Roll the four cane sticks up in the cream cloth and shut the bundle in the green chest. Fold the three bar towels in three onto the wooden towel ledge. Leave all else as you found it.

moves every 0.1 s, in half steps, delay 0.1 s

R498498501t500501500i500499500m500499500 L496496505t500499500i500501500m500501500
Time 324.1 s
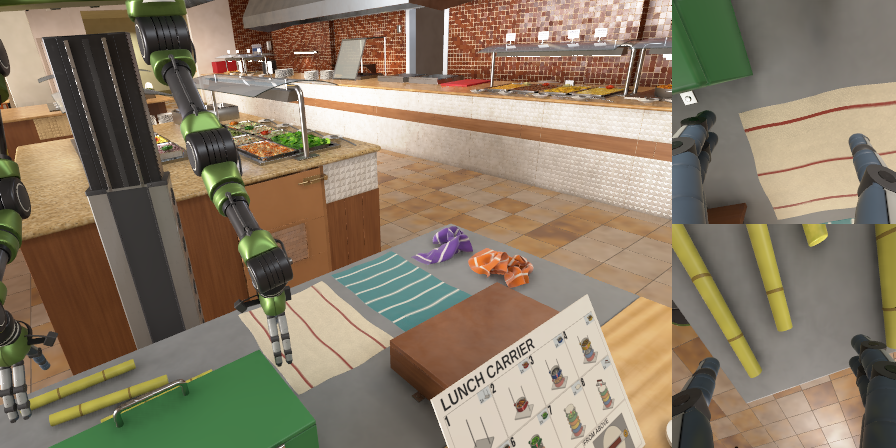C523 R329659420500600500528500404126t500425646i512574647m488574647e302572478 L458659450500600500472500596126t500575645i512426647m488426647e425555495

R499498503t500509500i500491500m500491500 Lt500491500i500509500m500509500
R498498504t500512500i500488500m500488500 L495494508499498498500t500488500i500512500m500512500
R499500510500498500500t500511499i500489499m500489499 L493494511496494498500t500489500i500511500m500511500
R500502514499496498500t500510499i500490499m500490499 L489494521492486495500t500489500i500511500m500511500
R499504522497494499500t500511500i500489500m500489500 L485492528489478493500t500489500i500511500m500511500
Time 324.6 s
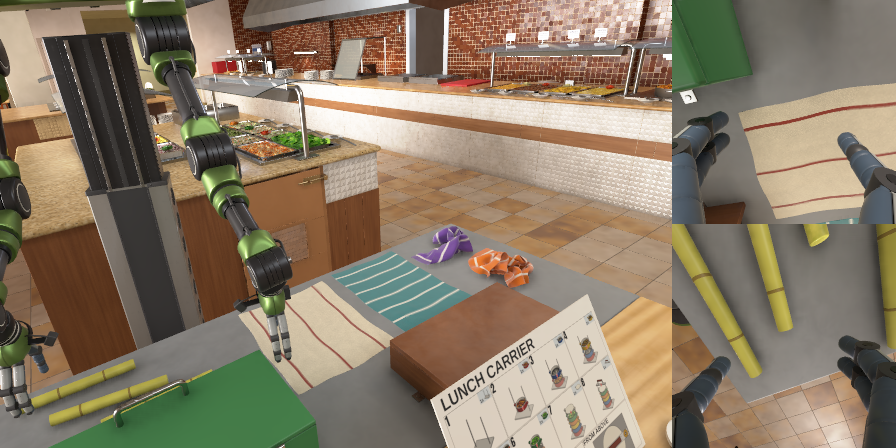C523 R329659421500600500528500404105t500438646i512560647m488560647e302572478 L458659451501600499471501596106t500562646i512439647m488439647e424559498

R501508528497492499500t500512500i500488500m500488500 L480490536487472491500t500489500i500511500m500511500
R501510532497490499500t500512500i500488500m500488500 L478490540485468491500t500489500i500511500m500511500
R501510532497490499500t500512500i500488500m500488500 L476490541484466489500t500489500i500511500m500511500
R501510532499490498500t500512500i500488500m500488500 L477492543484466489500t500489500i500511500m500511500
R503510531499490498500t500505500i500496500m500496500 L476492541484466489500t500489500i500511500m500511500
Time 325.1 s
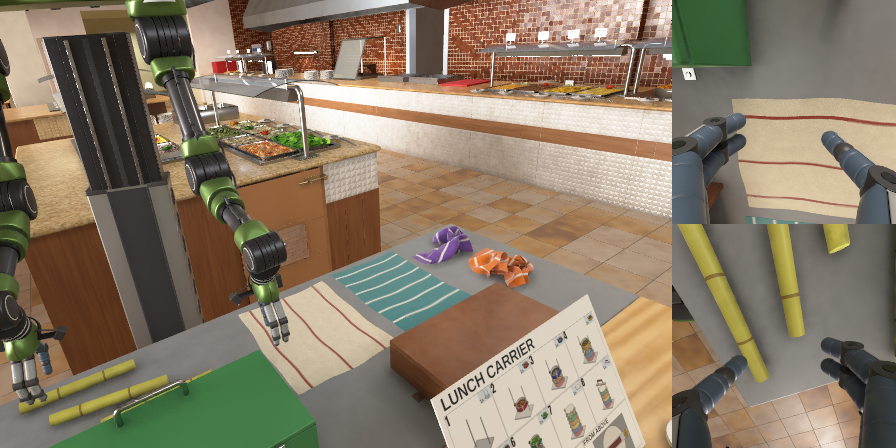C523 R330661426500600498534498406069t500456645i512543647m488543647e301575484 L454657458509599490451513586072t500545646i512456647m488456647e414574516

R501510532499490498500t500513498i500490499m500490499 L476492541484466489500t500489500i500512500m500512500
R503510531497490499500t500503500i500498500m500498500 L476492541484464489500t500496499i500503499m500503499
R502510534497490499500t500512498i500490499m500490499 L475490544484466489500t500487497i500510498m500510498
R502510534496490498500t500497501i500501501m500501501 L475490544484466489500t500497499i500503499m500503499
R502510534497490499500 L471488549485472491500t500488498i500510499m500510499
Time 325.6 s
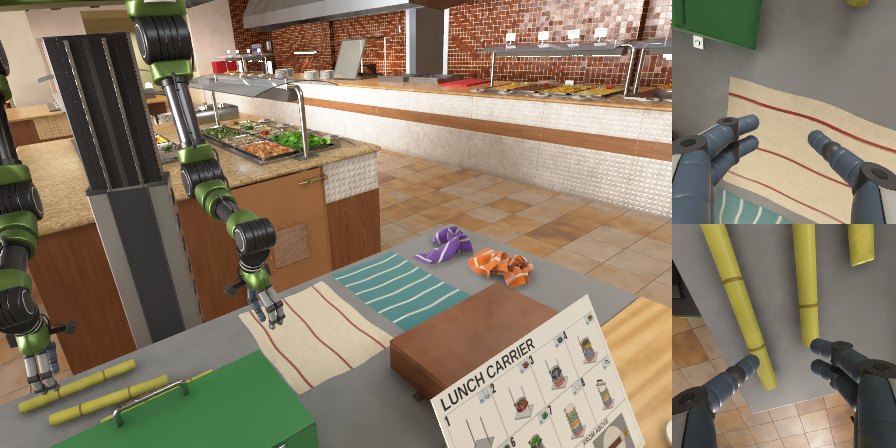C523 R331663433501600497541497409046t500469644i512532646m488532646e300578490 L450656466520596482433527569043t500530644i512469646m488469646e403583533

R501510532497490499500 L467488556487476491500t500501501i500499501m500499501
R501510532497490499500i500502500m500502500 L463488566490486492500t500503501i500499501m500499501
R501510532499490498500 L457486574494492494500i500497501m500497501
R501510532499490498500 L453484579495496496500
R501510532499490498500 L451484583495498496500
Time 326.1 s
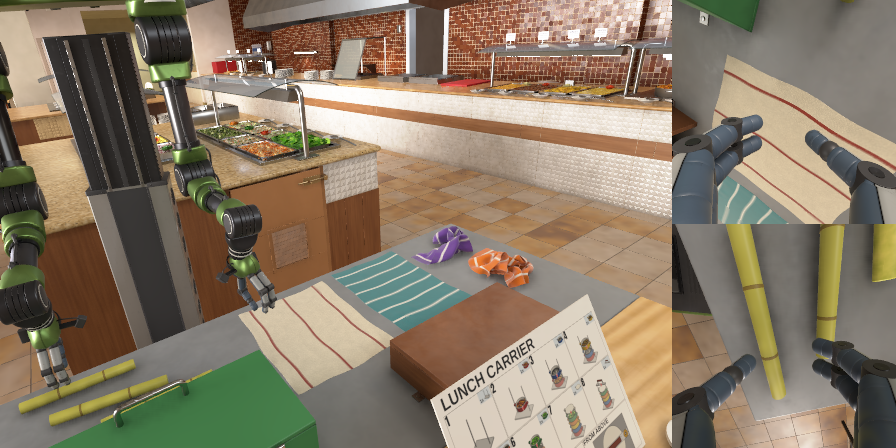C523 R331666439502600496548495412055t500463646i512536647m488536647e298581497 L443653479528593478426536557042t500530645i512471647m488471647e392586550

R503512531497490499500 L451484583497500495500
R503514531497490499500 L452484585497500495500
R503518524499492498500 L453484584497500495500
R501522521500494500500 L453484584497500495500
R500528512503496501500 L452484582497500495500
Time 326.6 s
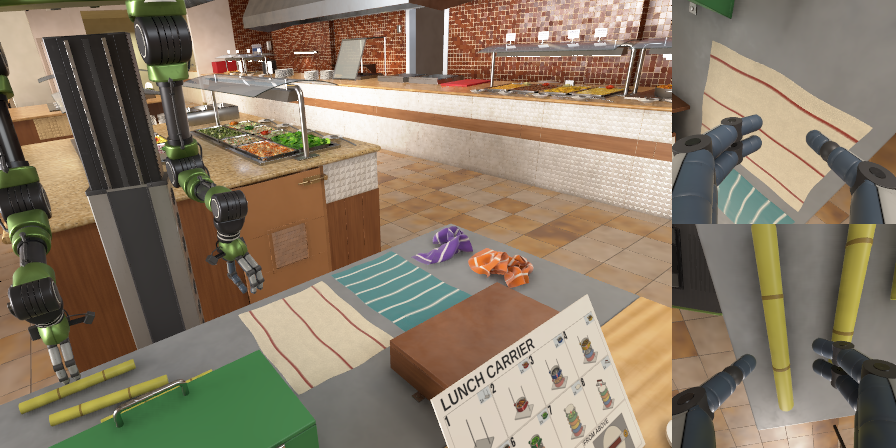C523 R332669445503600495553494416056t500463646i512536647m488536647e297583502 L433650496532592475427540556043t500531645i512470647m488470647e379585569

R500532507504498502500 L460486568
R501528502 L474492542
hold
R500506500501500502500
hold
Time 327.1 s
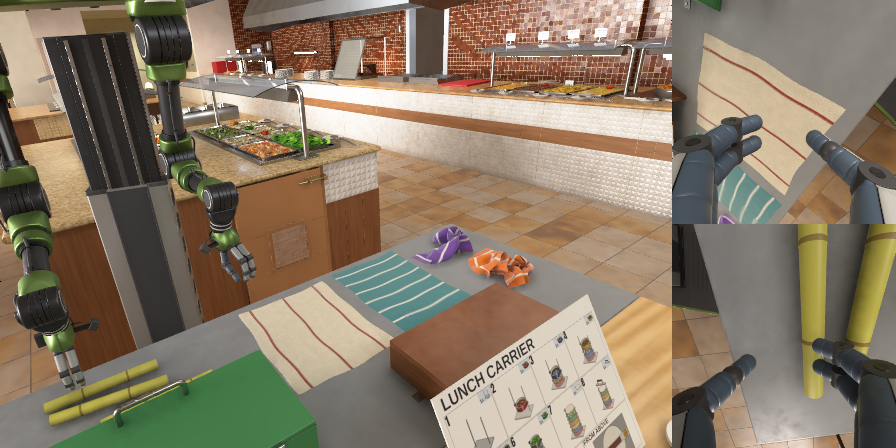C523 R332674446502600497555496416056t500463646i512536647m488536647e299582499 L427648507533591474428542555043t500531645i512470647m488470647e370581580

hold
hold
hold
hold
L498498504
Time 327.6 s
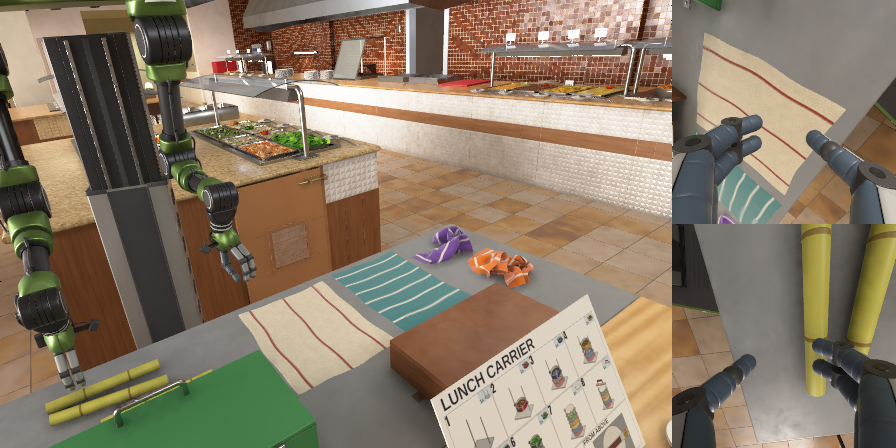C523 R332674446502600497555497416056t500463646i512536647m488536647e299581499 L427648507533591475428542555043t500531645i512470647m488470647e370581580

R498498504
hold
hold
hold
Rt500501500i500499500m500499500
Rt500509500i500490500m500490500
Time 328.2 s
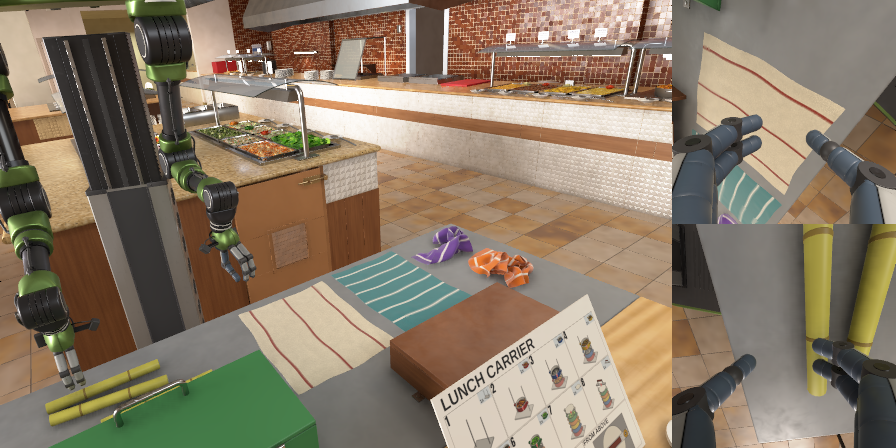C523 R332674447502600497555497416056t500463646i512536647m488536647e298582500 L426648507533591475428542555043t500531645i512470647m488470647e370580581

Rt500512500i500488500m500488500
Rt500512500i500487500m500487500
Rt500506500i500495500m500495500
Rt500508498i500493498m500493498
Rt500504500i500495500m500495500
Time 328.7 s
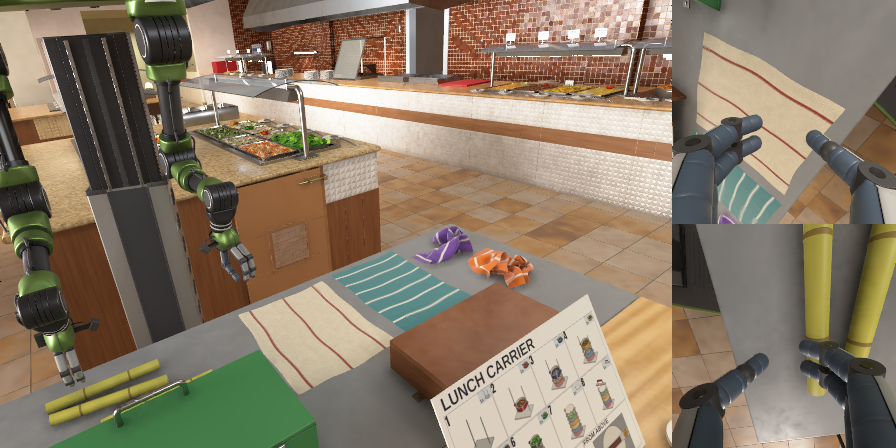C523 R332674447502600497555497416030t500476646i512523647m488523647e299582500 L427648507533591475428542555043t500531645i512470647m488470647e370580581

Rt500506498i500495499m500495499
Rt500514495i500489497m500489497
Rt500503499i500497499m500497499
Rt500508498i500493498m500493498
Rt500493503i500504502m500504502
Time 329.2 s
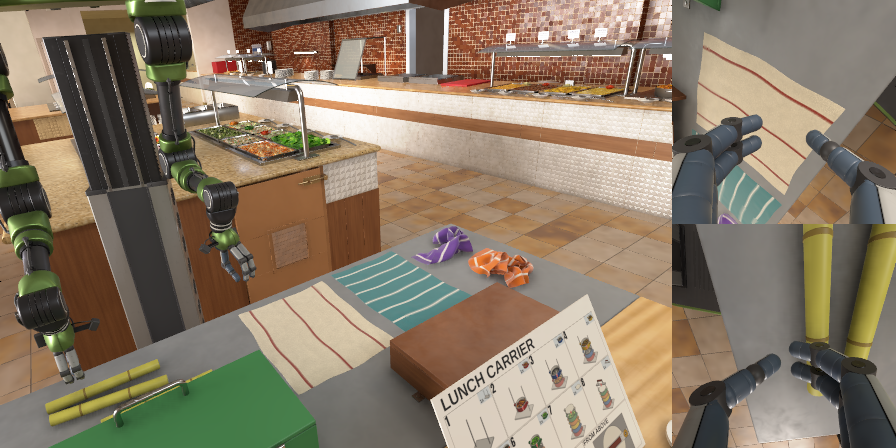C523 R332674447502600497555497416009t500487643i512514645m488514645e298582500 L427648507533591475428542555043t500531645i512470647m488470647e370580581

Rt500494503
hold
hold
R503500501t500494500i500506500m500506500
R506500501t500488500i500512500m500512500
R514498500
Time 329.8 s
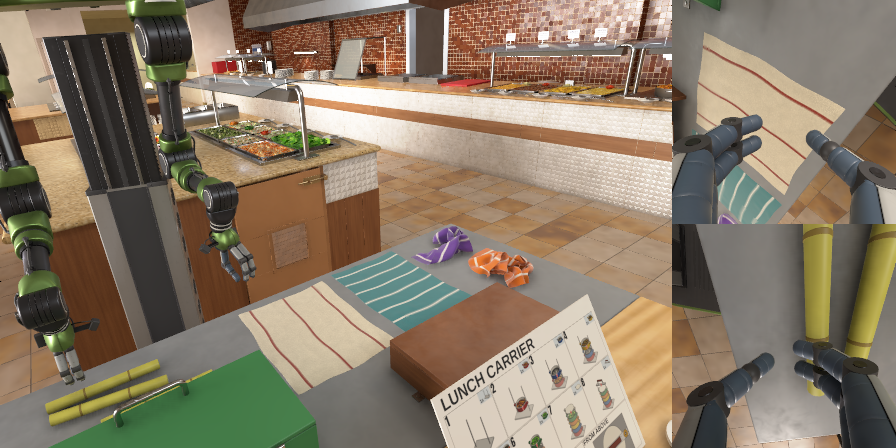C523 R332674447502600497555497416020t500481645i512518646m488518646e299582500 L427648507533591475428542555043t500531645i512470647m488470647e370580581

R522498501
R531496500
R535496499
R538496500499500498500
R538498500
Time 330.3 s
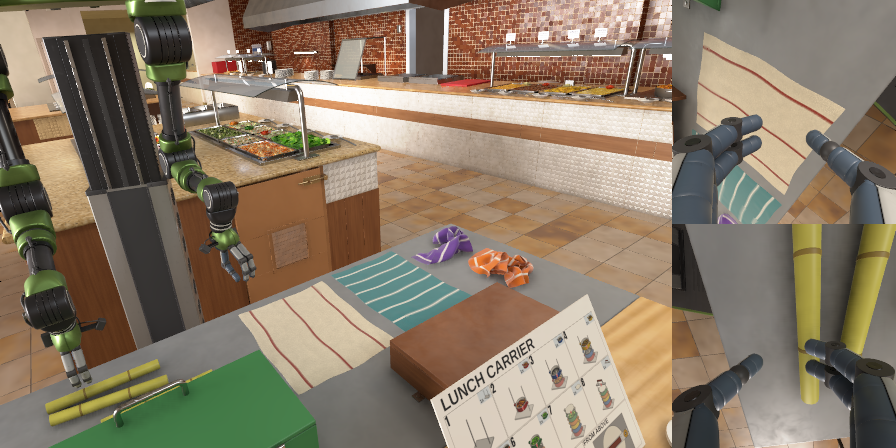C523 R337674446502600497555497416041t500470645i512529647m488529647e301580497 L426648507533591475428542555043t500531645i512470647m488470647e370580581

R539498499
R538500500
R536504501503500501500
R534512498504500502500
R527522497506502501500
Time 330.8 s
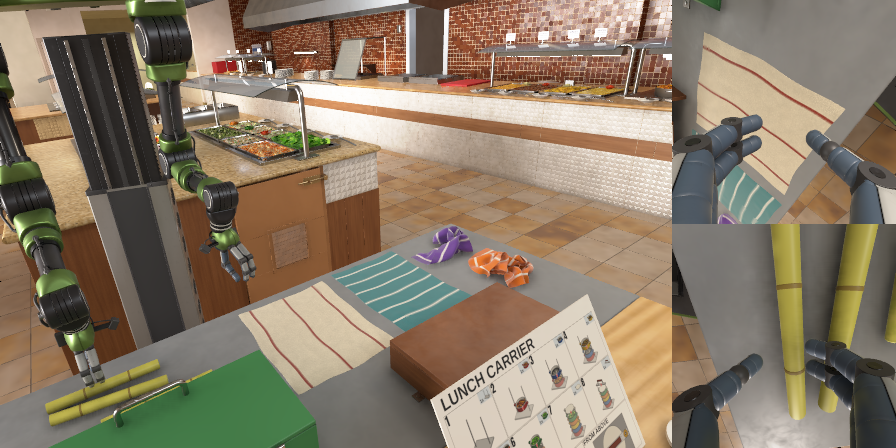C523 R345674446502600497555496416042t500470645i512529647m488529647e307578493 L427648507533591475428542555043t500531645i512470647m488470647e370580581

R518530498504502502500
R509534499503500501500
R503532501
R499522503
R498512504
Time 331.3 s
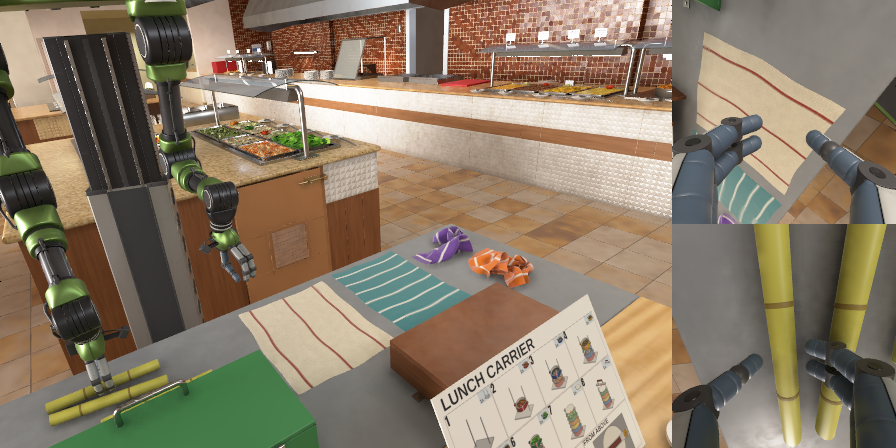C523 R349681445500600500554499416042t500470645i512529646m488529646e317569483 L427648507533591475428542555043t500531645i512470647m488470647e370580581

hold
R498502501
R498500501
hold
hold
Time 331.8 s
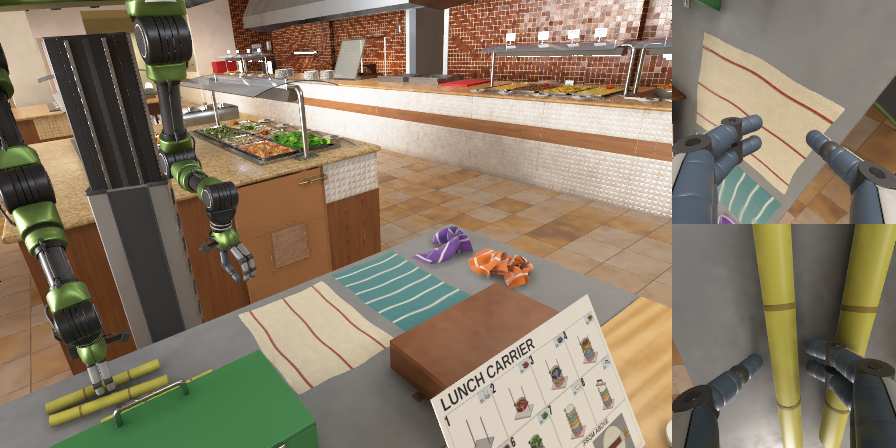C523 R349683446501600499554499416041t500470645i512529646m488529646e320565478 L426648507533591474428542555043t500531645i512470647m488470647e370580581

hold
Rt500508500i500492500m500492500
Rt500503500i500498500m500498500
Rt500511497i500492498m500492498
Rt500519493i500485496m500485496
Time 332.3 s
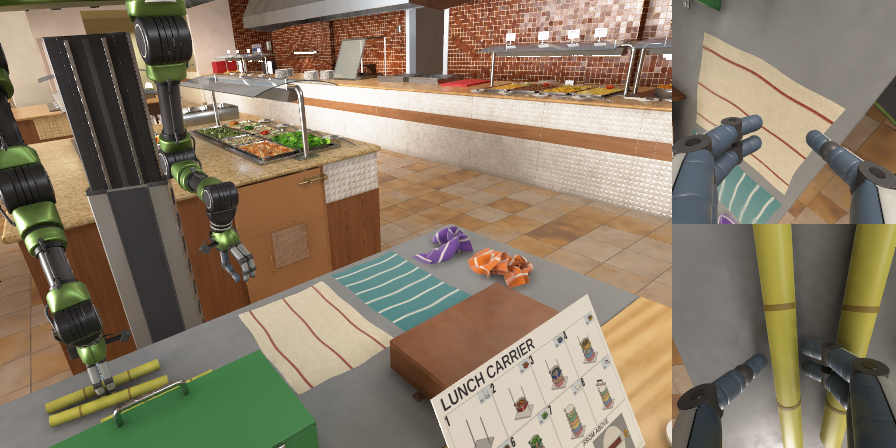C523 R349683446501600500554499416033t500475645i512525646m488525646e320565478 L427648507533591475428542555043t500531645i512470647m488470647e370580581

Rt500504501i500496501m500496501
Rt500497502i500501501m500501501
Rt500507498i500494498m500494498
Rt500518492i500487495m500487495
Rt500522490i500484494m500484494
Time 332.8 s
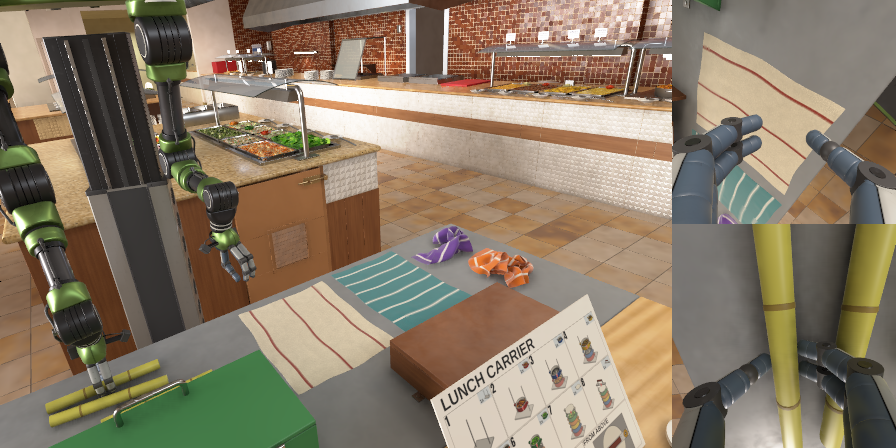C523 R349683446501600500554499416022t500481644i512520646m488520646e320565478 L427648507533591475428542555043t500531645i512470647m488470647e370580581

Rt500521490i500482493m500482493
Rt500519491
hold
Rt500519492
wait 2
R498496501
R498492501
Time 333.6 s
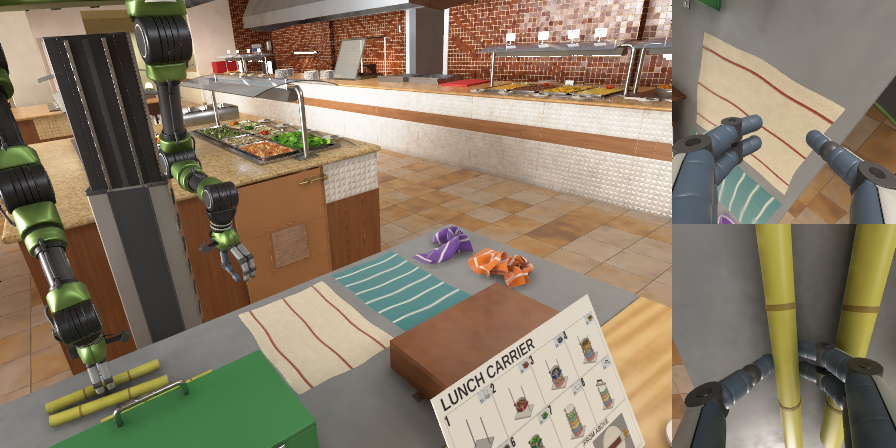C523 R349683446501600500554499416018t500484643i512519645m488519645e320565478 L427648507533591475428542555043t500531645i512470647m488470647e370580581

R499482503497502499500
R497470507496504498500
R500458514492506495500
R501450528492508495500
R504448552490514495500
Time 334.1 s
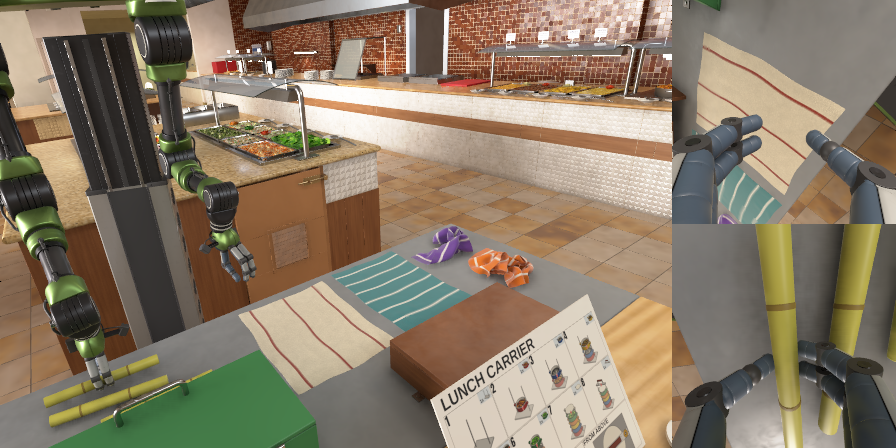C523 R349678446502600497552496415018t500484643i512519645m488519645e313574488 L427648507533591475428542555043t500531645i512470647m488470647e370580581

R511450574490518495500
R512454594490520495500
R517456605490522495500
R515458611491522494500
R517462610491524494500
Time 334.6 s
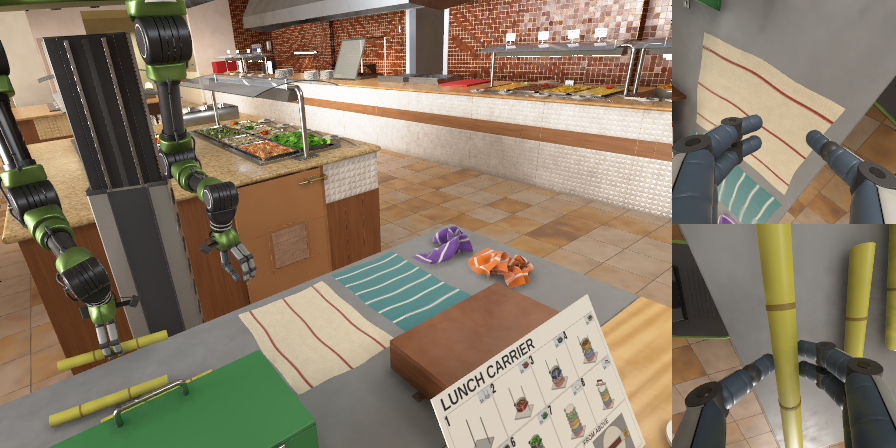C523 R352668463504599489540488409018t500484643i512519645m488519645e299583508 L427648507533591475428542555043t500531645i512470647m488470647e370580581

R514466597492520495500
R512474580495518496500
R507482552
R505490530499506498500
R501494513
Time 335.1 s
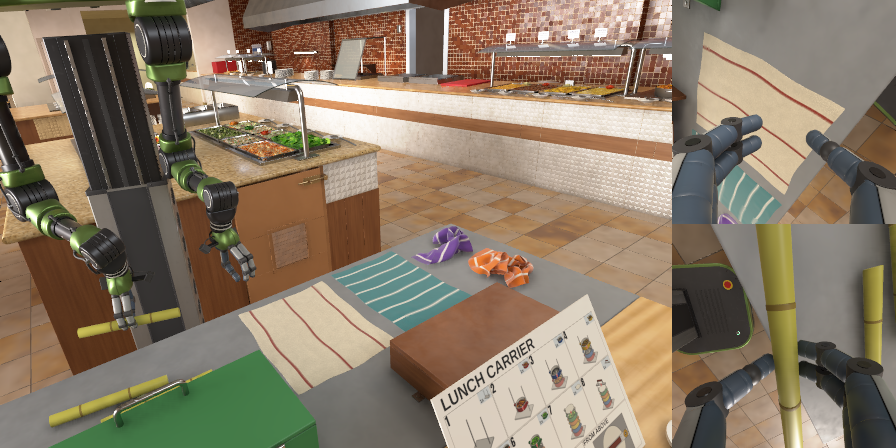C523 R355662480505598483528483406018t500484643i512519645m488519645e288586521 L426648507533591474428542555043t500531645i512470647m488470647e370581581

hold
hold
hold
B501502501
B505508505
B510518510
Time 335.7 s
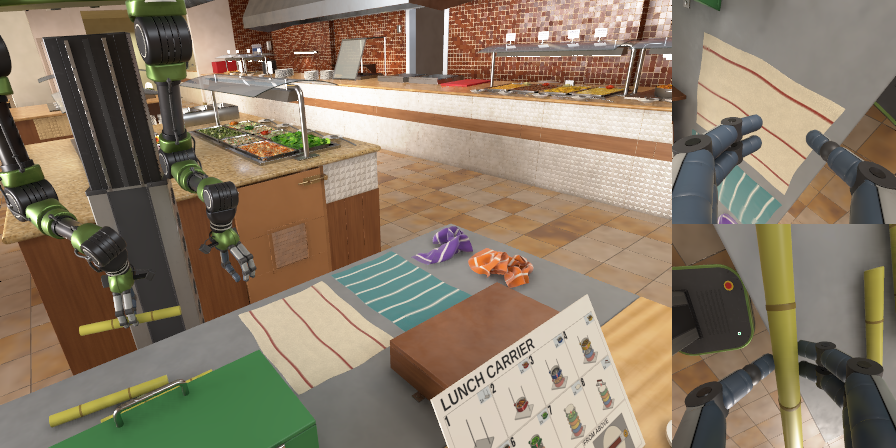C523 R355661481505598483527483405018t500484643i512519645m488519645e287586521 L427648507533591475428542555043t500531645i512470647m488470647e370581581

B515528516
Rt500517492i500482493m500482493 B520536521
B524544526
B527551530
B529557533
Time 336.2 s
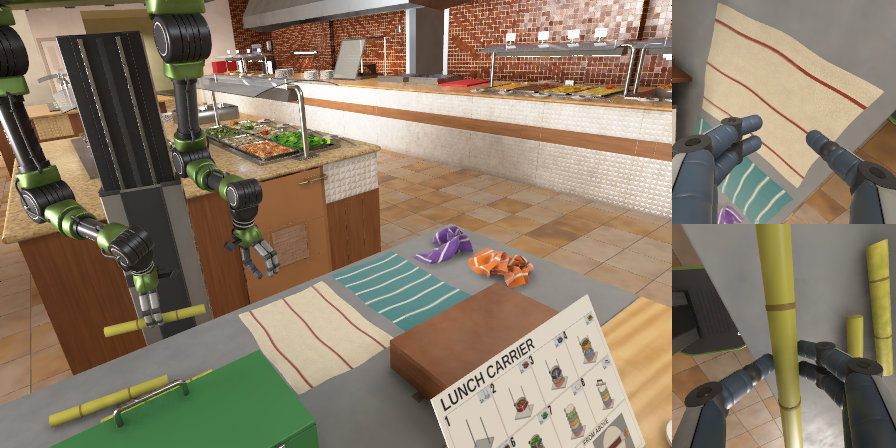C523 R376661480506598484533482407018t500484643i512519645m488519645e306586515 L446648510535591477425542551043t500531645i512470647m488470647e385581579

B532560536
B533562537
B533562537
B532562536
B531559535
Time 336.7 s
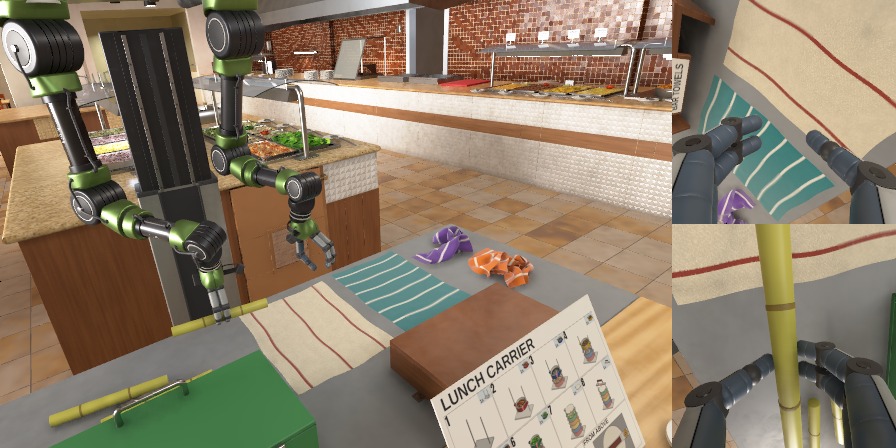C523 R421661480508598485545483412017t500484643i512519645m488519645e346586506 L486648518537591481419542541043t500531645i512470647m488470647e417581580

L497498502499500498500 B529555533
B526549529
L494496501 B523543525
B519535520
B515526516
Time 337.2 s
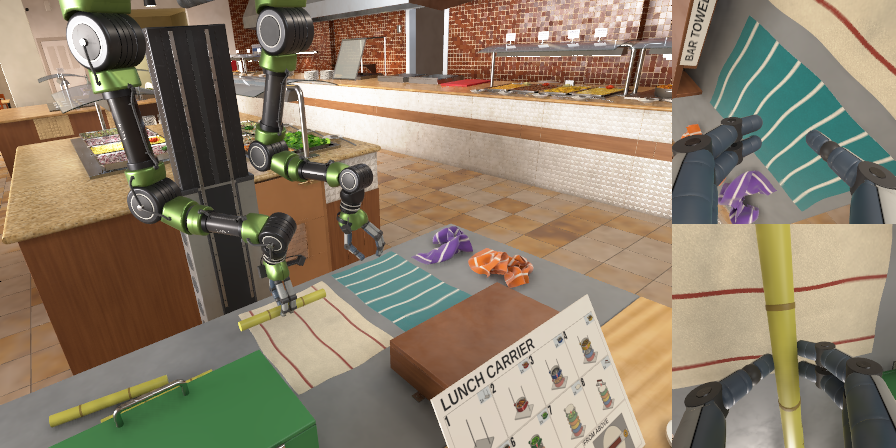C523 R460661485509598485554483418017t500484643i512519645m488519645e382586503 L521648531539591485415542531043t500531645i512470647m488470647e444580585

B509516510
hold
hold
hold
R496502500 L496502500 B500501500
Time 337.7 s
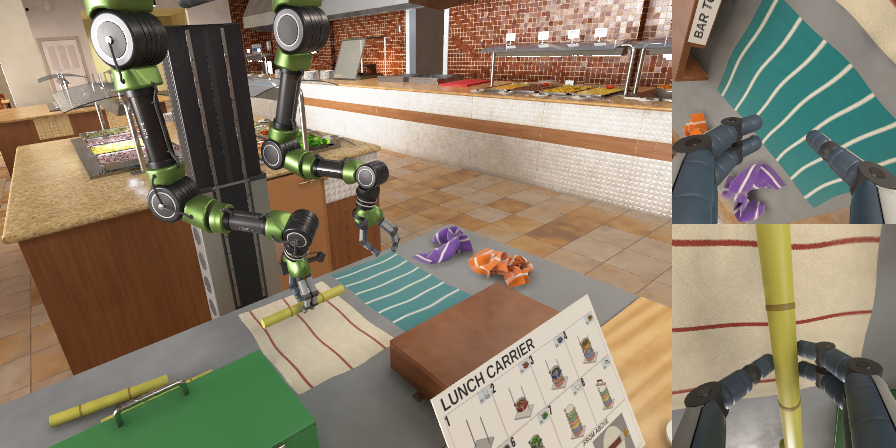C523 R470661487510598486557483420017t500484643i512519645m488519645e392586503 L530648535540591487414542529043t500531645i512470647m488470647e451580586

R503514501e504516500 L503516501e502518496
R506528501e502528499 L506530501e502530499
R506532501e500536500 L506534501e500536500
R500520500e500526500 L500522500e500526500
R496508500 L496508500
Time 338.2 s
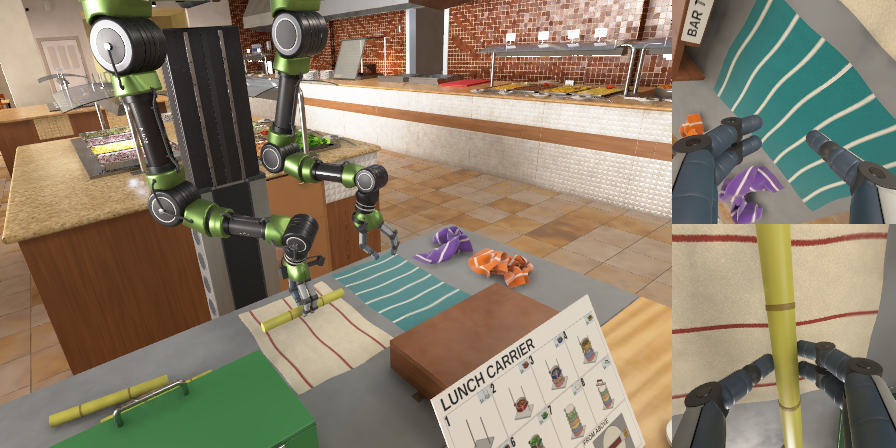C523 R471665487510598486557483420017t500484643i512519645m488519645e393590503 L530652535540591487414542529043t500531645i512470647m488470647e452584586

hold
hold
hold
hold
R501502502
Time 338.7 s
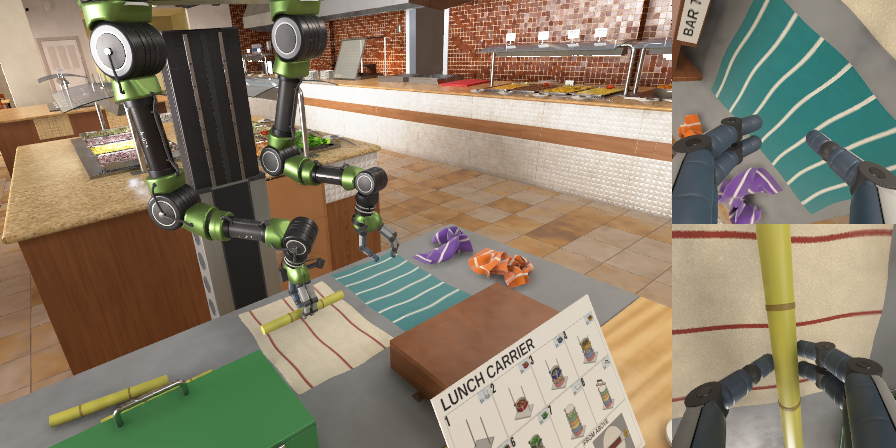C523 R470666487510598486557483420017t500484643i512519645m488519645e393591503 L529653535540591487414543529043t500531645i512470647m488470647e452586586

R504506502501500502500
R510516505505502504500
R518526510509504506500
R524538511511504507500t500517493
R526542512511504507500
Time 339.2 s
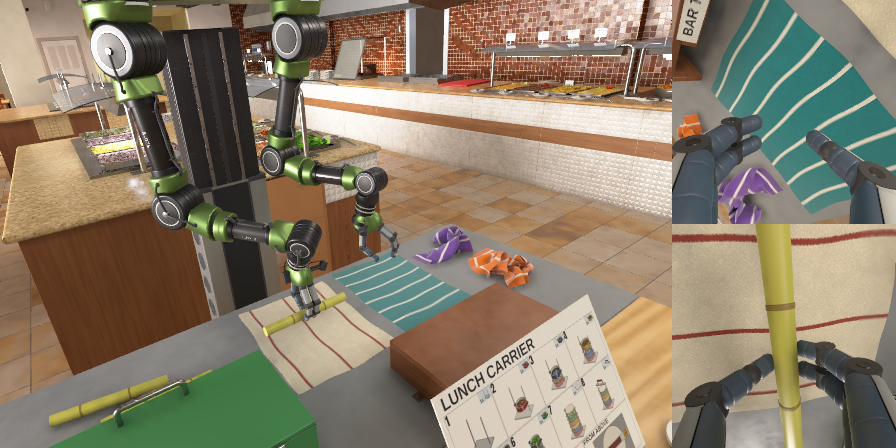C523 R472669488508599488556486419017t500484643i512519645m488519645e396591502 L529653535540591487414542529043t500531645i512470647m488470647e452586586

R522542509510502505500
R514536508509502506500
R508532505
R502526503504500502500
R498524501504500502500
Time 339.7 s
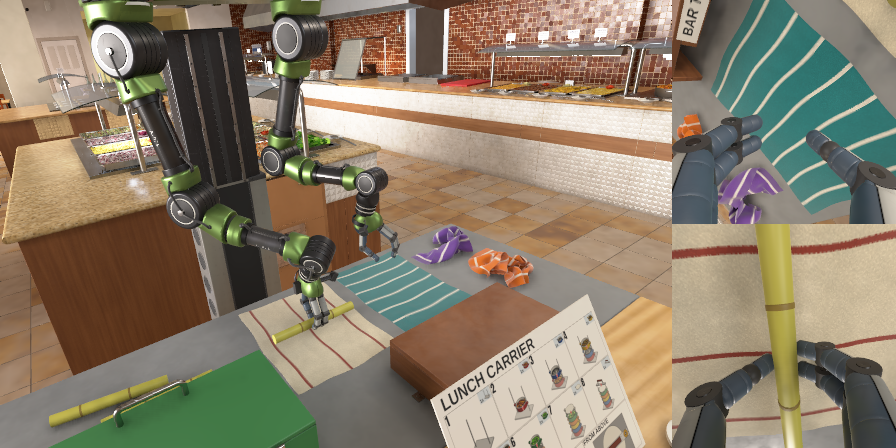C523 R476678490503600495555494417018t500484643i512518645m488518645e407589499 L530653535540591487414542529043t500531645i512470647m488470647e452586586

R498520501t500516494i500484494m500483494
R498514501
R498508501
hold
Ri500486494m500486494
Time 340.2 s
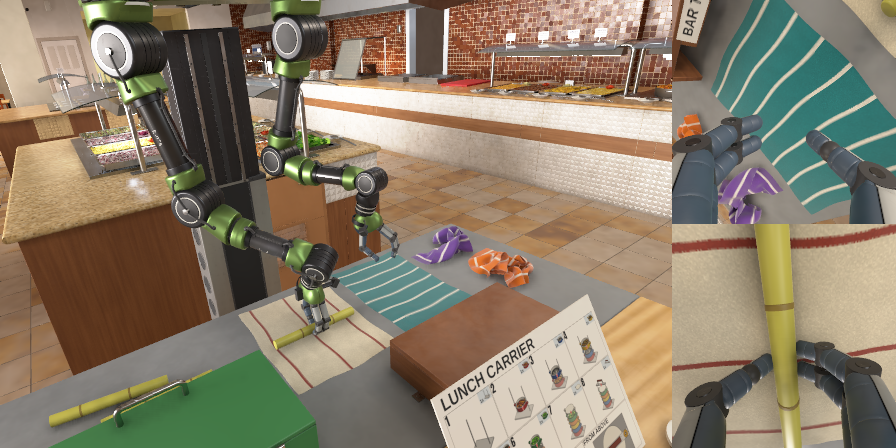C523 R476682490502600497555496417018t500483644i512518645m488518645e410589498 L530653535540591487414542529043t500531645i512470647m488470647e452586586

R498498501t500516494i500486495
Rt500515494i500487495m500486495
Rm500487495
hold
Rt500508498i500493498m500493498
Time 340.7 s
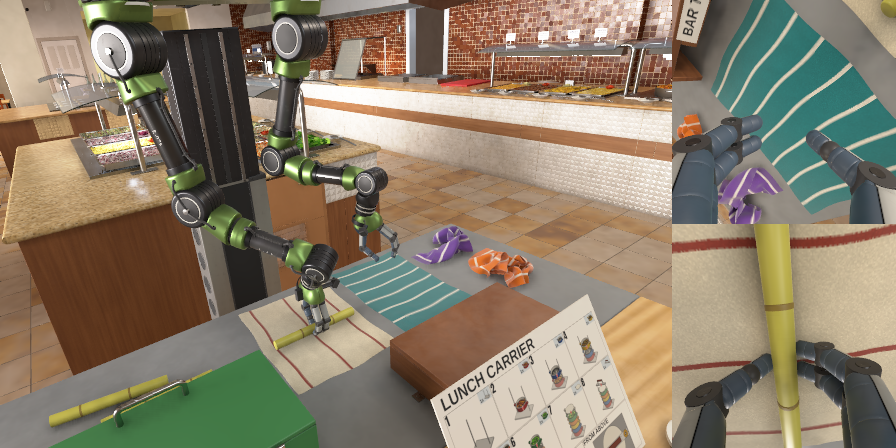C523 R476682490502600497555496417018t500483644i512518645m488518645e410589498 L530653535540591487414542529043t500531645i512470647m488470647e452586586

Rt500500501i500499500m500499500
Rt500499500i500501500m500501500
Rt500498499i500503500m500503500
Rt500497499i500504500m500504500
Rt500492500i500508500m500508500
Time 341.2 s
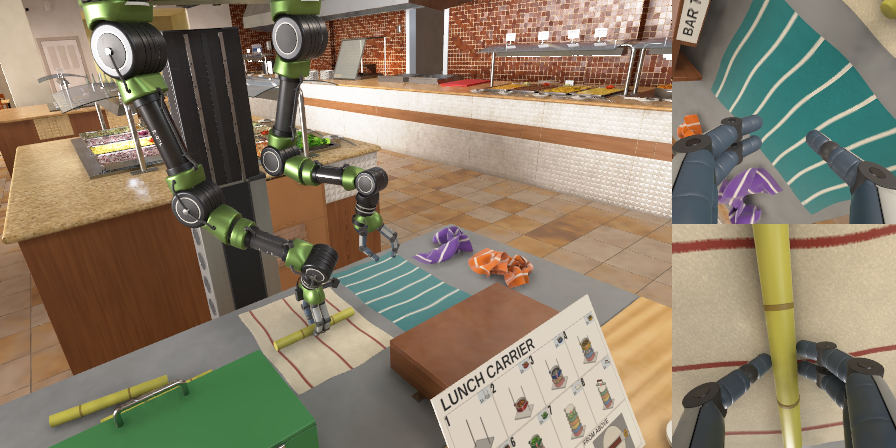C523 R476682490502600497555496417024t500479644i512521646m488520646e410589498 L530653535540591487414542529043t500531645i512470647m488470647e452586586

Rt500492500
Rt500494501
Rt500497501i500503501m500503501
hold
Rt500499500
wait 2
R498496501t500499500i500501500m500501500
R498492501
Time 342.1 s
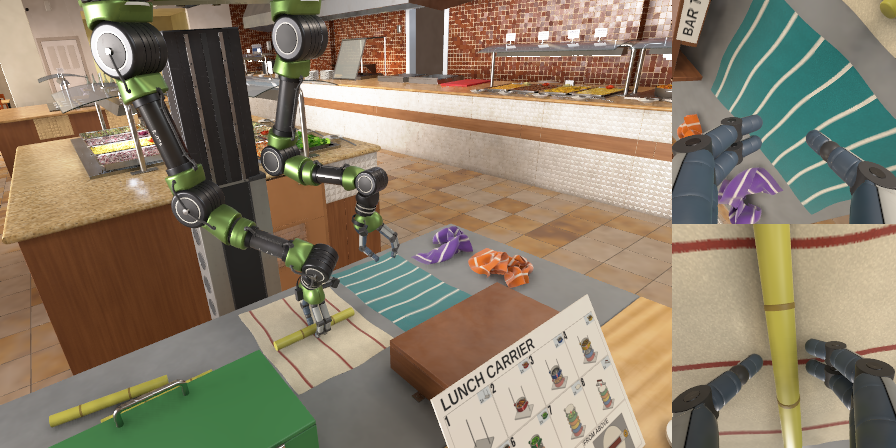C523 R476682490502600497555496417042t500470645i512529647m488529647e410589498 L530653535540591487414542529043t500531645i512470647m488470647e452586586

R496478500496500498500
R494464499492500495500
R486450497490500492500
R474444493487500491500
R449450483489502493500
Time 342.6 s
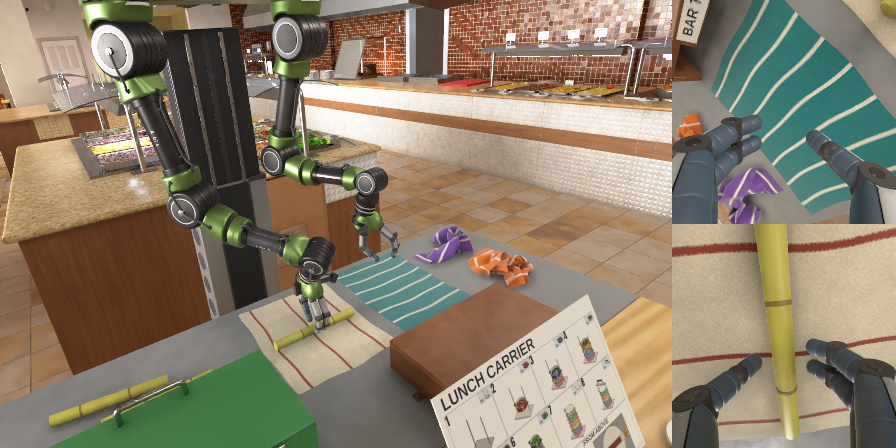C523 R476677490504600493555492417043t500469645i512530647m488530647e405590500 L530653535540591487414542529043t500531645i512470647m488470647e452586586

R424460472490502495500
R397474461492504495500
R381482454
R371488449496504498500
R368490448496504498500
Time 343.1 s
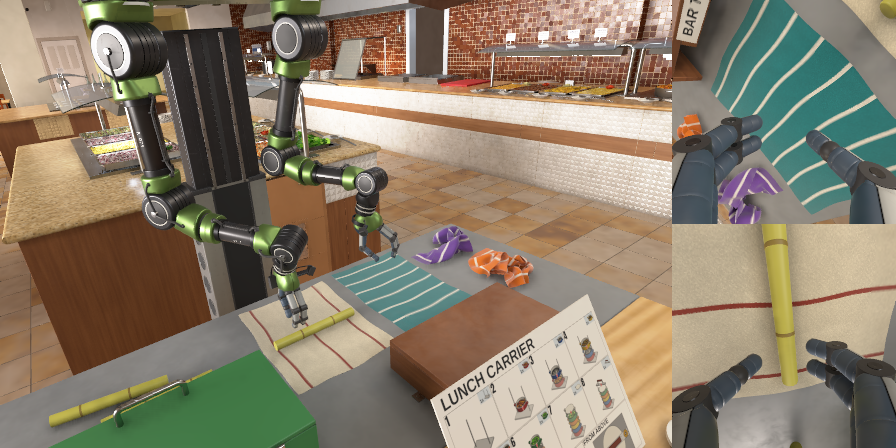C523 R460669483509599487553484417043t500469645i512530647m488530647e386591505 L530653535540591487414542529043t500531645i512470647m488470647e452586586

R368490448494504499500
R368490448
R370490447494504499500
R370490447
R372492446496504500500
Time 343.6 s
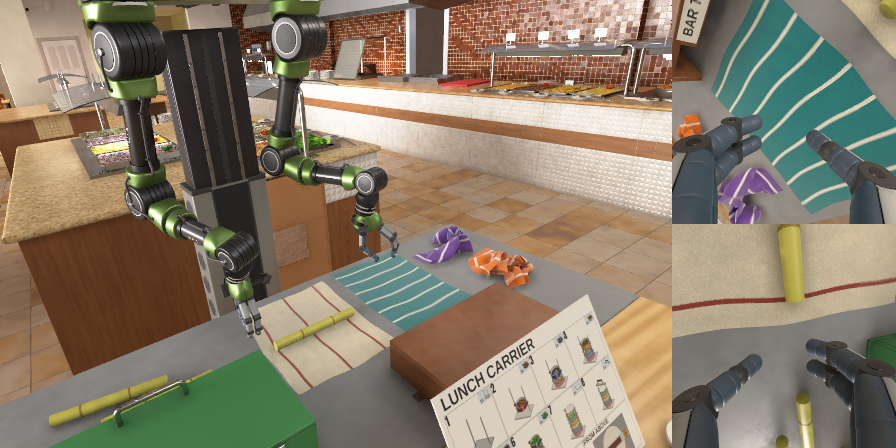C523 R433667472510598485551482416043t500469645i512530647m488530647e371589518 L529653535540591487414543529043t500531645i512470647m488470647e452586586

R371494444497504502500
R373498440499504503500
R372500436503504505500
R375502432504506507500
R374504431504506507500
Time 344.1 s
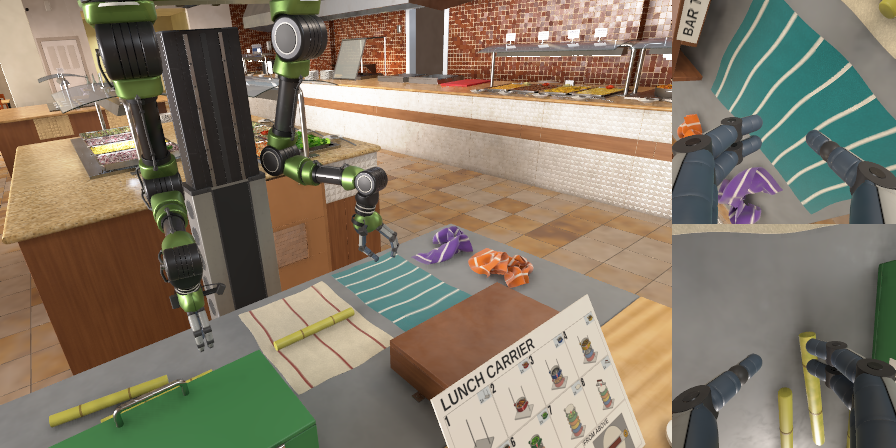C523 R406665460511598484549481415043t500469645i512530647m488530647e377587531 L529653535540590486414543528043t500531645i512470647m488470647e452586586

R375506429507506507500
R375506429507506507500
R375506429507506507500
R378506433507504507500
R388512438507504507500
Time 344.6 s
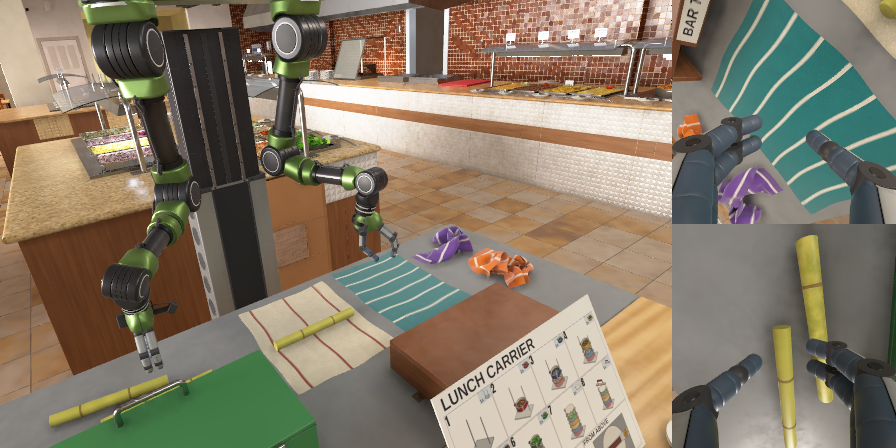C523 R380666445507599489545487412043t500469645i512530647m488530647e389590520 L529653535540591487414542529043t500531645i512470647m488470647e452586586

R404518445509504506500
R428526458508502505500
R452528469506500506500
R472522482503500505500
R486514492502500503500
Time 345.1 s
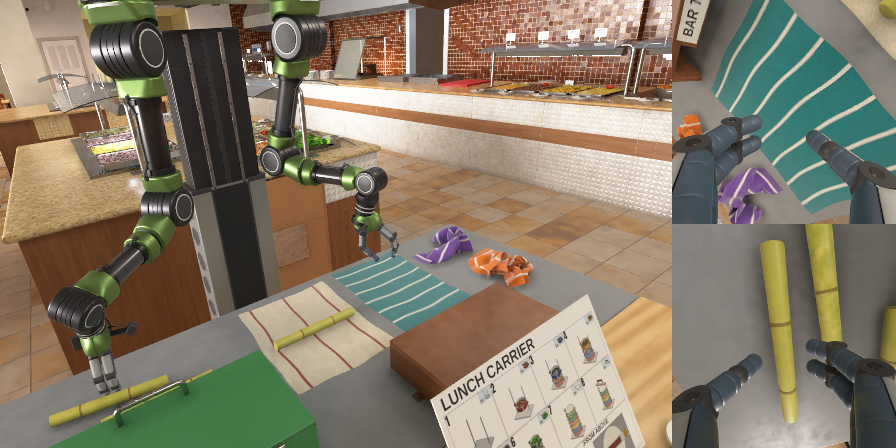C523 R361671434504600494544493410043t500469645i512530647m488530647e388591503 L529653535540591487414542529043t500531645i512470647m488470647e452586586

hold
hold
hold
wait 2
R502500499
hold
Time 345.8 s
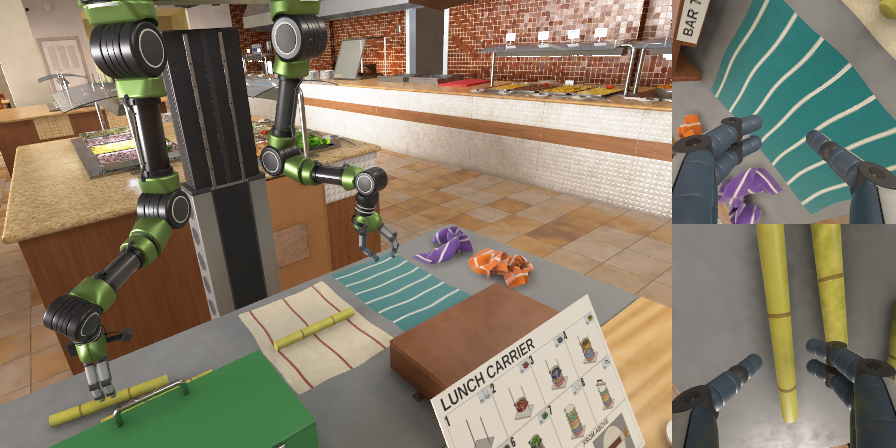C523 R359672433502600495544495410043t500469645i512530647m488530647e387591500 L529653535540591487414543529043t500531645i512470647m488470647e452586586

hold
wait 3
R501502502
R501508502503500501500
R499516503
R498524501504500502500
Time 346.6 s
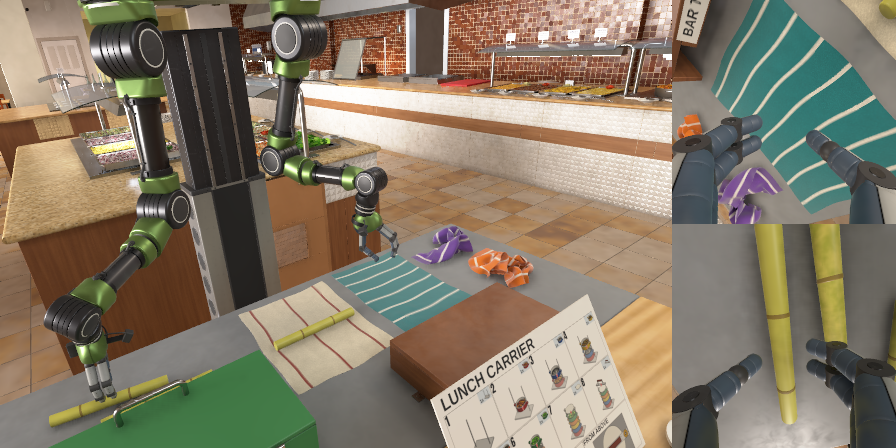C523 R359673433502600496544495410043t500469645i512530647m488530647e387591500 L529653535540591487414543529043t500531645i512470647m488470647e452586586

R499528503505500504500
R499528503
R499526503504500502500
R498518501503500501500
R500510500
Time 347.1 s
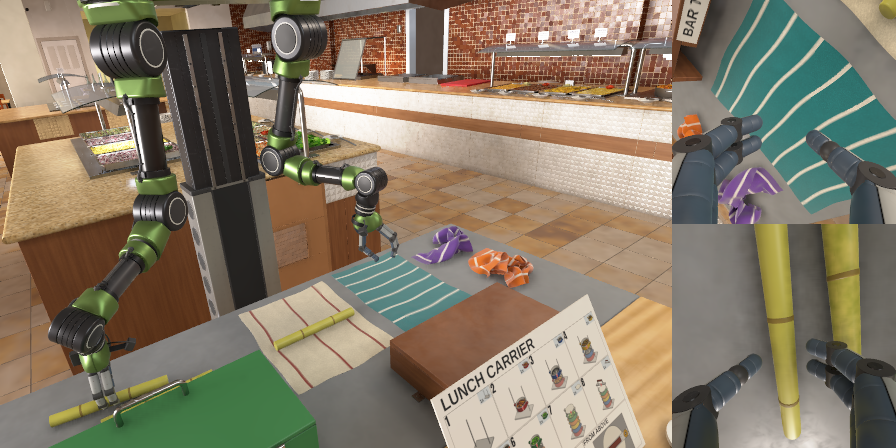C523 R359679433500600499544499410043t500469645i512530647m488530647e386591496 L529653535540591487414543529043t500531645i512470647m488470647e452586586

R501504502
hold
hold
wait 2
Rt500508500i500491500m500491500
Rt500512500i500488500m500488500
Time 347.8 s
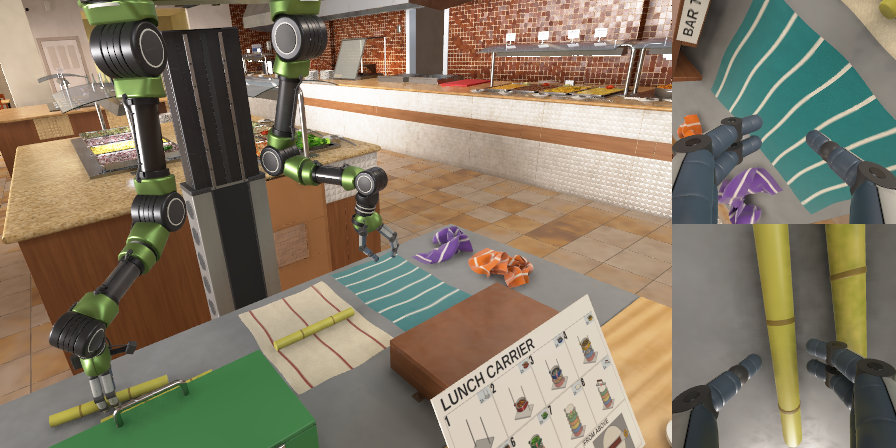C523 R359680433500600500544500410043t500470645i512530647m488530647e386591495 L529653535540591487414543529043t500531645i512470647m488470647e452586586

Rt500503500i500499500m500498500
Rt500505499i500496499m500496499
Rt500503500i500496500m500496500
Rt500504499i500496499m500496499
Rt500507498i500494498m500493498
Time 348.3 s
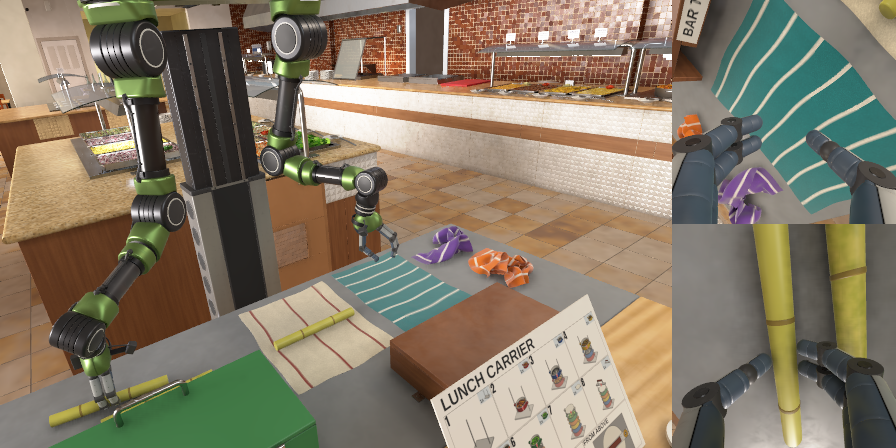C523 R359680433500600500544500410024t500479645i512520647m488520647e386591495 L529653535540591487414543529043t500531645i512470647m488470647e452586586

Rt500511496i500491497m500490497
Rt500511496m500491497
Rt500511496i500491497m500490497
hold
Ri500492498
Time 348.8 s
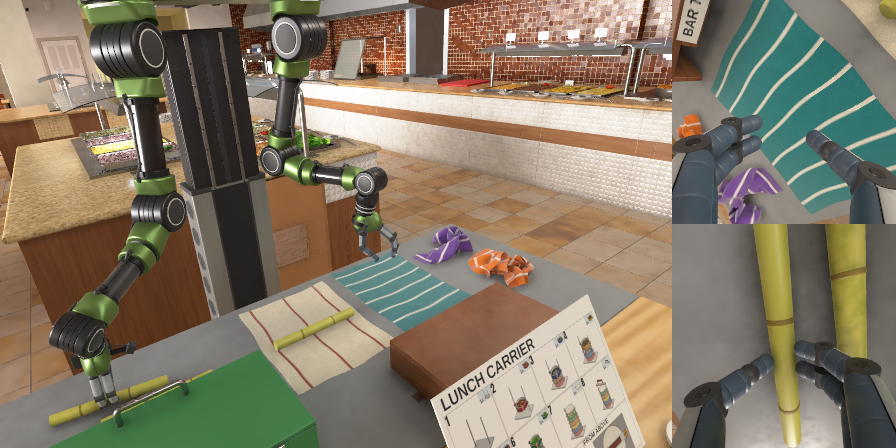C523 R359680433500600500544500410018t500482644i512518646m488518646e386591495 L529653535540591487414543529043t500531645i512470647m488470647e452586586

hold
hold
R500498500
R500494500
R503480501497500499500
R506466501494500499500
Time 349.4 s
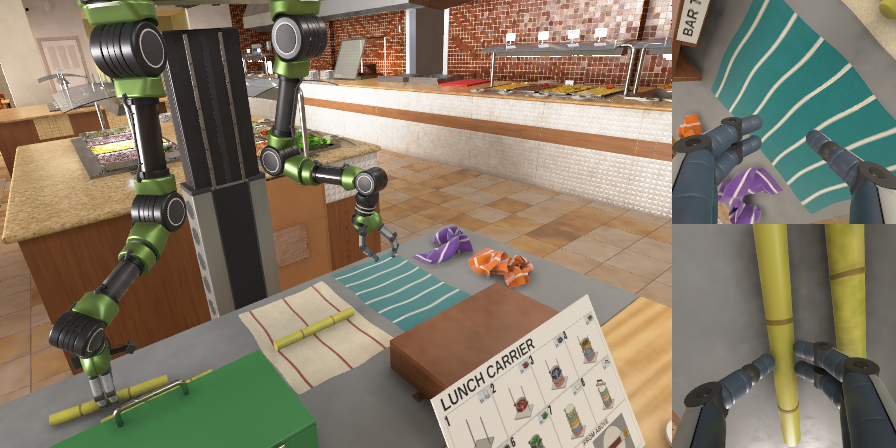C523 R359680433500600500544500410017t500483644i512517646m488517646e386591495 L529653535540591487414543529043t500531645i512470647m488470647e452586586

R514454503492500495500t500508498i500493498
R523448507490500495500t500503500m500497499
R546454513490498495500t500490505i500506503m500507503
R572466521490498495500t500490504i500507503m500508503
R587480526492496495500
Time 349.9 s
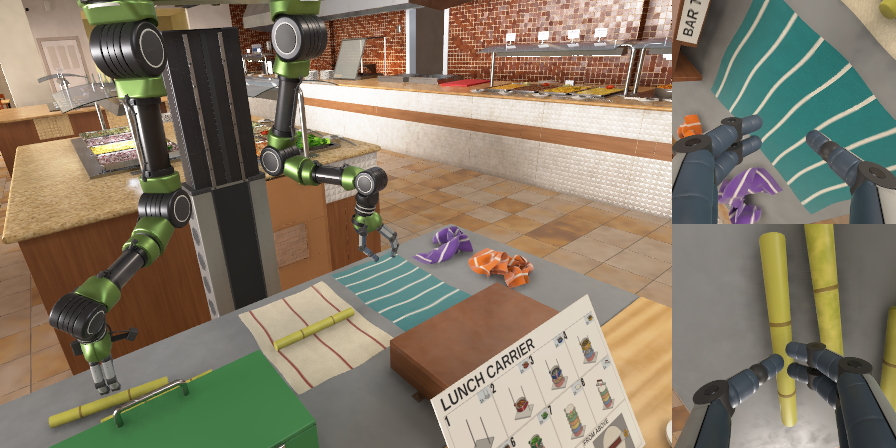C523 R363671434502600494544494411004t500489643i512511645m488511644e388591502 L529653535540591487414543529043t500531645i512470647m488470647e452586586

R564492519495498496500
hold
Ri500501500
hold
hold
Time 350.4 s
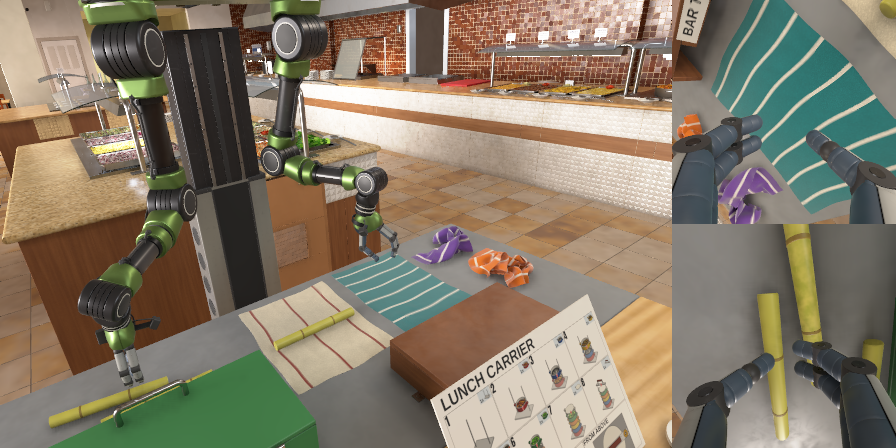C523 R375669437505599491545490411018t500482645i512517647m488517646e389591510 L529653535540591487414542529043t500531645i512470647m488470647e452586586

R498500501t500491500i500508500m500508500
R496500500t500487500i500513500m500513500
R486502497501500502500i500511500
R475506494504500502500
R466510491504502502500
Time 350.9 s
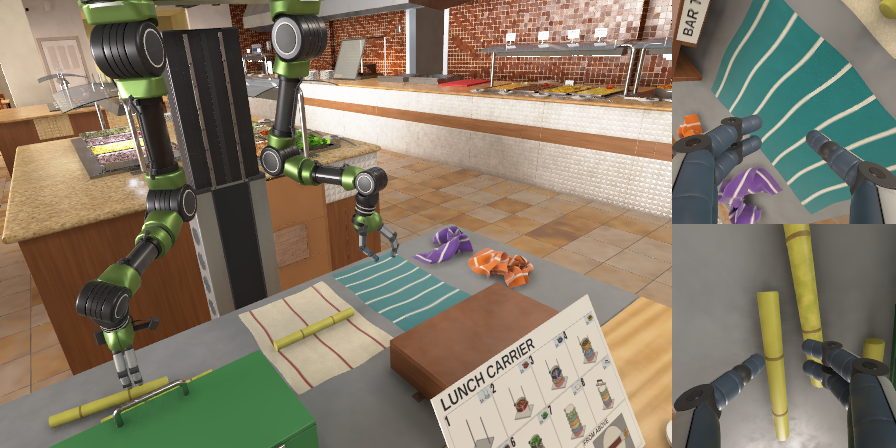C523 R374669437505599491545490411039t500471645i512528647m488528647e389591509 L529653535540591487414543529043t500531645i512470647m488470647e452586586

R462510488504502502500
R458510486504502502500
R459510488505502504500
R459512488505502504500
R463514490507502503500
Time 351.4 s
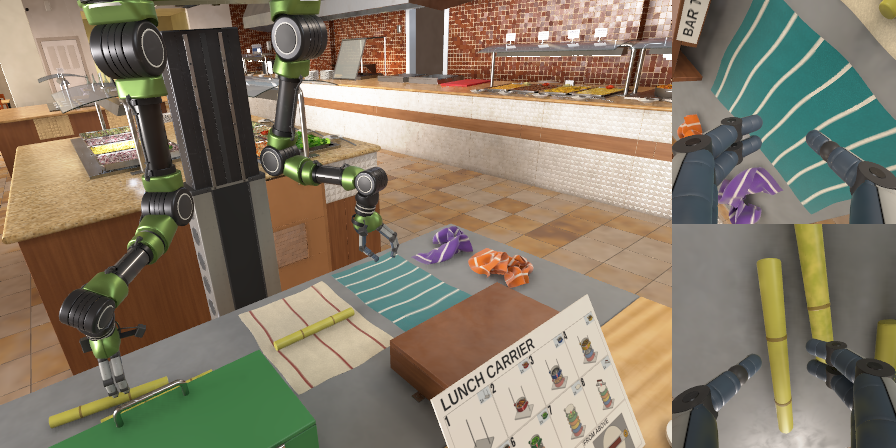C523 R366671434503600494544493411044t500469645i512530647m488530646e388591503 L529653535540591487414543529043t500531645i512470647m488470647e452586586

R469518491
R478522495504500502500
R487528499504500502500
R494532501504500502500
R497534502504500502500
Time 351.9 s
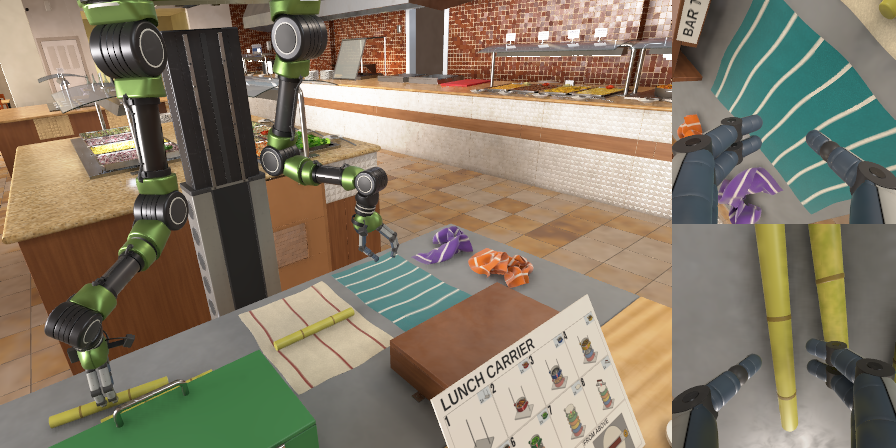C523 R360676432502600498544497410044t500469645i512530647m488530646e386591497 L529653535540591487414543529043t500531645i512470647m488470647e452586586

R498530501
R499522503
R499514503501500502500
hold
hold
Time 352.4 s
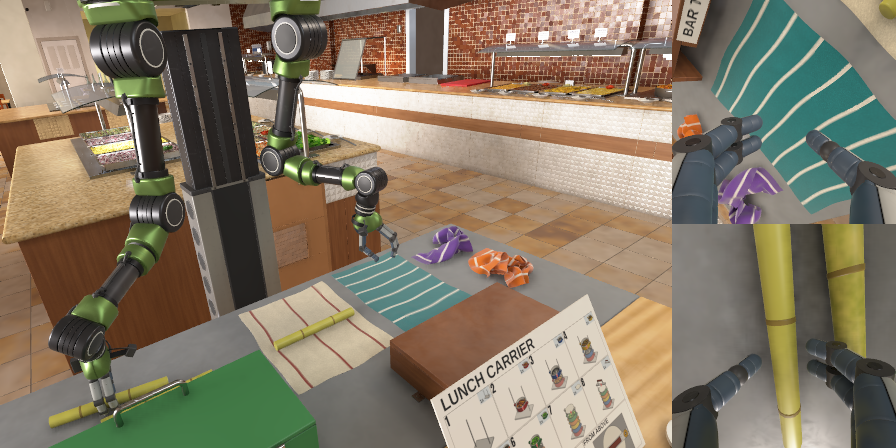C523 R359682432500600500544500410044t500469645i512530647m488530646e385591493 L529653535540591487414543529043t500531645i512470647m488470647e452586586

hold
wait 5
Rt500508500i500491500m500492500
Rt500512500i500487500m500488500
Rt500512500m500488500
Rt500503499i500496499m500497499
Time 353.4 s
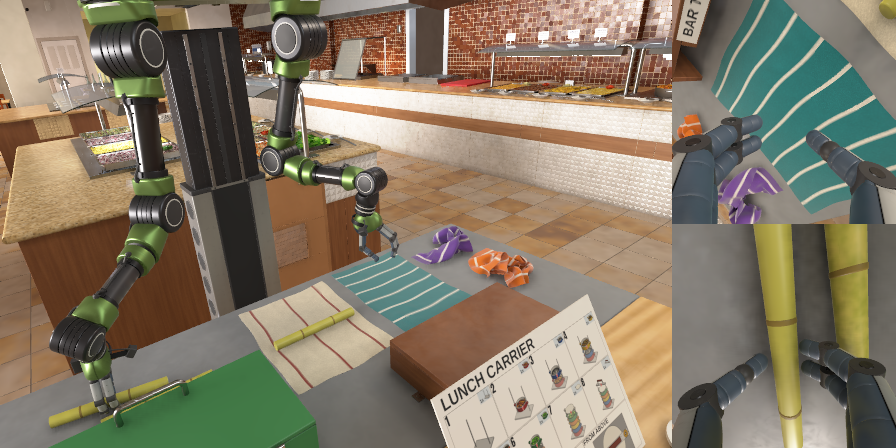C523 R359682432500600500544500410027t500478645i512521647m488522647e385591493 L529653535540591487414543529043t500531645i512470647m488470647e452586586

Rt500511496i500491496m500492497
Rt500519492i500484494m500486495
R501498502t500523490i500481493m500482494
Ri500481493m500483494
Rt500521490i500481492m500482493
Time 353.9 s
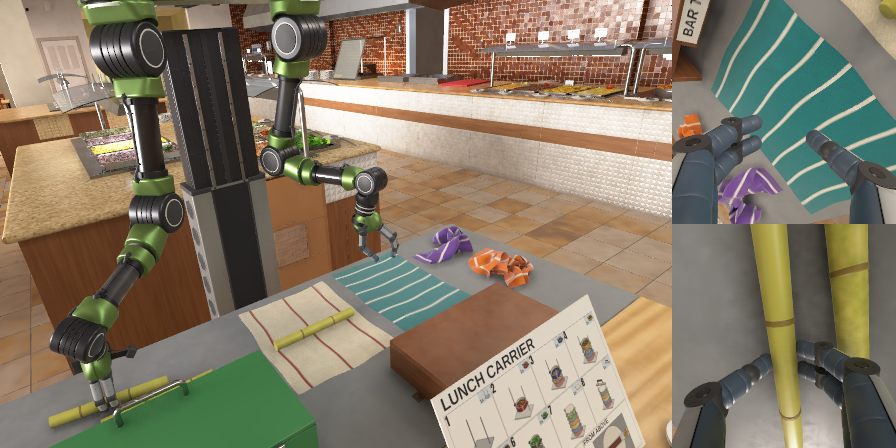C523 R359682432500600500544500410019t500482644i512518646m488518646e385591493 L529653535540591487414543529043t500531645i512470647m488470647e452586586

hold
Ri500481493
R499498503
hold
R499494503
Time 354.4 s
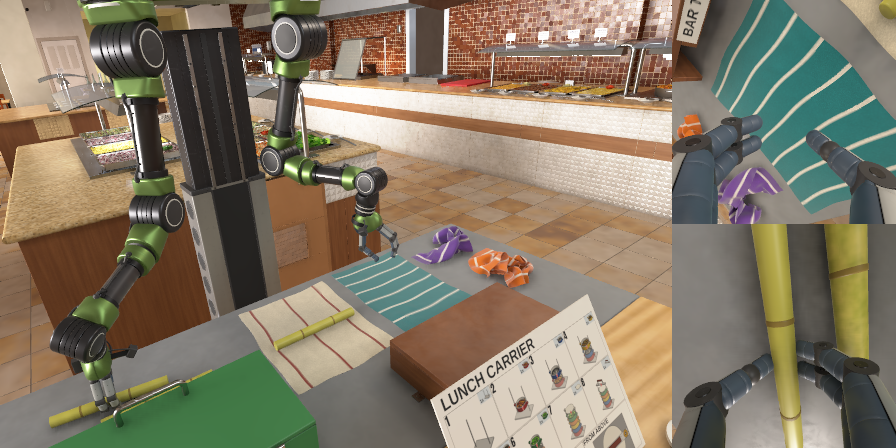C523 R359682433500600500544500410018t500483643i512518646m488518646e385591493 L529653535540591487414543529043t500531645i512470647m488470647e452586586

R501490502499500498500
R503478501496500498500
R506464501493500497500
R513452501491498496500
R526446507491498496500
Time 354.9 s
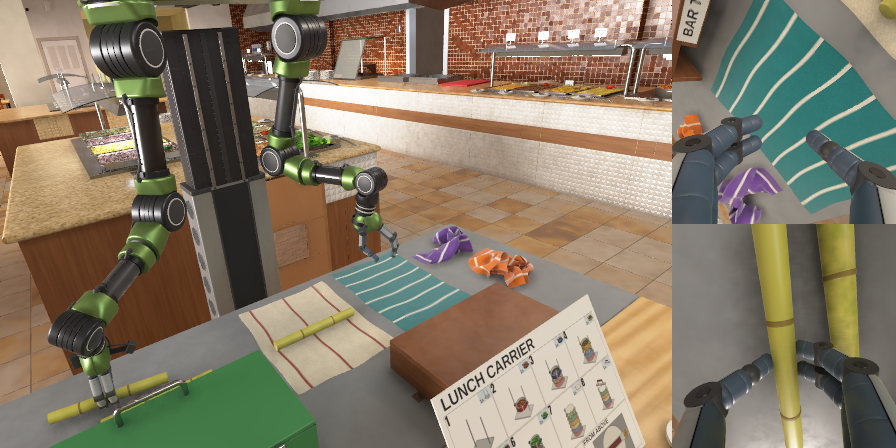C523 R360678432501600498544497410018t500483643i512518646m488518646e386591495 L529653535540591487414543529043t500531645i512470647m488470647e452586586

R552452515490498495500
R579464524490498495500
R605480531491498494500
R619488536491496494500
R628494538491496494500
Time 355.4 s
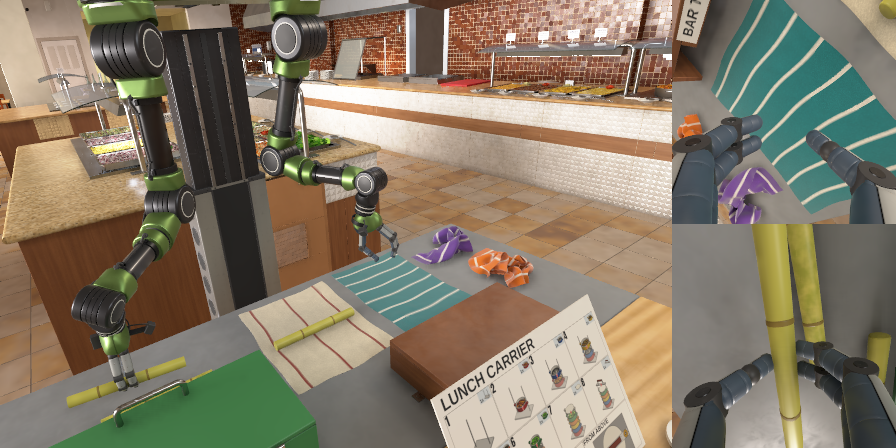C523 R374670436504599491545490411018t500483643i512518646m488518646e388591507 L529653535540591487414543529043t500531645i512470647m488470647e452586586

R630496541491496494500t500519492i500481492
R632496540491496494500
R631496543490496492500
R629496547490496492500
R626496553489496490500
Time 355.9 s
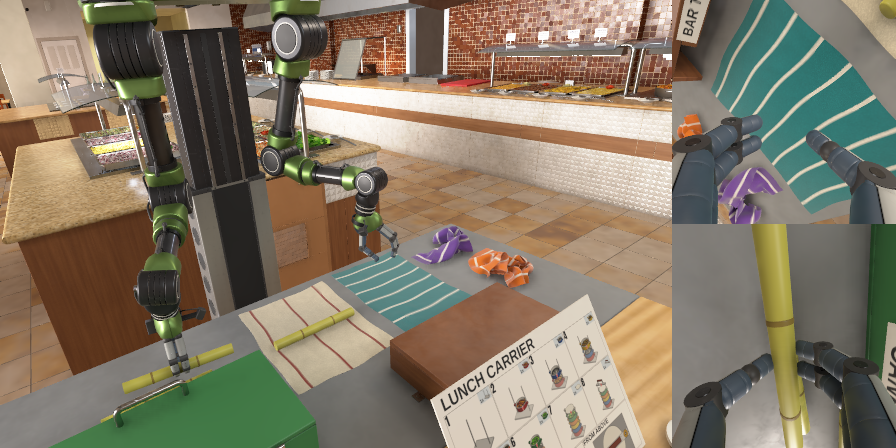C523 R402669444508598484547482414018t500483643i512517646m488518646e385590518 L529653535540591487414543529043t500531645i512470647m488470647e452586586

R620496564487496491500
R617496573486496490500
R614498580486496490500
R613496582487494487500
R611498584487494487500
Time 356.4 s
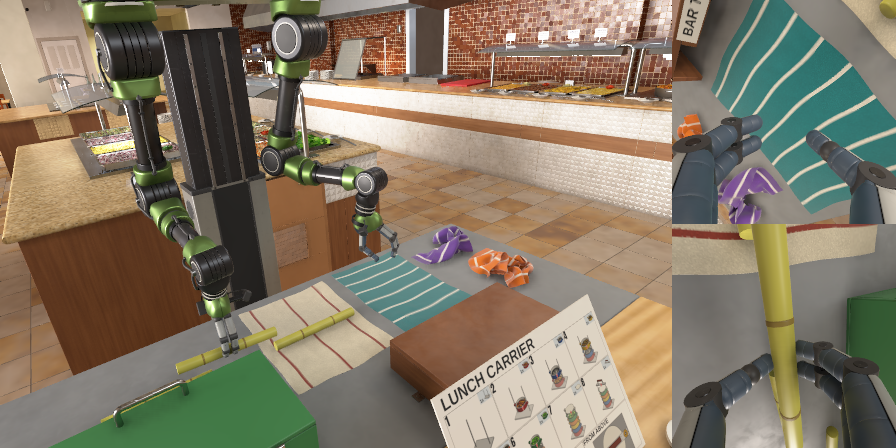C523 R427669458513596475549472417018t500483643i512517646m488518646e375589521 L529653535540591487414542529043t500531645i512470647m488470647e452586586

R609496583487494487500
R604498583486496490500
R598500585486496490500
R592502586485496488500
R586502588485496488500
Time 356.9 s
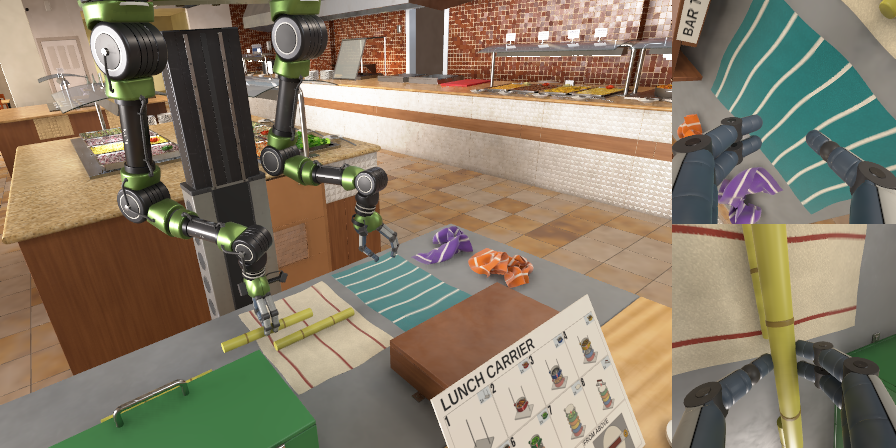C523 R449668475520591465549460423018t500483643i512517646m488518646e369589513 L529653535540591487414543529043t500531645i512470647m488470647e452586586

R580504589485498488500
R576504587485498488500
R568508578487498487500
R559514567489498490500
R543522546493498493500
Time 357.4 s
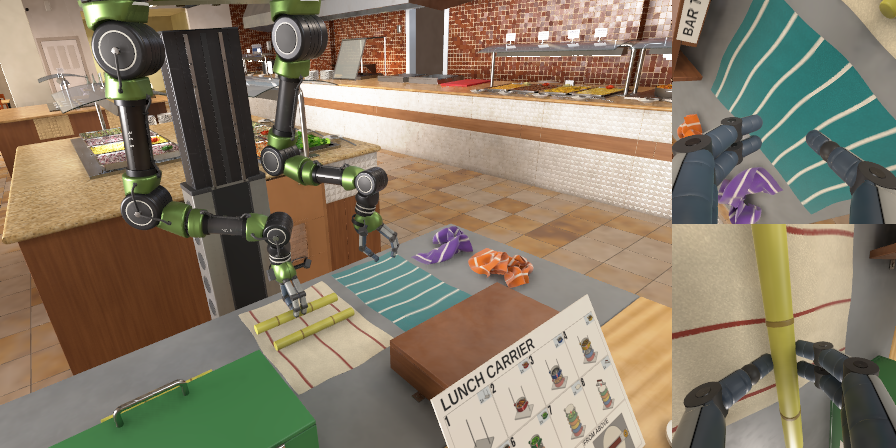C523 R466669493528585455546447429018t500483644i512517646m488518646e374590504 L529653535540591487414542529043t500531645i512470647m488470647e452586586

R530528529
R515534512
R509534506
R504532502
R503526501
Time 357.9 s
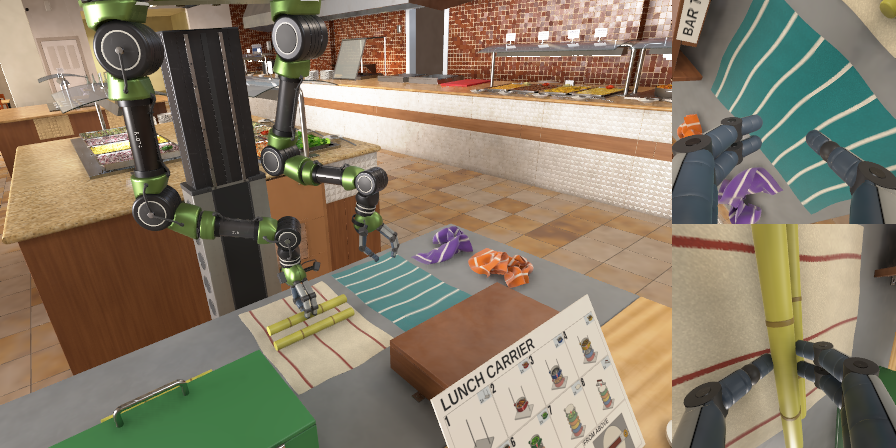C523 R471676497530583453546444431018t500483644i512517646m488518646e381591504 L530653535540591487414542529043t500531645i512470647m488470647e452586586

R503518501
R500512500
hold
hold
R498498501
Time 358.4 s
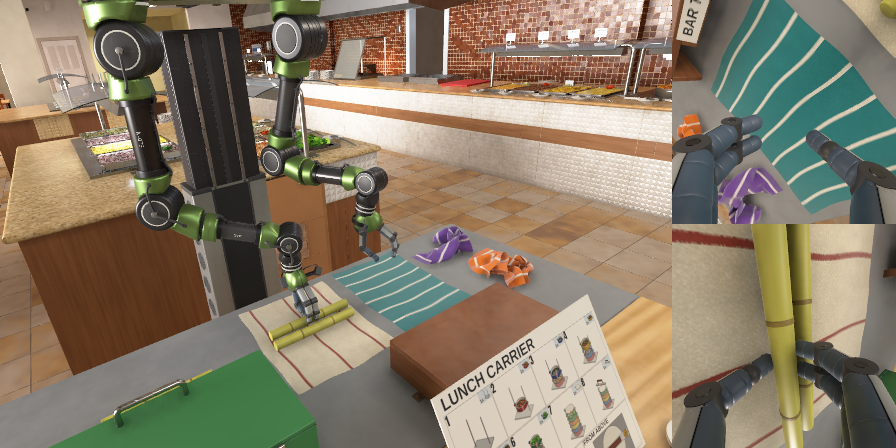C523 R472679497531583454546444431018t500483644i512517646m488518646e383591504 L530653535540591487414542529043t500531645i512470647m488470647e452586586

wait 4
R497500499
hold
hold
Rt500509497i500490497m500491497
Rt500501500i500499500m500499500
Rt500499500i500501500m500501500
R498498501t500499500i500502500m500502500
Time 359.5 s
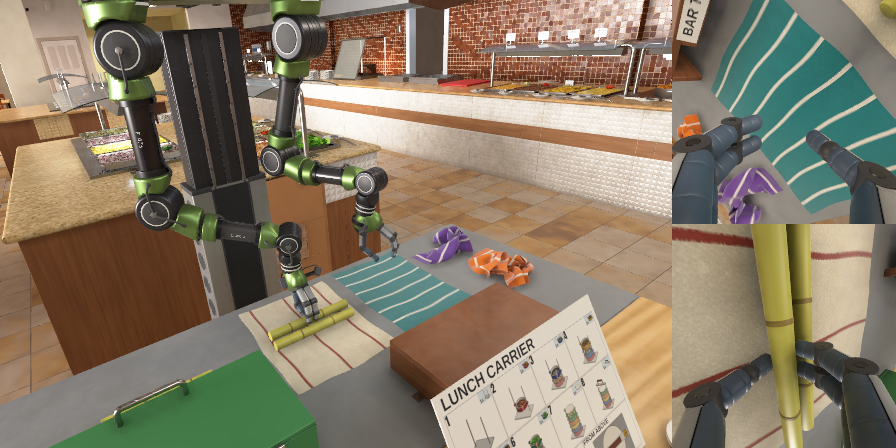C523 R471680497531583454546444431020t500481644i512518646m488518646e383591504 L530653535540591487414542529043t500531645i512470647m488470647e452586586

hold
Rt500501499
R498498501t500499500i500503500m500502500
R498498504t500497501i500504500m500503500
R496496505t500494501i500505500m500505500
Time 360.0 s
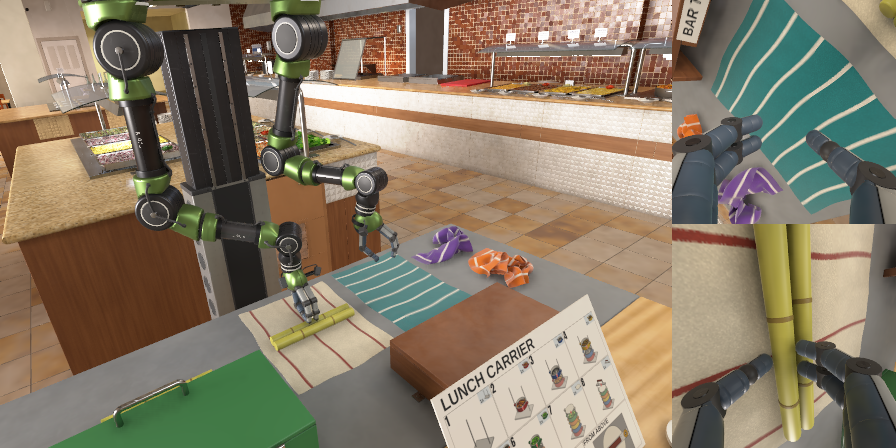C523 R471679497531583454546444431023t500480644i512520647m488520646e383591504 L529653535540591487414542529043t500531645i512470647m488470647e452586586

R496496505i500504500
R496496505t500494501i500505500m500505501
R496494505
R496494505
hold
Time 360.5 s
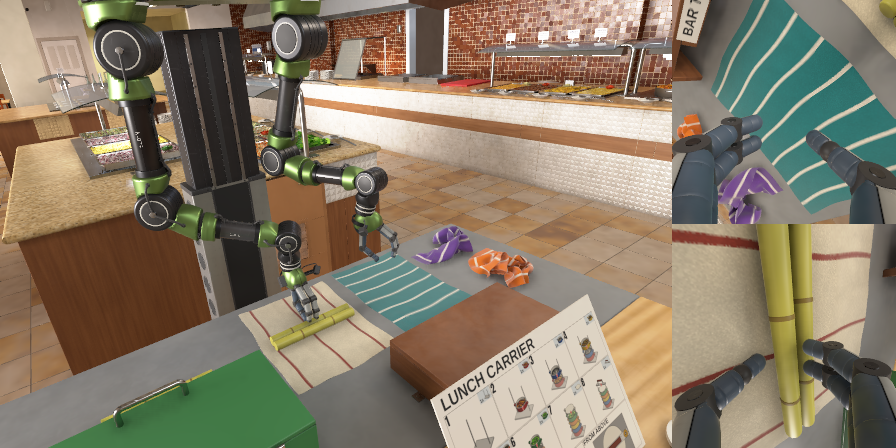C523 R471679498531583454546444431037t500472646i512527647m488527647e382591504 L529653535540591487414542529043t500531645i512470647m488470647e452586586

hold
hold
R500498500t500497500i500502500m500503500
R498494501
R498482501501500502500t500498500
R497470502504500502500
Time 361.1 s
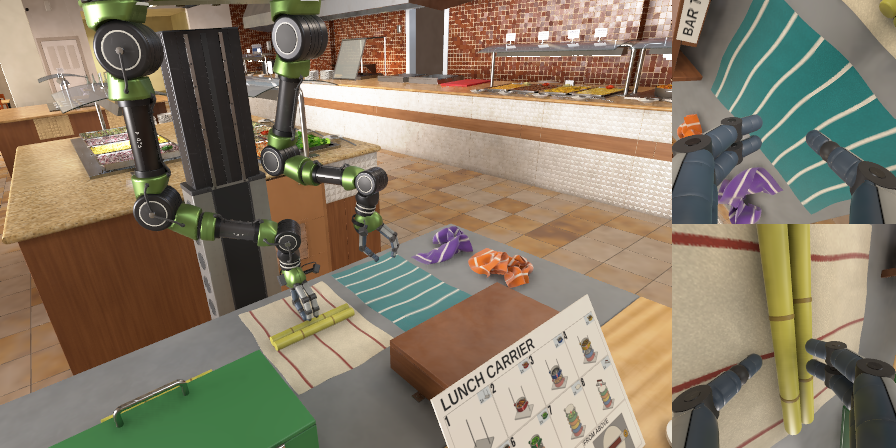C523 R471678499531583454546444431043t500469646i512530647m488530647e381591503 L530653535540591487414542529043t500531645i512470647m488470647e452586586

R494456499508500505500
R489450493509500506500
R475456475510500508500
R458468456510500508500
R440482431511500507500
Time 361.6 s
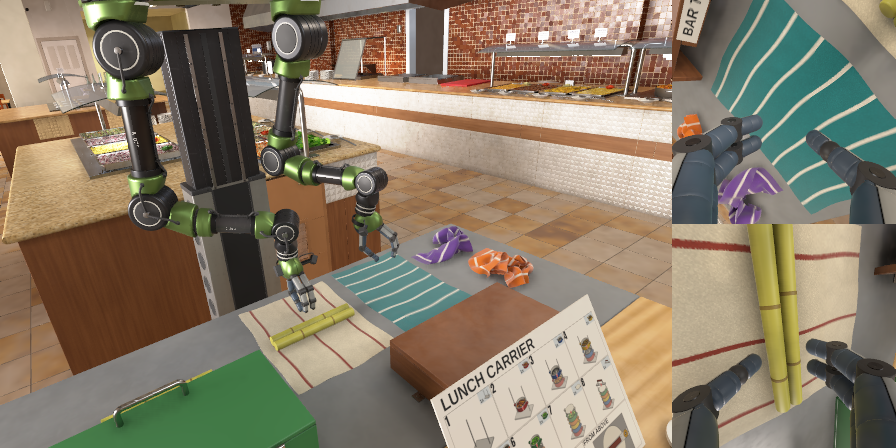C523 R468669497527587459548450428044t500469646i512530647m488530647e378591504 L530653535540591487414542529043t500531645i512470647m488470647e452586586

R427492414513498509500
R418500403513498509500
R412502402513498509500
R407504405510500508500
R403504410510500508500
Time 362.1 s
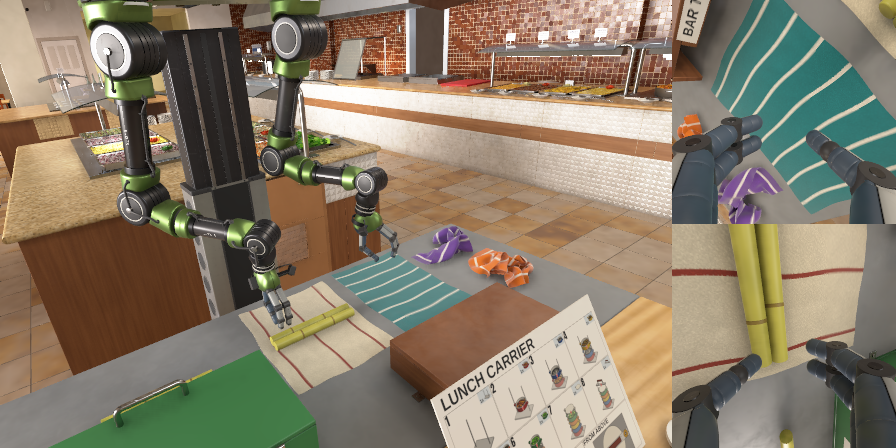C523 R452668478523592468552461424044t500469646i512530647m488530647e370589510 L529653535540591487414543529043t500531645i512470647m488470647e452586586

R396504417508500509500
R392502422508500509500
R390500423507502507500
R388502424507502507500
R388502424507502507500
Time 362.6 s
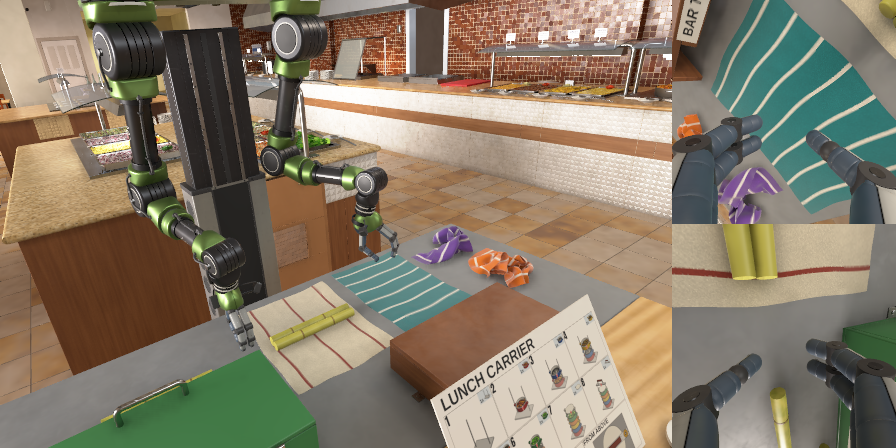C523 R430668461519595475553469421044t500469646i512530647m488530647e371588520 L529653535540591487414543529043t500531645i512470647m488470647e452586586

R387502425508500509500
R388502424508500509500
R389502425509500511500
R396504428509500511500
R402506434509500511500
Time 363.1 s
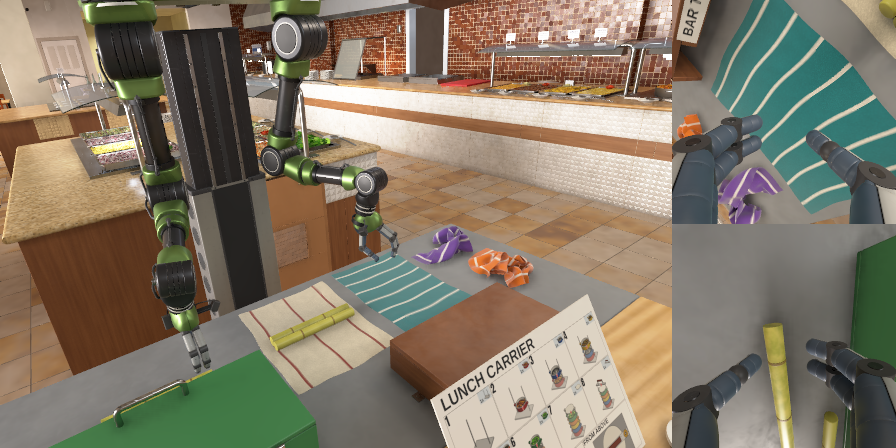C523 R407669445514597482554477419044t500469646i512530647m488530647e382590521 L529653535540591487414542529043t500531645i512470647m488470647e452586586

R416512442509500511500
R430516452509500511500
R446518463509500511500
R459516472508500509500
R474510481
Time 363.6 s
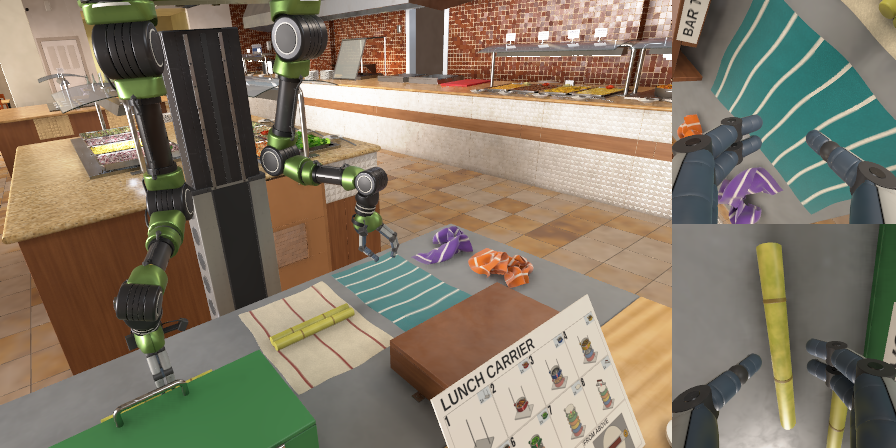C523 R391672434508599489556487418044t500469646i512530647m488530647e387591510 L529653535540591487414542529043t500531645i512470647m488470647e452586586

R486504490
R493502497501500502500
hold
hold
hold
R500500500
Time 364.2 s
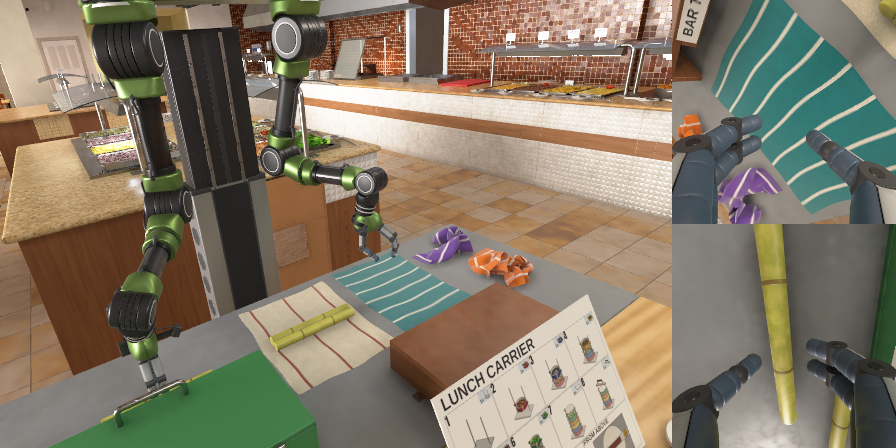C523 R388673432506599491556489418044t500469646i512530647m488530647e388591505 L529653535540591487414542529043t500531645i512470647m488470647e452586586

R500504500501500502500
R501512502504500502500
R501520502505500504500
R501528502508500505500
R500532500509500506500
R500532500509500506500
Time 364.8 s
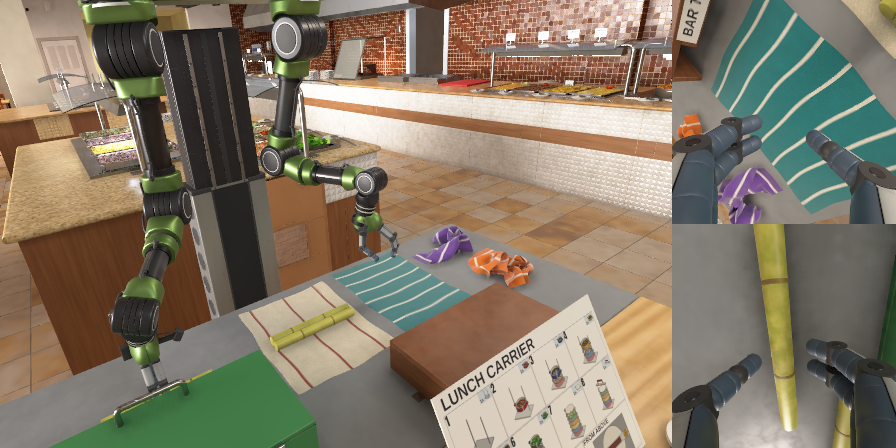C523 R389676432504600494556493418044t500469646i512530647m488530647e388591502 L529653535540591487414543529043t500531645i512470647m488470647e452586586

R500528500509500506500
R501520502
R500512500504500502500
hold
hold
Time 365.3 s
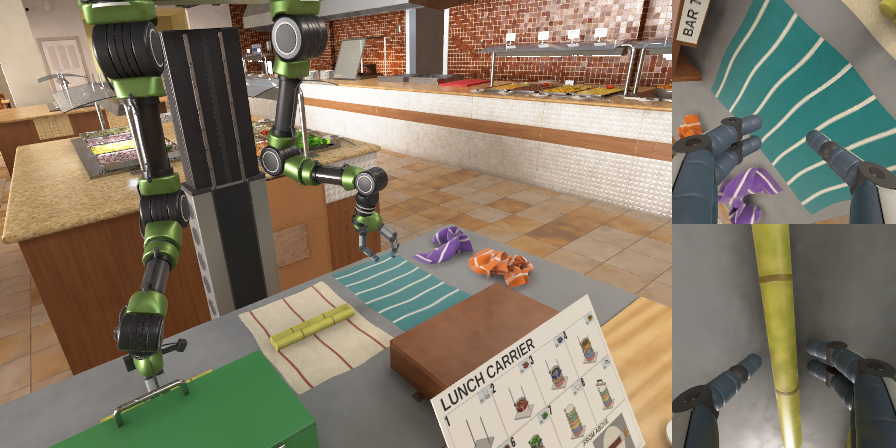C523 R389682432500600500556500417044t500469646i512530647m488530647e389591496 L529653535540591487414542529043t500531645i512470647m488470647e452586586

R499500503
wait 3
Rt500505500i500496500m500495500
Rt500513500i500488500m500487500
Ri500488500m500487500
Rt500504499i500497499m500497499
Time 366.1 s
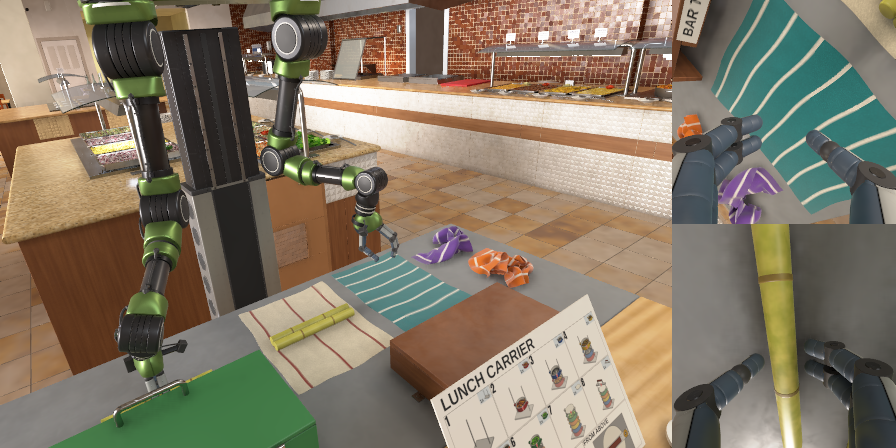C523 R389682432500600500556500417034t500474646i512526647m488525647e389591496 L529653535540591487414542529043t500531645i512470647m488470647e452586586

Rt500511496i500492497m500492497
Rt500517493i500487496m500487495
Rt500522490i500482494m500482493
Rt500521490i500482493m500481493
Rt500521490i500481493m500481493
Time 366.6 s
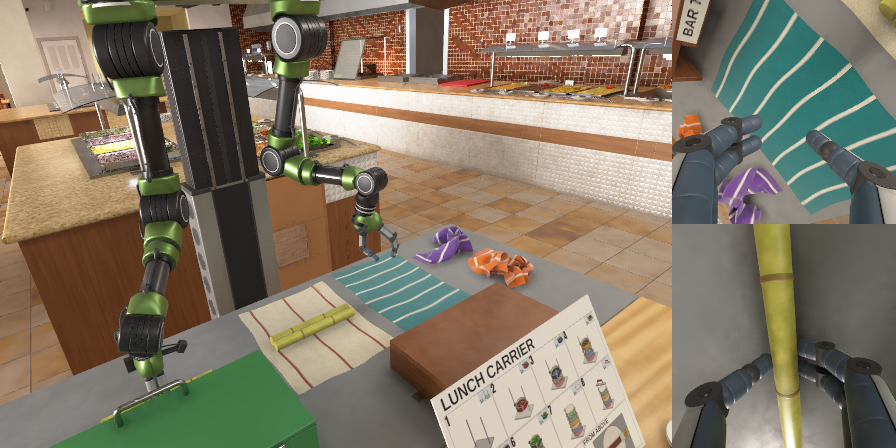C523 R389682432500600500556500417019t500483644i512519646m488519646e389591496 L529653535540591487414542529043t500531645i512470647m488470647e452586586

hold
Rm500481493
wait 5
R499496503
hold
hold
hold
R501496502
R501492502497500499500t500520492
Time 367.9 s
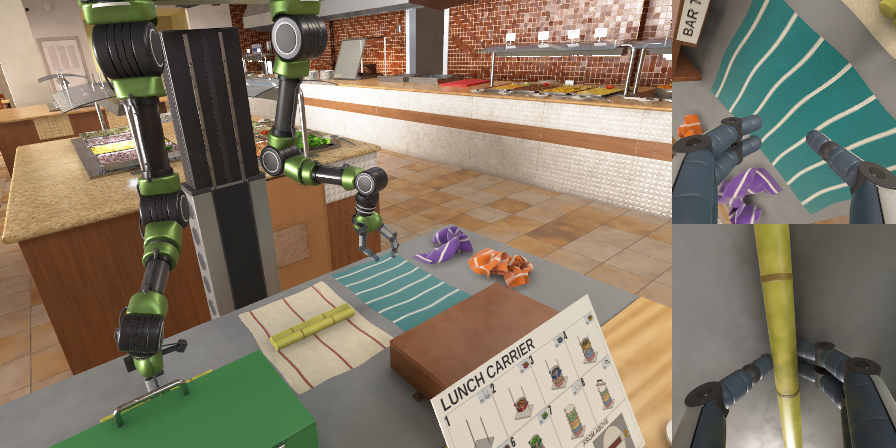C523 R388682432500600500556500417018t500483644i512518646m488518646e389591496 L529653535540591487414542529043t500531645i512470647m488470647e452586586

R500478504495500496500
R501464506490500492500
R508452509486500490500
R521446518484500489500
R542452533484500489500t500519492i500483493m500483494
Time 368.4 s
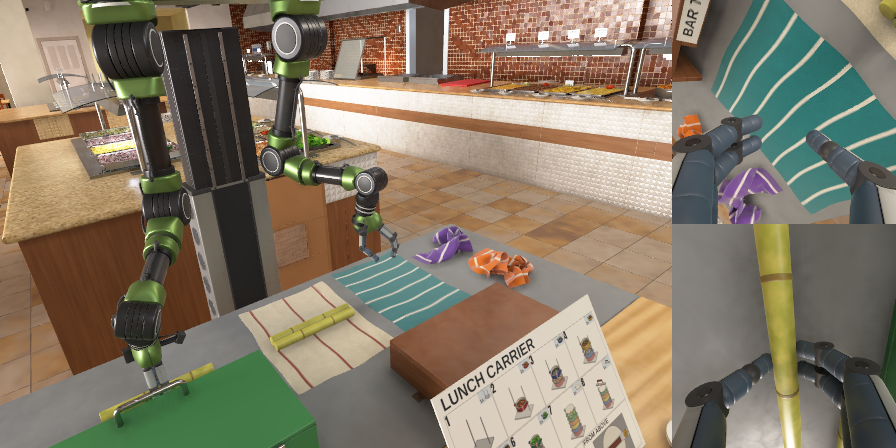C523 R390676433505600494556493418018t500483644i512518646m488518646e388591502 L529653535540591487414542529043t500531645i512470647m488470647e452586586

R566462546485500491500
R589476560487500491500
R604486567489500493500t500518493i500484494m500484494
R611492575490500492500
R613494578490500492500
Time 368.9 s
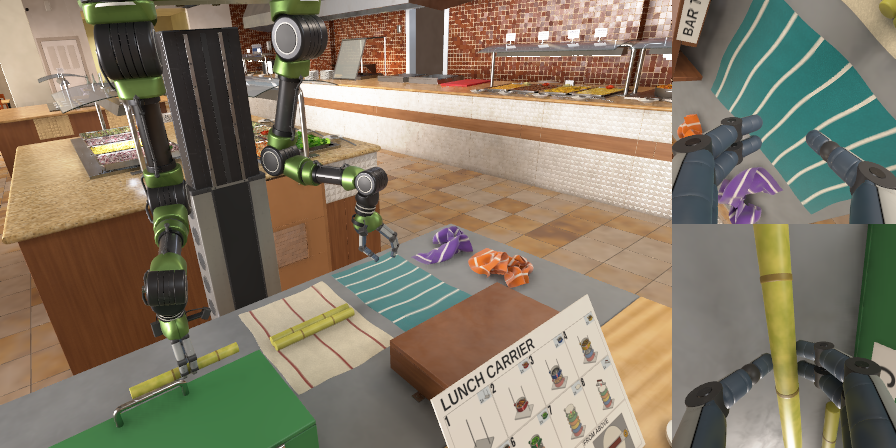C523 R406670443510598484555481419018t500482644i512518646m488518646e385591516 L529653535540591487414542529043t500531645i512470647m488470647e452586586

R610496582489500490500
R608496586488502489500
R606496589488502489500t500517493m500485494
R605496592488502489500i500485494
R604496591487500487500
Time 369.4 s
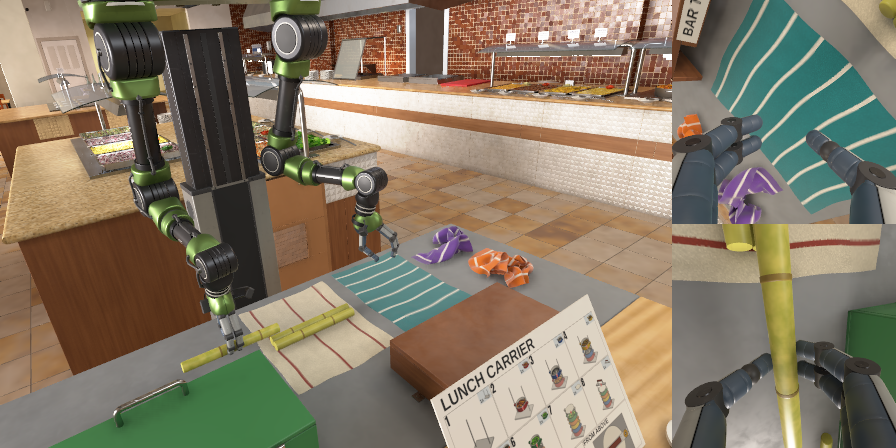C523 R429669460515596475553471420018t500482644i512518646m488518646e373589521 L529653535540591487414543529043t500531645i512470647m488470647e452586586

R601498590487500487500
R595500591487500487500i500484494
R589500593487500487500
R578502595485500488500
R572502596485500488500
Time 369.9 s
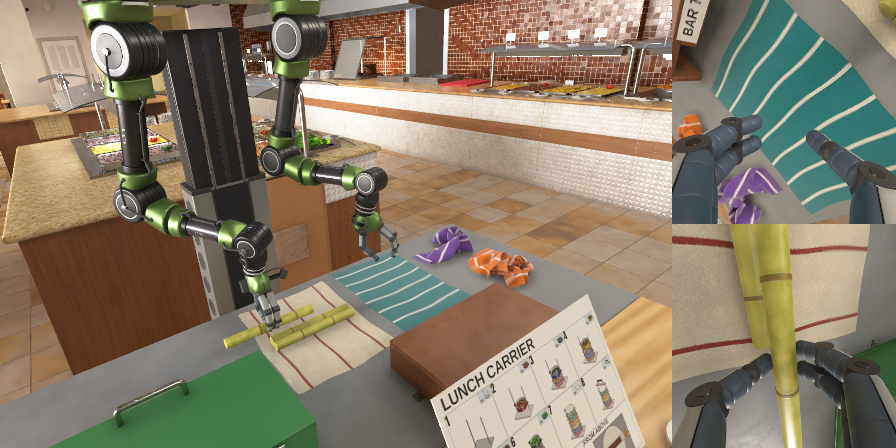C523 R450668479522591464550458424018t500482644i512518646m488518646e367589512 L529653535540591487414542529043t500531645i512470647m488470647e452586586

R570502596485500488500
R567504592488498489500
R558508582489498490500
R549514566490498492500
R533522545494500494500
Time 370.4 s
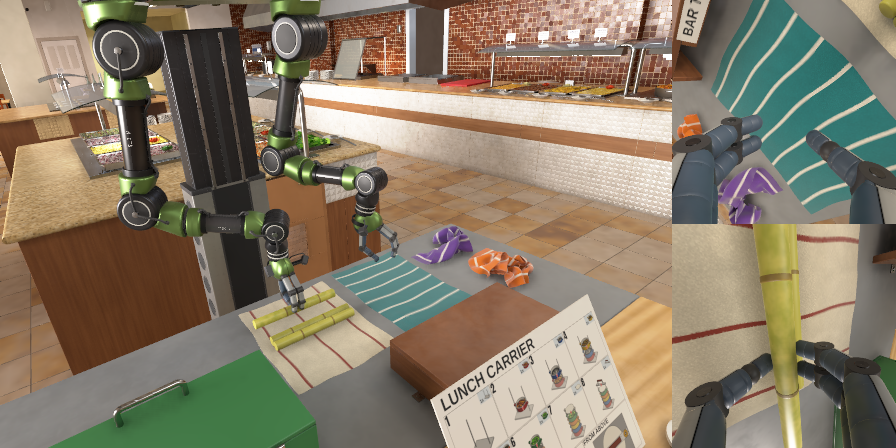C523 R464669498529585455547447430018t500482644i512518646m488518646e372590503 L529653535540591487414542529043t500531645i512470647m488470647e452586586

R521530527
R510534512
R504536507
R502532503
R502528503
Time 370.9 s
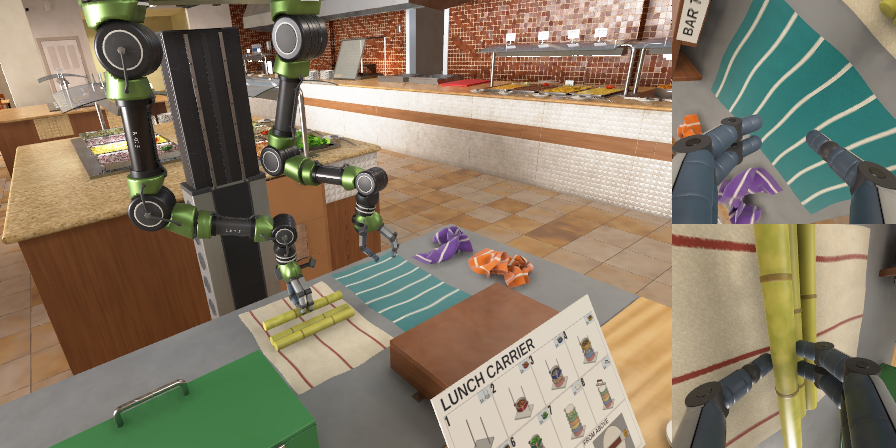C523 R468676502530583453546444431018t500482644i512518646m488518646e378591503 L529653535540591487414542529043t500531645i512470647m488470647e452586586

R501518502
R499510503
R498504501
hold
hold
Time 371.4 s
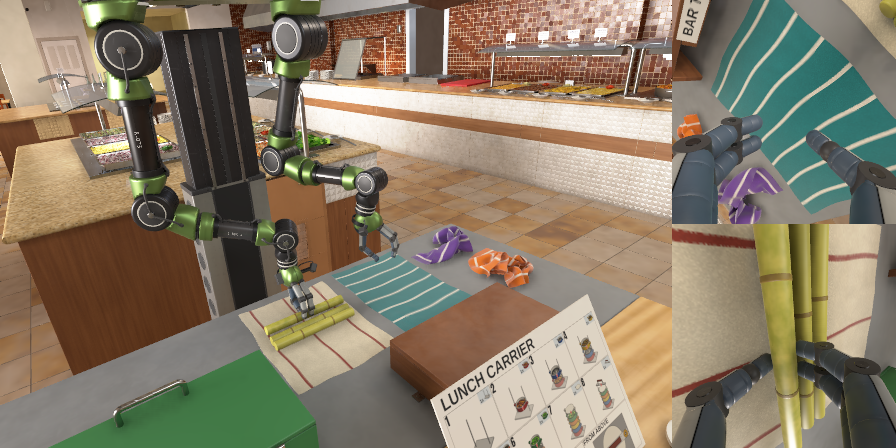C523 R468679503531583454546444431018t500482644i512518646m488518646e380591503 L530653535540591487414542529043t500531645i512470647m488470647e452586586

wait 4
R497500499
hold
hold
Rt500508497i500491497m500492497
Rt500501500i500499500m500499500
Rt500499500i500502500m500502500
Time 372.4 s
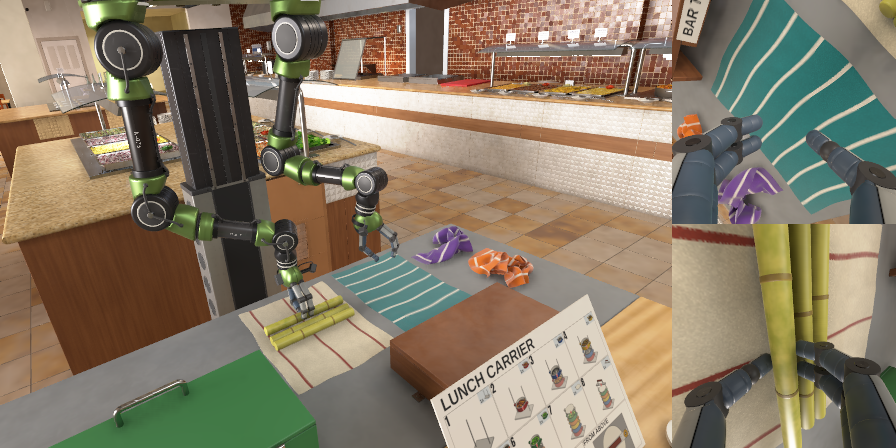C523 R468680502531583454546444431019t500481644i512518646m488518646e380591503 L529653535540591487414542529043t500531645i512470647m488470647e452586586

Rt500499500i500502500m500502500
hold
hold
R499498503t500498500i500503500m500503500
R498498504t500497500
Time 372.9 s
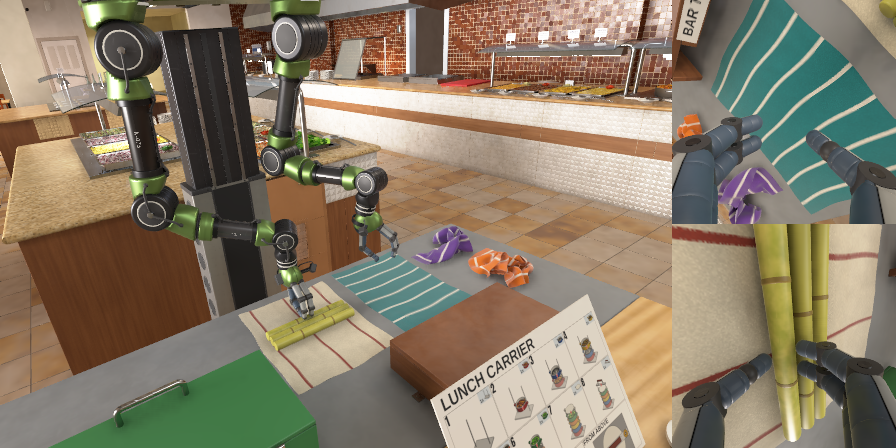C523 R468679503531583454546444431024t500479645i512520646m488520646e380591503 L529653535540591487414542529043t500531645i512470647m488470647e452586586

R498496504t500494500i500505500m500505500
R496496505
R496496505t500495500i500505500m500505500
R494494506
hold
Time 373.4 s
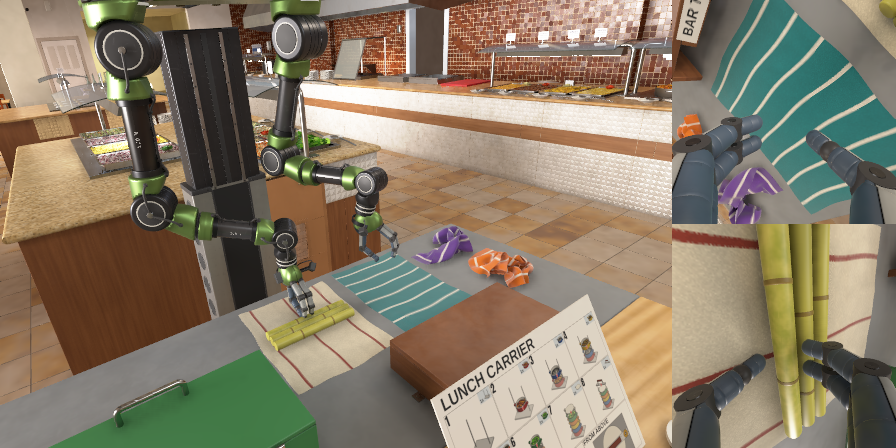C523 R467679503531583454546444431037t500472645i512526646m488526646e380591503 L529653535540591487414542529043t500531645i512470647m488470647e452586586

hold
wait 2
R500496500t500499500i500501500m500501500
R500492500
R498480501503500501500
R498468501504500502500
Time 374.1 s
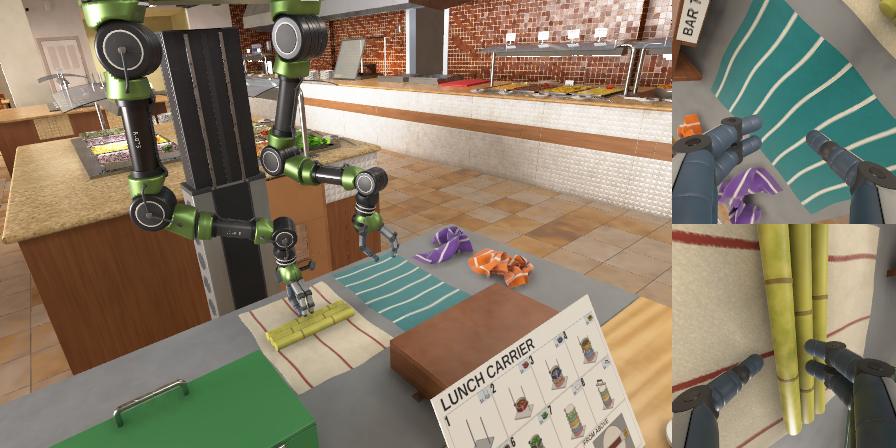C523 R467678504531583454546444431041t500471645i512529646m488529646e379591502 L530653535540591487414542529043t500531645i512470647m488470647e452586586

R495456496508500505500
R490450488509500506500
R477456467510500508500
R465468444510500508500
R451484418511498507500
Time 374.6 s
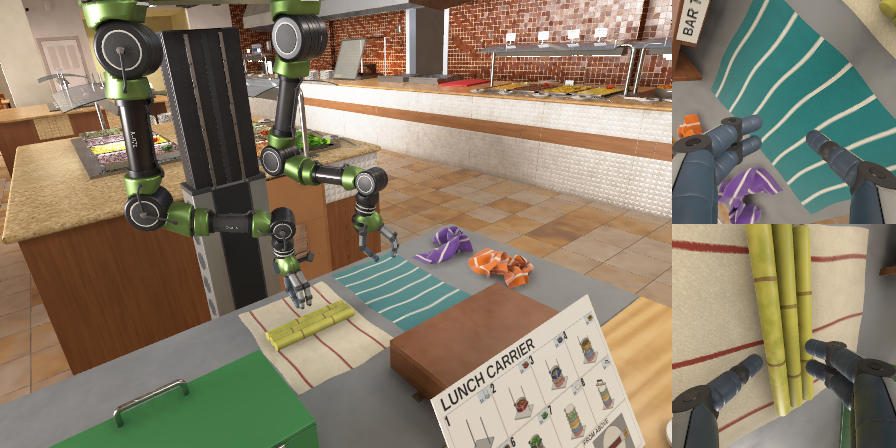C523 R466670502528586458548450428041t500470645i512529646m488529646e376591503 L530653535540591487414542529043t500531645i512470647m488470647e452586586

R439494399511498507500
R432500387513498509500
R427502388511500510500
R420504392510500508500
R411504400507500507500
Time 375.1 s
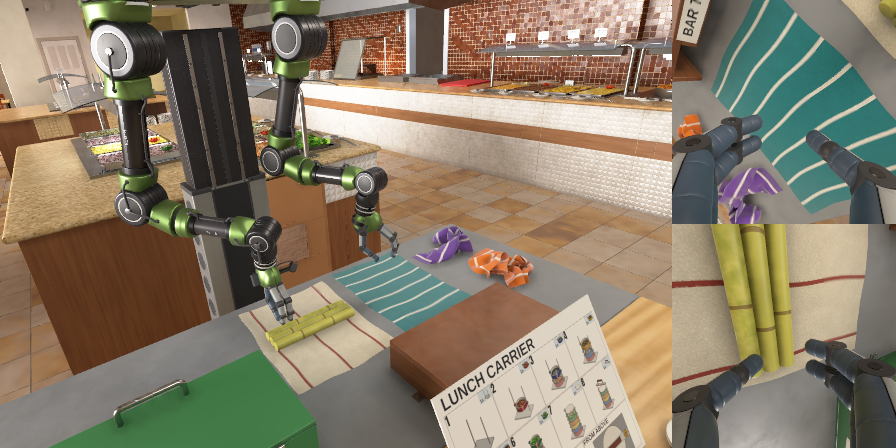C523 R453668482523592467551460424041t500470645i512529646m488529646e369589510 L529653535540591487414543529043t500531645i512470647m488470647e452586586

R401502406507500507500
R395500412507500507500
R391500417507500507500
R390500418505500508500
R390500418505502508500
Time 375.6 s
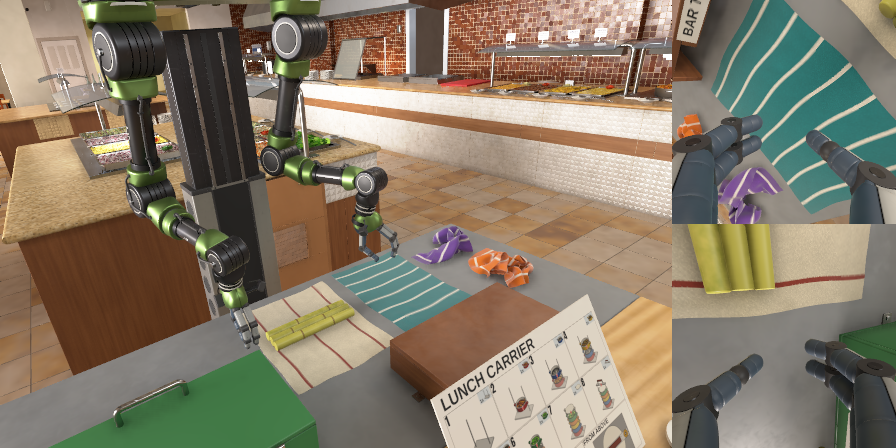C523 R433668462520595474553468422041t500470645i512529646m488529646e371589520 L529653535540591487414543529043t500531645i512470647m488470647e452586586

R390500418505502508500
R390502418505502508500
R389500416505500508500
R389500414504500507500
R393500412504502507500
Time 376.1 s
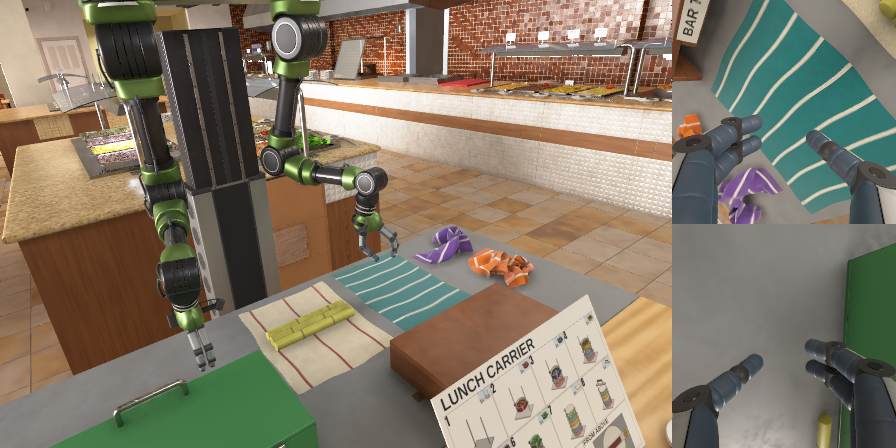C523 R410668445516597479554474420041t500470645i512529646m488529646e382590521 L529653535540591487414542529043t500531645i512470647m488470647e452586586

R398502408
R400502405500504504500
R402502401
R404500400499504503500
R406500399498504501500
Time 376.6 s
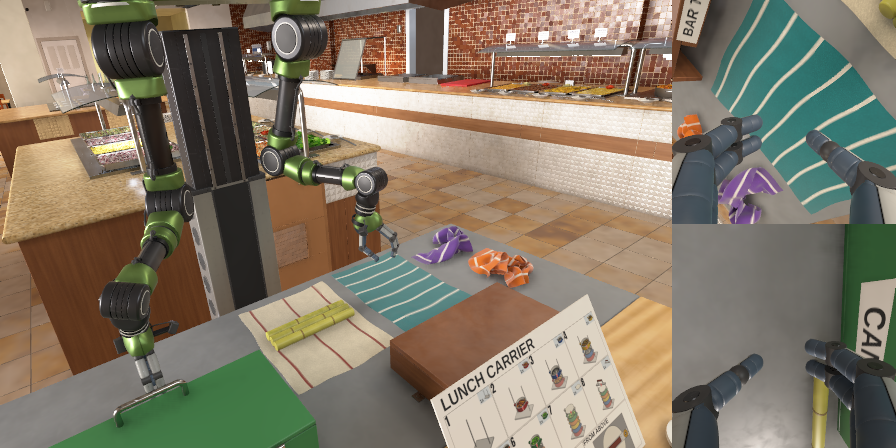C523 R388669425514597481553477418041t500470645i512529646m488529646e388591506 L529653535540591487414542529043t500531645i512470647m488470647e452586586

R406500399498504501500
R406500399498504501500
R408502402498504501500
R417504408
R427508418498504501500
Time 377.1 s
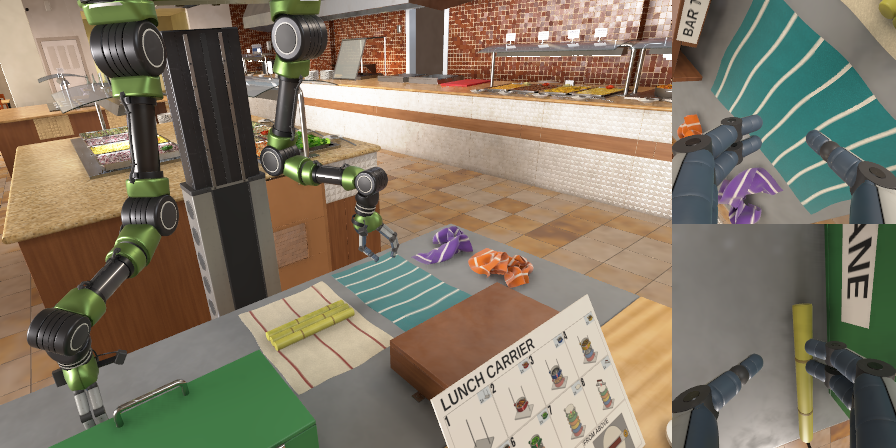C523 R369669404514597480551476417041t500470645i512529646m488529646e384589482 L529653535540591487414542529043t500531645i512470647m488470647e452586586

R449512433
R466514450
R484512470
R493508485
hold
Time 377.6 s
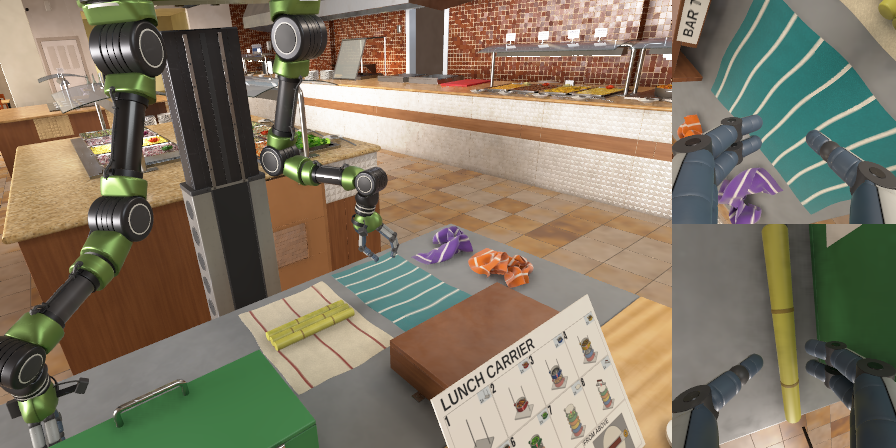C523 R358672389513597480549476416041t500470645i512529646m488529646e378582464 L529653535540591487414543529043t500531645i512470647m488470647e452586586

hold
hold
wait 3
R502496503
hold
hold
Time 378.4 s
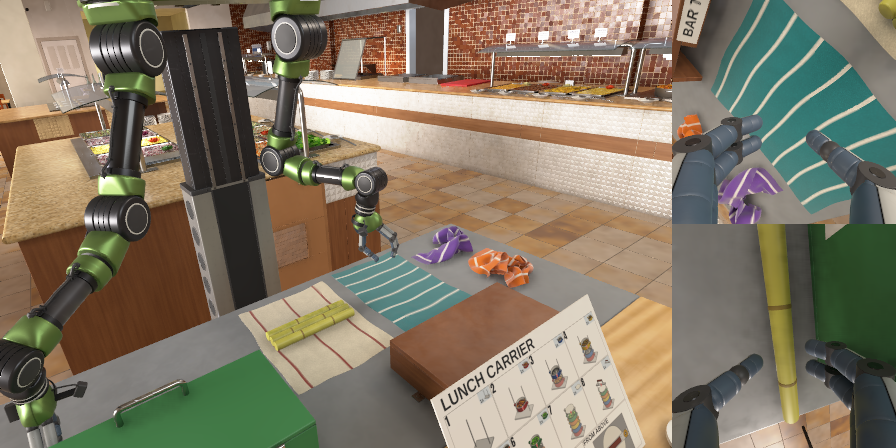C523 R357673389513597480549476416041t500470645i512529646m488529646e378581463 L529653535540591487414542529043t500531645i512470647m488470647e452586586

hold
hold
R501500502t500501500i500499500m500498500
R501502502t500507499i500494499m500494499
R501506502t500503500i500498500m500498500
R502512499501500502500t500509498i500493499m500493499
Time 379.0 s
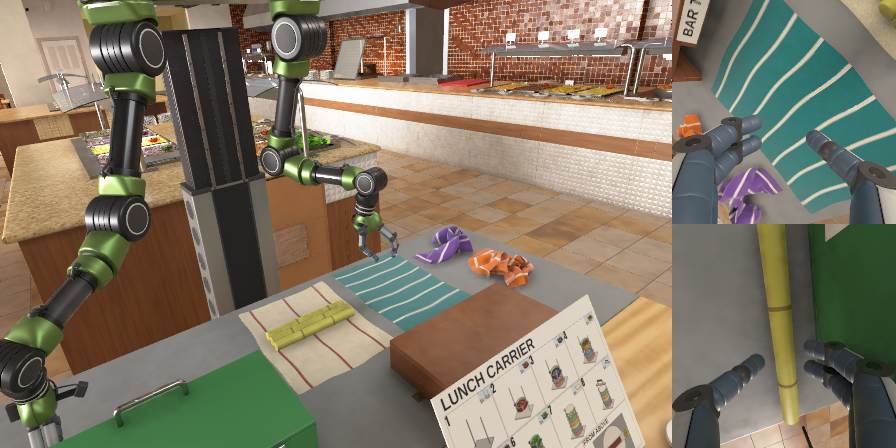C523 R358673389513597480549476416035t500474645i512526646m488526646e378581463 L529653535540591487414542529043t500531645i512470647m488470647e452586586

R503518498t500497501i500501501m500502501
R503524498502500503500i500502501
R503526498
R502526496503500501500
R503522498503500501500
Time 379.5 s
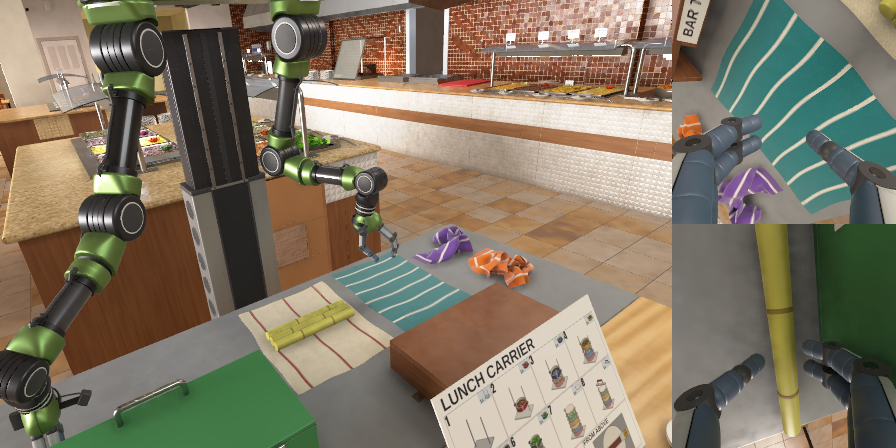C523 R358678388511597481550478416037t500472645i512526647m488527647e378579459 L529653535540591487414543529043t500531645i512470647m488470647e452586586

R503518498
R502512499501500502500
R503506501
hold
R501502502
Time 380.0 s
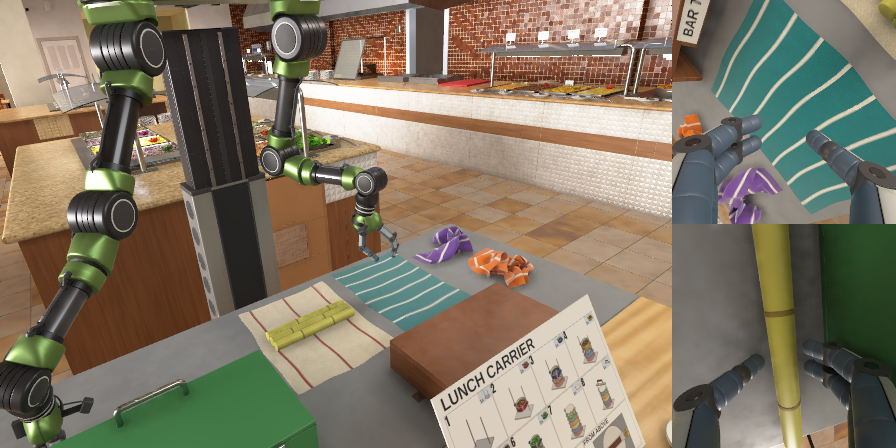C523 R359681387511598482550479416038t500472645i512527647m488527647e377575452 L529653535540591487414543529043t500531645i512470647m488470647e451586586

hold
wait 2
Rt500501500i500499500m500498500
Rt500507499i500494499m500494499
Rt500516495i500487496m500487496
Rt500524491i500481494m500481494
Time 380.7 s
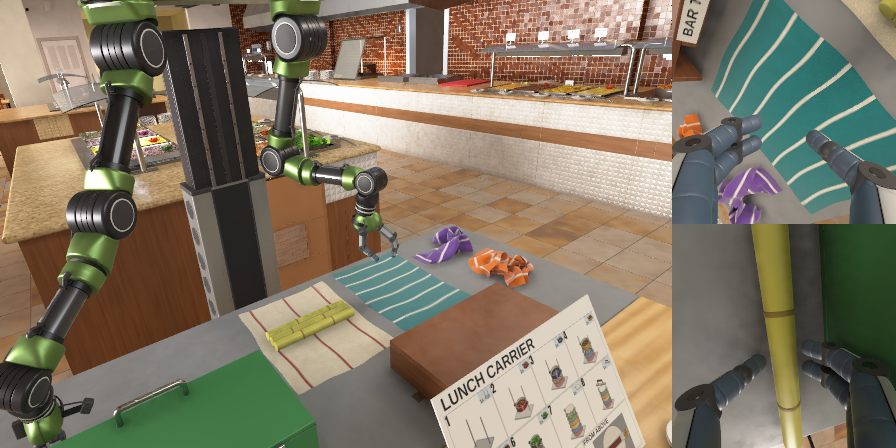C523 R359682387511598482550480416030t500476645i512523646m488523646e377575452 L529653535540591487414543529043t500531645i512470647m488470647e452586586

Rt500517494i500486496
Rt500494503i500504502m500504502
R500498504t500501500i500499500m500498500
Rt500510497i500492498m500492498
Rt500517494i500487496m500487496
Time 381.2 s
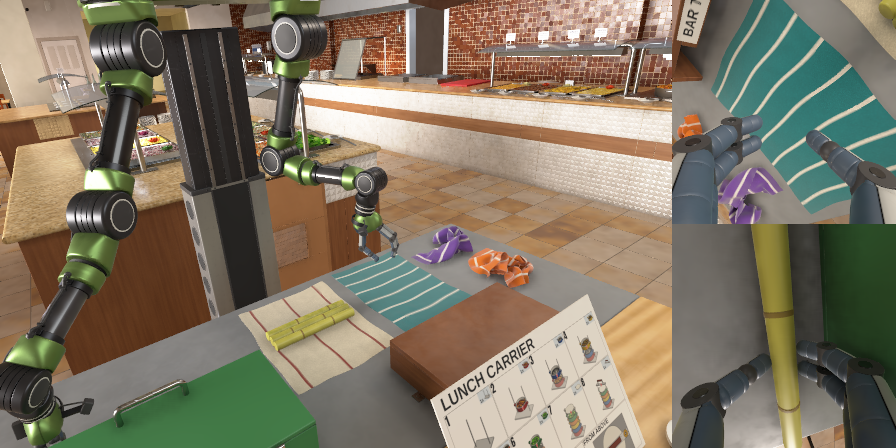C523 R359682387511598482550479416023t500480644i512520646m488520646e377575452 L529653535540591487414543529043t500531645i512470647m488470647e451586586

R501500502t500514495i500489496m500488496
Ri500489497
Rt500510496i500490497m500490497
Rt500509497i500491498m500491498
Rt500508498i500492498m500492498
Rt500510497i500491497m500490497
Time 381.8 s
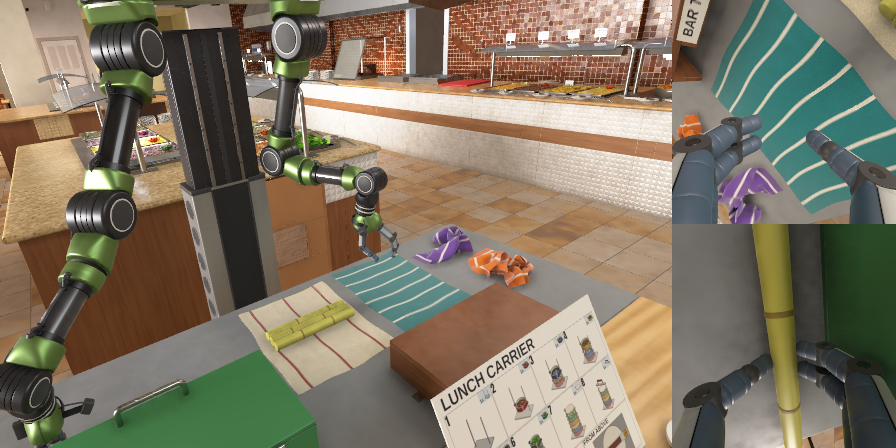C523 R359682387511598482550479416020t500482644i512519646m488519646e377575452 L529653535540591487414543529043t500531645i512470647m488470647e451586586

Rt500518492i500485494m500484494
Rt500521490i500482493m500482493
Rt500521490m500482493
hold
Rt500520491
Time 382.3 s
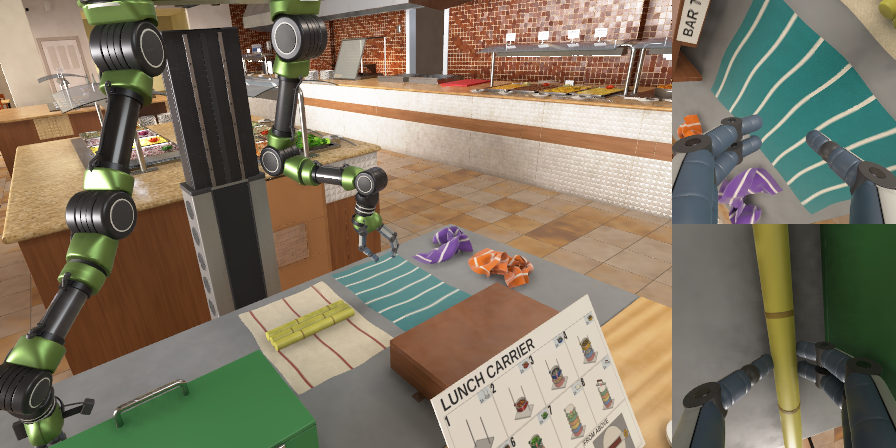C523 R359682387511598482550479416019t500483643i512519645m488519646e377575452 L529653535540591487414543529043t500531645i512470647m488470647e452586586

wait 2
R499496503
R499492506
R496478509
R493464516497500499500
R494450525496498498500
R502444537495498496500
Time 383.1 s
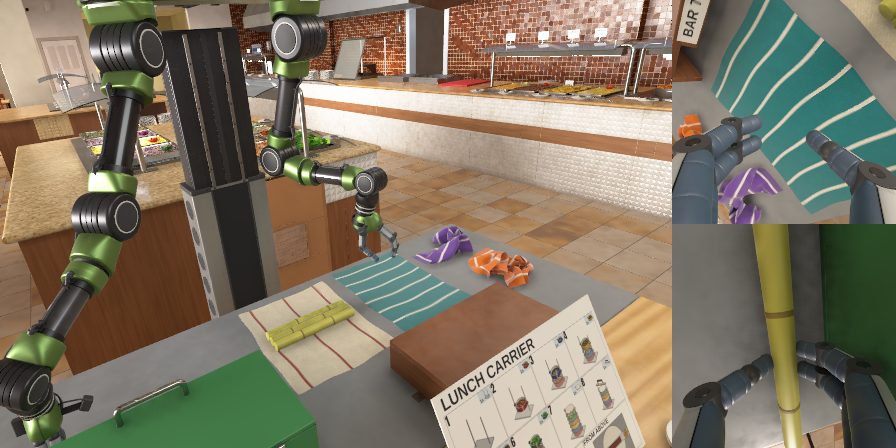C523 R358680388511598482550479416019t500483643i512519645m488519646e377578456 L529653535540591487414543529043t500531645i512470647m488470647e451586586

R521448553496498498500
R543460568497498499500
R568474585
R582484597500496500500
R593488602
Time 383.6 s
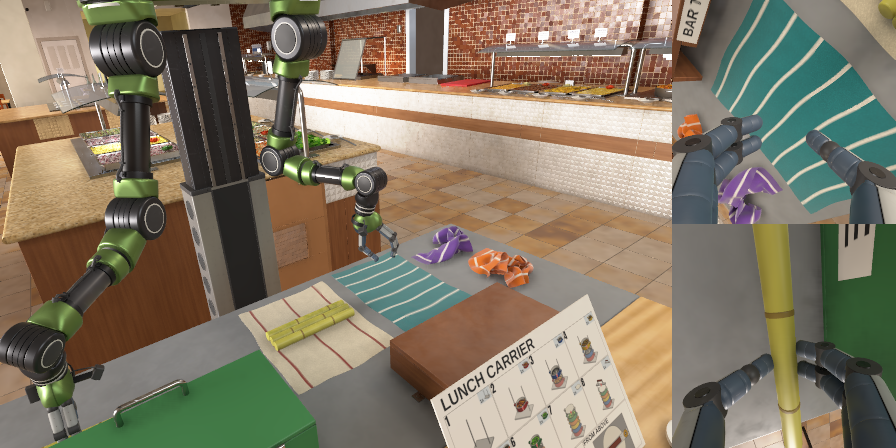C523 R364670399512597480551477417019t500483643i512519645m488519646e382587477 L529653535540590487414543529043t500531645i512470647m488470647e452586586

R595490606500496500500
R595492606502496499500
R595492606502496499500
R595492603502496499500
R597492602
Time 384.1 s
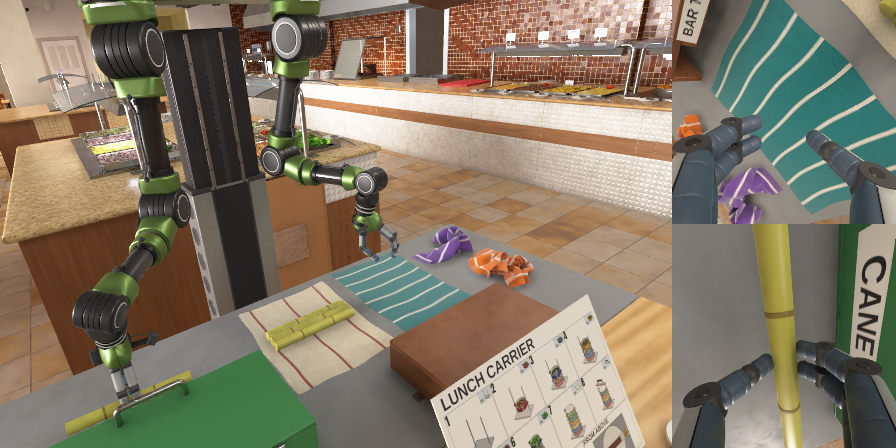C523 R384668421512597481553477418019t500483643i512519645m488519646e388591501 L529653535540591487414543529043t500531645i512470647m488470647e452586586

R600494600
R603494596
R605494592
R609494590502500499500
R610494589
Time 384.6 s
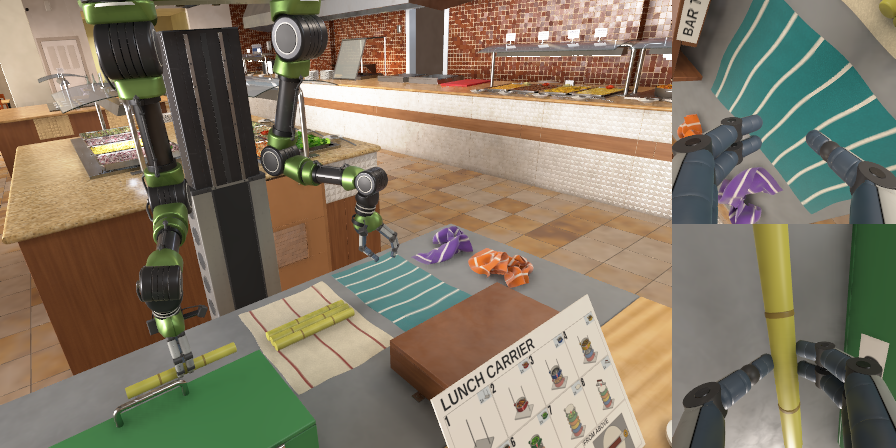C523 R405667441512597481554478419019t500483643i512519645m488519646e384590518 L529653535540591487414543529043t500531645i512470647m488470647e452586586

R612494588
R610494589503500498500
R612494588
R610494589
R610496589503502498500
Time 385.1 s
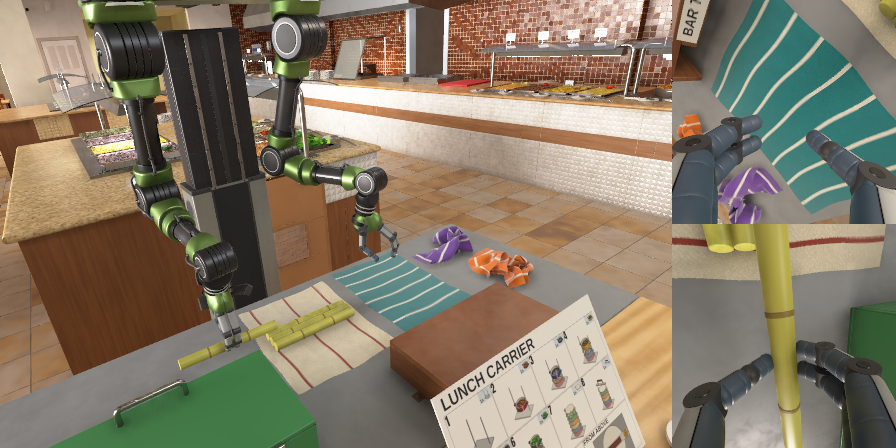C523 R428666460511598482554479419019t500483643i512519645m488519646e375589519 L529653535540591487414543529043t500531645i512470647m488470647e452586586

R606496587504502500500
R604498586506502501500
R598500585508500502500
R594504582509500504500
R590504580511500503500
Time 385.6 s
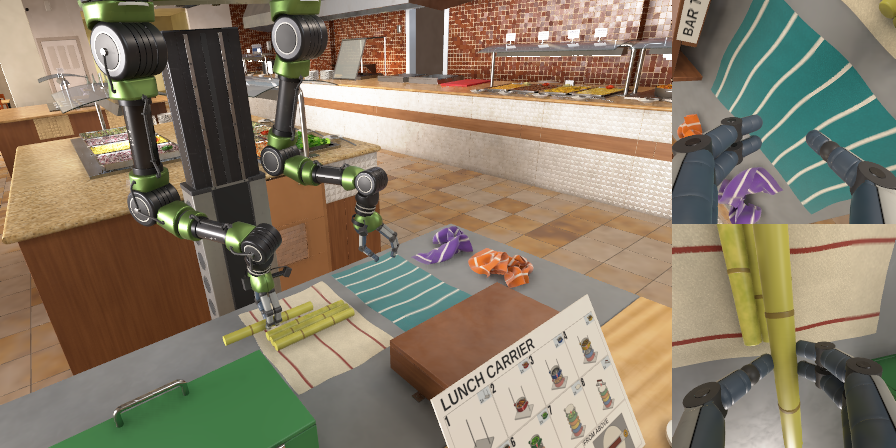C523 R450665479509598483554481418019t500483643i512519645m488519646e377591509 L529653535540591487414543529043t500531645i512470647m488470647e452586586

R587506578511500503500
R578510572512498504500
R566514560510498505500
R547522541509500504500
R530526526509500504500
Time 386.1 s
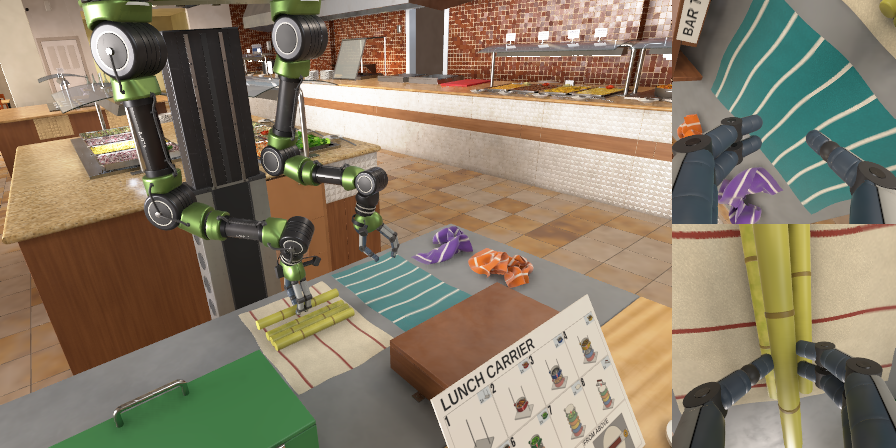C523 R467667495506599490555489417019t500483643i512519645m488519646e391591504 L530653535540591487414542529043t500531645i512470647m488470647e452586586

R515530512
R506526506507500503500
R501518502
R498510501
hold
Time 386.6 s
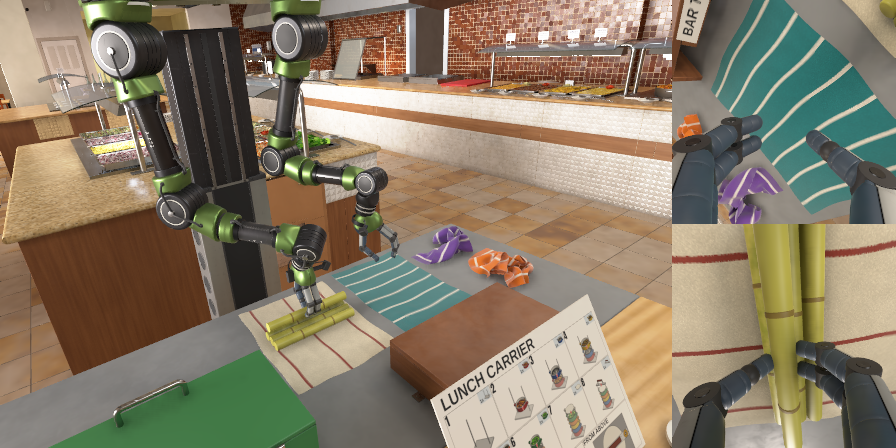C523 R471673498503600495555494417019t500483643i512519645m488519646e398591502 L530653535540591487414542529043t500531645i512470647m488470647e452586586

hold
hold
R500498500
hold
hold
R497500499
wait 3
R498500501
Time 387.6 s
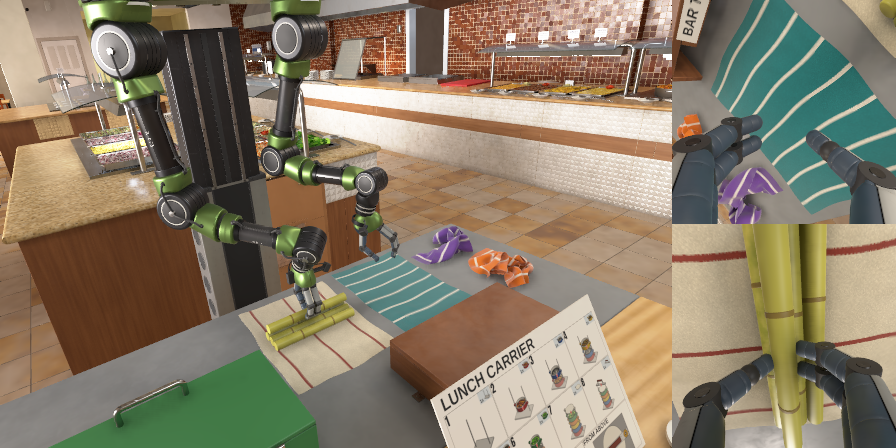C523 R471674498503600495555494417019t500483643i512519645m488519646e399591502 L530653535540591487414542529043t500531645i512470647m488470647e452586586

R498504501
R500508500
hold
R498504501
hold
Rt500520492m500481493
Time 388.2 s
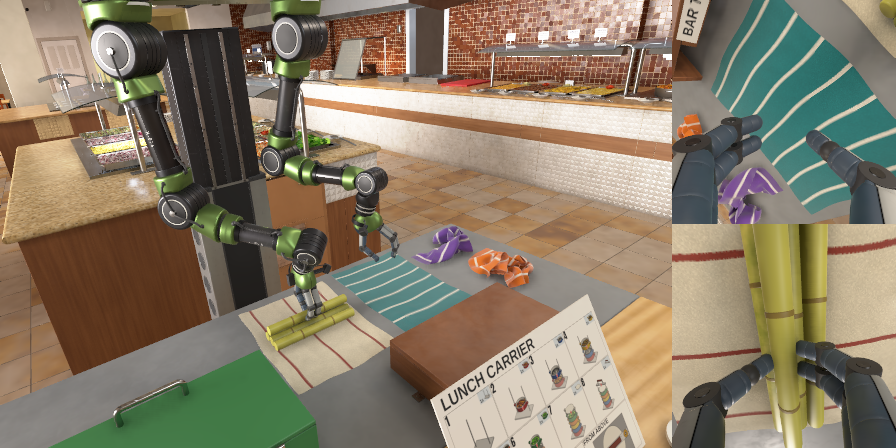C523 R471675498503600495555494417019t500483643i512519645m488519646e399591502 L530653535540591487414542529043t500531645i512470647m488470647e452586586

hold
hold
hold
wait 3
R498500501t500511496i500491497m500491497
Rt500500499i500499500m500499500
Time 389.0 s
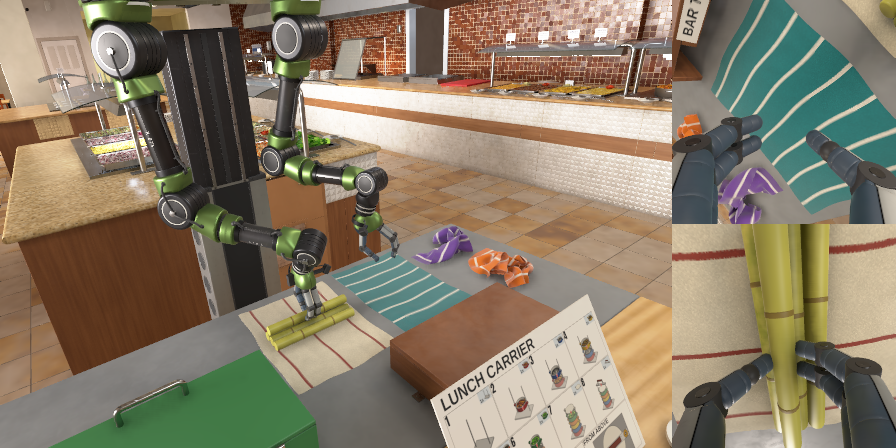C523 R471675498503600495555494417019t500482644i512518645m488518646e399591502 L530653535540591487414542529043t500531645i512470647m488470647e452586586

Rt500499500i500501500m500501500
Rt500498500i500502500m500502500
Rt500497500i500503500m500503500
Rt500495501i500505500m500505500
Rt500494501i500506500m500506500
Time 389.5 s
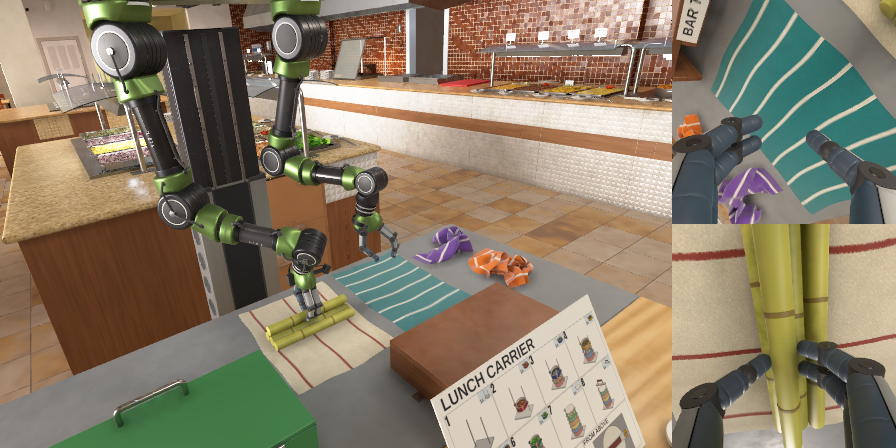C523 R471675498503600495555494417026t500479644i512521646m488521646e399591502 L530653535540591487414542529043t500531645i512470647m488470647e452586586

Rm500504500
hold
hold
hold
Rt500499501i500500501
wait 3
R498496501t500501499 L496500500t500496500i500503500m500503500
R498494501t500501500i500499500m500499501 L494502499501502502500t500495499i500505499m500505499
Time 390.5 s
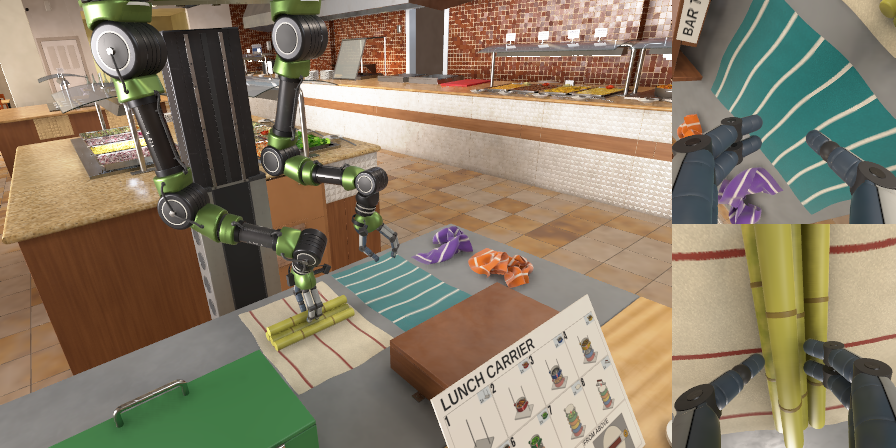C523 R471675498503600495555494417038t500472646i512527647m488527646e399591502 L530653535540591487414542529043t500531645i512470647m488470647e452586586

R497484502499500498500m500499500 L485506495502508503500t500498500i500503500m500503500
R493474504496500498500 L477510493503514505500t500494499i500505499m500505499
R487464506495500496500 L466516488504520510500t500486496i500511497m500511497
R476462508493500497500 L458522486505524511500t500501501i500499501m500499501
R460470508 L452524483506526513500i500496501m500496501
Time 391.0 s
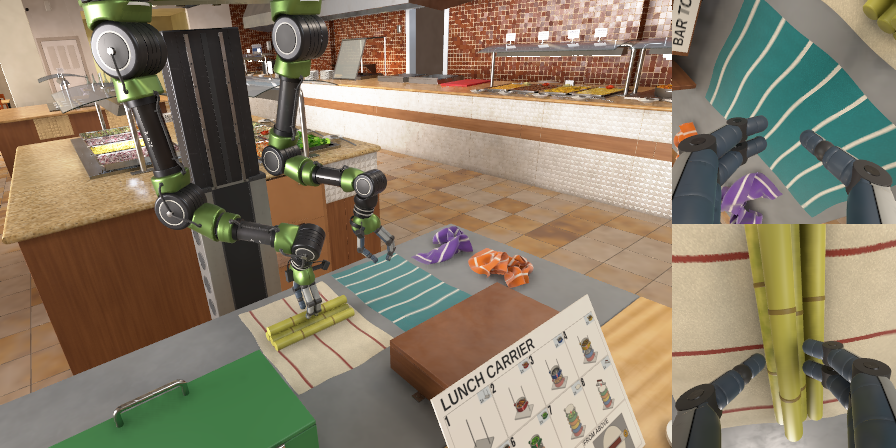C523 R470672498504600494555492417036t500473646i512527647m488526646e396591503 L526655534537592486415540535027t500522644i512478645m488478645e452586587

R444482512 L446526482507528515500
R430494513 L440528483509530514500
R421500514 L430532487509532514500
R419504513502498499500 L419534492510532512500
R417506514 L408538496511534514500
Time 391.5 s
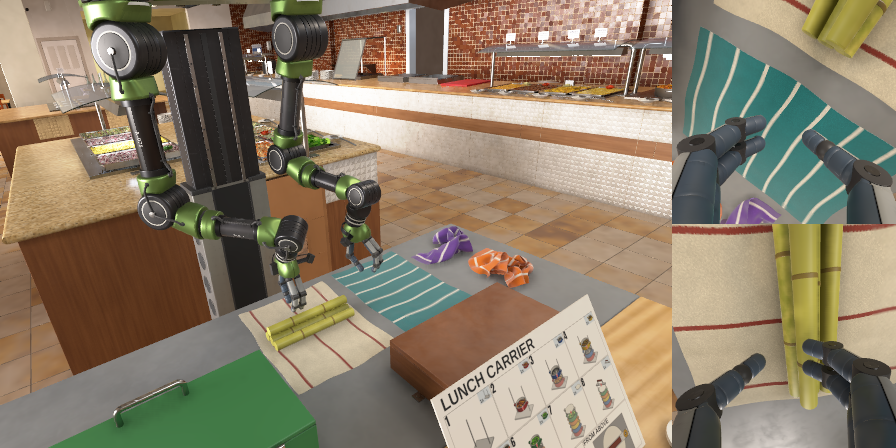C523 R459668501505600492555490417036t500473646i512527647m488526646e383591505 L515661530525596484421529554036t500527646i512474646m488474646e457586591

R421508517503498501500 L403538500511534514500
R425510519502500503500 L403538504512532516500
R434516523505500504500 L410536511511528514500
R440522526505500504500 L419534522511524514500
R444526528505500504500 L429532537512518511500
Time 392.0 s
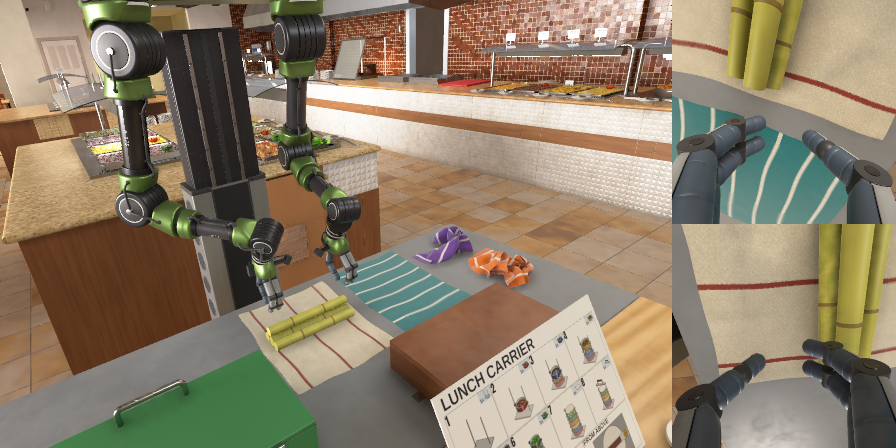C523 R443670504504600494556492417036t500473646i512527647m488526646e369589508 L495669530512599489434516573036t500527646i512474646m488474646e464585597

R445528530505500504500 L437530547512514511500
R448528530508500505500 L443528552511510510500
R454528529508500505500 L448526552511508510500
R461522524 L454524548510508508500
R470516516504500502500 L462520541507506507500
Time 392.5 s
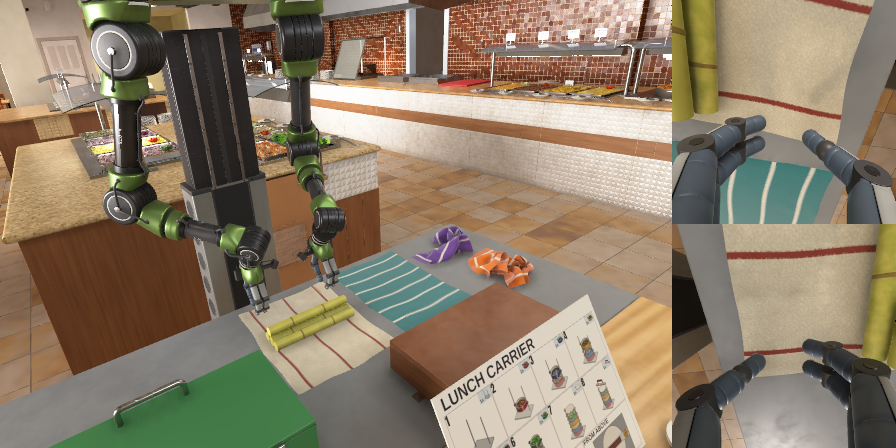C523 R432676510501600498556498417036t500473646i512527647m488526646e362588508 L481675539504600496441505581036t500527646i512474646m488474646e469584603

R480510510 L475514528505504504500
L485508517502502503500
hold
hold
hold
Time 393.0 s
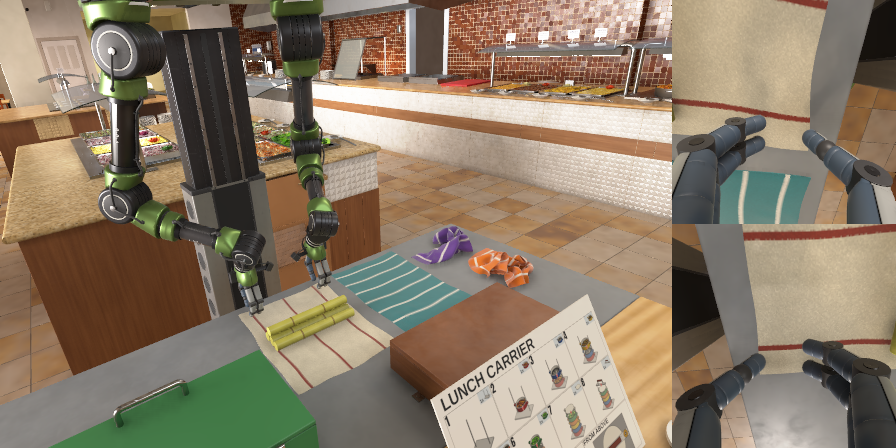C523 R427678513500600500556500417036t500473646i512527647m488526646e359587508 L476678545500600500444500583036t500527646i512474646m488474646e471583606

hold
hold
hold
R503500501 L502500499
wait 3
R500502500 L500502500
R500504500 L500504500
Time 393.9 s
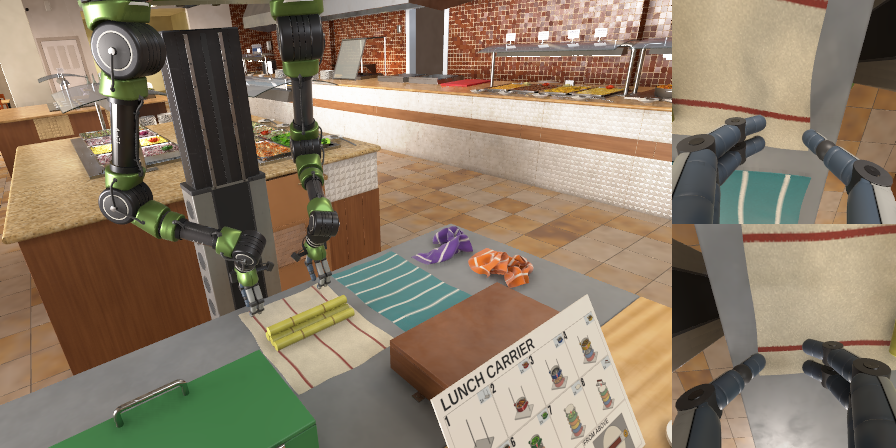C523 R428678513500600500556500417036t500473646i512527647m488526646e360587508 L476678545500600500444500583036t500527646i512474646m488474646e471583606

R499512498 L500512500
R497518499 L500518500
R498522501 L500520500
R500520500 L499520498
R500516500 L499518498
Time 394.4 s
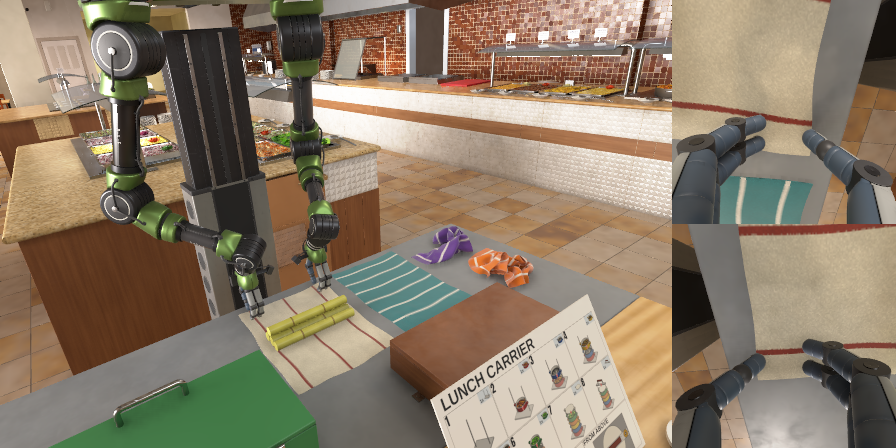C523 R427681513500600500556500417036t500473646i512527647m488526646e360587508 L476681545500600500444500583036t500527646i512474646m488474646e471584605

R500514500 L500514500
hold
R500508500 L501508502
Ri500499500
hold
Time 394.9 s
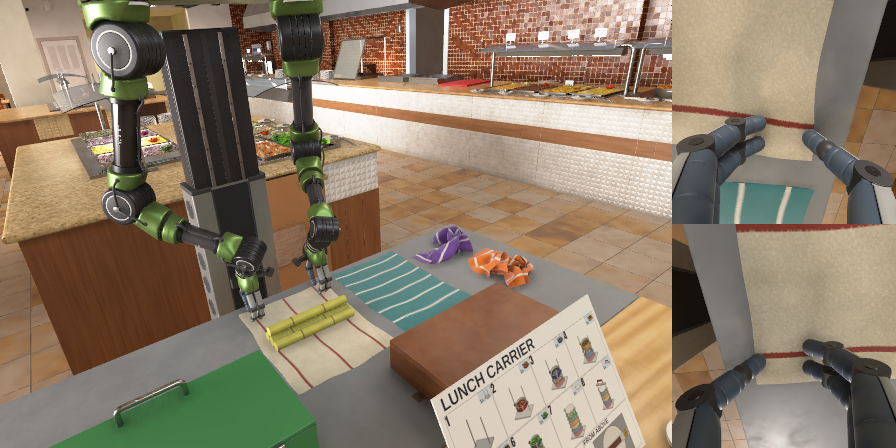C523 R428683513500600500556500417036t500473645i512527647m488526646e362587508 L476683545500600500444500583036t500527645i512474646m488474646e471584603

Lm500500501
Rm500501500 Li500500501
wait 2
R502506499t500503500i500498500m500498500 L500508500t500497500i500502500m500502500
R501506497t500511497i500492498m500492498 L502508499t500489497i500509498m500509498
R502506496t500519493i500485496m500485496 Lt500480493i500516495m500516495
R502506496t500524490i500480494m500481494 L503506498t500476490i500519493m500519493
R502502496t500518492i500483495m500484495 L502504499t500482492i500516495m500516495
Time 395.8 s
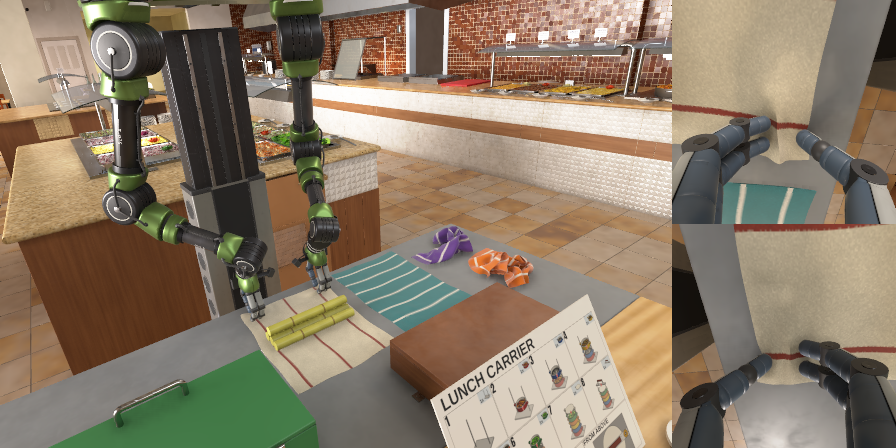C523 R428683512501600500556500417019t500483643i512520645m488519645e362588508 L476683544500600499444501583018t500517642i512481645m488482645e471584603

R502500496t500511496i500488497m500489497 L502500496t500489496i500511497m500511497
Rt500504500i500494499m500494499 L502498496t500496501i500506500m500506500
R502500496t500486510i500509506m500509506 L502498496t500500503i500502501m500502501
R502498496t500487508i500508505m500508505 L501498494t500515508i500490505m500490505
R504498495t500492506i500504504m500504504 L503500493t500510507i500495505m500494505
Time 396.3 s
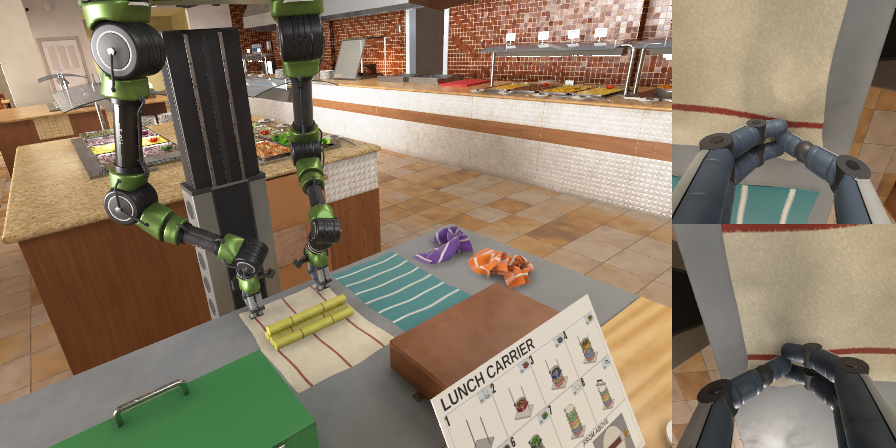C523 R428684511500600500556500417000t500496639i512507643m488507643e363588508 L477684544500600500444500583000t500502639i512494642m488495642e471585602

R503502493t500501500i500500501m500500501 L503500493t500503502i500499501m500499501
R503502493t500510496i500492497m500492497 L504502495t500490495i500508497m500508497
R503504493t500519490i500486493m500486493 L506504494t500480489i500515493m500515493
R503502493t500519490i500485493m500485493 L504502495
Rt500514492 L502500496t500487493
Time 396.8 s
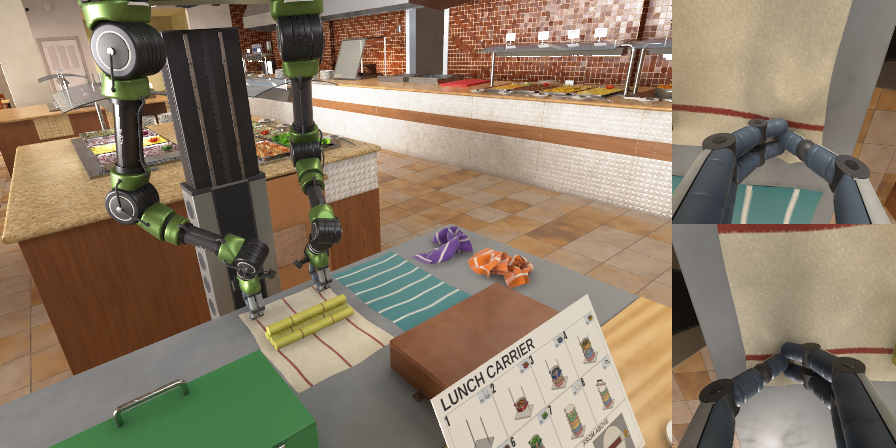C523 R429683510500600500556500417000t500497641i512505643m488505643e363588508 L477684543500600500444500583000t500503640i512496643m488496643e471585601

Lm500510495
Rt500493506i500504504m500504504
Rt500494506i500502504m500502504 Lt500507506i500498504m500497504
Rt500497504i500500503m500500503
R500502500t500501501i500498501m500498501 L500500500t500504505i500499503m500499503
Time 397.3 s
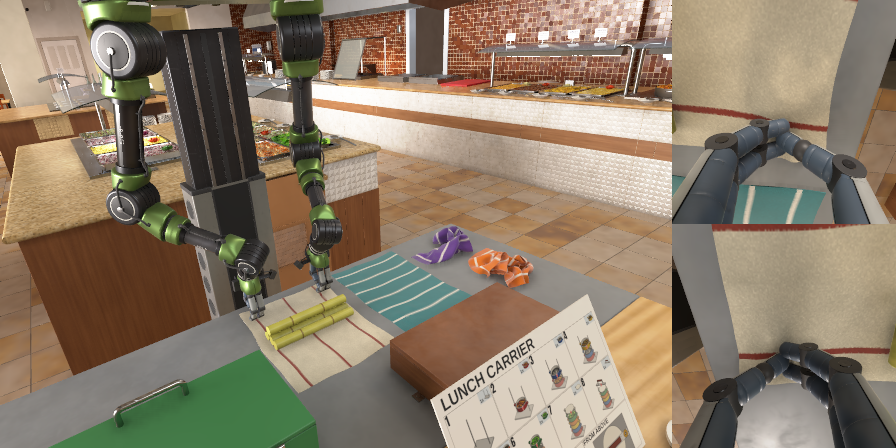C523 R430683510500600500556500417000t500496644i512504645m488505645e364588509 L478683542500600500444500583000t500503641i512496644m488496644e471585601

Rt500503501i500496501m500496501 Lt500499502i500502502m500501502
Rt500503499i500497499m500497499 Lt500498501i500503501m500503501
Rt500513493i500489495m500489495 Lt500496501m500504501
Rt500522486i500481490m500482490 Lt500493497i500505498m500505498
Rt500523485i500480489m500480489 L500506500t500484491i500513493m500512493
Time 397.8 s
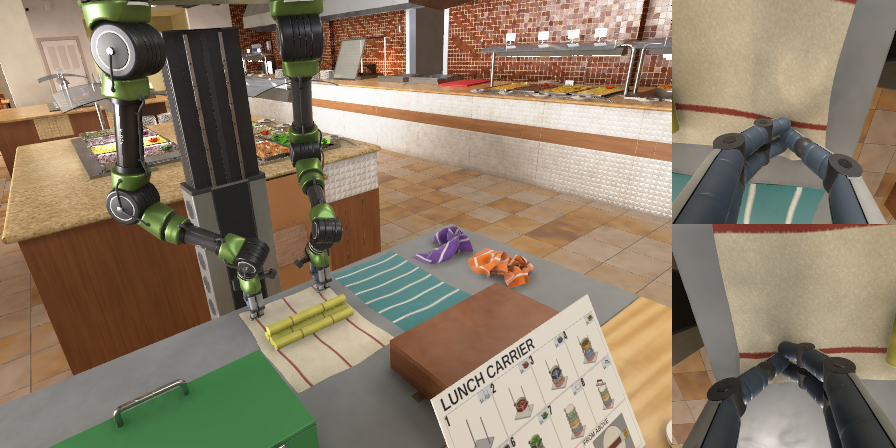C523 R430683510500600500556500417000t500497645i512502646m488503646e364588509 L478683542500600500444500583000t500505646i512498647m488497647e471585601

R498500501 L500504500t500475485i500520489m500520489
R497494502497500499500t500521487i500482490m500482490 L499496503499500498500t500476485i500520489
R496486505496500498500 L498488504496500498500
R496482505t500516490i500487492m500487492 L498482504495500496500t500484489i500514492m500514492
R496484505496500498500t500495499i500506499m500506499 L498484504t500504498i500495499m500495499
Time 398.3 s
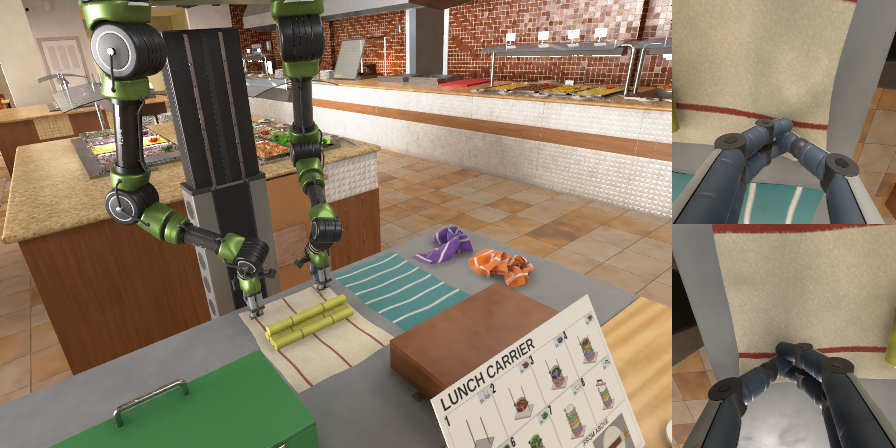C523 R430682510501600499556499417000t500500643i512501646m488501646e363588508 L478682542501600499444501583000t500501644i512500646m488499646e471585602

R498490504t500473502i500527501m500527501 L498488501t500525502i500473501m500473501
Rt500468503i500532501m500532501 Lt500531502i500467501m500467501
R502498499t500473502 L500498500t500527502
Rt500484500i500515500m500515500 Lt500517500i500484500m500485500
R500498500 Lt500508500
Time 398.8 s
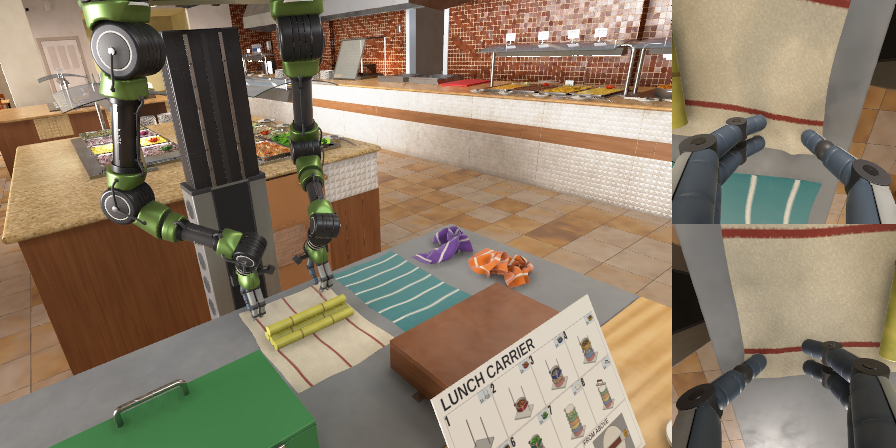C523 R429680510502600497556497417041t500471646i512529647m488529647e361587508 L477680542502600497444503583042t500529646i512471647m488470647e471584604

hold
hold
hold
L500498500
hold
hold
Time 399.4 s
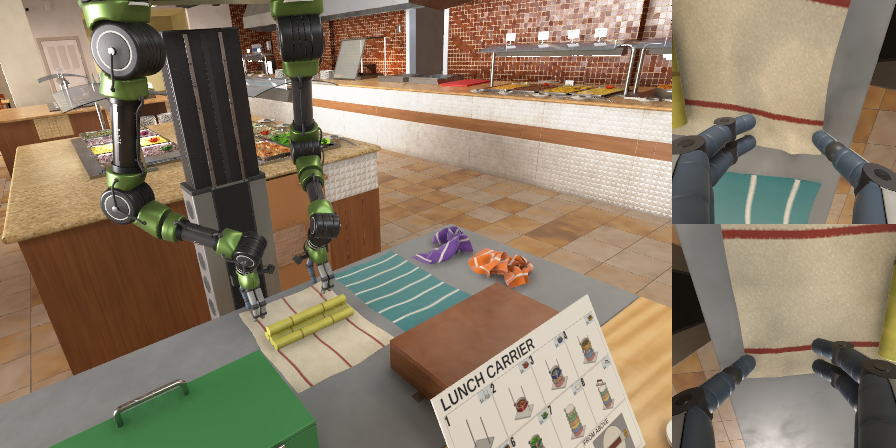C523 R429680510502600497556497417055t500463645i512535647m488536646e361587508 L478680542502600497444503583056t500537646i512464647m488465647e471584604

hold
R500498500
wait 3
R500504500 L500502500
R500508500 L500508500
R500512500 L500510500
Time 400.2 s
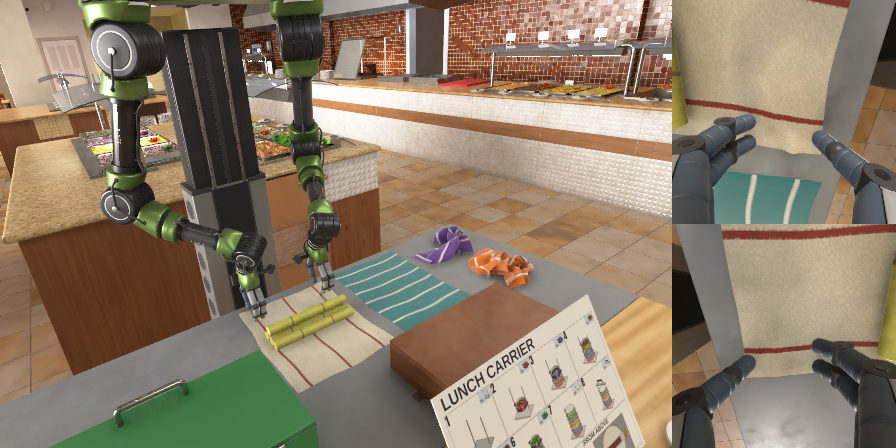C523 R429680510502600497556497417055t500463645i512535647m488536646e361587508 L478680543502600497444503583056t500537646i512464647m488465647e471584604

R500510500 L498510501
L498506501
hold
hold
hold
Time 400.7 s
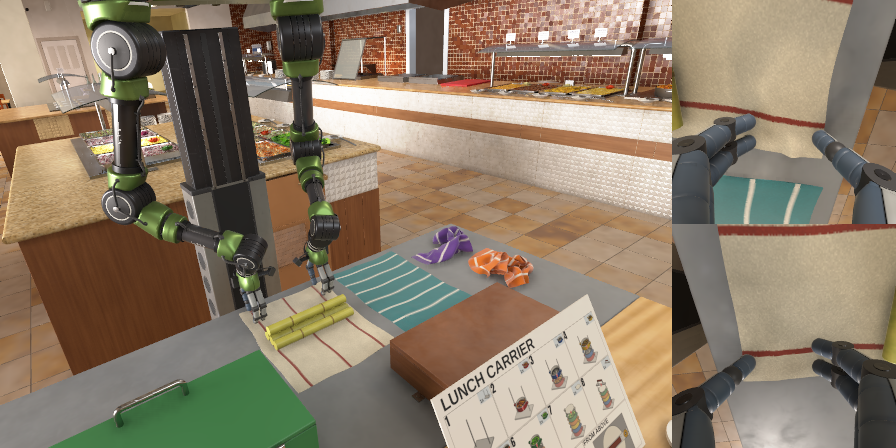C523 R429681510502600497556497417055t500463645i512535647m488536646e361587508 L477682543502600497444503583056t500537646i512464647m488465647e471584603

R500502500 L500502500
R500504500
R500506500 L500506500
R500508500 L500508500
L500508500
R498506501
hold
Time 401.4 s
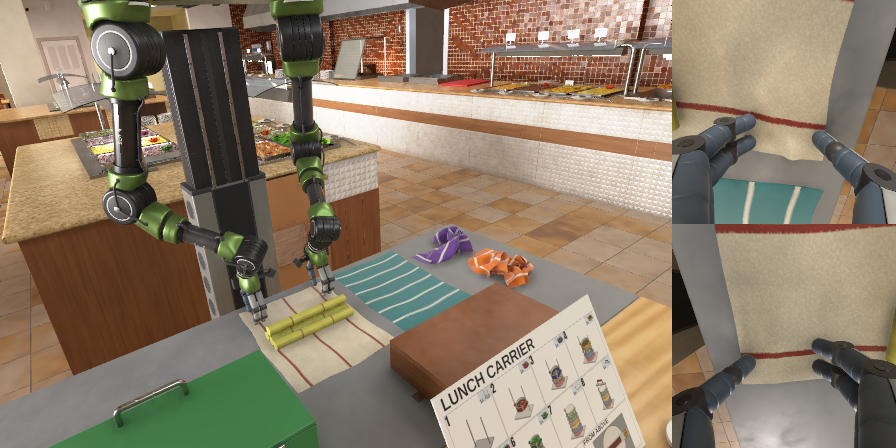C523 R429683510502600497556497417055t500463645i512535647m488536646e362588508 L477682543502600498444503583056t500537645i512464647m488465647e471584603

Rt500500501 L500504500
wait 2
R501502497t500502500i500498500m500498500 L501504497t500498500i500502500m500502500
R502504496t500506499i500495499m500495499 L502504496t500493499i500506499m500506499
R503504493t500515497i500489498m500489498 L504504495t500498500i500502500m500502500
Rt500502500i500497500m500498500 L504504495t500490499i500508499m500508499
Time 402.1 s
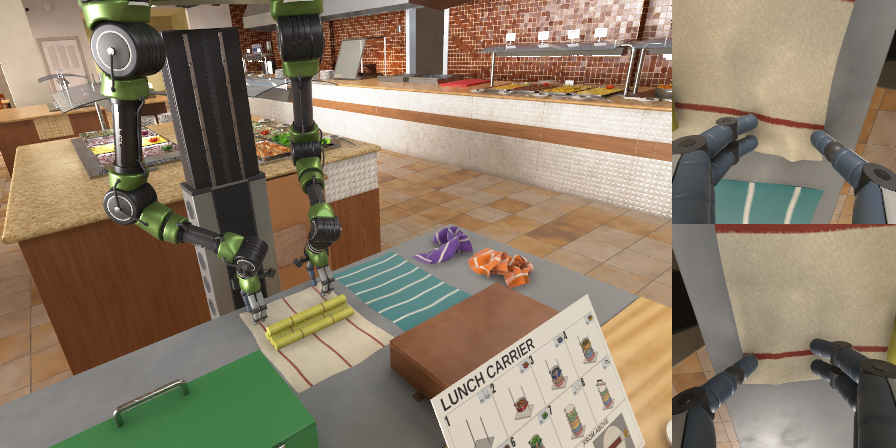C523 R429683510502600498556497417048t500467645i512532646m488532646e362588508 L478683542502600498444502583049t500534645i512467646m488468646e471584602

R503502493t500502500i500498500m500498500 L503504493t500498501i500503500m500502500
Rt500498502i500500501m500500501 L503504493t500494499i500505499m500505499
R504502495t500502500i500498500m500498500 L505504492t500499501i500501500m500501500
R504502495t500501501i500498501m500498501 Lt500495499i500504499m500504499
R503502493t500503500i500497500m500497500 L504502495t500499501i500502501m500502501
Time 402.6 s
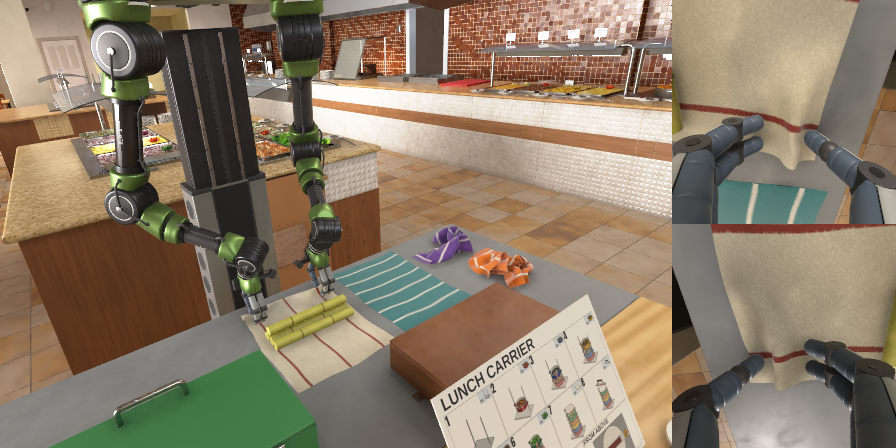C523 R430683509502600497556497417039t500472645i512528646m488528646e363588508 L478683541502600498444503583039t500529644i512472646m488472646e471585601

R503502493t500510498i500492499m500492499 L504504495t500496500i500503500m500503500
Rt500500501i500499500m500499500 L506502494t500489497i500509498m500509498
R504502495t500506499i500494499m500494499 L506504494t500497501i500504500m500504500
R504502495t500499502i500499501m500499501 L504502495t500501501i500500501m500500501
R504502495t500505499i500496499m500496499 L502500496t500496500i500504500m500504500
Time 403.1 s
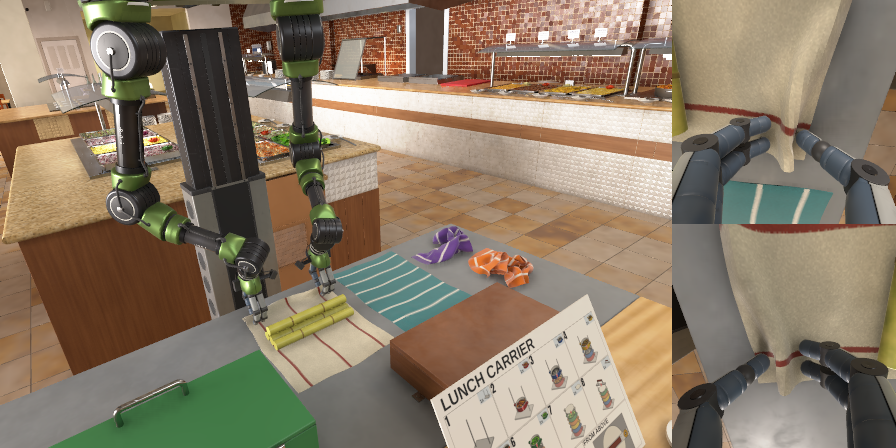C523 R431683508502600497556497417027t500478644i512522646m488523646e364588509 L479683540502600498444503583025t500521643i512479646m488479646e471585600

Rt500498502i500500501m500500501 L501502497t500487496i500511497m500511497
Rt500498501 Lt500487496i500512497m500512497
Rt500496502 Lt500493498i500507498m500507498
Lt500500501i500502500m500502500
Rt500496501 L500500500t500503503i500499502m500499502
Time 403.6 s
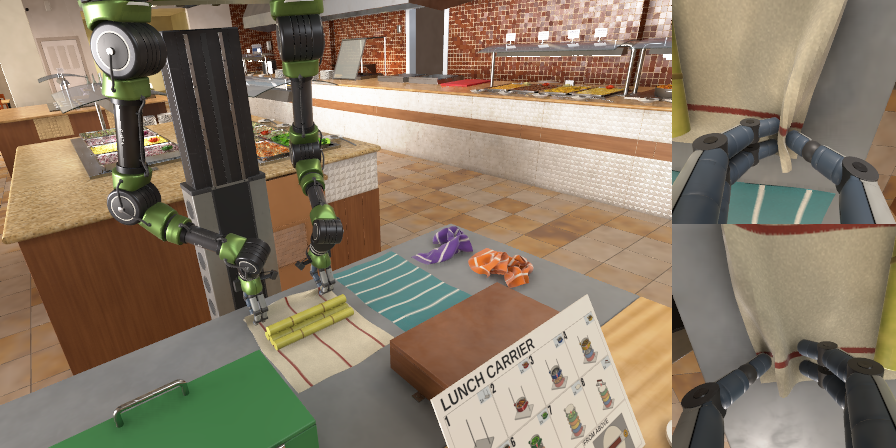C523 R431683507502600497556497417026t500479645i512522647m488522647e364588509 L479683540502600497444503583004t500510641i512489643m488489643e471585600

Rt500496501 Lt500504503i500498502m500498502
Lt500504502i500498501m500498501
Lt500503502i500499501m500498501
Li500499501
Rt500499501i500498500m500499500 Li500499501
R499502498t500505499i500495499m500495499 L500502500t500504502i500497501m500497501
R501502497t500511497i500491497m500491497 L502500499t500505502m500497501
R501502494t500518493i500485495m500485495 L502502496i500496501m500496501
R504502495t500516493i500486495m500487495 L502502496t500503501i500500501m500500501
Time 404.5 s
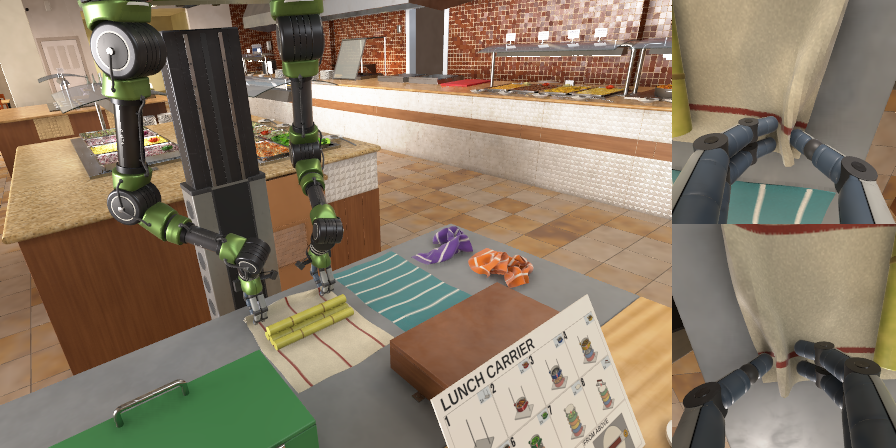C523 R431683507502600497556497417018t500483644i512517646m488518646e364588509 L479683539502600497444503583012t500514644i512485646m488485646e471585600

R504500495t500495503i500503502m500502502 L502502496t500502501i500501500m500501500
R502500496t500497503i500502502m500501502 Lt500500501i500502499
R502498496t500506499i500495499m500494499 L502502496t500490497i500508497m500508497
R502498496t500518491i500485494m500485494 L502504496t500482492i500514494m500515494
R502500496t500494503i500503502m500503502 L504502495t500478488i500518492m500518492
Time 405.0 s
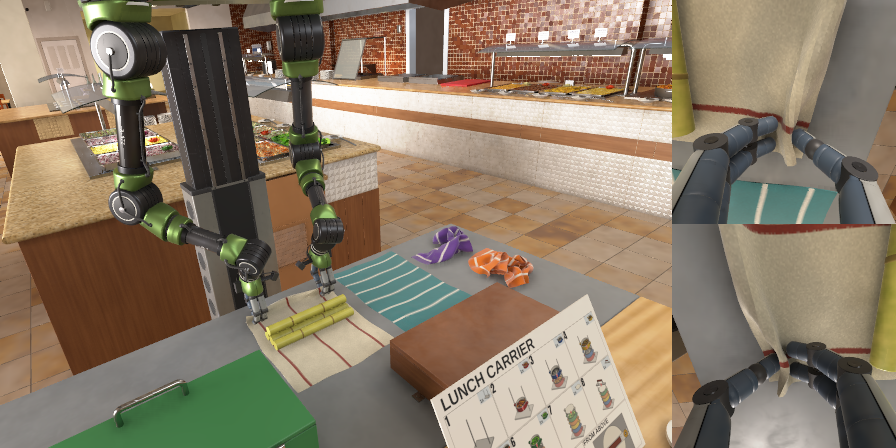C523 R432683506502600497556497417001t500492642i512509644m488510644e365588509 L480683539502600498444503583010t500514645i512487646m488486646e470586599

R502500496t500496503i500502502m500502502 L502500496t500484491i500514494m500514494
Rt500505499i500495499m500495499 Lt500487494i500511496m500511496
Rt500517491i500487494m500487494 Lt500488494
Rt500514493i500489495m500489495 Lt500488494
Rt500515492i500487494m500487494 Lt500485492i500513494m500513494
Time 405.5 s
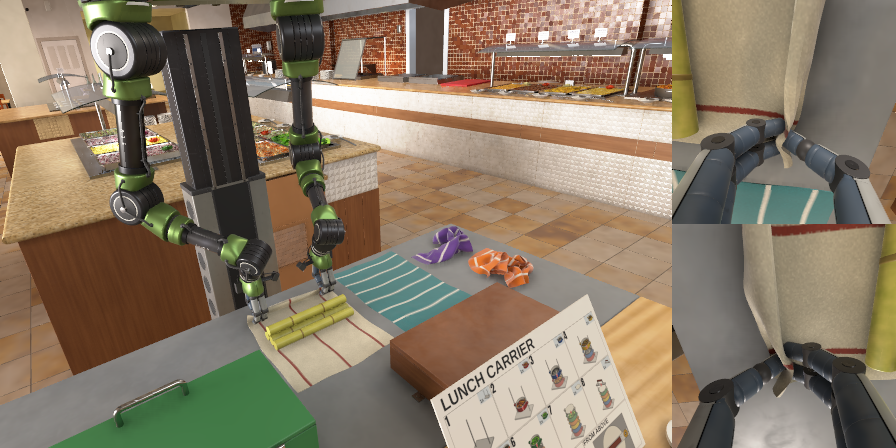C523 R432683505502600497556497417000t500495642i512506644m488507644e366589509 L480683538502600497444503583000t500505641i512494644m488493644e470586598

Rt500516491i500486494m500486494
hold
hold
Rm500486493
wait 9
R500498500 L500498500
R499496498 L500496500499500498500
R501488494499500498500 L502488496496500498500
R502478492496500498500 L505478492
R506468487494500494500 L508468486493500497500
R508460483492500495500 L510462482492500495500
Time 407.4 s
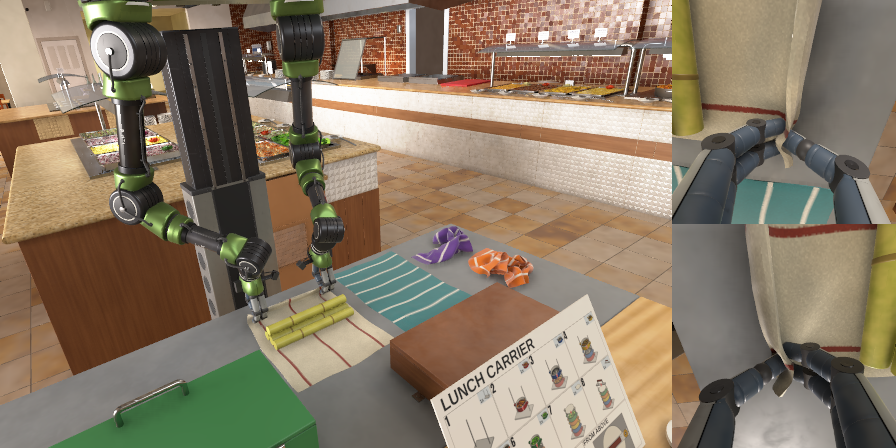C523 R433681505502600497556496417000t500495642i512505644m488506644e365588509 L481681537503600496444505583000t500505641i512494644m488494644e470586599

R512458478491500494500 L512458478491500494500
R516458473490500495500 L517458475491500494500
R519462469490500495500 L521462470491500494500
R524466466490500495500 L524464466491500494500
R526470462490500492500 L524470463490500492500
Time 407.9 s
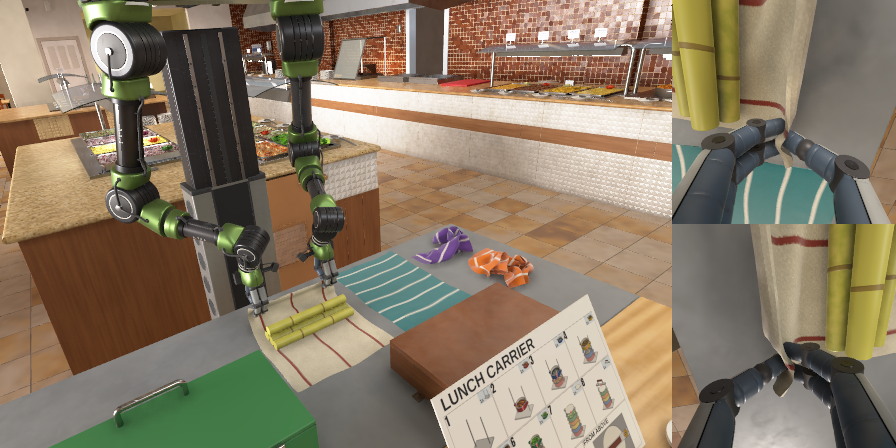C523 R435673500507599490556488418000t500495642i512505644m488506644e363588511 L484673533506599490444512582000t500505641i512494644m488494644e469585601

R527474460491500494500 L527472460490500492500
R527478457491500494500 L528478459491500494500
R527484457492500495500 L529484456492500495500
R530490458492500495500 L530490458495500496500
R528494459 L528496459495500496500
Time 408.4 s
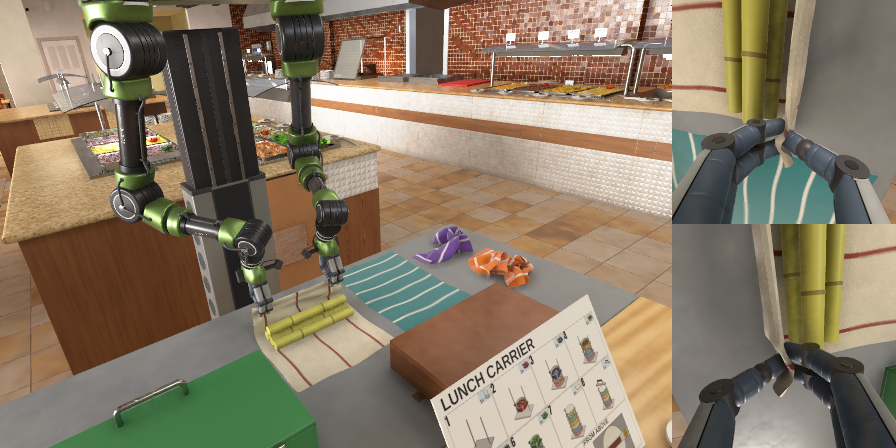C523 R441667491511598484555481419000t500495642i512505644m488506644e366588512 L490667524511598484445520581000t500505641i512494644m488494644e469586598

R527500460 L528500461
R523506462 L526506462500500500500
R522512467501500502500 L523510465
R521514470 L519514469504500502500
R517514475502500503500 L516514476
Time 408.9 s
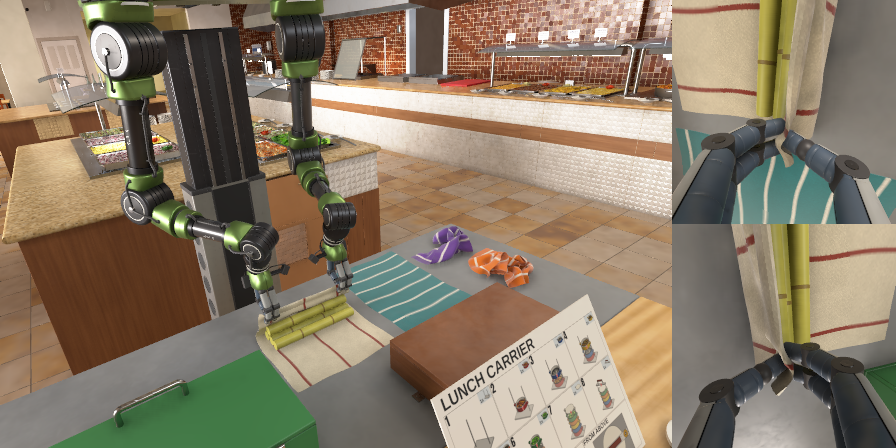C523 R447668483512598483555479419000t500495642i512505644m488506644e373590511 L496668515512598482445521581000t500505641i512494644m488494644e470588590

R512512481 L513512483
R507508489 L508508490
L504504495
L501502497500500500500
R498500501
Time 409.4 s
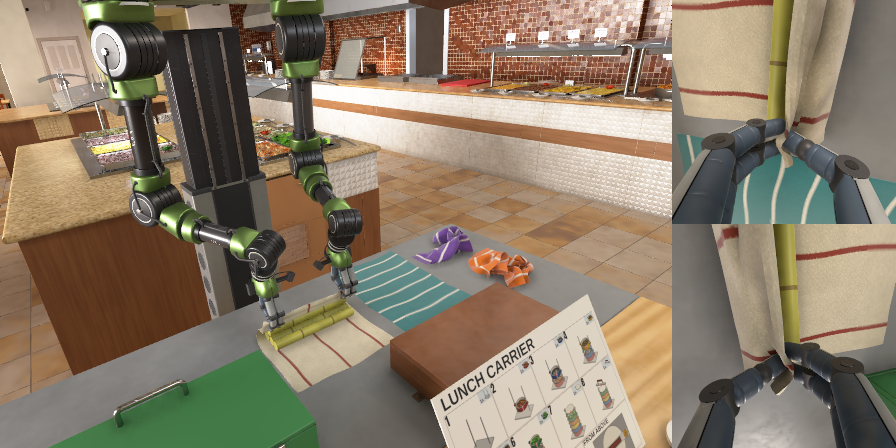C523 R450670479511598484555481419000t500495642i512505644m488506644e378591509 L498670511511598484445520581000t500505641i512494644m488494644e472590584

hold
hold
R498500501502500499500
hold
hold
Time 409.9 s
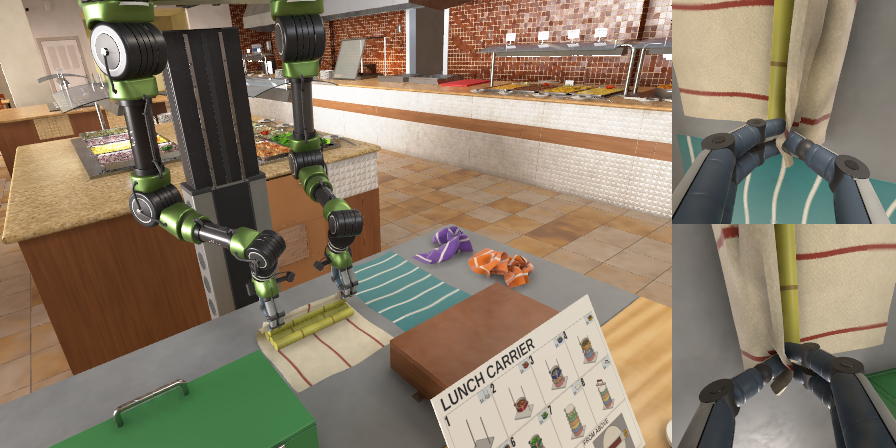C523 R450670479511598484555481419000t500495642i512505644m488506644e378591509 L498671511511598484445520581000t500505641i512494644m488494644e472590584

hold
hold
R500500500
hold
hold
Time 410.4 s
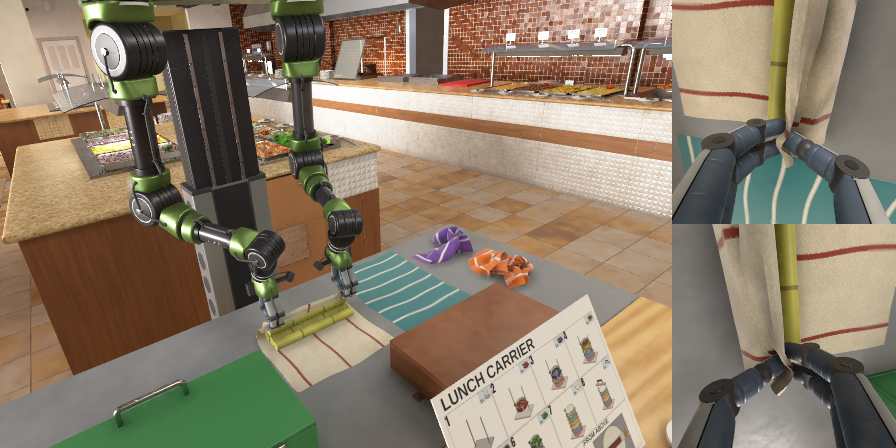C523 R450670479511598485555481419000t500495642i512505644m488506644e378591509 L498671511511598484445520581000t500505641i512494644m488494644e472590584

hold
hold
hold
hold
hold
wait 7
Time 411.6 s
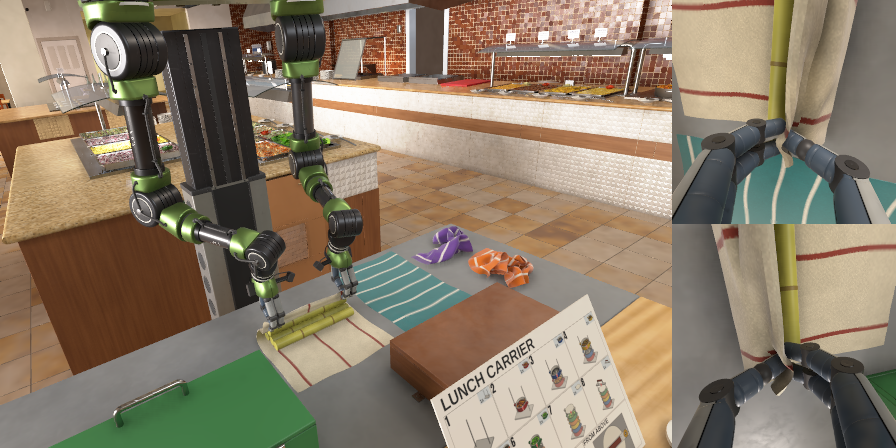C523 R450670479511598484555481419000t500495642i512505644m488506644e378591509 L498671511511598484445520581000t500505641i512494644m488494644e472590584

hold
hold
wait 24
R501498497t500515492i500488494m500487494 L502498499t500487493i500511495m500511495
R501498494t500506497i500495498m500494498 L502498496t500489494i500509496m500509496
R503498493t500495502i500505501m500504501 L504498495t500494497i500506498m500506498
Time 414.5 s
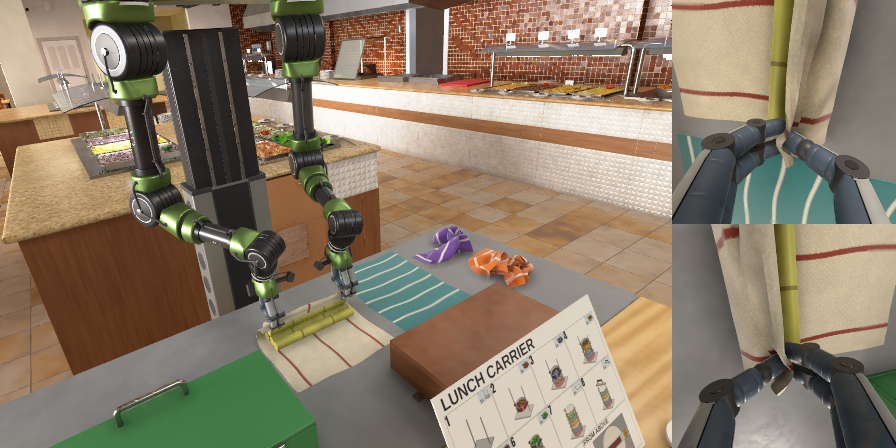C523 R450670479511598484555481419000t500495642i512505644m488506644e378591509 L498670511511598484445520581000t500505641i512494644m488494644e472590584

R505498492t500489503i500510502m500509502 L505498492t500504502i500497501m500497501
R505498492t500486503i500513502m500512502 L505498492t500512504i500490503m500490503
R505498492t500491502i500508501m500507501 L505498492t500512504i500490503
R506498494t500493501i500507501m500507501 L505498492t500513503i500489502m500489502
R506498494t500495500i500504500 L505496492t500505500i500495500m500495500
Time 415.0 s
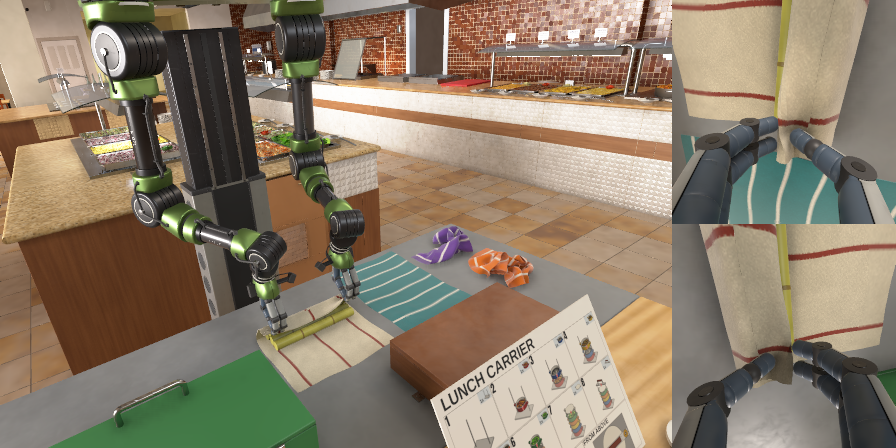C523 R451670477511598484555481419018t500482645i512517646m488517646e380591508 L500670509511598484445520581014t500516645i512485647m488485647e473590582

R504496495t500494500i500505500m500506500 L505496492t500507500i500493500m500493500
R503496493t500497500m500504500 L504498495t500503500i500497500m500497500
R503498493t500495500i500506500m500506500 L504498495t500506500i500493500m500493500
R505498492i500504500m500504500 L504498495t500503500i500496500m500496500
R505498492t500494500i500506500m500506500 L505496492t500507500i500493500m500493500
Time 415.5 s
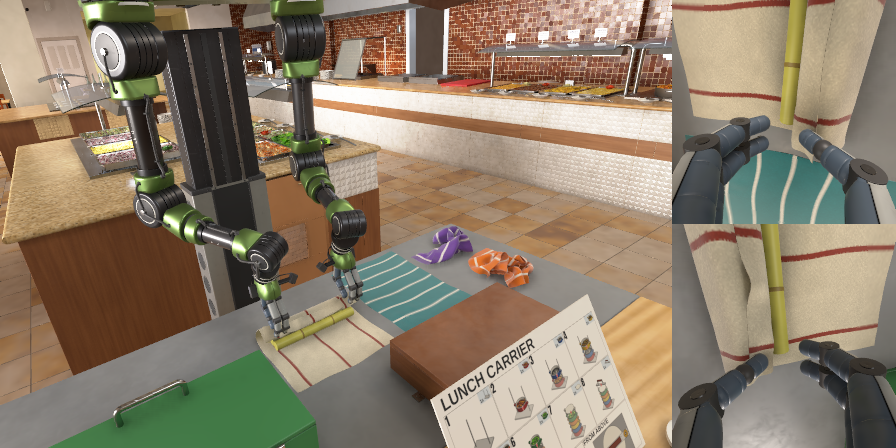C523 R452670475511598485555481419032t500475645i512524647m488524647e381591508 L501670508511598484445520581031t500525646i512477647m488477647e473590580

L505498492t500505500
R502498496
hold
hold
hold
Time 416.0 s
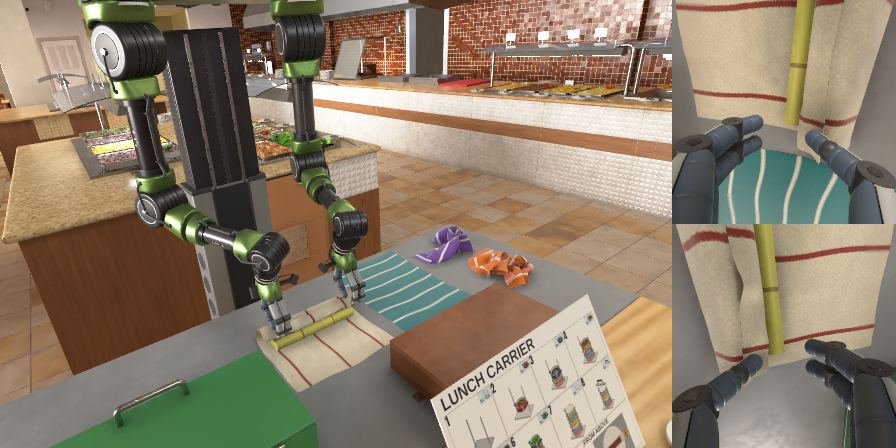C523 R453669474511598485555481419042t500470645i512529647m488529647e382591507 L502670506511598484445520581042t500530646i512471647m488471647e474591579

hold
L498498501
hold
R498498504 L497496502
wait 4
L499500503
R498498504 L498498504
R496498505 L497498507
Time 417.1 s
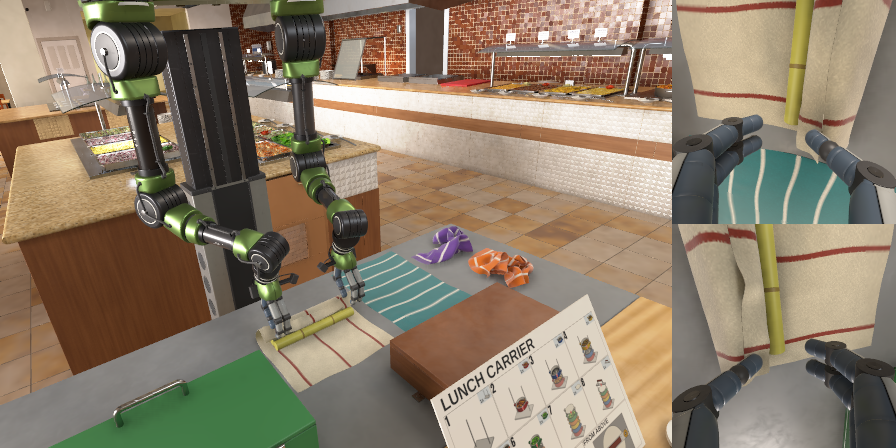C523 R453669474511598484555481419042t500470645i512529647m488529647e382591507 L501669507511598484445520581042t500530646i512471647m488471647e474591579

R495498508 L495498508
R494500506
R496502505 L496502505
hold
L498502501
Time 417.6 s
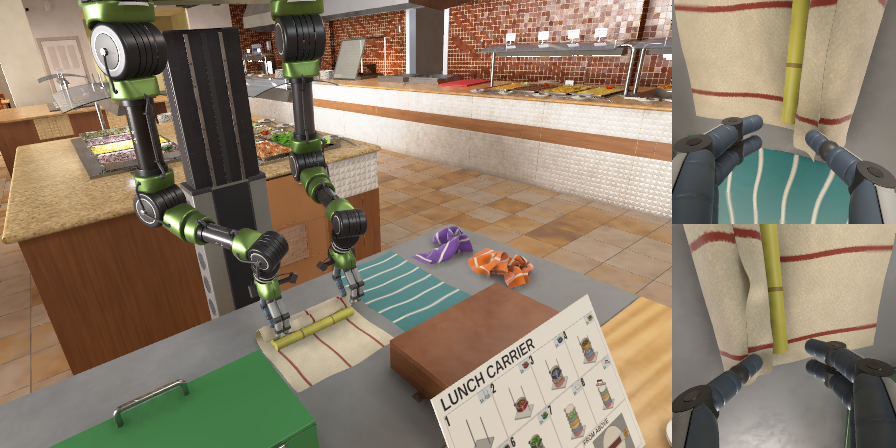C523 R452669475511598484555481419042t500470645i512529647m488529647e381591508 L501669508511598484445520581042t500530646i512471647m488471647e473590580

hold
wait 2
R500500500
R502502499 L500500500
R502504496 L501502497
R504506495 L504506495
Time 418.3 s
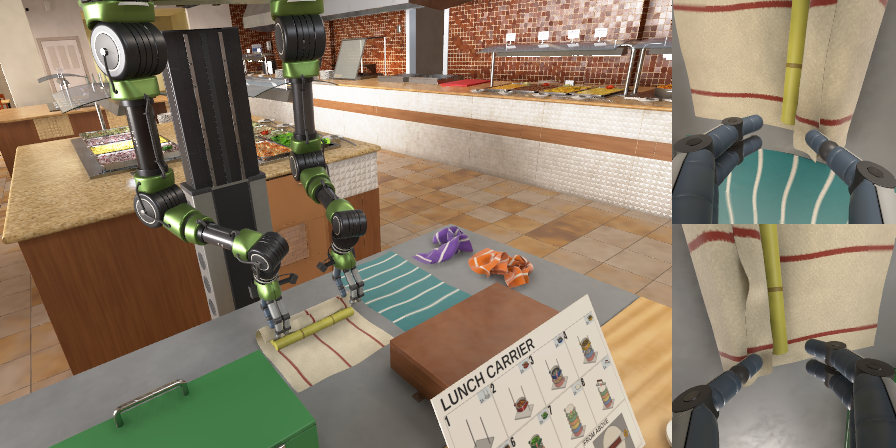C523 R453670475511598484555481419042t500470645i512529647m488529647e382591508 L501670507511598484445520581042t500530646i512471647m488471647e473590580

R503506493 L505508492
R503506493 L505508492
R503508493 L503508493
R504510495 L504508495
R504510495 L504510495
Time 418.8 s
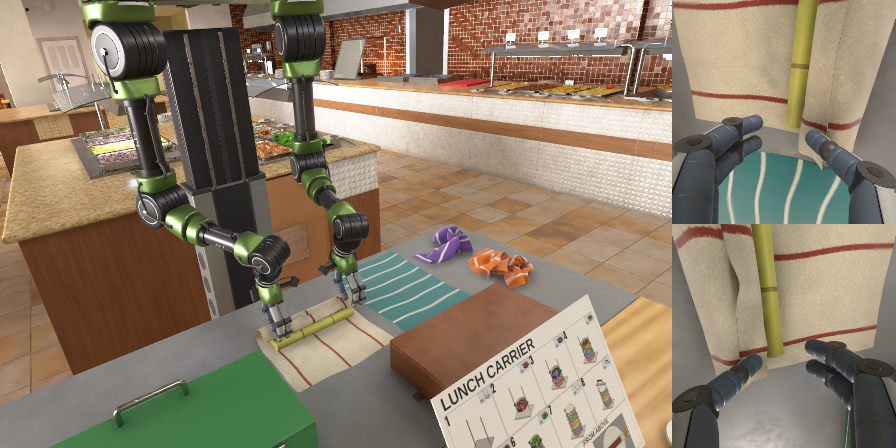C523 R454671473511598485555481419042t500470645i512529647m488529647e383591507 L502671506511598484445520581042t500530646i512471647m488471647e474591578

R504510495 L502510496
R502510496 L502510496
R502510496 L502508496
R502506496 L502506496500500500500
R501504497 L501504497
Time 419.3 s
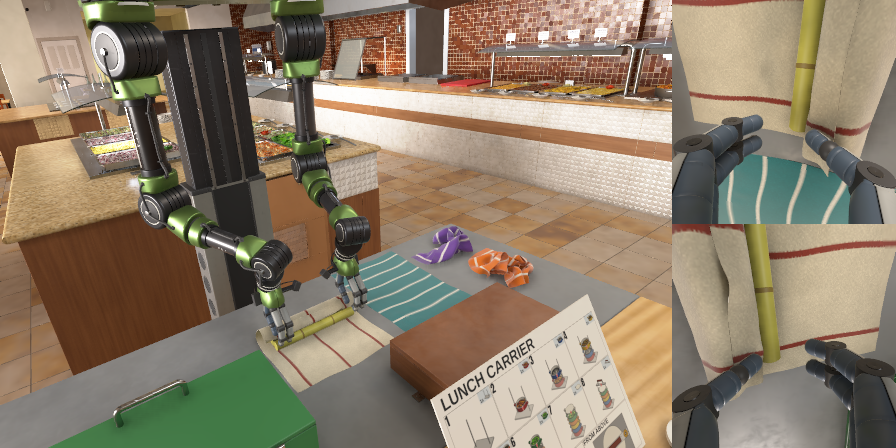C523 R454674472511598485555481419042t500470645i512529647m488529647e385591506 L503674505511598484445520581042t500530646i512471647m488471647e475591576

L500502500
hold
hold
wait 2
R498498501t500496500i500504500m500504500 L498498501t500504500i500496500m500496500
R500496500 L500496500
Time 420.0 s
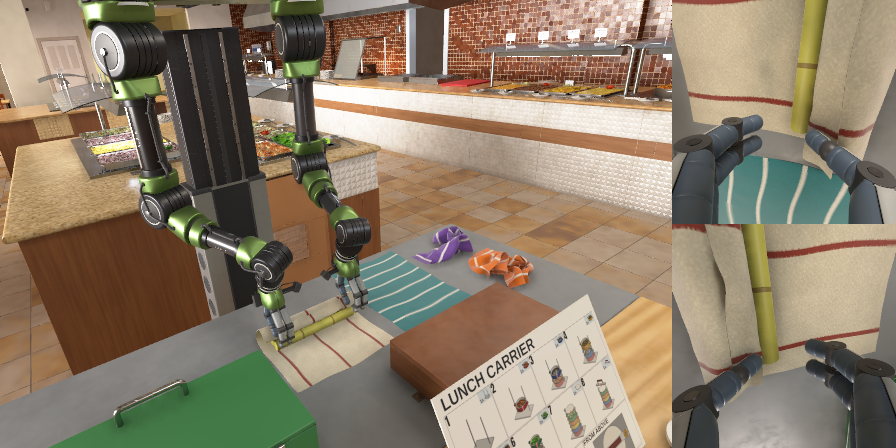C523 R455674472511598484555481419042t500470645i512529647m488529647e386591506 L503674504511598484445519581042t500530646i512471647m488471647e475591575

R501490497 L501490497
R504484495 L503484493
R509480487 L508480486501500502500
R514482477501500502500 L514482477503500501500
R523490465504500502500 L520492464504500502500
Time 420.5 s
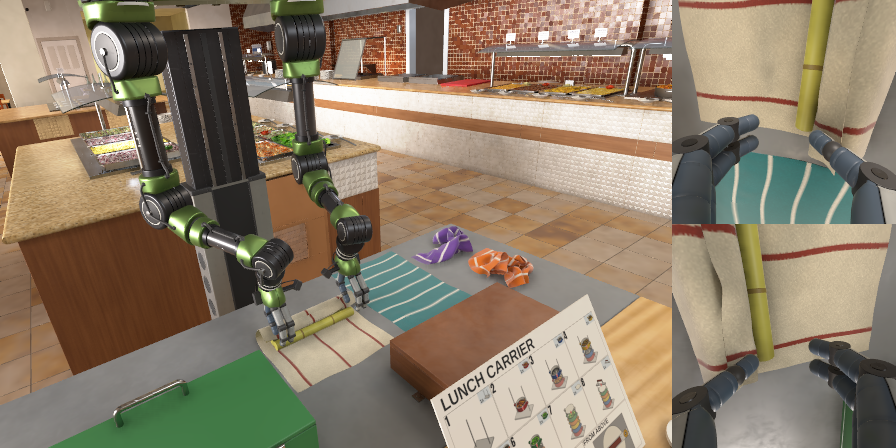C523 R456672470511598485555481419049t500466645i512533647m488533647e386591505 L504672503510598484445519581049t500534646i512467647m488467647e475591575

R528500454505500504500 L525500454505500504500
R532510449506500506500 L528508447508500505500
R533514447506500506500 L529514444508500505500
R532516449508500505500 L528516447508500505500
R531516452509500506500 L527518450508500505500
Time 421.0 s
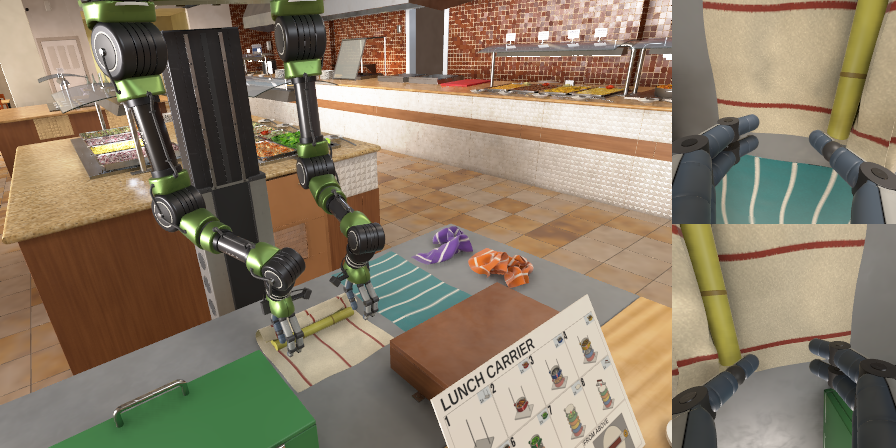C523 R462673460508599489555486418049t500466645i512533647m488533647e397591499 L510673492508599489444514582049t500534646i512467647m488467647e481591562

R528518459510500505500 L526518455509500506500
R527520460511500507500 L524520459511500507500
R524520463511500507500 L524520463513500509500
R523520465510500508500 L521518466511500507500
R520516471510500508500 L520516471510500508500
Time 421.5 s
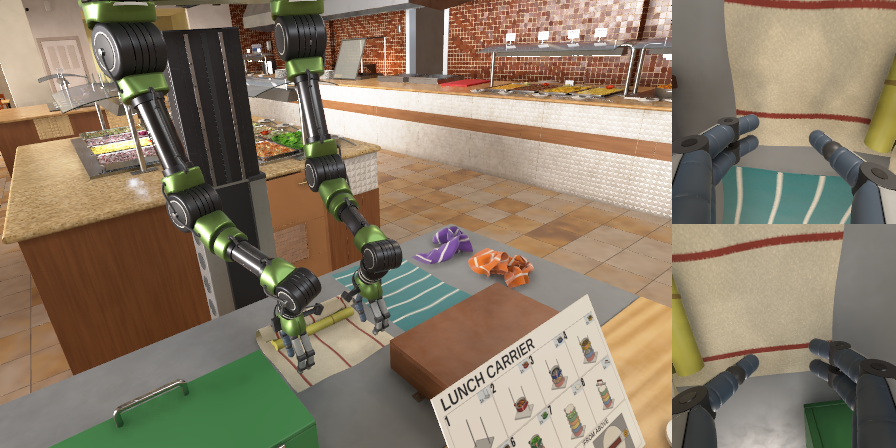C523 R468677451503600497556496417049t500466645i512533647m488533647e411587487 L515677483503600497444504583050t500534646i512467647m488467647e489588545

R516512476509500506500 L514512477508500505500
R510506486 L510508486505500504500
R503504493 L505502492
L502500499
R498498501500500500500
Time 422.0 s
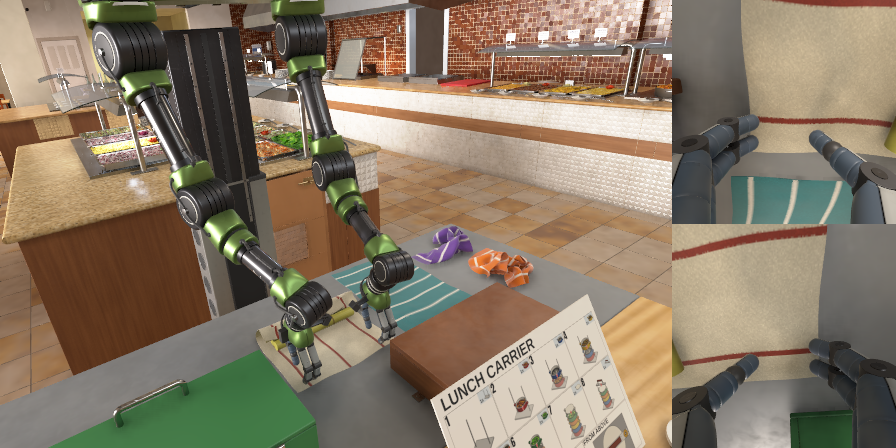C523 R471680447499600501556502417049t500466645i512533647m488533647e421581478 L518680479499600501444499583050t500534646i512467647m488467647e495583533

hold
hold
hold
R498500501 L500500500
R498502501 L498502501
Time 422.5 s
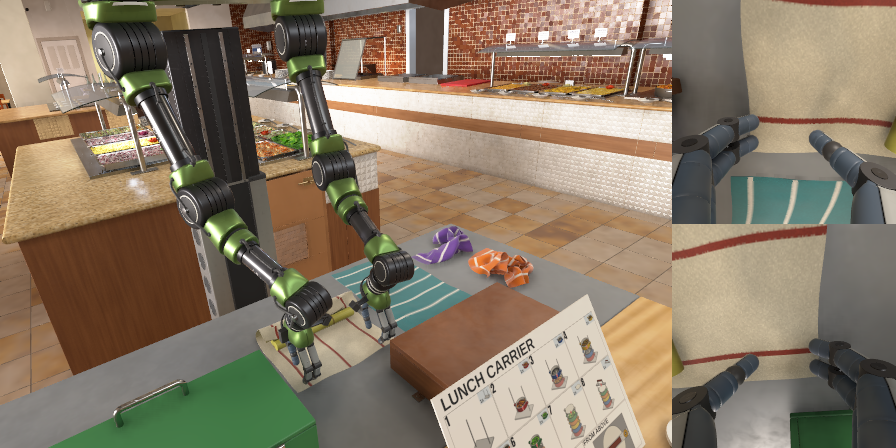C523 R471680447499600502556502417049t500466645i512533647m488533647e422581478 L518680479499600501444499583050t500534646i512467647m488467647e495583533

R497506502 L498506501
R498510504 L498508501
R496512505 L498510501
R498512504 L498510501
R498508504 L498510501
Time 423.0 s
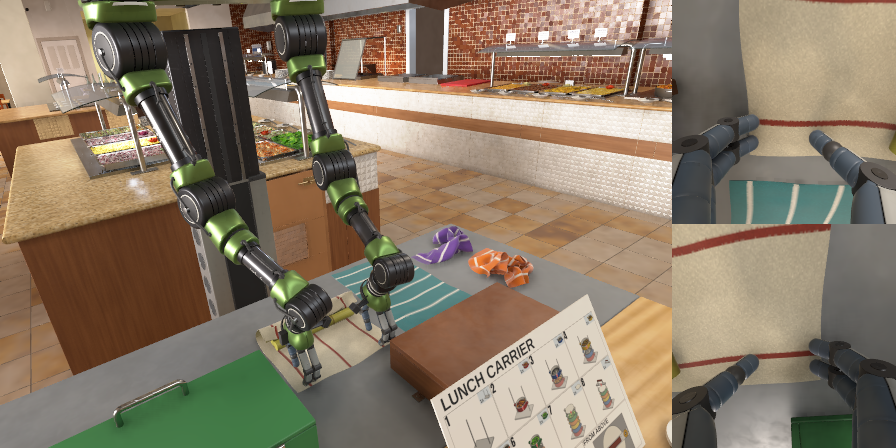C523 R470682448499600502556502417049t500466645i512533647m488533647e423581477 L518682479499600501444499583050t500534646i512467647m488467647e496582531

R498506504
hold
L498502504m500499500
hold
hold
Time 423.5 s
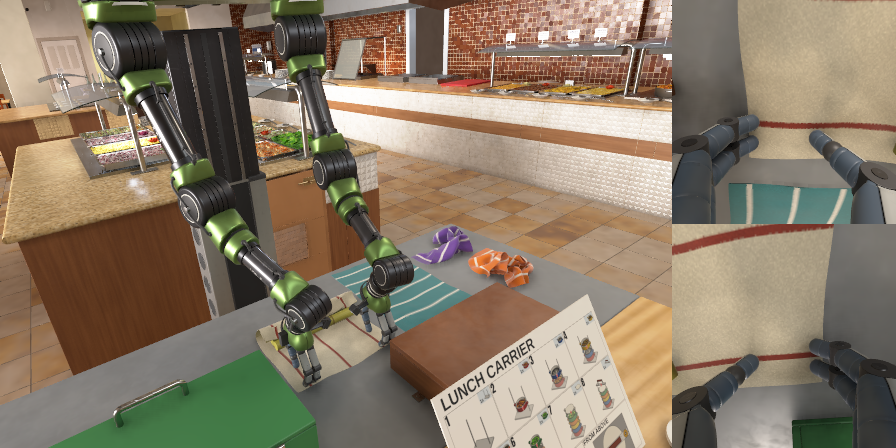C523 R470683448499600501556501417050t500466645i512533646m488533646e423580477 L518683479499600501444499583049t500534646i512467647m488467646e496582530

Rt500503500i500498500m500498500 L498502504t500497500i500502500m500502500
R496502505t500510498i500493499m500493499 L497502507t500493498i500505499m500505499
R494502506t500519495i500486497m500486497 L495502508t500497500i500502500m500502500
R494502509t500525491i500479495m500479495 L494502509t500491498i500507499m500507499
R494500509t500520493i500483496m500482496 L494500509t500499501i500502501m500502501
R495498508t500491505i500506503m500506503 L492500510t500494499i500505500m500505500
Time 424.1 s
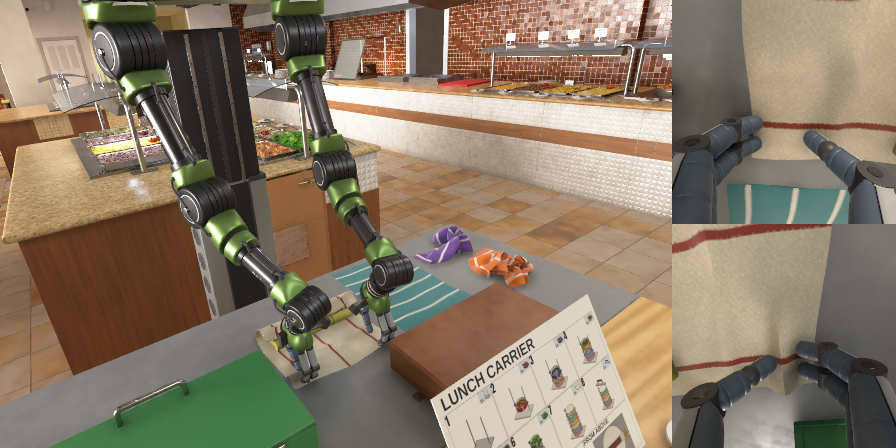C523 R470683448499600501556502417011t500488639i512516643m488516643e423581478 L518683479499600501444499583037t500526644i512472646m488472646e496582531

R494498506t500483507i500511504m500511504 L495500510t500485496i500512498m500512498
R494498506t500486506i500509504m500509504 L494502509t500500501i500501500m500501500
R494500506 L495500508t500497500i500504500m500504500
R494500506i500502501m500502501 L494500506t500504503i500500502m500500502
R494502506t500507498i500496499m500496499 L495500508t500497499i500501500m500501500
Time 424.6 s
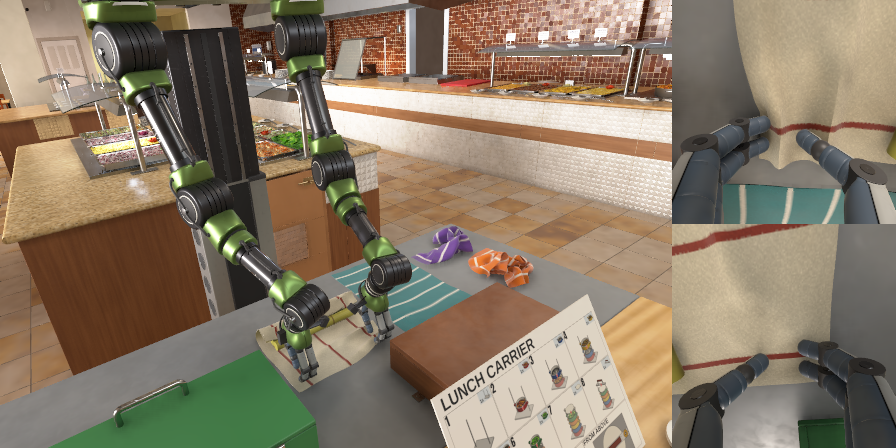C523 R469683449499600501556501417029t500476645i512522646m488522646e421582479 L517683481499600501444499583025t500520644i512479646m488479645e495583533

R494502509t500515495i500489497m500490497 L495500508t500500501i500501501m500501501
Rt500522491i500483494m500483494 L494502509t500497500i500502500m500502500
R495500508t500519492i500484495m500484495 Lt500491497i500507498m500507498
Rt500490505i500507503m500506503 Lt500499500i500501500m500501500
Ri500512505 L498500504t500495498i500504499m500504499
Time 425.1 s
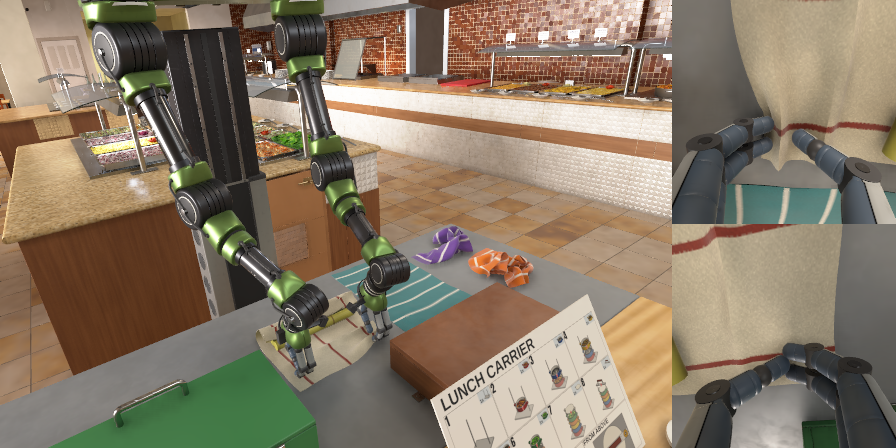C523 R468683450499600501556502417000t500497638i512507642m488507642e420582480 L516683482499600501444499583014t500515643i512483645m488483645e494584534

Lt500506502i500497502m500497502
Rm500506502
Rt500496501i500504501m500505501 Li500496502m500496502
Rt500496501 Li500496502m500496502
R498498501t500496501i500504502m500505502 L498500501m500496502
Rt500496501
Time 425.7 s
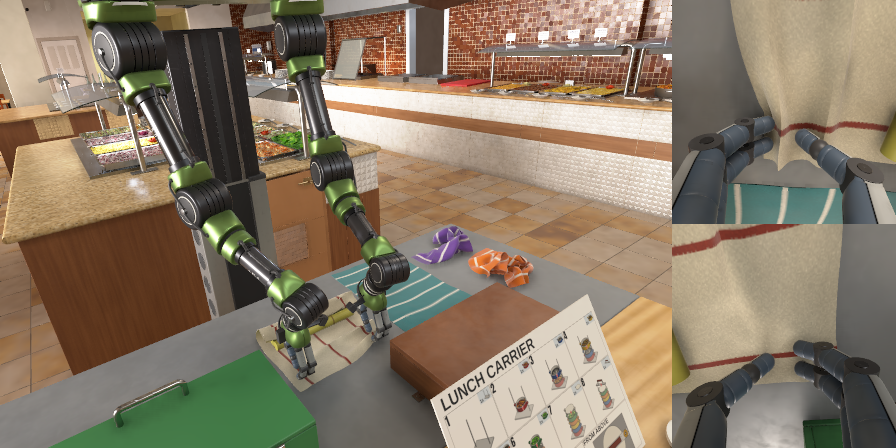C523 R468683451499600502556502417019t500482645i512518646m488518646e420582480 L516683482499600501444499583021t500520645i512482646m488482646e494584535

Li500497501
Rt500500499i500503501 Li500497501m500497501
R500502500t500501500
R500500500t500502500 Li500497501m500496501
R502498499t500501500
R502494499501500502500t500493500i500511500m500511500
R502490496t500486500i500519499m500519499 Lm500497501
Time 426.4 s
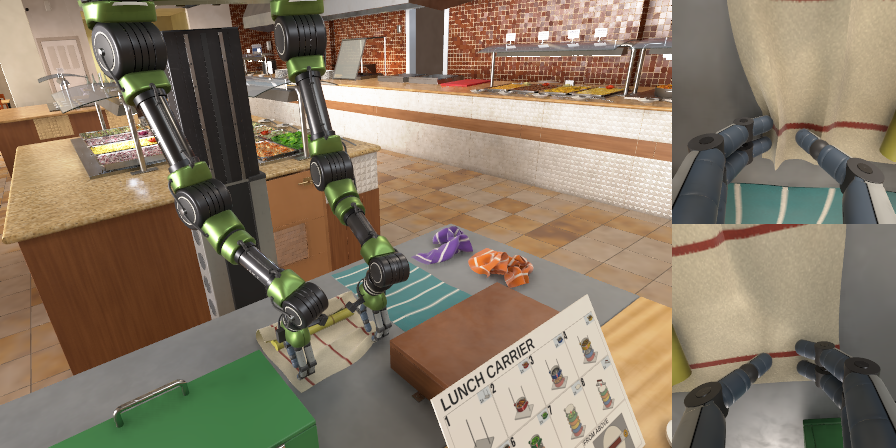C523 R468682451499600501556502417023t500480646i512520647m488520647e420583480 L516682482499600501444499583022t500520645i512481647m488481647e494584535

R502488496504500502500i500513499m500515499
R502492496i500505500m500505500
R502494496m500499500
R502496496
R503496493i500499500
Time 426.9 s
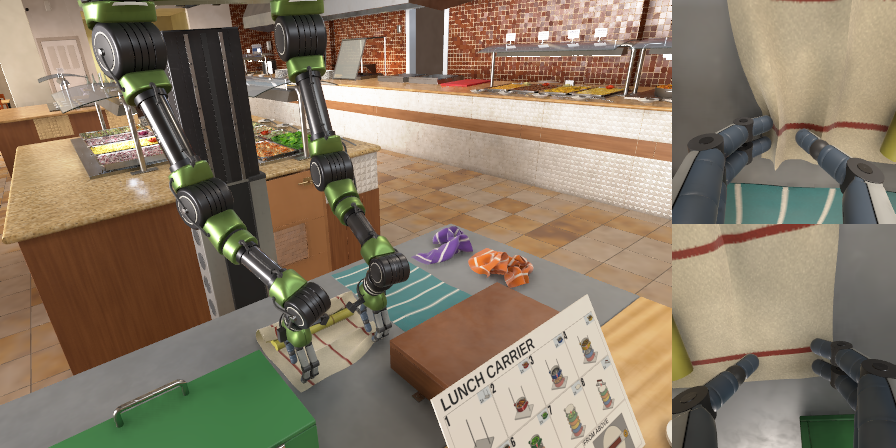C523 R469681450498600503556504417051t500466646i512534647m488535647e421582479 L516682482499600501444499583023t500520645i512481647m488480647e494584535

R503498493501500502500m500499500 Lm500498500
R503498493 Li500498500
R502498496
R502500496
R502500496 Lm500499501
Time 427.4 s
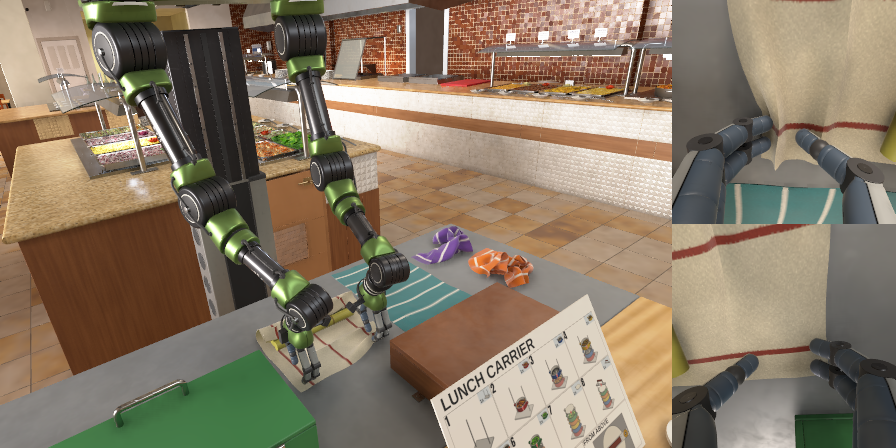C523 R470681448497600504556505417051t500466646i512534647m488533647e423580477 L516683482499600501444499583023t500520645i512481646m488480646e494584535

R502502496 L499500503
R502508499
R500510500 Li500499501
R498510501
hold
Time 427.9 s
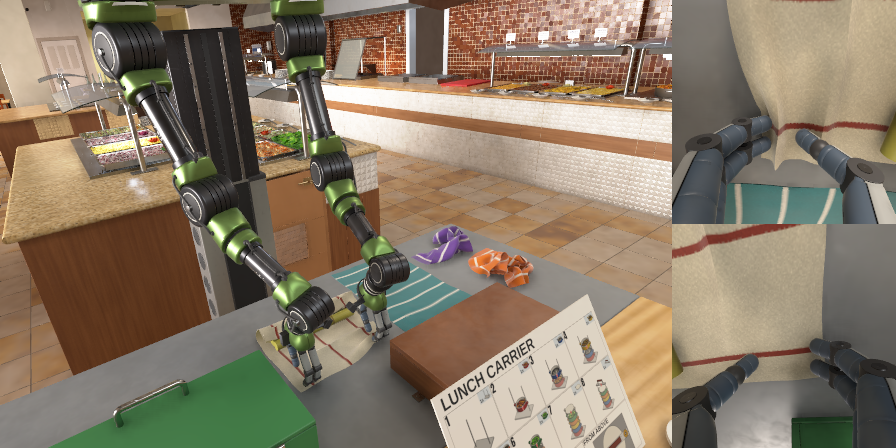C523 R471682448497600504556505417051t500466646i512534647m488533647e426578475 L516683482499600501444499583023t500520645i512480647m488480647e494584535

Lm500499500
Li500500501
Li500501500
Lm500500501
Lm500501500
hold
R496504505t500503499i500499500m500499500
R494504506t500507498i500495499m500495499
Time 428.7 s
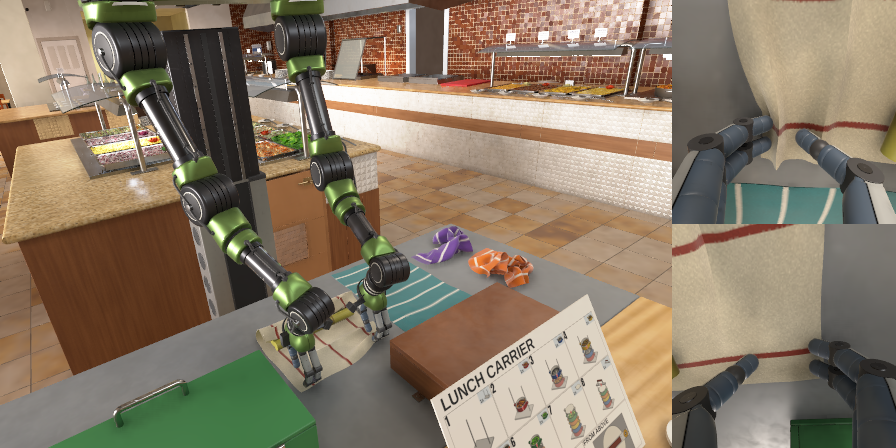C523 R471682447498600503556504417049t500466646i512532646m488532646e426578475 L516683482499600501444499583022t500520645i512481647m488481647e494584535

R494504509t500502500i500499500m500499500
Rt500508498i500493499m500493499 Lm500501500
R492502510t500502501i500498501m500498501
R492502510t500504499i500497500m500497500
R492502510t500510498i500492499m500493499
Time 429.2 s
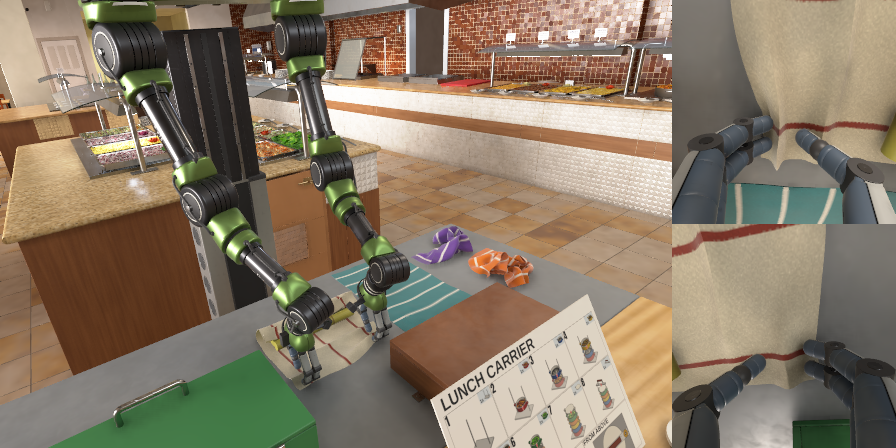C523 R470683448498600503556504417037t500473645i512527646m488527646e425579475 L516683482499600501444499583022t500520645i512481647m488481647e494584535

R494502509t500501501i500500501m500500501
R494502509t500506499i500495500m500495500
R494500509t500497502i500500502m500500502
R492502510t500500501i500497501m500497501 Lm500499500
Rt500504500i500497500m500497500
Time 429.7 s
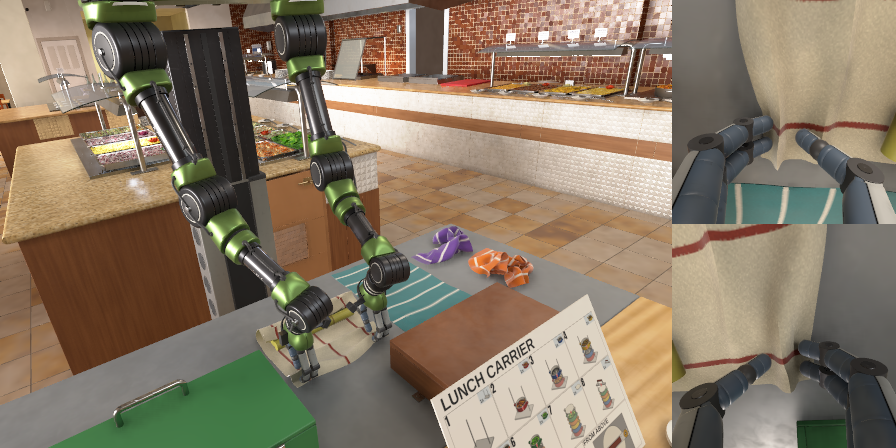C523 R470683449498600503556504417027t500478645i512523646m488523646e424580477 L516683482499600501444499583022t500520645i512481647m488482647e494584535

R494504509t500501500i500499500m500498500
R494502506t500505498i500496499m500496499
Rt500498501i500501501m500501501
hold
hold
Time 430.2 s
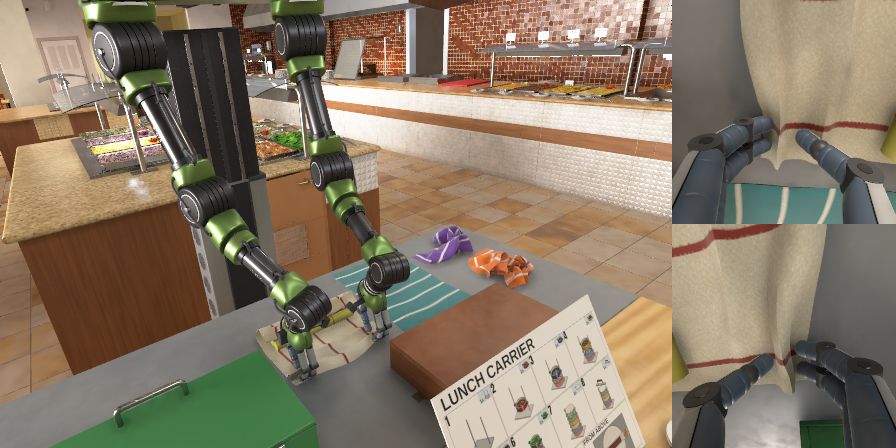C523 R469683450497600503556504417022t500480645i512519646m488519646e423581478 L516683482499600501444499583022t500520645i512481647m488481646e494584535

Ri500503502m500503502
Rt500503500i500498501m500498501 Li500501500
R496502505500500500500t500504499i500499500m500499500 Lt500496499i500504499m500503499
R496504505499500498500t500511496i500493498m500493498 Lt500497500i500504500m500503500
R494504506t500501500i500499500m500499500 L498502504t500496499i500503499m500503499
Rt500506498i500495499m500495499 Lt500490496i500508497m500508497
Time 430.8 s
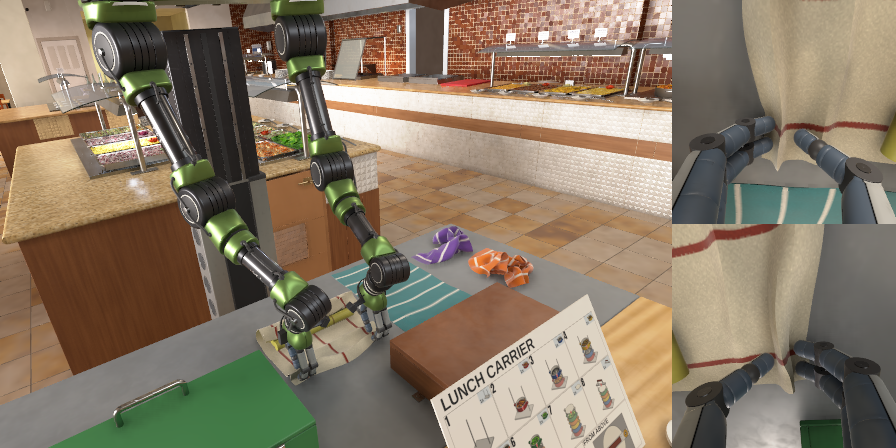C523 R469683450498600503556504417016t500483644i512517646m488517646e422581478 L516683482499600501444499583017t500518645i512484646m488483646e494584535

Rt500499502i500500502m500500502 L496502505t500497501i500503501m500503501
R496500505t500501501i500498501m500498501 L496500505
Rt500499501i500501501m500501501 Lt500501501i500499501m500499501
Rt500511496i500492498m500493498 Lt500489495i500508497m500508497
R498502504t500519490i500486494m500486494 Lt500483492i500513495m500513495
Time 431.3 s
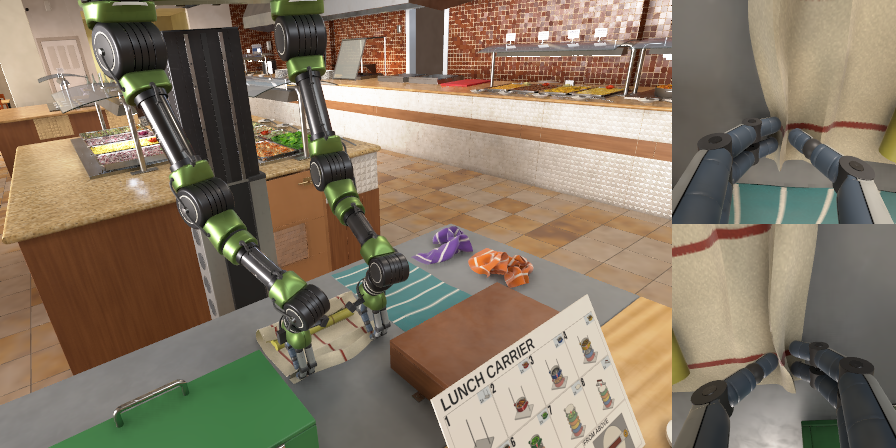C523 R469683450498600503556503417011t500486645i512514646m488513646e421581479 L516683482499600501444499583008t500513645i512488646m488487646e494584535

Rt500521489i500483493m500483493 Lt500482491i500515494m500515494
hold
Ri500488495 Lt500486493i500512495m500512495
R497498502m500488495 L498498504t500484492i500513494
Rt500514493 Lt500484491m500513494
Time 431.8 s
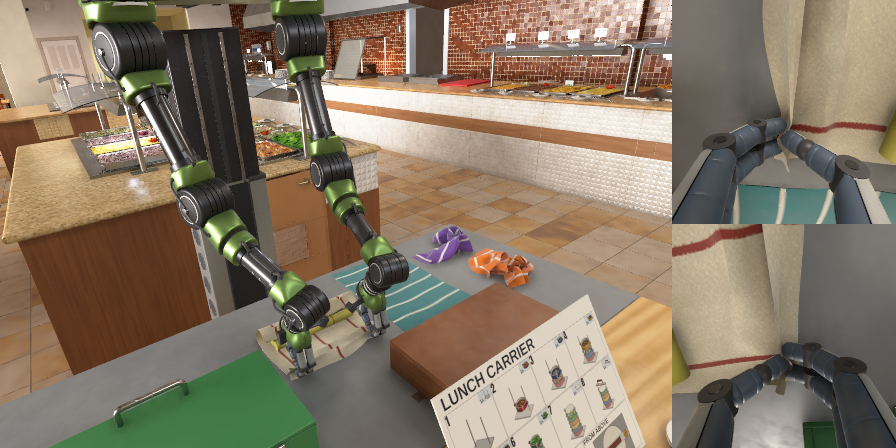C523 R469683451498600503556504417000t500495641i512506644m488507644e421582479 L516683483499600501444499583000t500505642i512494644m488493644e494584535

Li500514494
Ri500488494m500487494 Lt500484491m500514494
Rt500515492 Li500514493
Ri500487494
Lt500483491
Li500514493
hold
Lm500514493
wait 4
R498494504497500499500 L498494504499500498500
R496488505492500495500 L496488505495500496500
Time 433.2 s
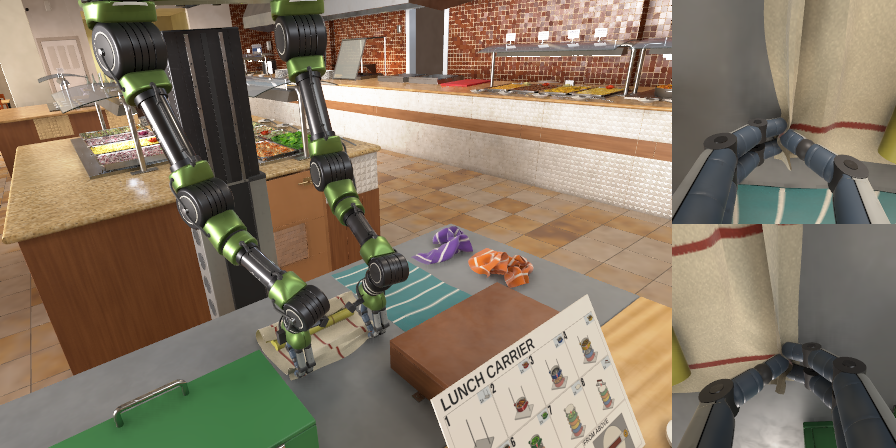C523 R468683451498600503556504417000t500496641i512506644m488507644e421582479 L516683483499600501444499583000t500505642i512494645m488493644e494584536

R494478509489500493500 L494478509491500494500
R490468514484500489500 L492468514486500490500
R487460517483500487500 L488460519484500489500
R482456521480500487500 L486456523481500488500
R480454524479500485500 L483454525480500487500
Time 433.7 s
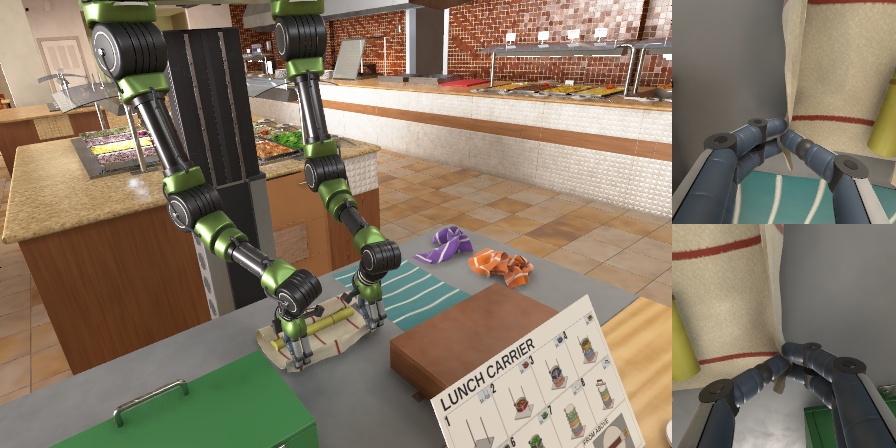C523 R467678453504600493556492417000t500496641i512506644m488507644e411587487 L514677485505600493444508582000t500505642i512494645m488493644e489588546

R478454528479500485500 L480454529480500487500
R476454534480500487500 L478454533480500487500
R475456535480500487500 L476456537480500487500
R474458538481500488500 L475458539480500487500
R471462540480500487500 L473462540482500486500
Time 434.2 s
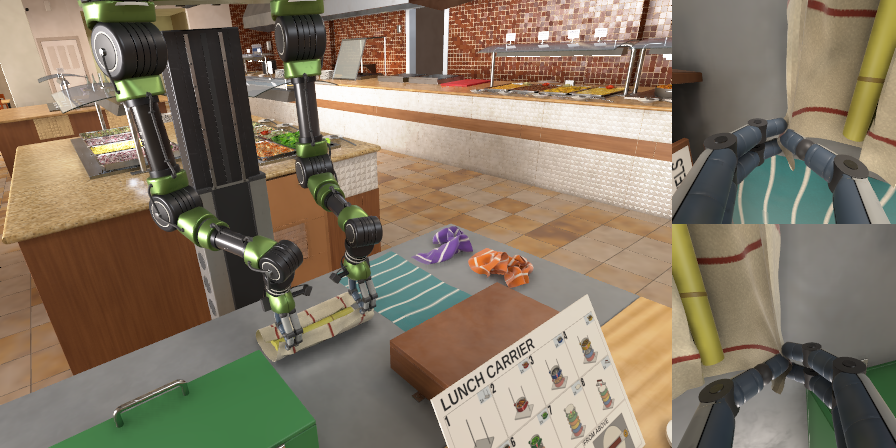C523 R463668458514597479554474420000t500496641i512506644m488507644e395591500 L510668491514597479446526580000t500505642i512494645m488493644e480591565

R470468542480500487500 L473466543482500486500
R468476546480500487500 L469474545480500487500
R467482549482500486500 L467480549480500487500
R465486550482500486500 L466486552480500487500
R464490551482500486500 L466490552480500487500
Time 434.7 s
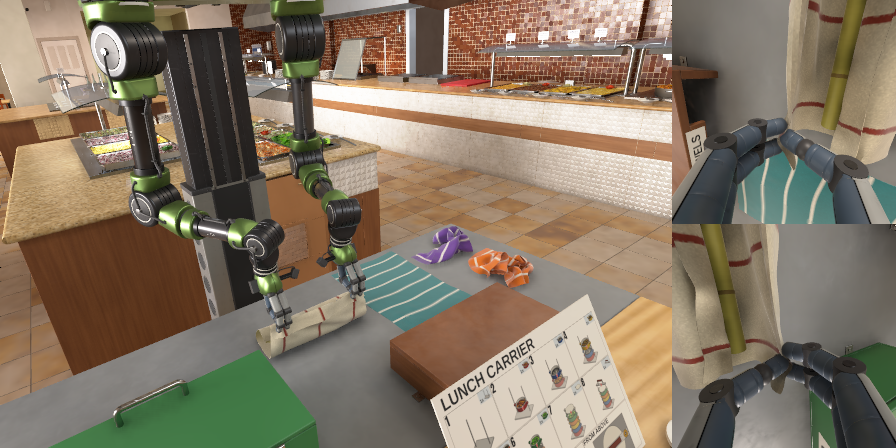C523 R457662467523591465551458425000t500496641i512506644m488507644e378591509 L504662500524591465449542575000t500505642i512494645m488493645e472590584

R465496550480500487500 L466498552481500488500
R465502550481500488500 L465504550481500488500
R468510546483498487500 L469510548481500488500
R469514545483498487500 L469514545483500487500
R470520542485500488500 L473516543484500489500
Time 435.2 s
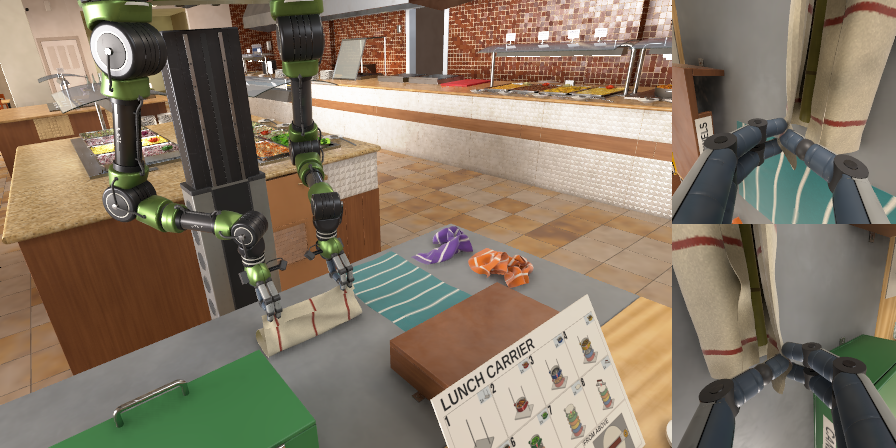C523 R450662477532582453546443432000t500496641i512506644m488507644e360587511 L498662510532583453453557568000t500505642i512494645m488493645e470584603

R472522539485500488500 L473520540485502491500
R476526534487500491500 L477524535487502491500
R479528530489500493500 L480526532489500493500
R481528526491500494500 L483526525489500493500
R483528522491500494500 L484528524491500494500
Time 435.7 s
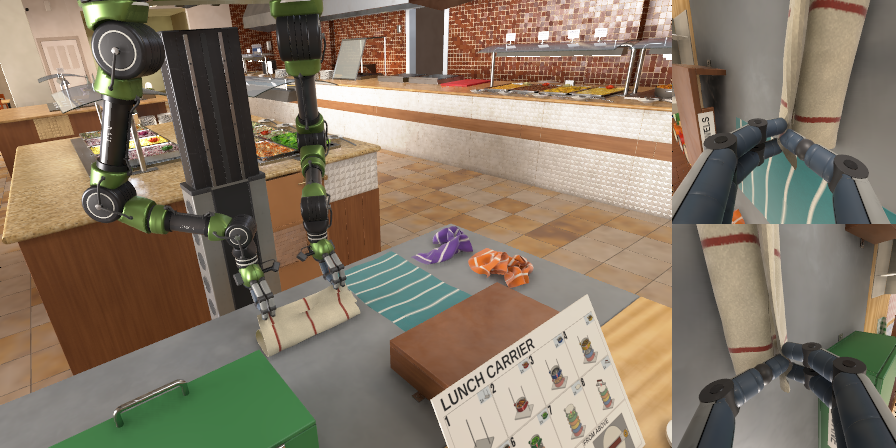C523 R445666485537575445542433438000t500496641i512506644m488507644e351584505 L492666517537575445458566562000t500505642i512494645m488493645e476579615

R486524518 L487524520492500495500
R489520516495498496500 L489520516493500497500
R491514513 L493514511
L495508508
R497504502499500498500
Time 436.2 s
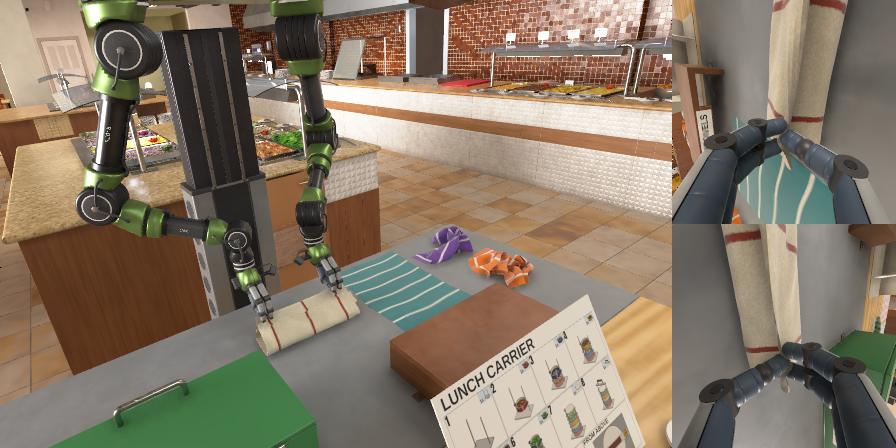C523 R443671488540571442540430441000t500496641i512507644m488507644e350583498 L490671521540571442460570558000t500505642i512494645m488493645e485577618

hold
hold
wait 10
R498500501 L498502501
R498502504 L498502504499500498500
R494506509497500499500 L495506508
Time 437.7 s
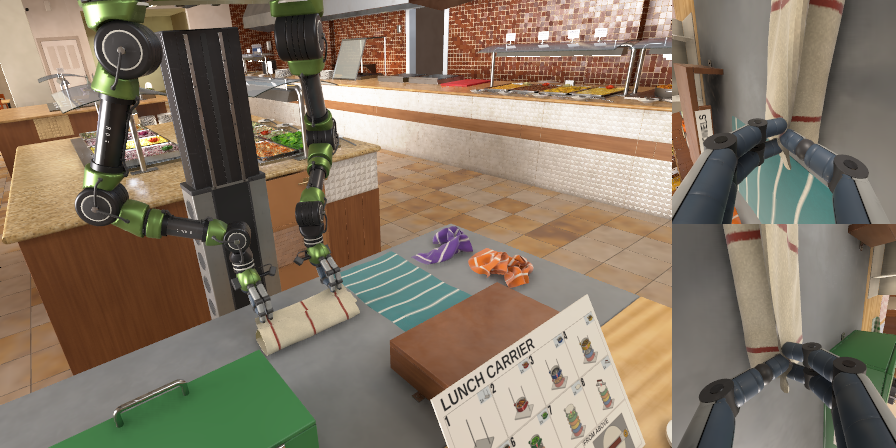C523 R443671488540571442540429442000t500496641i512507644m488507644e350583498 L490671521539571442460570559000t500505642i512494645m488493645e485577618

R491508513496500498500 L493508511496500498500
R490510514496500498500 L491510515496500498500
R490512514496500498500 L489510516496500498500
R490514514496500498500 L491512515496500498500
R491516513495500496500 L491514515495500496500
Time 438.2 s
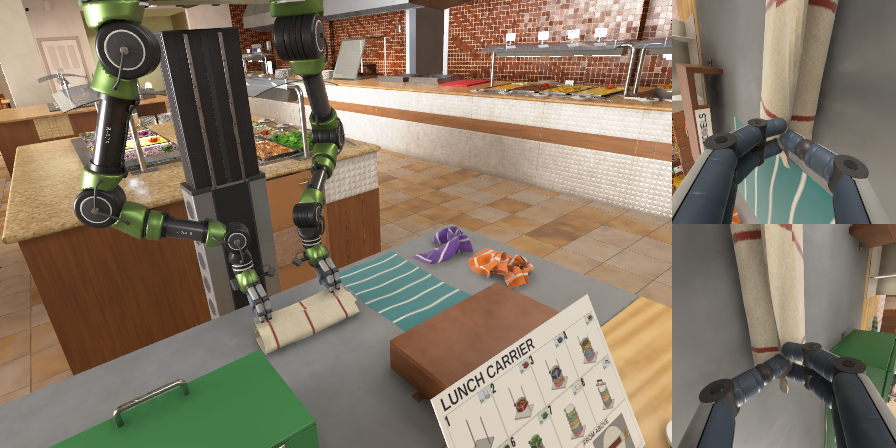C523 R441673491541569440539427443000t500496641i512507644m488507644e351583494 L488672523541569440461572557000t500505642i512494645m488493645e492576617

R492518510495500496500 L493516511495500496500
R493518507 L492518510
R494512506497500499500 L495514508496500498500
R496508505 L496510505
L498504504
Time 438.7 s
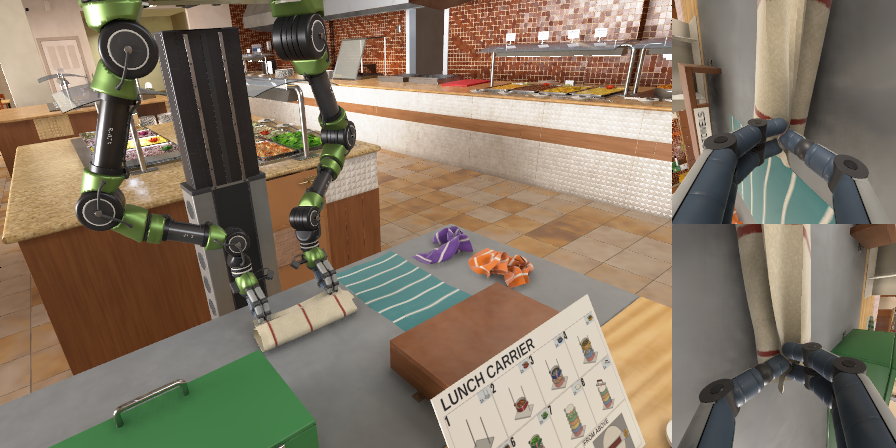C523 R440676493542566438537425446000t500496641i512507644m488507644e353583490 L487676525542566438462575555000t500505642i512494645m488493645e500576614

Li500515493
hold
hold
Rt500512494i500488495m500488495 L498502501i500514493
R498502501t500510496i500490496m500490496 L499502503t500490495i500509496m500509496
R497504502t500505498i500494498m500494498 L498502504t500502501i500499500m500499500
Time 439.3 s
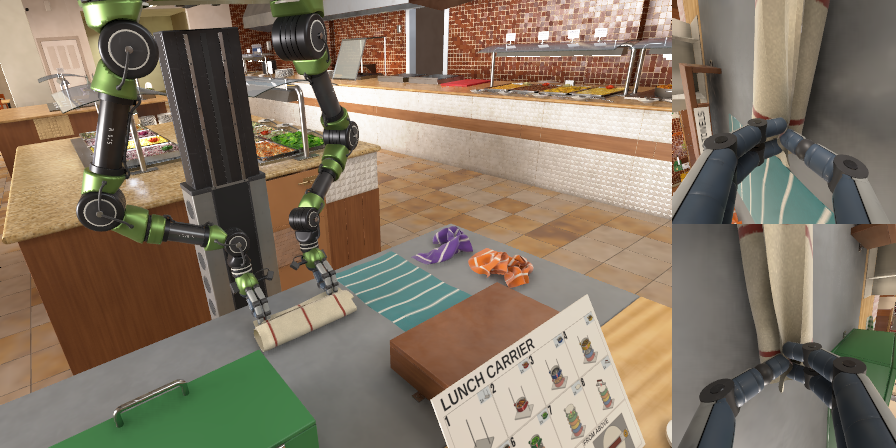C523 R440676493542566438537424446000t500496641i512507645m488507644e353584490 L487676526542566438463575554000t500505642i512494645m488493645e502576613

R495504503t500495502i500502500m500502500 L496502505t500510503i500492502m500493502
R494504506t500486504i500509502m500509502 L495502508t500514503i500488502m500489502
R494504506t500487504i500507501m500508502 L494502506t500510502i500492501m500492501
R494502509t500487502i500511501m500511501 L494500509t500508501i500492501m500492501
R493498511t500495501i500505501m500505501 L492498510t500504500i500496500m500496500
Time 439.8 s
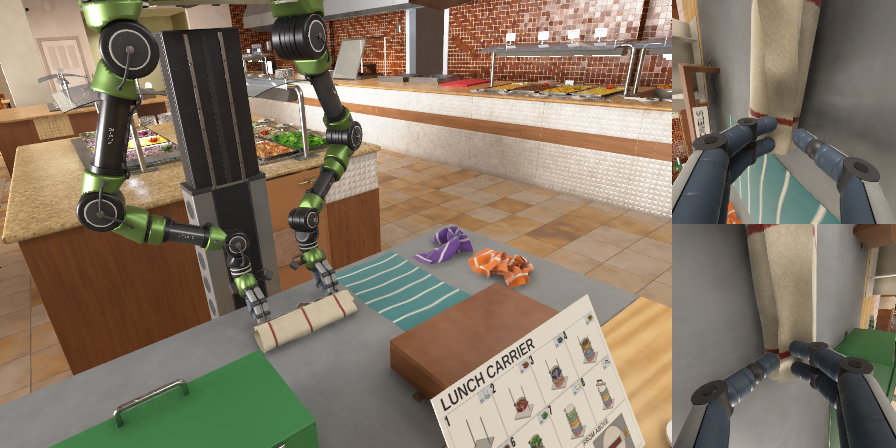C523 R439677494542566438537425446013t500484645i512514646m488515646e354584489 L486677527543566438463575554017t500518645i512484647m488484646e505576612

R490496514t500494500i500506500m500506500 L490496514t500505500i500495500m500495500
R489492516 L489494516
R487490520 L486490518
R487486520 L485486521
R487486520 L487484520
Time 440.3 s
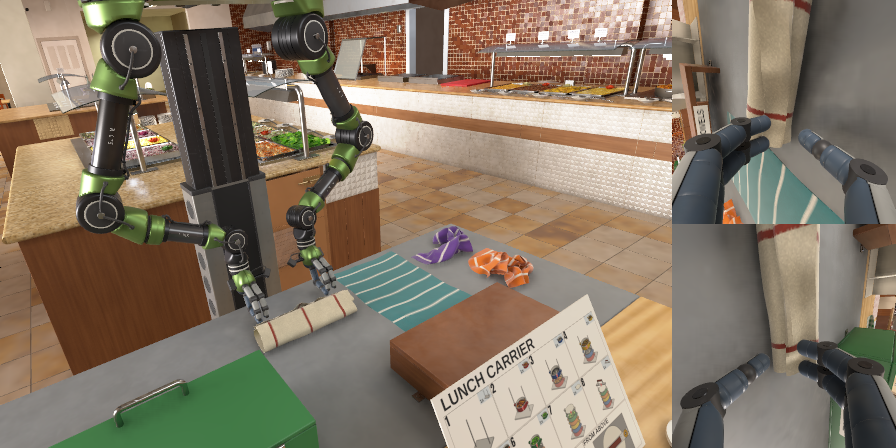C523 R437676497542566438537425446027t500477645i512521646m488522646e355583485 L484676530542566438463575554028t500523646i512478647m488478647e513575607

R489486516 L490486518
R491488513 L491488513
R494490509 L493492507
hold
hold
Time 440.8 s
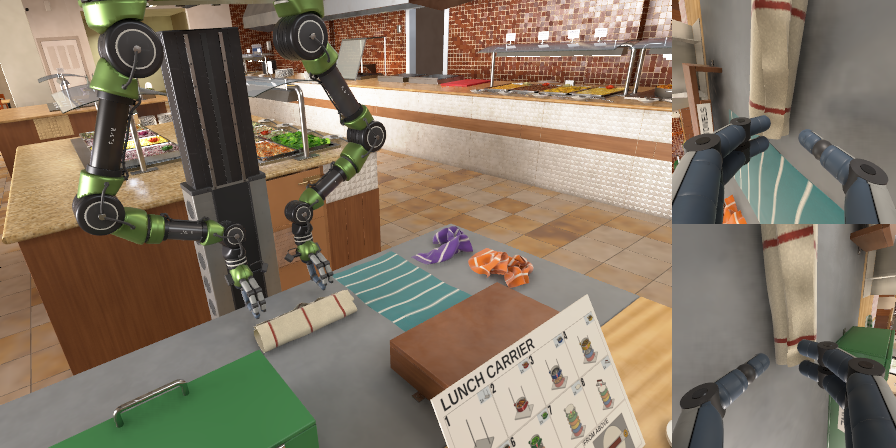C523 R435673500542566438537425446028t500477645i512522646m488522646e356583481 L482673533542566438463575554028t500523646i512478647m488478647e523574599

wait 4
R499500498 L500500500
hold
hold
hold
R500500500 L502498499503500501500t500501500i500499500m500499500
R503498501 L508494497504500502500
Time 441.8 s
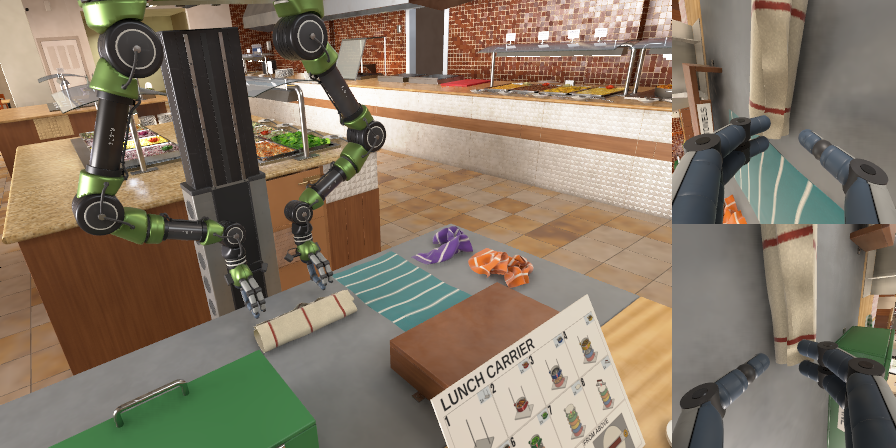C523 R435673500542566438537425446028t500477645i512522646m488522646e356583481 L482673533542566438463575554028t500523646i512478647m488478647e523574599

R506494501503500501500 L513486494508500505500
R507490500 L519480493511500507500
R509490499504500502500 L522478491515500509500
R509490499504500502500 L523476488515500509500
R510488501504500502500 L526474486515500512500
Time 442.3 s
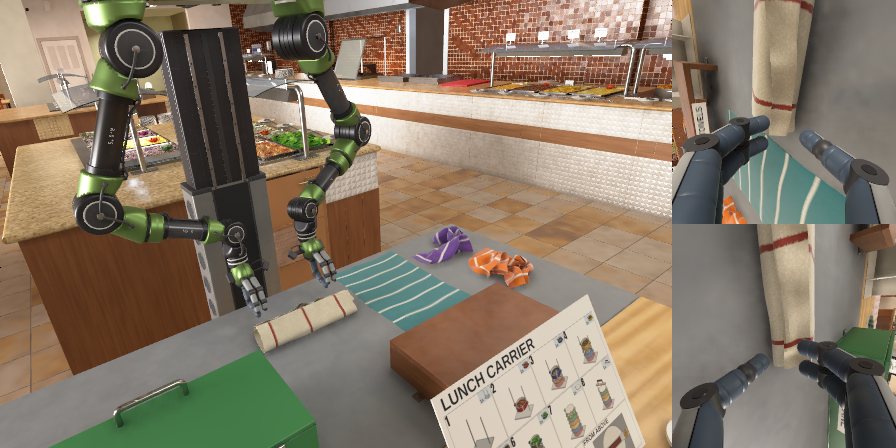C523 R436672500542567439538426445028t500477645i512522646m488522646e355583482 L485671532540571442460570559030t500524646i512477647m488477647e509573615

R511488498504500502500 L528474485516500511500
R513486499504500502500 L533474484517500513500
R515486498505500504500 L540472484519500512500
R519484500508500505500 L553472486520500513500
R524484501508500505500 L566476489521500515500
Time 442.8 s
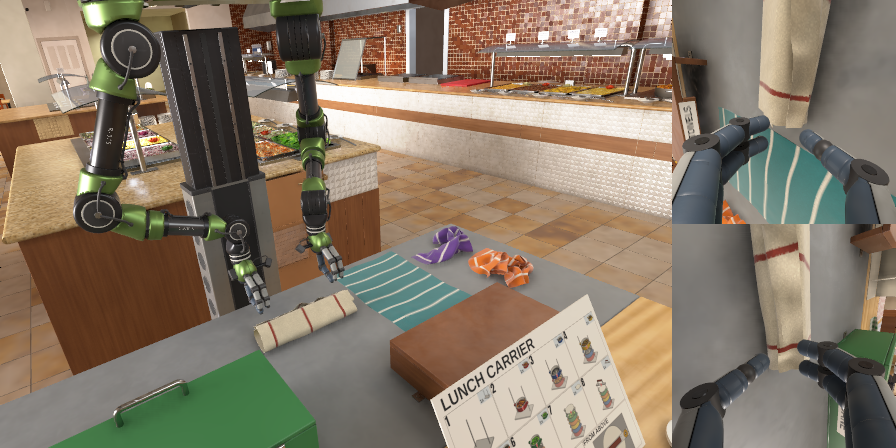C523 R438670500541570441539428442028t500477645i512522646m488522646e354583486 L491665529533581452454559567030t500524646i512477647m488477647e473574622

R535484507509500506500 L581482494520500513500
R546488513509500506500 L590488500520500513500
R557494523510500508500 L595490504519500512500
R565498528510500508500 L595492504519500512500
R569500530510500508500 L593492505518500510500
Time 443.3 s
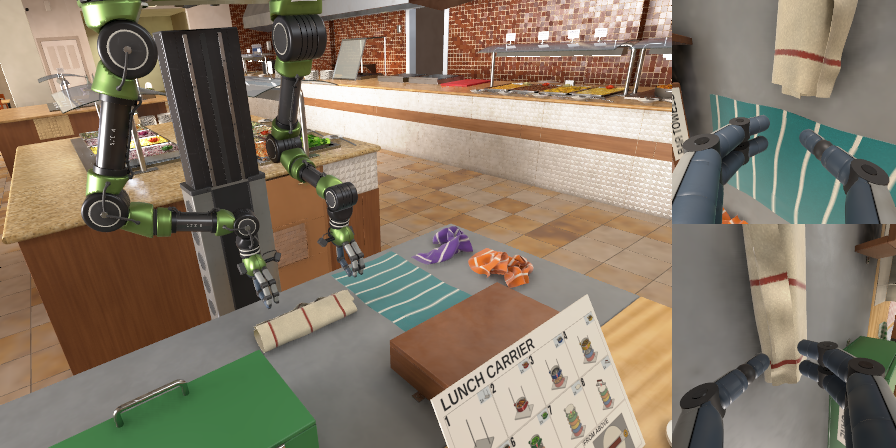C523 R446667502537575446542434438028t500477645i512522646m488522646e357585492 L507662528524590464450543575030t500524646i512477647m488477647e453581602

R570502532511500507500 L580492504515500509500
R566502530510500505500 L559494503510498505500
R557506523509500506500 L534496502507498503500
R541510512
R525514503504502502500
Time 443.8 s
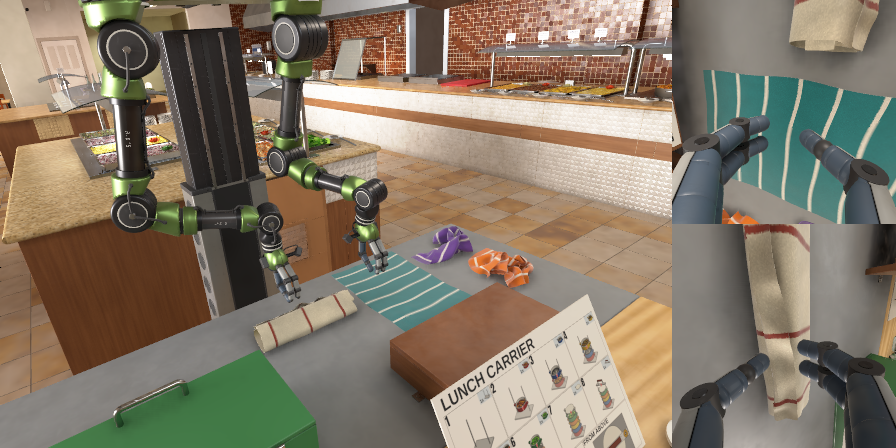C523 R460668508533581451546441433028t500477645i512522646m488522646e370589498 L522661529518594472447533578030t500524646i512477647m488477647e457587586

R516518495
R511518491
R507518489
R504516491
R503510493
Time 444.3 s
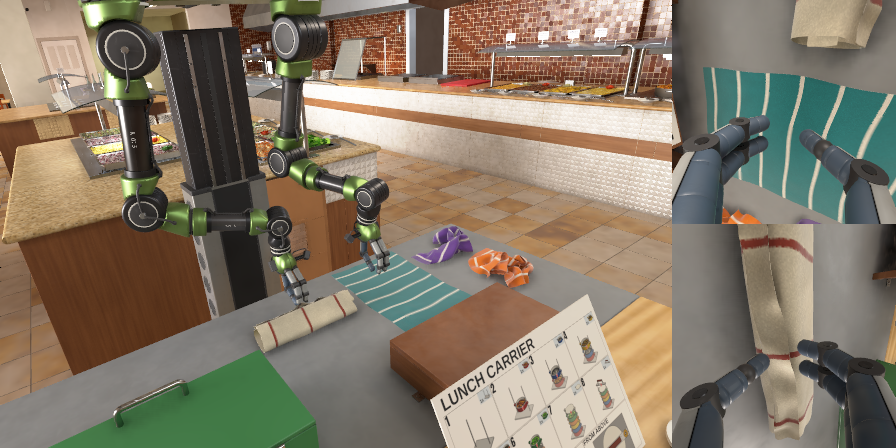C523 R464671507532582452546443432028t500477645i512522646m488522646e375590501 L523660529518595473447533578030t500524646i512477647m488477647e457587586

R501506497
hold
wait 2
R498500501t500502500i500499500m500499500
R498502504t500508498i500494499m500494499
R498504504t500505500i500495500m500495500
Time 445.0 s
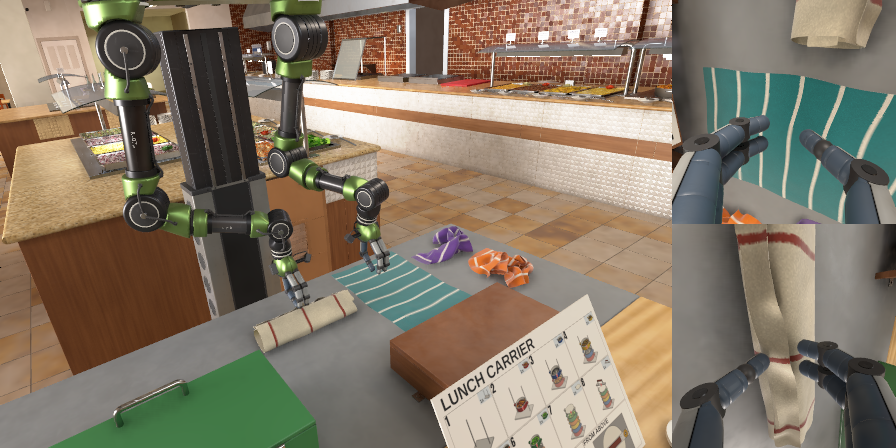C523 R465673507532582452546443432027t500477645i512522646m488522646e375590501 L523660529518595473447533578030t500524646i512477647m488477647e457587586

R498506504t500506498i500495499m500495499
R498504504t500501501i500499501m500498501
R496504505t500504499i500497499m500497499
R496504505t500512495i500490496m500490496
R496504505t500521490i500482493m500482493
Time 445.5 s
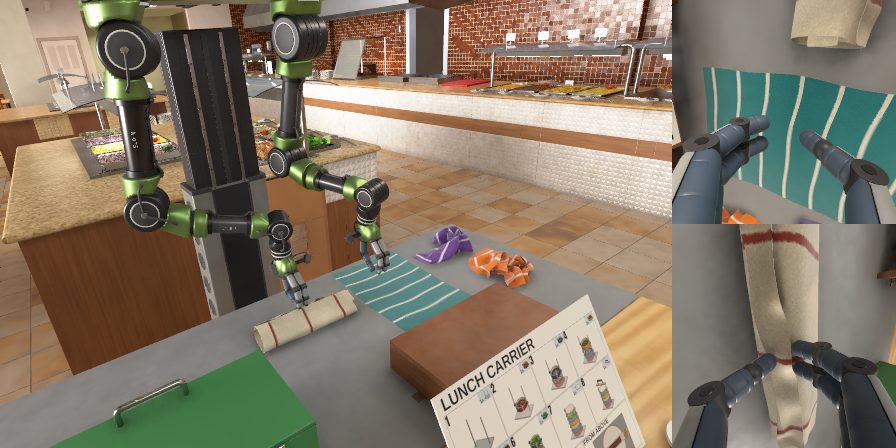C523 R464674507532582452546442432015t500484645i512516646m488516646e375590501 L523660529518595473447533578030t500524646i512477647m488477647e457587586

R496504505t500519490i500484493m500484493
R496502505t500512494i500489496m500489496
Rt500512494m500489496
hold
R498500501t500513494i500489496m500488495
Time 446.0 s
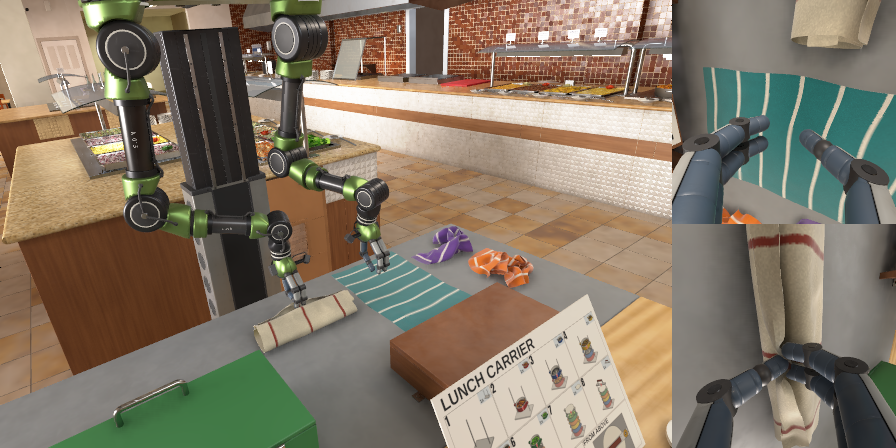C523 R464675508532582452546442432000t500495640i512506643m488507643e375590501 L523660529518595473447533578030t500524646i512477647m488477647e457587586

hold
hold
Rt500514493i500488495m500487495
Rm500487494
Rt500515492m500486494
Ri500487494
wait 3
R498500501
R497502502
R493504507497498499500
R491506513496498498500
R489508516495500496500
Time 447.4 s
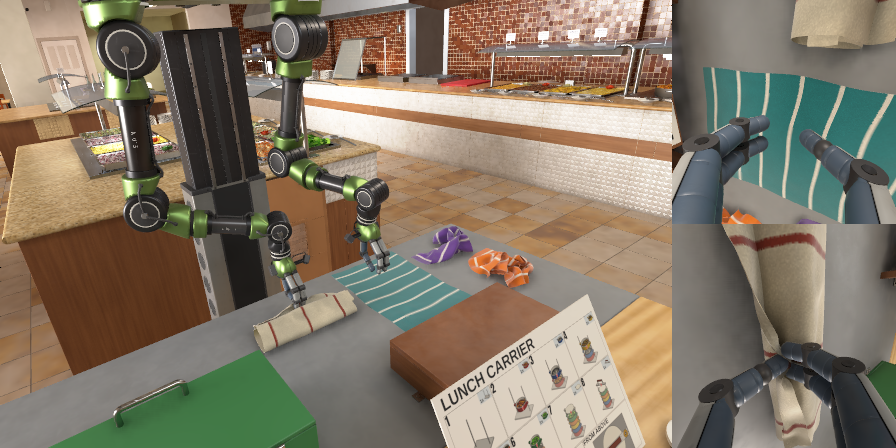C523 R463675509532582452546442432000t500495641i512506644m488507644e375590500 L523660529518595473447533578030t500524646i512477647m488477647e457587586

R487510517494500494500
R487512517
R488514515493500497500
R491516513495500496500
R492518510495500496500
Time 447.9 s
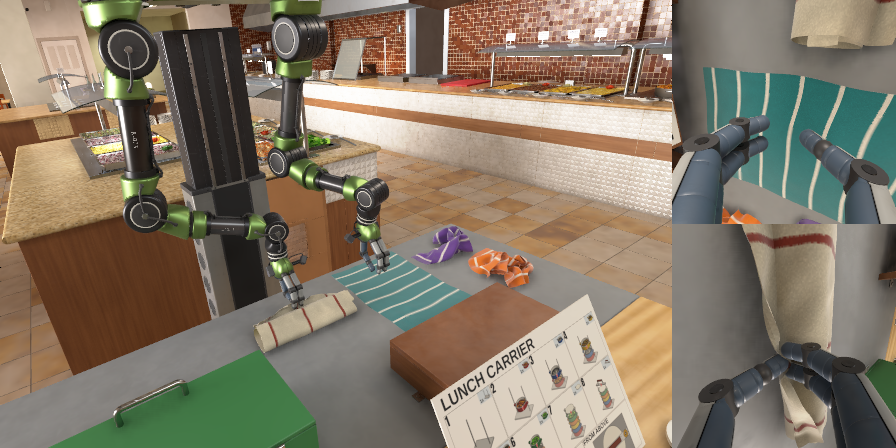C523 R461677512535579449544438435000t500495641i512506644m488507644e375590499 L523660529518595473447533578030t500524646i512477647m488477647e457587586

R494520509495500496500
R494518509495500496500
R495514508496500498500
R496508505
R498504504
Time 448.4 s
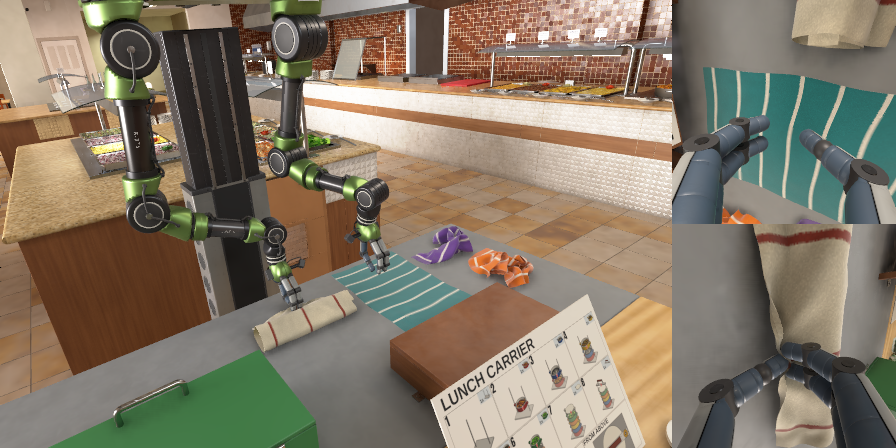C523 R460681514537576446542435437000t500496641i512506644m488507644e377591499 L523660529518595473447533578030t500524646i512477647m488477647e457587586

hold
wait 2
R499500498t500513493i500488495m500487494
R501498497t500510495i500491496m500490496
R501496497t500506498i500495498m500494498
R501494497t500496502i500503501m500502501
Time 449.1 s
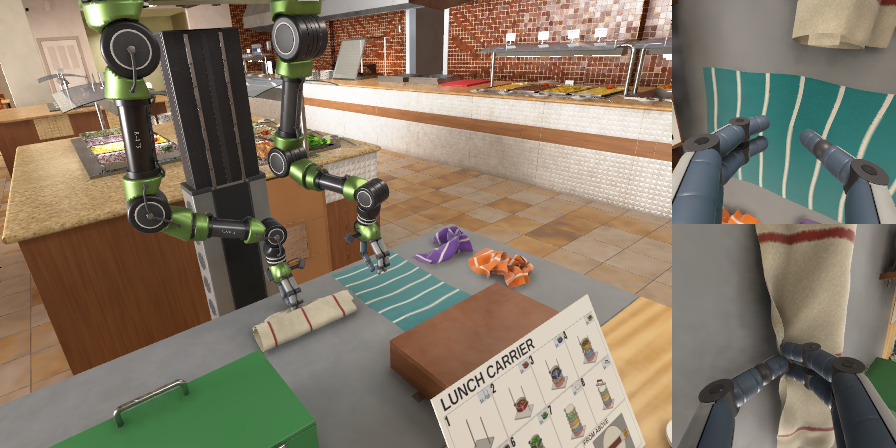C523 R460682514537576446543435438000t500495641i512506644m488507645e377591499 L523660529518595473447533578030t500524646i512477647m488477647e457587586

R501494497t500488504i500510502m500509502
R500492500i500509502
R499490503t500487502i500511501m500511501
R498486504t500495500i500505500m500504500
R496484505t500495500i500505500m500505500
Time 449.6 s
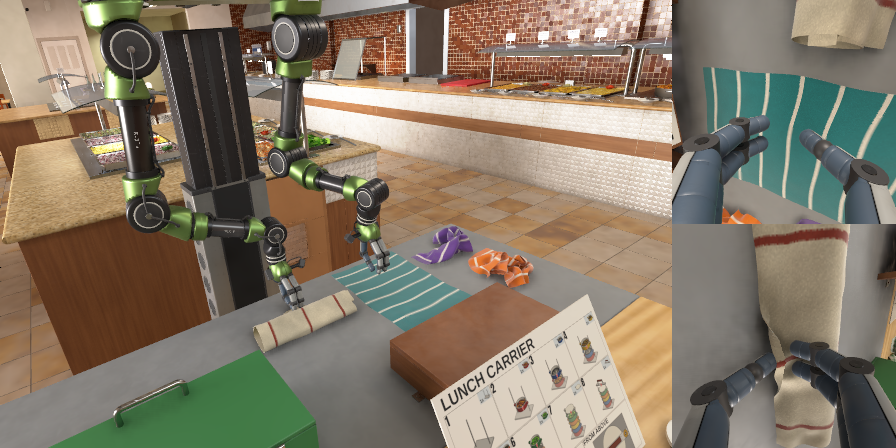C523 R460680513537576446543435437015t500483645i512516646m488516647e376591499 L523660529518595473447533578030t500524646i512477647m488477647e457587586

R494482509
hold
hold
hold
hold
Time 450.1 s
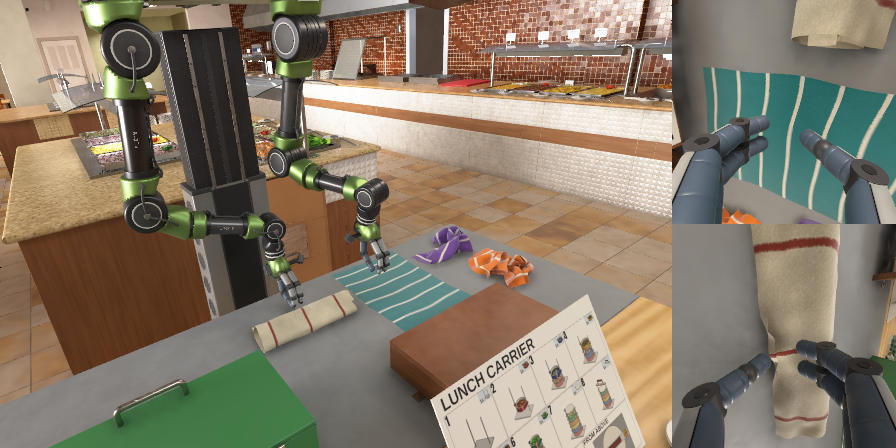C523 R459677515537576446543435437025t500478645i512521646m488521647e375590498 L523660529518595473447533578030t500524646i512477647m488477647e457587586

R498496501
R498492501
R497480502504500502500
R496466500508500505500
R493452493511500507500
R489444479513500509500
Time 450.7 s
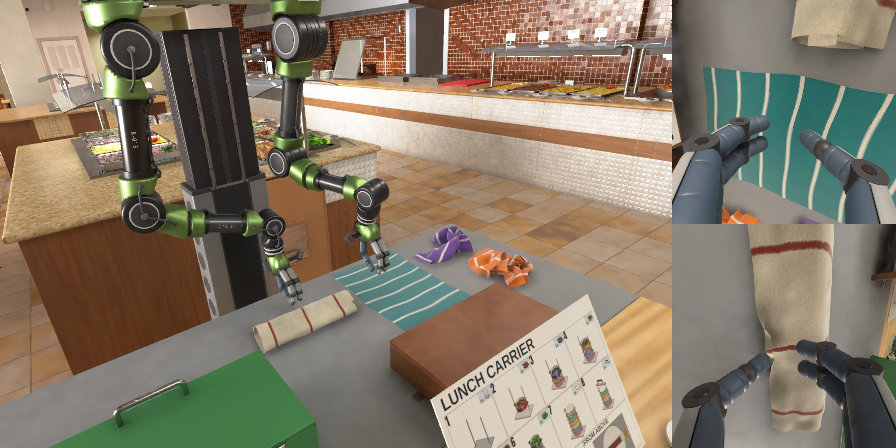C523 R459674515535578448544437436025t500478645i512521646m488521647e374590497 L523660529518595473447533578030t500524646i512477647m488477647e457587586

R485444453514500510500
R479448426514500510500
R477452403515500509500
R475454393514500510500
R472456388513500509500
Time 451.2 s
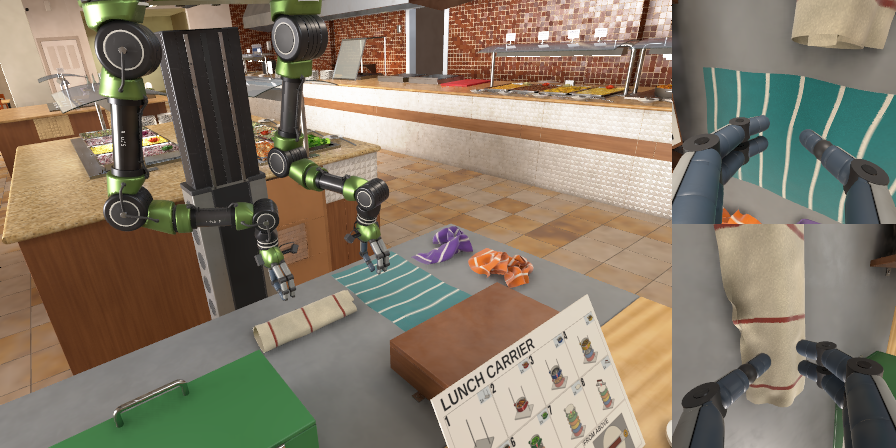C523 R455663502530585457548448429025t500478645i512521646m488521647e365588499 L523660529518595473447533578030t500524646i512477647m488477647e457587586

R468456385510502508500
R459458386506502506500
R452460386
R443464387496500500500
R436466387494500499500
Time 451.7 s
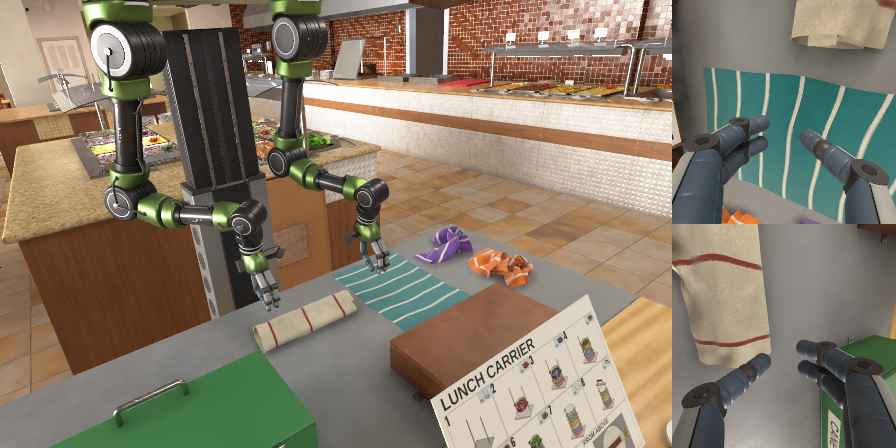C523 R447654478526589463550455426025t500478645i512521646m488521647e361587512 L523660529518595473447533578030t500524646i512477647m488477647e457587586

R433466386492500498500
R432466384492502498500
R430466385491502496500
R430466385492502498500 L500500500
R432468384492500498500
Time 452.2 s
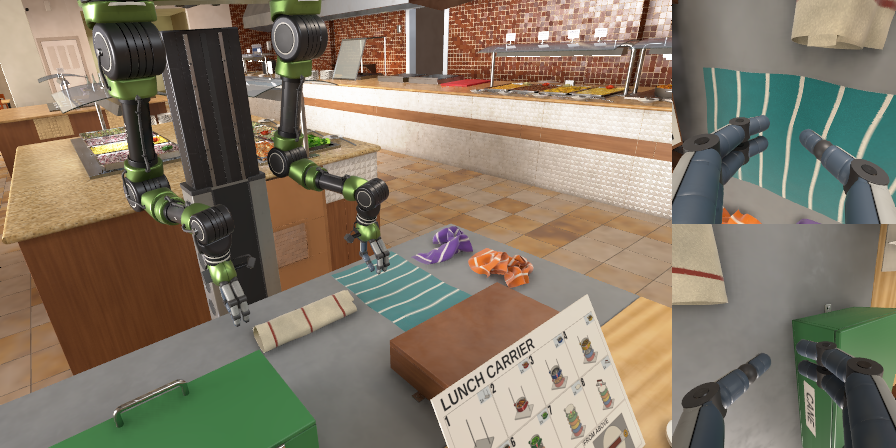C523 R433647454529587460549451428025t500478645i512521646m488521647e366586525 L523660529518595473447533578030t500524646i512477647m488477647e457587586

R432468384492500498500
R433472386
R433476386494502499500
R436482387
R437486388
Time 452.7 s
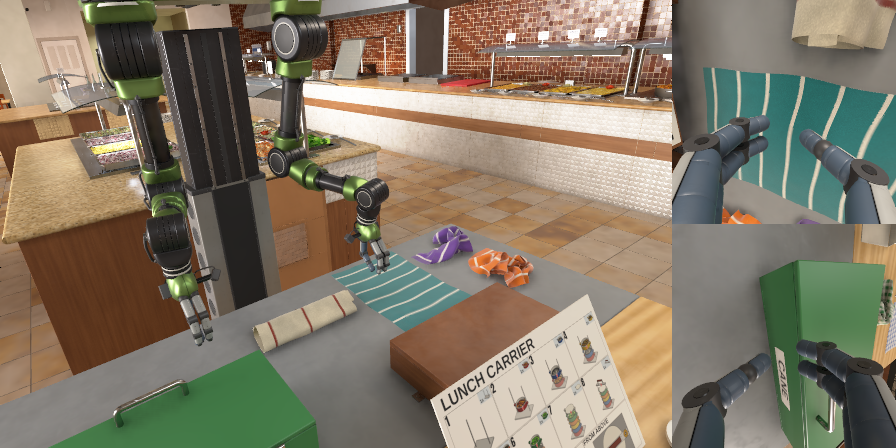C523 R420640430531585457548447429025t500478645i512521646m488521647e380589523 L523660529518595473447533578030t500524646i512477647m488477647e457587586

R438486390
R436488391
R439490395
R443492399499500503500
R455498413500500504500
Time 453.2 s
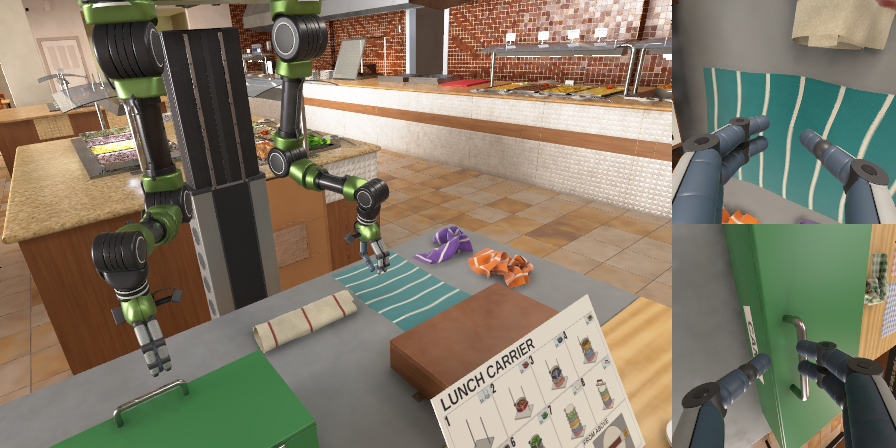C523 R407638407531585457547447430025t500478645i512521646m488521647e388591505 L523660529518595473447533578030t500524646i512477647m488477647e457587586

R468504430503500505500
R483512454505502504500
R495516473505502504500
R500514488
R501508494502500503500
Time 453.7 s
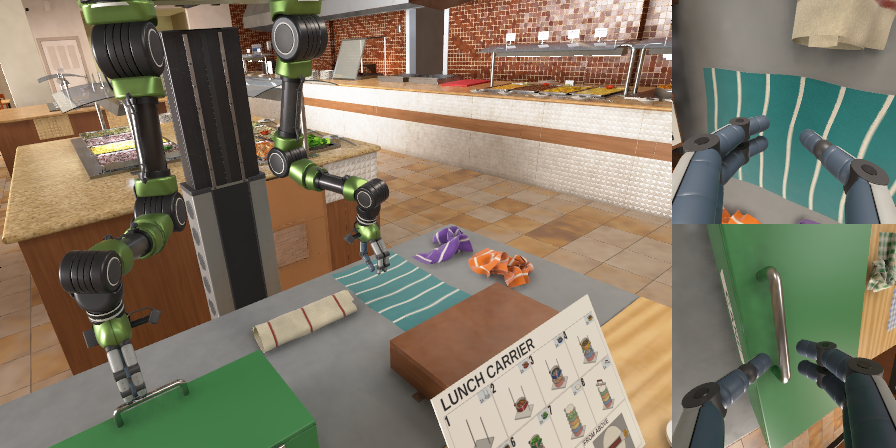C523 R401640394528587459548450428025t500478645i512521646m488521647e389590491 L523660529518595473447533578030t500524646i512477647m488477647e457587586

hold
hold
hold
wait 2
R500498504
hold
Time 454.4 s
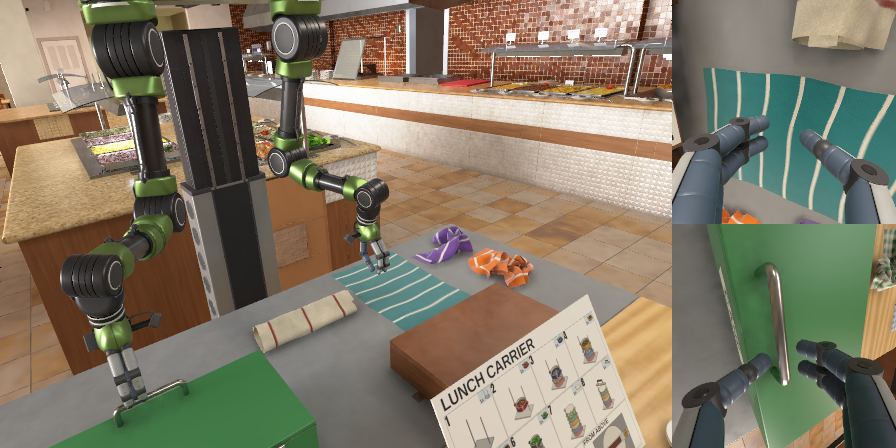C523 R402641393527587460549452428025t500478645i512521646m488521647e389590489 L523660529518595473447533578030t500524646i512477647m488477647e457587586

hold
hold
R499500503
R501504502
R502510499501500502500
R504514495504500502500
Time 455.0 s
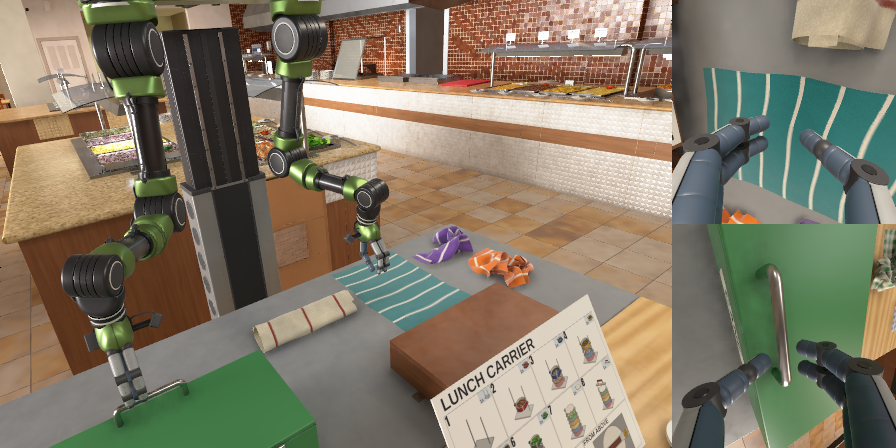C523 R402642394527587460549452428025t500478645i512521646m488521647e389590489 L523660529518595473447533578030t500524646i512477647m488477647e457587586

R505518492
R506518491504500502500
R504516495
R502510496
hold
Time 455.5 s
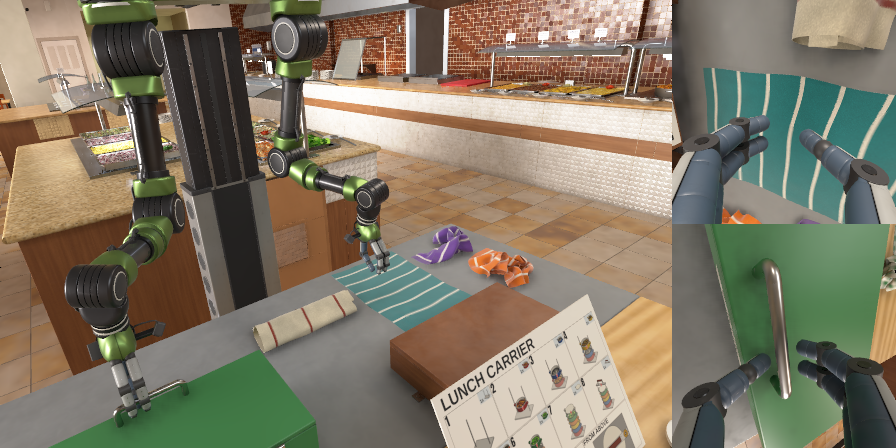C523 R403646392526589462550454426025t500478645i512521646m488521647e390590486 L523660529518595473447533578030t500524646i512477647m488477647e457587586

hold
hold
Rt500504500i500496500m500496500
Rt500505500i500495500m500495500
Rt500505500m500495500
Rt500505500i500495500m500495500
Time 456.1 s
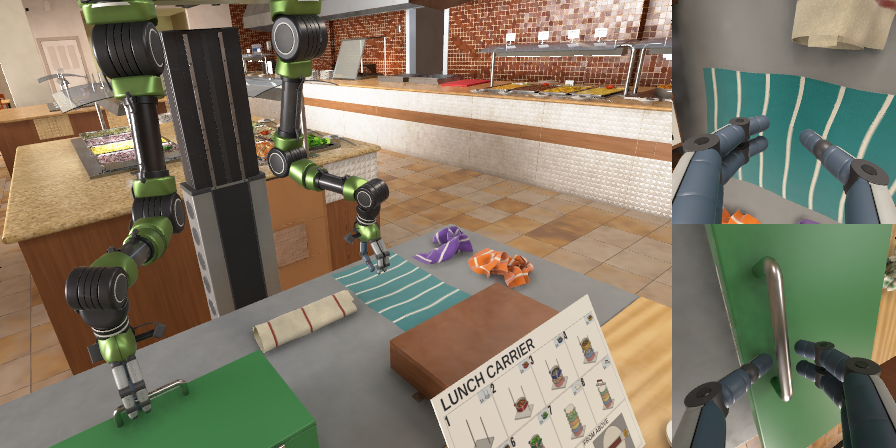C523 R403646392526589462550454426020t500481645i512518646m488518647e390590486 L523660529518595473447533578030t500524646i512477647m488477647e457587586

Rt500505500i500495500m500495500
Rt500505500i500495500m500495500
Rt500505500i500495500m500495500
Rt500505500i500495500m500495500
Rt500505500i500495500m500495500
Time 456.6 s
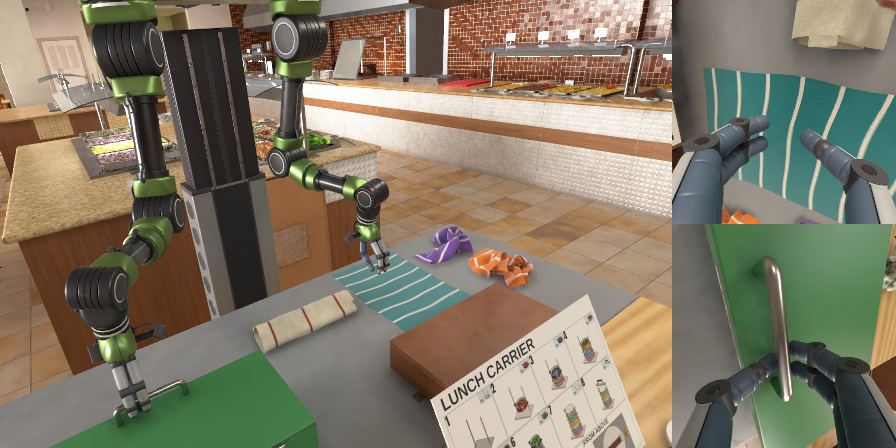C523 R403646392526589462550454426005t500489645i512511647m488511647e390590486 L523660529518595473447533578030t500524646i512477647m488477647e457587586

Rt500505500i500495500m500494500
Rt500502499i500499499m500498499
Rt500506497i500497498m500496498
Rt500511494i500493496m500493496
Rt500514492i500491495m500491495
hold
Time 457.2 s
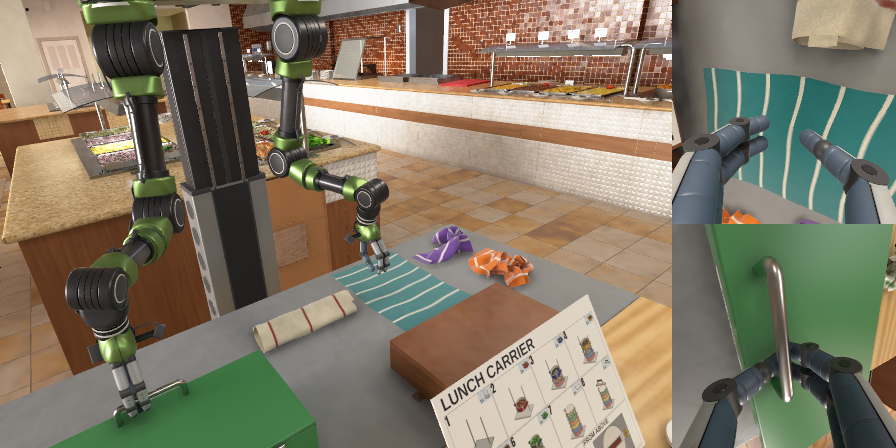C523 R403646392526589462550454426000t500494645i512505645m488505646e390590486 L523660529518595473447533578030t500524646i512477647m488477647e457587586

Rt500512494i500491497m500491496
hold
Ri500492497
hold
R499494503
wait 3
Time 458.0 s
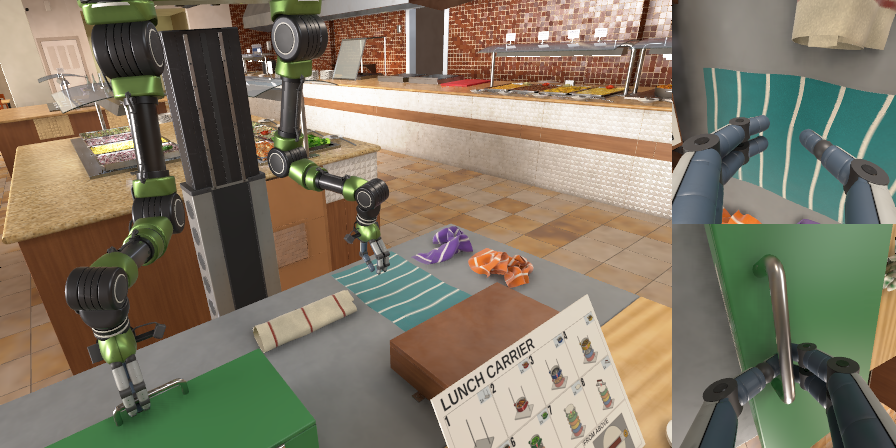C523 R403646392526589462550454426000t500496643i512503645m488503645e390590486 L523660529518595473447533578030t500524646i512477647m488477647e457587586

L497498499t500504500i500496500m500496500
R499494503 L494496494497502499500t500512500i500487500m500487500
R501488502 L484488479492504495500t500519500i500480500m500481500
R501482502496500498500i500492496 L472480463486506492500
R502474499495500496500 L459472443481508488500
R502470499492500495500 L449466430475510487500m500496500
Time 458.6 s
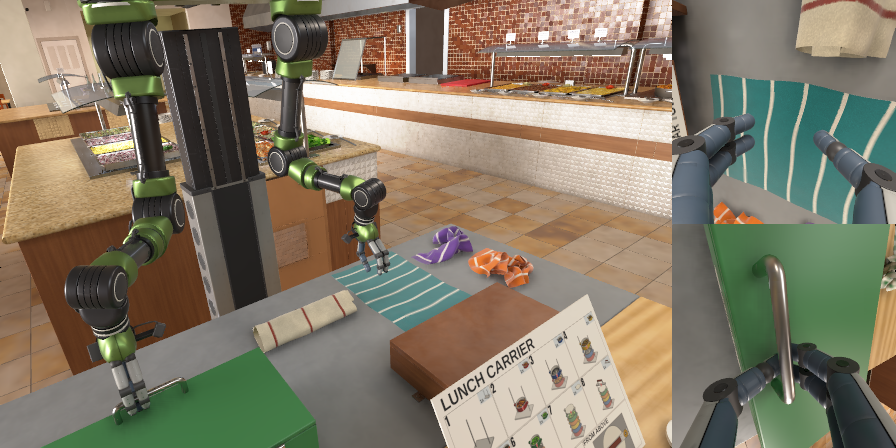C523 R403645391526589462550454427000t500496643i512503645m488503645e390590486 L521659526520593470449536578063t500541646i512460647m488461647e457587588

R503468498492500495500 L446462421473510486500
R505468497492500495500 L442460418472510485500
R505468497492500495500 L441458417472512485500
R506466494492500495500 L440458415472512485500
R506466494492500495500 L437458414471512488500
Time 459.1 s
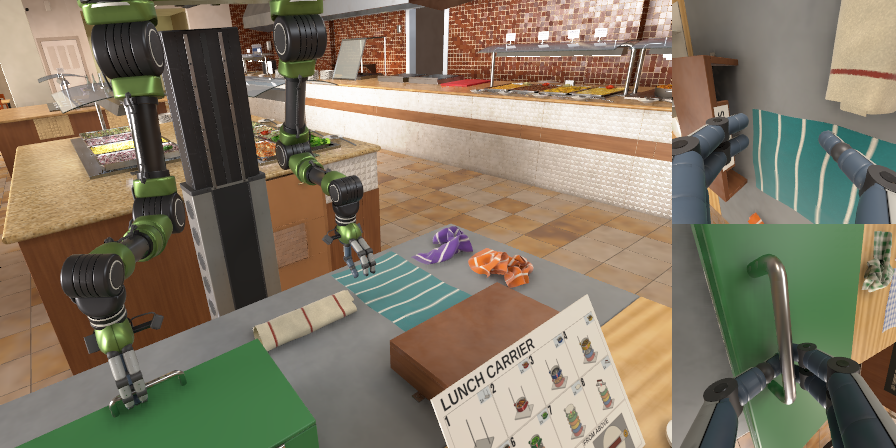C523 R404639390529586457548448429000t500496643i512503645m488503645e389590487 L510651509527584453459555573070t500544646i512457647m488457647e462585599

R506466494492500495500t500511494 L432460415472512489500
R506468494492500495500 L426460416475512490500
R506468494492500495500 L424460416476512492500
R506468494491500494500 L420460418479512492500
R507468493491500494500 L420460418478512495500
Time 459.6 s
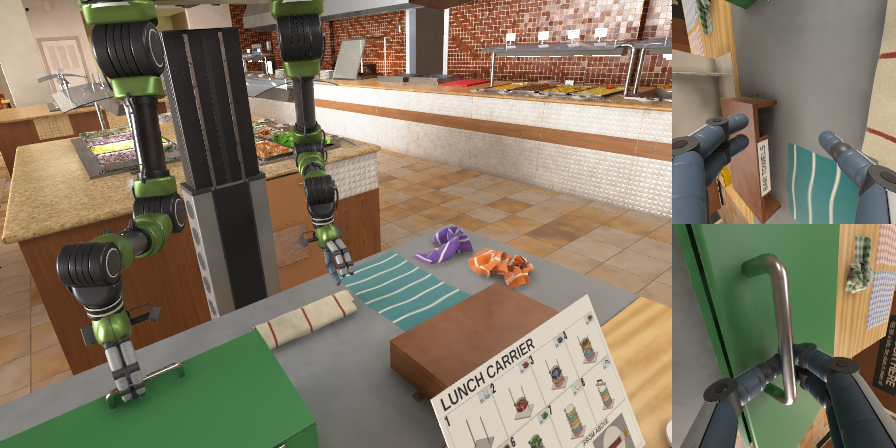C523 R406633388531582453546443432000t500497643i512503645m488503645e389590487 L495642490529571436471571564070t500544646i512457647m488457647e475586600

R507468493491500494500 L418462419480512494500
R507466493492500495500 L417462417480512494500
R507468493494500494500 L417462417480512494500
R506470491494500494500 L418460419480512494500
R506474494495500496500 L419460421480512494500
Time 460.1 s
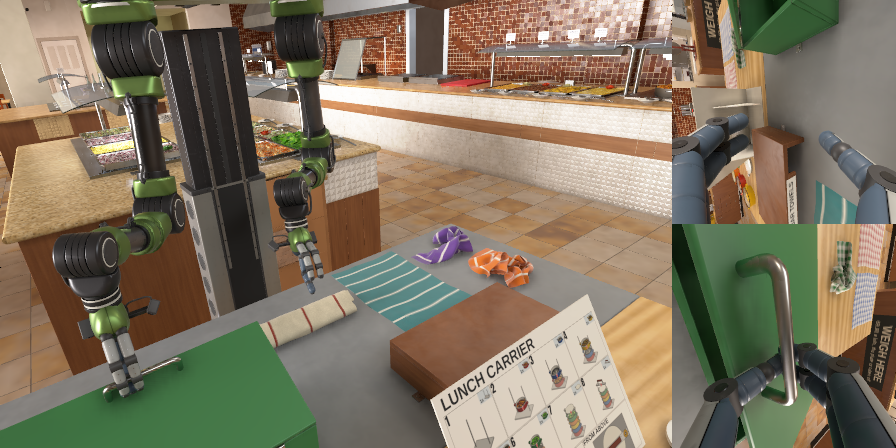C523 R408628385535579449544438435000t500497643i512503645m488503645e389590487 L478634471527559424479581555070t500544646i512457647m488457647e482589589

R503478498493500497500 L419462421480512494500
R503484501 L422464421480512494500
R499488503 L426468424482512495500
L432474429483512496500
L438480435486510497500
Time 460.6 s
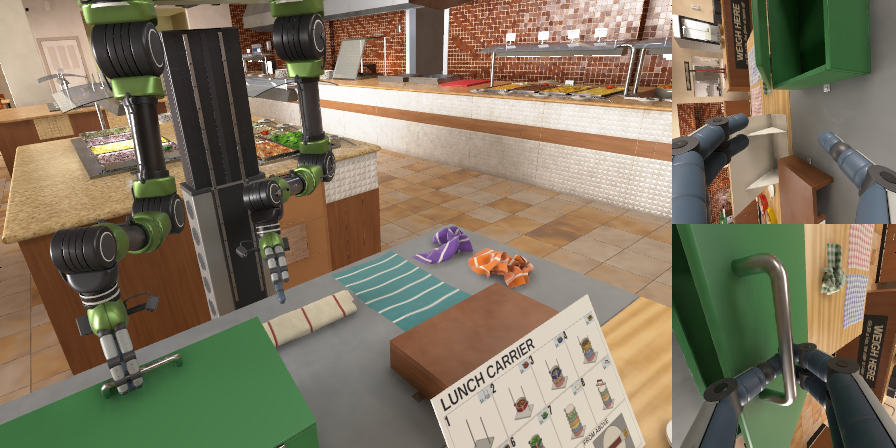C523 R409625383536576446543435437000t500497643i512503645m488503645e389590486 L461626453523546414488589544070t500544646i512457647m488457647e481591574

L443484439486508497500
L444486441486508497500
L444488441487508499500
L446488444489508497500
L454490449490508499500
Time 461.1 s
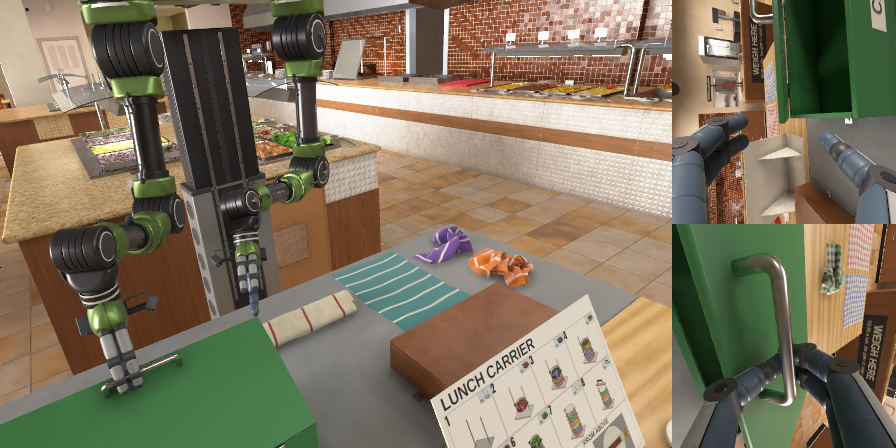C523 R409625383536576446543435437000t500497643i512503645m488503645e389590486 L449623439519537409493593536070t500544646i512457647m488457647e476591562

L460490459492506498500
L474494474494504499500
L484494486
hold
hold
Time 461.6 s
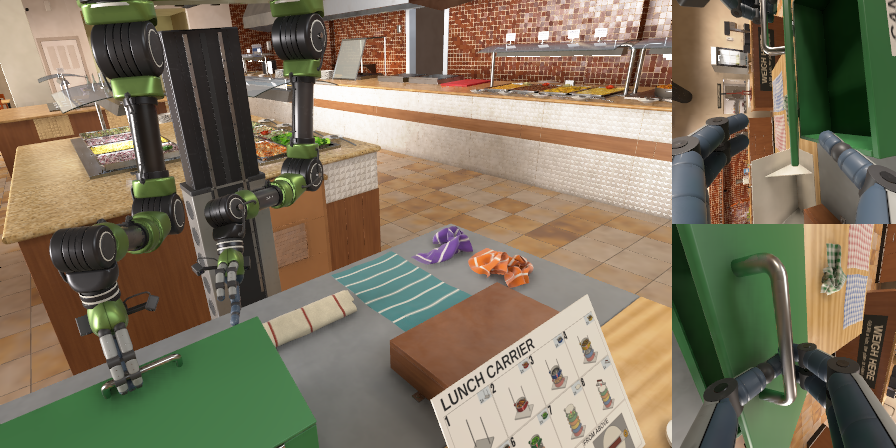C523 R409625383536576446543435437000t500497643i512503645m488503645e389590486 L441621429516532406495595531070t500544646i512457647m488457647e471590554

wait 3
L501498506
L501496509
hold
hold
L500498504
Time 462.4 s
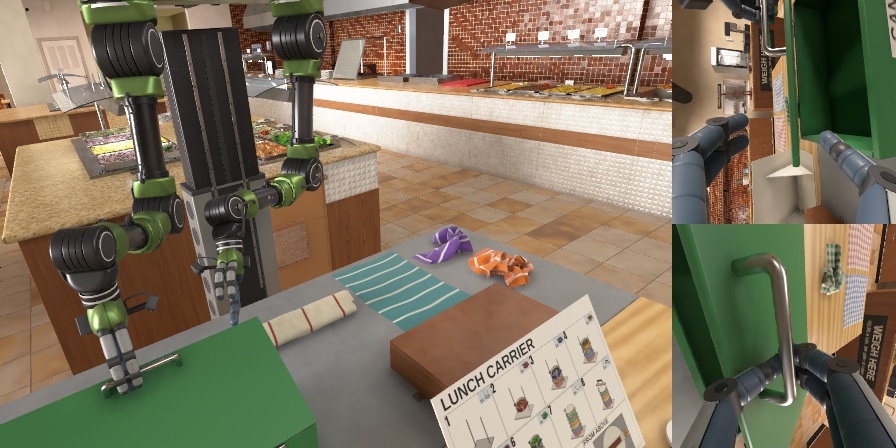C523 R409625383536576446543435437000t500497643i512503645m488503645e389590486 L441621430515532406495595531070t500544646i512457647m488457647e472590554

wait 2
L503500501
L505502497
L511506488
L516512480
L521514473
L521516470
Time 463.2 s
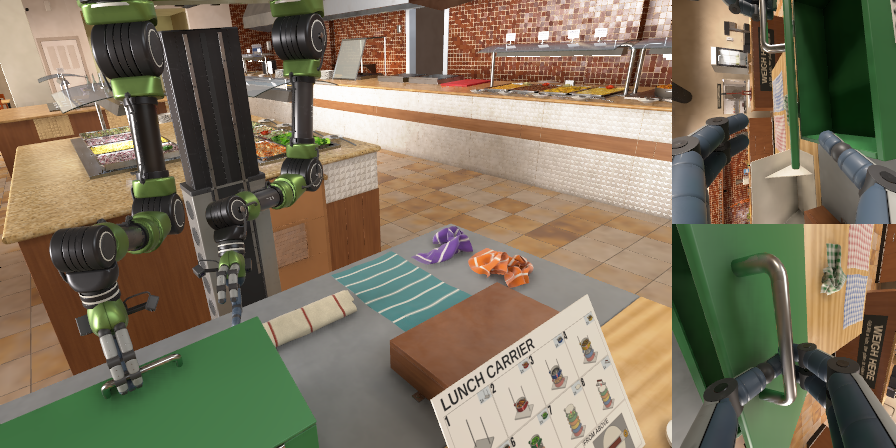C523 R409625383536576446543435437000t500497643i512503645m488503645e389590486 L443623428516532406495595531070t500544646i512457647m488457647e471590553

L523516469
L523518469
L524516471
L522512472
L518506479
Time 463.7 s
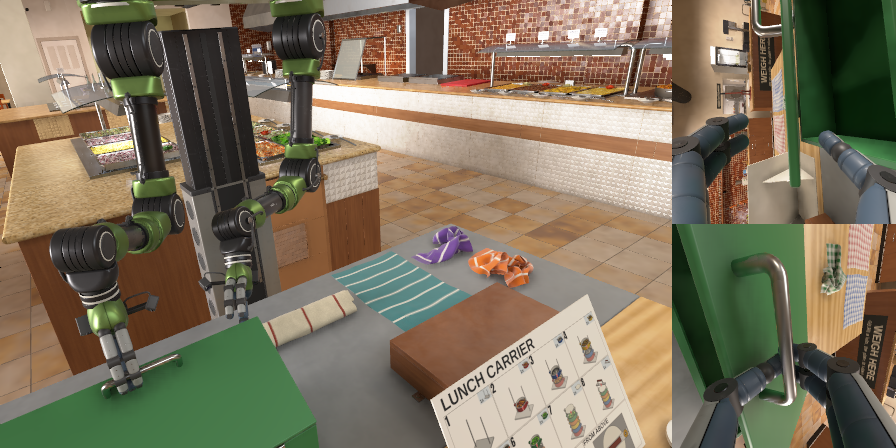C523 R409625383536576446543435437000t500497643i512503645m488503645e389590486 L447627420515531406495595531070t500544646i512457647m488457647e471589548

L512498485
L509492492
L507488496
L505490497
hold
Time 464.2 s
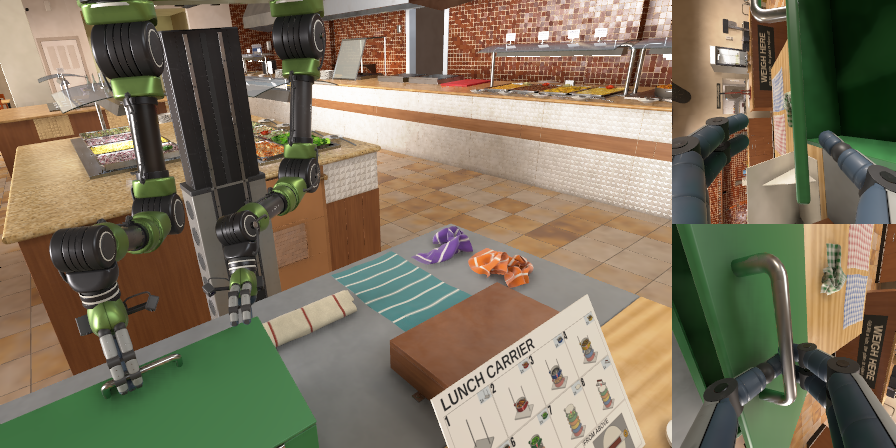C523 R409625383536576446543435437000t500497643i512503645m488503645e389590486 L450627416515532406495595531070t500544646i512457647m488457647e470588545

L501494502
hold
hold
hold
Rt500514493i500490495m500489495 L499494503
Rt500513493 L501490502
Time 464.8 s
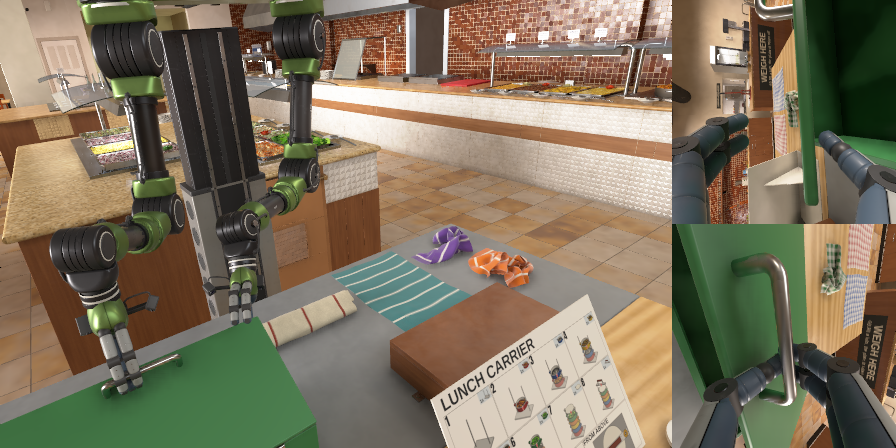C523 R409625383536576446543435437000t500497643i512503645m488503645e389590486 L451626416515532406495595531070t500544646i512457647m488457647e470588545

R499492506t500505498i500497499m500496499
Rt500499500i500501500m500501500
R499490503t500498500i500502500m500502500
Rt500501499i500499499m500499499
R501492502t500501499i500500499m500500499
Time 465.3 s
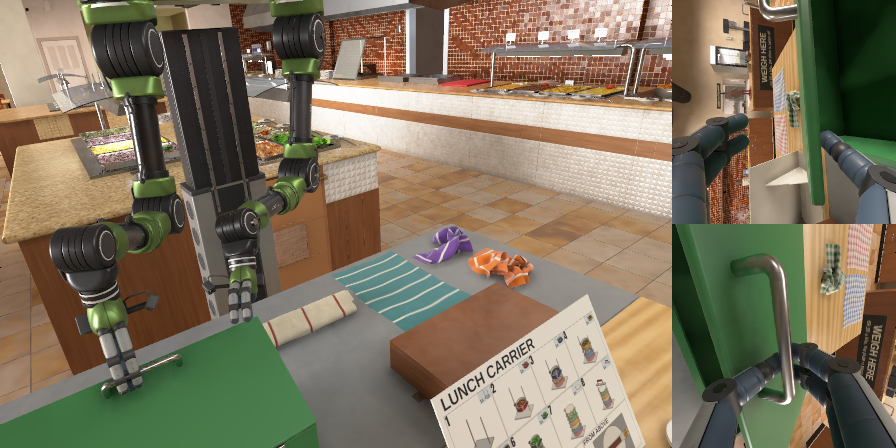C523 R409624383536576446543435437000t500494644i512505646m488505646e389590486 L451625415515532406495595531070t500544646i512457647m488457647e470588544

R501494502t500499499i500503500m500504500
R501492502t500488499i500515500m500516500
R501492502t500494500i500507501m500508501
R499488506t500488500i500512501m500511501
R496486509t500489500i500508501m500507501
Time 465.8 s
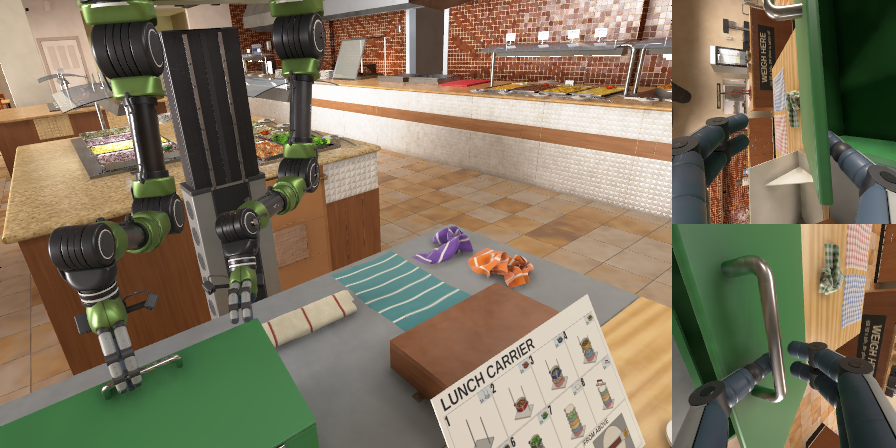C523 R409623383536576446543435437014t500483645i512514645m488515646e389590486 L451625415515532406495595531070t500545646i512457647m488457647e470588544

R494482513t500490499
R492480517t500494499 L501496502
R489474521t500501500 Lt500497500
R489470524t500505501m500501500
R488470522 Lt500496500
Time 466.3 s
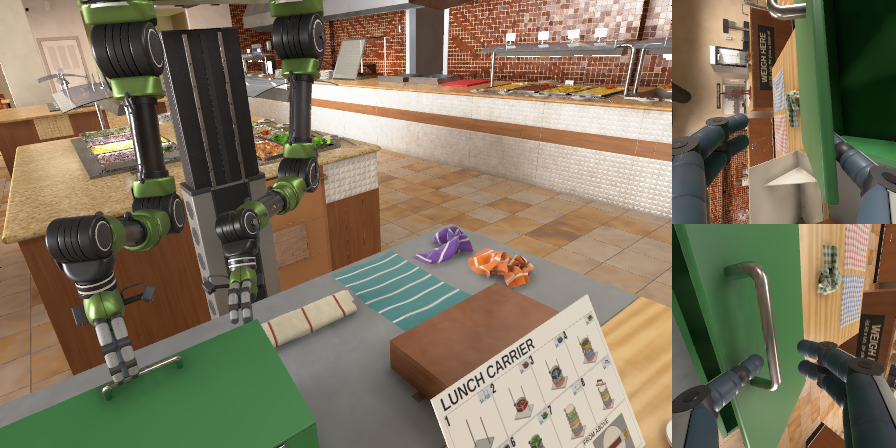C523 R407620385536576446543435437033t500471644i512522646m488521647e389590487 L451625415515532406495595531072t500547646i512457647m488457647e470588544

R488474522 Lt500495500
R491482515
Lt500494500
hold
hold
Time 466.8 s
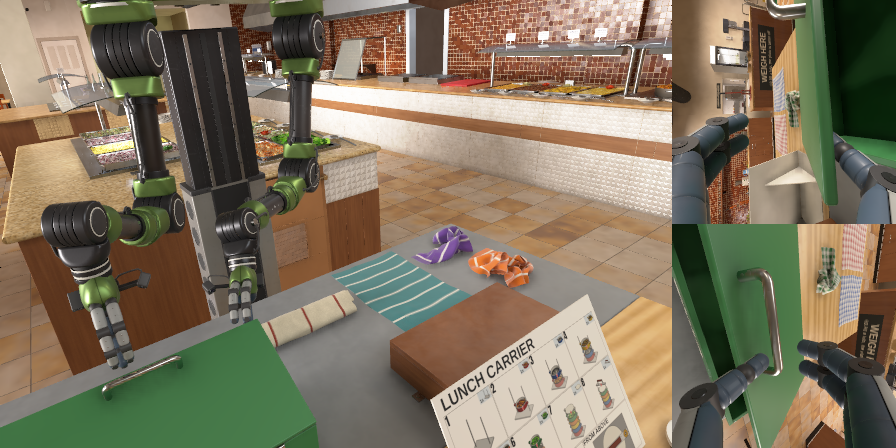C523 R405615388536576446543435437028t500476645i512522646m488522647e389590489 L451625415515532406495595531072t500546646i512457647m488457647e470588544

Lt500495500
Lt500495500
R502498503
Lt500495500
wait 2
R500496507t500499500i500501500m500501500
R497496511499500498500
R489494521496500498500i500501500 Lt500495499
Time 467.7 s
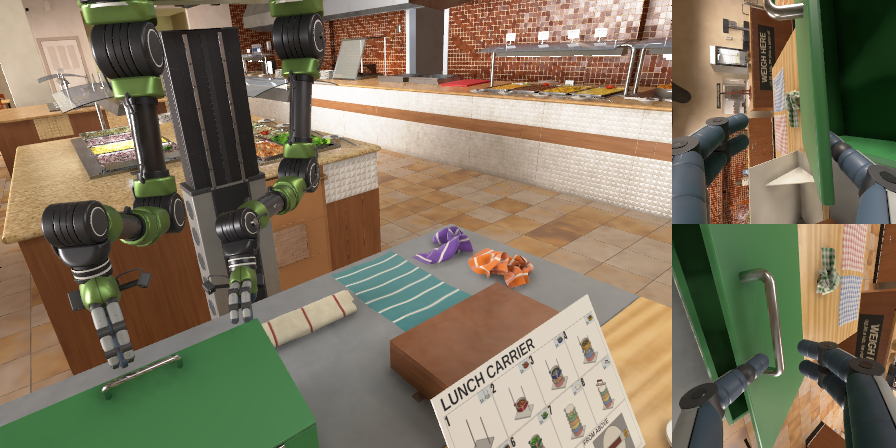C523 R405615388536576446543435437029t500476645i512522646m488522647e389590489 L451625415515532406495595531070t500544646i512457647m488457647e470588544

R480496532495500496500
R472496546492500495500
R466500555491500494500t500496500i500504500m500504500 Lt500496500
R465508560t500488500i500513500m500513500
R465518557t500480500i500520500m500520500
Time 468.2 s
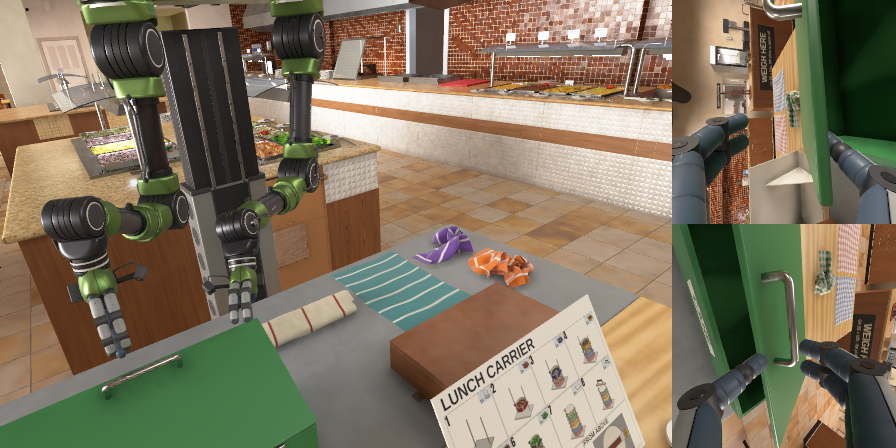C523 R400615396539572443540431440034t500473646i512525647m488525647e388591497 L451625415515532406495595531069t500543645i512457647m488457647e470588544

R469530555502500503500t500476500i500525500m500525500 L503492501
R473538550506500506500t500476500i500524500m500524500 L505484497t500497500
R474544549510500508500m500516499 L508472490501500502500
R476548548513500509500 L512462485503500501500
R475548546513500509500 L515454479506500501500
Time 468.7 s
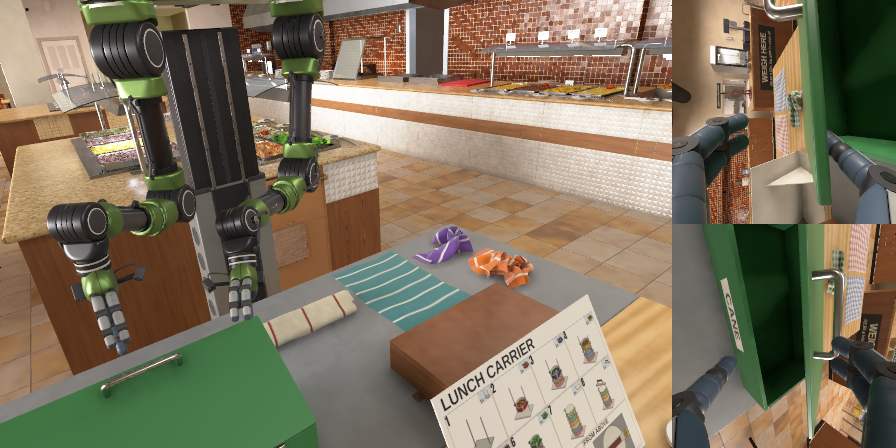C523 R394622407537575445542434438097t500442646i512556647m488556647e388591509 L451623414515532407495595532069t500544645i512457647m488457647e470588544

R475544544513500509500 L519448474506500501500
R482534535509500506500m500501500 L521446470507500500500
R486526527508500505500 L523448469507502500500
L524450466508502502500
R496506509 L525452465508502502500
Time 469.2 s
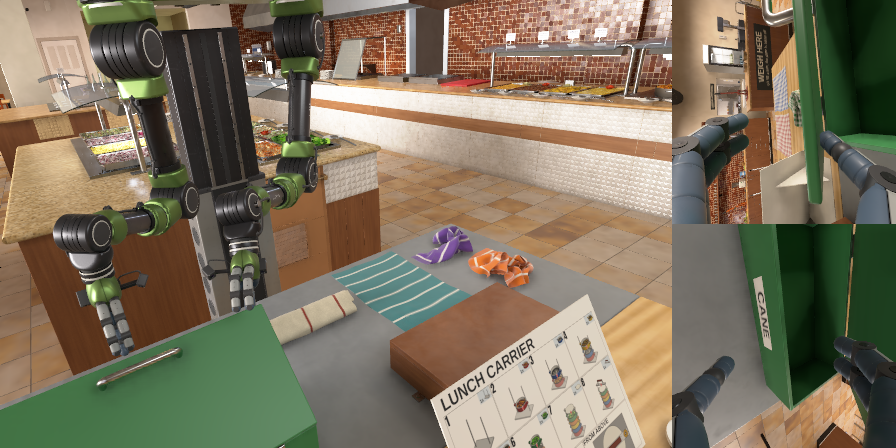C523 R389631414534580451545440433100t500441646i512557647m488558647e389591514 L455612408515537408494593536069t500544645i512457647m488457647e470586537

L524454463508504502500t500497501
L526456462507506500500
L527458460507506500500
L528462459507506500500
L529464456508504502500
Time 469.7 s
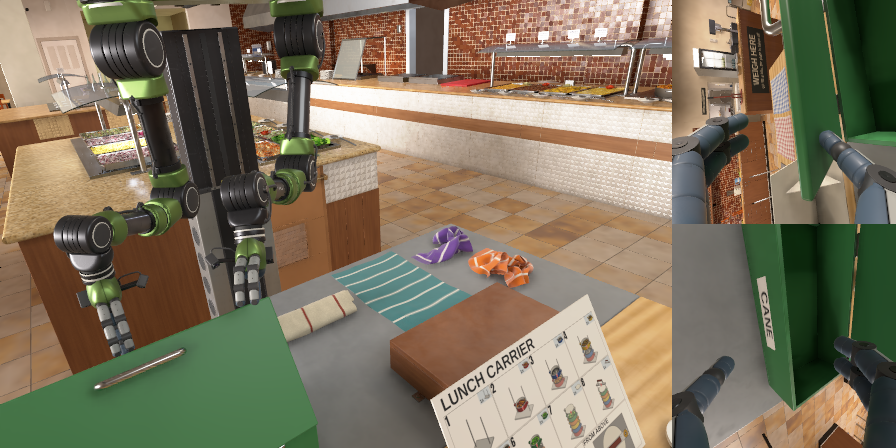C523 R389631415533581451545441433100t500441646i512557647m488558647e389591514 L461604400511542410495591542070t500544646i512457647m488457647e471582527

L531468455508506502500
L532470454507506500500t500497499
L532474454507506500500
L532476454507506500500
L532478456507506500500
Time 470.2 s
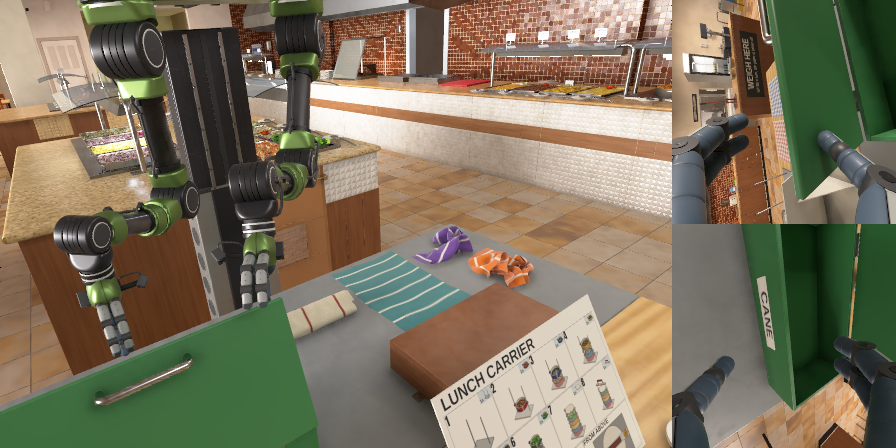C523 R389632414533581451545441433100t500441646i512557647m488558647e389591514 L467598389507548412496588548069t500543645i512457647m488457647e472575515

L529482460t500499500
L527486464504504500500
L523490469504502500500
L521490473506502501500t500500499
L517492478t500501500
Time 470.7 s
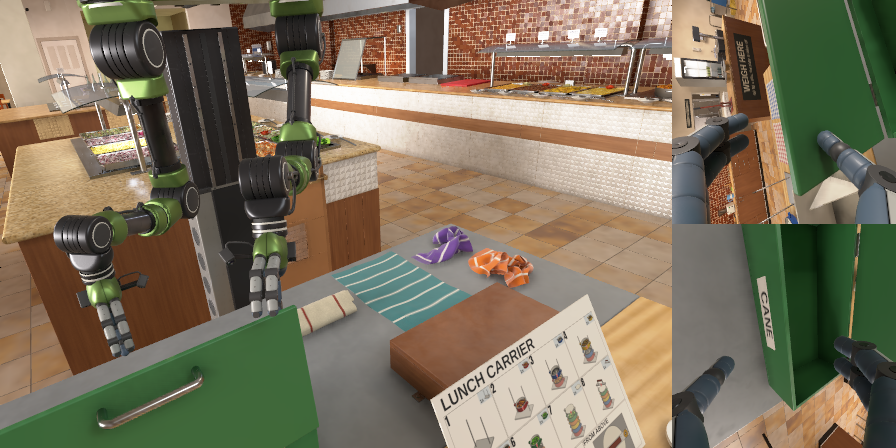C523 R389631415533581451545441433100t500441646i512557647m488558647e389591514 L473595381504551414498586551068t500542645i512457647m488457647e475568505

L513494483503502501500
L508496490
L504496495502502499500
hold
L501498502
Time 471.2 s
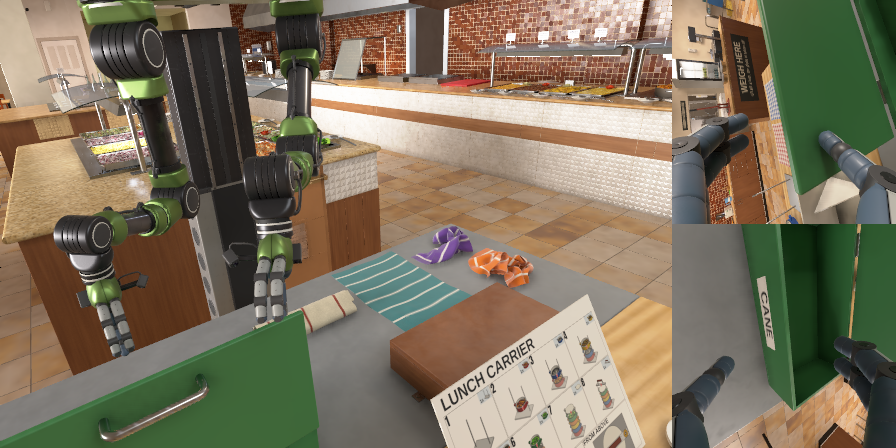C523 R389631415533581451545441433100t500441646i512557647m488558647e389591515 L475594377503553415498585553070t500544645i512457647m488457647e476563501

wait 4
Lt500501500
R499500503
hold
hold
hold
L502498503
L503498501
L505498497
L507498493
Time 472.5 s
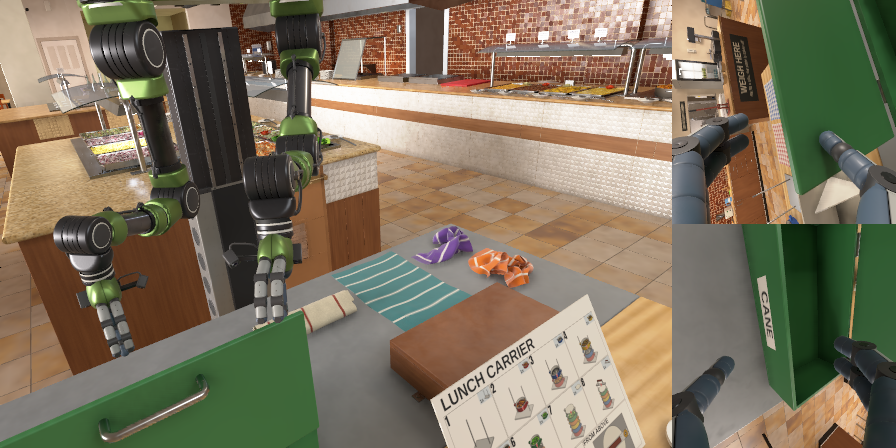C523 R389632415533581451545441433100t500441646i512557647m488558647e389591515 L475594377503553415498585553070t500544645i512457647m488457647e476563500

L511498491500502500500
L510498489t500499500
L511496488
L511498488498502501500
L511498488
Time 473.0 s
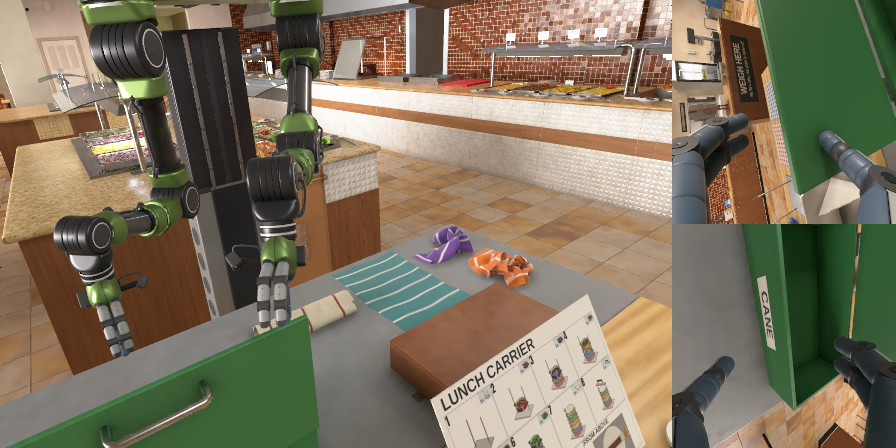C523 R389632415533581451545441433100t500441646i512557647m488558647e389591515 L477594374502553416499585553070t500544645i512457647m488457647e477561498

L510498489500504500500
L510496489
L509498492
L507498493500502500500
hold
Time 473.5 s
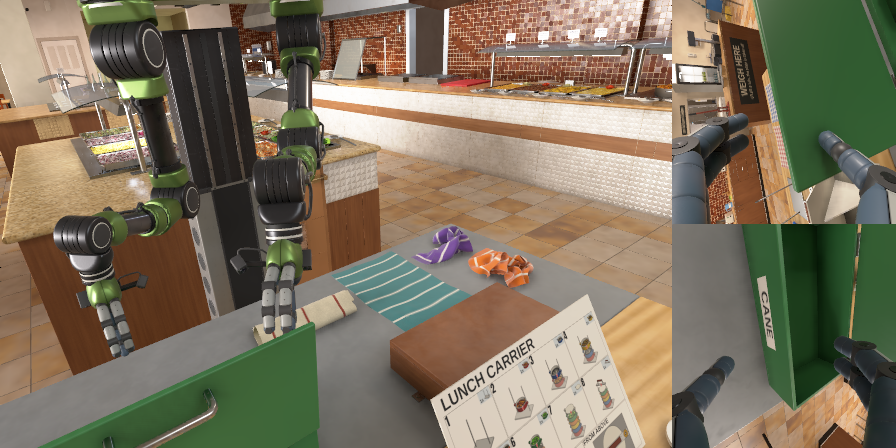C523 R389632415533581451545441433100t500441646i512557647m488558647e389591515 L479595371501553415500585553070t500544645i512457647m488457647e478558495

hold
hold
Rt500495500i500505500m500505500 L501498509
R502500503t500494500i500507500m500506500 L500500514
R503502505501500502500 L498504534500496500500
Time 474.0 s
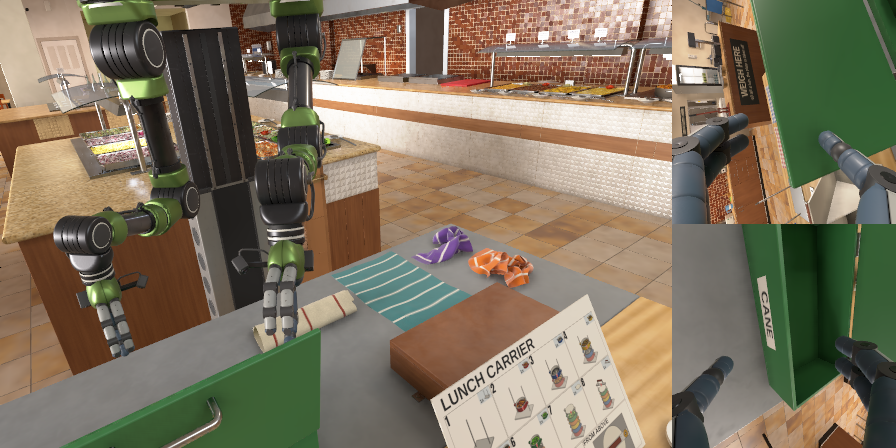C523 R389632415533581451545441433105t500438646i512560647m488561647e389591515 L479594371500553415500585553070t500544645i512457647m488457647e479557495

R504504507 L497506556500494500500
R504506510 L494510581503492501500
R506506513501500502500 L492512600503492501500
R507508515 L492516611503490501500
R507508515502500503500 L494518615503488501500t500496500i500504500m500504500
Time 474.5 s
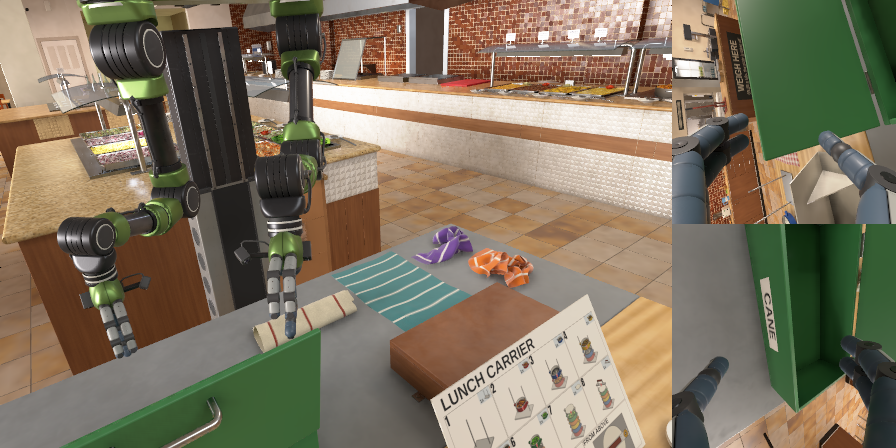C523 R390633416533582452546442432112t500435646i512564647m488564647e389591515 L478597384504555416497584555070t500544645i512457647m488457647e478567505

R506508513504500502500 L502524617504488500500t500495500i500505500m500505500
R506508510 L511528616507488500500t500495500m500505500
R506508510503500501500 L524536617508488502500t500499500i500501500m500501500
R509510514 L537542619509486504500t500493499i500505499m500505499
R514510519504500502500 L545548621511484503500t500498500i500503500m500502500
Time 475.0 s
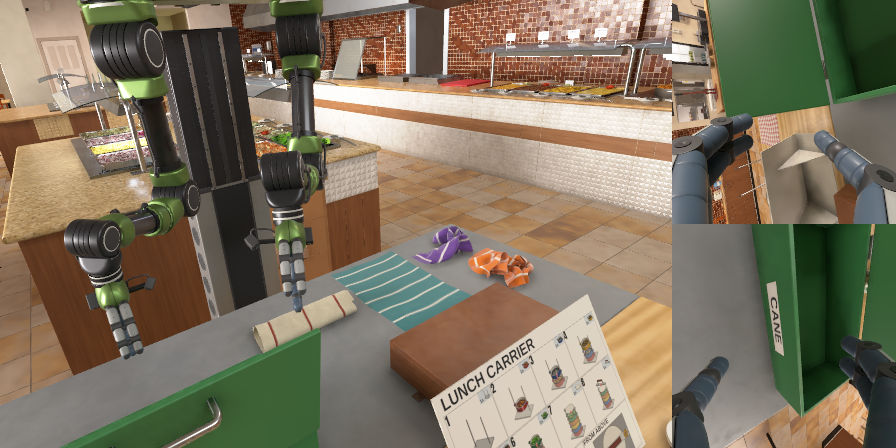C523 R391635418532583454546444431112t500435646i512564647m488564647e389591517 L480603409511558419492581558060t500539645i512461647m488462647e477581524

R524512527505500504500 L549548620511484503500t500494499i500505499m500505499
R543518542506500506500 L548548618511486503500t500501500i500501500m500500501
R559524557506500506500 L548550618512486504500i500499500m500499500
R577528570509500506500 L548550618512484504500t500503501
R587530578510500505500 L549550620512484504500
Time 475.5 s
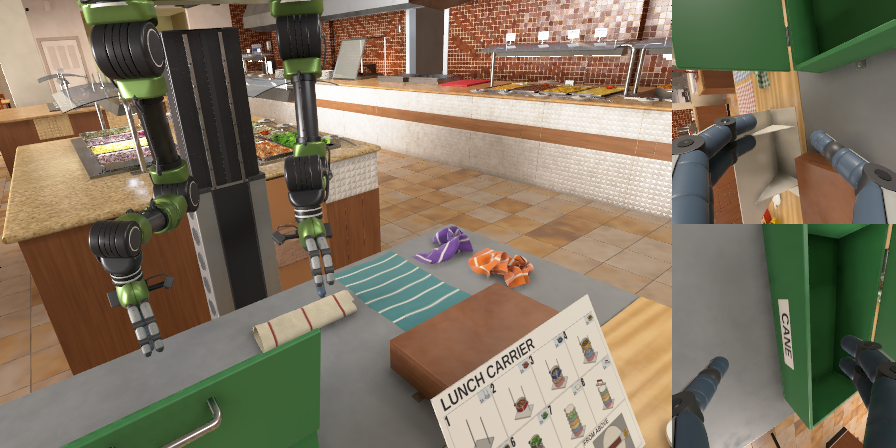C523 R399639425529586457548448429112t500435646i512564647m488564647e388590522 L490613434517565426483576563054t500536645i512465646m488464647e479589545

R590530580510500505500 L549550620511484503500
R590532583510498505500 L548550618511486503500
R590532583510498505500 L548550618511486503500
R592532582510498505500 L547548617511486503500
R592534582510500505500 L547550617513484501500
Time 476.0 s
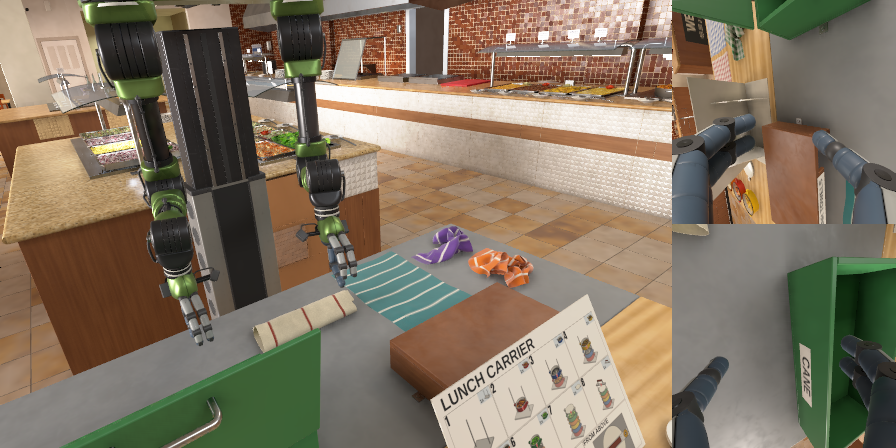C523 R418646442524590463551456426112t500435646i512564647m488564647e378588528 L501624459523571434474570566056t500537646i512464646m488464646e479591565

R590532583511500507500 L547550617514484503500
R589532586513500506500 L548550618515486505500
R588528587513500506500 L550552617516486507500
R583528592513500506500 L552554614517488508500
R582524593513500506500 L554554612520488509500
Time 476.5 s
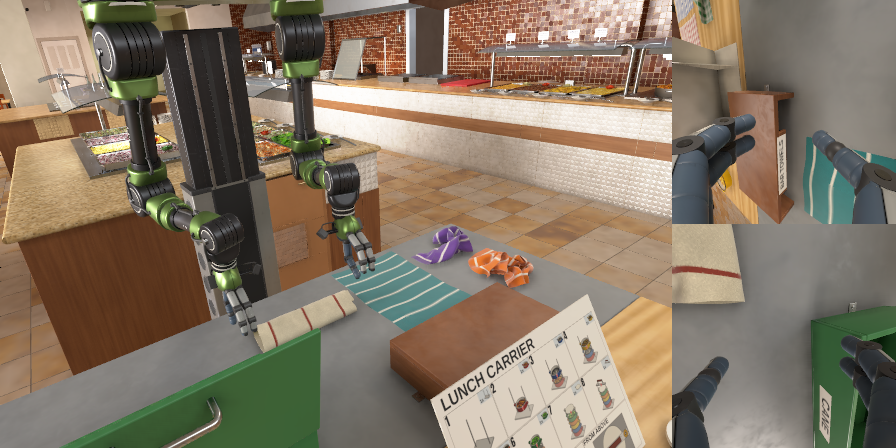C523 R437653460518594470553465422112t500435646i512564647m488564647e371588520 L511635484527578444465562570056t500537646i512464646m488464646e473590582

R579524597515500505500 L556556611521490511500
R579522597515502505500 L556554611522490509500
R579524599515502505500 L555556610522490509500
R579524597513502506500 L555554610524490511500
R577524593513500506500 L554554608522490512500
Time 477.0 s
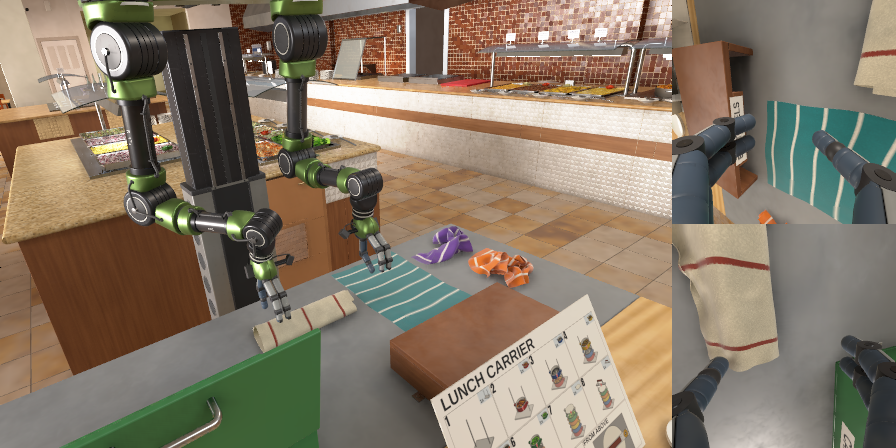C523 R453659481513597478553475419112t500435646i512564647m488564647e374590510 L523648508524588458455548575056t500537646i512464646m488464646e465589586

R573526586514500508500 L552550602521490511500
R564532571516500507500 L543542584517492508500
R556538555516502507500 L532532562513494506500
R544538536516500507500 L519518538508496502500
R531534523513500506500 L509508518
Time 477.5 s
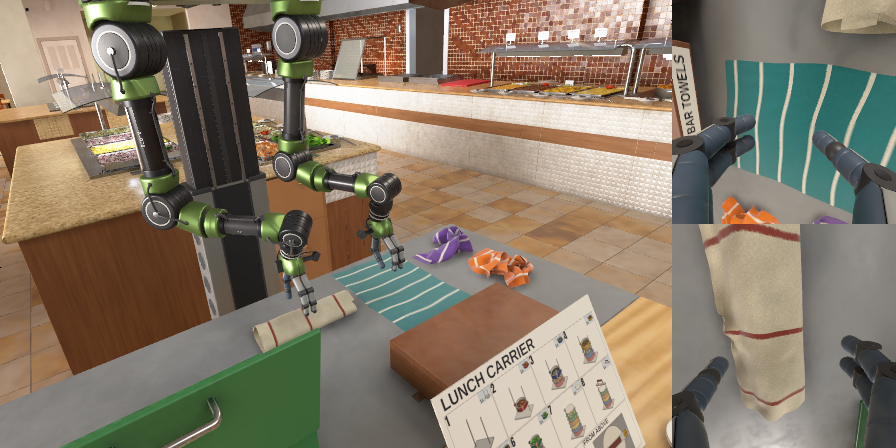C523 R467666496507599487554485417112t500435646i512564647m488564647e387591504 L533657526519594470448535578056t500537646i512464646m488464646e462589580

R518522514
R510514508506500501500
L498500501
hold
hold
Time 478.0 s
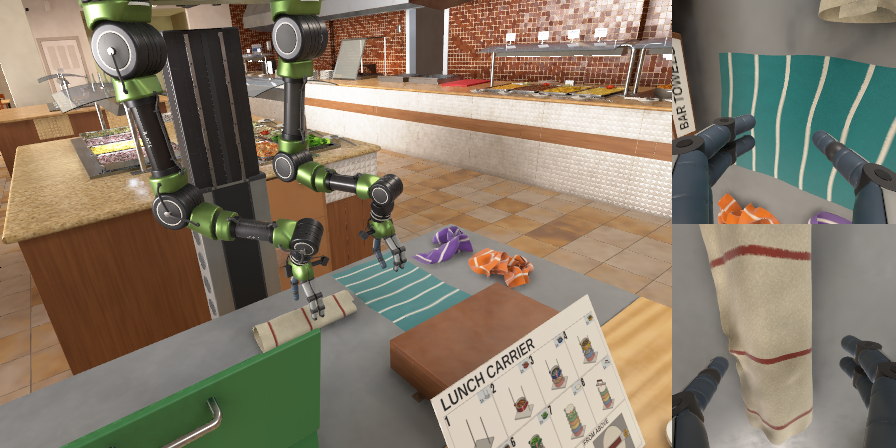C523 R470670499505600493554491416112t500435646i512564647m488564647e395591503 L533658528519594472448534578056t500537646i512464646m488464646e462589579

L498498501
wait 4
R496500500 L496500498
hold
hold
R497500499
hold
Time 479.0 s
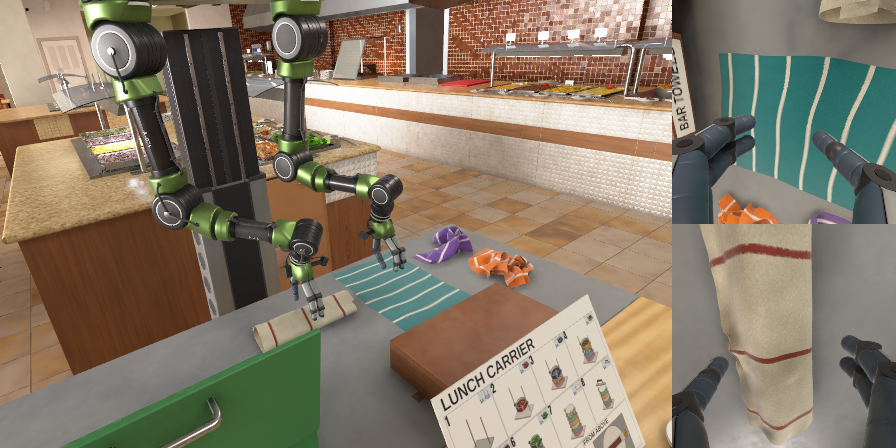C523 R470670499505600493554491417112t500435646i512564647m488564647e395591503 L533658527519594472447534578056t500537646i512464646m488464646e462589579

hold
R498502501t500498500i500502500m500502500
R497506502501500502500
R497516502504500502500
R496524505505500504500
R496530505507500503500
R496532505507500503500
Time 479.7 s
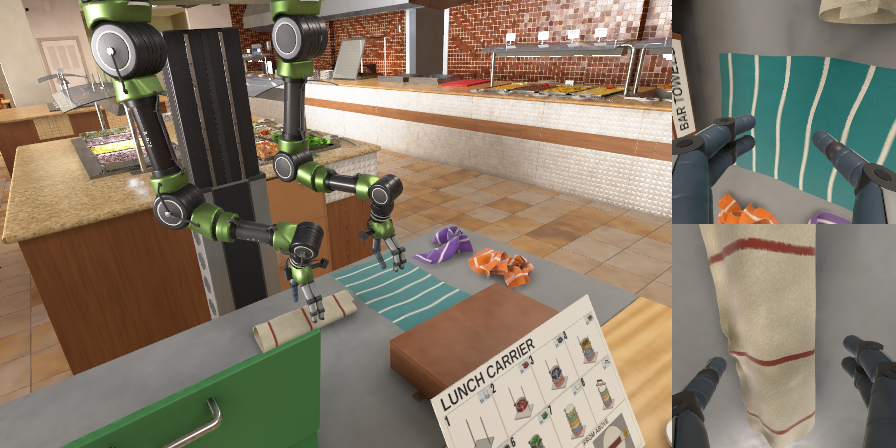C523 R470672499503600494554494416116t500433646i512566647m488566647e396591503 L533658527519594472447534578056t500537646i512464646m488464646e462589579

R497534502
R497532502505500504500
R498530501
R498528501504500502500
R498522501
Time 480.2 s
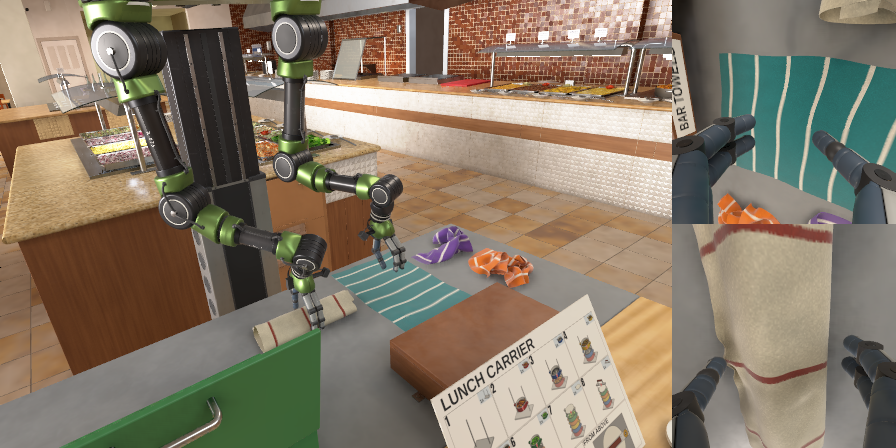C523 R470679500501600498555498416116t500433646i512566647m488566647e400591502 L533658527519594472447534578056t500537646i512464646m488464646e462589579

R498514501503500501500
hold
R498502501
hold
hold
Rm500499500
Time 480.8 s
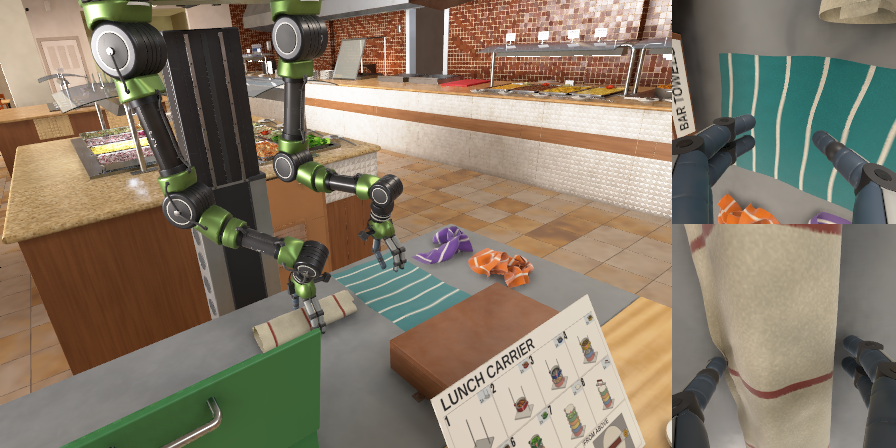C523 R470682500500600500555500416116t500433646i512566647m488566647e403590501 L533658527519594472447534578056t500537646i512464646m488464646e462589579

Rt500502500i500499500m500498500
R499500498t500507501i500495501m500494501
Rt500505500i500496500m500496500
R501500497t500504500i500496500m500496500
R501500497t500503499i500497499m500497499
Rt500504500i500497500m500496500
R501498497i500496500
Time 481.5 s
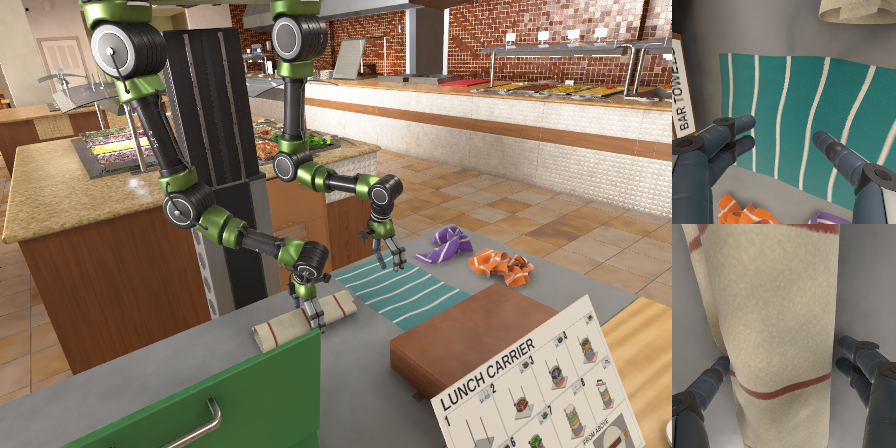C523 R470683499500600500555500416103t500439646i512560647m488559647e403590501 L533658527519594472447534578056t500537646i512464646m488464646e462589579

R501498497t500503500i500498500m500497500
R501498497t500508501i500494501m500493501
R501500497t500504500i500496500m500495500
Rt500504500m500496500
R501498497i500497499
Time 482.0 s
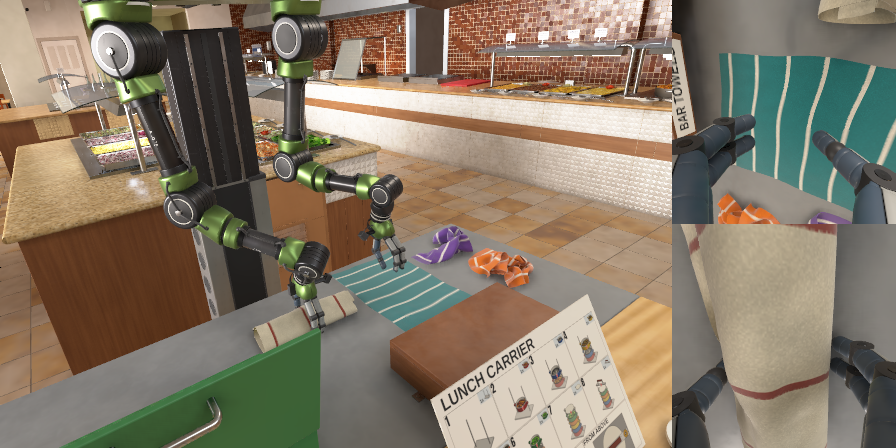C523 R470683499500600500555500416091t500445646i512555647m488552647e404590501 L533658527519594472447534578056t500537646i512464646m488464646e462589579

R501498497i500499500m500498500
Rt500510500i500494500m500493500
Rt500517500i500489501m500487500
Rt500519499i500487500m500486499
Rt500518498i500486499m500485499
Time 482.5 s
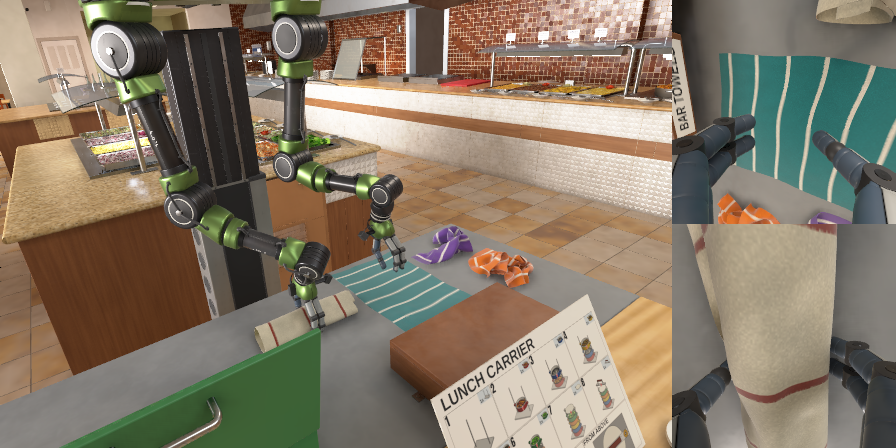C523 R471683498500600500555500416078t500452646i512548647m488547647e404590501 L533658527519594472447534578056t500537646i512464646m488464646e462589579

Ri500486499m500484499 L497498502
Rt500517498
Ri500486499
hold
hold
Rt500518498
hold
hold
hold
Ri500485499
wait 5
R499496503
hold
hold
hold
R498496501
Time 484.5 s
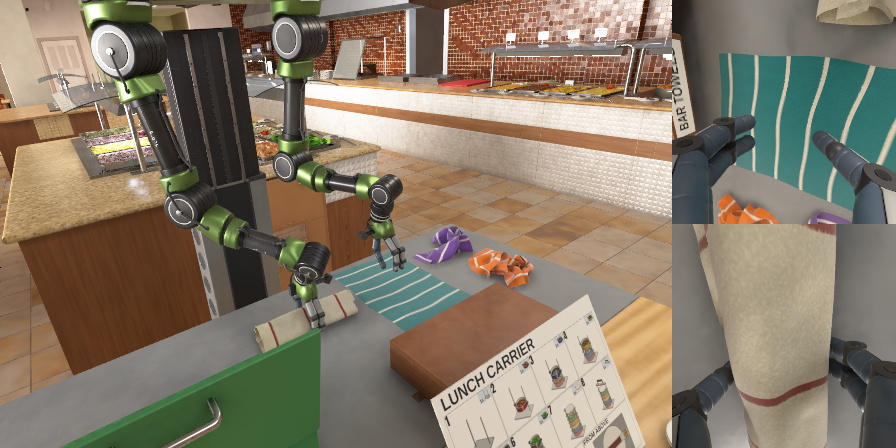C523 R471683498500600500555500416076t500454645i512547647m488547647e404590501 L533658527519594472447534578056t500537646i512464646m488464646e462589580

R498494501
R498490501
R498486501
R498480501
R497474499497500499500
R496468500495500496500
R497462502492500495500
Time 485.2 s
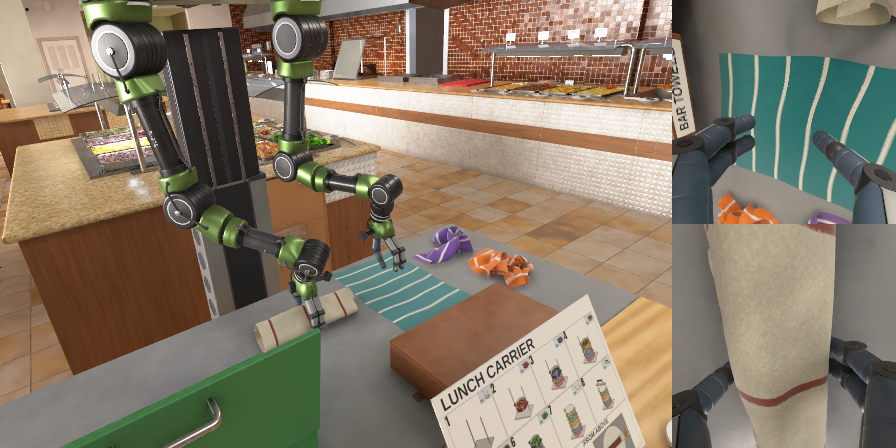C523 R471680498500600500555500416076t500454645i512547647m488547647e403590501 L533658527519594472447534578056t500537646i512464646m488464646e462589580

R497460502492500495500
R499462503493500497500
R498470501496500498500
R500480500496500498500
R498488501
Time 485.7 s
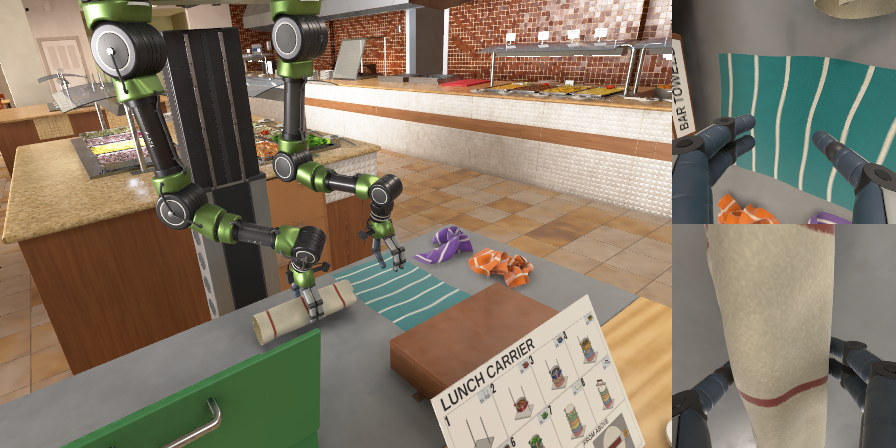C523 R471673498503600495555494416076t500454645i512547647m488547647e398591502 L533658528519594472447534578056t500537646i512464646m488464646e462589580

hold
hold
hold
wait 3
R498498501
hold
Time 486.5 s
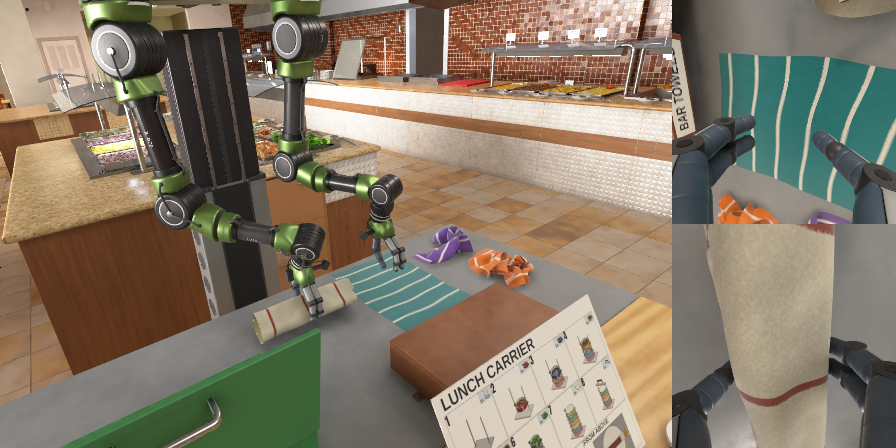C523 R471672498503600494555493416076t500454645i512547647m488547647e397591503 L533658527519594472447534578056t500537646i512464646m488464646e462589580

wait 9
R497494499
R499492498499500498500
R500482493498500497500
R504472488495500496500
R508458479491500494500
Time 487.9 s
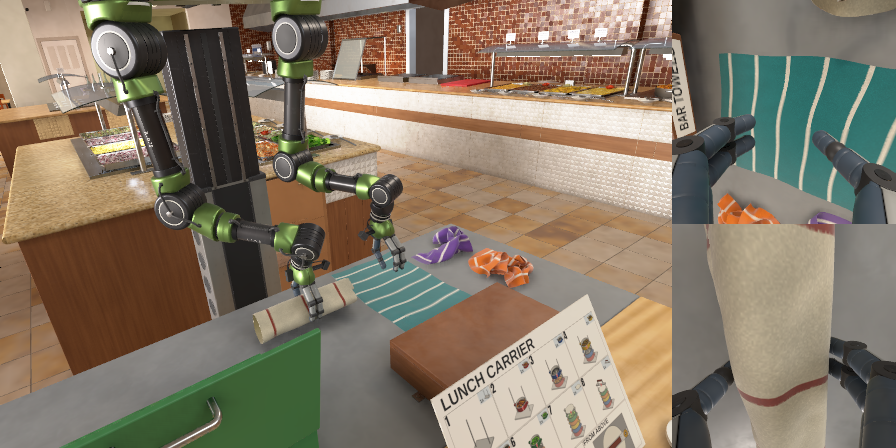C523 R471672498504600493555492417076t500454645i512547647m488547647e397591503 L533658527519594472447534578056t500537646i512464646m488464646e462589580

R512448474487500491500
R513440468485500491500
R514436465485500491500
R512436462485500491500
R512438459484500489500
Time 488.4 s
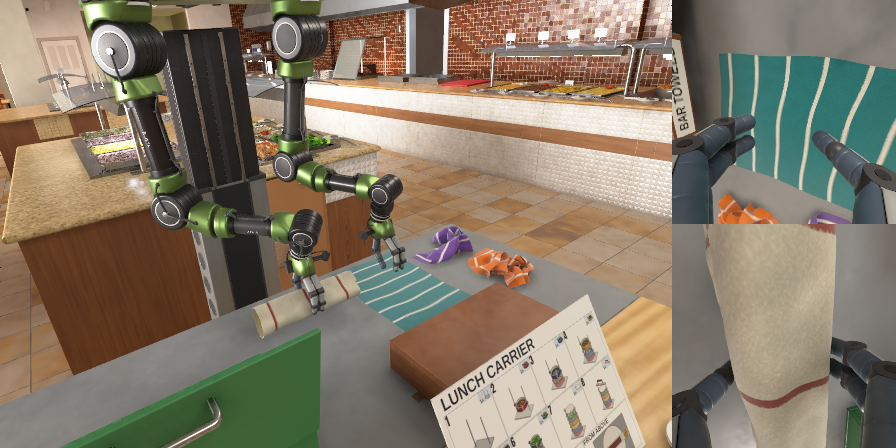C523 R474662492510598485554482418076t500454645i512547647m488547647e394591503 L533658527519594472447534578056t500537646i512464646m488464646e462589580

R512442455482500490500
R512446452481500488500m500484498
R512448448481500488500
R511450446481500488500
R510452444484500489500t500518498i500486499m500484499
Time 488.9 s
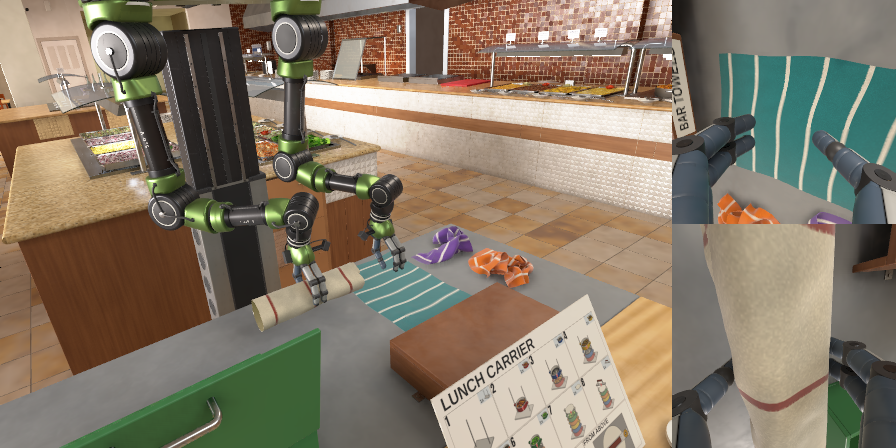C523 R477651481518595473552468421074t500454645i512546647m488545647e392591503 L533658527519594472447534578056t500537646i512464646m488464646e462589580

R506456442484500489500
R500462436485500491500
R491470430487500491500i500486499
R482478422491500494500t500519498
R473486415493500497500
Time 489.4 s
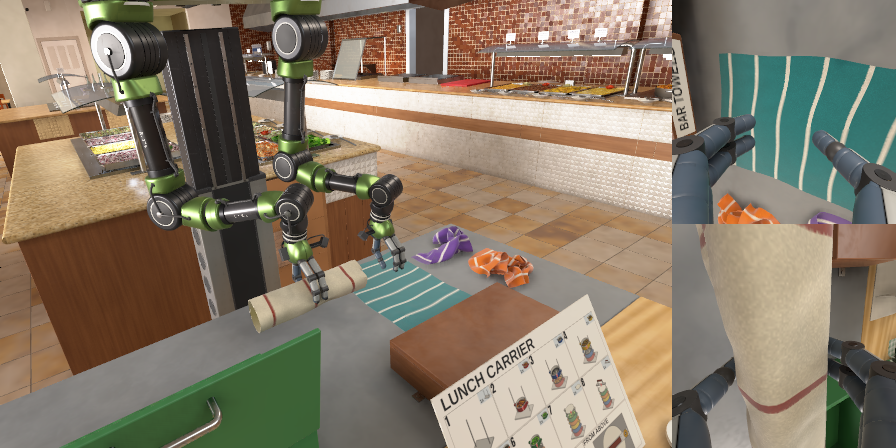C523 R478642468525590463549456425074t500454645i512545647m488544647e392591503 L533658527519594472447534578056t500537646i512464646m488464646e462589580

R468490411494500499500
R467492410494500499500
R466492408495500496500
R466492408495498496500
R466492408
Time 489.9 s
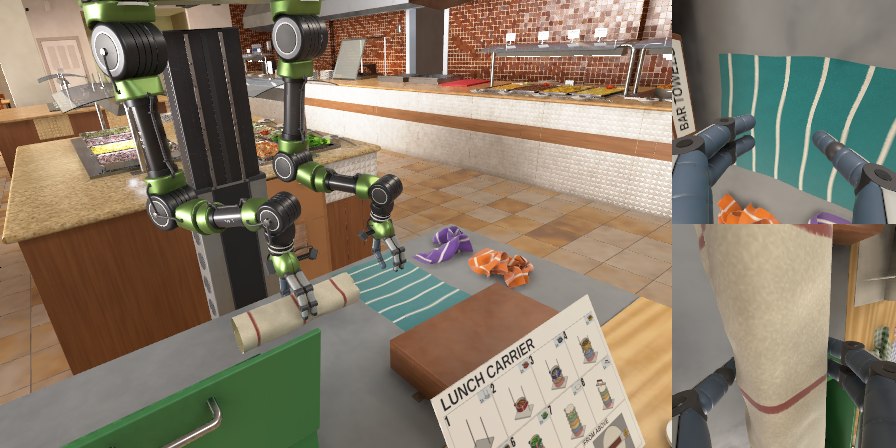C523 R473641449527588460548452427074t500454645i512545647m488544647e392591502 L533658527519594472447534578056t500537646i512464646m488464646e462589580

R464492409494498499500
R461492411
R456494414
R451494418
R446496421
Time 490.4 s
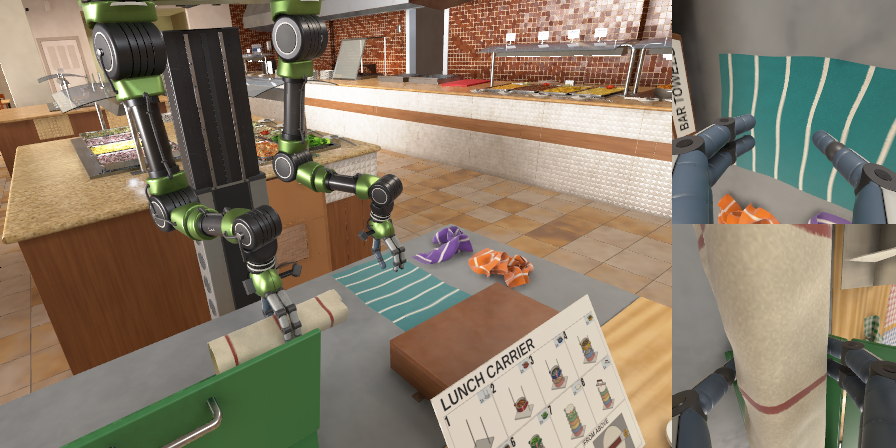C523 R465640429529586458549449429073t500454645i512545647m488544647e395591498 L533658527519594472447534578056t500537646i512464646m488464646e462589580

R440496424501500502500
R443494427
R458496451
R478496476
R492496495
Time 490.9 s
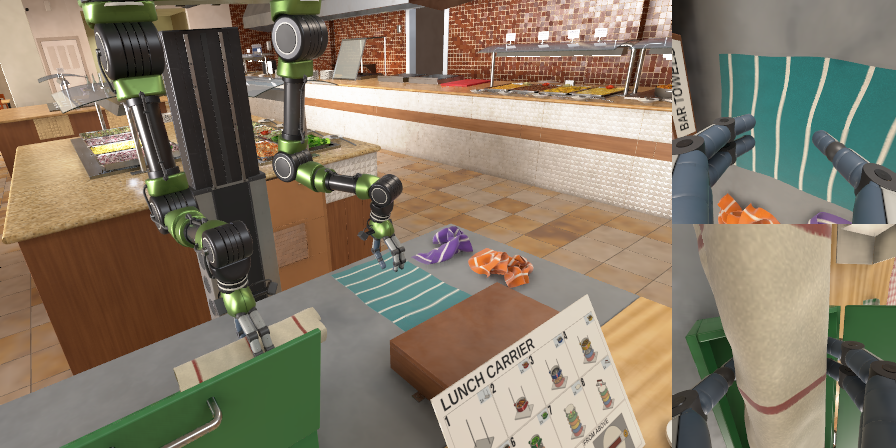C523 R454640413529587459549450428073t500454645i512545647m488544647e396590493 L533658527519594472448534578056t500537646i512464646m488464646e462589580

hold
hold
hold
hold
R499494503
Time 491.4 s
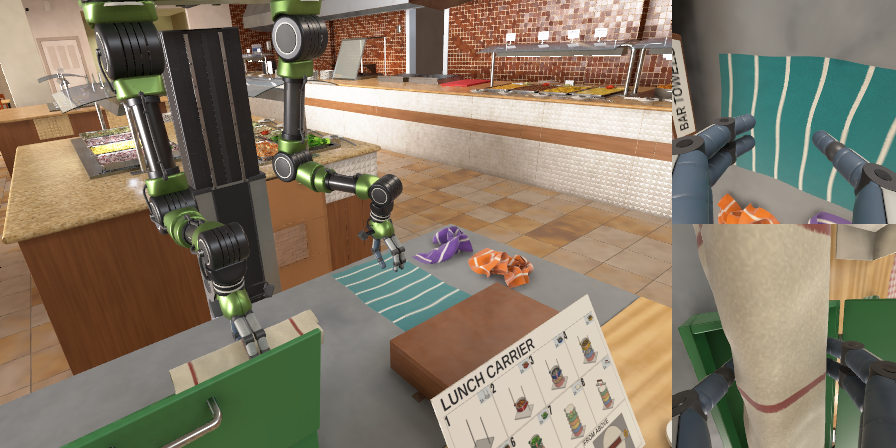C523 R453640412528587459549450429073t500454645i512545647m488544647e396590493 L533658527519594472447534578056t500537646i512464646m488464646e462589580

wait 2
R479494478501502502500
R459496453
R442496430504500502500
R436496424
R437496422504500502500
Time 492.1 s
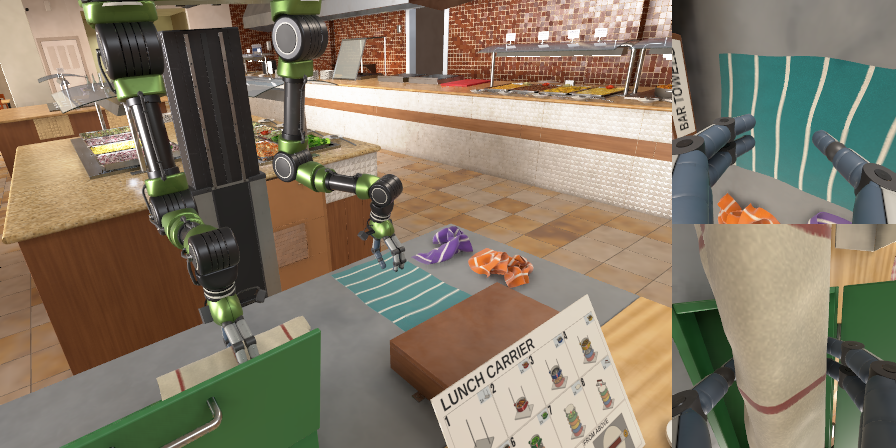C523 R448640406527587459549451428073t500454645i512545647m488544647e397590489 L533658527519594472447534578056t500537646i512464646m488464646e462589580

R436496424
R437496426
R438496428502500503500
R440500431
R446506437506500506500
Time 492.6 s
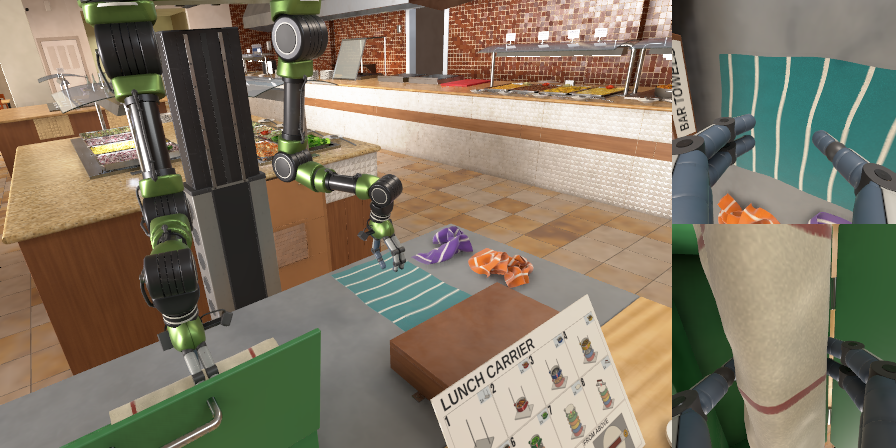C523 R435641389527588461550453427073t500454645i512545647m488544647e398587478 L533658527519594472448534578056t500537646i512464646m488464646e462589580

R453518447508500505500
R462526455509500506500
R466536465510502508500
R473540472511502510500
R478544481510500508500
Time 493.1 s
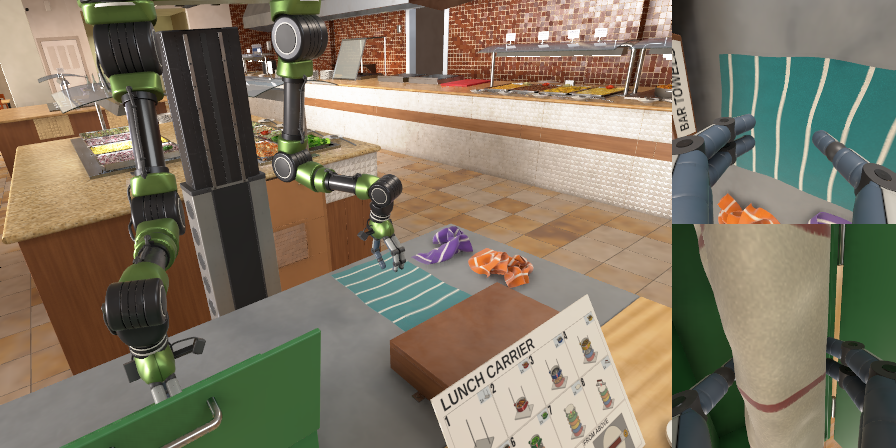C523 R426646377523591467551459425074t500454645i512545647m488544647e399583466 L533658527519594472448534578056t500537646i512464646m488464646e462589580

R484546486509500506500
R487548494506500506500
R491550501505500504500
R494550506505500504500
R495550508
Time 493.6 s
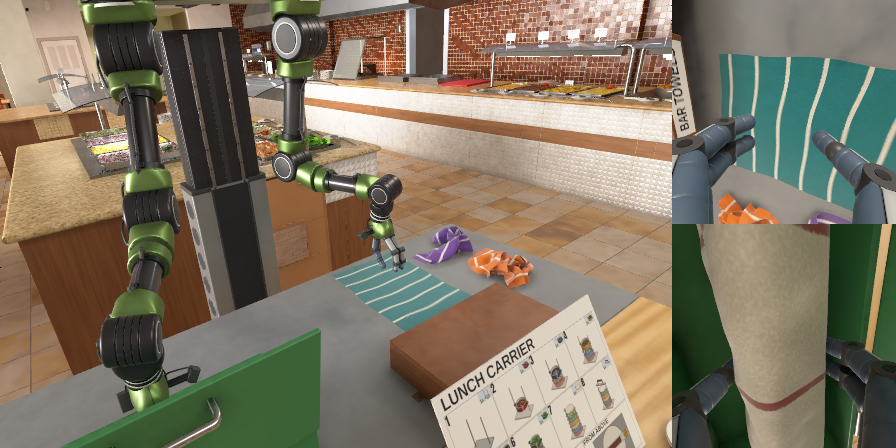C523 R422657374519594472553467422074t500454645i512545647m488544647e400578457 L533658527519594472448534578056t500537646i512464646m488464646e462589580

R495544508
R496542509501500502500
R495536510
R494530513
R491526515
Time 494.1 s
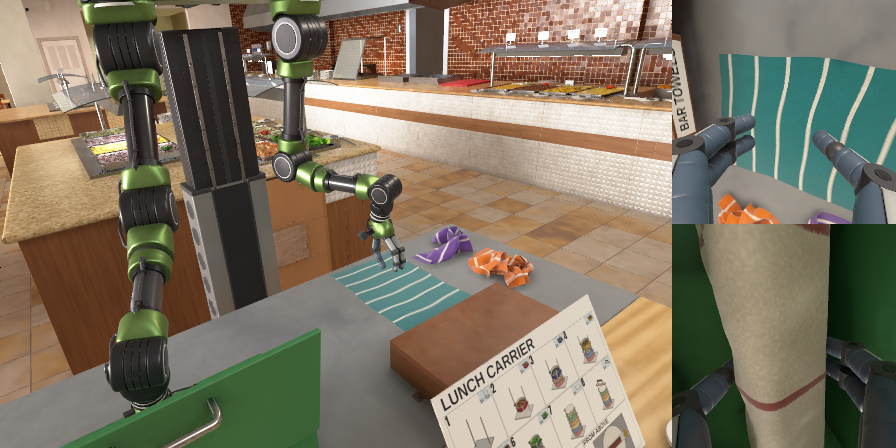C523 R421668375518595474554469421074t500454645i512545647m488544647e401575452 L533658527519594472448534578056t500537646i512464646m488464646e462589580

R491524515
R492520514
R495514510
R497506507
R498500504
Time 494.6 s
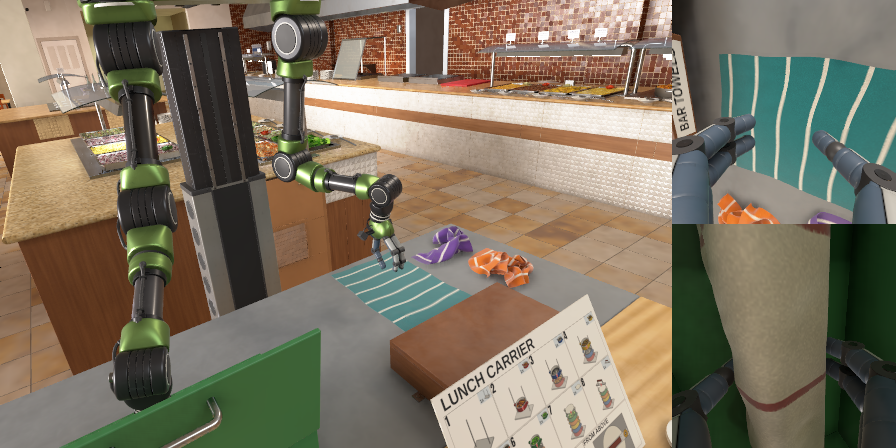C523 R420674377517595474554469421074t500454645i512545647m488544647e401574452 L533658527519594472448534578056t500537646i512464646m488464646e462589580

hold
hold
hold
hold
R500494504
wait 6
R497496507503500501500
R495500510504500502500
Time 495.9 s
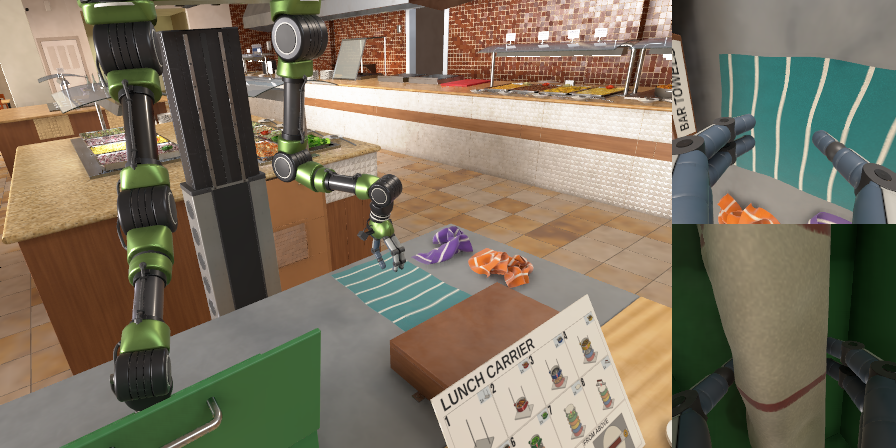C523 R419675377517595474554469421074t500454645i512545647m488544647e401574452 L533658527519594472448534578056t500537646i512464646m488464646e462589580

R493502511504500502500
R492504514505500504500
R492504514505500504500
R491504515505500504500
R492502514505500504500
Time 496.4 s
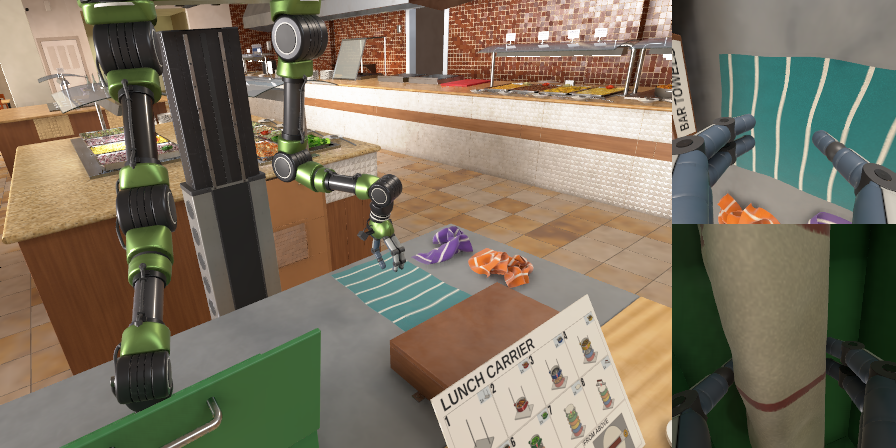C523 R418676380516596477554473421074t500454645i512545647m488544647e401574451 L533658527519594472448534578056t500537646i512464646m488464646e462589580

R493500511
R495498508
R497496507
hold
hold
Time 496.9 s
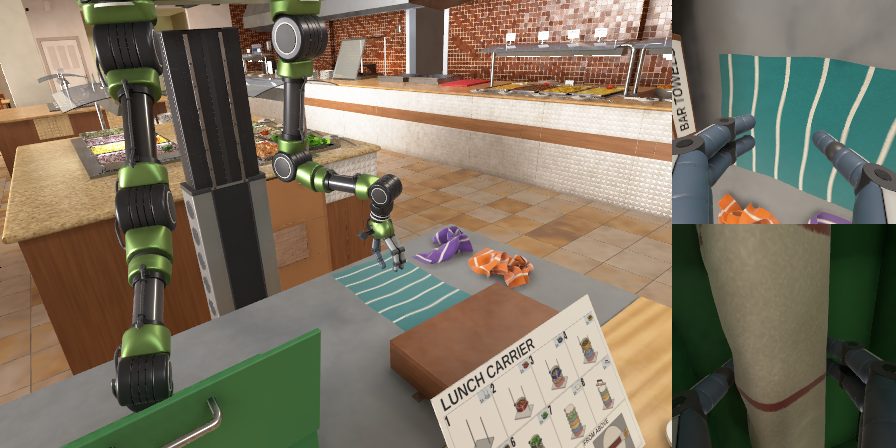C523 R417677381514597480555475420074t500454645i512545647m488544647e401573450 L533658527519594472448534578056t500537646i512464646m488464646e462589580

hold
hold
R499496503501500502500
hold
R501498502503500501500
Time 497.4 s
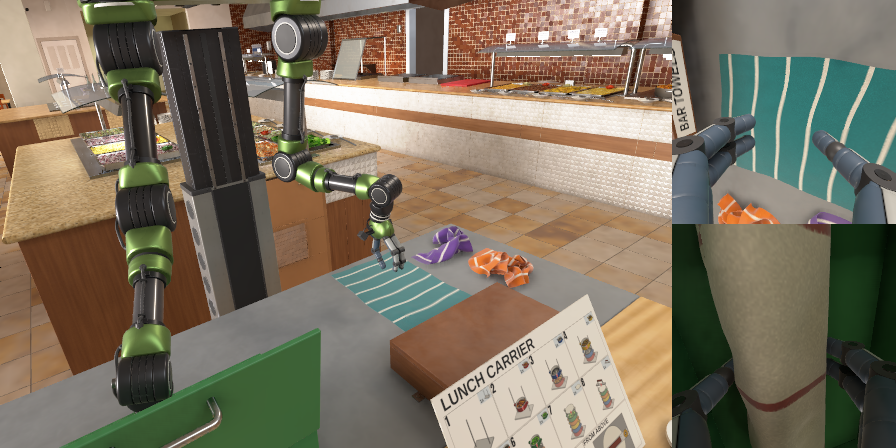C523 R417678381513597480555476420074t500454645i512545647m488544647e401573450 L533658527519594472448534578056t500537646i512464646m488464646e462589580

R499500503503500501500
R501500502
R499500503
hold
hold
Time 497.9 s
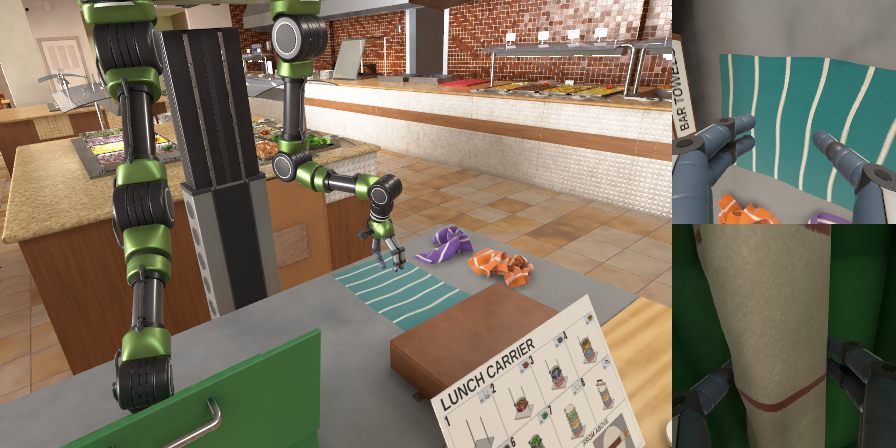C523 R417678381513597481555477419073t500454645i512545647m488545647e402571447 L533658527519594472448534578056t500537646i512464646m488464646e462589580

R499498503500500500500
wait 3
Rt500517499
Rt500516499i500487499m500485499
R499500503m500486499
R501500502t500512499i500490499m500489499
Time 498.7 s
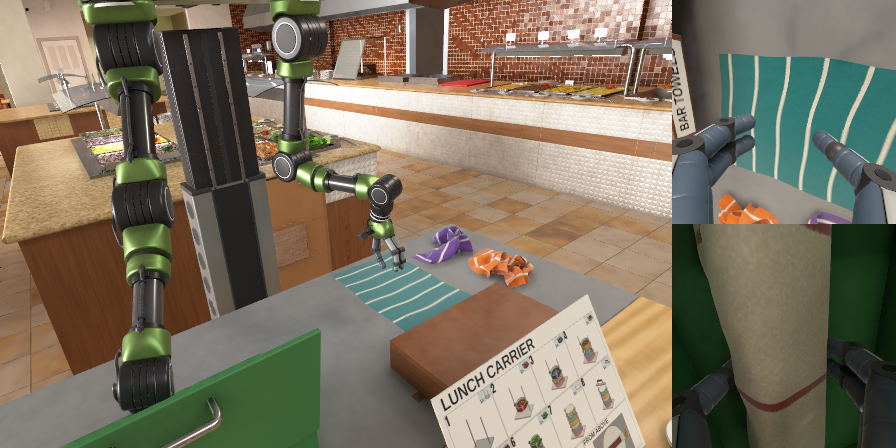C523 R417678381512598482555478419073t500455645i512546647m488545647e402570446 L533658527519594472448534578056t500537646i512464646m488464646e462589580

Rt500503501i500497500m500497500
Rt500497501i500502500m500502500
R501498502t500496501i500502500m500503500
hold
Rt500494500i500503500m500504500
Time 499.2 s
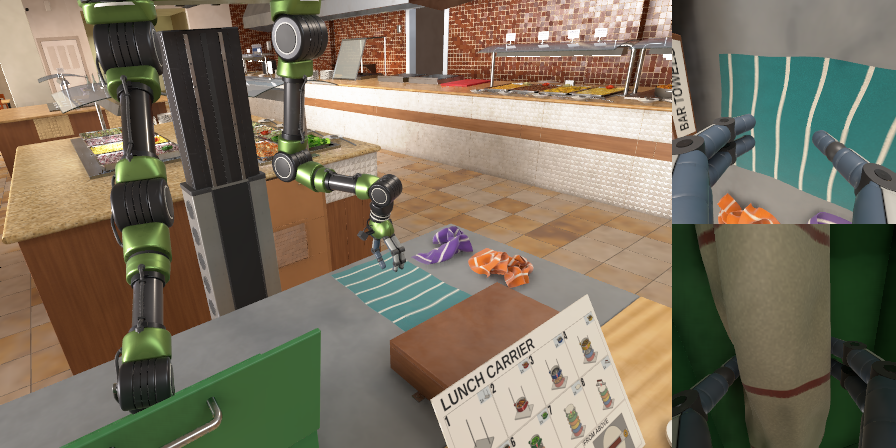C523 R417678381512598482555478419077t500453646i512547647m488547647e403569445 L533658527519594472448534578056t500537646i512464646m488464646e462589580

R499500503t500494500m500503500
Rt500494499
Rt500494499
Rt500492499i500503500m500503500
R499500503
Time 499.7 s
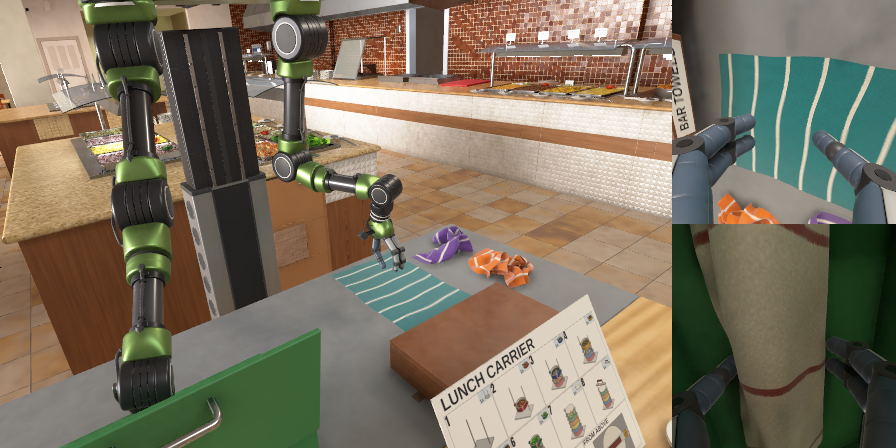C523 R417678381512598482555478419085t500448645i512550647m488550647e403569445 L533658527519594472448534578056t500537646i512464646m488464646e462589580

Rt500494500
R499500503
Rt500494500i500503500m500503500
R499500503
Rt500493500i500505500m500505500
R498500501t500494499
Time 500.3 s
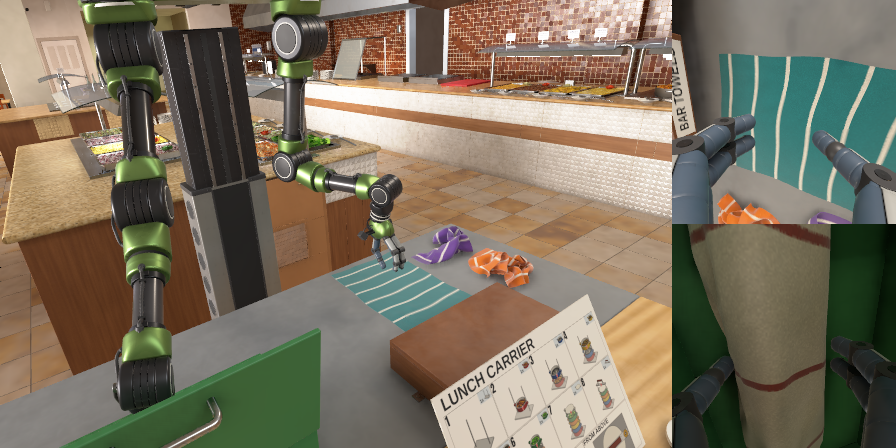C523 R417678381512598482555478419097t500441645i512555647m488555647e403569445 L533658527519594472448534578056t500537646i512464646m488464646e462589580

hold
R498500501t500497499
Rt500499500
Rt500501500
Rt500502500
hold
Rt500503501
Rt500503501
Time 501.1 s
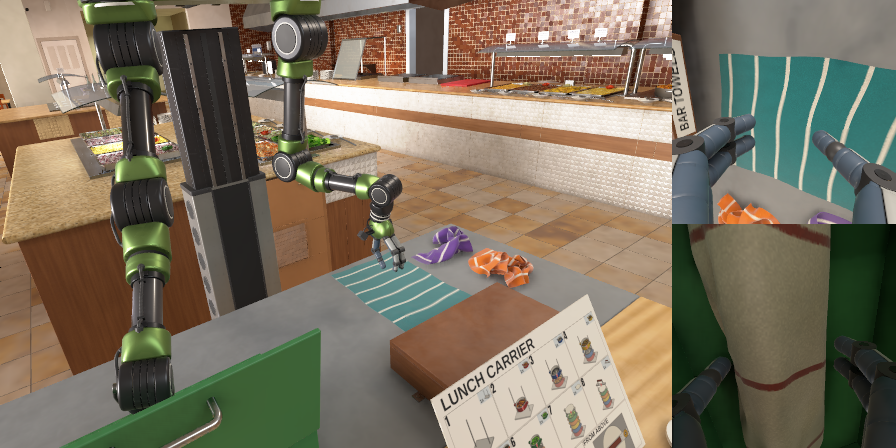C523 R417678381512598482555478419102t500438645i512558647m488558647e403568444 L533658527519594472448534578056t500537646i512464646m488464646e462589580

Rt500504501
R501498502
R501496502t500504501
R501490502
R502480499
R502468499t500499500
R502458499497500499500
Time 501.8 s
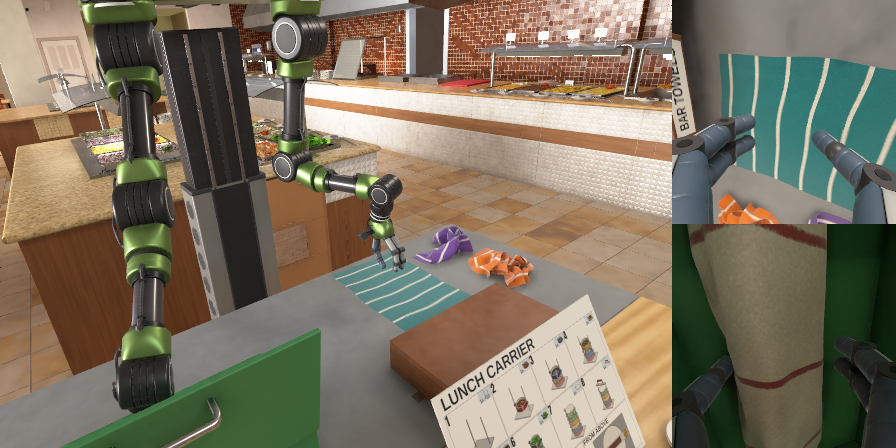C523 R417677380513597482555478419098t500442646i512558647m488558647e402570447 L533658527519594472448534578056t500537646i512464646m488464646e462589580

R502452499
R503448498496500498500
R504446495496500498500t500507500i500493500m500493500
R503444498494500494500t500511500i500489500m500489500
R502440496490500492500t500511500i500489500m500489500
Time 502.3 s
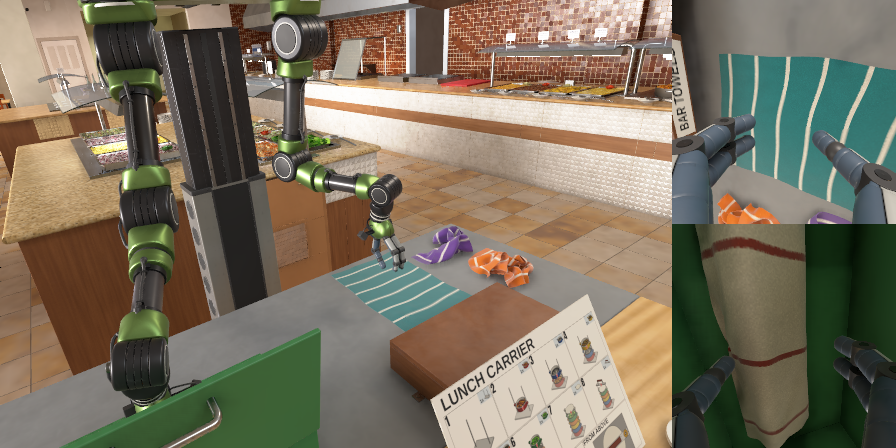C523 R418667379514597480555476420097t500443646i512556647m488557647e401576455 L533658527519594472448534578056t500537646i512464646m488464646e462589580

R503436498486500490500t500511500i500489500m500489500
R502432496484500489500t500511500i500489500m500489500
R504430495481500488500t500511500i500489500m500489500
R506426494480500487500t500502499i500498499m500498499
R508422490479500485500t500511498i500491499m500491499
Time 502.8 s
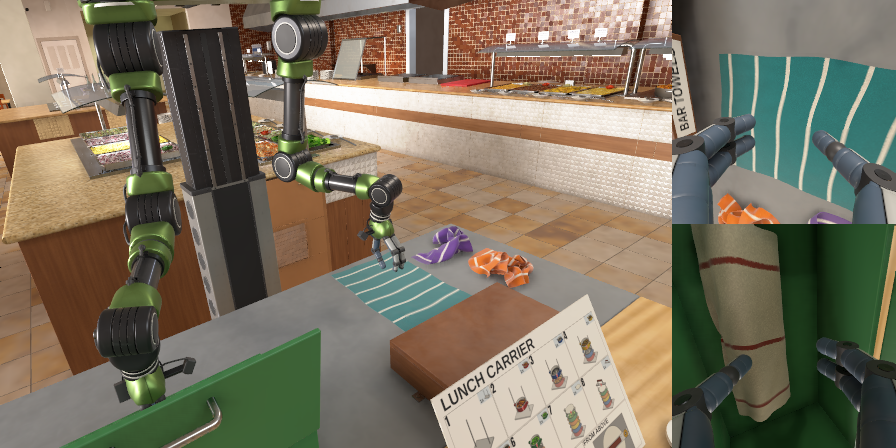C523 R419653378520593471553464423061t500461646i512539647m488539647e397582464 L533658527519594472448534578056t500537646i512464646m488464646e462589580

R509418487478500483500t500501500i500499500m500499500
R510416486476500484500t500511498i500491499m500491499
R510414486476500484500t500500501i500499500m500499500
R510414486476500484500m500499500
R509418485478500483500t500496501
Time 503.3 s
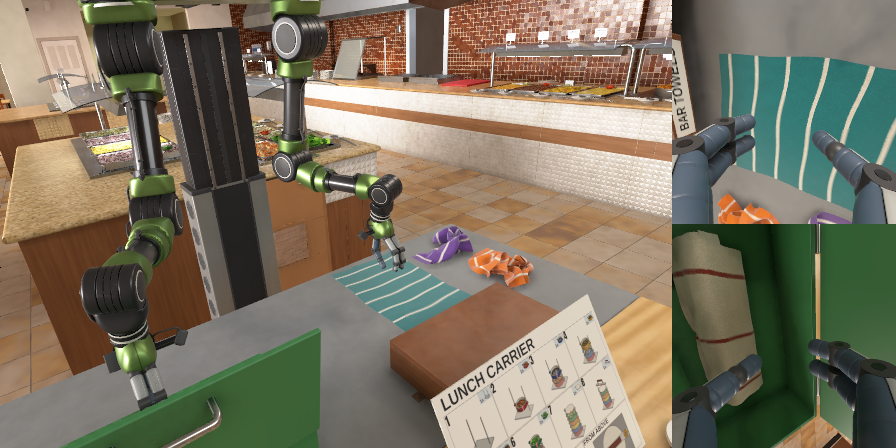C523 R421636375530585456548447430045t500470645i512531646m488532646e395585472 L533658527519594472448534578056t500537646i512464646m488464646e462589580

R509430487480500487500t500498500
R508446490485500491500
R506466494490500495500
R503482498495500496500
R500492500
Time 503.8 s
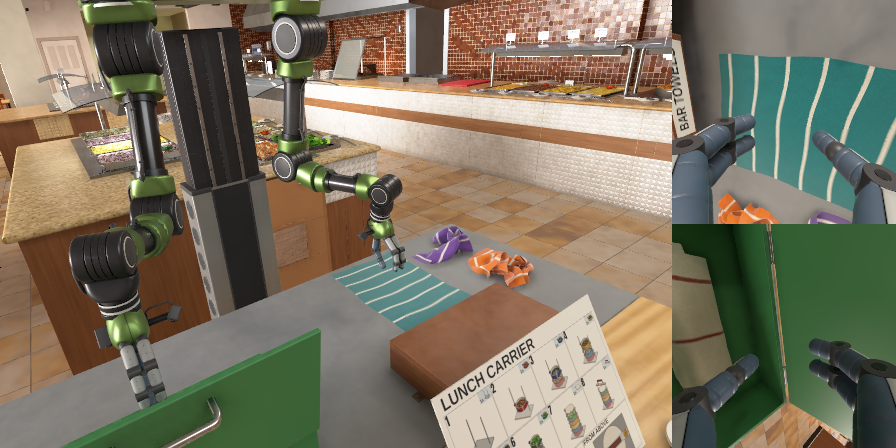C523 R423622372537575445542434438050t500466645i512533646m488532646e394586474 L533658527519594472448534578056t500537646i512464646m488464646e462589580

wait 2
R499498503
hold
Rt500501500
R504494502t500504499i500497500m500497500
R508486502497500499500t500501500i500500501m500500501
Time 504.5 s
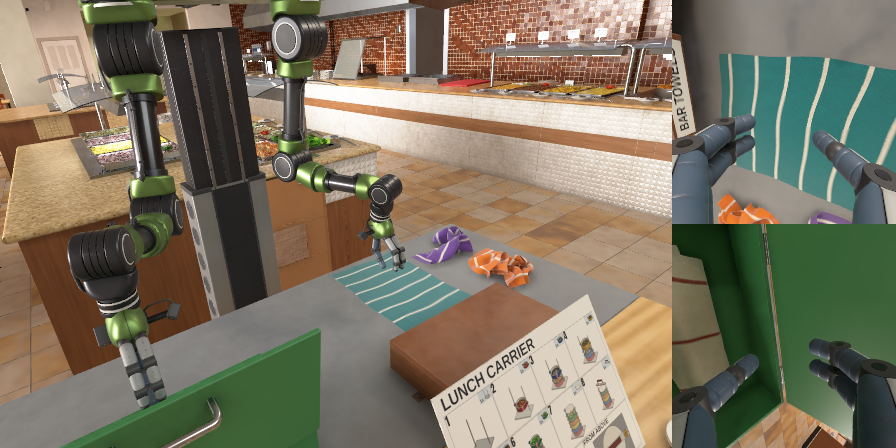C523 R424622371538574445542433438049t500466645i512533646m488532646e394586474 L533658527519594472448534578056t500537646i512464646m488464646e462589580

R521468499495500496500m500500501
R535450499491500494500m500501500
R550434497490500492500
R557424497489500493500i500499499
R561418495487500491500
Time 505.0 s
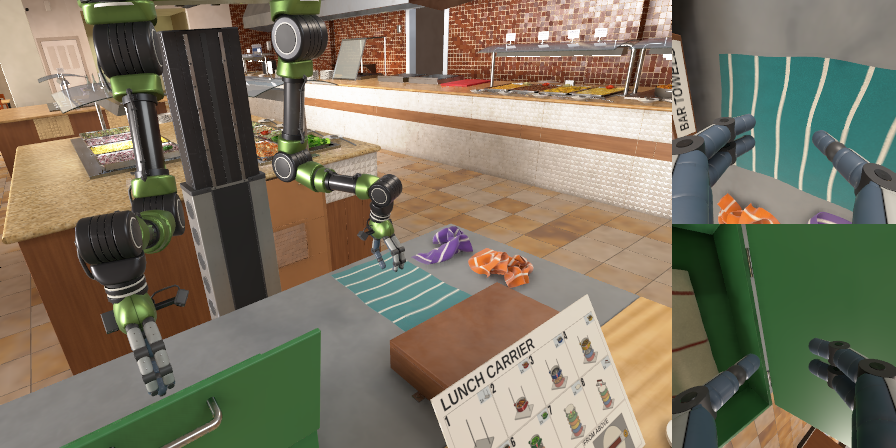C523 R430613371540571441539429441048t500467645i512533647m488532647e395586474 L533658527519594472448534578056t500537646i512464646m488464646e462589580

R561418495487500491500
R562422494489500493500
R561428492491500494500
R564440488
R563452484499498498500
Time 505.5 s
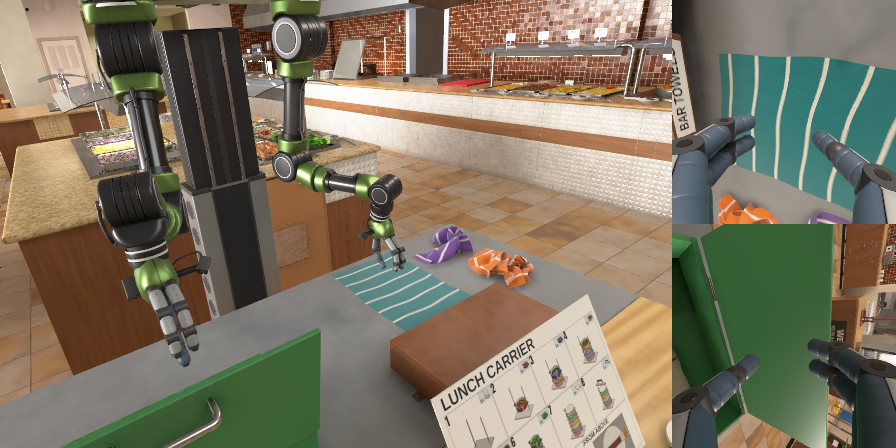C523 R443597369543564436536423447048t500467645i512532646m488532647e399584470 L533658527519594472448534578056t500537646i512464646m488464646e462589580

R565464480504498502500
R565472480505500504500
R563476480508500505500
R560480479508500505500
R550490478508500505500
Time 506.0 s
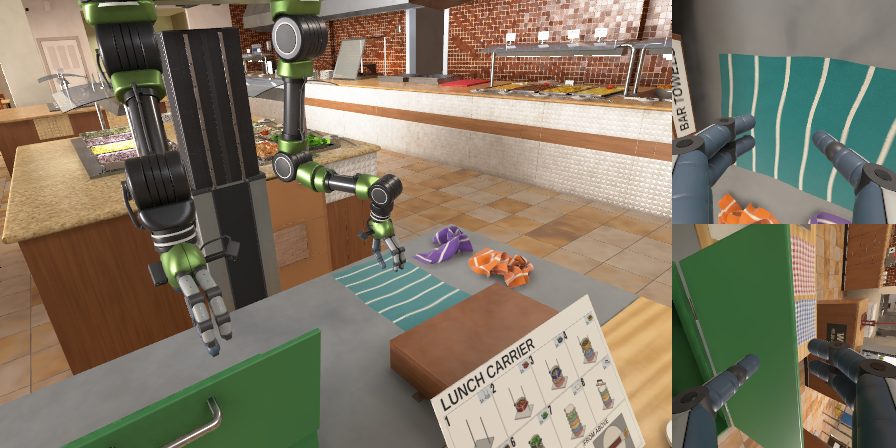C523 R457590364542566438537425445048t500467645i512532646m488532647e407579461 L533658527519594472448534578056t500537646i512464646m488464646e462589580

R538502478508500505500
R527514479508500505500
R518520479506500506500
R511524484505500504500
R507528489505500504500
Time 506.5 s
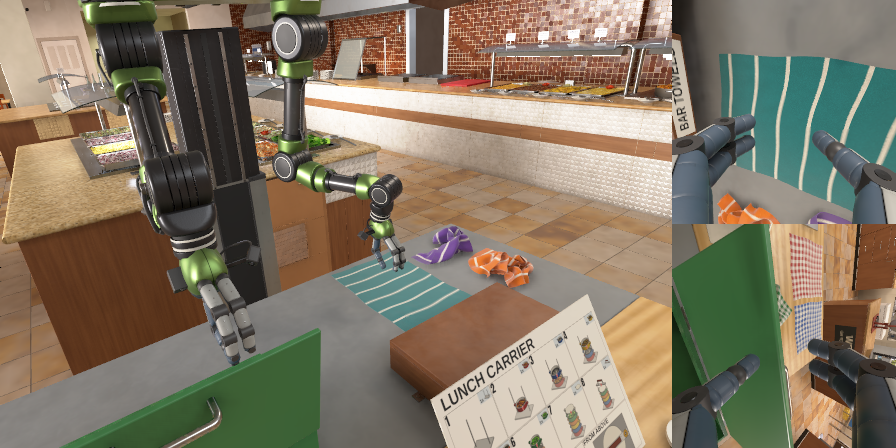C523 R465592359539571442540430441048t500467645i512532646m488532647e413572454 L533658527519594472448534578056t500537646i512464646m488464646e462589580

R503528493507500503500
R502530499508500505500
R500532500508500505500
R501532502505500504500
R500530500505500504500
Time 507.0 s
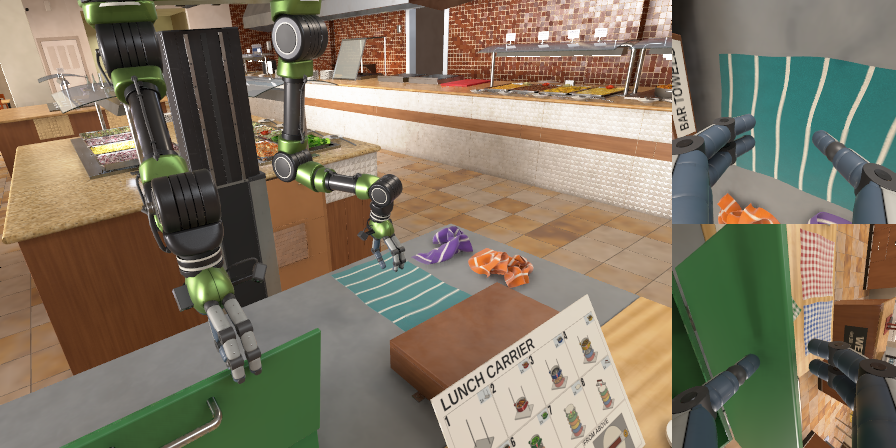C523 R465599358537575445542434438048t500467645i512532646m488532647e415570451 L533658527519594472448534578056t500537646i512464646m488464646e462589580

R499526503505500504500
R498518501
hold
R498504501
hold
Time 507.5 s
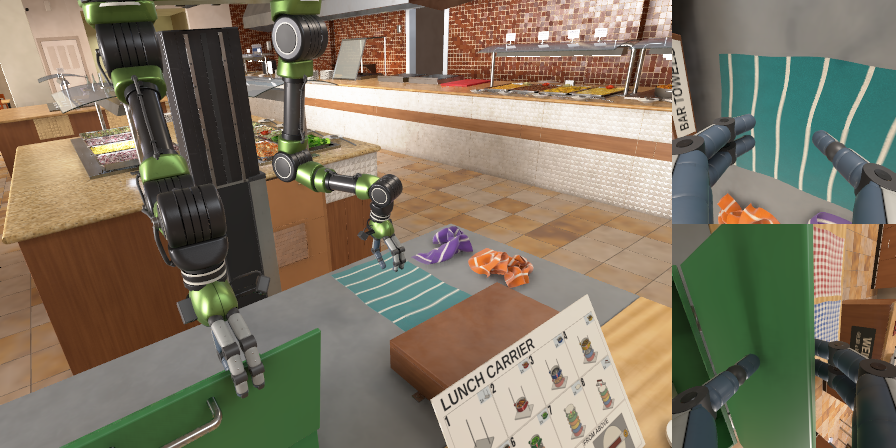C523 R465603358535577447543437436048t500467645i512532646m488532647e415570451 L533658527519594472448534578056t500537646i512464646m488464646e462589580

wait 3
R499498503
hold
R498498504
R495498508499500498500
R491496513496500498500
R488496519492500495500
R484494524490500492500
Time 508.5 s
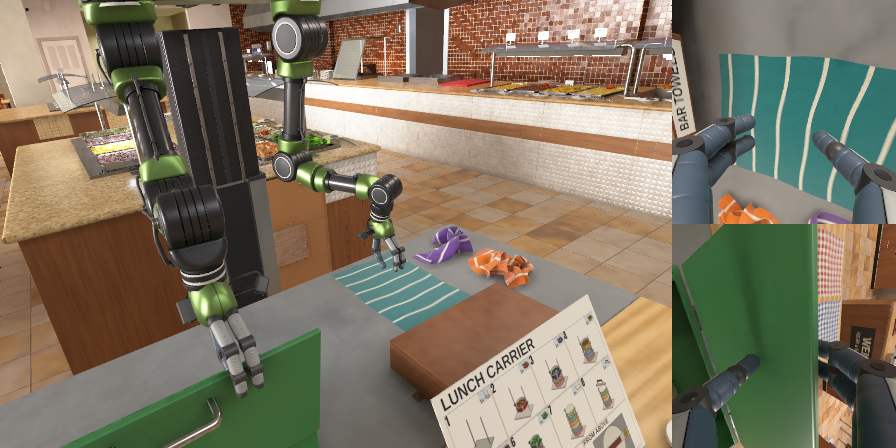C523 R465604359536577447543436436048t500467645i512532646m488532647e415571452 L533658527519594472448534578056t500537646i512464646m488464646e462589580

R482496528490500492500t500502500i500499500m500498500
R480494529489500493500t500506499i500496500m500495499
R479496530489500493500t500509498i500494499m500493499
R480498532490500495500t500499500i500500501m500499500
R480498532491500494500m500502501
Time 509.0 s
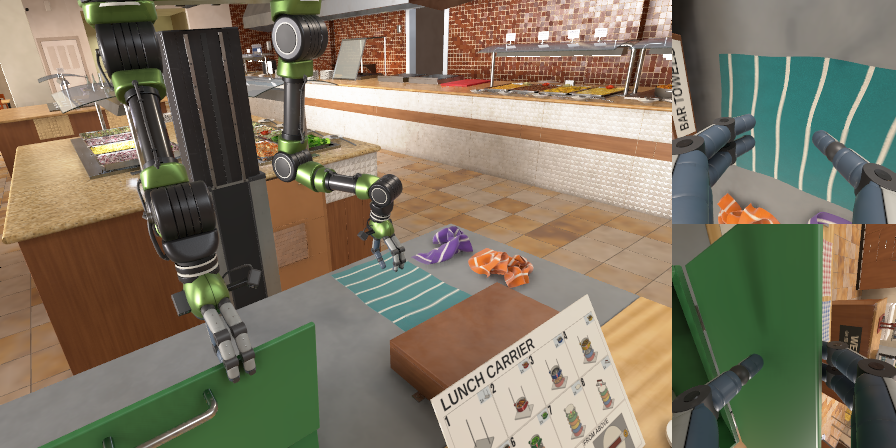C523 R462603363539571441540429441040t500472645i512529646m488529646e410577460 L533658527519594472447534578056t500537646i512464646m488464646e462589580

R480498532492500495500
R480498532494500494500i500501500m500502501
R478498533494500494500m500501500
R476500537495500496500t500502500i500497499m500497499
R472502541493500497500t500506499i500494499m500494499
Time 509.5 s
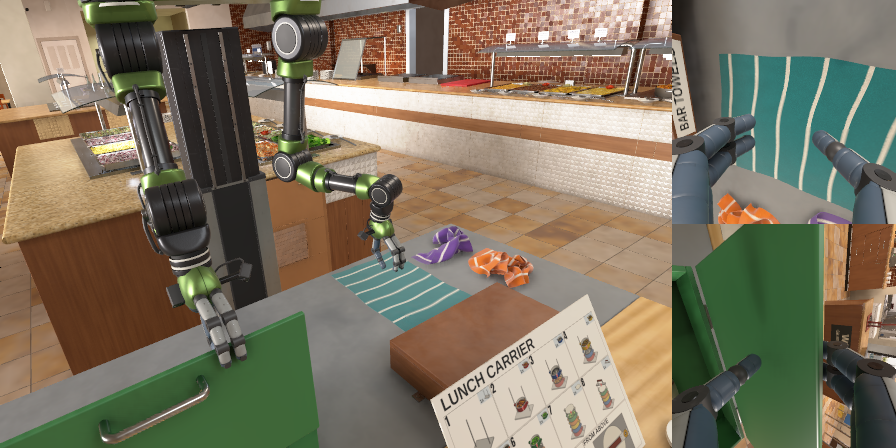C523 R457603370542566438537425445045t500468645i512531647m488531647e405582468 L533658527519594472448534578056t500537646i512464646m488464646e462589580

R469506548493500497500t500510498i500491498m500491498
R465510553495500496500t500499500i500501500m500500501
R462514557496500498500t500498501i500501500m500501500
R461518558496500498500i500502501
R461524558
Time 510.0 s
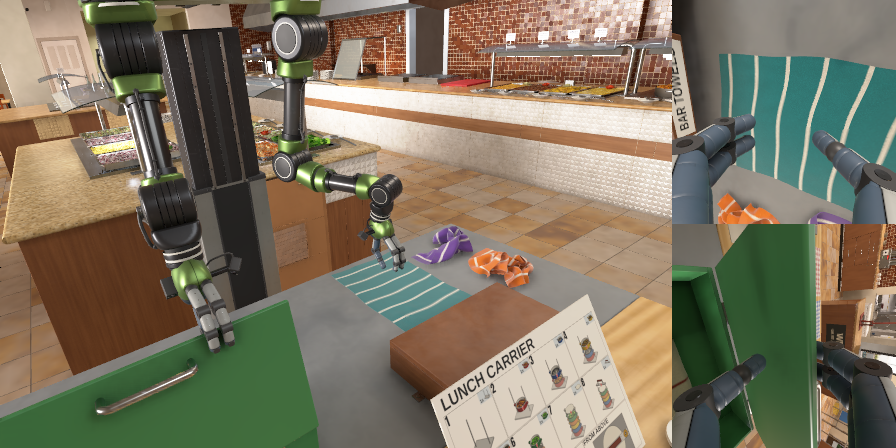C523 R451604379544563435535422448037t500472645i512527646m488527647e399587479 L533658527519594472448534578056t500537646i512464646m488464646e462589580

R462528557
R463532554t500502500i500499500m500499500
R465536553499500498500t500507498i500496499m500496499
R465538550t500511497i500492498m500492498
R467542549496500498500t500512496i500492498m500492498
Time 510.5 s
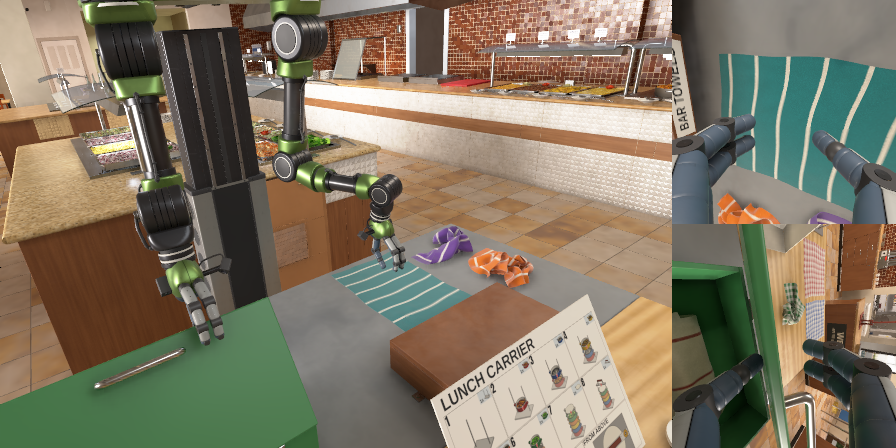C523 R443610391544562435534421449037t500472645i512526646m488526646e393591493 L533658527519594472448534578056t500537646i512464646m488464646e462589580

R469544548496500498500t500497501i500503501m500502501
R470548547495500496500m500505502
R471552544495500496500t500492503
R473554540493500497500t500496502
R476558537493500497500t500499501
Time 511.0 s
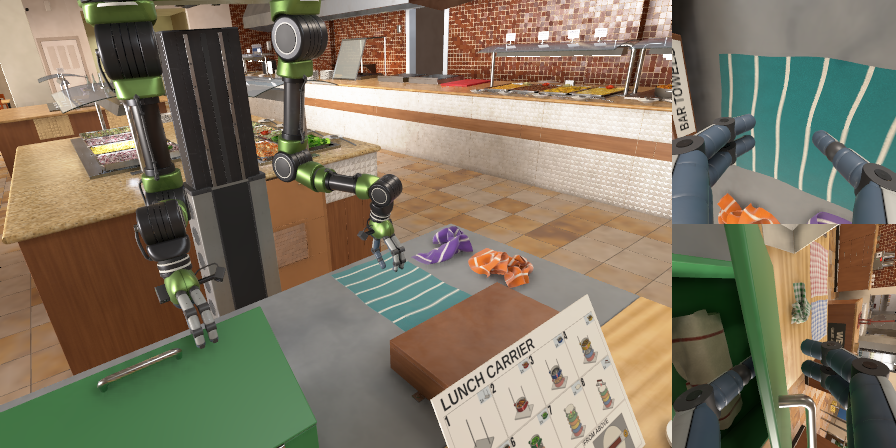C523 R436620401545559433533419451037t500471646i512525647m488525646e387591508 L533658527519594472448534578056t500537646i512464646m488464646e462589580

R477558535493500497500t500502500
R478560533495500496500t500504499
R480560532495500496500t500505499
R482558528495500496500t500506499
R484550524t500506498
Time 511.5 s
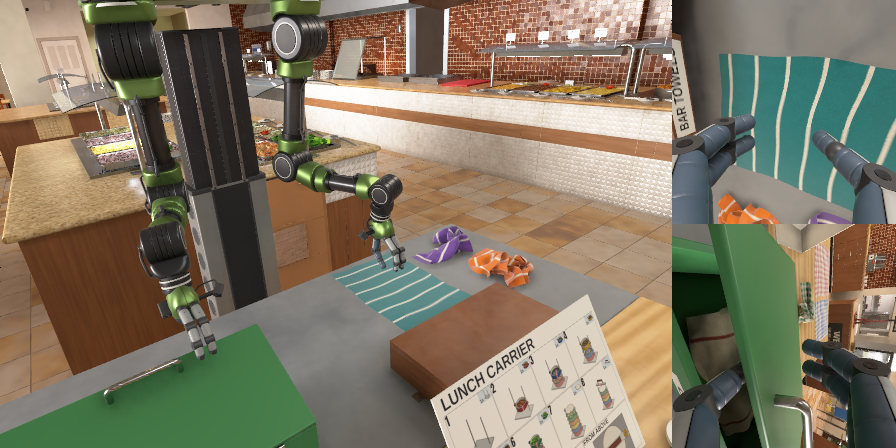C523 R432633407547555431531416455040t500469647i512526647m488525647e383590520 L533658527519594472447534578056t500537646i512464646m488464646e462589580

R487538517
R493522511t500505498
R495512508
Rt500504499
hold
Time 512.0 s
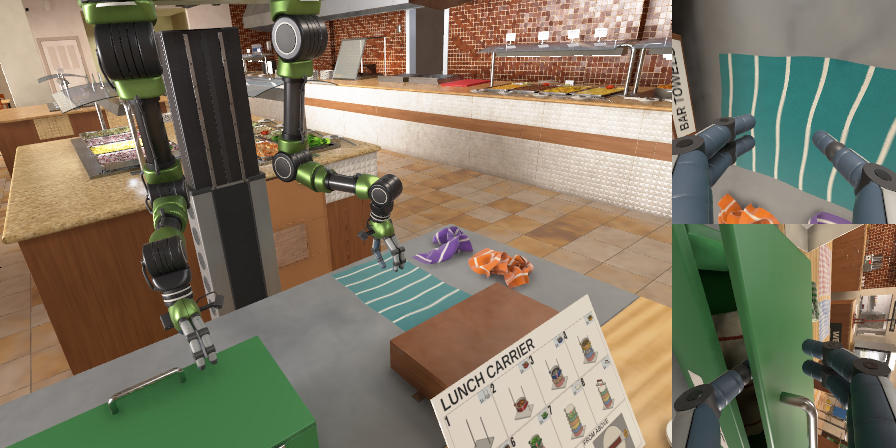C523 R430641410548553430530415456036t500473645i512526647m488525647e382589524 L533658527519594472448534578056t500537646i512464646m488464646e462589580

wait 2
R498500504
R494504506t500503500
R492510510
R491512513t500502500
R491514513
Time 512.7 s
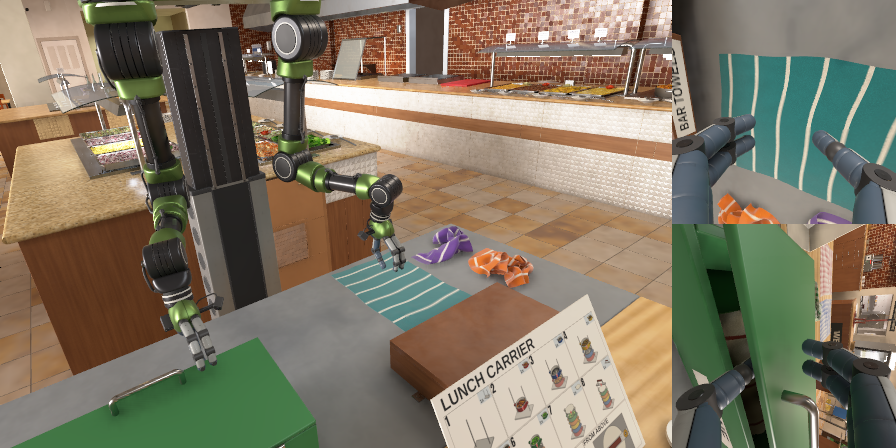C523 R429643411548553430530415456035t500474646i512526647m488525647e382589524 L533658527519594472448534578056t500537646i512464646m488464646e462589580

R491510513
R493508511
R493506511
R493506511t500502499
R491504513
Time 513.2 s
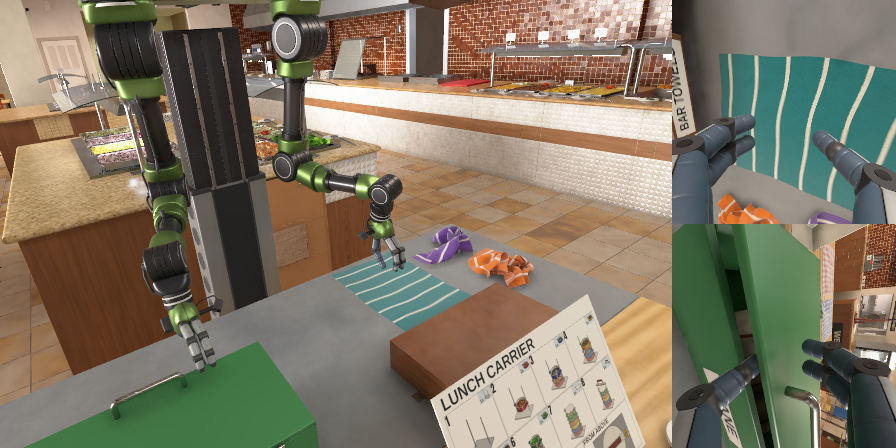C523 R428645413548553430530415456035t500473646i512526647m488525647e381589526 L533658527519594472448534578056t500537646i512464646m488464646e462589580

R493502511
R493502511
R493502511
R493502511
R494502509
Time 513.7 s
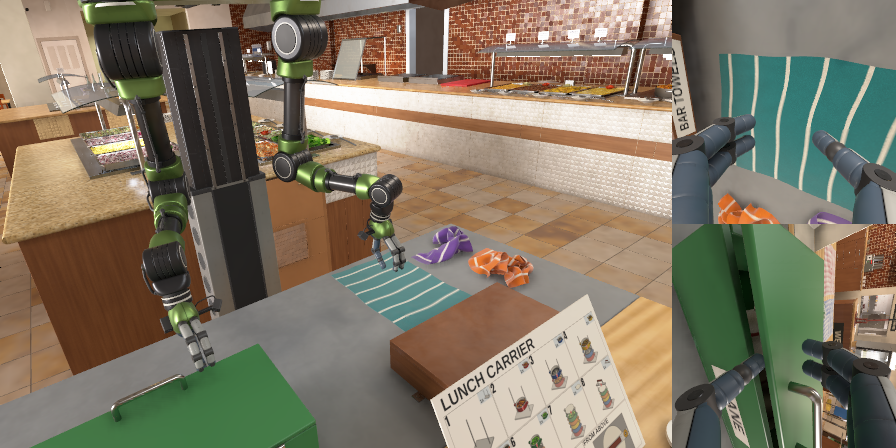C523 R427646415548553430530415456036t500473645i512526647m488525647e381588528 L533658527519594472448534578056t500537646i512464646m488464646e462589580

R494502509
R494504509
R491504513
R490502514
R488502519t500501500
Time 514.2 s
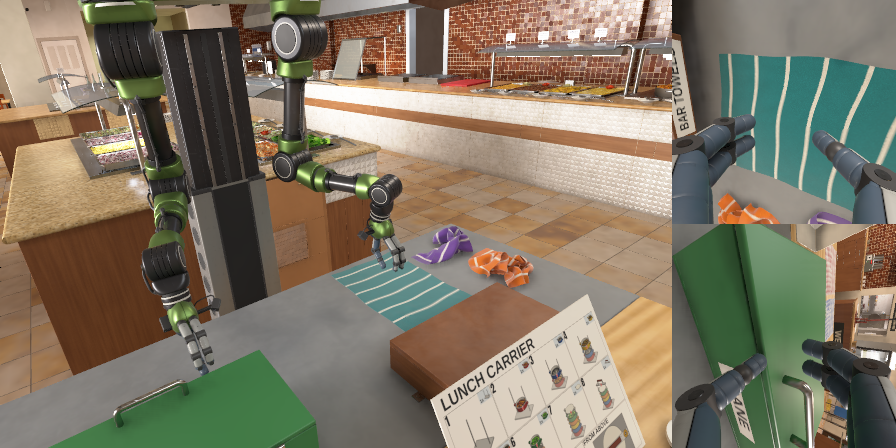C523 R425647417548553430530415456034t500475645i512526647m488525647e381588530 L533658527519594472448534578056t500537646i512464646m488464646e462589580

R485500521t500498501
R487500520
R491500515
R495498508
hold
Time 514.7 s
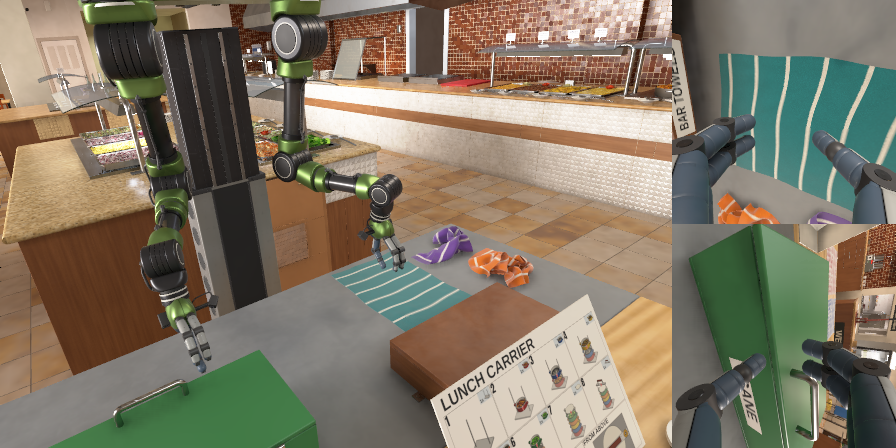C523 R423647421548553430530415456035t500473646i512526647m488525647e380586534 L533658528519594472448534578056t500537646i512464646m488464646e462589580

hold
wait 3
R497502499
hold
hold
hold
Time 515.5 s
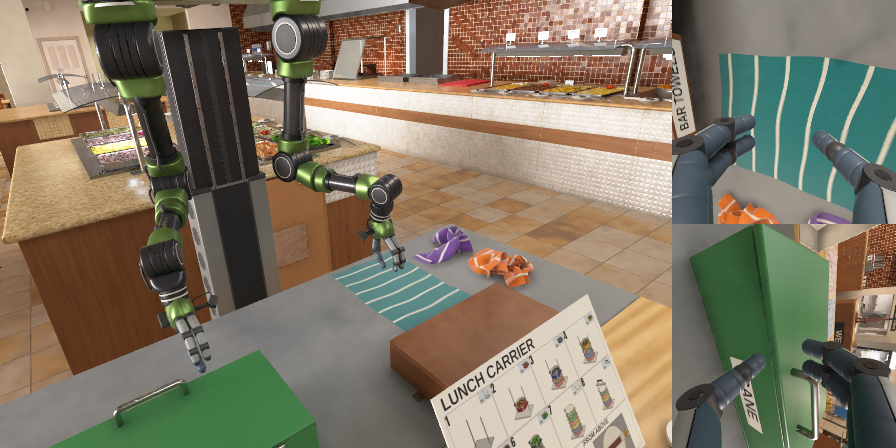C523 R423648421548553430530415456035t500473646i512526647m488525647e380586534 L533658528519594472448534578056t500537646i512464646m488464646e462589580

R499500503t500496500i500504500m500504500 L497500499
R499500506501500502500t500490500i500510500m500511500 L494500499501500502500
R500502514508500505500m500510500 L485504495
R499502524514500510500 L476506492504500502500
R497506537521500515500 L463510486
R498508546528500518500 L456512483504500502500
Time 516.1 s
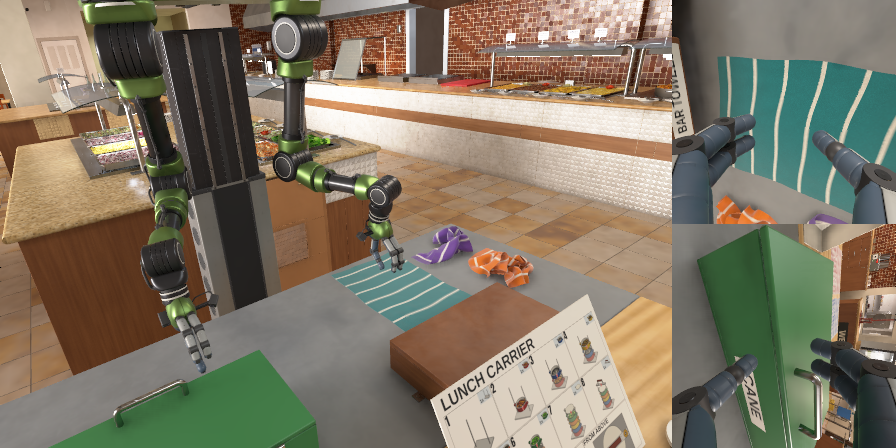C523 R422648423546557432532418453054t500464646i512535647m488535647e380586534 L531658527519594472447533578056t500537646i512464646m488464646e462589580

R498510553531500519500 L450516480504500502500
R503512557532500520500 L448516478505500504500
R514516567529500520500 L447516479
R525520574529500520500 L447516479503500505500
R537524581526500519500 L447516479505500504500
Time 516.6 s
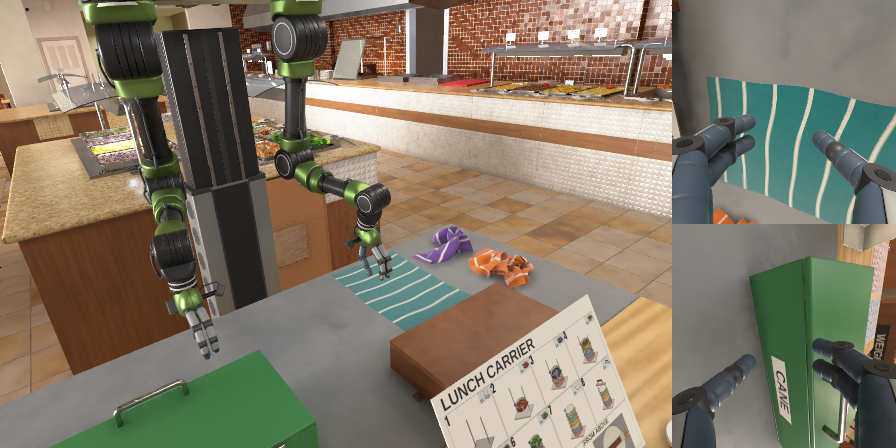C523 R423651434537575446542434438055t500463646i512536647m488536647e376586532 L521662522517596476447530579056t500537646i512464646m488464646e463589584

R544528586525500517500 L447516479505500504500
R548530588527498516500 L446516482505500504500
R549532590527498516500 L447516486503500505500
R549532590527498516500 L445516492506500506500
R547532591527500516500 L445516495506500506500
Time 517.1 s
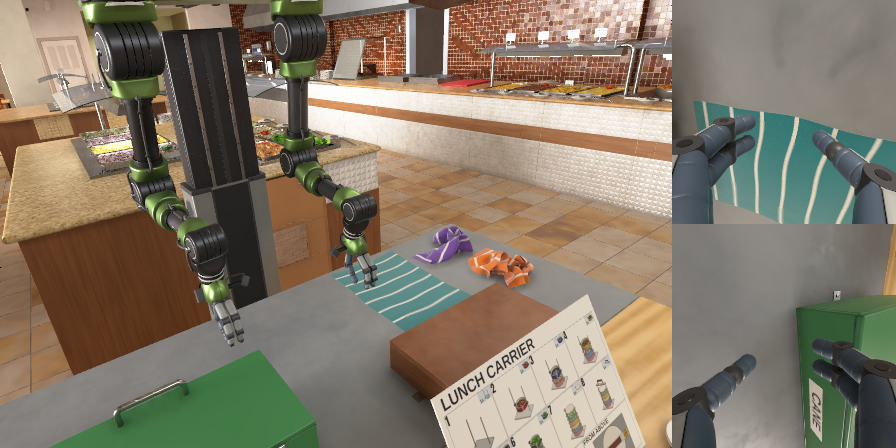C523 R431657452526588461550453427055t500463646i512536647m488536647e370587525 L510665518515597479446525580056t500537646i512464646m488464646e466589587

R542532589526500515500 L442516498506500506500
R534536587525500513500 L442516498506500506500
R525538586522500512500 L442516501507500507500
R517540584522500512500 L443516500509500506500
R511540578521500511500 L443516500507500507500
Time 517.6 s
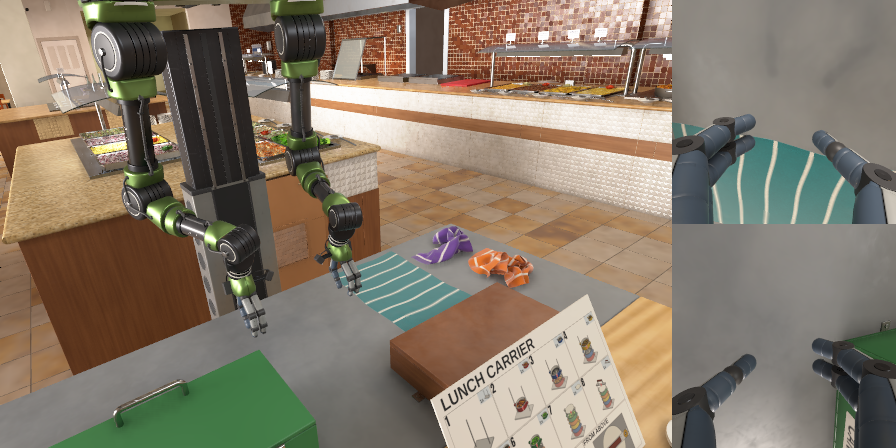C523 R439665471515596476554472421055t500463646i512536647m488536647e370589516 L498669517511598484445519581056t500537646i512464646m488464646e470589589

R507538571518500510500 L445516499506500506500
R504532559514500508500 L452514499506500506500
R502522544511500507500 L461510501
R500512526 L472508501
R500506514 L484504501501502502500
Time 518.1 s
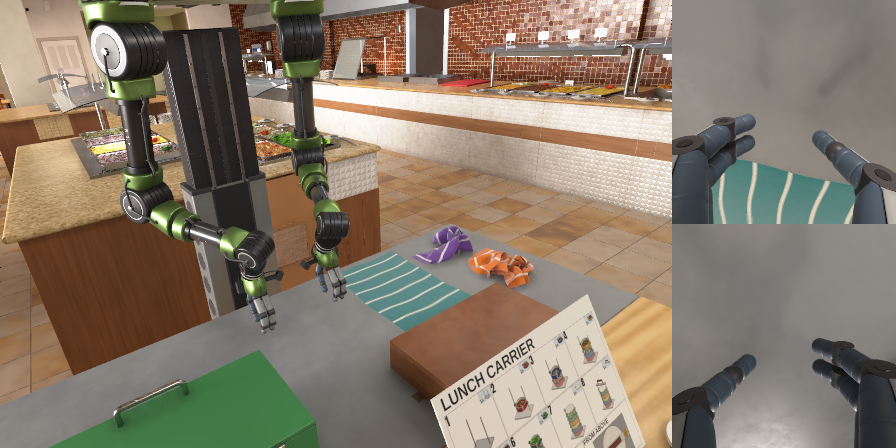C523 R441672485507599488555486418055t500463646i512536647m488536647e371590512 L487672517508599489444513582056t500537646i512464646m488464646e473589589

hold
R499500503502500499500 L497500499501500502500
hold
hold
hold
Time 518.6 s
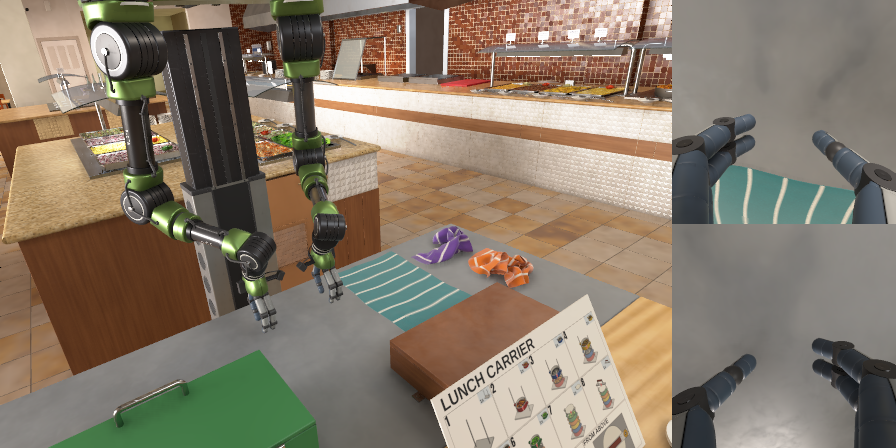C523 R441673487507599490556488418055t500463646i512536647m488536647e372590511 L485673517507599490444512582056t500537646i512464646m488464646e474589589

hold
hold
hold
L501500502
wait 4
B500505500
B500514500
R501500502 B500525499
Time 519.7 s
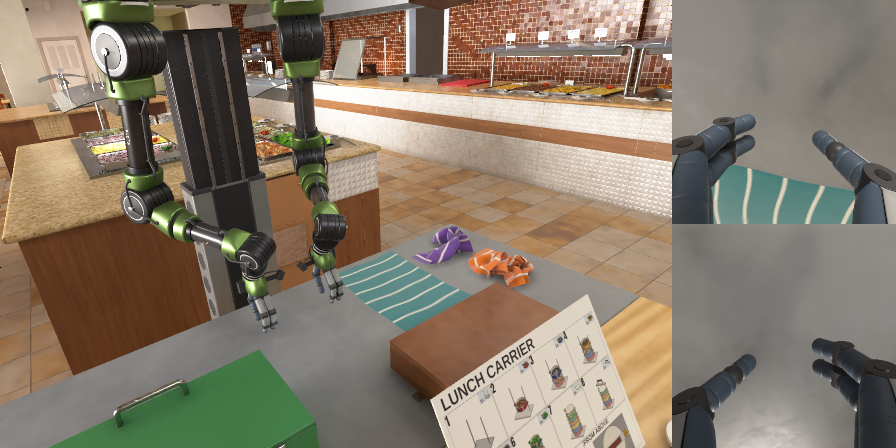C523 R441673487507599490556488418055t500463646i512536647m488536647e372590512 L485673517507599490444512582056t500537646i512464646m488464646e474589589

L505500504 B500535499
B501544499
B501551499
B501558498
B500563498
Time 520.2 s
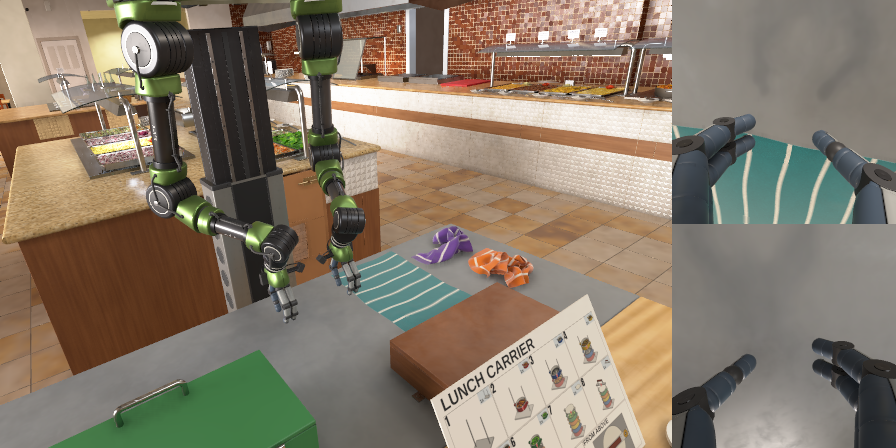C523 R457673498507599490555488418055t500463646i512536647m488536647e388590522 L501673528507599490444512582056t500537646i512464646m488464646e490589599

B501566498
B501567499
B501567499
B500565499
B500562498
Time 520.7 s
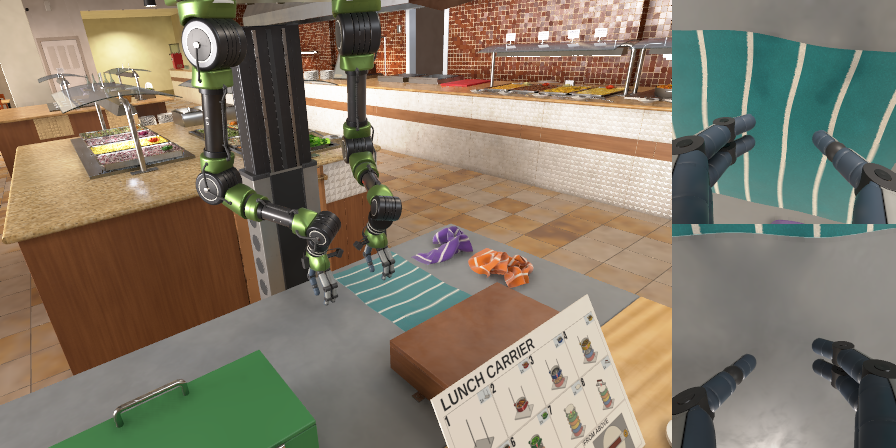C523 R484673517507599490555488417055t500463646i512536647m488536647e415590542 L529673547507599490445512582056t500537646i512464646m488464646e518589618

B501557498
B501551499
B500543499
B500534499
B500524499
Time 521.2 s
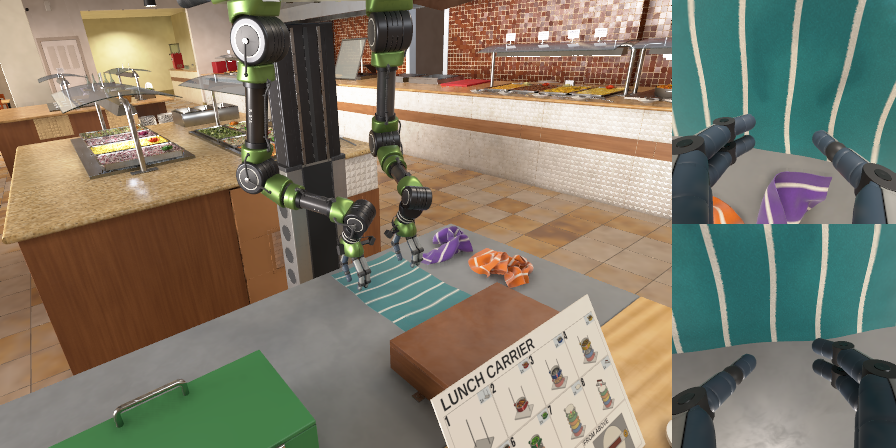C523 R508673533506599490555488417055t500463646i512536647m488536647e438590558 L552673562506599490445512583056t500537646i512464646m488464646e542589634

B500513500
hold
hold
hold
hold
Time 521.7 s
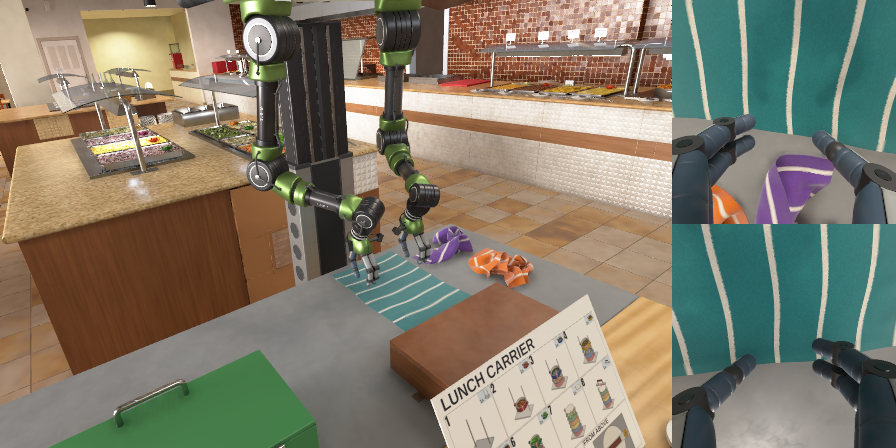C523 R513673536507599490554488417055t500463646i512536647m488536647e444590562 L557673566506599490445512583056t500537646i512464646m488464646e547589637

hold
hold
R502502503 L501502502
R499506503501500502500 L498506501501500502500
R498516504504498502500 L497514502504500502500
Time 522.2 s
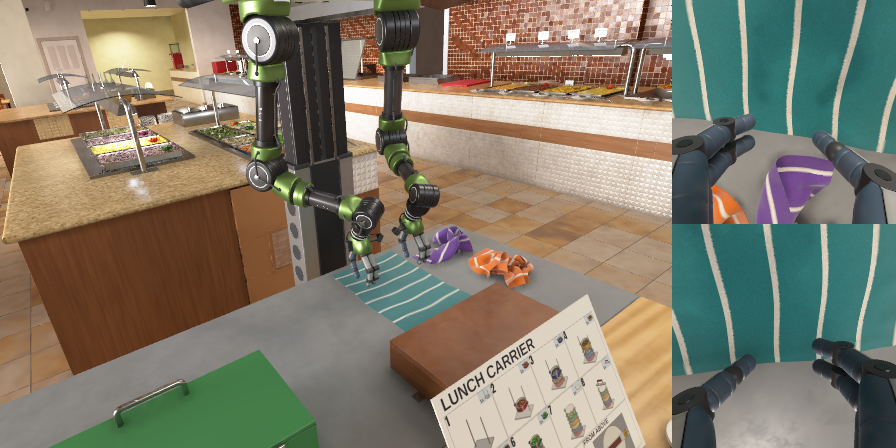C523 R513673536507599490554488417055t500463646i512536647m488536647e444590562 L557673566506599490445512583056t500537646i512464646m488464646e547589637

R498524504505498504500 L495524503505498504500
R499530506508498505500 L496530505507498503500
R501530506508498505500 L497532507508498505500
R501528506 L499528506
R500524507504498502500 L498524504
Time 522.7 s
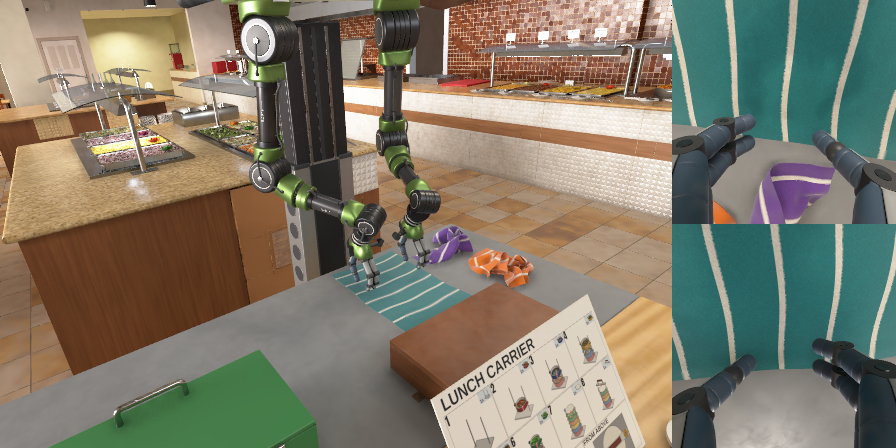C523 R513678537504600494556493417055t500463646i512536647m488536647e447590560 L557678567504600494444507583056t500537646i512464646m488464646e548590634

R499518506 L497520502501500502500
R499514503 L497514502
L498510501
R500506500
hold
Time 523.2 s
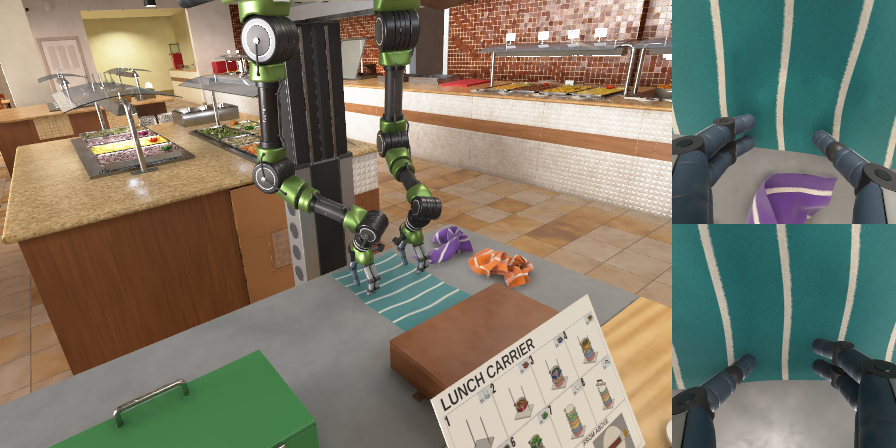C523 R513682538503600496556495418055t500463646i512536647m488536647e449591559 L556682567503600495444505583056t500537646i512464646m488464646e548590632

hold
hold
R499500498t500502500i500498500m500498500 L502502499t500498500i500502500m500502500
R501500497t500507498i500495499m500495499 L502502496t500492499i500506500m500506500
R502502496t500503500i500498500m500498500 L504502495t500498500i500501500m500501500
R502500496t500510498i500492499m500493499 L504502495t500491498i500507499m500507499
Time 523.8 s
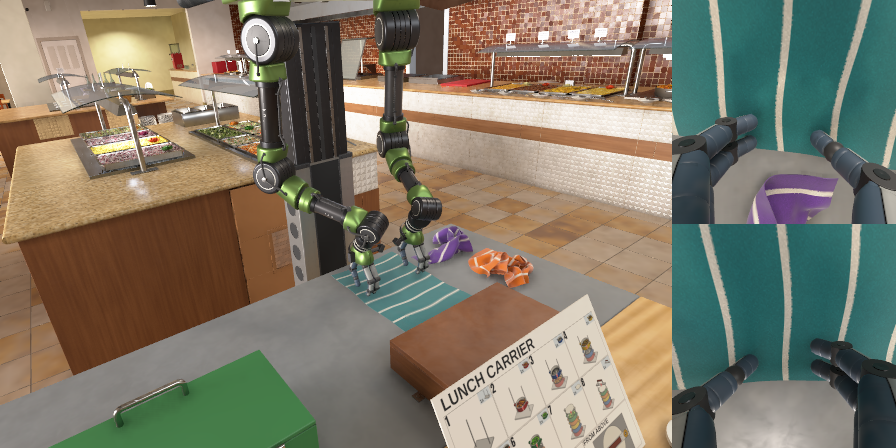C523 R513682538503600496556495418049t500467645i512533646m488533646e450591559 L556682567502600496444505583050t500533645i512467646m488467646e548590631

R502500496t500501501i500497501m500498501 L504500495t500498500i500503500m500503500
R502500496t500505500i500496500m500496500 L502500496t500494500i500505500m500505500
R502500496t500511497i500491498m500491498 L502500496t500499501i500502500m500502500
R502500496t500500501i500499500m500499500 L502500496t500496500i500504500m500504500
R504500495t500504500i500496500m500496500 L502500496t500488497i500510498m500510498
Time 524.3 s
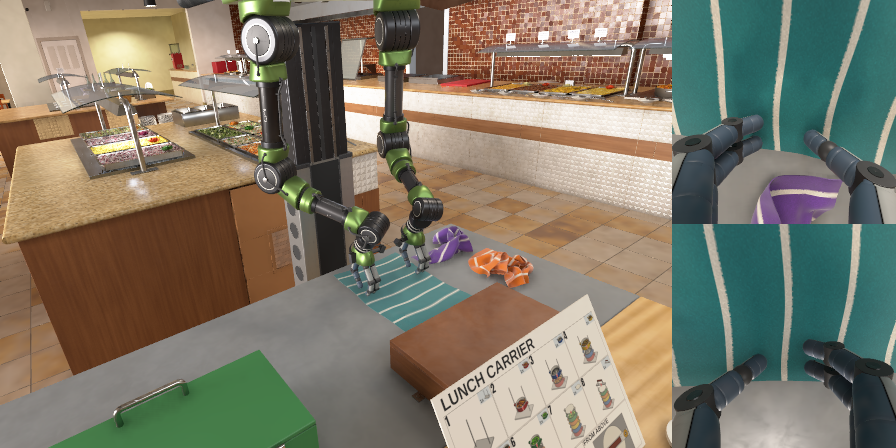C523 R514682537503600496556495418031t500477644i512525645m488526645e451591559 L557682565503600495444505583040t500528645i512472646m488471646e548590630

R504500495t500498502i500499501m500499501 L502502496t500499500i500501500m500501500
Rt500503500i500498500m500498500 L502500496t500495499i500504499m500504499
R502500496t500509498i500493499m500493499 L502500496t500501502i500500501m500501501
R502500496t500501500i500499500m500499500 L502500496t500498500i500502500m500502500
R502500496t500507498i500494499m500494499 L502500496t500490497i500508498m500508498
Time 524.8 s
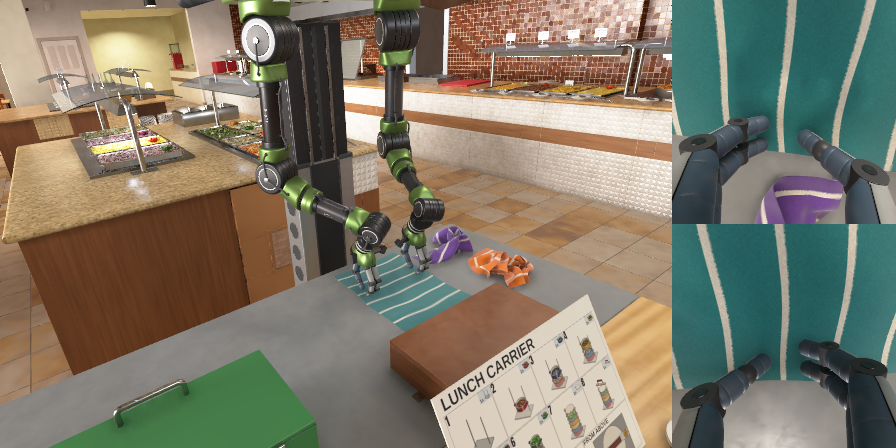C523 R514682536503600496556495418024t500481644i512521646m488522646e452591558 L558683564503600495444505583028t500522644i512477646m488477646e548590629

Rt500496502i500501501m500501501 Lt500499500i500501500m500501500
R500500500t500496501m500501501 Lt500494498i500505499m500505499
Lt500506503i500497502m500497502
hold
Lt500506502
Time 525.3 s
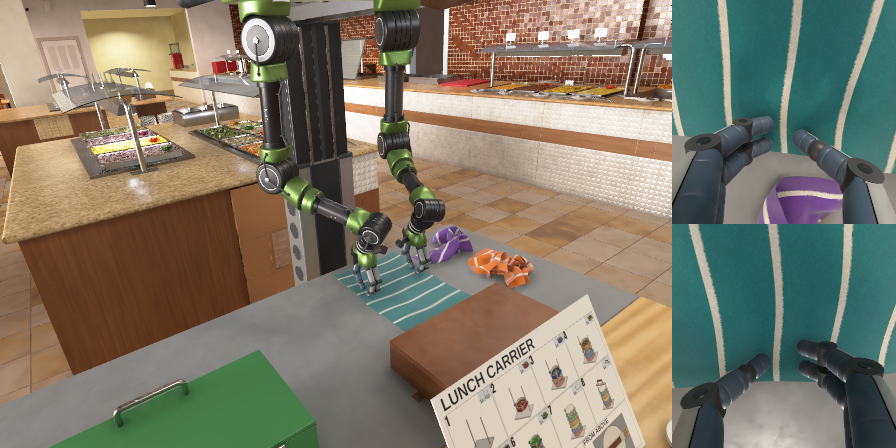C523 R515682535503600496556495418027t500478645i512521647m488522647e452591558 L558683564503600495444505583021t500518644i512480646m488481646e548591628

Rt500499501
Lt500504501m500499500
Rt500498501 Lt500504501
R498500501
R498496501 L498498501t500504501
R498494501t500491500i500507500m500506500 L499494503t500511501i500493500m500493500
R498490501t500481500i500515500m500515500 L499490503t500521500i500485500m500485500
R499488503t500478500i500522500m500522500 L498488504t500528499i500478500m500478500
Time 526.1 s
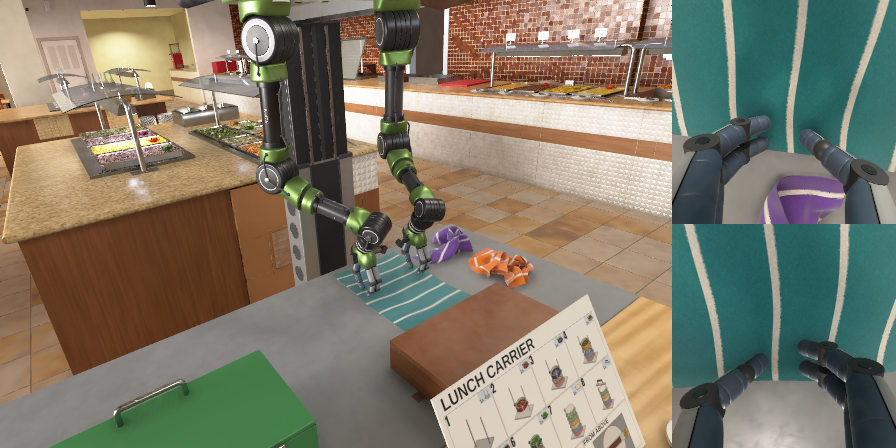C523 R515682535503600496556495418031t500474646i512523647m488523647e452591558 L558682564503600495444505583032t500526646i512477647m488477647e548591629

R498490504t500477500i500526500m500526500 Lt500524499i500474500m500474500
R496494505501500502500t500478500i500525500m500525500 L495496503t500520500i500475500m500475500
R496498505t500485499 L496498505503500501500t500511500
R496500505i500509499 Lt500505500i500491499
R497500507 L498500504
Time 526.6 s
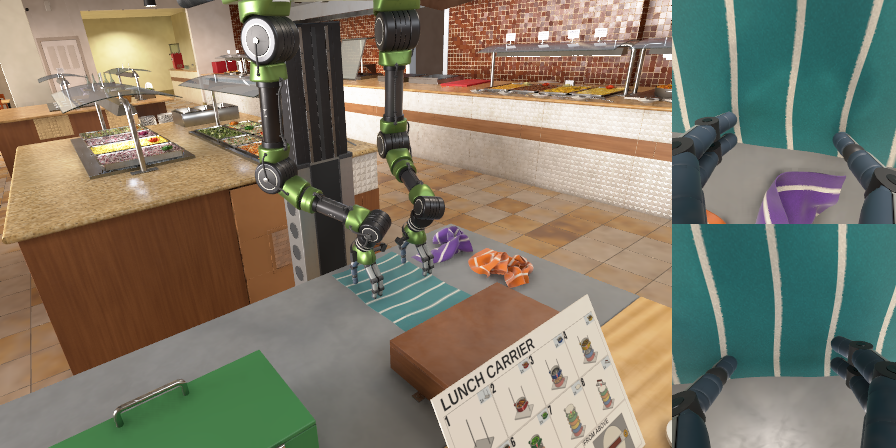C523 R514680536502600496556495418098t500441646i512557647m488557647e451591558 L558681564503600496444505583100t500560646i512443647m488443647e548590630

L498500504
R496498505
R496498505503502501500 L496498505501500502500
R494500506
R496500505 L496498505
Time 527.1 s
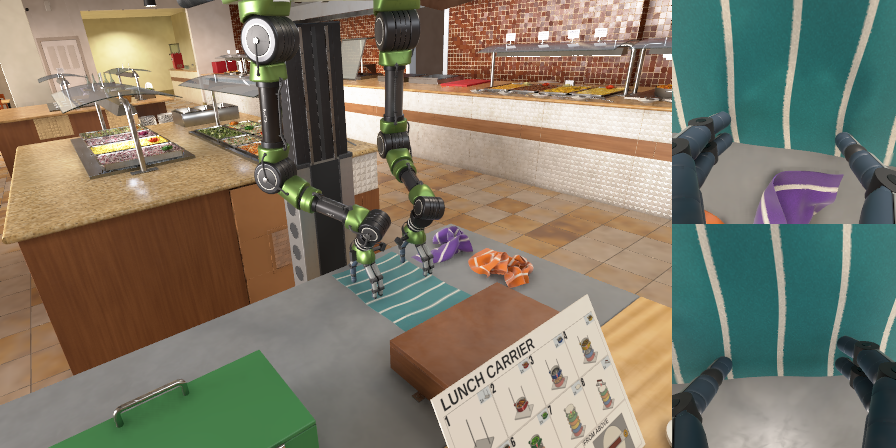C523 R514680537502600496556496417104t500439645i512560647m488559647e451591559 L558681565502600497444504583104t500561646i512440646m488440647e548590629

R496500505
R496498505 L496500505
R496498505
R494500506501500502500 L496500505503500501500
R494500506
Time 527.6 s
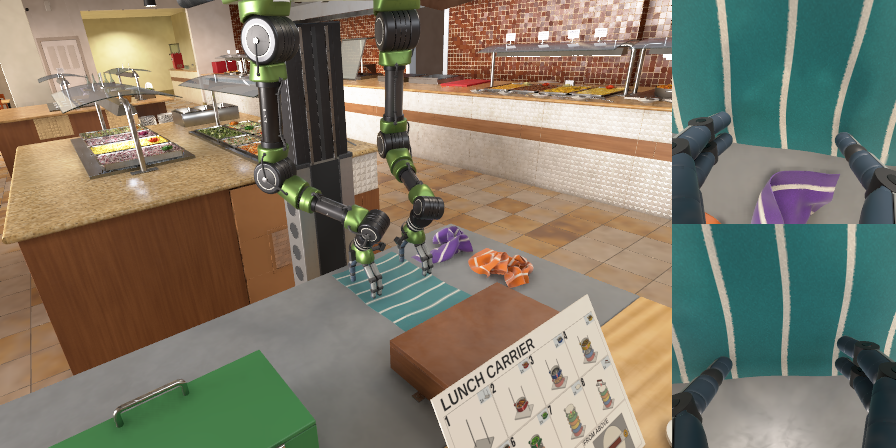C523 R513680537502600497556497417104t500439645i512560646m488559647e450591559 L557681565502600497444503583104t500561646i512440646m488440647e548590630

L496498505
R496498505
R497498507 L495498503
R495500508503500501500 L495500503
L496500505501500502500
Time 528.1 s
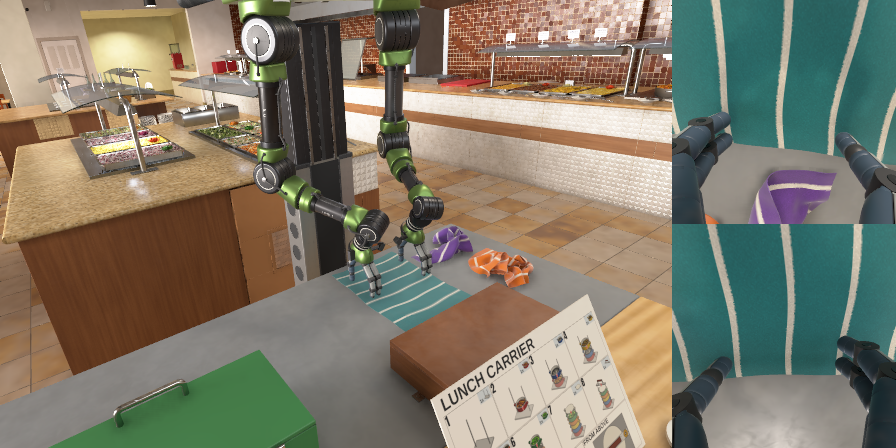C523 R512680538501600498556498417104t500439645i512560646m488559647e450591559 L556680566501600498444502583104t500561646i512440646m488440647e548590630

R496500505
R496498505 L498500504
R494498506
R496500505 L496500505
R496502505501500502500
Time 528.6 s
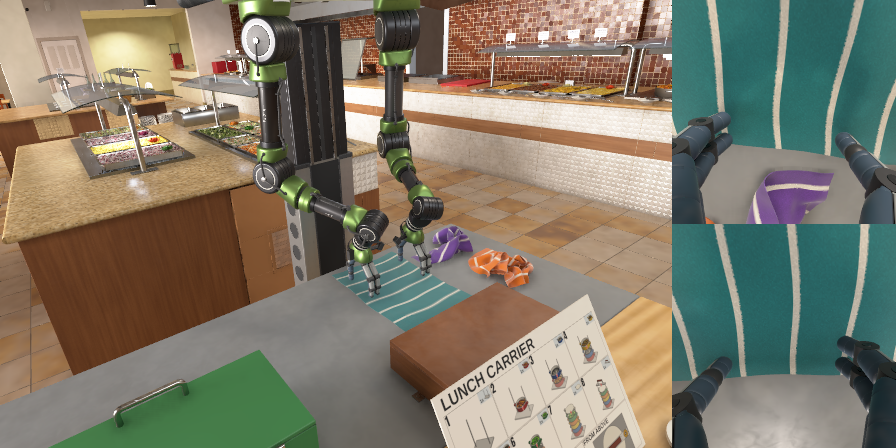C523 R511680539501600499556499417104t500439645i512560646m488559647e449591559 L556681567500600499444501583104t500561646i512440646m488440647e548590630

R498504504 L498502504503498501500
R499506503 L498506501
R499510503 L498512501
R498512501 L498514501500500500500
R498512501 L498512501
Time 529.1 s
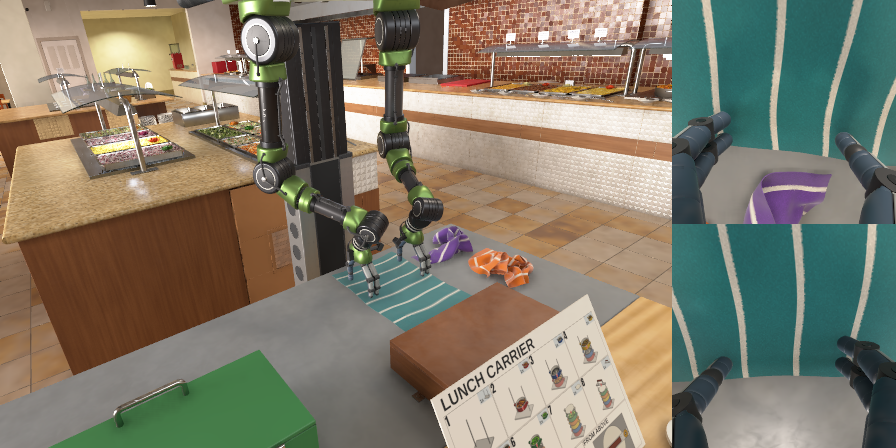C523 R511681540500600500556500417104t500439645i512560646m488559647e450591559 L556682567500600500443500582104t500561646i512440646m488440647e548590629

R498510501 L498510501
hold
R498504501
hold
R500504500
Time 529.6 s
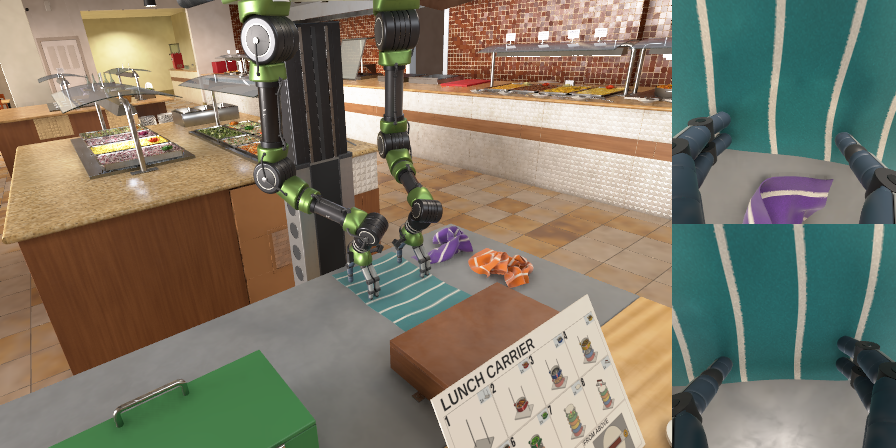C523 R511683540500600499556499417104t500439645i512560646m488560647e450591559 L555683567501600500443501582104t500561645i512440646m488439647e549590629

hold
Lm500501500
Rt500502501i500498501m500498500 Lt500498500i500503500m500503500
Rt500506501i500496501m500497500 Lt500495501i500505501m500504501
Rt500511501i500493501m500493501 Lt500489501i500509501m500509501
Rt500515501i500489501m500490501 Lt500486501i500511501m500511501
Rt500514501i500488501m500489501 Lt500488501i500511501m500511501
Rt500512500i500489500m500490500 Lt500490500i500510501m500510501
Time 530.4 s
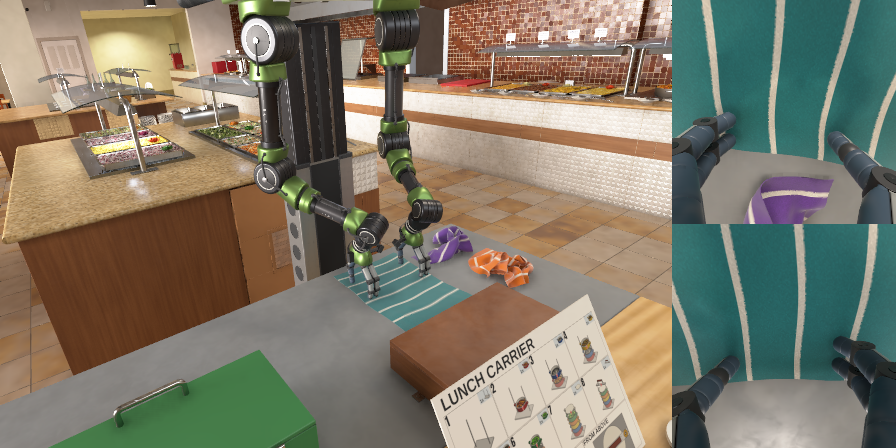C523 R511683540500600499556499417089t500448646i512554647m488554647e450591559 L555683567501600500443501582088t500551646i512446647m488445647e549590629

Rt500507500i500492500 Li500508500m500508500
Rt500502500i500496500m500497500 Lt500497500i500504500m500505500
Rt500496500i500502500m500502500 Lt500504500i500499500m500499500
Rt500491500i500505500m500505500 Lt500509500i500495500m500496500
Rt500491500i500506500m500506500 Lt500509499i500494500m500495500
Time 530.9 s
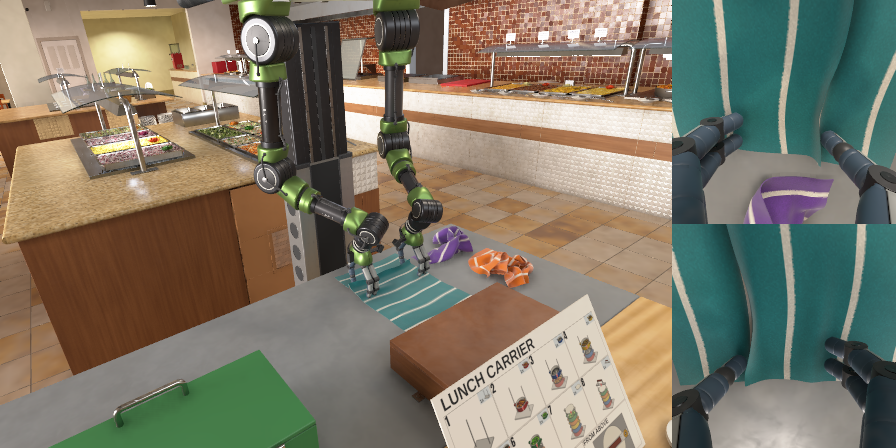C523 R511683540500600500556500417078t500453646i512548647m488548647e450591559 L555683567501600500443501582079t500547646i512452647m488451647e549590629

Rt500492500i500506500m500506500 Lt500508499i500494500m500495500
Rt500494500i500505500m500505500 Lt500506499i500495500m500495500
Rm500504500 Li500496500
Rt500500499i500499500m500500499 Lt500499500i500499500m500500501
Rt500507500i500495500m500494500 Lt500494501i500504501m500505501
Rt500518501i500486501m500486501 Lt500487501i500510501m500510501
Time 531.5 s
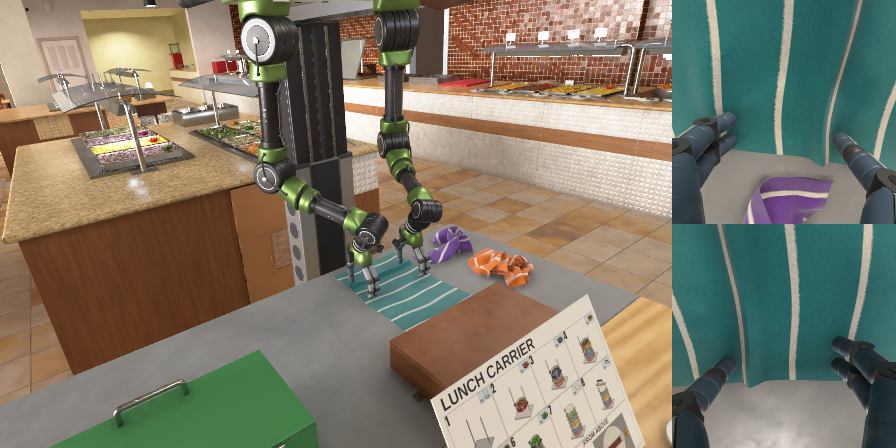C523 R511683540500600499556499417095t500443646i512555647m488555646e450591559 L555683567501600499443501582095t500557645i512445646m488445646e549590629

Rt500528499i500478500m500479500 Lt500481500i500515500m500515500
Rt500521498i500482499 Lt500482499i500515500m500516500
Rt500514498i500486499m500486499 Lt500487498i500514499m500514499
Rt500508499i500488499m500489499 Lt500492499i500511499m500512499
Rt500504500i500492500 L499506503t500496500i500509500m500509500
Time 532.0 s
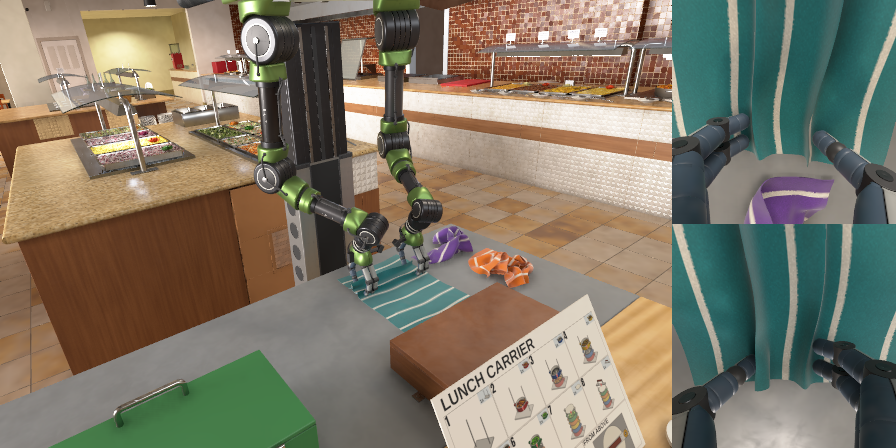C523 R511683540500600499556499417049t500469644i512535646m488535646e450591559 L555683567501600499443501582059t500536645i512460646m488459646e549590629

Rt500501500i500496500m500496500 Li500505500
Rt500493501i500505501m500506501 Lt500505501i500497501m500498501
Rt500483501i500515501m500516501 Lt500513501i500489501m500490501
Rt500480501i500519501m500520501 Lt500516501i500486501m500486501
Rt500482501i500518501m500518501 Lt500514501i500486501m500486501
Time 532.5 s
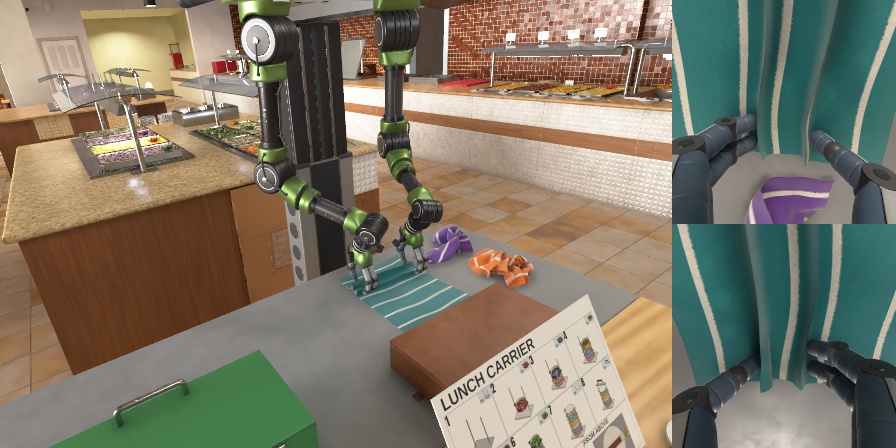C523 R511683540500600499556499417049t500466645i512532646m488532646e450591559 L555683567501600499443501582055t500537645i512464646m488464646e549590629

Rt500487500i500514500m500514500 Lt500510500i500488500m500488500
Rt500492500i500510500m500510500 Lt500507499i500491500m500491500
Rt500495500i500507500 Li500493500m500493500
Rt500502500i500499500m500499500 Lt500499500i500501500m500501500
Rt500515500i500488500m500488500 Lt500487500i500511500m500511500
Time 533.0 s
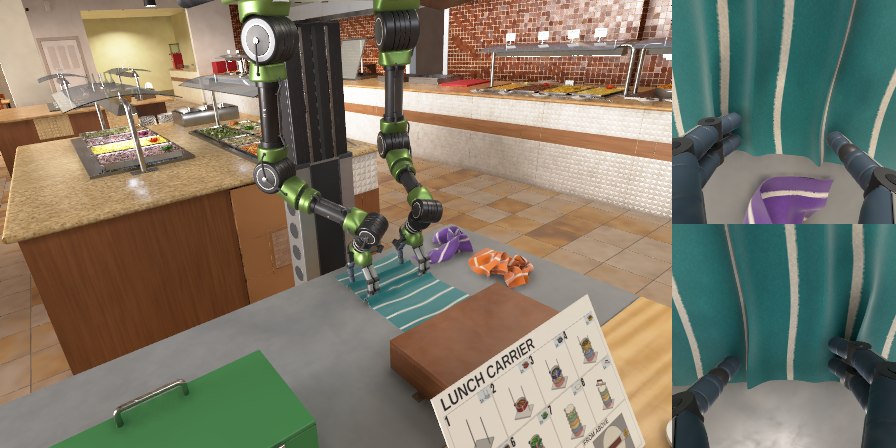C523 R511683540500600499556499417089t500446645i512552646m488552647e450591559 L555683567501600499443501582086t500553645i512449646m488449646e549590629

Rt500526498i500479499m500479499 Lt500476498i500520499m500520499
Rt500530496i500476498m500476498 Lt500472496i500523498m500524498
Rt500525495i500478497m500478497 Lt500477496i500521498m500521498
Rt500514497i500484498m500485498 Lt500488498i500514499m500514499
Rt500504501i500491500m500492500 Lt500497501m500508500
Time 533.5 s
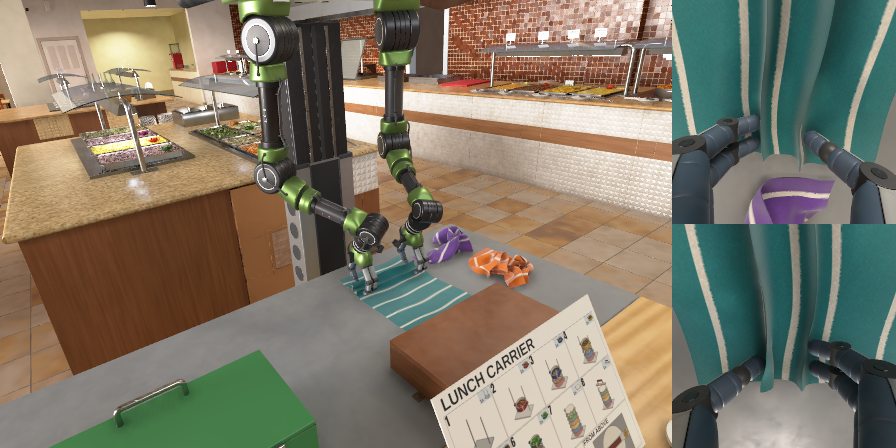C523 R511683540500600499556499417034t500477642i512528645m488528645e450591559 L555683567501600499443501582036t500525642i512471644m488471644e549591629

Rt500499502i500497501m500497501 Lt500501502i500503501m500504501
Rt500497503m500500502 Lt500502502m500501501
Rt500490503i500507502m500507502 Lt500508502i500493502m500493502
Rt500481503i500517502m500516502 Lt500517502i500484502m500484502
Rt500477502i500520501m500520501 Lt500521502i500480502m500480502
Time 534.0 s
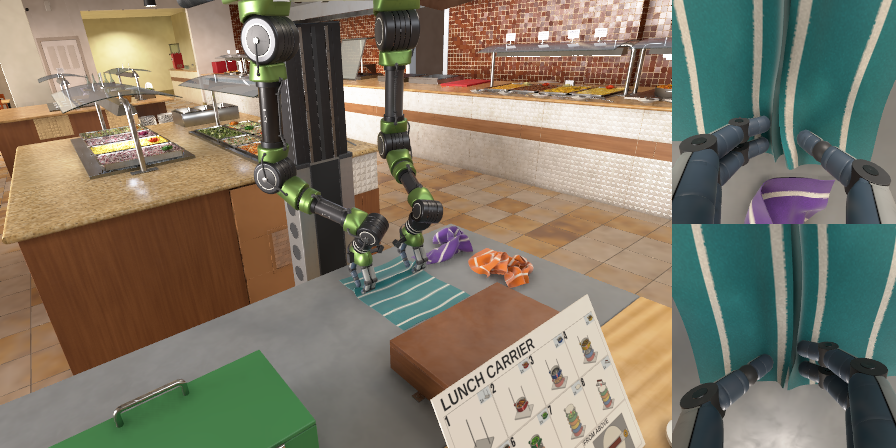C523 R511683540500600499556500417025t500480643i512522645m488522645e450591559 L555683567500600500443500582027t500522643i512478645m488478645e549590629

Rt500479501i500518501m500518501 Lt500518501i500481501m500481501
Rt500484500i500514500m500514500 Lt500514501i500485501m500485501
Rt500489500i500510500m500510500 Lt500509500i500488500m500489500
Rt500493500m500508500 Lt500506500m500492500
Rt500499500i500501500m500501500 Lt500501500i500498500m500499500
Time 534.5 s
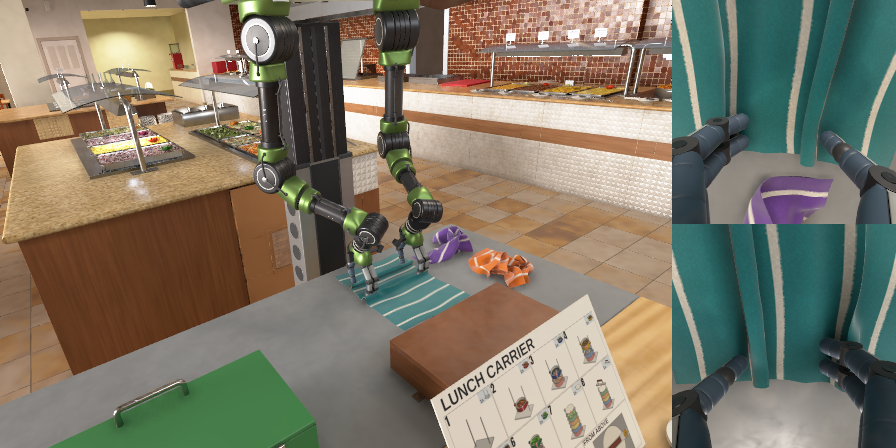C523 R511683540500600499556499417073t500453645i512544646m488544646e450591559 L555683567500600500443501582073t500546645i512456646m488456646e549590629

Rt500508500i500494500m500494500 Lt500496501i500504501m500504501
Rt500520498i500485499m500485499 Lt500495501i500505501m500506501
Rt500529495i500478498m500478498 Lt500495500i500505500
Rt500527494i500478497m500478497 Lt500495500i500505500
Rt500515497i500485498 Lt500498500i500502500m500502500
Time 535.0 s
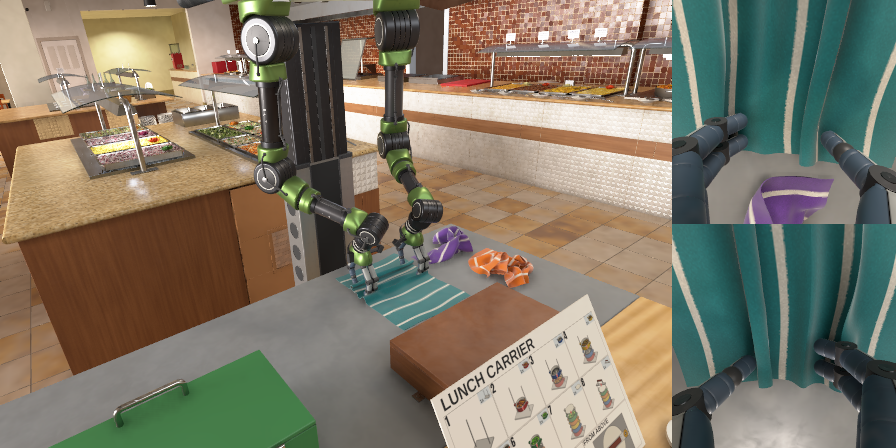C523 R511683540500600499556500417047t500469643i512534645m488533645e450591559 L555683567500600500443500582072t500545646i512457647m488457646e549590629

Rt500504501i500492500m500492500 Lt500487499i500510500m500511500
Rt500498503i500497501 Lt500477496i500517498m500519498
Rt500497503i500499502m500500502 Lt500474495i500520497m500522497
Rt500494503i500503502m500503502 Li500516497m500517497
Rt500487503i500511502m500511502 L499504503t500493499i500509499m500510499
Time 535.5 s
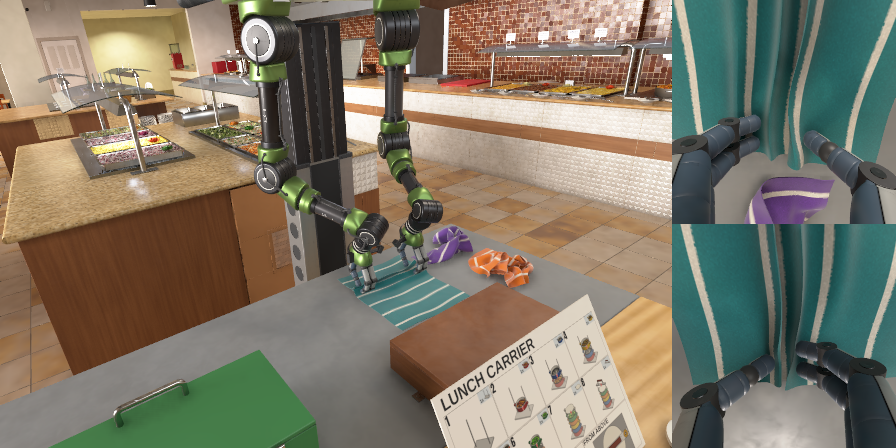C523 R511683540500600500556500417020t500482642i512519644m488519644e450591559 L555683567501600500443501582034t500524642i512473645m488472645e549591629

Rt500481503i500517502m500517502 Lt500500502i500504501m500504501
Rt500481502i500517501m500517501 Lt500503503i500501502m500501502
Rt500483501i500514500m500514500 Lt500504502i500499502m500499502
Rt500487501i500511500m500511500 Lt500503502m500499502
Rt500489500
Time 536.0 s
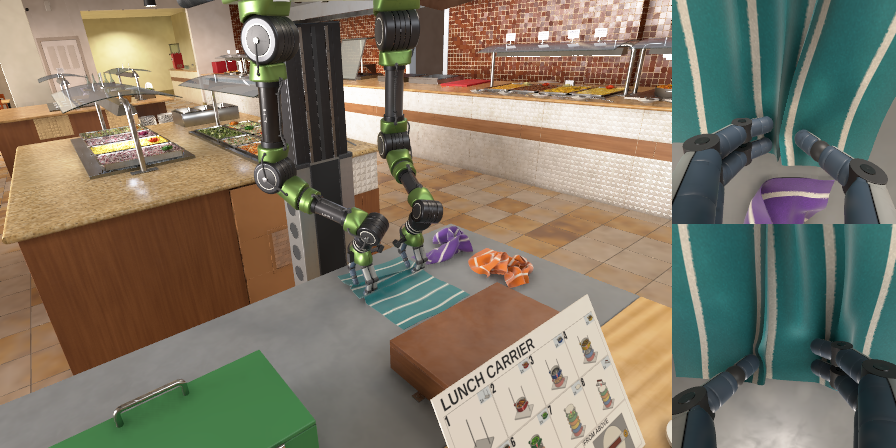C523 R511683540500600500556500417054t500465645i512535646m488535646e450591559 L556683567500600500443500582021t500520643i512481645m488481644e549590629

Rt500495501i500506501m500506501 Lt500502501i500498501m500498501
Rt500502500i500499500m500499500 Lm500499501
Rt500514499i500491500m500491500
Rt500523496i500483498m500482498 Li500498501m500498501
Rt500526494i500479497m500479497
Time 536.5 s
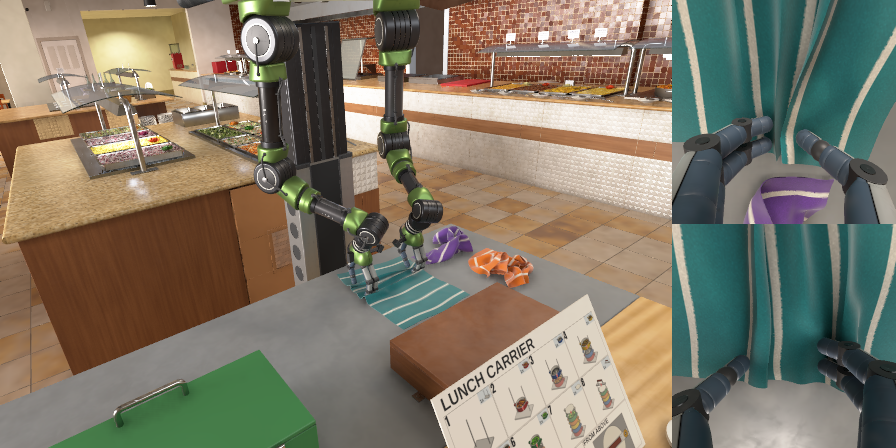C523 R511683540500600500556500417063t500459645i512539646m488540646e450591559 L555683567500600500443500582023t500521644i512481645m488481645e549590629

Rt500518496i500484498m500484498 Lt500502501
Rt500507500
Rt500501502i500496501m500496501
Rt500498502 Lt500503501
Rt500497502i500500501m500499501
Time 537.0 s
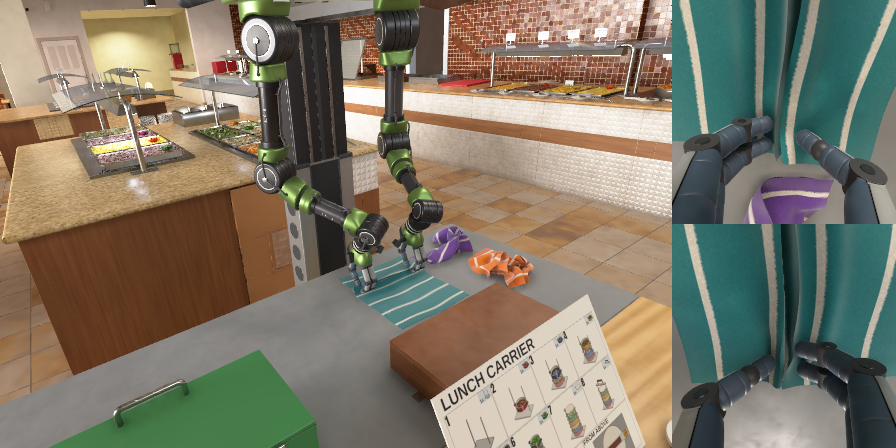C523 R511683540500600499556500417018t500484642i512519644m488519644e450591559 L555683567500600500443500582023t500521644i512481645m488481645e549591629

Rt500497502i500501501m500500501
Rt500495502i500503501m500503501 Lt500505501i500496501m500496501
Rt500490503i500508502m500508502 Lt500508501i500492501m500491501
R498504501t500487502i500511501m500511501 Lt500510501i500489501m500489501
Rt500487502i500511501m500511501 Lt500509501i500490501m500489501
R498506501t500488502i500509501m500509501 Lt500508501i500491502m500491502
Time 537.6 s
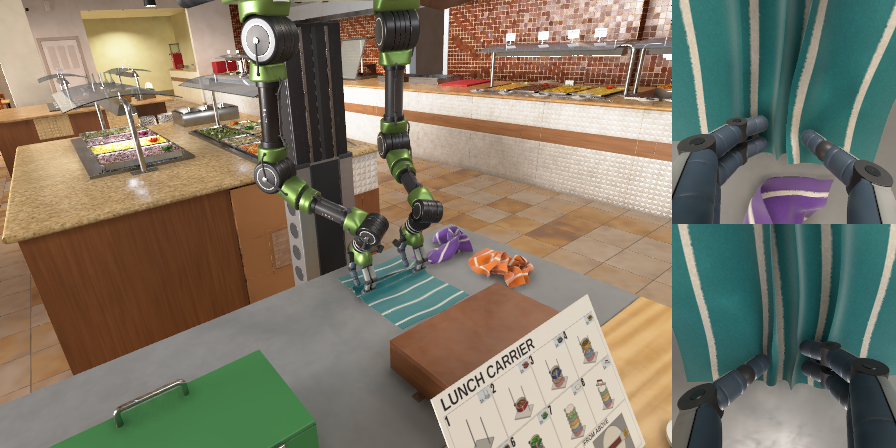C523 R511683540500600500556500417034t500475644i512525646m488526646e450591559 L555683567500600500443500582035t500527645i512475645m488475645e549590629

Rt500491501i500507501m500507501 Lt500507501i500493502m500492502
Rt500492501i500506501 Lt500506501i500493502m500493502
Rt500491501i500508501m500507501 Lt500507500i500490501m500490501
Rt500492501m500507501 L500508500t500506500m500490501
Rt500491500i500509500m500509500 Lt500507500i500489501m500489501
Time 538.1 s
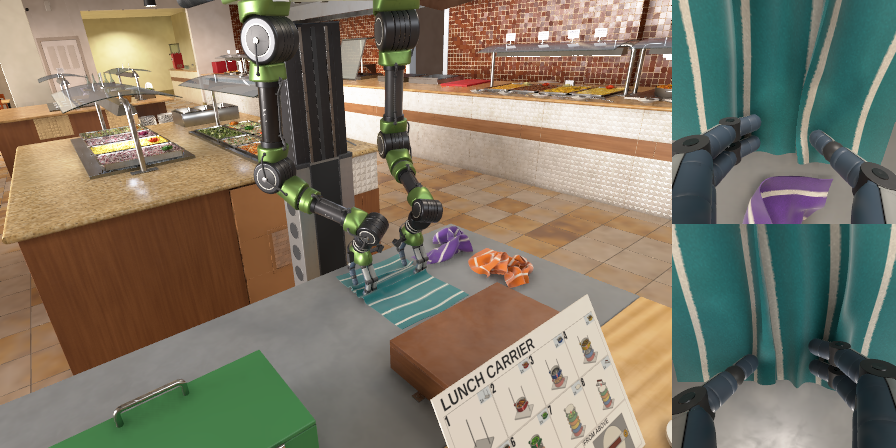C523 R511683540500600500556500417052t500464645i512533646m488533646e450591559 L555683567500600500443501582051t500536645i512468646m488468646e549590629

Rt500493500i500508500m500508500 Lt500506500i500490501m500490501
Rt500492500i500509500m500509500 Lt500507500i500488500m500488501
Ri500507500m500507500 Li500489500m500489501
Rt500493500i500509500m500508500 Lt500506500i500488500m500488500
Lt500505500
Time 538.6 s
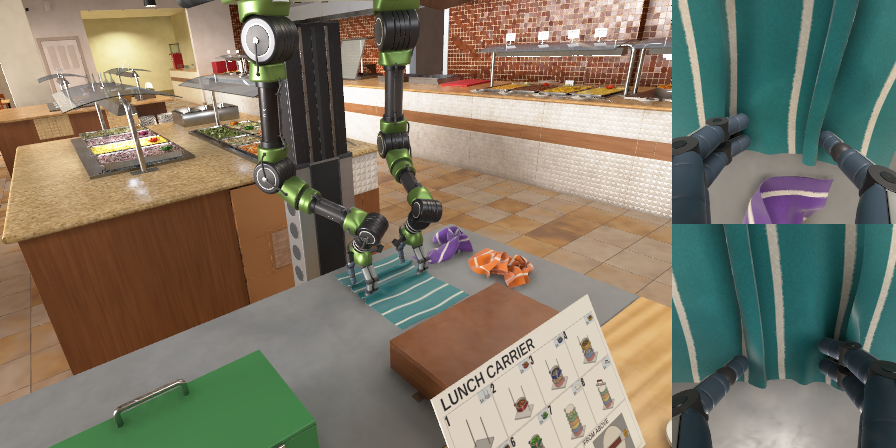C523 R511683540500600500556500417070t500455645i512543646m488543646e450591559 L555683567501600499443501582069t500544645i512456646m488458646e549590629

Rt500502500i500498500m500498500 Lt500502500i500497500m500496500
Rt500513499i500489500m500489500 Lt500491499i500508500m500509500
Rt500523497i500481499m500482499 Lt500481498i500517500m500518500
Rt500527495i500478498m500478498 Lt500472495i500524498m500525498
Ri500484498m500484498
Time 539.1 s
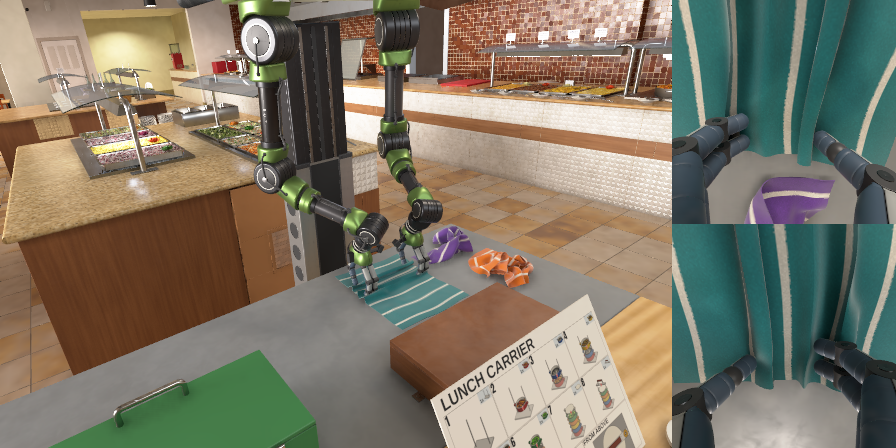C523 R511683540500600499556499417048t500469644i512534645m488534645e450591559 L556683567501600499443501582054t500533644i512461646m488462646e549590629

Rt500503500i500496500m500496500 Lt500495499i500507499m500507499
Rt500485504i500512502m500512502 Lt500515504i500491502m500490502
Rt500475505i500520503m500520503 Lt500525504i500483502m500481502
Rt500478503i500520502m500520502 Lt500522502i500482502m500480502
Rt500483501i500517501m500516501 Lt500518501i500484501m500483501
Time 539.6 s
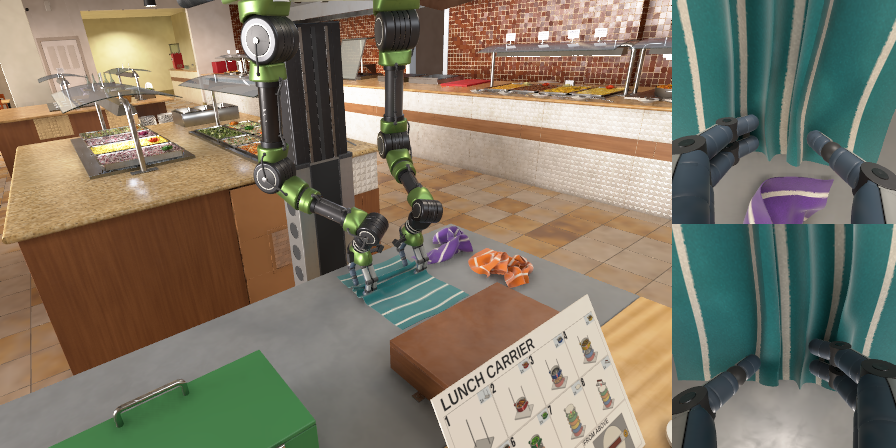C523 R511683540500600499556499417055t500464645i512536646m488536646e450591559 L555683567500600500443501582054t500536645i512464646m488464646e549590629

Rt500488500i500512500m500512500 Lt500513501i500488501m500488501
Rt500492500 Lm500491501
Rt500492499i500508499m500508499 Lt500508500i500491500m500491500
Ri500506500 Lt500505500m500493500
Rt500503500i500498500m500498500 Lt500496500i500502500m500503500
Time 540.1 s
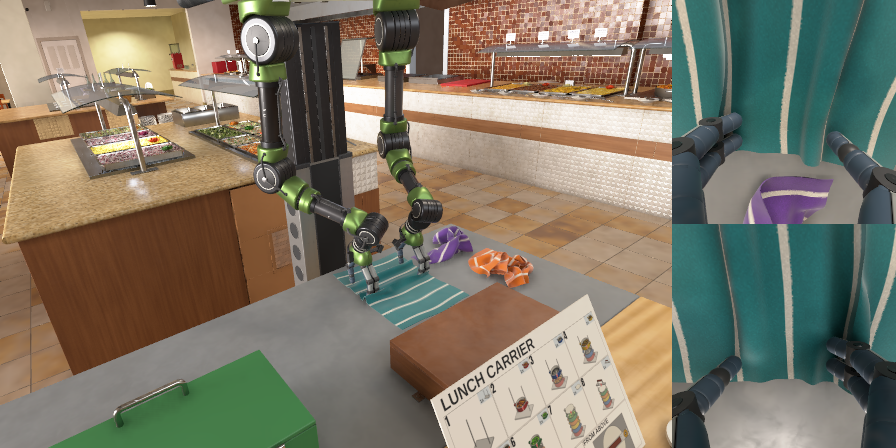C523 R511683540500600499556499417086t500447645i512551646m488551646e450591559 L555683567501600499443501582086t500553645i512450646m488449646e549590629

Rt500515501i500489501m500489501 Lt500484500i500513500m500513500
Rt500524499i500481500m500481500 Lt500474498i500521499m500522499
Rt500527497i500479499m500479499 Lt500472496i500523498m500523498
Rt500518497 Lm500517498
Rt500502500i500496500m500497500 Lt500497499i500504500m500503500
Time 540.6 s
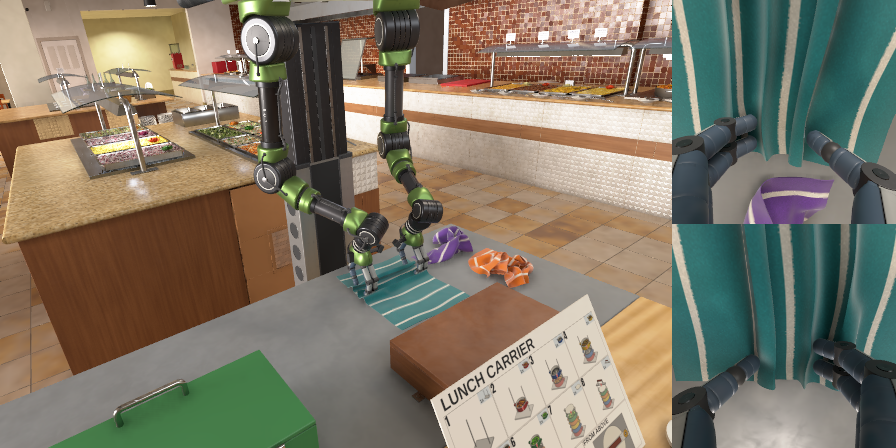C523 R511683540500600499556499417045t500471643i512534645m488534645e450591559 L555683567500600500443501582041t500527643i512469645m488469645e549591629

Rt500485503i500511502m500511502 Lt500516503i500488502m500487502
Rt500476503i500518502m500518502 Lt500526504i500479503m500479503
Rt500477501i500519501m500518501 Lt500523502i500478502m500478502
Rt500482500i500515500m500515500 Lt500519500i500482500m500482500
Rt500488499i500511499m500511499 Lt500512499i500487499m500487499
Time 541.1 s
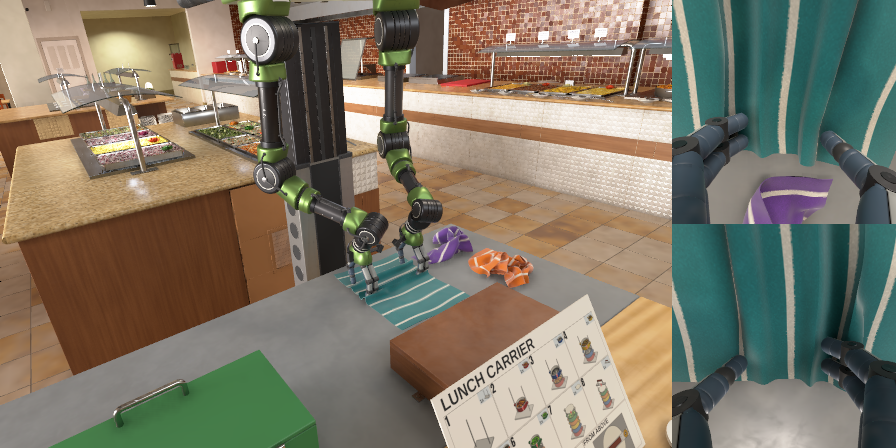C523 R511683540500600499556499417078t500451646i512547647m488547647e450591559 L555683567501600499443501582077t500548646i512454647m488454646e549590629

Rt500493499i500508499 Li500491500m500491500
Rt500494499i500508499m500507499 Lt500507500i500491500m500491500
Lt500504500i500494500m500494500
Rt500494500i500508500m500507500 Lt500505500i500494500m500494500
Lt500501500i500498500m500499500
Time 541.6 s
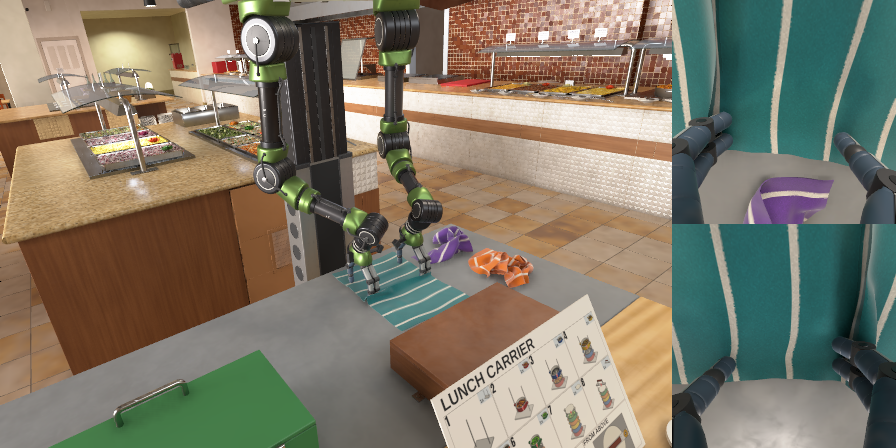C523 R511683540500600499556499417096t500442645i512555646m488557646e450591559 L555683567501600499443501582102t500560645i512441646m488441646e549590629

Rt500496500 Lt500492501i500506501m500507501
Rt500501500i500501500m500500501 Lt500484502i500513502m500514502
Rt500511501i500492501m500492501 Lt500476501i500520502m500520502
Rt500520501i500485501m500485501 Lt500480500i500518501m500518501
Rt500522501i500483501m500482501 Lt500489499i500511500m500511500
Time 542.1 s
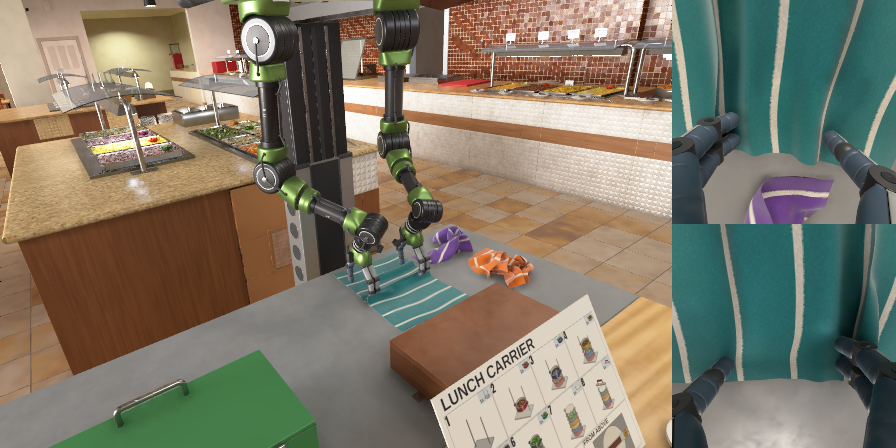C523 R511683540500600499556499417096t500443645i512556646m488558647e450591559 L555683567501600499443501582076t500544646i512451647m488451647e549590629

Rt500511501i500491501m500491501 Lt500501500i500502500m500502500
Rt500494500i500504500m500503500 Lt500514500i500492500m500492500
Rt500484500i500512500m500510500 Lt500520500i500487500m500487500
Rt500484499i500513499m500511499 Lt500520500i500486500m500486500
Rt500487499i500512499m500510499 Lt500515499i500488499m500488499
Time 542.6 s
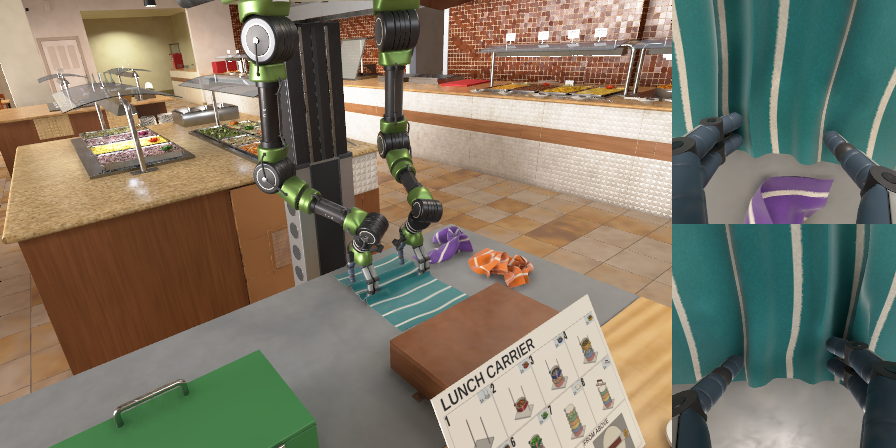C523 R511683540500600499556499417089t500447646i512552647m488553647e450591559 L555683567501600499443501582087t500552646i512448647m488448647e549590629

Rt500492499i500509499m500507499 Lt500510499i500491499m500492499
Lt500506499m500495499
Rt500494499i500507499m500505499 Lt500506499i500493500m500494500
Ri500507500m500505500 Li500494499m500494500
Rt500493499i500510499m500507500 Lt500507499i500492499m500492500
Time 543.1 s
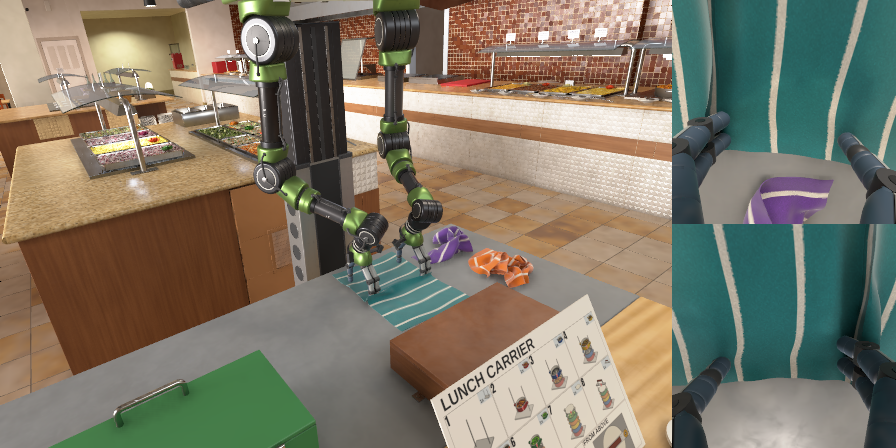C523 R511683540500600499556499417108t500436645i512560646m488562646e450591559 L555683567500600499443501582110t500565645i512438646m488438646e549590629

Rt500494500i500509499 Li500493499
Ri500507499 Li500497500
Rt500497500i500501500 Lt500500501i500500501m500498500
Rt500504501i500495502m500499501 Lt500492502i500507502m500505501
Rt500511502i500489503m500493501 Lt500485503i500512502m500510502
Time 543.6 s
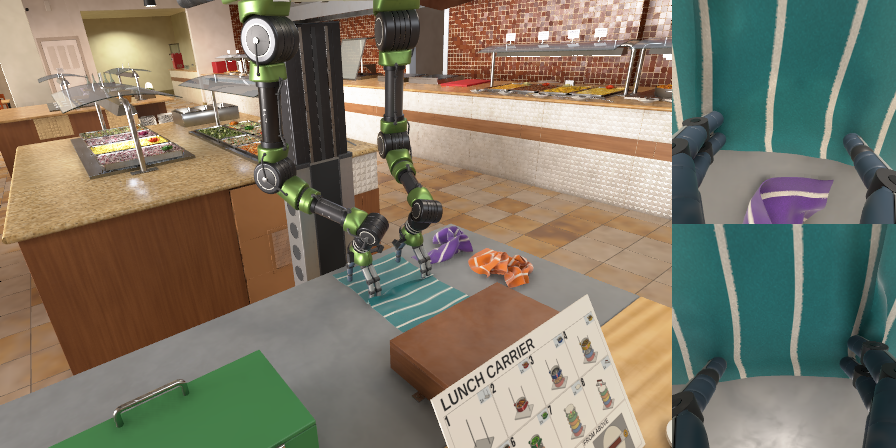C523 R511683540500600500556500417116t500433645i512569646m488564647e450591559 L555683567501600500443501582118t500569645i512433646m488434647e549590629

Rt500519503i500484503m500488502 Lt500478503i500517503m500516503
Rt500520502i500485502m500485502 Lt500479502i500517502m500516502
Rt500514501i500489501m500490501 Lt500489501i500511501m500511501
Rt500506500i500494500m500495500 Lt500497499
Rt500501499i500497499m500497499 Li500504499m500504499
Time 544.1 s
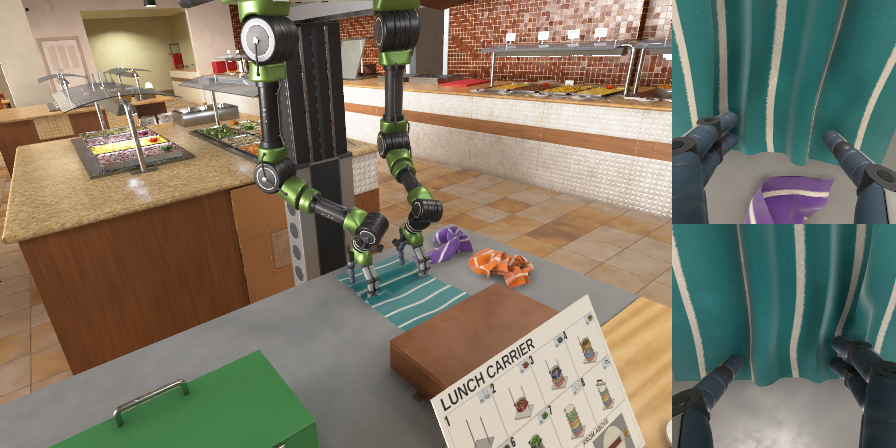C523 R511682540500600500556500417087t500450647i512554648m488553648e450591559 L555683567501600499443501582085t500549647i512447648m488446648e549590629

Rt500499499 Lt500502499i500503499m500503499
Rm500499499
R498506501499500498500t500497500i500500499m500501500 L499508503500500500500t500504500i500499500m500499500
R498506501495500496500t500495500i500502500m500503500 L499506503496500498500t500507499i500497500m500497500
R498502501491500494500t500493500i500503500m500505500 L501504502491500494500t500508499i500495500m500496500
R499500498487498491500t500493499 L503502501487500491500t500509499
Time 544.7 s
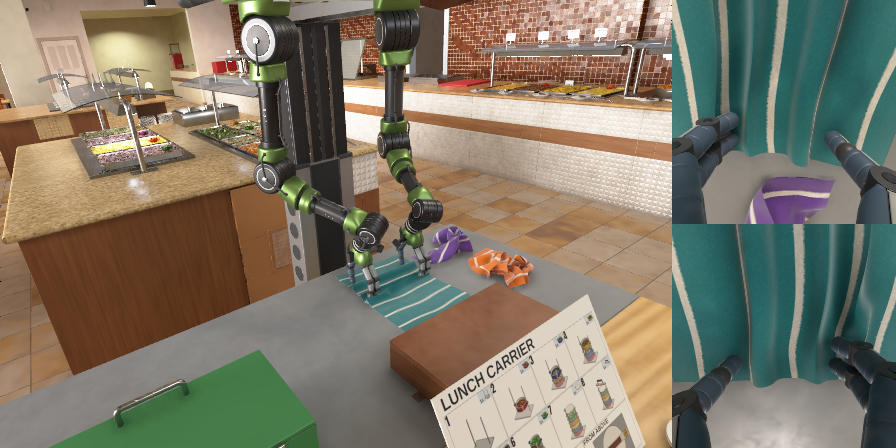C523 R511683540501600499556499417089t500448646i512554647m488553647e450591559 L556683567501600499443501582087t500550646i512447647m488446647e549590629

R499500498484498489500 L503500501486502490500t500508500
R499498498483500487500t500496499 L501498502484502489500t500507500
R498498501483500487500 L500498504484502489500t500506500
R495500503485500491500 L498500508486500490500
R492502510489500493500 L493504516
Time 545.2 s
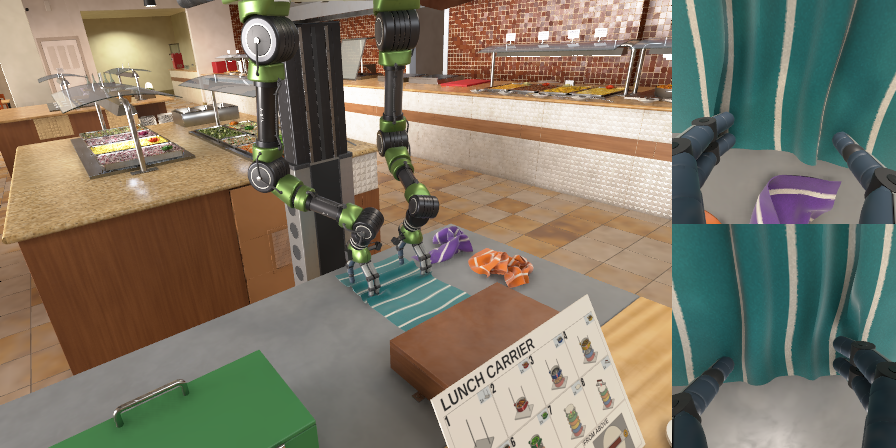C523 R512681539507599491556488418099t500441645i512556647m488557647e445590561 L556681566506599490444511582098t500558646i512443647m488443647e548590634

R488504515t500500501 L489506521
R487506517 L484508527
R486508518 L483508530496500498500
R484508520 L483506530
R482508521 L483506530t500503499
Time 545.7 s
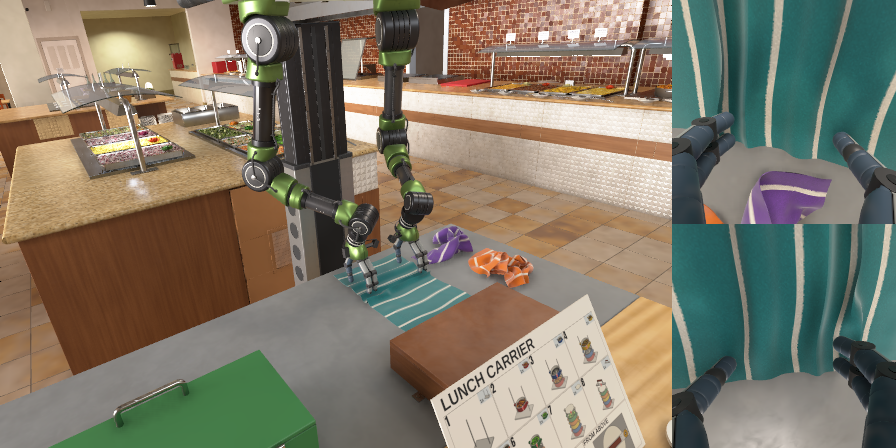C523 R510681541509599487555484418096t500443646i512556647m488557647e441589561 L554681569508599488444515582098t500558646i512443647m488443647e548588639

R482508521 L482506528
R482508521 L483506530
R482508521t500496500 L483506530
R484508520 L482506528t500503500
R485508521 L482506528
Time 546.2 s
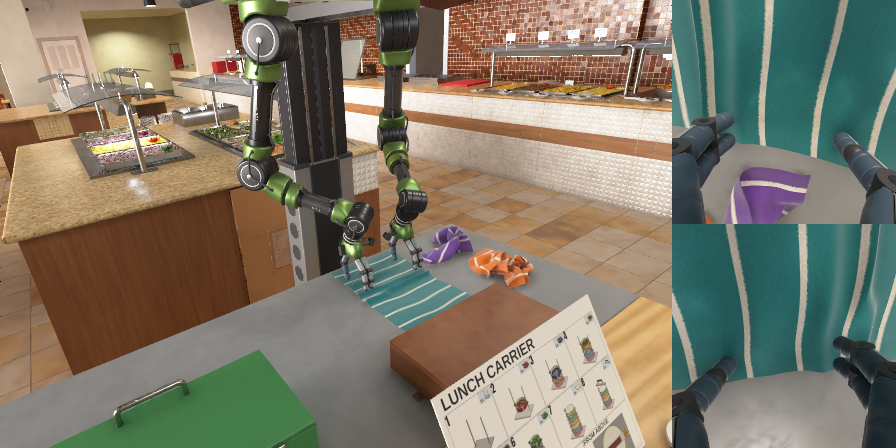C523 R507681546509599487556485418096t500443646i512556647m488557647e437588561 L551681574509599487444515582098t500559645i512443647m488443647e549587645

R485508521 L484506527
R485508521 L485506528
R484508520 L483506530
R484508520 L483506530
R485508517 L485506526
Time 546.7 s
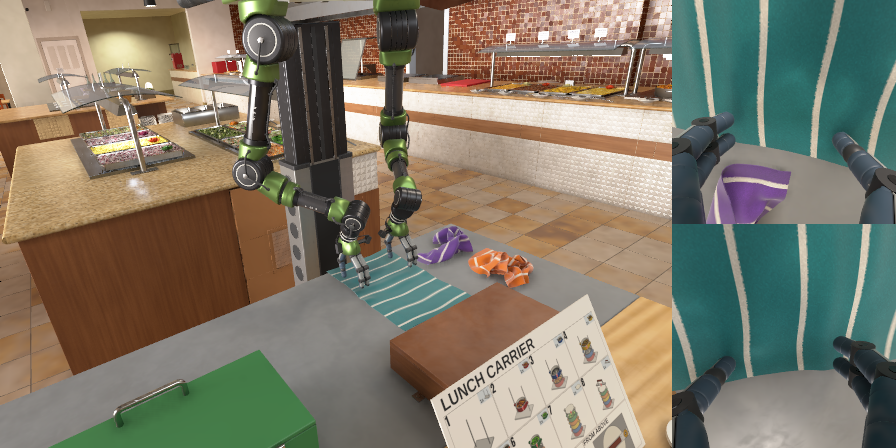C523 R505681550509599487556485418097t500442646i512556647m488557647e433587561 L547681579509599488444515582098t500558645i512443647m488443647e551585649

R487508513 L489506521
R491508508 L492506514
hold
R497508502 Lt500504500
hold
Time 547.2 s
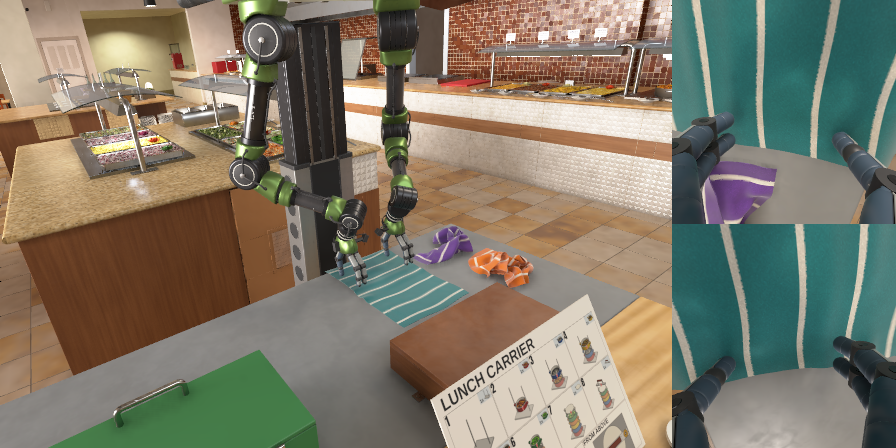C523 R503681552509599487555485418097t500442646i512556647m488557647e431587560 L545681583509599488444515582097t500558645i512443647m488443647e552584652

hold
R498504501495500496500t500505500i500494500m500494500 L499502503495500496500t500494500i500506500m500506500
R497500499492500495500t500511500i500489500m500489500 L499498503t500489500i500511500m500512500
R499488498489500493500t500511500i500489500m500489500 L501486502491500494500t500488500i500511500m500512500
R502476496487500491500t500512500i500489500m500489500 L503474498489500493500t500488500i500511500m500512500
R501472497489500493500t500501500i500500499m500500499 L503472498489500493500t500498500i500502500m500502500
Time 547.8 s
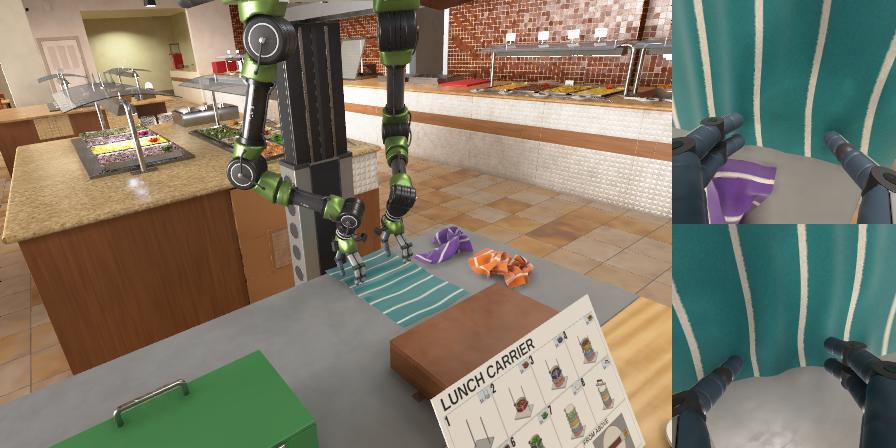C523 R503680552511598484555481419077t500452646i512546647m488547647e430586559 L545680583510598485445518581076t500547646i512453647m488455647e553584653

R502478499492500495500t500507500i500495500m500494500 L502478496t500489499i500509499m500508499
Rt500503500m500497500 Lt500495500i500505500m500504500
R500496500t500505500i500495500m500495500 Li500505500
Rt500504500m500497500 Lt500491499i500507500m500508500
Rt500515498i500490499m500489499 Lt500500501i500501500m500501500
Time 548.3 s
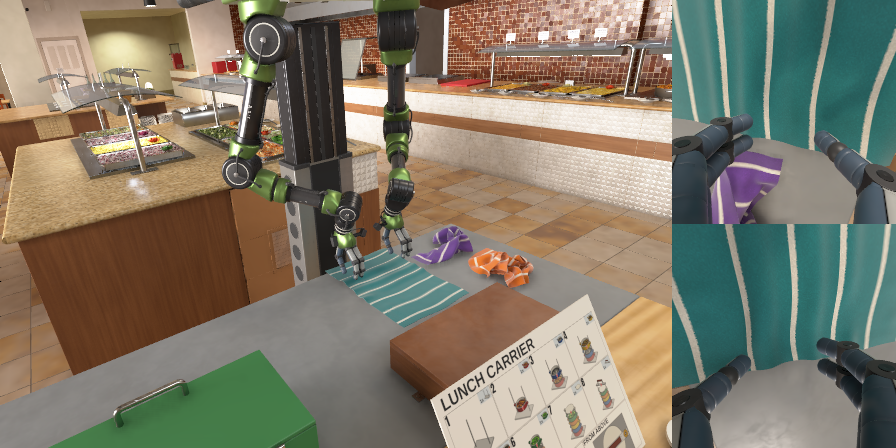C523 R503676552513597480555476420065t500458646i512540647m488541647e426585558 L545676582513597481445523580060t500539645i512462647m488462647e555582657

Rt500504500i500497500m500497500 Lt500502500m500499500
Rt500498500i500501500m500501500
Rm500503500
Ri500502500m500502500
R499502498
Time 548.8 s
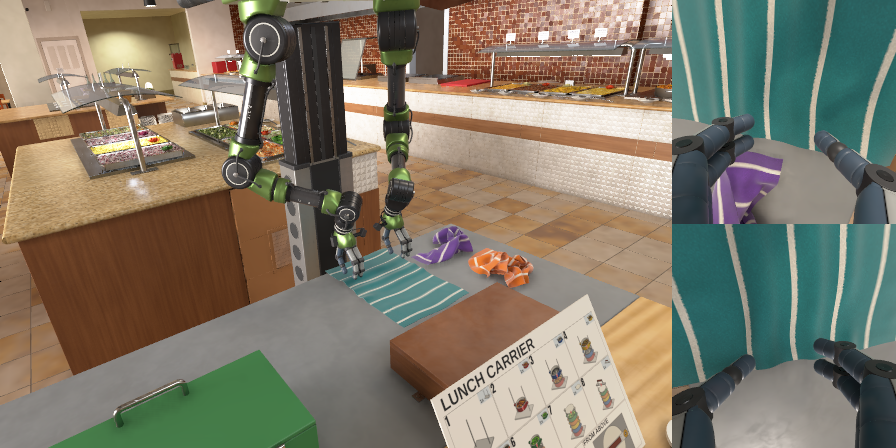C523 R503676552513597480555476420059t500462645i512538646m488538646e426585558 L545676582513597481445523580059t500539645i512463646m488462647e555582657

hold
hold
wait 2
B494500500
B483500500
R499500503 L498500501499500498500 B469501500
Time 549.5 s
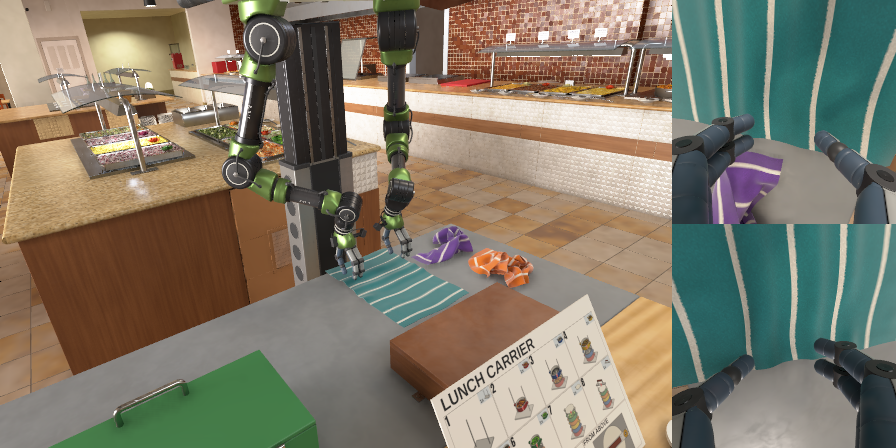C523 R503676552513597480555476420059t500461645i512538646m488538646e426585559 L545676582513597481445523580060t500539645i512463646m488462647e555582657

B458502500
B448503500
B441503501
B437503501
B436503500
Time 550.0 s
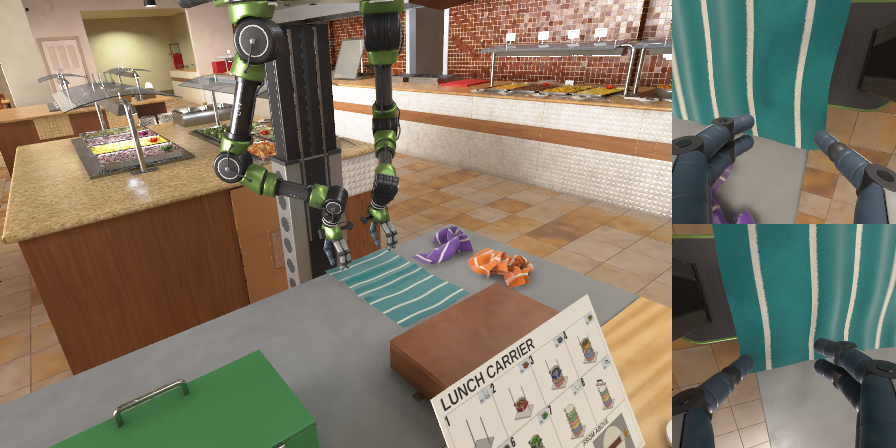C523 R491676571513597480555476420059t500461645i512538646m488538646e414585578 L533676602514597481445524580060t500539645i512463646m488462647e544582677

B437503500
B440503500
B447503501
B455502500
B466501500
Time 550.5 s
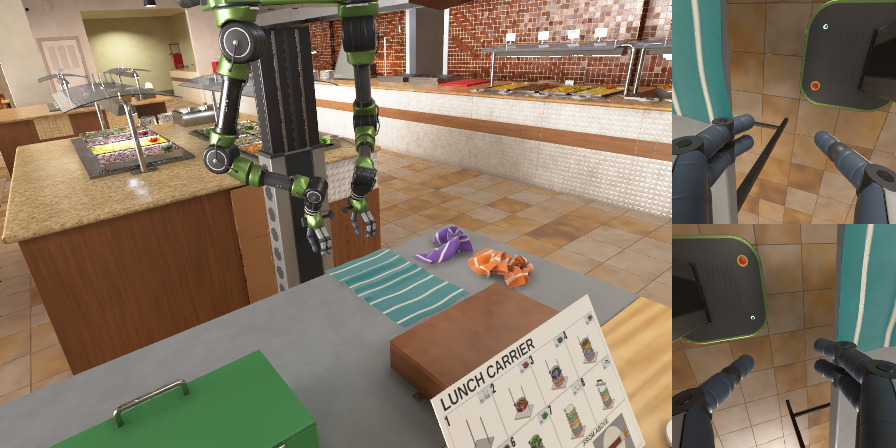C523 R474676598514597480555476420059t500461645i512538646m488538646e398585605 L517676629514597480445524580060t500539645i512463646m488462647e527582703

B478501500
B491501500
L503502493
hold
hold
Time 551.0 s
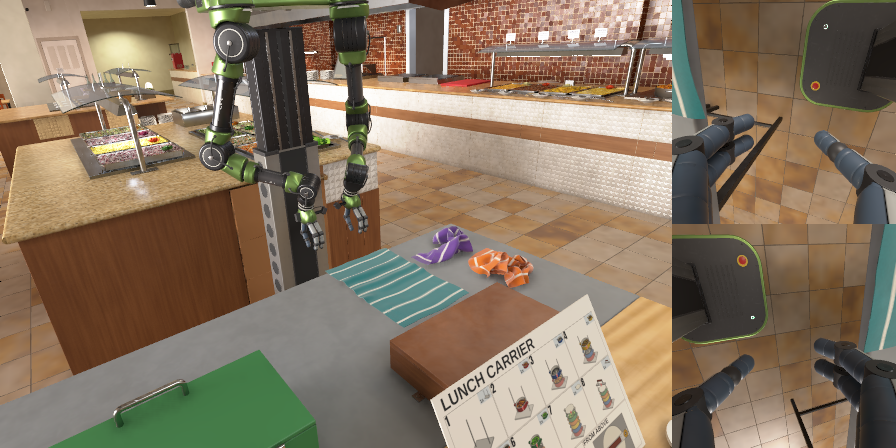C523 R469676607514597480555476420059t500461645i512538646m488538646e393585614 L511676637514597480445524580060t500539645i512463646m488462647e521582712

hold
hold
R497498502499500498500 L498498504499500498500
R501500497496500498500 L502500499496500498500
R505502492491500494500 L506502491491500494500
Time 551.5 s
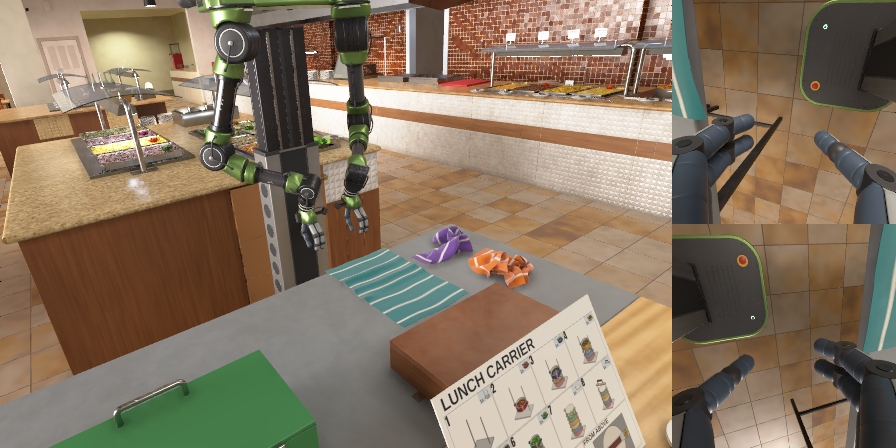C523 R469676607514597480555476420059t500461645i512538646m488538646e392585613 L512676637514597481445524580060t500539645i512463646m488462647e522582712

R508504486484500489500 L509504485484500489500
R509504480476500484500 L514506482476500484500
R509506478471500480500 L518506479471500480500
R510506475467500478500 L519506478467500478500
R509506473467500478500 L519506474467500478500
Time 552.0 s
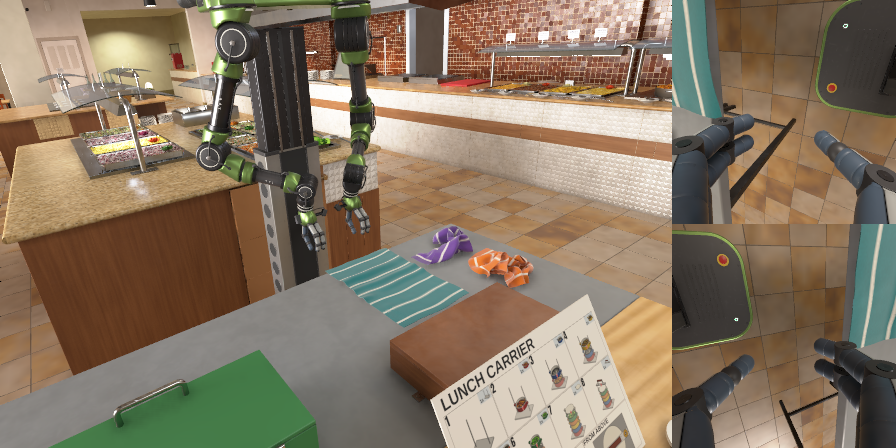C523 R471677603521592468552462424059t500461645i512538646m488538646e390584610 L514677634522593469448538576060t500539645i512463646m488462647e526581714

R512506471466500476500 L519506474465500477500
R512506471466500476500 L521506473465502477500
R512508471466500476500 L522508475465502477500
R512510471466500476500 L521510473467500478500
R515514472466498476500 L520514471467500478500
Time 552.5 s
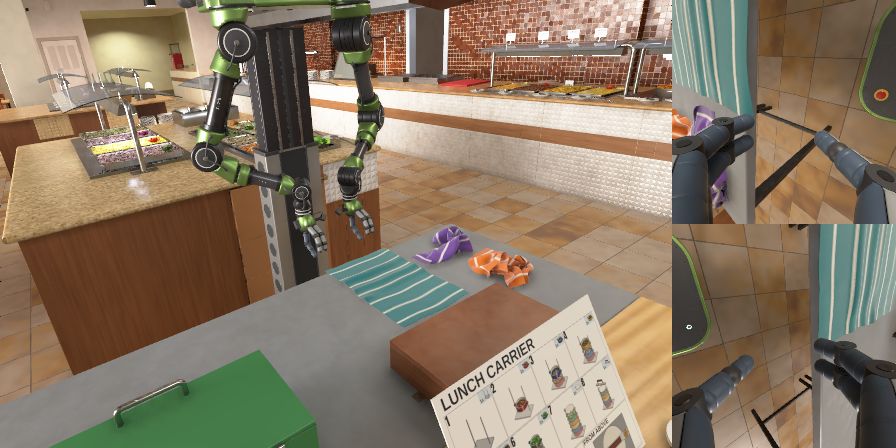C523 R474678597535577447543436436059t500461645i512538646m488538646e387583602 L519678628536577448457564564060t500539645i512463646m488462647e536579713

R519516469466498476500 L520516468465500477500
R520520468466500476500 L522520467465500477500
R520522468469500477500 L523522469467500478500
R519522474473500479500 L517522470471502480500
R517518478478498483500 L514518477476502484500
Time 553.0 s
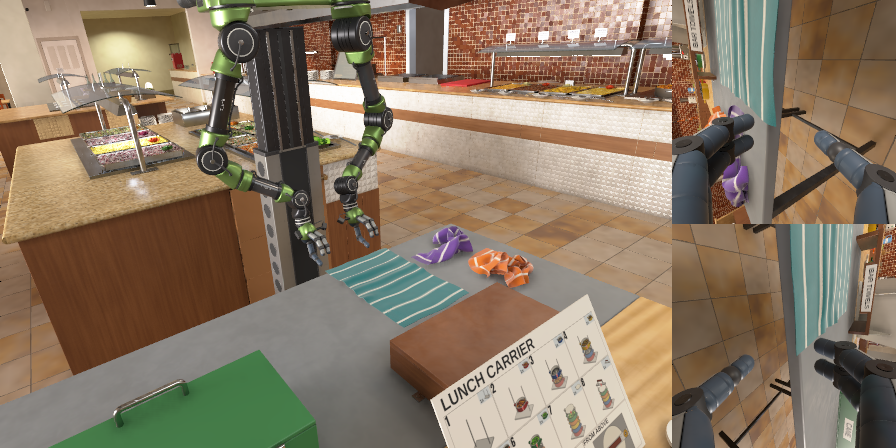C523 R478682590547555431531416455059t500461645i512538646m488538646e393584597 L524682621547555431469584545060t500539645i512463646m488462647e542582705

R512512485484500489500 L508512483482502490500
R506508491490500495500 L506508491489500493500
hold
hold
hold
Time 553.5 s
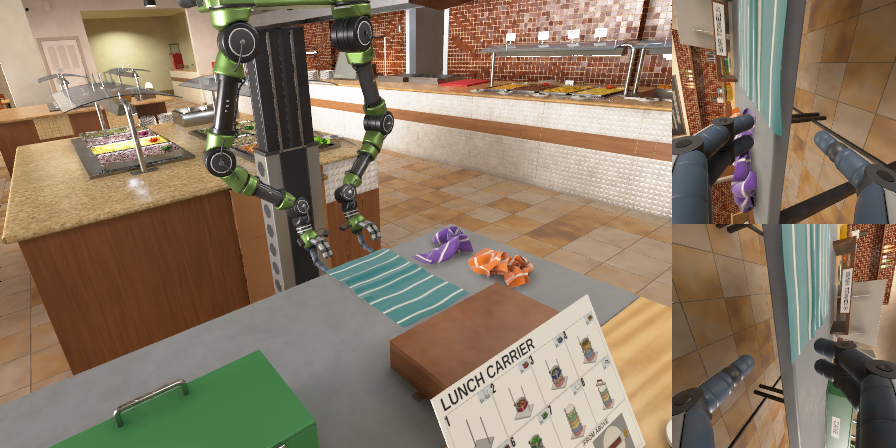C523 R480684586551542425524409465059t500461645i512538646m488538646e398586597 L526684617551542425476591534060t500539645i512463646m488462647e542584699

hold
R500502496 L502502496
R504504491499500498500 L505504492
R505510482 L512510485
R510514475 L515514479
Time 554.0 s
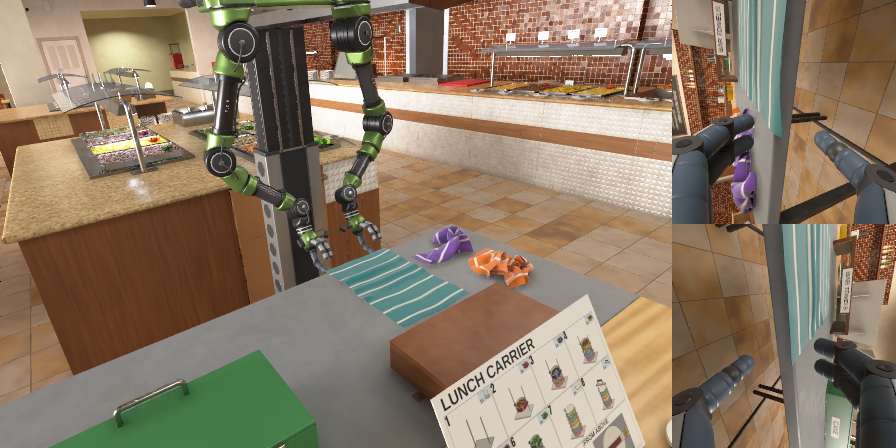C523 R481685585551542425524409465059t500461645i512538646m488538646e398586597 L527685616551542425476591534060t500539645i512463646m488462647e541584700

R512518471 L517518475503500501500
R514520470 L518520472
R512518471 L518520472
R512518471 L517518475
R514514473 L516514476
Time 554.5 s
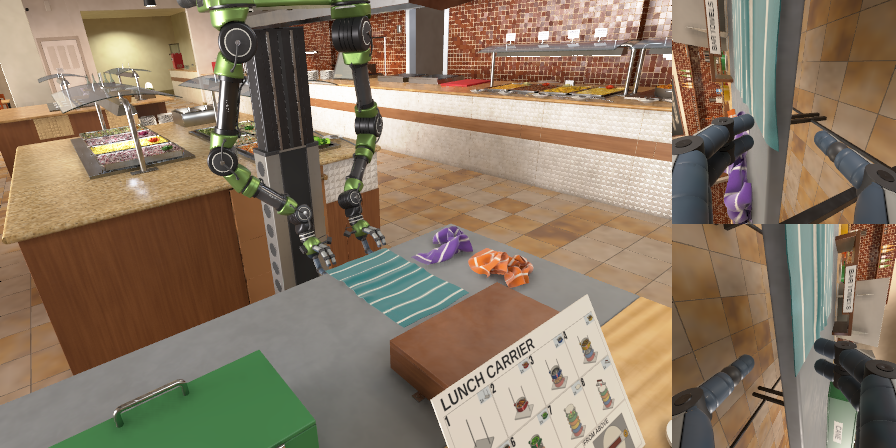C523 R483688579551542425523409466059t500461645i512538646m488538646e400587604 L531689611551543425476590535060t500539645i512463646m488462647e531586701

R514514477 L516514480
R509514485 L512514485
R506514491 L505512490
R502510496 L501510497
R498508501 L497508502
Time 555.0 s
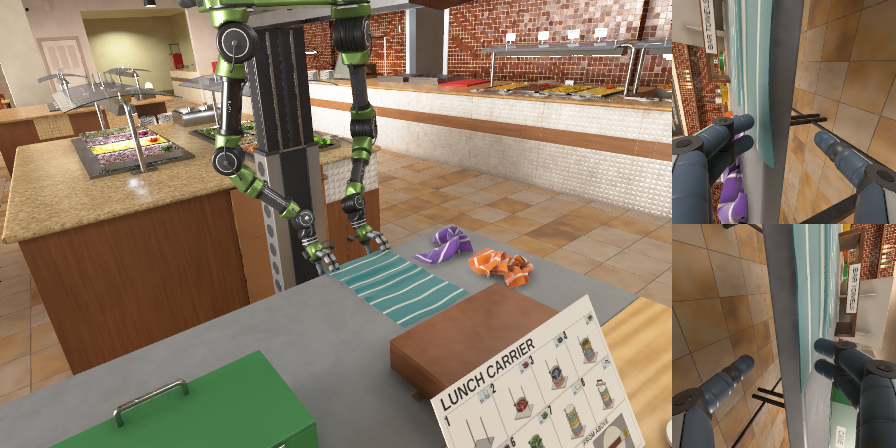C523 R486692575551542425523409466059t500461645i512538646m488538646e403588608 L533692607551543425476590536060t500539645i512463646m488462647e525587698

R494504506 L495504508
R492502510 L494502509
R494500509 L495500510
R495500508 L495500508
hold
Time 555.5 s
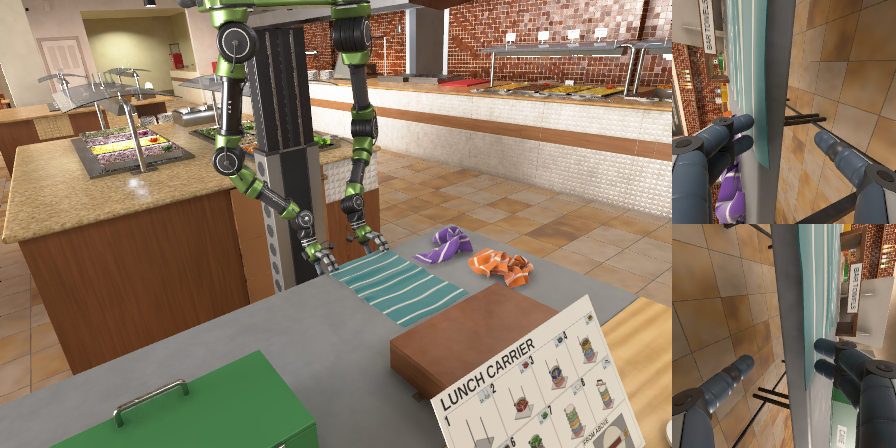C523 R485692576551542425523409466059t500461645i512538646m488538646e404589607 L532692609551543425476590535060t500539645i512462647m488462647e526587697

hold
hold
R500496500 L500496500
R500492500t500505500i500496500m500496500 L500494500t500495500i500504500m500504500
R500490500t500503500i500497500m500497500 L500490500t500497500i500503500m500503500
R500490500t500505500i500496500m500496500 L500490500t500495500i500504500m500504500
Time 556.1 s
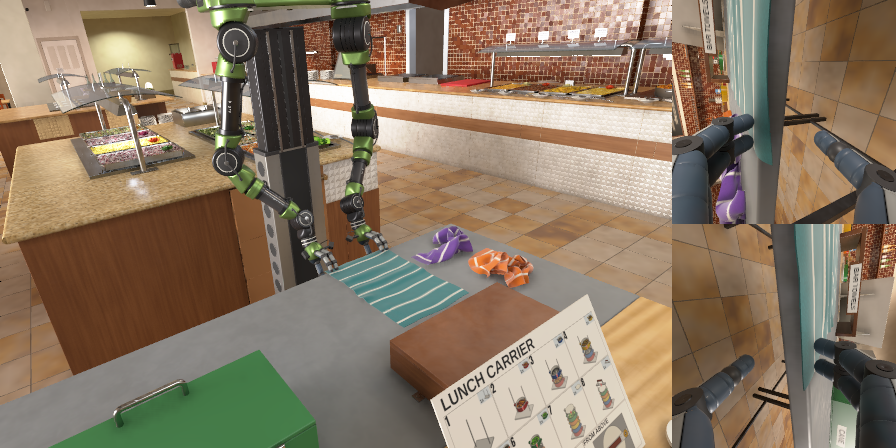C523 R485692577551542425523409466058t500462645i512537646m488537646e403588607 L532692609551543425476590536058t500538645i512463647m488463647e527587698

R502490499t500513497i500490498m500490498 L500490500t500487497i500510498m500510498
R502492499t500505500i500495500m500495500 L501492497t500495500i500505500m500505500
R501492497t500502501i500496501m500496501 L501492497t500497501i500504501m500504501
R500492500t500503500i500497500m500497500 L501492497t500498500i500502500m500502500
R500492500t500513497i500490498m500490498 L500492500t500498500i500503500m500503500
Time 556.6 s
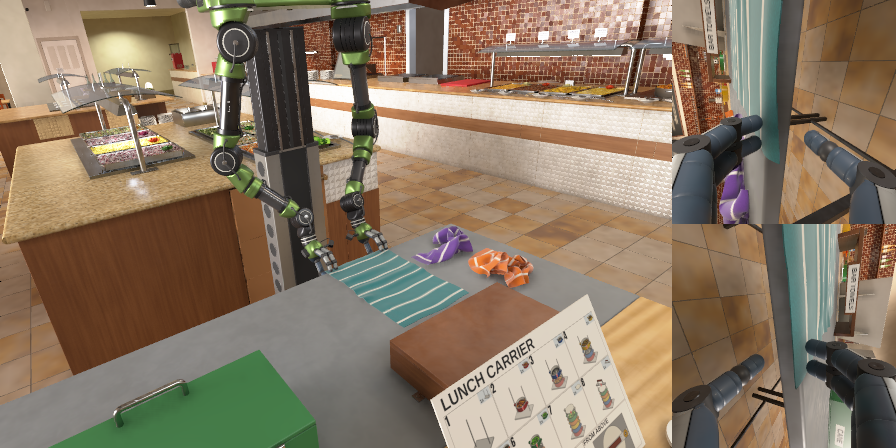C523 R485690576551542425523409466041t500471645i512529646m488530646e402588607 L532690609551543425476590536042t500529645i512471646m488470646e527587699

R500494500t500504500i500495500m500495500 L500492500t500496499i500504499m500504499
R499494498t500498501i500500501m500500501 L500494500t500489497i500509498m500509498
R499494498t500503500i500498500m500498500 L502494499t500497501i500504501m500504501
R500492500t500501501i500498501m500498501 L502492499t500498502i500503501m500503501
R500492500t500503500i500497500m500497500 L500492500t500499502i500503501m500503501
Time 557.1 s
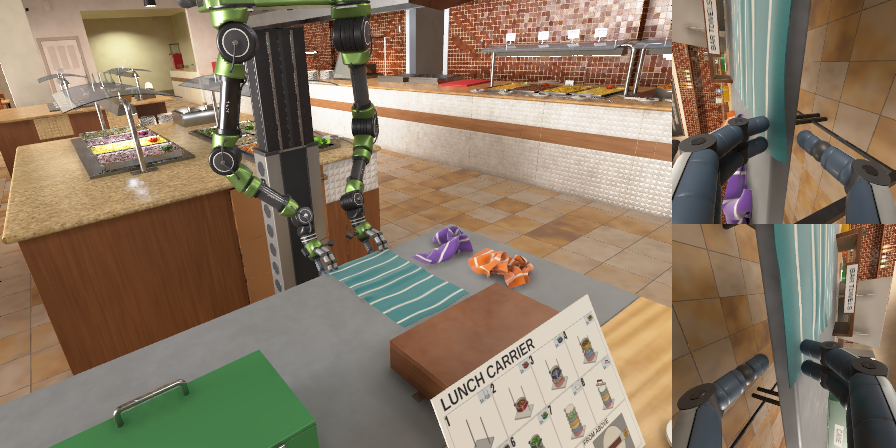C523 R485689576551542425523409466030t500477645i512524646m488524646e401588607 L532689608551543425476590536026t500521643i512478645m488478646e527586700

R500492500t500510497i500491498m500491498 L500492500t500499500i500502500m500502500
R500492500t500504500i500495500m500495500 L500494500t500494498i500505499m500506499
R500492500i500496501m500496501 L500492500t500497500i500503500m500503500
R500492500t500500502i500498501m500498501 L500492500t500498500i500502500
R500494500t500501501 L500492500t500492497i500507498m500507498
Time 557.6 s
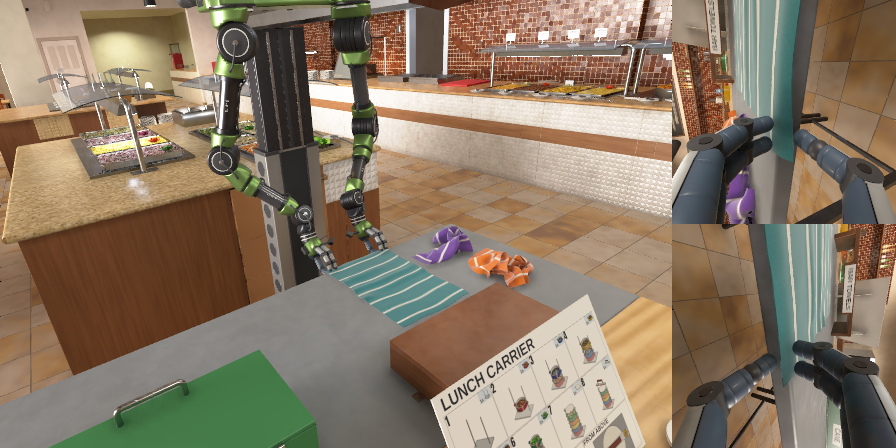C523 R485687576551542425523409466016t500484644i512517646m488517646e399587607 L533687608551543425476590536019t500518644i512482646m488482646e527586701

R500494500t500507498i500494498m500494498 L500494500t500496500i500504500m500504500
Rt500502500i500497500m500497500 Li500503501m500503501
Rt500506498i500495499m500495499 Lt500496499i500504499m500504499
Rt500498501i500500501m500500501 L498498501t500501501i500501500m500501500
Rt500504499i500497499m500497499 Lt500496499i500504499m500504499
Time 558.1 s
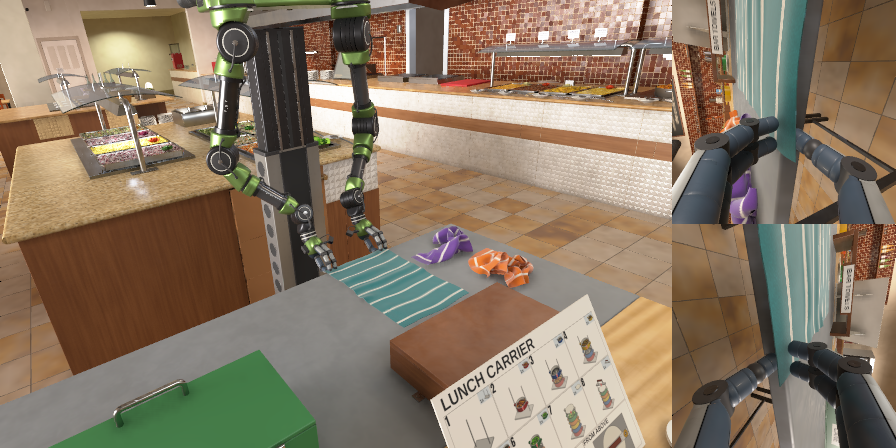C523 R485686576551542425523409466007t500488644i512512646m488512646e399587607 L533686608551543425476590536009t500513644i512487646m488487646e527586702

R500498500t500500502i500499501m500499501 L500498500t500501502i500501501m500501501
Rt500504499i500496499m500496499 Lt500496499i500503499m500504499
Rt500499501i500500501m500500501 Lt500488494i500510496m500510496
Rt500505498i500496499m500496499 L499498498t500499500i500501500m500501500
R500498500t500513494i500490496m500490496 Lt500493497i500506498m500506498
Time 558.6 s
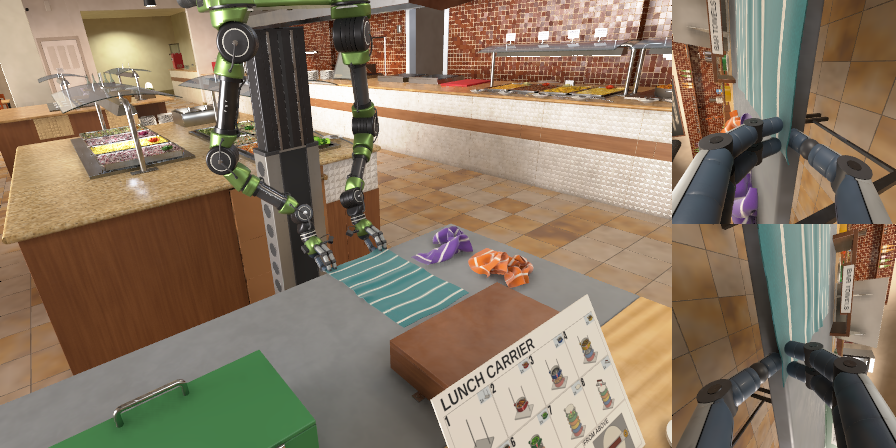C523 R485686576551542425523409466002t500490644i512509646m488509646e399587607 L533686608551543425476590535000t500508643i512491645m488491645e528586702

R500496500t500521489i500483492m500483492 L500496500t500485493i500513495m500513495
Rt500520488i500483491m500483491 Lt500480489i500516492m500516492
Ri500484492 Li500516493m500514493
Rt500519489m500484492
hold
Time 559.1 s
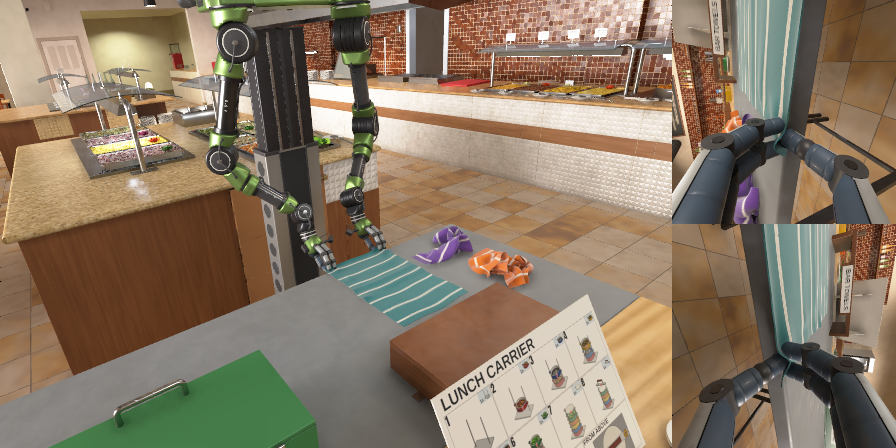C523 R485685576551542425523409466000t500495642i512506645m488507645e398587607 L532685608551543425476590535000t500505642i512492645m488496644e528586702

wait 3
R499498498 L500500500
R501494497 L502496499
R501486497503500501500 L501488497
R503476498 L502478496503500501500
R506462494504500502500 L503464493504500502500
R509450492505500504500 L506450491507500503500
R512436485505500504500 L509436485505500504500
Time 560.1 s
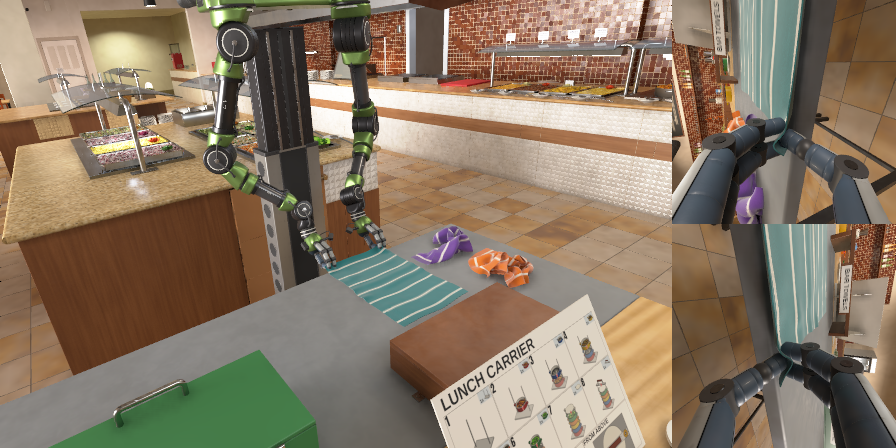C523 R485682576551543425524410464000t500495642i512506645m488507645e396586607 L533682608551544426476590536000t500505642i512493645m488496644e528585704

R515426479507500503500 L514426477505500504500
R521414470507500503500 L522414467505500504500
R527406460505500504500 L527406457507498503500
R533398451505500504500 L533398451507498503500
R535396447 L535396447
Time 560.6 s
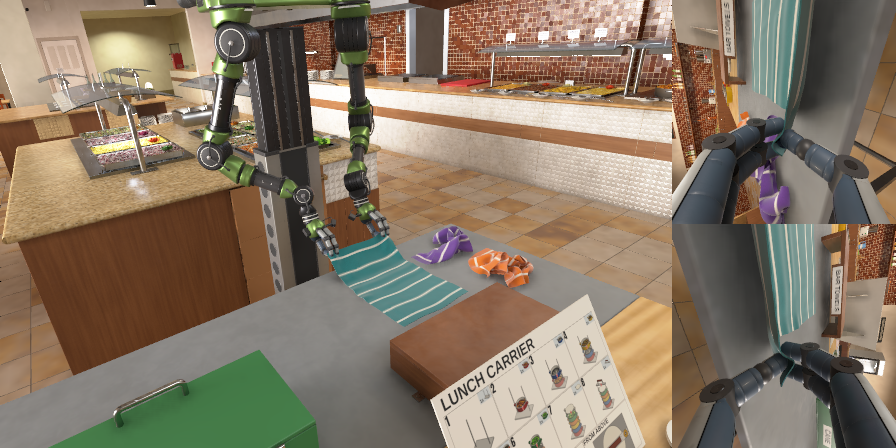C523 R489666571550548428527412460000t500495642i512505645m488506645e390584614 L536666602549549428473587540000t500505642i512493645m488496644e522583711

R536394444504500502500 L537394446504500502500
R537392446504500502500 L538394443504500502500
R536392444504500502500 L538392443505500504500
R537392446504500502500 L538392443
R536392444502500503500 L537392446504500502500
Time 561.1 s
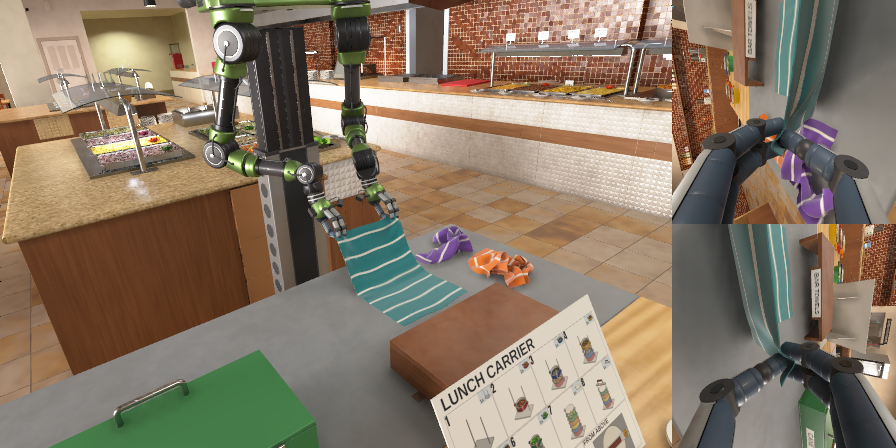C523 R497644559549552430529415457000t500495642i512505645m488506645e395585621 L544644591548553430470585544000t500505642i512493645m488496644e514584707

R537392446502500503500 L537394446
R535392447 L537392446
R534392448499502498500 L535392447
R534390448495502496500 L534392448495498496500
R533390451492502495500 L533392451492498495500
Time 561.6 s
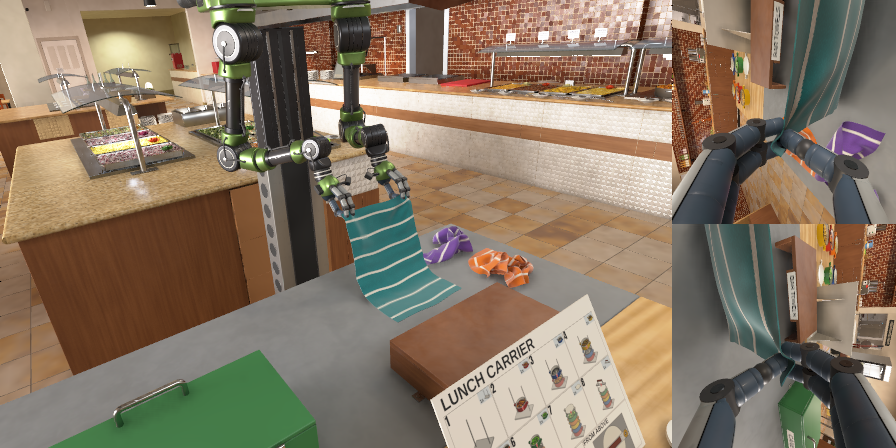C523 R504621548548554431530416455000t500495642i512505645m488506645e408589619 L551621579547555431469584545000t500505642i512493645m488496644e513589694

R532390454490500495500 L531390452490500492500
R531390455489500493500 L532388454490500492500
R530390453487500491500 L532390454489500490500
R530388453487502491500 L532390454487498491500
R531388452487502491500 L531390452487500491500
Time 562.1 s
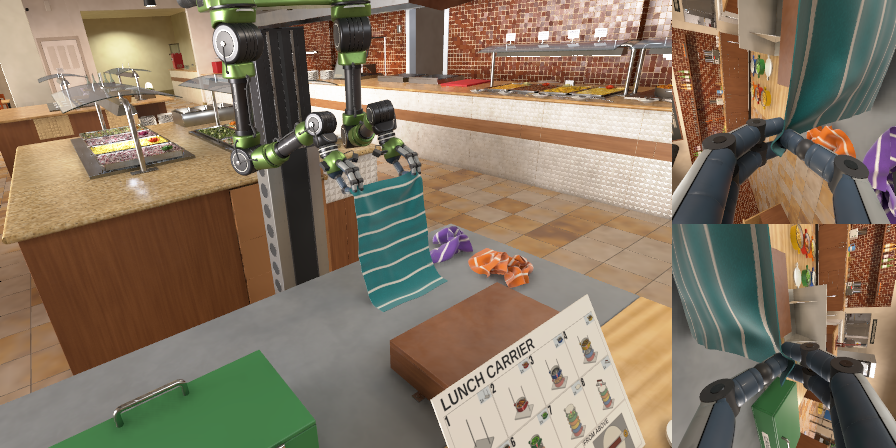C523 R512598537550547428527412461000t500495642i512505645m488506645e421591612 L559598569549548428473588540000t500505642i512493645m488496644e516591678

R531388455487500491500 L531390452487500491500
R531390455487500491500 L532390454487500491500
R531390455489500493500 L532390454489500493500
R529394456489502493500 L529394456489500493500
R528398459489500493500 L527398457490500492500
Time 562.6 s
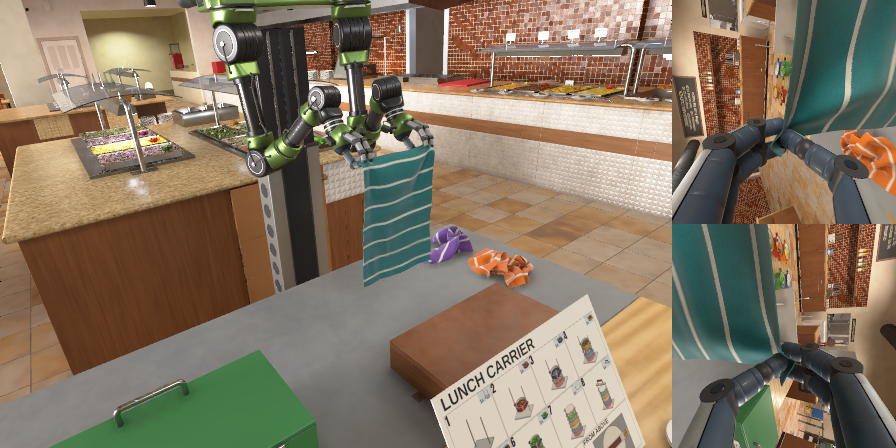C523 R518574527552538424521408468000t500495642i512505645m488506645e437591602 L566575558552539424478592532000t500505642i512493645m488496644e521591660

R523414465490500495500 L523416465491498494500
R516432473492500495500 L518432472492500495500
R509456485 L511456484495500496500
R505474492496500498500 L506474494
L502488499
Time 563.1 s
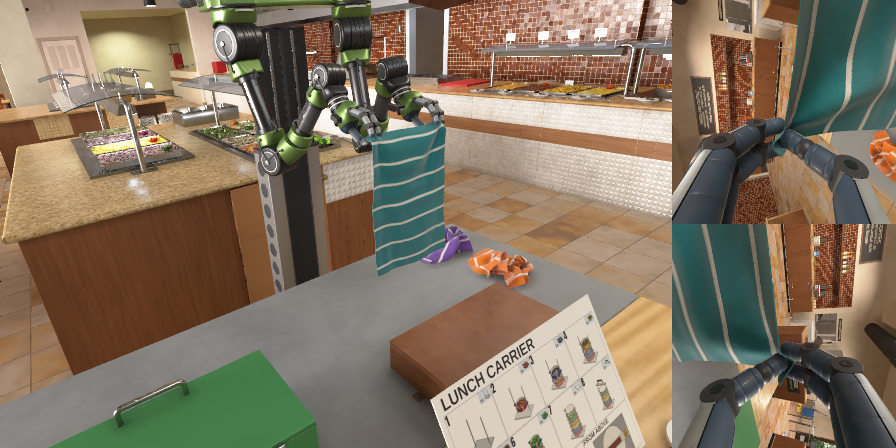C523 R523557519554531422518405474000t500495642i512505645m488506645e449587593 L571558550553532422482595527000t500505642i512493645m488496644e526587645

hold
hold
hold
hold
hold
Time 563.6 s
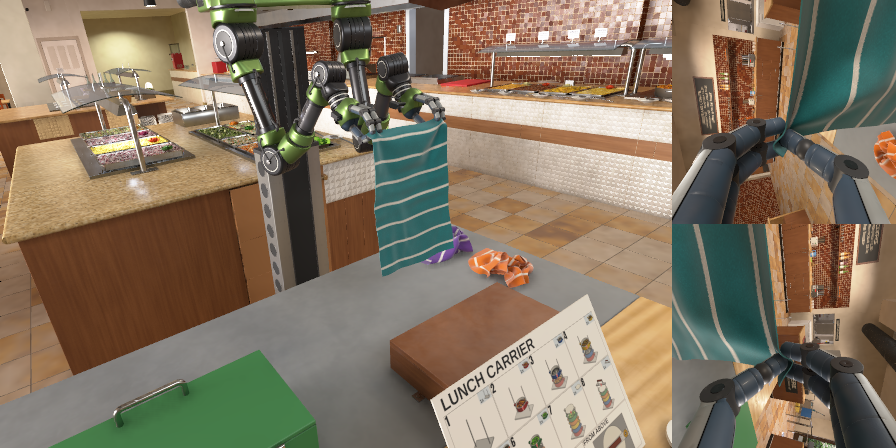C523 R524556519554530421517405475000t500495642i512505645m488506645e450587592 L571557550554531422483595526000t500505642i512493645m488496644e527587644

hold
hold
hold
hold
hold
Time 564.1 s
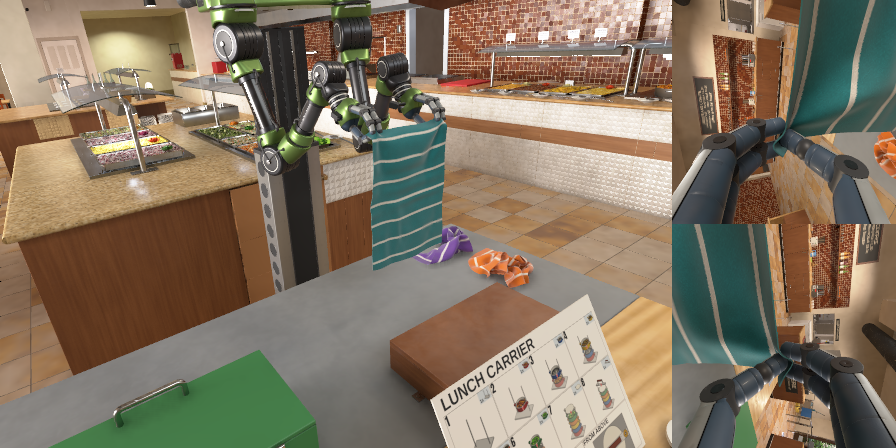C523 R524556519554530421517405475000t500495642i512505645m488506645e450587592 L571557550554531422483595526000t500505642i512493645m488496644e526587644

hold
hold
hold
hold
hold
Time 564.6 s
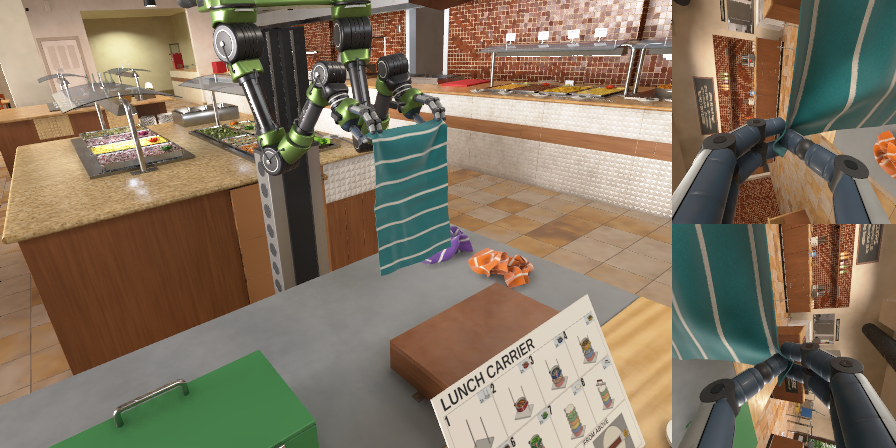C523 R524556519554530421517405475000t500495642i512505645m488506645e450587592 L571557550554531422483595526000t500505642i512493645m488496644e527587644

hold
hold
hold
hold
hold
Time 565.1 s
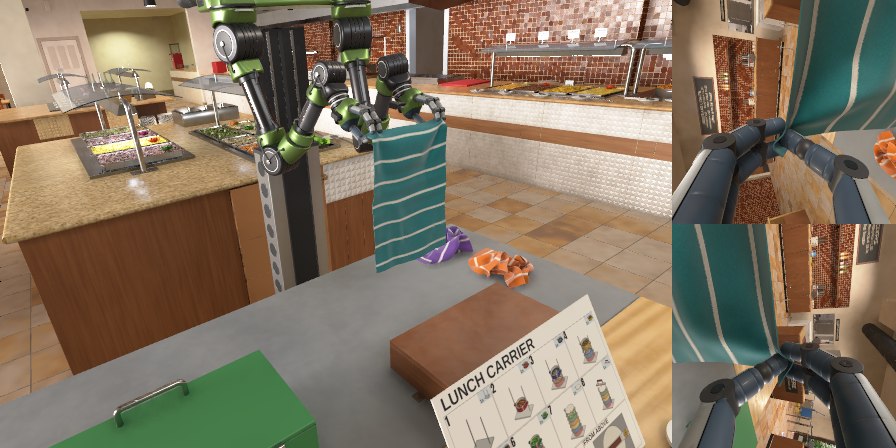C523 R524556519554530421517405475000t500495642i512505645m488506645e450587592 L571557550554531422483595526000t500505642i512493645m488496644e527587644

hold
hold
hold
hold
hold
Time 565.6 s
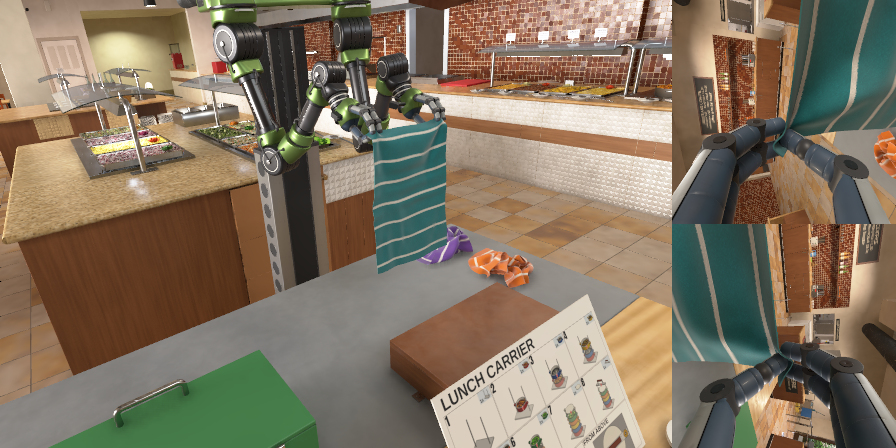C523 R524556519554530421517405475000t500495642i512505645m488506645e450587592 L571557550554531422483595526000t500505642i512493645m488496644e527587644

hold
hold
hold
hold
hold
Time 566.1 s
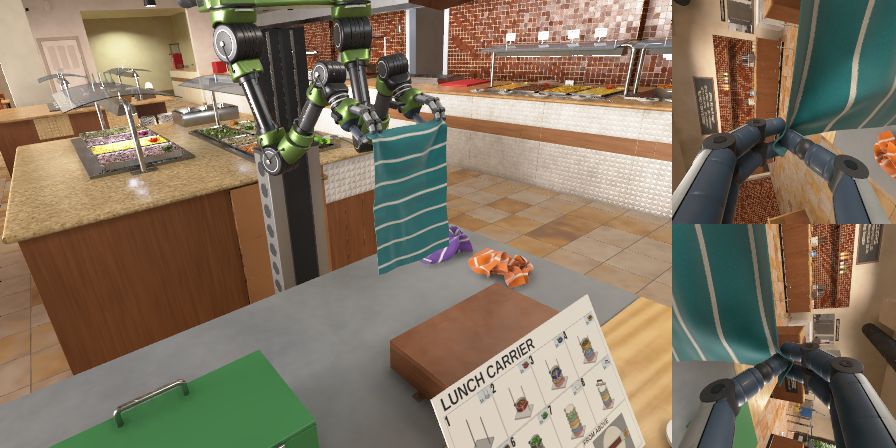C523 R524556519554530421517405475000t500495642i512505645m488506645e450587592 L571557550554531422483595526000t500505642i512493645m488496644e527587644

hold
hold
hold
hold
hold
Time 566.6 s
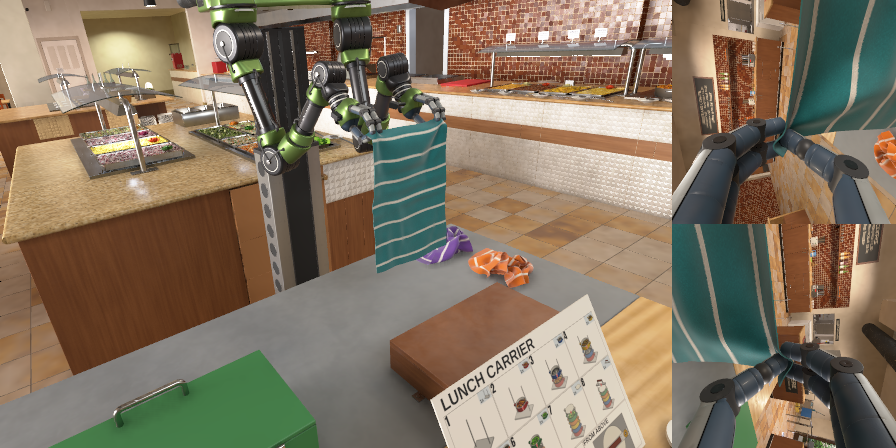C523 R524556519554530421517405475000t500495642i512505645m488506645e450587592 L571557550554531422483595526000t500505642i512493645m488496644e527587644

B504499500
B512497500
B522495500
B530493500
B539490500
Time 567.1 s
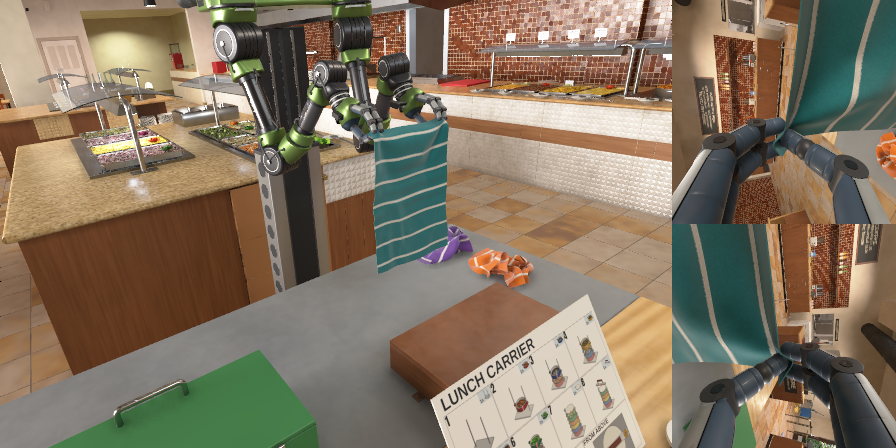C523 R525555516554530421517405475000t500495642i512505645m488506645e452587588 L573556547554531422483595526000t500505642i512493645m488496644e528587639

B546488500
B551487500
B554487499
B556486499
B555486500
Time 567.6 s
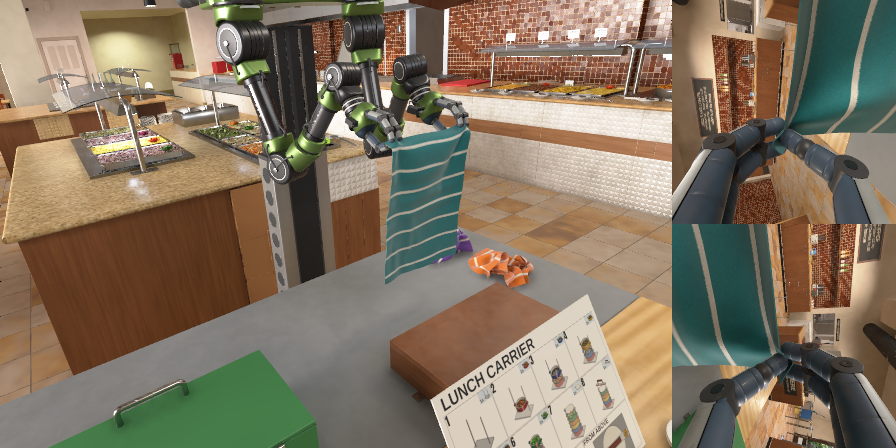C523 R534556491554530421517405475000t500495642i512505645m488506645e460587565 L582557522554532422483595526000t500505642i512493645m488496644e537587616

B553487500
B550488500
B545489500
B537491500
B529493500
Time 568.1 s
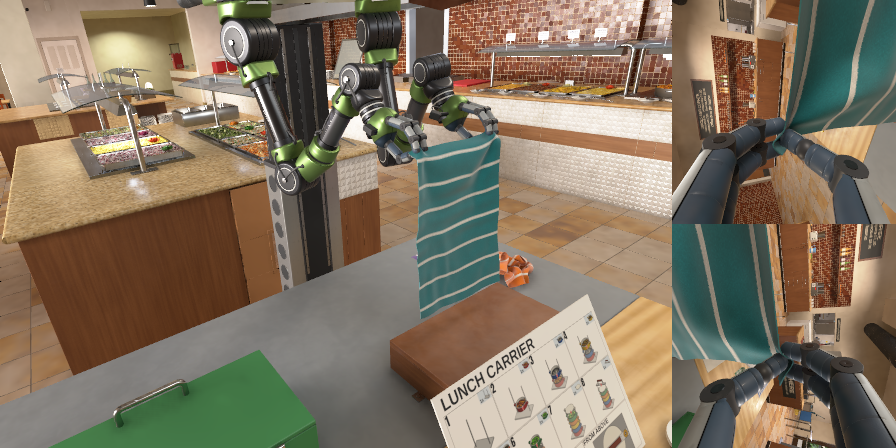C523 R544556465554530421517405475000t500495642i512505645m488506645e470587539 L591557496553532422483595526000t500505642i512493645m488496644e546587591

B520495500
B510497500
hold
hold
hold
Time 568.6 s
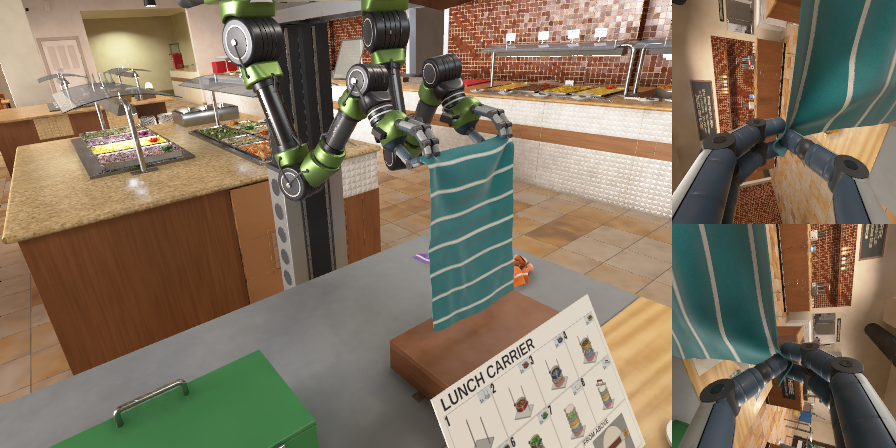C523 R547556457554530421517405475000t500495642i512505645m488506645e473587531 L594557488553532422483595526000t500505642i512493645m488496644e549587582

hold
L502502496
hold
hold
hold
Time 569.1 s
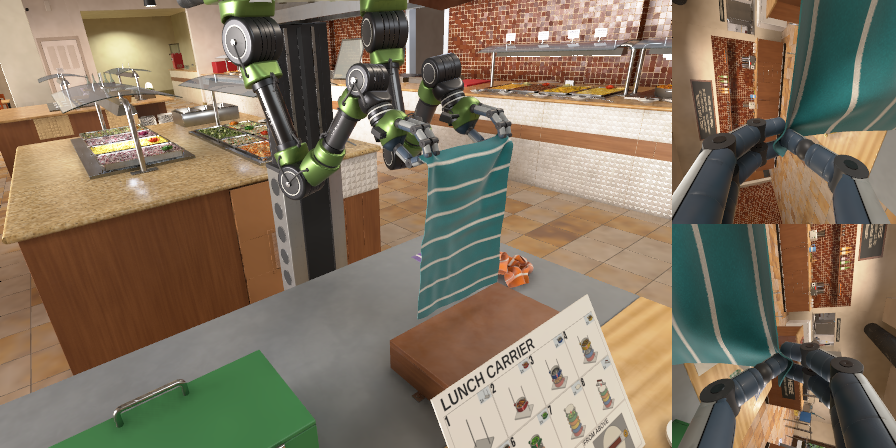C523 R547556457554530421517405475000t500495642i512505645m488506645e473587530 L594557488553532422483595526000t500505642i512493645m488496644e549587582

hold
hold
hold
hold
hold
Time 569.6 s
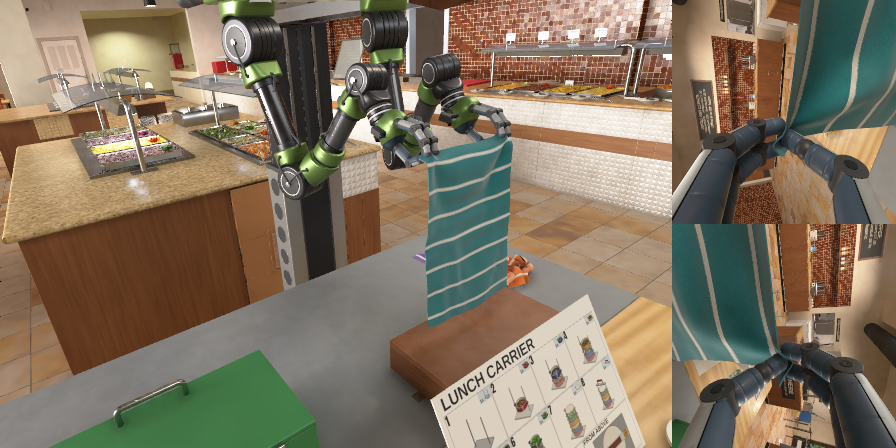C523 R546556457554530421517405475000t500495642i512505645m488506645e473587530 L594557488553531422483595526000t500505642i512493645m488496644e549587582

hold
hold
hold
hold
hold
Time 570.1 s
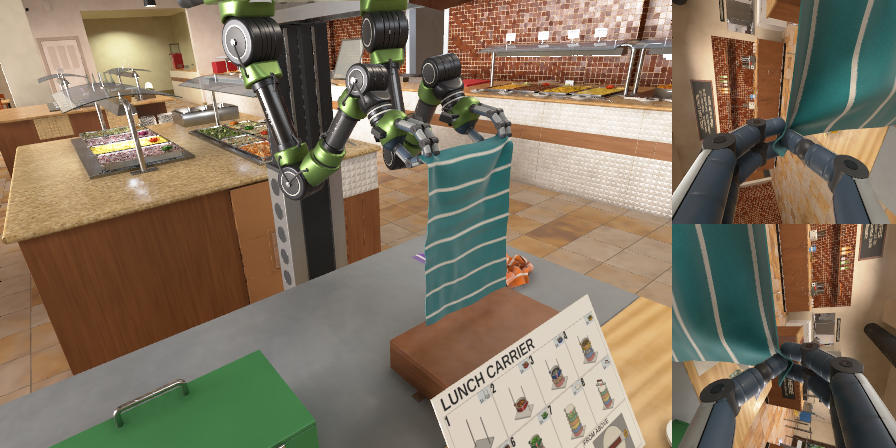C523 R547556457554530421517405475000t500495642i512505645m488506645e473587530 L594557488553531422483595526000t500505642i512493645m488496644e549587582

hold
hold
hold
hold
hold
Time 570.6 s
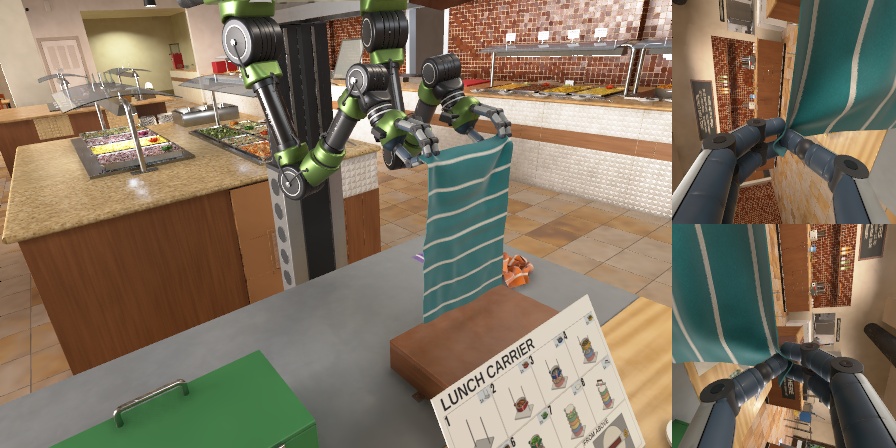C523 R547556457554530421517405475000t500495642i512505645m488506645e473587530 L594557488553531422483595526000t500505642i512493645m488496644e549587582

hold
hold
hold
hold
hold
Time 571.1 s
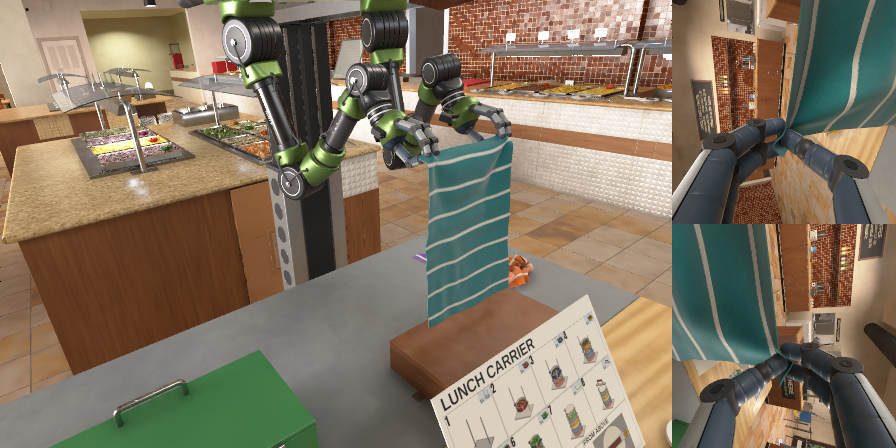C523 R547556457554530421517405475000t500495642i512505645m488506645e473587530 L594557488553531422483595526000t500505642i512493645m488496644e549587582

hold
hold
hold
hold
hold
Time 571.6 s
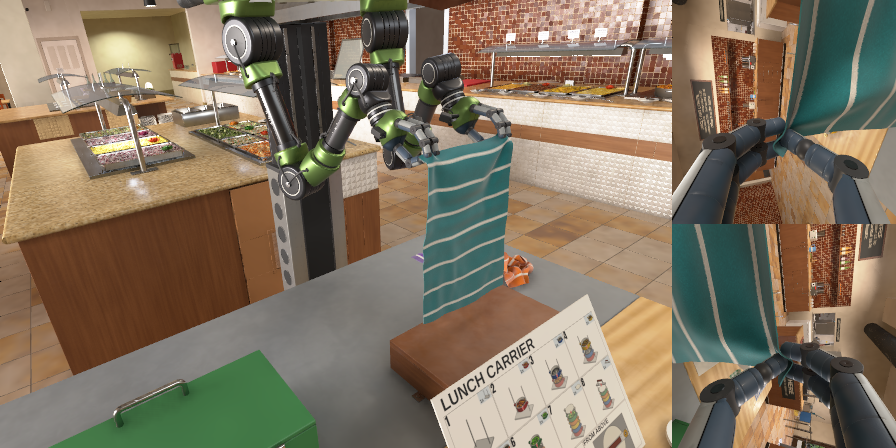C523 R547556457554530421517405475000t500495642i512505645m488506645e473587530 L594557488553531422483595526000t500505642i512493645m488496644e549587582

hold
hold
hold
hold
hold
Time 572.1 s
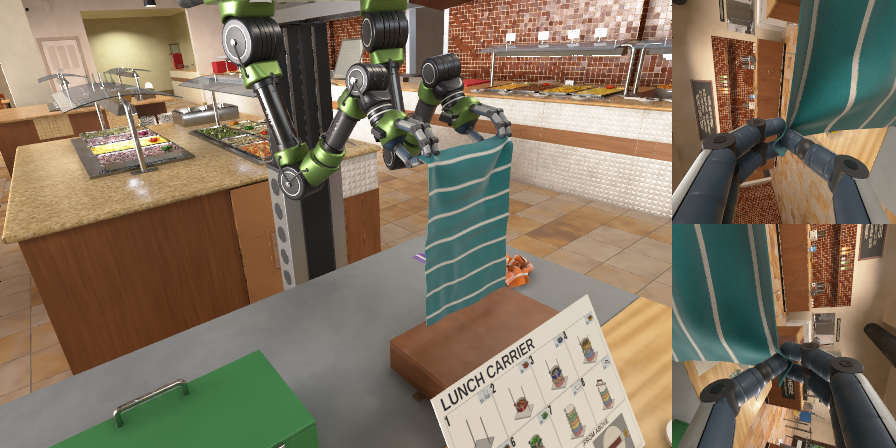C523 R547556457554530421517405475000t500495642i512505645m488506645e473587530 L594557488553531422483595526000t500505642i512493645m488496644e549587582

hold
hold
hold
R502500499 L502500499
R505500492 L505500492
R511502484 L511502484
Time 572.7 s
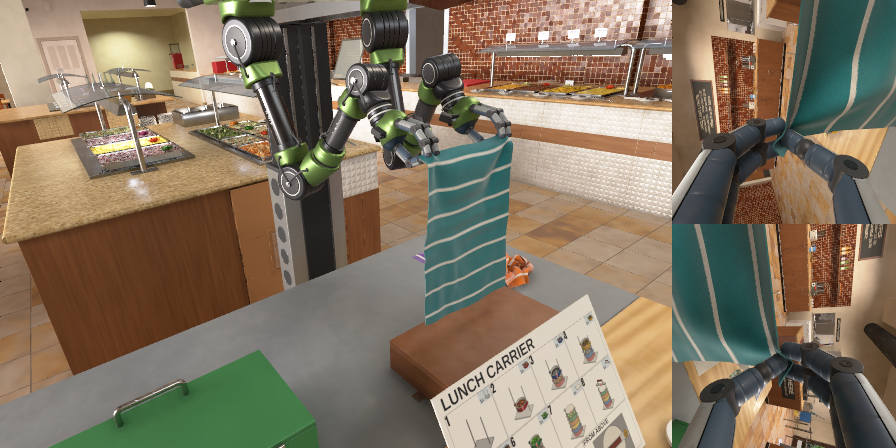C523 R547556457554530421517405475000t500495642i512505645m488506645e473587530 L594557488553531422483595526000t500505642i512493645m488496644e549587582

R518504472 L518504472
R526508462 L524506463
R529508456 L527508457
R531508452 L530508453
R530508450 L530508453
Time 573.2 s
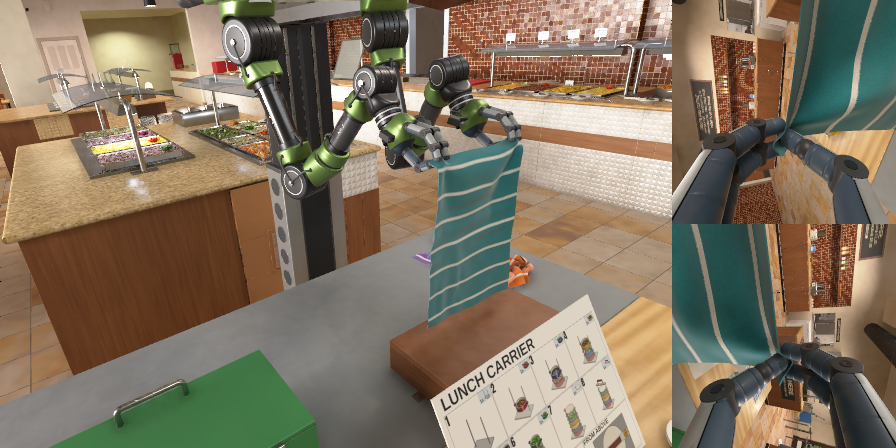C523 R551558451554530421517405475000t500495642i512505645m488506645e476585527 L598558482554531422483595526000t500505642i512493645m488496644e551585578

R533508451500500500500 L531506455
R531510452 L531506455
R531510452 L531506455
R530510453 L531508455498500501500
R529510456 L528510459
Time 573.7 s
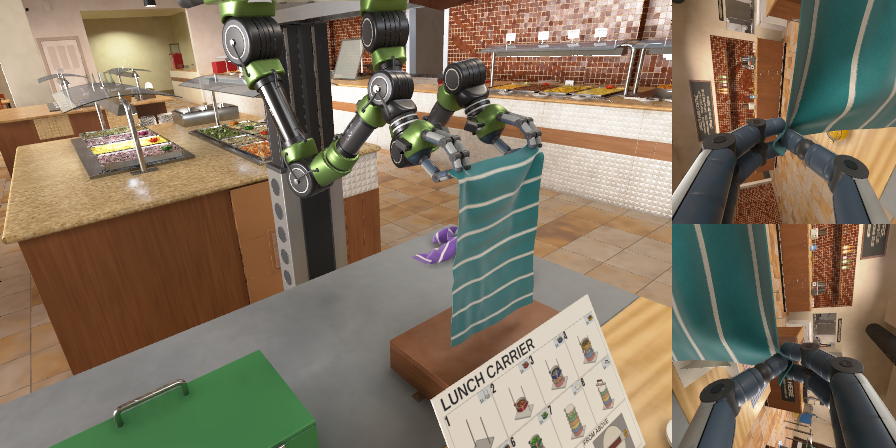C523 R558560440553531421517405475000t500495642i512505645m488506645e481582521 L605560471553531422483595526000t500505642i512493645m488496644e555582572

R524512466 L522514467
R516516476 L514516477
R507520489500500500500 L507520489
R499522498 L501520497499500498500
R494524509 L495524508
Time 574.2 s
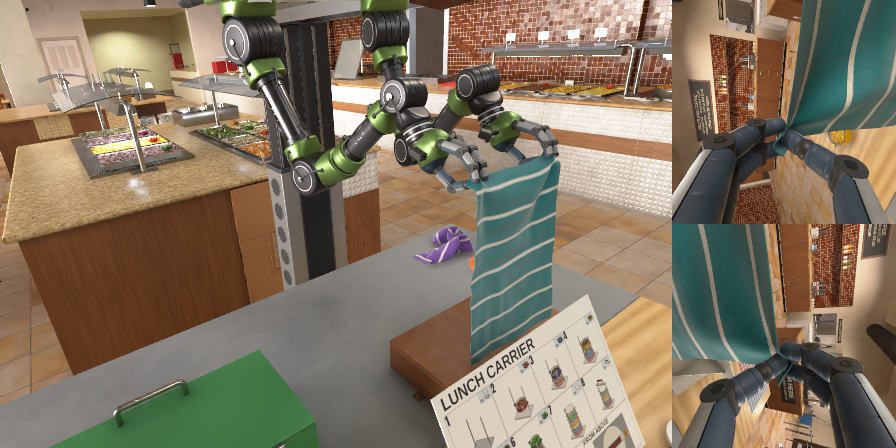C523 R563563432553531421517405475000t500495642i512505645m488506645e483580518 L610563464553531421482595526000t500505642i512493645m488496644e557580568

R490524514 L490524514
R487526520 L485526521
R483526525 L481526526
R480528532 L480530532
R476534534501500502500 L476532534501500502500
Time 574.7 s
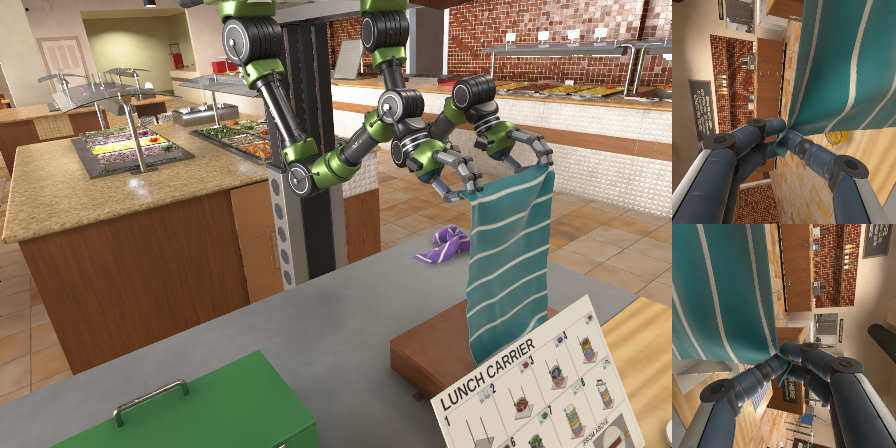C523 R562569435553531421517405475000t500495642i512505645m488506645e480582521 L608569467554531421483595526000t500505642i512493645m488496644e555583573

R476538537503500501500 L476536537
R474540538504500502500 L474540538504500502500
R473542540 L475542539
R473540540 L473542540
R472542539503500501500 L473542540501500502500
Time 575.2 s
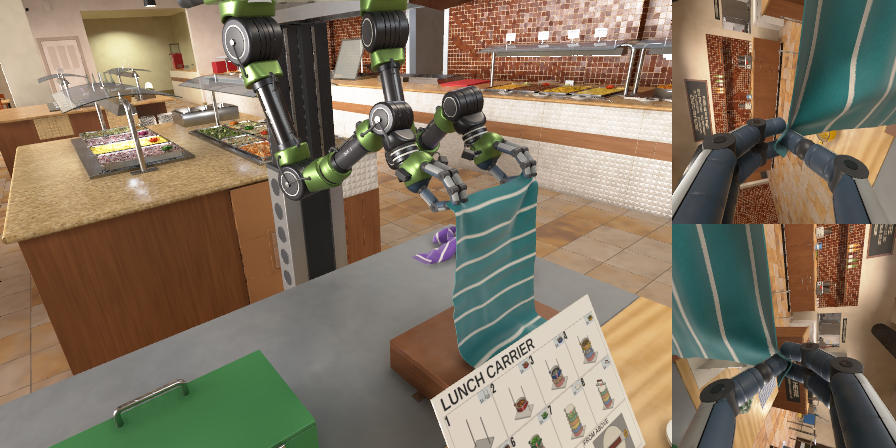C523 R557577442553533422518406473000t500495642i512505645m488506645e473586528 L603577474553533422482595527000t500505642i512493645m488496644e551587582

R472542539504500502500 L472542539503500501500
R472542539 L472542539504500502500
R475544539 L474542538
R475542539501500502500 L475542539502500503500
R475542539503500501500 L475544539
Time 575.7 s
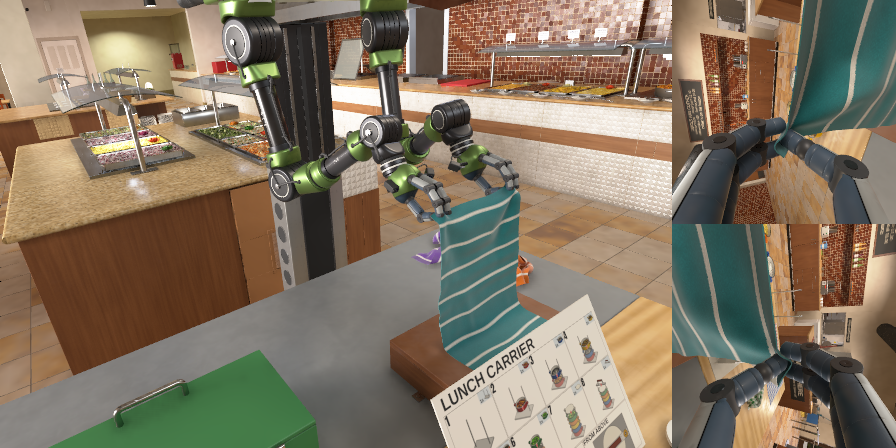C523 R551586450553535422520406471000t500495642i512505645m488506645e464589536 L598586482553535423481594529000t500505642i512493645m488496644e546590593

R474540538504500502500 L474540538503500501500
R475538535 L475538535503500501500
R479532530 L479532530
R483526525501500502500 L483526525501500502500
R489516516 L489516516
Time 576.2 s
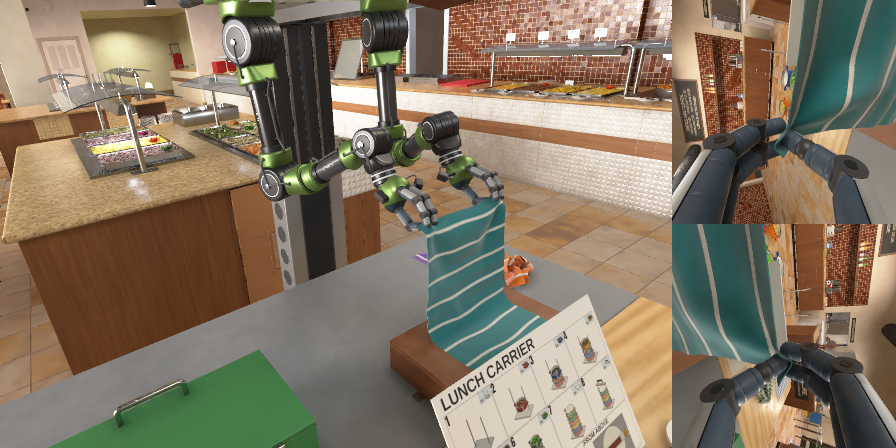C523 R546595457552537423521407470000t500495642i512505645m488506645e456591542 L593595489552537423479593530000t500505642i512493645m488496644e543591603

R494508509 L495510510
R496504505
hold
hold
hold
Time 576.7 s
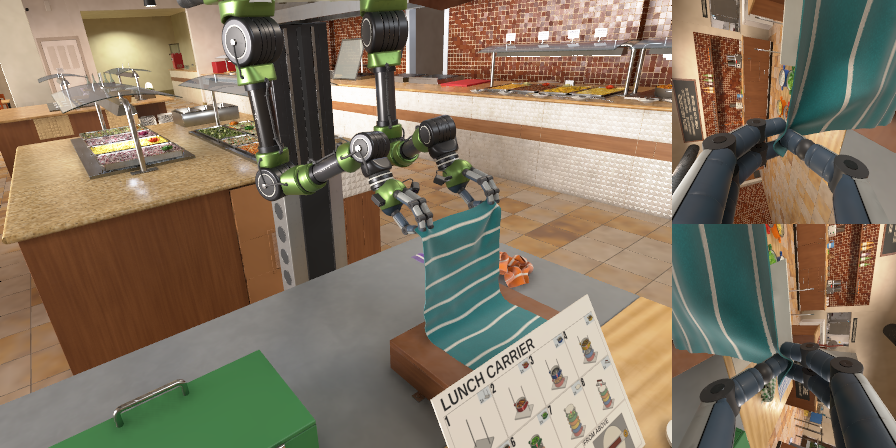C523 R545597459552537423521407469000t500495642i512505645m488506645e454591544 L592597491552537423479593531000t500505642i512493645m488496644e542591605

L498498504
hold
hold
R498496504
hold
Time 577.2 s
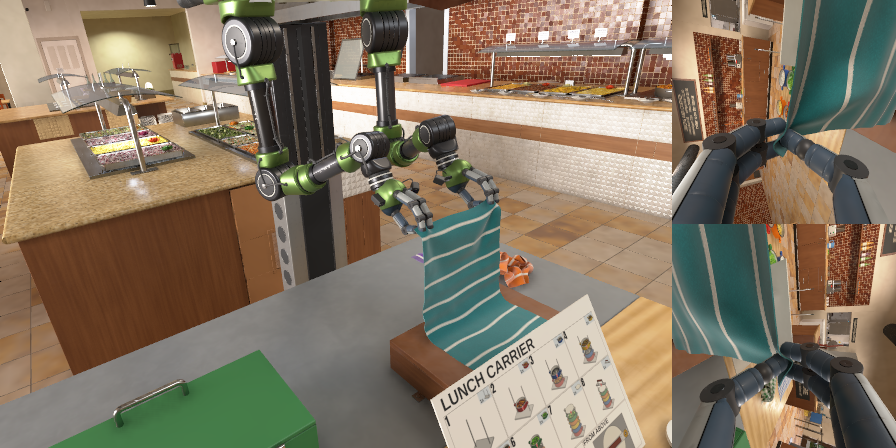C523 R545597460552537423521407469000t500495642i512505645m488506645e454591544 L592597491552537423479593531000t500505642i512493645m488496644e542591606

hold
hold
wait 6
R500500500 L500498500
R501500497 L501500497
R505502492502500499500 L505502492503500501500
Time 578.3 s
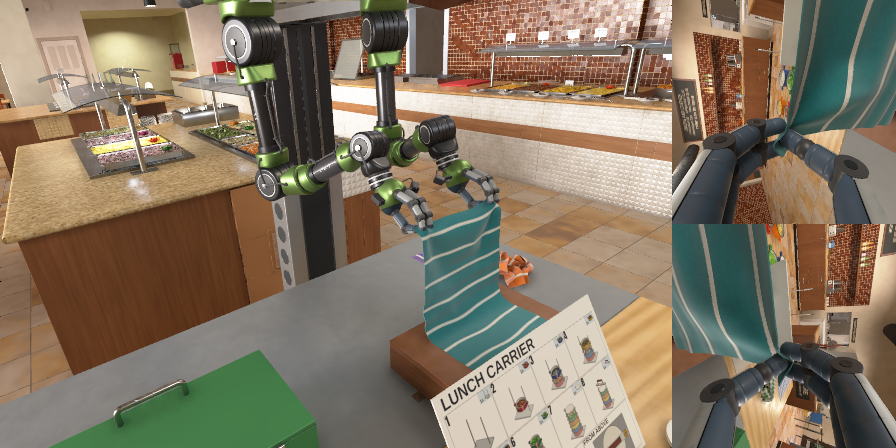C523 R545597460552537423521407469000t500495642i512505645m488506645e454591544 L592597491552537423479593531000t500505642i512493645m488496644e542591606

R509504487503500501500 L509504487
R513508480504500502500 L513506480504500502500
R517510475 L517510475504500502500
R520514471504500502500 L518514472504500502500
R520518471504500502500 L520520471504500502500
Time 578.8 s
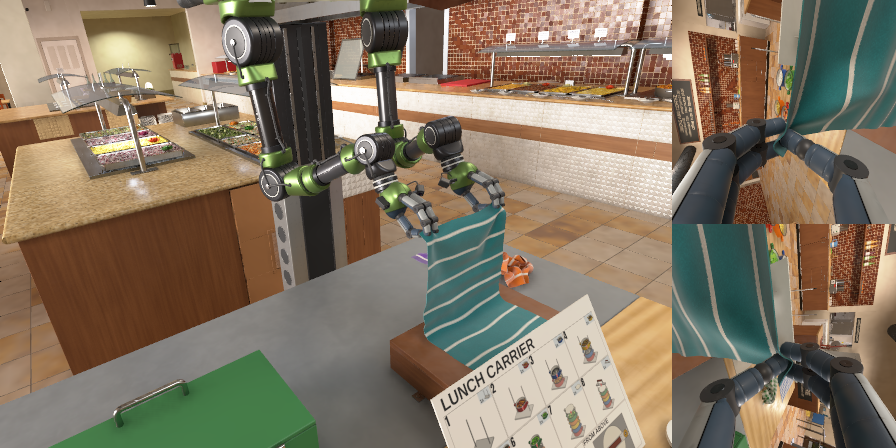C523 R547599456552539424522408467000t500495642i512505645m488506645e457591541 L594599487552539424478592533000t500505642i512493645m488496644e543591601

R519524469504500502500 L520526471504500502500
R519530469504500502500 L520530468505500504500
R520534468504500502500 L520534468
R523536469505500504500 L522534467504500502500
R523536469505500504500 L523538469504500502500
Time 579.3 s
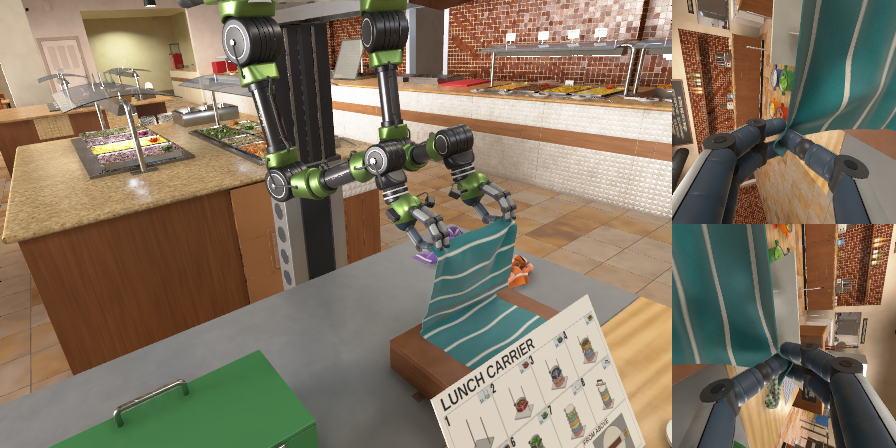C523 R552605449551543425524410465000t500495642i512505645m488506645e463590537 L599605480551543425476590535000t500505642i512493645m488496644e546590594

R520538468 L522536467504500502500
R520536468504500502500 L521538470505500504500
R520538468504500502500 L520536468505500504500
R522536467504500502500 L521536470
R520538468505500504500 L520536468504500502500
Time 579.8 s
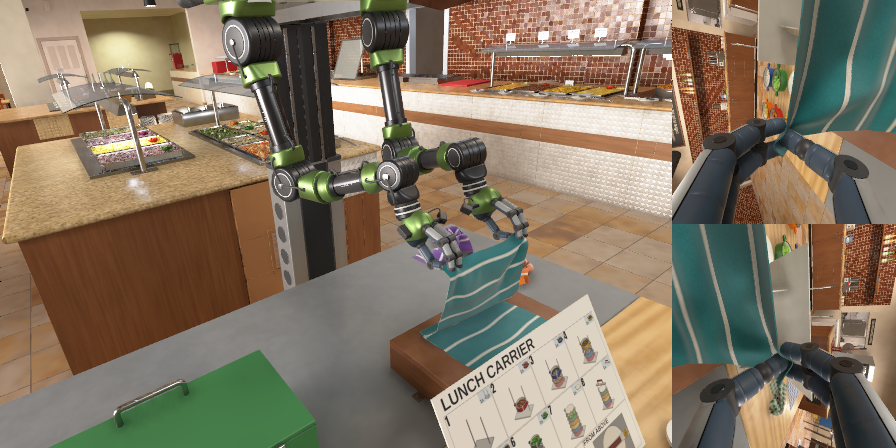C523 R557613442550546426526411462000t500495642i512505645m488506645e468588532 L604614473550546427474589538000t500505642i512493645m488496644e549588587

R520536468 L520538468504500502500
R520536468505500504500 L520538468505500504500
R520536468506500501500 L523536469505500504500
R522536467506500501500 L521536470
R521538470504498502500 L521536470504500502500
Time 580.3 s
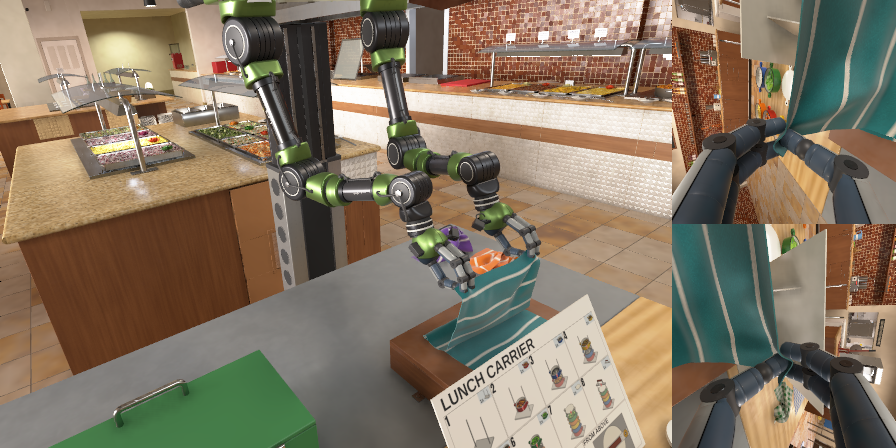C523 R562622434548550428528413459000t500495642i512505645m488506645e474585525 L609622466549550428472587541000t500505642i512493645m488496644e553586579

R521536470504498502500 L521536470504500502500
R517530475504500502500 L518530472504500502500
R512524478504500502500 L515524479504500502500
R508516486 L509516485
R505508492 L506510494
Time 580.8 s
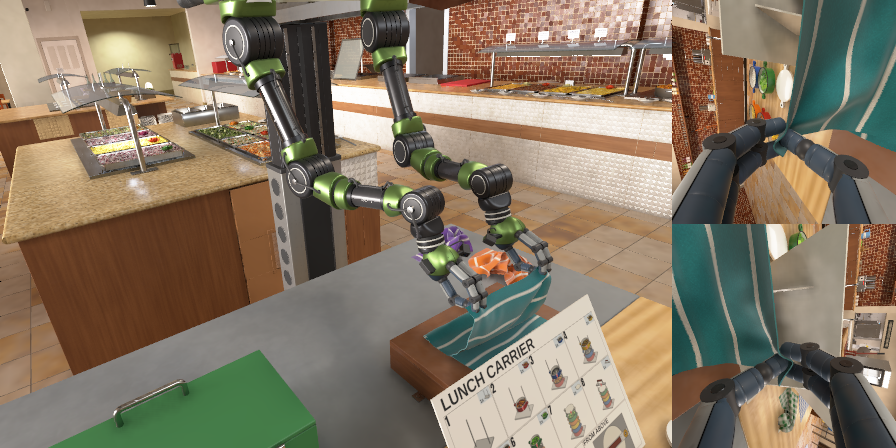C523 R566629428548553430530415457000t500495642i512505645m488506645e480581519 L613629460548552430470585543000t500505642i512493645m488496644e557582572

hold
hold
hold
R498500501
hold
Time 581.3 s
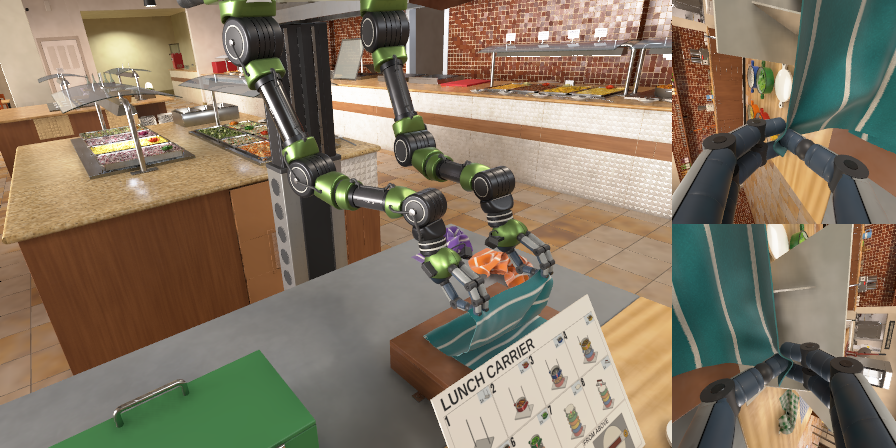C523 R567630428548553430530415456000t500495642i512505645m488506645e481581518 L614630459548553430470585544000t500505642i512493645m488496644e557581570

L497498502
L498496504
hold
hold
hold
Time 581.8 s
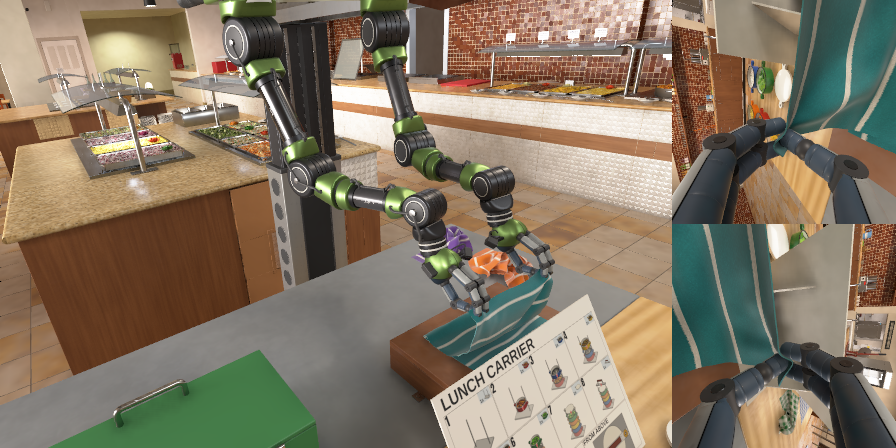C523 R567630427548553430530415456000t500495642i512505645m488506645e481581518 L613630459548553430470585544000t500505642i512493645m488496644e557581570

hold
hold
hold
L498498501
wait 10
R500498500 L500500500
R501502497501500502500 L502502499
R506506491 L504506495501500502500
R509512485503500501500 L506512491504500502500
R512514481503500501500 L507514489
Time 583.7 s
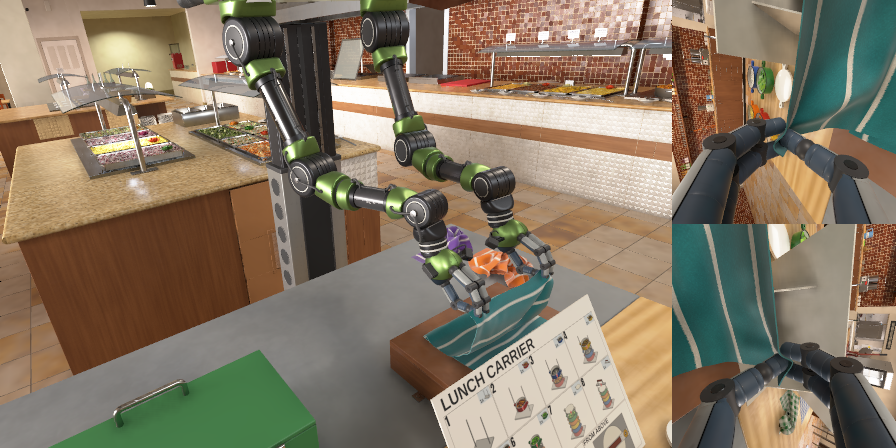C523 R567631427548553430530415456000t500495642i512505645m488506645e482580517 L614630459548553430470585544000t500505642i512493645m488496644e558581570

R512516481504500502500 L509516487504500502500
R510514486504500502500 L506514491
R506514494 L502514496504500502500
R497512507503500501500 L495510508
R487512517501500502500 L489508516
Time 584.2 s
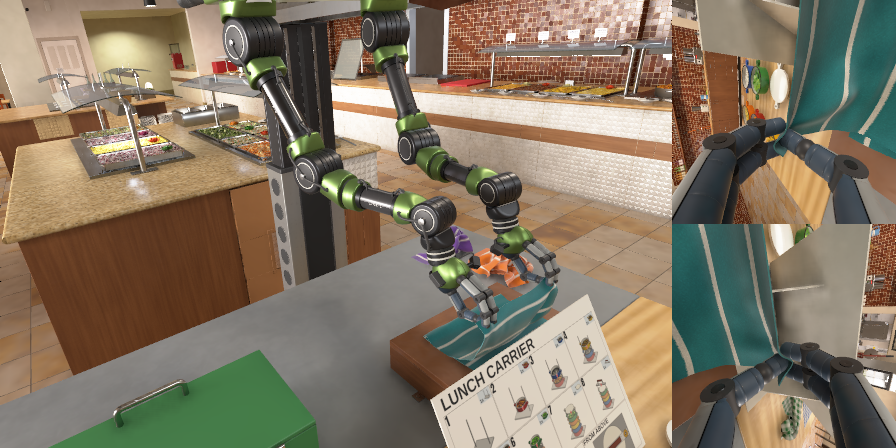C523 R570634423547556431531417454000t500495642i512505645m488506645e486576513 L616634456547556431469583546000t500505642i512493645m488496644e560578565

R483510525501500502500 L485510521501500502500
R482508528501500502500 L483508522
R480512529 L484512524
R480518529 L482518528
R479526530 L480524529
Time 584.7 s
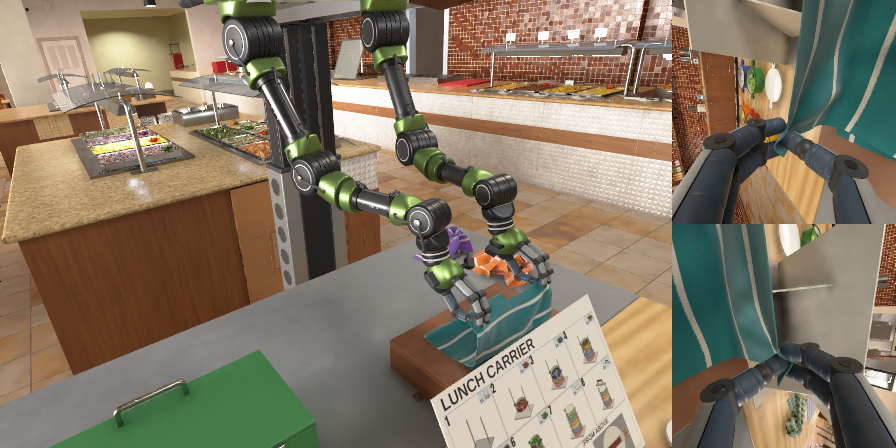C523 R567637427546557432532418453000t500495642i512505645m488506645e484579516 L613637460546557432468582547000t500505642i512493645m488496644e558580569

R478530533 L478530533
R475534535 L477534535
R475534535 L477534535
R476534534500500500500 L477536535
R476536534 L476536534
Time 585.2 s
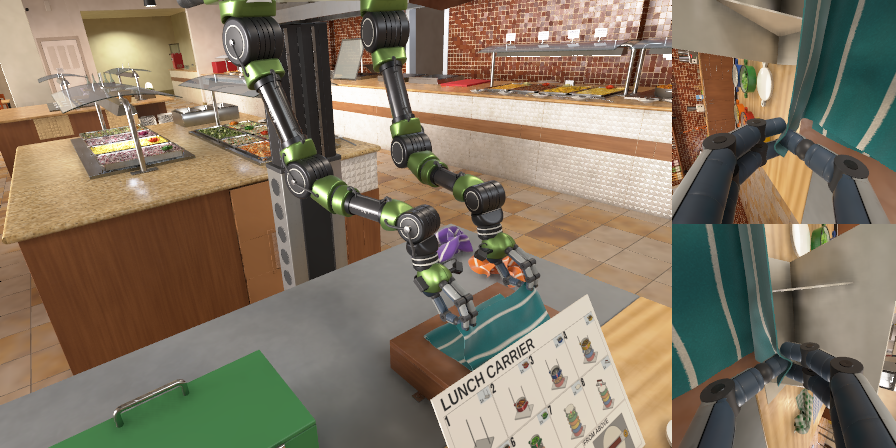C523 R562643434546557432532418453000t500495642i512505645m488506645e479583521 L609643466546557432468582547000t500505642i512493645m488496644e555584575

R477536535 L476536534
R477536535 L476536534
R476532534 L476534534
R476530534 L478532533
R479526530 L479526530
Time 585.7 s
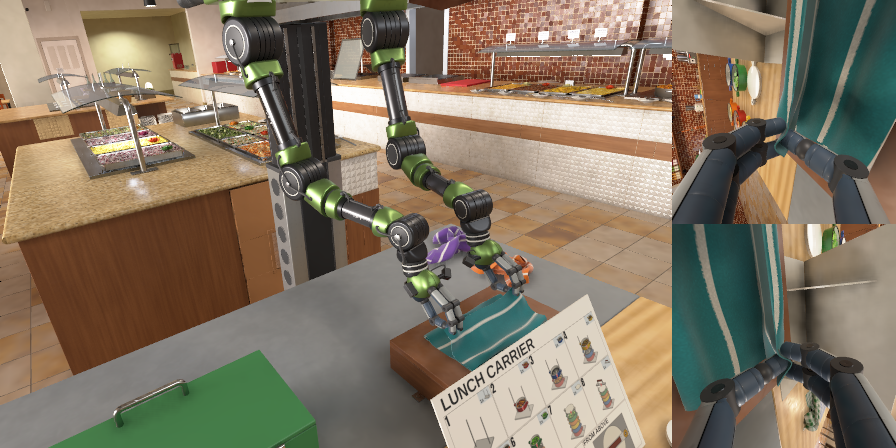C523 R558651441546557432532418453000t500495642i512505645m488506645e474585526 L604651473547557432468582547000t500505642i512493645m488496644e552586581

R481522526 L482522528
R482518523 L484518524
R483516522 L486518523
R488512519 L489514516
L491508513
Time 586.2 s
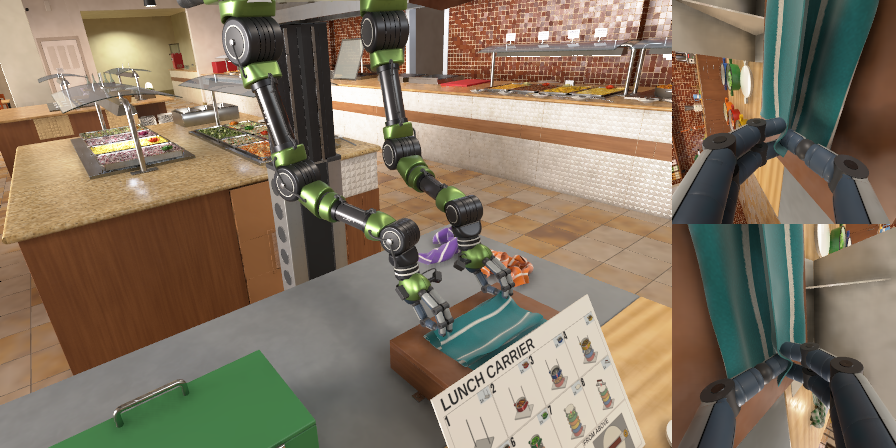C523 R554656446546557432532418453000t500495642i512505645m488506645e470587530 L600656478546557432468582547000t500505642i512493645m488496644e550588586

R495502508
hold
hold
hold
hold
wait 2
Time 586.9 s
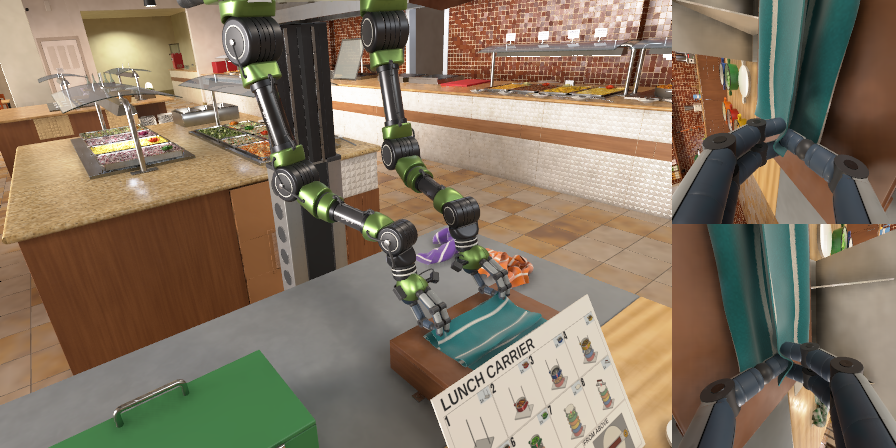C523 R553657448546557432532418453000t500495642i512505645m488506645e469588531 L599657480546557432468582547000t500505642i512493645m488496644e549588588

R496500505 L498500504
R494502509 L497502507
R491504513 L494504509
R491504513 L492504510
L494502509
R496502505
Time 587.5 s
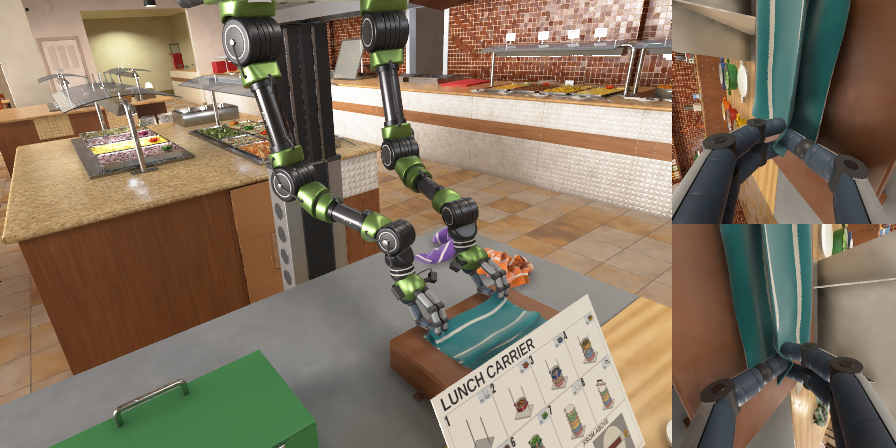C523 R552658449546557432532418453000t500495642i512505645m488506645e468588532 L599658481546557432468582547000t500505642i512493645m488496644e548589588

hold
hold
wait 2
R500494500t500515492i500488494m500487494 L500496500t500485492i500513494m500510495
R500492500t500505498i500496498m500495498 L500494500t500495498i500505498m500502499
R502490499t500490502i500509501m500508501 L501490497t500509502i500493501m500490502
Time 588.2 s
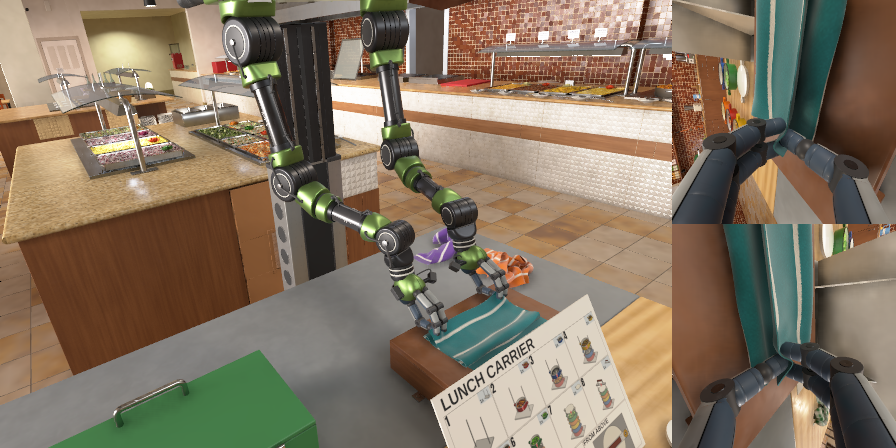C523 R552658450546557432532418453000t500495642i512505645m488506645e467588532 L598658481546557432468582547000t500505642i512493645m488496644e548589589

R500490500t500486503i500513502m500511501 L502490499t500514503i500489502m500486503
R496492505t500484503i500513501m500512501 L496492505t500515504i500488502m500486503
R490494514t500492502i500507501m500507501 L492496514t500508502i500493501m500492501
R483498525t500498501 L483496525i500498500m500497500
R476496534 L476494534
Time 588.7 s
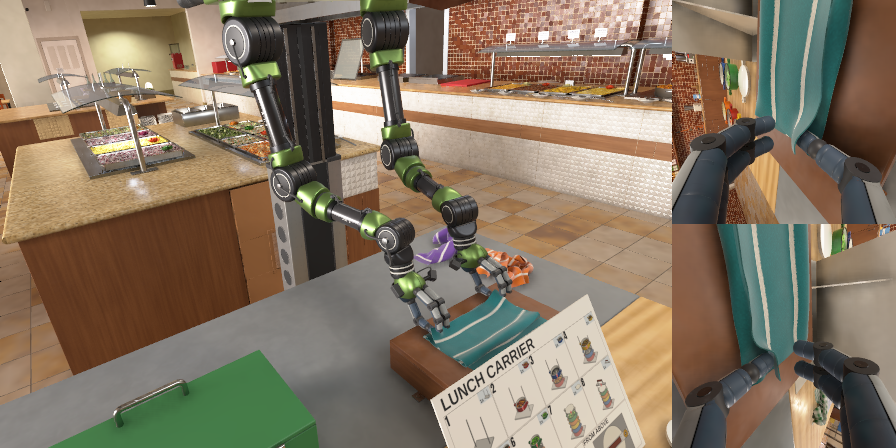C523 R551657450546557432532418453021t500480645i512518646m488518646e467589533 L598657481546557432468582547020t500520646i512482647m488482647e548589590

R472492541t500501500i500499500 L470492542t500499500m500501500
R468486546 L468488546
R467478549 L467478549
R467470549 L467470549500500500500
R472464541 L473464543
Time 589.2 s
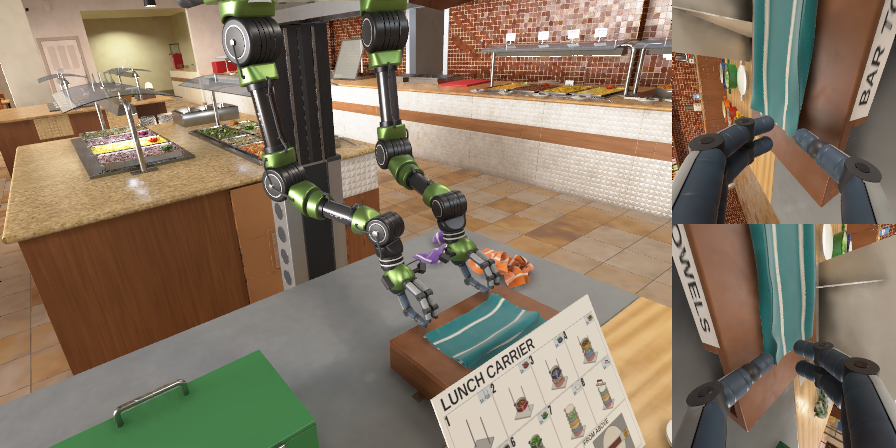C523 R546655458546557432532418453020t500481646i512518646m488518646e459591540 L593655490546557432468582547020t500519646i512482647m488482647e544591599

R478462533 L478464533
R488472519 L487472520
hold
hold
R498498501
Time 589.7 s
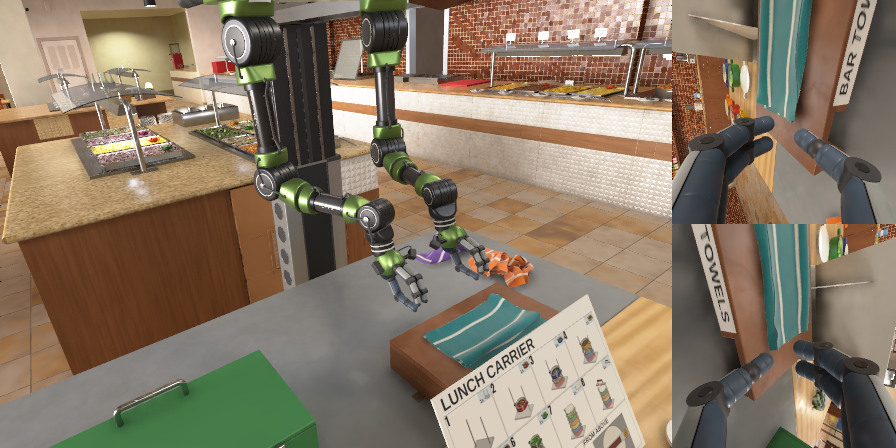C523 R542649464546557432532418453020t500481646i512518646m488518646e453591545 L588649496546557432468582547020t500519646i512482647m488482647e541591607

hold
hold
B498502500
B492507500
B483514500
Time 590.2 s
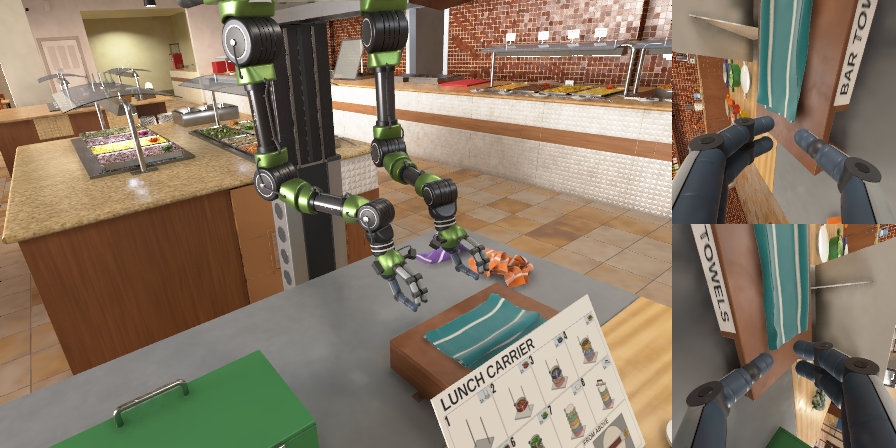C523 R542649464546557432532418453020t500481646i512518646m488518646e453591545 L589649496546557432468582547020t500519646i512482647m488482647e541591607

B474521499
B465528499
B458534499
B453539500
B449542499
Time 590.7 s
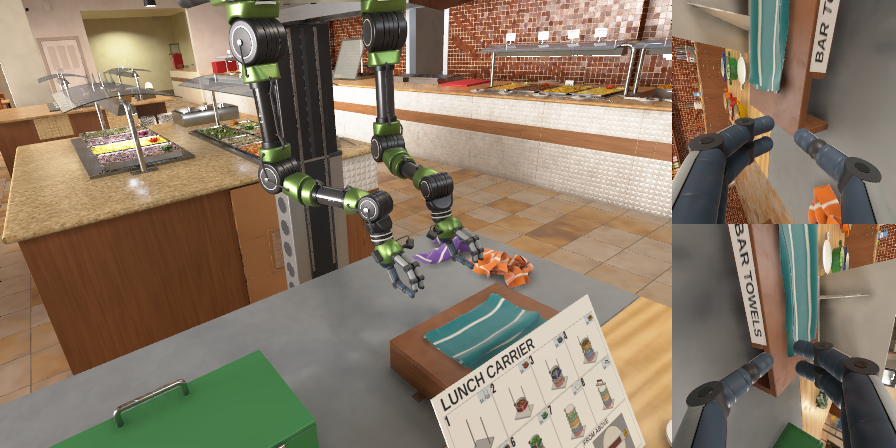C523 R543649483546557432532418453020t500481646i512518646m488518646e454591564 L590649514546557432468582547020t500519646i512482647m488482647e543591626

B447543499
B447543499
B448543499
B450541499
B455537499
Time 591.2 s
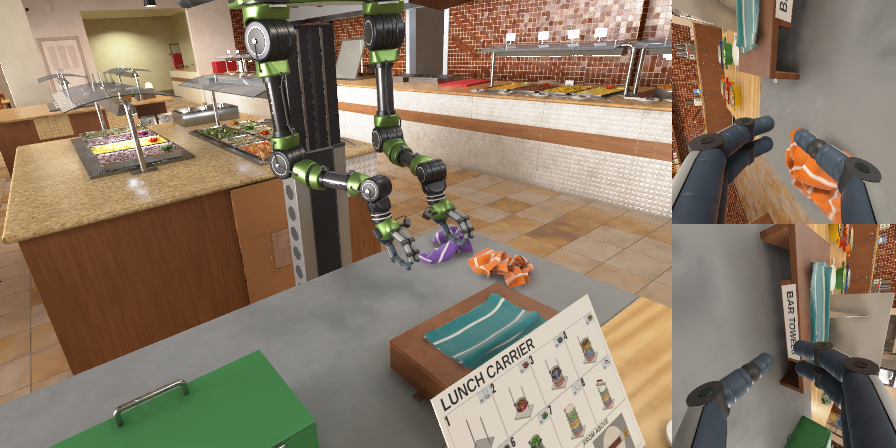C523 R546649517546557432532418453020t500481646i512518646m488518646e457591598 L593649549546557432468582547020t500519646i512482647m488482647e546591660

B461531500
B469526500
B477519500
B486512499
hold
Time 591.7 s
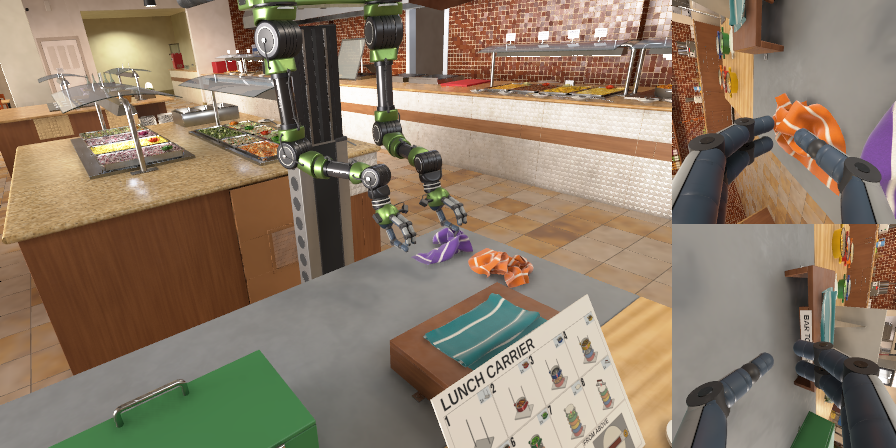C523 R548648542546557432532418453020t500481646i512518646m488518646e460591623 L595649574546557432468582547020t500519646i512482647m488482647e549591684

hold
hold
hold
hold
L497496507500500500500
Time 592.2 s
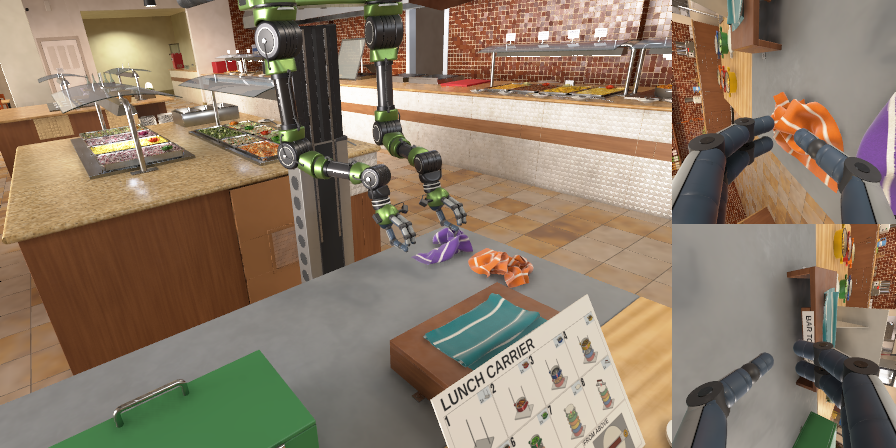C523 R548649542545557432532418452020t500481646i512518646m488518646e460591624 L595649574546557432468582547020t500519646i512482647m488482647e549591686

L499498506
hold
hold
hold
hold
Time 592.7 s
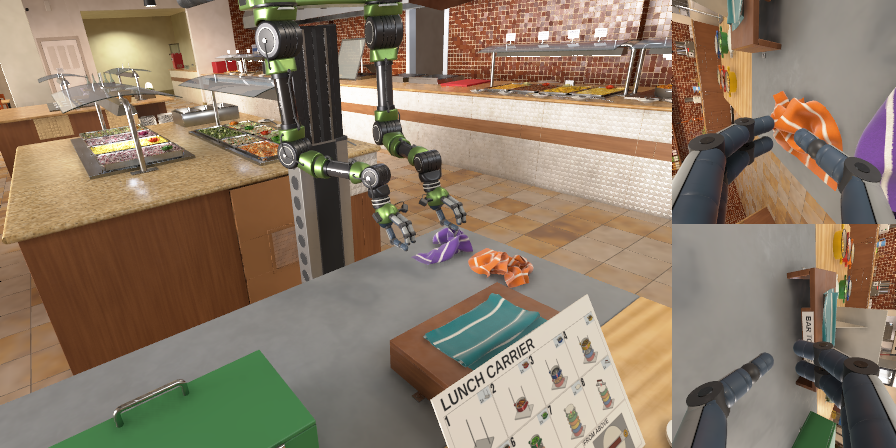C523 R548649543545557432532418453020t500481646i512518646m488518646e460591625 L595649575546557432468582547020t500519646i512482647m488482647e549591686

hold
L497498507t500501500i500499500m500499500
L494500513500498500500t500508500i500492500m500492500
L485502533501492502500
L476504555501488502500
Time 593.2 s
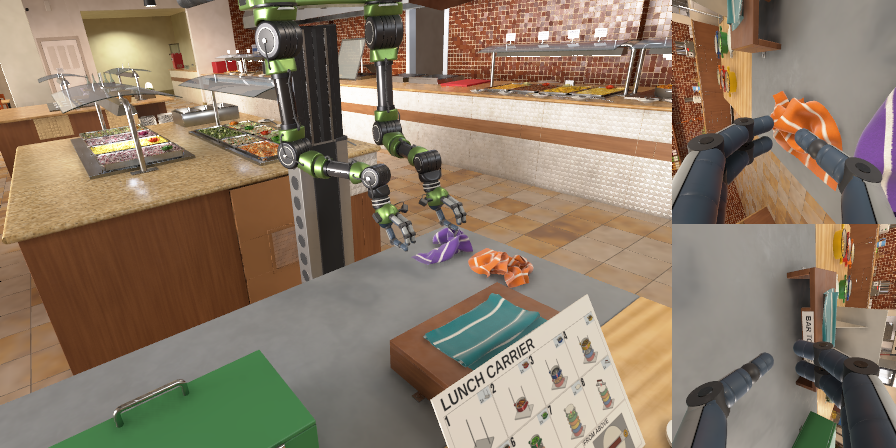C523 R548649543546557432532418453020t500481646i512518646m488518646e459591625 L595649575546557432468582547024t500521646i512480647m488480647e548591686

L464508582504482502500
L456510599504478502500
L450512609504474502500
L451512611502474503500
L455520606502474503500
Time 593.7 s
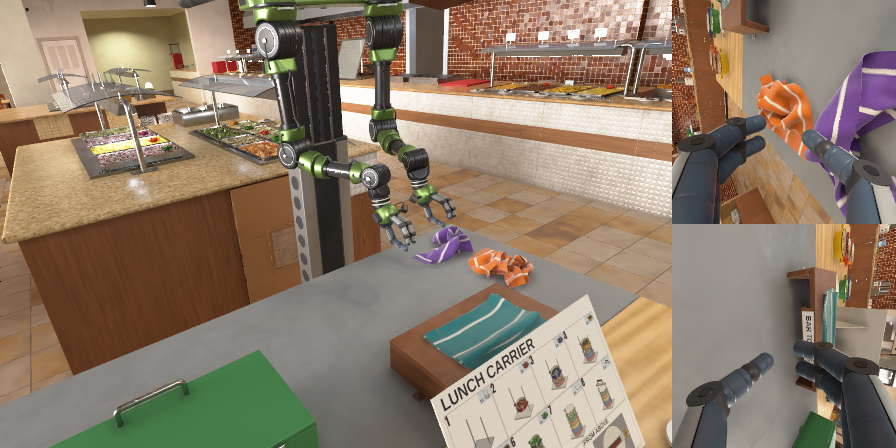C523 R548649543546557432532418453020t500481646i512518646m488518646e459591625 L588651591553560440460580545035t500527646i512474647m488474647e545591700

L464528596503474505500
L472542579505472504500
L483552563505472504500
L489554547504474502500
L493550535502478503500
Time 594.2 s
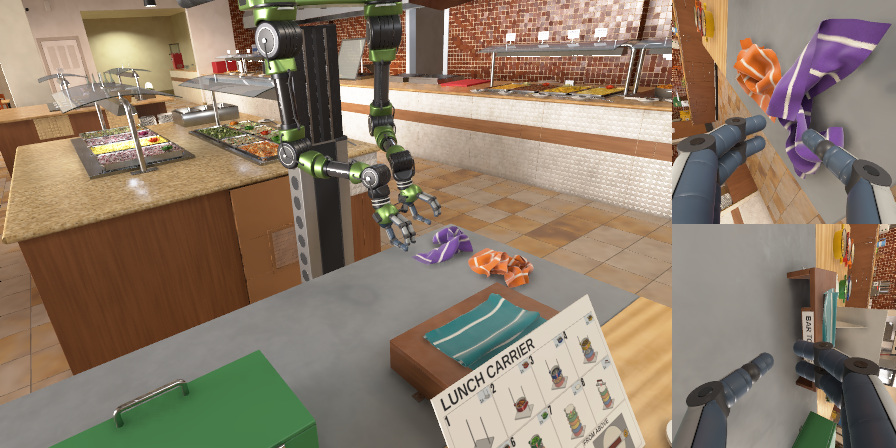C523 R548649543545557432532418453020t500481646i512518646m488518646e460591624 L581658611562563453450578538035t500527646i512474647m488474647e545588713

L495534522
L497520514501492502500
hold
hold
L498500501
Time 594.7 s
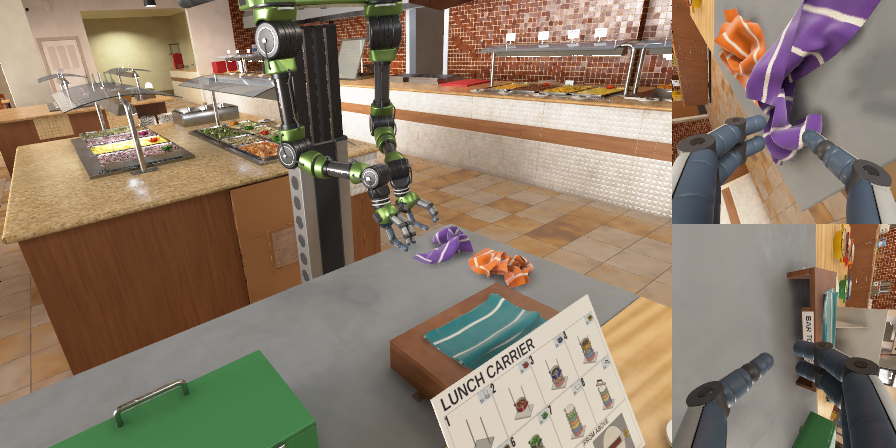C523 R548649543545557432532418452020t500481646i512518646m488518646e460591624 L580665616566564461445577533035t500527646i512474647m488474647e546588713

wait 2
L501502497499500498500t500505500i500495500m500495500
L502504492498502497500
L503510482493506493500
L505514471491508489500m500498500
L507518462489510486500
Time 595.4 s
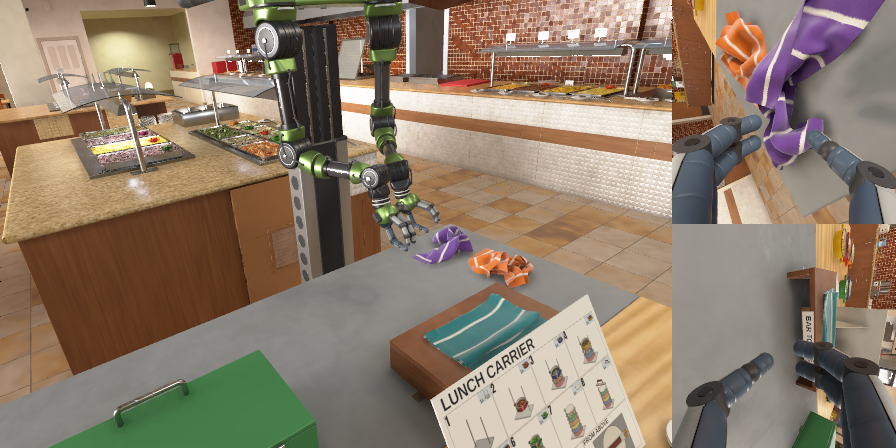C523 R548649543545557432532418452020t500481646i512518646m488518646e460591624 L580666614567562458448579532045t500531646i512470647m488470647e546588712

L508520460489512483500
L508520460489512483500
L509520459489512483500
L513518464490510488500
L519516469
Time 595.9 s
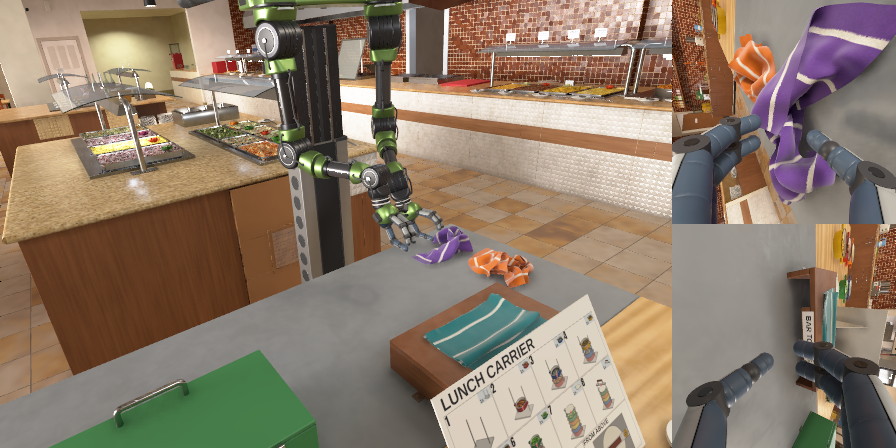C523 R548649543545557432532418452020t500481646i512518646m488518646e460591624 L583670605570550449460587530045t500532646i512469647m488469647e547590706

L523514476497504495500
L527512479
L526510481
L526506481
L524502482
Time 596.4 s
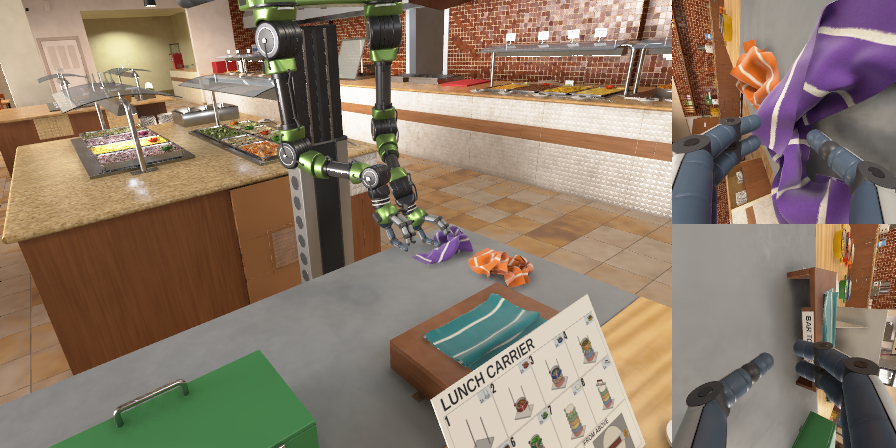C523 R548649543545557432532418452020t500481646i512518646m488518646e460591624 L588673599570547446463588529045t500532646i512469647m488469647e547591700

L523500483
L521498484
L519496486
L515498490
L510498494
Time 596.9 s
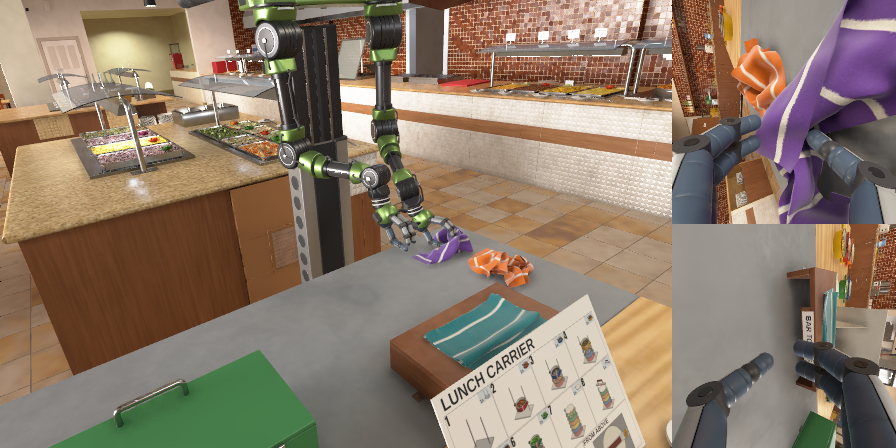C523 R548649543545557432532418452020t500481646i512518646m488518646e460591625 L593674595570547446463588529045t500532646i512469647m488469647e546591696

hold
hold
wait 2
L499496503t500498500i500502500m500502500
Lt500495499i500503500m500503500
L499494503t500487496i500509498m500509498
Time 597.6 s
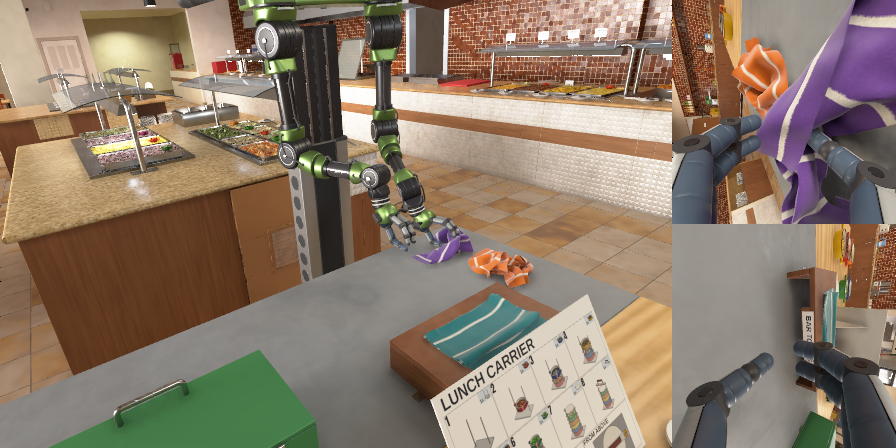C523 R548649543545557432532418452020t500481646i512518646m488518646e460591625 L594673595570547446463588529044t500531646i512470647m488470647e547591695

L499494503t500495500i500505500m500505500
L499492503t500499500i500502500m500502500
L500494504t500495499i500505499m500505499
L500494504t500498501i500502501m500502501
L499496506t500497500i500502500m500502500
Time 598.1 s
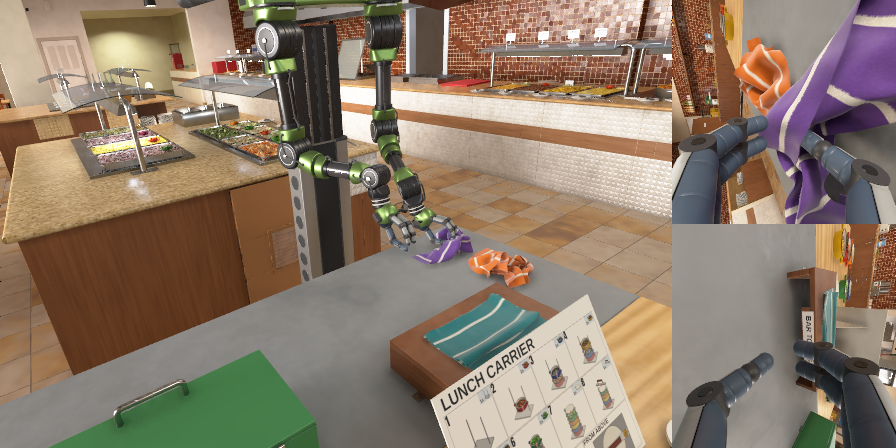C523 R548649543545557432532418453020t500481646i512518646m488518646e460591625 L594672595570547446463588529027t500521644i512477646m488477646e546591696

Lt500491497i500508498m500508498
L496498505t500497501i500505500m500505500
L496500505t500499502
L496502505t500500502i500502501m500502501
L497504502t500497501i500504501m500504501
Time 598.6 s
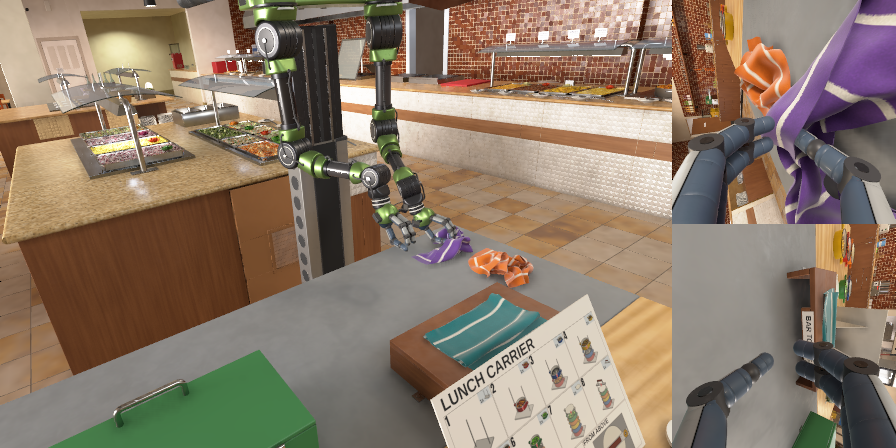C523 R548649543545557432532418452020t500481646i512518646m488518646e460591625 L594672596570547446463588529018t500517645i512482646m488483646e546591696

L497504502t500496498i500502499m500502499
L497504502t500488495i500509497m500509497
L496504505t500498500i500501500m500501500
Lt500493497i500506498m500506498
L498502504t500503503i500499502m500499502
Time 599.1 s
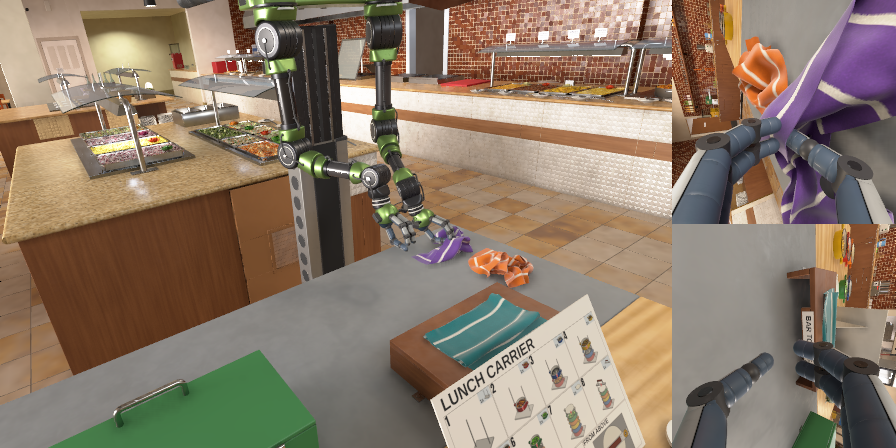C523 R548649543545557432532418452020t500481646i512518646m488518646e460591624 L593673596570547446463588529004t500510644i512488645m488488645e546591696

Lt500497499i500503499m500503499
L498500501t500489495i500509497m500509497
L498500501t500479488i500517492m500517492
Lt500483490
Li500513494
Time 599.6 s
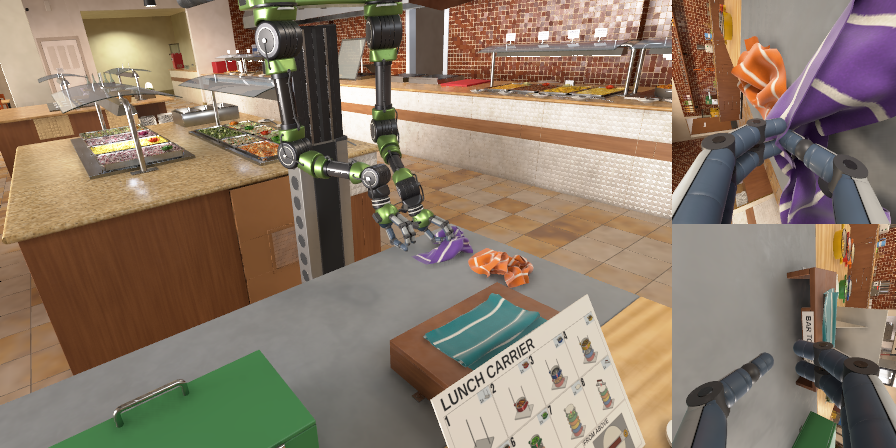C523 R548649543545557432532418452020t500481646i512518646m488518646e460591625 L593673596570547446463588529000t500503641i512494644m488494644e546591696

Lm500513494
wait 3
Rt500498499i500502500m500501500 L498498501
R498498501502500499500t500490499i500510500m500510500 L498494501
R497494502504502495500t500485500i500515500m500514500 L497486499
R495490503507502493500m500512500 L499476498500502500500
R492484505510504489500 L498460497500504500500
R488480507515504486500 L500446496500506500500
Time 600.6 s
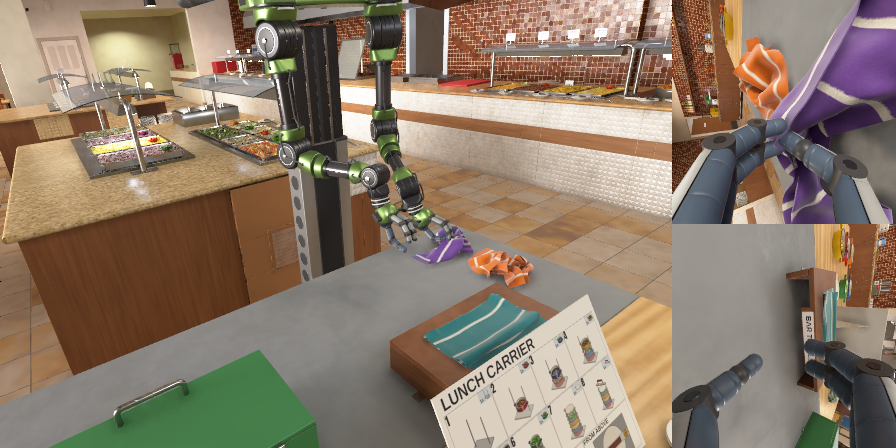C523 R548648543546558433530418451045t500468645i512530646m488530647e459591625 L593672596570547446463588529000t500503641i512494644m488494644e546591697

R488474510517504482500 L499432494500508500500
R488472510521504480500 L499424491500508500500
R488470510521506477500 L499420491500508500500
R485470510521506477500 L500418488497510499500
R485470510523506476500 L500418488497510499500
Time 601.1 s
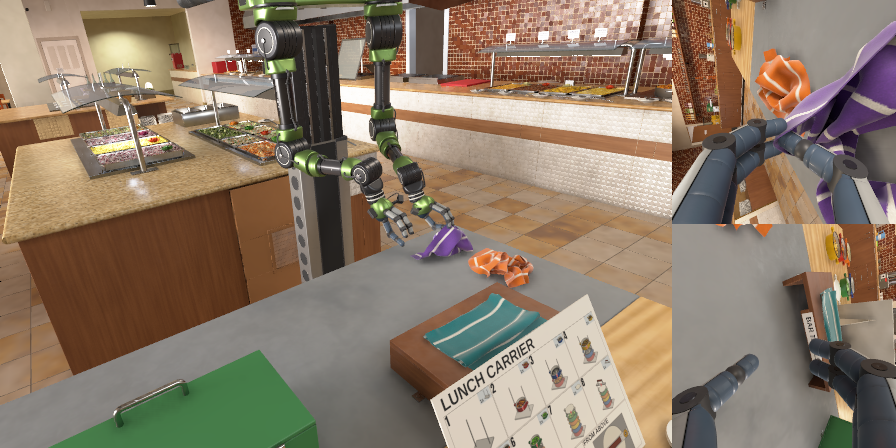C523 R545643545551560439518422440050t500466646i512533646m488533647e456591627 L593658594566547442464588531000t500503641i512494644m488494644e545590702

R485470510522506479500 L498416485499512498500
R486468509524506478500 L497412481498514497500
R485470510522506479500 L498410478498516497500
R485470510523506476500 L498408475496518498500
R485472510521506477500 L499406472495520496500
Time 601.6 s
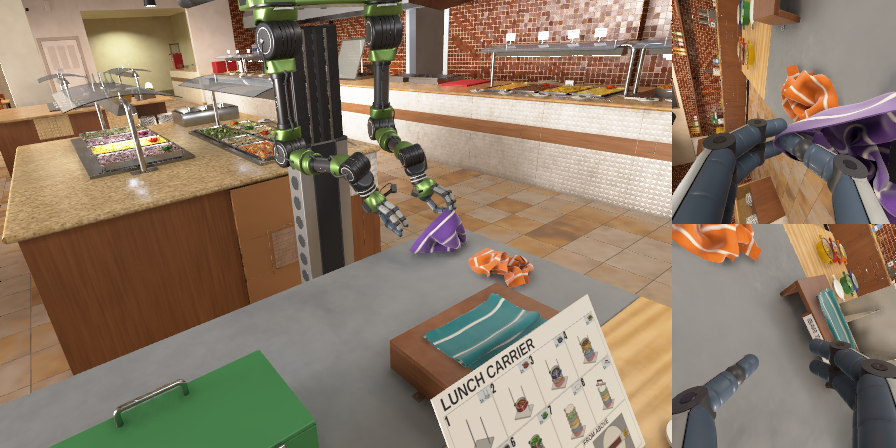C523 R543637547559561446503432427050t500466646i512533646m488533647e454591629 L592640591561546436468589533000t500503641i512494644m488494644e544590704

R485470510521506477500 L501406471495520496500
R486470511522506479500 L500406469495520496500
R486470511524506478500 L501406471495520496500
R486470511523506476500 L498406471493520497500
R485472510523506476500 L499406472495520496500
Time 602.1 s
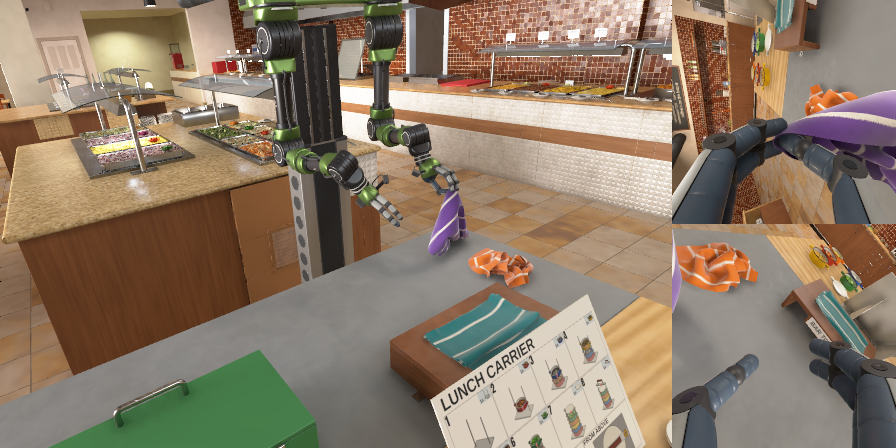C523 R540631549566559453490446417050t500466646i512533646m488533647e453591632 L592621584552543426475590535000t500503641i512494644m488494644e544590702

R485472510521506477500 L498406471496520498500
R486470509521506477500 L501406471496520498500
R486470511522506479500 L500408469494522499500
R486470511522506479500 L498412471493522497500
R486472511524506478500 L497416469493522497500
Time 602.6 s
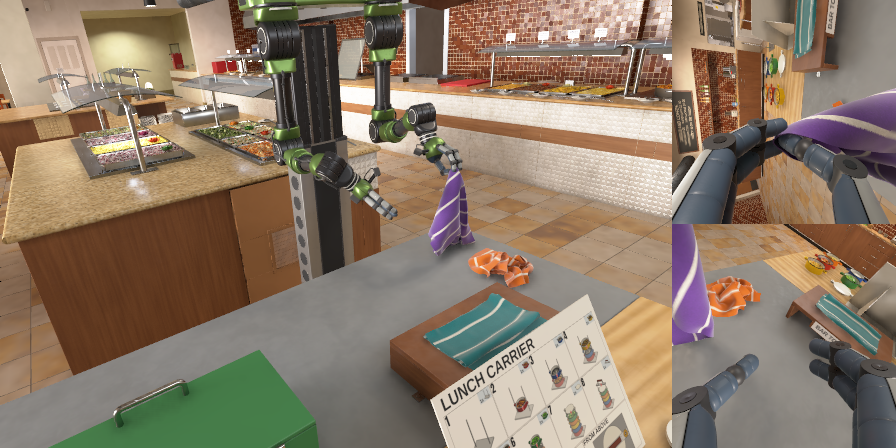C523 R537625551573555460478463410050t500466646i512533646m488533647e452591634 L592601577541540418482592535000t500503641i512495644m488494644e546591694

R486472511523506476500 L497422469493522497500
R485472510523506476500 L496426467493524497500
R486472511521506477500 L496428467492524498500
R486472509519506478500 L495432465492526498500
R488474510519506481500 L495434465493526500500
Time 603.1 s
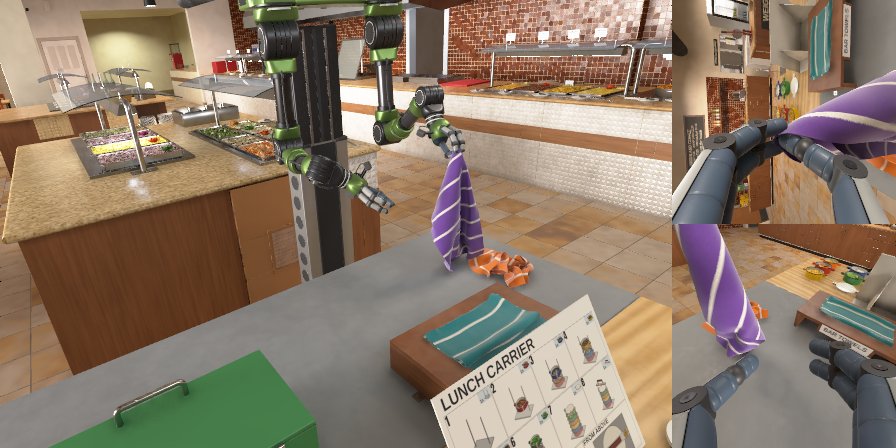C523 R534619553580549465469483406050t500466646i512533646m488533647e452591636 L591584570527535410490594533000t500503641i512495644m488494644e550591684

R489478509517504482500 L495434465493526500500
R491482508513504487500 L493434467493524500500
R494488506510502489500 L493434467492524498500
R496492505506502494500 L495434465492526498500
L495436465492526498500
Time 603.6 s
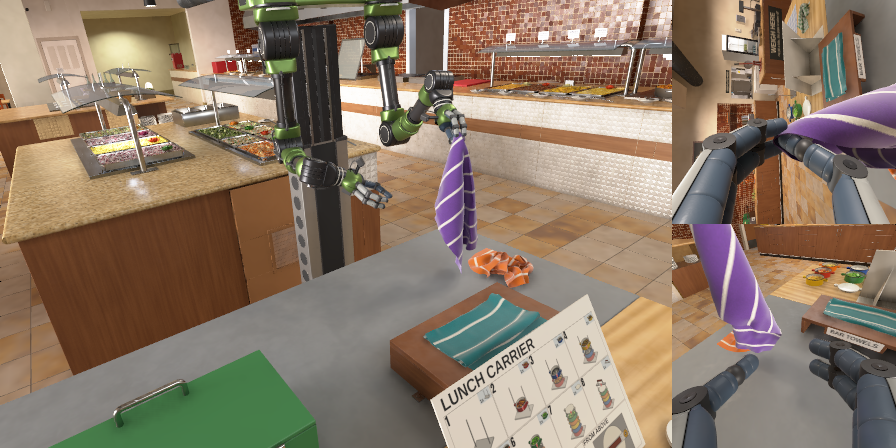C523 R532614554584543468465498406050t500466646i512533646m488533647e452591638 L590571562510530405496595530000t500503641i512495644m488494644e556590672

L494438468494524499500
L495444473494520499500t500485492
L495454477494516499500
L497466483494514499500
L496478490i500513494
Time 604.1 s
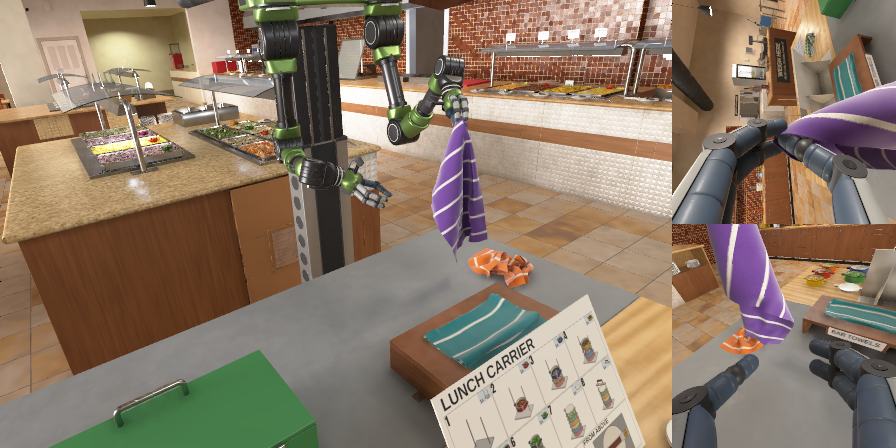C523 R532614555585542468465500406050t500466646i512533646m488533647e452591639 L589558555494525403501597525000t500503641i512495644m488494644e562586660

L498488497m500514493
hold
hold
hold
hold
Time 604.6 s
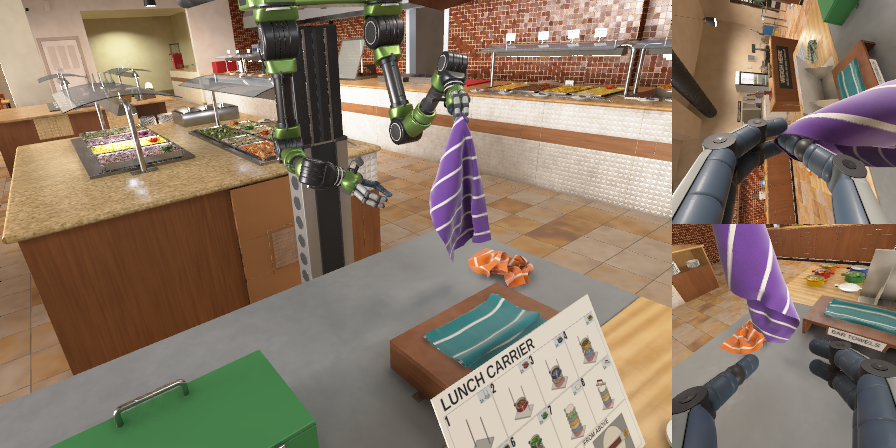C523 R532614555585542468465500406050t500466646i512533646m488533647e452591639 L588556553491524403503597524000t500503641i512495644m488494644e564585658

L499498503
hold
hold
hold
hold
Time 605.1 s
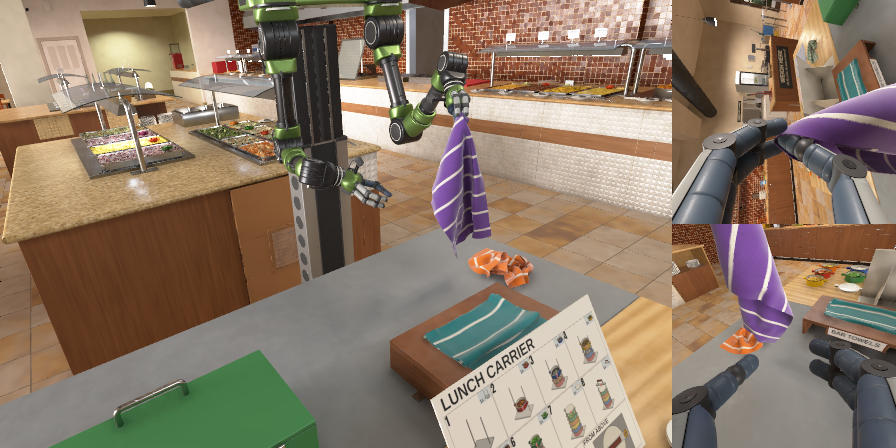C523 R532614555585542468465500406050t500466646i512533646m488533647e452591639 L588556553491524403503597524000t500503641i512495644m488494644e564585658

hold
hold
hold
hold
hold
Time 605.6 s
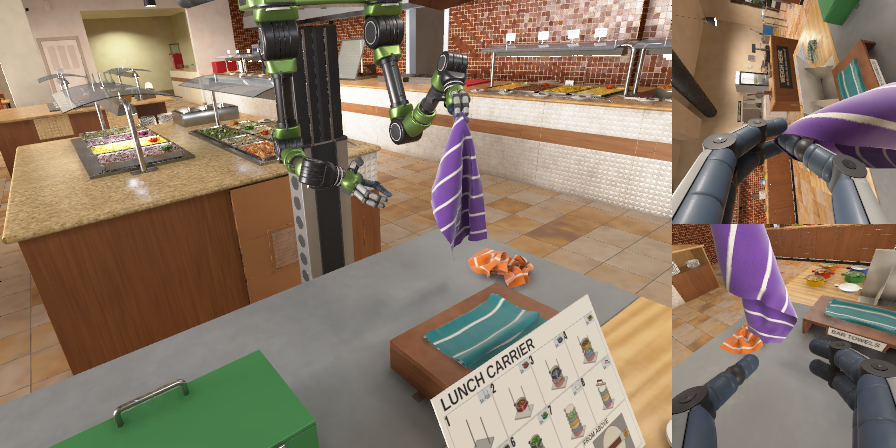C523 R532614555585542468465500406050t500466646i512533646m488533647e452591639 L588555553491524403503597524000t500503641i512495644m488494644e564585658

hold
hold
hold
hold
hold
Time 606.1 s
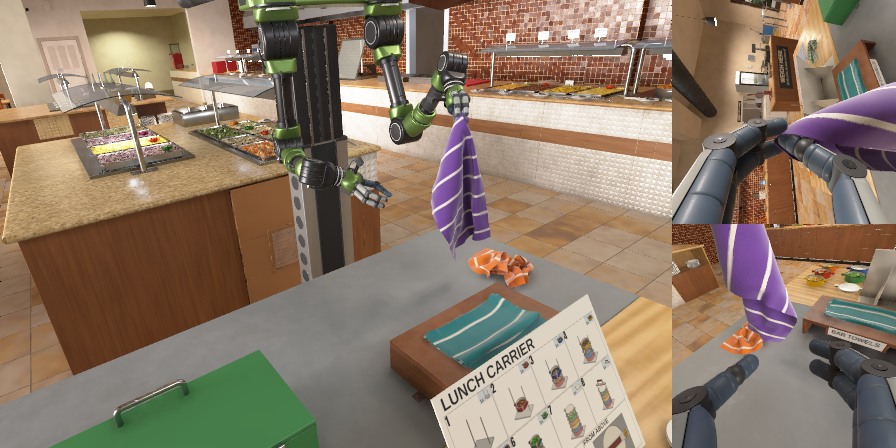C523 R532614555585542468465500406050t500466646i512533646m488533647e452591639 L588555553491524403503597524000t500503641i512495644m488494644e564585658

hold
hold
hold
hold
hold
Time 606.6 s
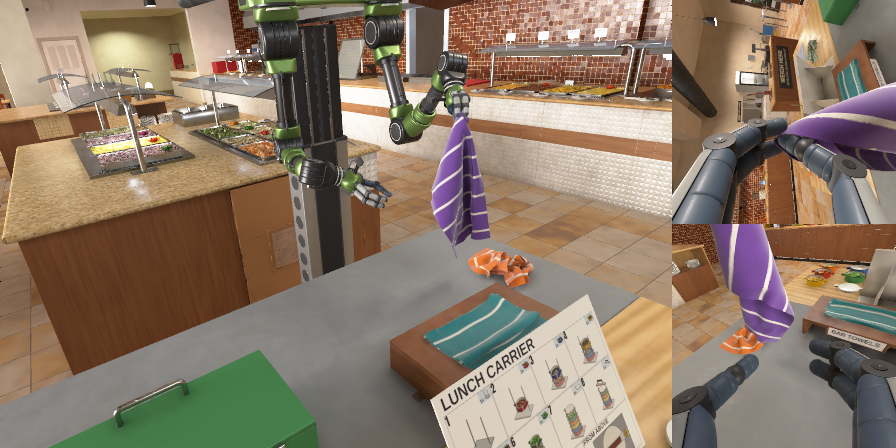C523 R532614555585542468465500406050t500466646i512533646m488533647e452591639 L588555553491524403503597524000t500503641i512495644m488494644e564585658

hold
hold
hold
hold
hold
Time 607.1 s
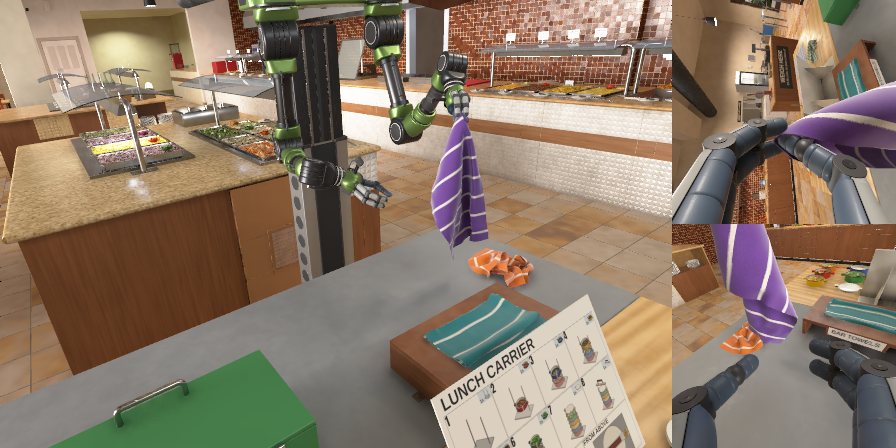C523 R532614555585542468465500406050t500466646i512533646m488533647e452591639 L588555553491524403503597524000t500503641i512495644m488494644e564585658

hold
hold
hold
hold
hold
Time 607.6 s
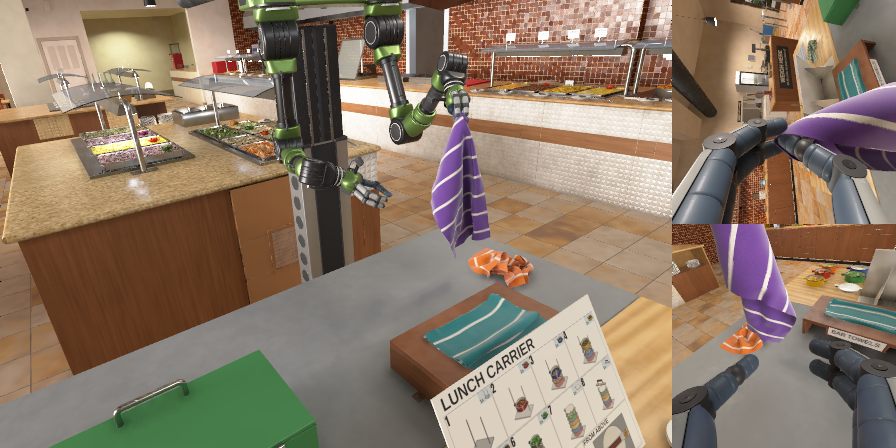C523 R532614555585542468465500406050t500466646i512533646m488533647e452591639 L588555553491524403503597524000t500503641i512495644m488494644e564585658

hold
hold
hold
hold
hold
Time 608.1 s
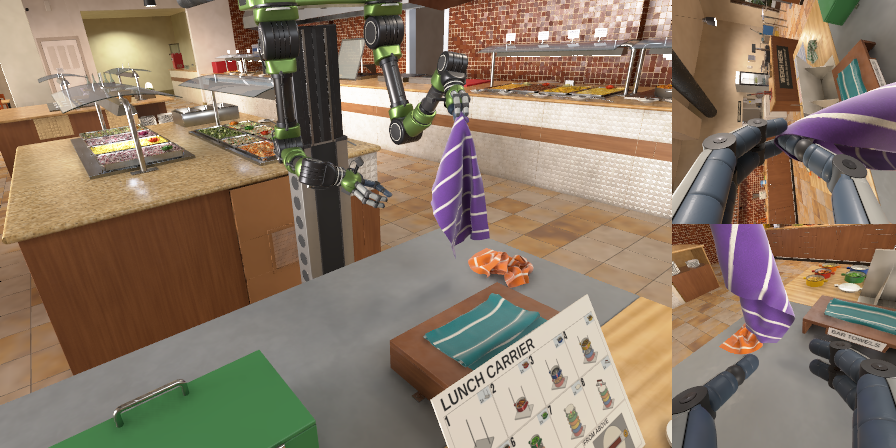C523 R532614555585542468465500406050t500466646i512533646m488533647e452591639 L588555553491524403503597524000t500503641i512495644m488494644e564585658

hold
hold
hold
hold
hold
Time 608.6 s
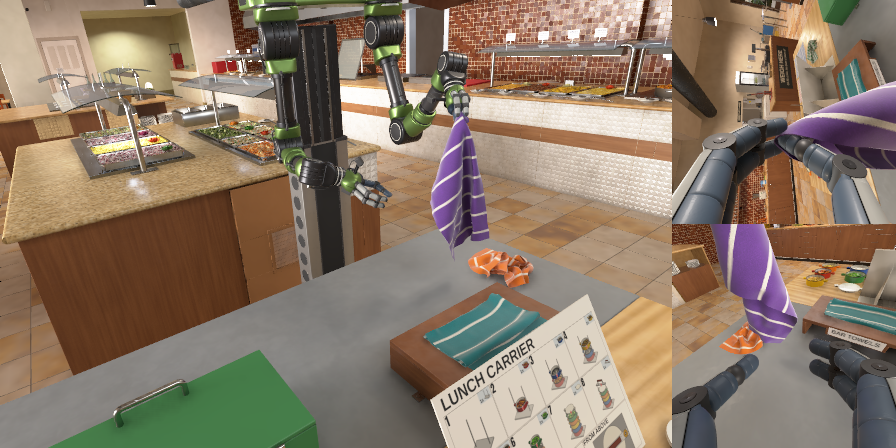C523 R532614555585542468465500406050t500466646i512533646m488533647e452591639 L588555553491524403503597524000t500503641i512495644m488494644e564585658

hold
hold
hold
hold
hold
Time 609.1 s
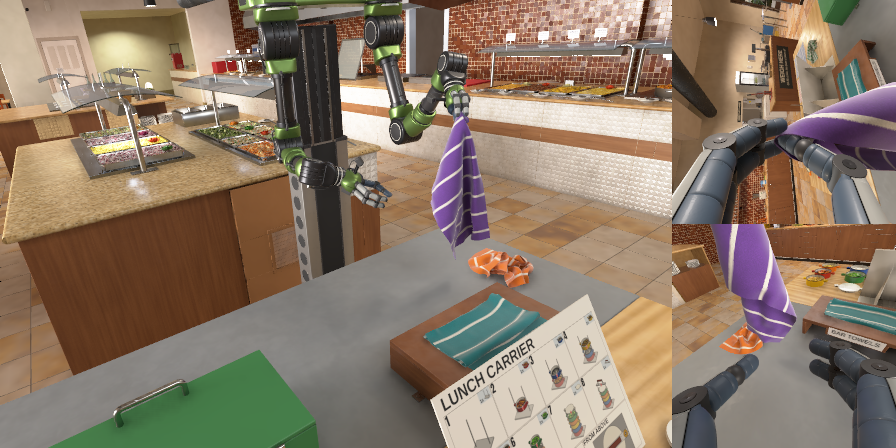C523 R532614555585542468465500406050t500466646i512533646m488533647e452591639 L588555553491524403503597524000t500503641i512495644m488494644e564585658

hold
hold
hold
hold
hold
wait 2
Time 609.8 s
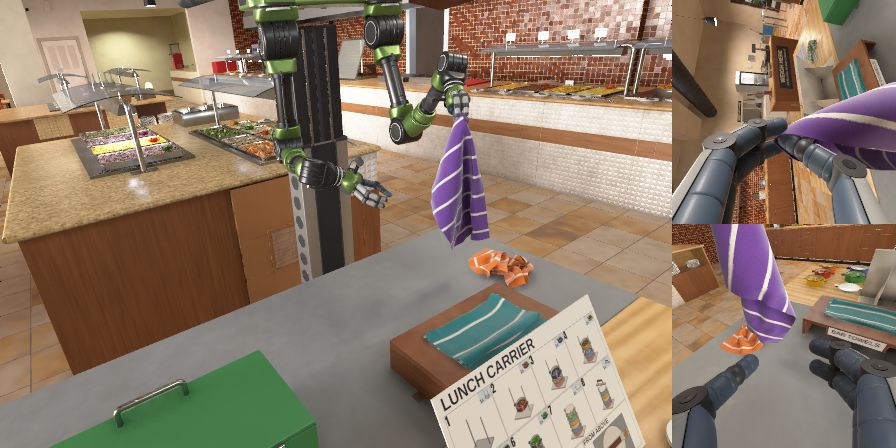C523 R532614555585542468465500406050t500466646i512533646m488533647e452591639 L588555553491524403503597524000t500503641i512495644m488494644e564585658

hold
hold
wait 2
Rt500501500m500499500
Rt500507498i500495499m500495499
Rt500503500i500497500m500497500 L498500501500498500500
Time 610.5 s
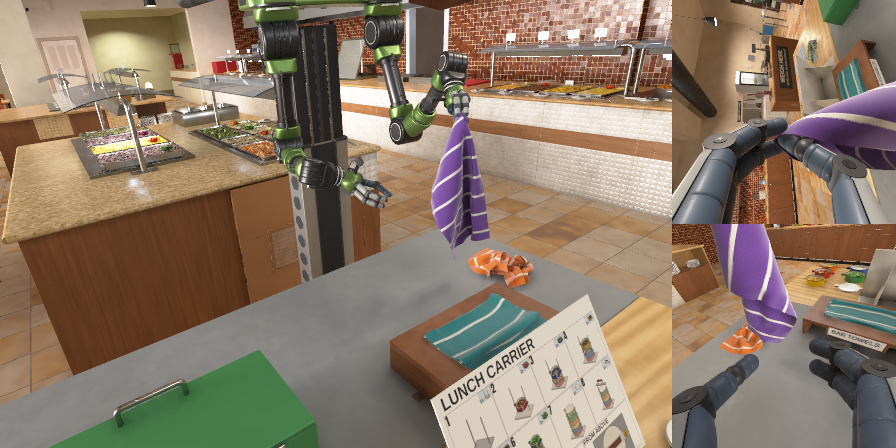C523 R532614555585542468465500406049t500466645i512533646m488532647e452591639 L588555553491524403503597524000t500503641i512495644m488494644e564585658

R501500502500502500500t500507499i500495499m500495499 L500500500500496500500
R502502503t500499501i500500501m500500501 L499502498500490500500
R505502504499504498500 L498502497500486500500
R506502506499506498500 L497504495500482500500
R507504507499508498500m500501500 L496506493500478500500
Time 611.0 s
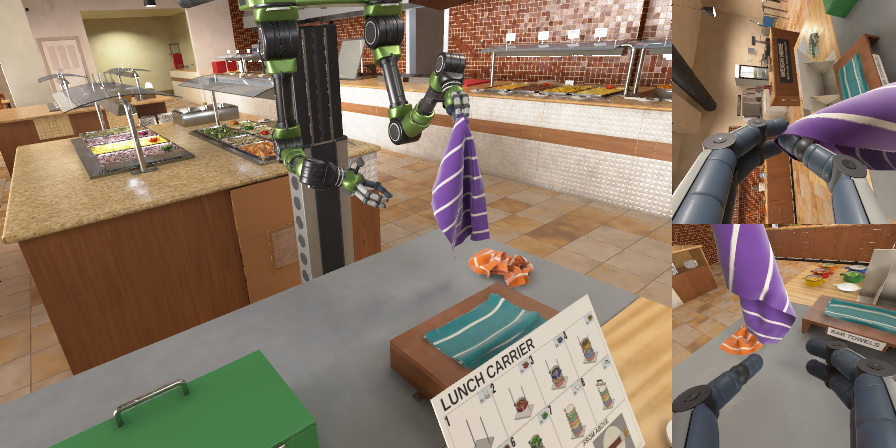C523 R533614555584542466463500407043t500470645i512530647m488530647e452591639 L588556553496524403501597524000t500503641i512495644m488494644e563585658

R508504509499508498500 L496508490500474500500
R510506508499508498500 L496508490500472500500
R510504508498508497500 L496508490500472500500
R510504508498508497500 L496508490500472500500
R510504508498508497500 L495508489500472500500
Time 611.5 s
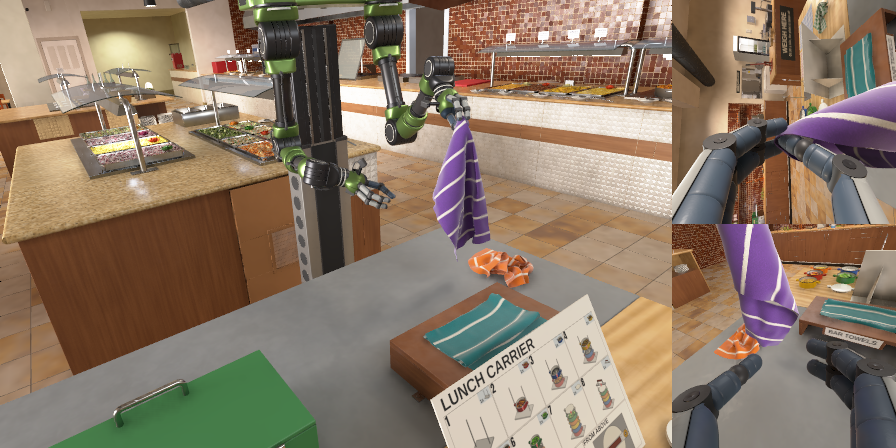C523 R535616556583540461458500409044t500469646i512530647m488530647e450590642 L588558550515524404496597524000t500503641i512495644m488494644e559586659

R511506510499508498500 L495508489500472500500
R511506507499508498500 L495508489500470500500
R513506509499508498500 L497506488499470498500
R511504507498508497500 L497506488499470498500
R513506509498508497500 L497508488500472500500
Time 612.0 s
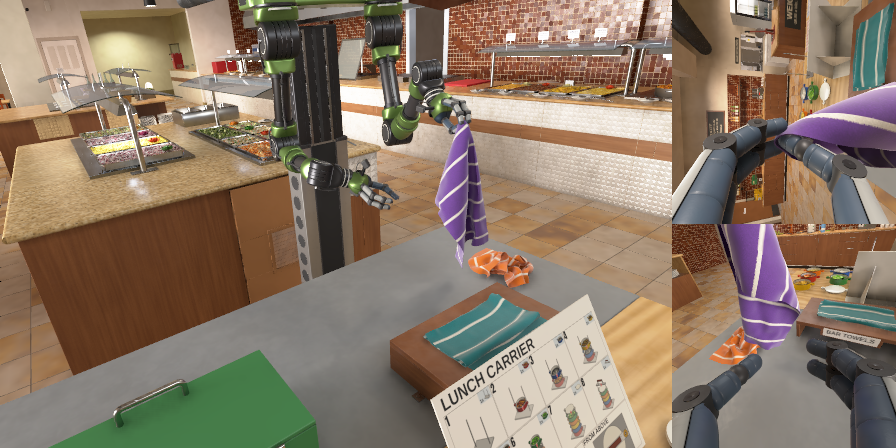C523 R538617557581539456452500412044t500469646i512530647m488530647e448589644 L588560547535524409492597523000t500503641i512495644m488494644e556586657

R514506508498510497500 L496508490500472500500
R517508508498510497500 L496508490500472500500
R519508507498510497500 L495508489500472500500
R520508506498512497500 L497508488498470501500
R522508505498512497500 L497508488500470500500
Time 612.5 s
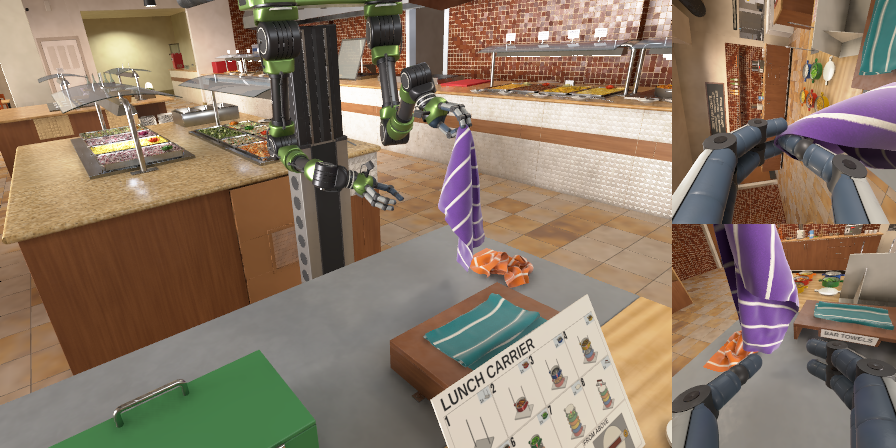C523 R541619558578536450446500416044t500469646i512530647m488530647e446589646 L588562545553524419487597521000t500503641i512495644m488494644e553585654

R523508507498512497500 L497508488500470500500
R523508507498512497500 L497508488500472500500
R523508507496512498500 L498508489500472500500
R523510507496512498500 L498508489500472500500m500513494
R523510507496512498500 L498508489500472500500
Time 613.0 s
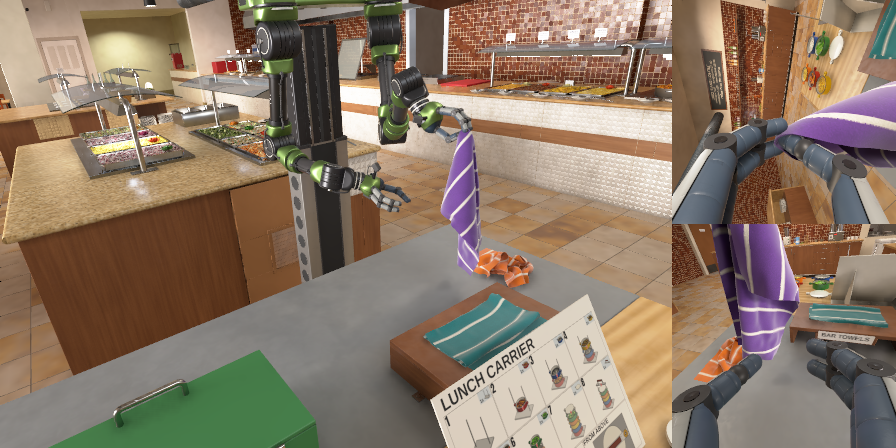C523 R546621558574534442439499421044t500469646i512530647m488530647e443589645 L588564542569524432483597517000t500503641i512495644m488494644e550582649

R524510508498512497500 L497508488500472500500
R526508507498512497500 L499508487500472500500
R525508506498514497500 L499508487500470500500
R525510506498514497500 L499508487500470500500
R525510506498512497500 L497508488500470500500t500484491
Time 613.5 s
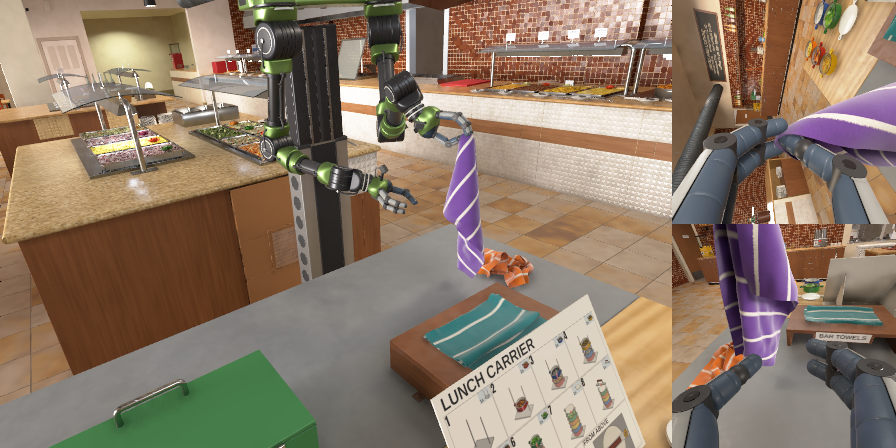C523 R551623559569531435431499427044t500469646i512530647m488530647e441589643 L588566539582524448480597513000t500503641i512495644m488495644e547579641

R525508506496512498500 L500508488500472500500
R525508506496512498500 L497506488500472500500m500513494
R524508508495512496500 L500508488500472500500
R523508507498512497500 L500506488498474501500
R521508508498510497500 L501506490500476500500
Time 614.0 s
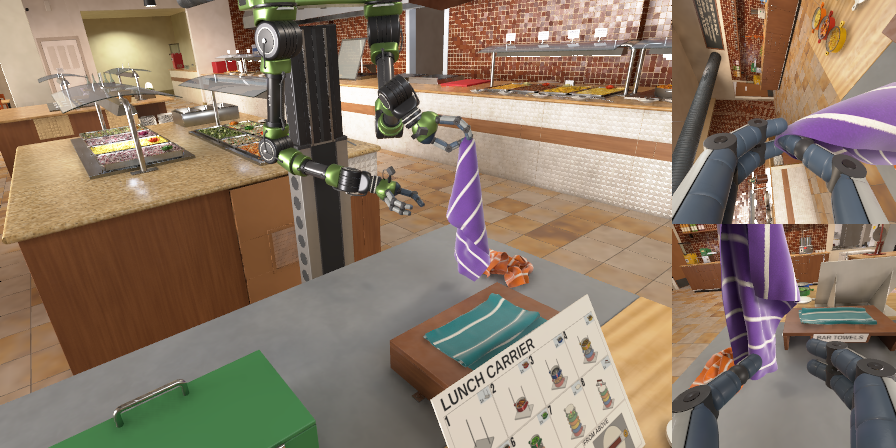C523 R556625560563528428425499434044t500469646i512530647m488530647e440589639 L588568536591524467477597509000t500503641i512495644m488495644e545573633

R520506506498510497500 L499506491500478500500
R516506507499508498500 L499504494500480500500
R512504504499506498500 L500502496498486501500
R508502505 L499502498498490501500
R505502504499502498500
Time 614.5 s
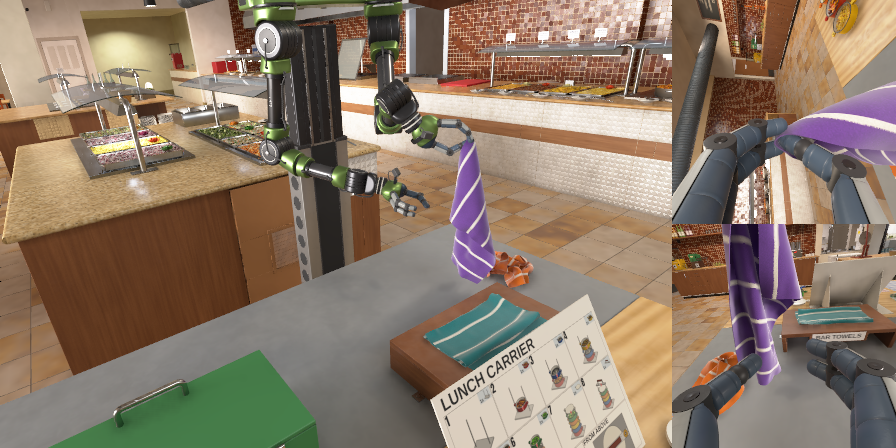C523 R560627560559526424421500439044t500469646i512530647m488530647e442590636 L588569534595524480476597505000t500503641i512495644m488495644e544568626

hold
hold
L501498502
hold
R501498502
hold
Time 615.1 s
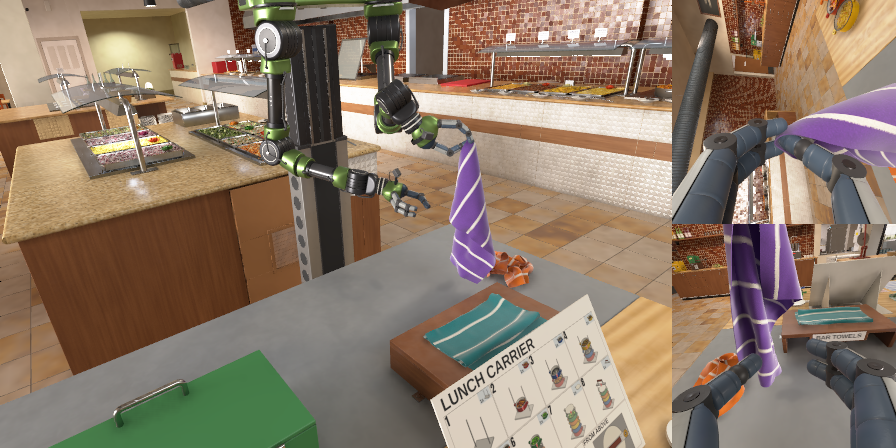C523 R560627560559526423420501439044t500469646i512530647m488530647e442590636 L588570534595524482476597504000t500503641i512495644m488495644e544567625

hold
hold
hold
R500498504 L501498506
hold
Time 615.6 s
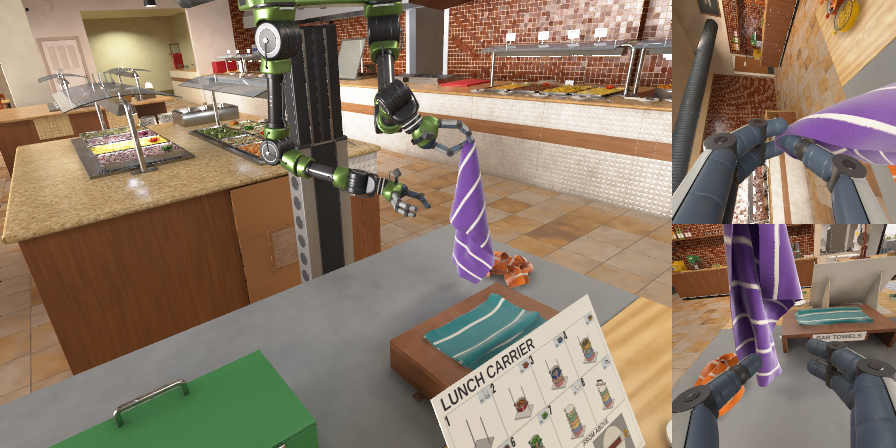C523 R560627560559526423420501439044t500469646i512530647m488530647e442590635 L588570534595524481476597504000t500503641i512495644m488495644e544567625

R502498503
hold
hold
hold
hold
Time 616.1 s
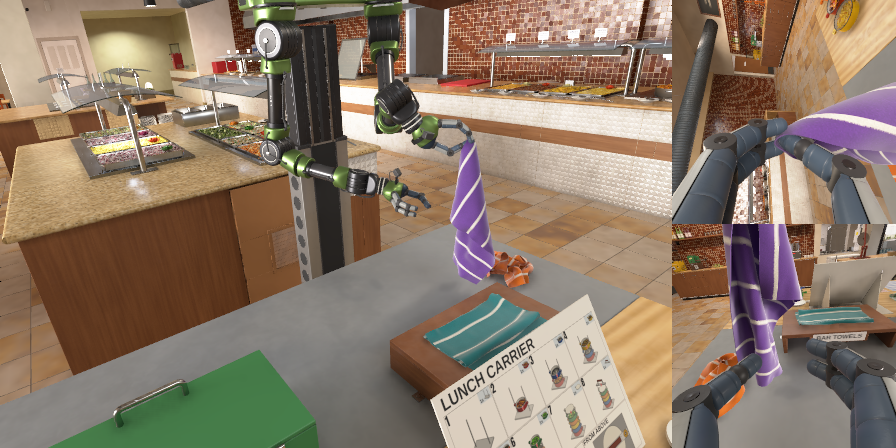C523 R561627560559526423421501439044t500469646i512530647m488530647e442590635 L589570534595525481476597504000t500503641i512495644m488495644e544567625

hold
hold
hold
hold
hold
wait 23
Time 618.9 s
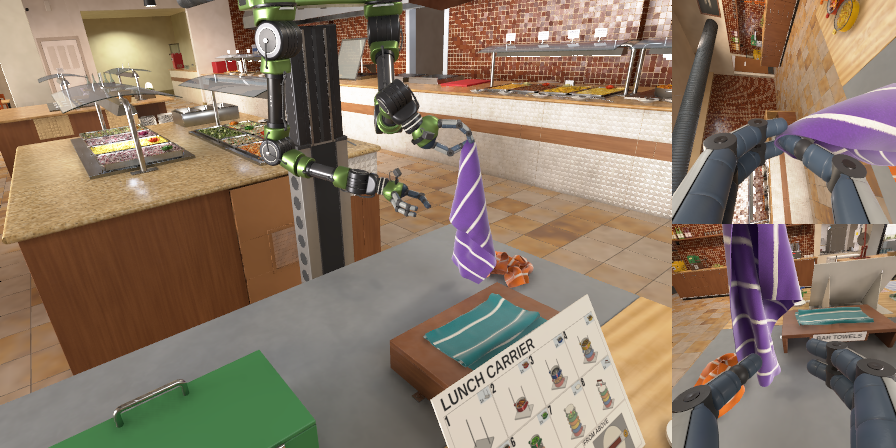C523 R561627560559526423421501439044t500469646i512530647m488530647e442590635 L589570534595524481476597504000t500503641i512495644m488495644e544567625

hold
hold
hold
hold
hold
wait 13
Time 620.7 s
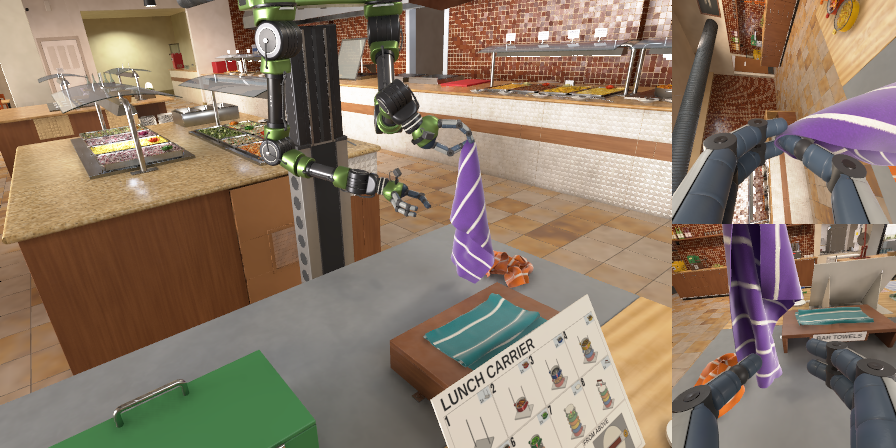C523 R561627560559526423421501439044t500469646i512530647m488530647e442590635 L589570534595524481476597504000t500503641i512495644m488495644e544567625

hold
hold
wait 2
R498500504
L502500503
R492504505501500502500 L507504503
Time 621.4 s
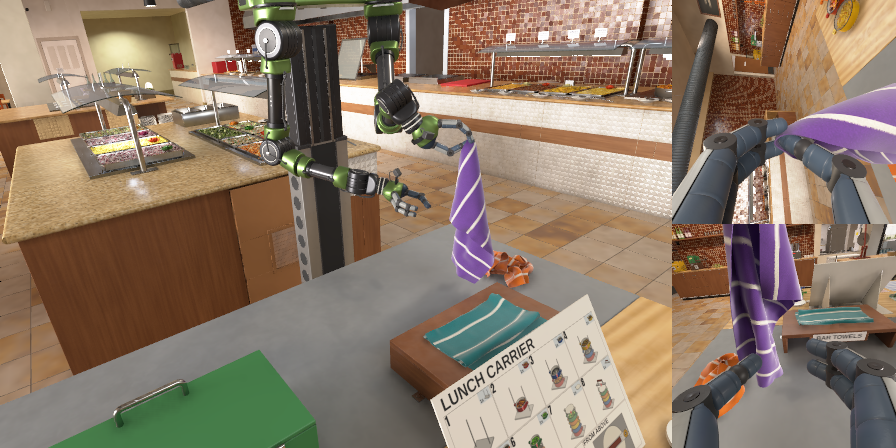C523 R560627560559526423421501439044t500469646i512530647m488530647e442590635 L589570534595524481476597504000t500503641i512495644m488495644e544567625

R486506504501498502500 L511506503
R475512506 L518512503501498502500
R469516507501496502500 L524514501
R463520509502496503500 L529518501
R462520507502496503500 L531520500499500503500
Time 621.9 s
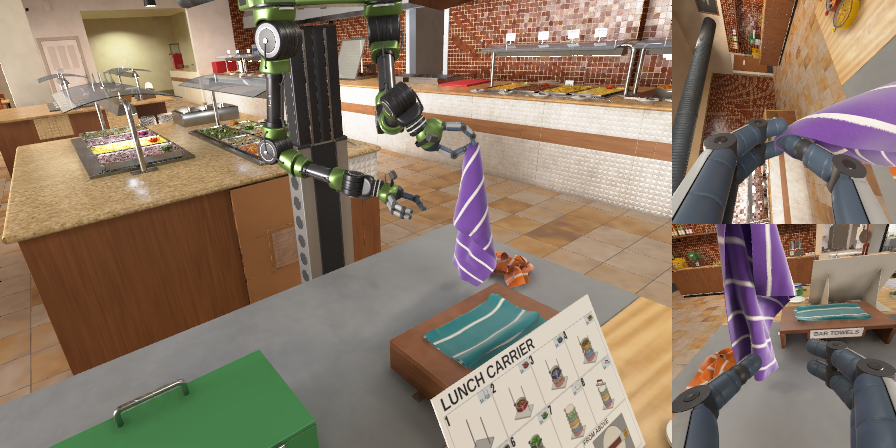C523 R556629561560527424421500438044t500469646i512530647m488530647e440589637 L592572534595525482475597505000t500503641i512495644m488495644e545567625

R460522508505496504500 L526522500500502504500
R458522508504496502500 L520524502
R459522509504496502500 L506526506500500504500
R459522509502496503500 L490530506500500504500
R459522507502496503500 L475532509501500506500
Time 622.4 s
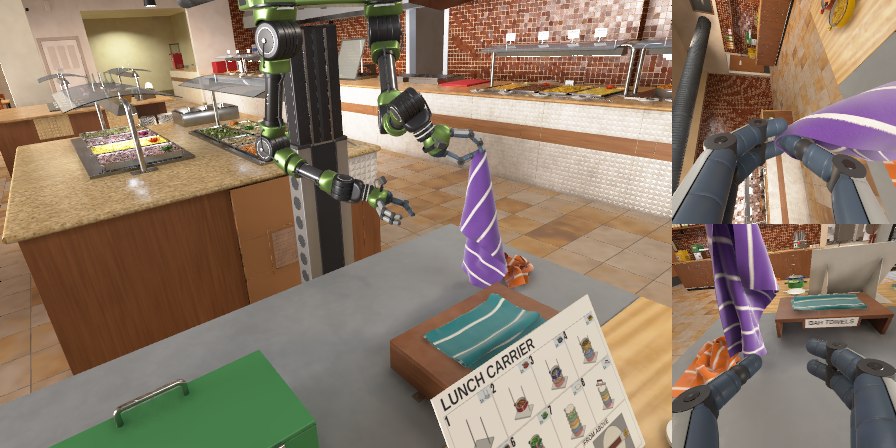C523 R548634562561531427424500436044t500469646i512530647m488530647e437588642 L596577534594528482473596505000t500503641i512495644m488495644e548568626

R459522507504494502500 L463536509501500506500
R459524507504494502500 L457536510501500506500
R464524506504496502500 L455538512500500507500
R467526504502496503500 L455538512500500507500
R471526502502496503500 L455538512501500509500
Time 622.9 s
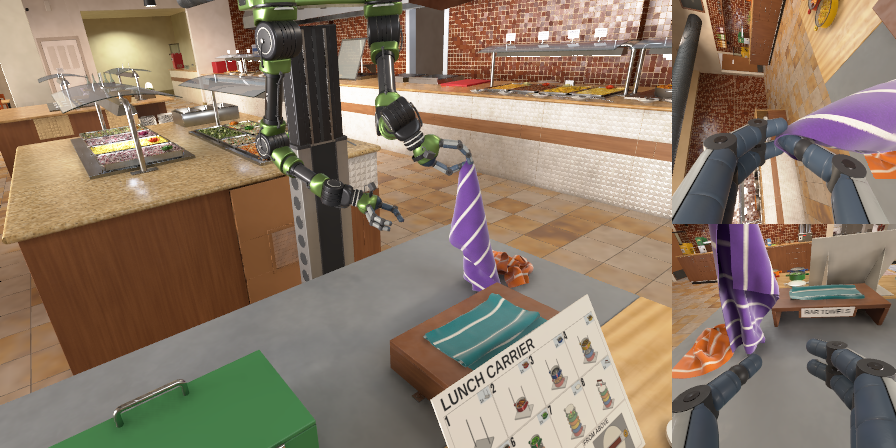C523 R539639563563534430426500433044t500469646i512530647m488530647e436587648 L588585535593532482468595506000t500503641i512495644m488495644e545569628

R471528499502496503500 L455538512
R473530498502496503500 L453538511501500506500
R475530497502496503500 L453538511501500506500
R476530499502496503500 L455538512503500508500
R476530499504496502500 L455538512503500508500
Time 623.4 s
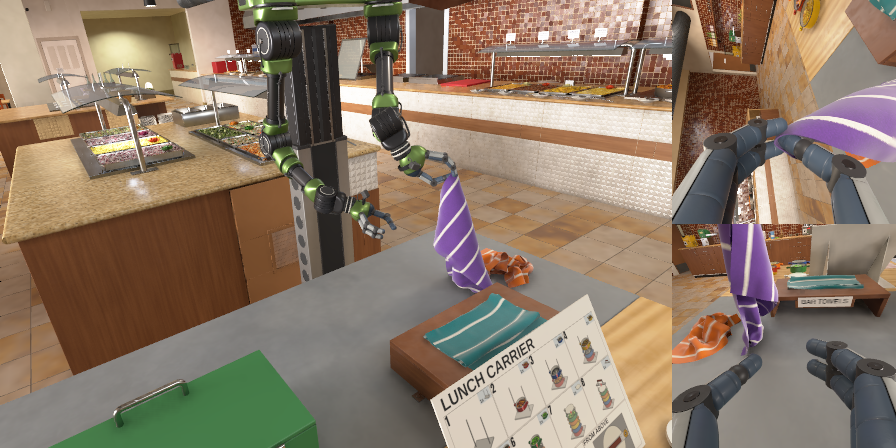C523 R533646563565536433428500430044t500469646i512530647m488530647e439587650 L578594537591537483464593507000t500503641i512495644m488495644e542571630

R476530499504496502500 L455538512500500507500
R477530498502496503500 L454538513500500507500
R476530499502496503500 L454538513500500507500
R475530497502496503500 L454538510501500506500
R475530497502496503500 L454536510501500506500
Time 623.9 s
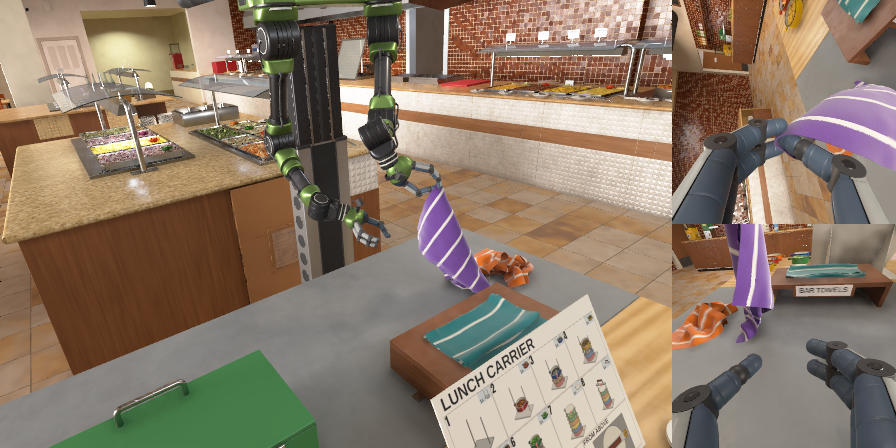C523 R528652562566539436430500428044t500469646i512530647m488530647e443587651 L568603538589542483459591508000t500503641i512495644m488495644e539572632

R476530496502496503500 L454538510501500506500
R477530498502496503500 L455538512501500509500
R477528498 L455538512
R478524499503498501500 L455536512500500507500
R484520501501498502500 L454536513501500506500
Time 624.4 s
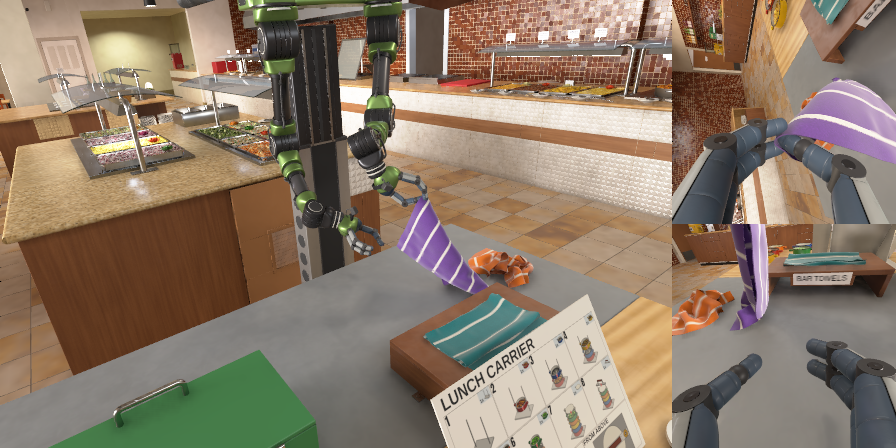C523 R523659561567541438432500426044t500469646i512530647m488530647e447588650 L558611540587546484455589508000t500503641i512494644m488495644e536572632

R488514500501498502500 L453538511503500508500
R494508501 L454538510503500508500
L455538512501500509500
L455536512
L460534511500500507500
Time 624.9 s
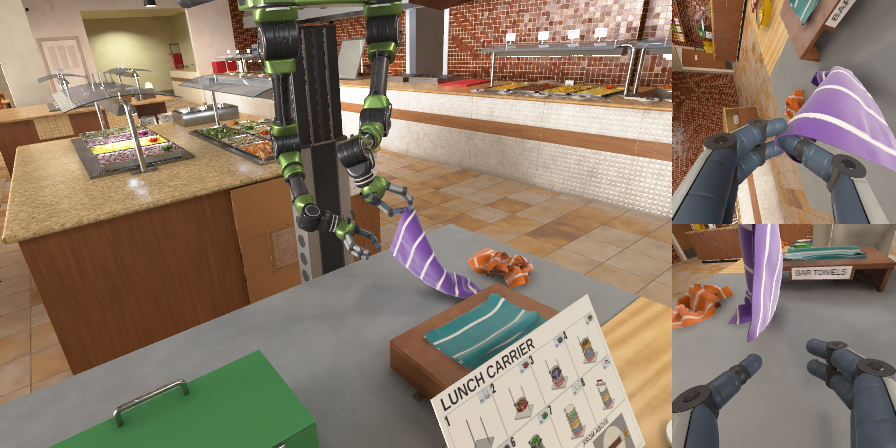C523 R521662561568542439433500426044t500469646i512530647m488530647e449589649 L548619542585550484451586510000t500502641i512494644m488495644e533571632

L466528510
L474522507500500504500
L483514506
hold
hold
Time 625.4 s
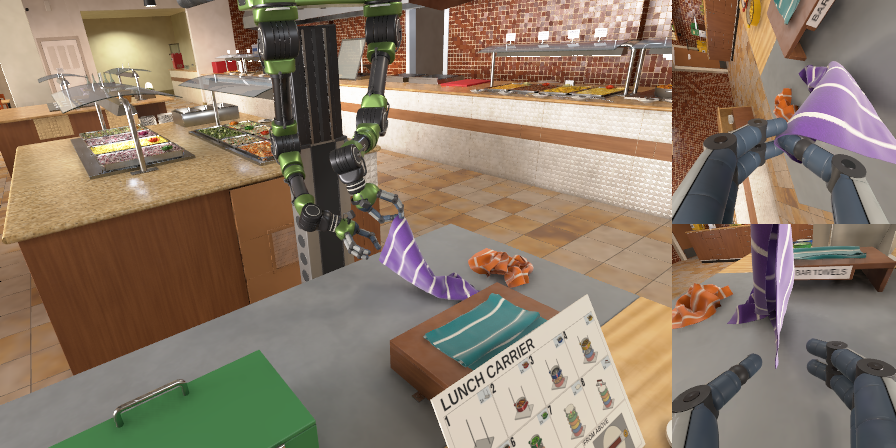C523 R521662561568542439433500426044t500469646i512530647m488530647e449589649 L542625543584553485448585510000t500502641i512494644m488495644e530570632

L499498503
hold
hold
hold
hold
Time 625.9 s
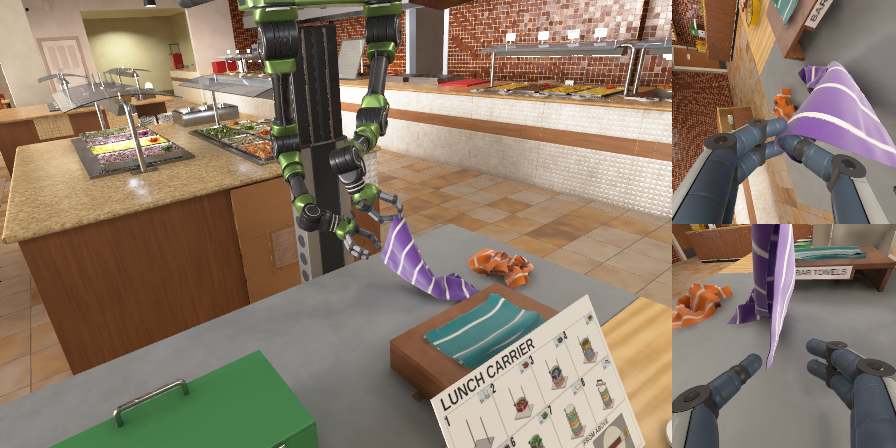C523 R521662561568542439433500426044t500469646i512530647m488530647e449589649 L542625543583553484448585510000t500502641i512494644m488495644e530570632

hold
hold
hold
hold
hold
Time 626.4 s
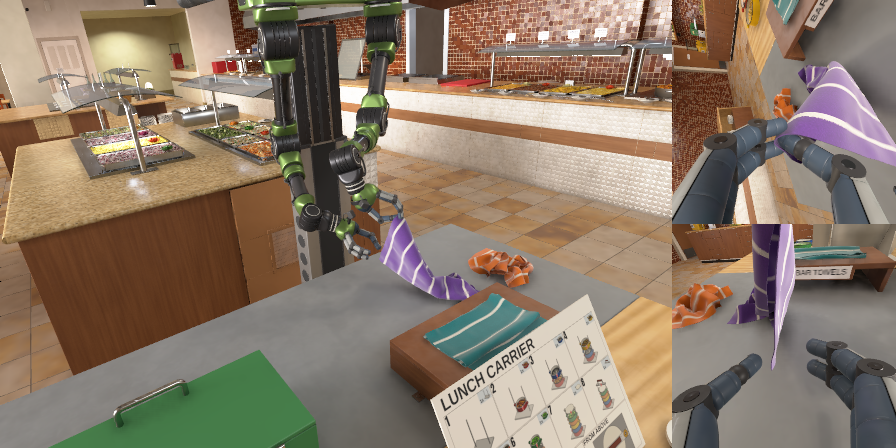C523 R521662561568542439433500426044t500469646i512530647m488530647e449589649 L542625543583553484448585510000t500502641i512494644m488495644e530570632

R502500503501500502500t500502500i500498500m500499500
R508502505501502502500t500506499i500495499m500495499
R517506508502508503500t500503499i500497499m500497499
R526508512502512503500t500507498i500494499m500494499
R530510510502514503500t500501500i500499500m500499500
R529510505504512502500t500508498i500494499m500494499
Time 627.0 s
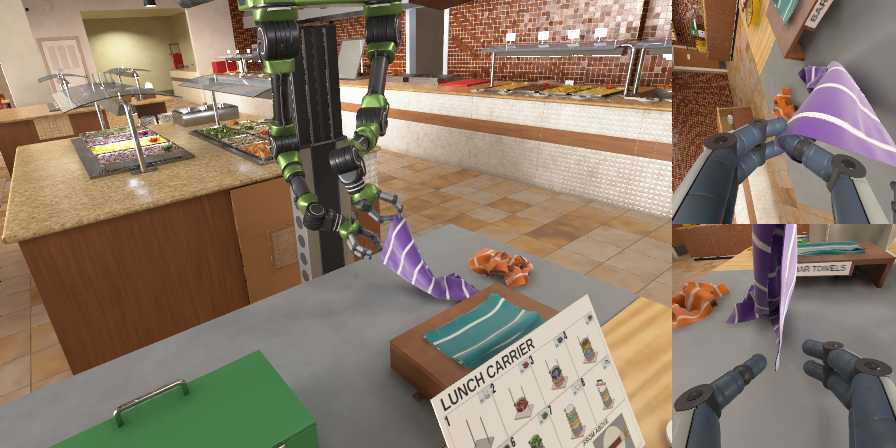C523 R524663562564544437430500429033t500475644i512525646m488525646e447588648 L542625543583553484448585510000t500502641i512494644m488495644e530570632

R524512497503510501500t500500502i500498501m500498501
R521512489501508502500t500504499i500496499m500496499
R518512487500508500500t500512496i500489497m500489497
R517510485500506500500t500498501i500501501m500500501
R512508490500504500500
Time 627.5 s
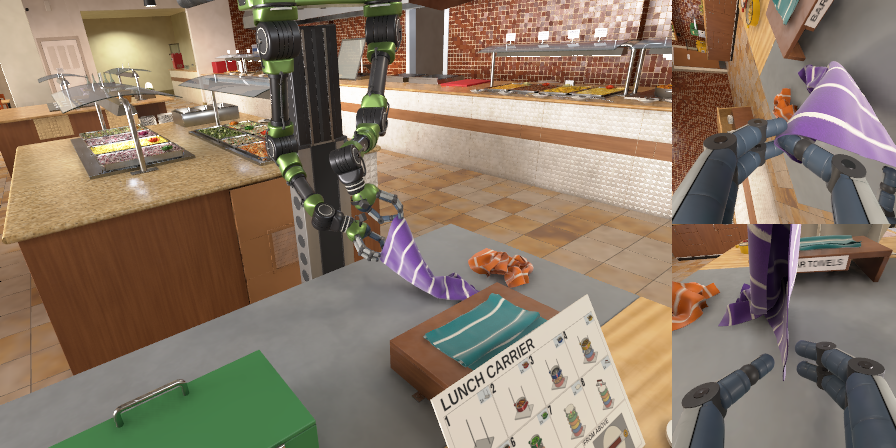C523 R529666560559545433425500434016t500484642i512517644m488517644e445589645 L542625543583553484448585510000t500502641i512494644m488495644e530570632

R508506495i500506502
R506502499500502500500
hold
R501498502m500501500
hold
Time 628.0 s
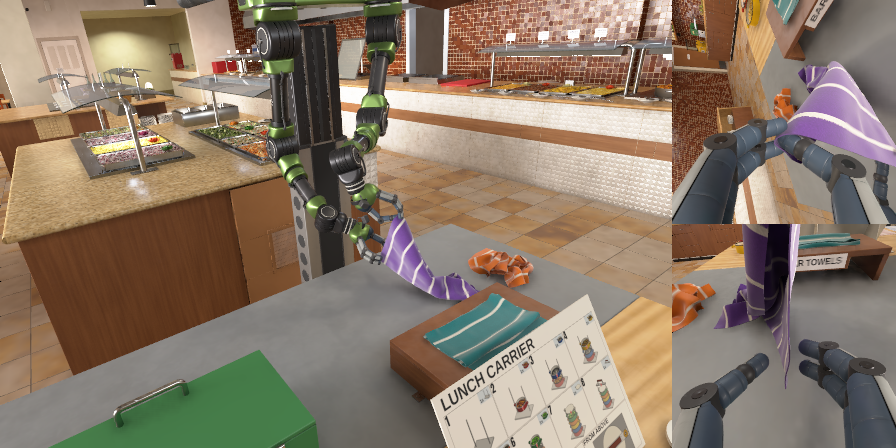C523 R530667558558546432424500435029t500476646i512523647m488523647e446590642 L542625543583553484448585510000t500502641i512494644m488495644e530570632

hold
Rt500505500i500495500m500494500
hold
Rt500505500i500495500m500494500
Rt500505500i500494500m500494500
Rt500505500i500495500m500494500
Rt500505500i500494500m500494500
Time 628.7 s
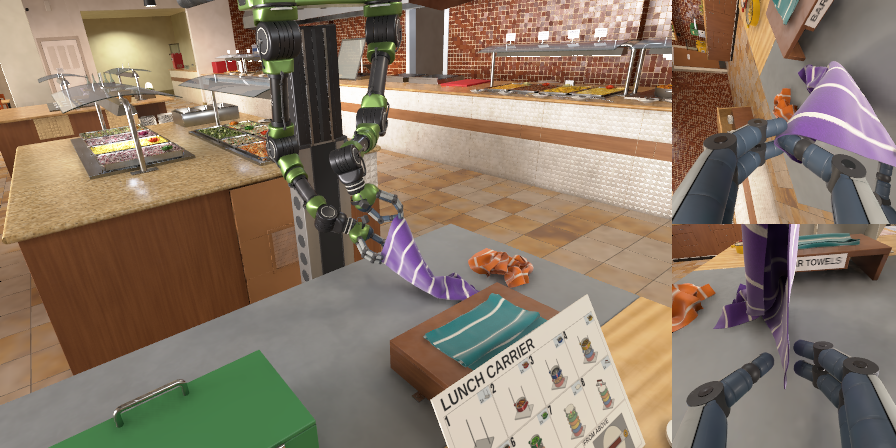C523 R530667558558546432424500435017t500482646i512517647m488516647e446590642 L542625543583553484448585510000t500502641i512494644m488495644e530570632

Rt500505500i500494500m500494500
Rt500505500i500494500m500494500
Rt500505500i500494500m500494500
Rt500506500i500494500m500494500
Rt500506500i500494500m500494500
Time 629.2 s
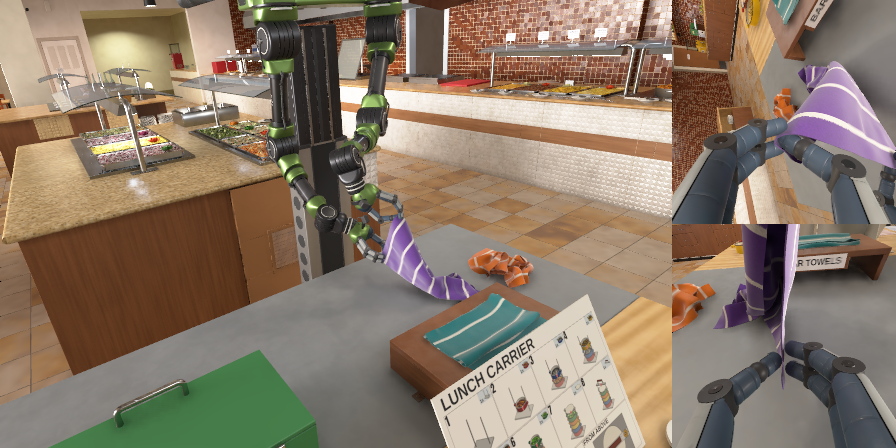C523 R530667558558546432424500435001t500490646i512509647m488507647e446590642 L542625543583553484448585510000t500502641i512494644m488495644e530570632

Rt500506499i500494499m500494499
Rt500503499i500496499m500496498
Rt500513494i500490496m500489495
Rt500521488i500483491m500482490
Rt500528483i500478488m500477487
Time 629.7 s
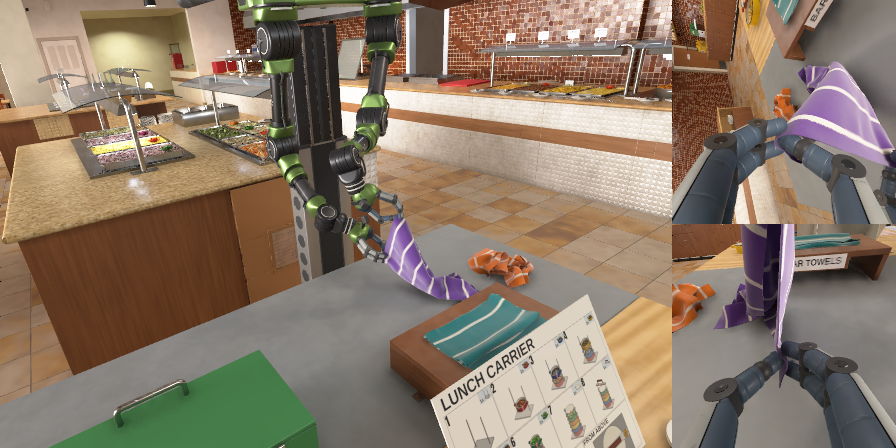C523 R530667558558546432424500435000t500492647i512505648m488505648e446590642 L542625543583553484448585510000t500502641i512494644m488495644e530570632

hold
Rt500526484
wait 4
R501498502498500501500 L502498503
R501496502497498502500 L506496506500502500500
R503490498493494507500 L514492508500506500500
R504482495489492512500 L525488513500512500500
R505474490485488517500 L535482518499516498500
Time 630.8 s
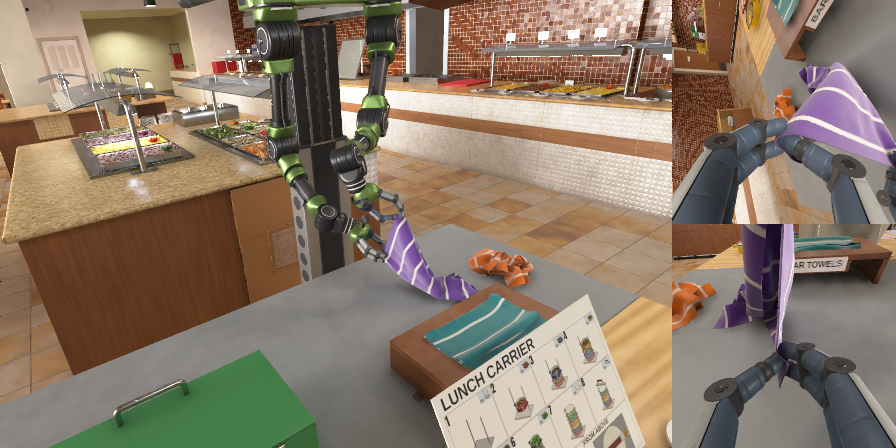C523 R530666558558545432425497434000t500494646i512503647m488504647e446590642 L543625543583553483448585511000t500502641i512494644m488495644e531571633

R506468487482484521500 L544478522499518498500
R507464484480482524500 L547474522499520498500
R507462484478482525500 L550474523499522498500
R507462484478482525500 L550474523499522498500
R507462484478482525500 L550476523498522497500
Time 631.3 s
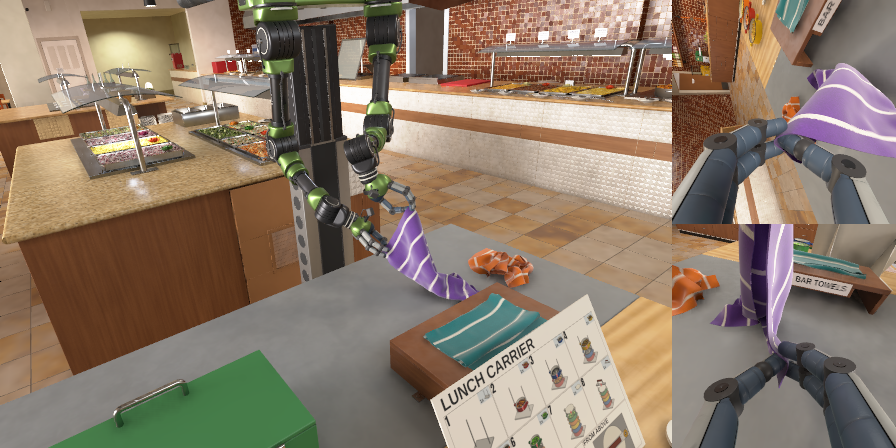C523 R531659554559545433435476428000t500494645i512503647m488504647e446589643 L552620547580552471451585518000t500502641i512494644m488495644e536579643

R508458483477482524500 L550478523498522497500
R511456484477482524500 L547482522498522497500
R511454484477482524500 L545482523499522498500
R511454484478482525500 L545482523499522498500
R513454483478482525500 L545482523499522498500
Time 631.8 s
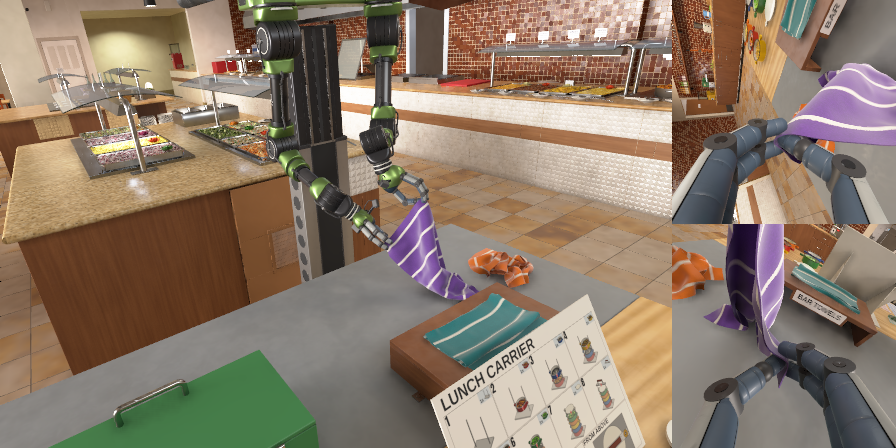C523 R533651551560545433452454426000t500494645i512503647m488504647e446590643 L562616551575551457455586525000t500502641i512495644m488495644e542584654

R513454483480484524500 L544484522499522498500
R514454482480484524500 L543486523499522498500
R515452483478482525500 L542486521499522498500
R518450484478482525500 L540488522498522497500
R518446484477482524500 L539488520498522497500
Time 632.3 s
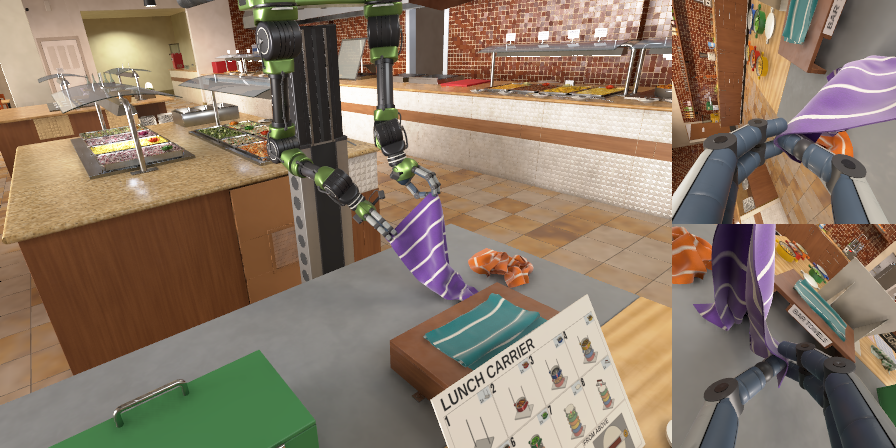C523 R536641546560545434471435429000t500494645i512503647m488504647e447590640 L571613555567550445461586531000t500502641i512495644m488494644e546588663

R519446486477482524500 L537490522498522497500
R519446486477482524500 L537490522499522498500
R521446484478482525500 L537490522499522498500
R521446484478482525500 L534492521499522498500m500514493
R524446485478482525500 L533492519499522498500
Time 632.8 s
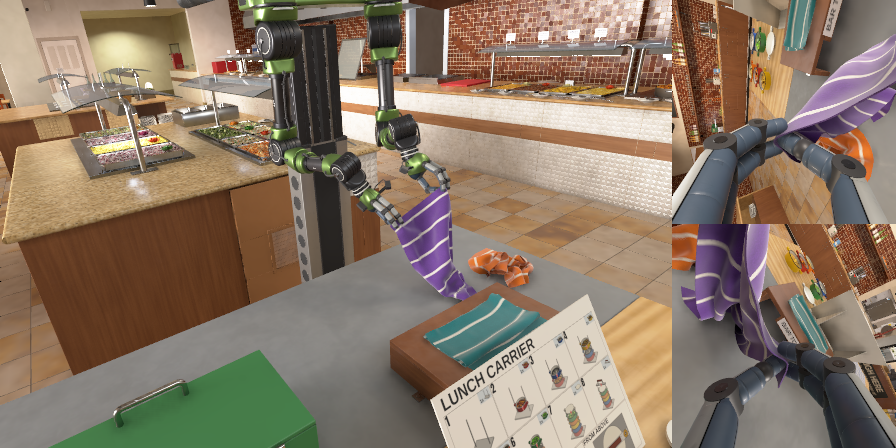C523 R541630543561545435493421439000t500494645i512502646m488504647e449591635 L579611558557549434467587536000t500502641i512495644m488494644e548590672

R525444487478482525500 L531494519499522498500
R528444487480482524500t500525485 L530494517499522498500
R528444487479482523500 L530494517499522498500
R529444489477482524500 L527494516499522498500
R529444489477482524500 L527494516497522499500
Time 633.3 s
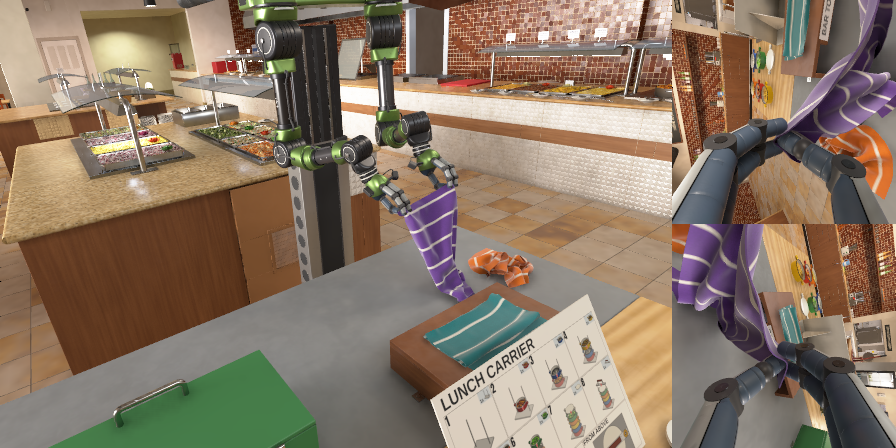C523 R546618540561546436516413452000t500494645i512502646m488504647e455591629 L585610562546548425475588541000t500502641i512495644m488494644e550591678

R527450490481484522500 L523494514497520499500
R521458492486488518500 L520494513499516498500
R514470496489492512500 L513496509499510498500
R508482497493494507500 L506498506499506498500
hold
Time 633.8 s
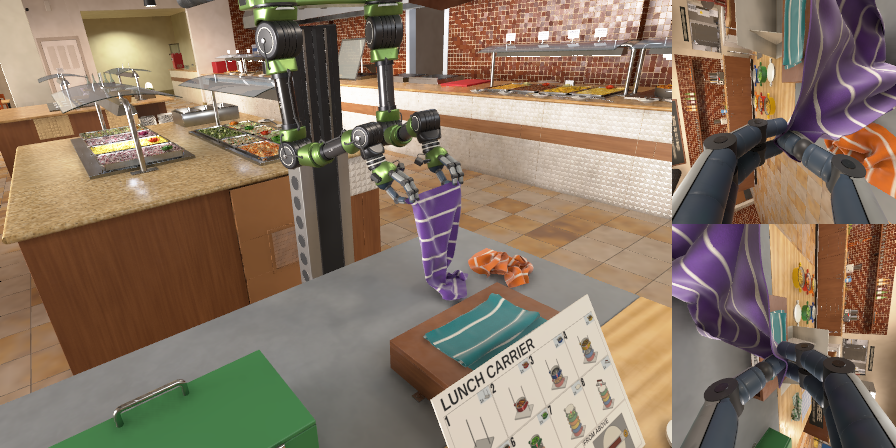C523 R551610538561547437532412465000t500494645i512502646m488504647e461591623 L590609564537547420480588543000t500502641i512495644m488494644e550591681

R498496501 L499498503
hold
hold
hold
hold
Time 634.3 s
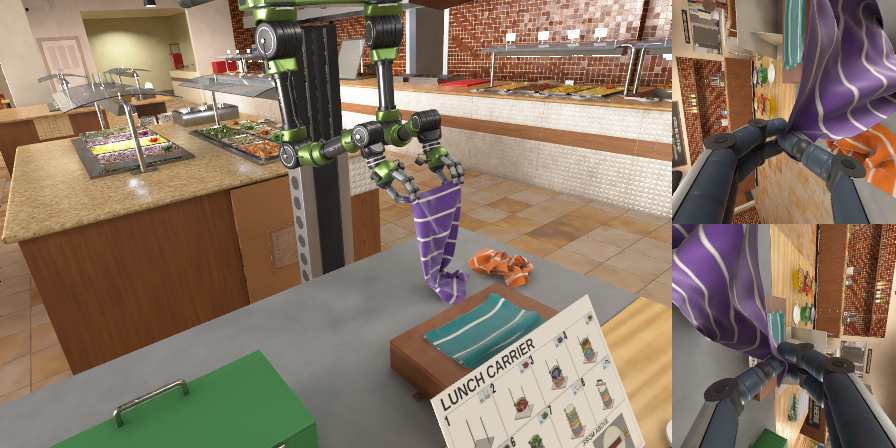C523 R551609537562547437533412467000t500494645i512502646m488504647e461591623 L590609564537547419481589542000t500502641i512495644m488494644e550591681

hold
L498498501
R498500501 L497498499
hold
hold
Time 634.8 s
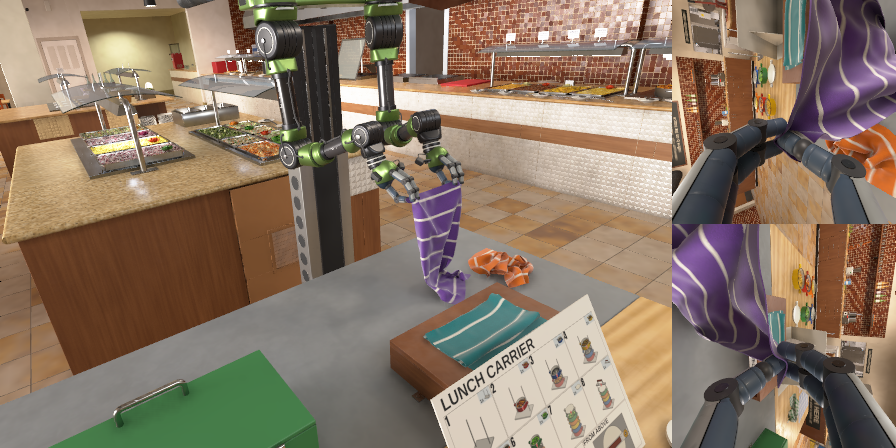C523 R551609537562547437533412467000t500494645i512502646m488504647e461591623 L590609564537547419481589542000t500502641i512495644m488494644e550591681

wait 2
R499496503
R498494501 L499496503
R500486500 L501488502
R500478500499502498500 L500478500497500499500
R502466499496502498500 L502464499496500498500
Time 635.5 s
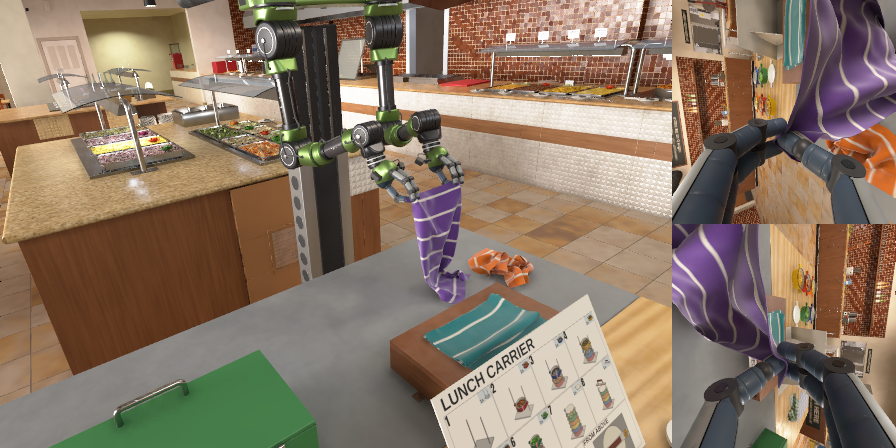C523 R551608537562547437533412467000t500494645i512502646m488504647e461591622 L590609564537547419481589542000t500502641i512495644m488494644e550591681

R503454498495502496500 L503454498494500499500
R505442497494500494500 L505442497493500497500
R507434496494500494500 L507434496492498495500
R507430496493500493500 L507430496492498495500
R507428496493502493500 L507428496492498495500
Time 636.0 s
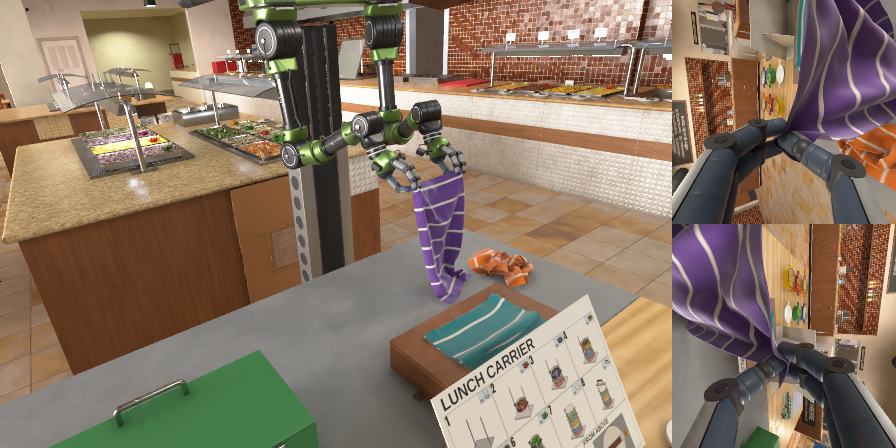C523 R552599536563543435530410469000t500494645i512502646m488504647e463591621 L591599563537543418482590539000t500502641i512495644m488494644e551591679

R507428496493502493500 L508428495491498496500
R506426494491502494500 L508428495491498496500
R506428494492502495500 L508428495491498496500
R506426494492502495500 L507426496492498495500
R506426494494502494500 L507426496492498495500
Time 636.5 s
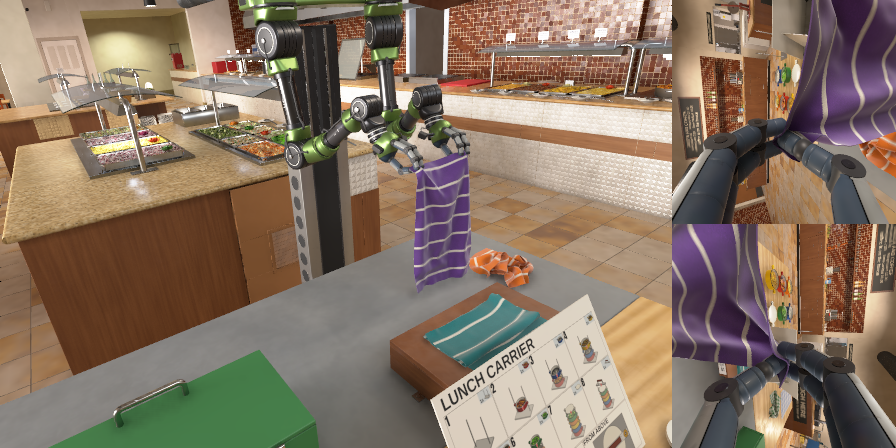C523 R554584535564537432525407473000t500494645i512502646m488504647e467590618 L593584561540537416484593533000t500502641i512495644m488494644e552590674

R506426494493500493500 L507428496492500495500
R507428496493500493500 L507428496491500496500
R507430496493502493500 L507430496491498496500
R507434496494502494500 L507432496491498496500
R505440497494502494500 L505440497492498495500
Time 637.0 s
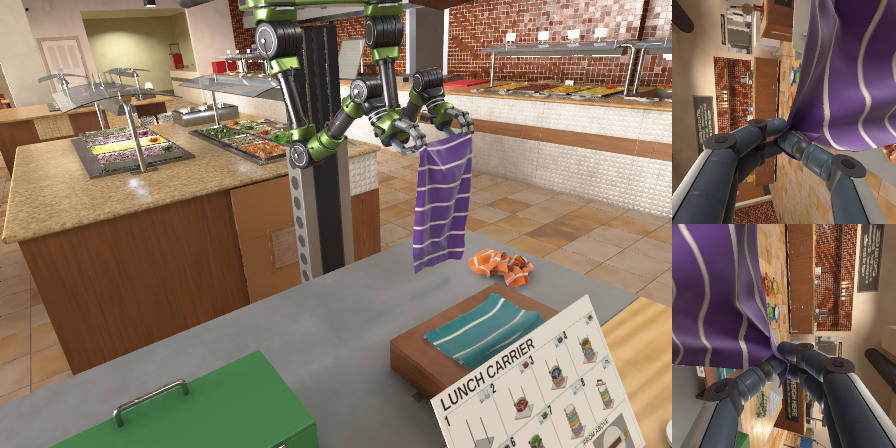C523 R555568533565530430521405478000t500494645i512502646m488504647e473589613 L595568560541531414487595527000t500502641i512495644m488494644e554589667

R503452498495500496500 L505450497
R502464499495500496500 L503464501496500498500
R500476500 L503476501
R500486500 L499488503497500499500
L498492501
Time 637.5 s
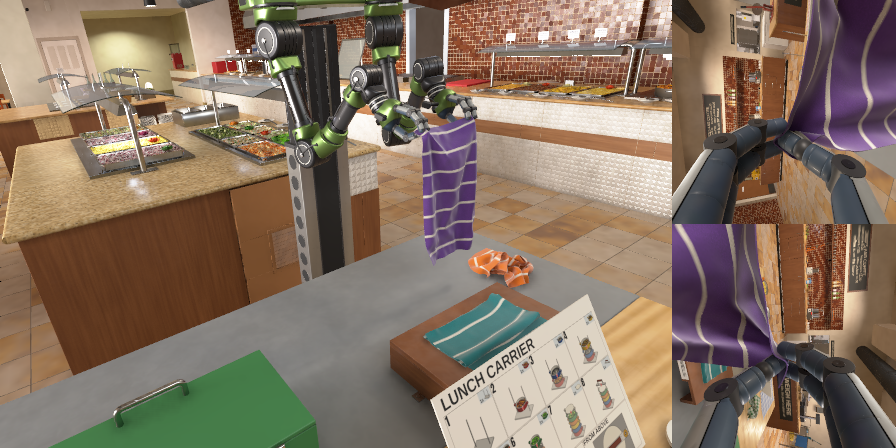C523 R556559532565526429518403481000t500494645i512502646m488504647e477587609 L596559559543527414488596524000t500502641i512495644m488494644e556587662

hold
hold
hold
hold
hold
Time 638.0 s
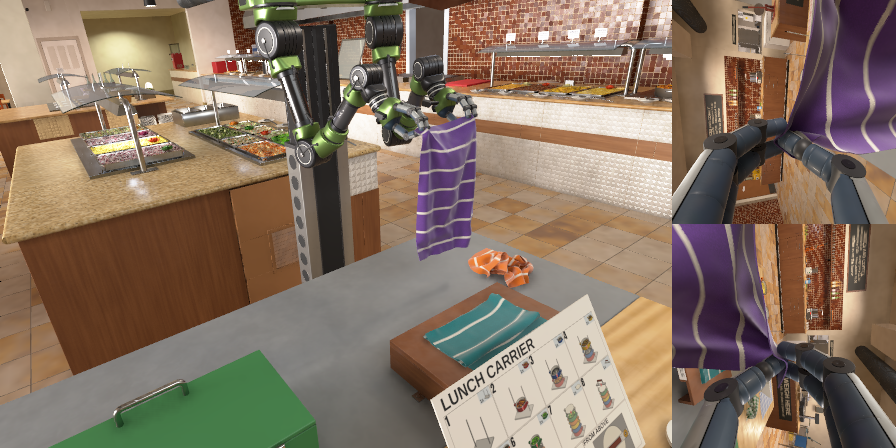C523 R557558532565526429517403481000t500494645i512502646m488504647e477587609 L596558559543526413488597523000t500502641i512495644m488494644e556587662

hold
hold
hold
hold
hold
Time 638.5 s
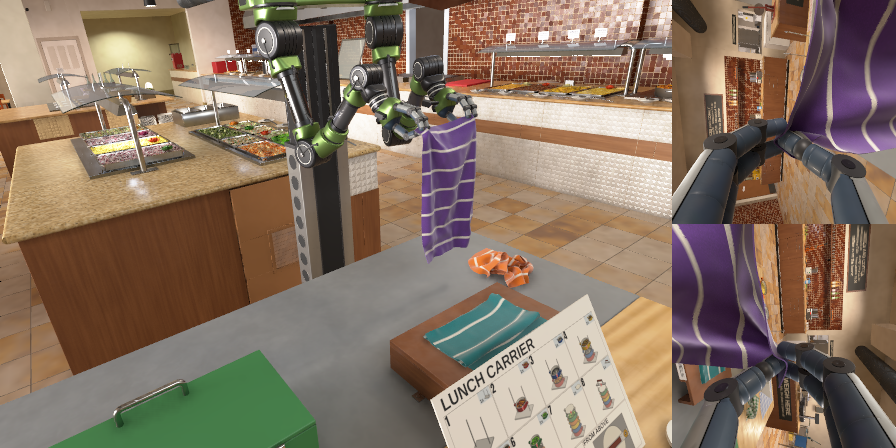C523 R557558532565526429517403481000t500494645i512502646m488504647e477587609 L596558559543526413488597523000t500502641i512495644m488494644e556587662

hold
hold
hold
hold
hold
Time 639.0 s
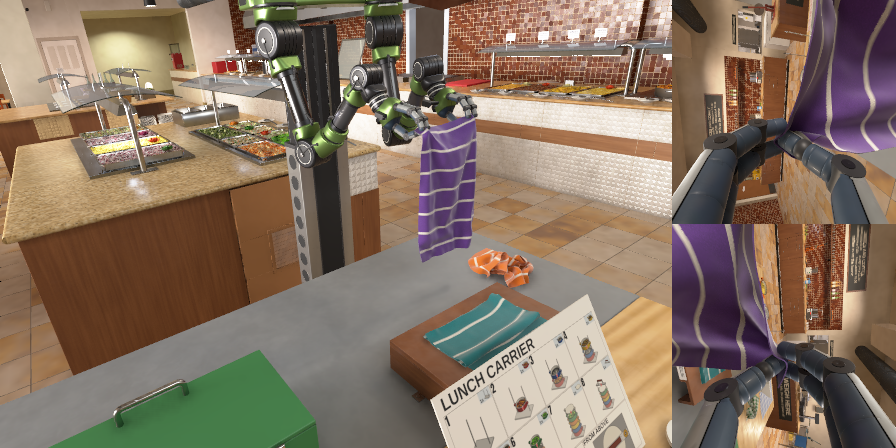C523 R557558532565526429517403481000t500494645i512502646m488504647e477587609 L596558559543526413488597523000t500502641i512495644m488494644e556587662

hold
hold
hold
hold
hold
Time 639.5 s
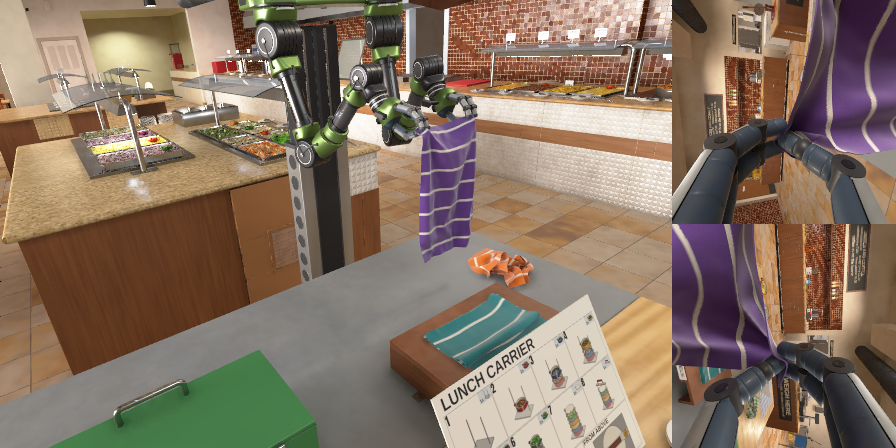C523 R557558532565526429517403481000t500494645i512502646m488504647e477587609 L596558559543526413488597523000t500502641i512495644m488494644e556587662

hold
hold
hold
hold
hold
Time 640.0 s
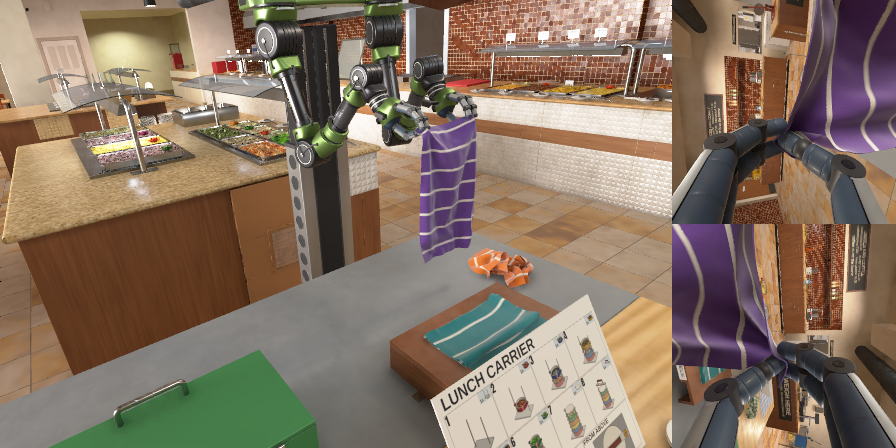C523 R557558532565526429517403481000t500494645i512502646m488504647e477587609 L596558559543526413488597523000t500502641i512495644m488494644e556587662

hold
hold
hold
hold
hold
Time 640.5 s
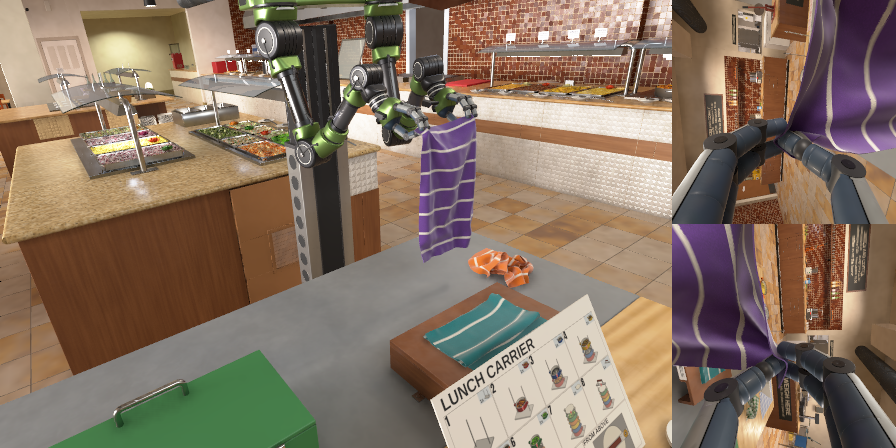C523 R557558532565526429517403481000t500494645i512502646m488504647e477587609 L596558559543526413488597523000t500502641i512495644m488494644e556587662

hold
hold
hold
hold
hold
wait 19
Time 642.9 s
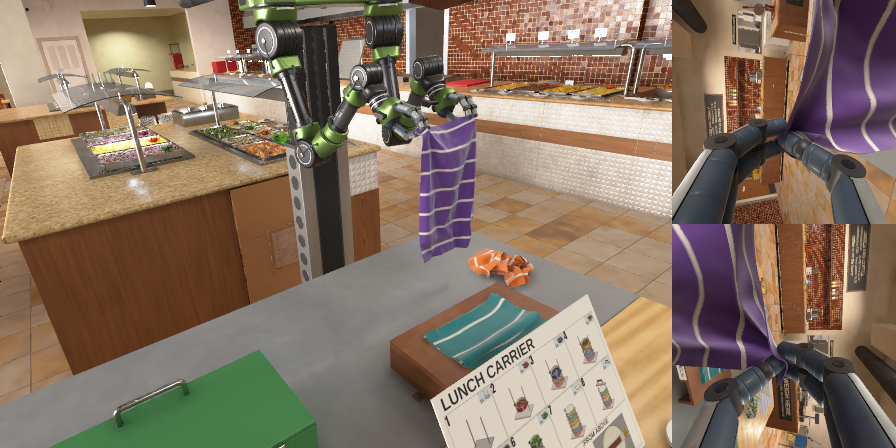C523 R557558532565526429517403481000t500494645i512502646m488504647e477587609 L596558559543526413488597523000t500502641i512495644m488494644e556587662

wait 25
B503498500
B509493500
B519486500
L499502494 B529479501
B538472501
B545467501
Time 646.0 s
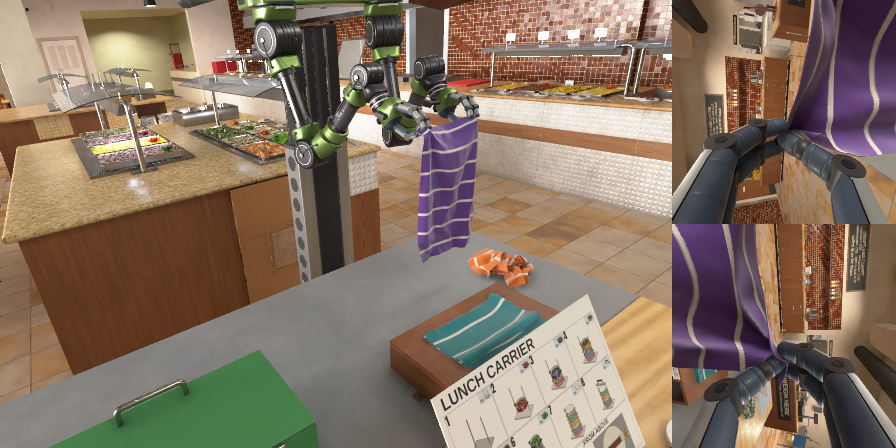C523 R557557525565525428517403481000t500494645i512502646m488504647e477587600 L596557552543525413488597523000t500502641i512495644m488494644e556587653

B550463501
B554461501
B555459501
R497496507 B555459501
B553461501
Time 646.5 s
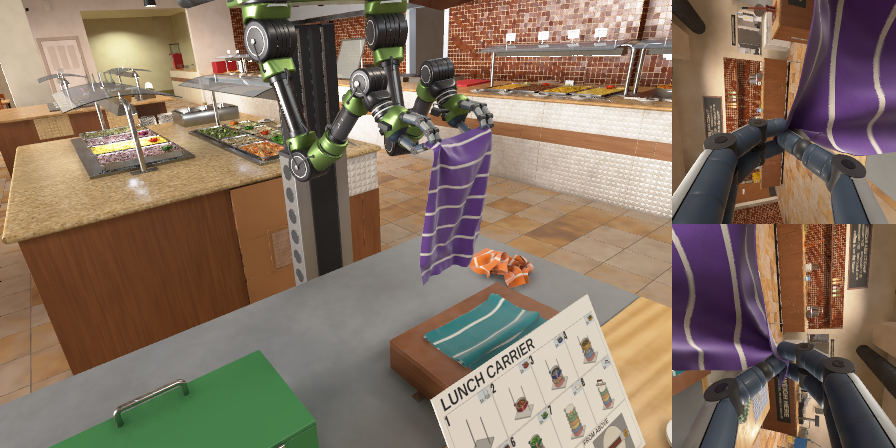C523 R556558491565526429517403481000t500494645i512502646m488504647e476587568 L595558518543526414488597523000t500502641i512495644m488494644e554587621

B549464501
B543468501
B536474501
B528480500
B518487500
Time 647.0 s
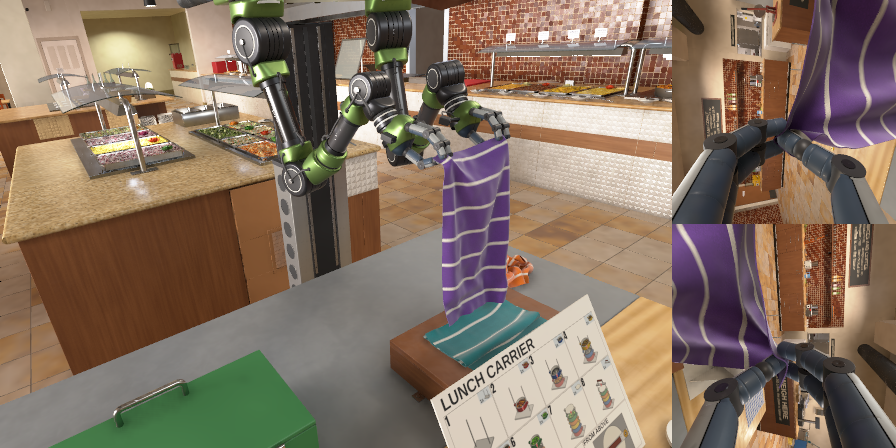C523 R555558461566526429517403481000t500494645i512502646m488504647e475587538 L594558488544526414488597523000t500502641i512495644m488494644e553587592

B508494500
hold
hold
hold
hold
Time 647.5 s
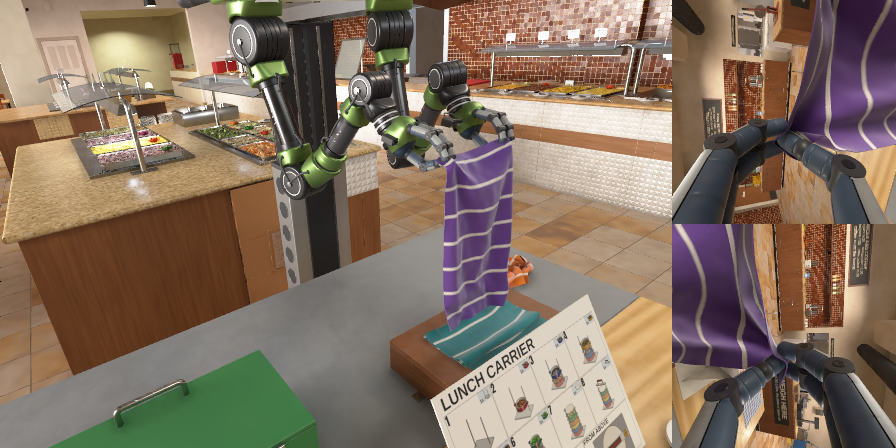C523 R554558457566526429517403481000t500494645i512502646m488504647e474587533 L594558484543526414488597523000t500502641i512495644m488494644e553587586

hold
hold
hold
hold
hold
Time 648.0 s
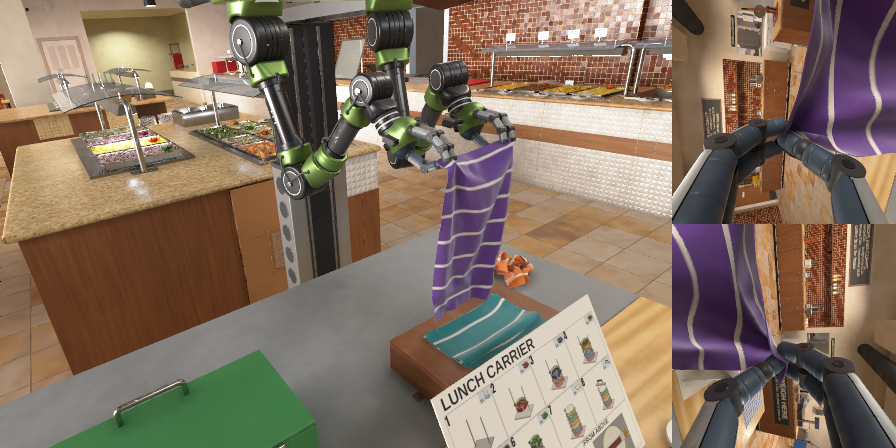C523 R555558455566526429517403481000t500494645i512502646m488504647e475587532 L594558483543526414488597523000t500502641i512495644m488494644e553587586

hold
hold
hold
hold
hold
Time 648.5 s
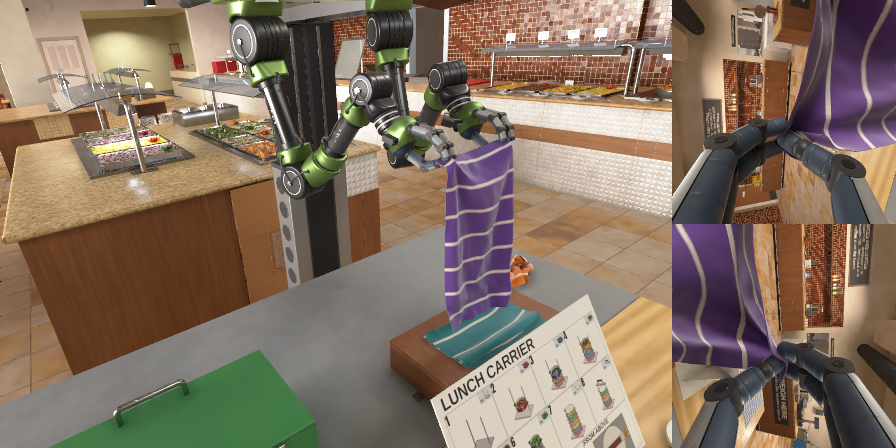C523 R555558456566526429517403481000t500494645i512502646m488504647e475587532 L594558483543526414488597523000t500502641i512495644m488494644e553587586

hold
hold
hold
hold
hold
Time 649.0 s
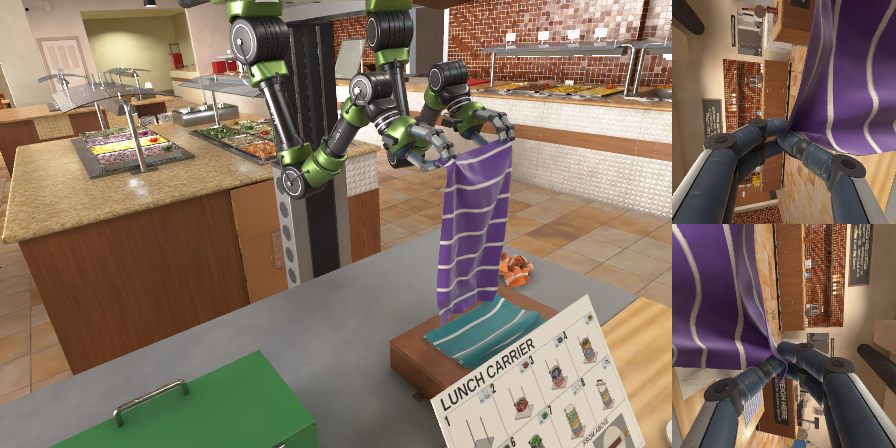C523 R555558456566526429517403481000t500494645i512502646m488504647e475587532 L594558483543526414488597523000t500502641i512495644m488494644e553587586

hold
hold
hold
hold
hold
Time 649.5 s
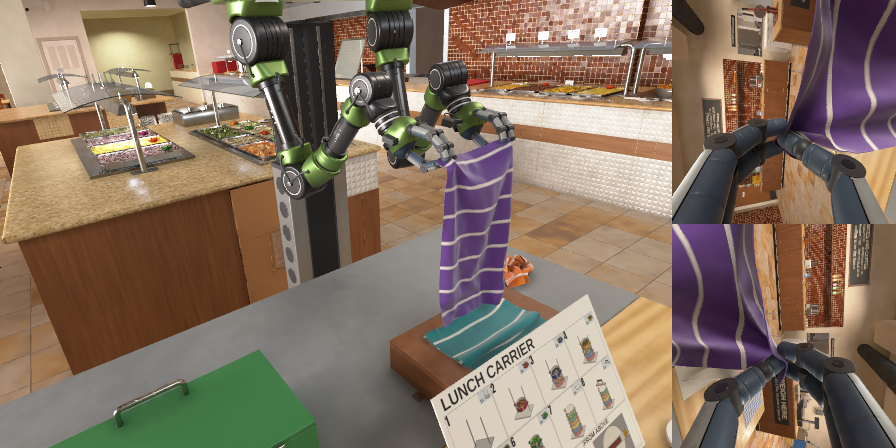C523 R555558456566526429517403481000t500494645i512502646m488504647e475587532 L594558483543526414488597523000t500502641i512495644m488494644e553587586

hold
hold
hold
hold
hold
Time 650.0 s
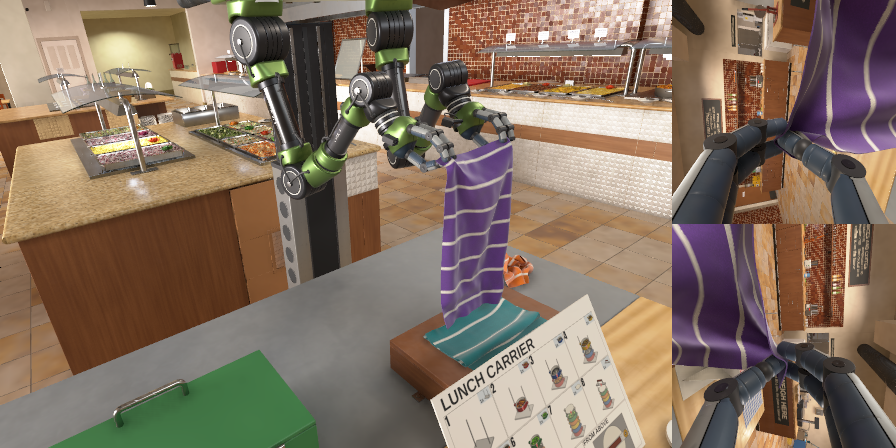C523 R555558456566526429517403481000t500494645i512502646m488504647e475587532 L594558483543526414488597523000t500502641i512495644m488494644e553587586

hold
hold
hold
hold
hold
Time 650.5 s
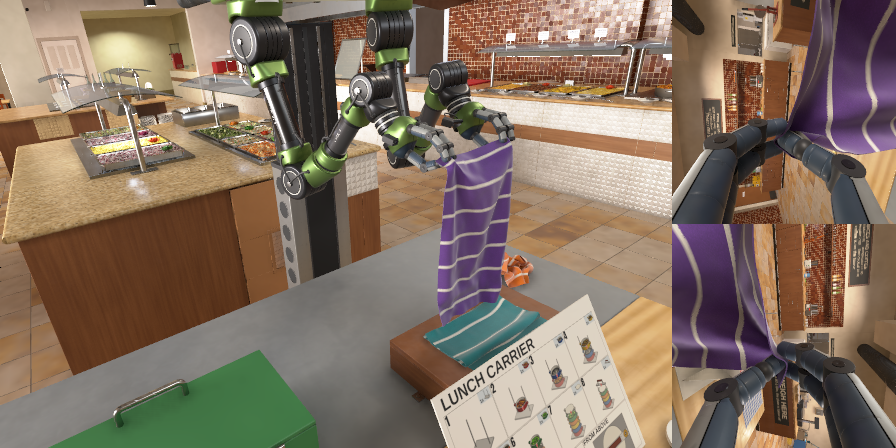C523 R555558456566526429517403481000t500494645i512502646m488504647e475587532 L594558483543526414488597523000t500502641i512495644m488494644e553587586

hold
hold
hold
hold
hold
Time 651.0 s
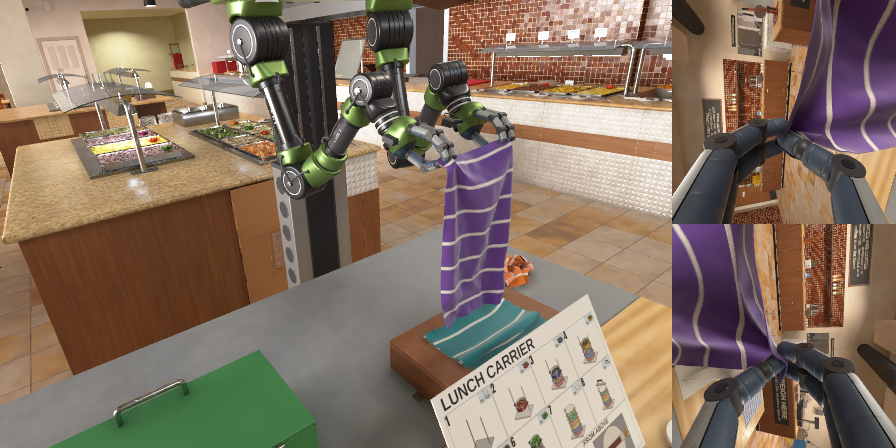C523 R555558456566526429517403481000t500494645i512502646m488504647e475587532 L594558483543526414488597523000t500502641i512495644m488494644e553587586

hold
hold
hold
hold
hold
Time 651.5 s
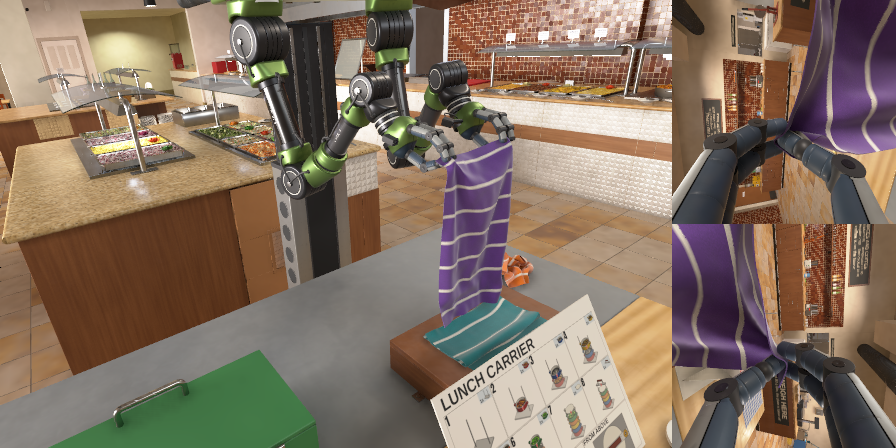C523 R555558456566526429517403481000t500494645i512502646m488504647e475587532 L594558483543526414488597523000t500502641i512495644m488494644e553587586

hold
hold
hold
hold
hold
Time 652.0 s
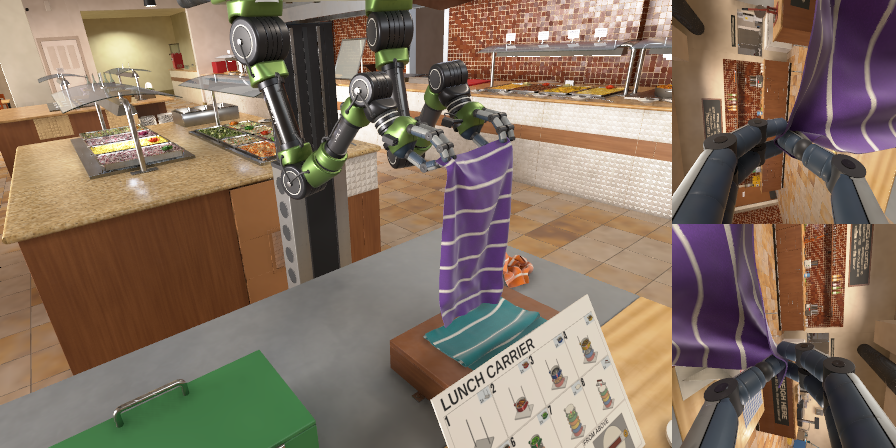C523 R555558456566526429517403481000t500494645i512502646m488504647e475587532 L594558483543526414488597523000t500502641i512495644m488494644e553587586

hold
hold
hold
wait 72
R500498500 L500498500
R503500493 L503500493
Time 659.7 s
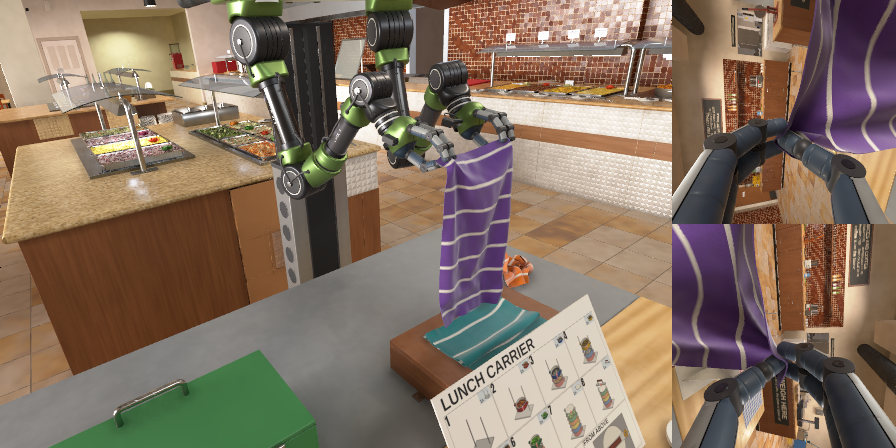C523 R555558456566526429517403481000t500494645i512502646m488504647e475587532 L594558483543526414488597523000t500502641i512495644m488494644e553587586

R506500487 L506500487
R511500479 L512502478
R515502472 L515502472
R518502468501500502500 L519502467
R520504464 L520502464503502501500
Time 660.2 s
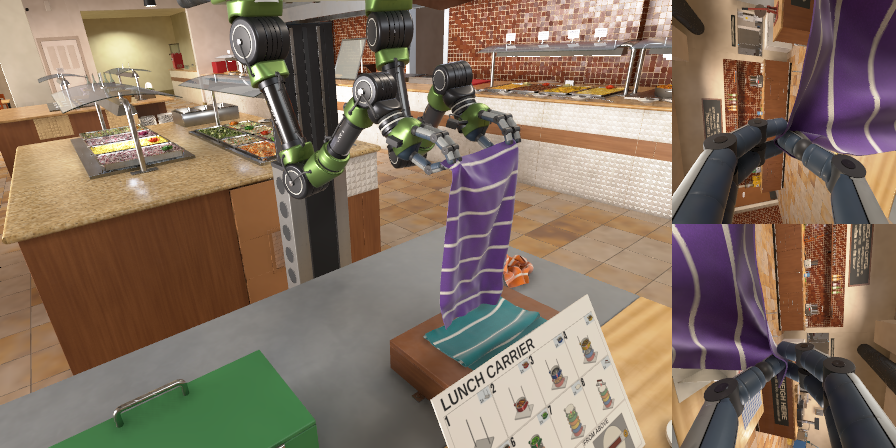C523 R557558452566526429517403481000t500494645i512502646m488504647e476586530 L596559479543526414488597523000t500502641i512495644m488494644e554586583

R520500464 L519502462
R519502462 L519502462
R519502462500502500500 L519502462
R517504463 L520502464
R516502466 L519504467
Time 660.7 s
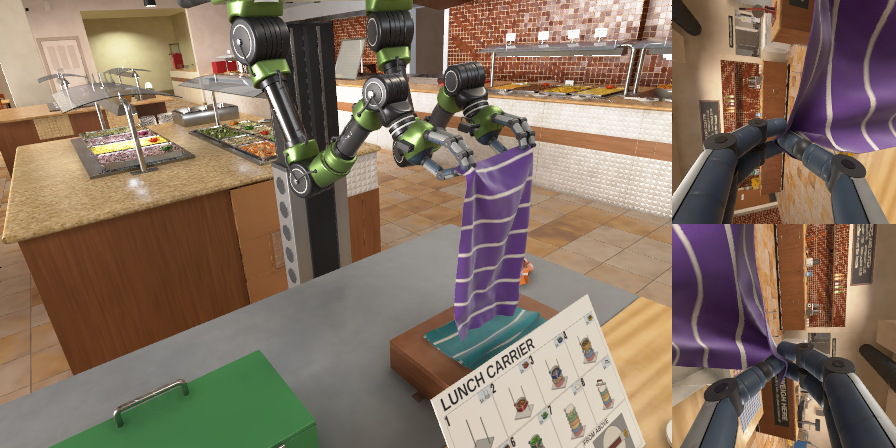C523 R561559443565527429518404480000t500494645i512502646m488504647e480584525 L601559470543527414488596524000t500502641i512495644m488494644e557584577

R514504470501500502500 L517506470
R512508478 L512508478
R508514486 L508512486501500502500
R502518496 L503518493
R497520502 L498520501
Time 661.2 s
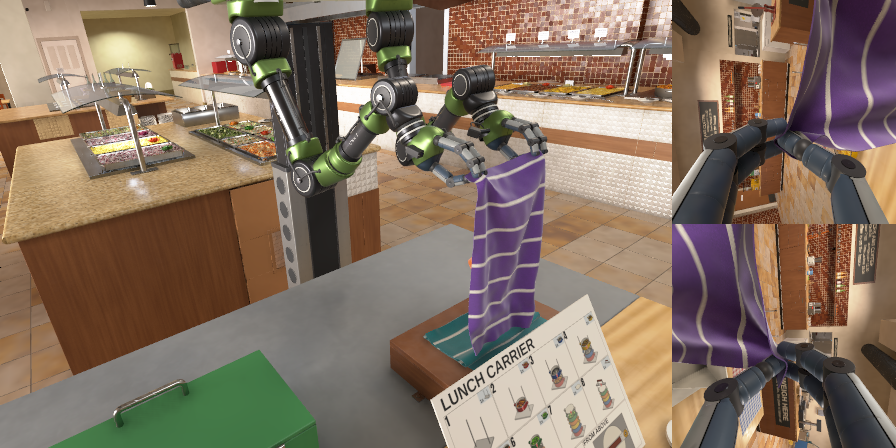C523 R565562438565528429519404479000t500494645i512502646m488504647e483582522 L604562465543528414488596525000t500502641i512495644m488494644e559582573

R492522510 L492522510
R489522516 L489522516
R486522523 L486524523
R484524527 L482524528
R480530532501500502500 L480528532502500499500
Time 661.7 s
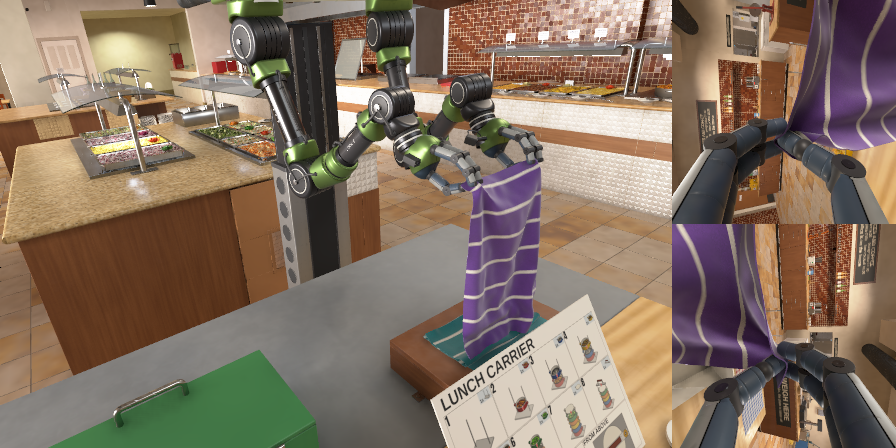C523 R563566440565528429519404480000t500494645i512502646m488504647e480584525 L602567467542528414487596525000t500502641i512495644m488494644e557583577

R478532533 L476532534503500501500
R476538537504500502500 L476538537
R474540538504500502500 L474540538504500502500
R474542538505500504500 L474542538506500501500
R474542538 L474542538507500503500
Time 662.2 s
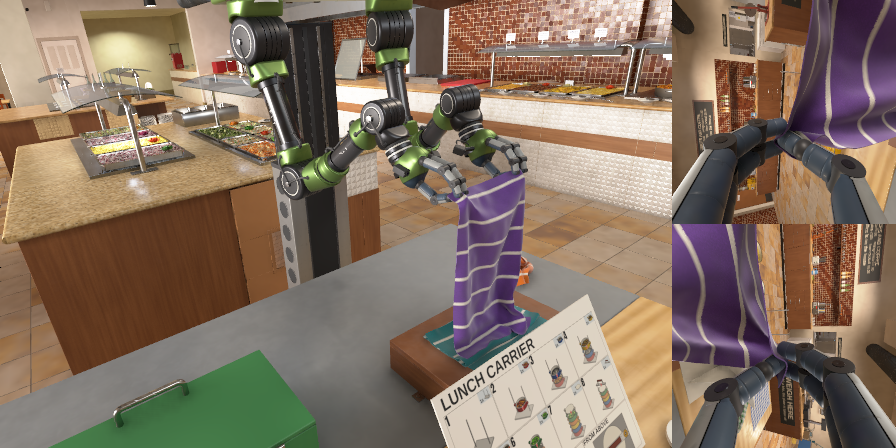C523 R558574447564530430520405478000t500494645i512502646m488504647e474587531 L598574474542530414487595527000t500502641i512495644m488494644e554587585

R474542538505500504500 L474542538
R475544539 L475544539504500502500
R475544539505500504500 L475544539504500502500
R475544539 L475542539507500503500
R474540538503500505500 L474540538
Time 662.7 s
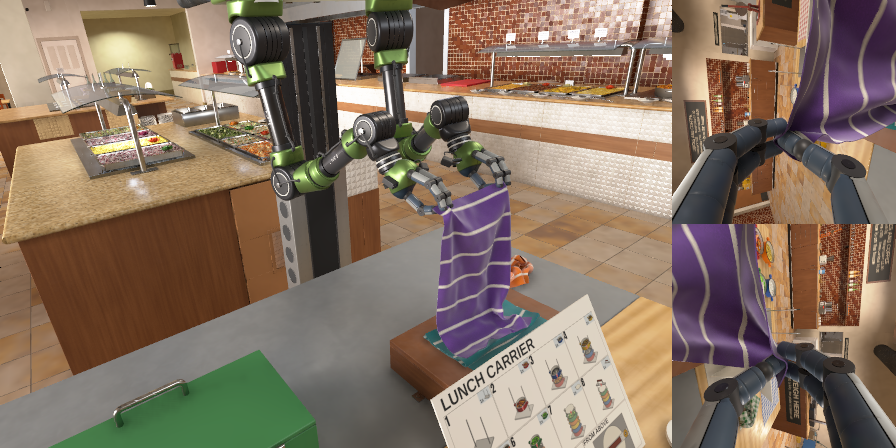C523 R553584455563534431523406475000t500494645i512502646m488504647e466590539 L592584482542534416485594530000t500502641i512495644m488494644e550590595

R475540535 L475538535506500501500
R479532530504500502500 L479534530504500502500
R484526524504500502500 L484526524
R491516515 L491518515
R495510510 L494510509
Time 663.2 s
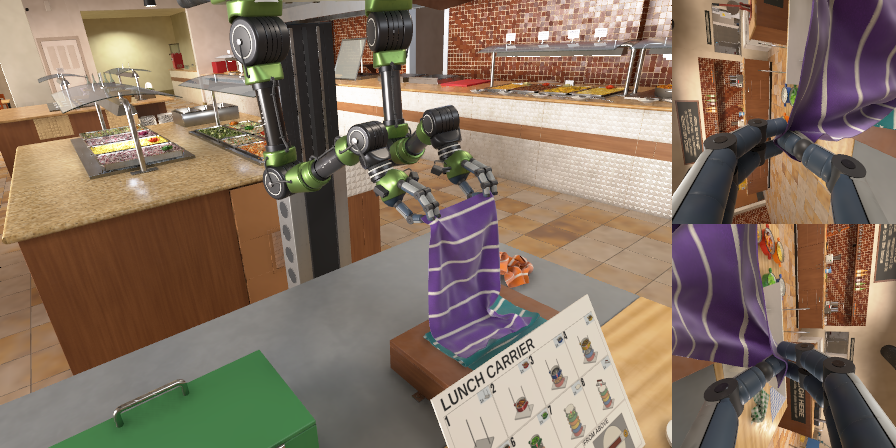C523 R549591461562537431525407472000t500494645i512502646m488504647e459591545 L588591488541537417483593533000t500502641i512495644m488494644e547591603

hold
hold
hold
hold
hold
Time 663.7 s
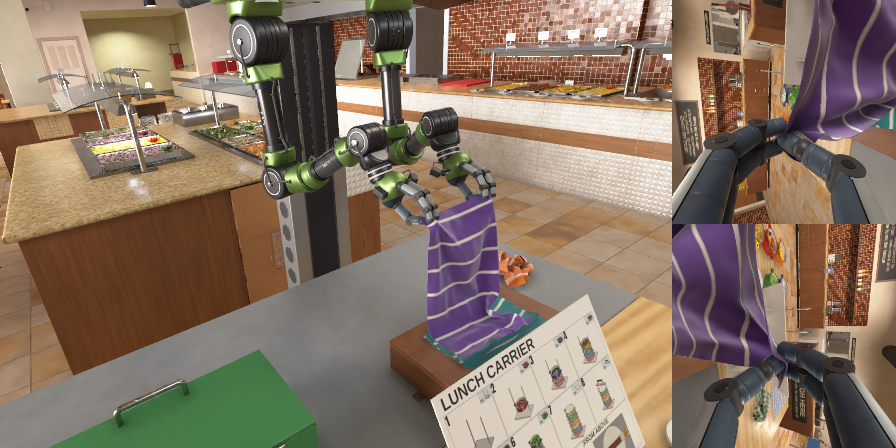C523 R548592462562538431525407472000t500494645i512502646m488504647e458591546 L588592488541537417483593533000t500502641i512495644m488494644e547591605

hold
R498498501
hold
R500496500 L501498502
R503492498 L503494498501502497500
R506488494499502498500 L506488494
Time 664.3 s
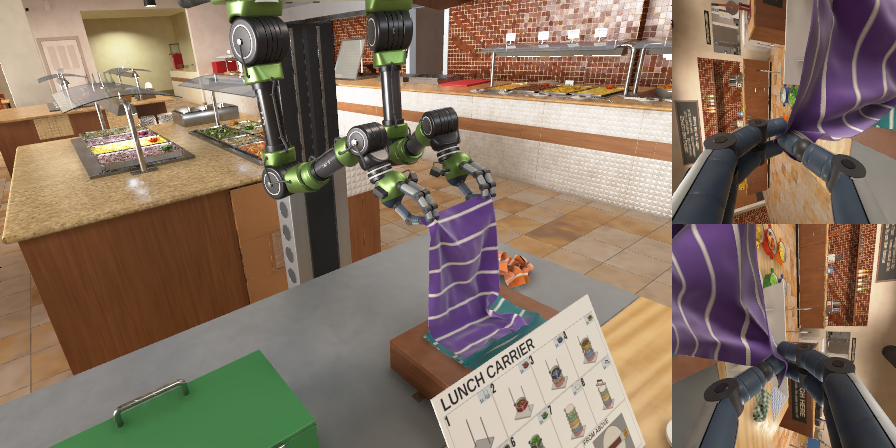C523 R548592461562538431525407472000t500494645i512502646m488504647e459591546 L588592488541537417483593533000t500502641i512495644m488494644e547591605

R511480488 L511480488501500494500
R517474482496502498500 L517474485502500492500
R524466478496502498500 L522466479501500487500
R526462474496504498500 L526460474503500486500
R528456473496504498500 L529456470502500485500
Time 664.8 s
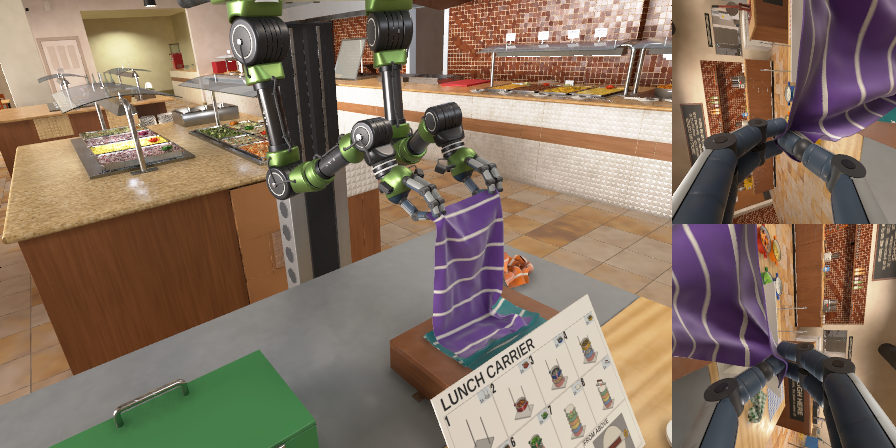C523 R552587458562536430524407473000t500494645i512502646m488504647e462591543 L591588485543536417489593535000t500502641i512495644m488494644e548590600

R529454470495504496500 L530454469502500485500
R529454470495504496500 L530456472502500485500
R530454469495504496500 L530454472502500485500
R531454471496506498500 L530454472504500483500
R531454471496506498500 L530452469504502483500
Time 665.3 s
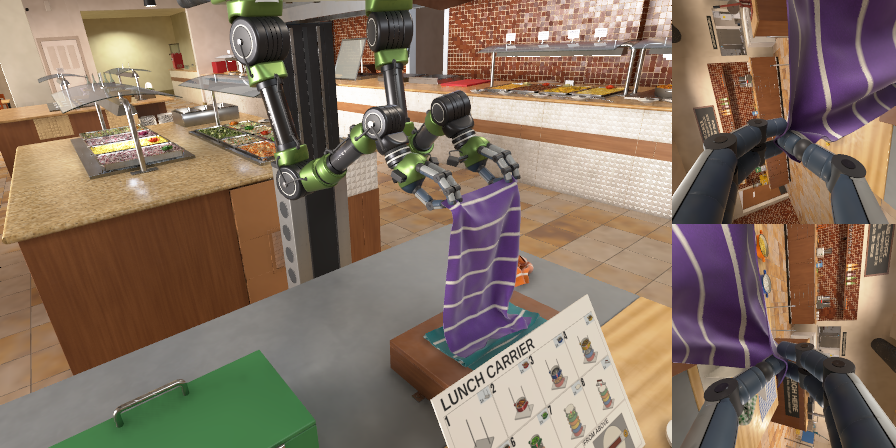C523 R558578451560532427521405475000t500494645i512502646m488504647e471589536 L598578478546532418499593536000t500502641i512495644m488494644e551588590

R530454472495504496500 L530454469504502483500
R530456472495504496500 L530456472502500485500
R526458474 L526458474502500485500
R526460477496504498500 L526460477502500485500
R523464481499504498500 L523462481505500485500
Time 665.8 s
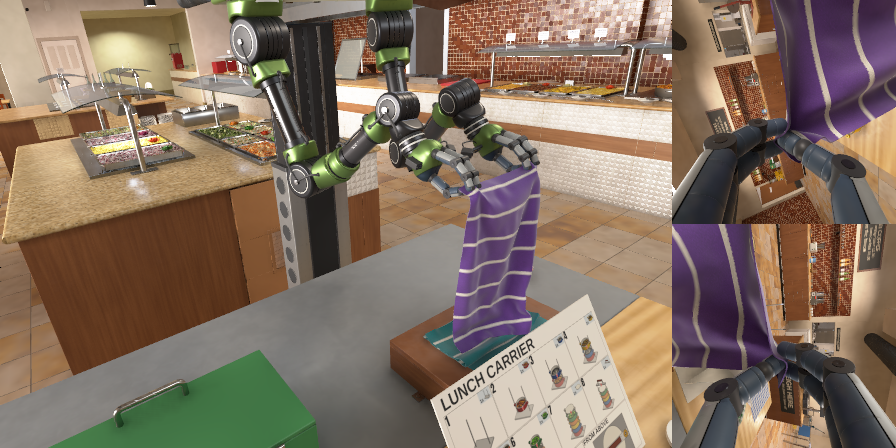C523 R565569444559529424518404477000t500494645i512502646m488504647e479585529 L604569472549529418510592539000t500502641i512495644m488494644e554585580

R522466486499504498500 L523466483506500487500
R521468489499504498500 L520468487506500487500
R520472490497504499500 L520472490505500490500
R518474491498504501500 L518472491507500489500
R518476491500504500500 L517472494505500490500
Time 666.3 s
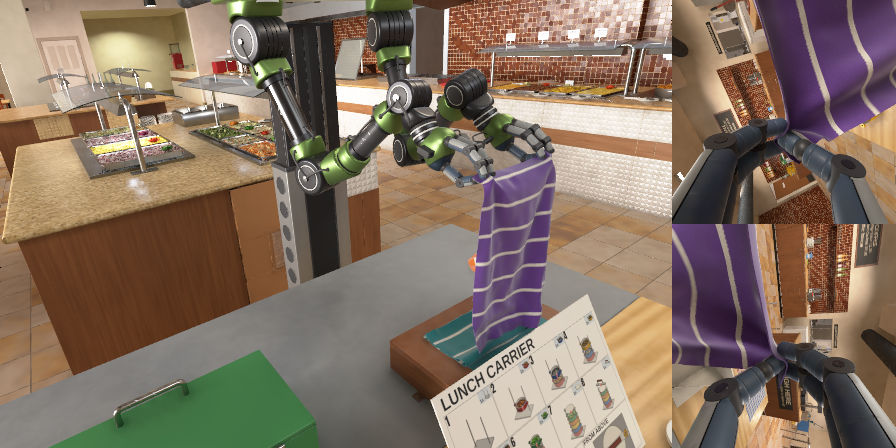C523 R570563441556528422516404478000t500494645i512502646m488504647e486582524 L610562468552528419519589542000t500502641i512495644m488494644e556582573

R516476492500504500500 L515474493505500490500
R513480494500504500500 L513478494505498492500
R510484496 L511484495505498492500
R506488499 L508488497
R504490500 L503492501502500496500
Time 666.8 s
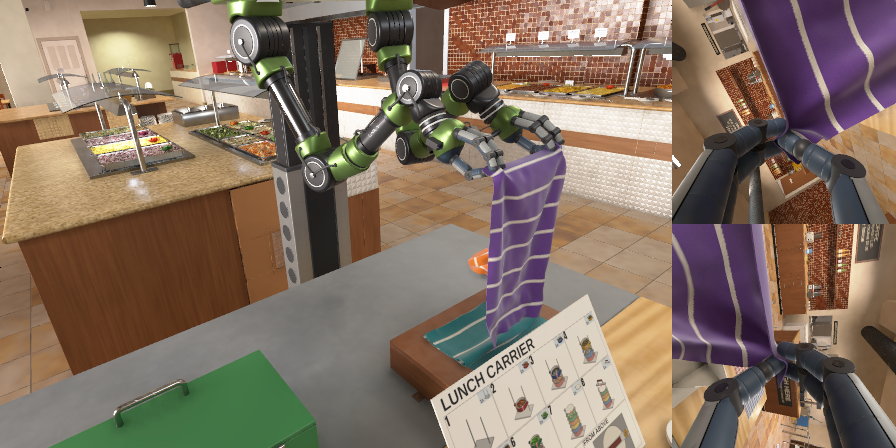C523 R573559439554528421516404477000t500494645i512502646m488504647e491579522 L613558466554528421524585546000t500502641i512495644m488494644e558579569

L501494502
hold
hold
hold
hold
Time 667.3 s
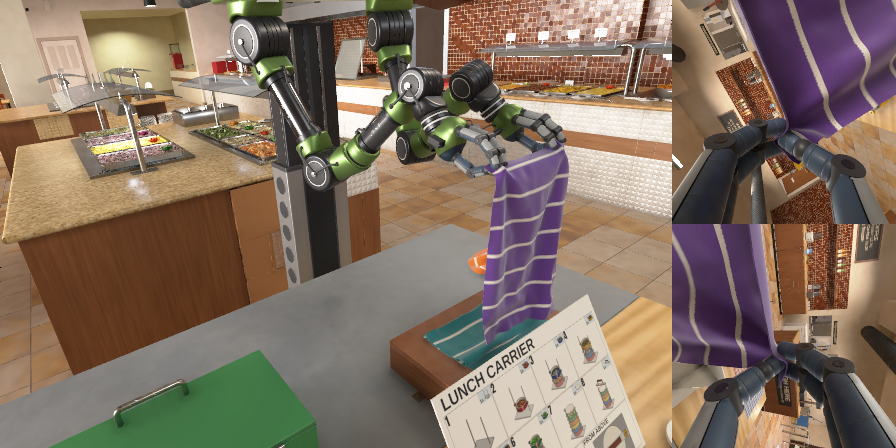C523 R574558439554528421516404477000t500494645i512502646m488504647e492578521 L613557466554528421525585547000t500502641i512495644m488494644e558579568

hold
hold
hold
hold
hold
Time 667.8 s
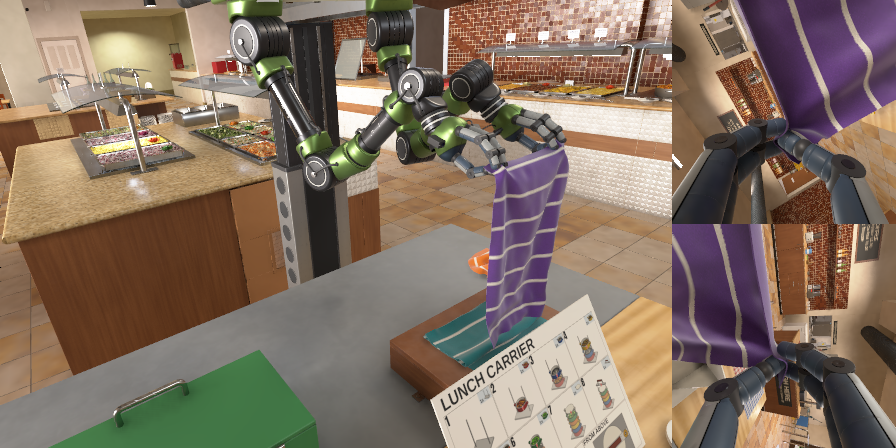C523 R574558439554528421516404477000t500494645i512502646m488504647e492578521 L613557466554528421525585547000t500502641i512495644m488494644e558579568

hold
hold
hold
hold
hold
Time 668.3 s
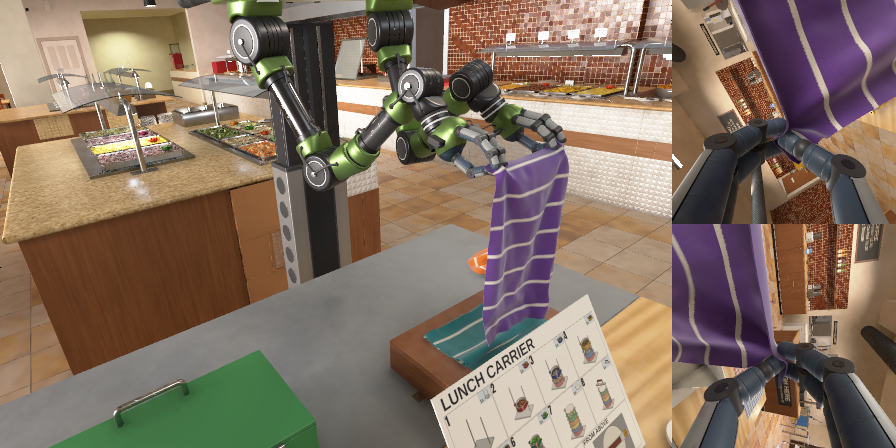C523 R574558439554528421516404477000t500494645i512502646m488504647e492578521 L613557466554528421525585547000t500502641i512495644m488494644e558579568

hold
hold
hold
R498500501 L498500501
R502504499 L502504499
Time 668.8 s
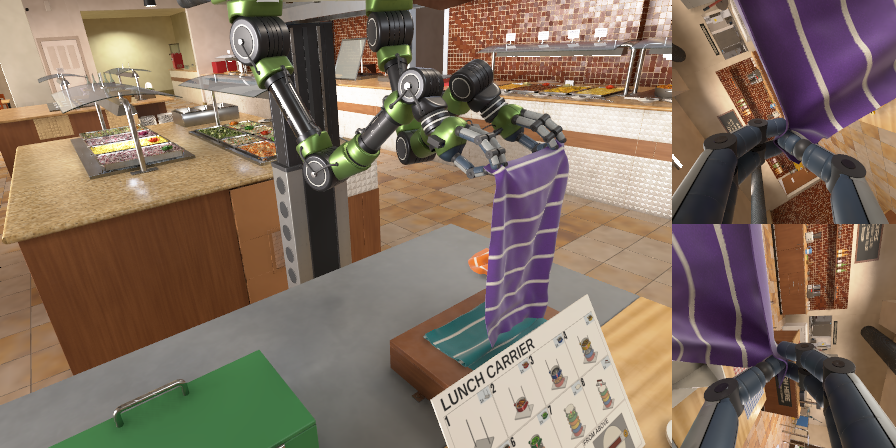C523 R574558439554528421516404477000t500494645i512502646m488504647e492578521 L613557466554528421525585547000t500502641i512495644m488494644e558579568

R503510498 L504510500
R507514496 L508516497
R510518496 L510520496
R510520496 L511522495
R510520496 L511522495
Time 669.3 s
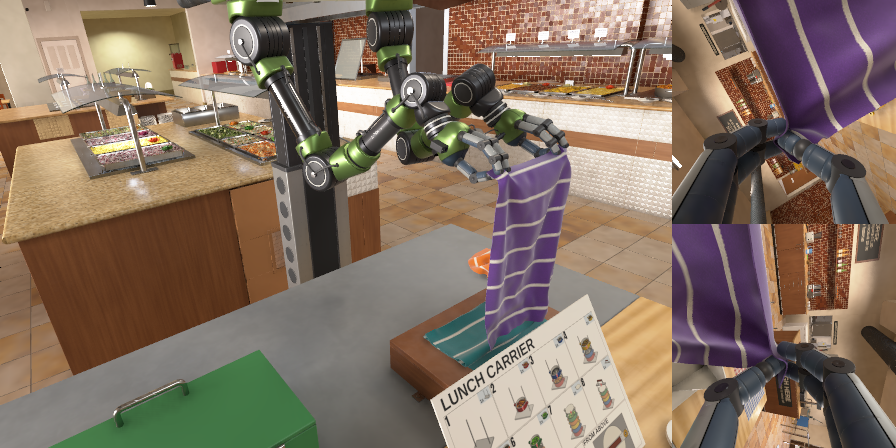C523 R575561438554528421516404477000t500494645i512502646m488504647e492578521 L615560465554528421525585547000t500502641i512495644m488494644e558579569

R508520495 L510522496
R508520495 L508522497
R503520498 L503520498
R498518501 L498520501
R490516506 L492518505
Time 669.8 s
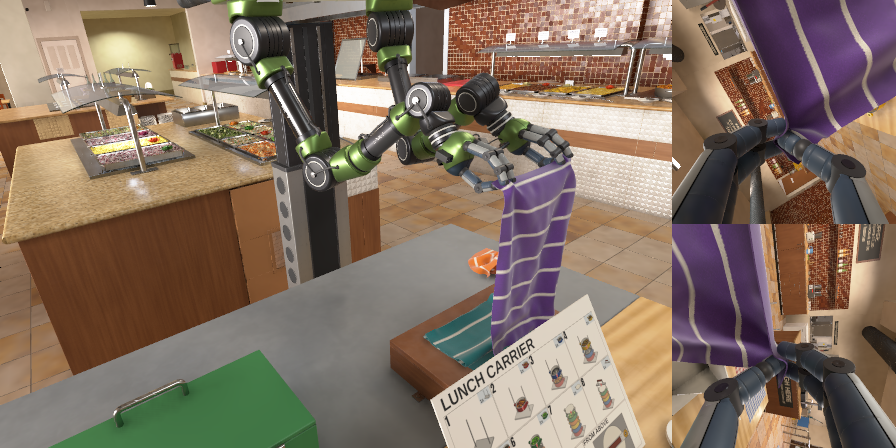C523 R577566437554528421516404477000t500494645i512502646m488504647e491578522 L617565464554528421525585547000t500502641i512495644m488494644e559580570

R484516508 L484516508
R478514509 L477514512
R472512513 L474512514
R469510515 L469510515
R467508516 L467508516
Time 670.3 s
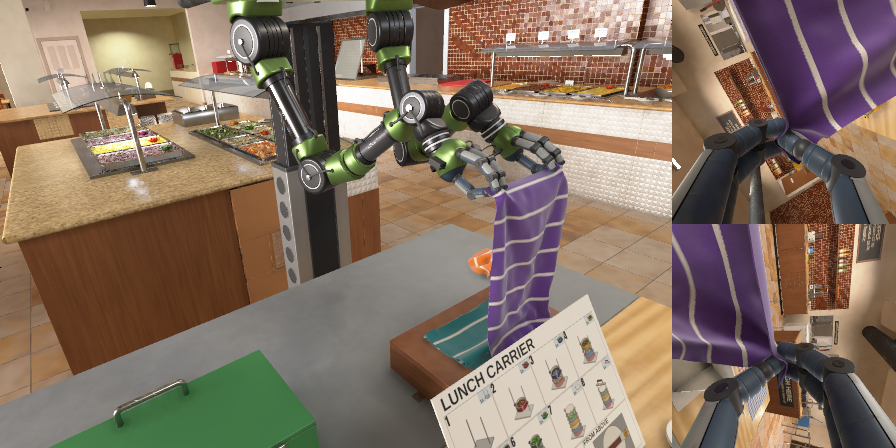C523 R574569438554528421516404477000t500494645i512502646m488504647e488581524 L613569465554528421525585547000t500502641i512495644m488494644e557582573

R465508515 L465508515
R465506515 L465506515
R463508516 L463506516
R463506516500502500500 L464506518
R464508518 L465508520501500502500
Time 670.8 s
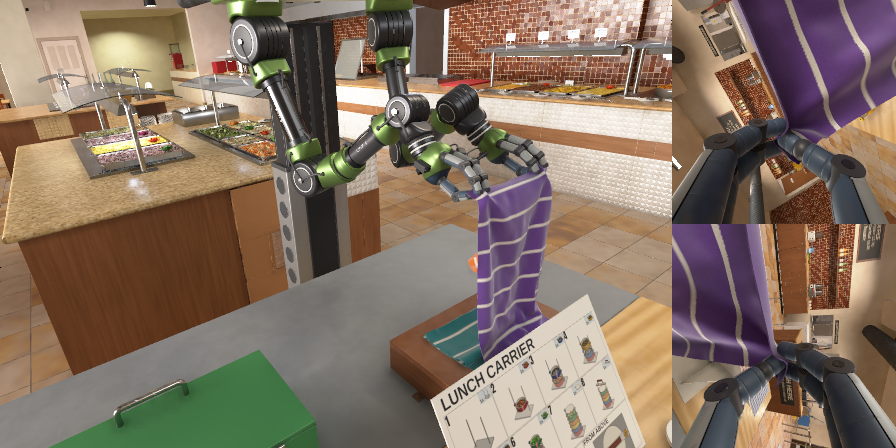C523 R566571441554528421516404477000t500494645i512502646m488504647e482584527 L606571468554528421525585547000t500502641i512495644m488494644e554584576

R465508520503500501500 L468508520503500501500
R466512521504500502500 L468512520504500502500
R469510522 L469512522
R472510520 L472510520
R477506517501500502500 L477508517503500501500
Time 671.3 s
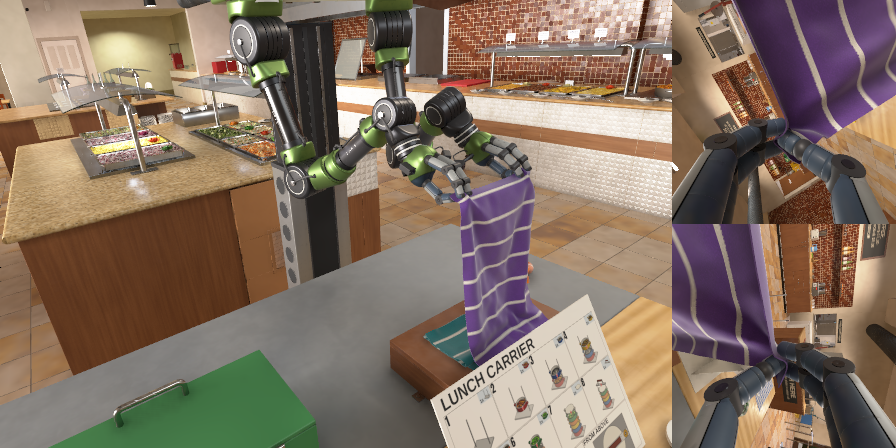C523 R559573445554530421517405475000t500494645i512502646m488504647e477586531 L599573472554530421524584548000t500502641i512495644m488494644e551585580

R484506512 L484504512
hold
R495502503 L495500503
hold
hold
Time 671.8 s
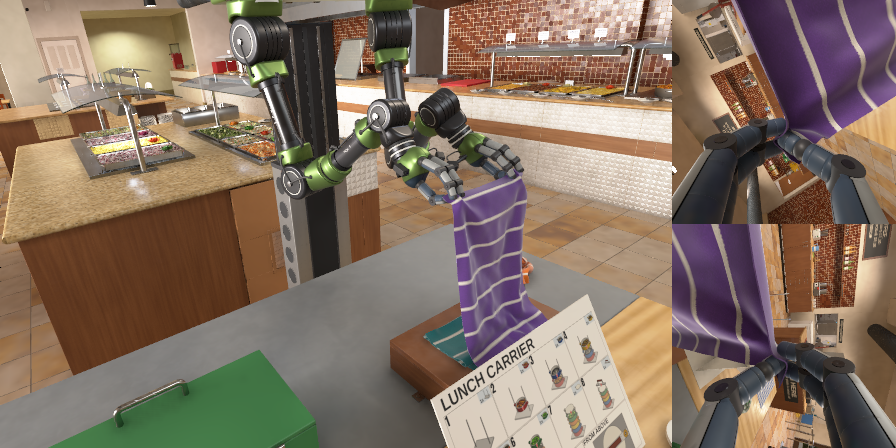C523 R557574447554531421517405475000t500494645i512502646m488504647e474587533 L597574474554531422524584549000t500502641i512495644m488494644e550586582

hold
hold
hold
R499498503
hold
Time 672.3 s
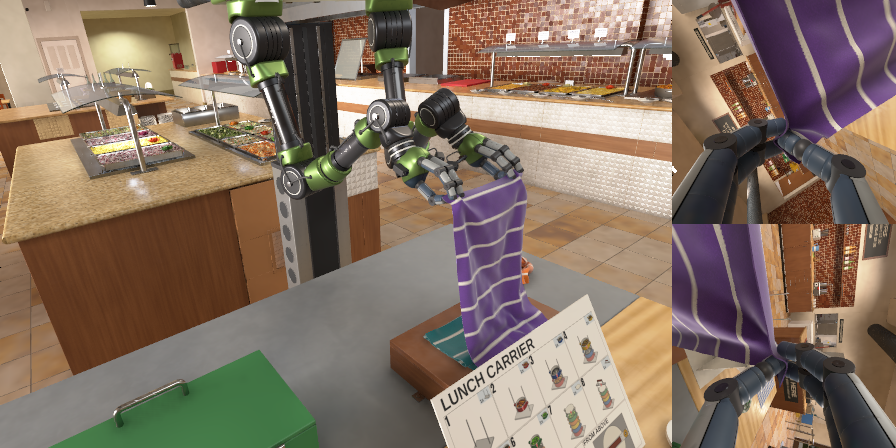C523 R557574447554531421517405475000t500494645i512502646m488504647e474587533 L597574474554531422524584549000t500502641i512495644m488494644e550586582

hold
R498498504
R495498508 L497498507
R493500511 L496500509
R489500516 L493500511
R487500520 L491502515
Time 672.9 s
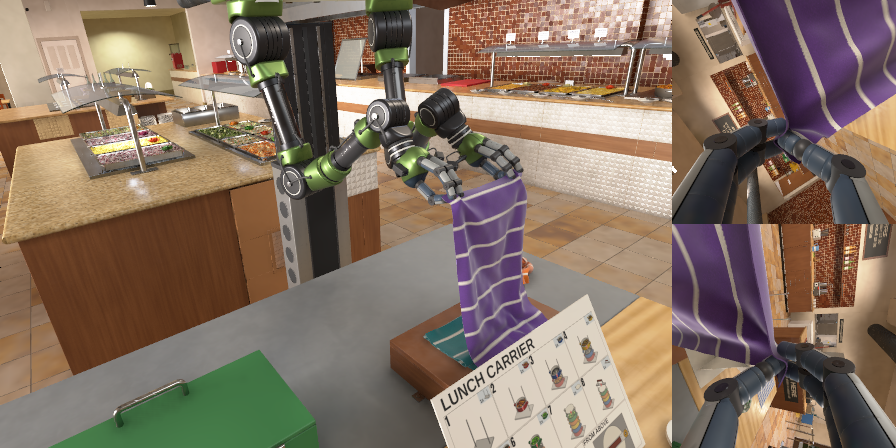C523 R556574447554531421517405475000t500494645i512502646m488504647e474587533 L596574474554531422524584549000t500502641i512495644m488494644e550586583

R484500524 L489502516
R483502525 L490504518
R483506525501500502500 L490506518501500502500
R483512522 L488510519
R487516520503500501500 L487516520500500504500
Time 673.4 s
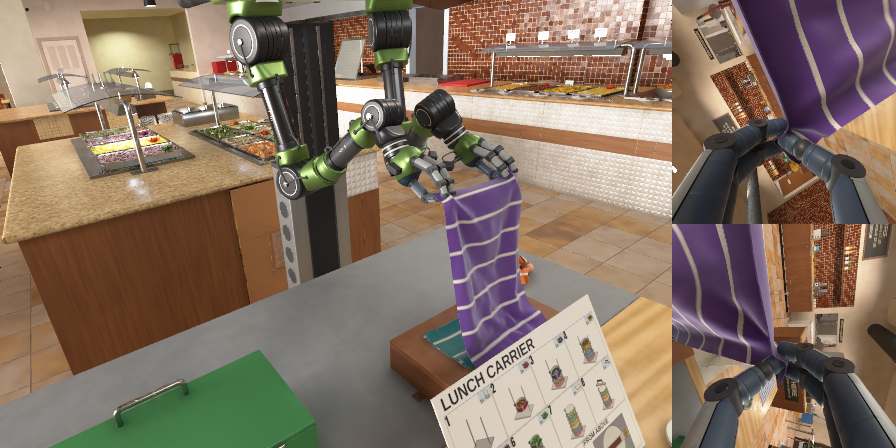C523 R553575452554531421518405475000t500494645i512502646m488504647e471589537 L595575477554531422524584549000t500502641i512495644m488494644e549587585

R487522520503500501500 L485522521
R487526520503500501500 L486526523500500504500
R487528520504500502500 L484528524500498504500
R487530520 L484528524501498506500
R487528517 L485528521
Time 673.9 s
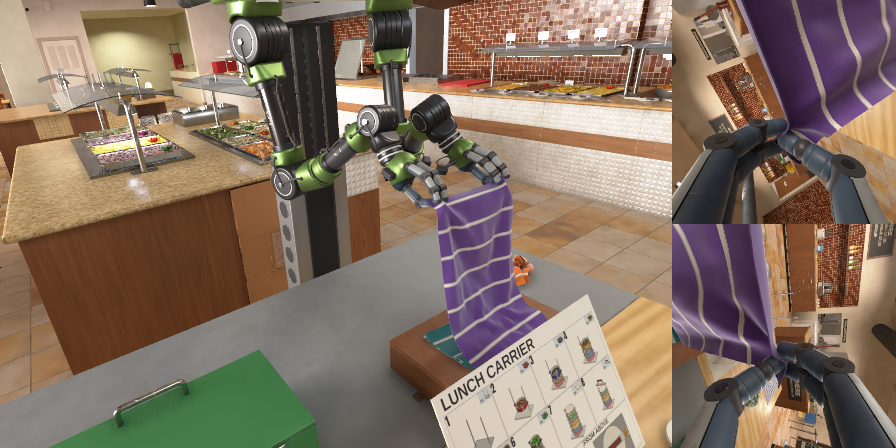C523 R551580456553533422518406473000t500494645i512502646m488504647e466590540 L592580481553533422521584550000t500502641i512495644m488494644e548589591

R489530516502500503500 L485530521500500504500
R491530515 L487532520500500504500
R491532515504500502500 L487532520501498506500
R491532515 L488532519
R490530514504500502500 L489528516500498504500
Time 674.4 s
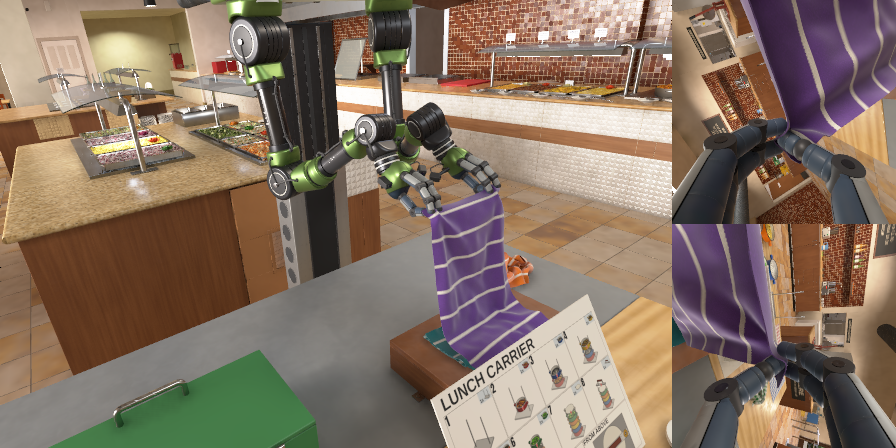C523 R549587459553535423520407471000t500494645i512502646m488504647e462591544 L589587485553536423517585551000t500502641i512495644m488494644e547590596

R493524511 L491526515500500504500
R494518509 L493518511
R497510507 L495510508501500502500
R498504504 L499504506
hold
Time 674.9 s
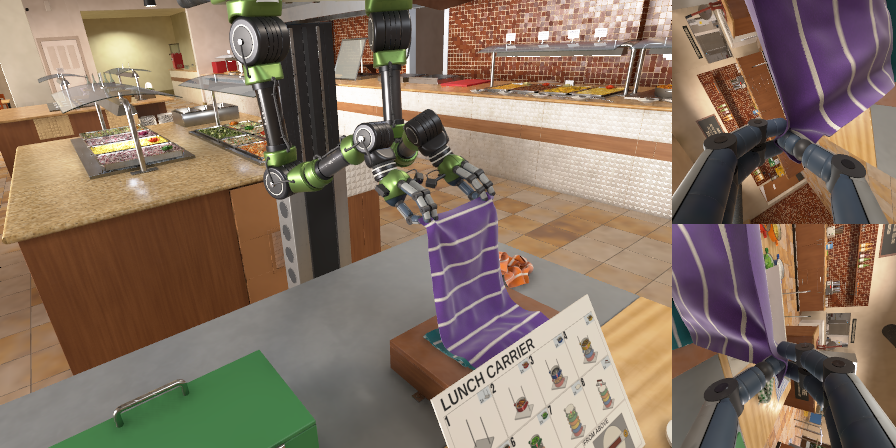C523 R547592461552537423521407469000t500494645i512502646m488504647e460591546 L587592488552537423515585551000t500502641i512495644m488494644e546591600

L499500503
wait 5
R498500501
R500502500 L500502500
R502506496501500502500 L502504496499498503500
R505508492 L505508492
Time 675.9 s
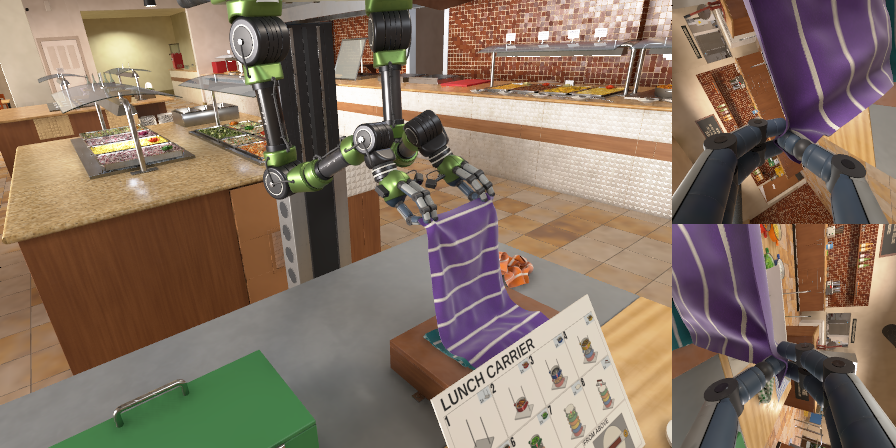C523 R547592461552537423521407469000t500494645i512502646m488504647e460591546 L587592488552538423514585551000t500502641i512495644m488494644e546591600

R509512487503500501500 L509512487499498506500
R511514484503500501500 L512514485500498504500
R513512483504500502500 L514514482501500506500
R513512480 L515510479
R517510478504500502500 L514510477502500503500
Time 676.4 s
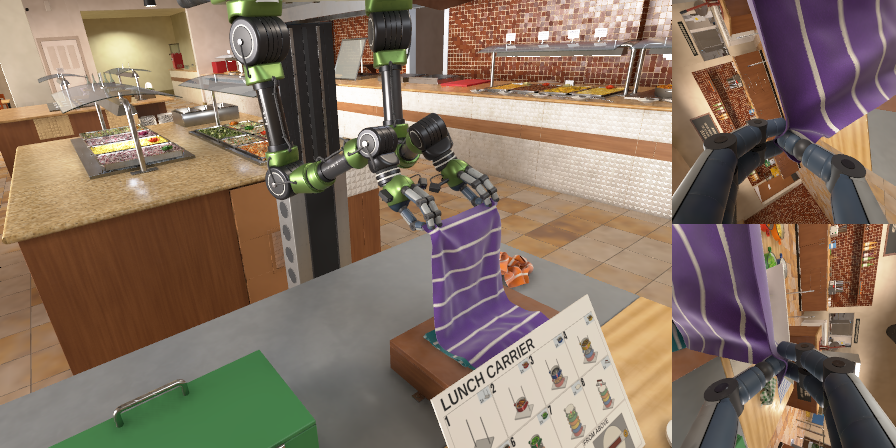C523 R549595458552539424522408467000t500494645i512502646m488504647e462591544 L589595485552539424511585552000t500502641i512495644m488494644e547590597

R516512476504500502500 L516510476504500502500
R517512475504500502500 L517514475504500502500
R518518472504500502500 L519518474504500502500
R520524471504500502500 L518524472504500502500
R520530471 L520530471504500502500
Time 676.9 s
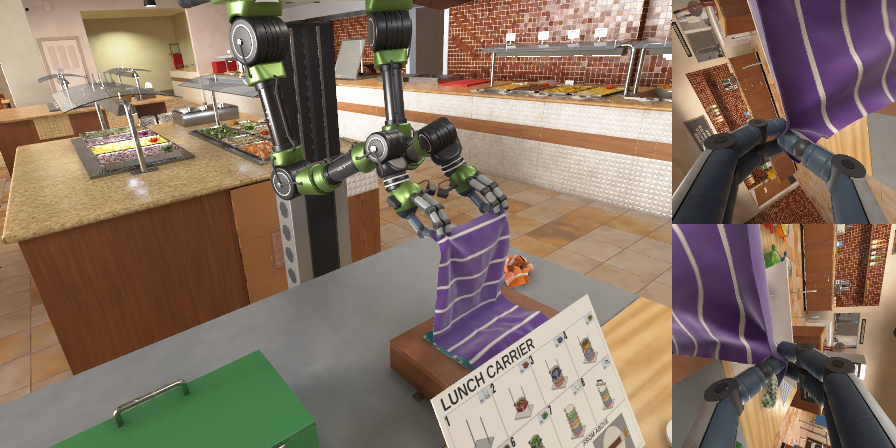C523 R553598452551542425524409465000t500494645i512502646m488504647e467590539 L593598479551542425509584553000t500502641i512495644m488494644e548589592

R520534471502500503500 L521534470504500502500
R521534470502500503500 L521534470504500502500
R521534470504500502500 L520536471504500502500
R520534468504500502500 L521534470504500502500
R519536469504500502500 L521536470504500502500
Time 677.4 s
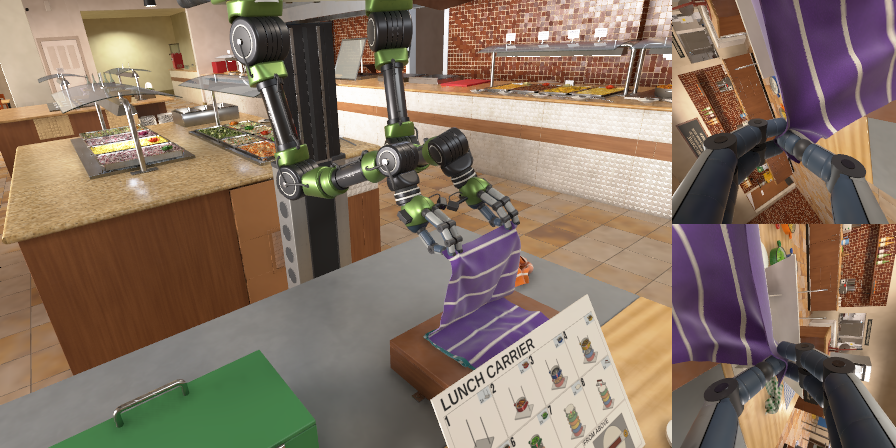C523 R558605445550545426525411463000t500494645i512502646m488504647e472588535 L598605472550545426508583556000t500502641i512495644m488494644e550587586

R520536471504500502500 L521534470502500503500
R521536470504500502500 L520536471504500502500
R521534470504500502500 L521534470504500502500
R521534470504500502500 L521536470504500502500
R521534470504500502500 L521534470502500503500
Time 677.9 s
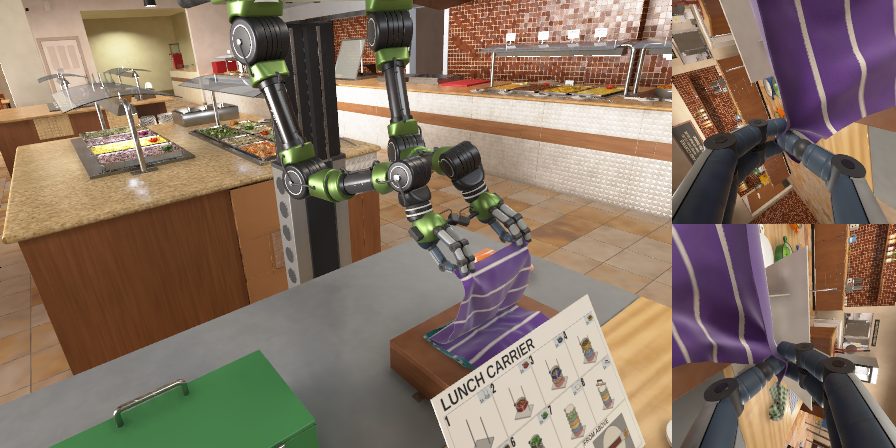C523 R563614438549548427527412460000t500494645i512502646m488504647e477586529 L602614465550548428506581558000t500502641i512495644m488494644e553585579

R519536469504500502500 L520536471504500502500
R520534468504500502500 L521534470504500502500
R520536471504500502500 L520534468504500502500
R521534470504500502500 L521534470504500502500
R518532472504500502500 L518532472504500502500
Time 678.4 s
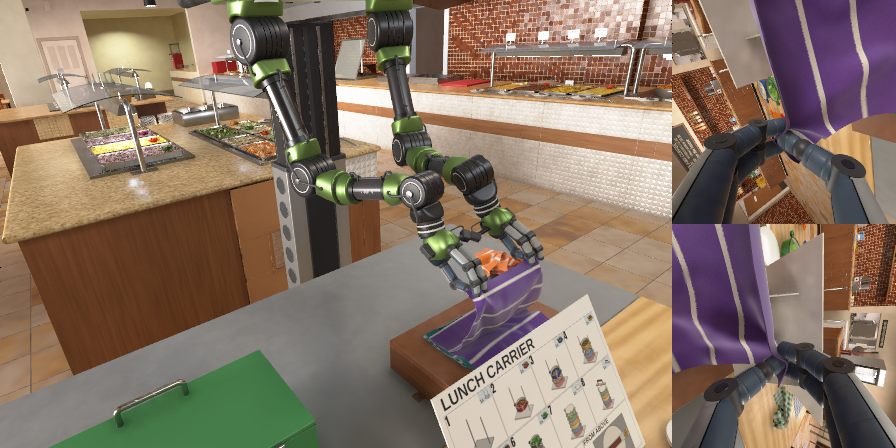C523 R567622431548551429528414458000t500494645i512502646m488504647e482583523 L607622458549551429504580560000t500502641i512495644m488494644e556581571

R517528475502500503500 L517530475
R513520483 L511522484
R508512490501500502500 L508512490501502502500
hold
hold
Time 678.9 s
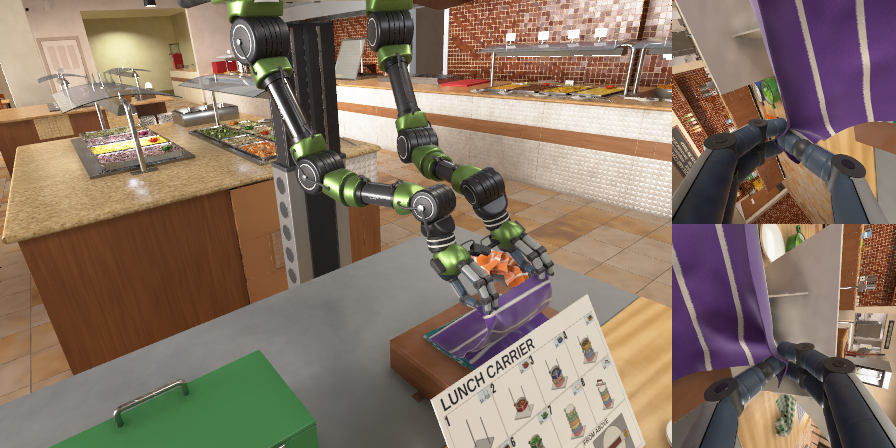C523 R571628426547553430530415456000t500494645i512502646m488504647e487579518 L611628453548553430503579562000t500502641i512495644m488494644e559577565

hold
hold
hold
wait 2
R500500500 L500500500
R501502497 L502502499
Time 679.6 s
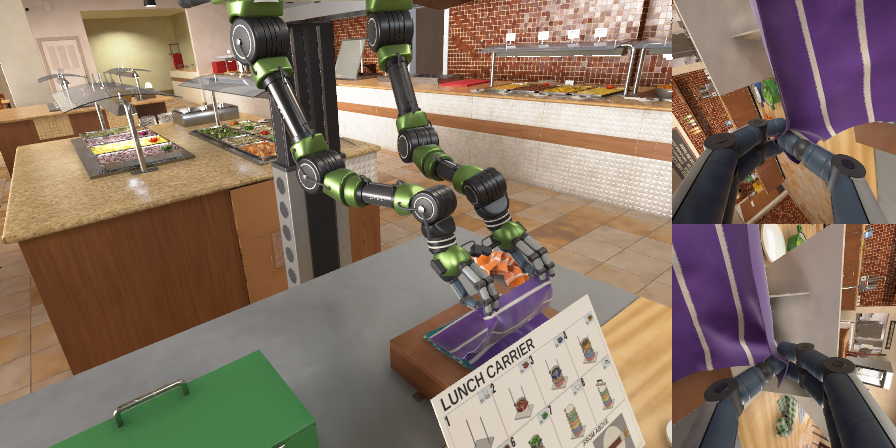C523 R571628426547553430530415456000t500494645i512502646m488504647e487579518 L611628453547553430504578562000t500502641i512495644m488494644e559577564

R505508492503500501500 L505508492501500502500
R509512487504500502500 L510514489504500502500
R509516487505500504500 L509516487505500504500
R506516491 L506516491
R498514504504500502500 L498514504504500502500
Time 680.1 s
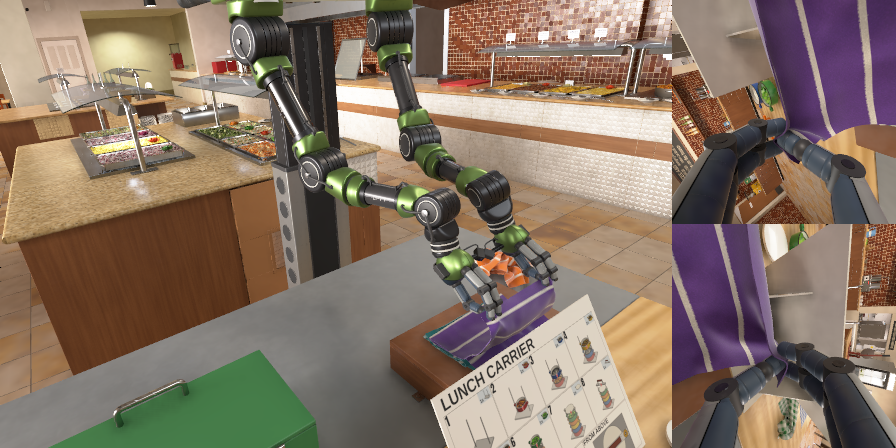C523 R572630424547555431531416455000t500494645i512502646m488504647e490577515 L612630451547555431503578563000t500502641i512495644m488494644e560574561

R491512515 L491512515
R484510524 L484508524503500501500
R482510528501500502500 L482508528
R480512529 L480512529501500502500
R480516529 L480518529
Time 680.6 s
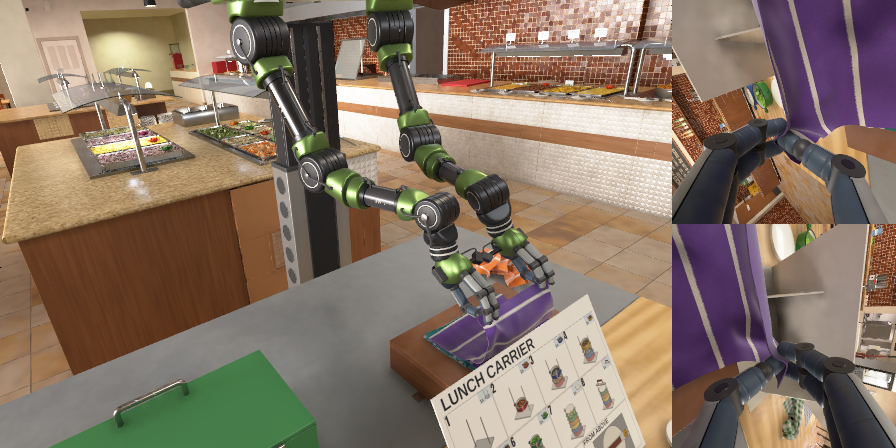C523 R571633426546557432532418453000t500494645i512502646m488504647e489578516 L611633453546557432502576565000t500502641i512495644m488494644e560575562

R479526530 L480526532
R478530533 L478532533
R477534535 L477534535
R476536537 L477536535
R476536537 L476536537
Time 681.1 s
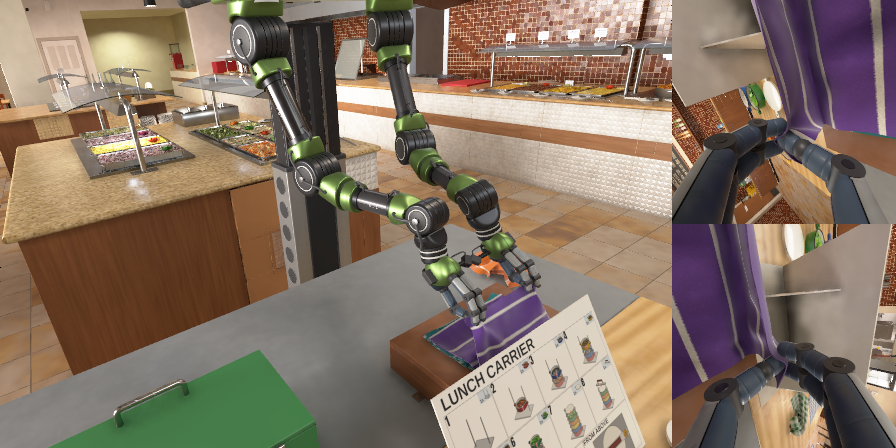C523 R567639432546557432532418453000t500494645i512502646m488504647e484581521 L606639459546557432501576565000t500502641i512495644m488494644e557579568

R477536535 L477536535
R477536535 L477536535
R476538534 L476536534
R478534533 L476536534
R478532533 L478532533
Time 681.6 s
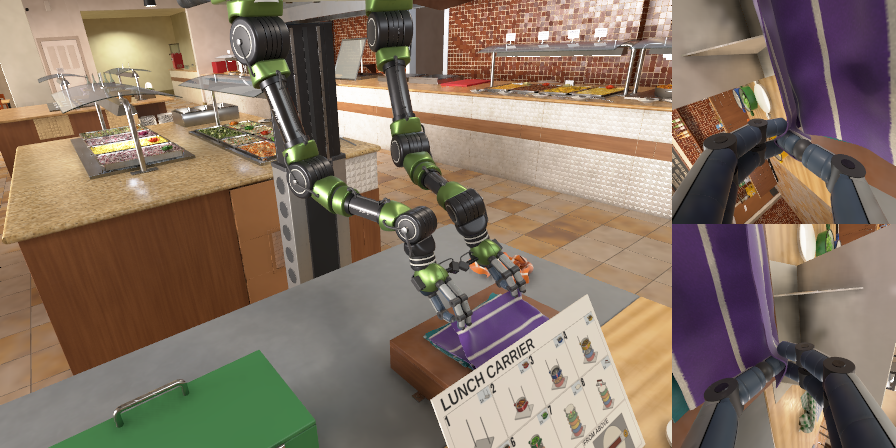C523 R562647439546557432532418453000t500494645i512502646m488504647e479585527 L602647467546557432501576565000t500502641i512495644m488494644e554583575

R480526529 L481526531
R479522527 L482522528
R483518525 L483520525
R484518524 L484516524
R486516523 L486514523
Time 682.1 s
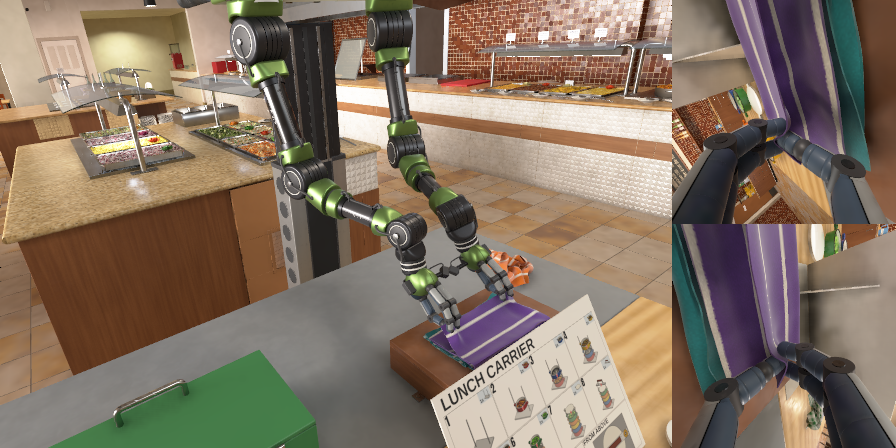C523 R558653445546557432532418453000t500494645i512502646m488504647e475587531 L597653472546557432501576565000t500502641i512495644m488494644e552585581

R487512520 L487512520
R489508516 L491508515
L493504511
R496500505
hold
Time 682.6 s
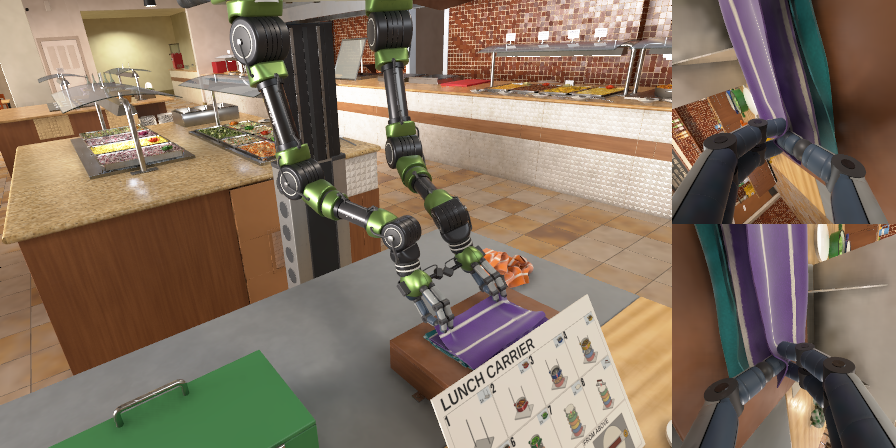C523 R555655449546557432532418453000t500494645i512502646m488504647e472588534 L595655476546557432501576565000t500502641i512495644m488494644e551587584

hold
hold
R500496500t500523486i500483490m500479489 L499496498t500486492m500513494
R502492499t500515492i500490494m500487493 L499492498t500495497i500506497m500506497
R503490498t500496498i500507499m500505498 L500490496t500510503i500493501m500494501
R503490498t500487500i500513500m500512499 L498490497t500517504i500488502m500488502
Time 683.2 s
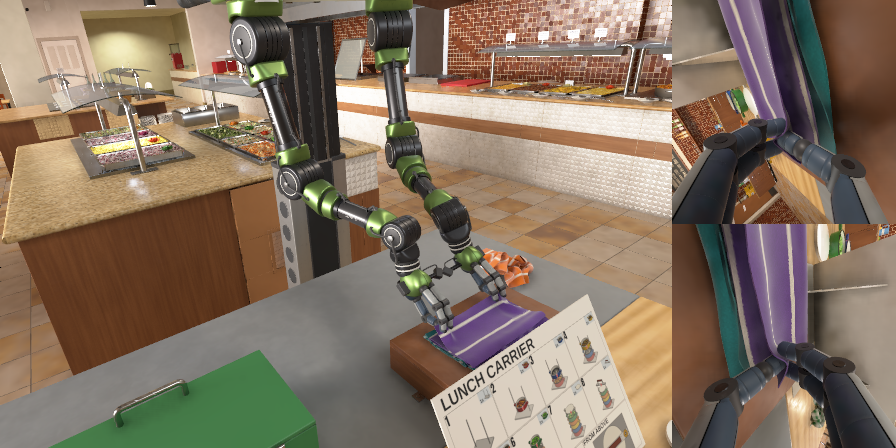C523 R555655449546557432532418453000t500494645i512502646m488504647e472588534 L595655476546557432501576565000t500502641i512495644m488494645e551587584

R498492504t500485501i500516501m500515500 L495492503t500518505i500487503m500487502
R491494513 L489496512t500511502m500492501
R483496525t500496501i500506501m500505501 L483498525t500503500i500497500m500497500
R477494535i500501500m500501500 L476496534
R471492544t500501500 L473490543t500499500
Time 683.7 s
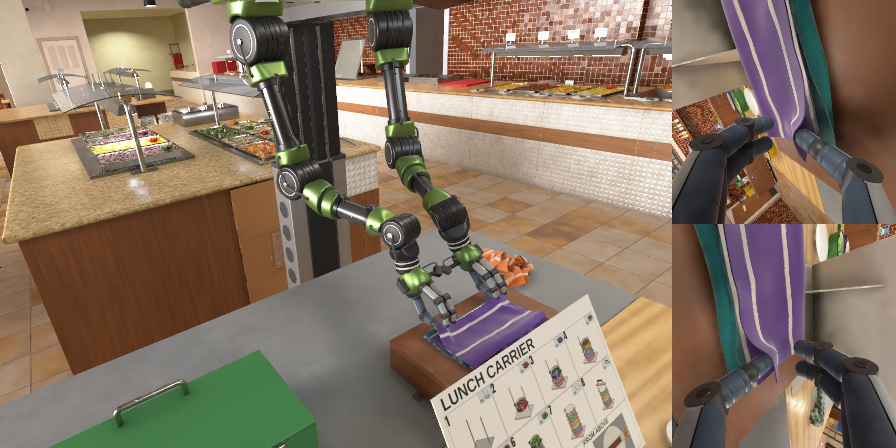C523 R555654450546557432532418453021t500480645i512519647m488519647e471588535 L594654477546557432501576565021t500520645i512481647m488482647e550587586

R468486546 L469486548
R467480549 L467480549
R467476549 L467476549
R469472545 L471472544
R474472538 L474472538
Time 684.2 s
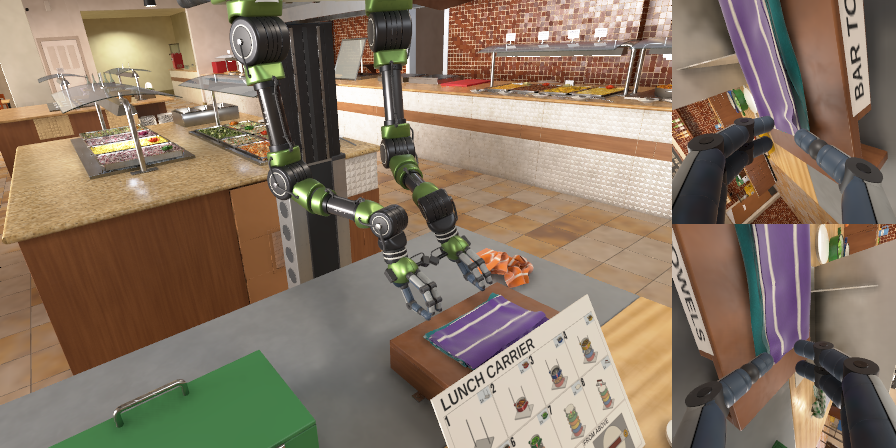C523 R548651459546557432532418453020t500481645i512518647m488518646e462591543 L587651486546557432501576565020t500519645i512482646m488482646e547590597

R483480525 L483478525
R491488513
hold
hold
hold
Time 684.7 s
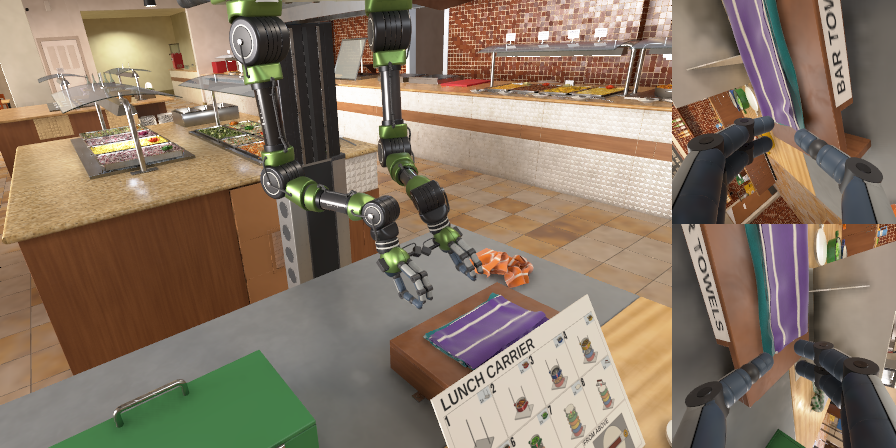C523 R545647464546557432532418453020t500481645i512518647m488518646e457591547 L584647491546557432501576565020t500519645i512482646m488482646e546591602

hold
B497502500
B490507500
B478514500
R501496509500500500500 B466521500
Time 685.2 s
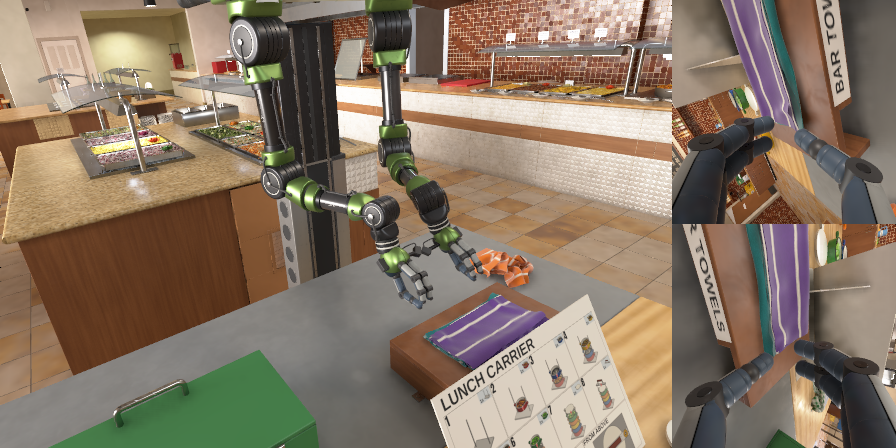C523 R545648465546557432532418452020t500481645i512518647m488518646e457591549 L584648492546558432501576565020t500519645i512482646m488482646e546591604

B457528500
B450533500
L500498507500500500500 B446535500
B445535499
B448534499
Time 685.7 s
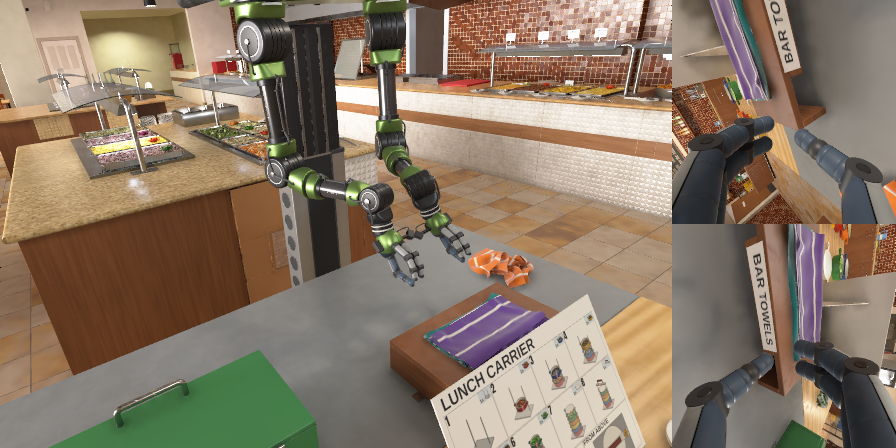C523 R544647493546557432532418453020t500481645i512518647m488518646e456591576 L583647520546557432501576565020t500519645i512482646m488482646e545591632

B452531500
B460526500
B469520500
B481512500
B491506500
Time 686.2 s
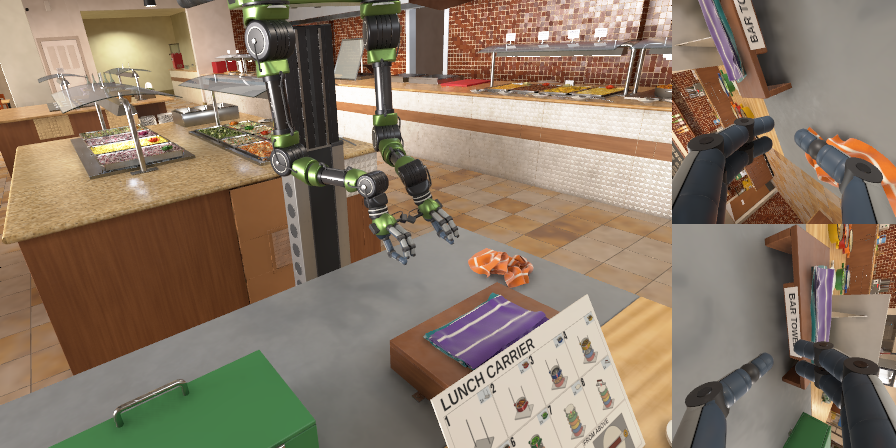C523 R543647521546557432532418453020t500481645i512518647m488518646e456591603 L582647547546557432501576565020t500519645i512482646m488482646e545591658

B495511500
B493524500
B488539499
L510496515 B484548499
B482551499
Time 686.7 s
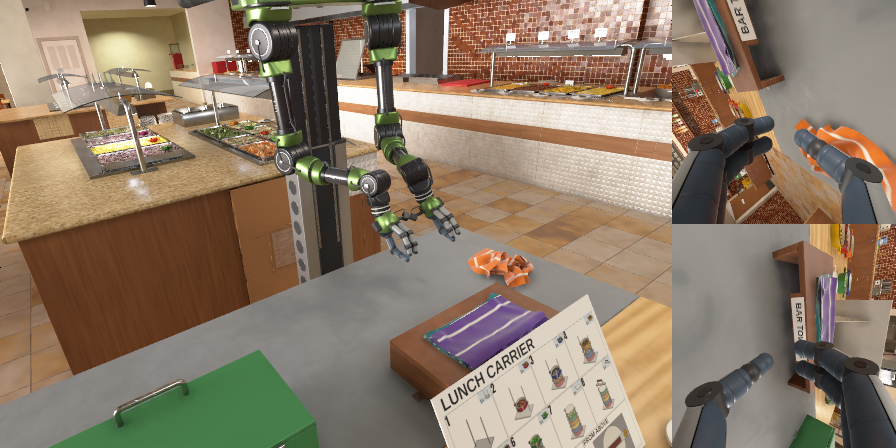C523 R548648527546558433532418451020t500481645i512518647m488518646e462591612 L587648554546558433502575566020t500519645i512482646m488482646e550591667

B484547500
B488535500
B494518500
hold
hold
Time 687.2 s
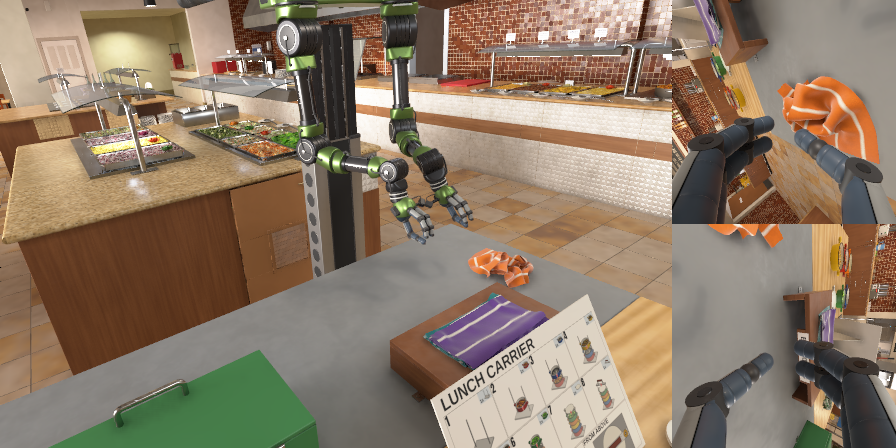C523 R563647549545557432532418453020t500481645i512518647m488518646e475591630 L602647575545557432501576565020t500519645i512482646m488482646e563591684

hold
R501496506
hold
hold
hold
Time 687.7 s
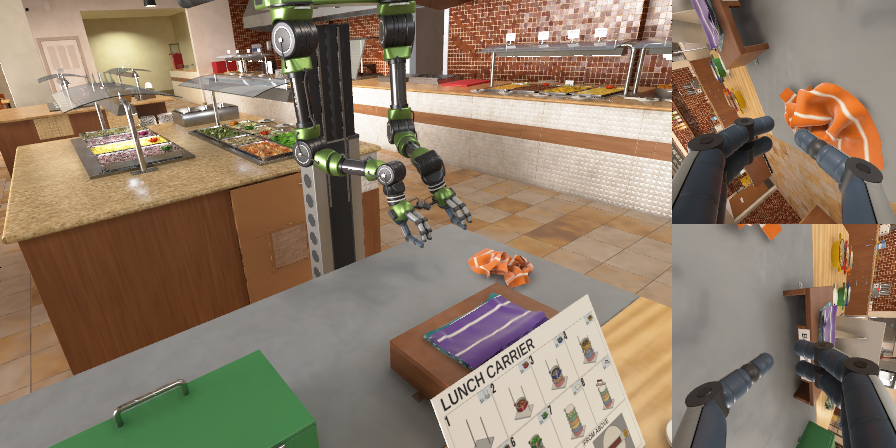C523 R561647546546557432532418452020t500481645i512518647m488518646e474591629 L600647572546558432502576565020t500519645i512482646m488482646e563591684

hold
hold
hold
hold
hold
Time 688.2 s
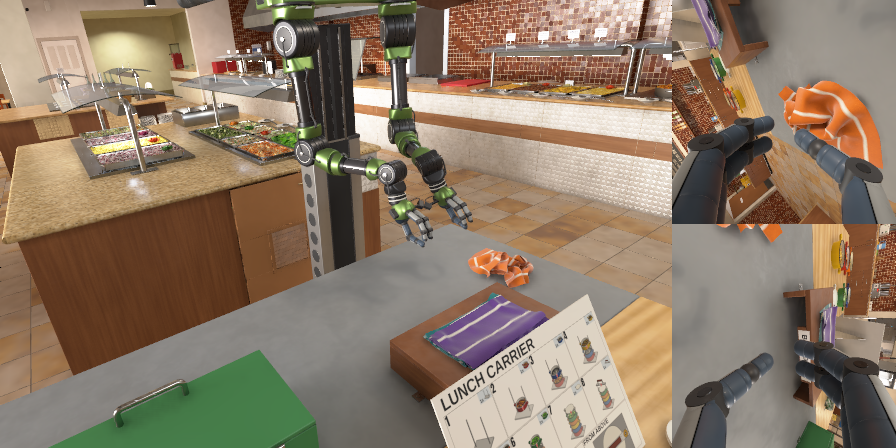C523 R561648546546558432532418452020t500481645i512518647m488518646e474591629 L601648572546558432501576565020t500519645i512482646m488482646e563591684

L502498503t500507500i500493500m500494500
L504500502501500502500t500515500i500485500m500485500
L507502500502498503500t500522500i500478500m500478500
L513504501503496508500t500525500i500474500m500474500
L520504502504492510500t500526500i500473500m500473500
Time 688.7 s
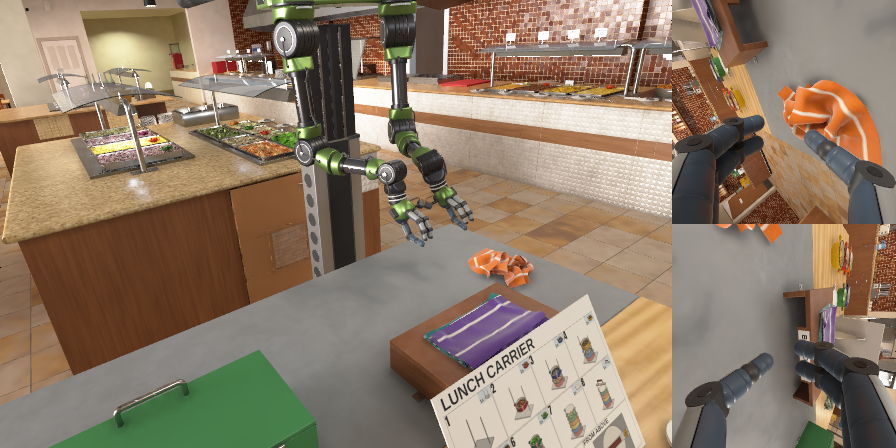C523 R561647546546557432532418452020t500481645i512518647m488518646e474591629 L601648573545558432501575566047t500533646i512469646m488469647e563591684

L525506503505492511500t500523500i500476500m500476500
L527508502506492513500
L530510502507492515500
L532508501507490515500
L532508501507490515500
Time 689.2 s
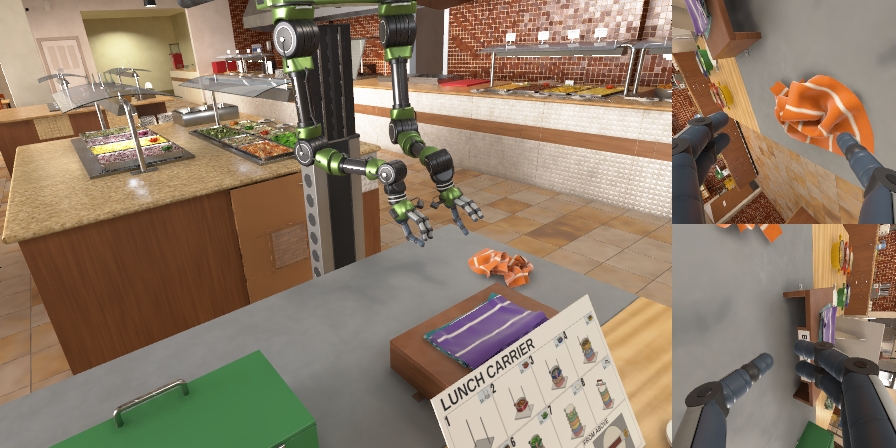C523 R561647546546557432532418452020t500481645i512518647m488518646e474591629 L606650573543564437491573568108t500563646i512438647m488438647e565590680

L530508502507490515500
L530508502507490515500
L531510504507490515500
L530508502507490515500
L530510502507490515500
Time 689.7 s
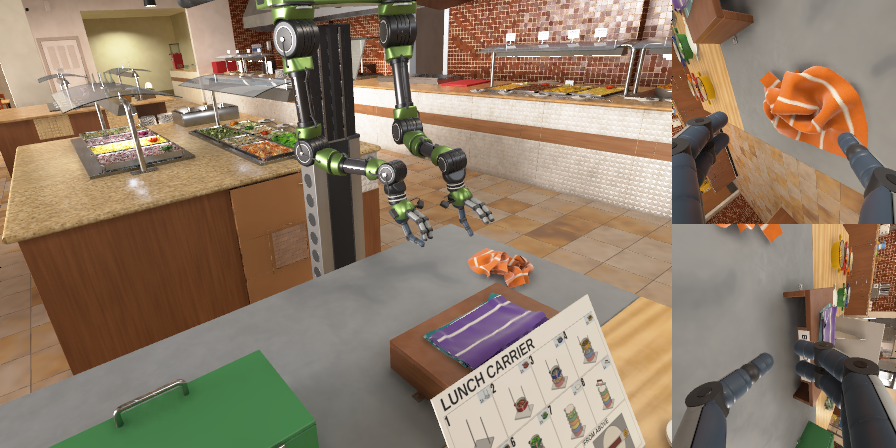C523 R561647546546557432532418452020t500481645i512518647m488518646e474591629 L613652573541572443478568570109t500564646i512437647m488437647e568589674

L529508501507492515500
L532510501507492515500
L532508501507492515500
L533508503507490515500
L530508502507490515500
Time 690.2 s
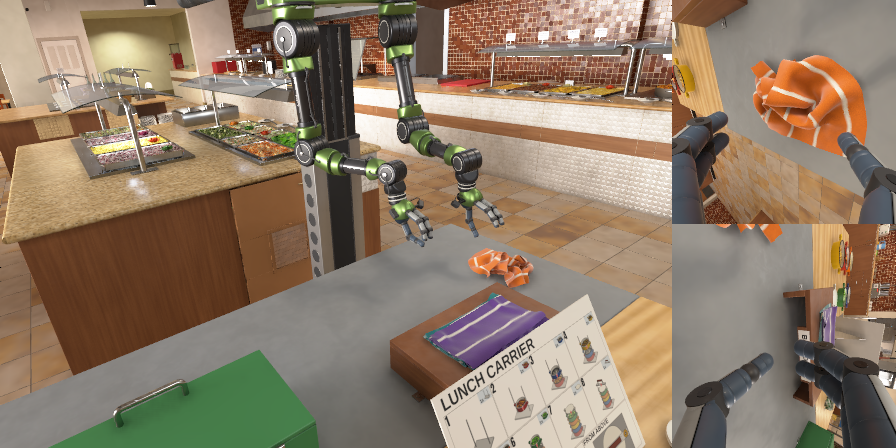C523 R561647546546557432532418452020t500481645i512518647m488518646e474591629 L620655573536579450466561572109t500564646i512437647m488437647e573587668

L531510504507490515500
L530510502507490515500
L530512502506492513500
L527512502507492512500
L524518501505494508500
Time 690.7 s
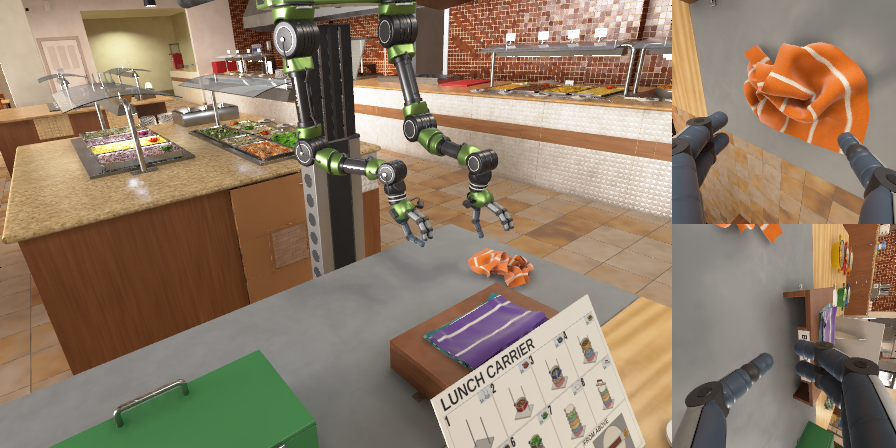C523 R561647546546557432532418452020t500481645i512518647m488518646e474591629 L626657574530585456455553572109t500564646i512437647m488437647e578584661

L520524502504496507500
L517528504503498505500
L515530505505500504500
L514532503
L514534503504500502500
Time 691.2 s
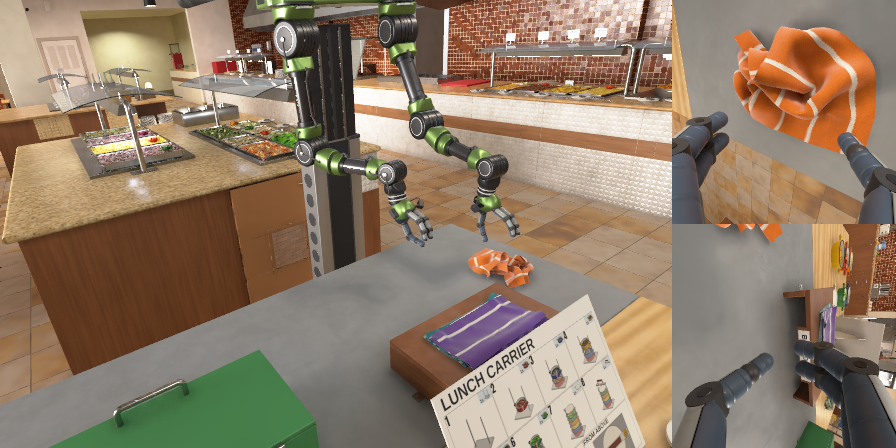C523 R561647546546557432532418452020t500481645i512518647m488518646e474591629 L631662574527588460450548572109t500564646i512437647m488437647e583580656

L515532502504500502500
L514532503504500502500
L513528501504500502500
L508522502504500502500
L506514501
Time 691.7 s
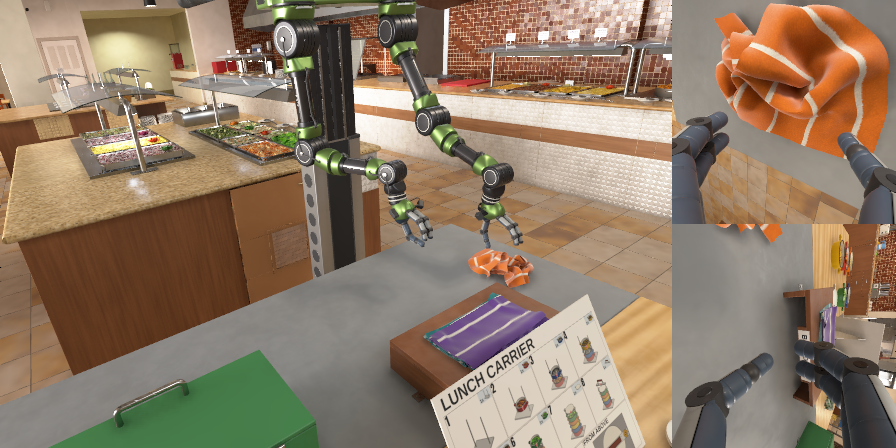C523 R561647546546557432532418452020t500481645i512518647m488518646e474591629 L634670574525589463450545574109t500564646i512437647m488437647e588576650

L502506503
hold
L499498503
hold
hold
L498500501
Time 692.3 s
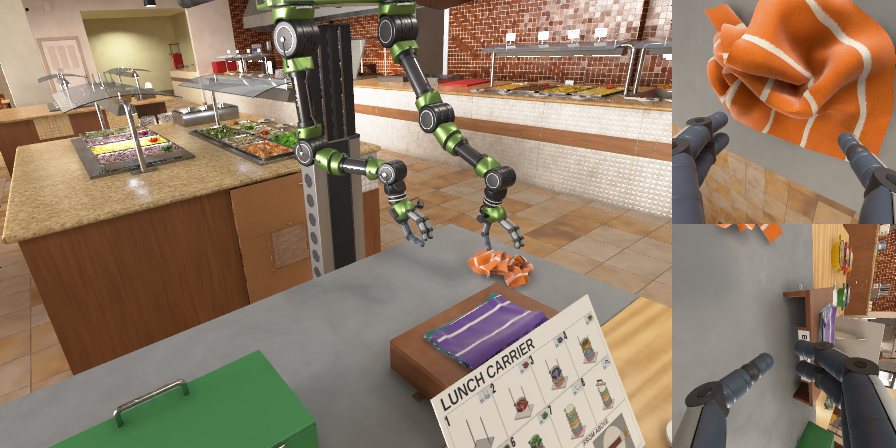C523 R561647546546557432532418452020t500481645i512518647m488518646e474591630 L635672574525590464449544574109t500564646i512437647m488437647e590573647

L498504501
L497510499
L497514499
L499514498
L499510498
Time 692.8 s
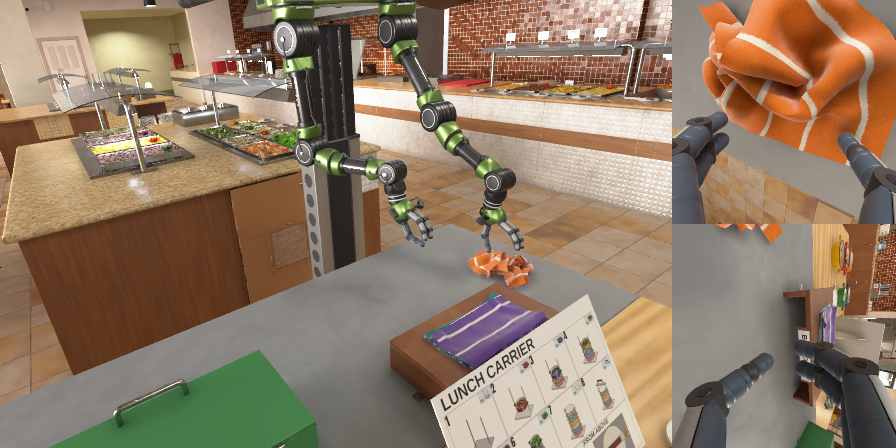C523 R561647546546557432532418452020t500481645i512518647m488518646e474591629 L635674574525590464449544574109t500564646i512437647m488437647e591572645

L497508502
hold
L494502506
L494502509
L489502516
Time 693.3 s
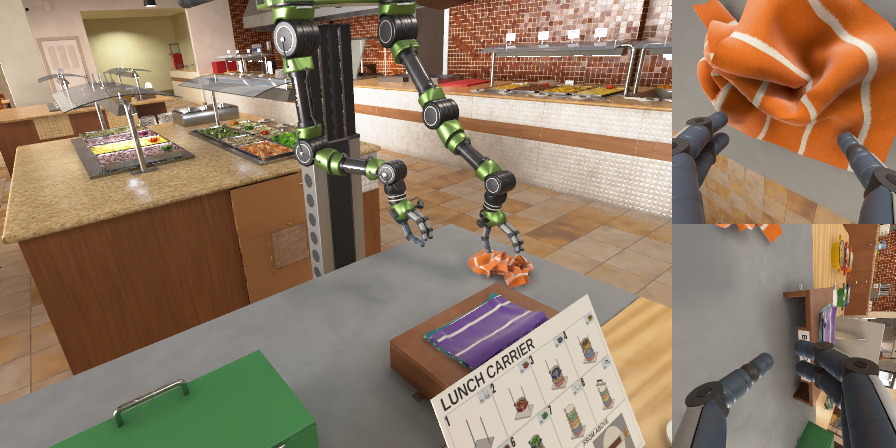C523 R561647546546557432532418452020t500481645i512518647m488518646e474591630 L635676574525590464449544574109t500563646i512437647m488437647e593569642

L482502528t500502499
L476502537
L472500541t500503499
L472500541
L472500541
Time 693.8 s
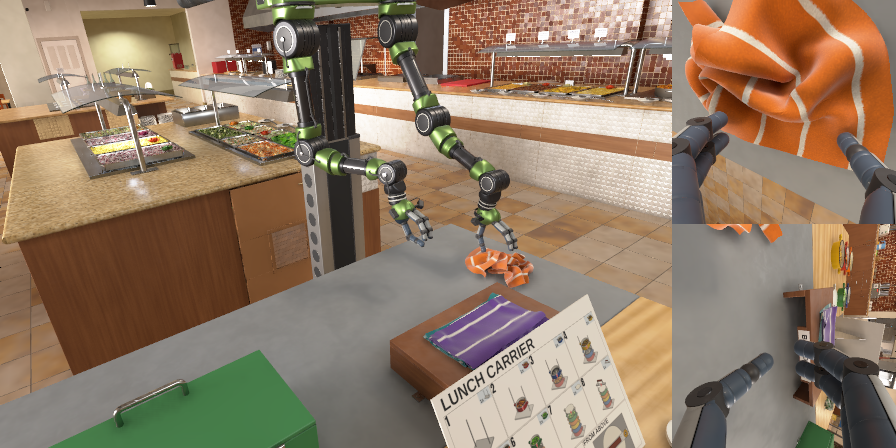C523 R561647546546557432532418452020t500481645i512518647m488518646e474591629 L631676579524590464449543574109t500563645i512437647m488437647e588576651

L473500540t500503500
L472500541
L472502541
L472502541
L473502543t500502499
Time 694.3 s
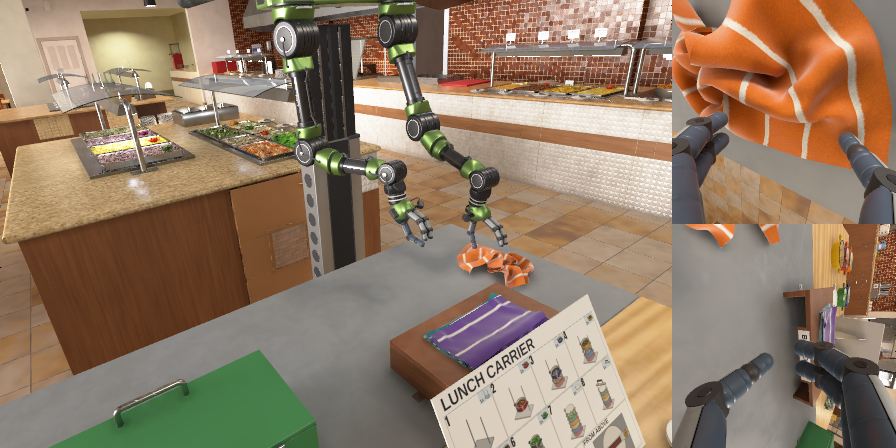C523 R561647546546557432532418452020t500481645i512518647m488518646e474591629 L625676587524590464449544574110t500564646i512437647m488437647e581583662

L473502543
L472502541t500502499
L472502541
L472502541
L473502540
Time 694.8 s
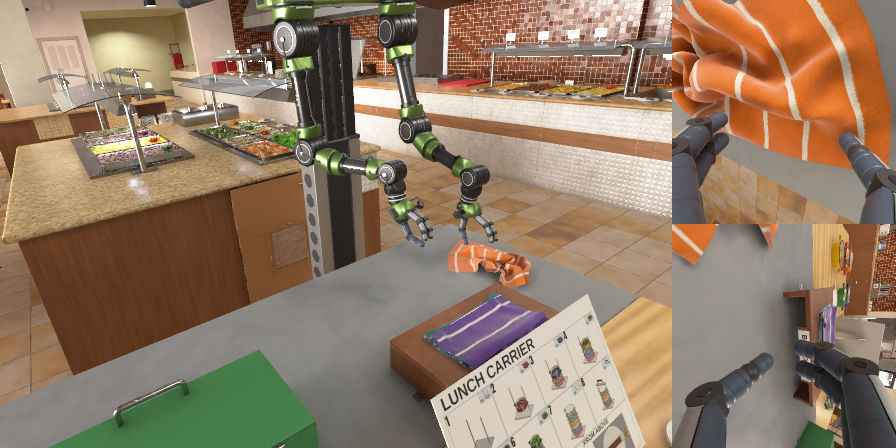C523 R561647546546557432532418452020t500481645i512518647m488518646e474591629 L620676596524590464449544574110t500564645i512437647m488437647e575588672

L473502540
L472502541
L473502543
L473502540
L480502532t500502500
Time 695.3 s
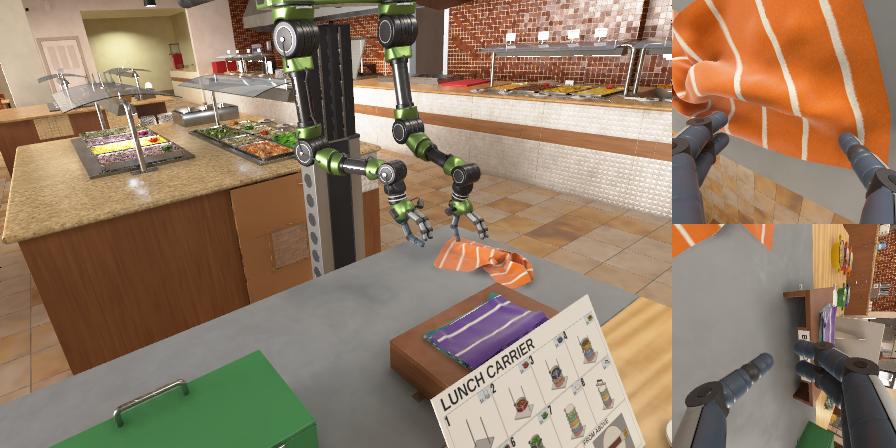C523 R561647546546557432532418452020t500481645i512518647m488518646e474591629 L614676604524590464449544574110t500564645i512437647m488437647e569590681

L485502521
L491502513
hold
hold
hold
hold
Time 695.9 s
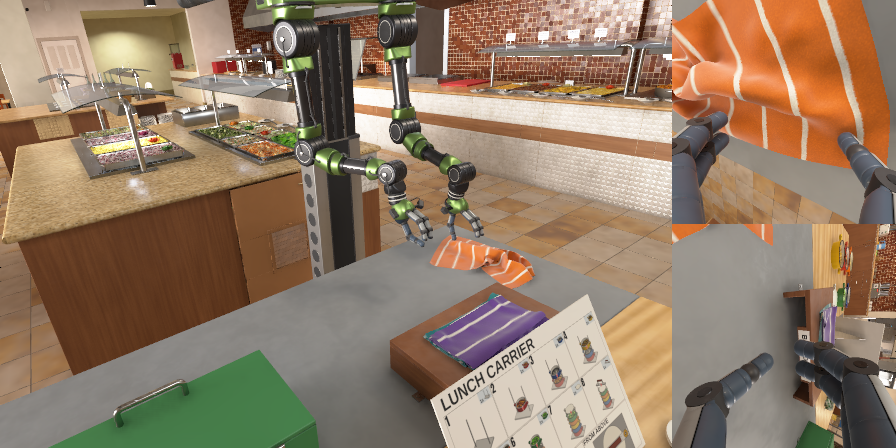C523 R561647546546557432532418452020t500481645i512518647m488518646e474591629 L612676607524590464449543574109t500563646i512437647m488437647e567591685

Rt500496500i500504500m500504500
R502500503t500487500i500512500m500513500
R507502507504500502500t500480500i500520500m500520500
R514504510505500504500t500475500i500525500m500525500
R520506513509500506500t500474500i500527500m500527500 L499502503t500503499
R523510518509500506500t500475500i500526500m500526500
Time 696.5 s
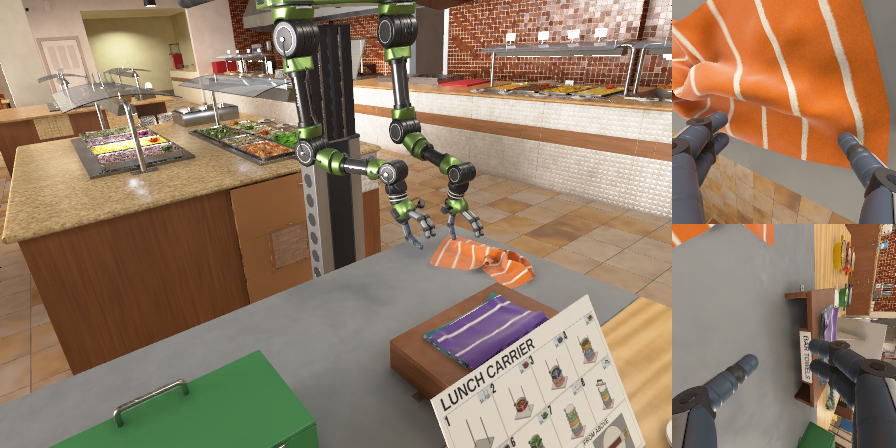C523 R562648547545559433533419451058t500461646i512537647m488537647e475591629 L612676607524590464449543574109t500564646i512437647m488437647e567591685

R526510519511500507500i500518499
R527510521511500507500
R527510521511500507500 Lt500503500
R527510521511500507500
R526512519511498507500
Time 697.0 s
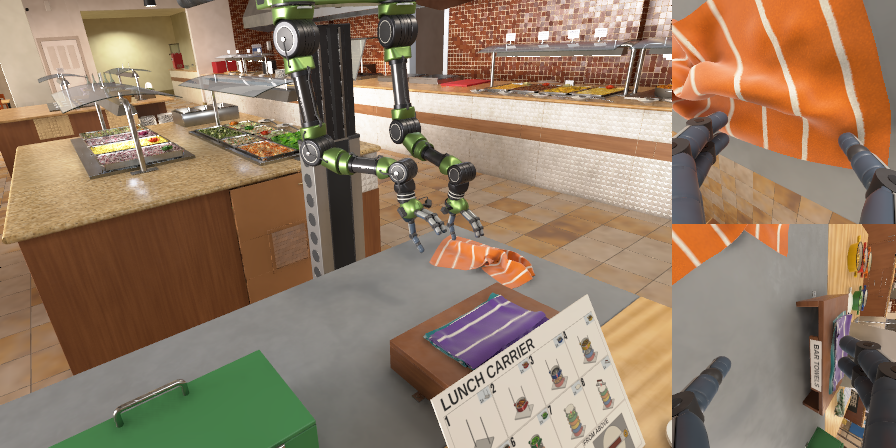C523 R568650551542566437537425445108t500437646i512563647m488562647e481590625 L612676607524590464449543574110t500564645i512437647m488437647e567591685

R528510518511498507500
R528512518511500507500 Lt500503499
R529510520511500507500
R527512521513500509500
R529510520513498509500
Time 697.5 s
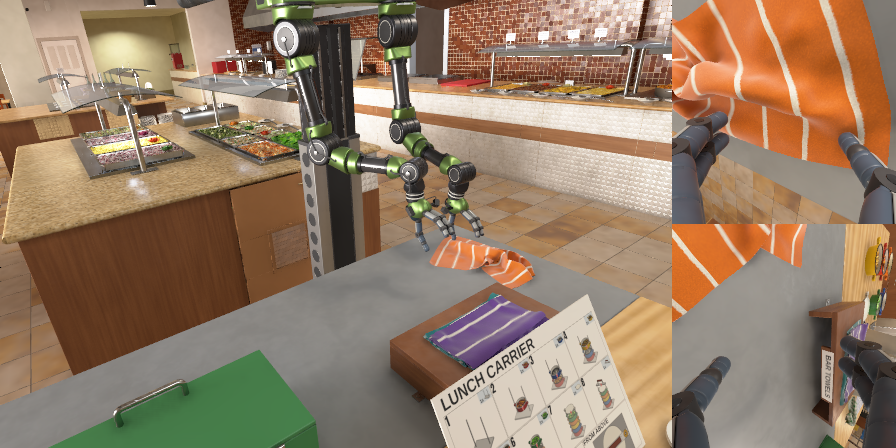C523 R574653555538573443540431439109t500437646i512563647m488563647e487589622 L612676607524590464449543574110t500564646i512437647m488437647e567591685

R526510519511500507500
R526510519511500507500
R527510521511500507500
R529510520510498508500
R528512518510500508500
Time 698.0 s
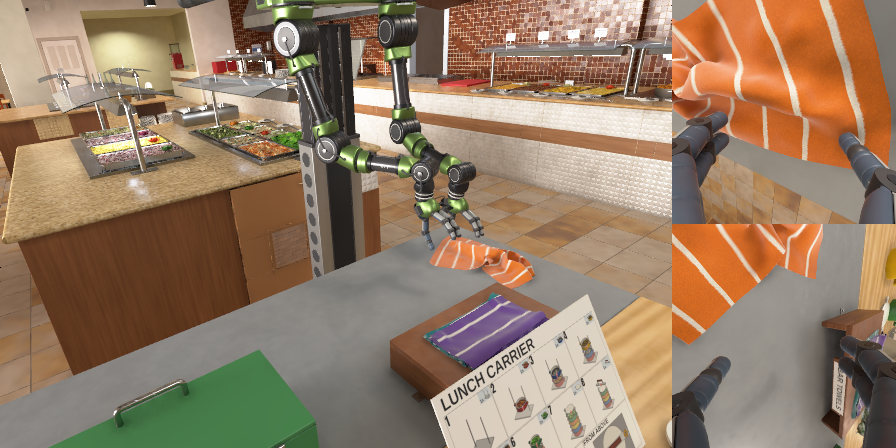C523 R580656559534579450544439434109t500437646i512563647m488563647e495587618 L612676607524590464449543574110t500564646i512437647m488437647e567591685

R525514517511500507500 Lt500502499
R524516516511500507500
R521520515510500505500
R517526513508500505500
R515532509508500505500
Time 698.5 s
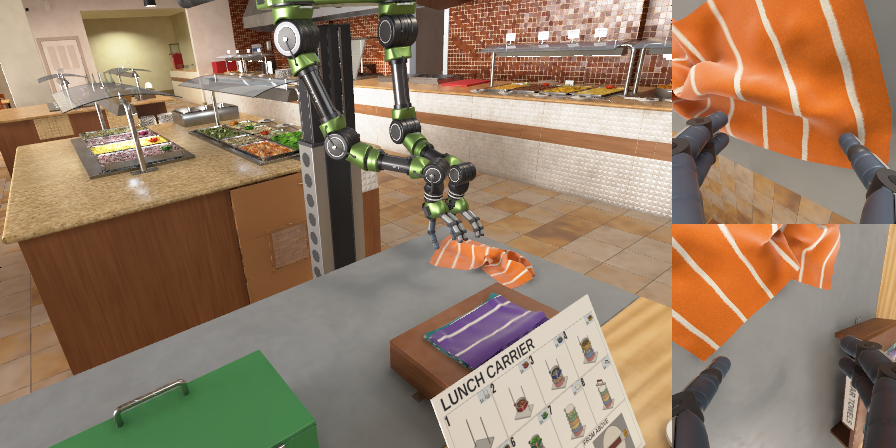C523 R585660562530585456548447430109t500437646i512563647m488563647e503584615 L612676607524590464449543574110t500564645i512437647m488437647e567591685

R514534508508500505500
R514534508508500505500 Lt500502500
R514534508507500503500
R514534508507498503500
R513530506505498504500
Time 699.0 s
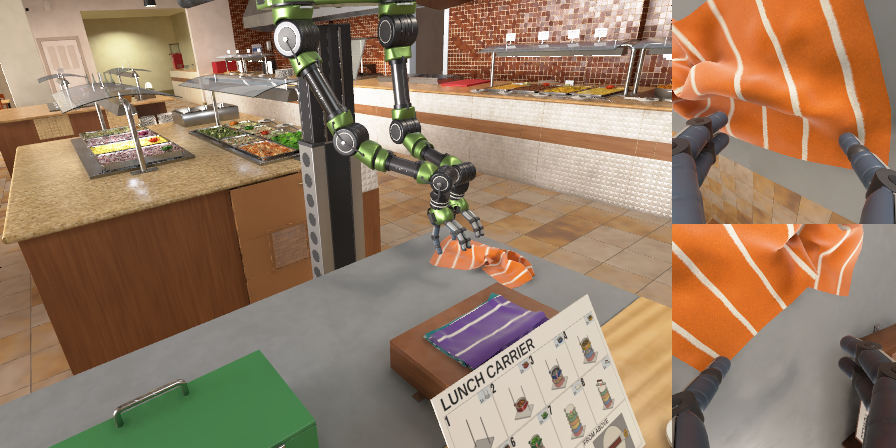C523 R589667564527588461549452427109t500437646i512563647m488563647e511579611 L612676607524590464449543574110t500564645i512437647m488437647e567591685

R510524505505500504500
R505518504
R502510503
hold
hold
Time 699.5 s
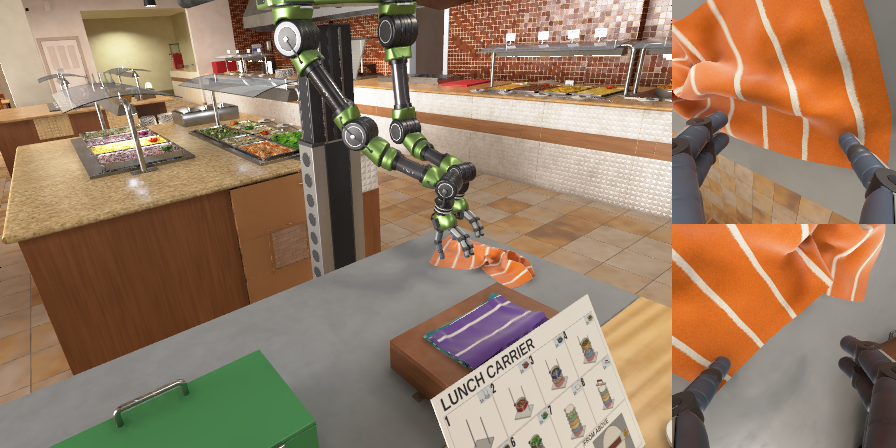C523 R591672565525590463550456426109t500437646i512563647m488563647e518574608 L612676607524590464449543574110t500564645i512437647m488437647e567591685

hold
R498500501
R498502501
R497508499
R496512500
R496514500
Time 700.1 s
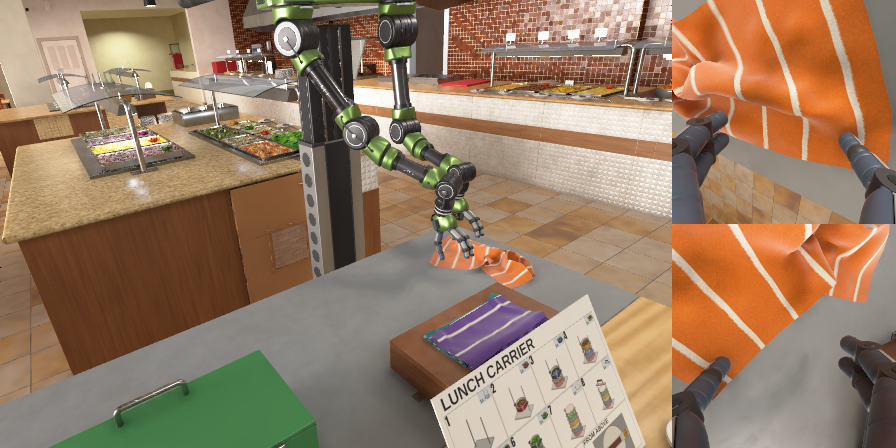C523 R591673565525590463550456426109t500437646i512563647m488563647e519574607 L612676607524590464449543574110t500564645i512437647m488437647e567591685

R496512500
R496508500 Lt500501500
R496506500
R492504505 L496502505
R486502511 L493502507
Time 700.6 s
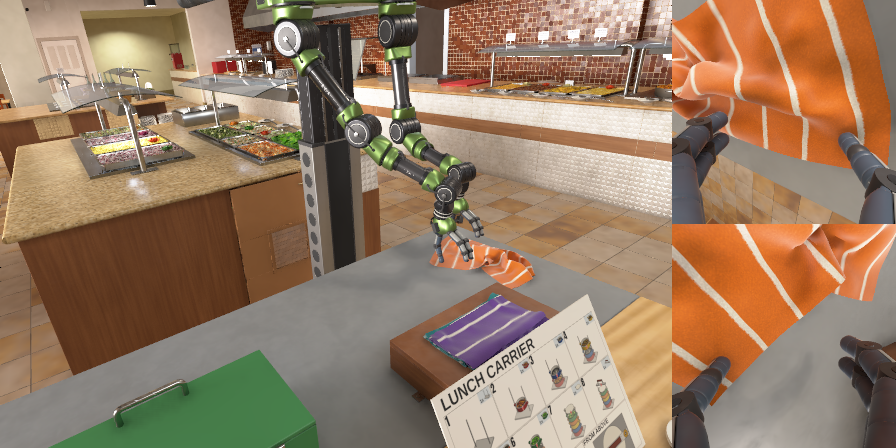C523 R591676565525590463550456426109t500437646i512563647m488563647e521572606 L612676607524590464449543574110t500564646i512437647m488437647e567591685

R477502519 L490502511
R467500526t500498499 L487502513
R461500529 L483502515
R461500532t500497499 L483502515t500503500
R463500531 L483502515t500503499
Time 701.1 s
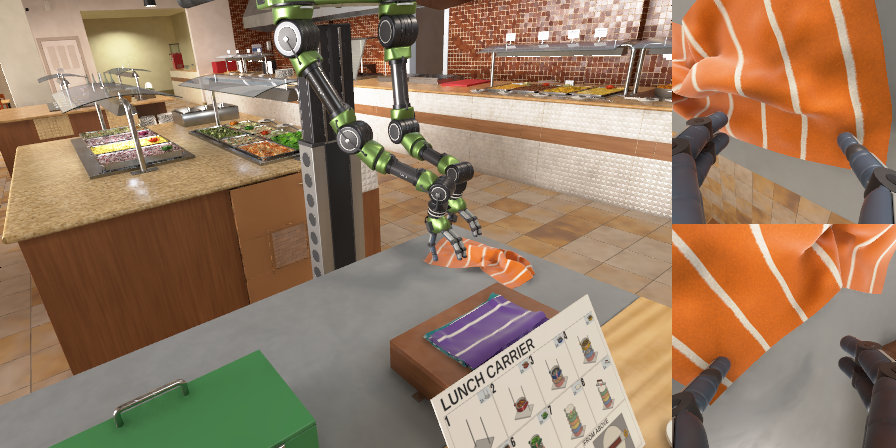C523 R585676569524590464550456426109t500436645i512563647m488563647e513578611 L610676609524590464449543574109t500563646i512437647m488437647e566591687

R463500531 L483502515
R463500528 L482502513t500503499
R461500529 L482502513t500503499
R463500528 L482502513
R463500531 L483502515
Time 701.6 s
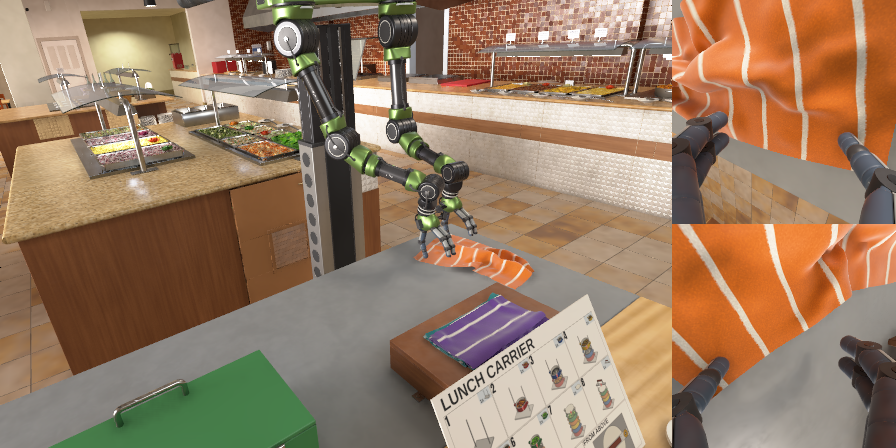C523 R578676575525590464550456426110t500436645i512563647m488563647e503584617 L607676611524590464449543574110t500564645i512437647m488437647e564591690

R463500531t500499500 L483502515
R463502531 L483502515
R464502530 L483502515
R465502527 L483502515t500503500
R467502526t500499500 L483502515
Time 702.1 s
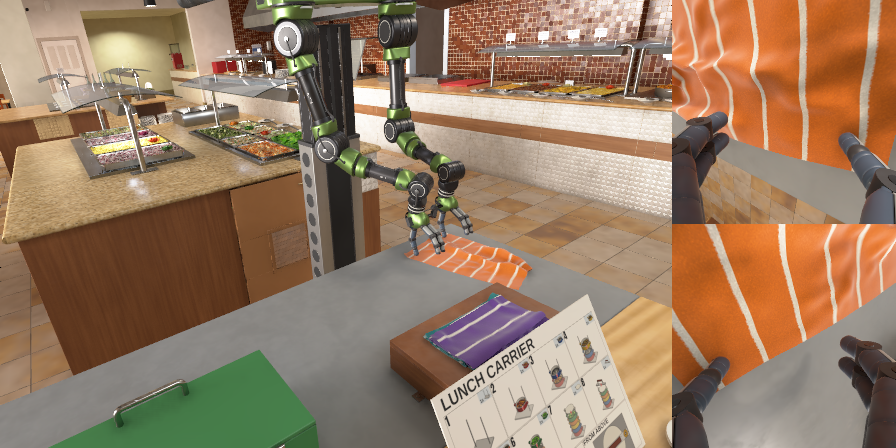C523 R571676581525590464550456426109t500436646i512563647m488563647e493588622 L604676614524590464449544574110t500564645i512437647m488437647e562591694

R468500525 L482502516
R473500524 L482502516
R473500524t500498500 L482502516
R474502523 L483502518
R472502523 L483502518t500502499
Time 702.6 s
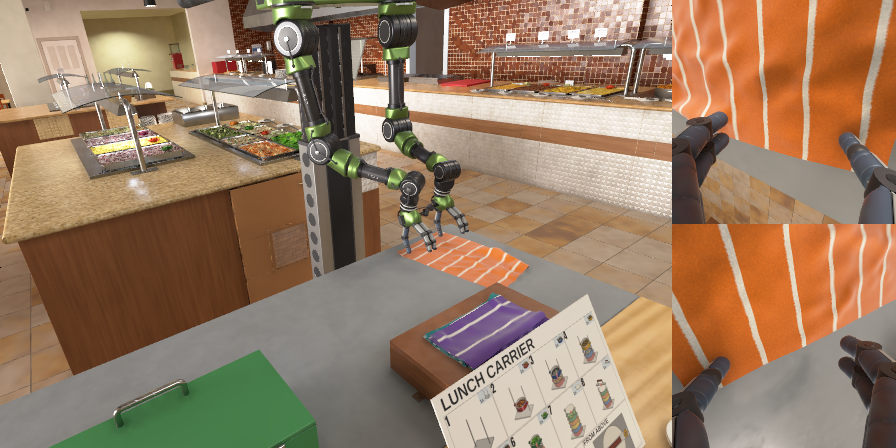C523 R565676586525590464550456426109t500436646i512563647m488563647e486590626 L601676617524590464449543574110t500565646i512437647m488437647e560591697

R472502523 L483502518
R470502524 L482502516
R473502524t500497499 L482502516
R473502524 L482502516
R472502523 L482502516
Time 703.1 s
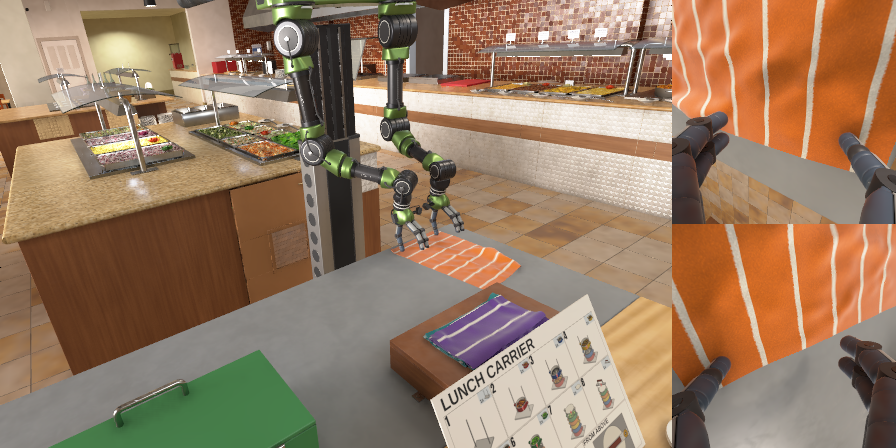C523 R559676590525590464550456426109t500436646i512563647m488563647e479591629 L598676620524590464449543574110t500565645i512437647m488437647e559591701

R472502523 L483502518
R473502521t500497499 L483502518t500502500
R476502522 L483502515
R480502517 L487502513
R484502512 L489502509t500502499
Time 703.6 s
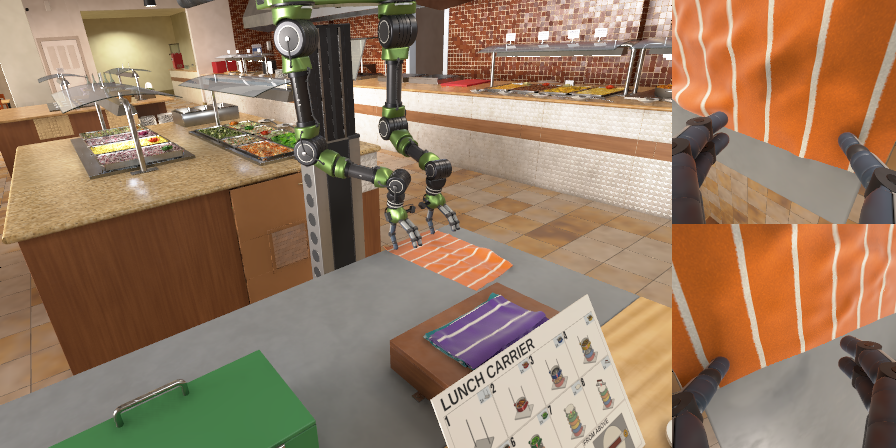C523 R554676595525590464550456426110t500436645i512563647m488563647e473591631 L595676623524590464449543574110t500564646i512437647m488437647e557591705

hold
hold
hold
R497498502 L498498504
R496494505t500499500i500499500 L499494506t500499500
R495486508497498499500t500505501i500496501m500497501 L496486509496500498500t500499500i500501500m500501500
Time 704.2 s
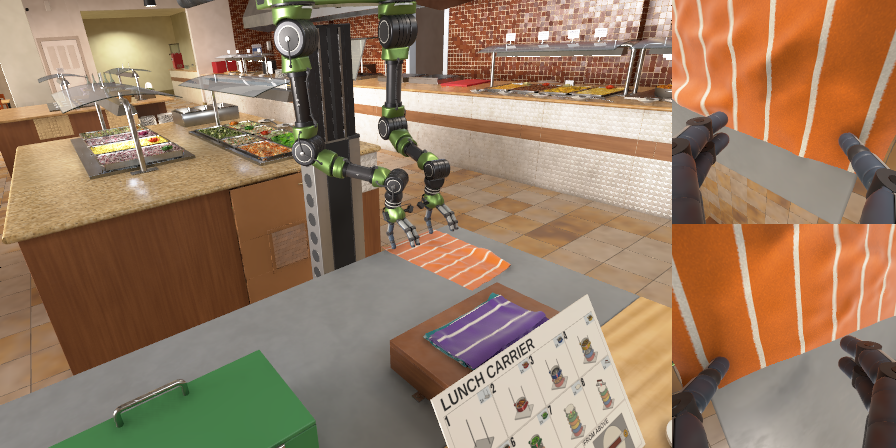C523 R553676596524590464550456426111t500435645i512563647m488563647e471591632 L594676624524590464449543574110t500565645i512437647m488437647e557591706

R494478513495498496500t500511502i500493501m500494501 L494480513495500496500t500497501i500503500m500503500
R486478523491500494500t500519502i500487502m500487502 L487478525491500494500t500493502i500504501m500504501
R479482534487500491500t500501499i500498499m500498499 L480484536487500491500t500496500i500503500m500502500
R470488542485500491500t500499499i500499499m500500499 L477488545484500489500t500496500i500503500m500502500
R468490546484500489500t500495499i500502499m500502499 L474492552483500487500t500489501i500509501m500508501
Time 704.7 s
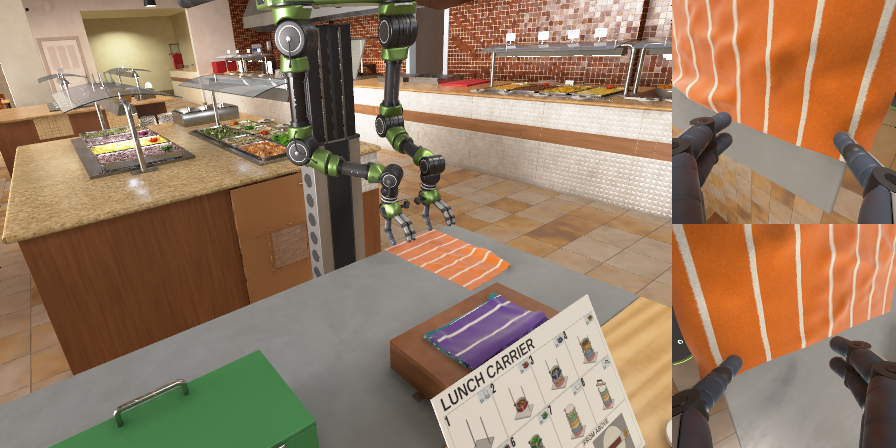C523 R550672600528587459549451428091t500446647i512554647m488555648e465591634 L592672628528587459451549572101t500559646i512441647m488440647e554589713

R466492547483500487500t500502500i500499500 L473492555483500487500t500498500i500503500m500503500
R466494547482500486500t500501499m500499499 L474494556481500488500t500499499i500503499m500502499
R467500545482500486500t500503500i500497500m500498500 L478498552481500488500i500501499m500501499
R469506541482500486500t500512500i500490500m500491500 L480506548481500488500t500498499i500503499m500503499
R474518533482500486500t500501500i500501500m500499500 L484516538480500487500t500498500i500501500m500501500
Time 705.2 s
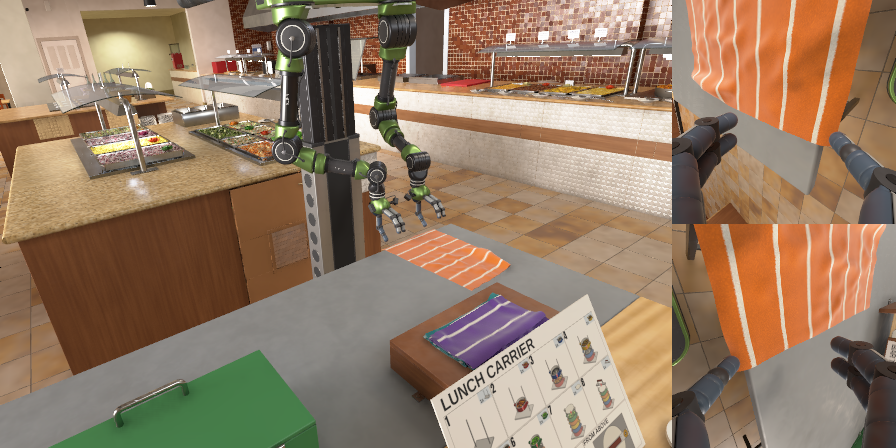C523 R543671610535578448544437436089t500447646i512553647m488554647e451589635 L587671639535578448456562564091t500555645i512447647m488445647e549584730

R479528527482500486500t500507500i500495500m500494500 L488526534480500487500t500492500i500506500m500505500
R483536522482498486500t500498500i500499500m500498500 L490534530479500485500t500497500i500503500m500503500
R483538522480498487500t500501500m500497500 L492536529479500485500t500494500i500505500m500505500
R484538520480498487500t500502500 L494538528479500485500t500486499i500512500m500512500
R486536518480500487500t500508499i500495500m500495500 L494538525480500487500t500497500i500504500m500505500
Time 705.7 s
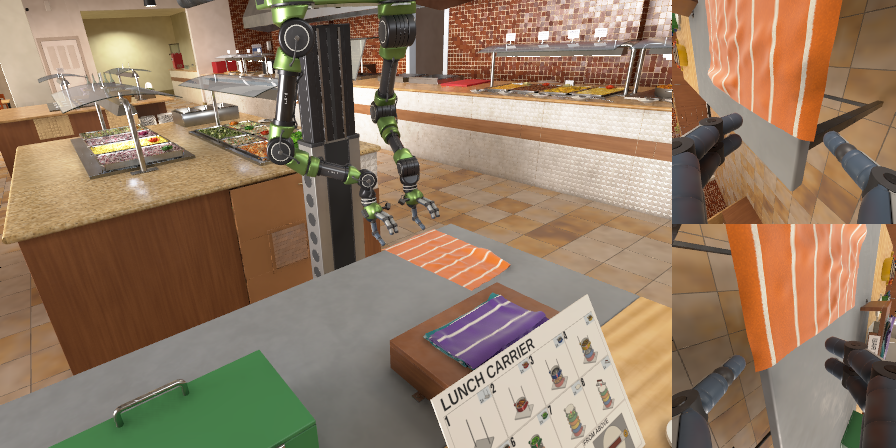C523 R539677615543565438537424446079t500452646i512549647m488549647e446588630 L585677645543566438463576554078t500547645i512452646m488451647e550579740

R490534514483500487500t500500499i500499500m500499500 L497536518483500487500t500498500i500503500m500503500
R494534506485500488500t500508499i500492499m500492499 L499534510484500489500t500503500m500501500
R499532498487500491500t500499500i500497500m500497500 L503530501485500491500t500501500
R501530494487500491500t500506500i500497500m500497500 L502530496487500491500t500498500i500502500m500503500
R506528494487500491500t500511499i500492500m500492500 L503530493489500493500t500495500i500503500
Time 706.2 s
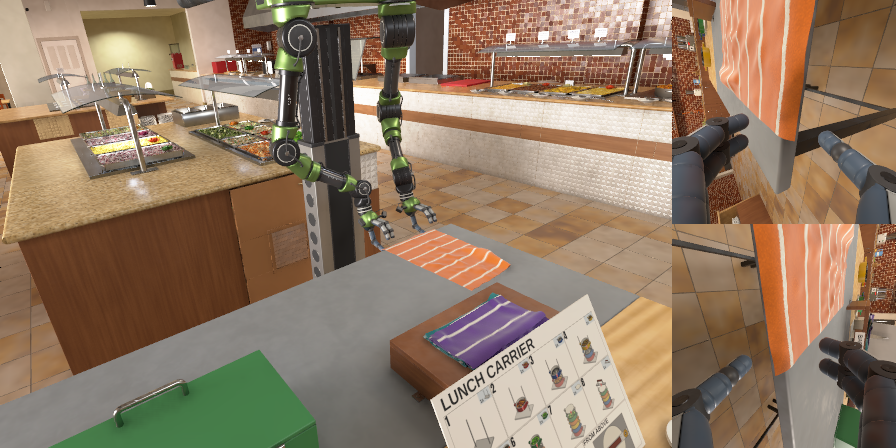C523 R538684616547553430530415456067t500458645i512543647m488543647e449589626 L585684648548553430470585544069t500543645i512457646m488457647e557579741

R505530492487500491500t500503500i500498500m500498500 L504528491489502493500t500497500i500503500m500503500
R505530492489500493500t500509499i500491499m500491499 L505528492489500493500t500495500i500504500m500504500
R504528495490500492500t500496501i500499500m500499500 L503526493489500493500t500488498i500510499m500510499
R502520496492500495500 L501522494491500494500t500497500i500502500m500502500
R502514496495500496500 L501514497t500504500i500499500
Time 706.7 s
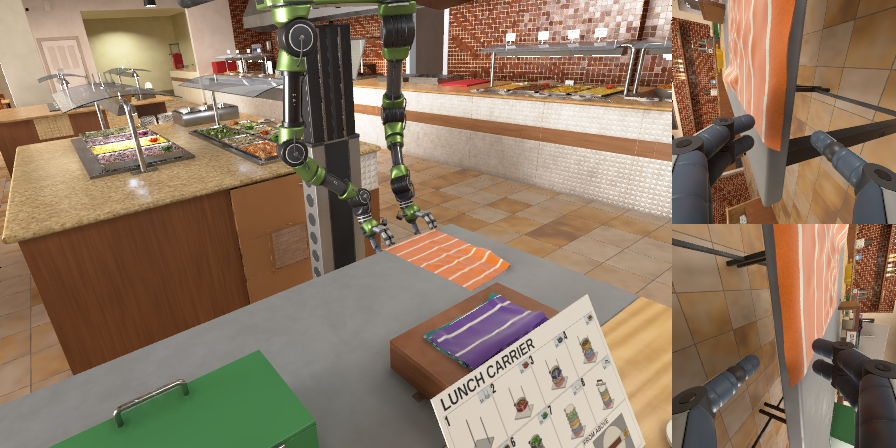C523 R539690615550544426525410464054t500465645i512536646m488536646e456590627 L586690646550544426475590536051t500533644i512465646m488465646e560582736

Rt500497500 L501508497496500498500
Ri500501500m500501500
Lt500501501
R498500501
hold
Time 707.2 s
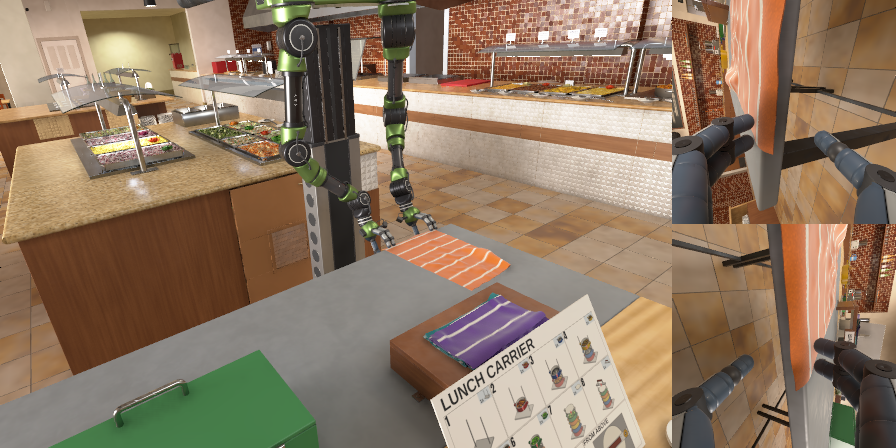C523 R539691614551542425524409465060t500461646i512538647m488538647e458591628 L586691646551542425476591534059t500539646i512463646m488462647e562583733

hold
hold
hold
R501500497 L499500498
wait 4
Rt500503500i500498500m500498500 Lt500497499i500501500m500502499
Rt500509498i500494499m500494499 Lt500492499i500506500m500506500
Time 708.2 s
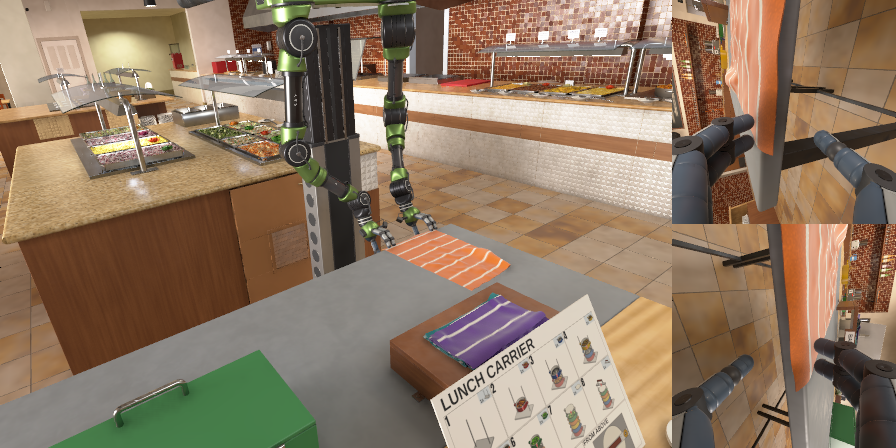C523 R539691614551542425524409465060t500461646i512538647m488538647e458591628 L586691646551542425476591534059t500539646i512463646m488463647e562583733

Rt500503500i500497500m500497500 Lt500497499i500502500m500502500
Rt500499500i500499500m500500501 Lt500501500
Rt500501500i500499500m500499500 L500498500t500499500i500501500m500501500
R500496500t500506500i500496500m500496500 L500496500t500494500i500504500m500504500
R500494500t500501500i500499500m500498500 L500494500t500499500i500501500m500501500
Rt500509499i500492499m500492499 L500494500t500492499i500507499m500507499
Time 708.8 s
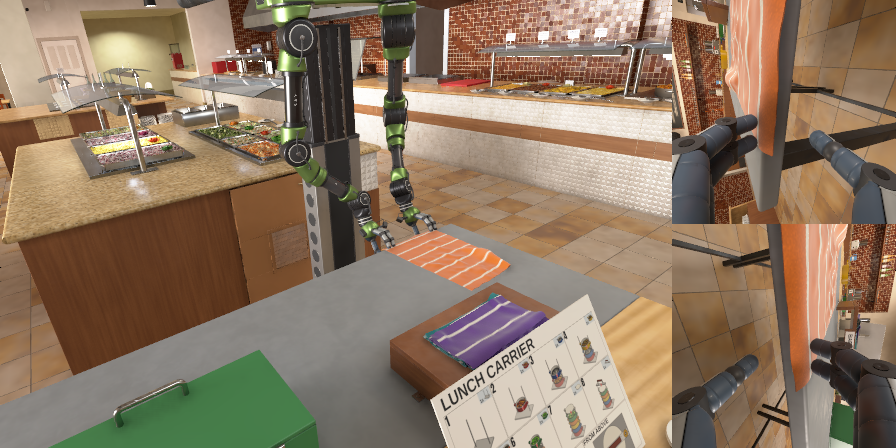C523 R539691614551542425524409465049t500467645i512533646m488533647e458591628 L586691646551542425476591534049t500533645i512466646m488467646e562583733

R498494501t500502500i500497500m500497500 L500494500t500497500i500503500m500503500
R498494501t500505499i500496499m500496499 L500494500t500495500i500504500m500504500
R500492500t500511497i500491498m500491498 L500492500t500489498i500509499m500509499
R499494498t500500501i500500501m500499500 L500492500t500499500i500501500m500501500
R499494498t500505500i500496500m500495500 Lt500494499i500506499m500506499
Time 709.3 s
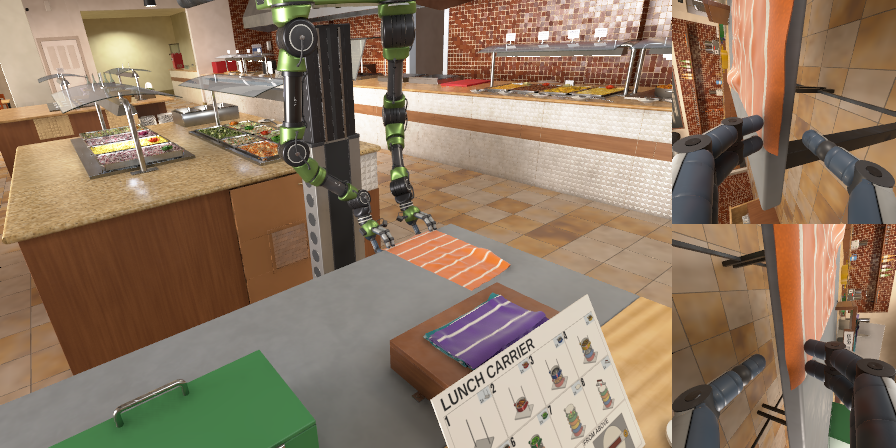C523 R539690614551542425524409465034t500475644i512526645m488526646e457590628 L586690646551542425476591534035t500525644i512473646m488473646e562583734

R499494498t500498502i500500501m500500501 L500494500t500502502i500501501m500502501
R500494500t500502501i500496501m500497501 L499494498t500498501i500503501m500504501
R500494500i500497501m500497501 L499492498i500503501m500503501
R498494501t500504500i500496500m500496500 L499492498t500496500i500504500m500505500
R500492500t500502500i500498500m500499500 L500492500t500499500i500501500m500502500
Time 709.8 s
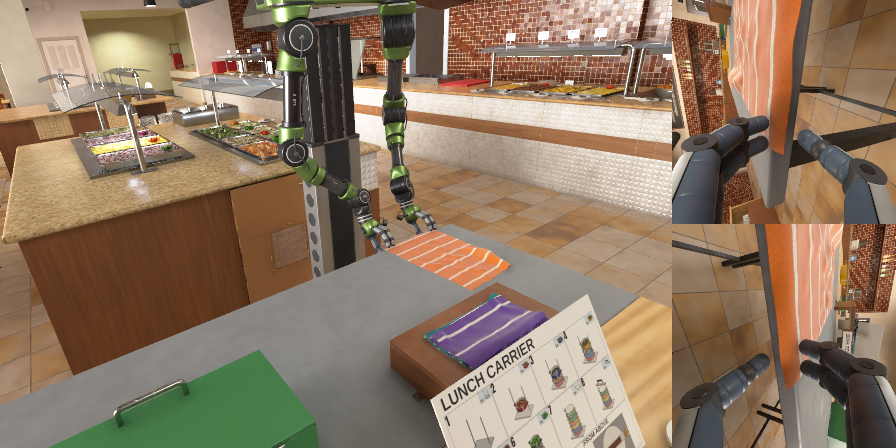C523 R540689614551542425524409465028t500477645i512523647m488523647e456590628 L586689646551542425476591534027t500522645i512477647m488478647e561582735

R500492500t500509497i500493498m500494498 L500494500t500492498i500506498m500507498
R500492500t500503500i500497500m500497500 L500494500t500498500i500503500m500504500
R500494500t500503501i500496501m500496501 L500494500t500497500i500504500m500505500
R500494500t500501502i500497501m500497501 L498494501t500498501i500503501m500503501
R499494498t500504500i500495500m500495500 L500494500i500504500m500505500
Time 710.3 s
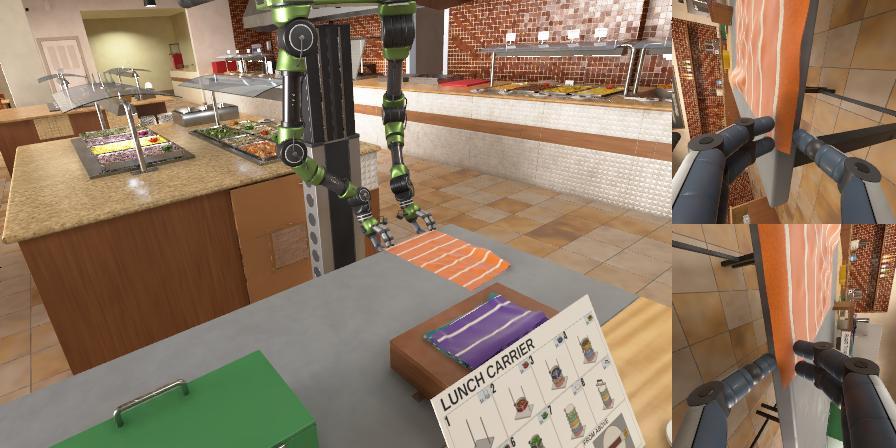C523 R539687614551542425524409465017t500483645i512517646m488518646e455590627 L586687645551542425476591534016t500517645i512482646m488484646e561582736

R501494497t500504500i500494500m500494500 L499494498t500496500i500504500
R501494497t500505500i500495500m500495500 L501494497t500496500i500505500m500505500
R501494497t500505500i500495500m500495500 L501492497t500496500m500505500
R501494497t500505500i500494500m500495500 Lt500496500i500504500m500505500
Rt500505500i500494500m500495500 Lt500496500i500505500m500506499
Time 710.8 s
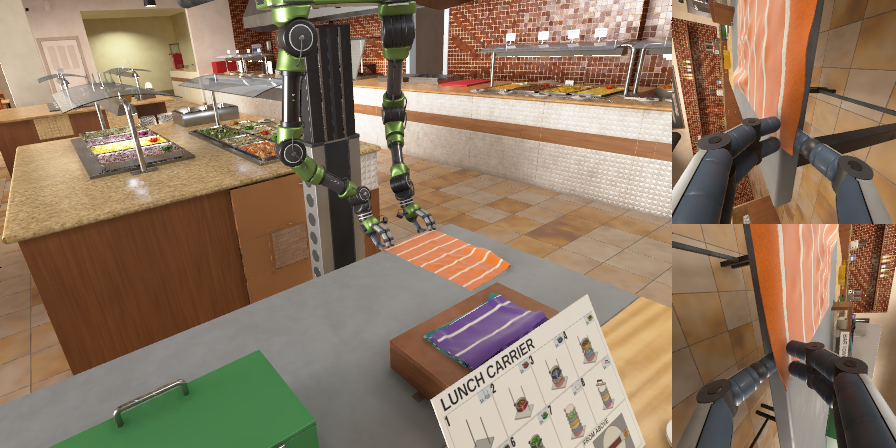C523 R540686614551542425524409465004t500490646i512510647m488511647e454590627 L586686645551542425476591534005t500512645i512488646m488490647e561581737

Rt500506500i500494500m500495500 L501498497t500496500i500505500m500506499
Rt500507499i500494499m500494499 L501498497t500495500i500505500m500506499
Rt500508499i500494499m500494500 Lt500494500i500505500m500507499
Rt500510496i500493497m500494498 Lt500493499i500505500m500507499
Rt500520490i500485493m500486494 Lt500492499i500506500m500503499
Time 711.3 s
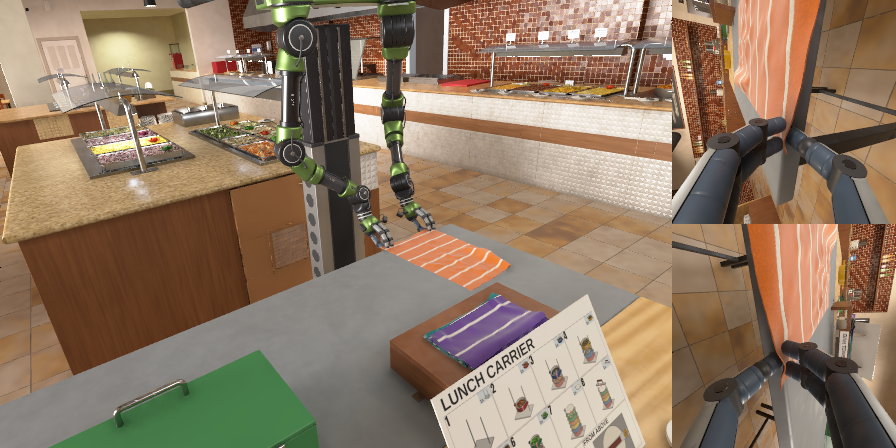C523 R539685614551542425524409465000t500491648i512506648m488505648e454590627 L586685646551542425476591534000t500510647i512494647m488493648e560581738

Rt500528483i500478488m500479489 Lt500487494i500509496m500511495
Rt500529482i500477487m500479488 Lt500477487i500517491m500519490
Ri500477488 Lt500471482i500523487m500525487
Rt500527483
hold
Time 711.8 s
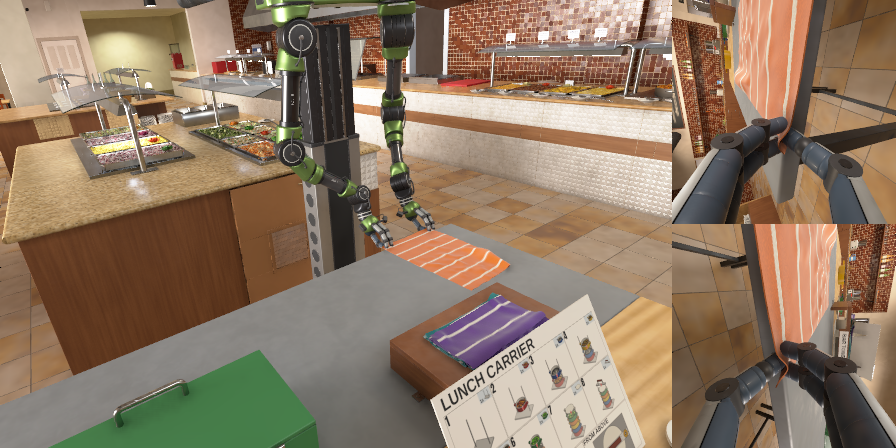C523 R540685614551542425524409465000t500494646i512504647m488503647e454590627 L586685646551542425476591534000t500506646i512496647m488496647e561581738

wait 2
R502500496 L501500494
R501494497 L501496494
R501488497 L500490496
R499484498 L499484498
R498480501 L497480499
R501474497 L500474496
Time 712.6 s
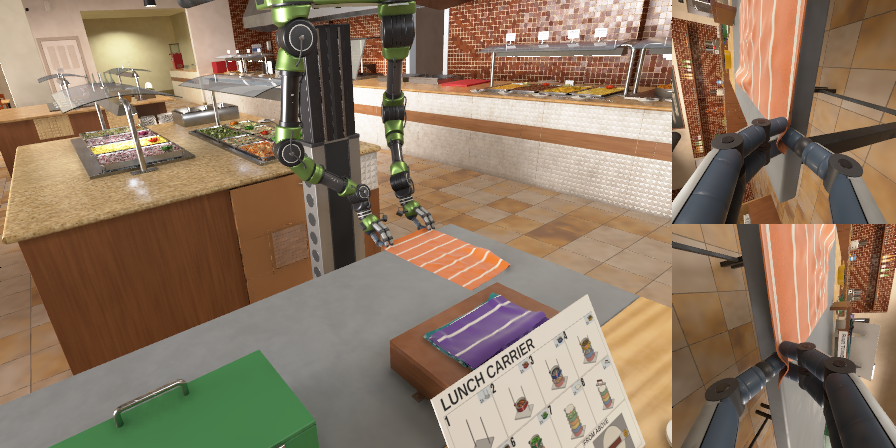C523 R539684614551543425524409465000t500494646i512504647m488503646e453590626 L586684646551542425476591535000t500506646i512496647m488497647e561580739

R502468492500500500500 L502468492503500501500
R505460485 L507458484
R506454480501500502500 L509454480
R509450478503500501500 L511450476503500501500
R512450474504500502500 L512450474
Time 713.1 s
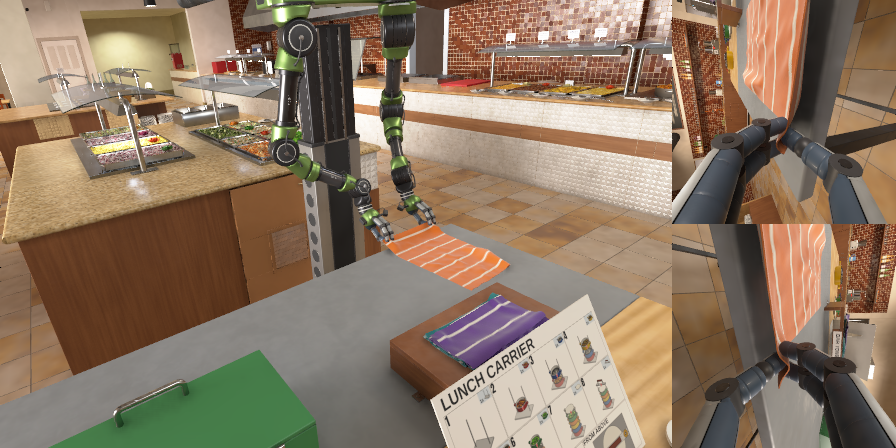C523 R540677612551543425524410464000t500494646i512504647m488503646e448589626 L587677644551543426475590536000t500505646i512496647m488497647e559578742

R512450474 L512448474504500502500
R514450473501500502500 L512450474
R512450474501500502500 L512450474502500503500
R512450474501500502500 L510452475
R508460479 L509460480501500502500
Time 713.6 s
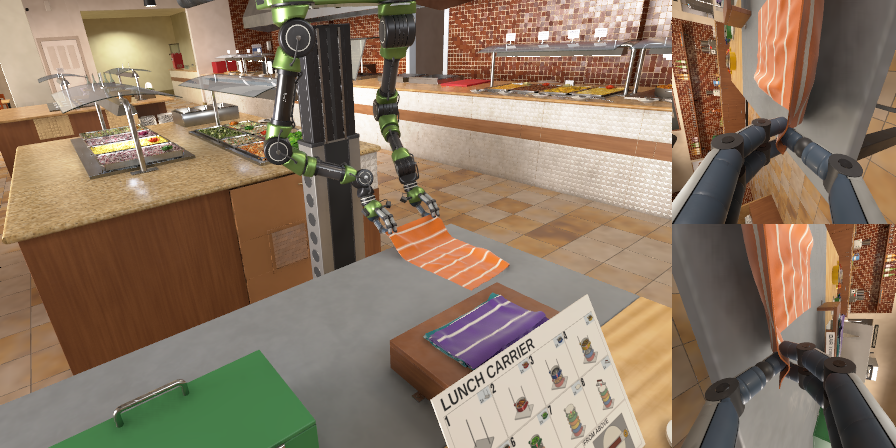C523 R543666607550546426526411462000t500494646i512504647m488503646e443587628 L589666638550546426474589538000t500505646i512496647m488497647e553577743

R505472485501500502500 L506472487
R503486493 L505484492
hold
hold
hold
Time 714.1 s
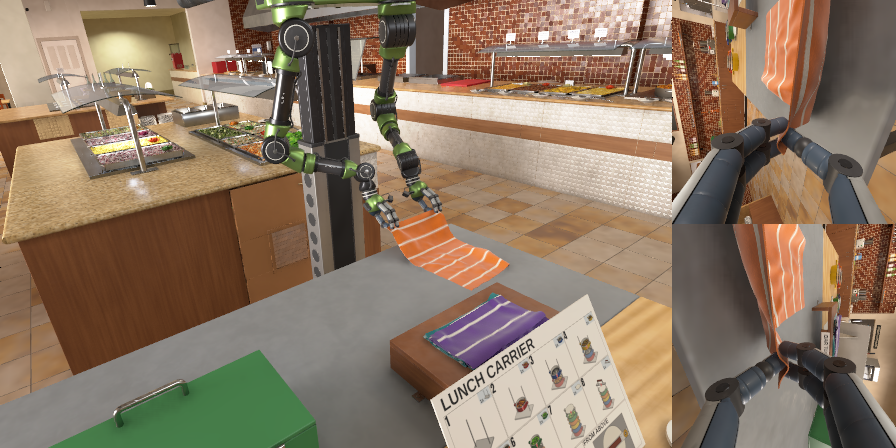C523 R544660604550547427527412461000t500494646i512504647m488503646e442587630 L591660635550546427474589538000t500505646i512496647m488497647e550577743

R499498498 L501498497
R500496496 L501496497
R503488489 L504488491
R505478482 L505478482
R511464469 L511464469
R515450460499500498500 L515452460
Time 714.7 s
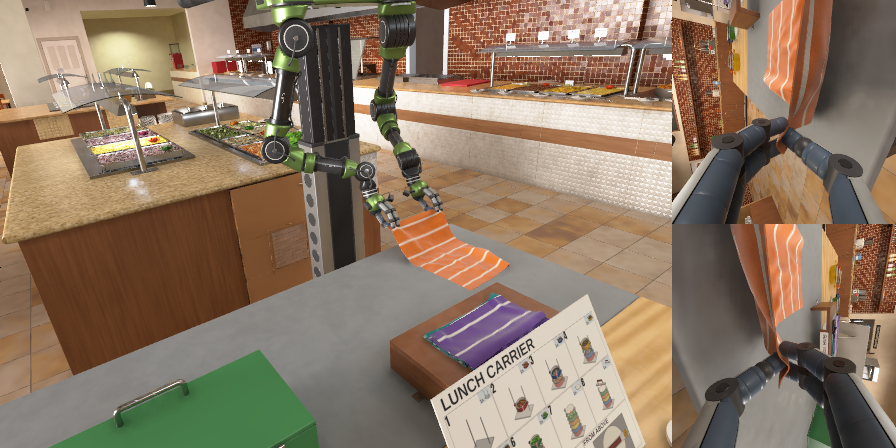C523 R545659602550547427527412461000t500494646i512504647m488503646e441587631 L591659634550546427474589538000t500505646i512496647m488497647e550578742

R520440450 L520438450
R522432444 L522432444
R524428440 L524428440
R524426440 L526426439
R524426440 L526426439499500498500
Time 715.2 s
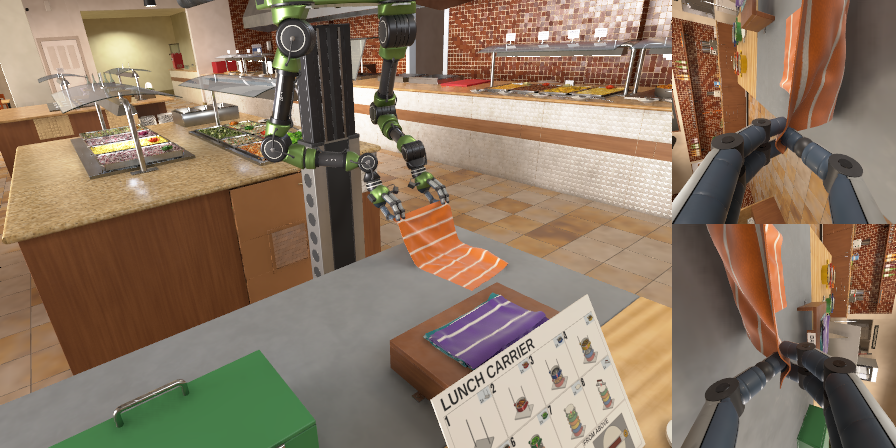C523 R549646592550547427526412462000t500494646i512504647m488503646e442587636 L595646624550546427473589538000t500505646i512496647m488497647e550580737

R523426438497500499500 L524426440
R524424440 L524426440
R523424438497502499500 L524426440
R524424440496502498500 L524424440499500498500
R522424441 L522424441496500498500
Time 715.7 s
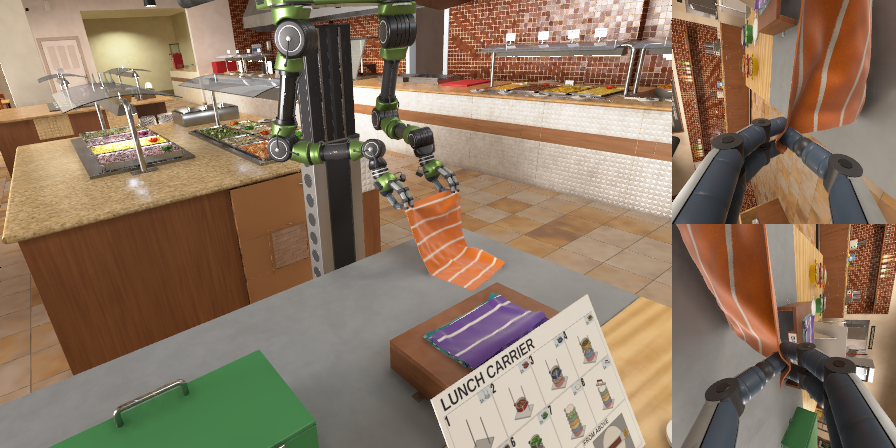C523 R554631579550546427526411462000t500494646i512504647m488503646e448589640 L600631611550546426474589538000t500505646i512496647m488497647e551585727

R520422445495500496500 L522420444
R519420448493500497500 L519420448495500496500
R519418451493500497500 L519418451494500494500
R519418451492502495500 L517418452492500495500
R517416452492502495500 L517416452492500495500
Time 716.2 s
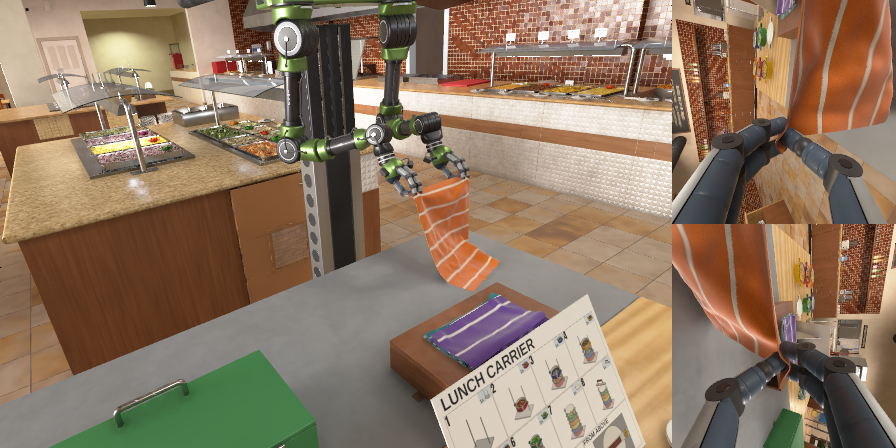C523 R559614567551543425524410465000t500494646i512504647m488503646e458590638 L605614599551543425476590535000t500505646i512496647m488497647e555589715

R518416453492502495500 L518416453492500495500
R518416453492500495500 L518416453492500495500
R518416453492500495500 L518416453492500495500
R515416453491500494500 L517416452492500495500
R515416453491500494500 L516416454491500494500
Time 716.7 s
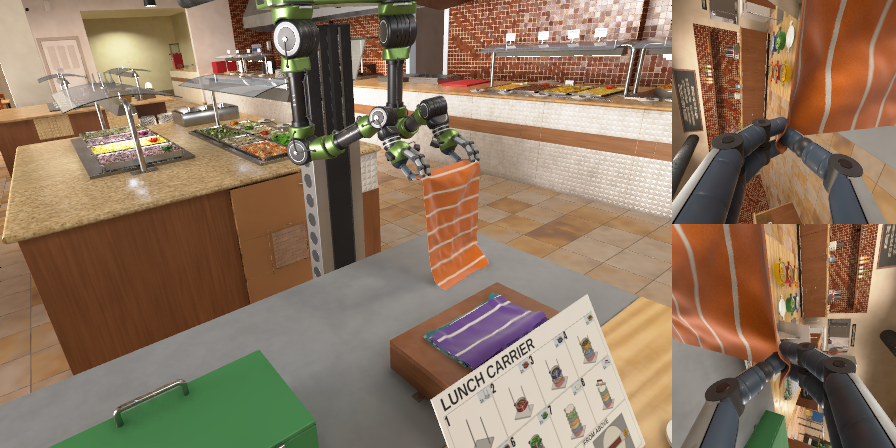C523 R563597557552537423521407469000t500494646i512504647m488503646e468591634 L609597588552537423479593531000t500505646i512496647m488497647e559591702

R513418457491500494500 L515418455491500494500
R513422461492500495500 L513422461492500495500
R509426466492500495500 L509426466492500495500
R508430471493500497500 L506428472492500495500
R504432476492502495500 L505432478
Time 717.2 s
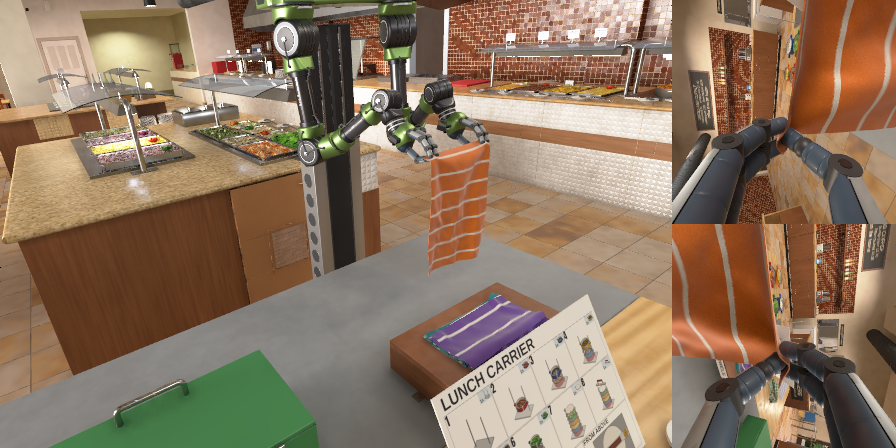C523 R566580547554531422518405475000t500494646i512503647m488503646e478591627 L613580579553531421482595526000t500505646i512496647m488498647e564591688

R503434482 L503434482495500496500
R502436485495500496500 L502438485495500496500
R502438485495500496500 L502438485494498494500
R501438483492500495500 L502438485492498495500
R499440484492500495500 L501438483
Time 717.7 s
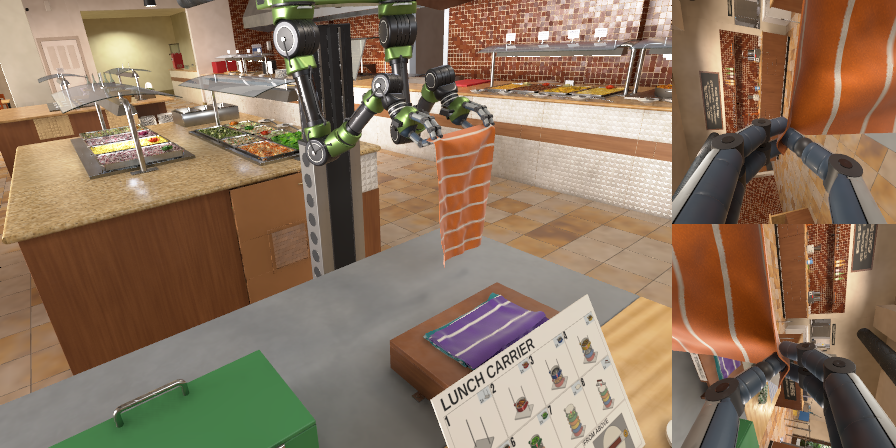C523 R567566542554526420515404478000t500494646i512503647m488503646e486589622 L614566574554526420485596522000t500505646i512496647m488498647e567590678

R500442486 L500442486493500497500
R501448487495500496500 L500446486
R501456490 L501458490495500496500
R500468493496500498500 L500468493
R498478497 L499480498
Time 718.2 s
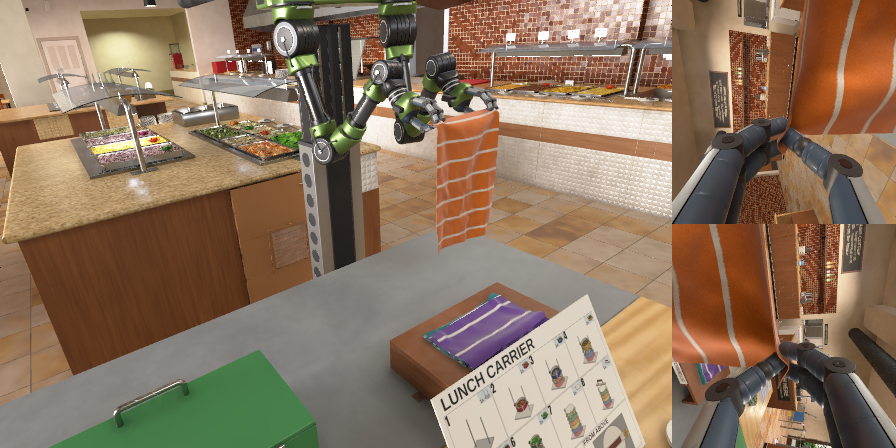C523 R568554539555522419512402482000t500494646i512503647m488503646e492587617 L614554570555522419487598518000t500505646i512496647m488498647e569588669

L498488501
L498494501
hold
hold
hold
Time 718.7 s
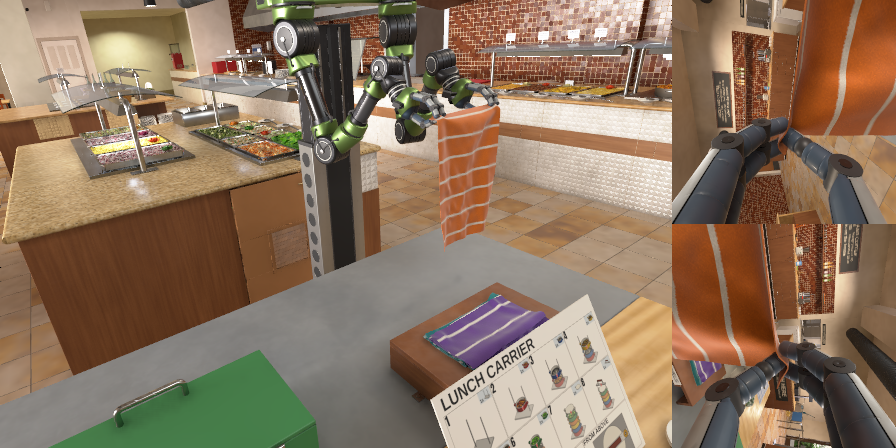C523 R568552538555521419512402483000t500494646i512503647m488503646e493587615 L614552570555521419488598517000t500505646i512496647m488498647e569587667

hold
R499498503
R498498504 L498498504
hold
hold
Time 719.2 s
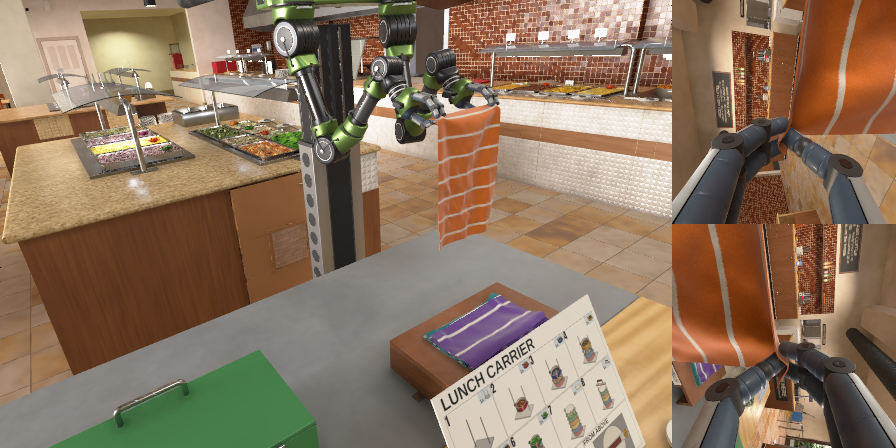C523 R568552538555521419512402483000t500494646i512503647m488503646e493587615 L614552570555521419488598517000t500505646i512496647m488498647e569587667

L498498504
hold
hold
hold
hold
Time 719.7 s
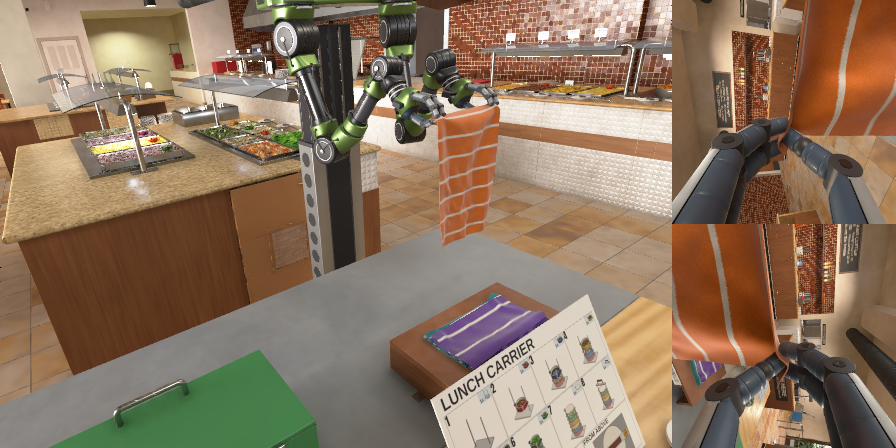C523 R568552538555521419512402483000t500494646i512503647m488503646e493587615 L614552570555521419488598517000t500505646i512496647m488498647e569587667

hold
hold
hold
hold
hold
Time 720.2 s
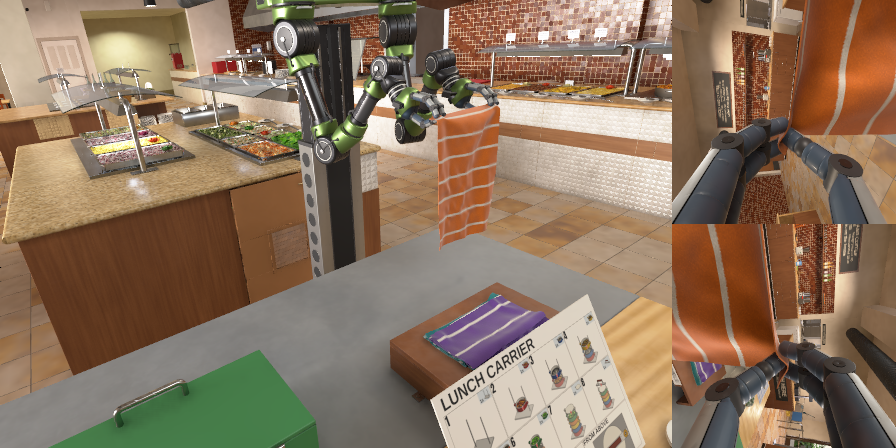C523 R568552538555521419512402483000t500494646i512503647m488503646e493587615 L614552570555521419488598517000t500505646i512496647m488498647e569587667

hold
B500499500
B503491500
B508477500
B513463500
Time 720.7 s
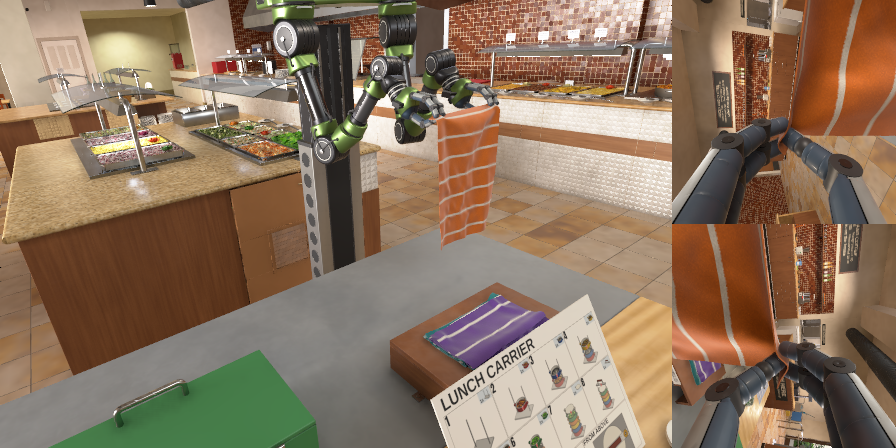C523 R567551538555521419512402483000t500494646i512503647m488503646e492587615 L614552569555521419488598517000t500505646i512496647m488498647e569587667

B516453500
R484502486 B517449499
B516453499
B512465500
B506481500
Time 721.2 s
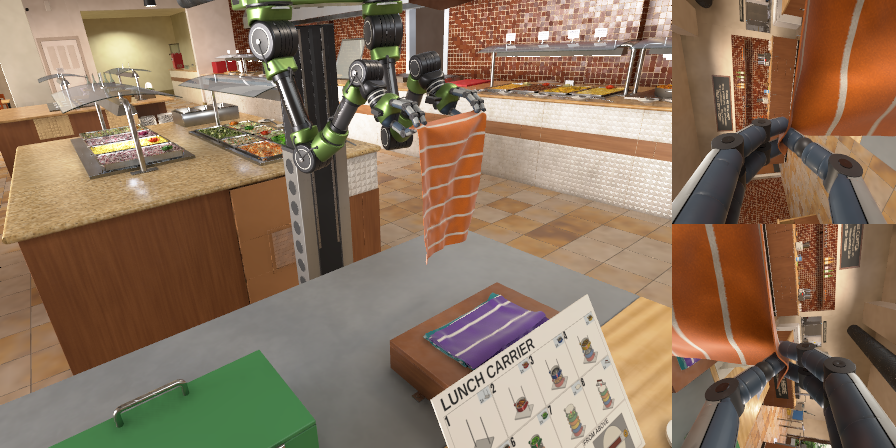C523 R550552514555521419511402482000t500494646i512503647m488503646e478587595 L596552546555521419489598518000t500505646i512496647m488498647e554587647

B504493500
B510495500
B521489500
B532481500
B541474500
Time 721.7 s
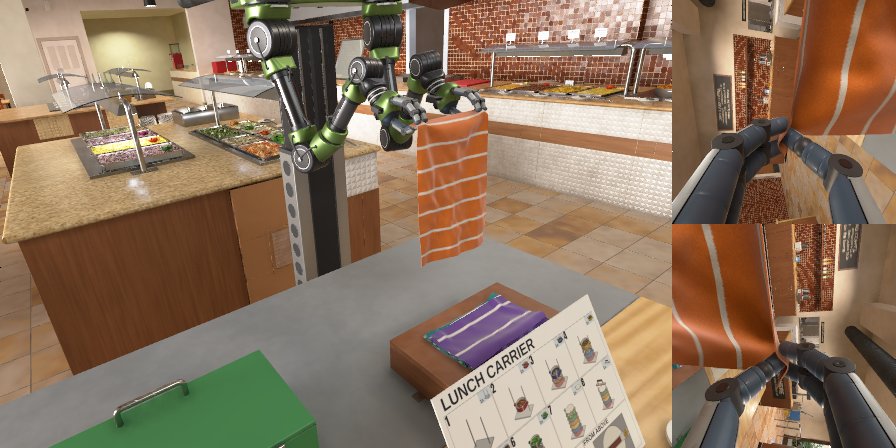C523 R551550512555520419512402484000t500494646i512503647m488503646e475587587 L598551544555520419488598516000t500505646i512496647m488498647e552587639

B548469500
B552467500
B553467500
B552468500
B548471500
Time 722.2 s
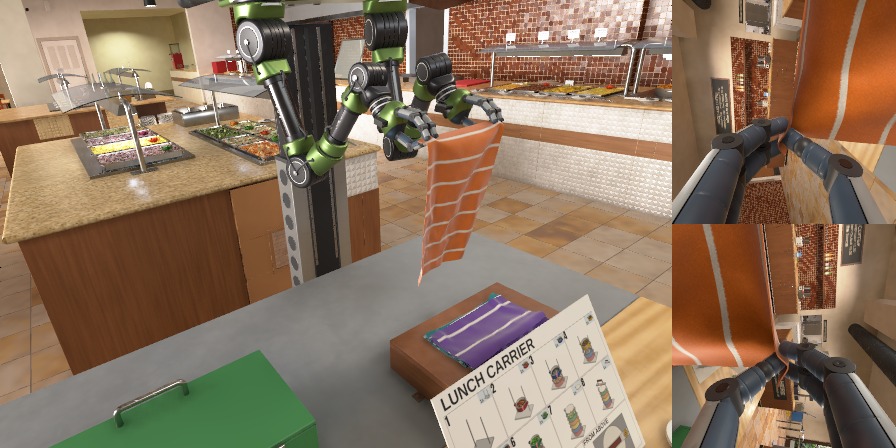C523 R550552476555521419512402483000t500494646i512503647m488503646e476587558 L597552508555521419488598517000t500505646i512496647m488498647e552587610

B543475500
B535479500
B526484500
B514490500
hold
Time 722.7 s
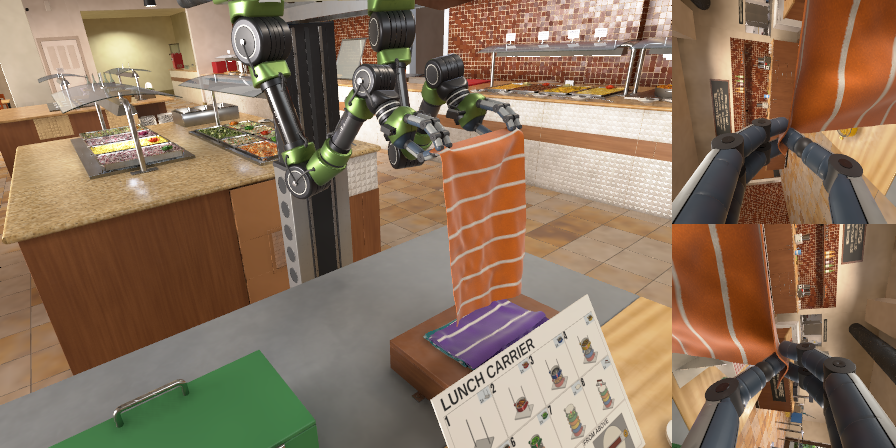C523 R552552455555521419512402482000t500494646i512503647m488503646e477587534 L598552486555521419488598517000t500505646i512496647m488498647e554587586

hold
hold
hold
hold
hold
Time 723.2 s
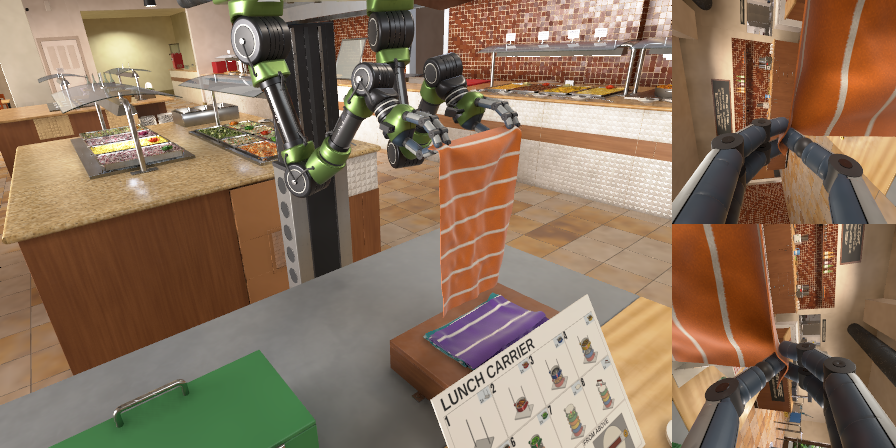C523 R552551457555520419512402483000t500494646i512503647m488503646e477587533 L598551489555520419488598517000t500505646i512496647m488498647e553587585

hold
hold
hold
hold
hold
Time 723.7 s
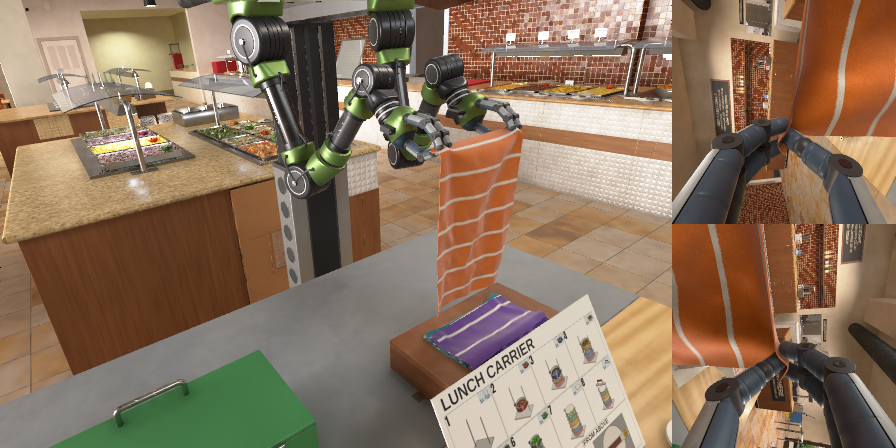C523 R552552456555521419512402483000t500494646i512503647m488503646e477587533 L598552487555521419488598517000t500505646i512496647m488498647e553587585

hold
hold
hold
hold
hold
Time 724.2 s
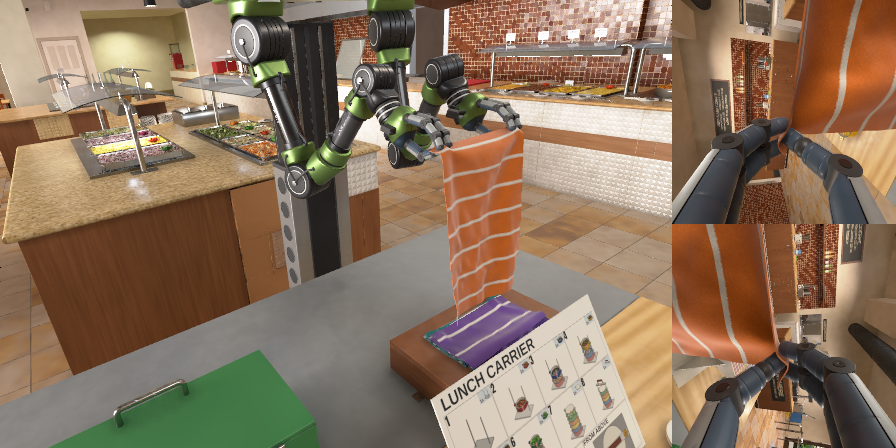C523 R552552456555521419512402483000t500494646i512503647m488503646e477587533 L598552487555521419488598517000t500505646i512496647m488498647e553587585

hold
hold
hold
hold
hold
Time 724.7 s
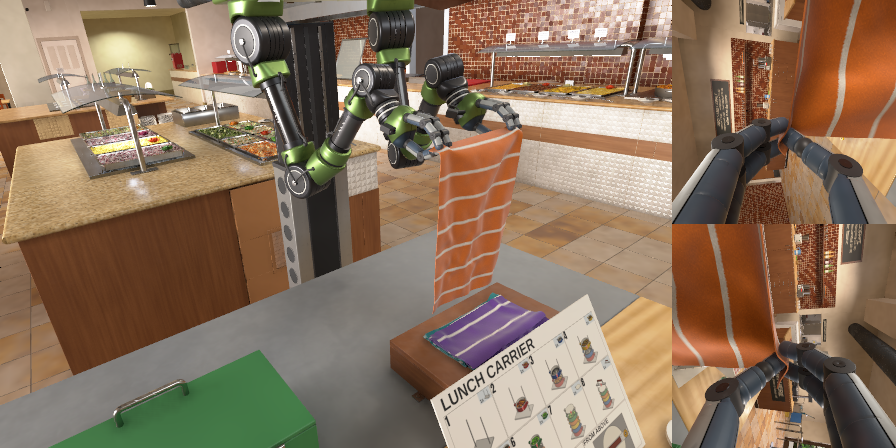C523 R552552456555521419512402483000t500494646i512503647m488503646e477587533 L598552487555521419488598517000t500505646i512496647m488498647e553587585

hold
hold
R498498504
hold
hold
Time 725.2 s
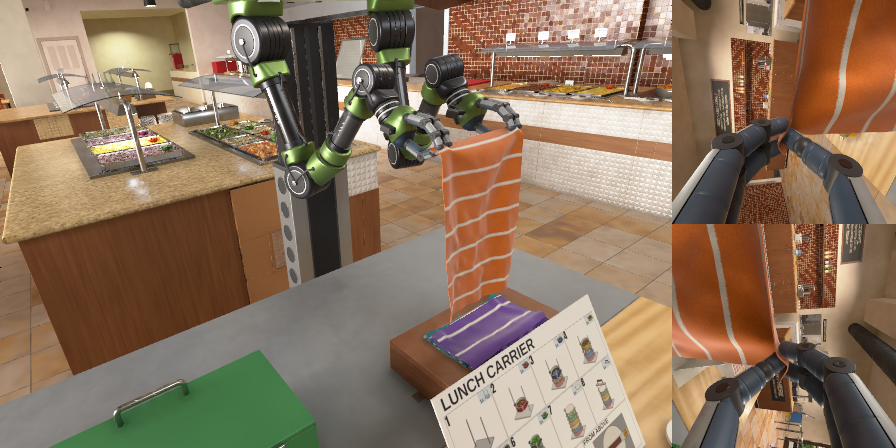C523 R552552456555521419512402483000t500494646i512503647m488503646e477587533 L598552487555521419488598517000t500505646i512496647m488498647e553587585

hold
hold
hold
hold
hold
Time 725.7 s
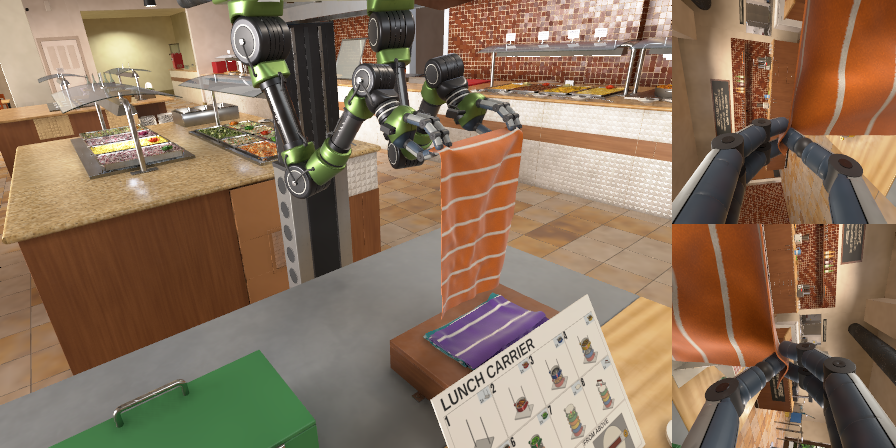C523 R552552456555521419512402483000t500494646i512503647m488503646e477587533 L598552487555521419488598517000t500505646i512496647m488498647e553587585

hold
hold
hold
hold
hold
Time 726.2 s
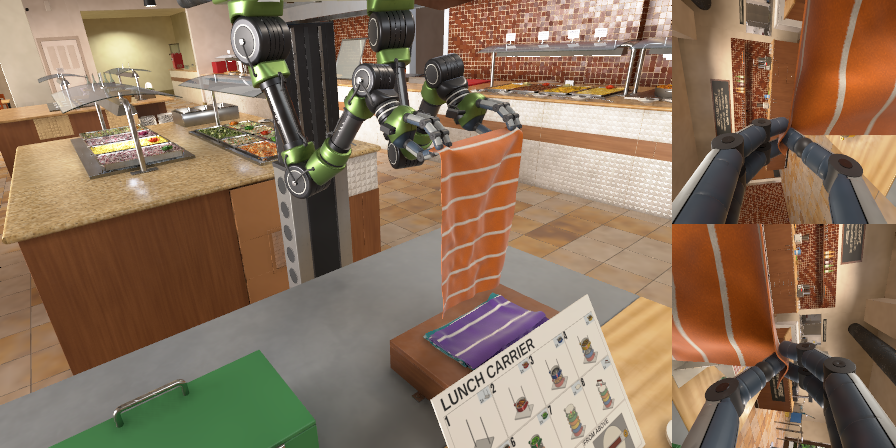C523 R552552456555521419512402483000t500494646i512503647m488503646e477587533 L598552487555521419488598517000t500505646i512496647m488498647e553587585

hold
hold
hold
hold
hold
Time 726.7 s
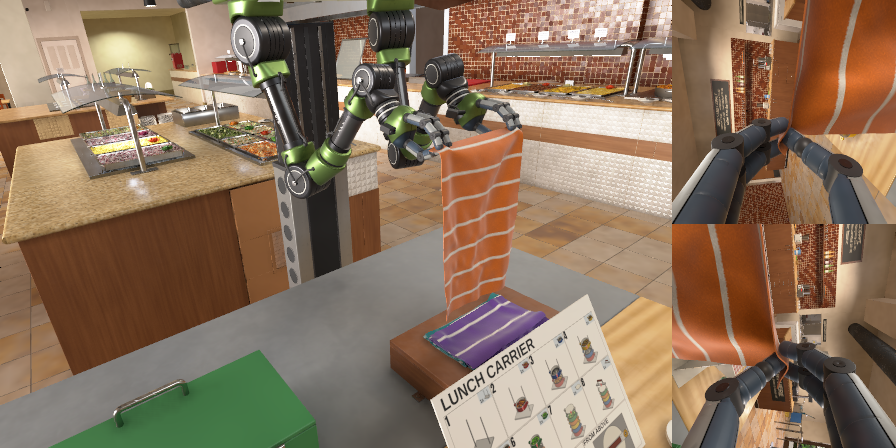C523 R552552456555521419512402483000t500494646i512503647m488503646e477587533 L598552487555521419488598517000t500505646i512496647m488498647e553587585

hold
hold
hold
hold
hold
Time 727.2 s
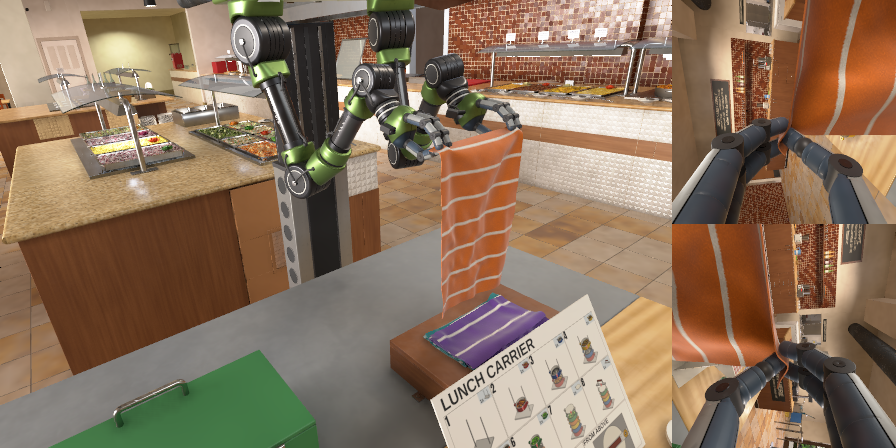C523 R552552456555521419512402483000t500494646i512503647m488503646e477587533 L598552487555521419488598517000t500505646i512496647m488498647e553587585

hold
hold
hold
hold
hold
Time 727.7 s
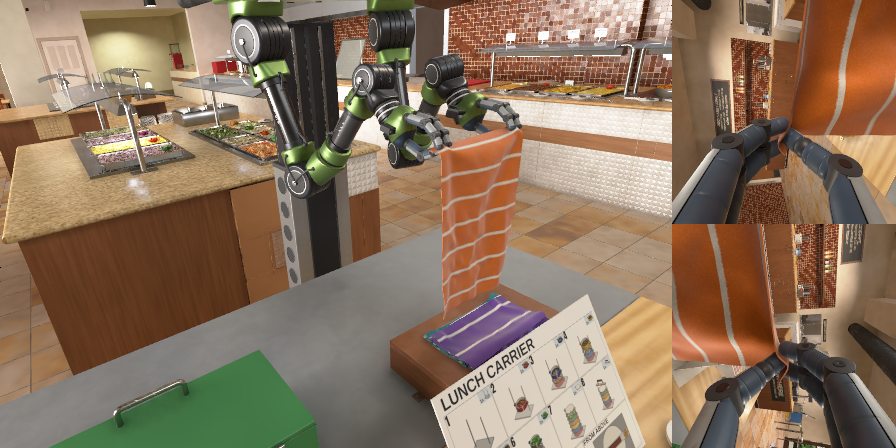C523 R552552456555521419512402483000t500494646i512503647m488503646e477587533 L598552487555521419488598517000t500505646i512496647m488498647e553587585

hold
hold
hold
hold
hold
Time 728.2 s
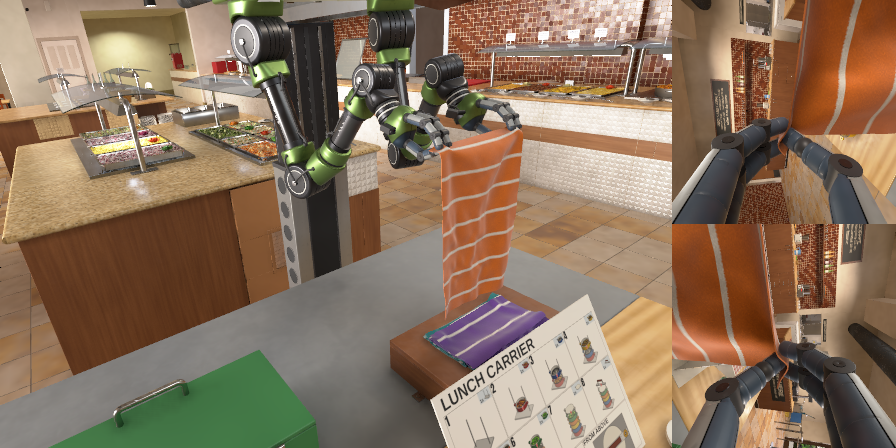C523 R552552456555521419512402483000t500494646i512503647m488503646e477587533 L598552487555521419488598517000t500505646i512496647m488498647e553587585

hold
hold
hold
hold
hold
hold
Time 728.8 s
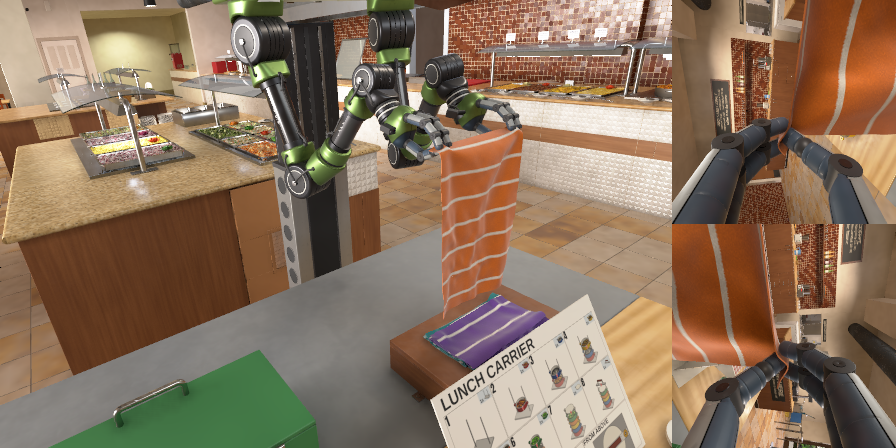C523 R552552456555521419512402483000t500494646i512503647m488503646e477587533 L598552487555521419488598517000t500505646i512496647m488498647e553587585

hold
hold
hold
R500500500 L500500500
R504500495 L505500497
R509502492 L509502492
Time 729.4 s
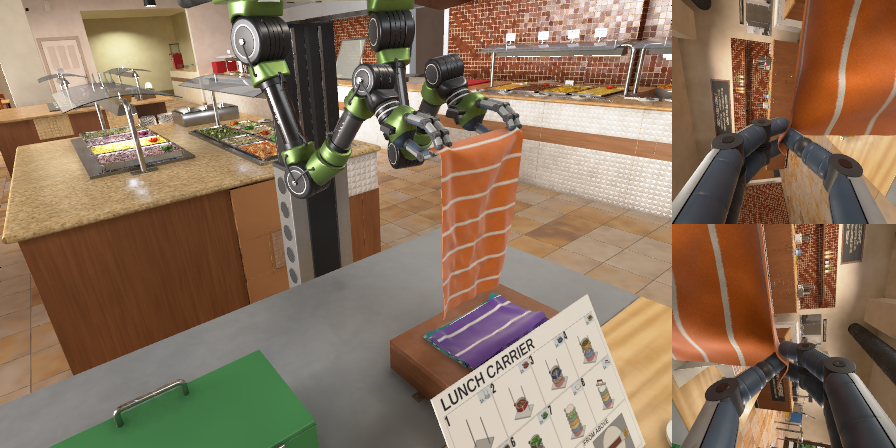C523 R552552456555521419512402483000t500494646i512503647m488503646e477587533 L598552487555521419488598517000t500505646i512496647m488498647e553587585

R515502486 L515502486
R519504481 L519504481
R523506476501500502500 L524504478501500502500
R526506474 L525506475
R526506474 L526506474
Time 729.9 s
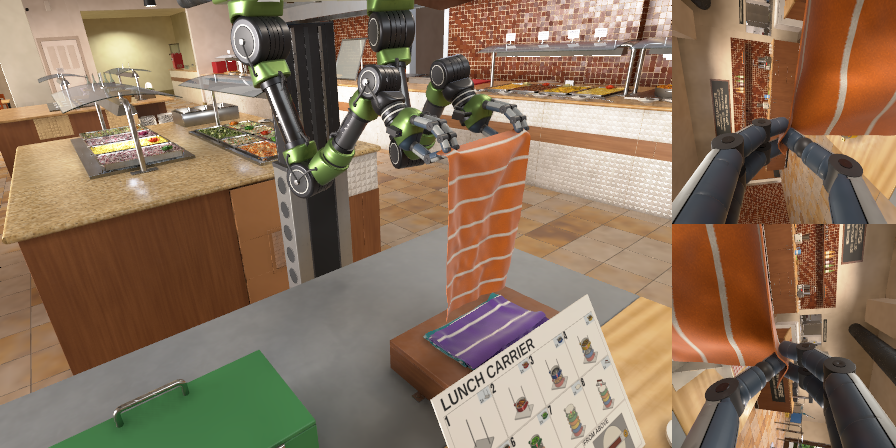C523 R555553452555521419512402483000t500494646i512503647m488503646e479586531 L602553484555521419488598517000t500505646i512496647m488498647e555586583

R526506474 L526506474
R526506474502500499500 L527506476502500499500
R526506474 L527504476
R525506475503500501500 L526506474503500501500
R525506475 L525506475
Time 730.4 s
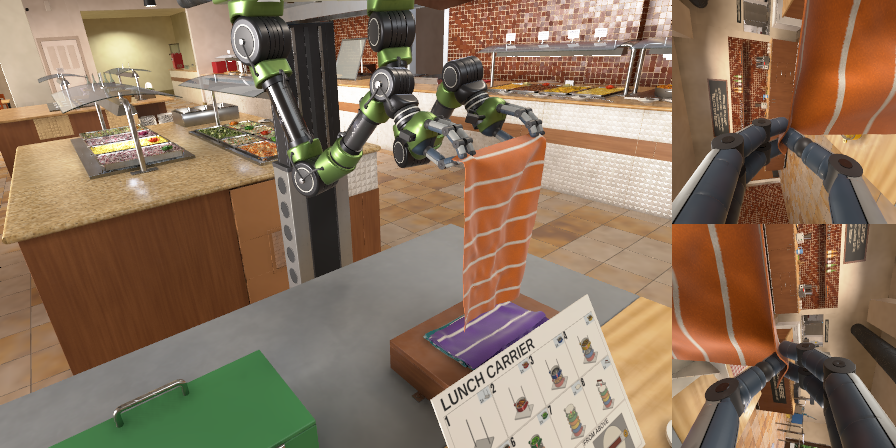C523 R561554446555522419512402482000t500494646i512503647m488503646e483584527 L608554478555522420488598518000t500505646i512496647m488498647e558584578

R526506474 L525506475
R526506474 L526506474
R526506474 L527506476
R526506477501500502500 L527506476501500502500
R526506477 L524506478
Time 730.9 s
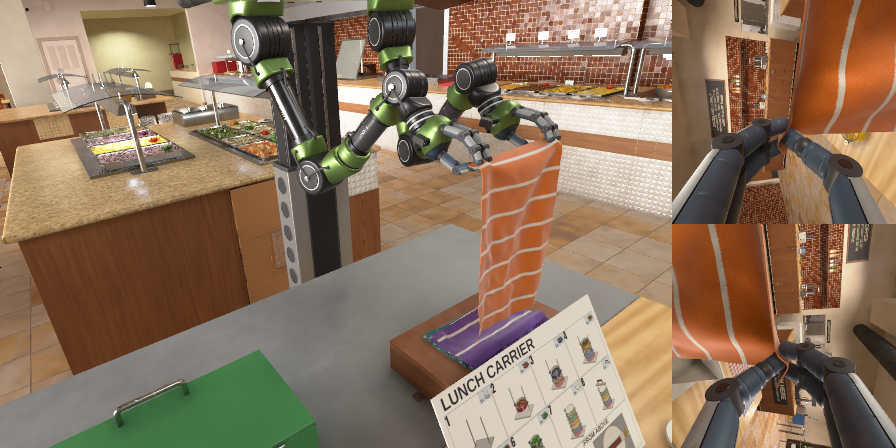C523 R567556440555523420513403481000t500494646i512503647m488503646e487581524 L614556472555523420487597519000t500505646i512496647m488498647e561582574

R522508479 L521508477
R519510481 L519510481
R512512485502500499500 L515514486
R508516490503500501500 L509516492501500502500
R504518495 L504516495
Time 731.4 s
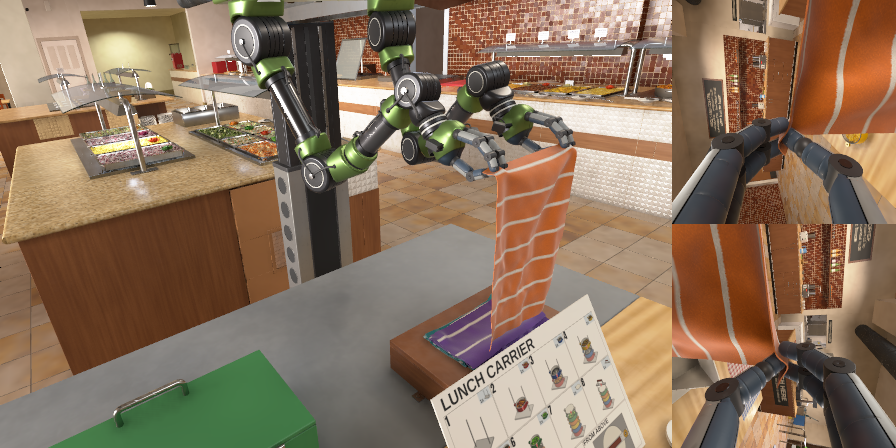C523 R573558435555524420514403480000t500494646i512503647m488503646e490579521 L619558467555524420486597520000t500505646i512496647m488498647e563580571

R502518496 L501518497503500501500
R499518498 L499520498
R494520499 L496520500
R489520502501500502500 L491520501
R484520505 L484518505501500502500
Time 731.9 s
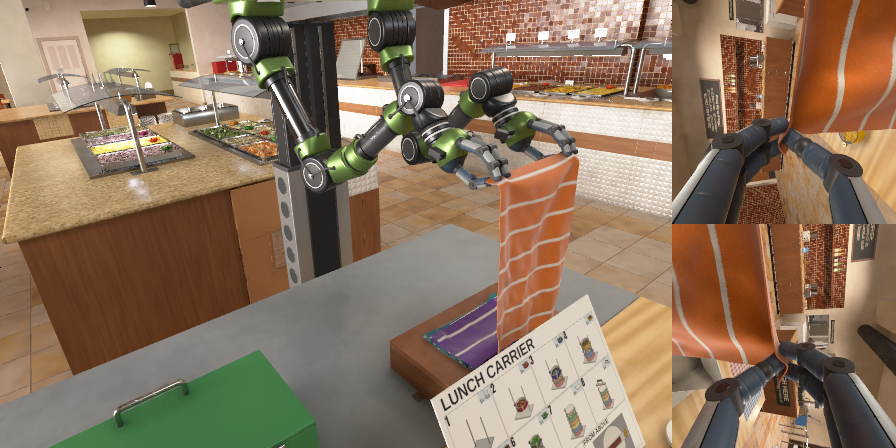C523 R573563434554525420514403479000t500494646i512503647m488503646e490579521 L620563466555526420486597521000t500505646i512496647m488498647e563581572

R479516508 L479516508
R474514511 L474512511
R469510515 L471510514
R466508517503500501500 L466510517
R464508518 L464508518503500501500
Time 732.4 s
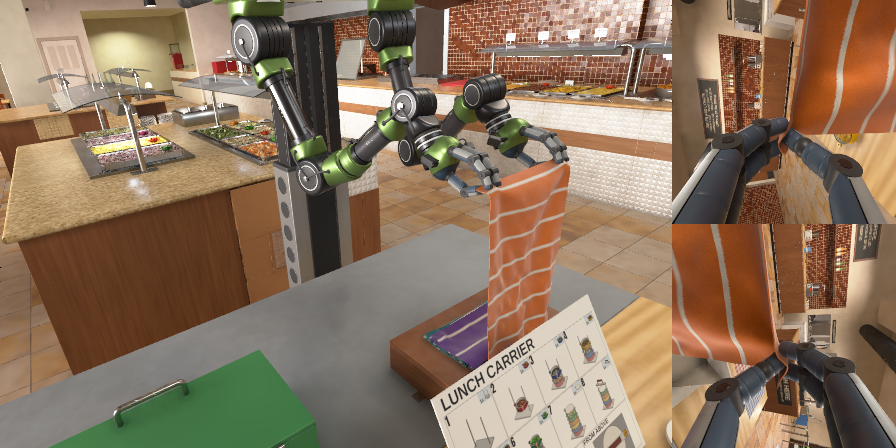C523 R569566435554526420515404478000t500494646i512503647m488503646e486582523 L616566467555526420485596522000t500505646i512496647m488498647e561582575

R464508518 L462508519
R465510520 L465508520
R466510521501500502500 L466512521501500502500
R467512523 L467510523
R469512522 L469512522501500502500
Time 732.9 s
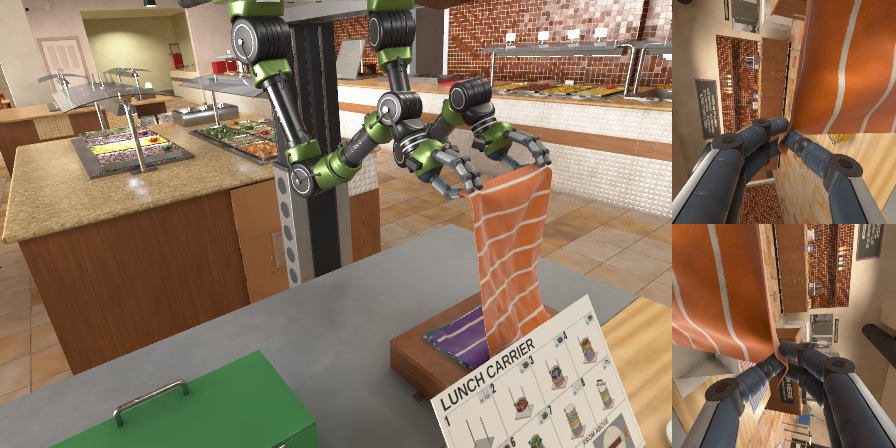C523 R562569439554528421515404477000t500494646i512503647m488503646e481585527 L608569471554528421485596523000t500505646i512496647m488498647e557585579

R471512521501500502500 L471512521
R474510519 L474510519
R479508516 L480508517503502501500
R486504511 L488504510
R493502507 L493502507
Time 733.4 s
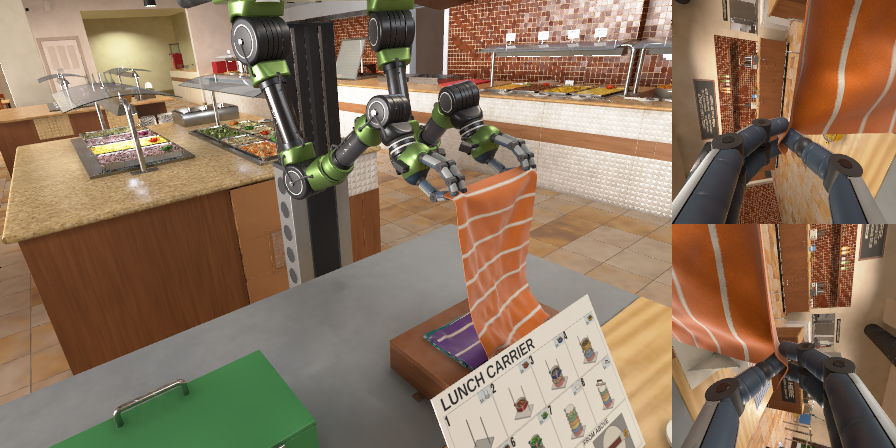C523 R556571443554529421517404476000t500494646i512503647m488503646e476587531 L602571474554529421484596524000t500505646i512496647m488498647e554586583

L496502505500500500500
L498500504
hold
hold
hold
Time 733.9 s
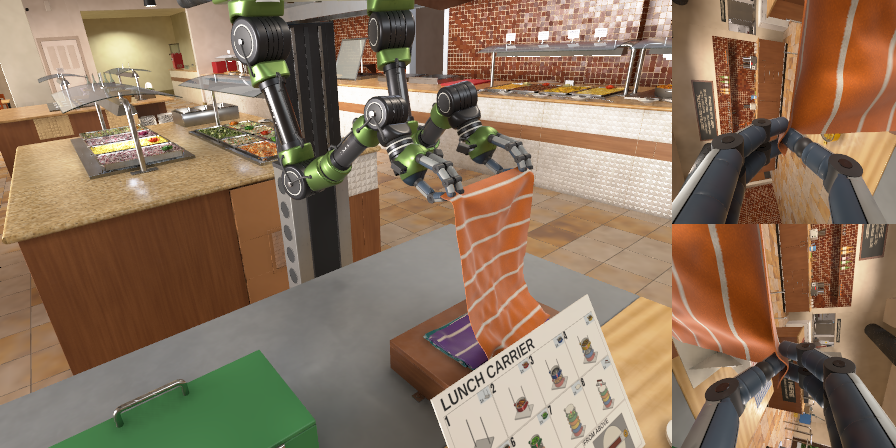C523 R555572444554529421517404476000t500494646i512503647m488503646e475587531 L602572475554529421484596525000t500505646i512496647m488498647e554587584

hold
hold
hold
hold
R496498505
R493496507 L496498505
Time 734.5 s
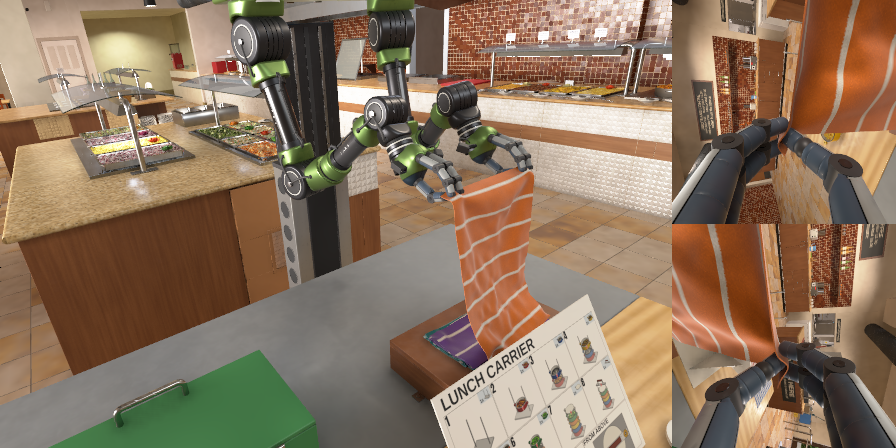C523 R555572444554529421517404476000t500494646i512503647m488503646e475587531 L602572475554529421484596524000t500505646i512496647m488498647e554587584

R490494511 L493498507
R489492512 L489498509
R488490515 L490496511
R486490516 L490496511
R486490516 L490496511
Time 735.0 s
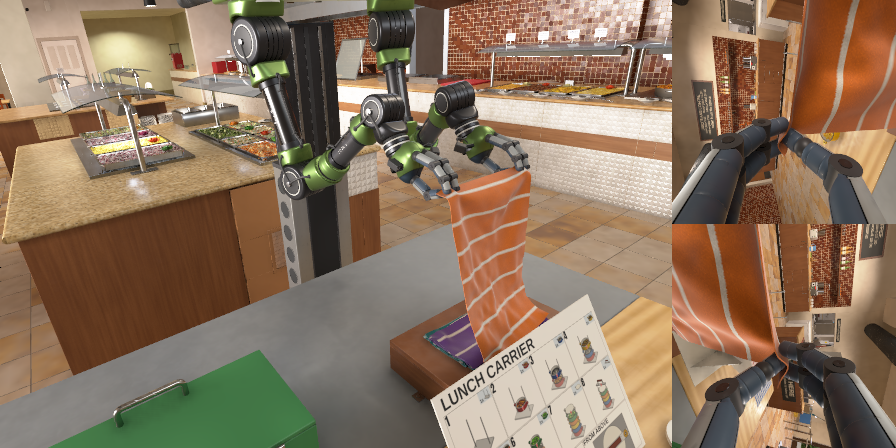C523 R554570446554529421517404476000t500494646i512503647m488503646e474587532 L600572476554529421484596525000t500505646i512496647m488498647e554587585

R486492516 L490498511
R489490512 L492498510
R492492510 L493500507
R494494506
hold
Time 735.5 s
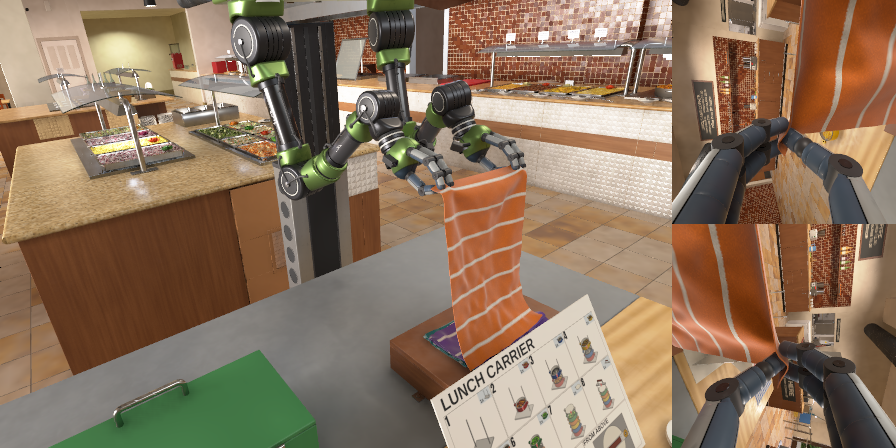C523 R551569448554529421517404476000t500494646i512503647m488503646e473588534 L599571478554529421484596524000t500505646i512496647m488498647e553587586

hold
hold
hold
hold
hold
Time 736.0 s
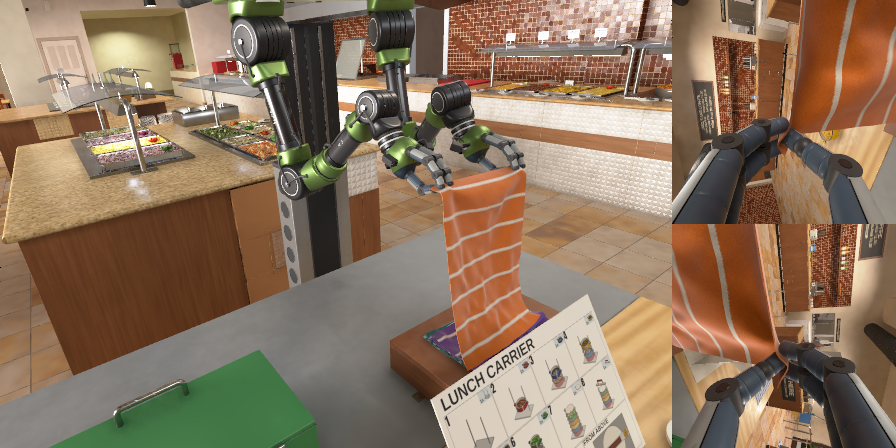C523 R551569448554529421517404476000t500494646i512503647m488503646e473588534 L599572478554529421484596524000t500505646i512496647m488498647e553588586

R498502504 L498500504
R498504504 L497502507
R495512508503500501500 L495508510
R493520511 L492514514501500502500
R491528515 L488520519
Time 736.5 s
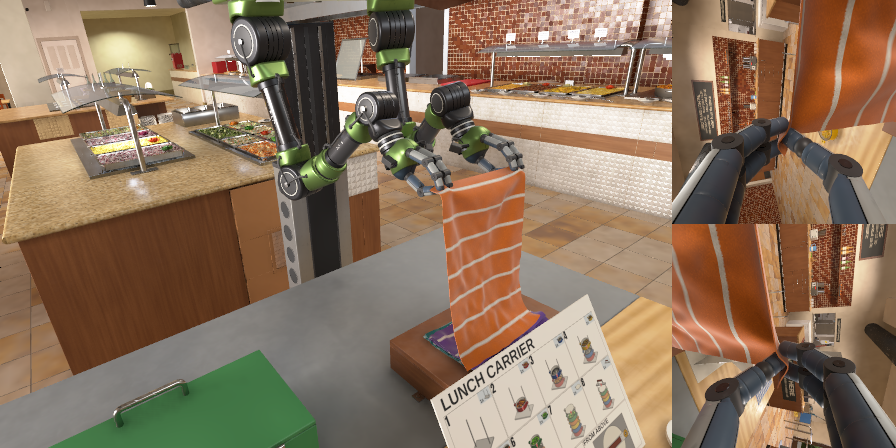C523 R551570448554530421517405475000t500494646i512503647m488503646e472588534 L598573479554530421484596525000t500505646i512496647m488498647e552588587

R492532517501500502500 L488524522502500503500
R492534517502500503500 L486526523504500502500
R490536518504500502500 L488526522
R489536516504500502500 L488530522504500502500
R489538516504500502500 L487534520
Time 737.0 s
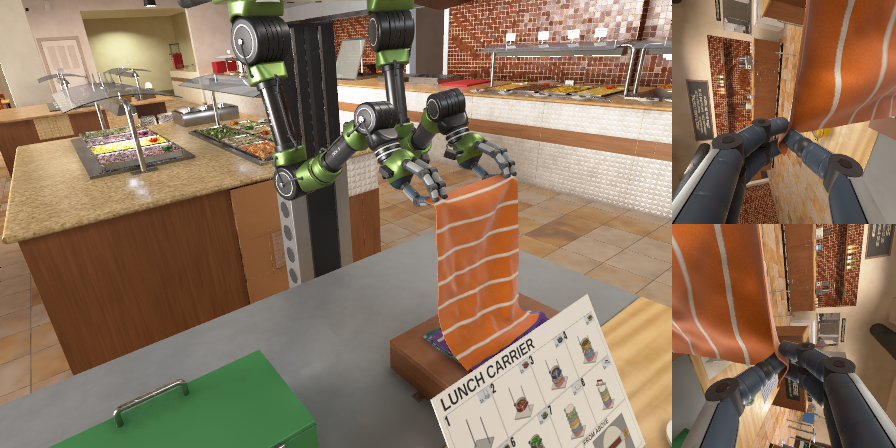C523 R549577452553532422518405474000t500494646i512503647m488503646e468589538 L596578483553532422482595527000t500505646i512496647m488498647e551589592

R490540518504500502500 L488536519504500502500
R490540518504500502500 L488538519504500502500
R488540519504500502500 L488538519504500502500
R487540517504500502500 L488540519504500502500
R487538517504500502500 L489538516504500502500
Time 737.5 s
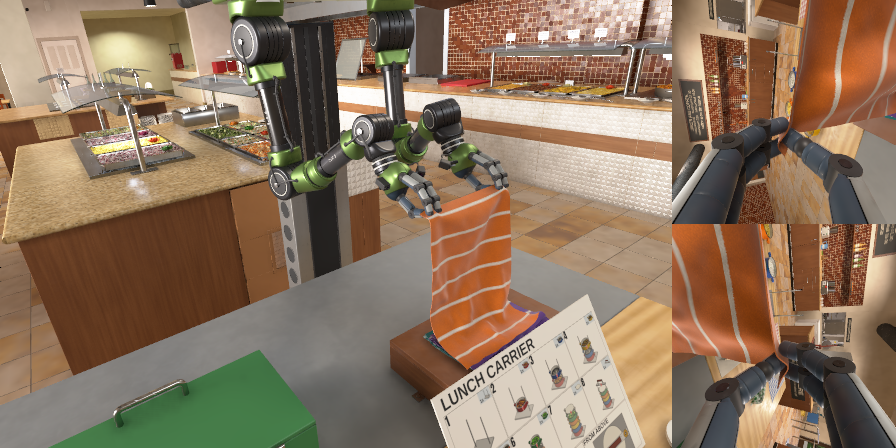C523 R547586455553535423520406471000t500494646i512503647m488503646e464591542 L593586486553535422480594529000t500505646i512496647m488498647e549590598

R489534516504500502500 L491534515504500502500
R493524511 L493524511
R495514508 L495514508
R498506504 L496506505
L498502504
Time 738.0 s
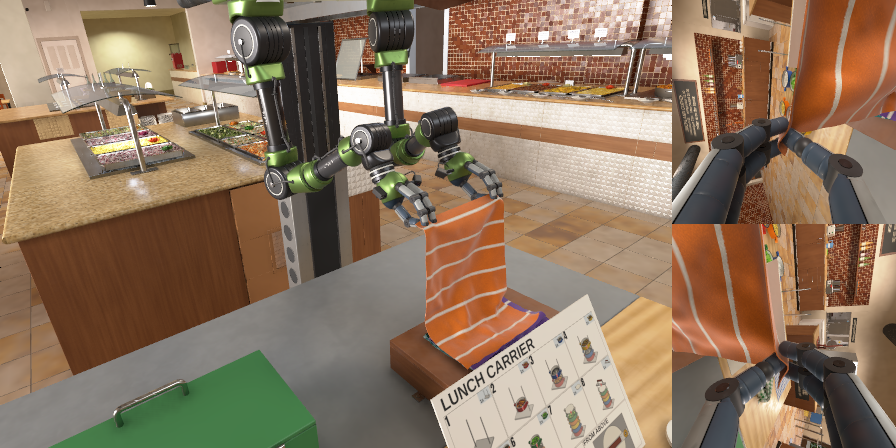C523 R546592457552538423521407469000t500494646i512503647m488503646e460591545 L592592488552537423479593531000t500505646i512496647m488498647e548591602

hold
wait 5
L498498504
R498498504 L497498507
R497498507 L493498511
R496498509 L490498518
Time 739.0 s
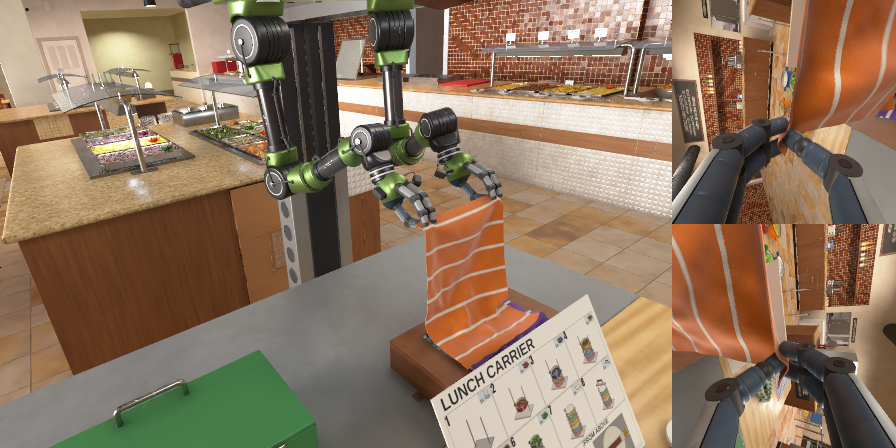C523 R546592457552538423521407469000t500494646i512503647m488503646e460591545 L592592489552537423479593531000t500505646i512496647m488498647e548591603

R496498512 L484496524
R496498512 L482496528
R494498513 L481494531
R494498513 L483496530
R494498513 L484496527
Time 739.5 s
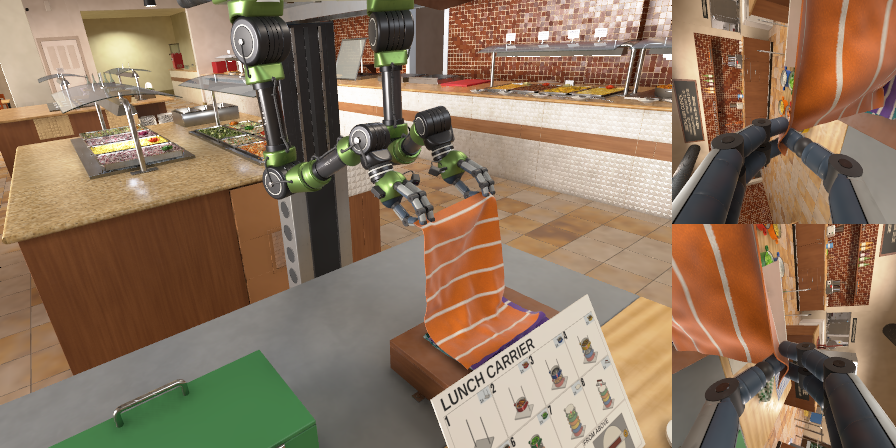C523 R545592459552537423521407469000t500494646i512503647m488503646e459591546 L589592494552537423479593531000t500505646i512496647m488498647e547591607

R495498510 L484498524
L488496519
R499498506
L497498507
hold
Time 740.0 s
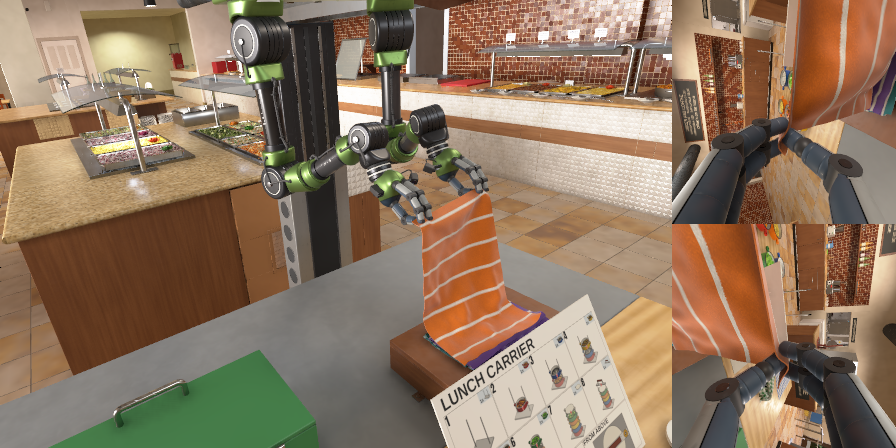C523 R544592461552538423521407469000t500494646i512503647m488503646e458591547 L586591498552537423479593531000t500505646i512496647m488498647e546591612

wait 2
L498500501
R498498501 L500500500
R497500499 L501504494501500502500
R498500497501500502500 L505506490
R500502496 L508510486
R499502494 L510512482503500501500
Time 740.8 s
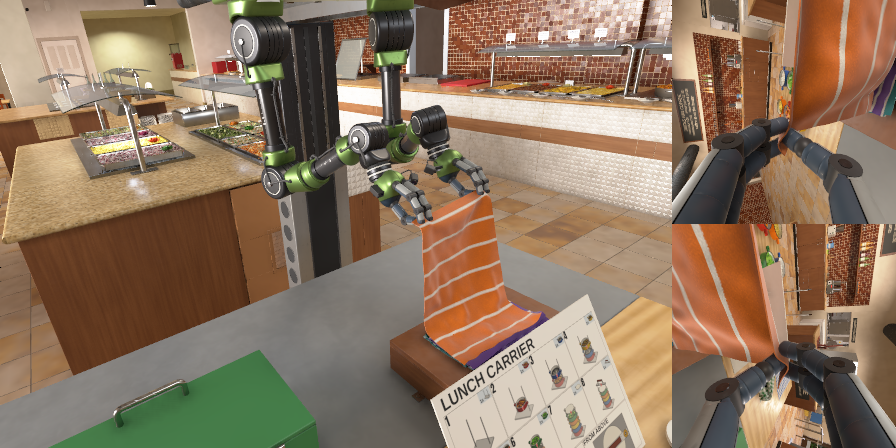C523 R544592461552538423521407469000t500494646i512503647m488503646e458591547 L587592497552538423479593531000t500505646i512496647m488498647e546591611

R500502493501500502500 L512510481
R500502493503500501500 L512510481
R504504491 L513508480501500502500
R505506490503500501500 L514508477
R509506487 L517506475502500503500
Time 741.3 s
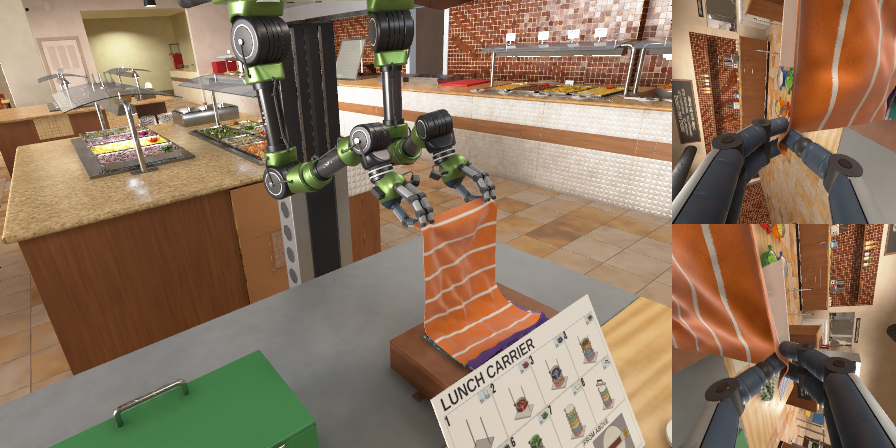C523 R545593458552540424522408467000t500494646i512503647m488503646e460591546 L590595492552539424478592533000t500505646i512496647m488498647e547591607

R510504486501500502500 L517508475504500502500
R510504486502500503500 L519506474
R509506485 L519506474503500501500
R511510484504500502500 L518508472503500501500
R513514480 L518512472504500502500
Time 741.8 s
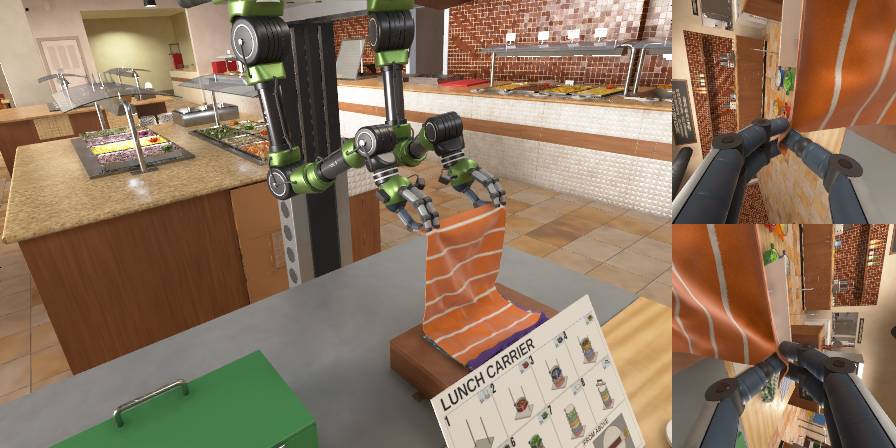C523 R547595455551542425524409466000t500494646i512503647m488503646e463591543 L594597486551541425477591534000t500505646i512496647m488498647e549591600

R516520476503500501500 L520520471
R518528472504500502500 L521526470502500503500
R520532471 L521532470504500502500
R521536470504500502500 L522534467
R521536470504500502500 L520536468504500502500
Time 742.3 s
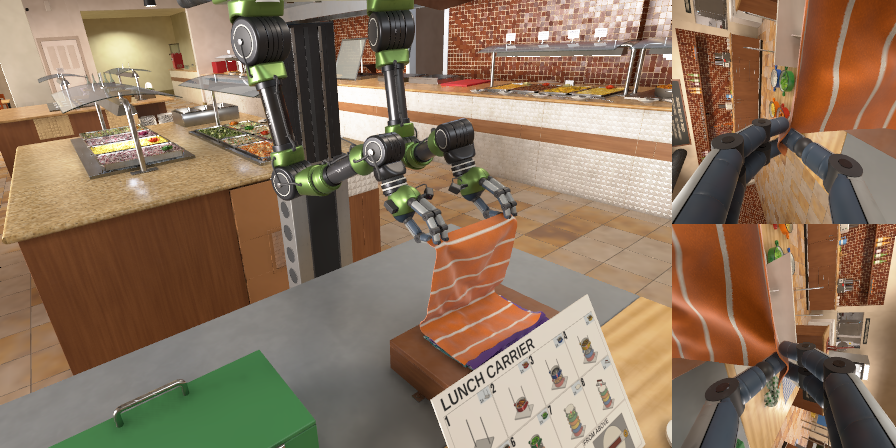C523 R551600449550544426525410463000t500494646i512504647m488503646e467590539 L598602479551544426475590537000t500505646i512496647m488498647e551589593

R521536470504500502500 L520534468
R521536470504500502500 L521534470504500502500
R520536468504500502500 L523534469504500502500
R520536468504500502500 L523534469505500504500
R520536468504500502500 L522534467
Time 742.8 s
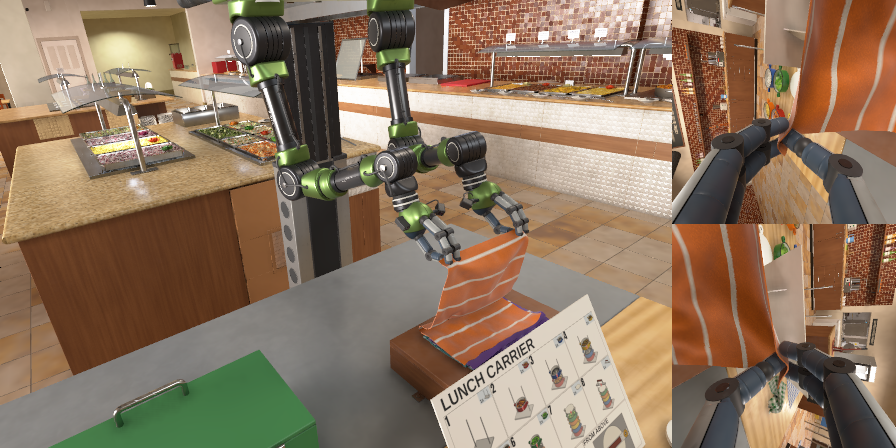C523 R556609442550547427526412461000t500494646i512504647m488503646e471588534 L603610472550547427474588539000t500505645i512496647m488498647e554588587

R521536470504500502500 L520534468504500502500
R521536470504500502500 L520534468504500502500
R521536470 L521534470
R520536468502500503500 L523534469504500502500
R520536468504500502500 L523534469504500502500
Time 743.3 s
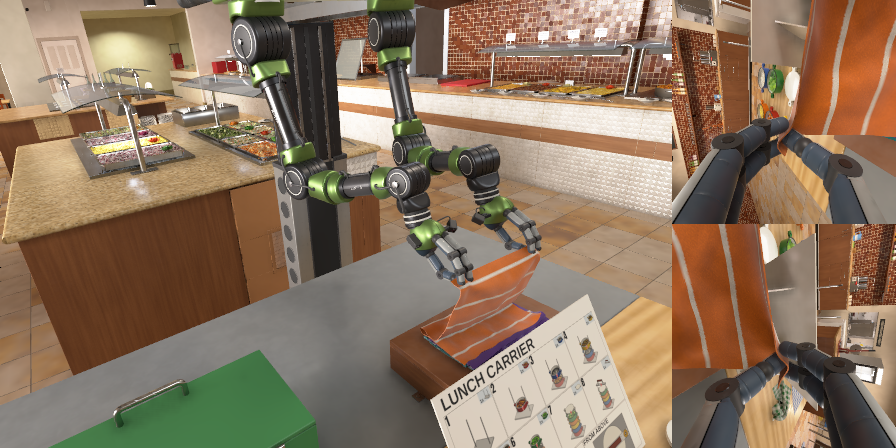C523 R561617435549550428528413459000t500494646i512504647m488503646e477586529 L608618465549550429472587541000t500505645i512496647m488498647e557585579

R519536469504500502500 L522534467
R520534471504500502500 L520532471502500503500
R517530475 L516528473502500503500
R513520483 L513520483
R506512491501500502500 L507510489
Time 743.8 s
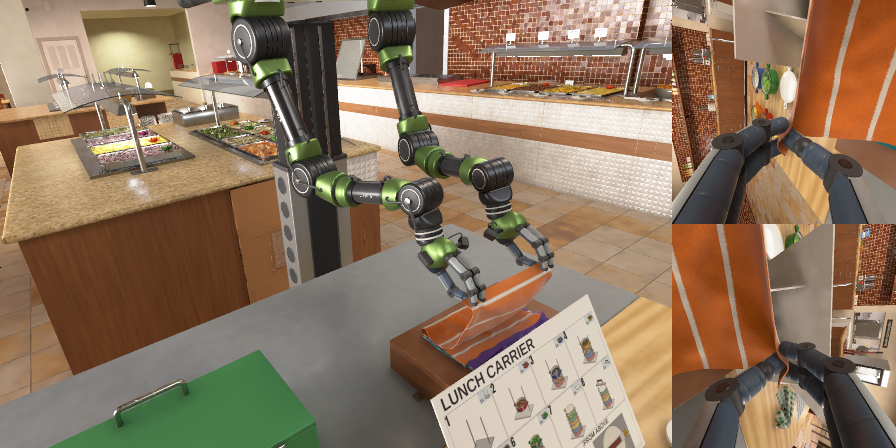C523 R565625429548552429529415457000t500494646i512504647m488503646e482583522 L613625458548552430470585543000t500505645i512496647m488498647e560581572

L503504498
R500500500
hold
hold
hold
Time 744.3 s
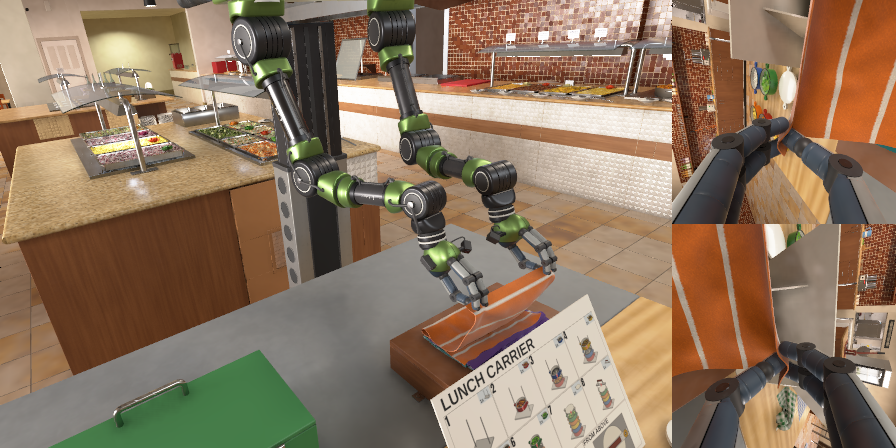C523 R566626428547553430530415456000t500494646i512504647m488503646e484582521 L614626457548553430470585543000t500505645i512496647m488498647e561580570

R500500500 L500500500503500501500
R502504496503500501500 L502502496
R506508491 L506508491504500502500
R509512487504500502500 L509512487
R506516491504500502500 L508516490504500502500
R502516496505500504500 L504514495504500502500
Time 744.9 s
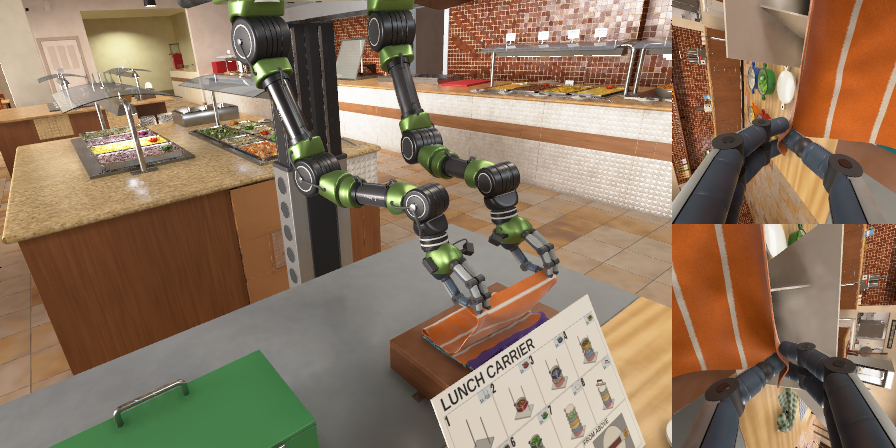C523 R567627426547554430530416455000t500494646i512504647m488503646e485580519 L614627455547554431469584545000t500505645i512496647m488498647e563578567

R495514508 L495514508
R489512516t500526484 L488512519
R483512525 L482510528501500502500
R481510526501498502500 L480510529
R482514528 L479514530501500502500
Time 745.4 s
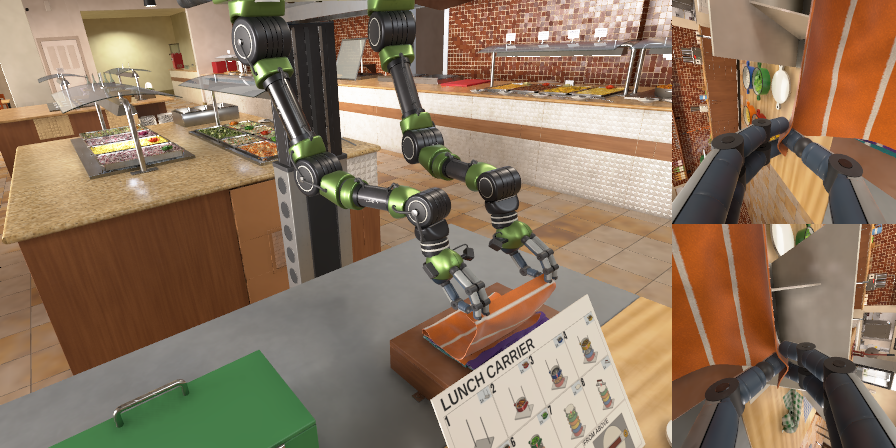C523 R566631427546557432532417453000t500494646i512504647m488503646e485581519 L614631457547556432468583547000t500505645i512496647m488498647e562579568

R482518528503500501500 L479520530
R480526529 L480528532
R478532533 L478532533
R476538534 L477538535
R476540537 L476538537
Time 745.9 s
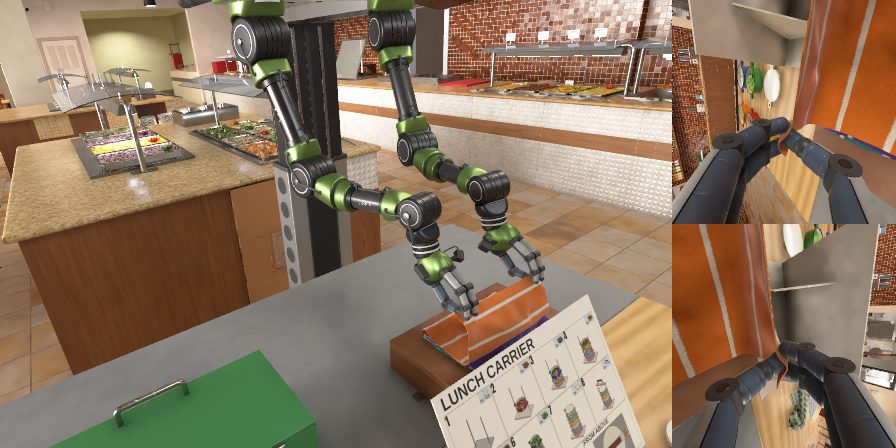C523 R562635433546558432532418452000t500494646i512504647m488503646e481583524 L610636463546557432468582547000t500505645i512496647m488498647e560582574

R476538534 L476538537
R475540535 L476540537
R476538534 L476540537
R477540535 L476540537
R478536533 L476536534
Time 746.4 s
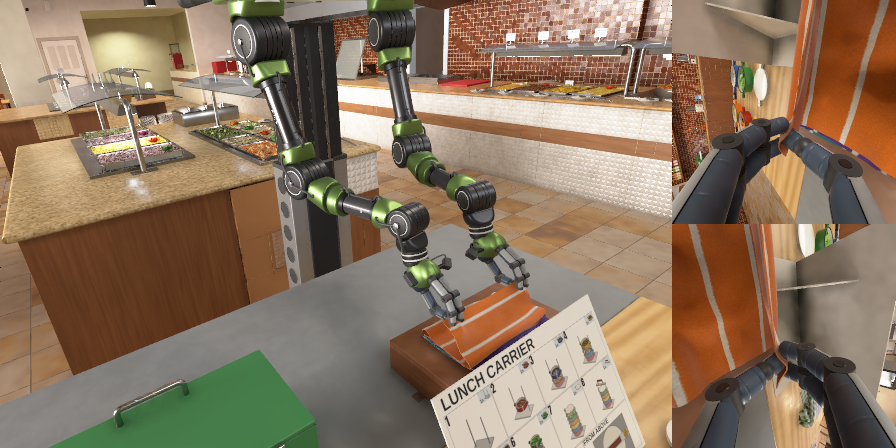C523 R557644440546558432532418452000t500494646i512504647m488503646e476586529 L605644470546557432468582547000t500505645i512496647m488498647e556585581

R478534533 L478534533
R480528529 L480528529
R484524527 L482524528
R484522524 L483520525
R484520524 L484520524
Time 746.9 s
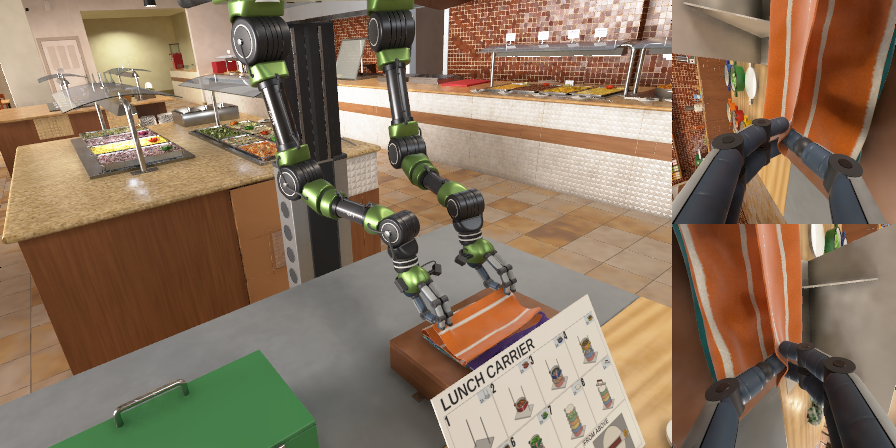C523 R553651446546558432532418452000t500494646i512504647m488503646e471588534 L600651476546557432468582547000t500505645i512496647m488498647e554588587

R485518521 L486516523
R487514517 L488514522
R490510514 L489510516
R492504510 L492506510
hold
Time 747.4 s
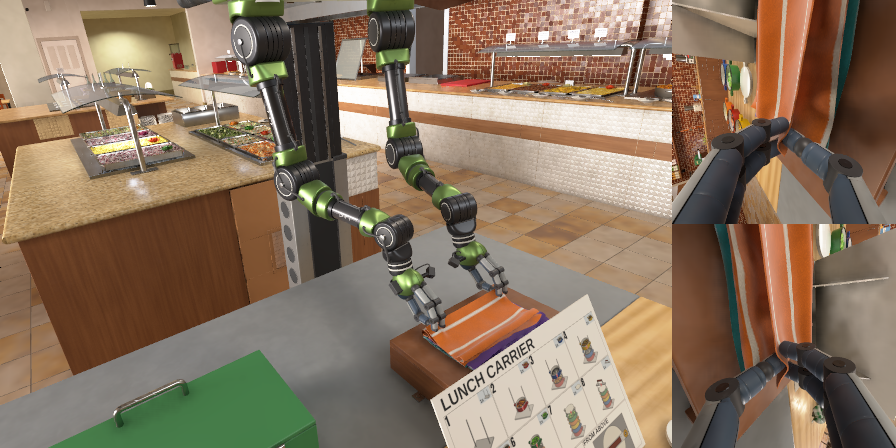C523 R550655450546558432532418452000t500494646i512504647m488503646e469589537 L597655481546557432468582547000t500505645i512496647m488498647e552589591

R498500504
hold
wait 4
R500494500 L500496500i500521489
R502492499t500521488i500483491m500485492 L502492499t500480488i500516491m500516491
R502490496t500503496i500499497m500501498 L503490498t500497496i500501497m500500497
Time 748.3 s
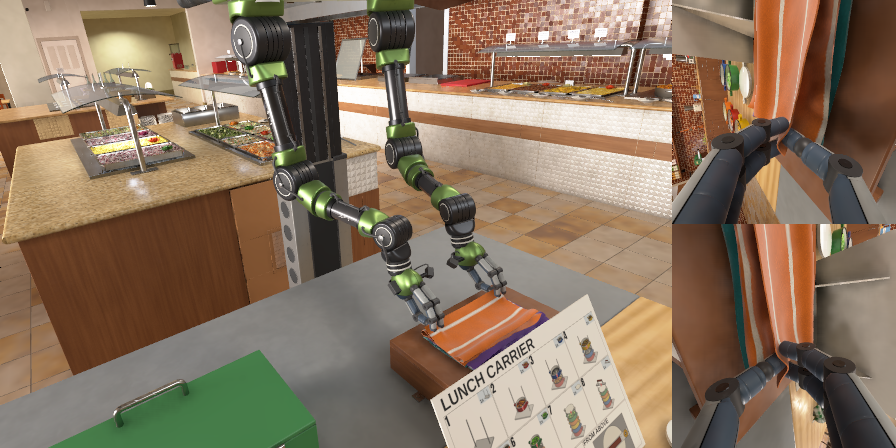C523 R550656451546558432532418452000t500494646i512504647m488503646e468589537 L597655481546557432468582547000t500505645i512496647m488498647e552589591

R502490496t500489499i500512499m500513500 L502490499t500512500i500488500m500488500
R498492504t500486500i500514499m500515500 L498492504t500515501i500486500m500486500
R491494513t500486501i500514500m500514501 L491494513t500515501i500486500m500484500
R483496525t500494501i500507501m500507501 L483496525t500506500i500493500m500492500
R476496534m500502500 L477496535t500501500i500498500m500497500
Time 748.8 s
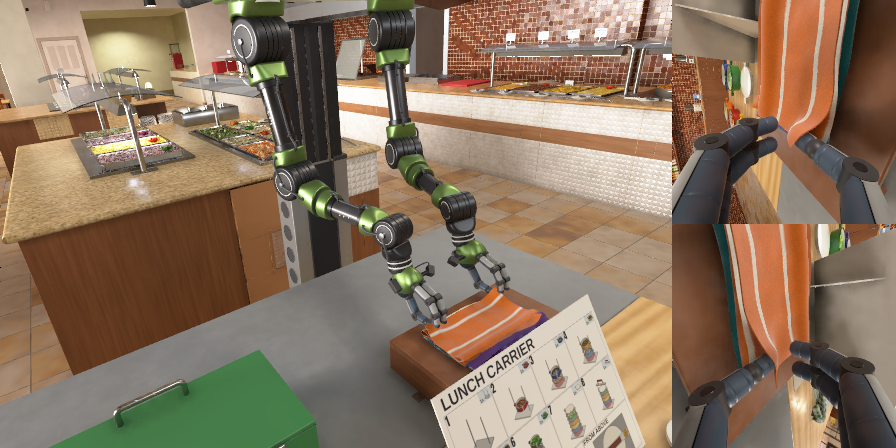C523 R550654451546558432532418452017t500482645i512516646m488517646e468590538 L597654481546557432468582547017t500519645i512484646m488485646e552589592

R471492544t500501500 L472492541
R469488548i500499500m500499500 L468488546t500499500
R468480551 L467480549
R467476549 L467474549
R468472546 L469472548
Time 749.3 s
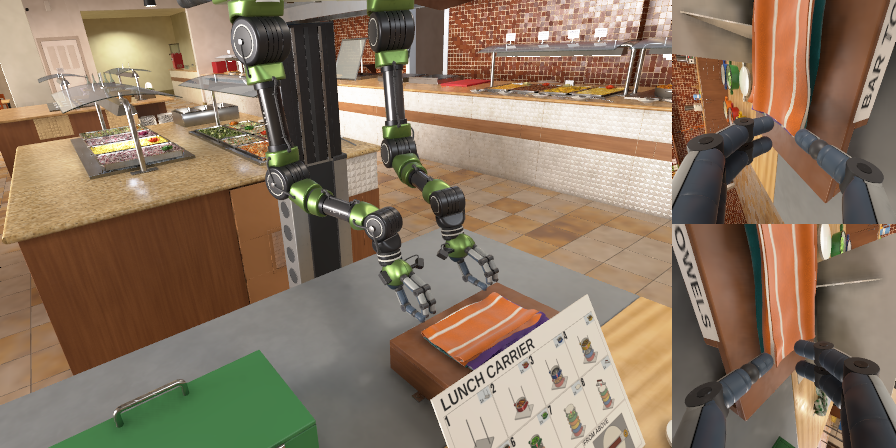C523 R545652459546558432532418452020t500481645i512518647m488518647e461591545 L591652489546557432468582547021t500520645i512482646m488481646e549591601

R468470544t500497500i500503500m500503500 L471470544t500503500i500497500m500498500
R468468539 L475468546
R462466538t500496500i500504500m500504500 L479466549t500505500i500495500m500495500
R458464538t500497500i500503500m500504500 L482464554t500503500
R453464539t500496500i500504500m500504500 L481464557t500504500i500496500m500495500
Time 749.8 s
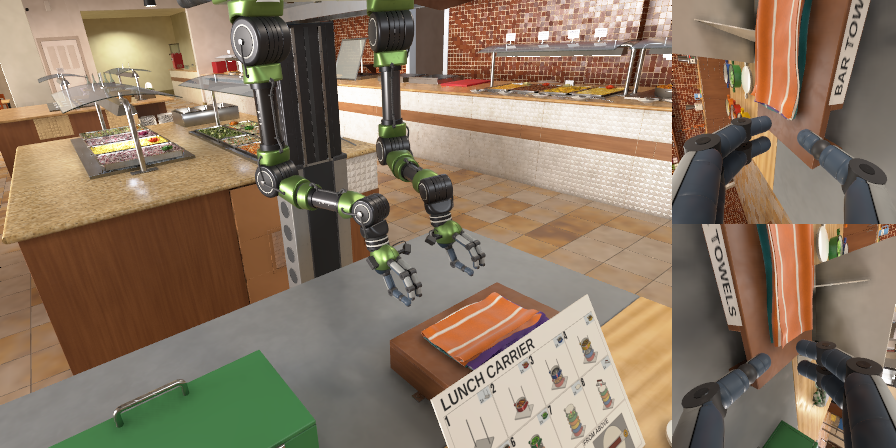C523 R538646468546558432532418452026t500478645i512521647m488521647e452591552 L586646499546557432468582547027t500523645i512479646m488479646e546591613

R452464540t500496500i500505500m500504500 L481464559t500504500i500496500m500496500
R452466540t500496500m500504500 L481466559t500504500i500496500m500496500
R452468540t500496500i500504500m500505500 L481468559t500504500i500496500m500496500
R452468540t500496500i500504500 L481470559t500504500i500496500m500496500
R452470540t500495500i500505500m500505500 L482470558t500504500i500495500m500495500
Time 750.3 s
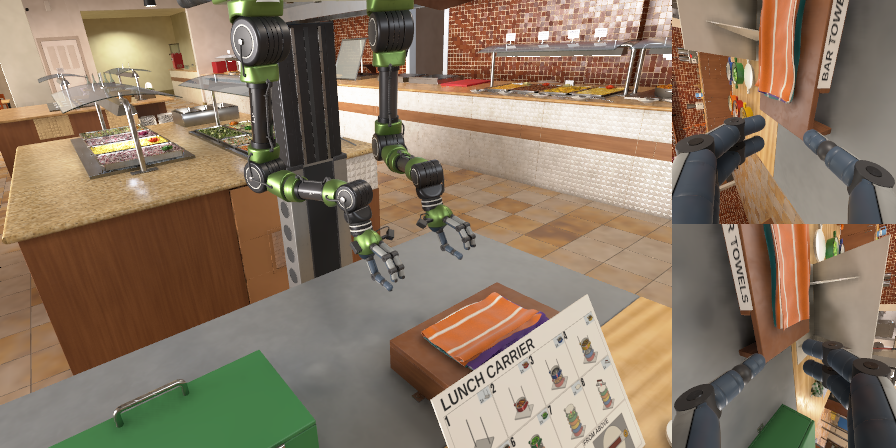C523 R528639476546558433532418452038t500472645i512527647m488527647e442590561 L582639511546557432467582547039t500529645i512473646m488473646e543590625

R452472540 L482472558t500504500i500496500
R453474539t500495500i500505500m500505500 L482474558t500505500i500495500m500495500
R455478538 L481478557i500496500
R459480535t500495500i500506500m500506500 L484480553t500505500i500495500m500495500
R461484532i500504500m500504500 L484484550i500496500m500496500
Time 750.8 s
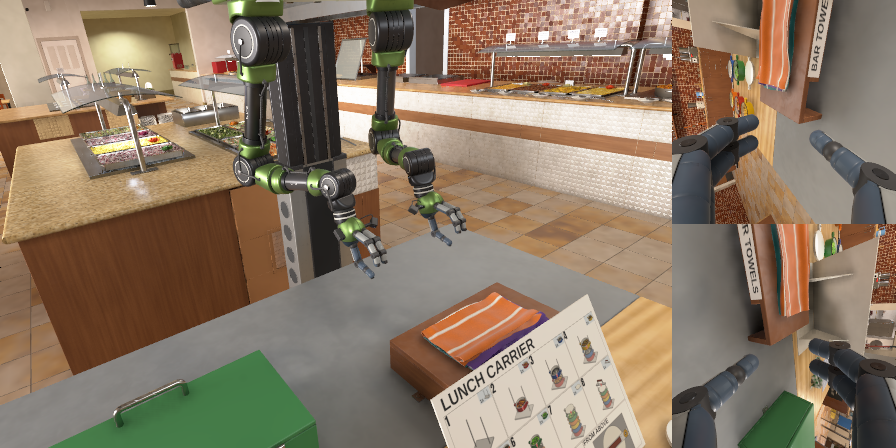C523 R518633484546558432532418452051t500465645i512533647m488533647e432587569 L578633524546557432468582547052t500535645i512466646m488466646e541588638

R464486530t500495500i500505500m500505500 L487486543t500505500i500495500m500495500
R469490526 L487490539m500496500
R473492521t500494500i500506500m500506500 L490492532t500505500i500494500m500494500
R478494518t500496500i500504500m500504500 L492496529i500496500m500496500
R482496513t500494500i500506500m500506500 L494496520t500505500i500494500m500495500
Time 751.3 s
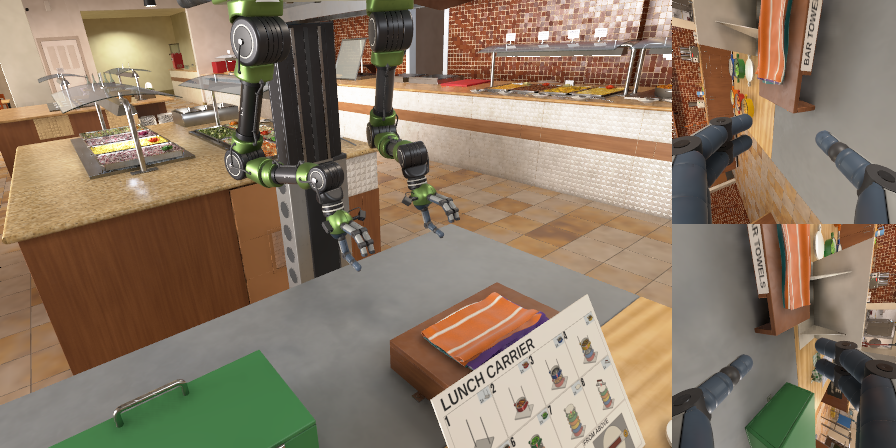C523 R510630490546558432532418452063t500459645i512540647m488540647e425583575 L575630533546557432468582547064t500541645i512460646m488460646e539584647

R488498510t500496500 L495498515t500504500i500496500m500496500
R493500507
R497500502
L499500503
hold
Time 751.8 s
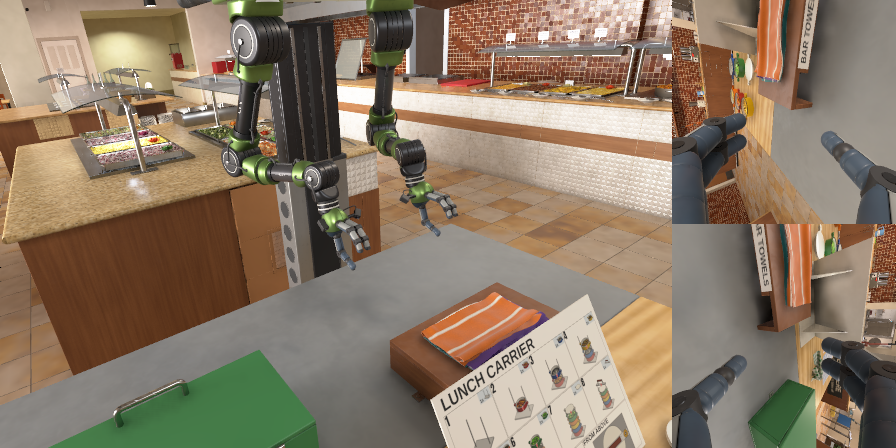C523 R508630492546558432532418452075t500454645i512545647m488545647e422582577 L574630536546557432468582547074t500546645i512455646m488455646e539583650

hold
L500500500
hold
hold
R502500499 L501500497
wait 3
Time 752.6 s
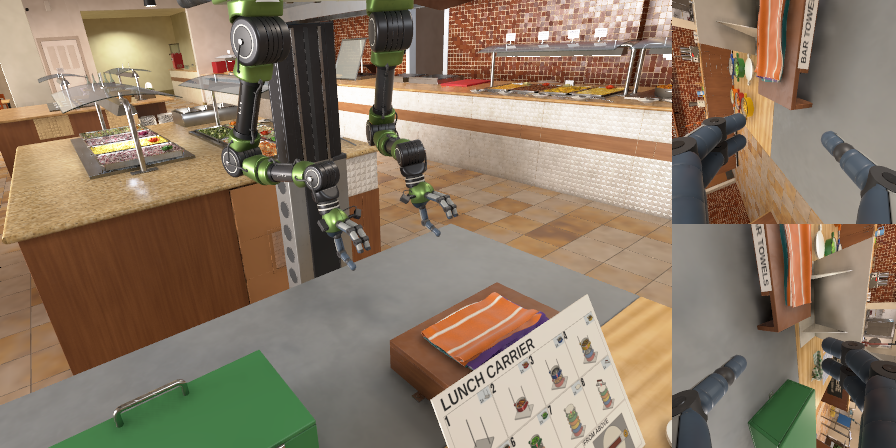C523 R508630492546558432532418452075t500454645i512545647m488545647e423582577 L574630536546557432468582547075t500546645i512455646m488455646e539583650

hold
hold
hold
hold
hold
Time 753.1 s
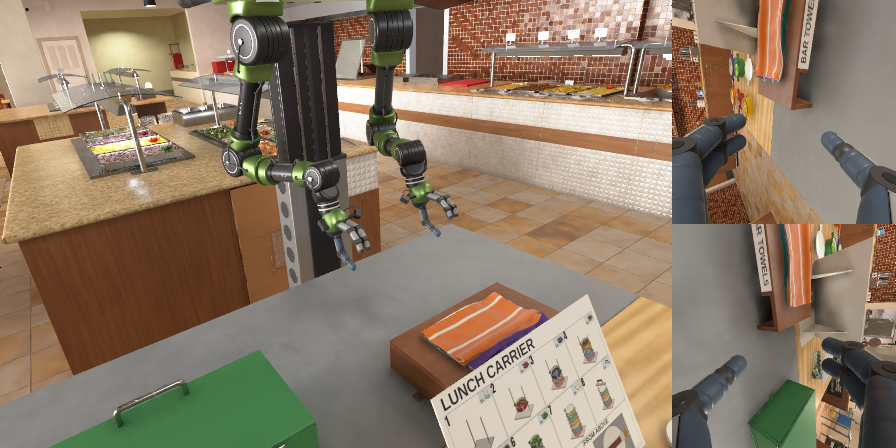C523 R508630492546558432532418452075t500454645i512545647m488545647e423582577 L574630535546557432468582547075t500546645i512455646m488455646e539583650

hold
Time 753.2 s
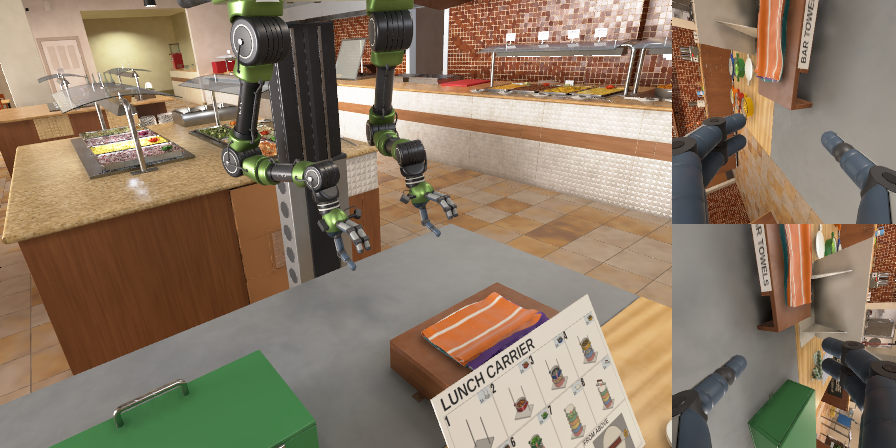C523 R508630492546558432532418452075t500454645i512545647m488545647e423582577 L574630535546557432468582547075t500546645i512455646m488455646e539583650

hold
hold
hold
hold
hold
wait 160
done
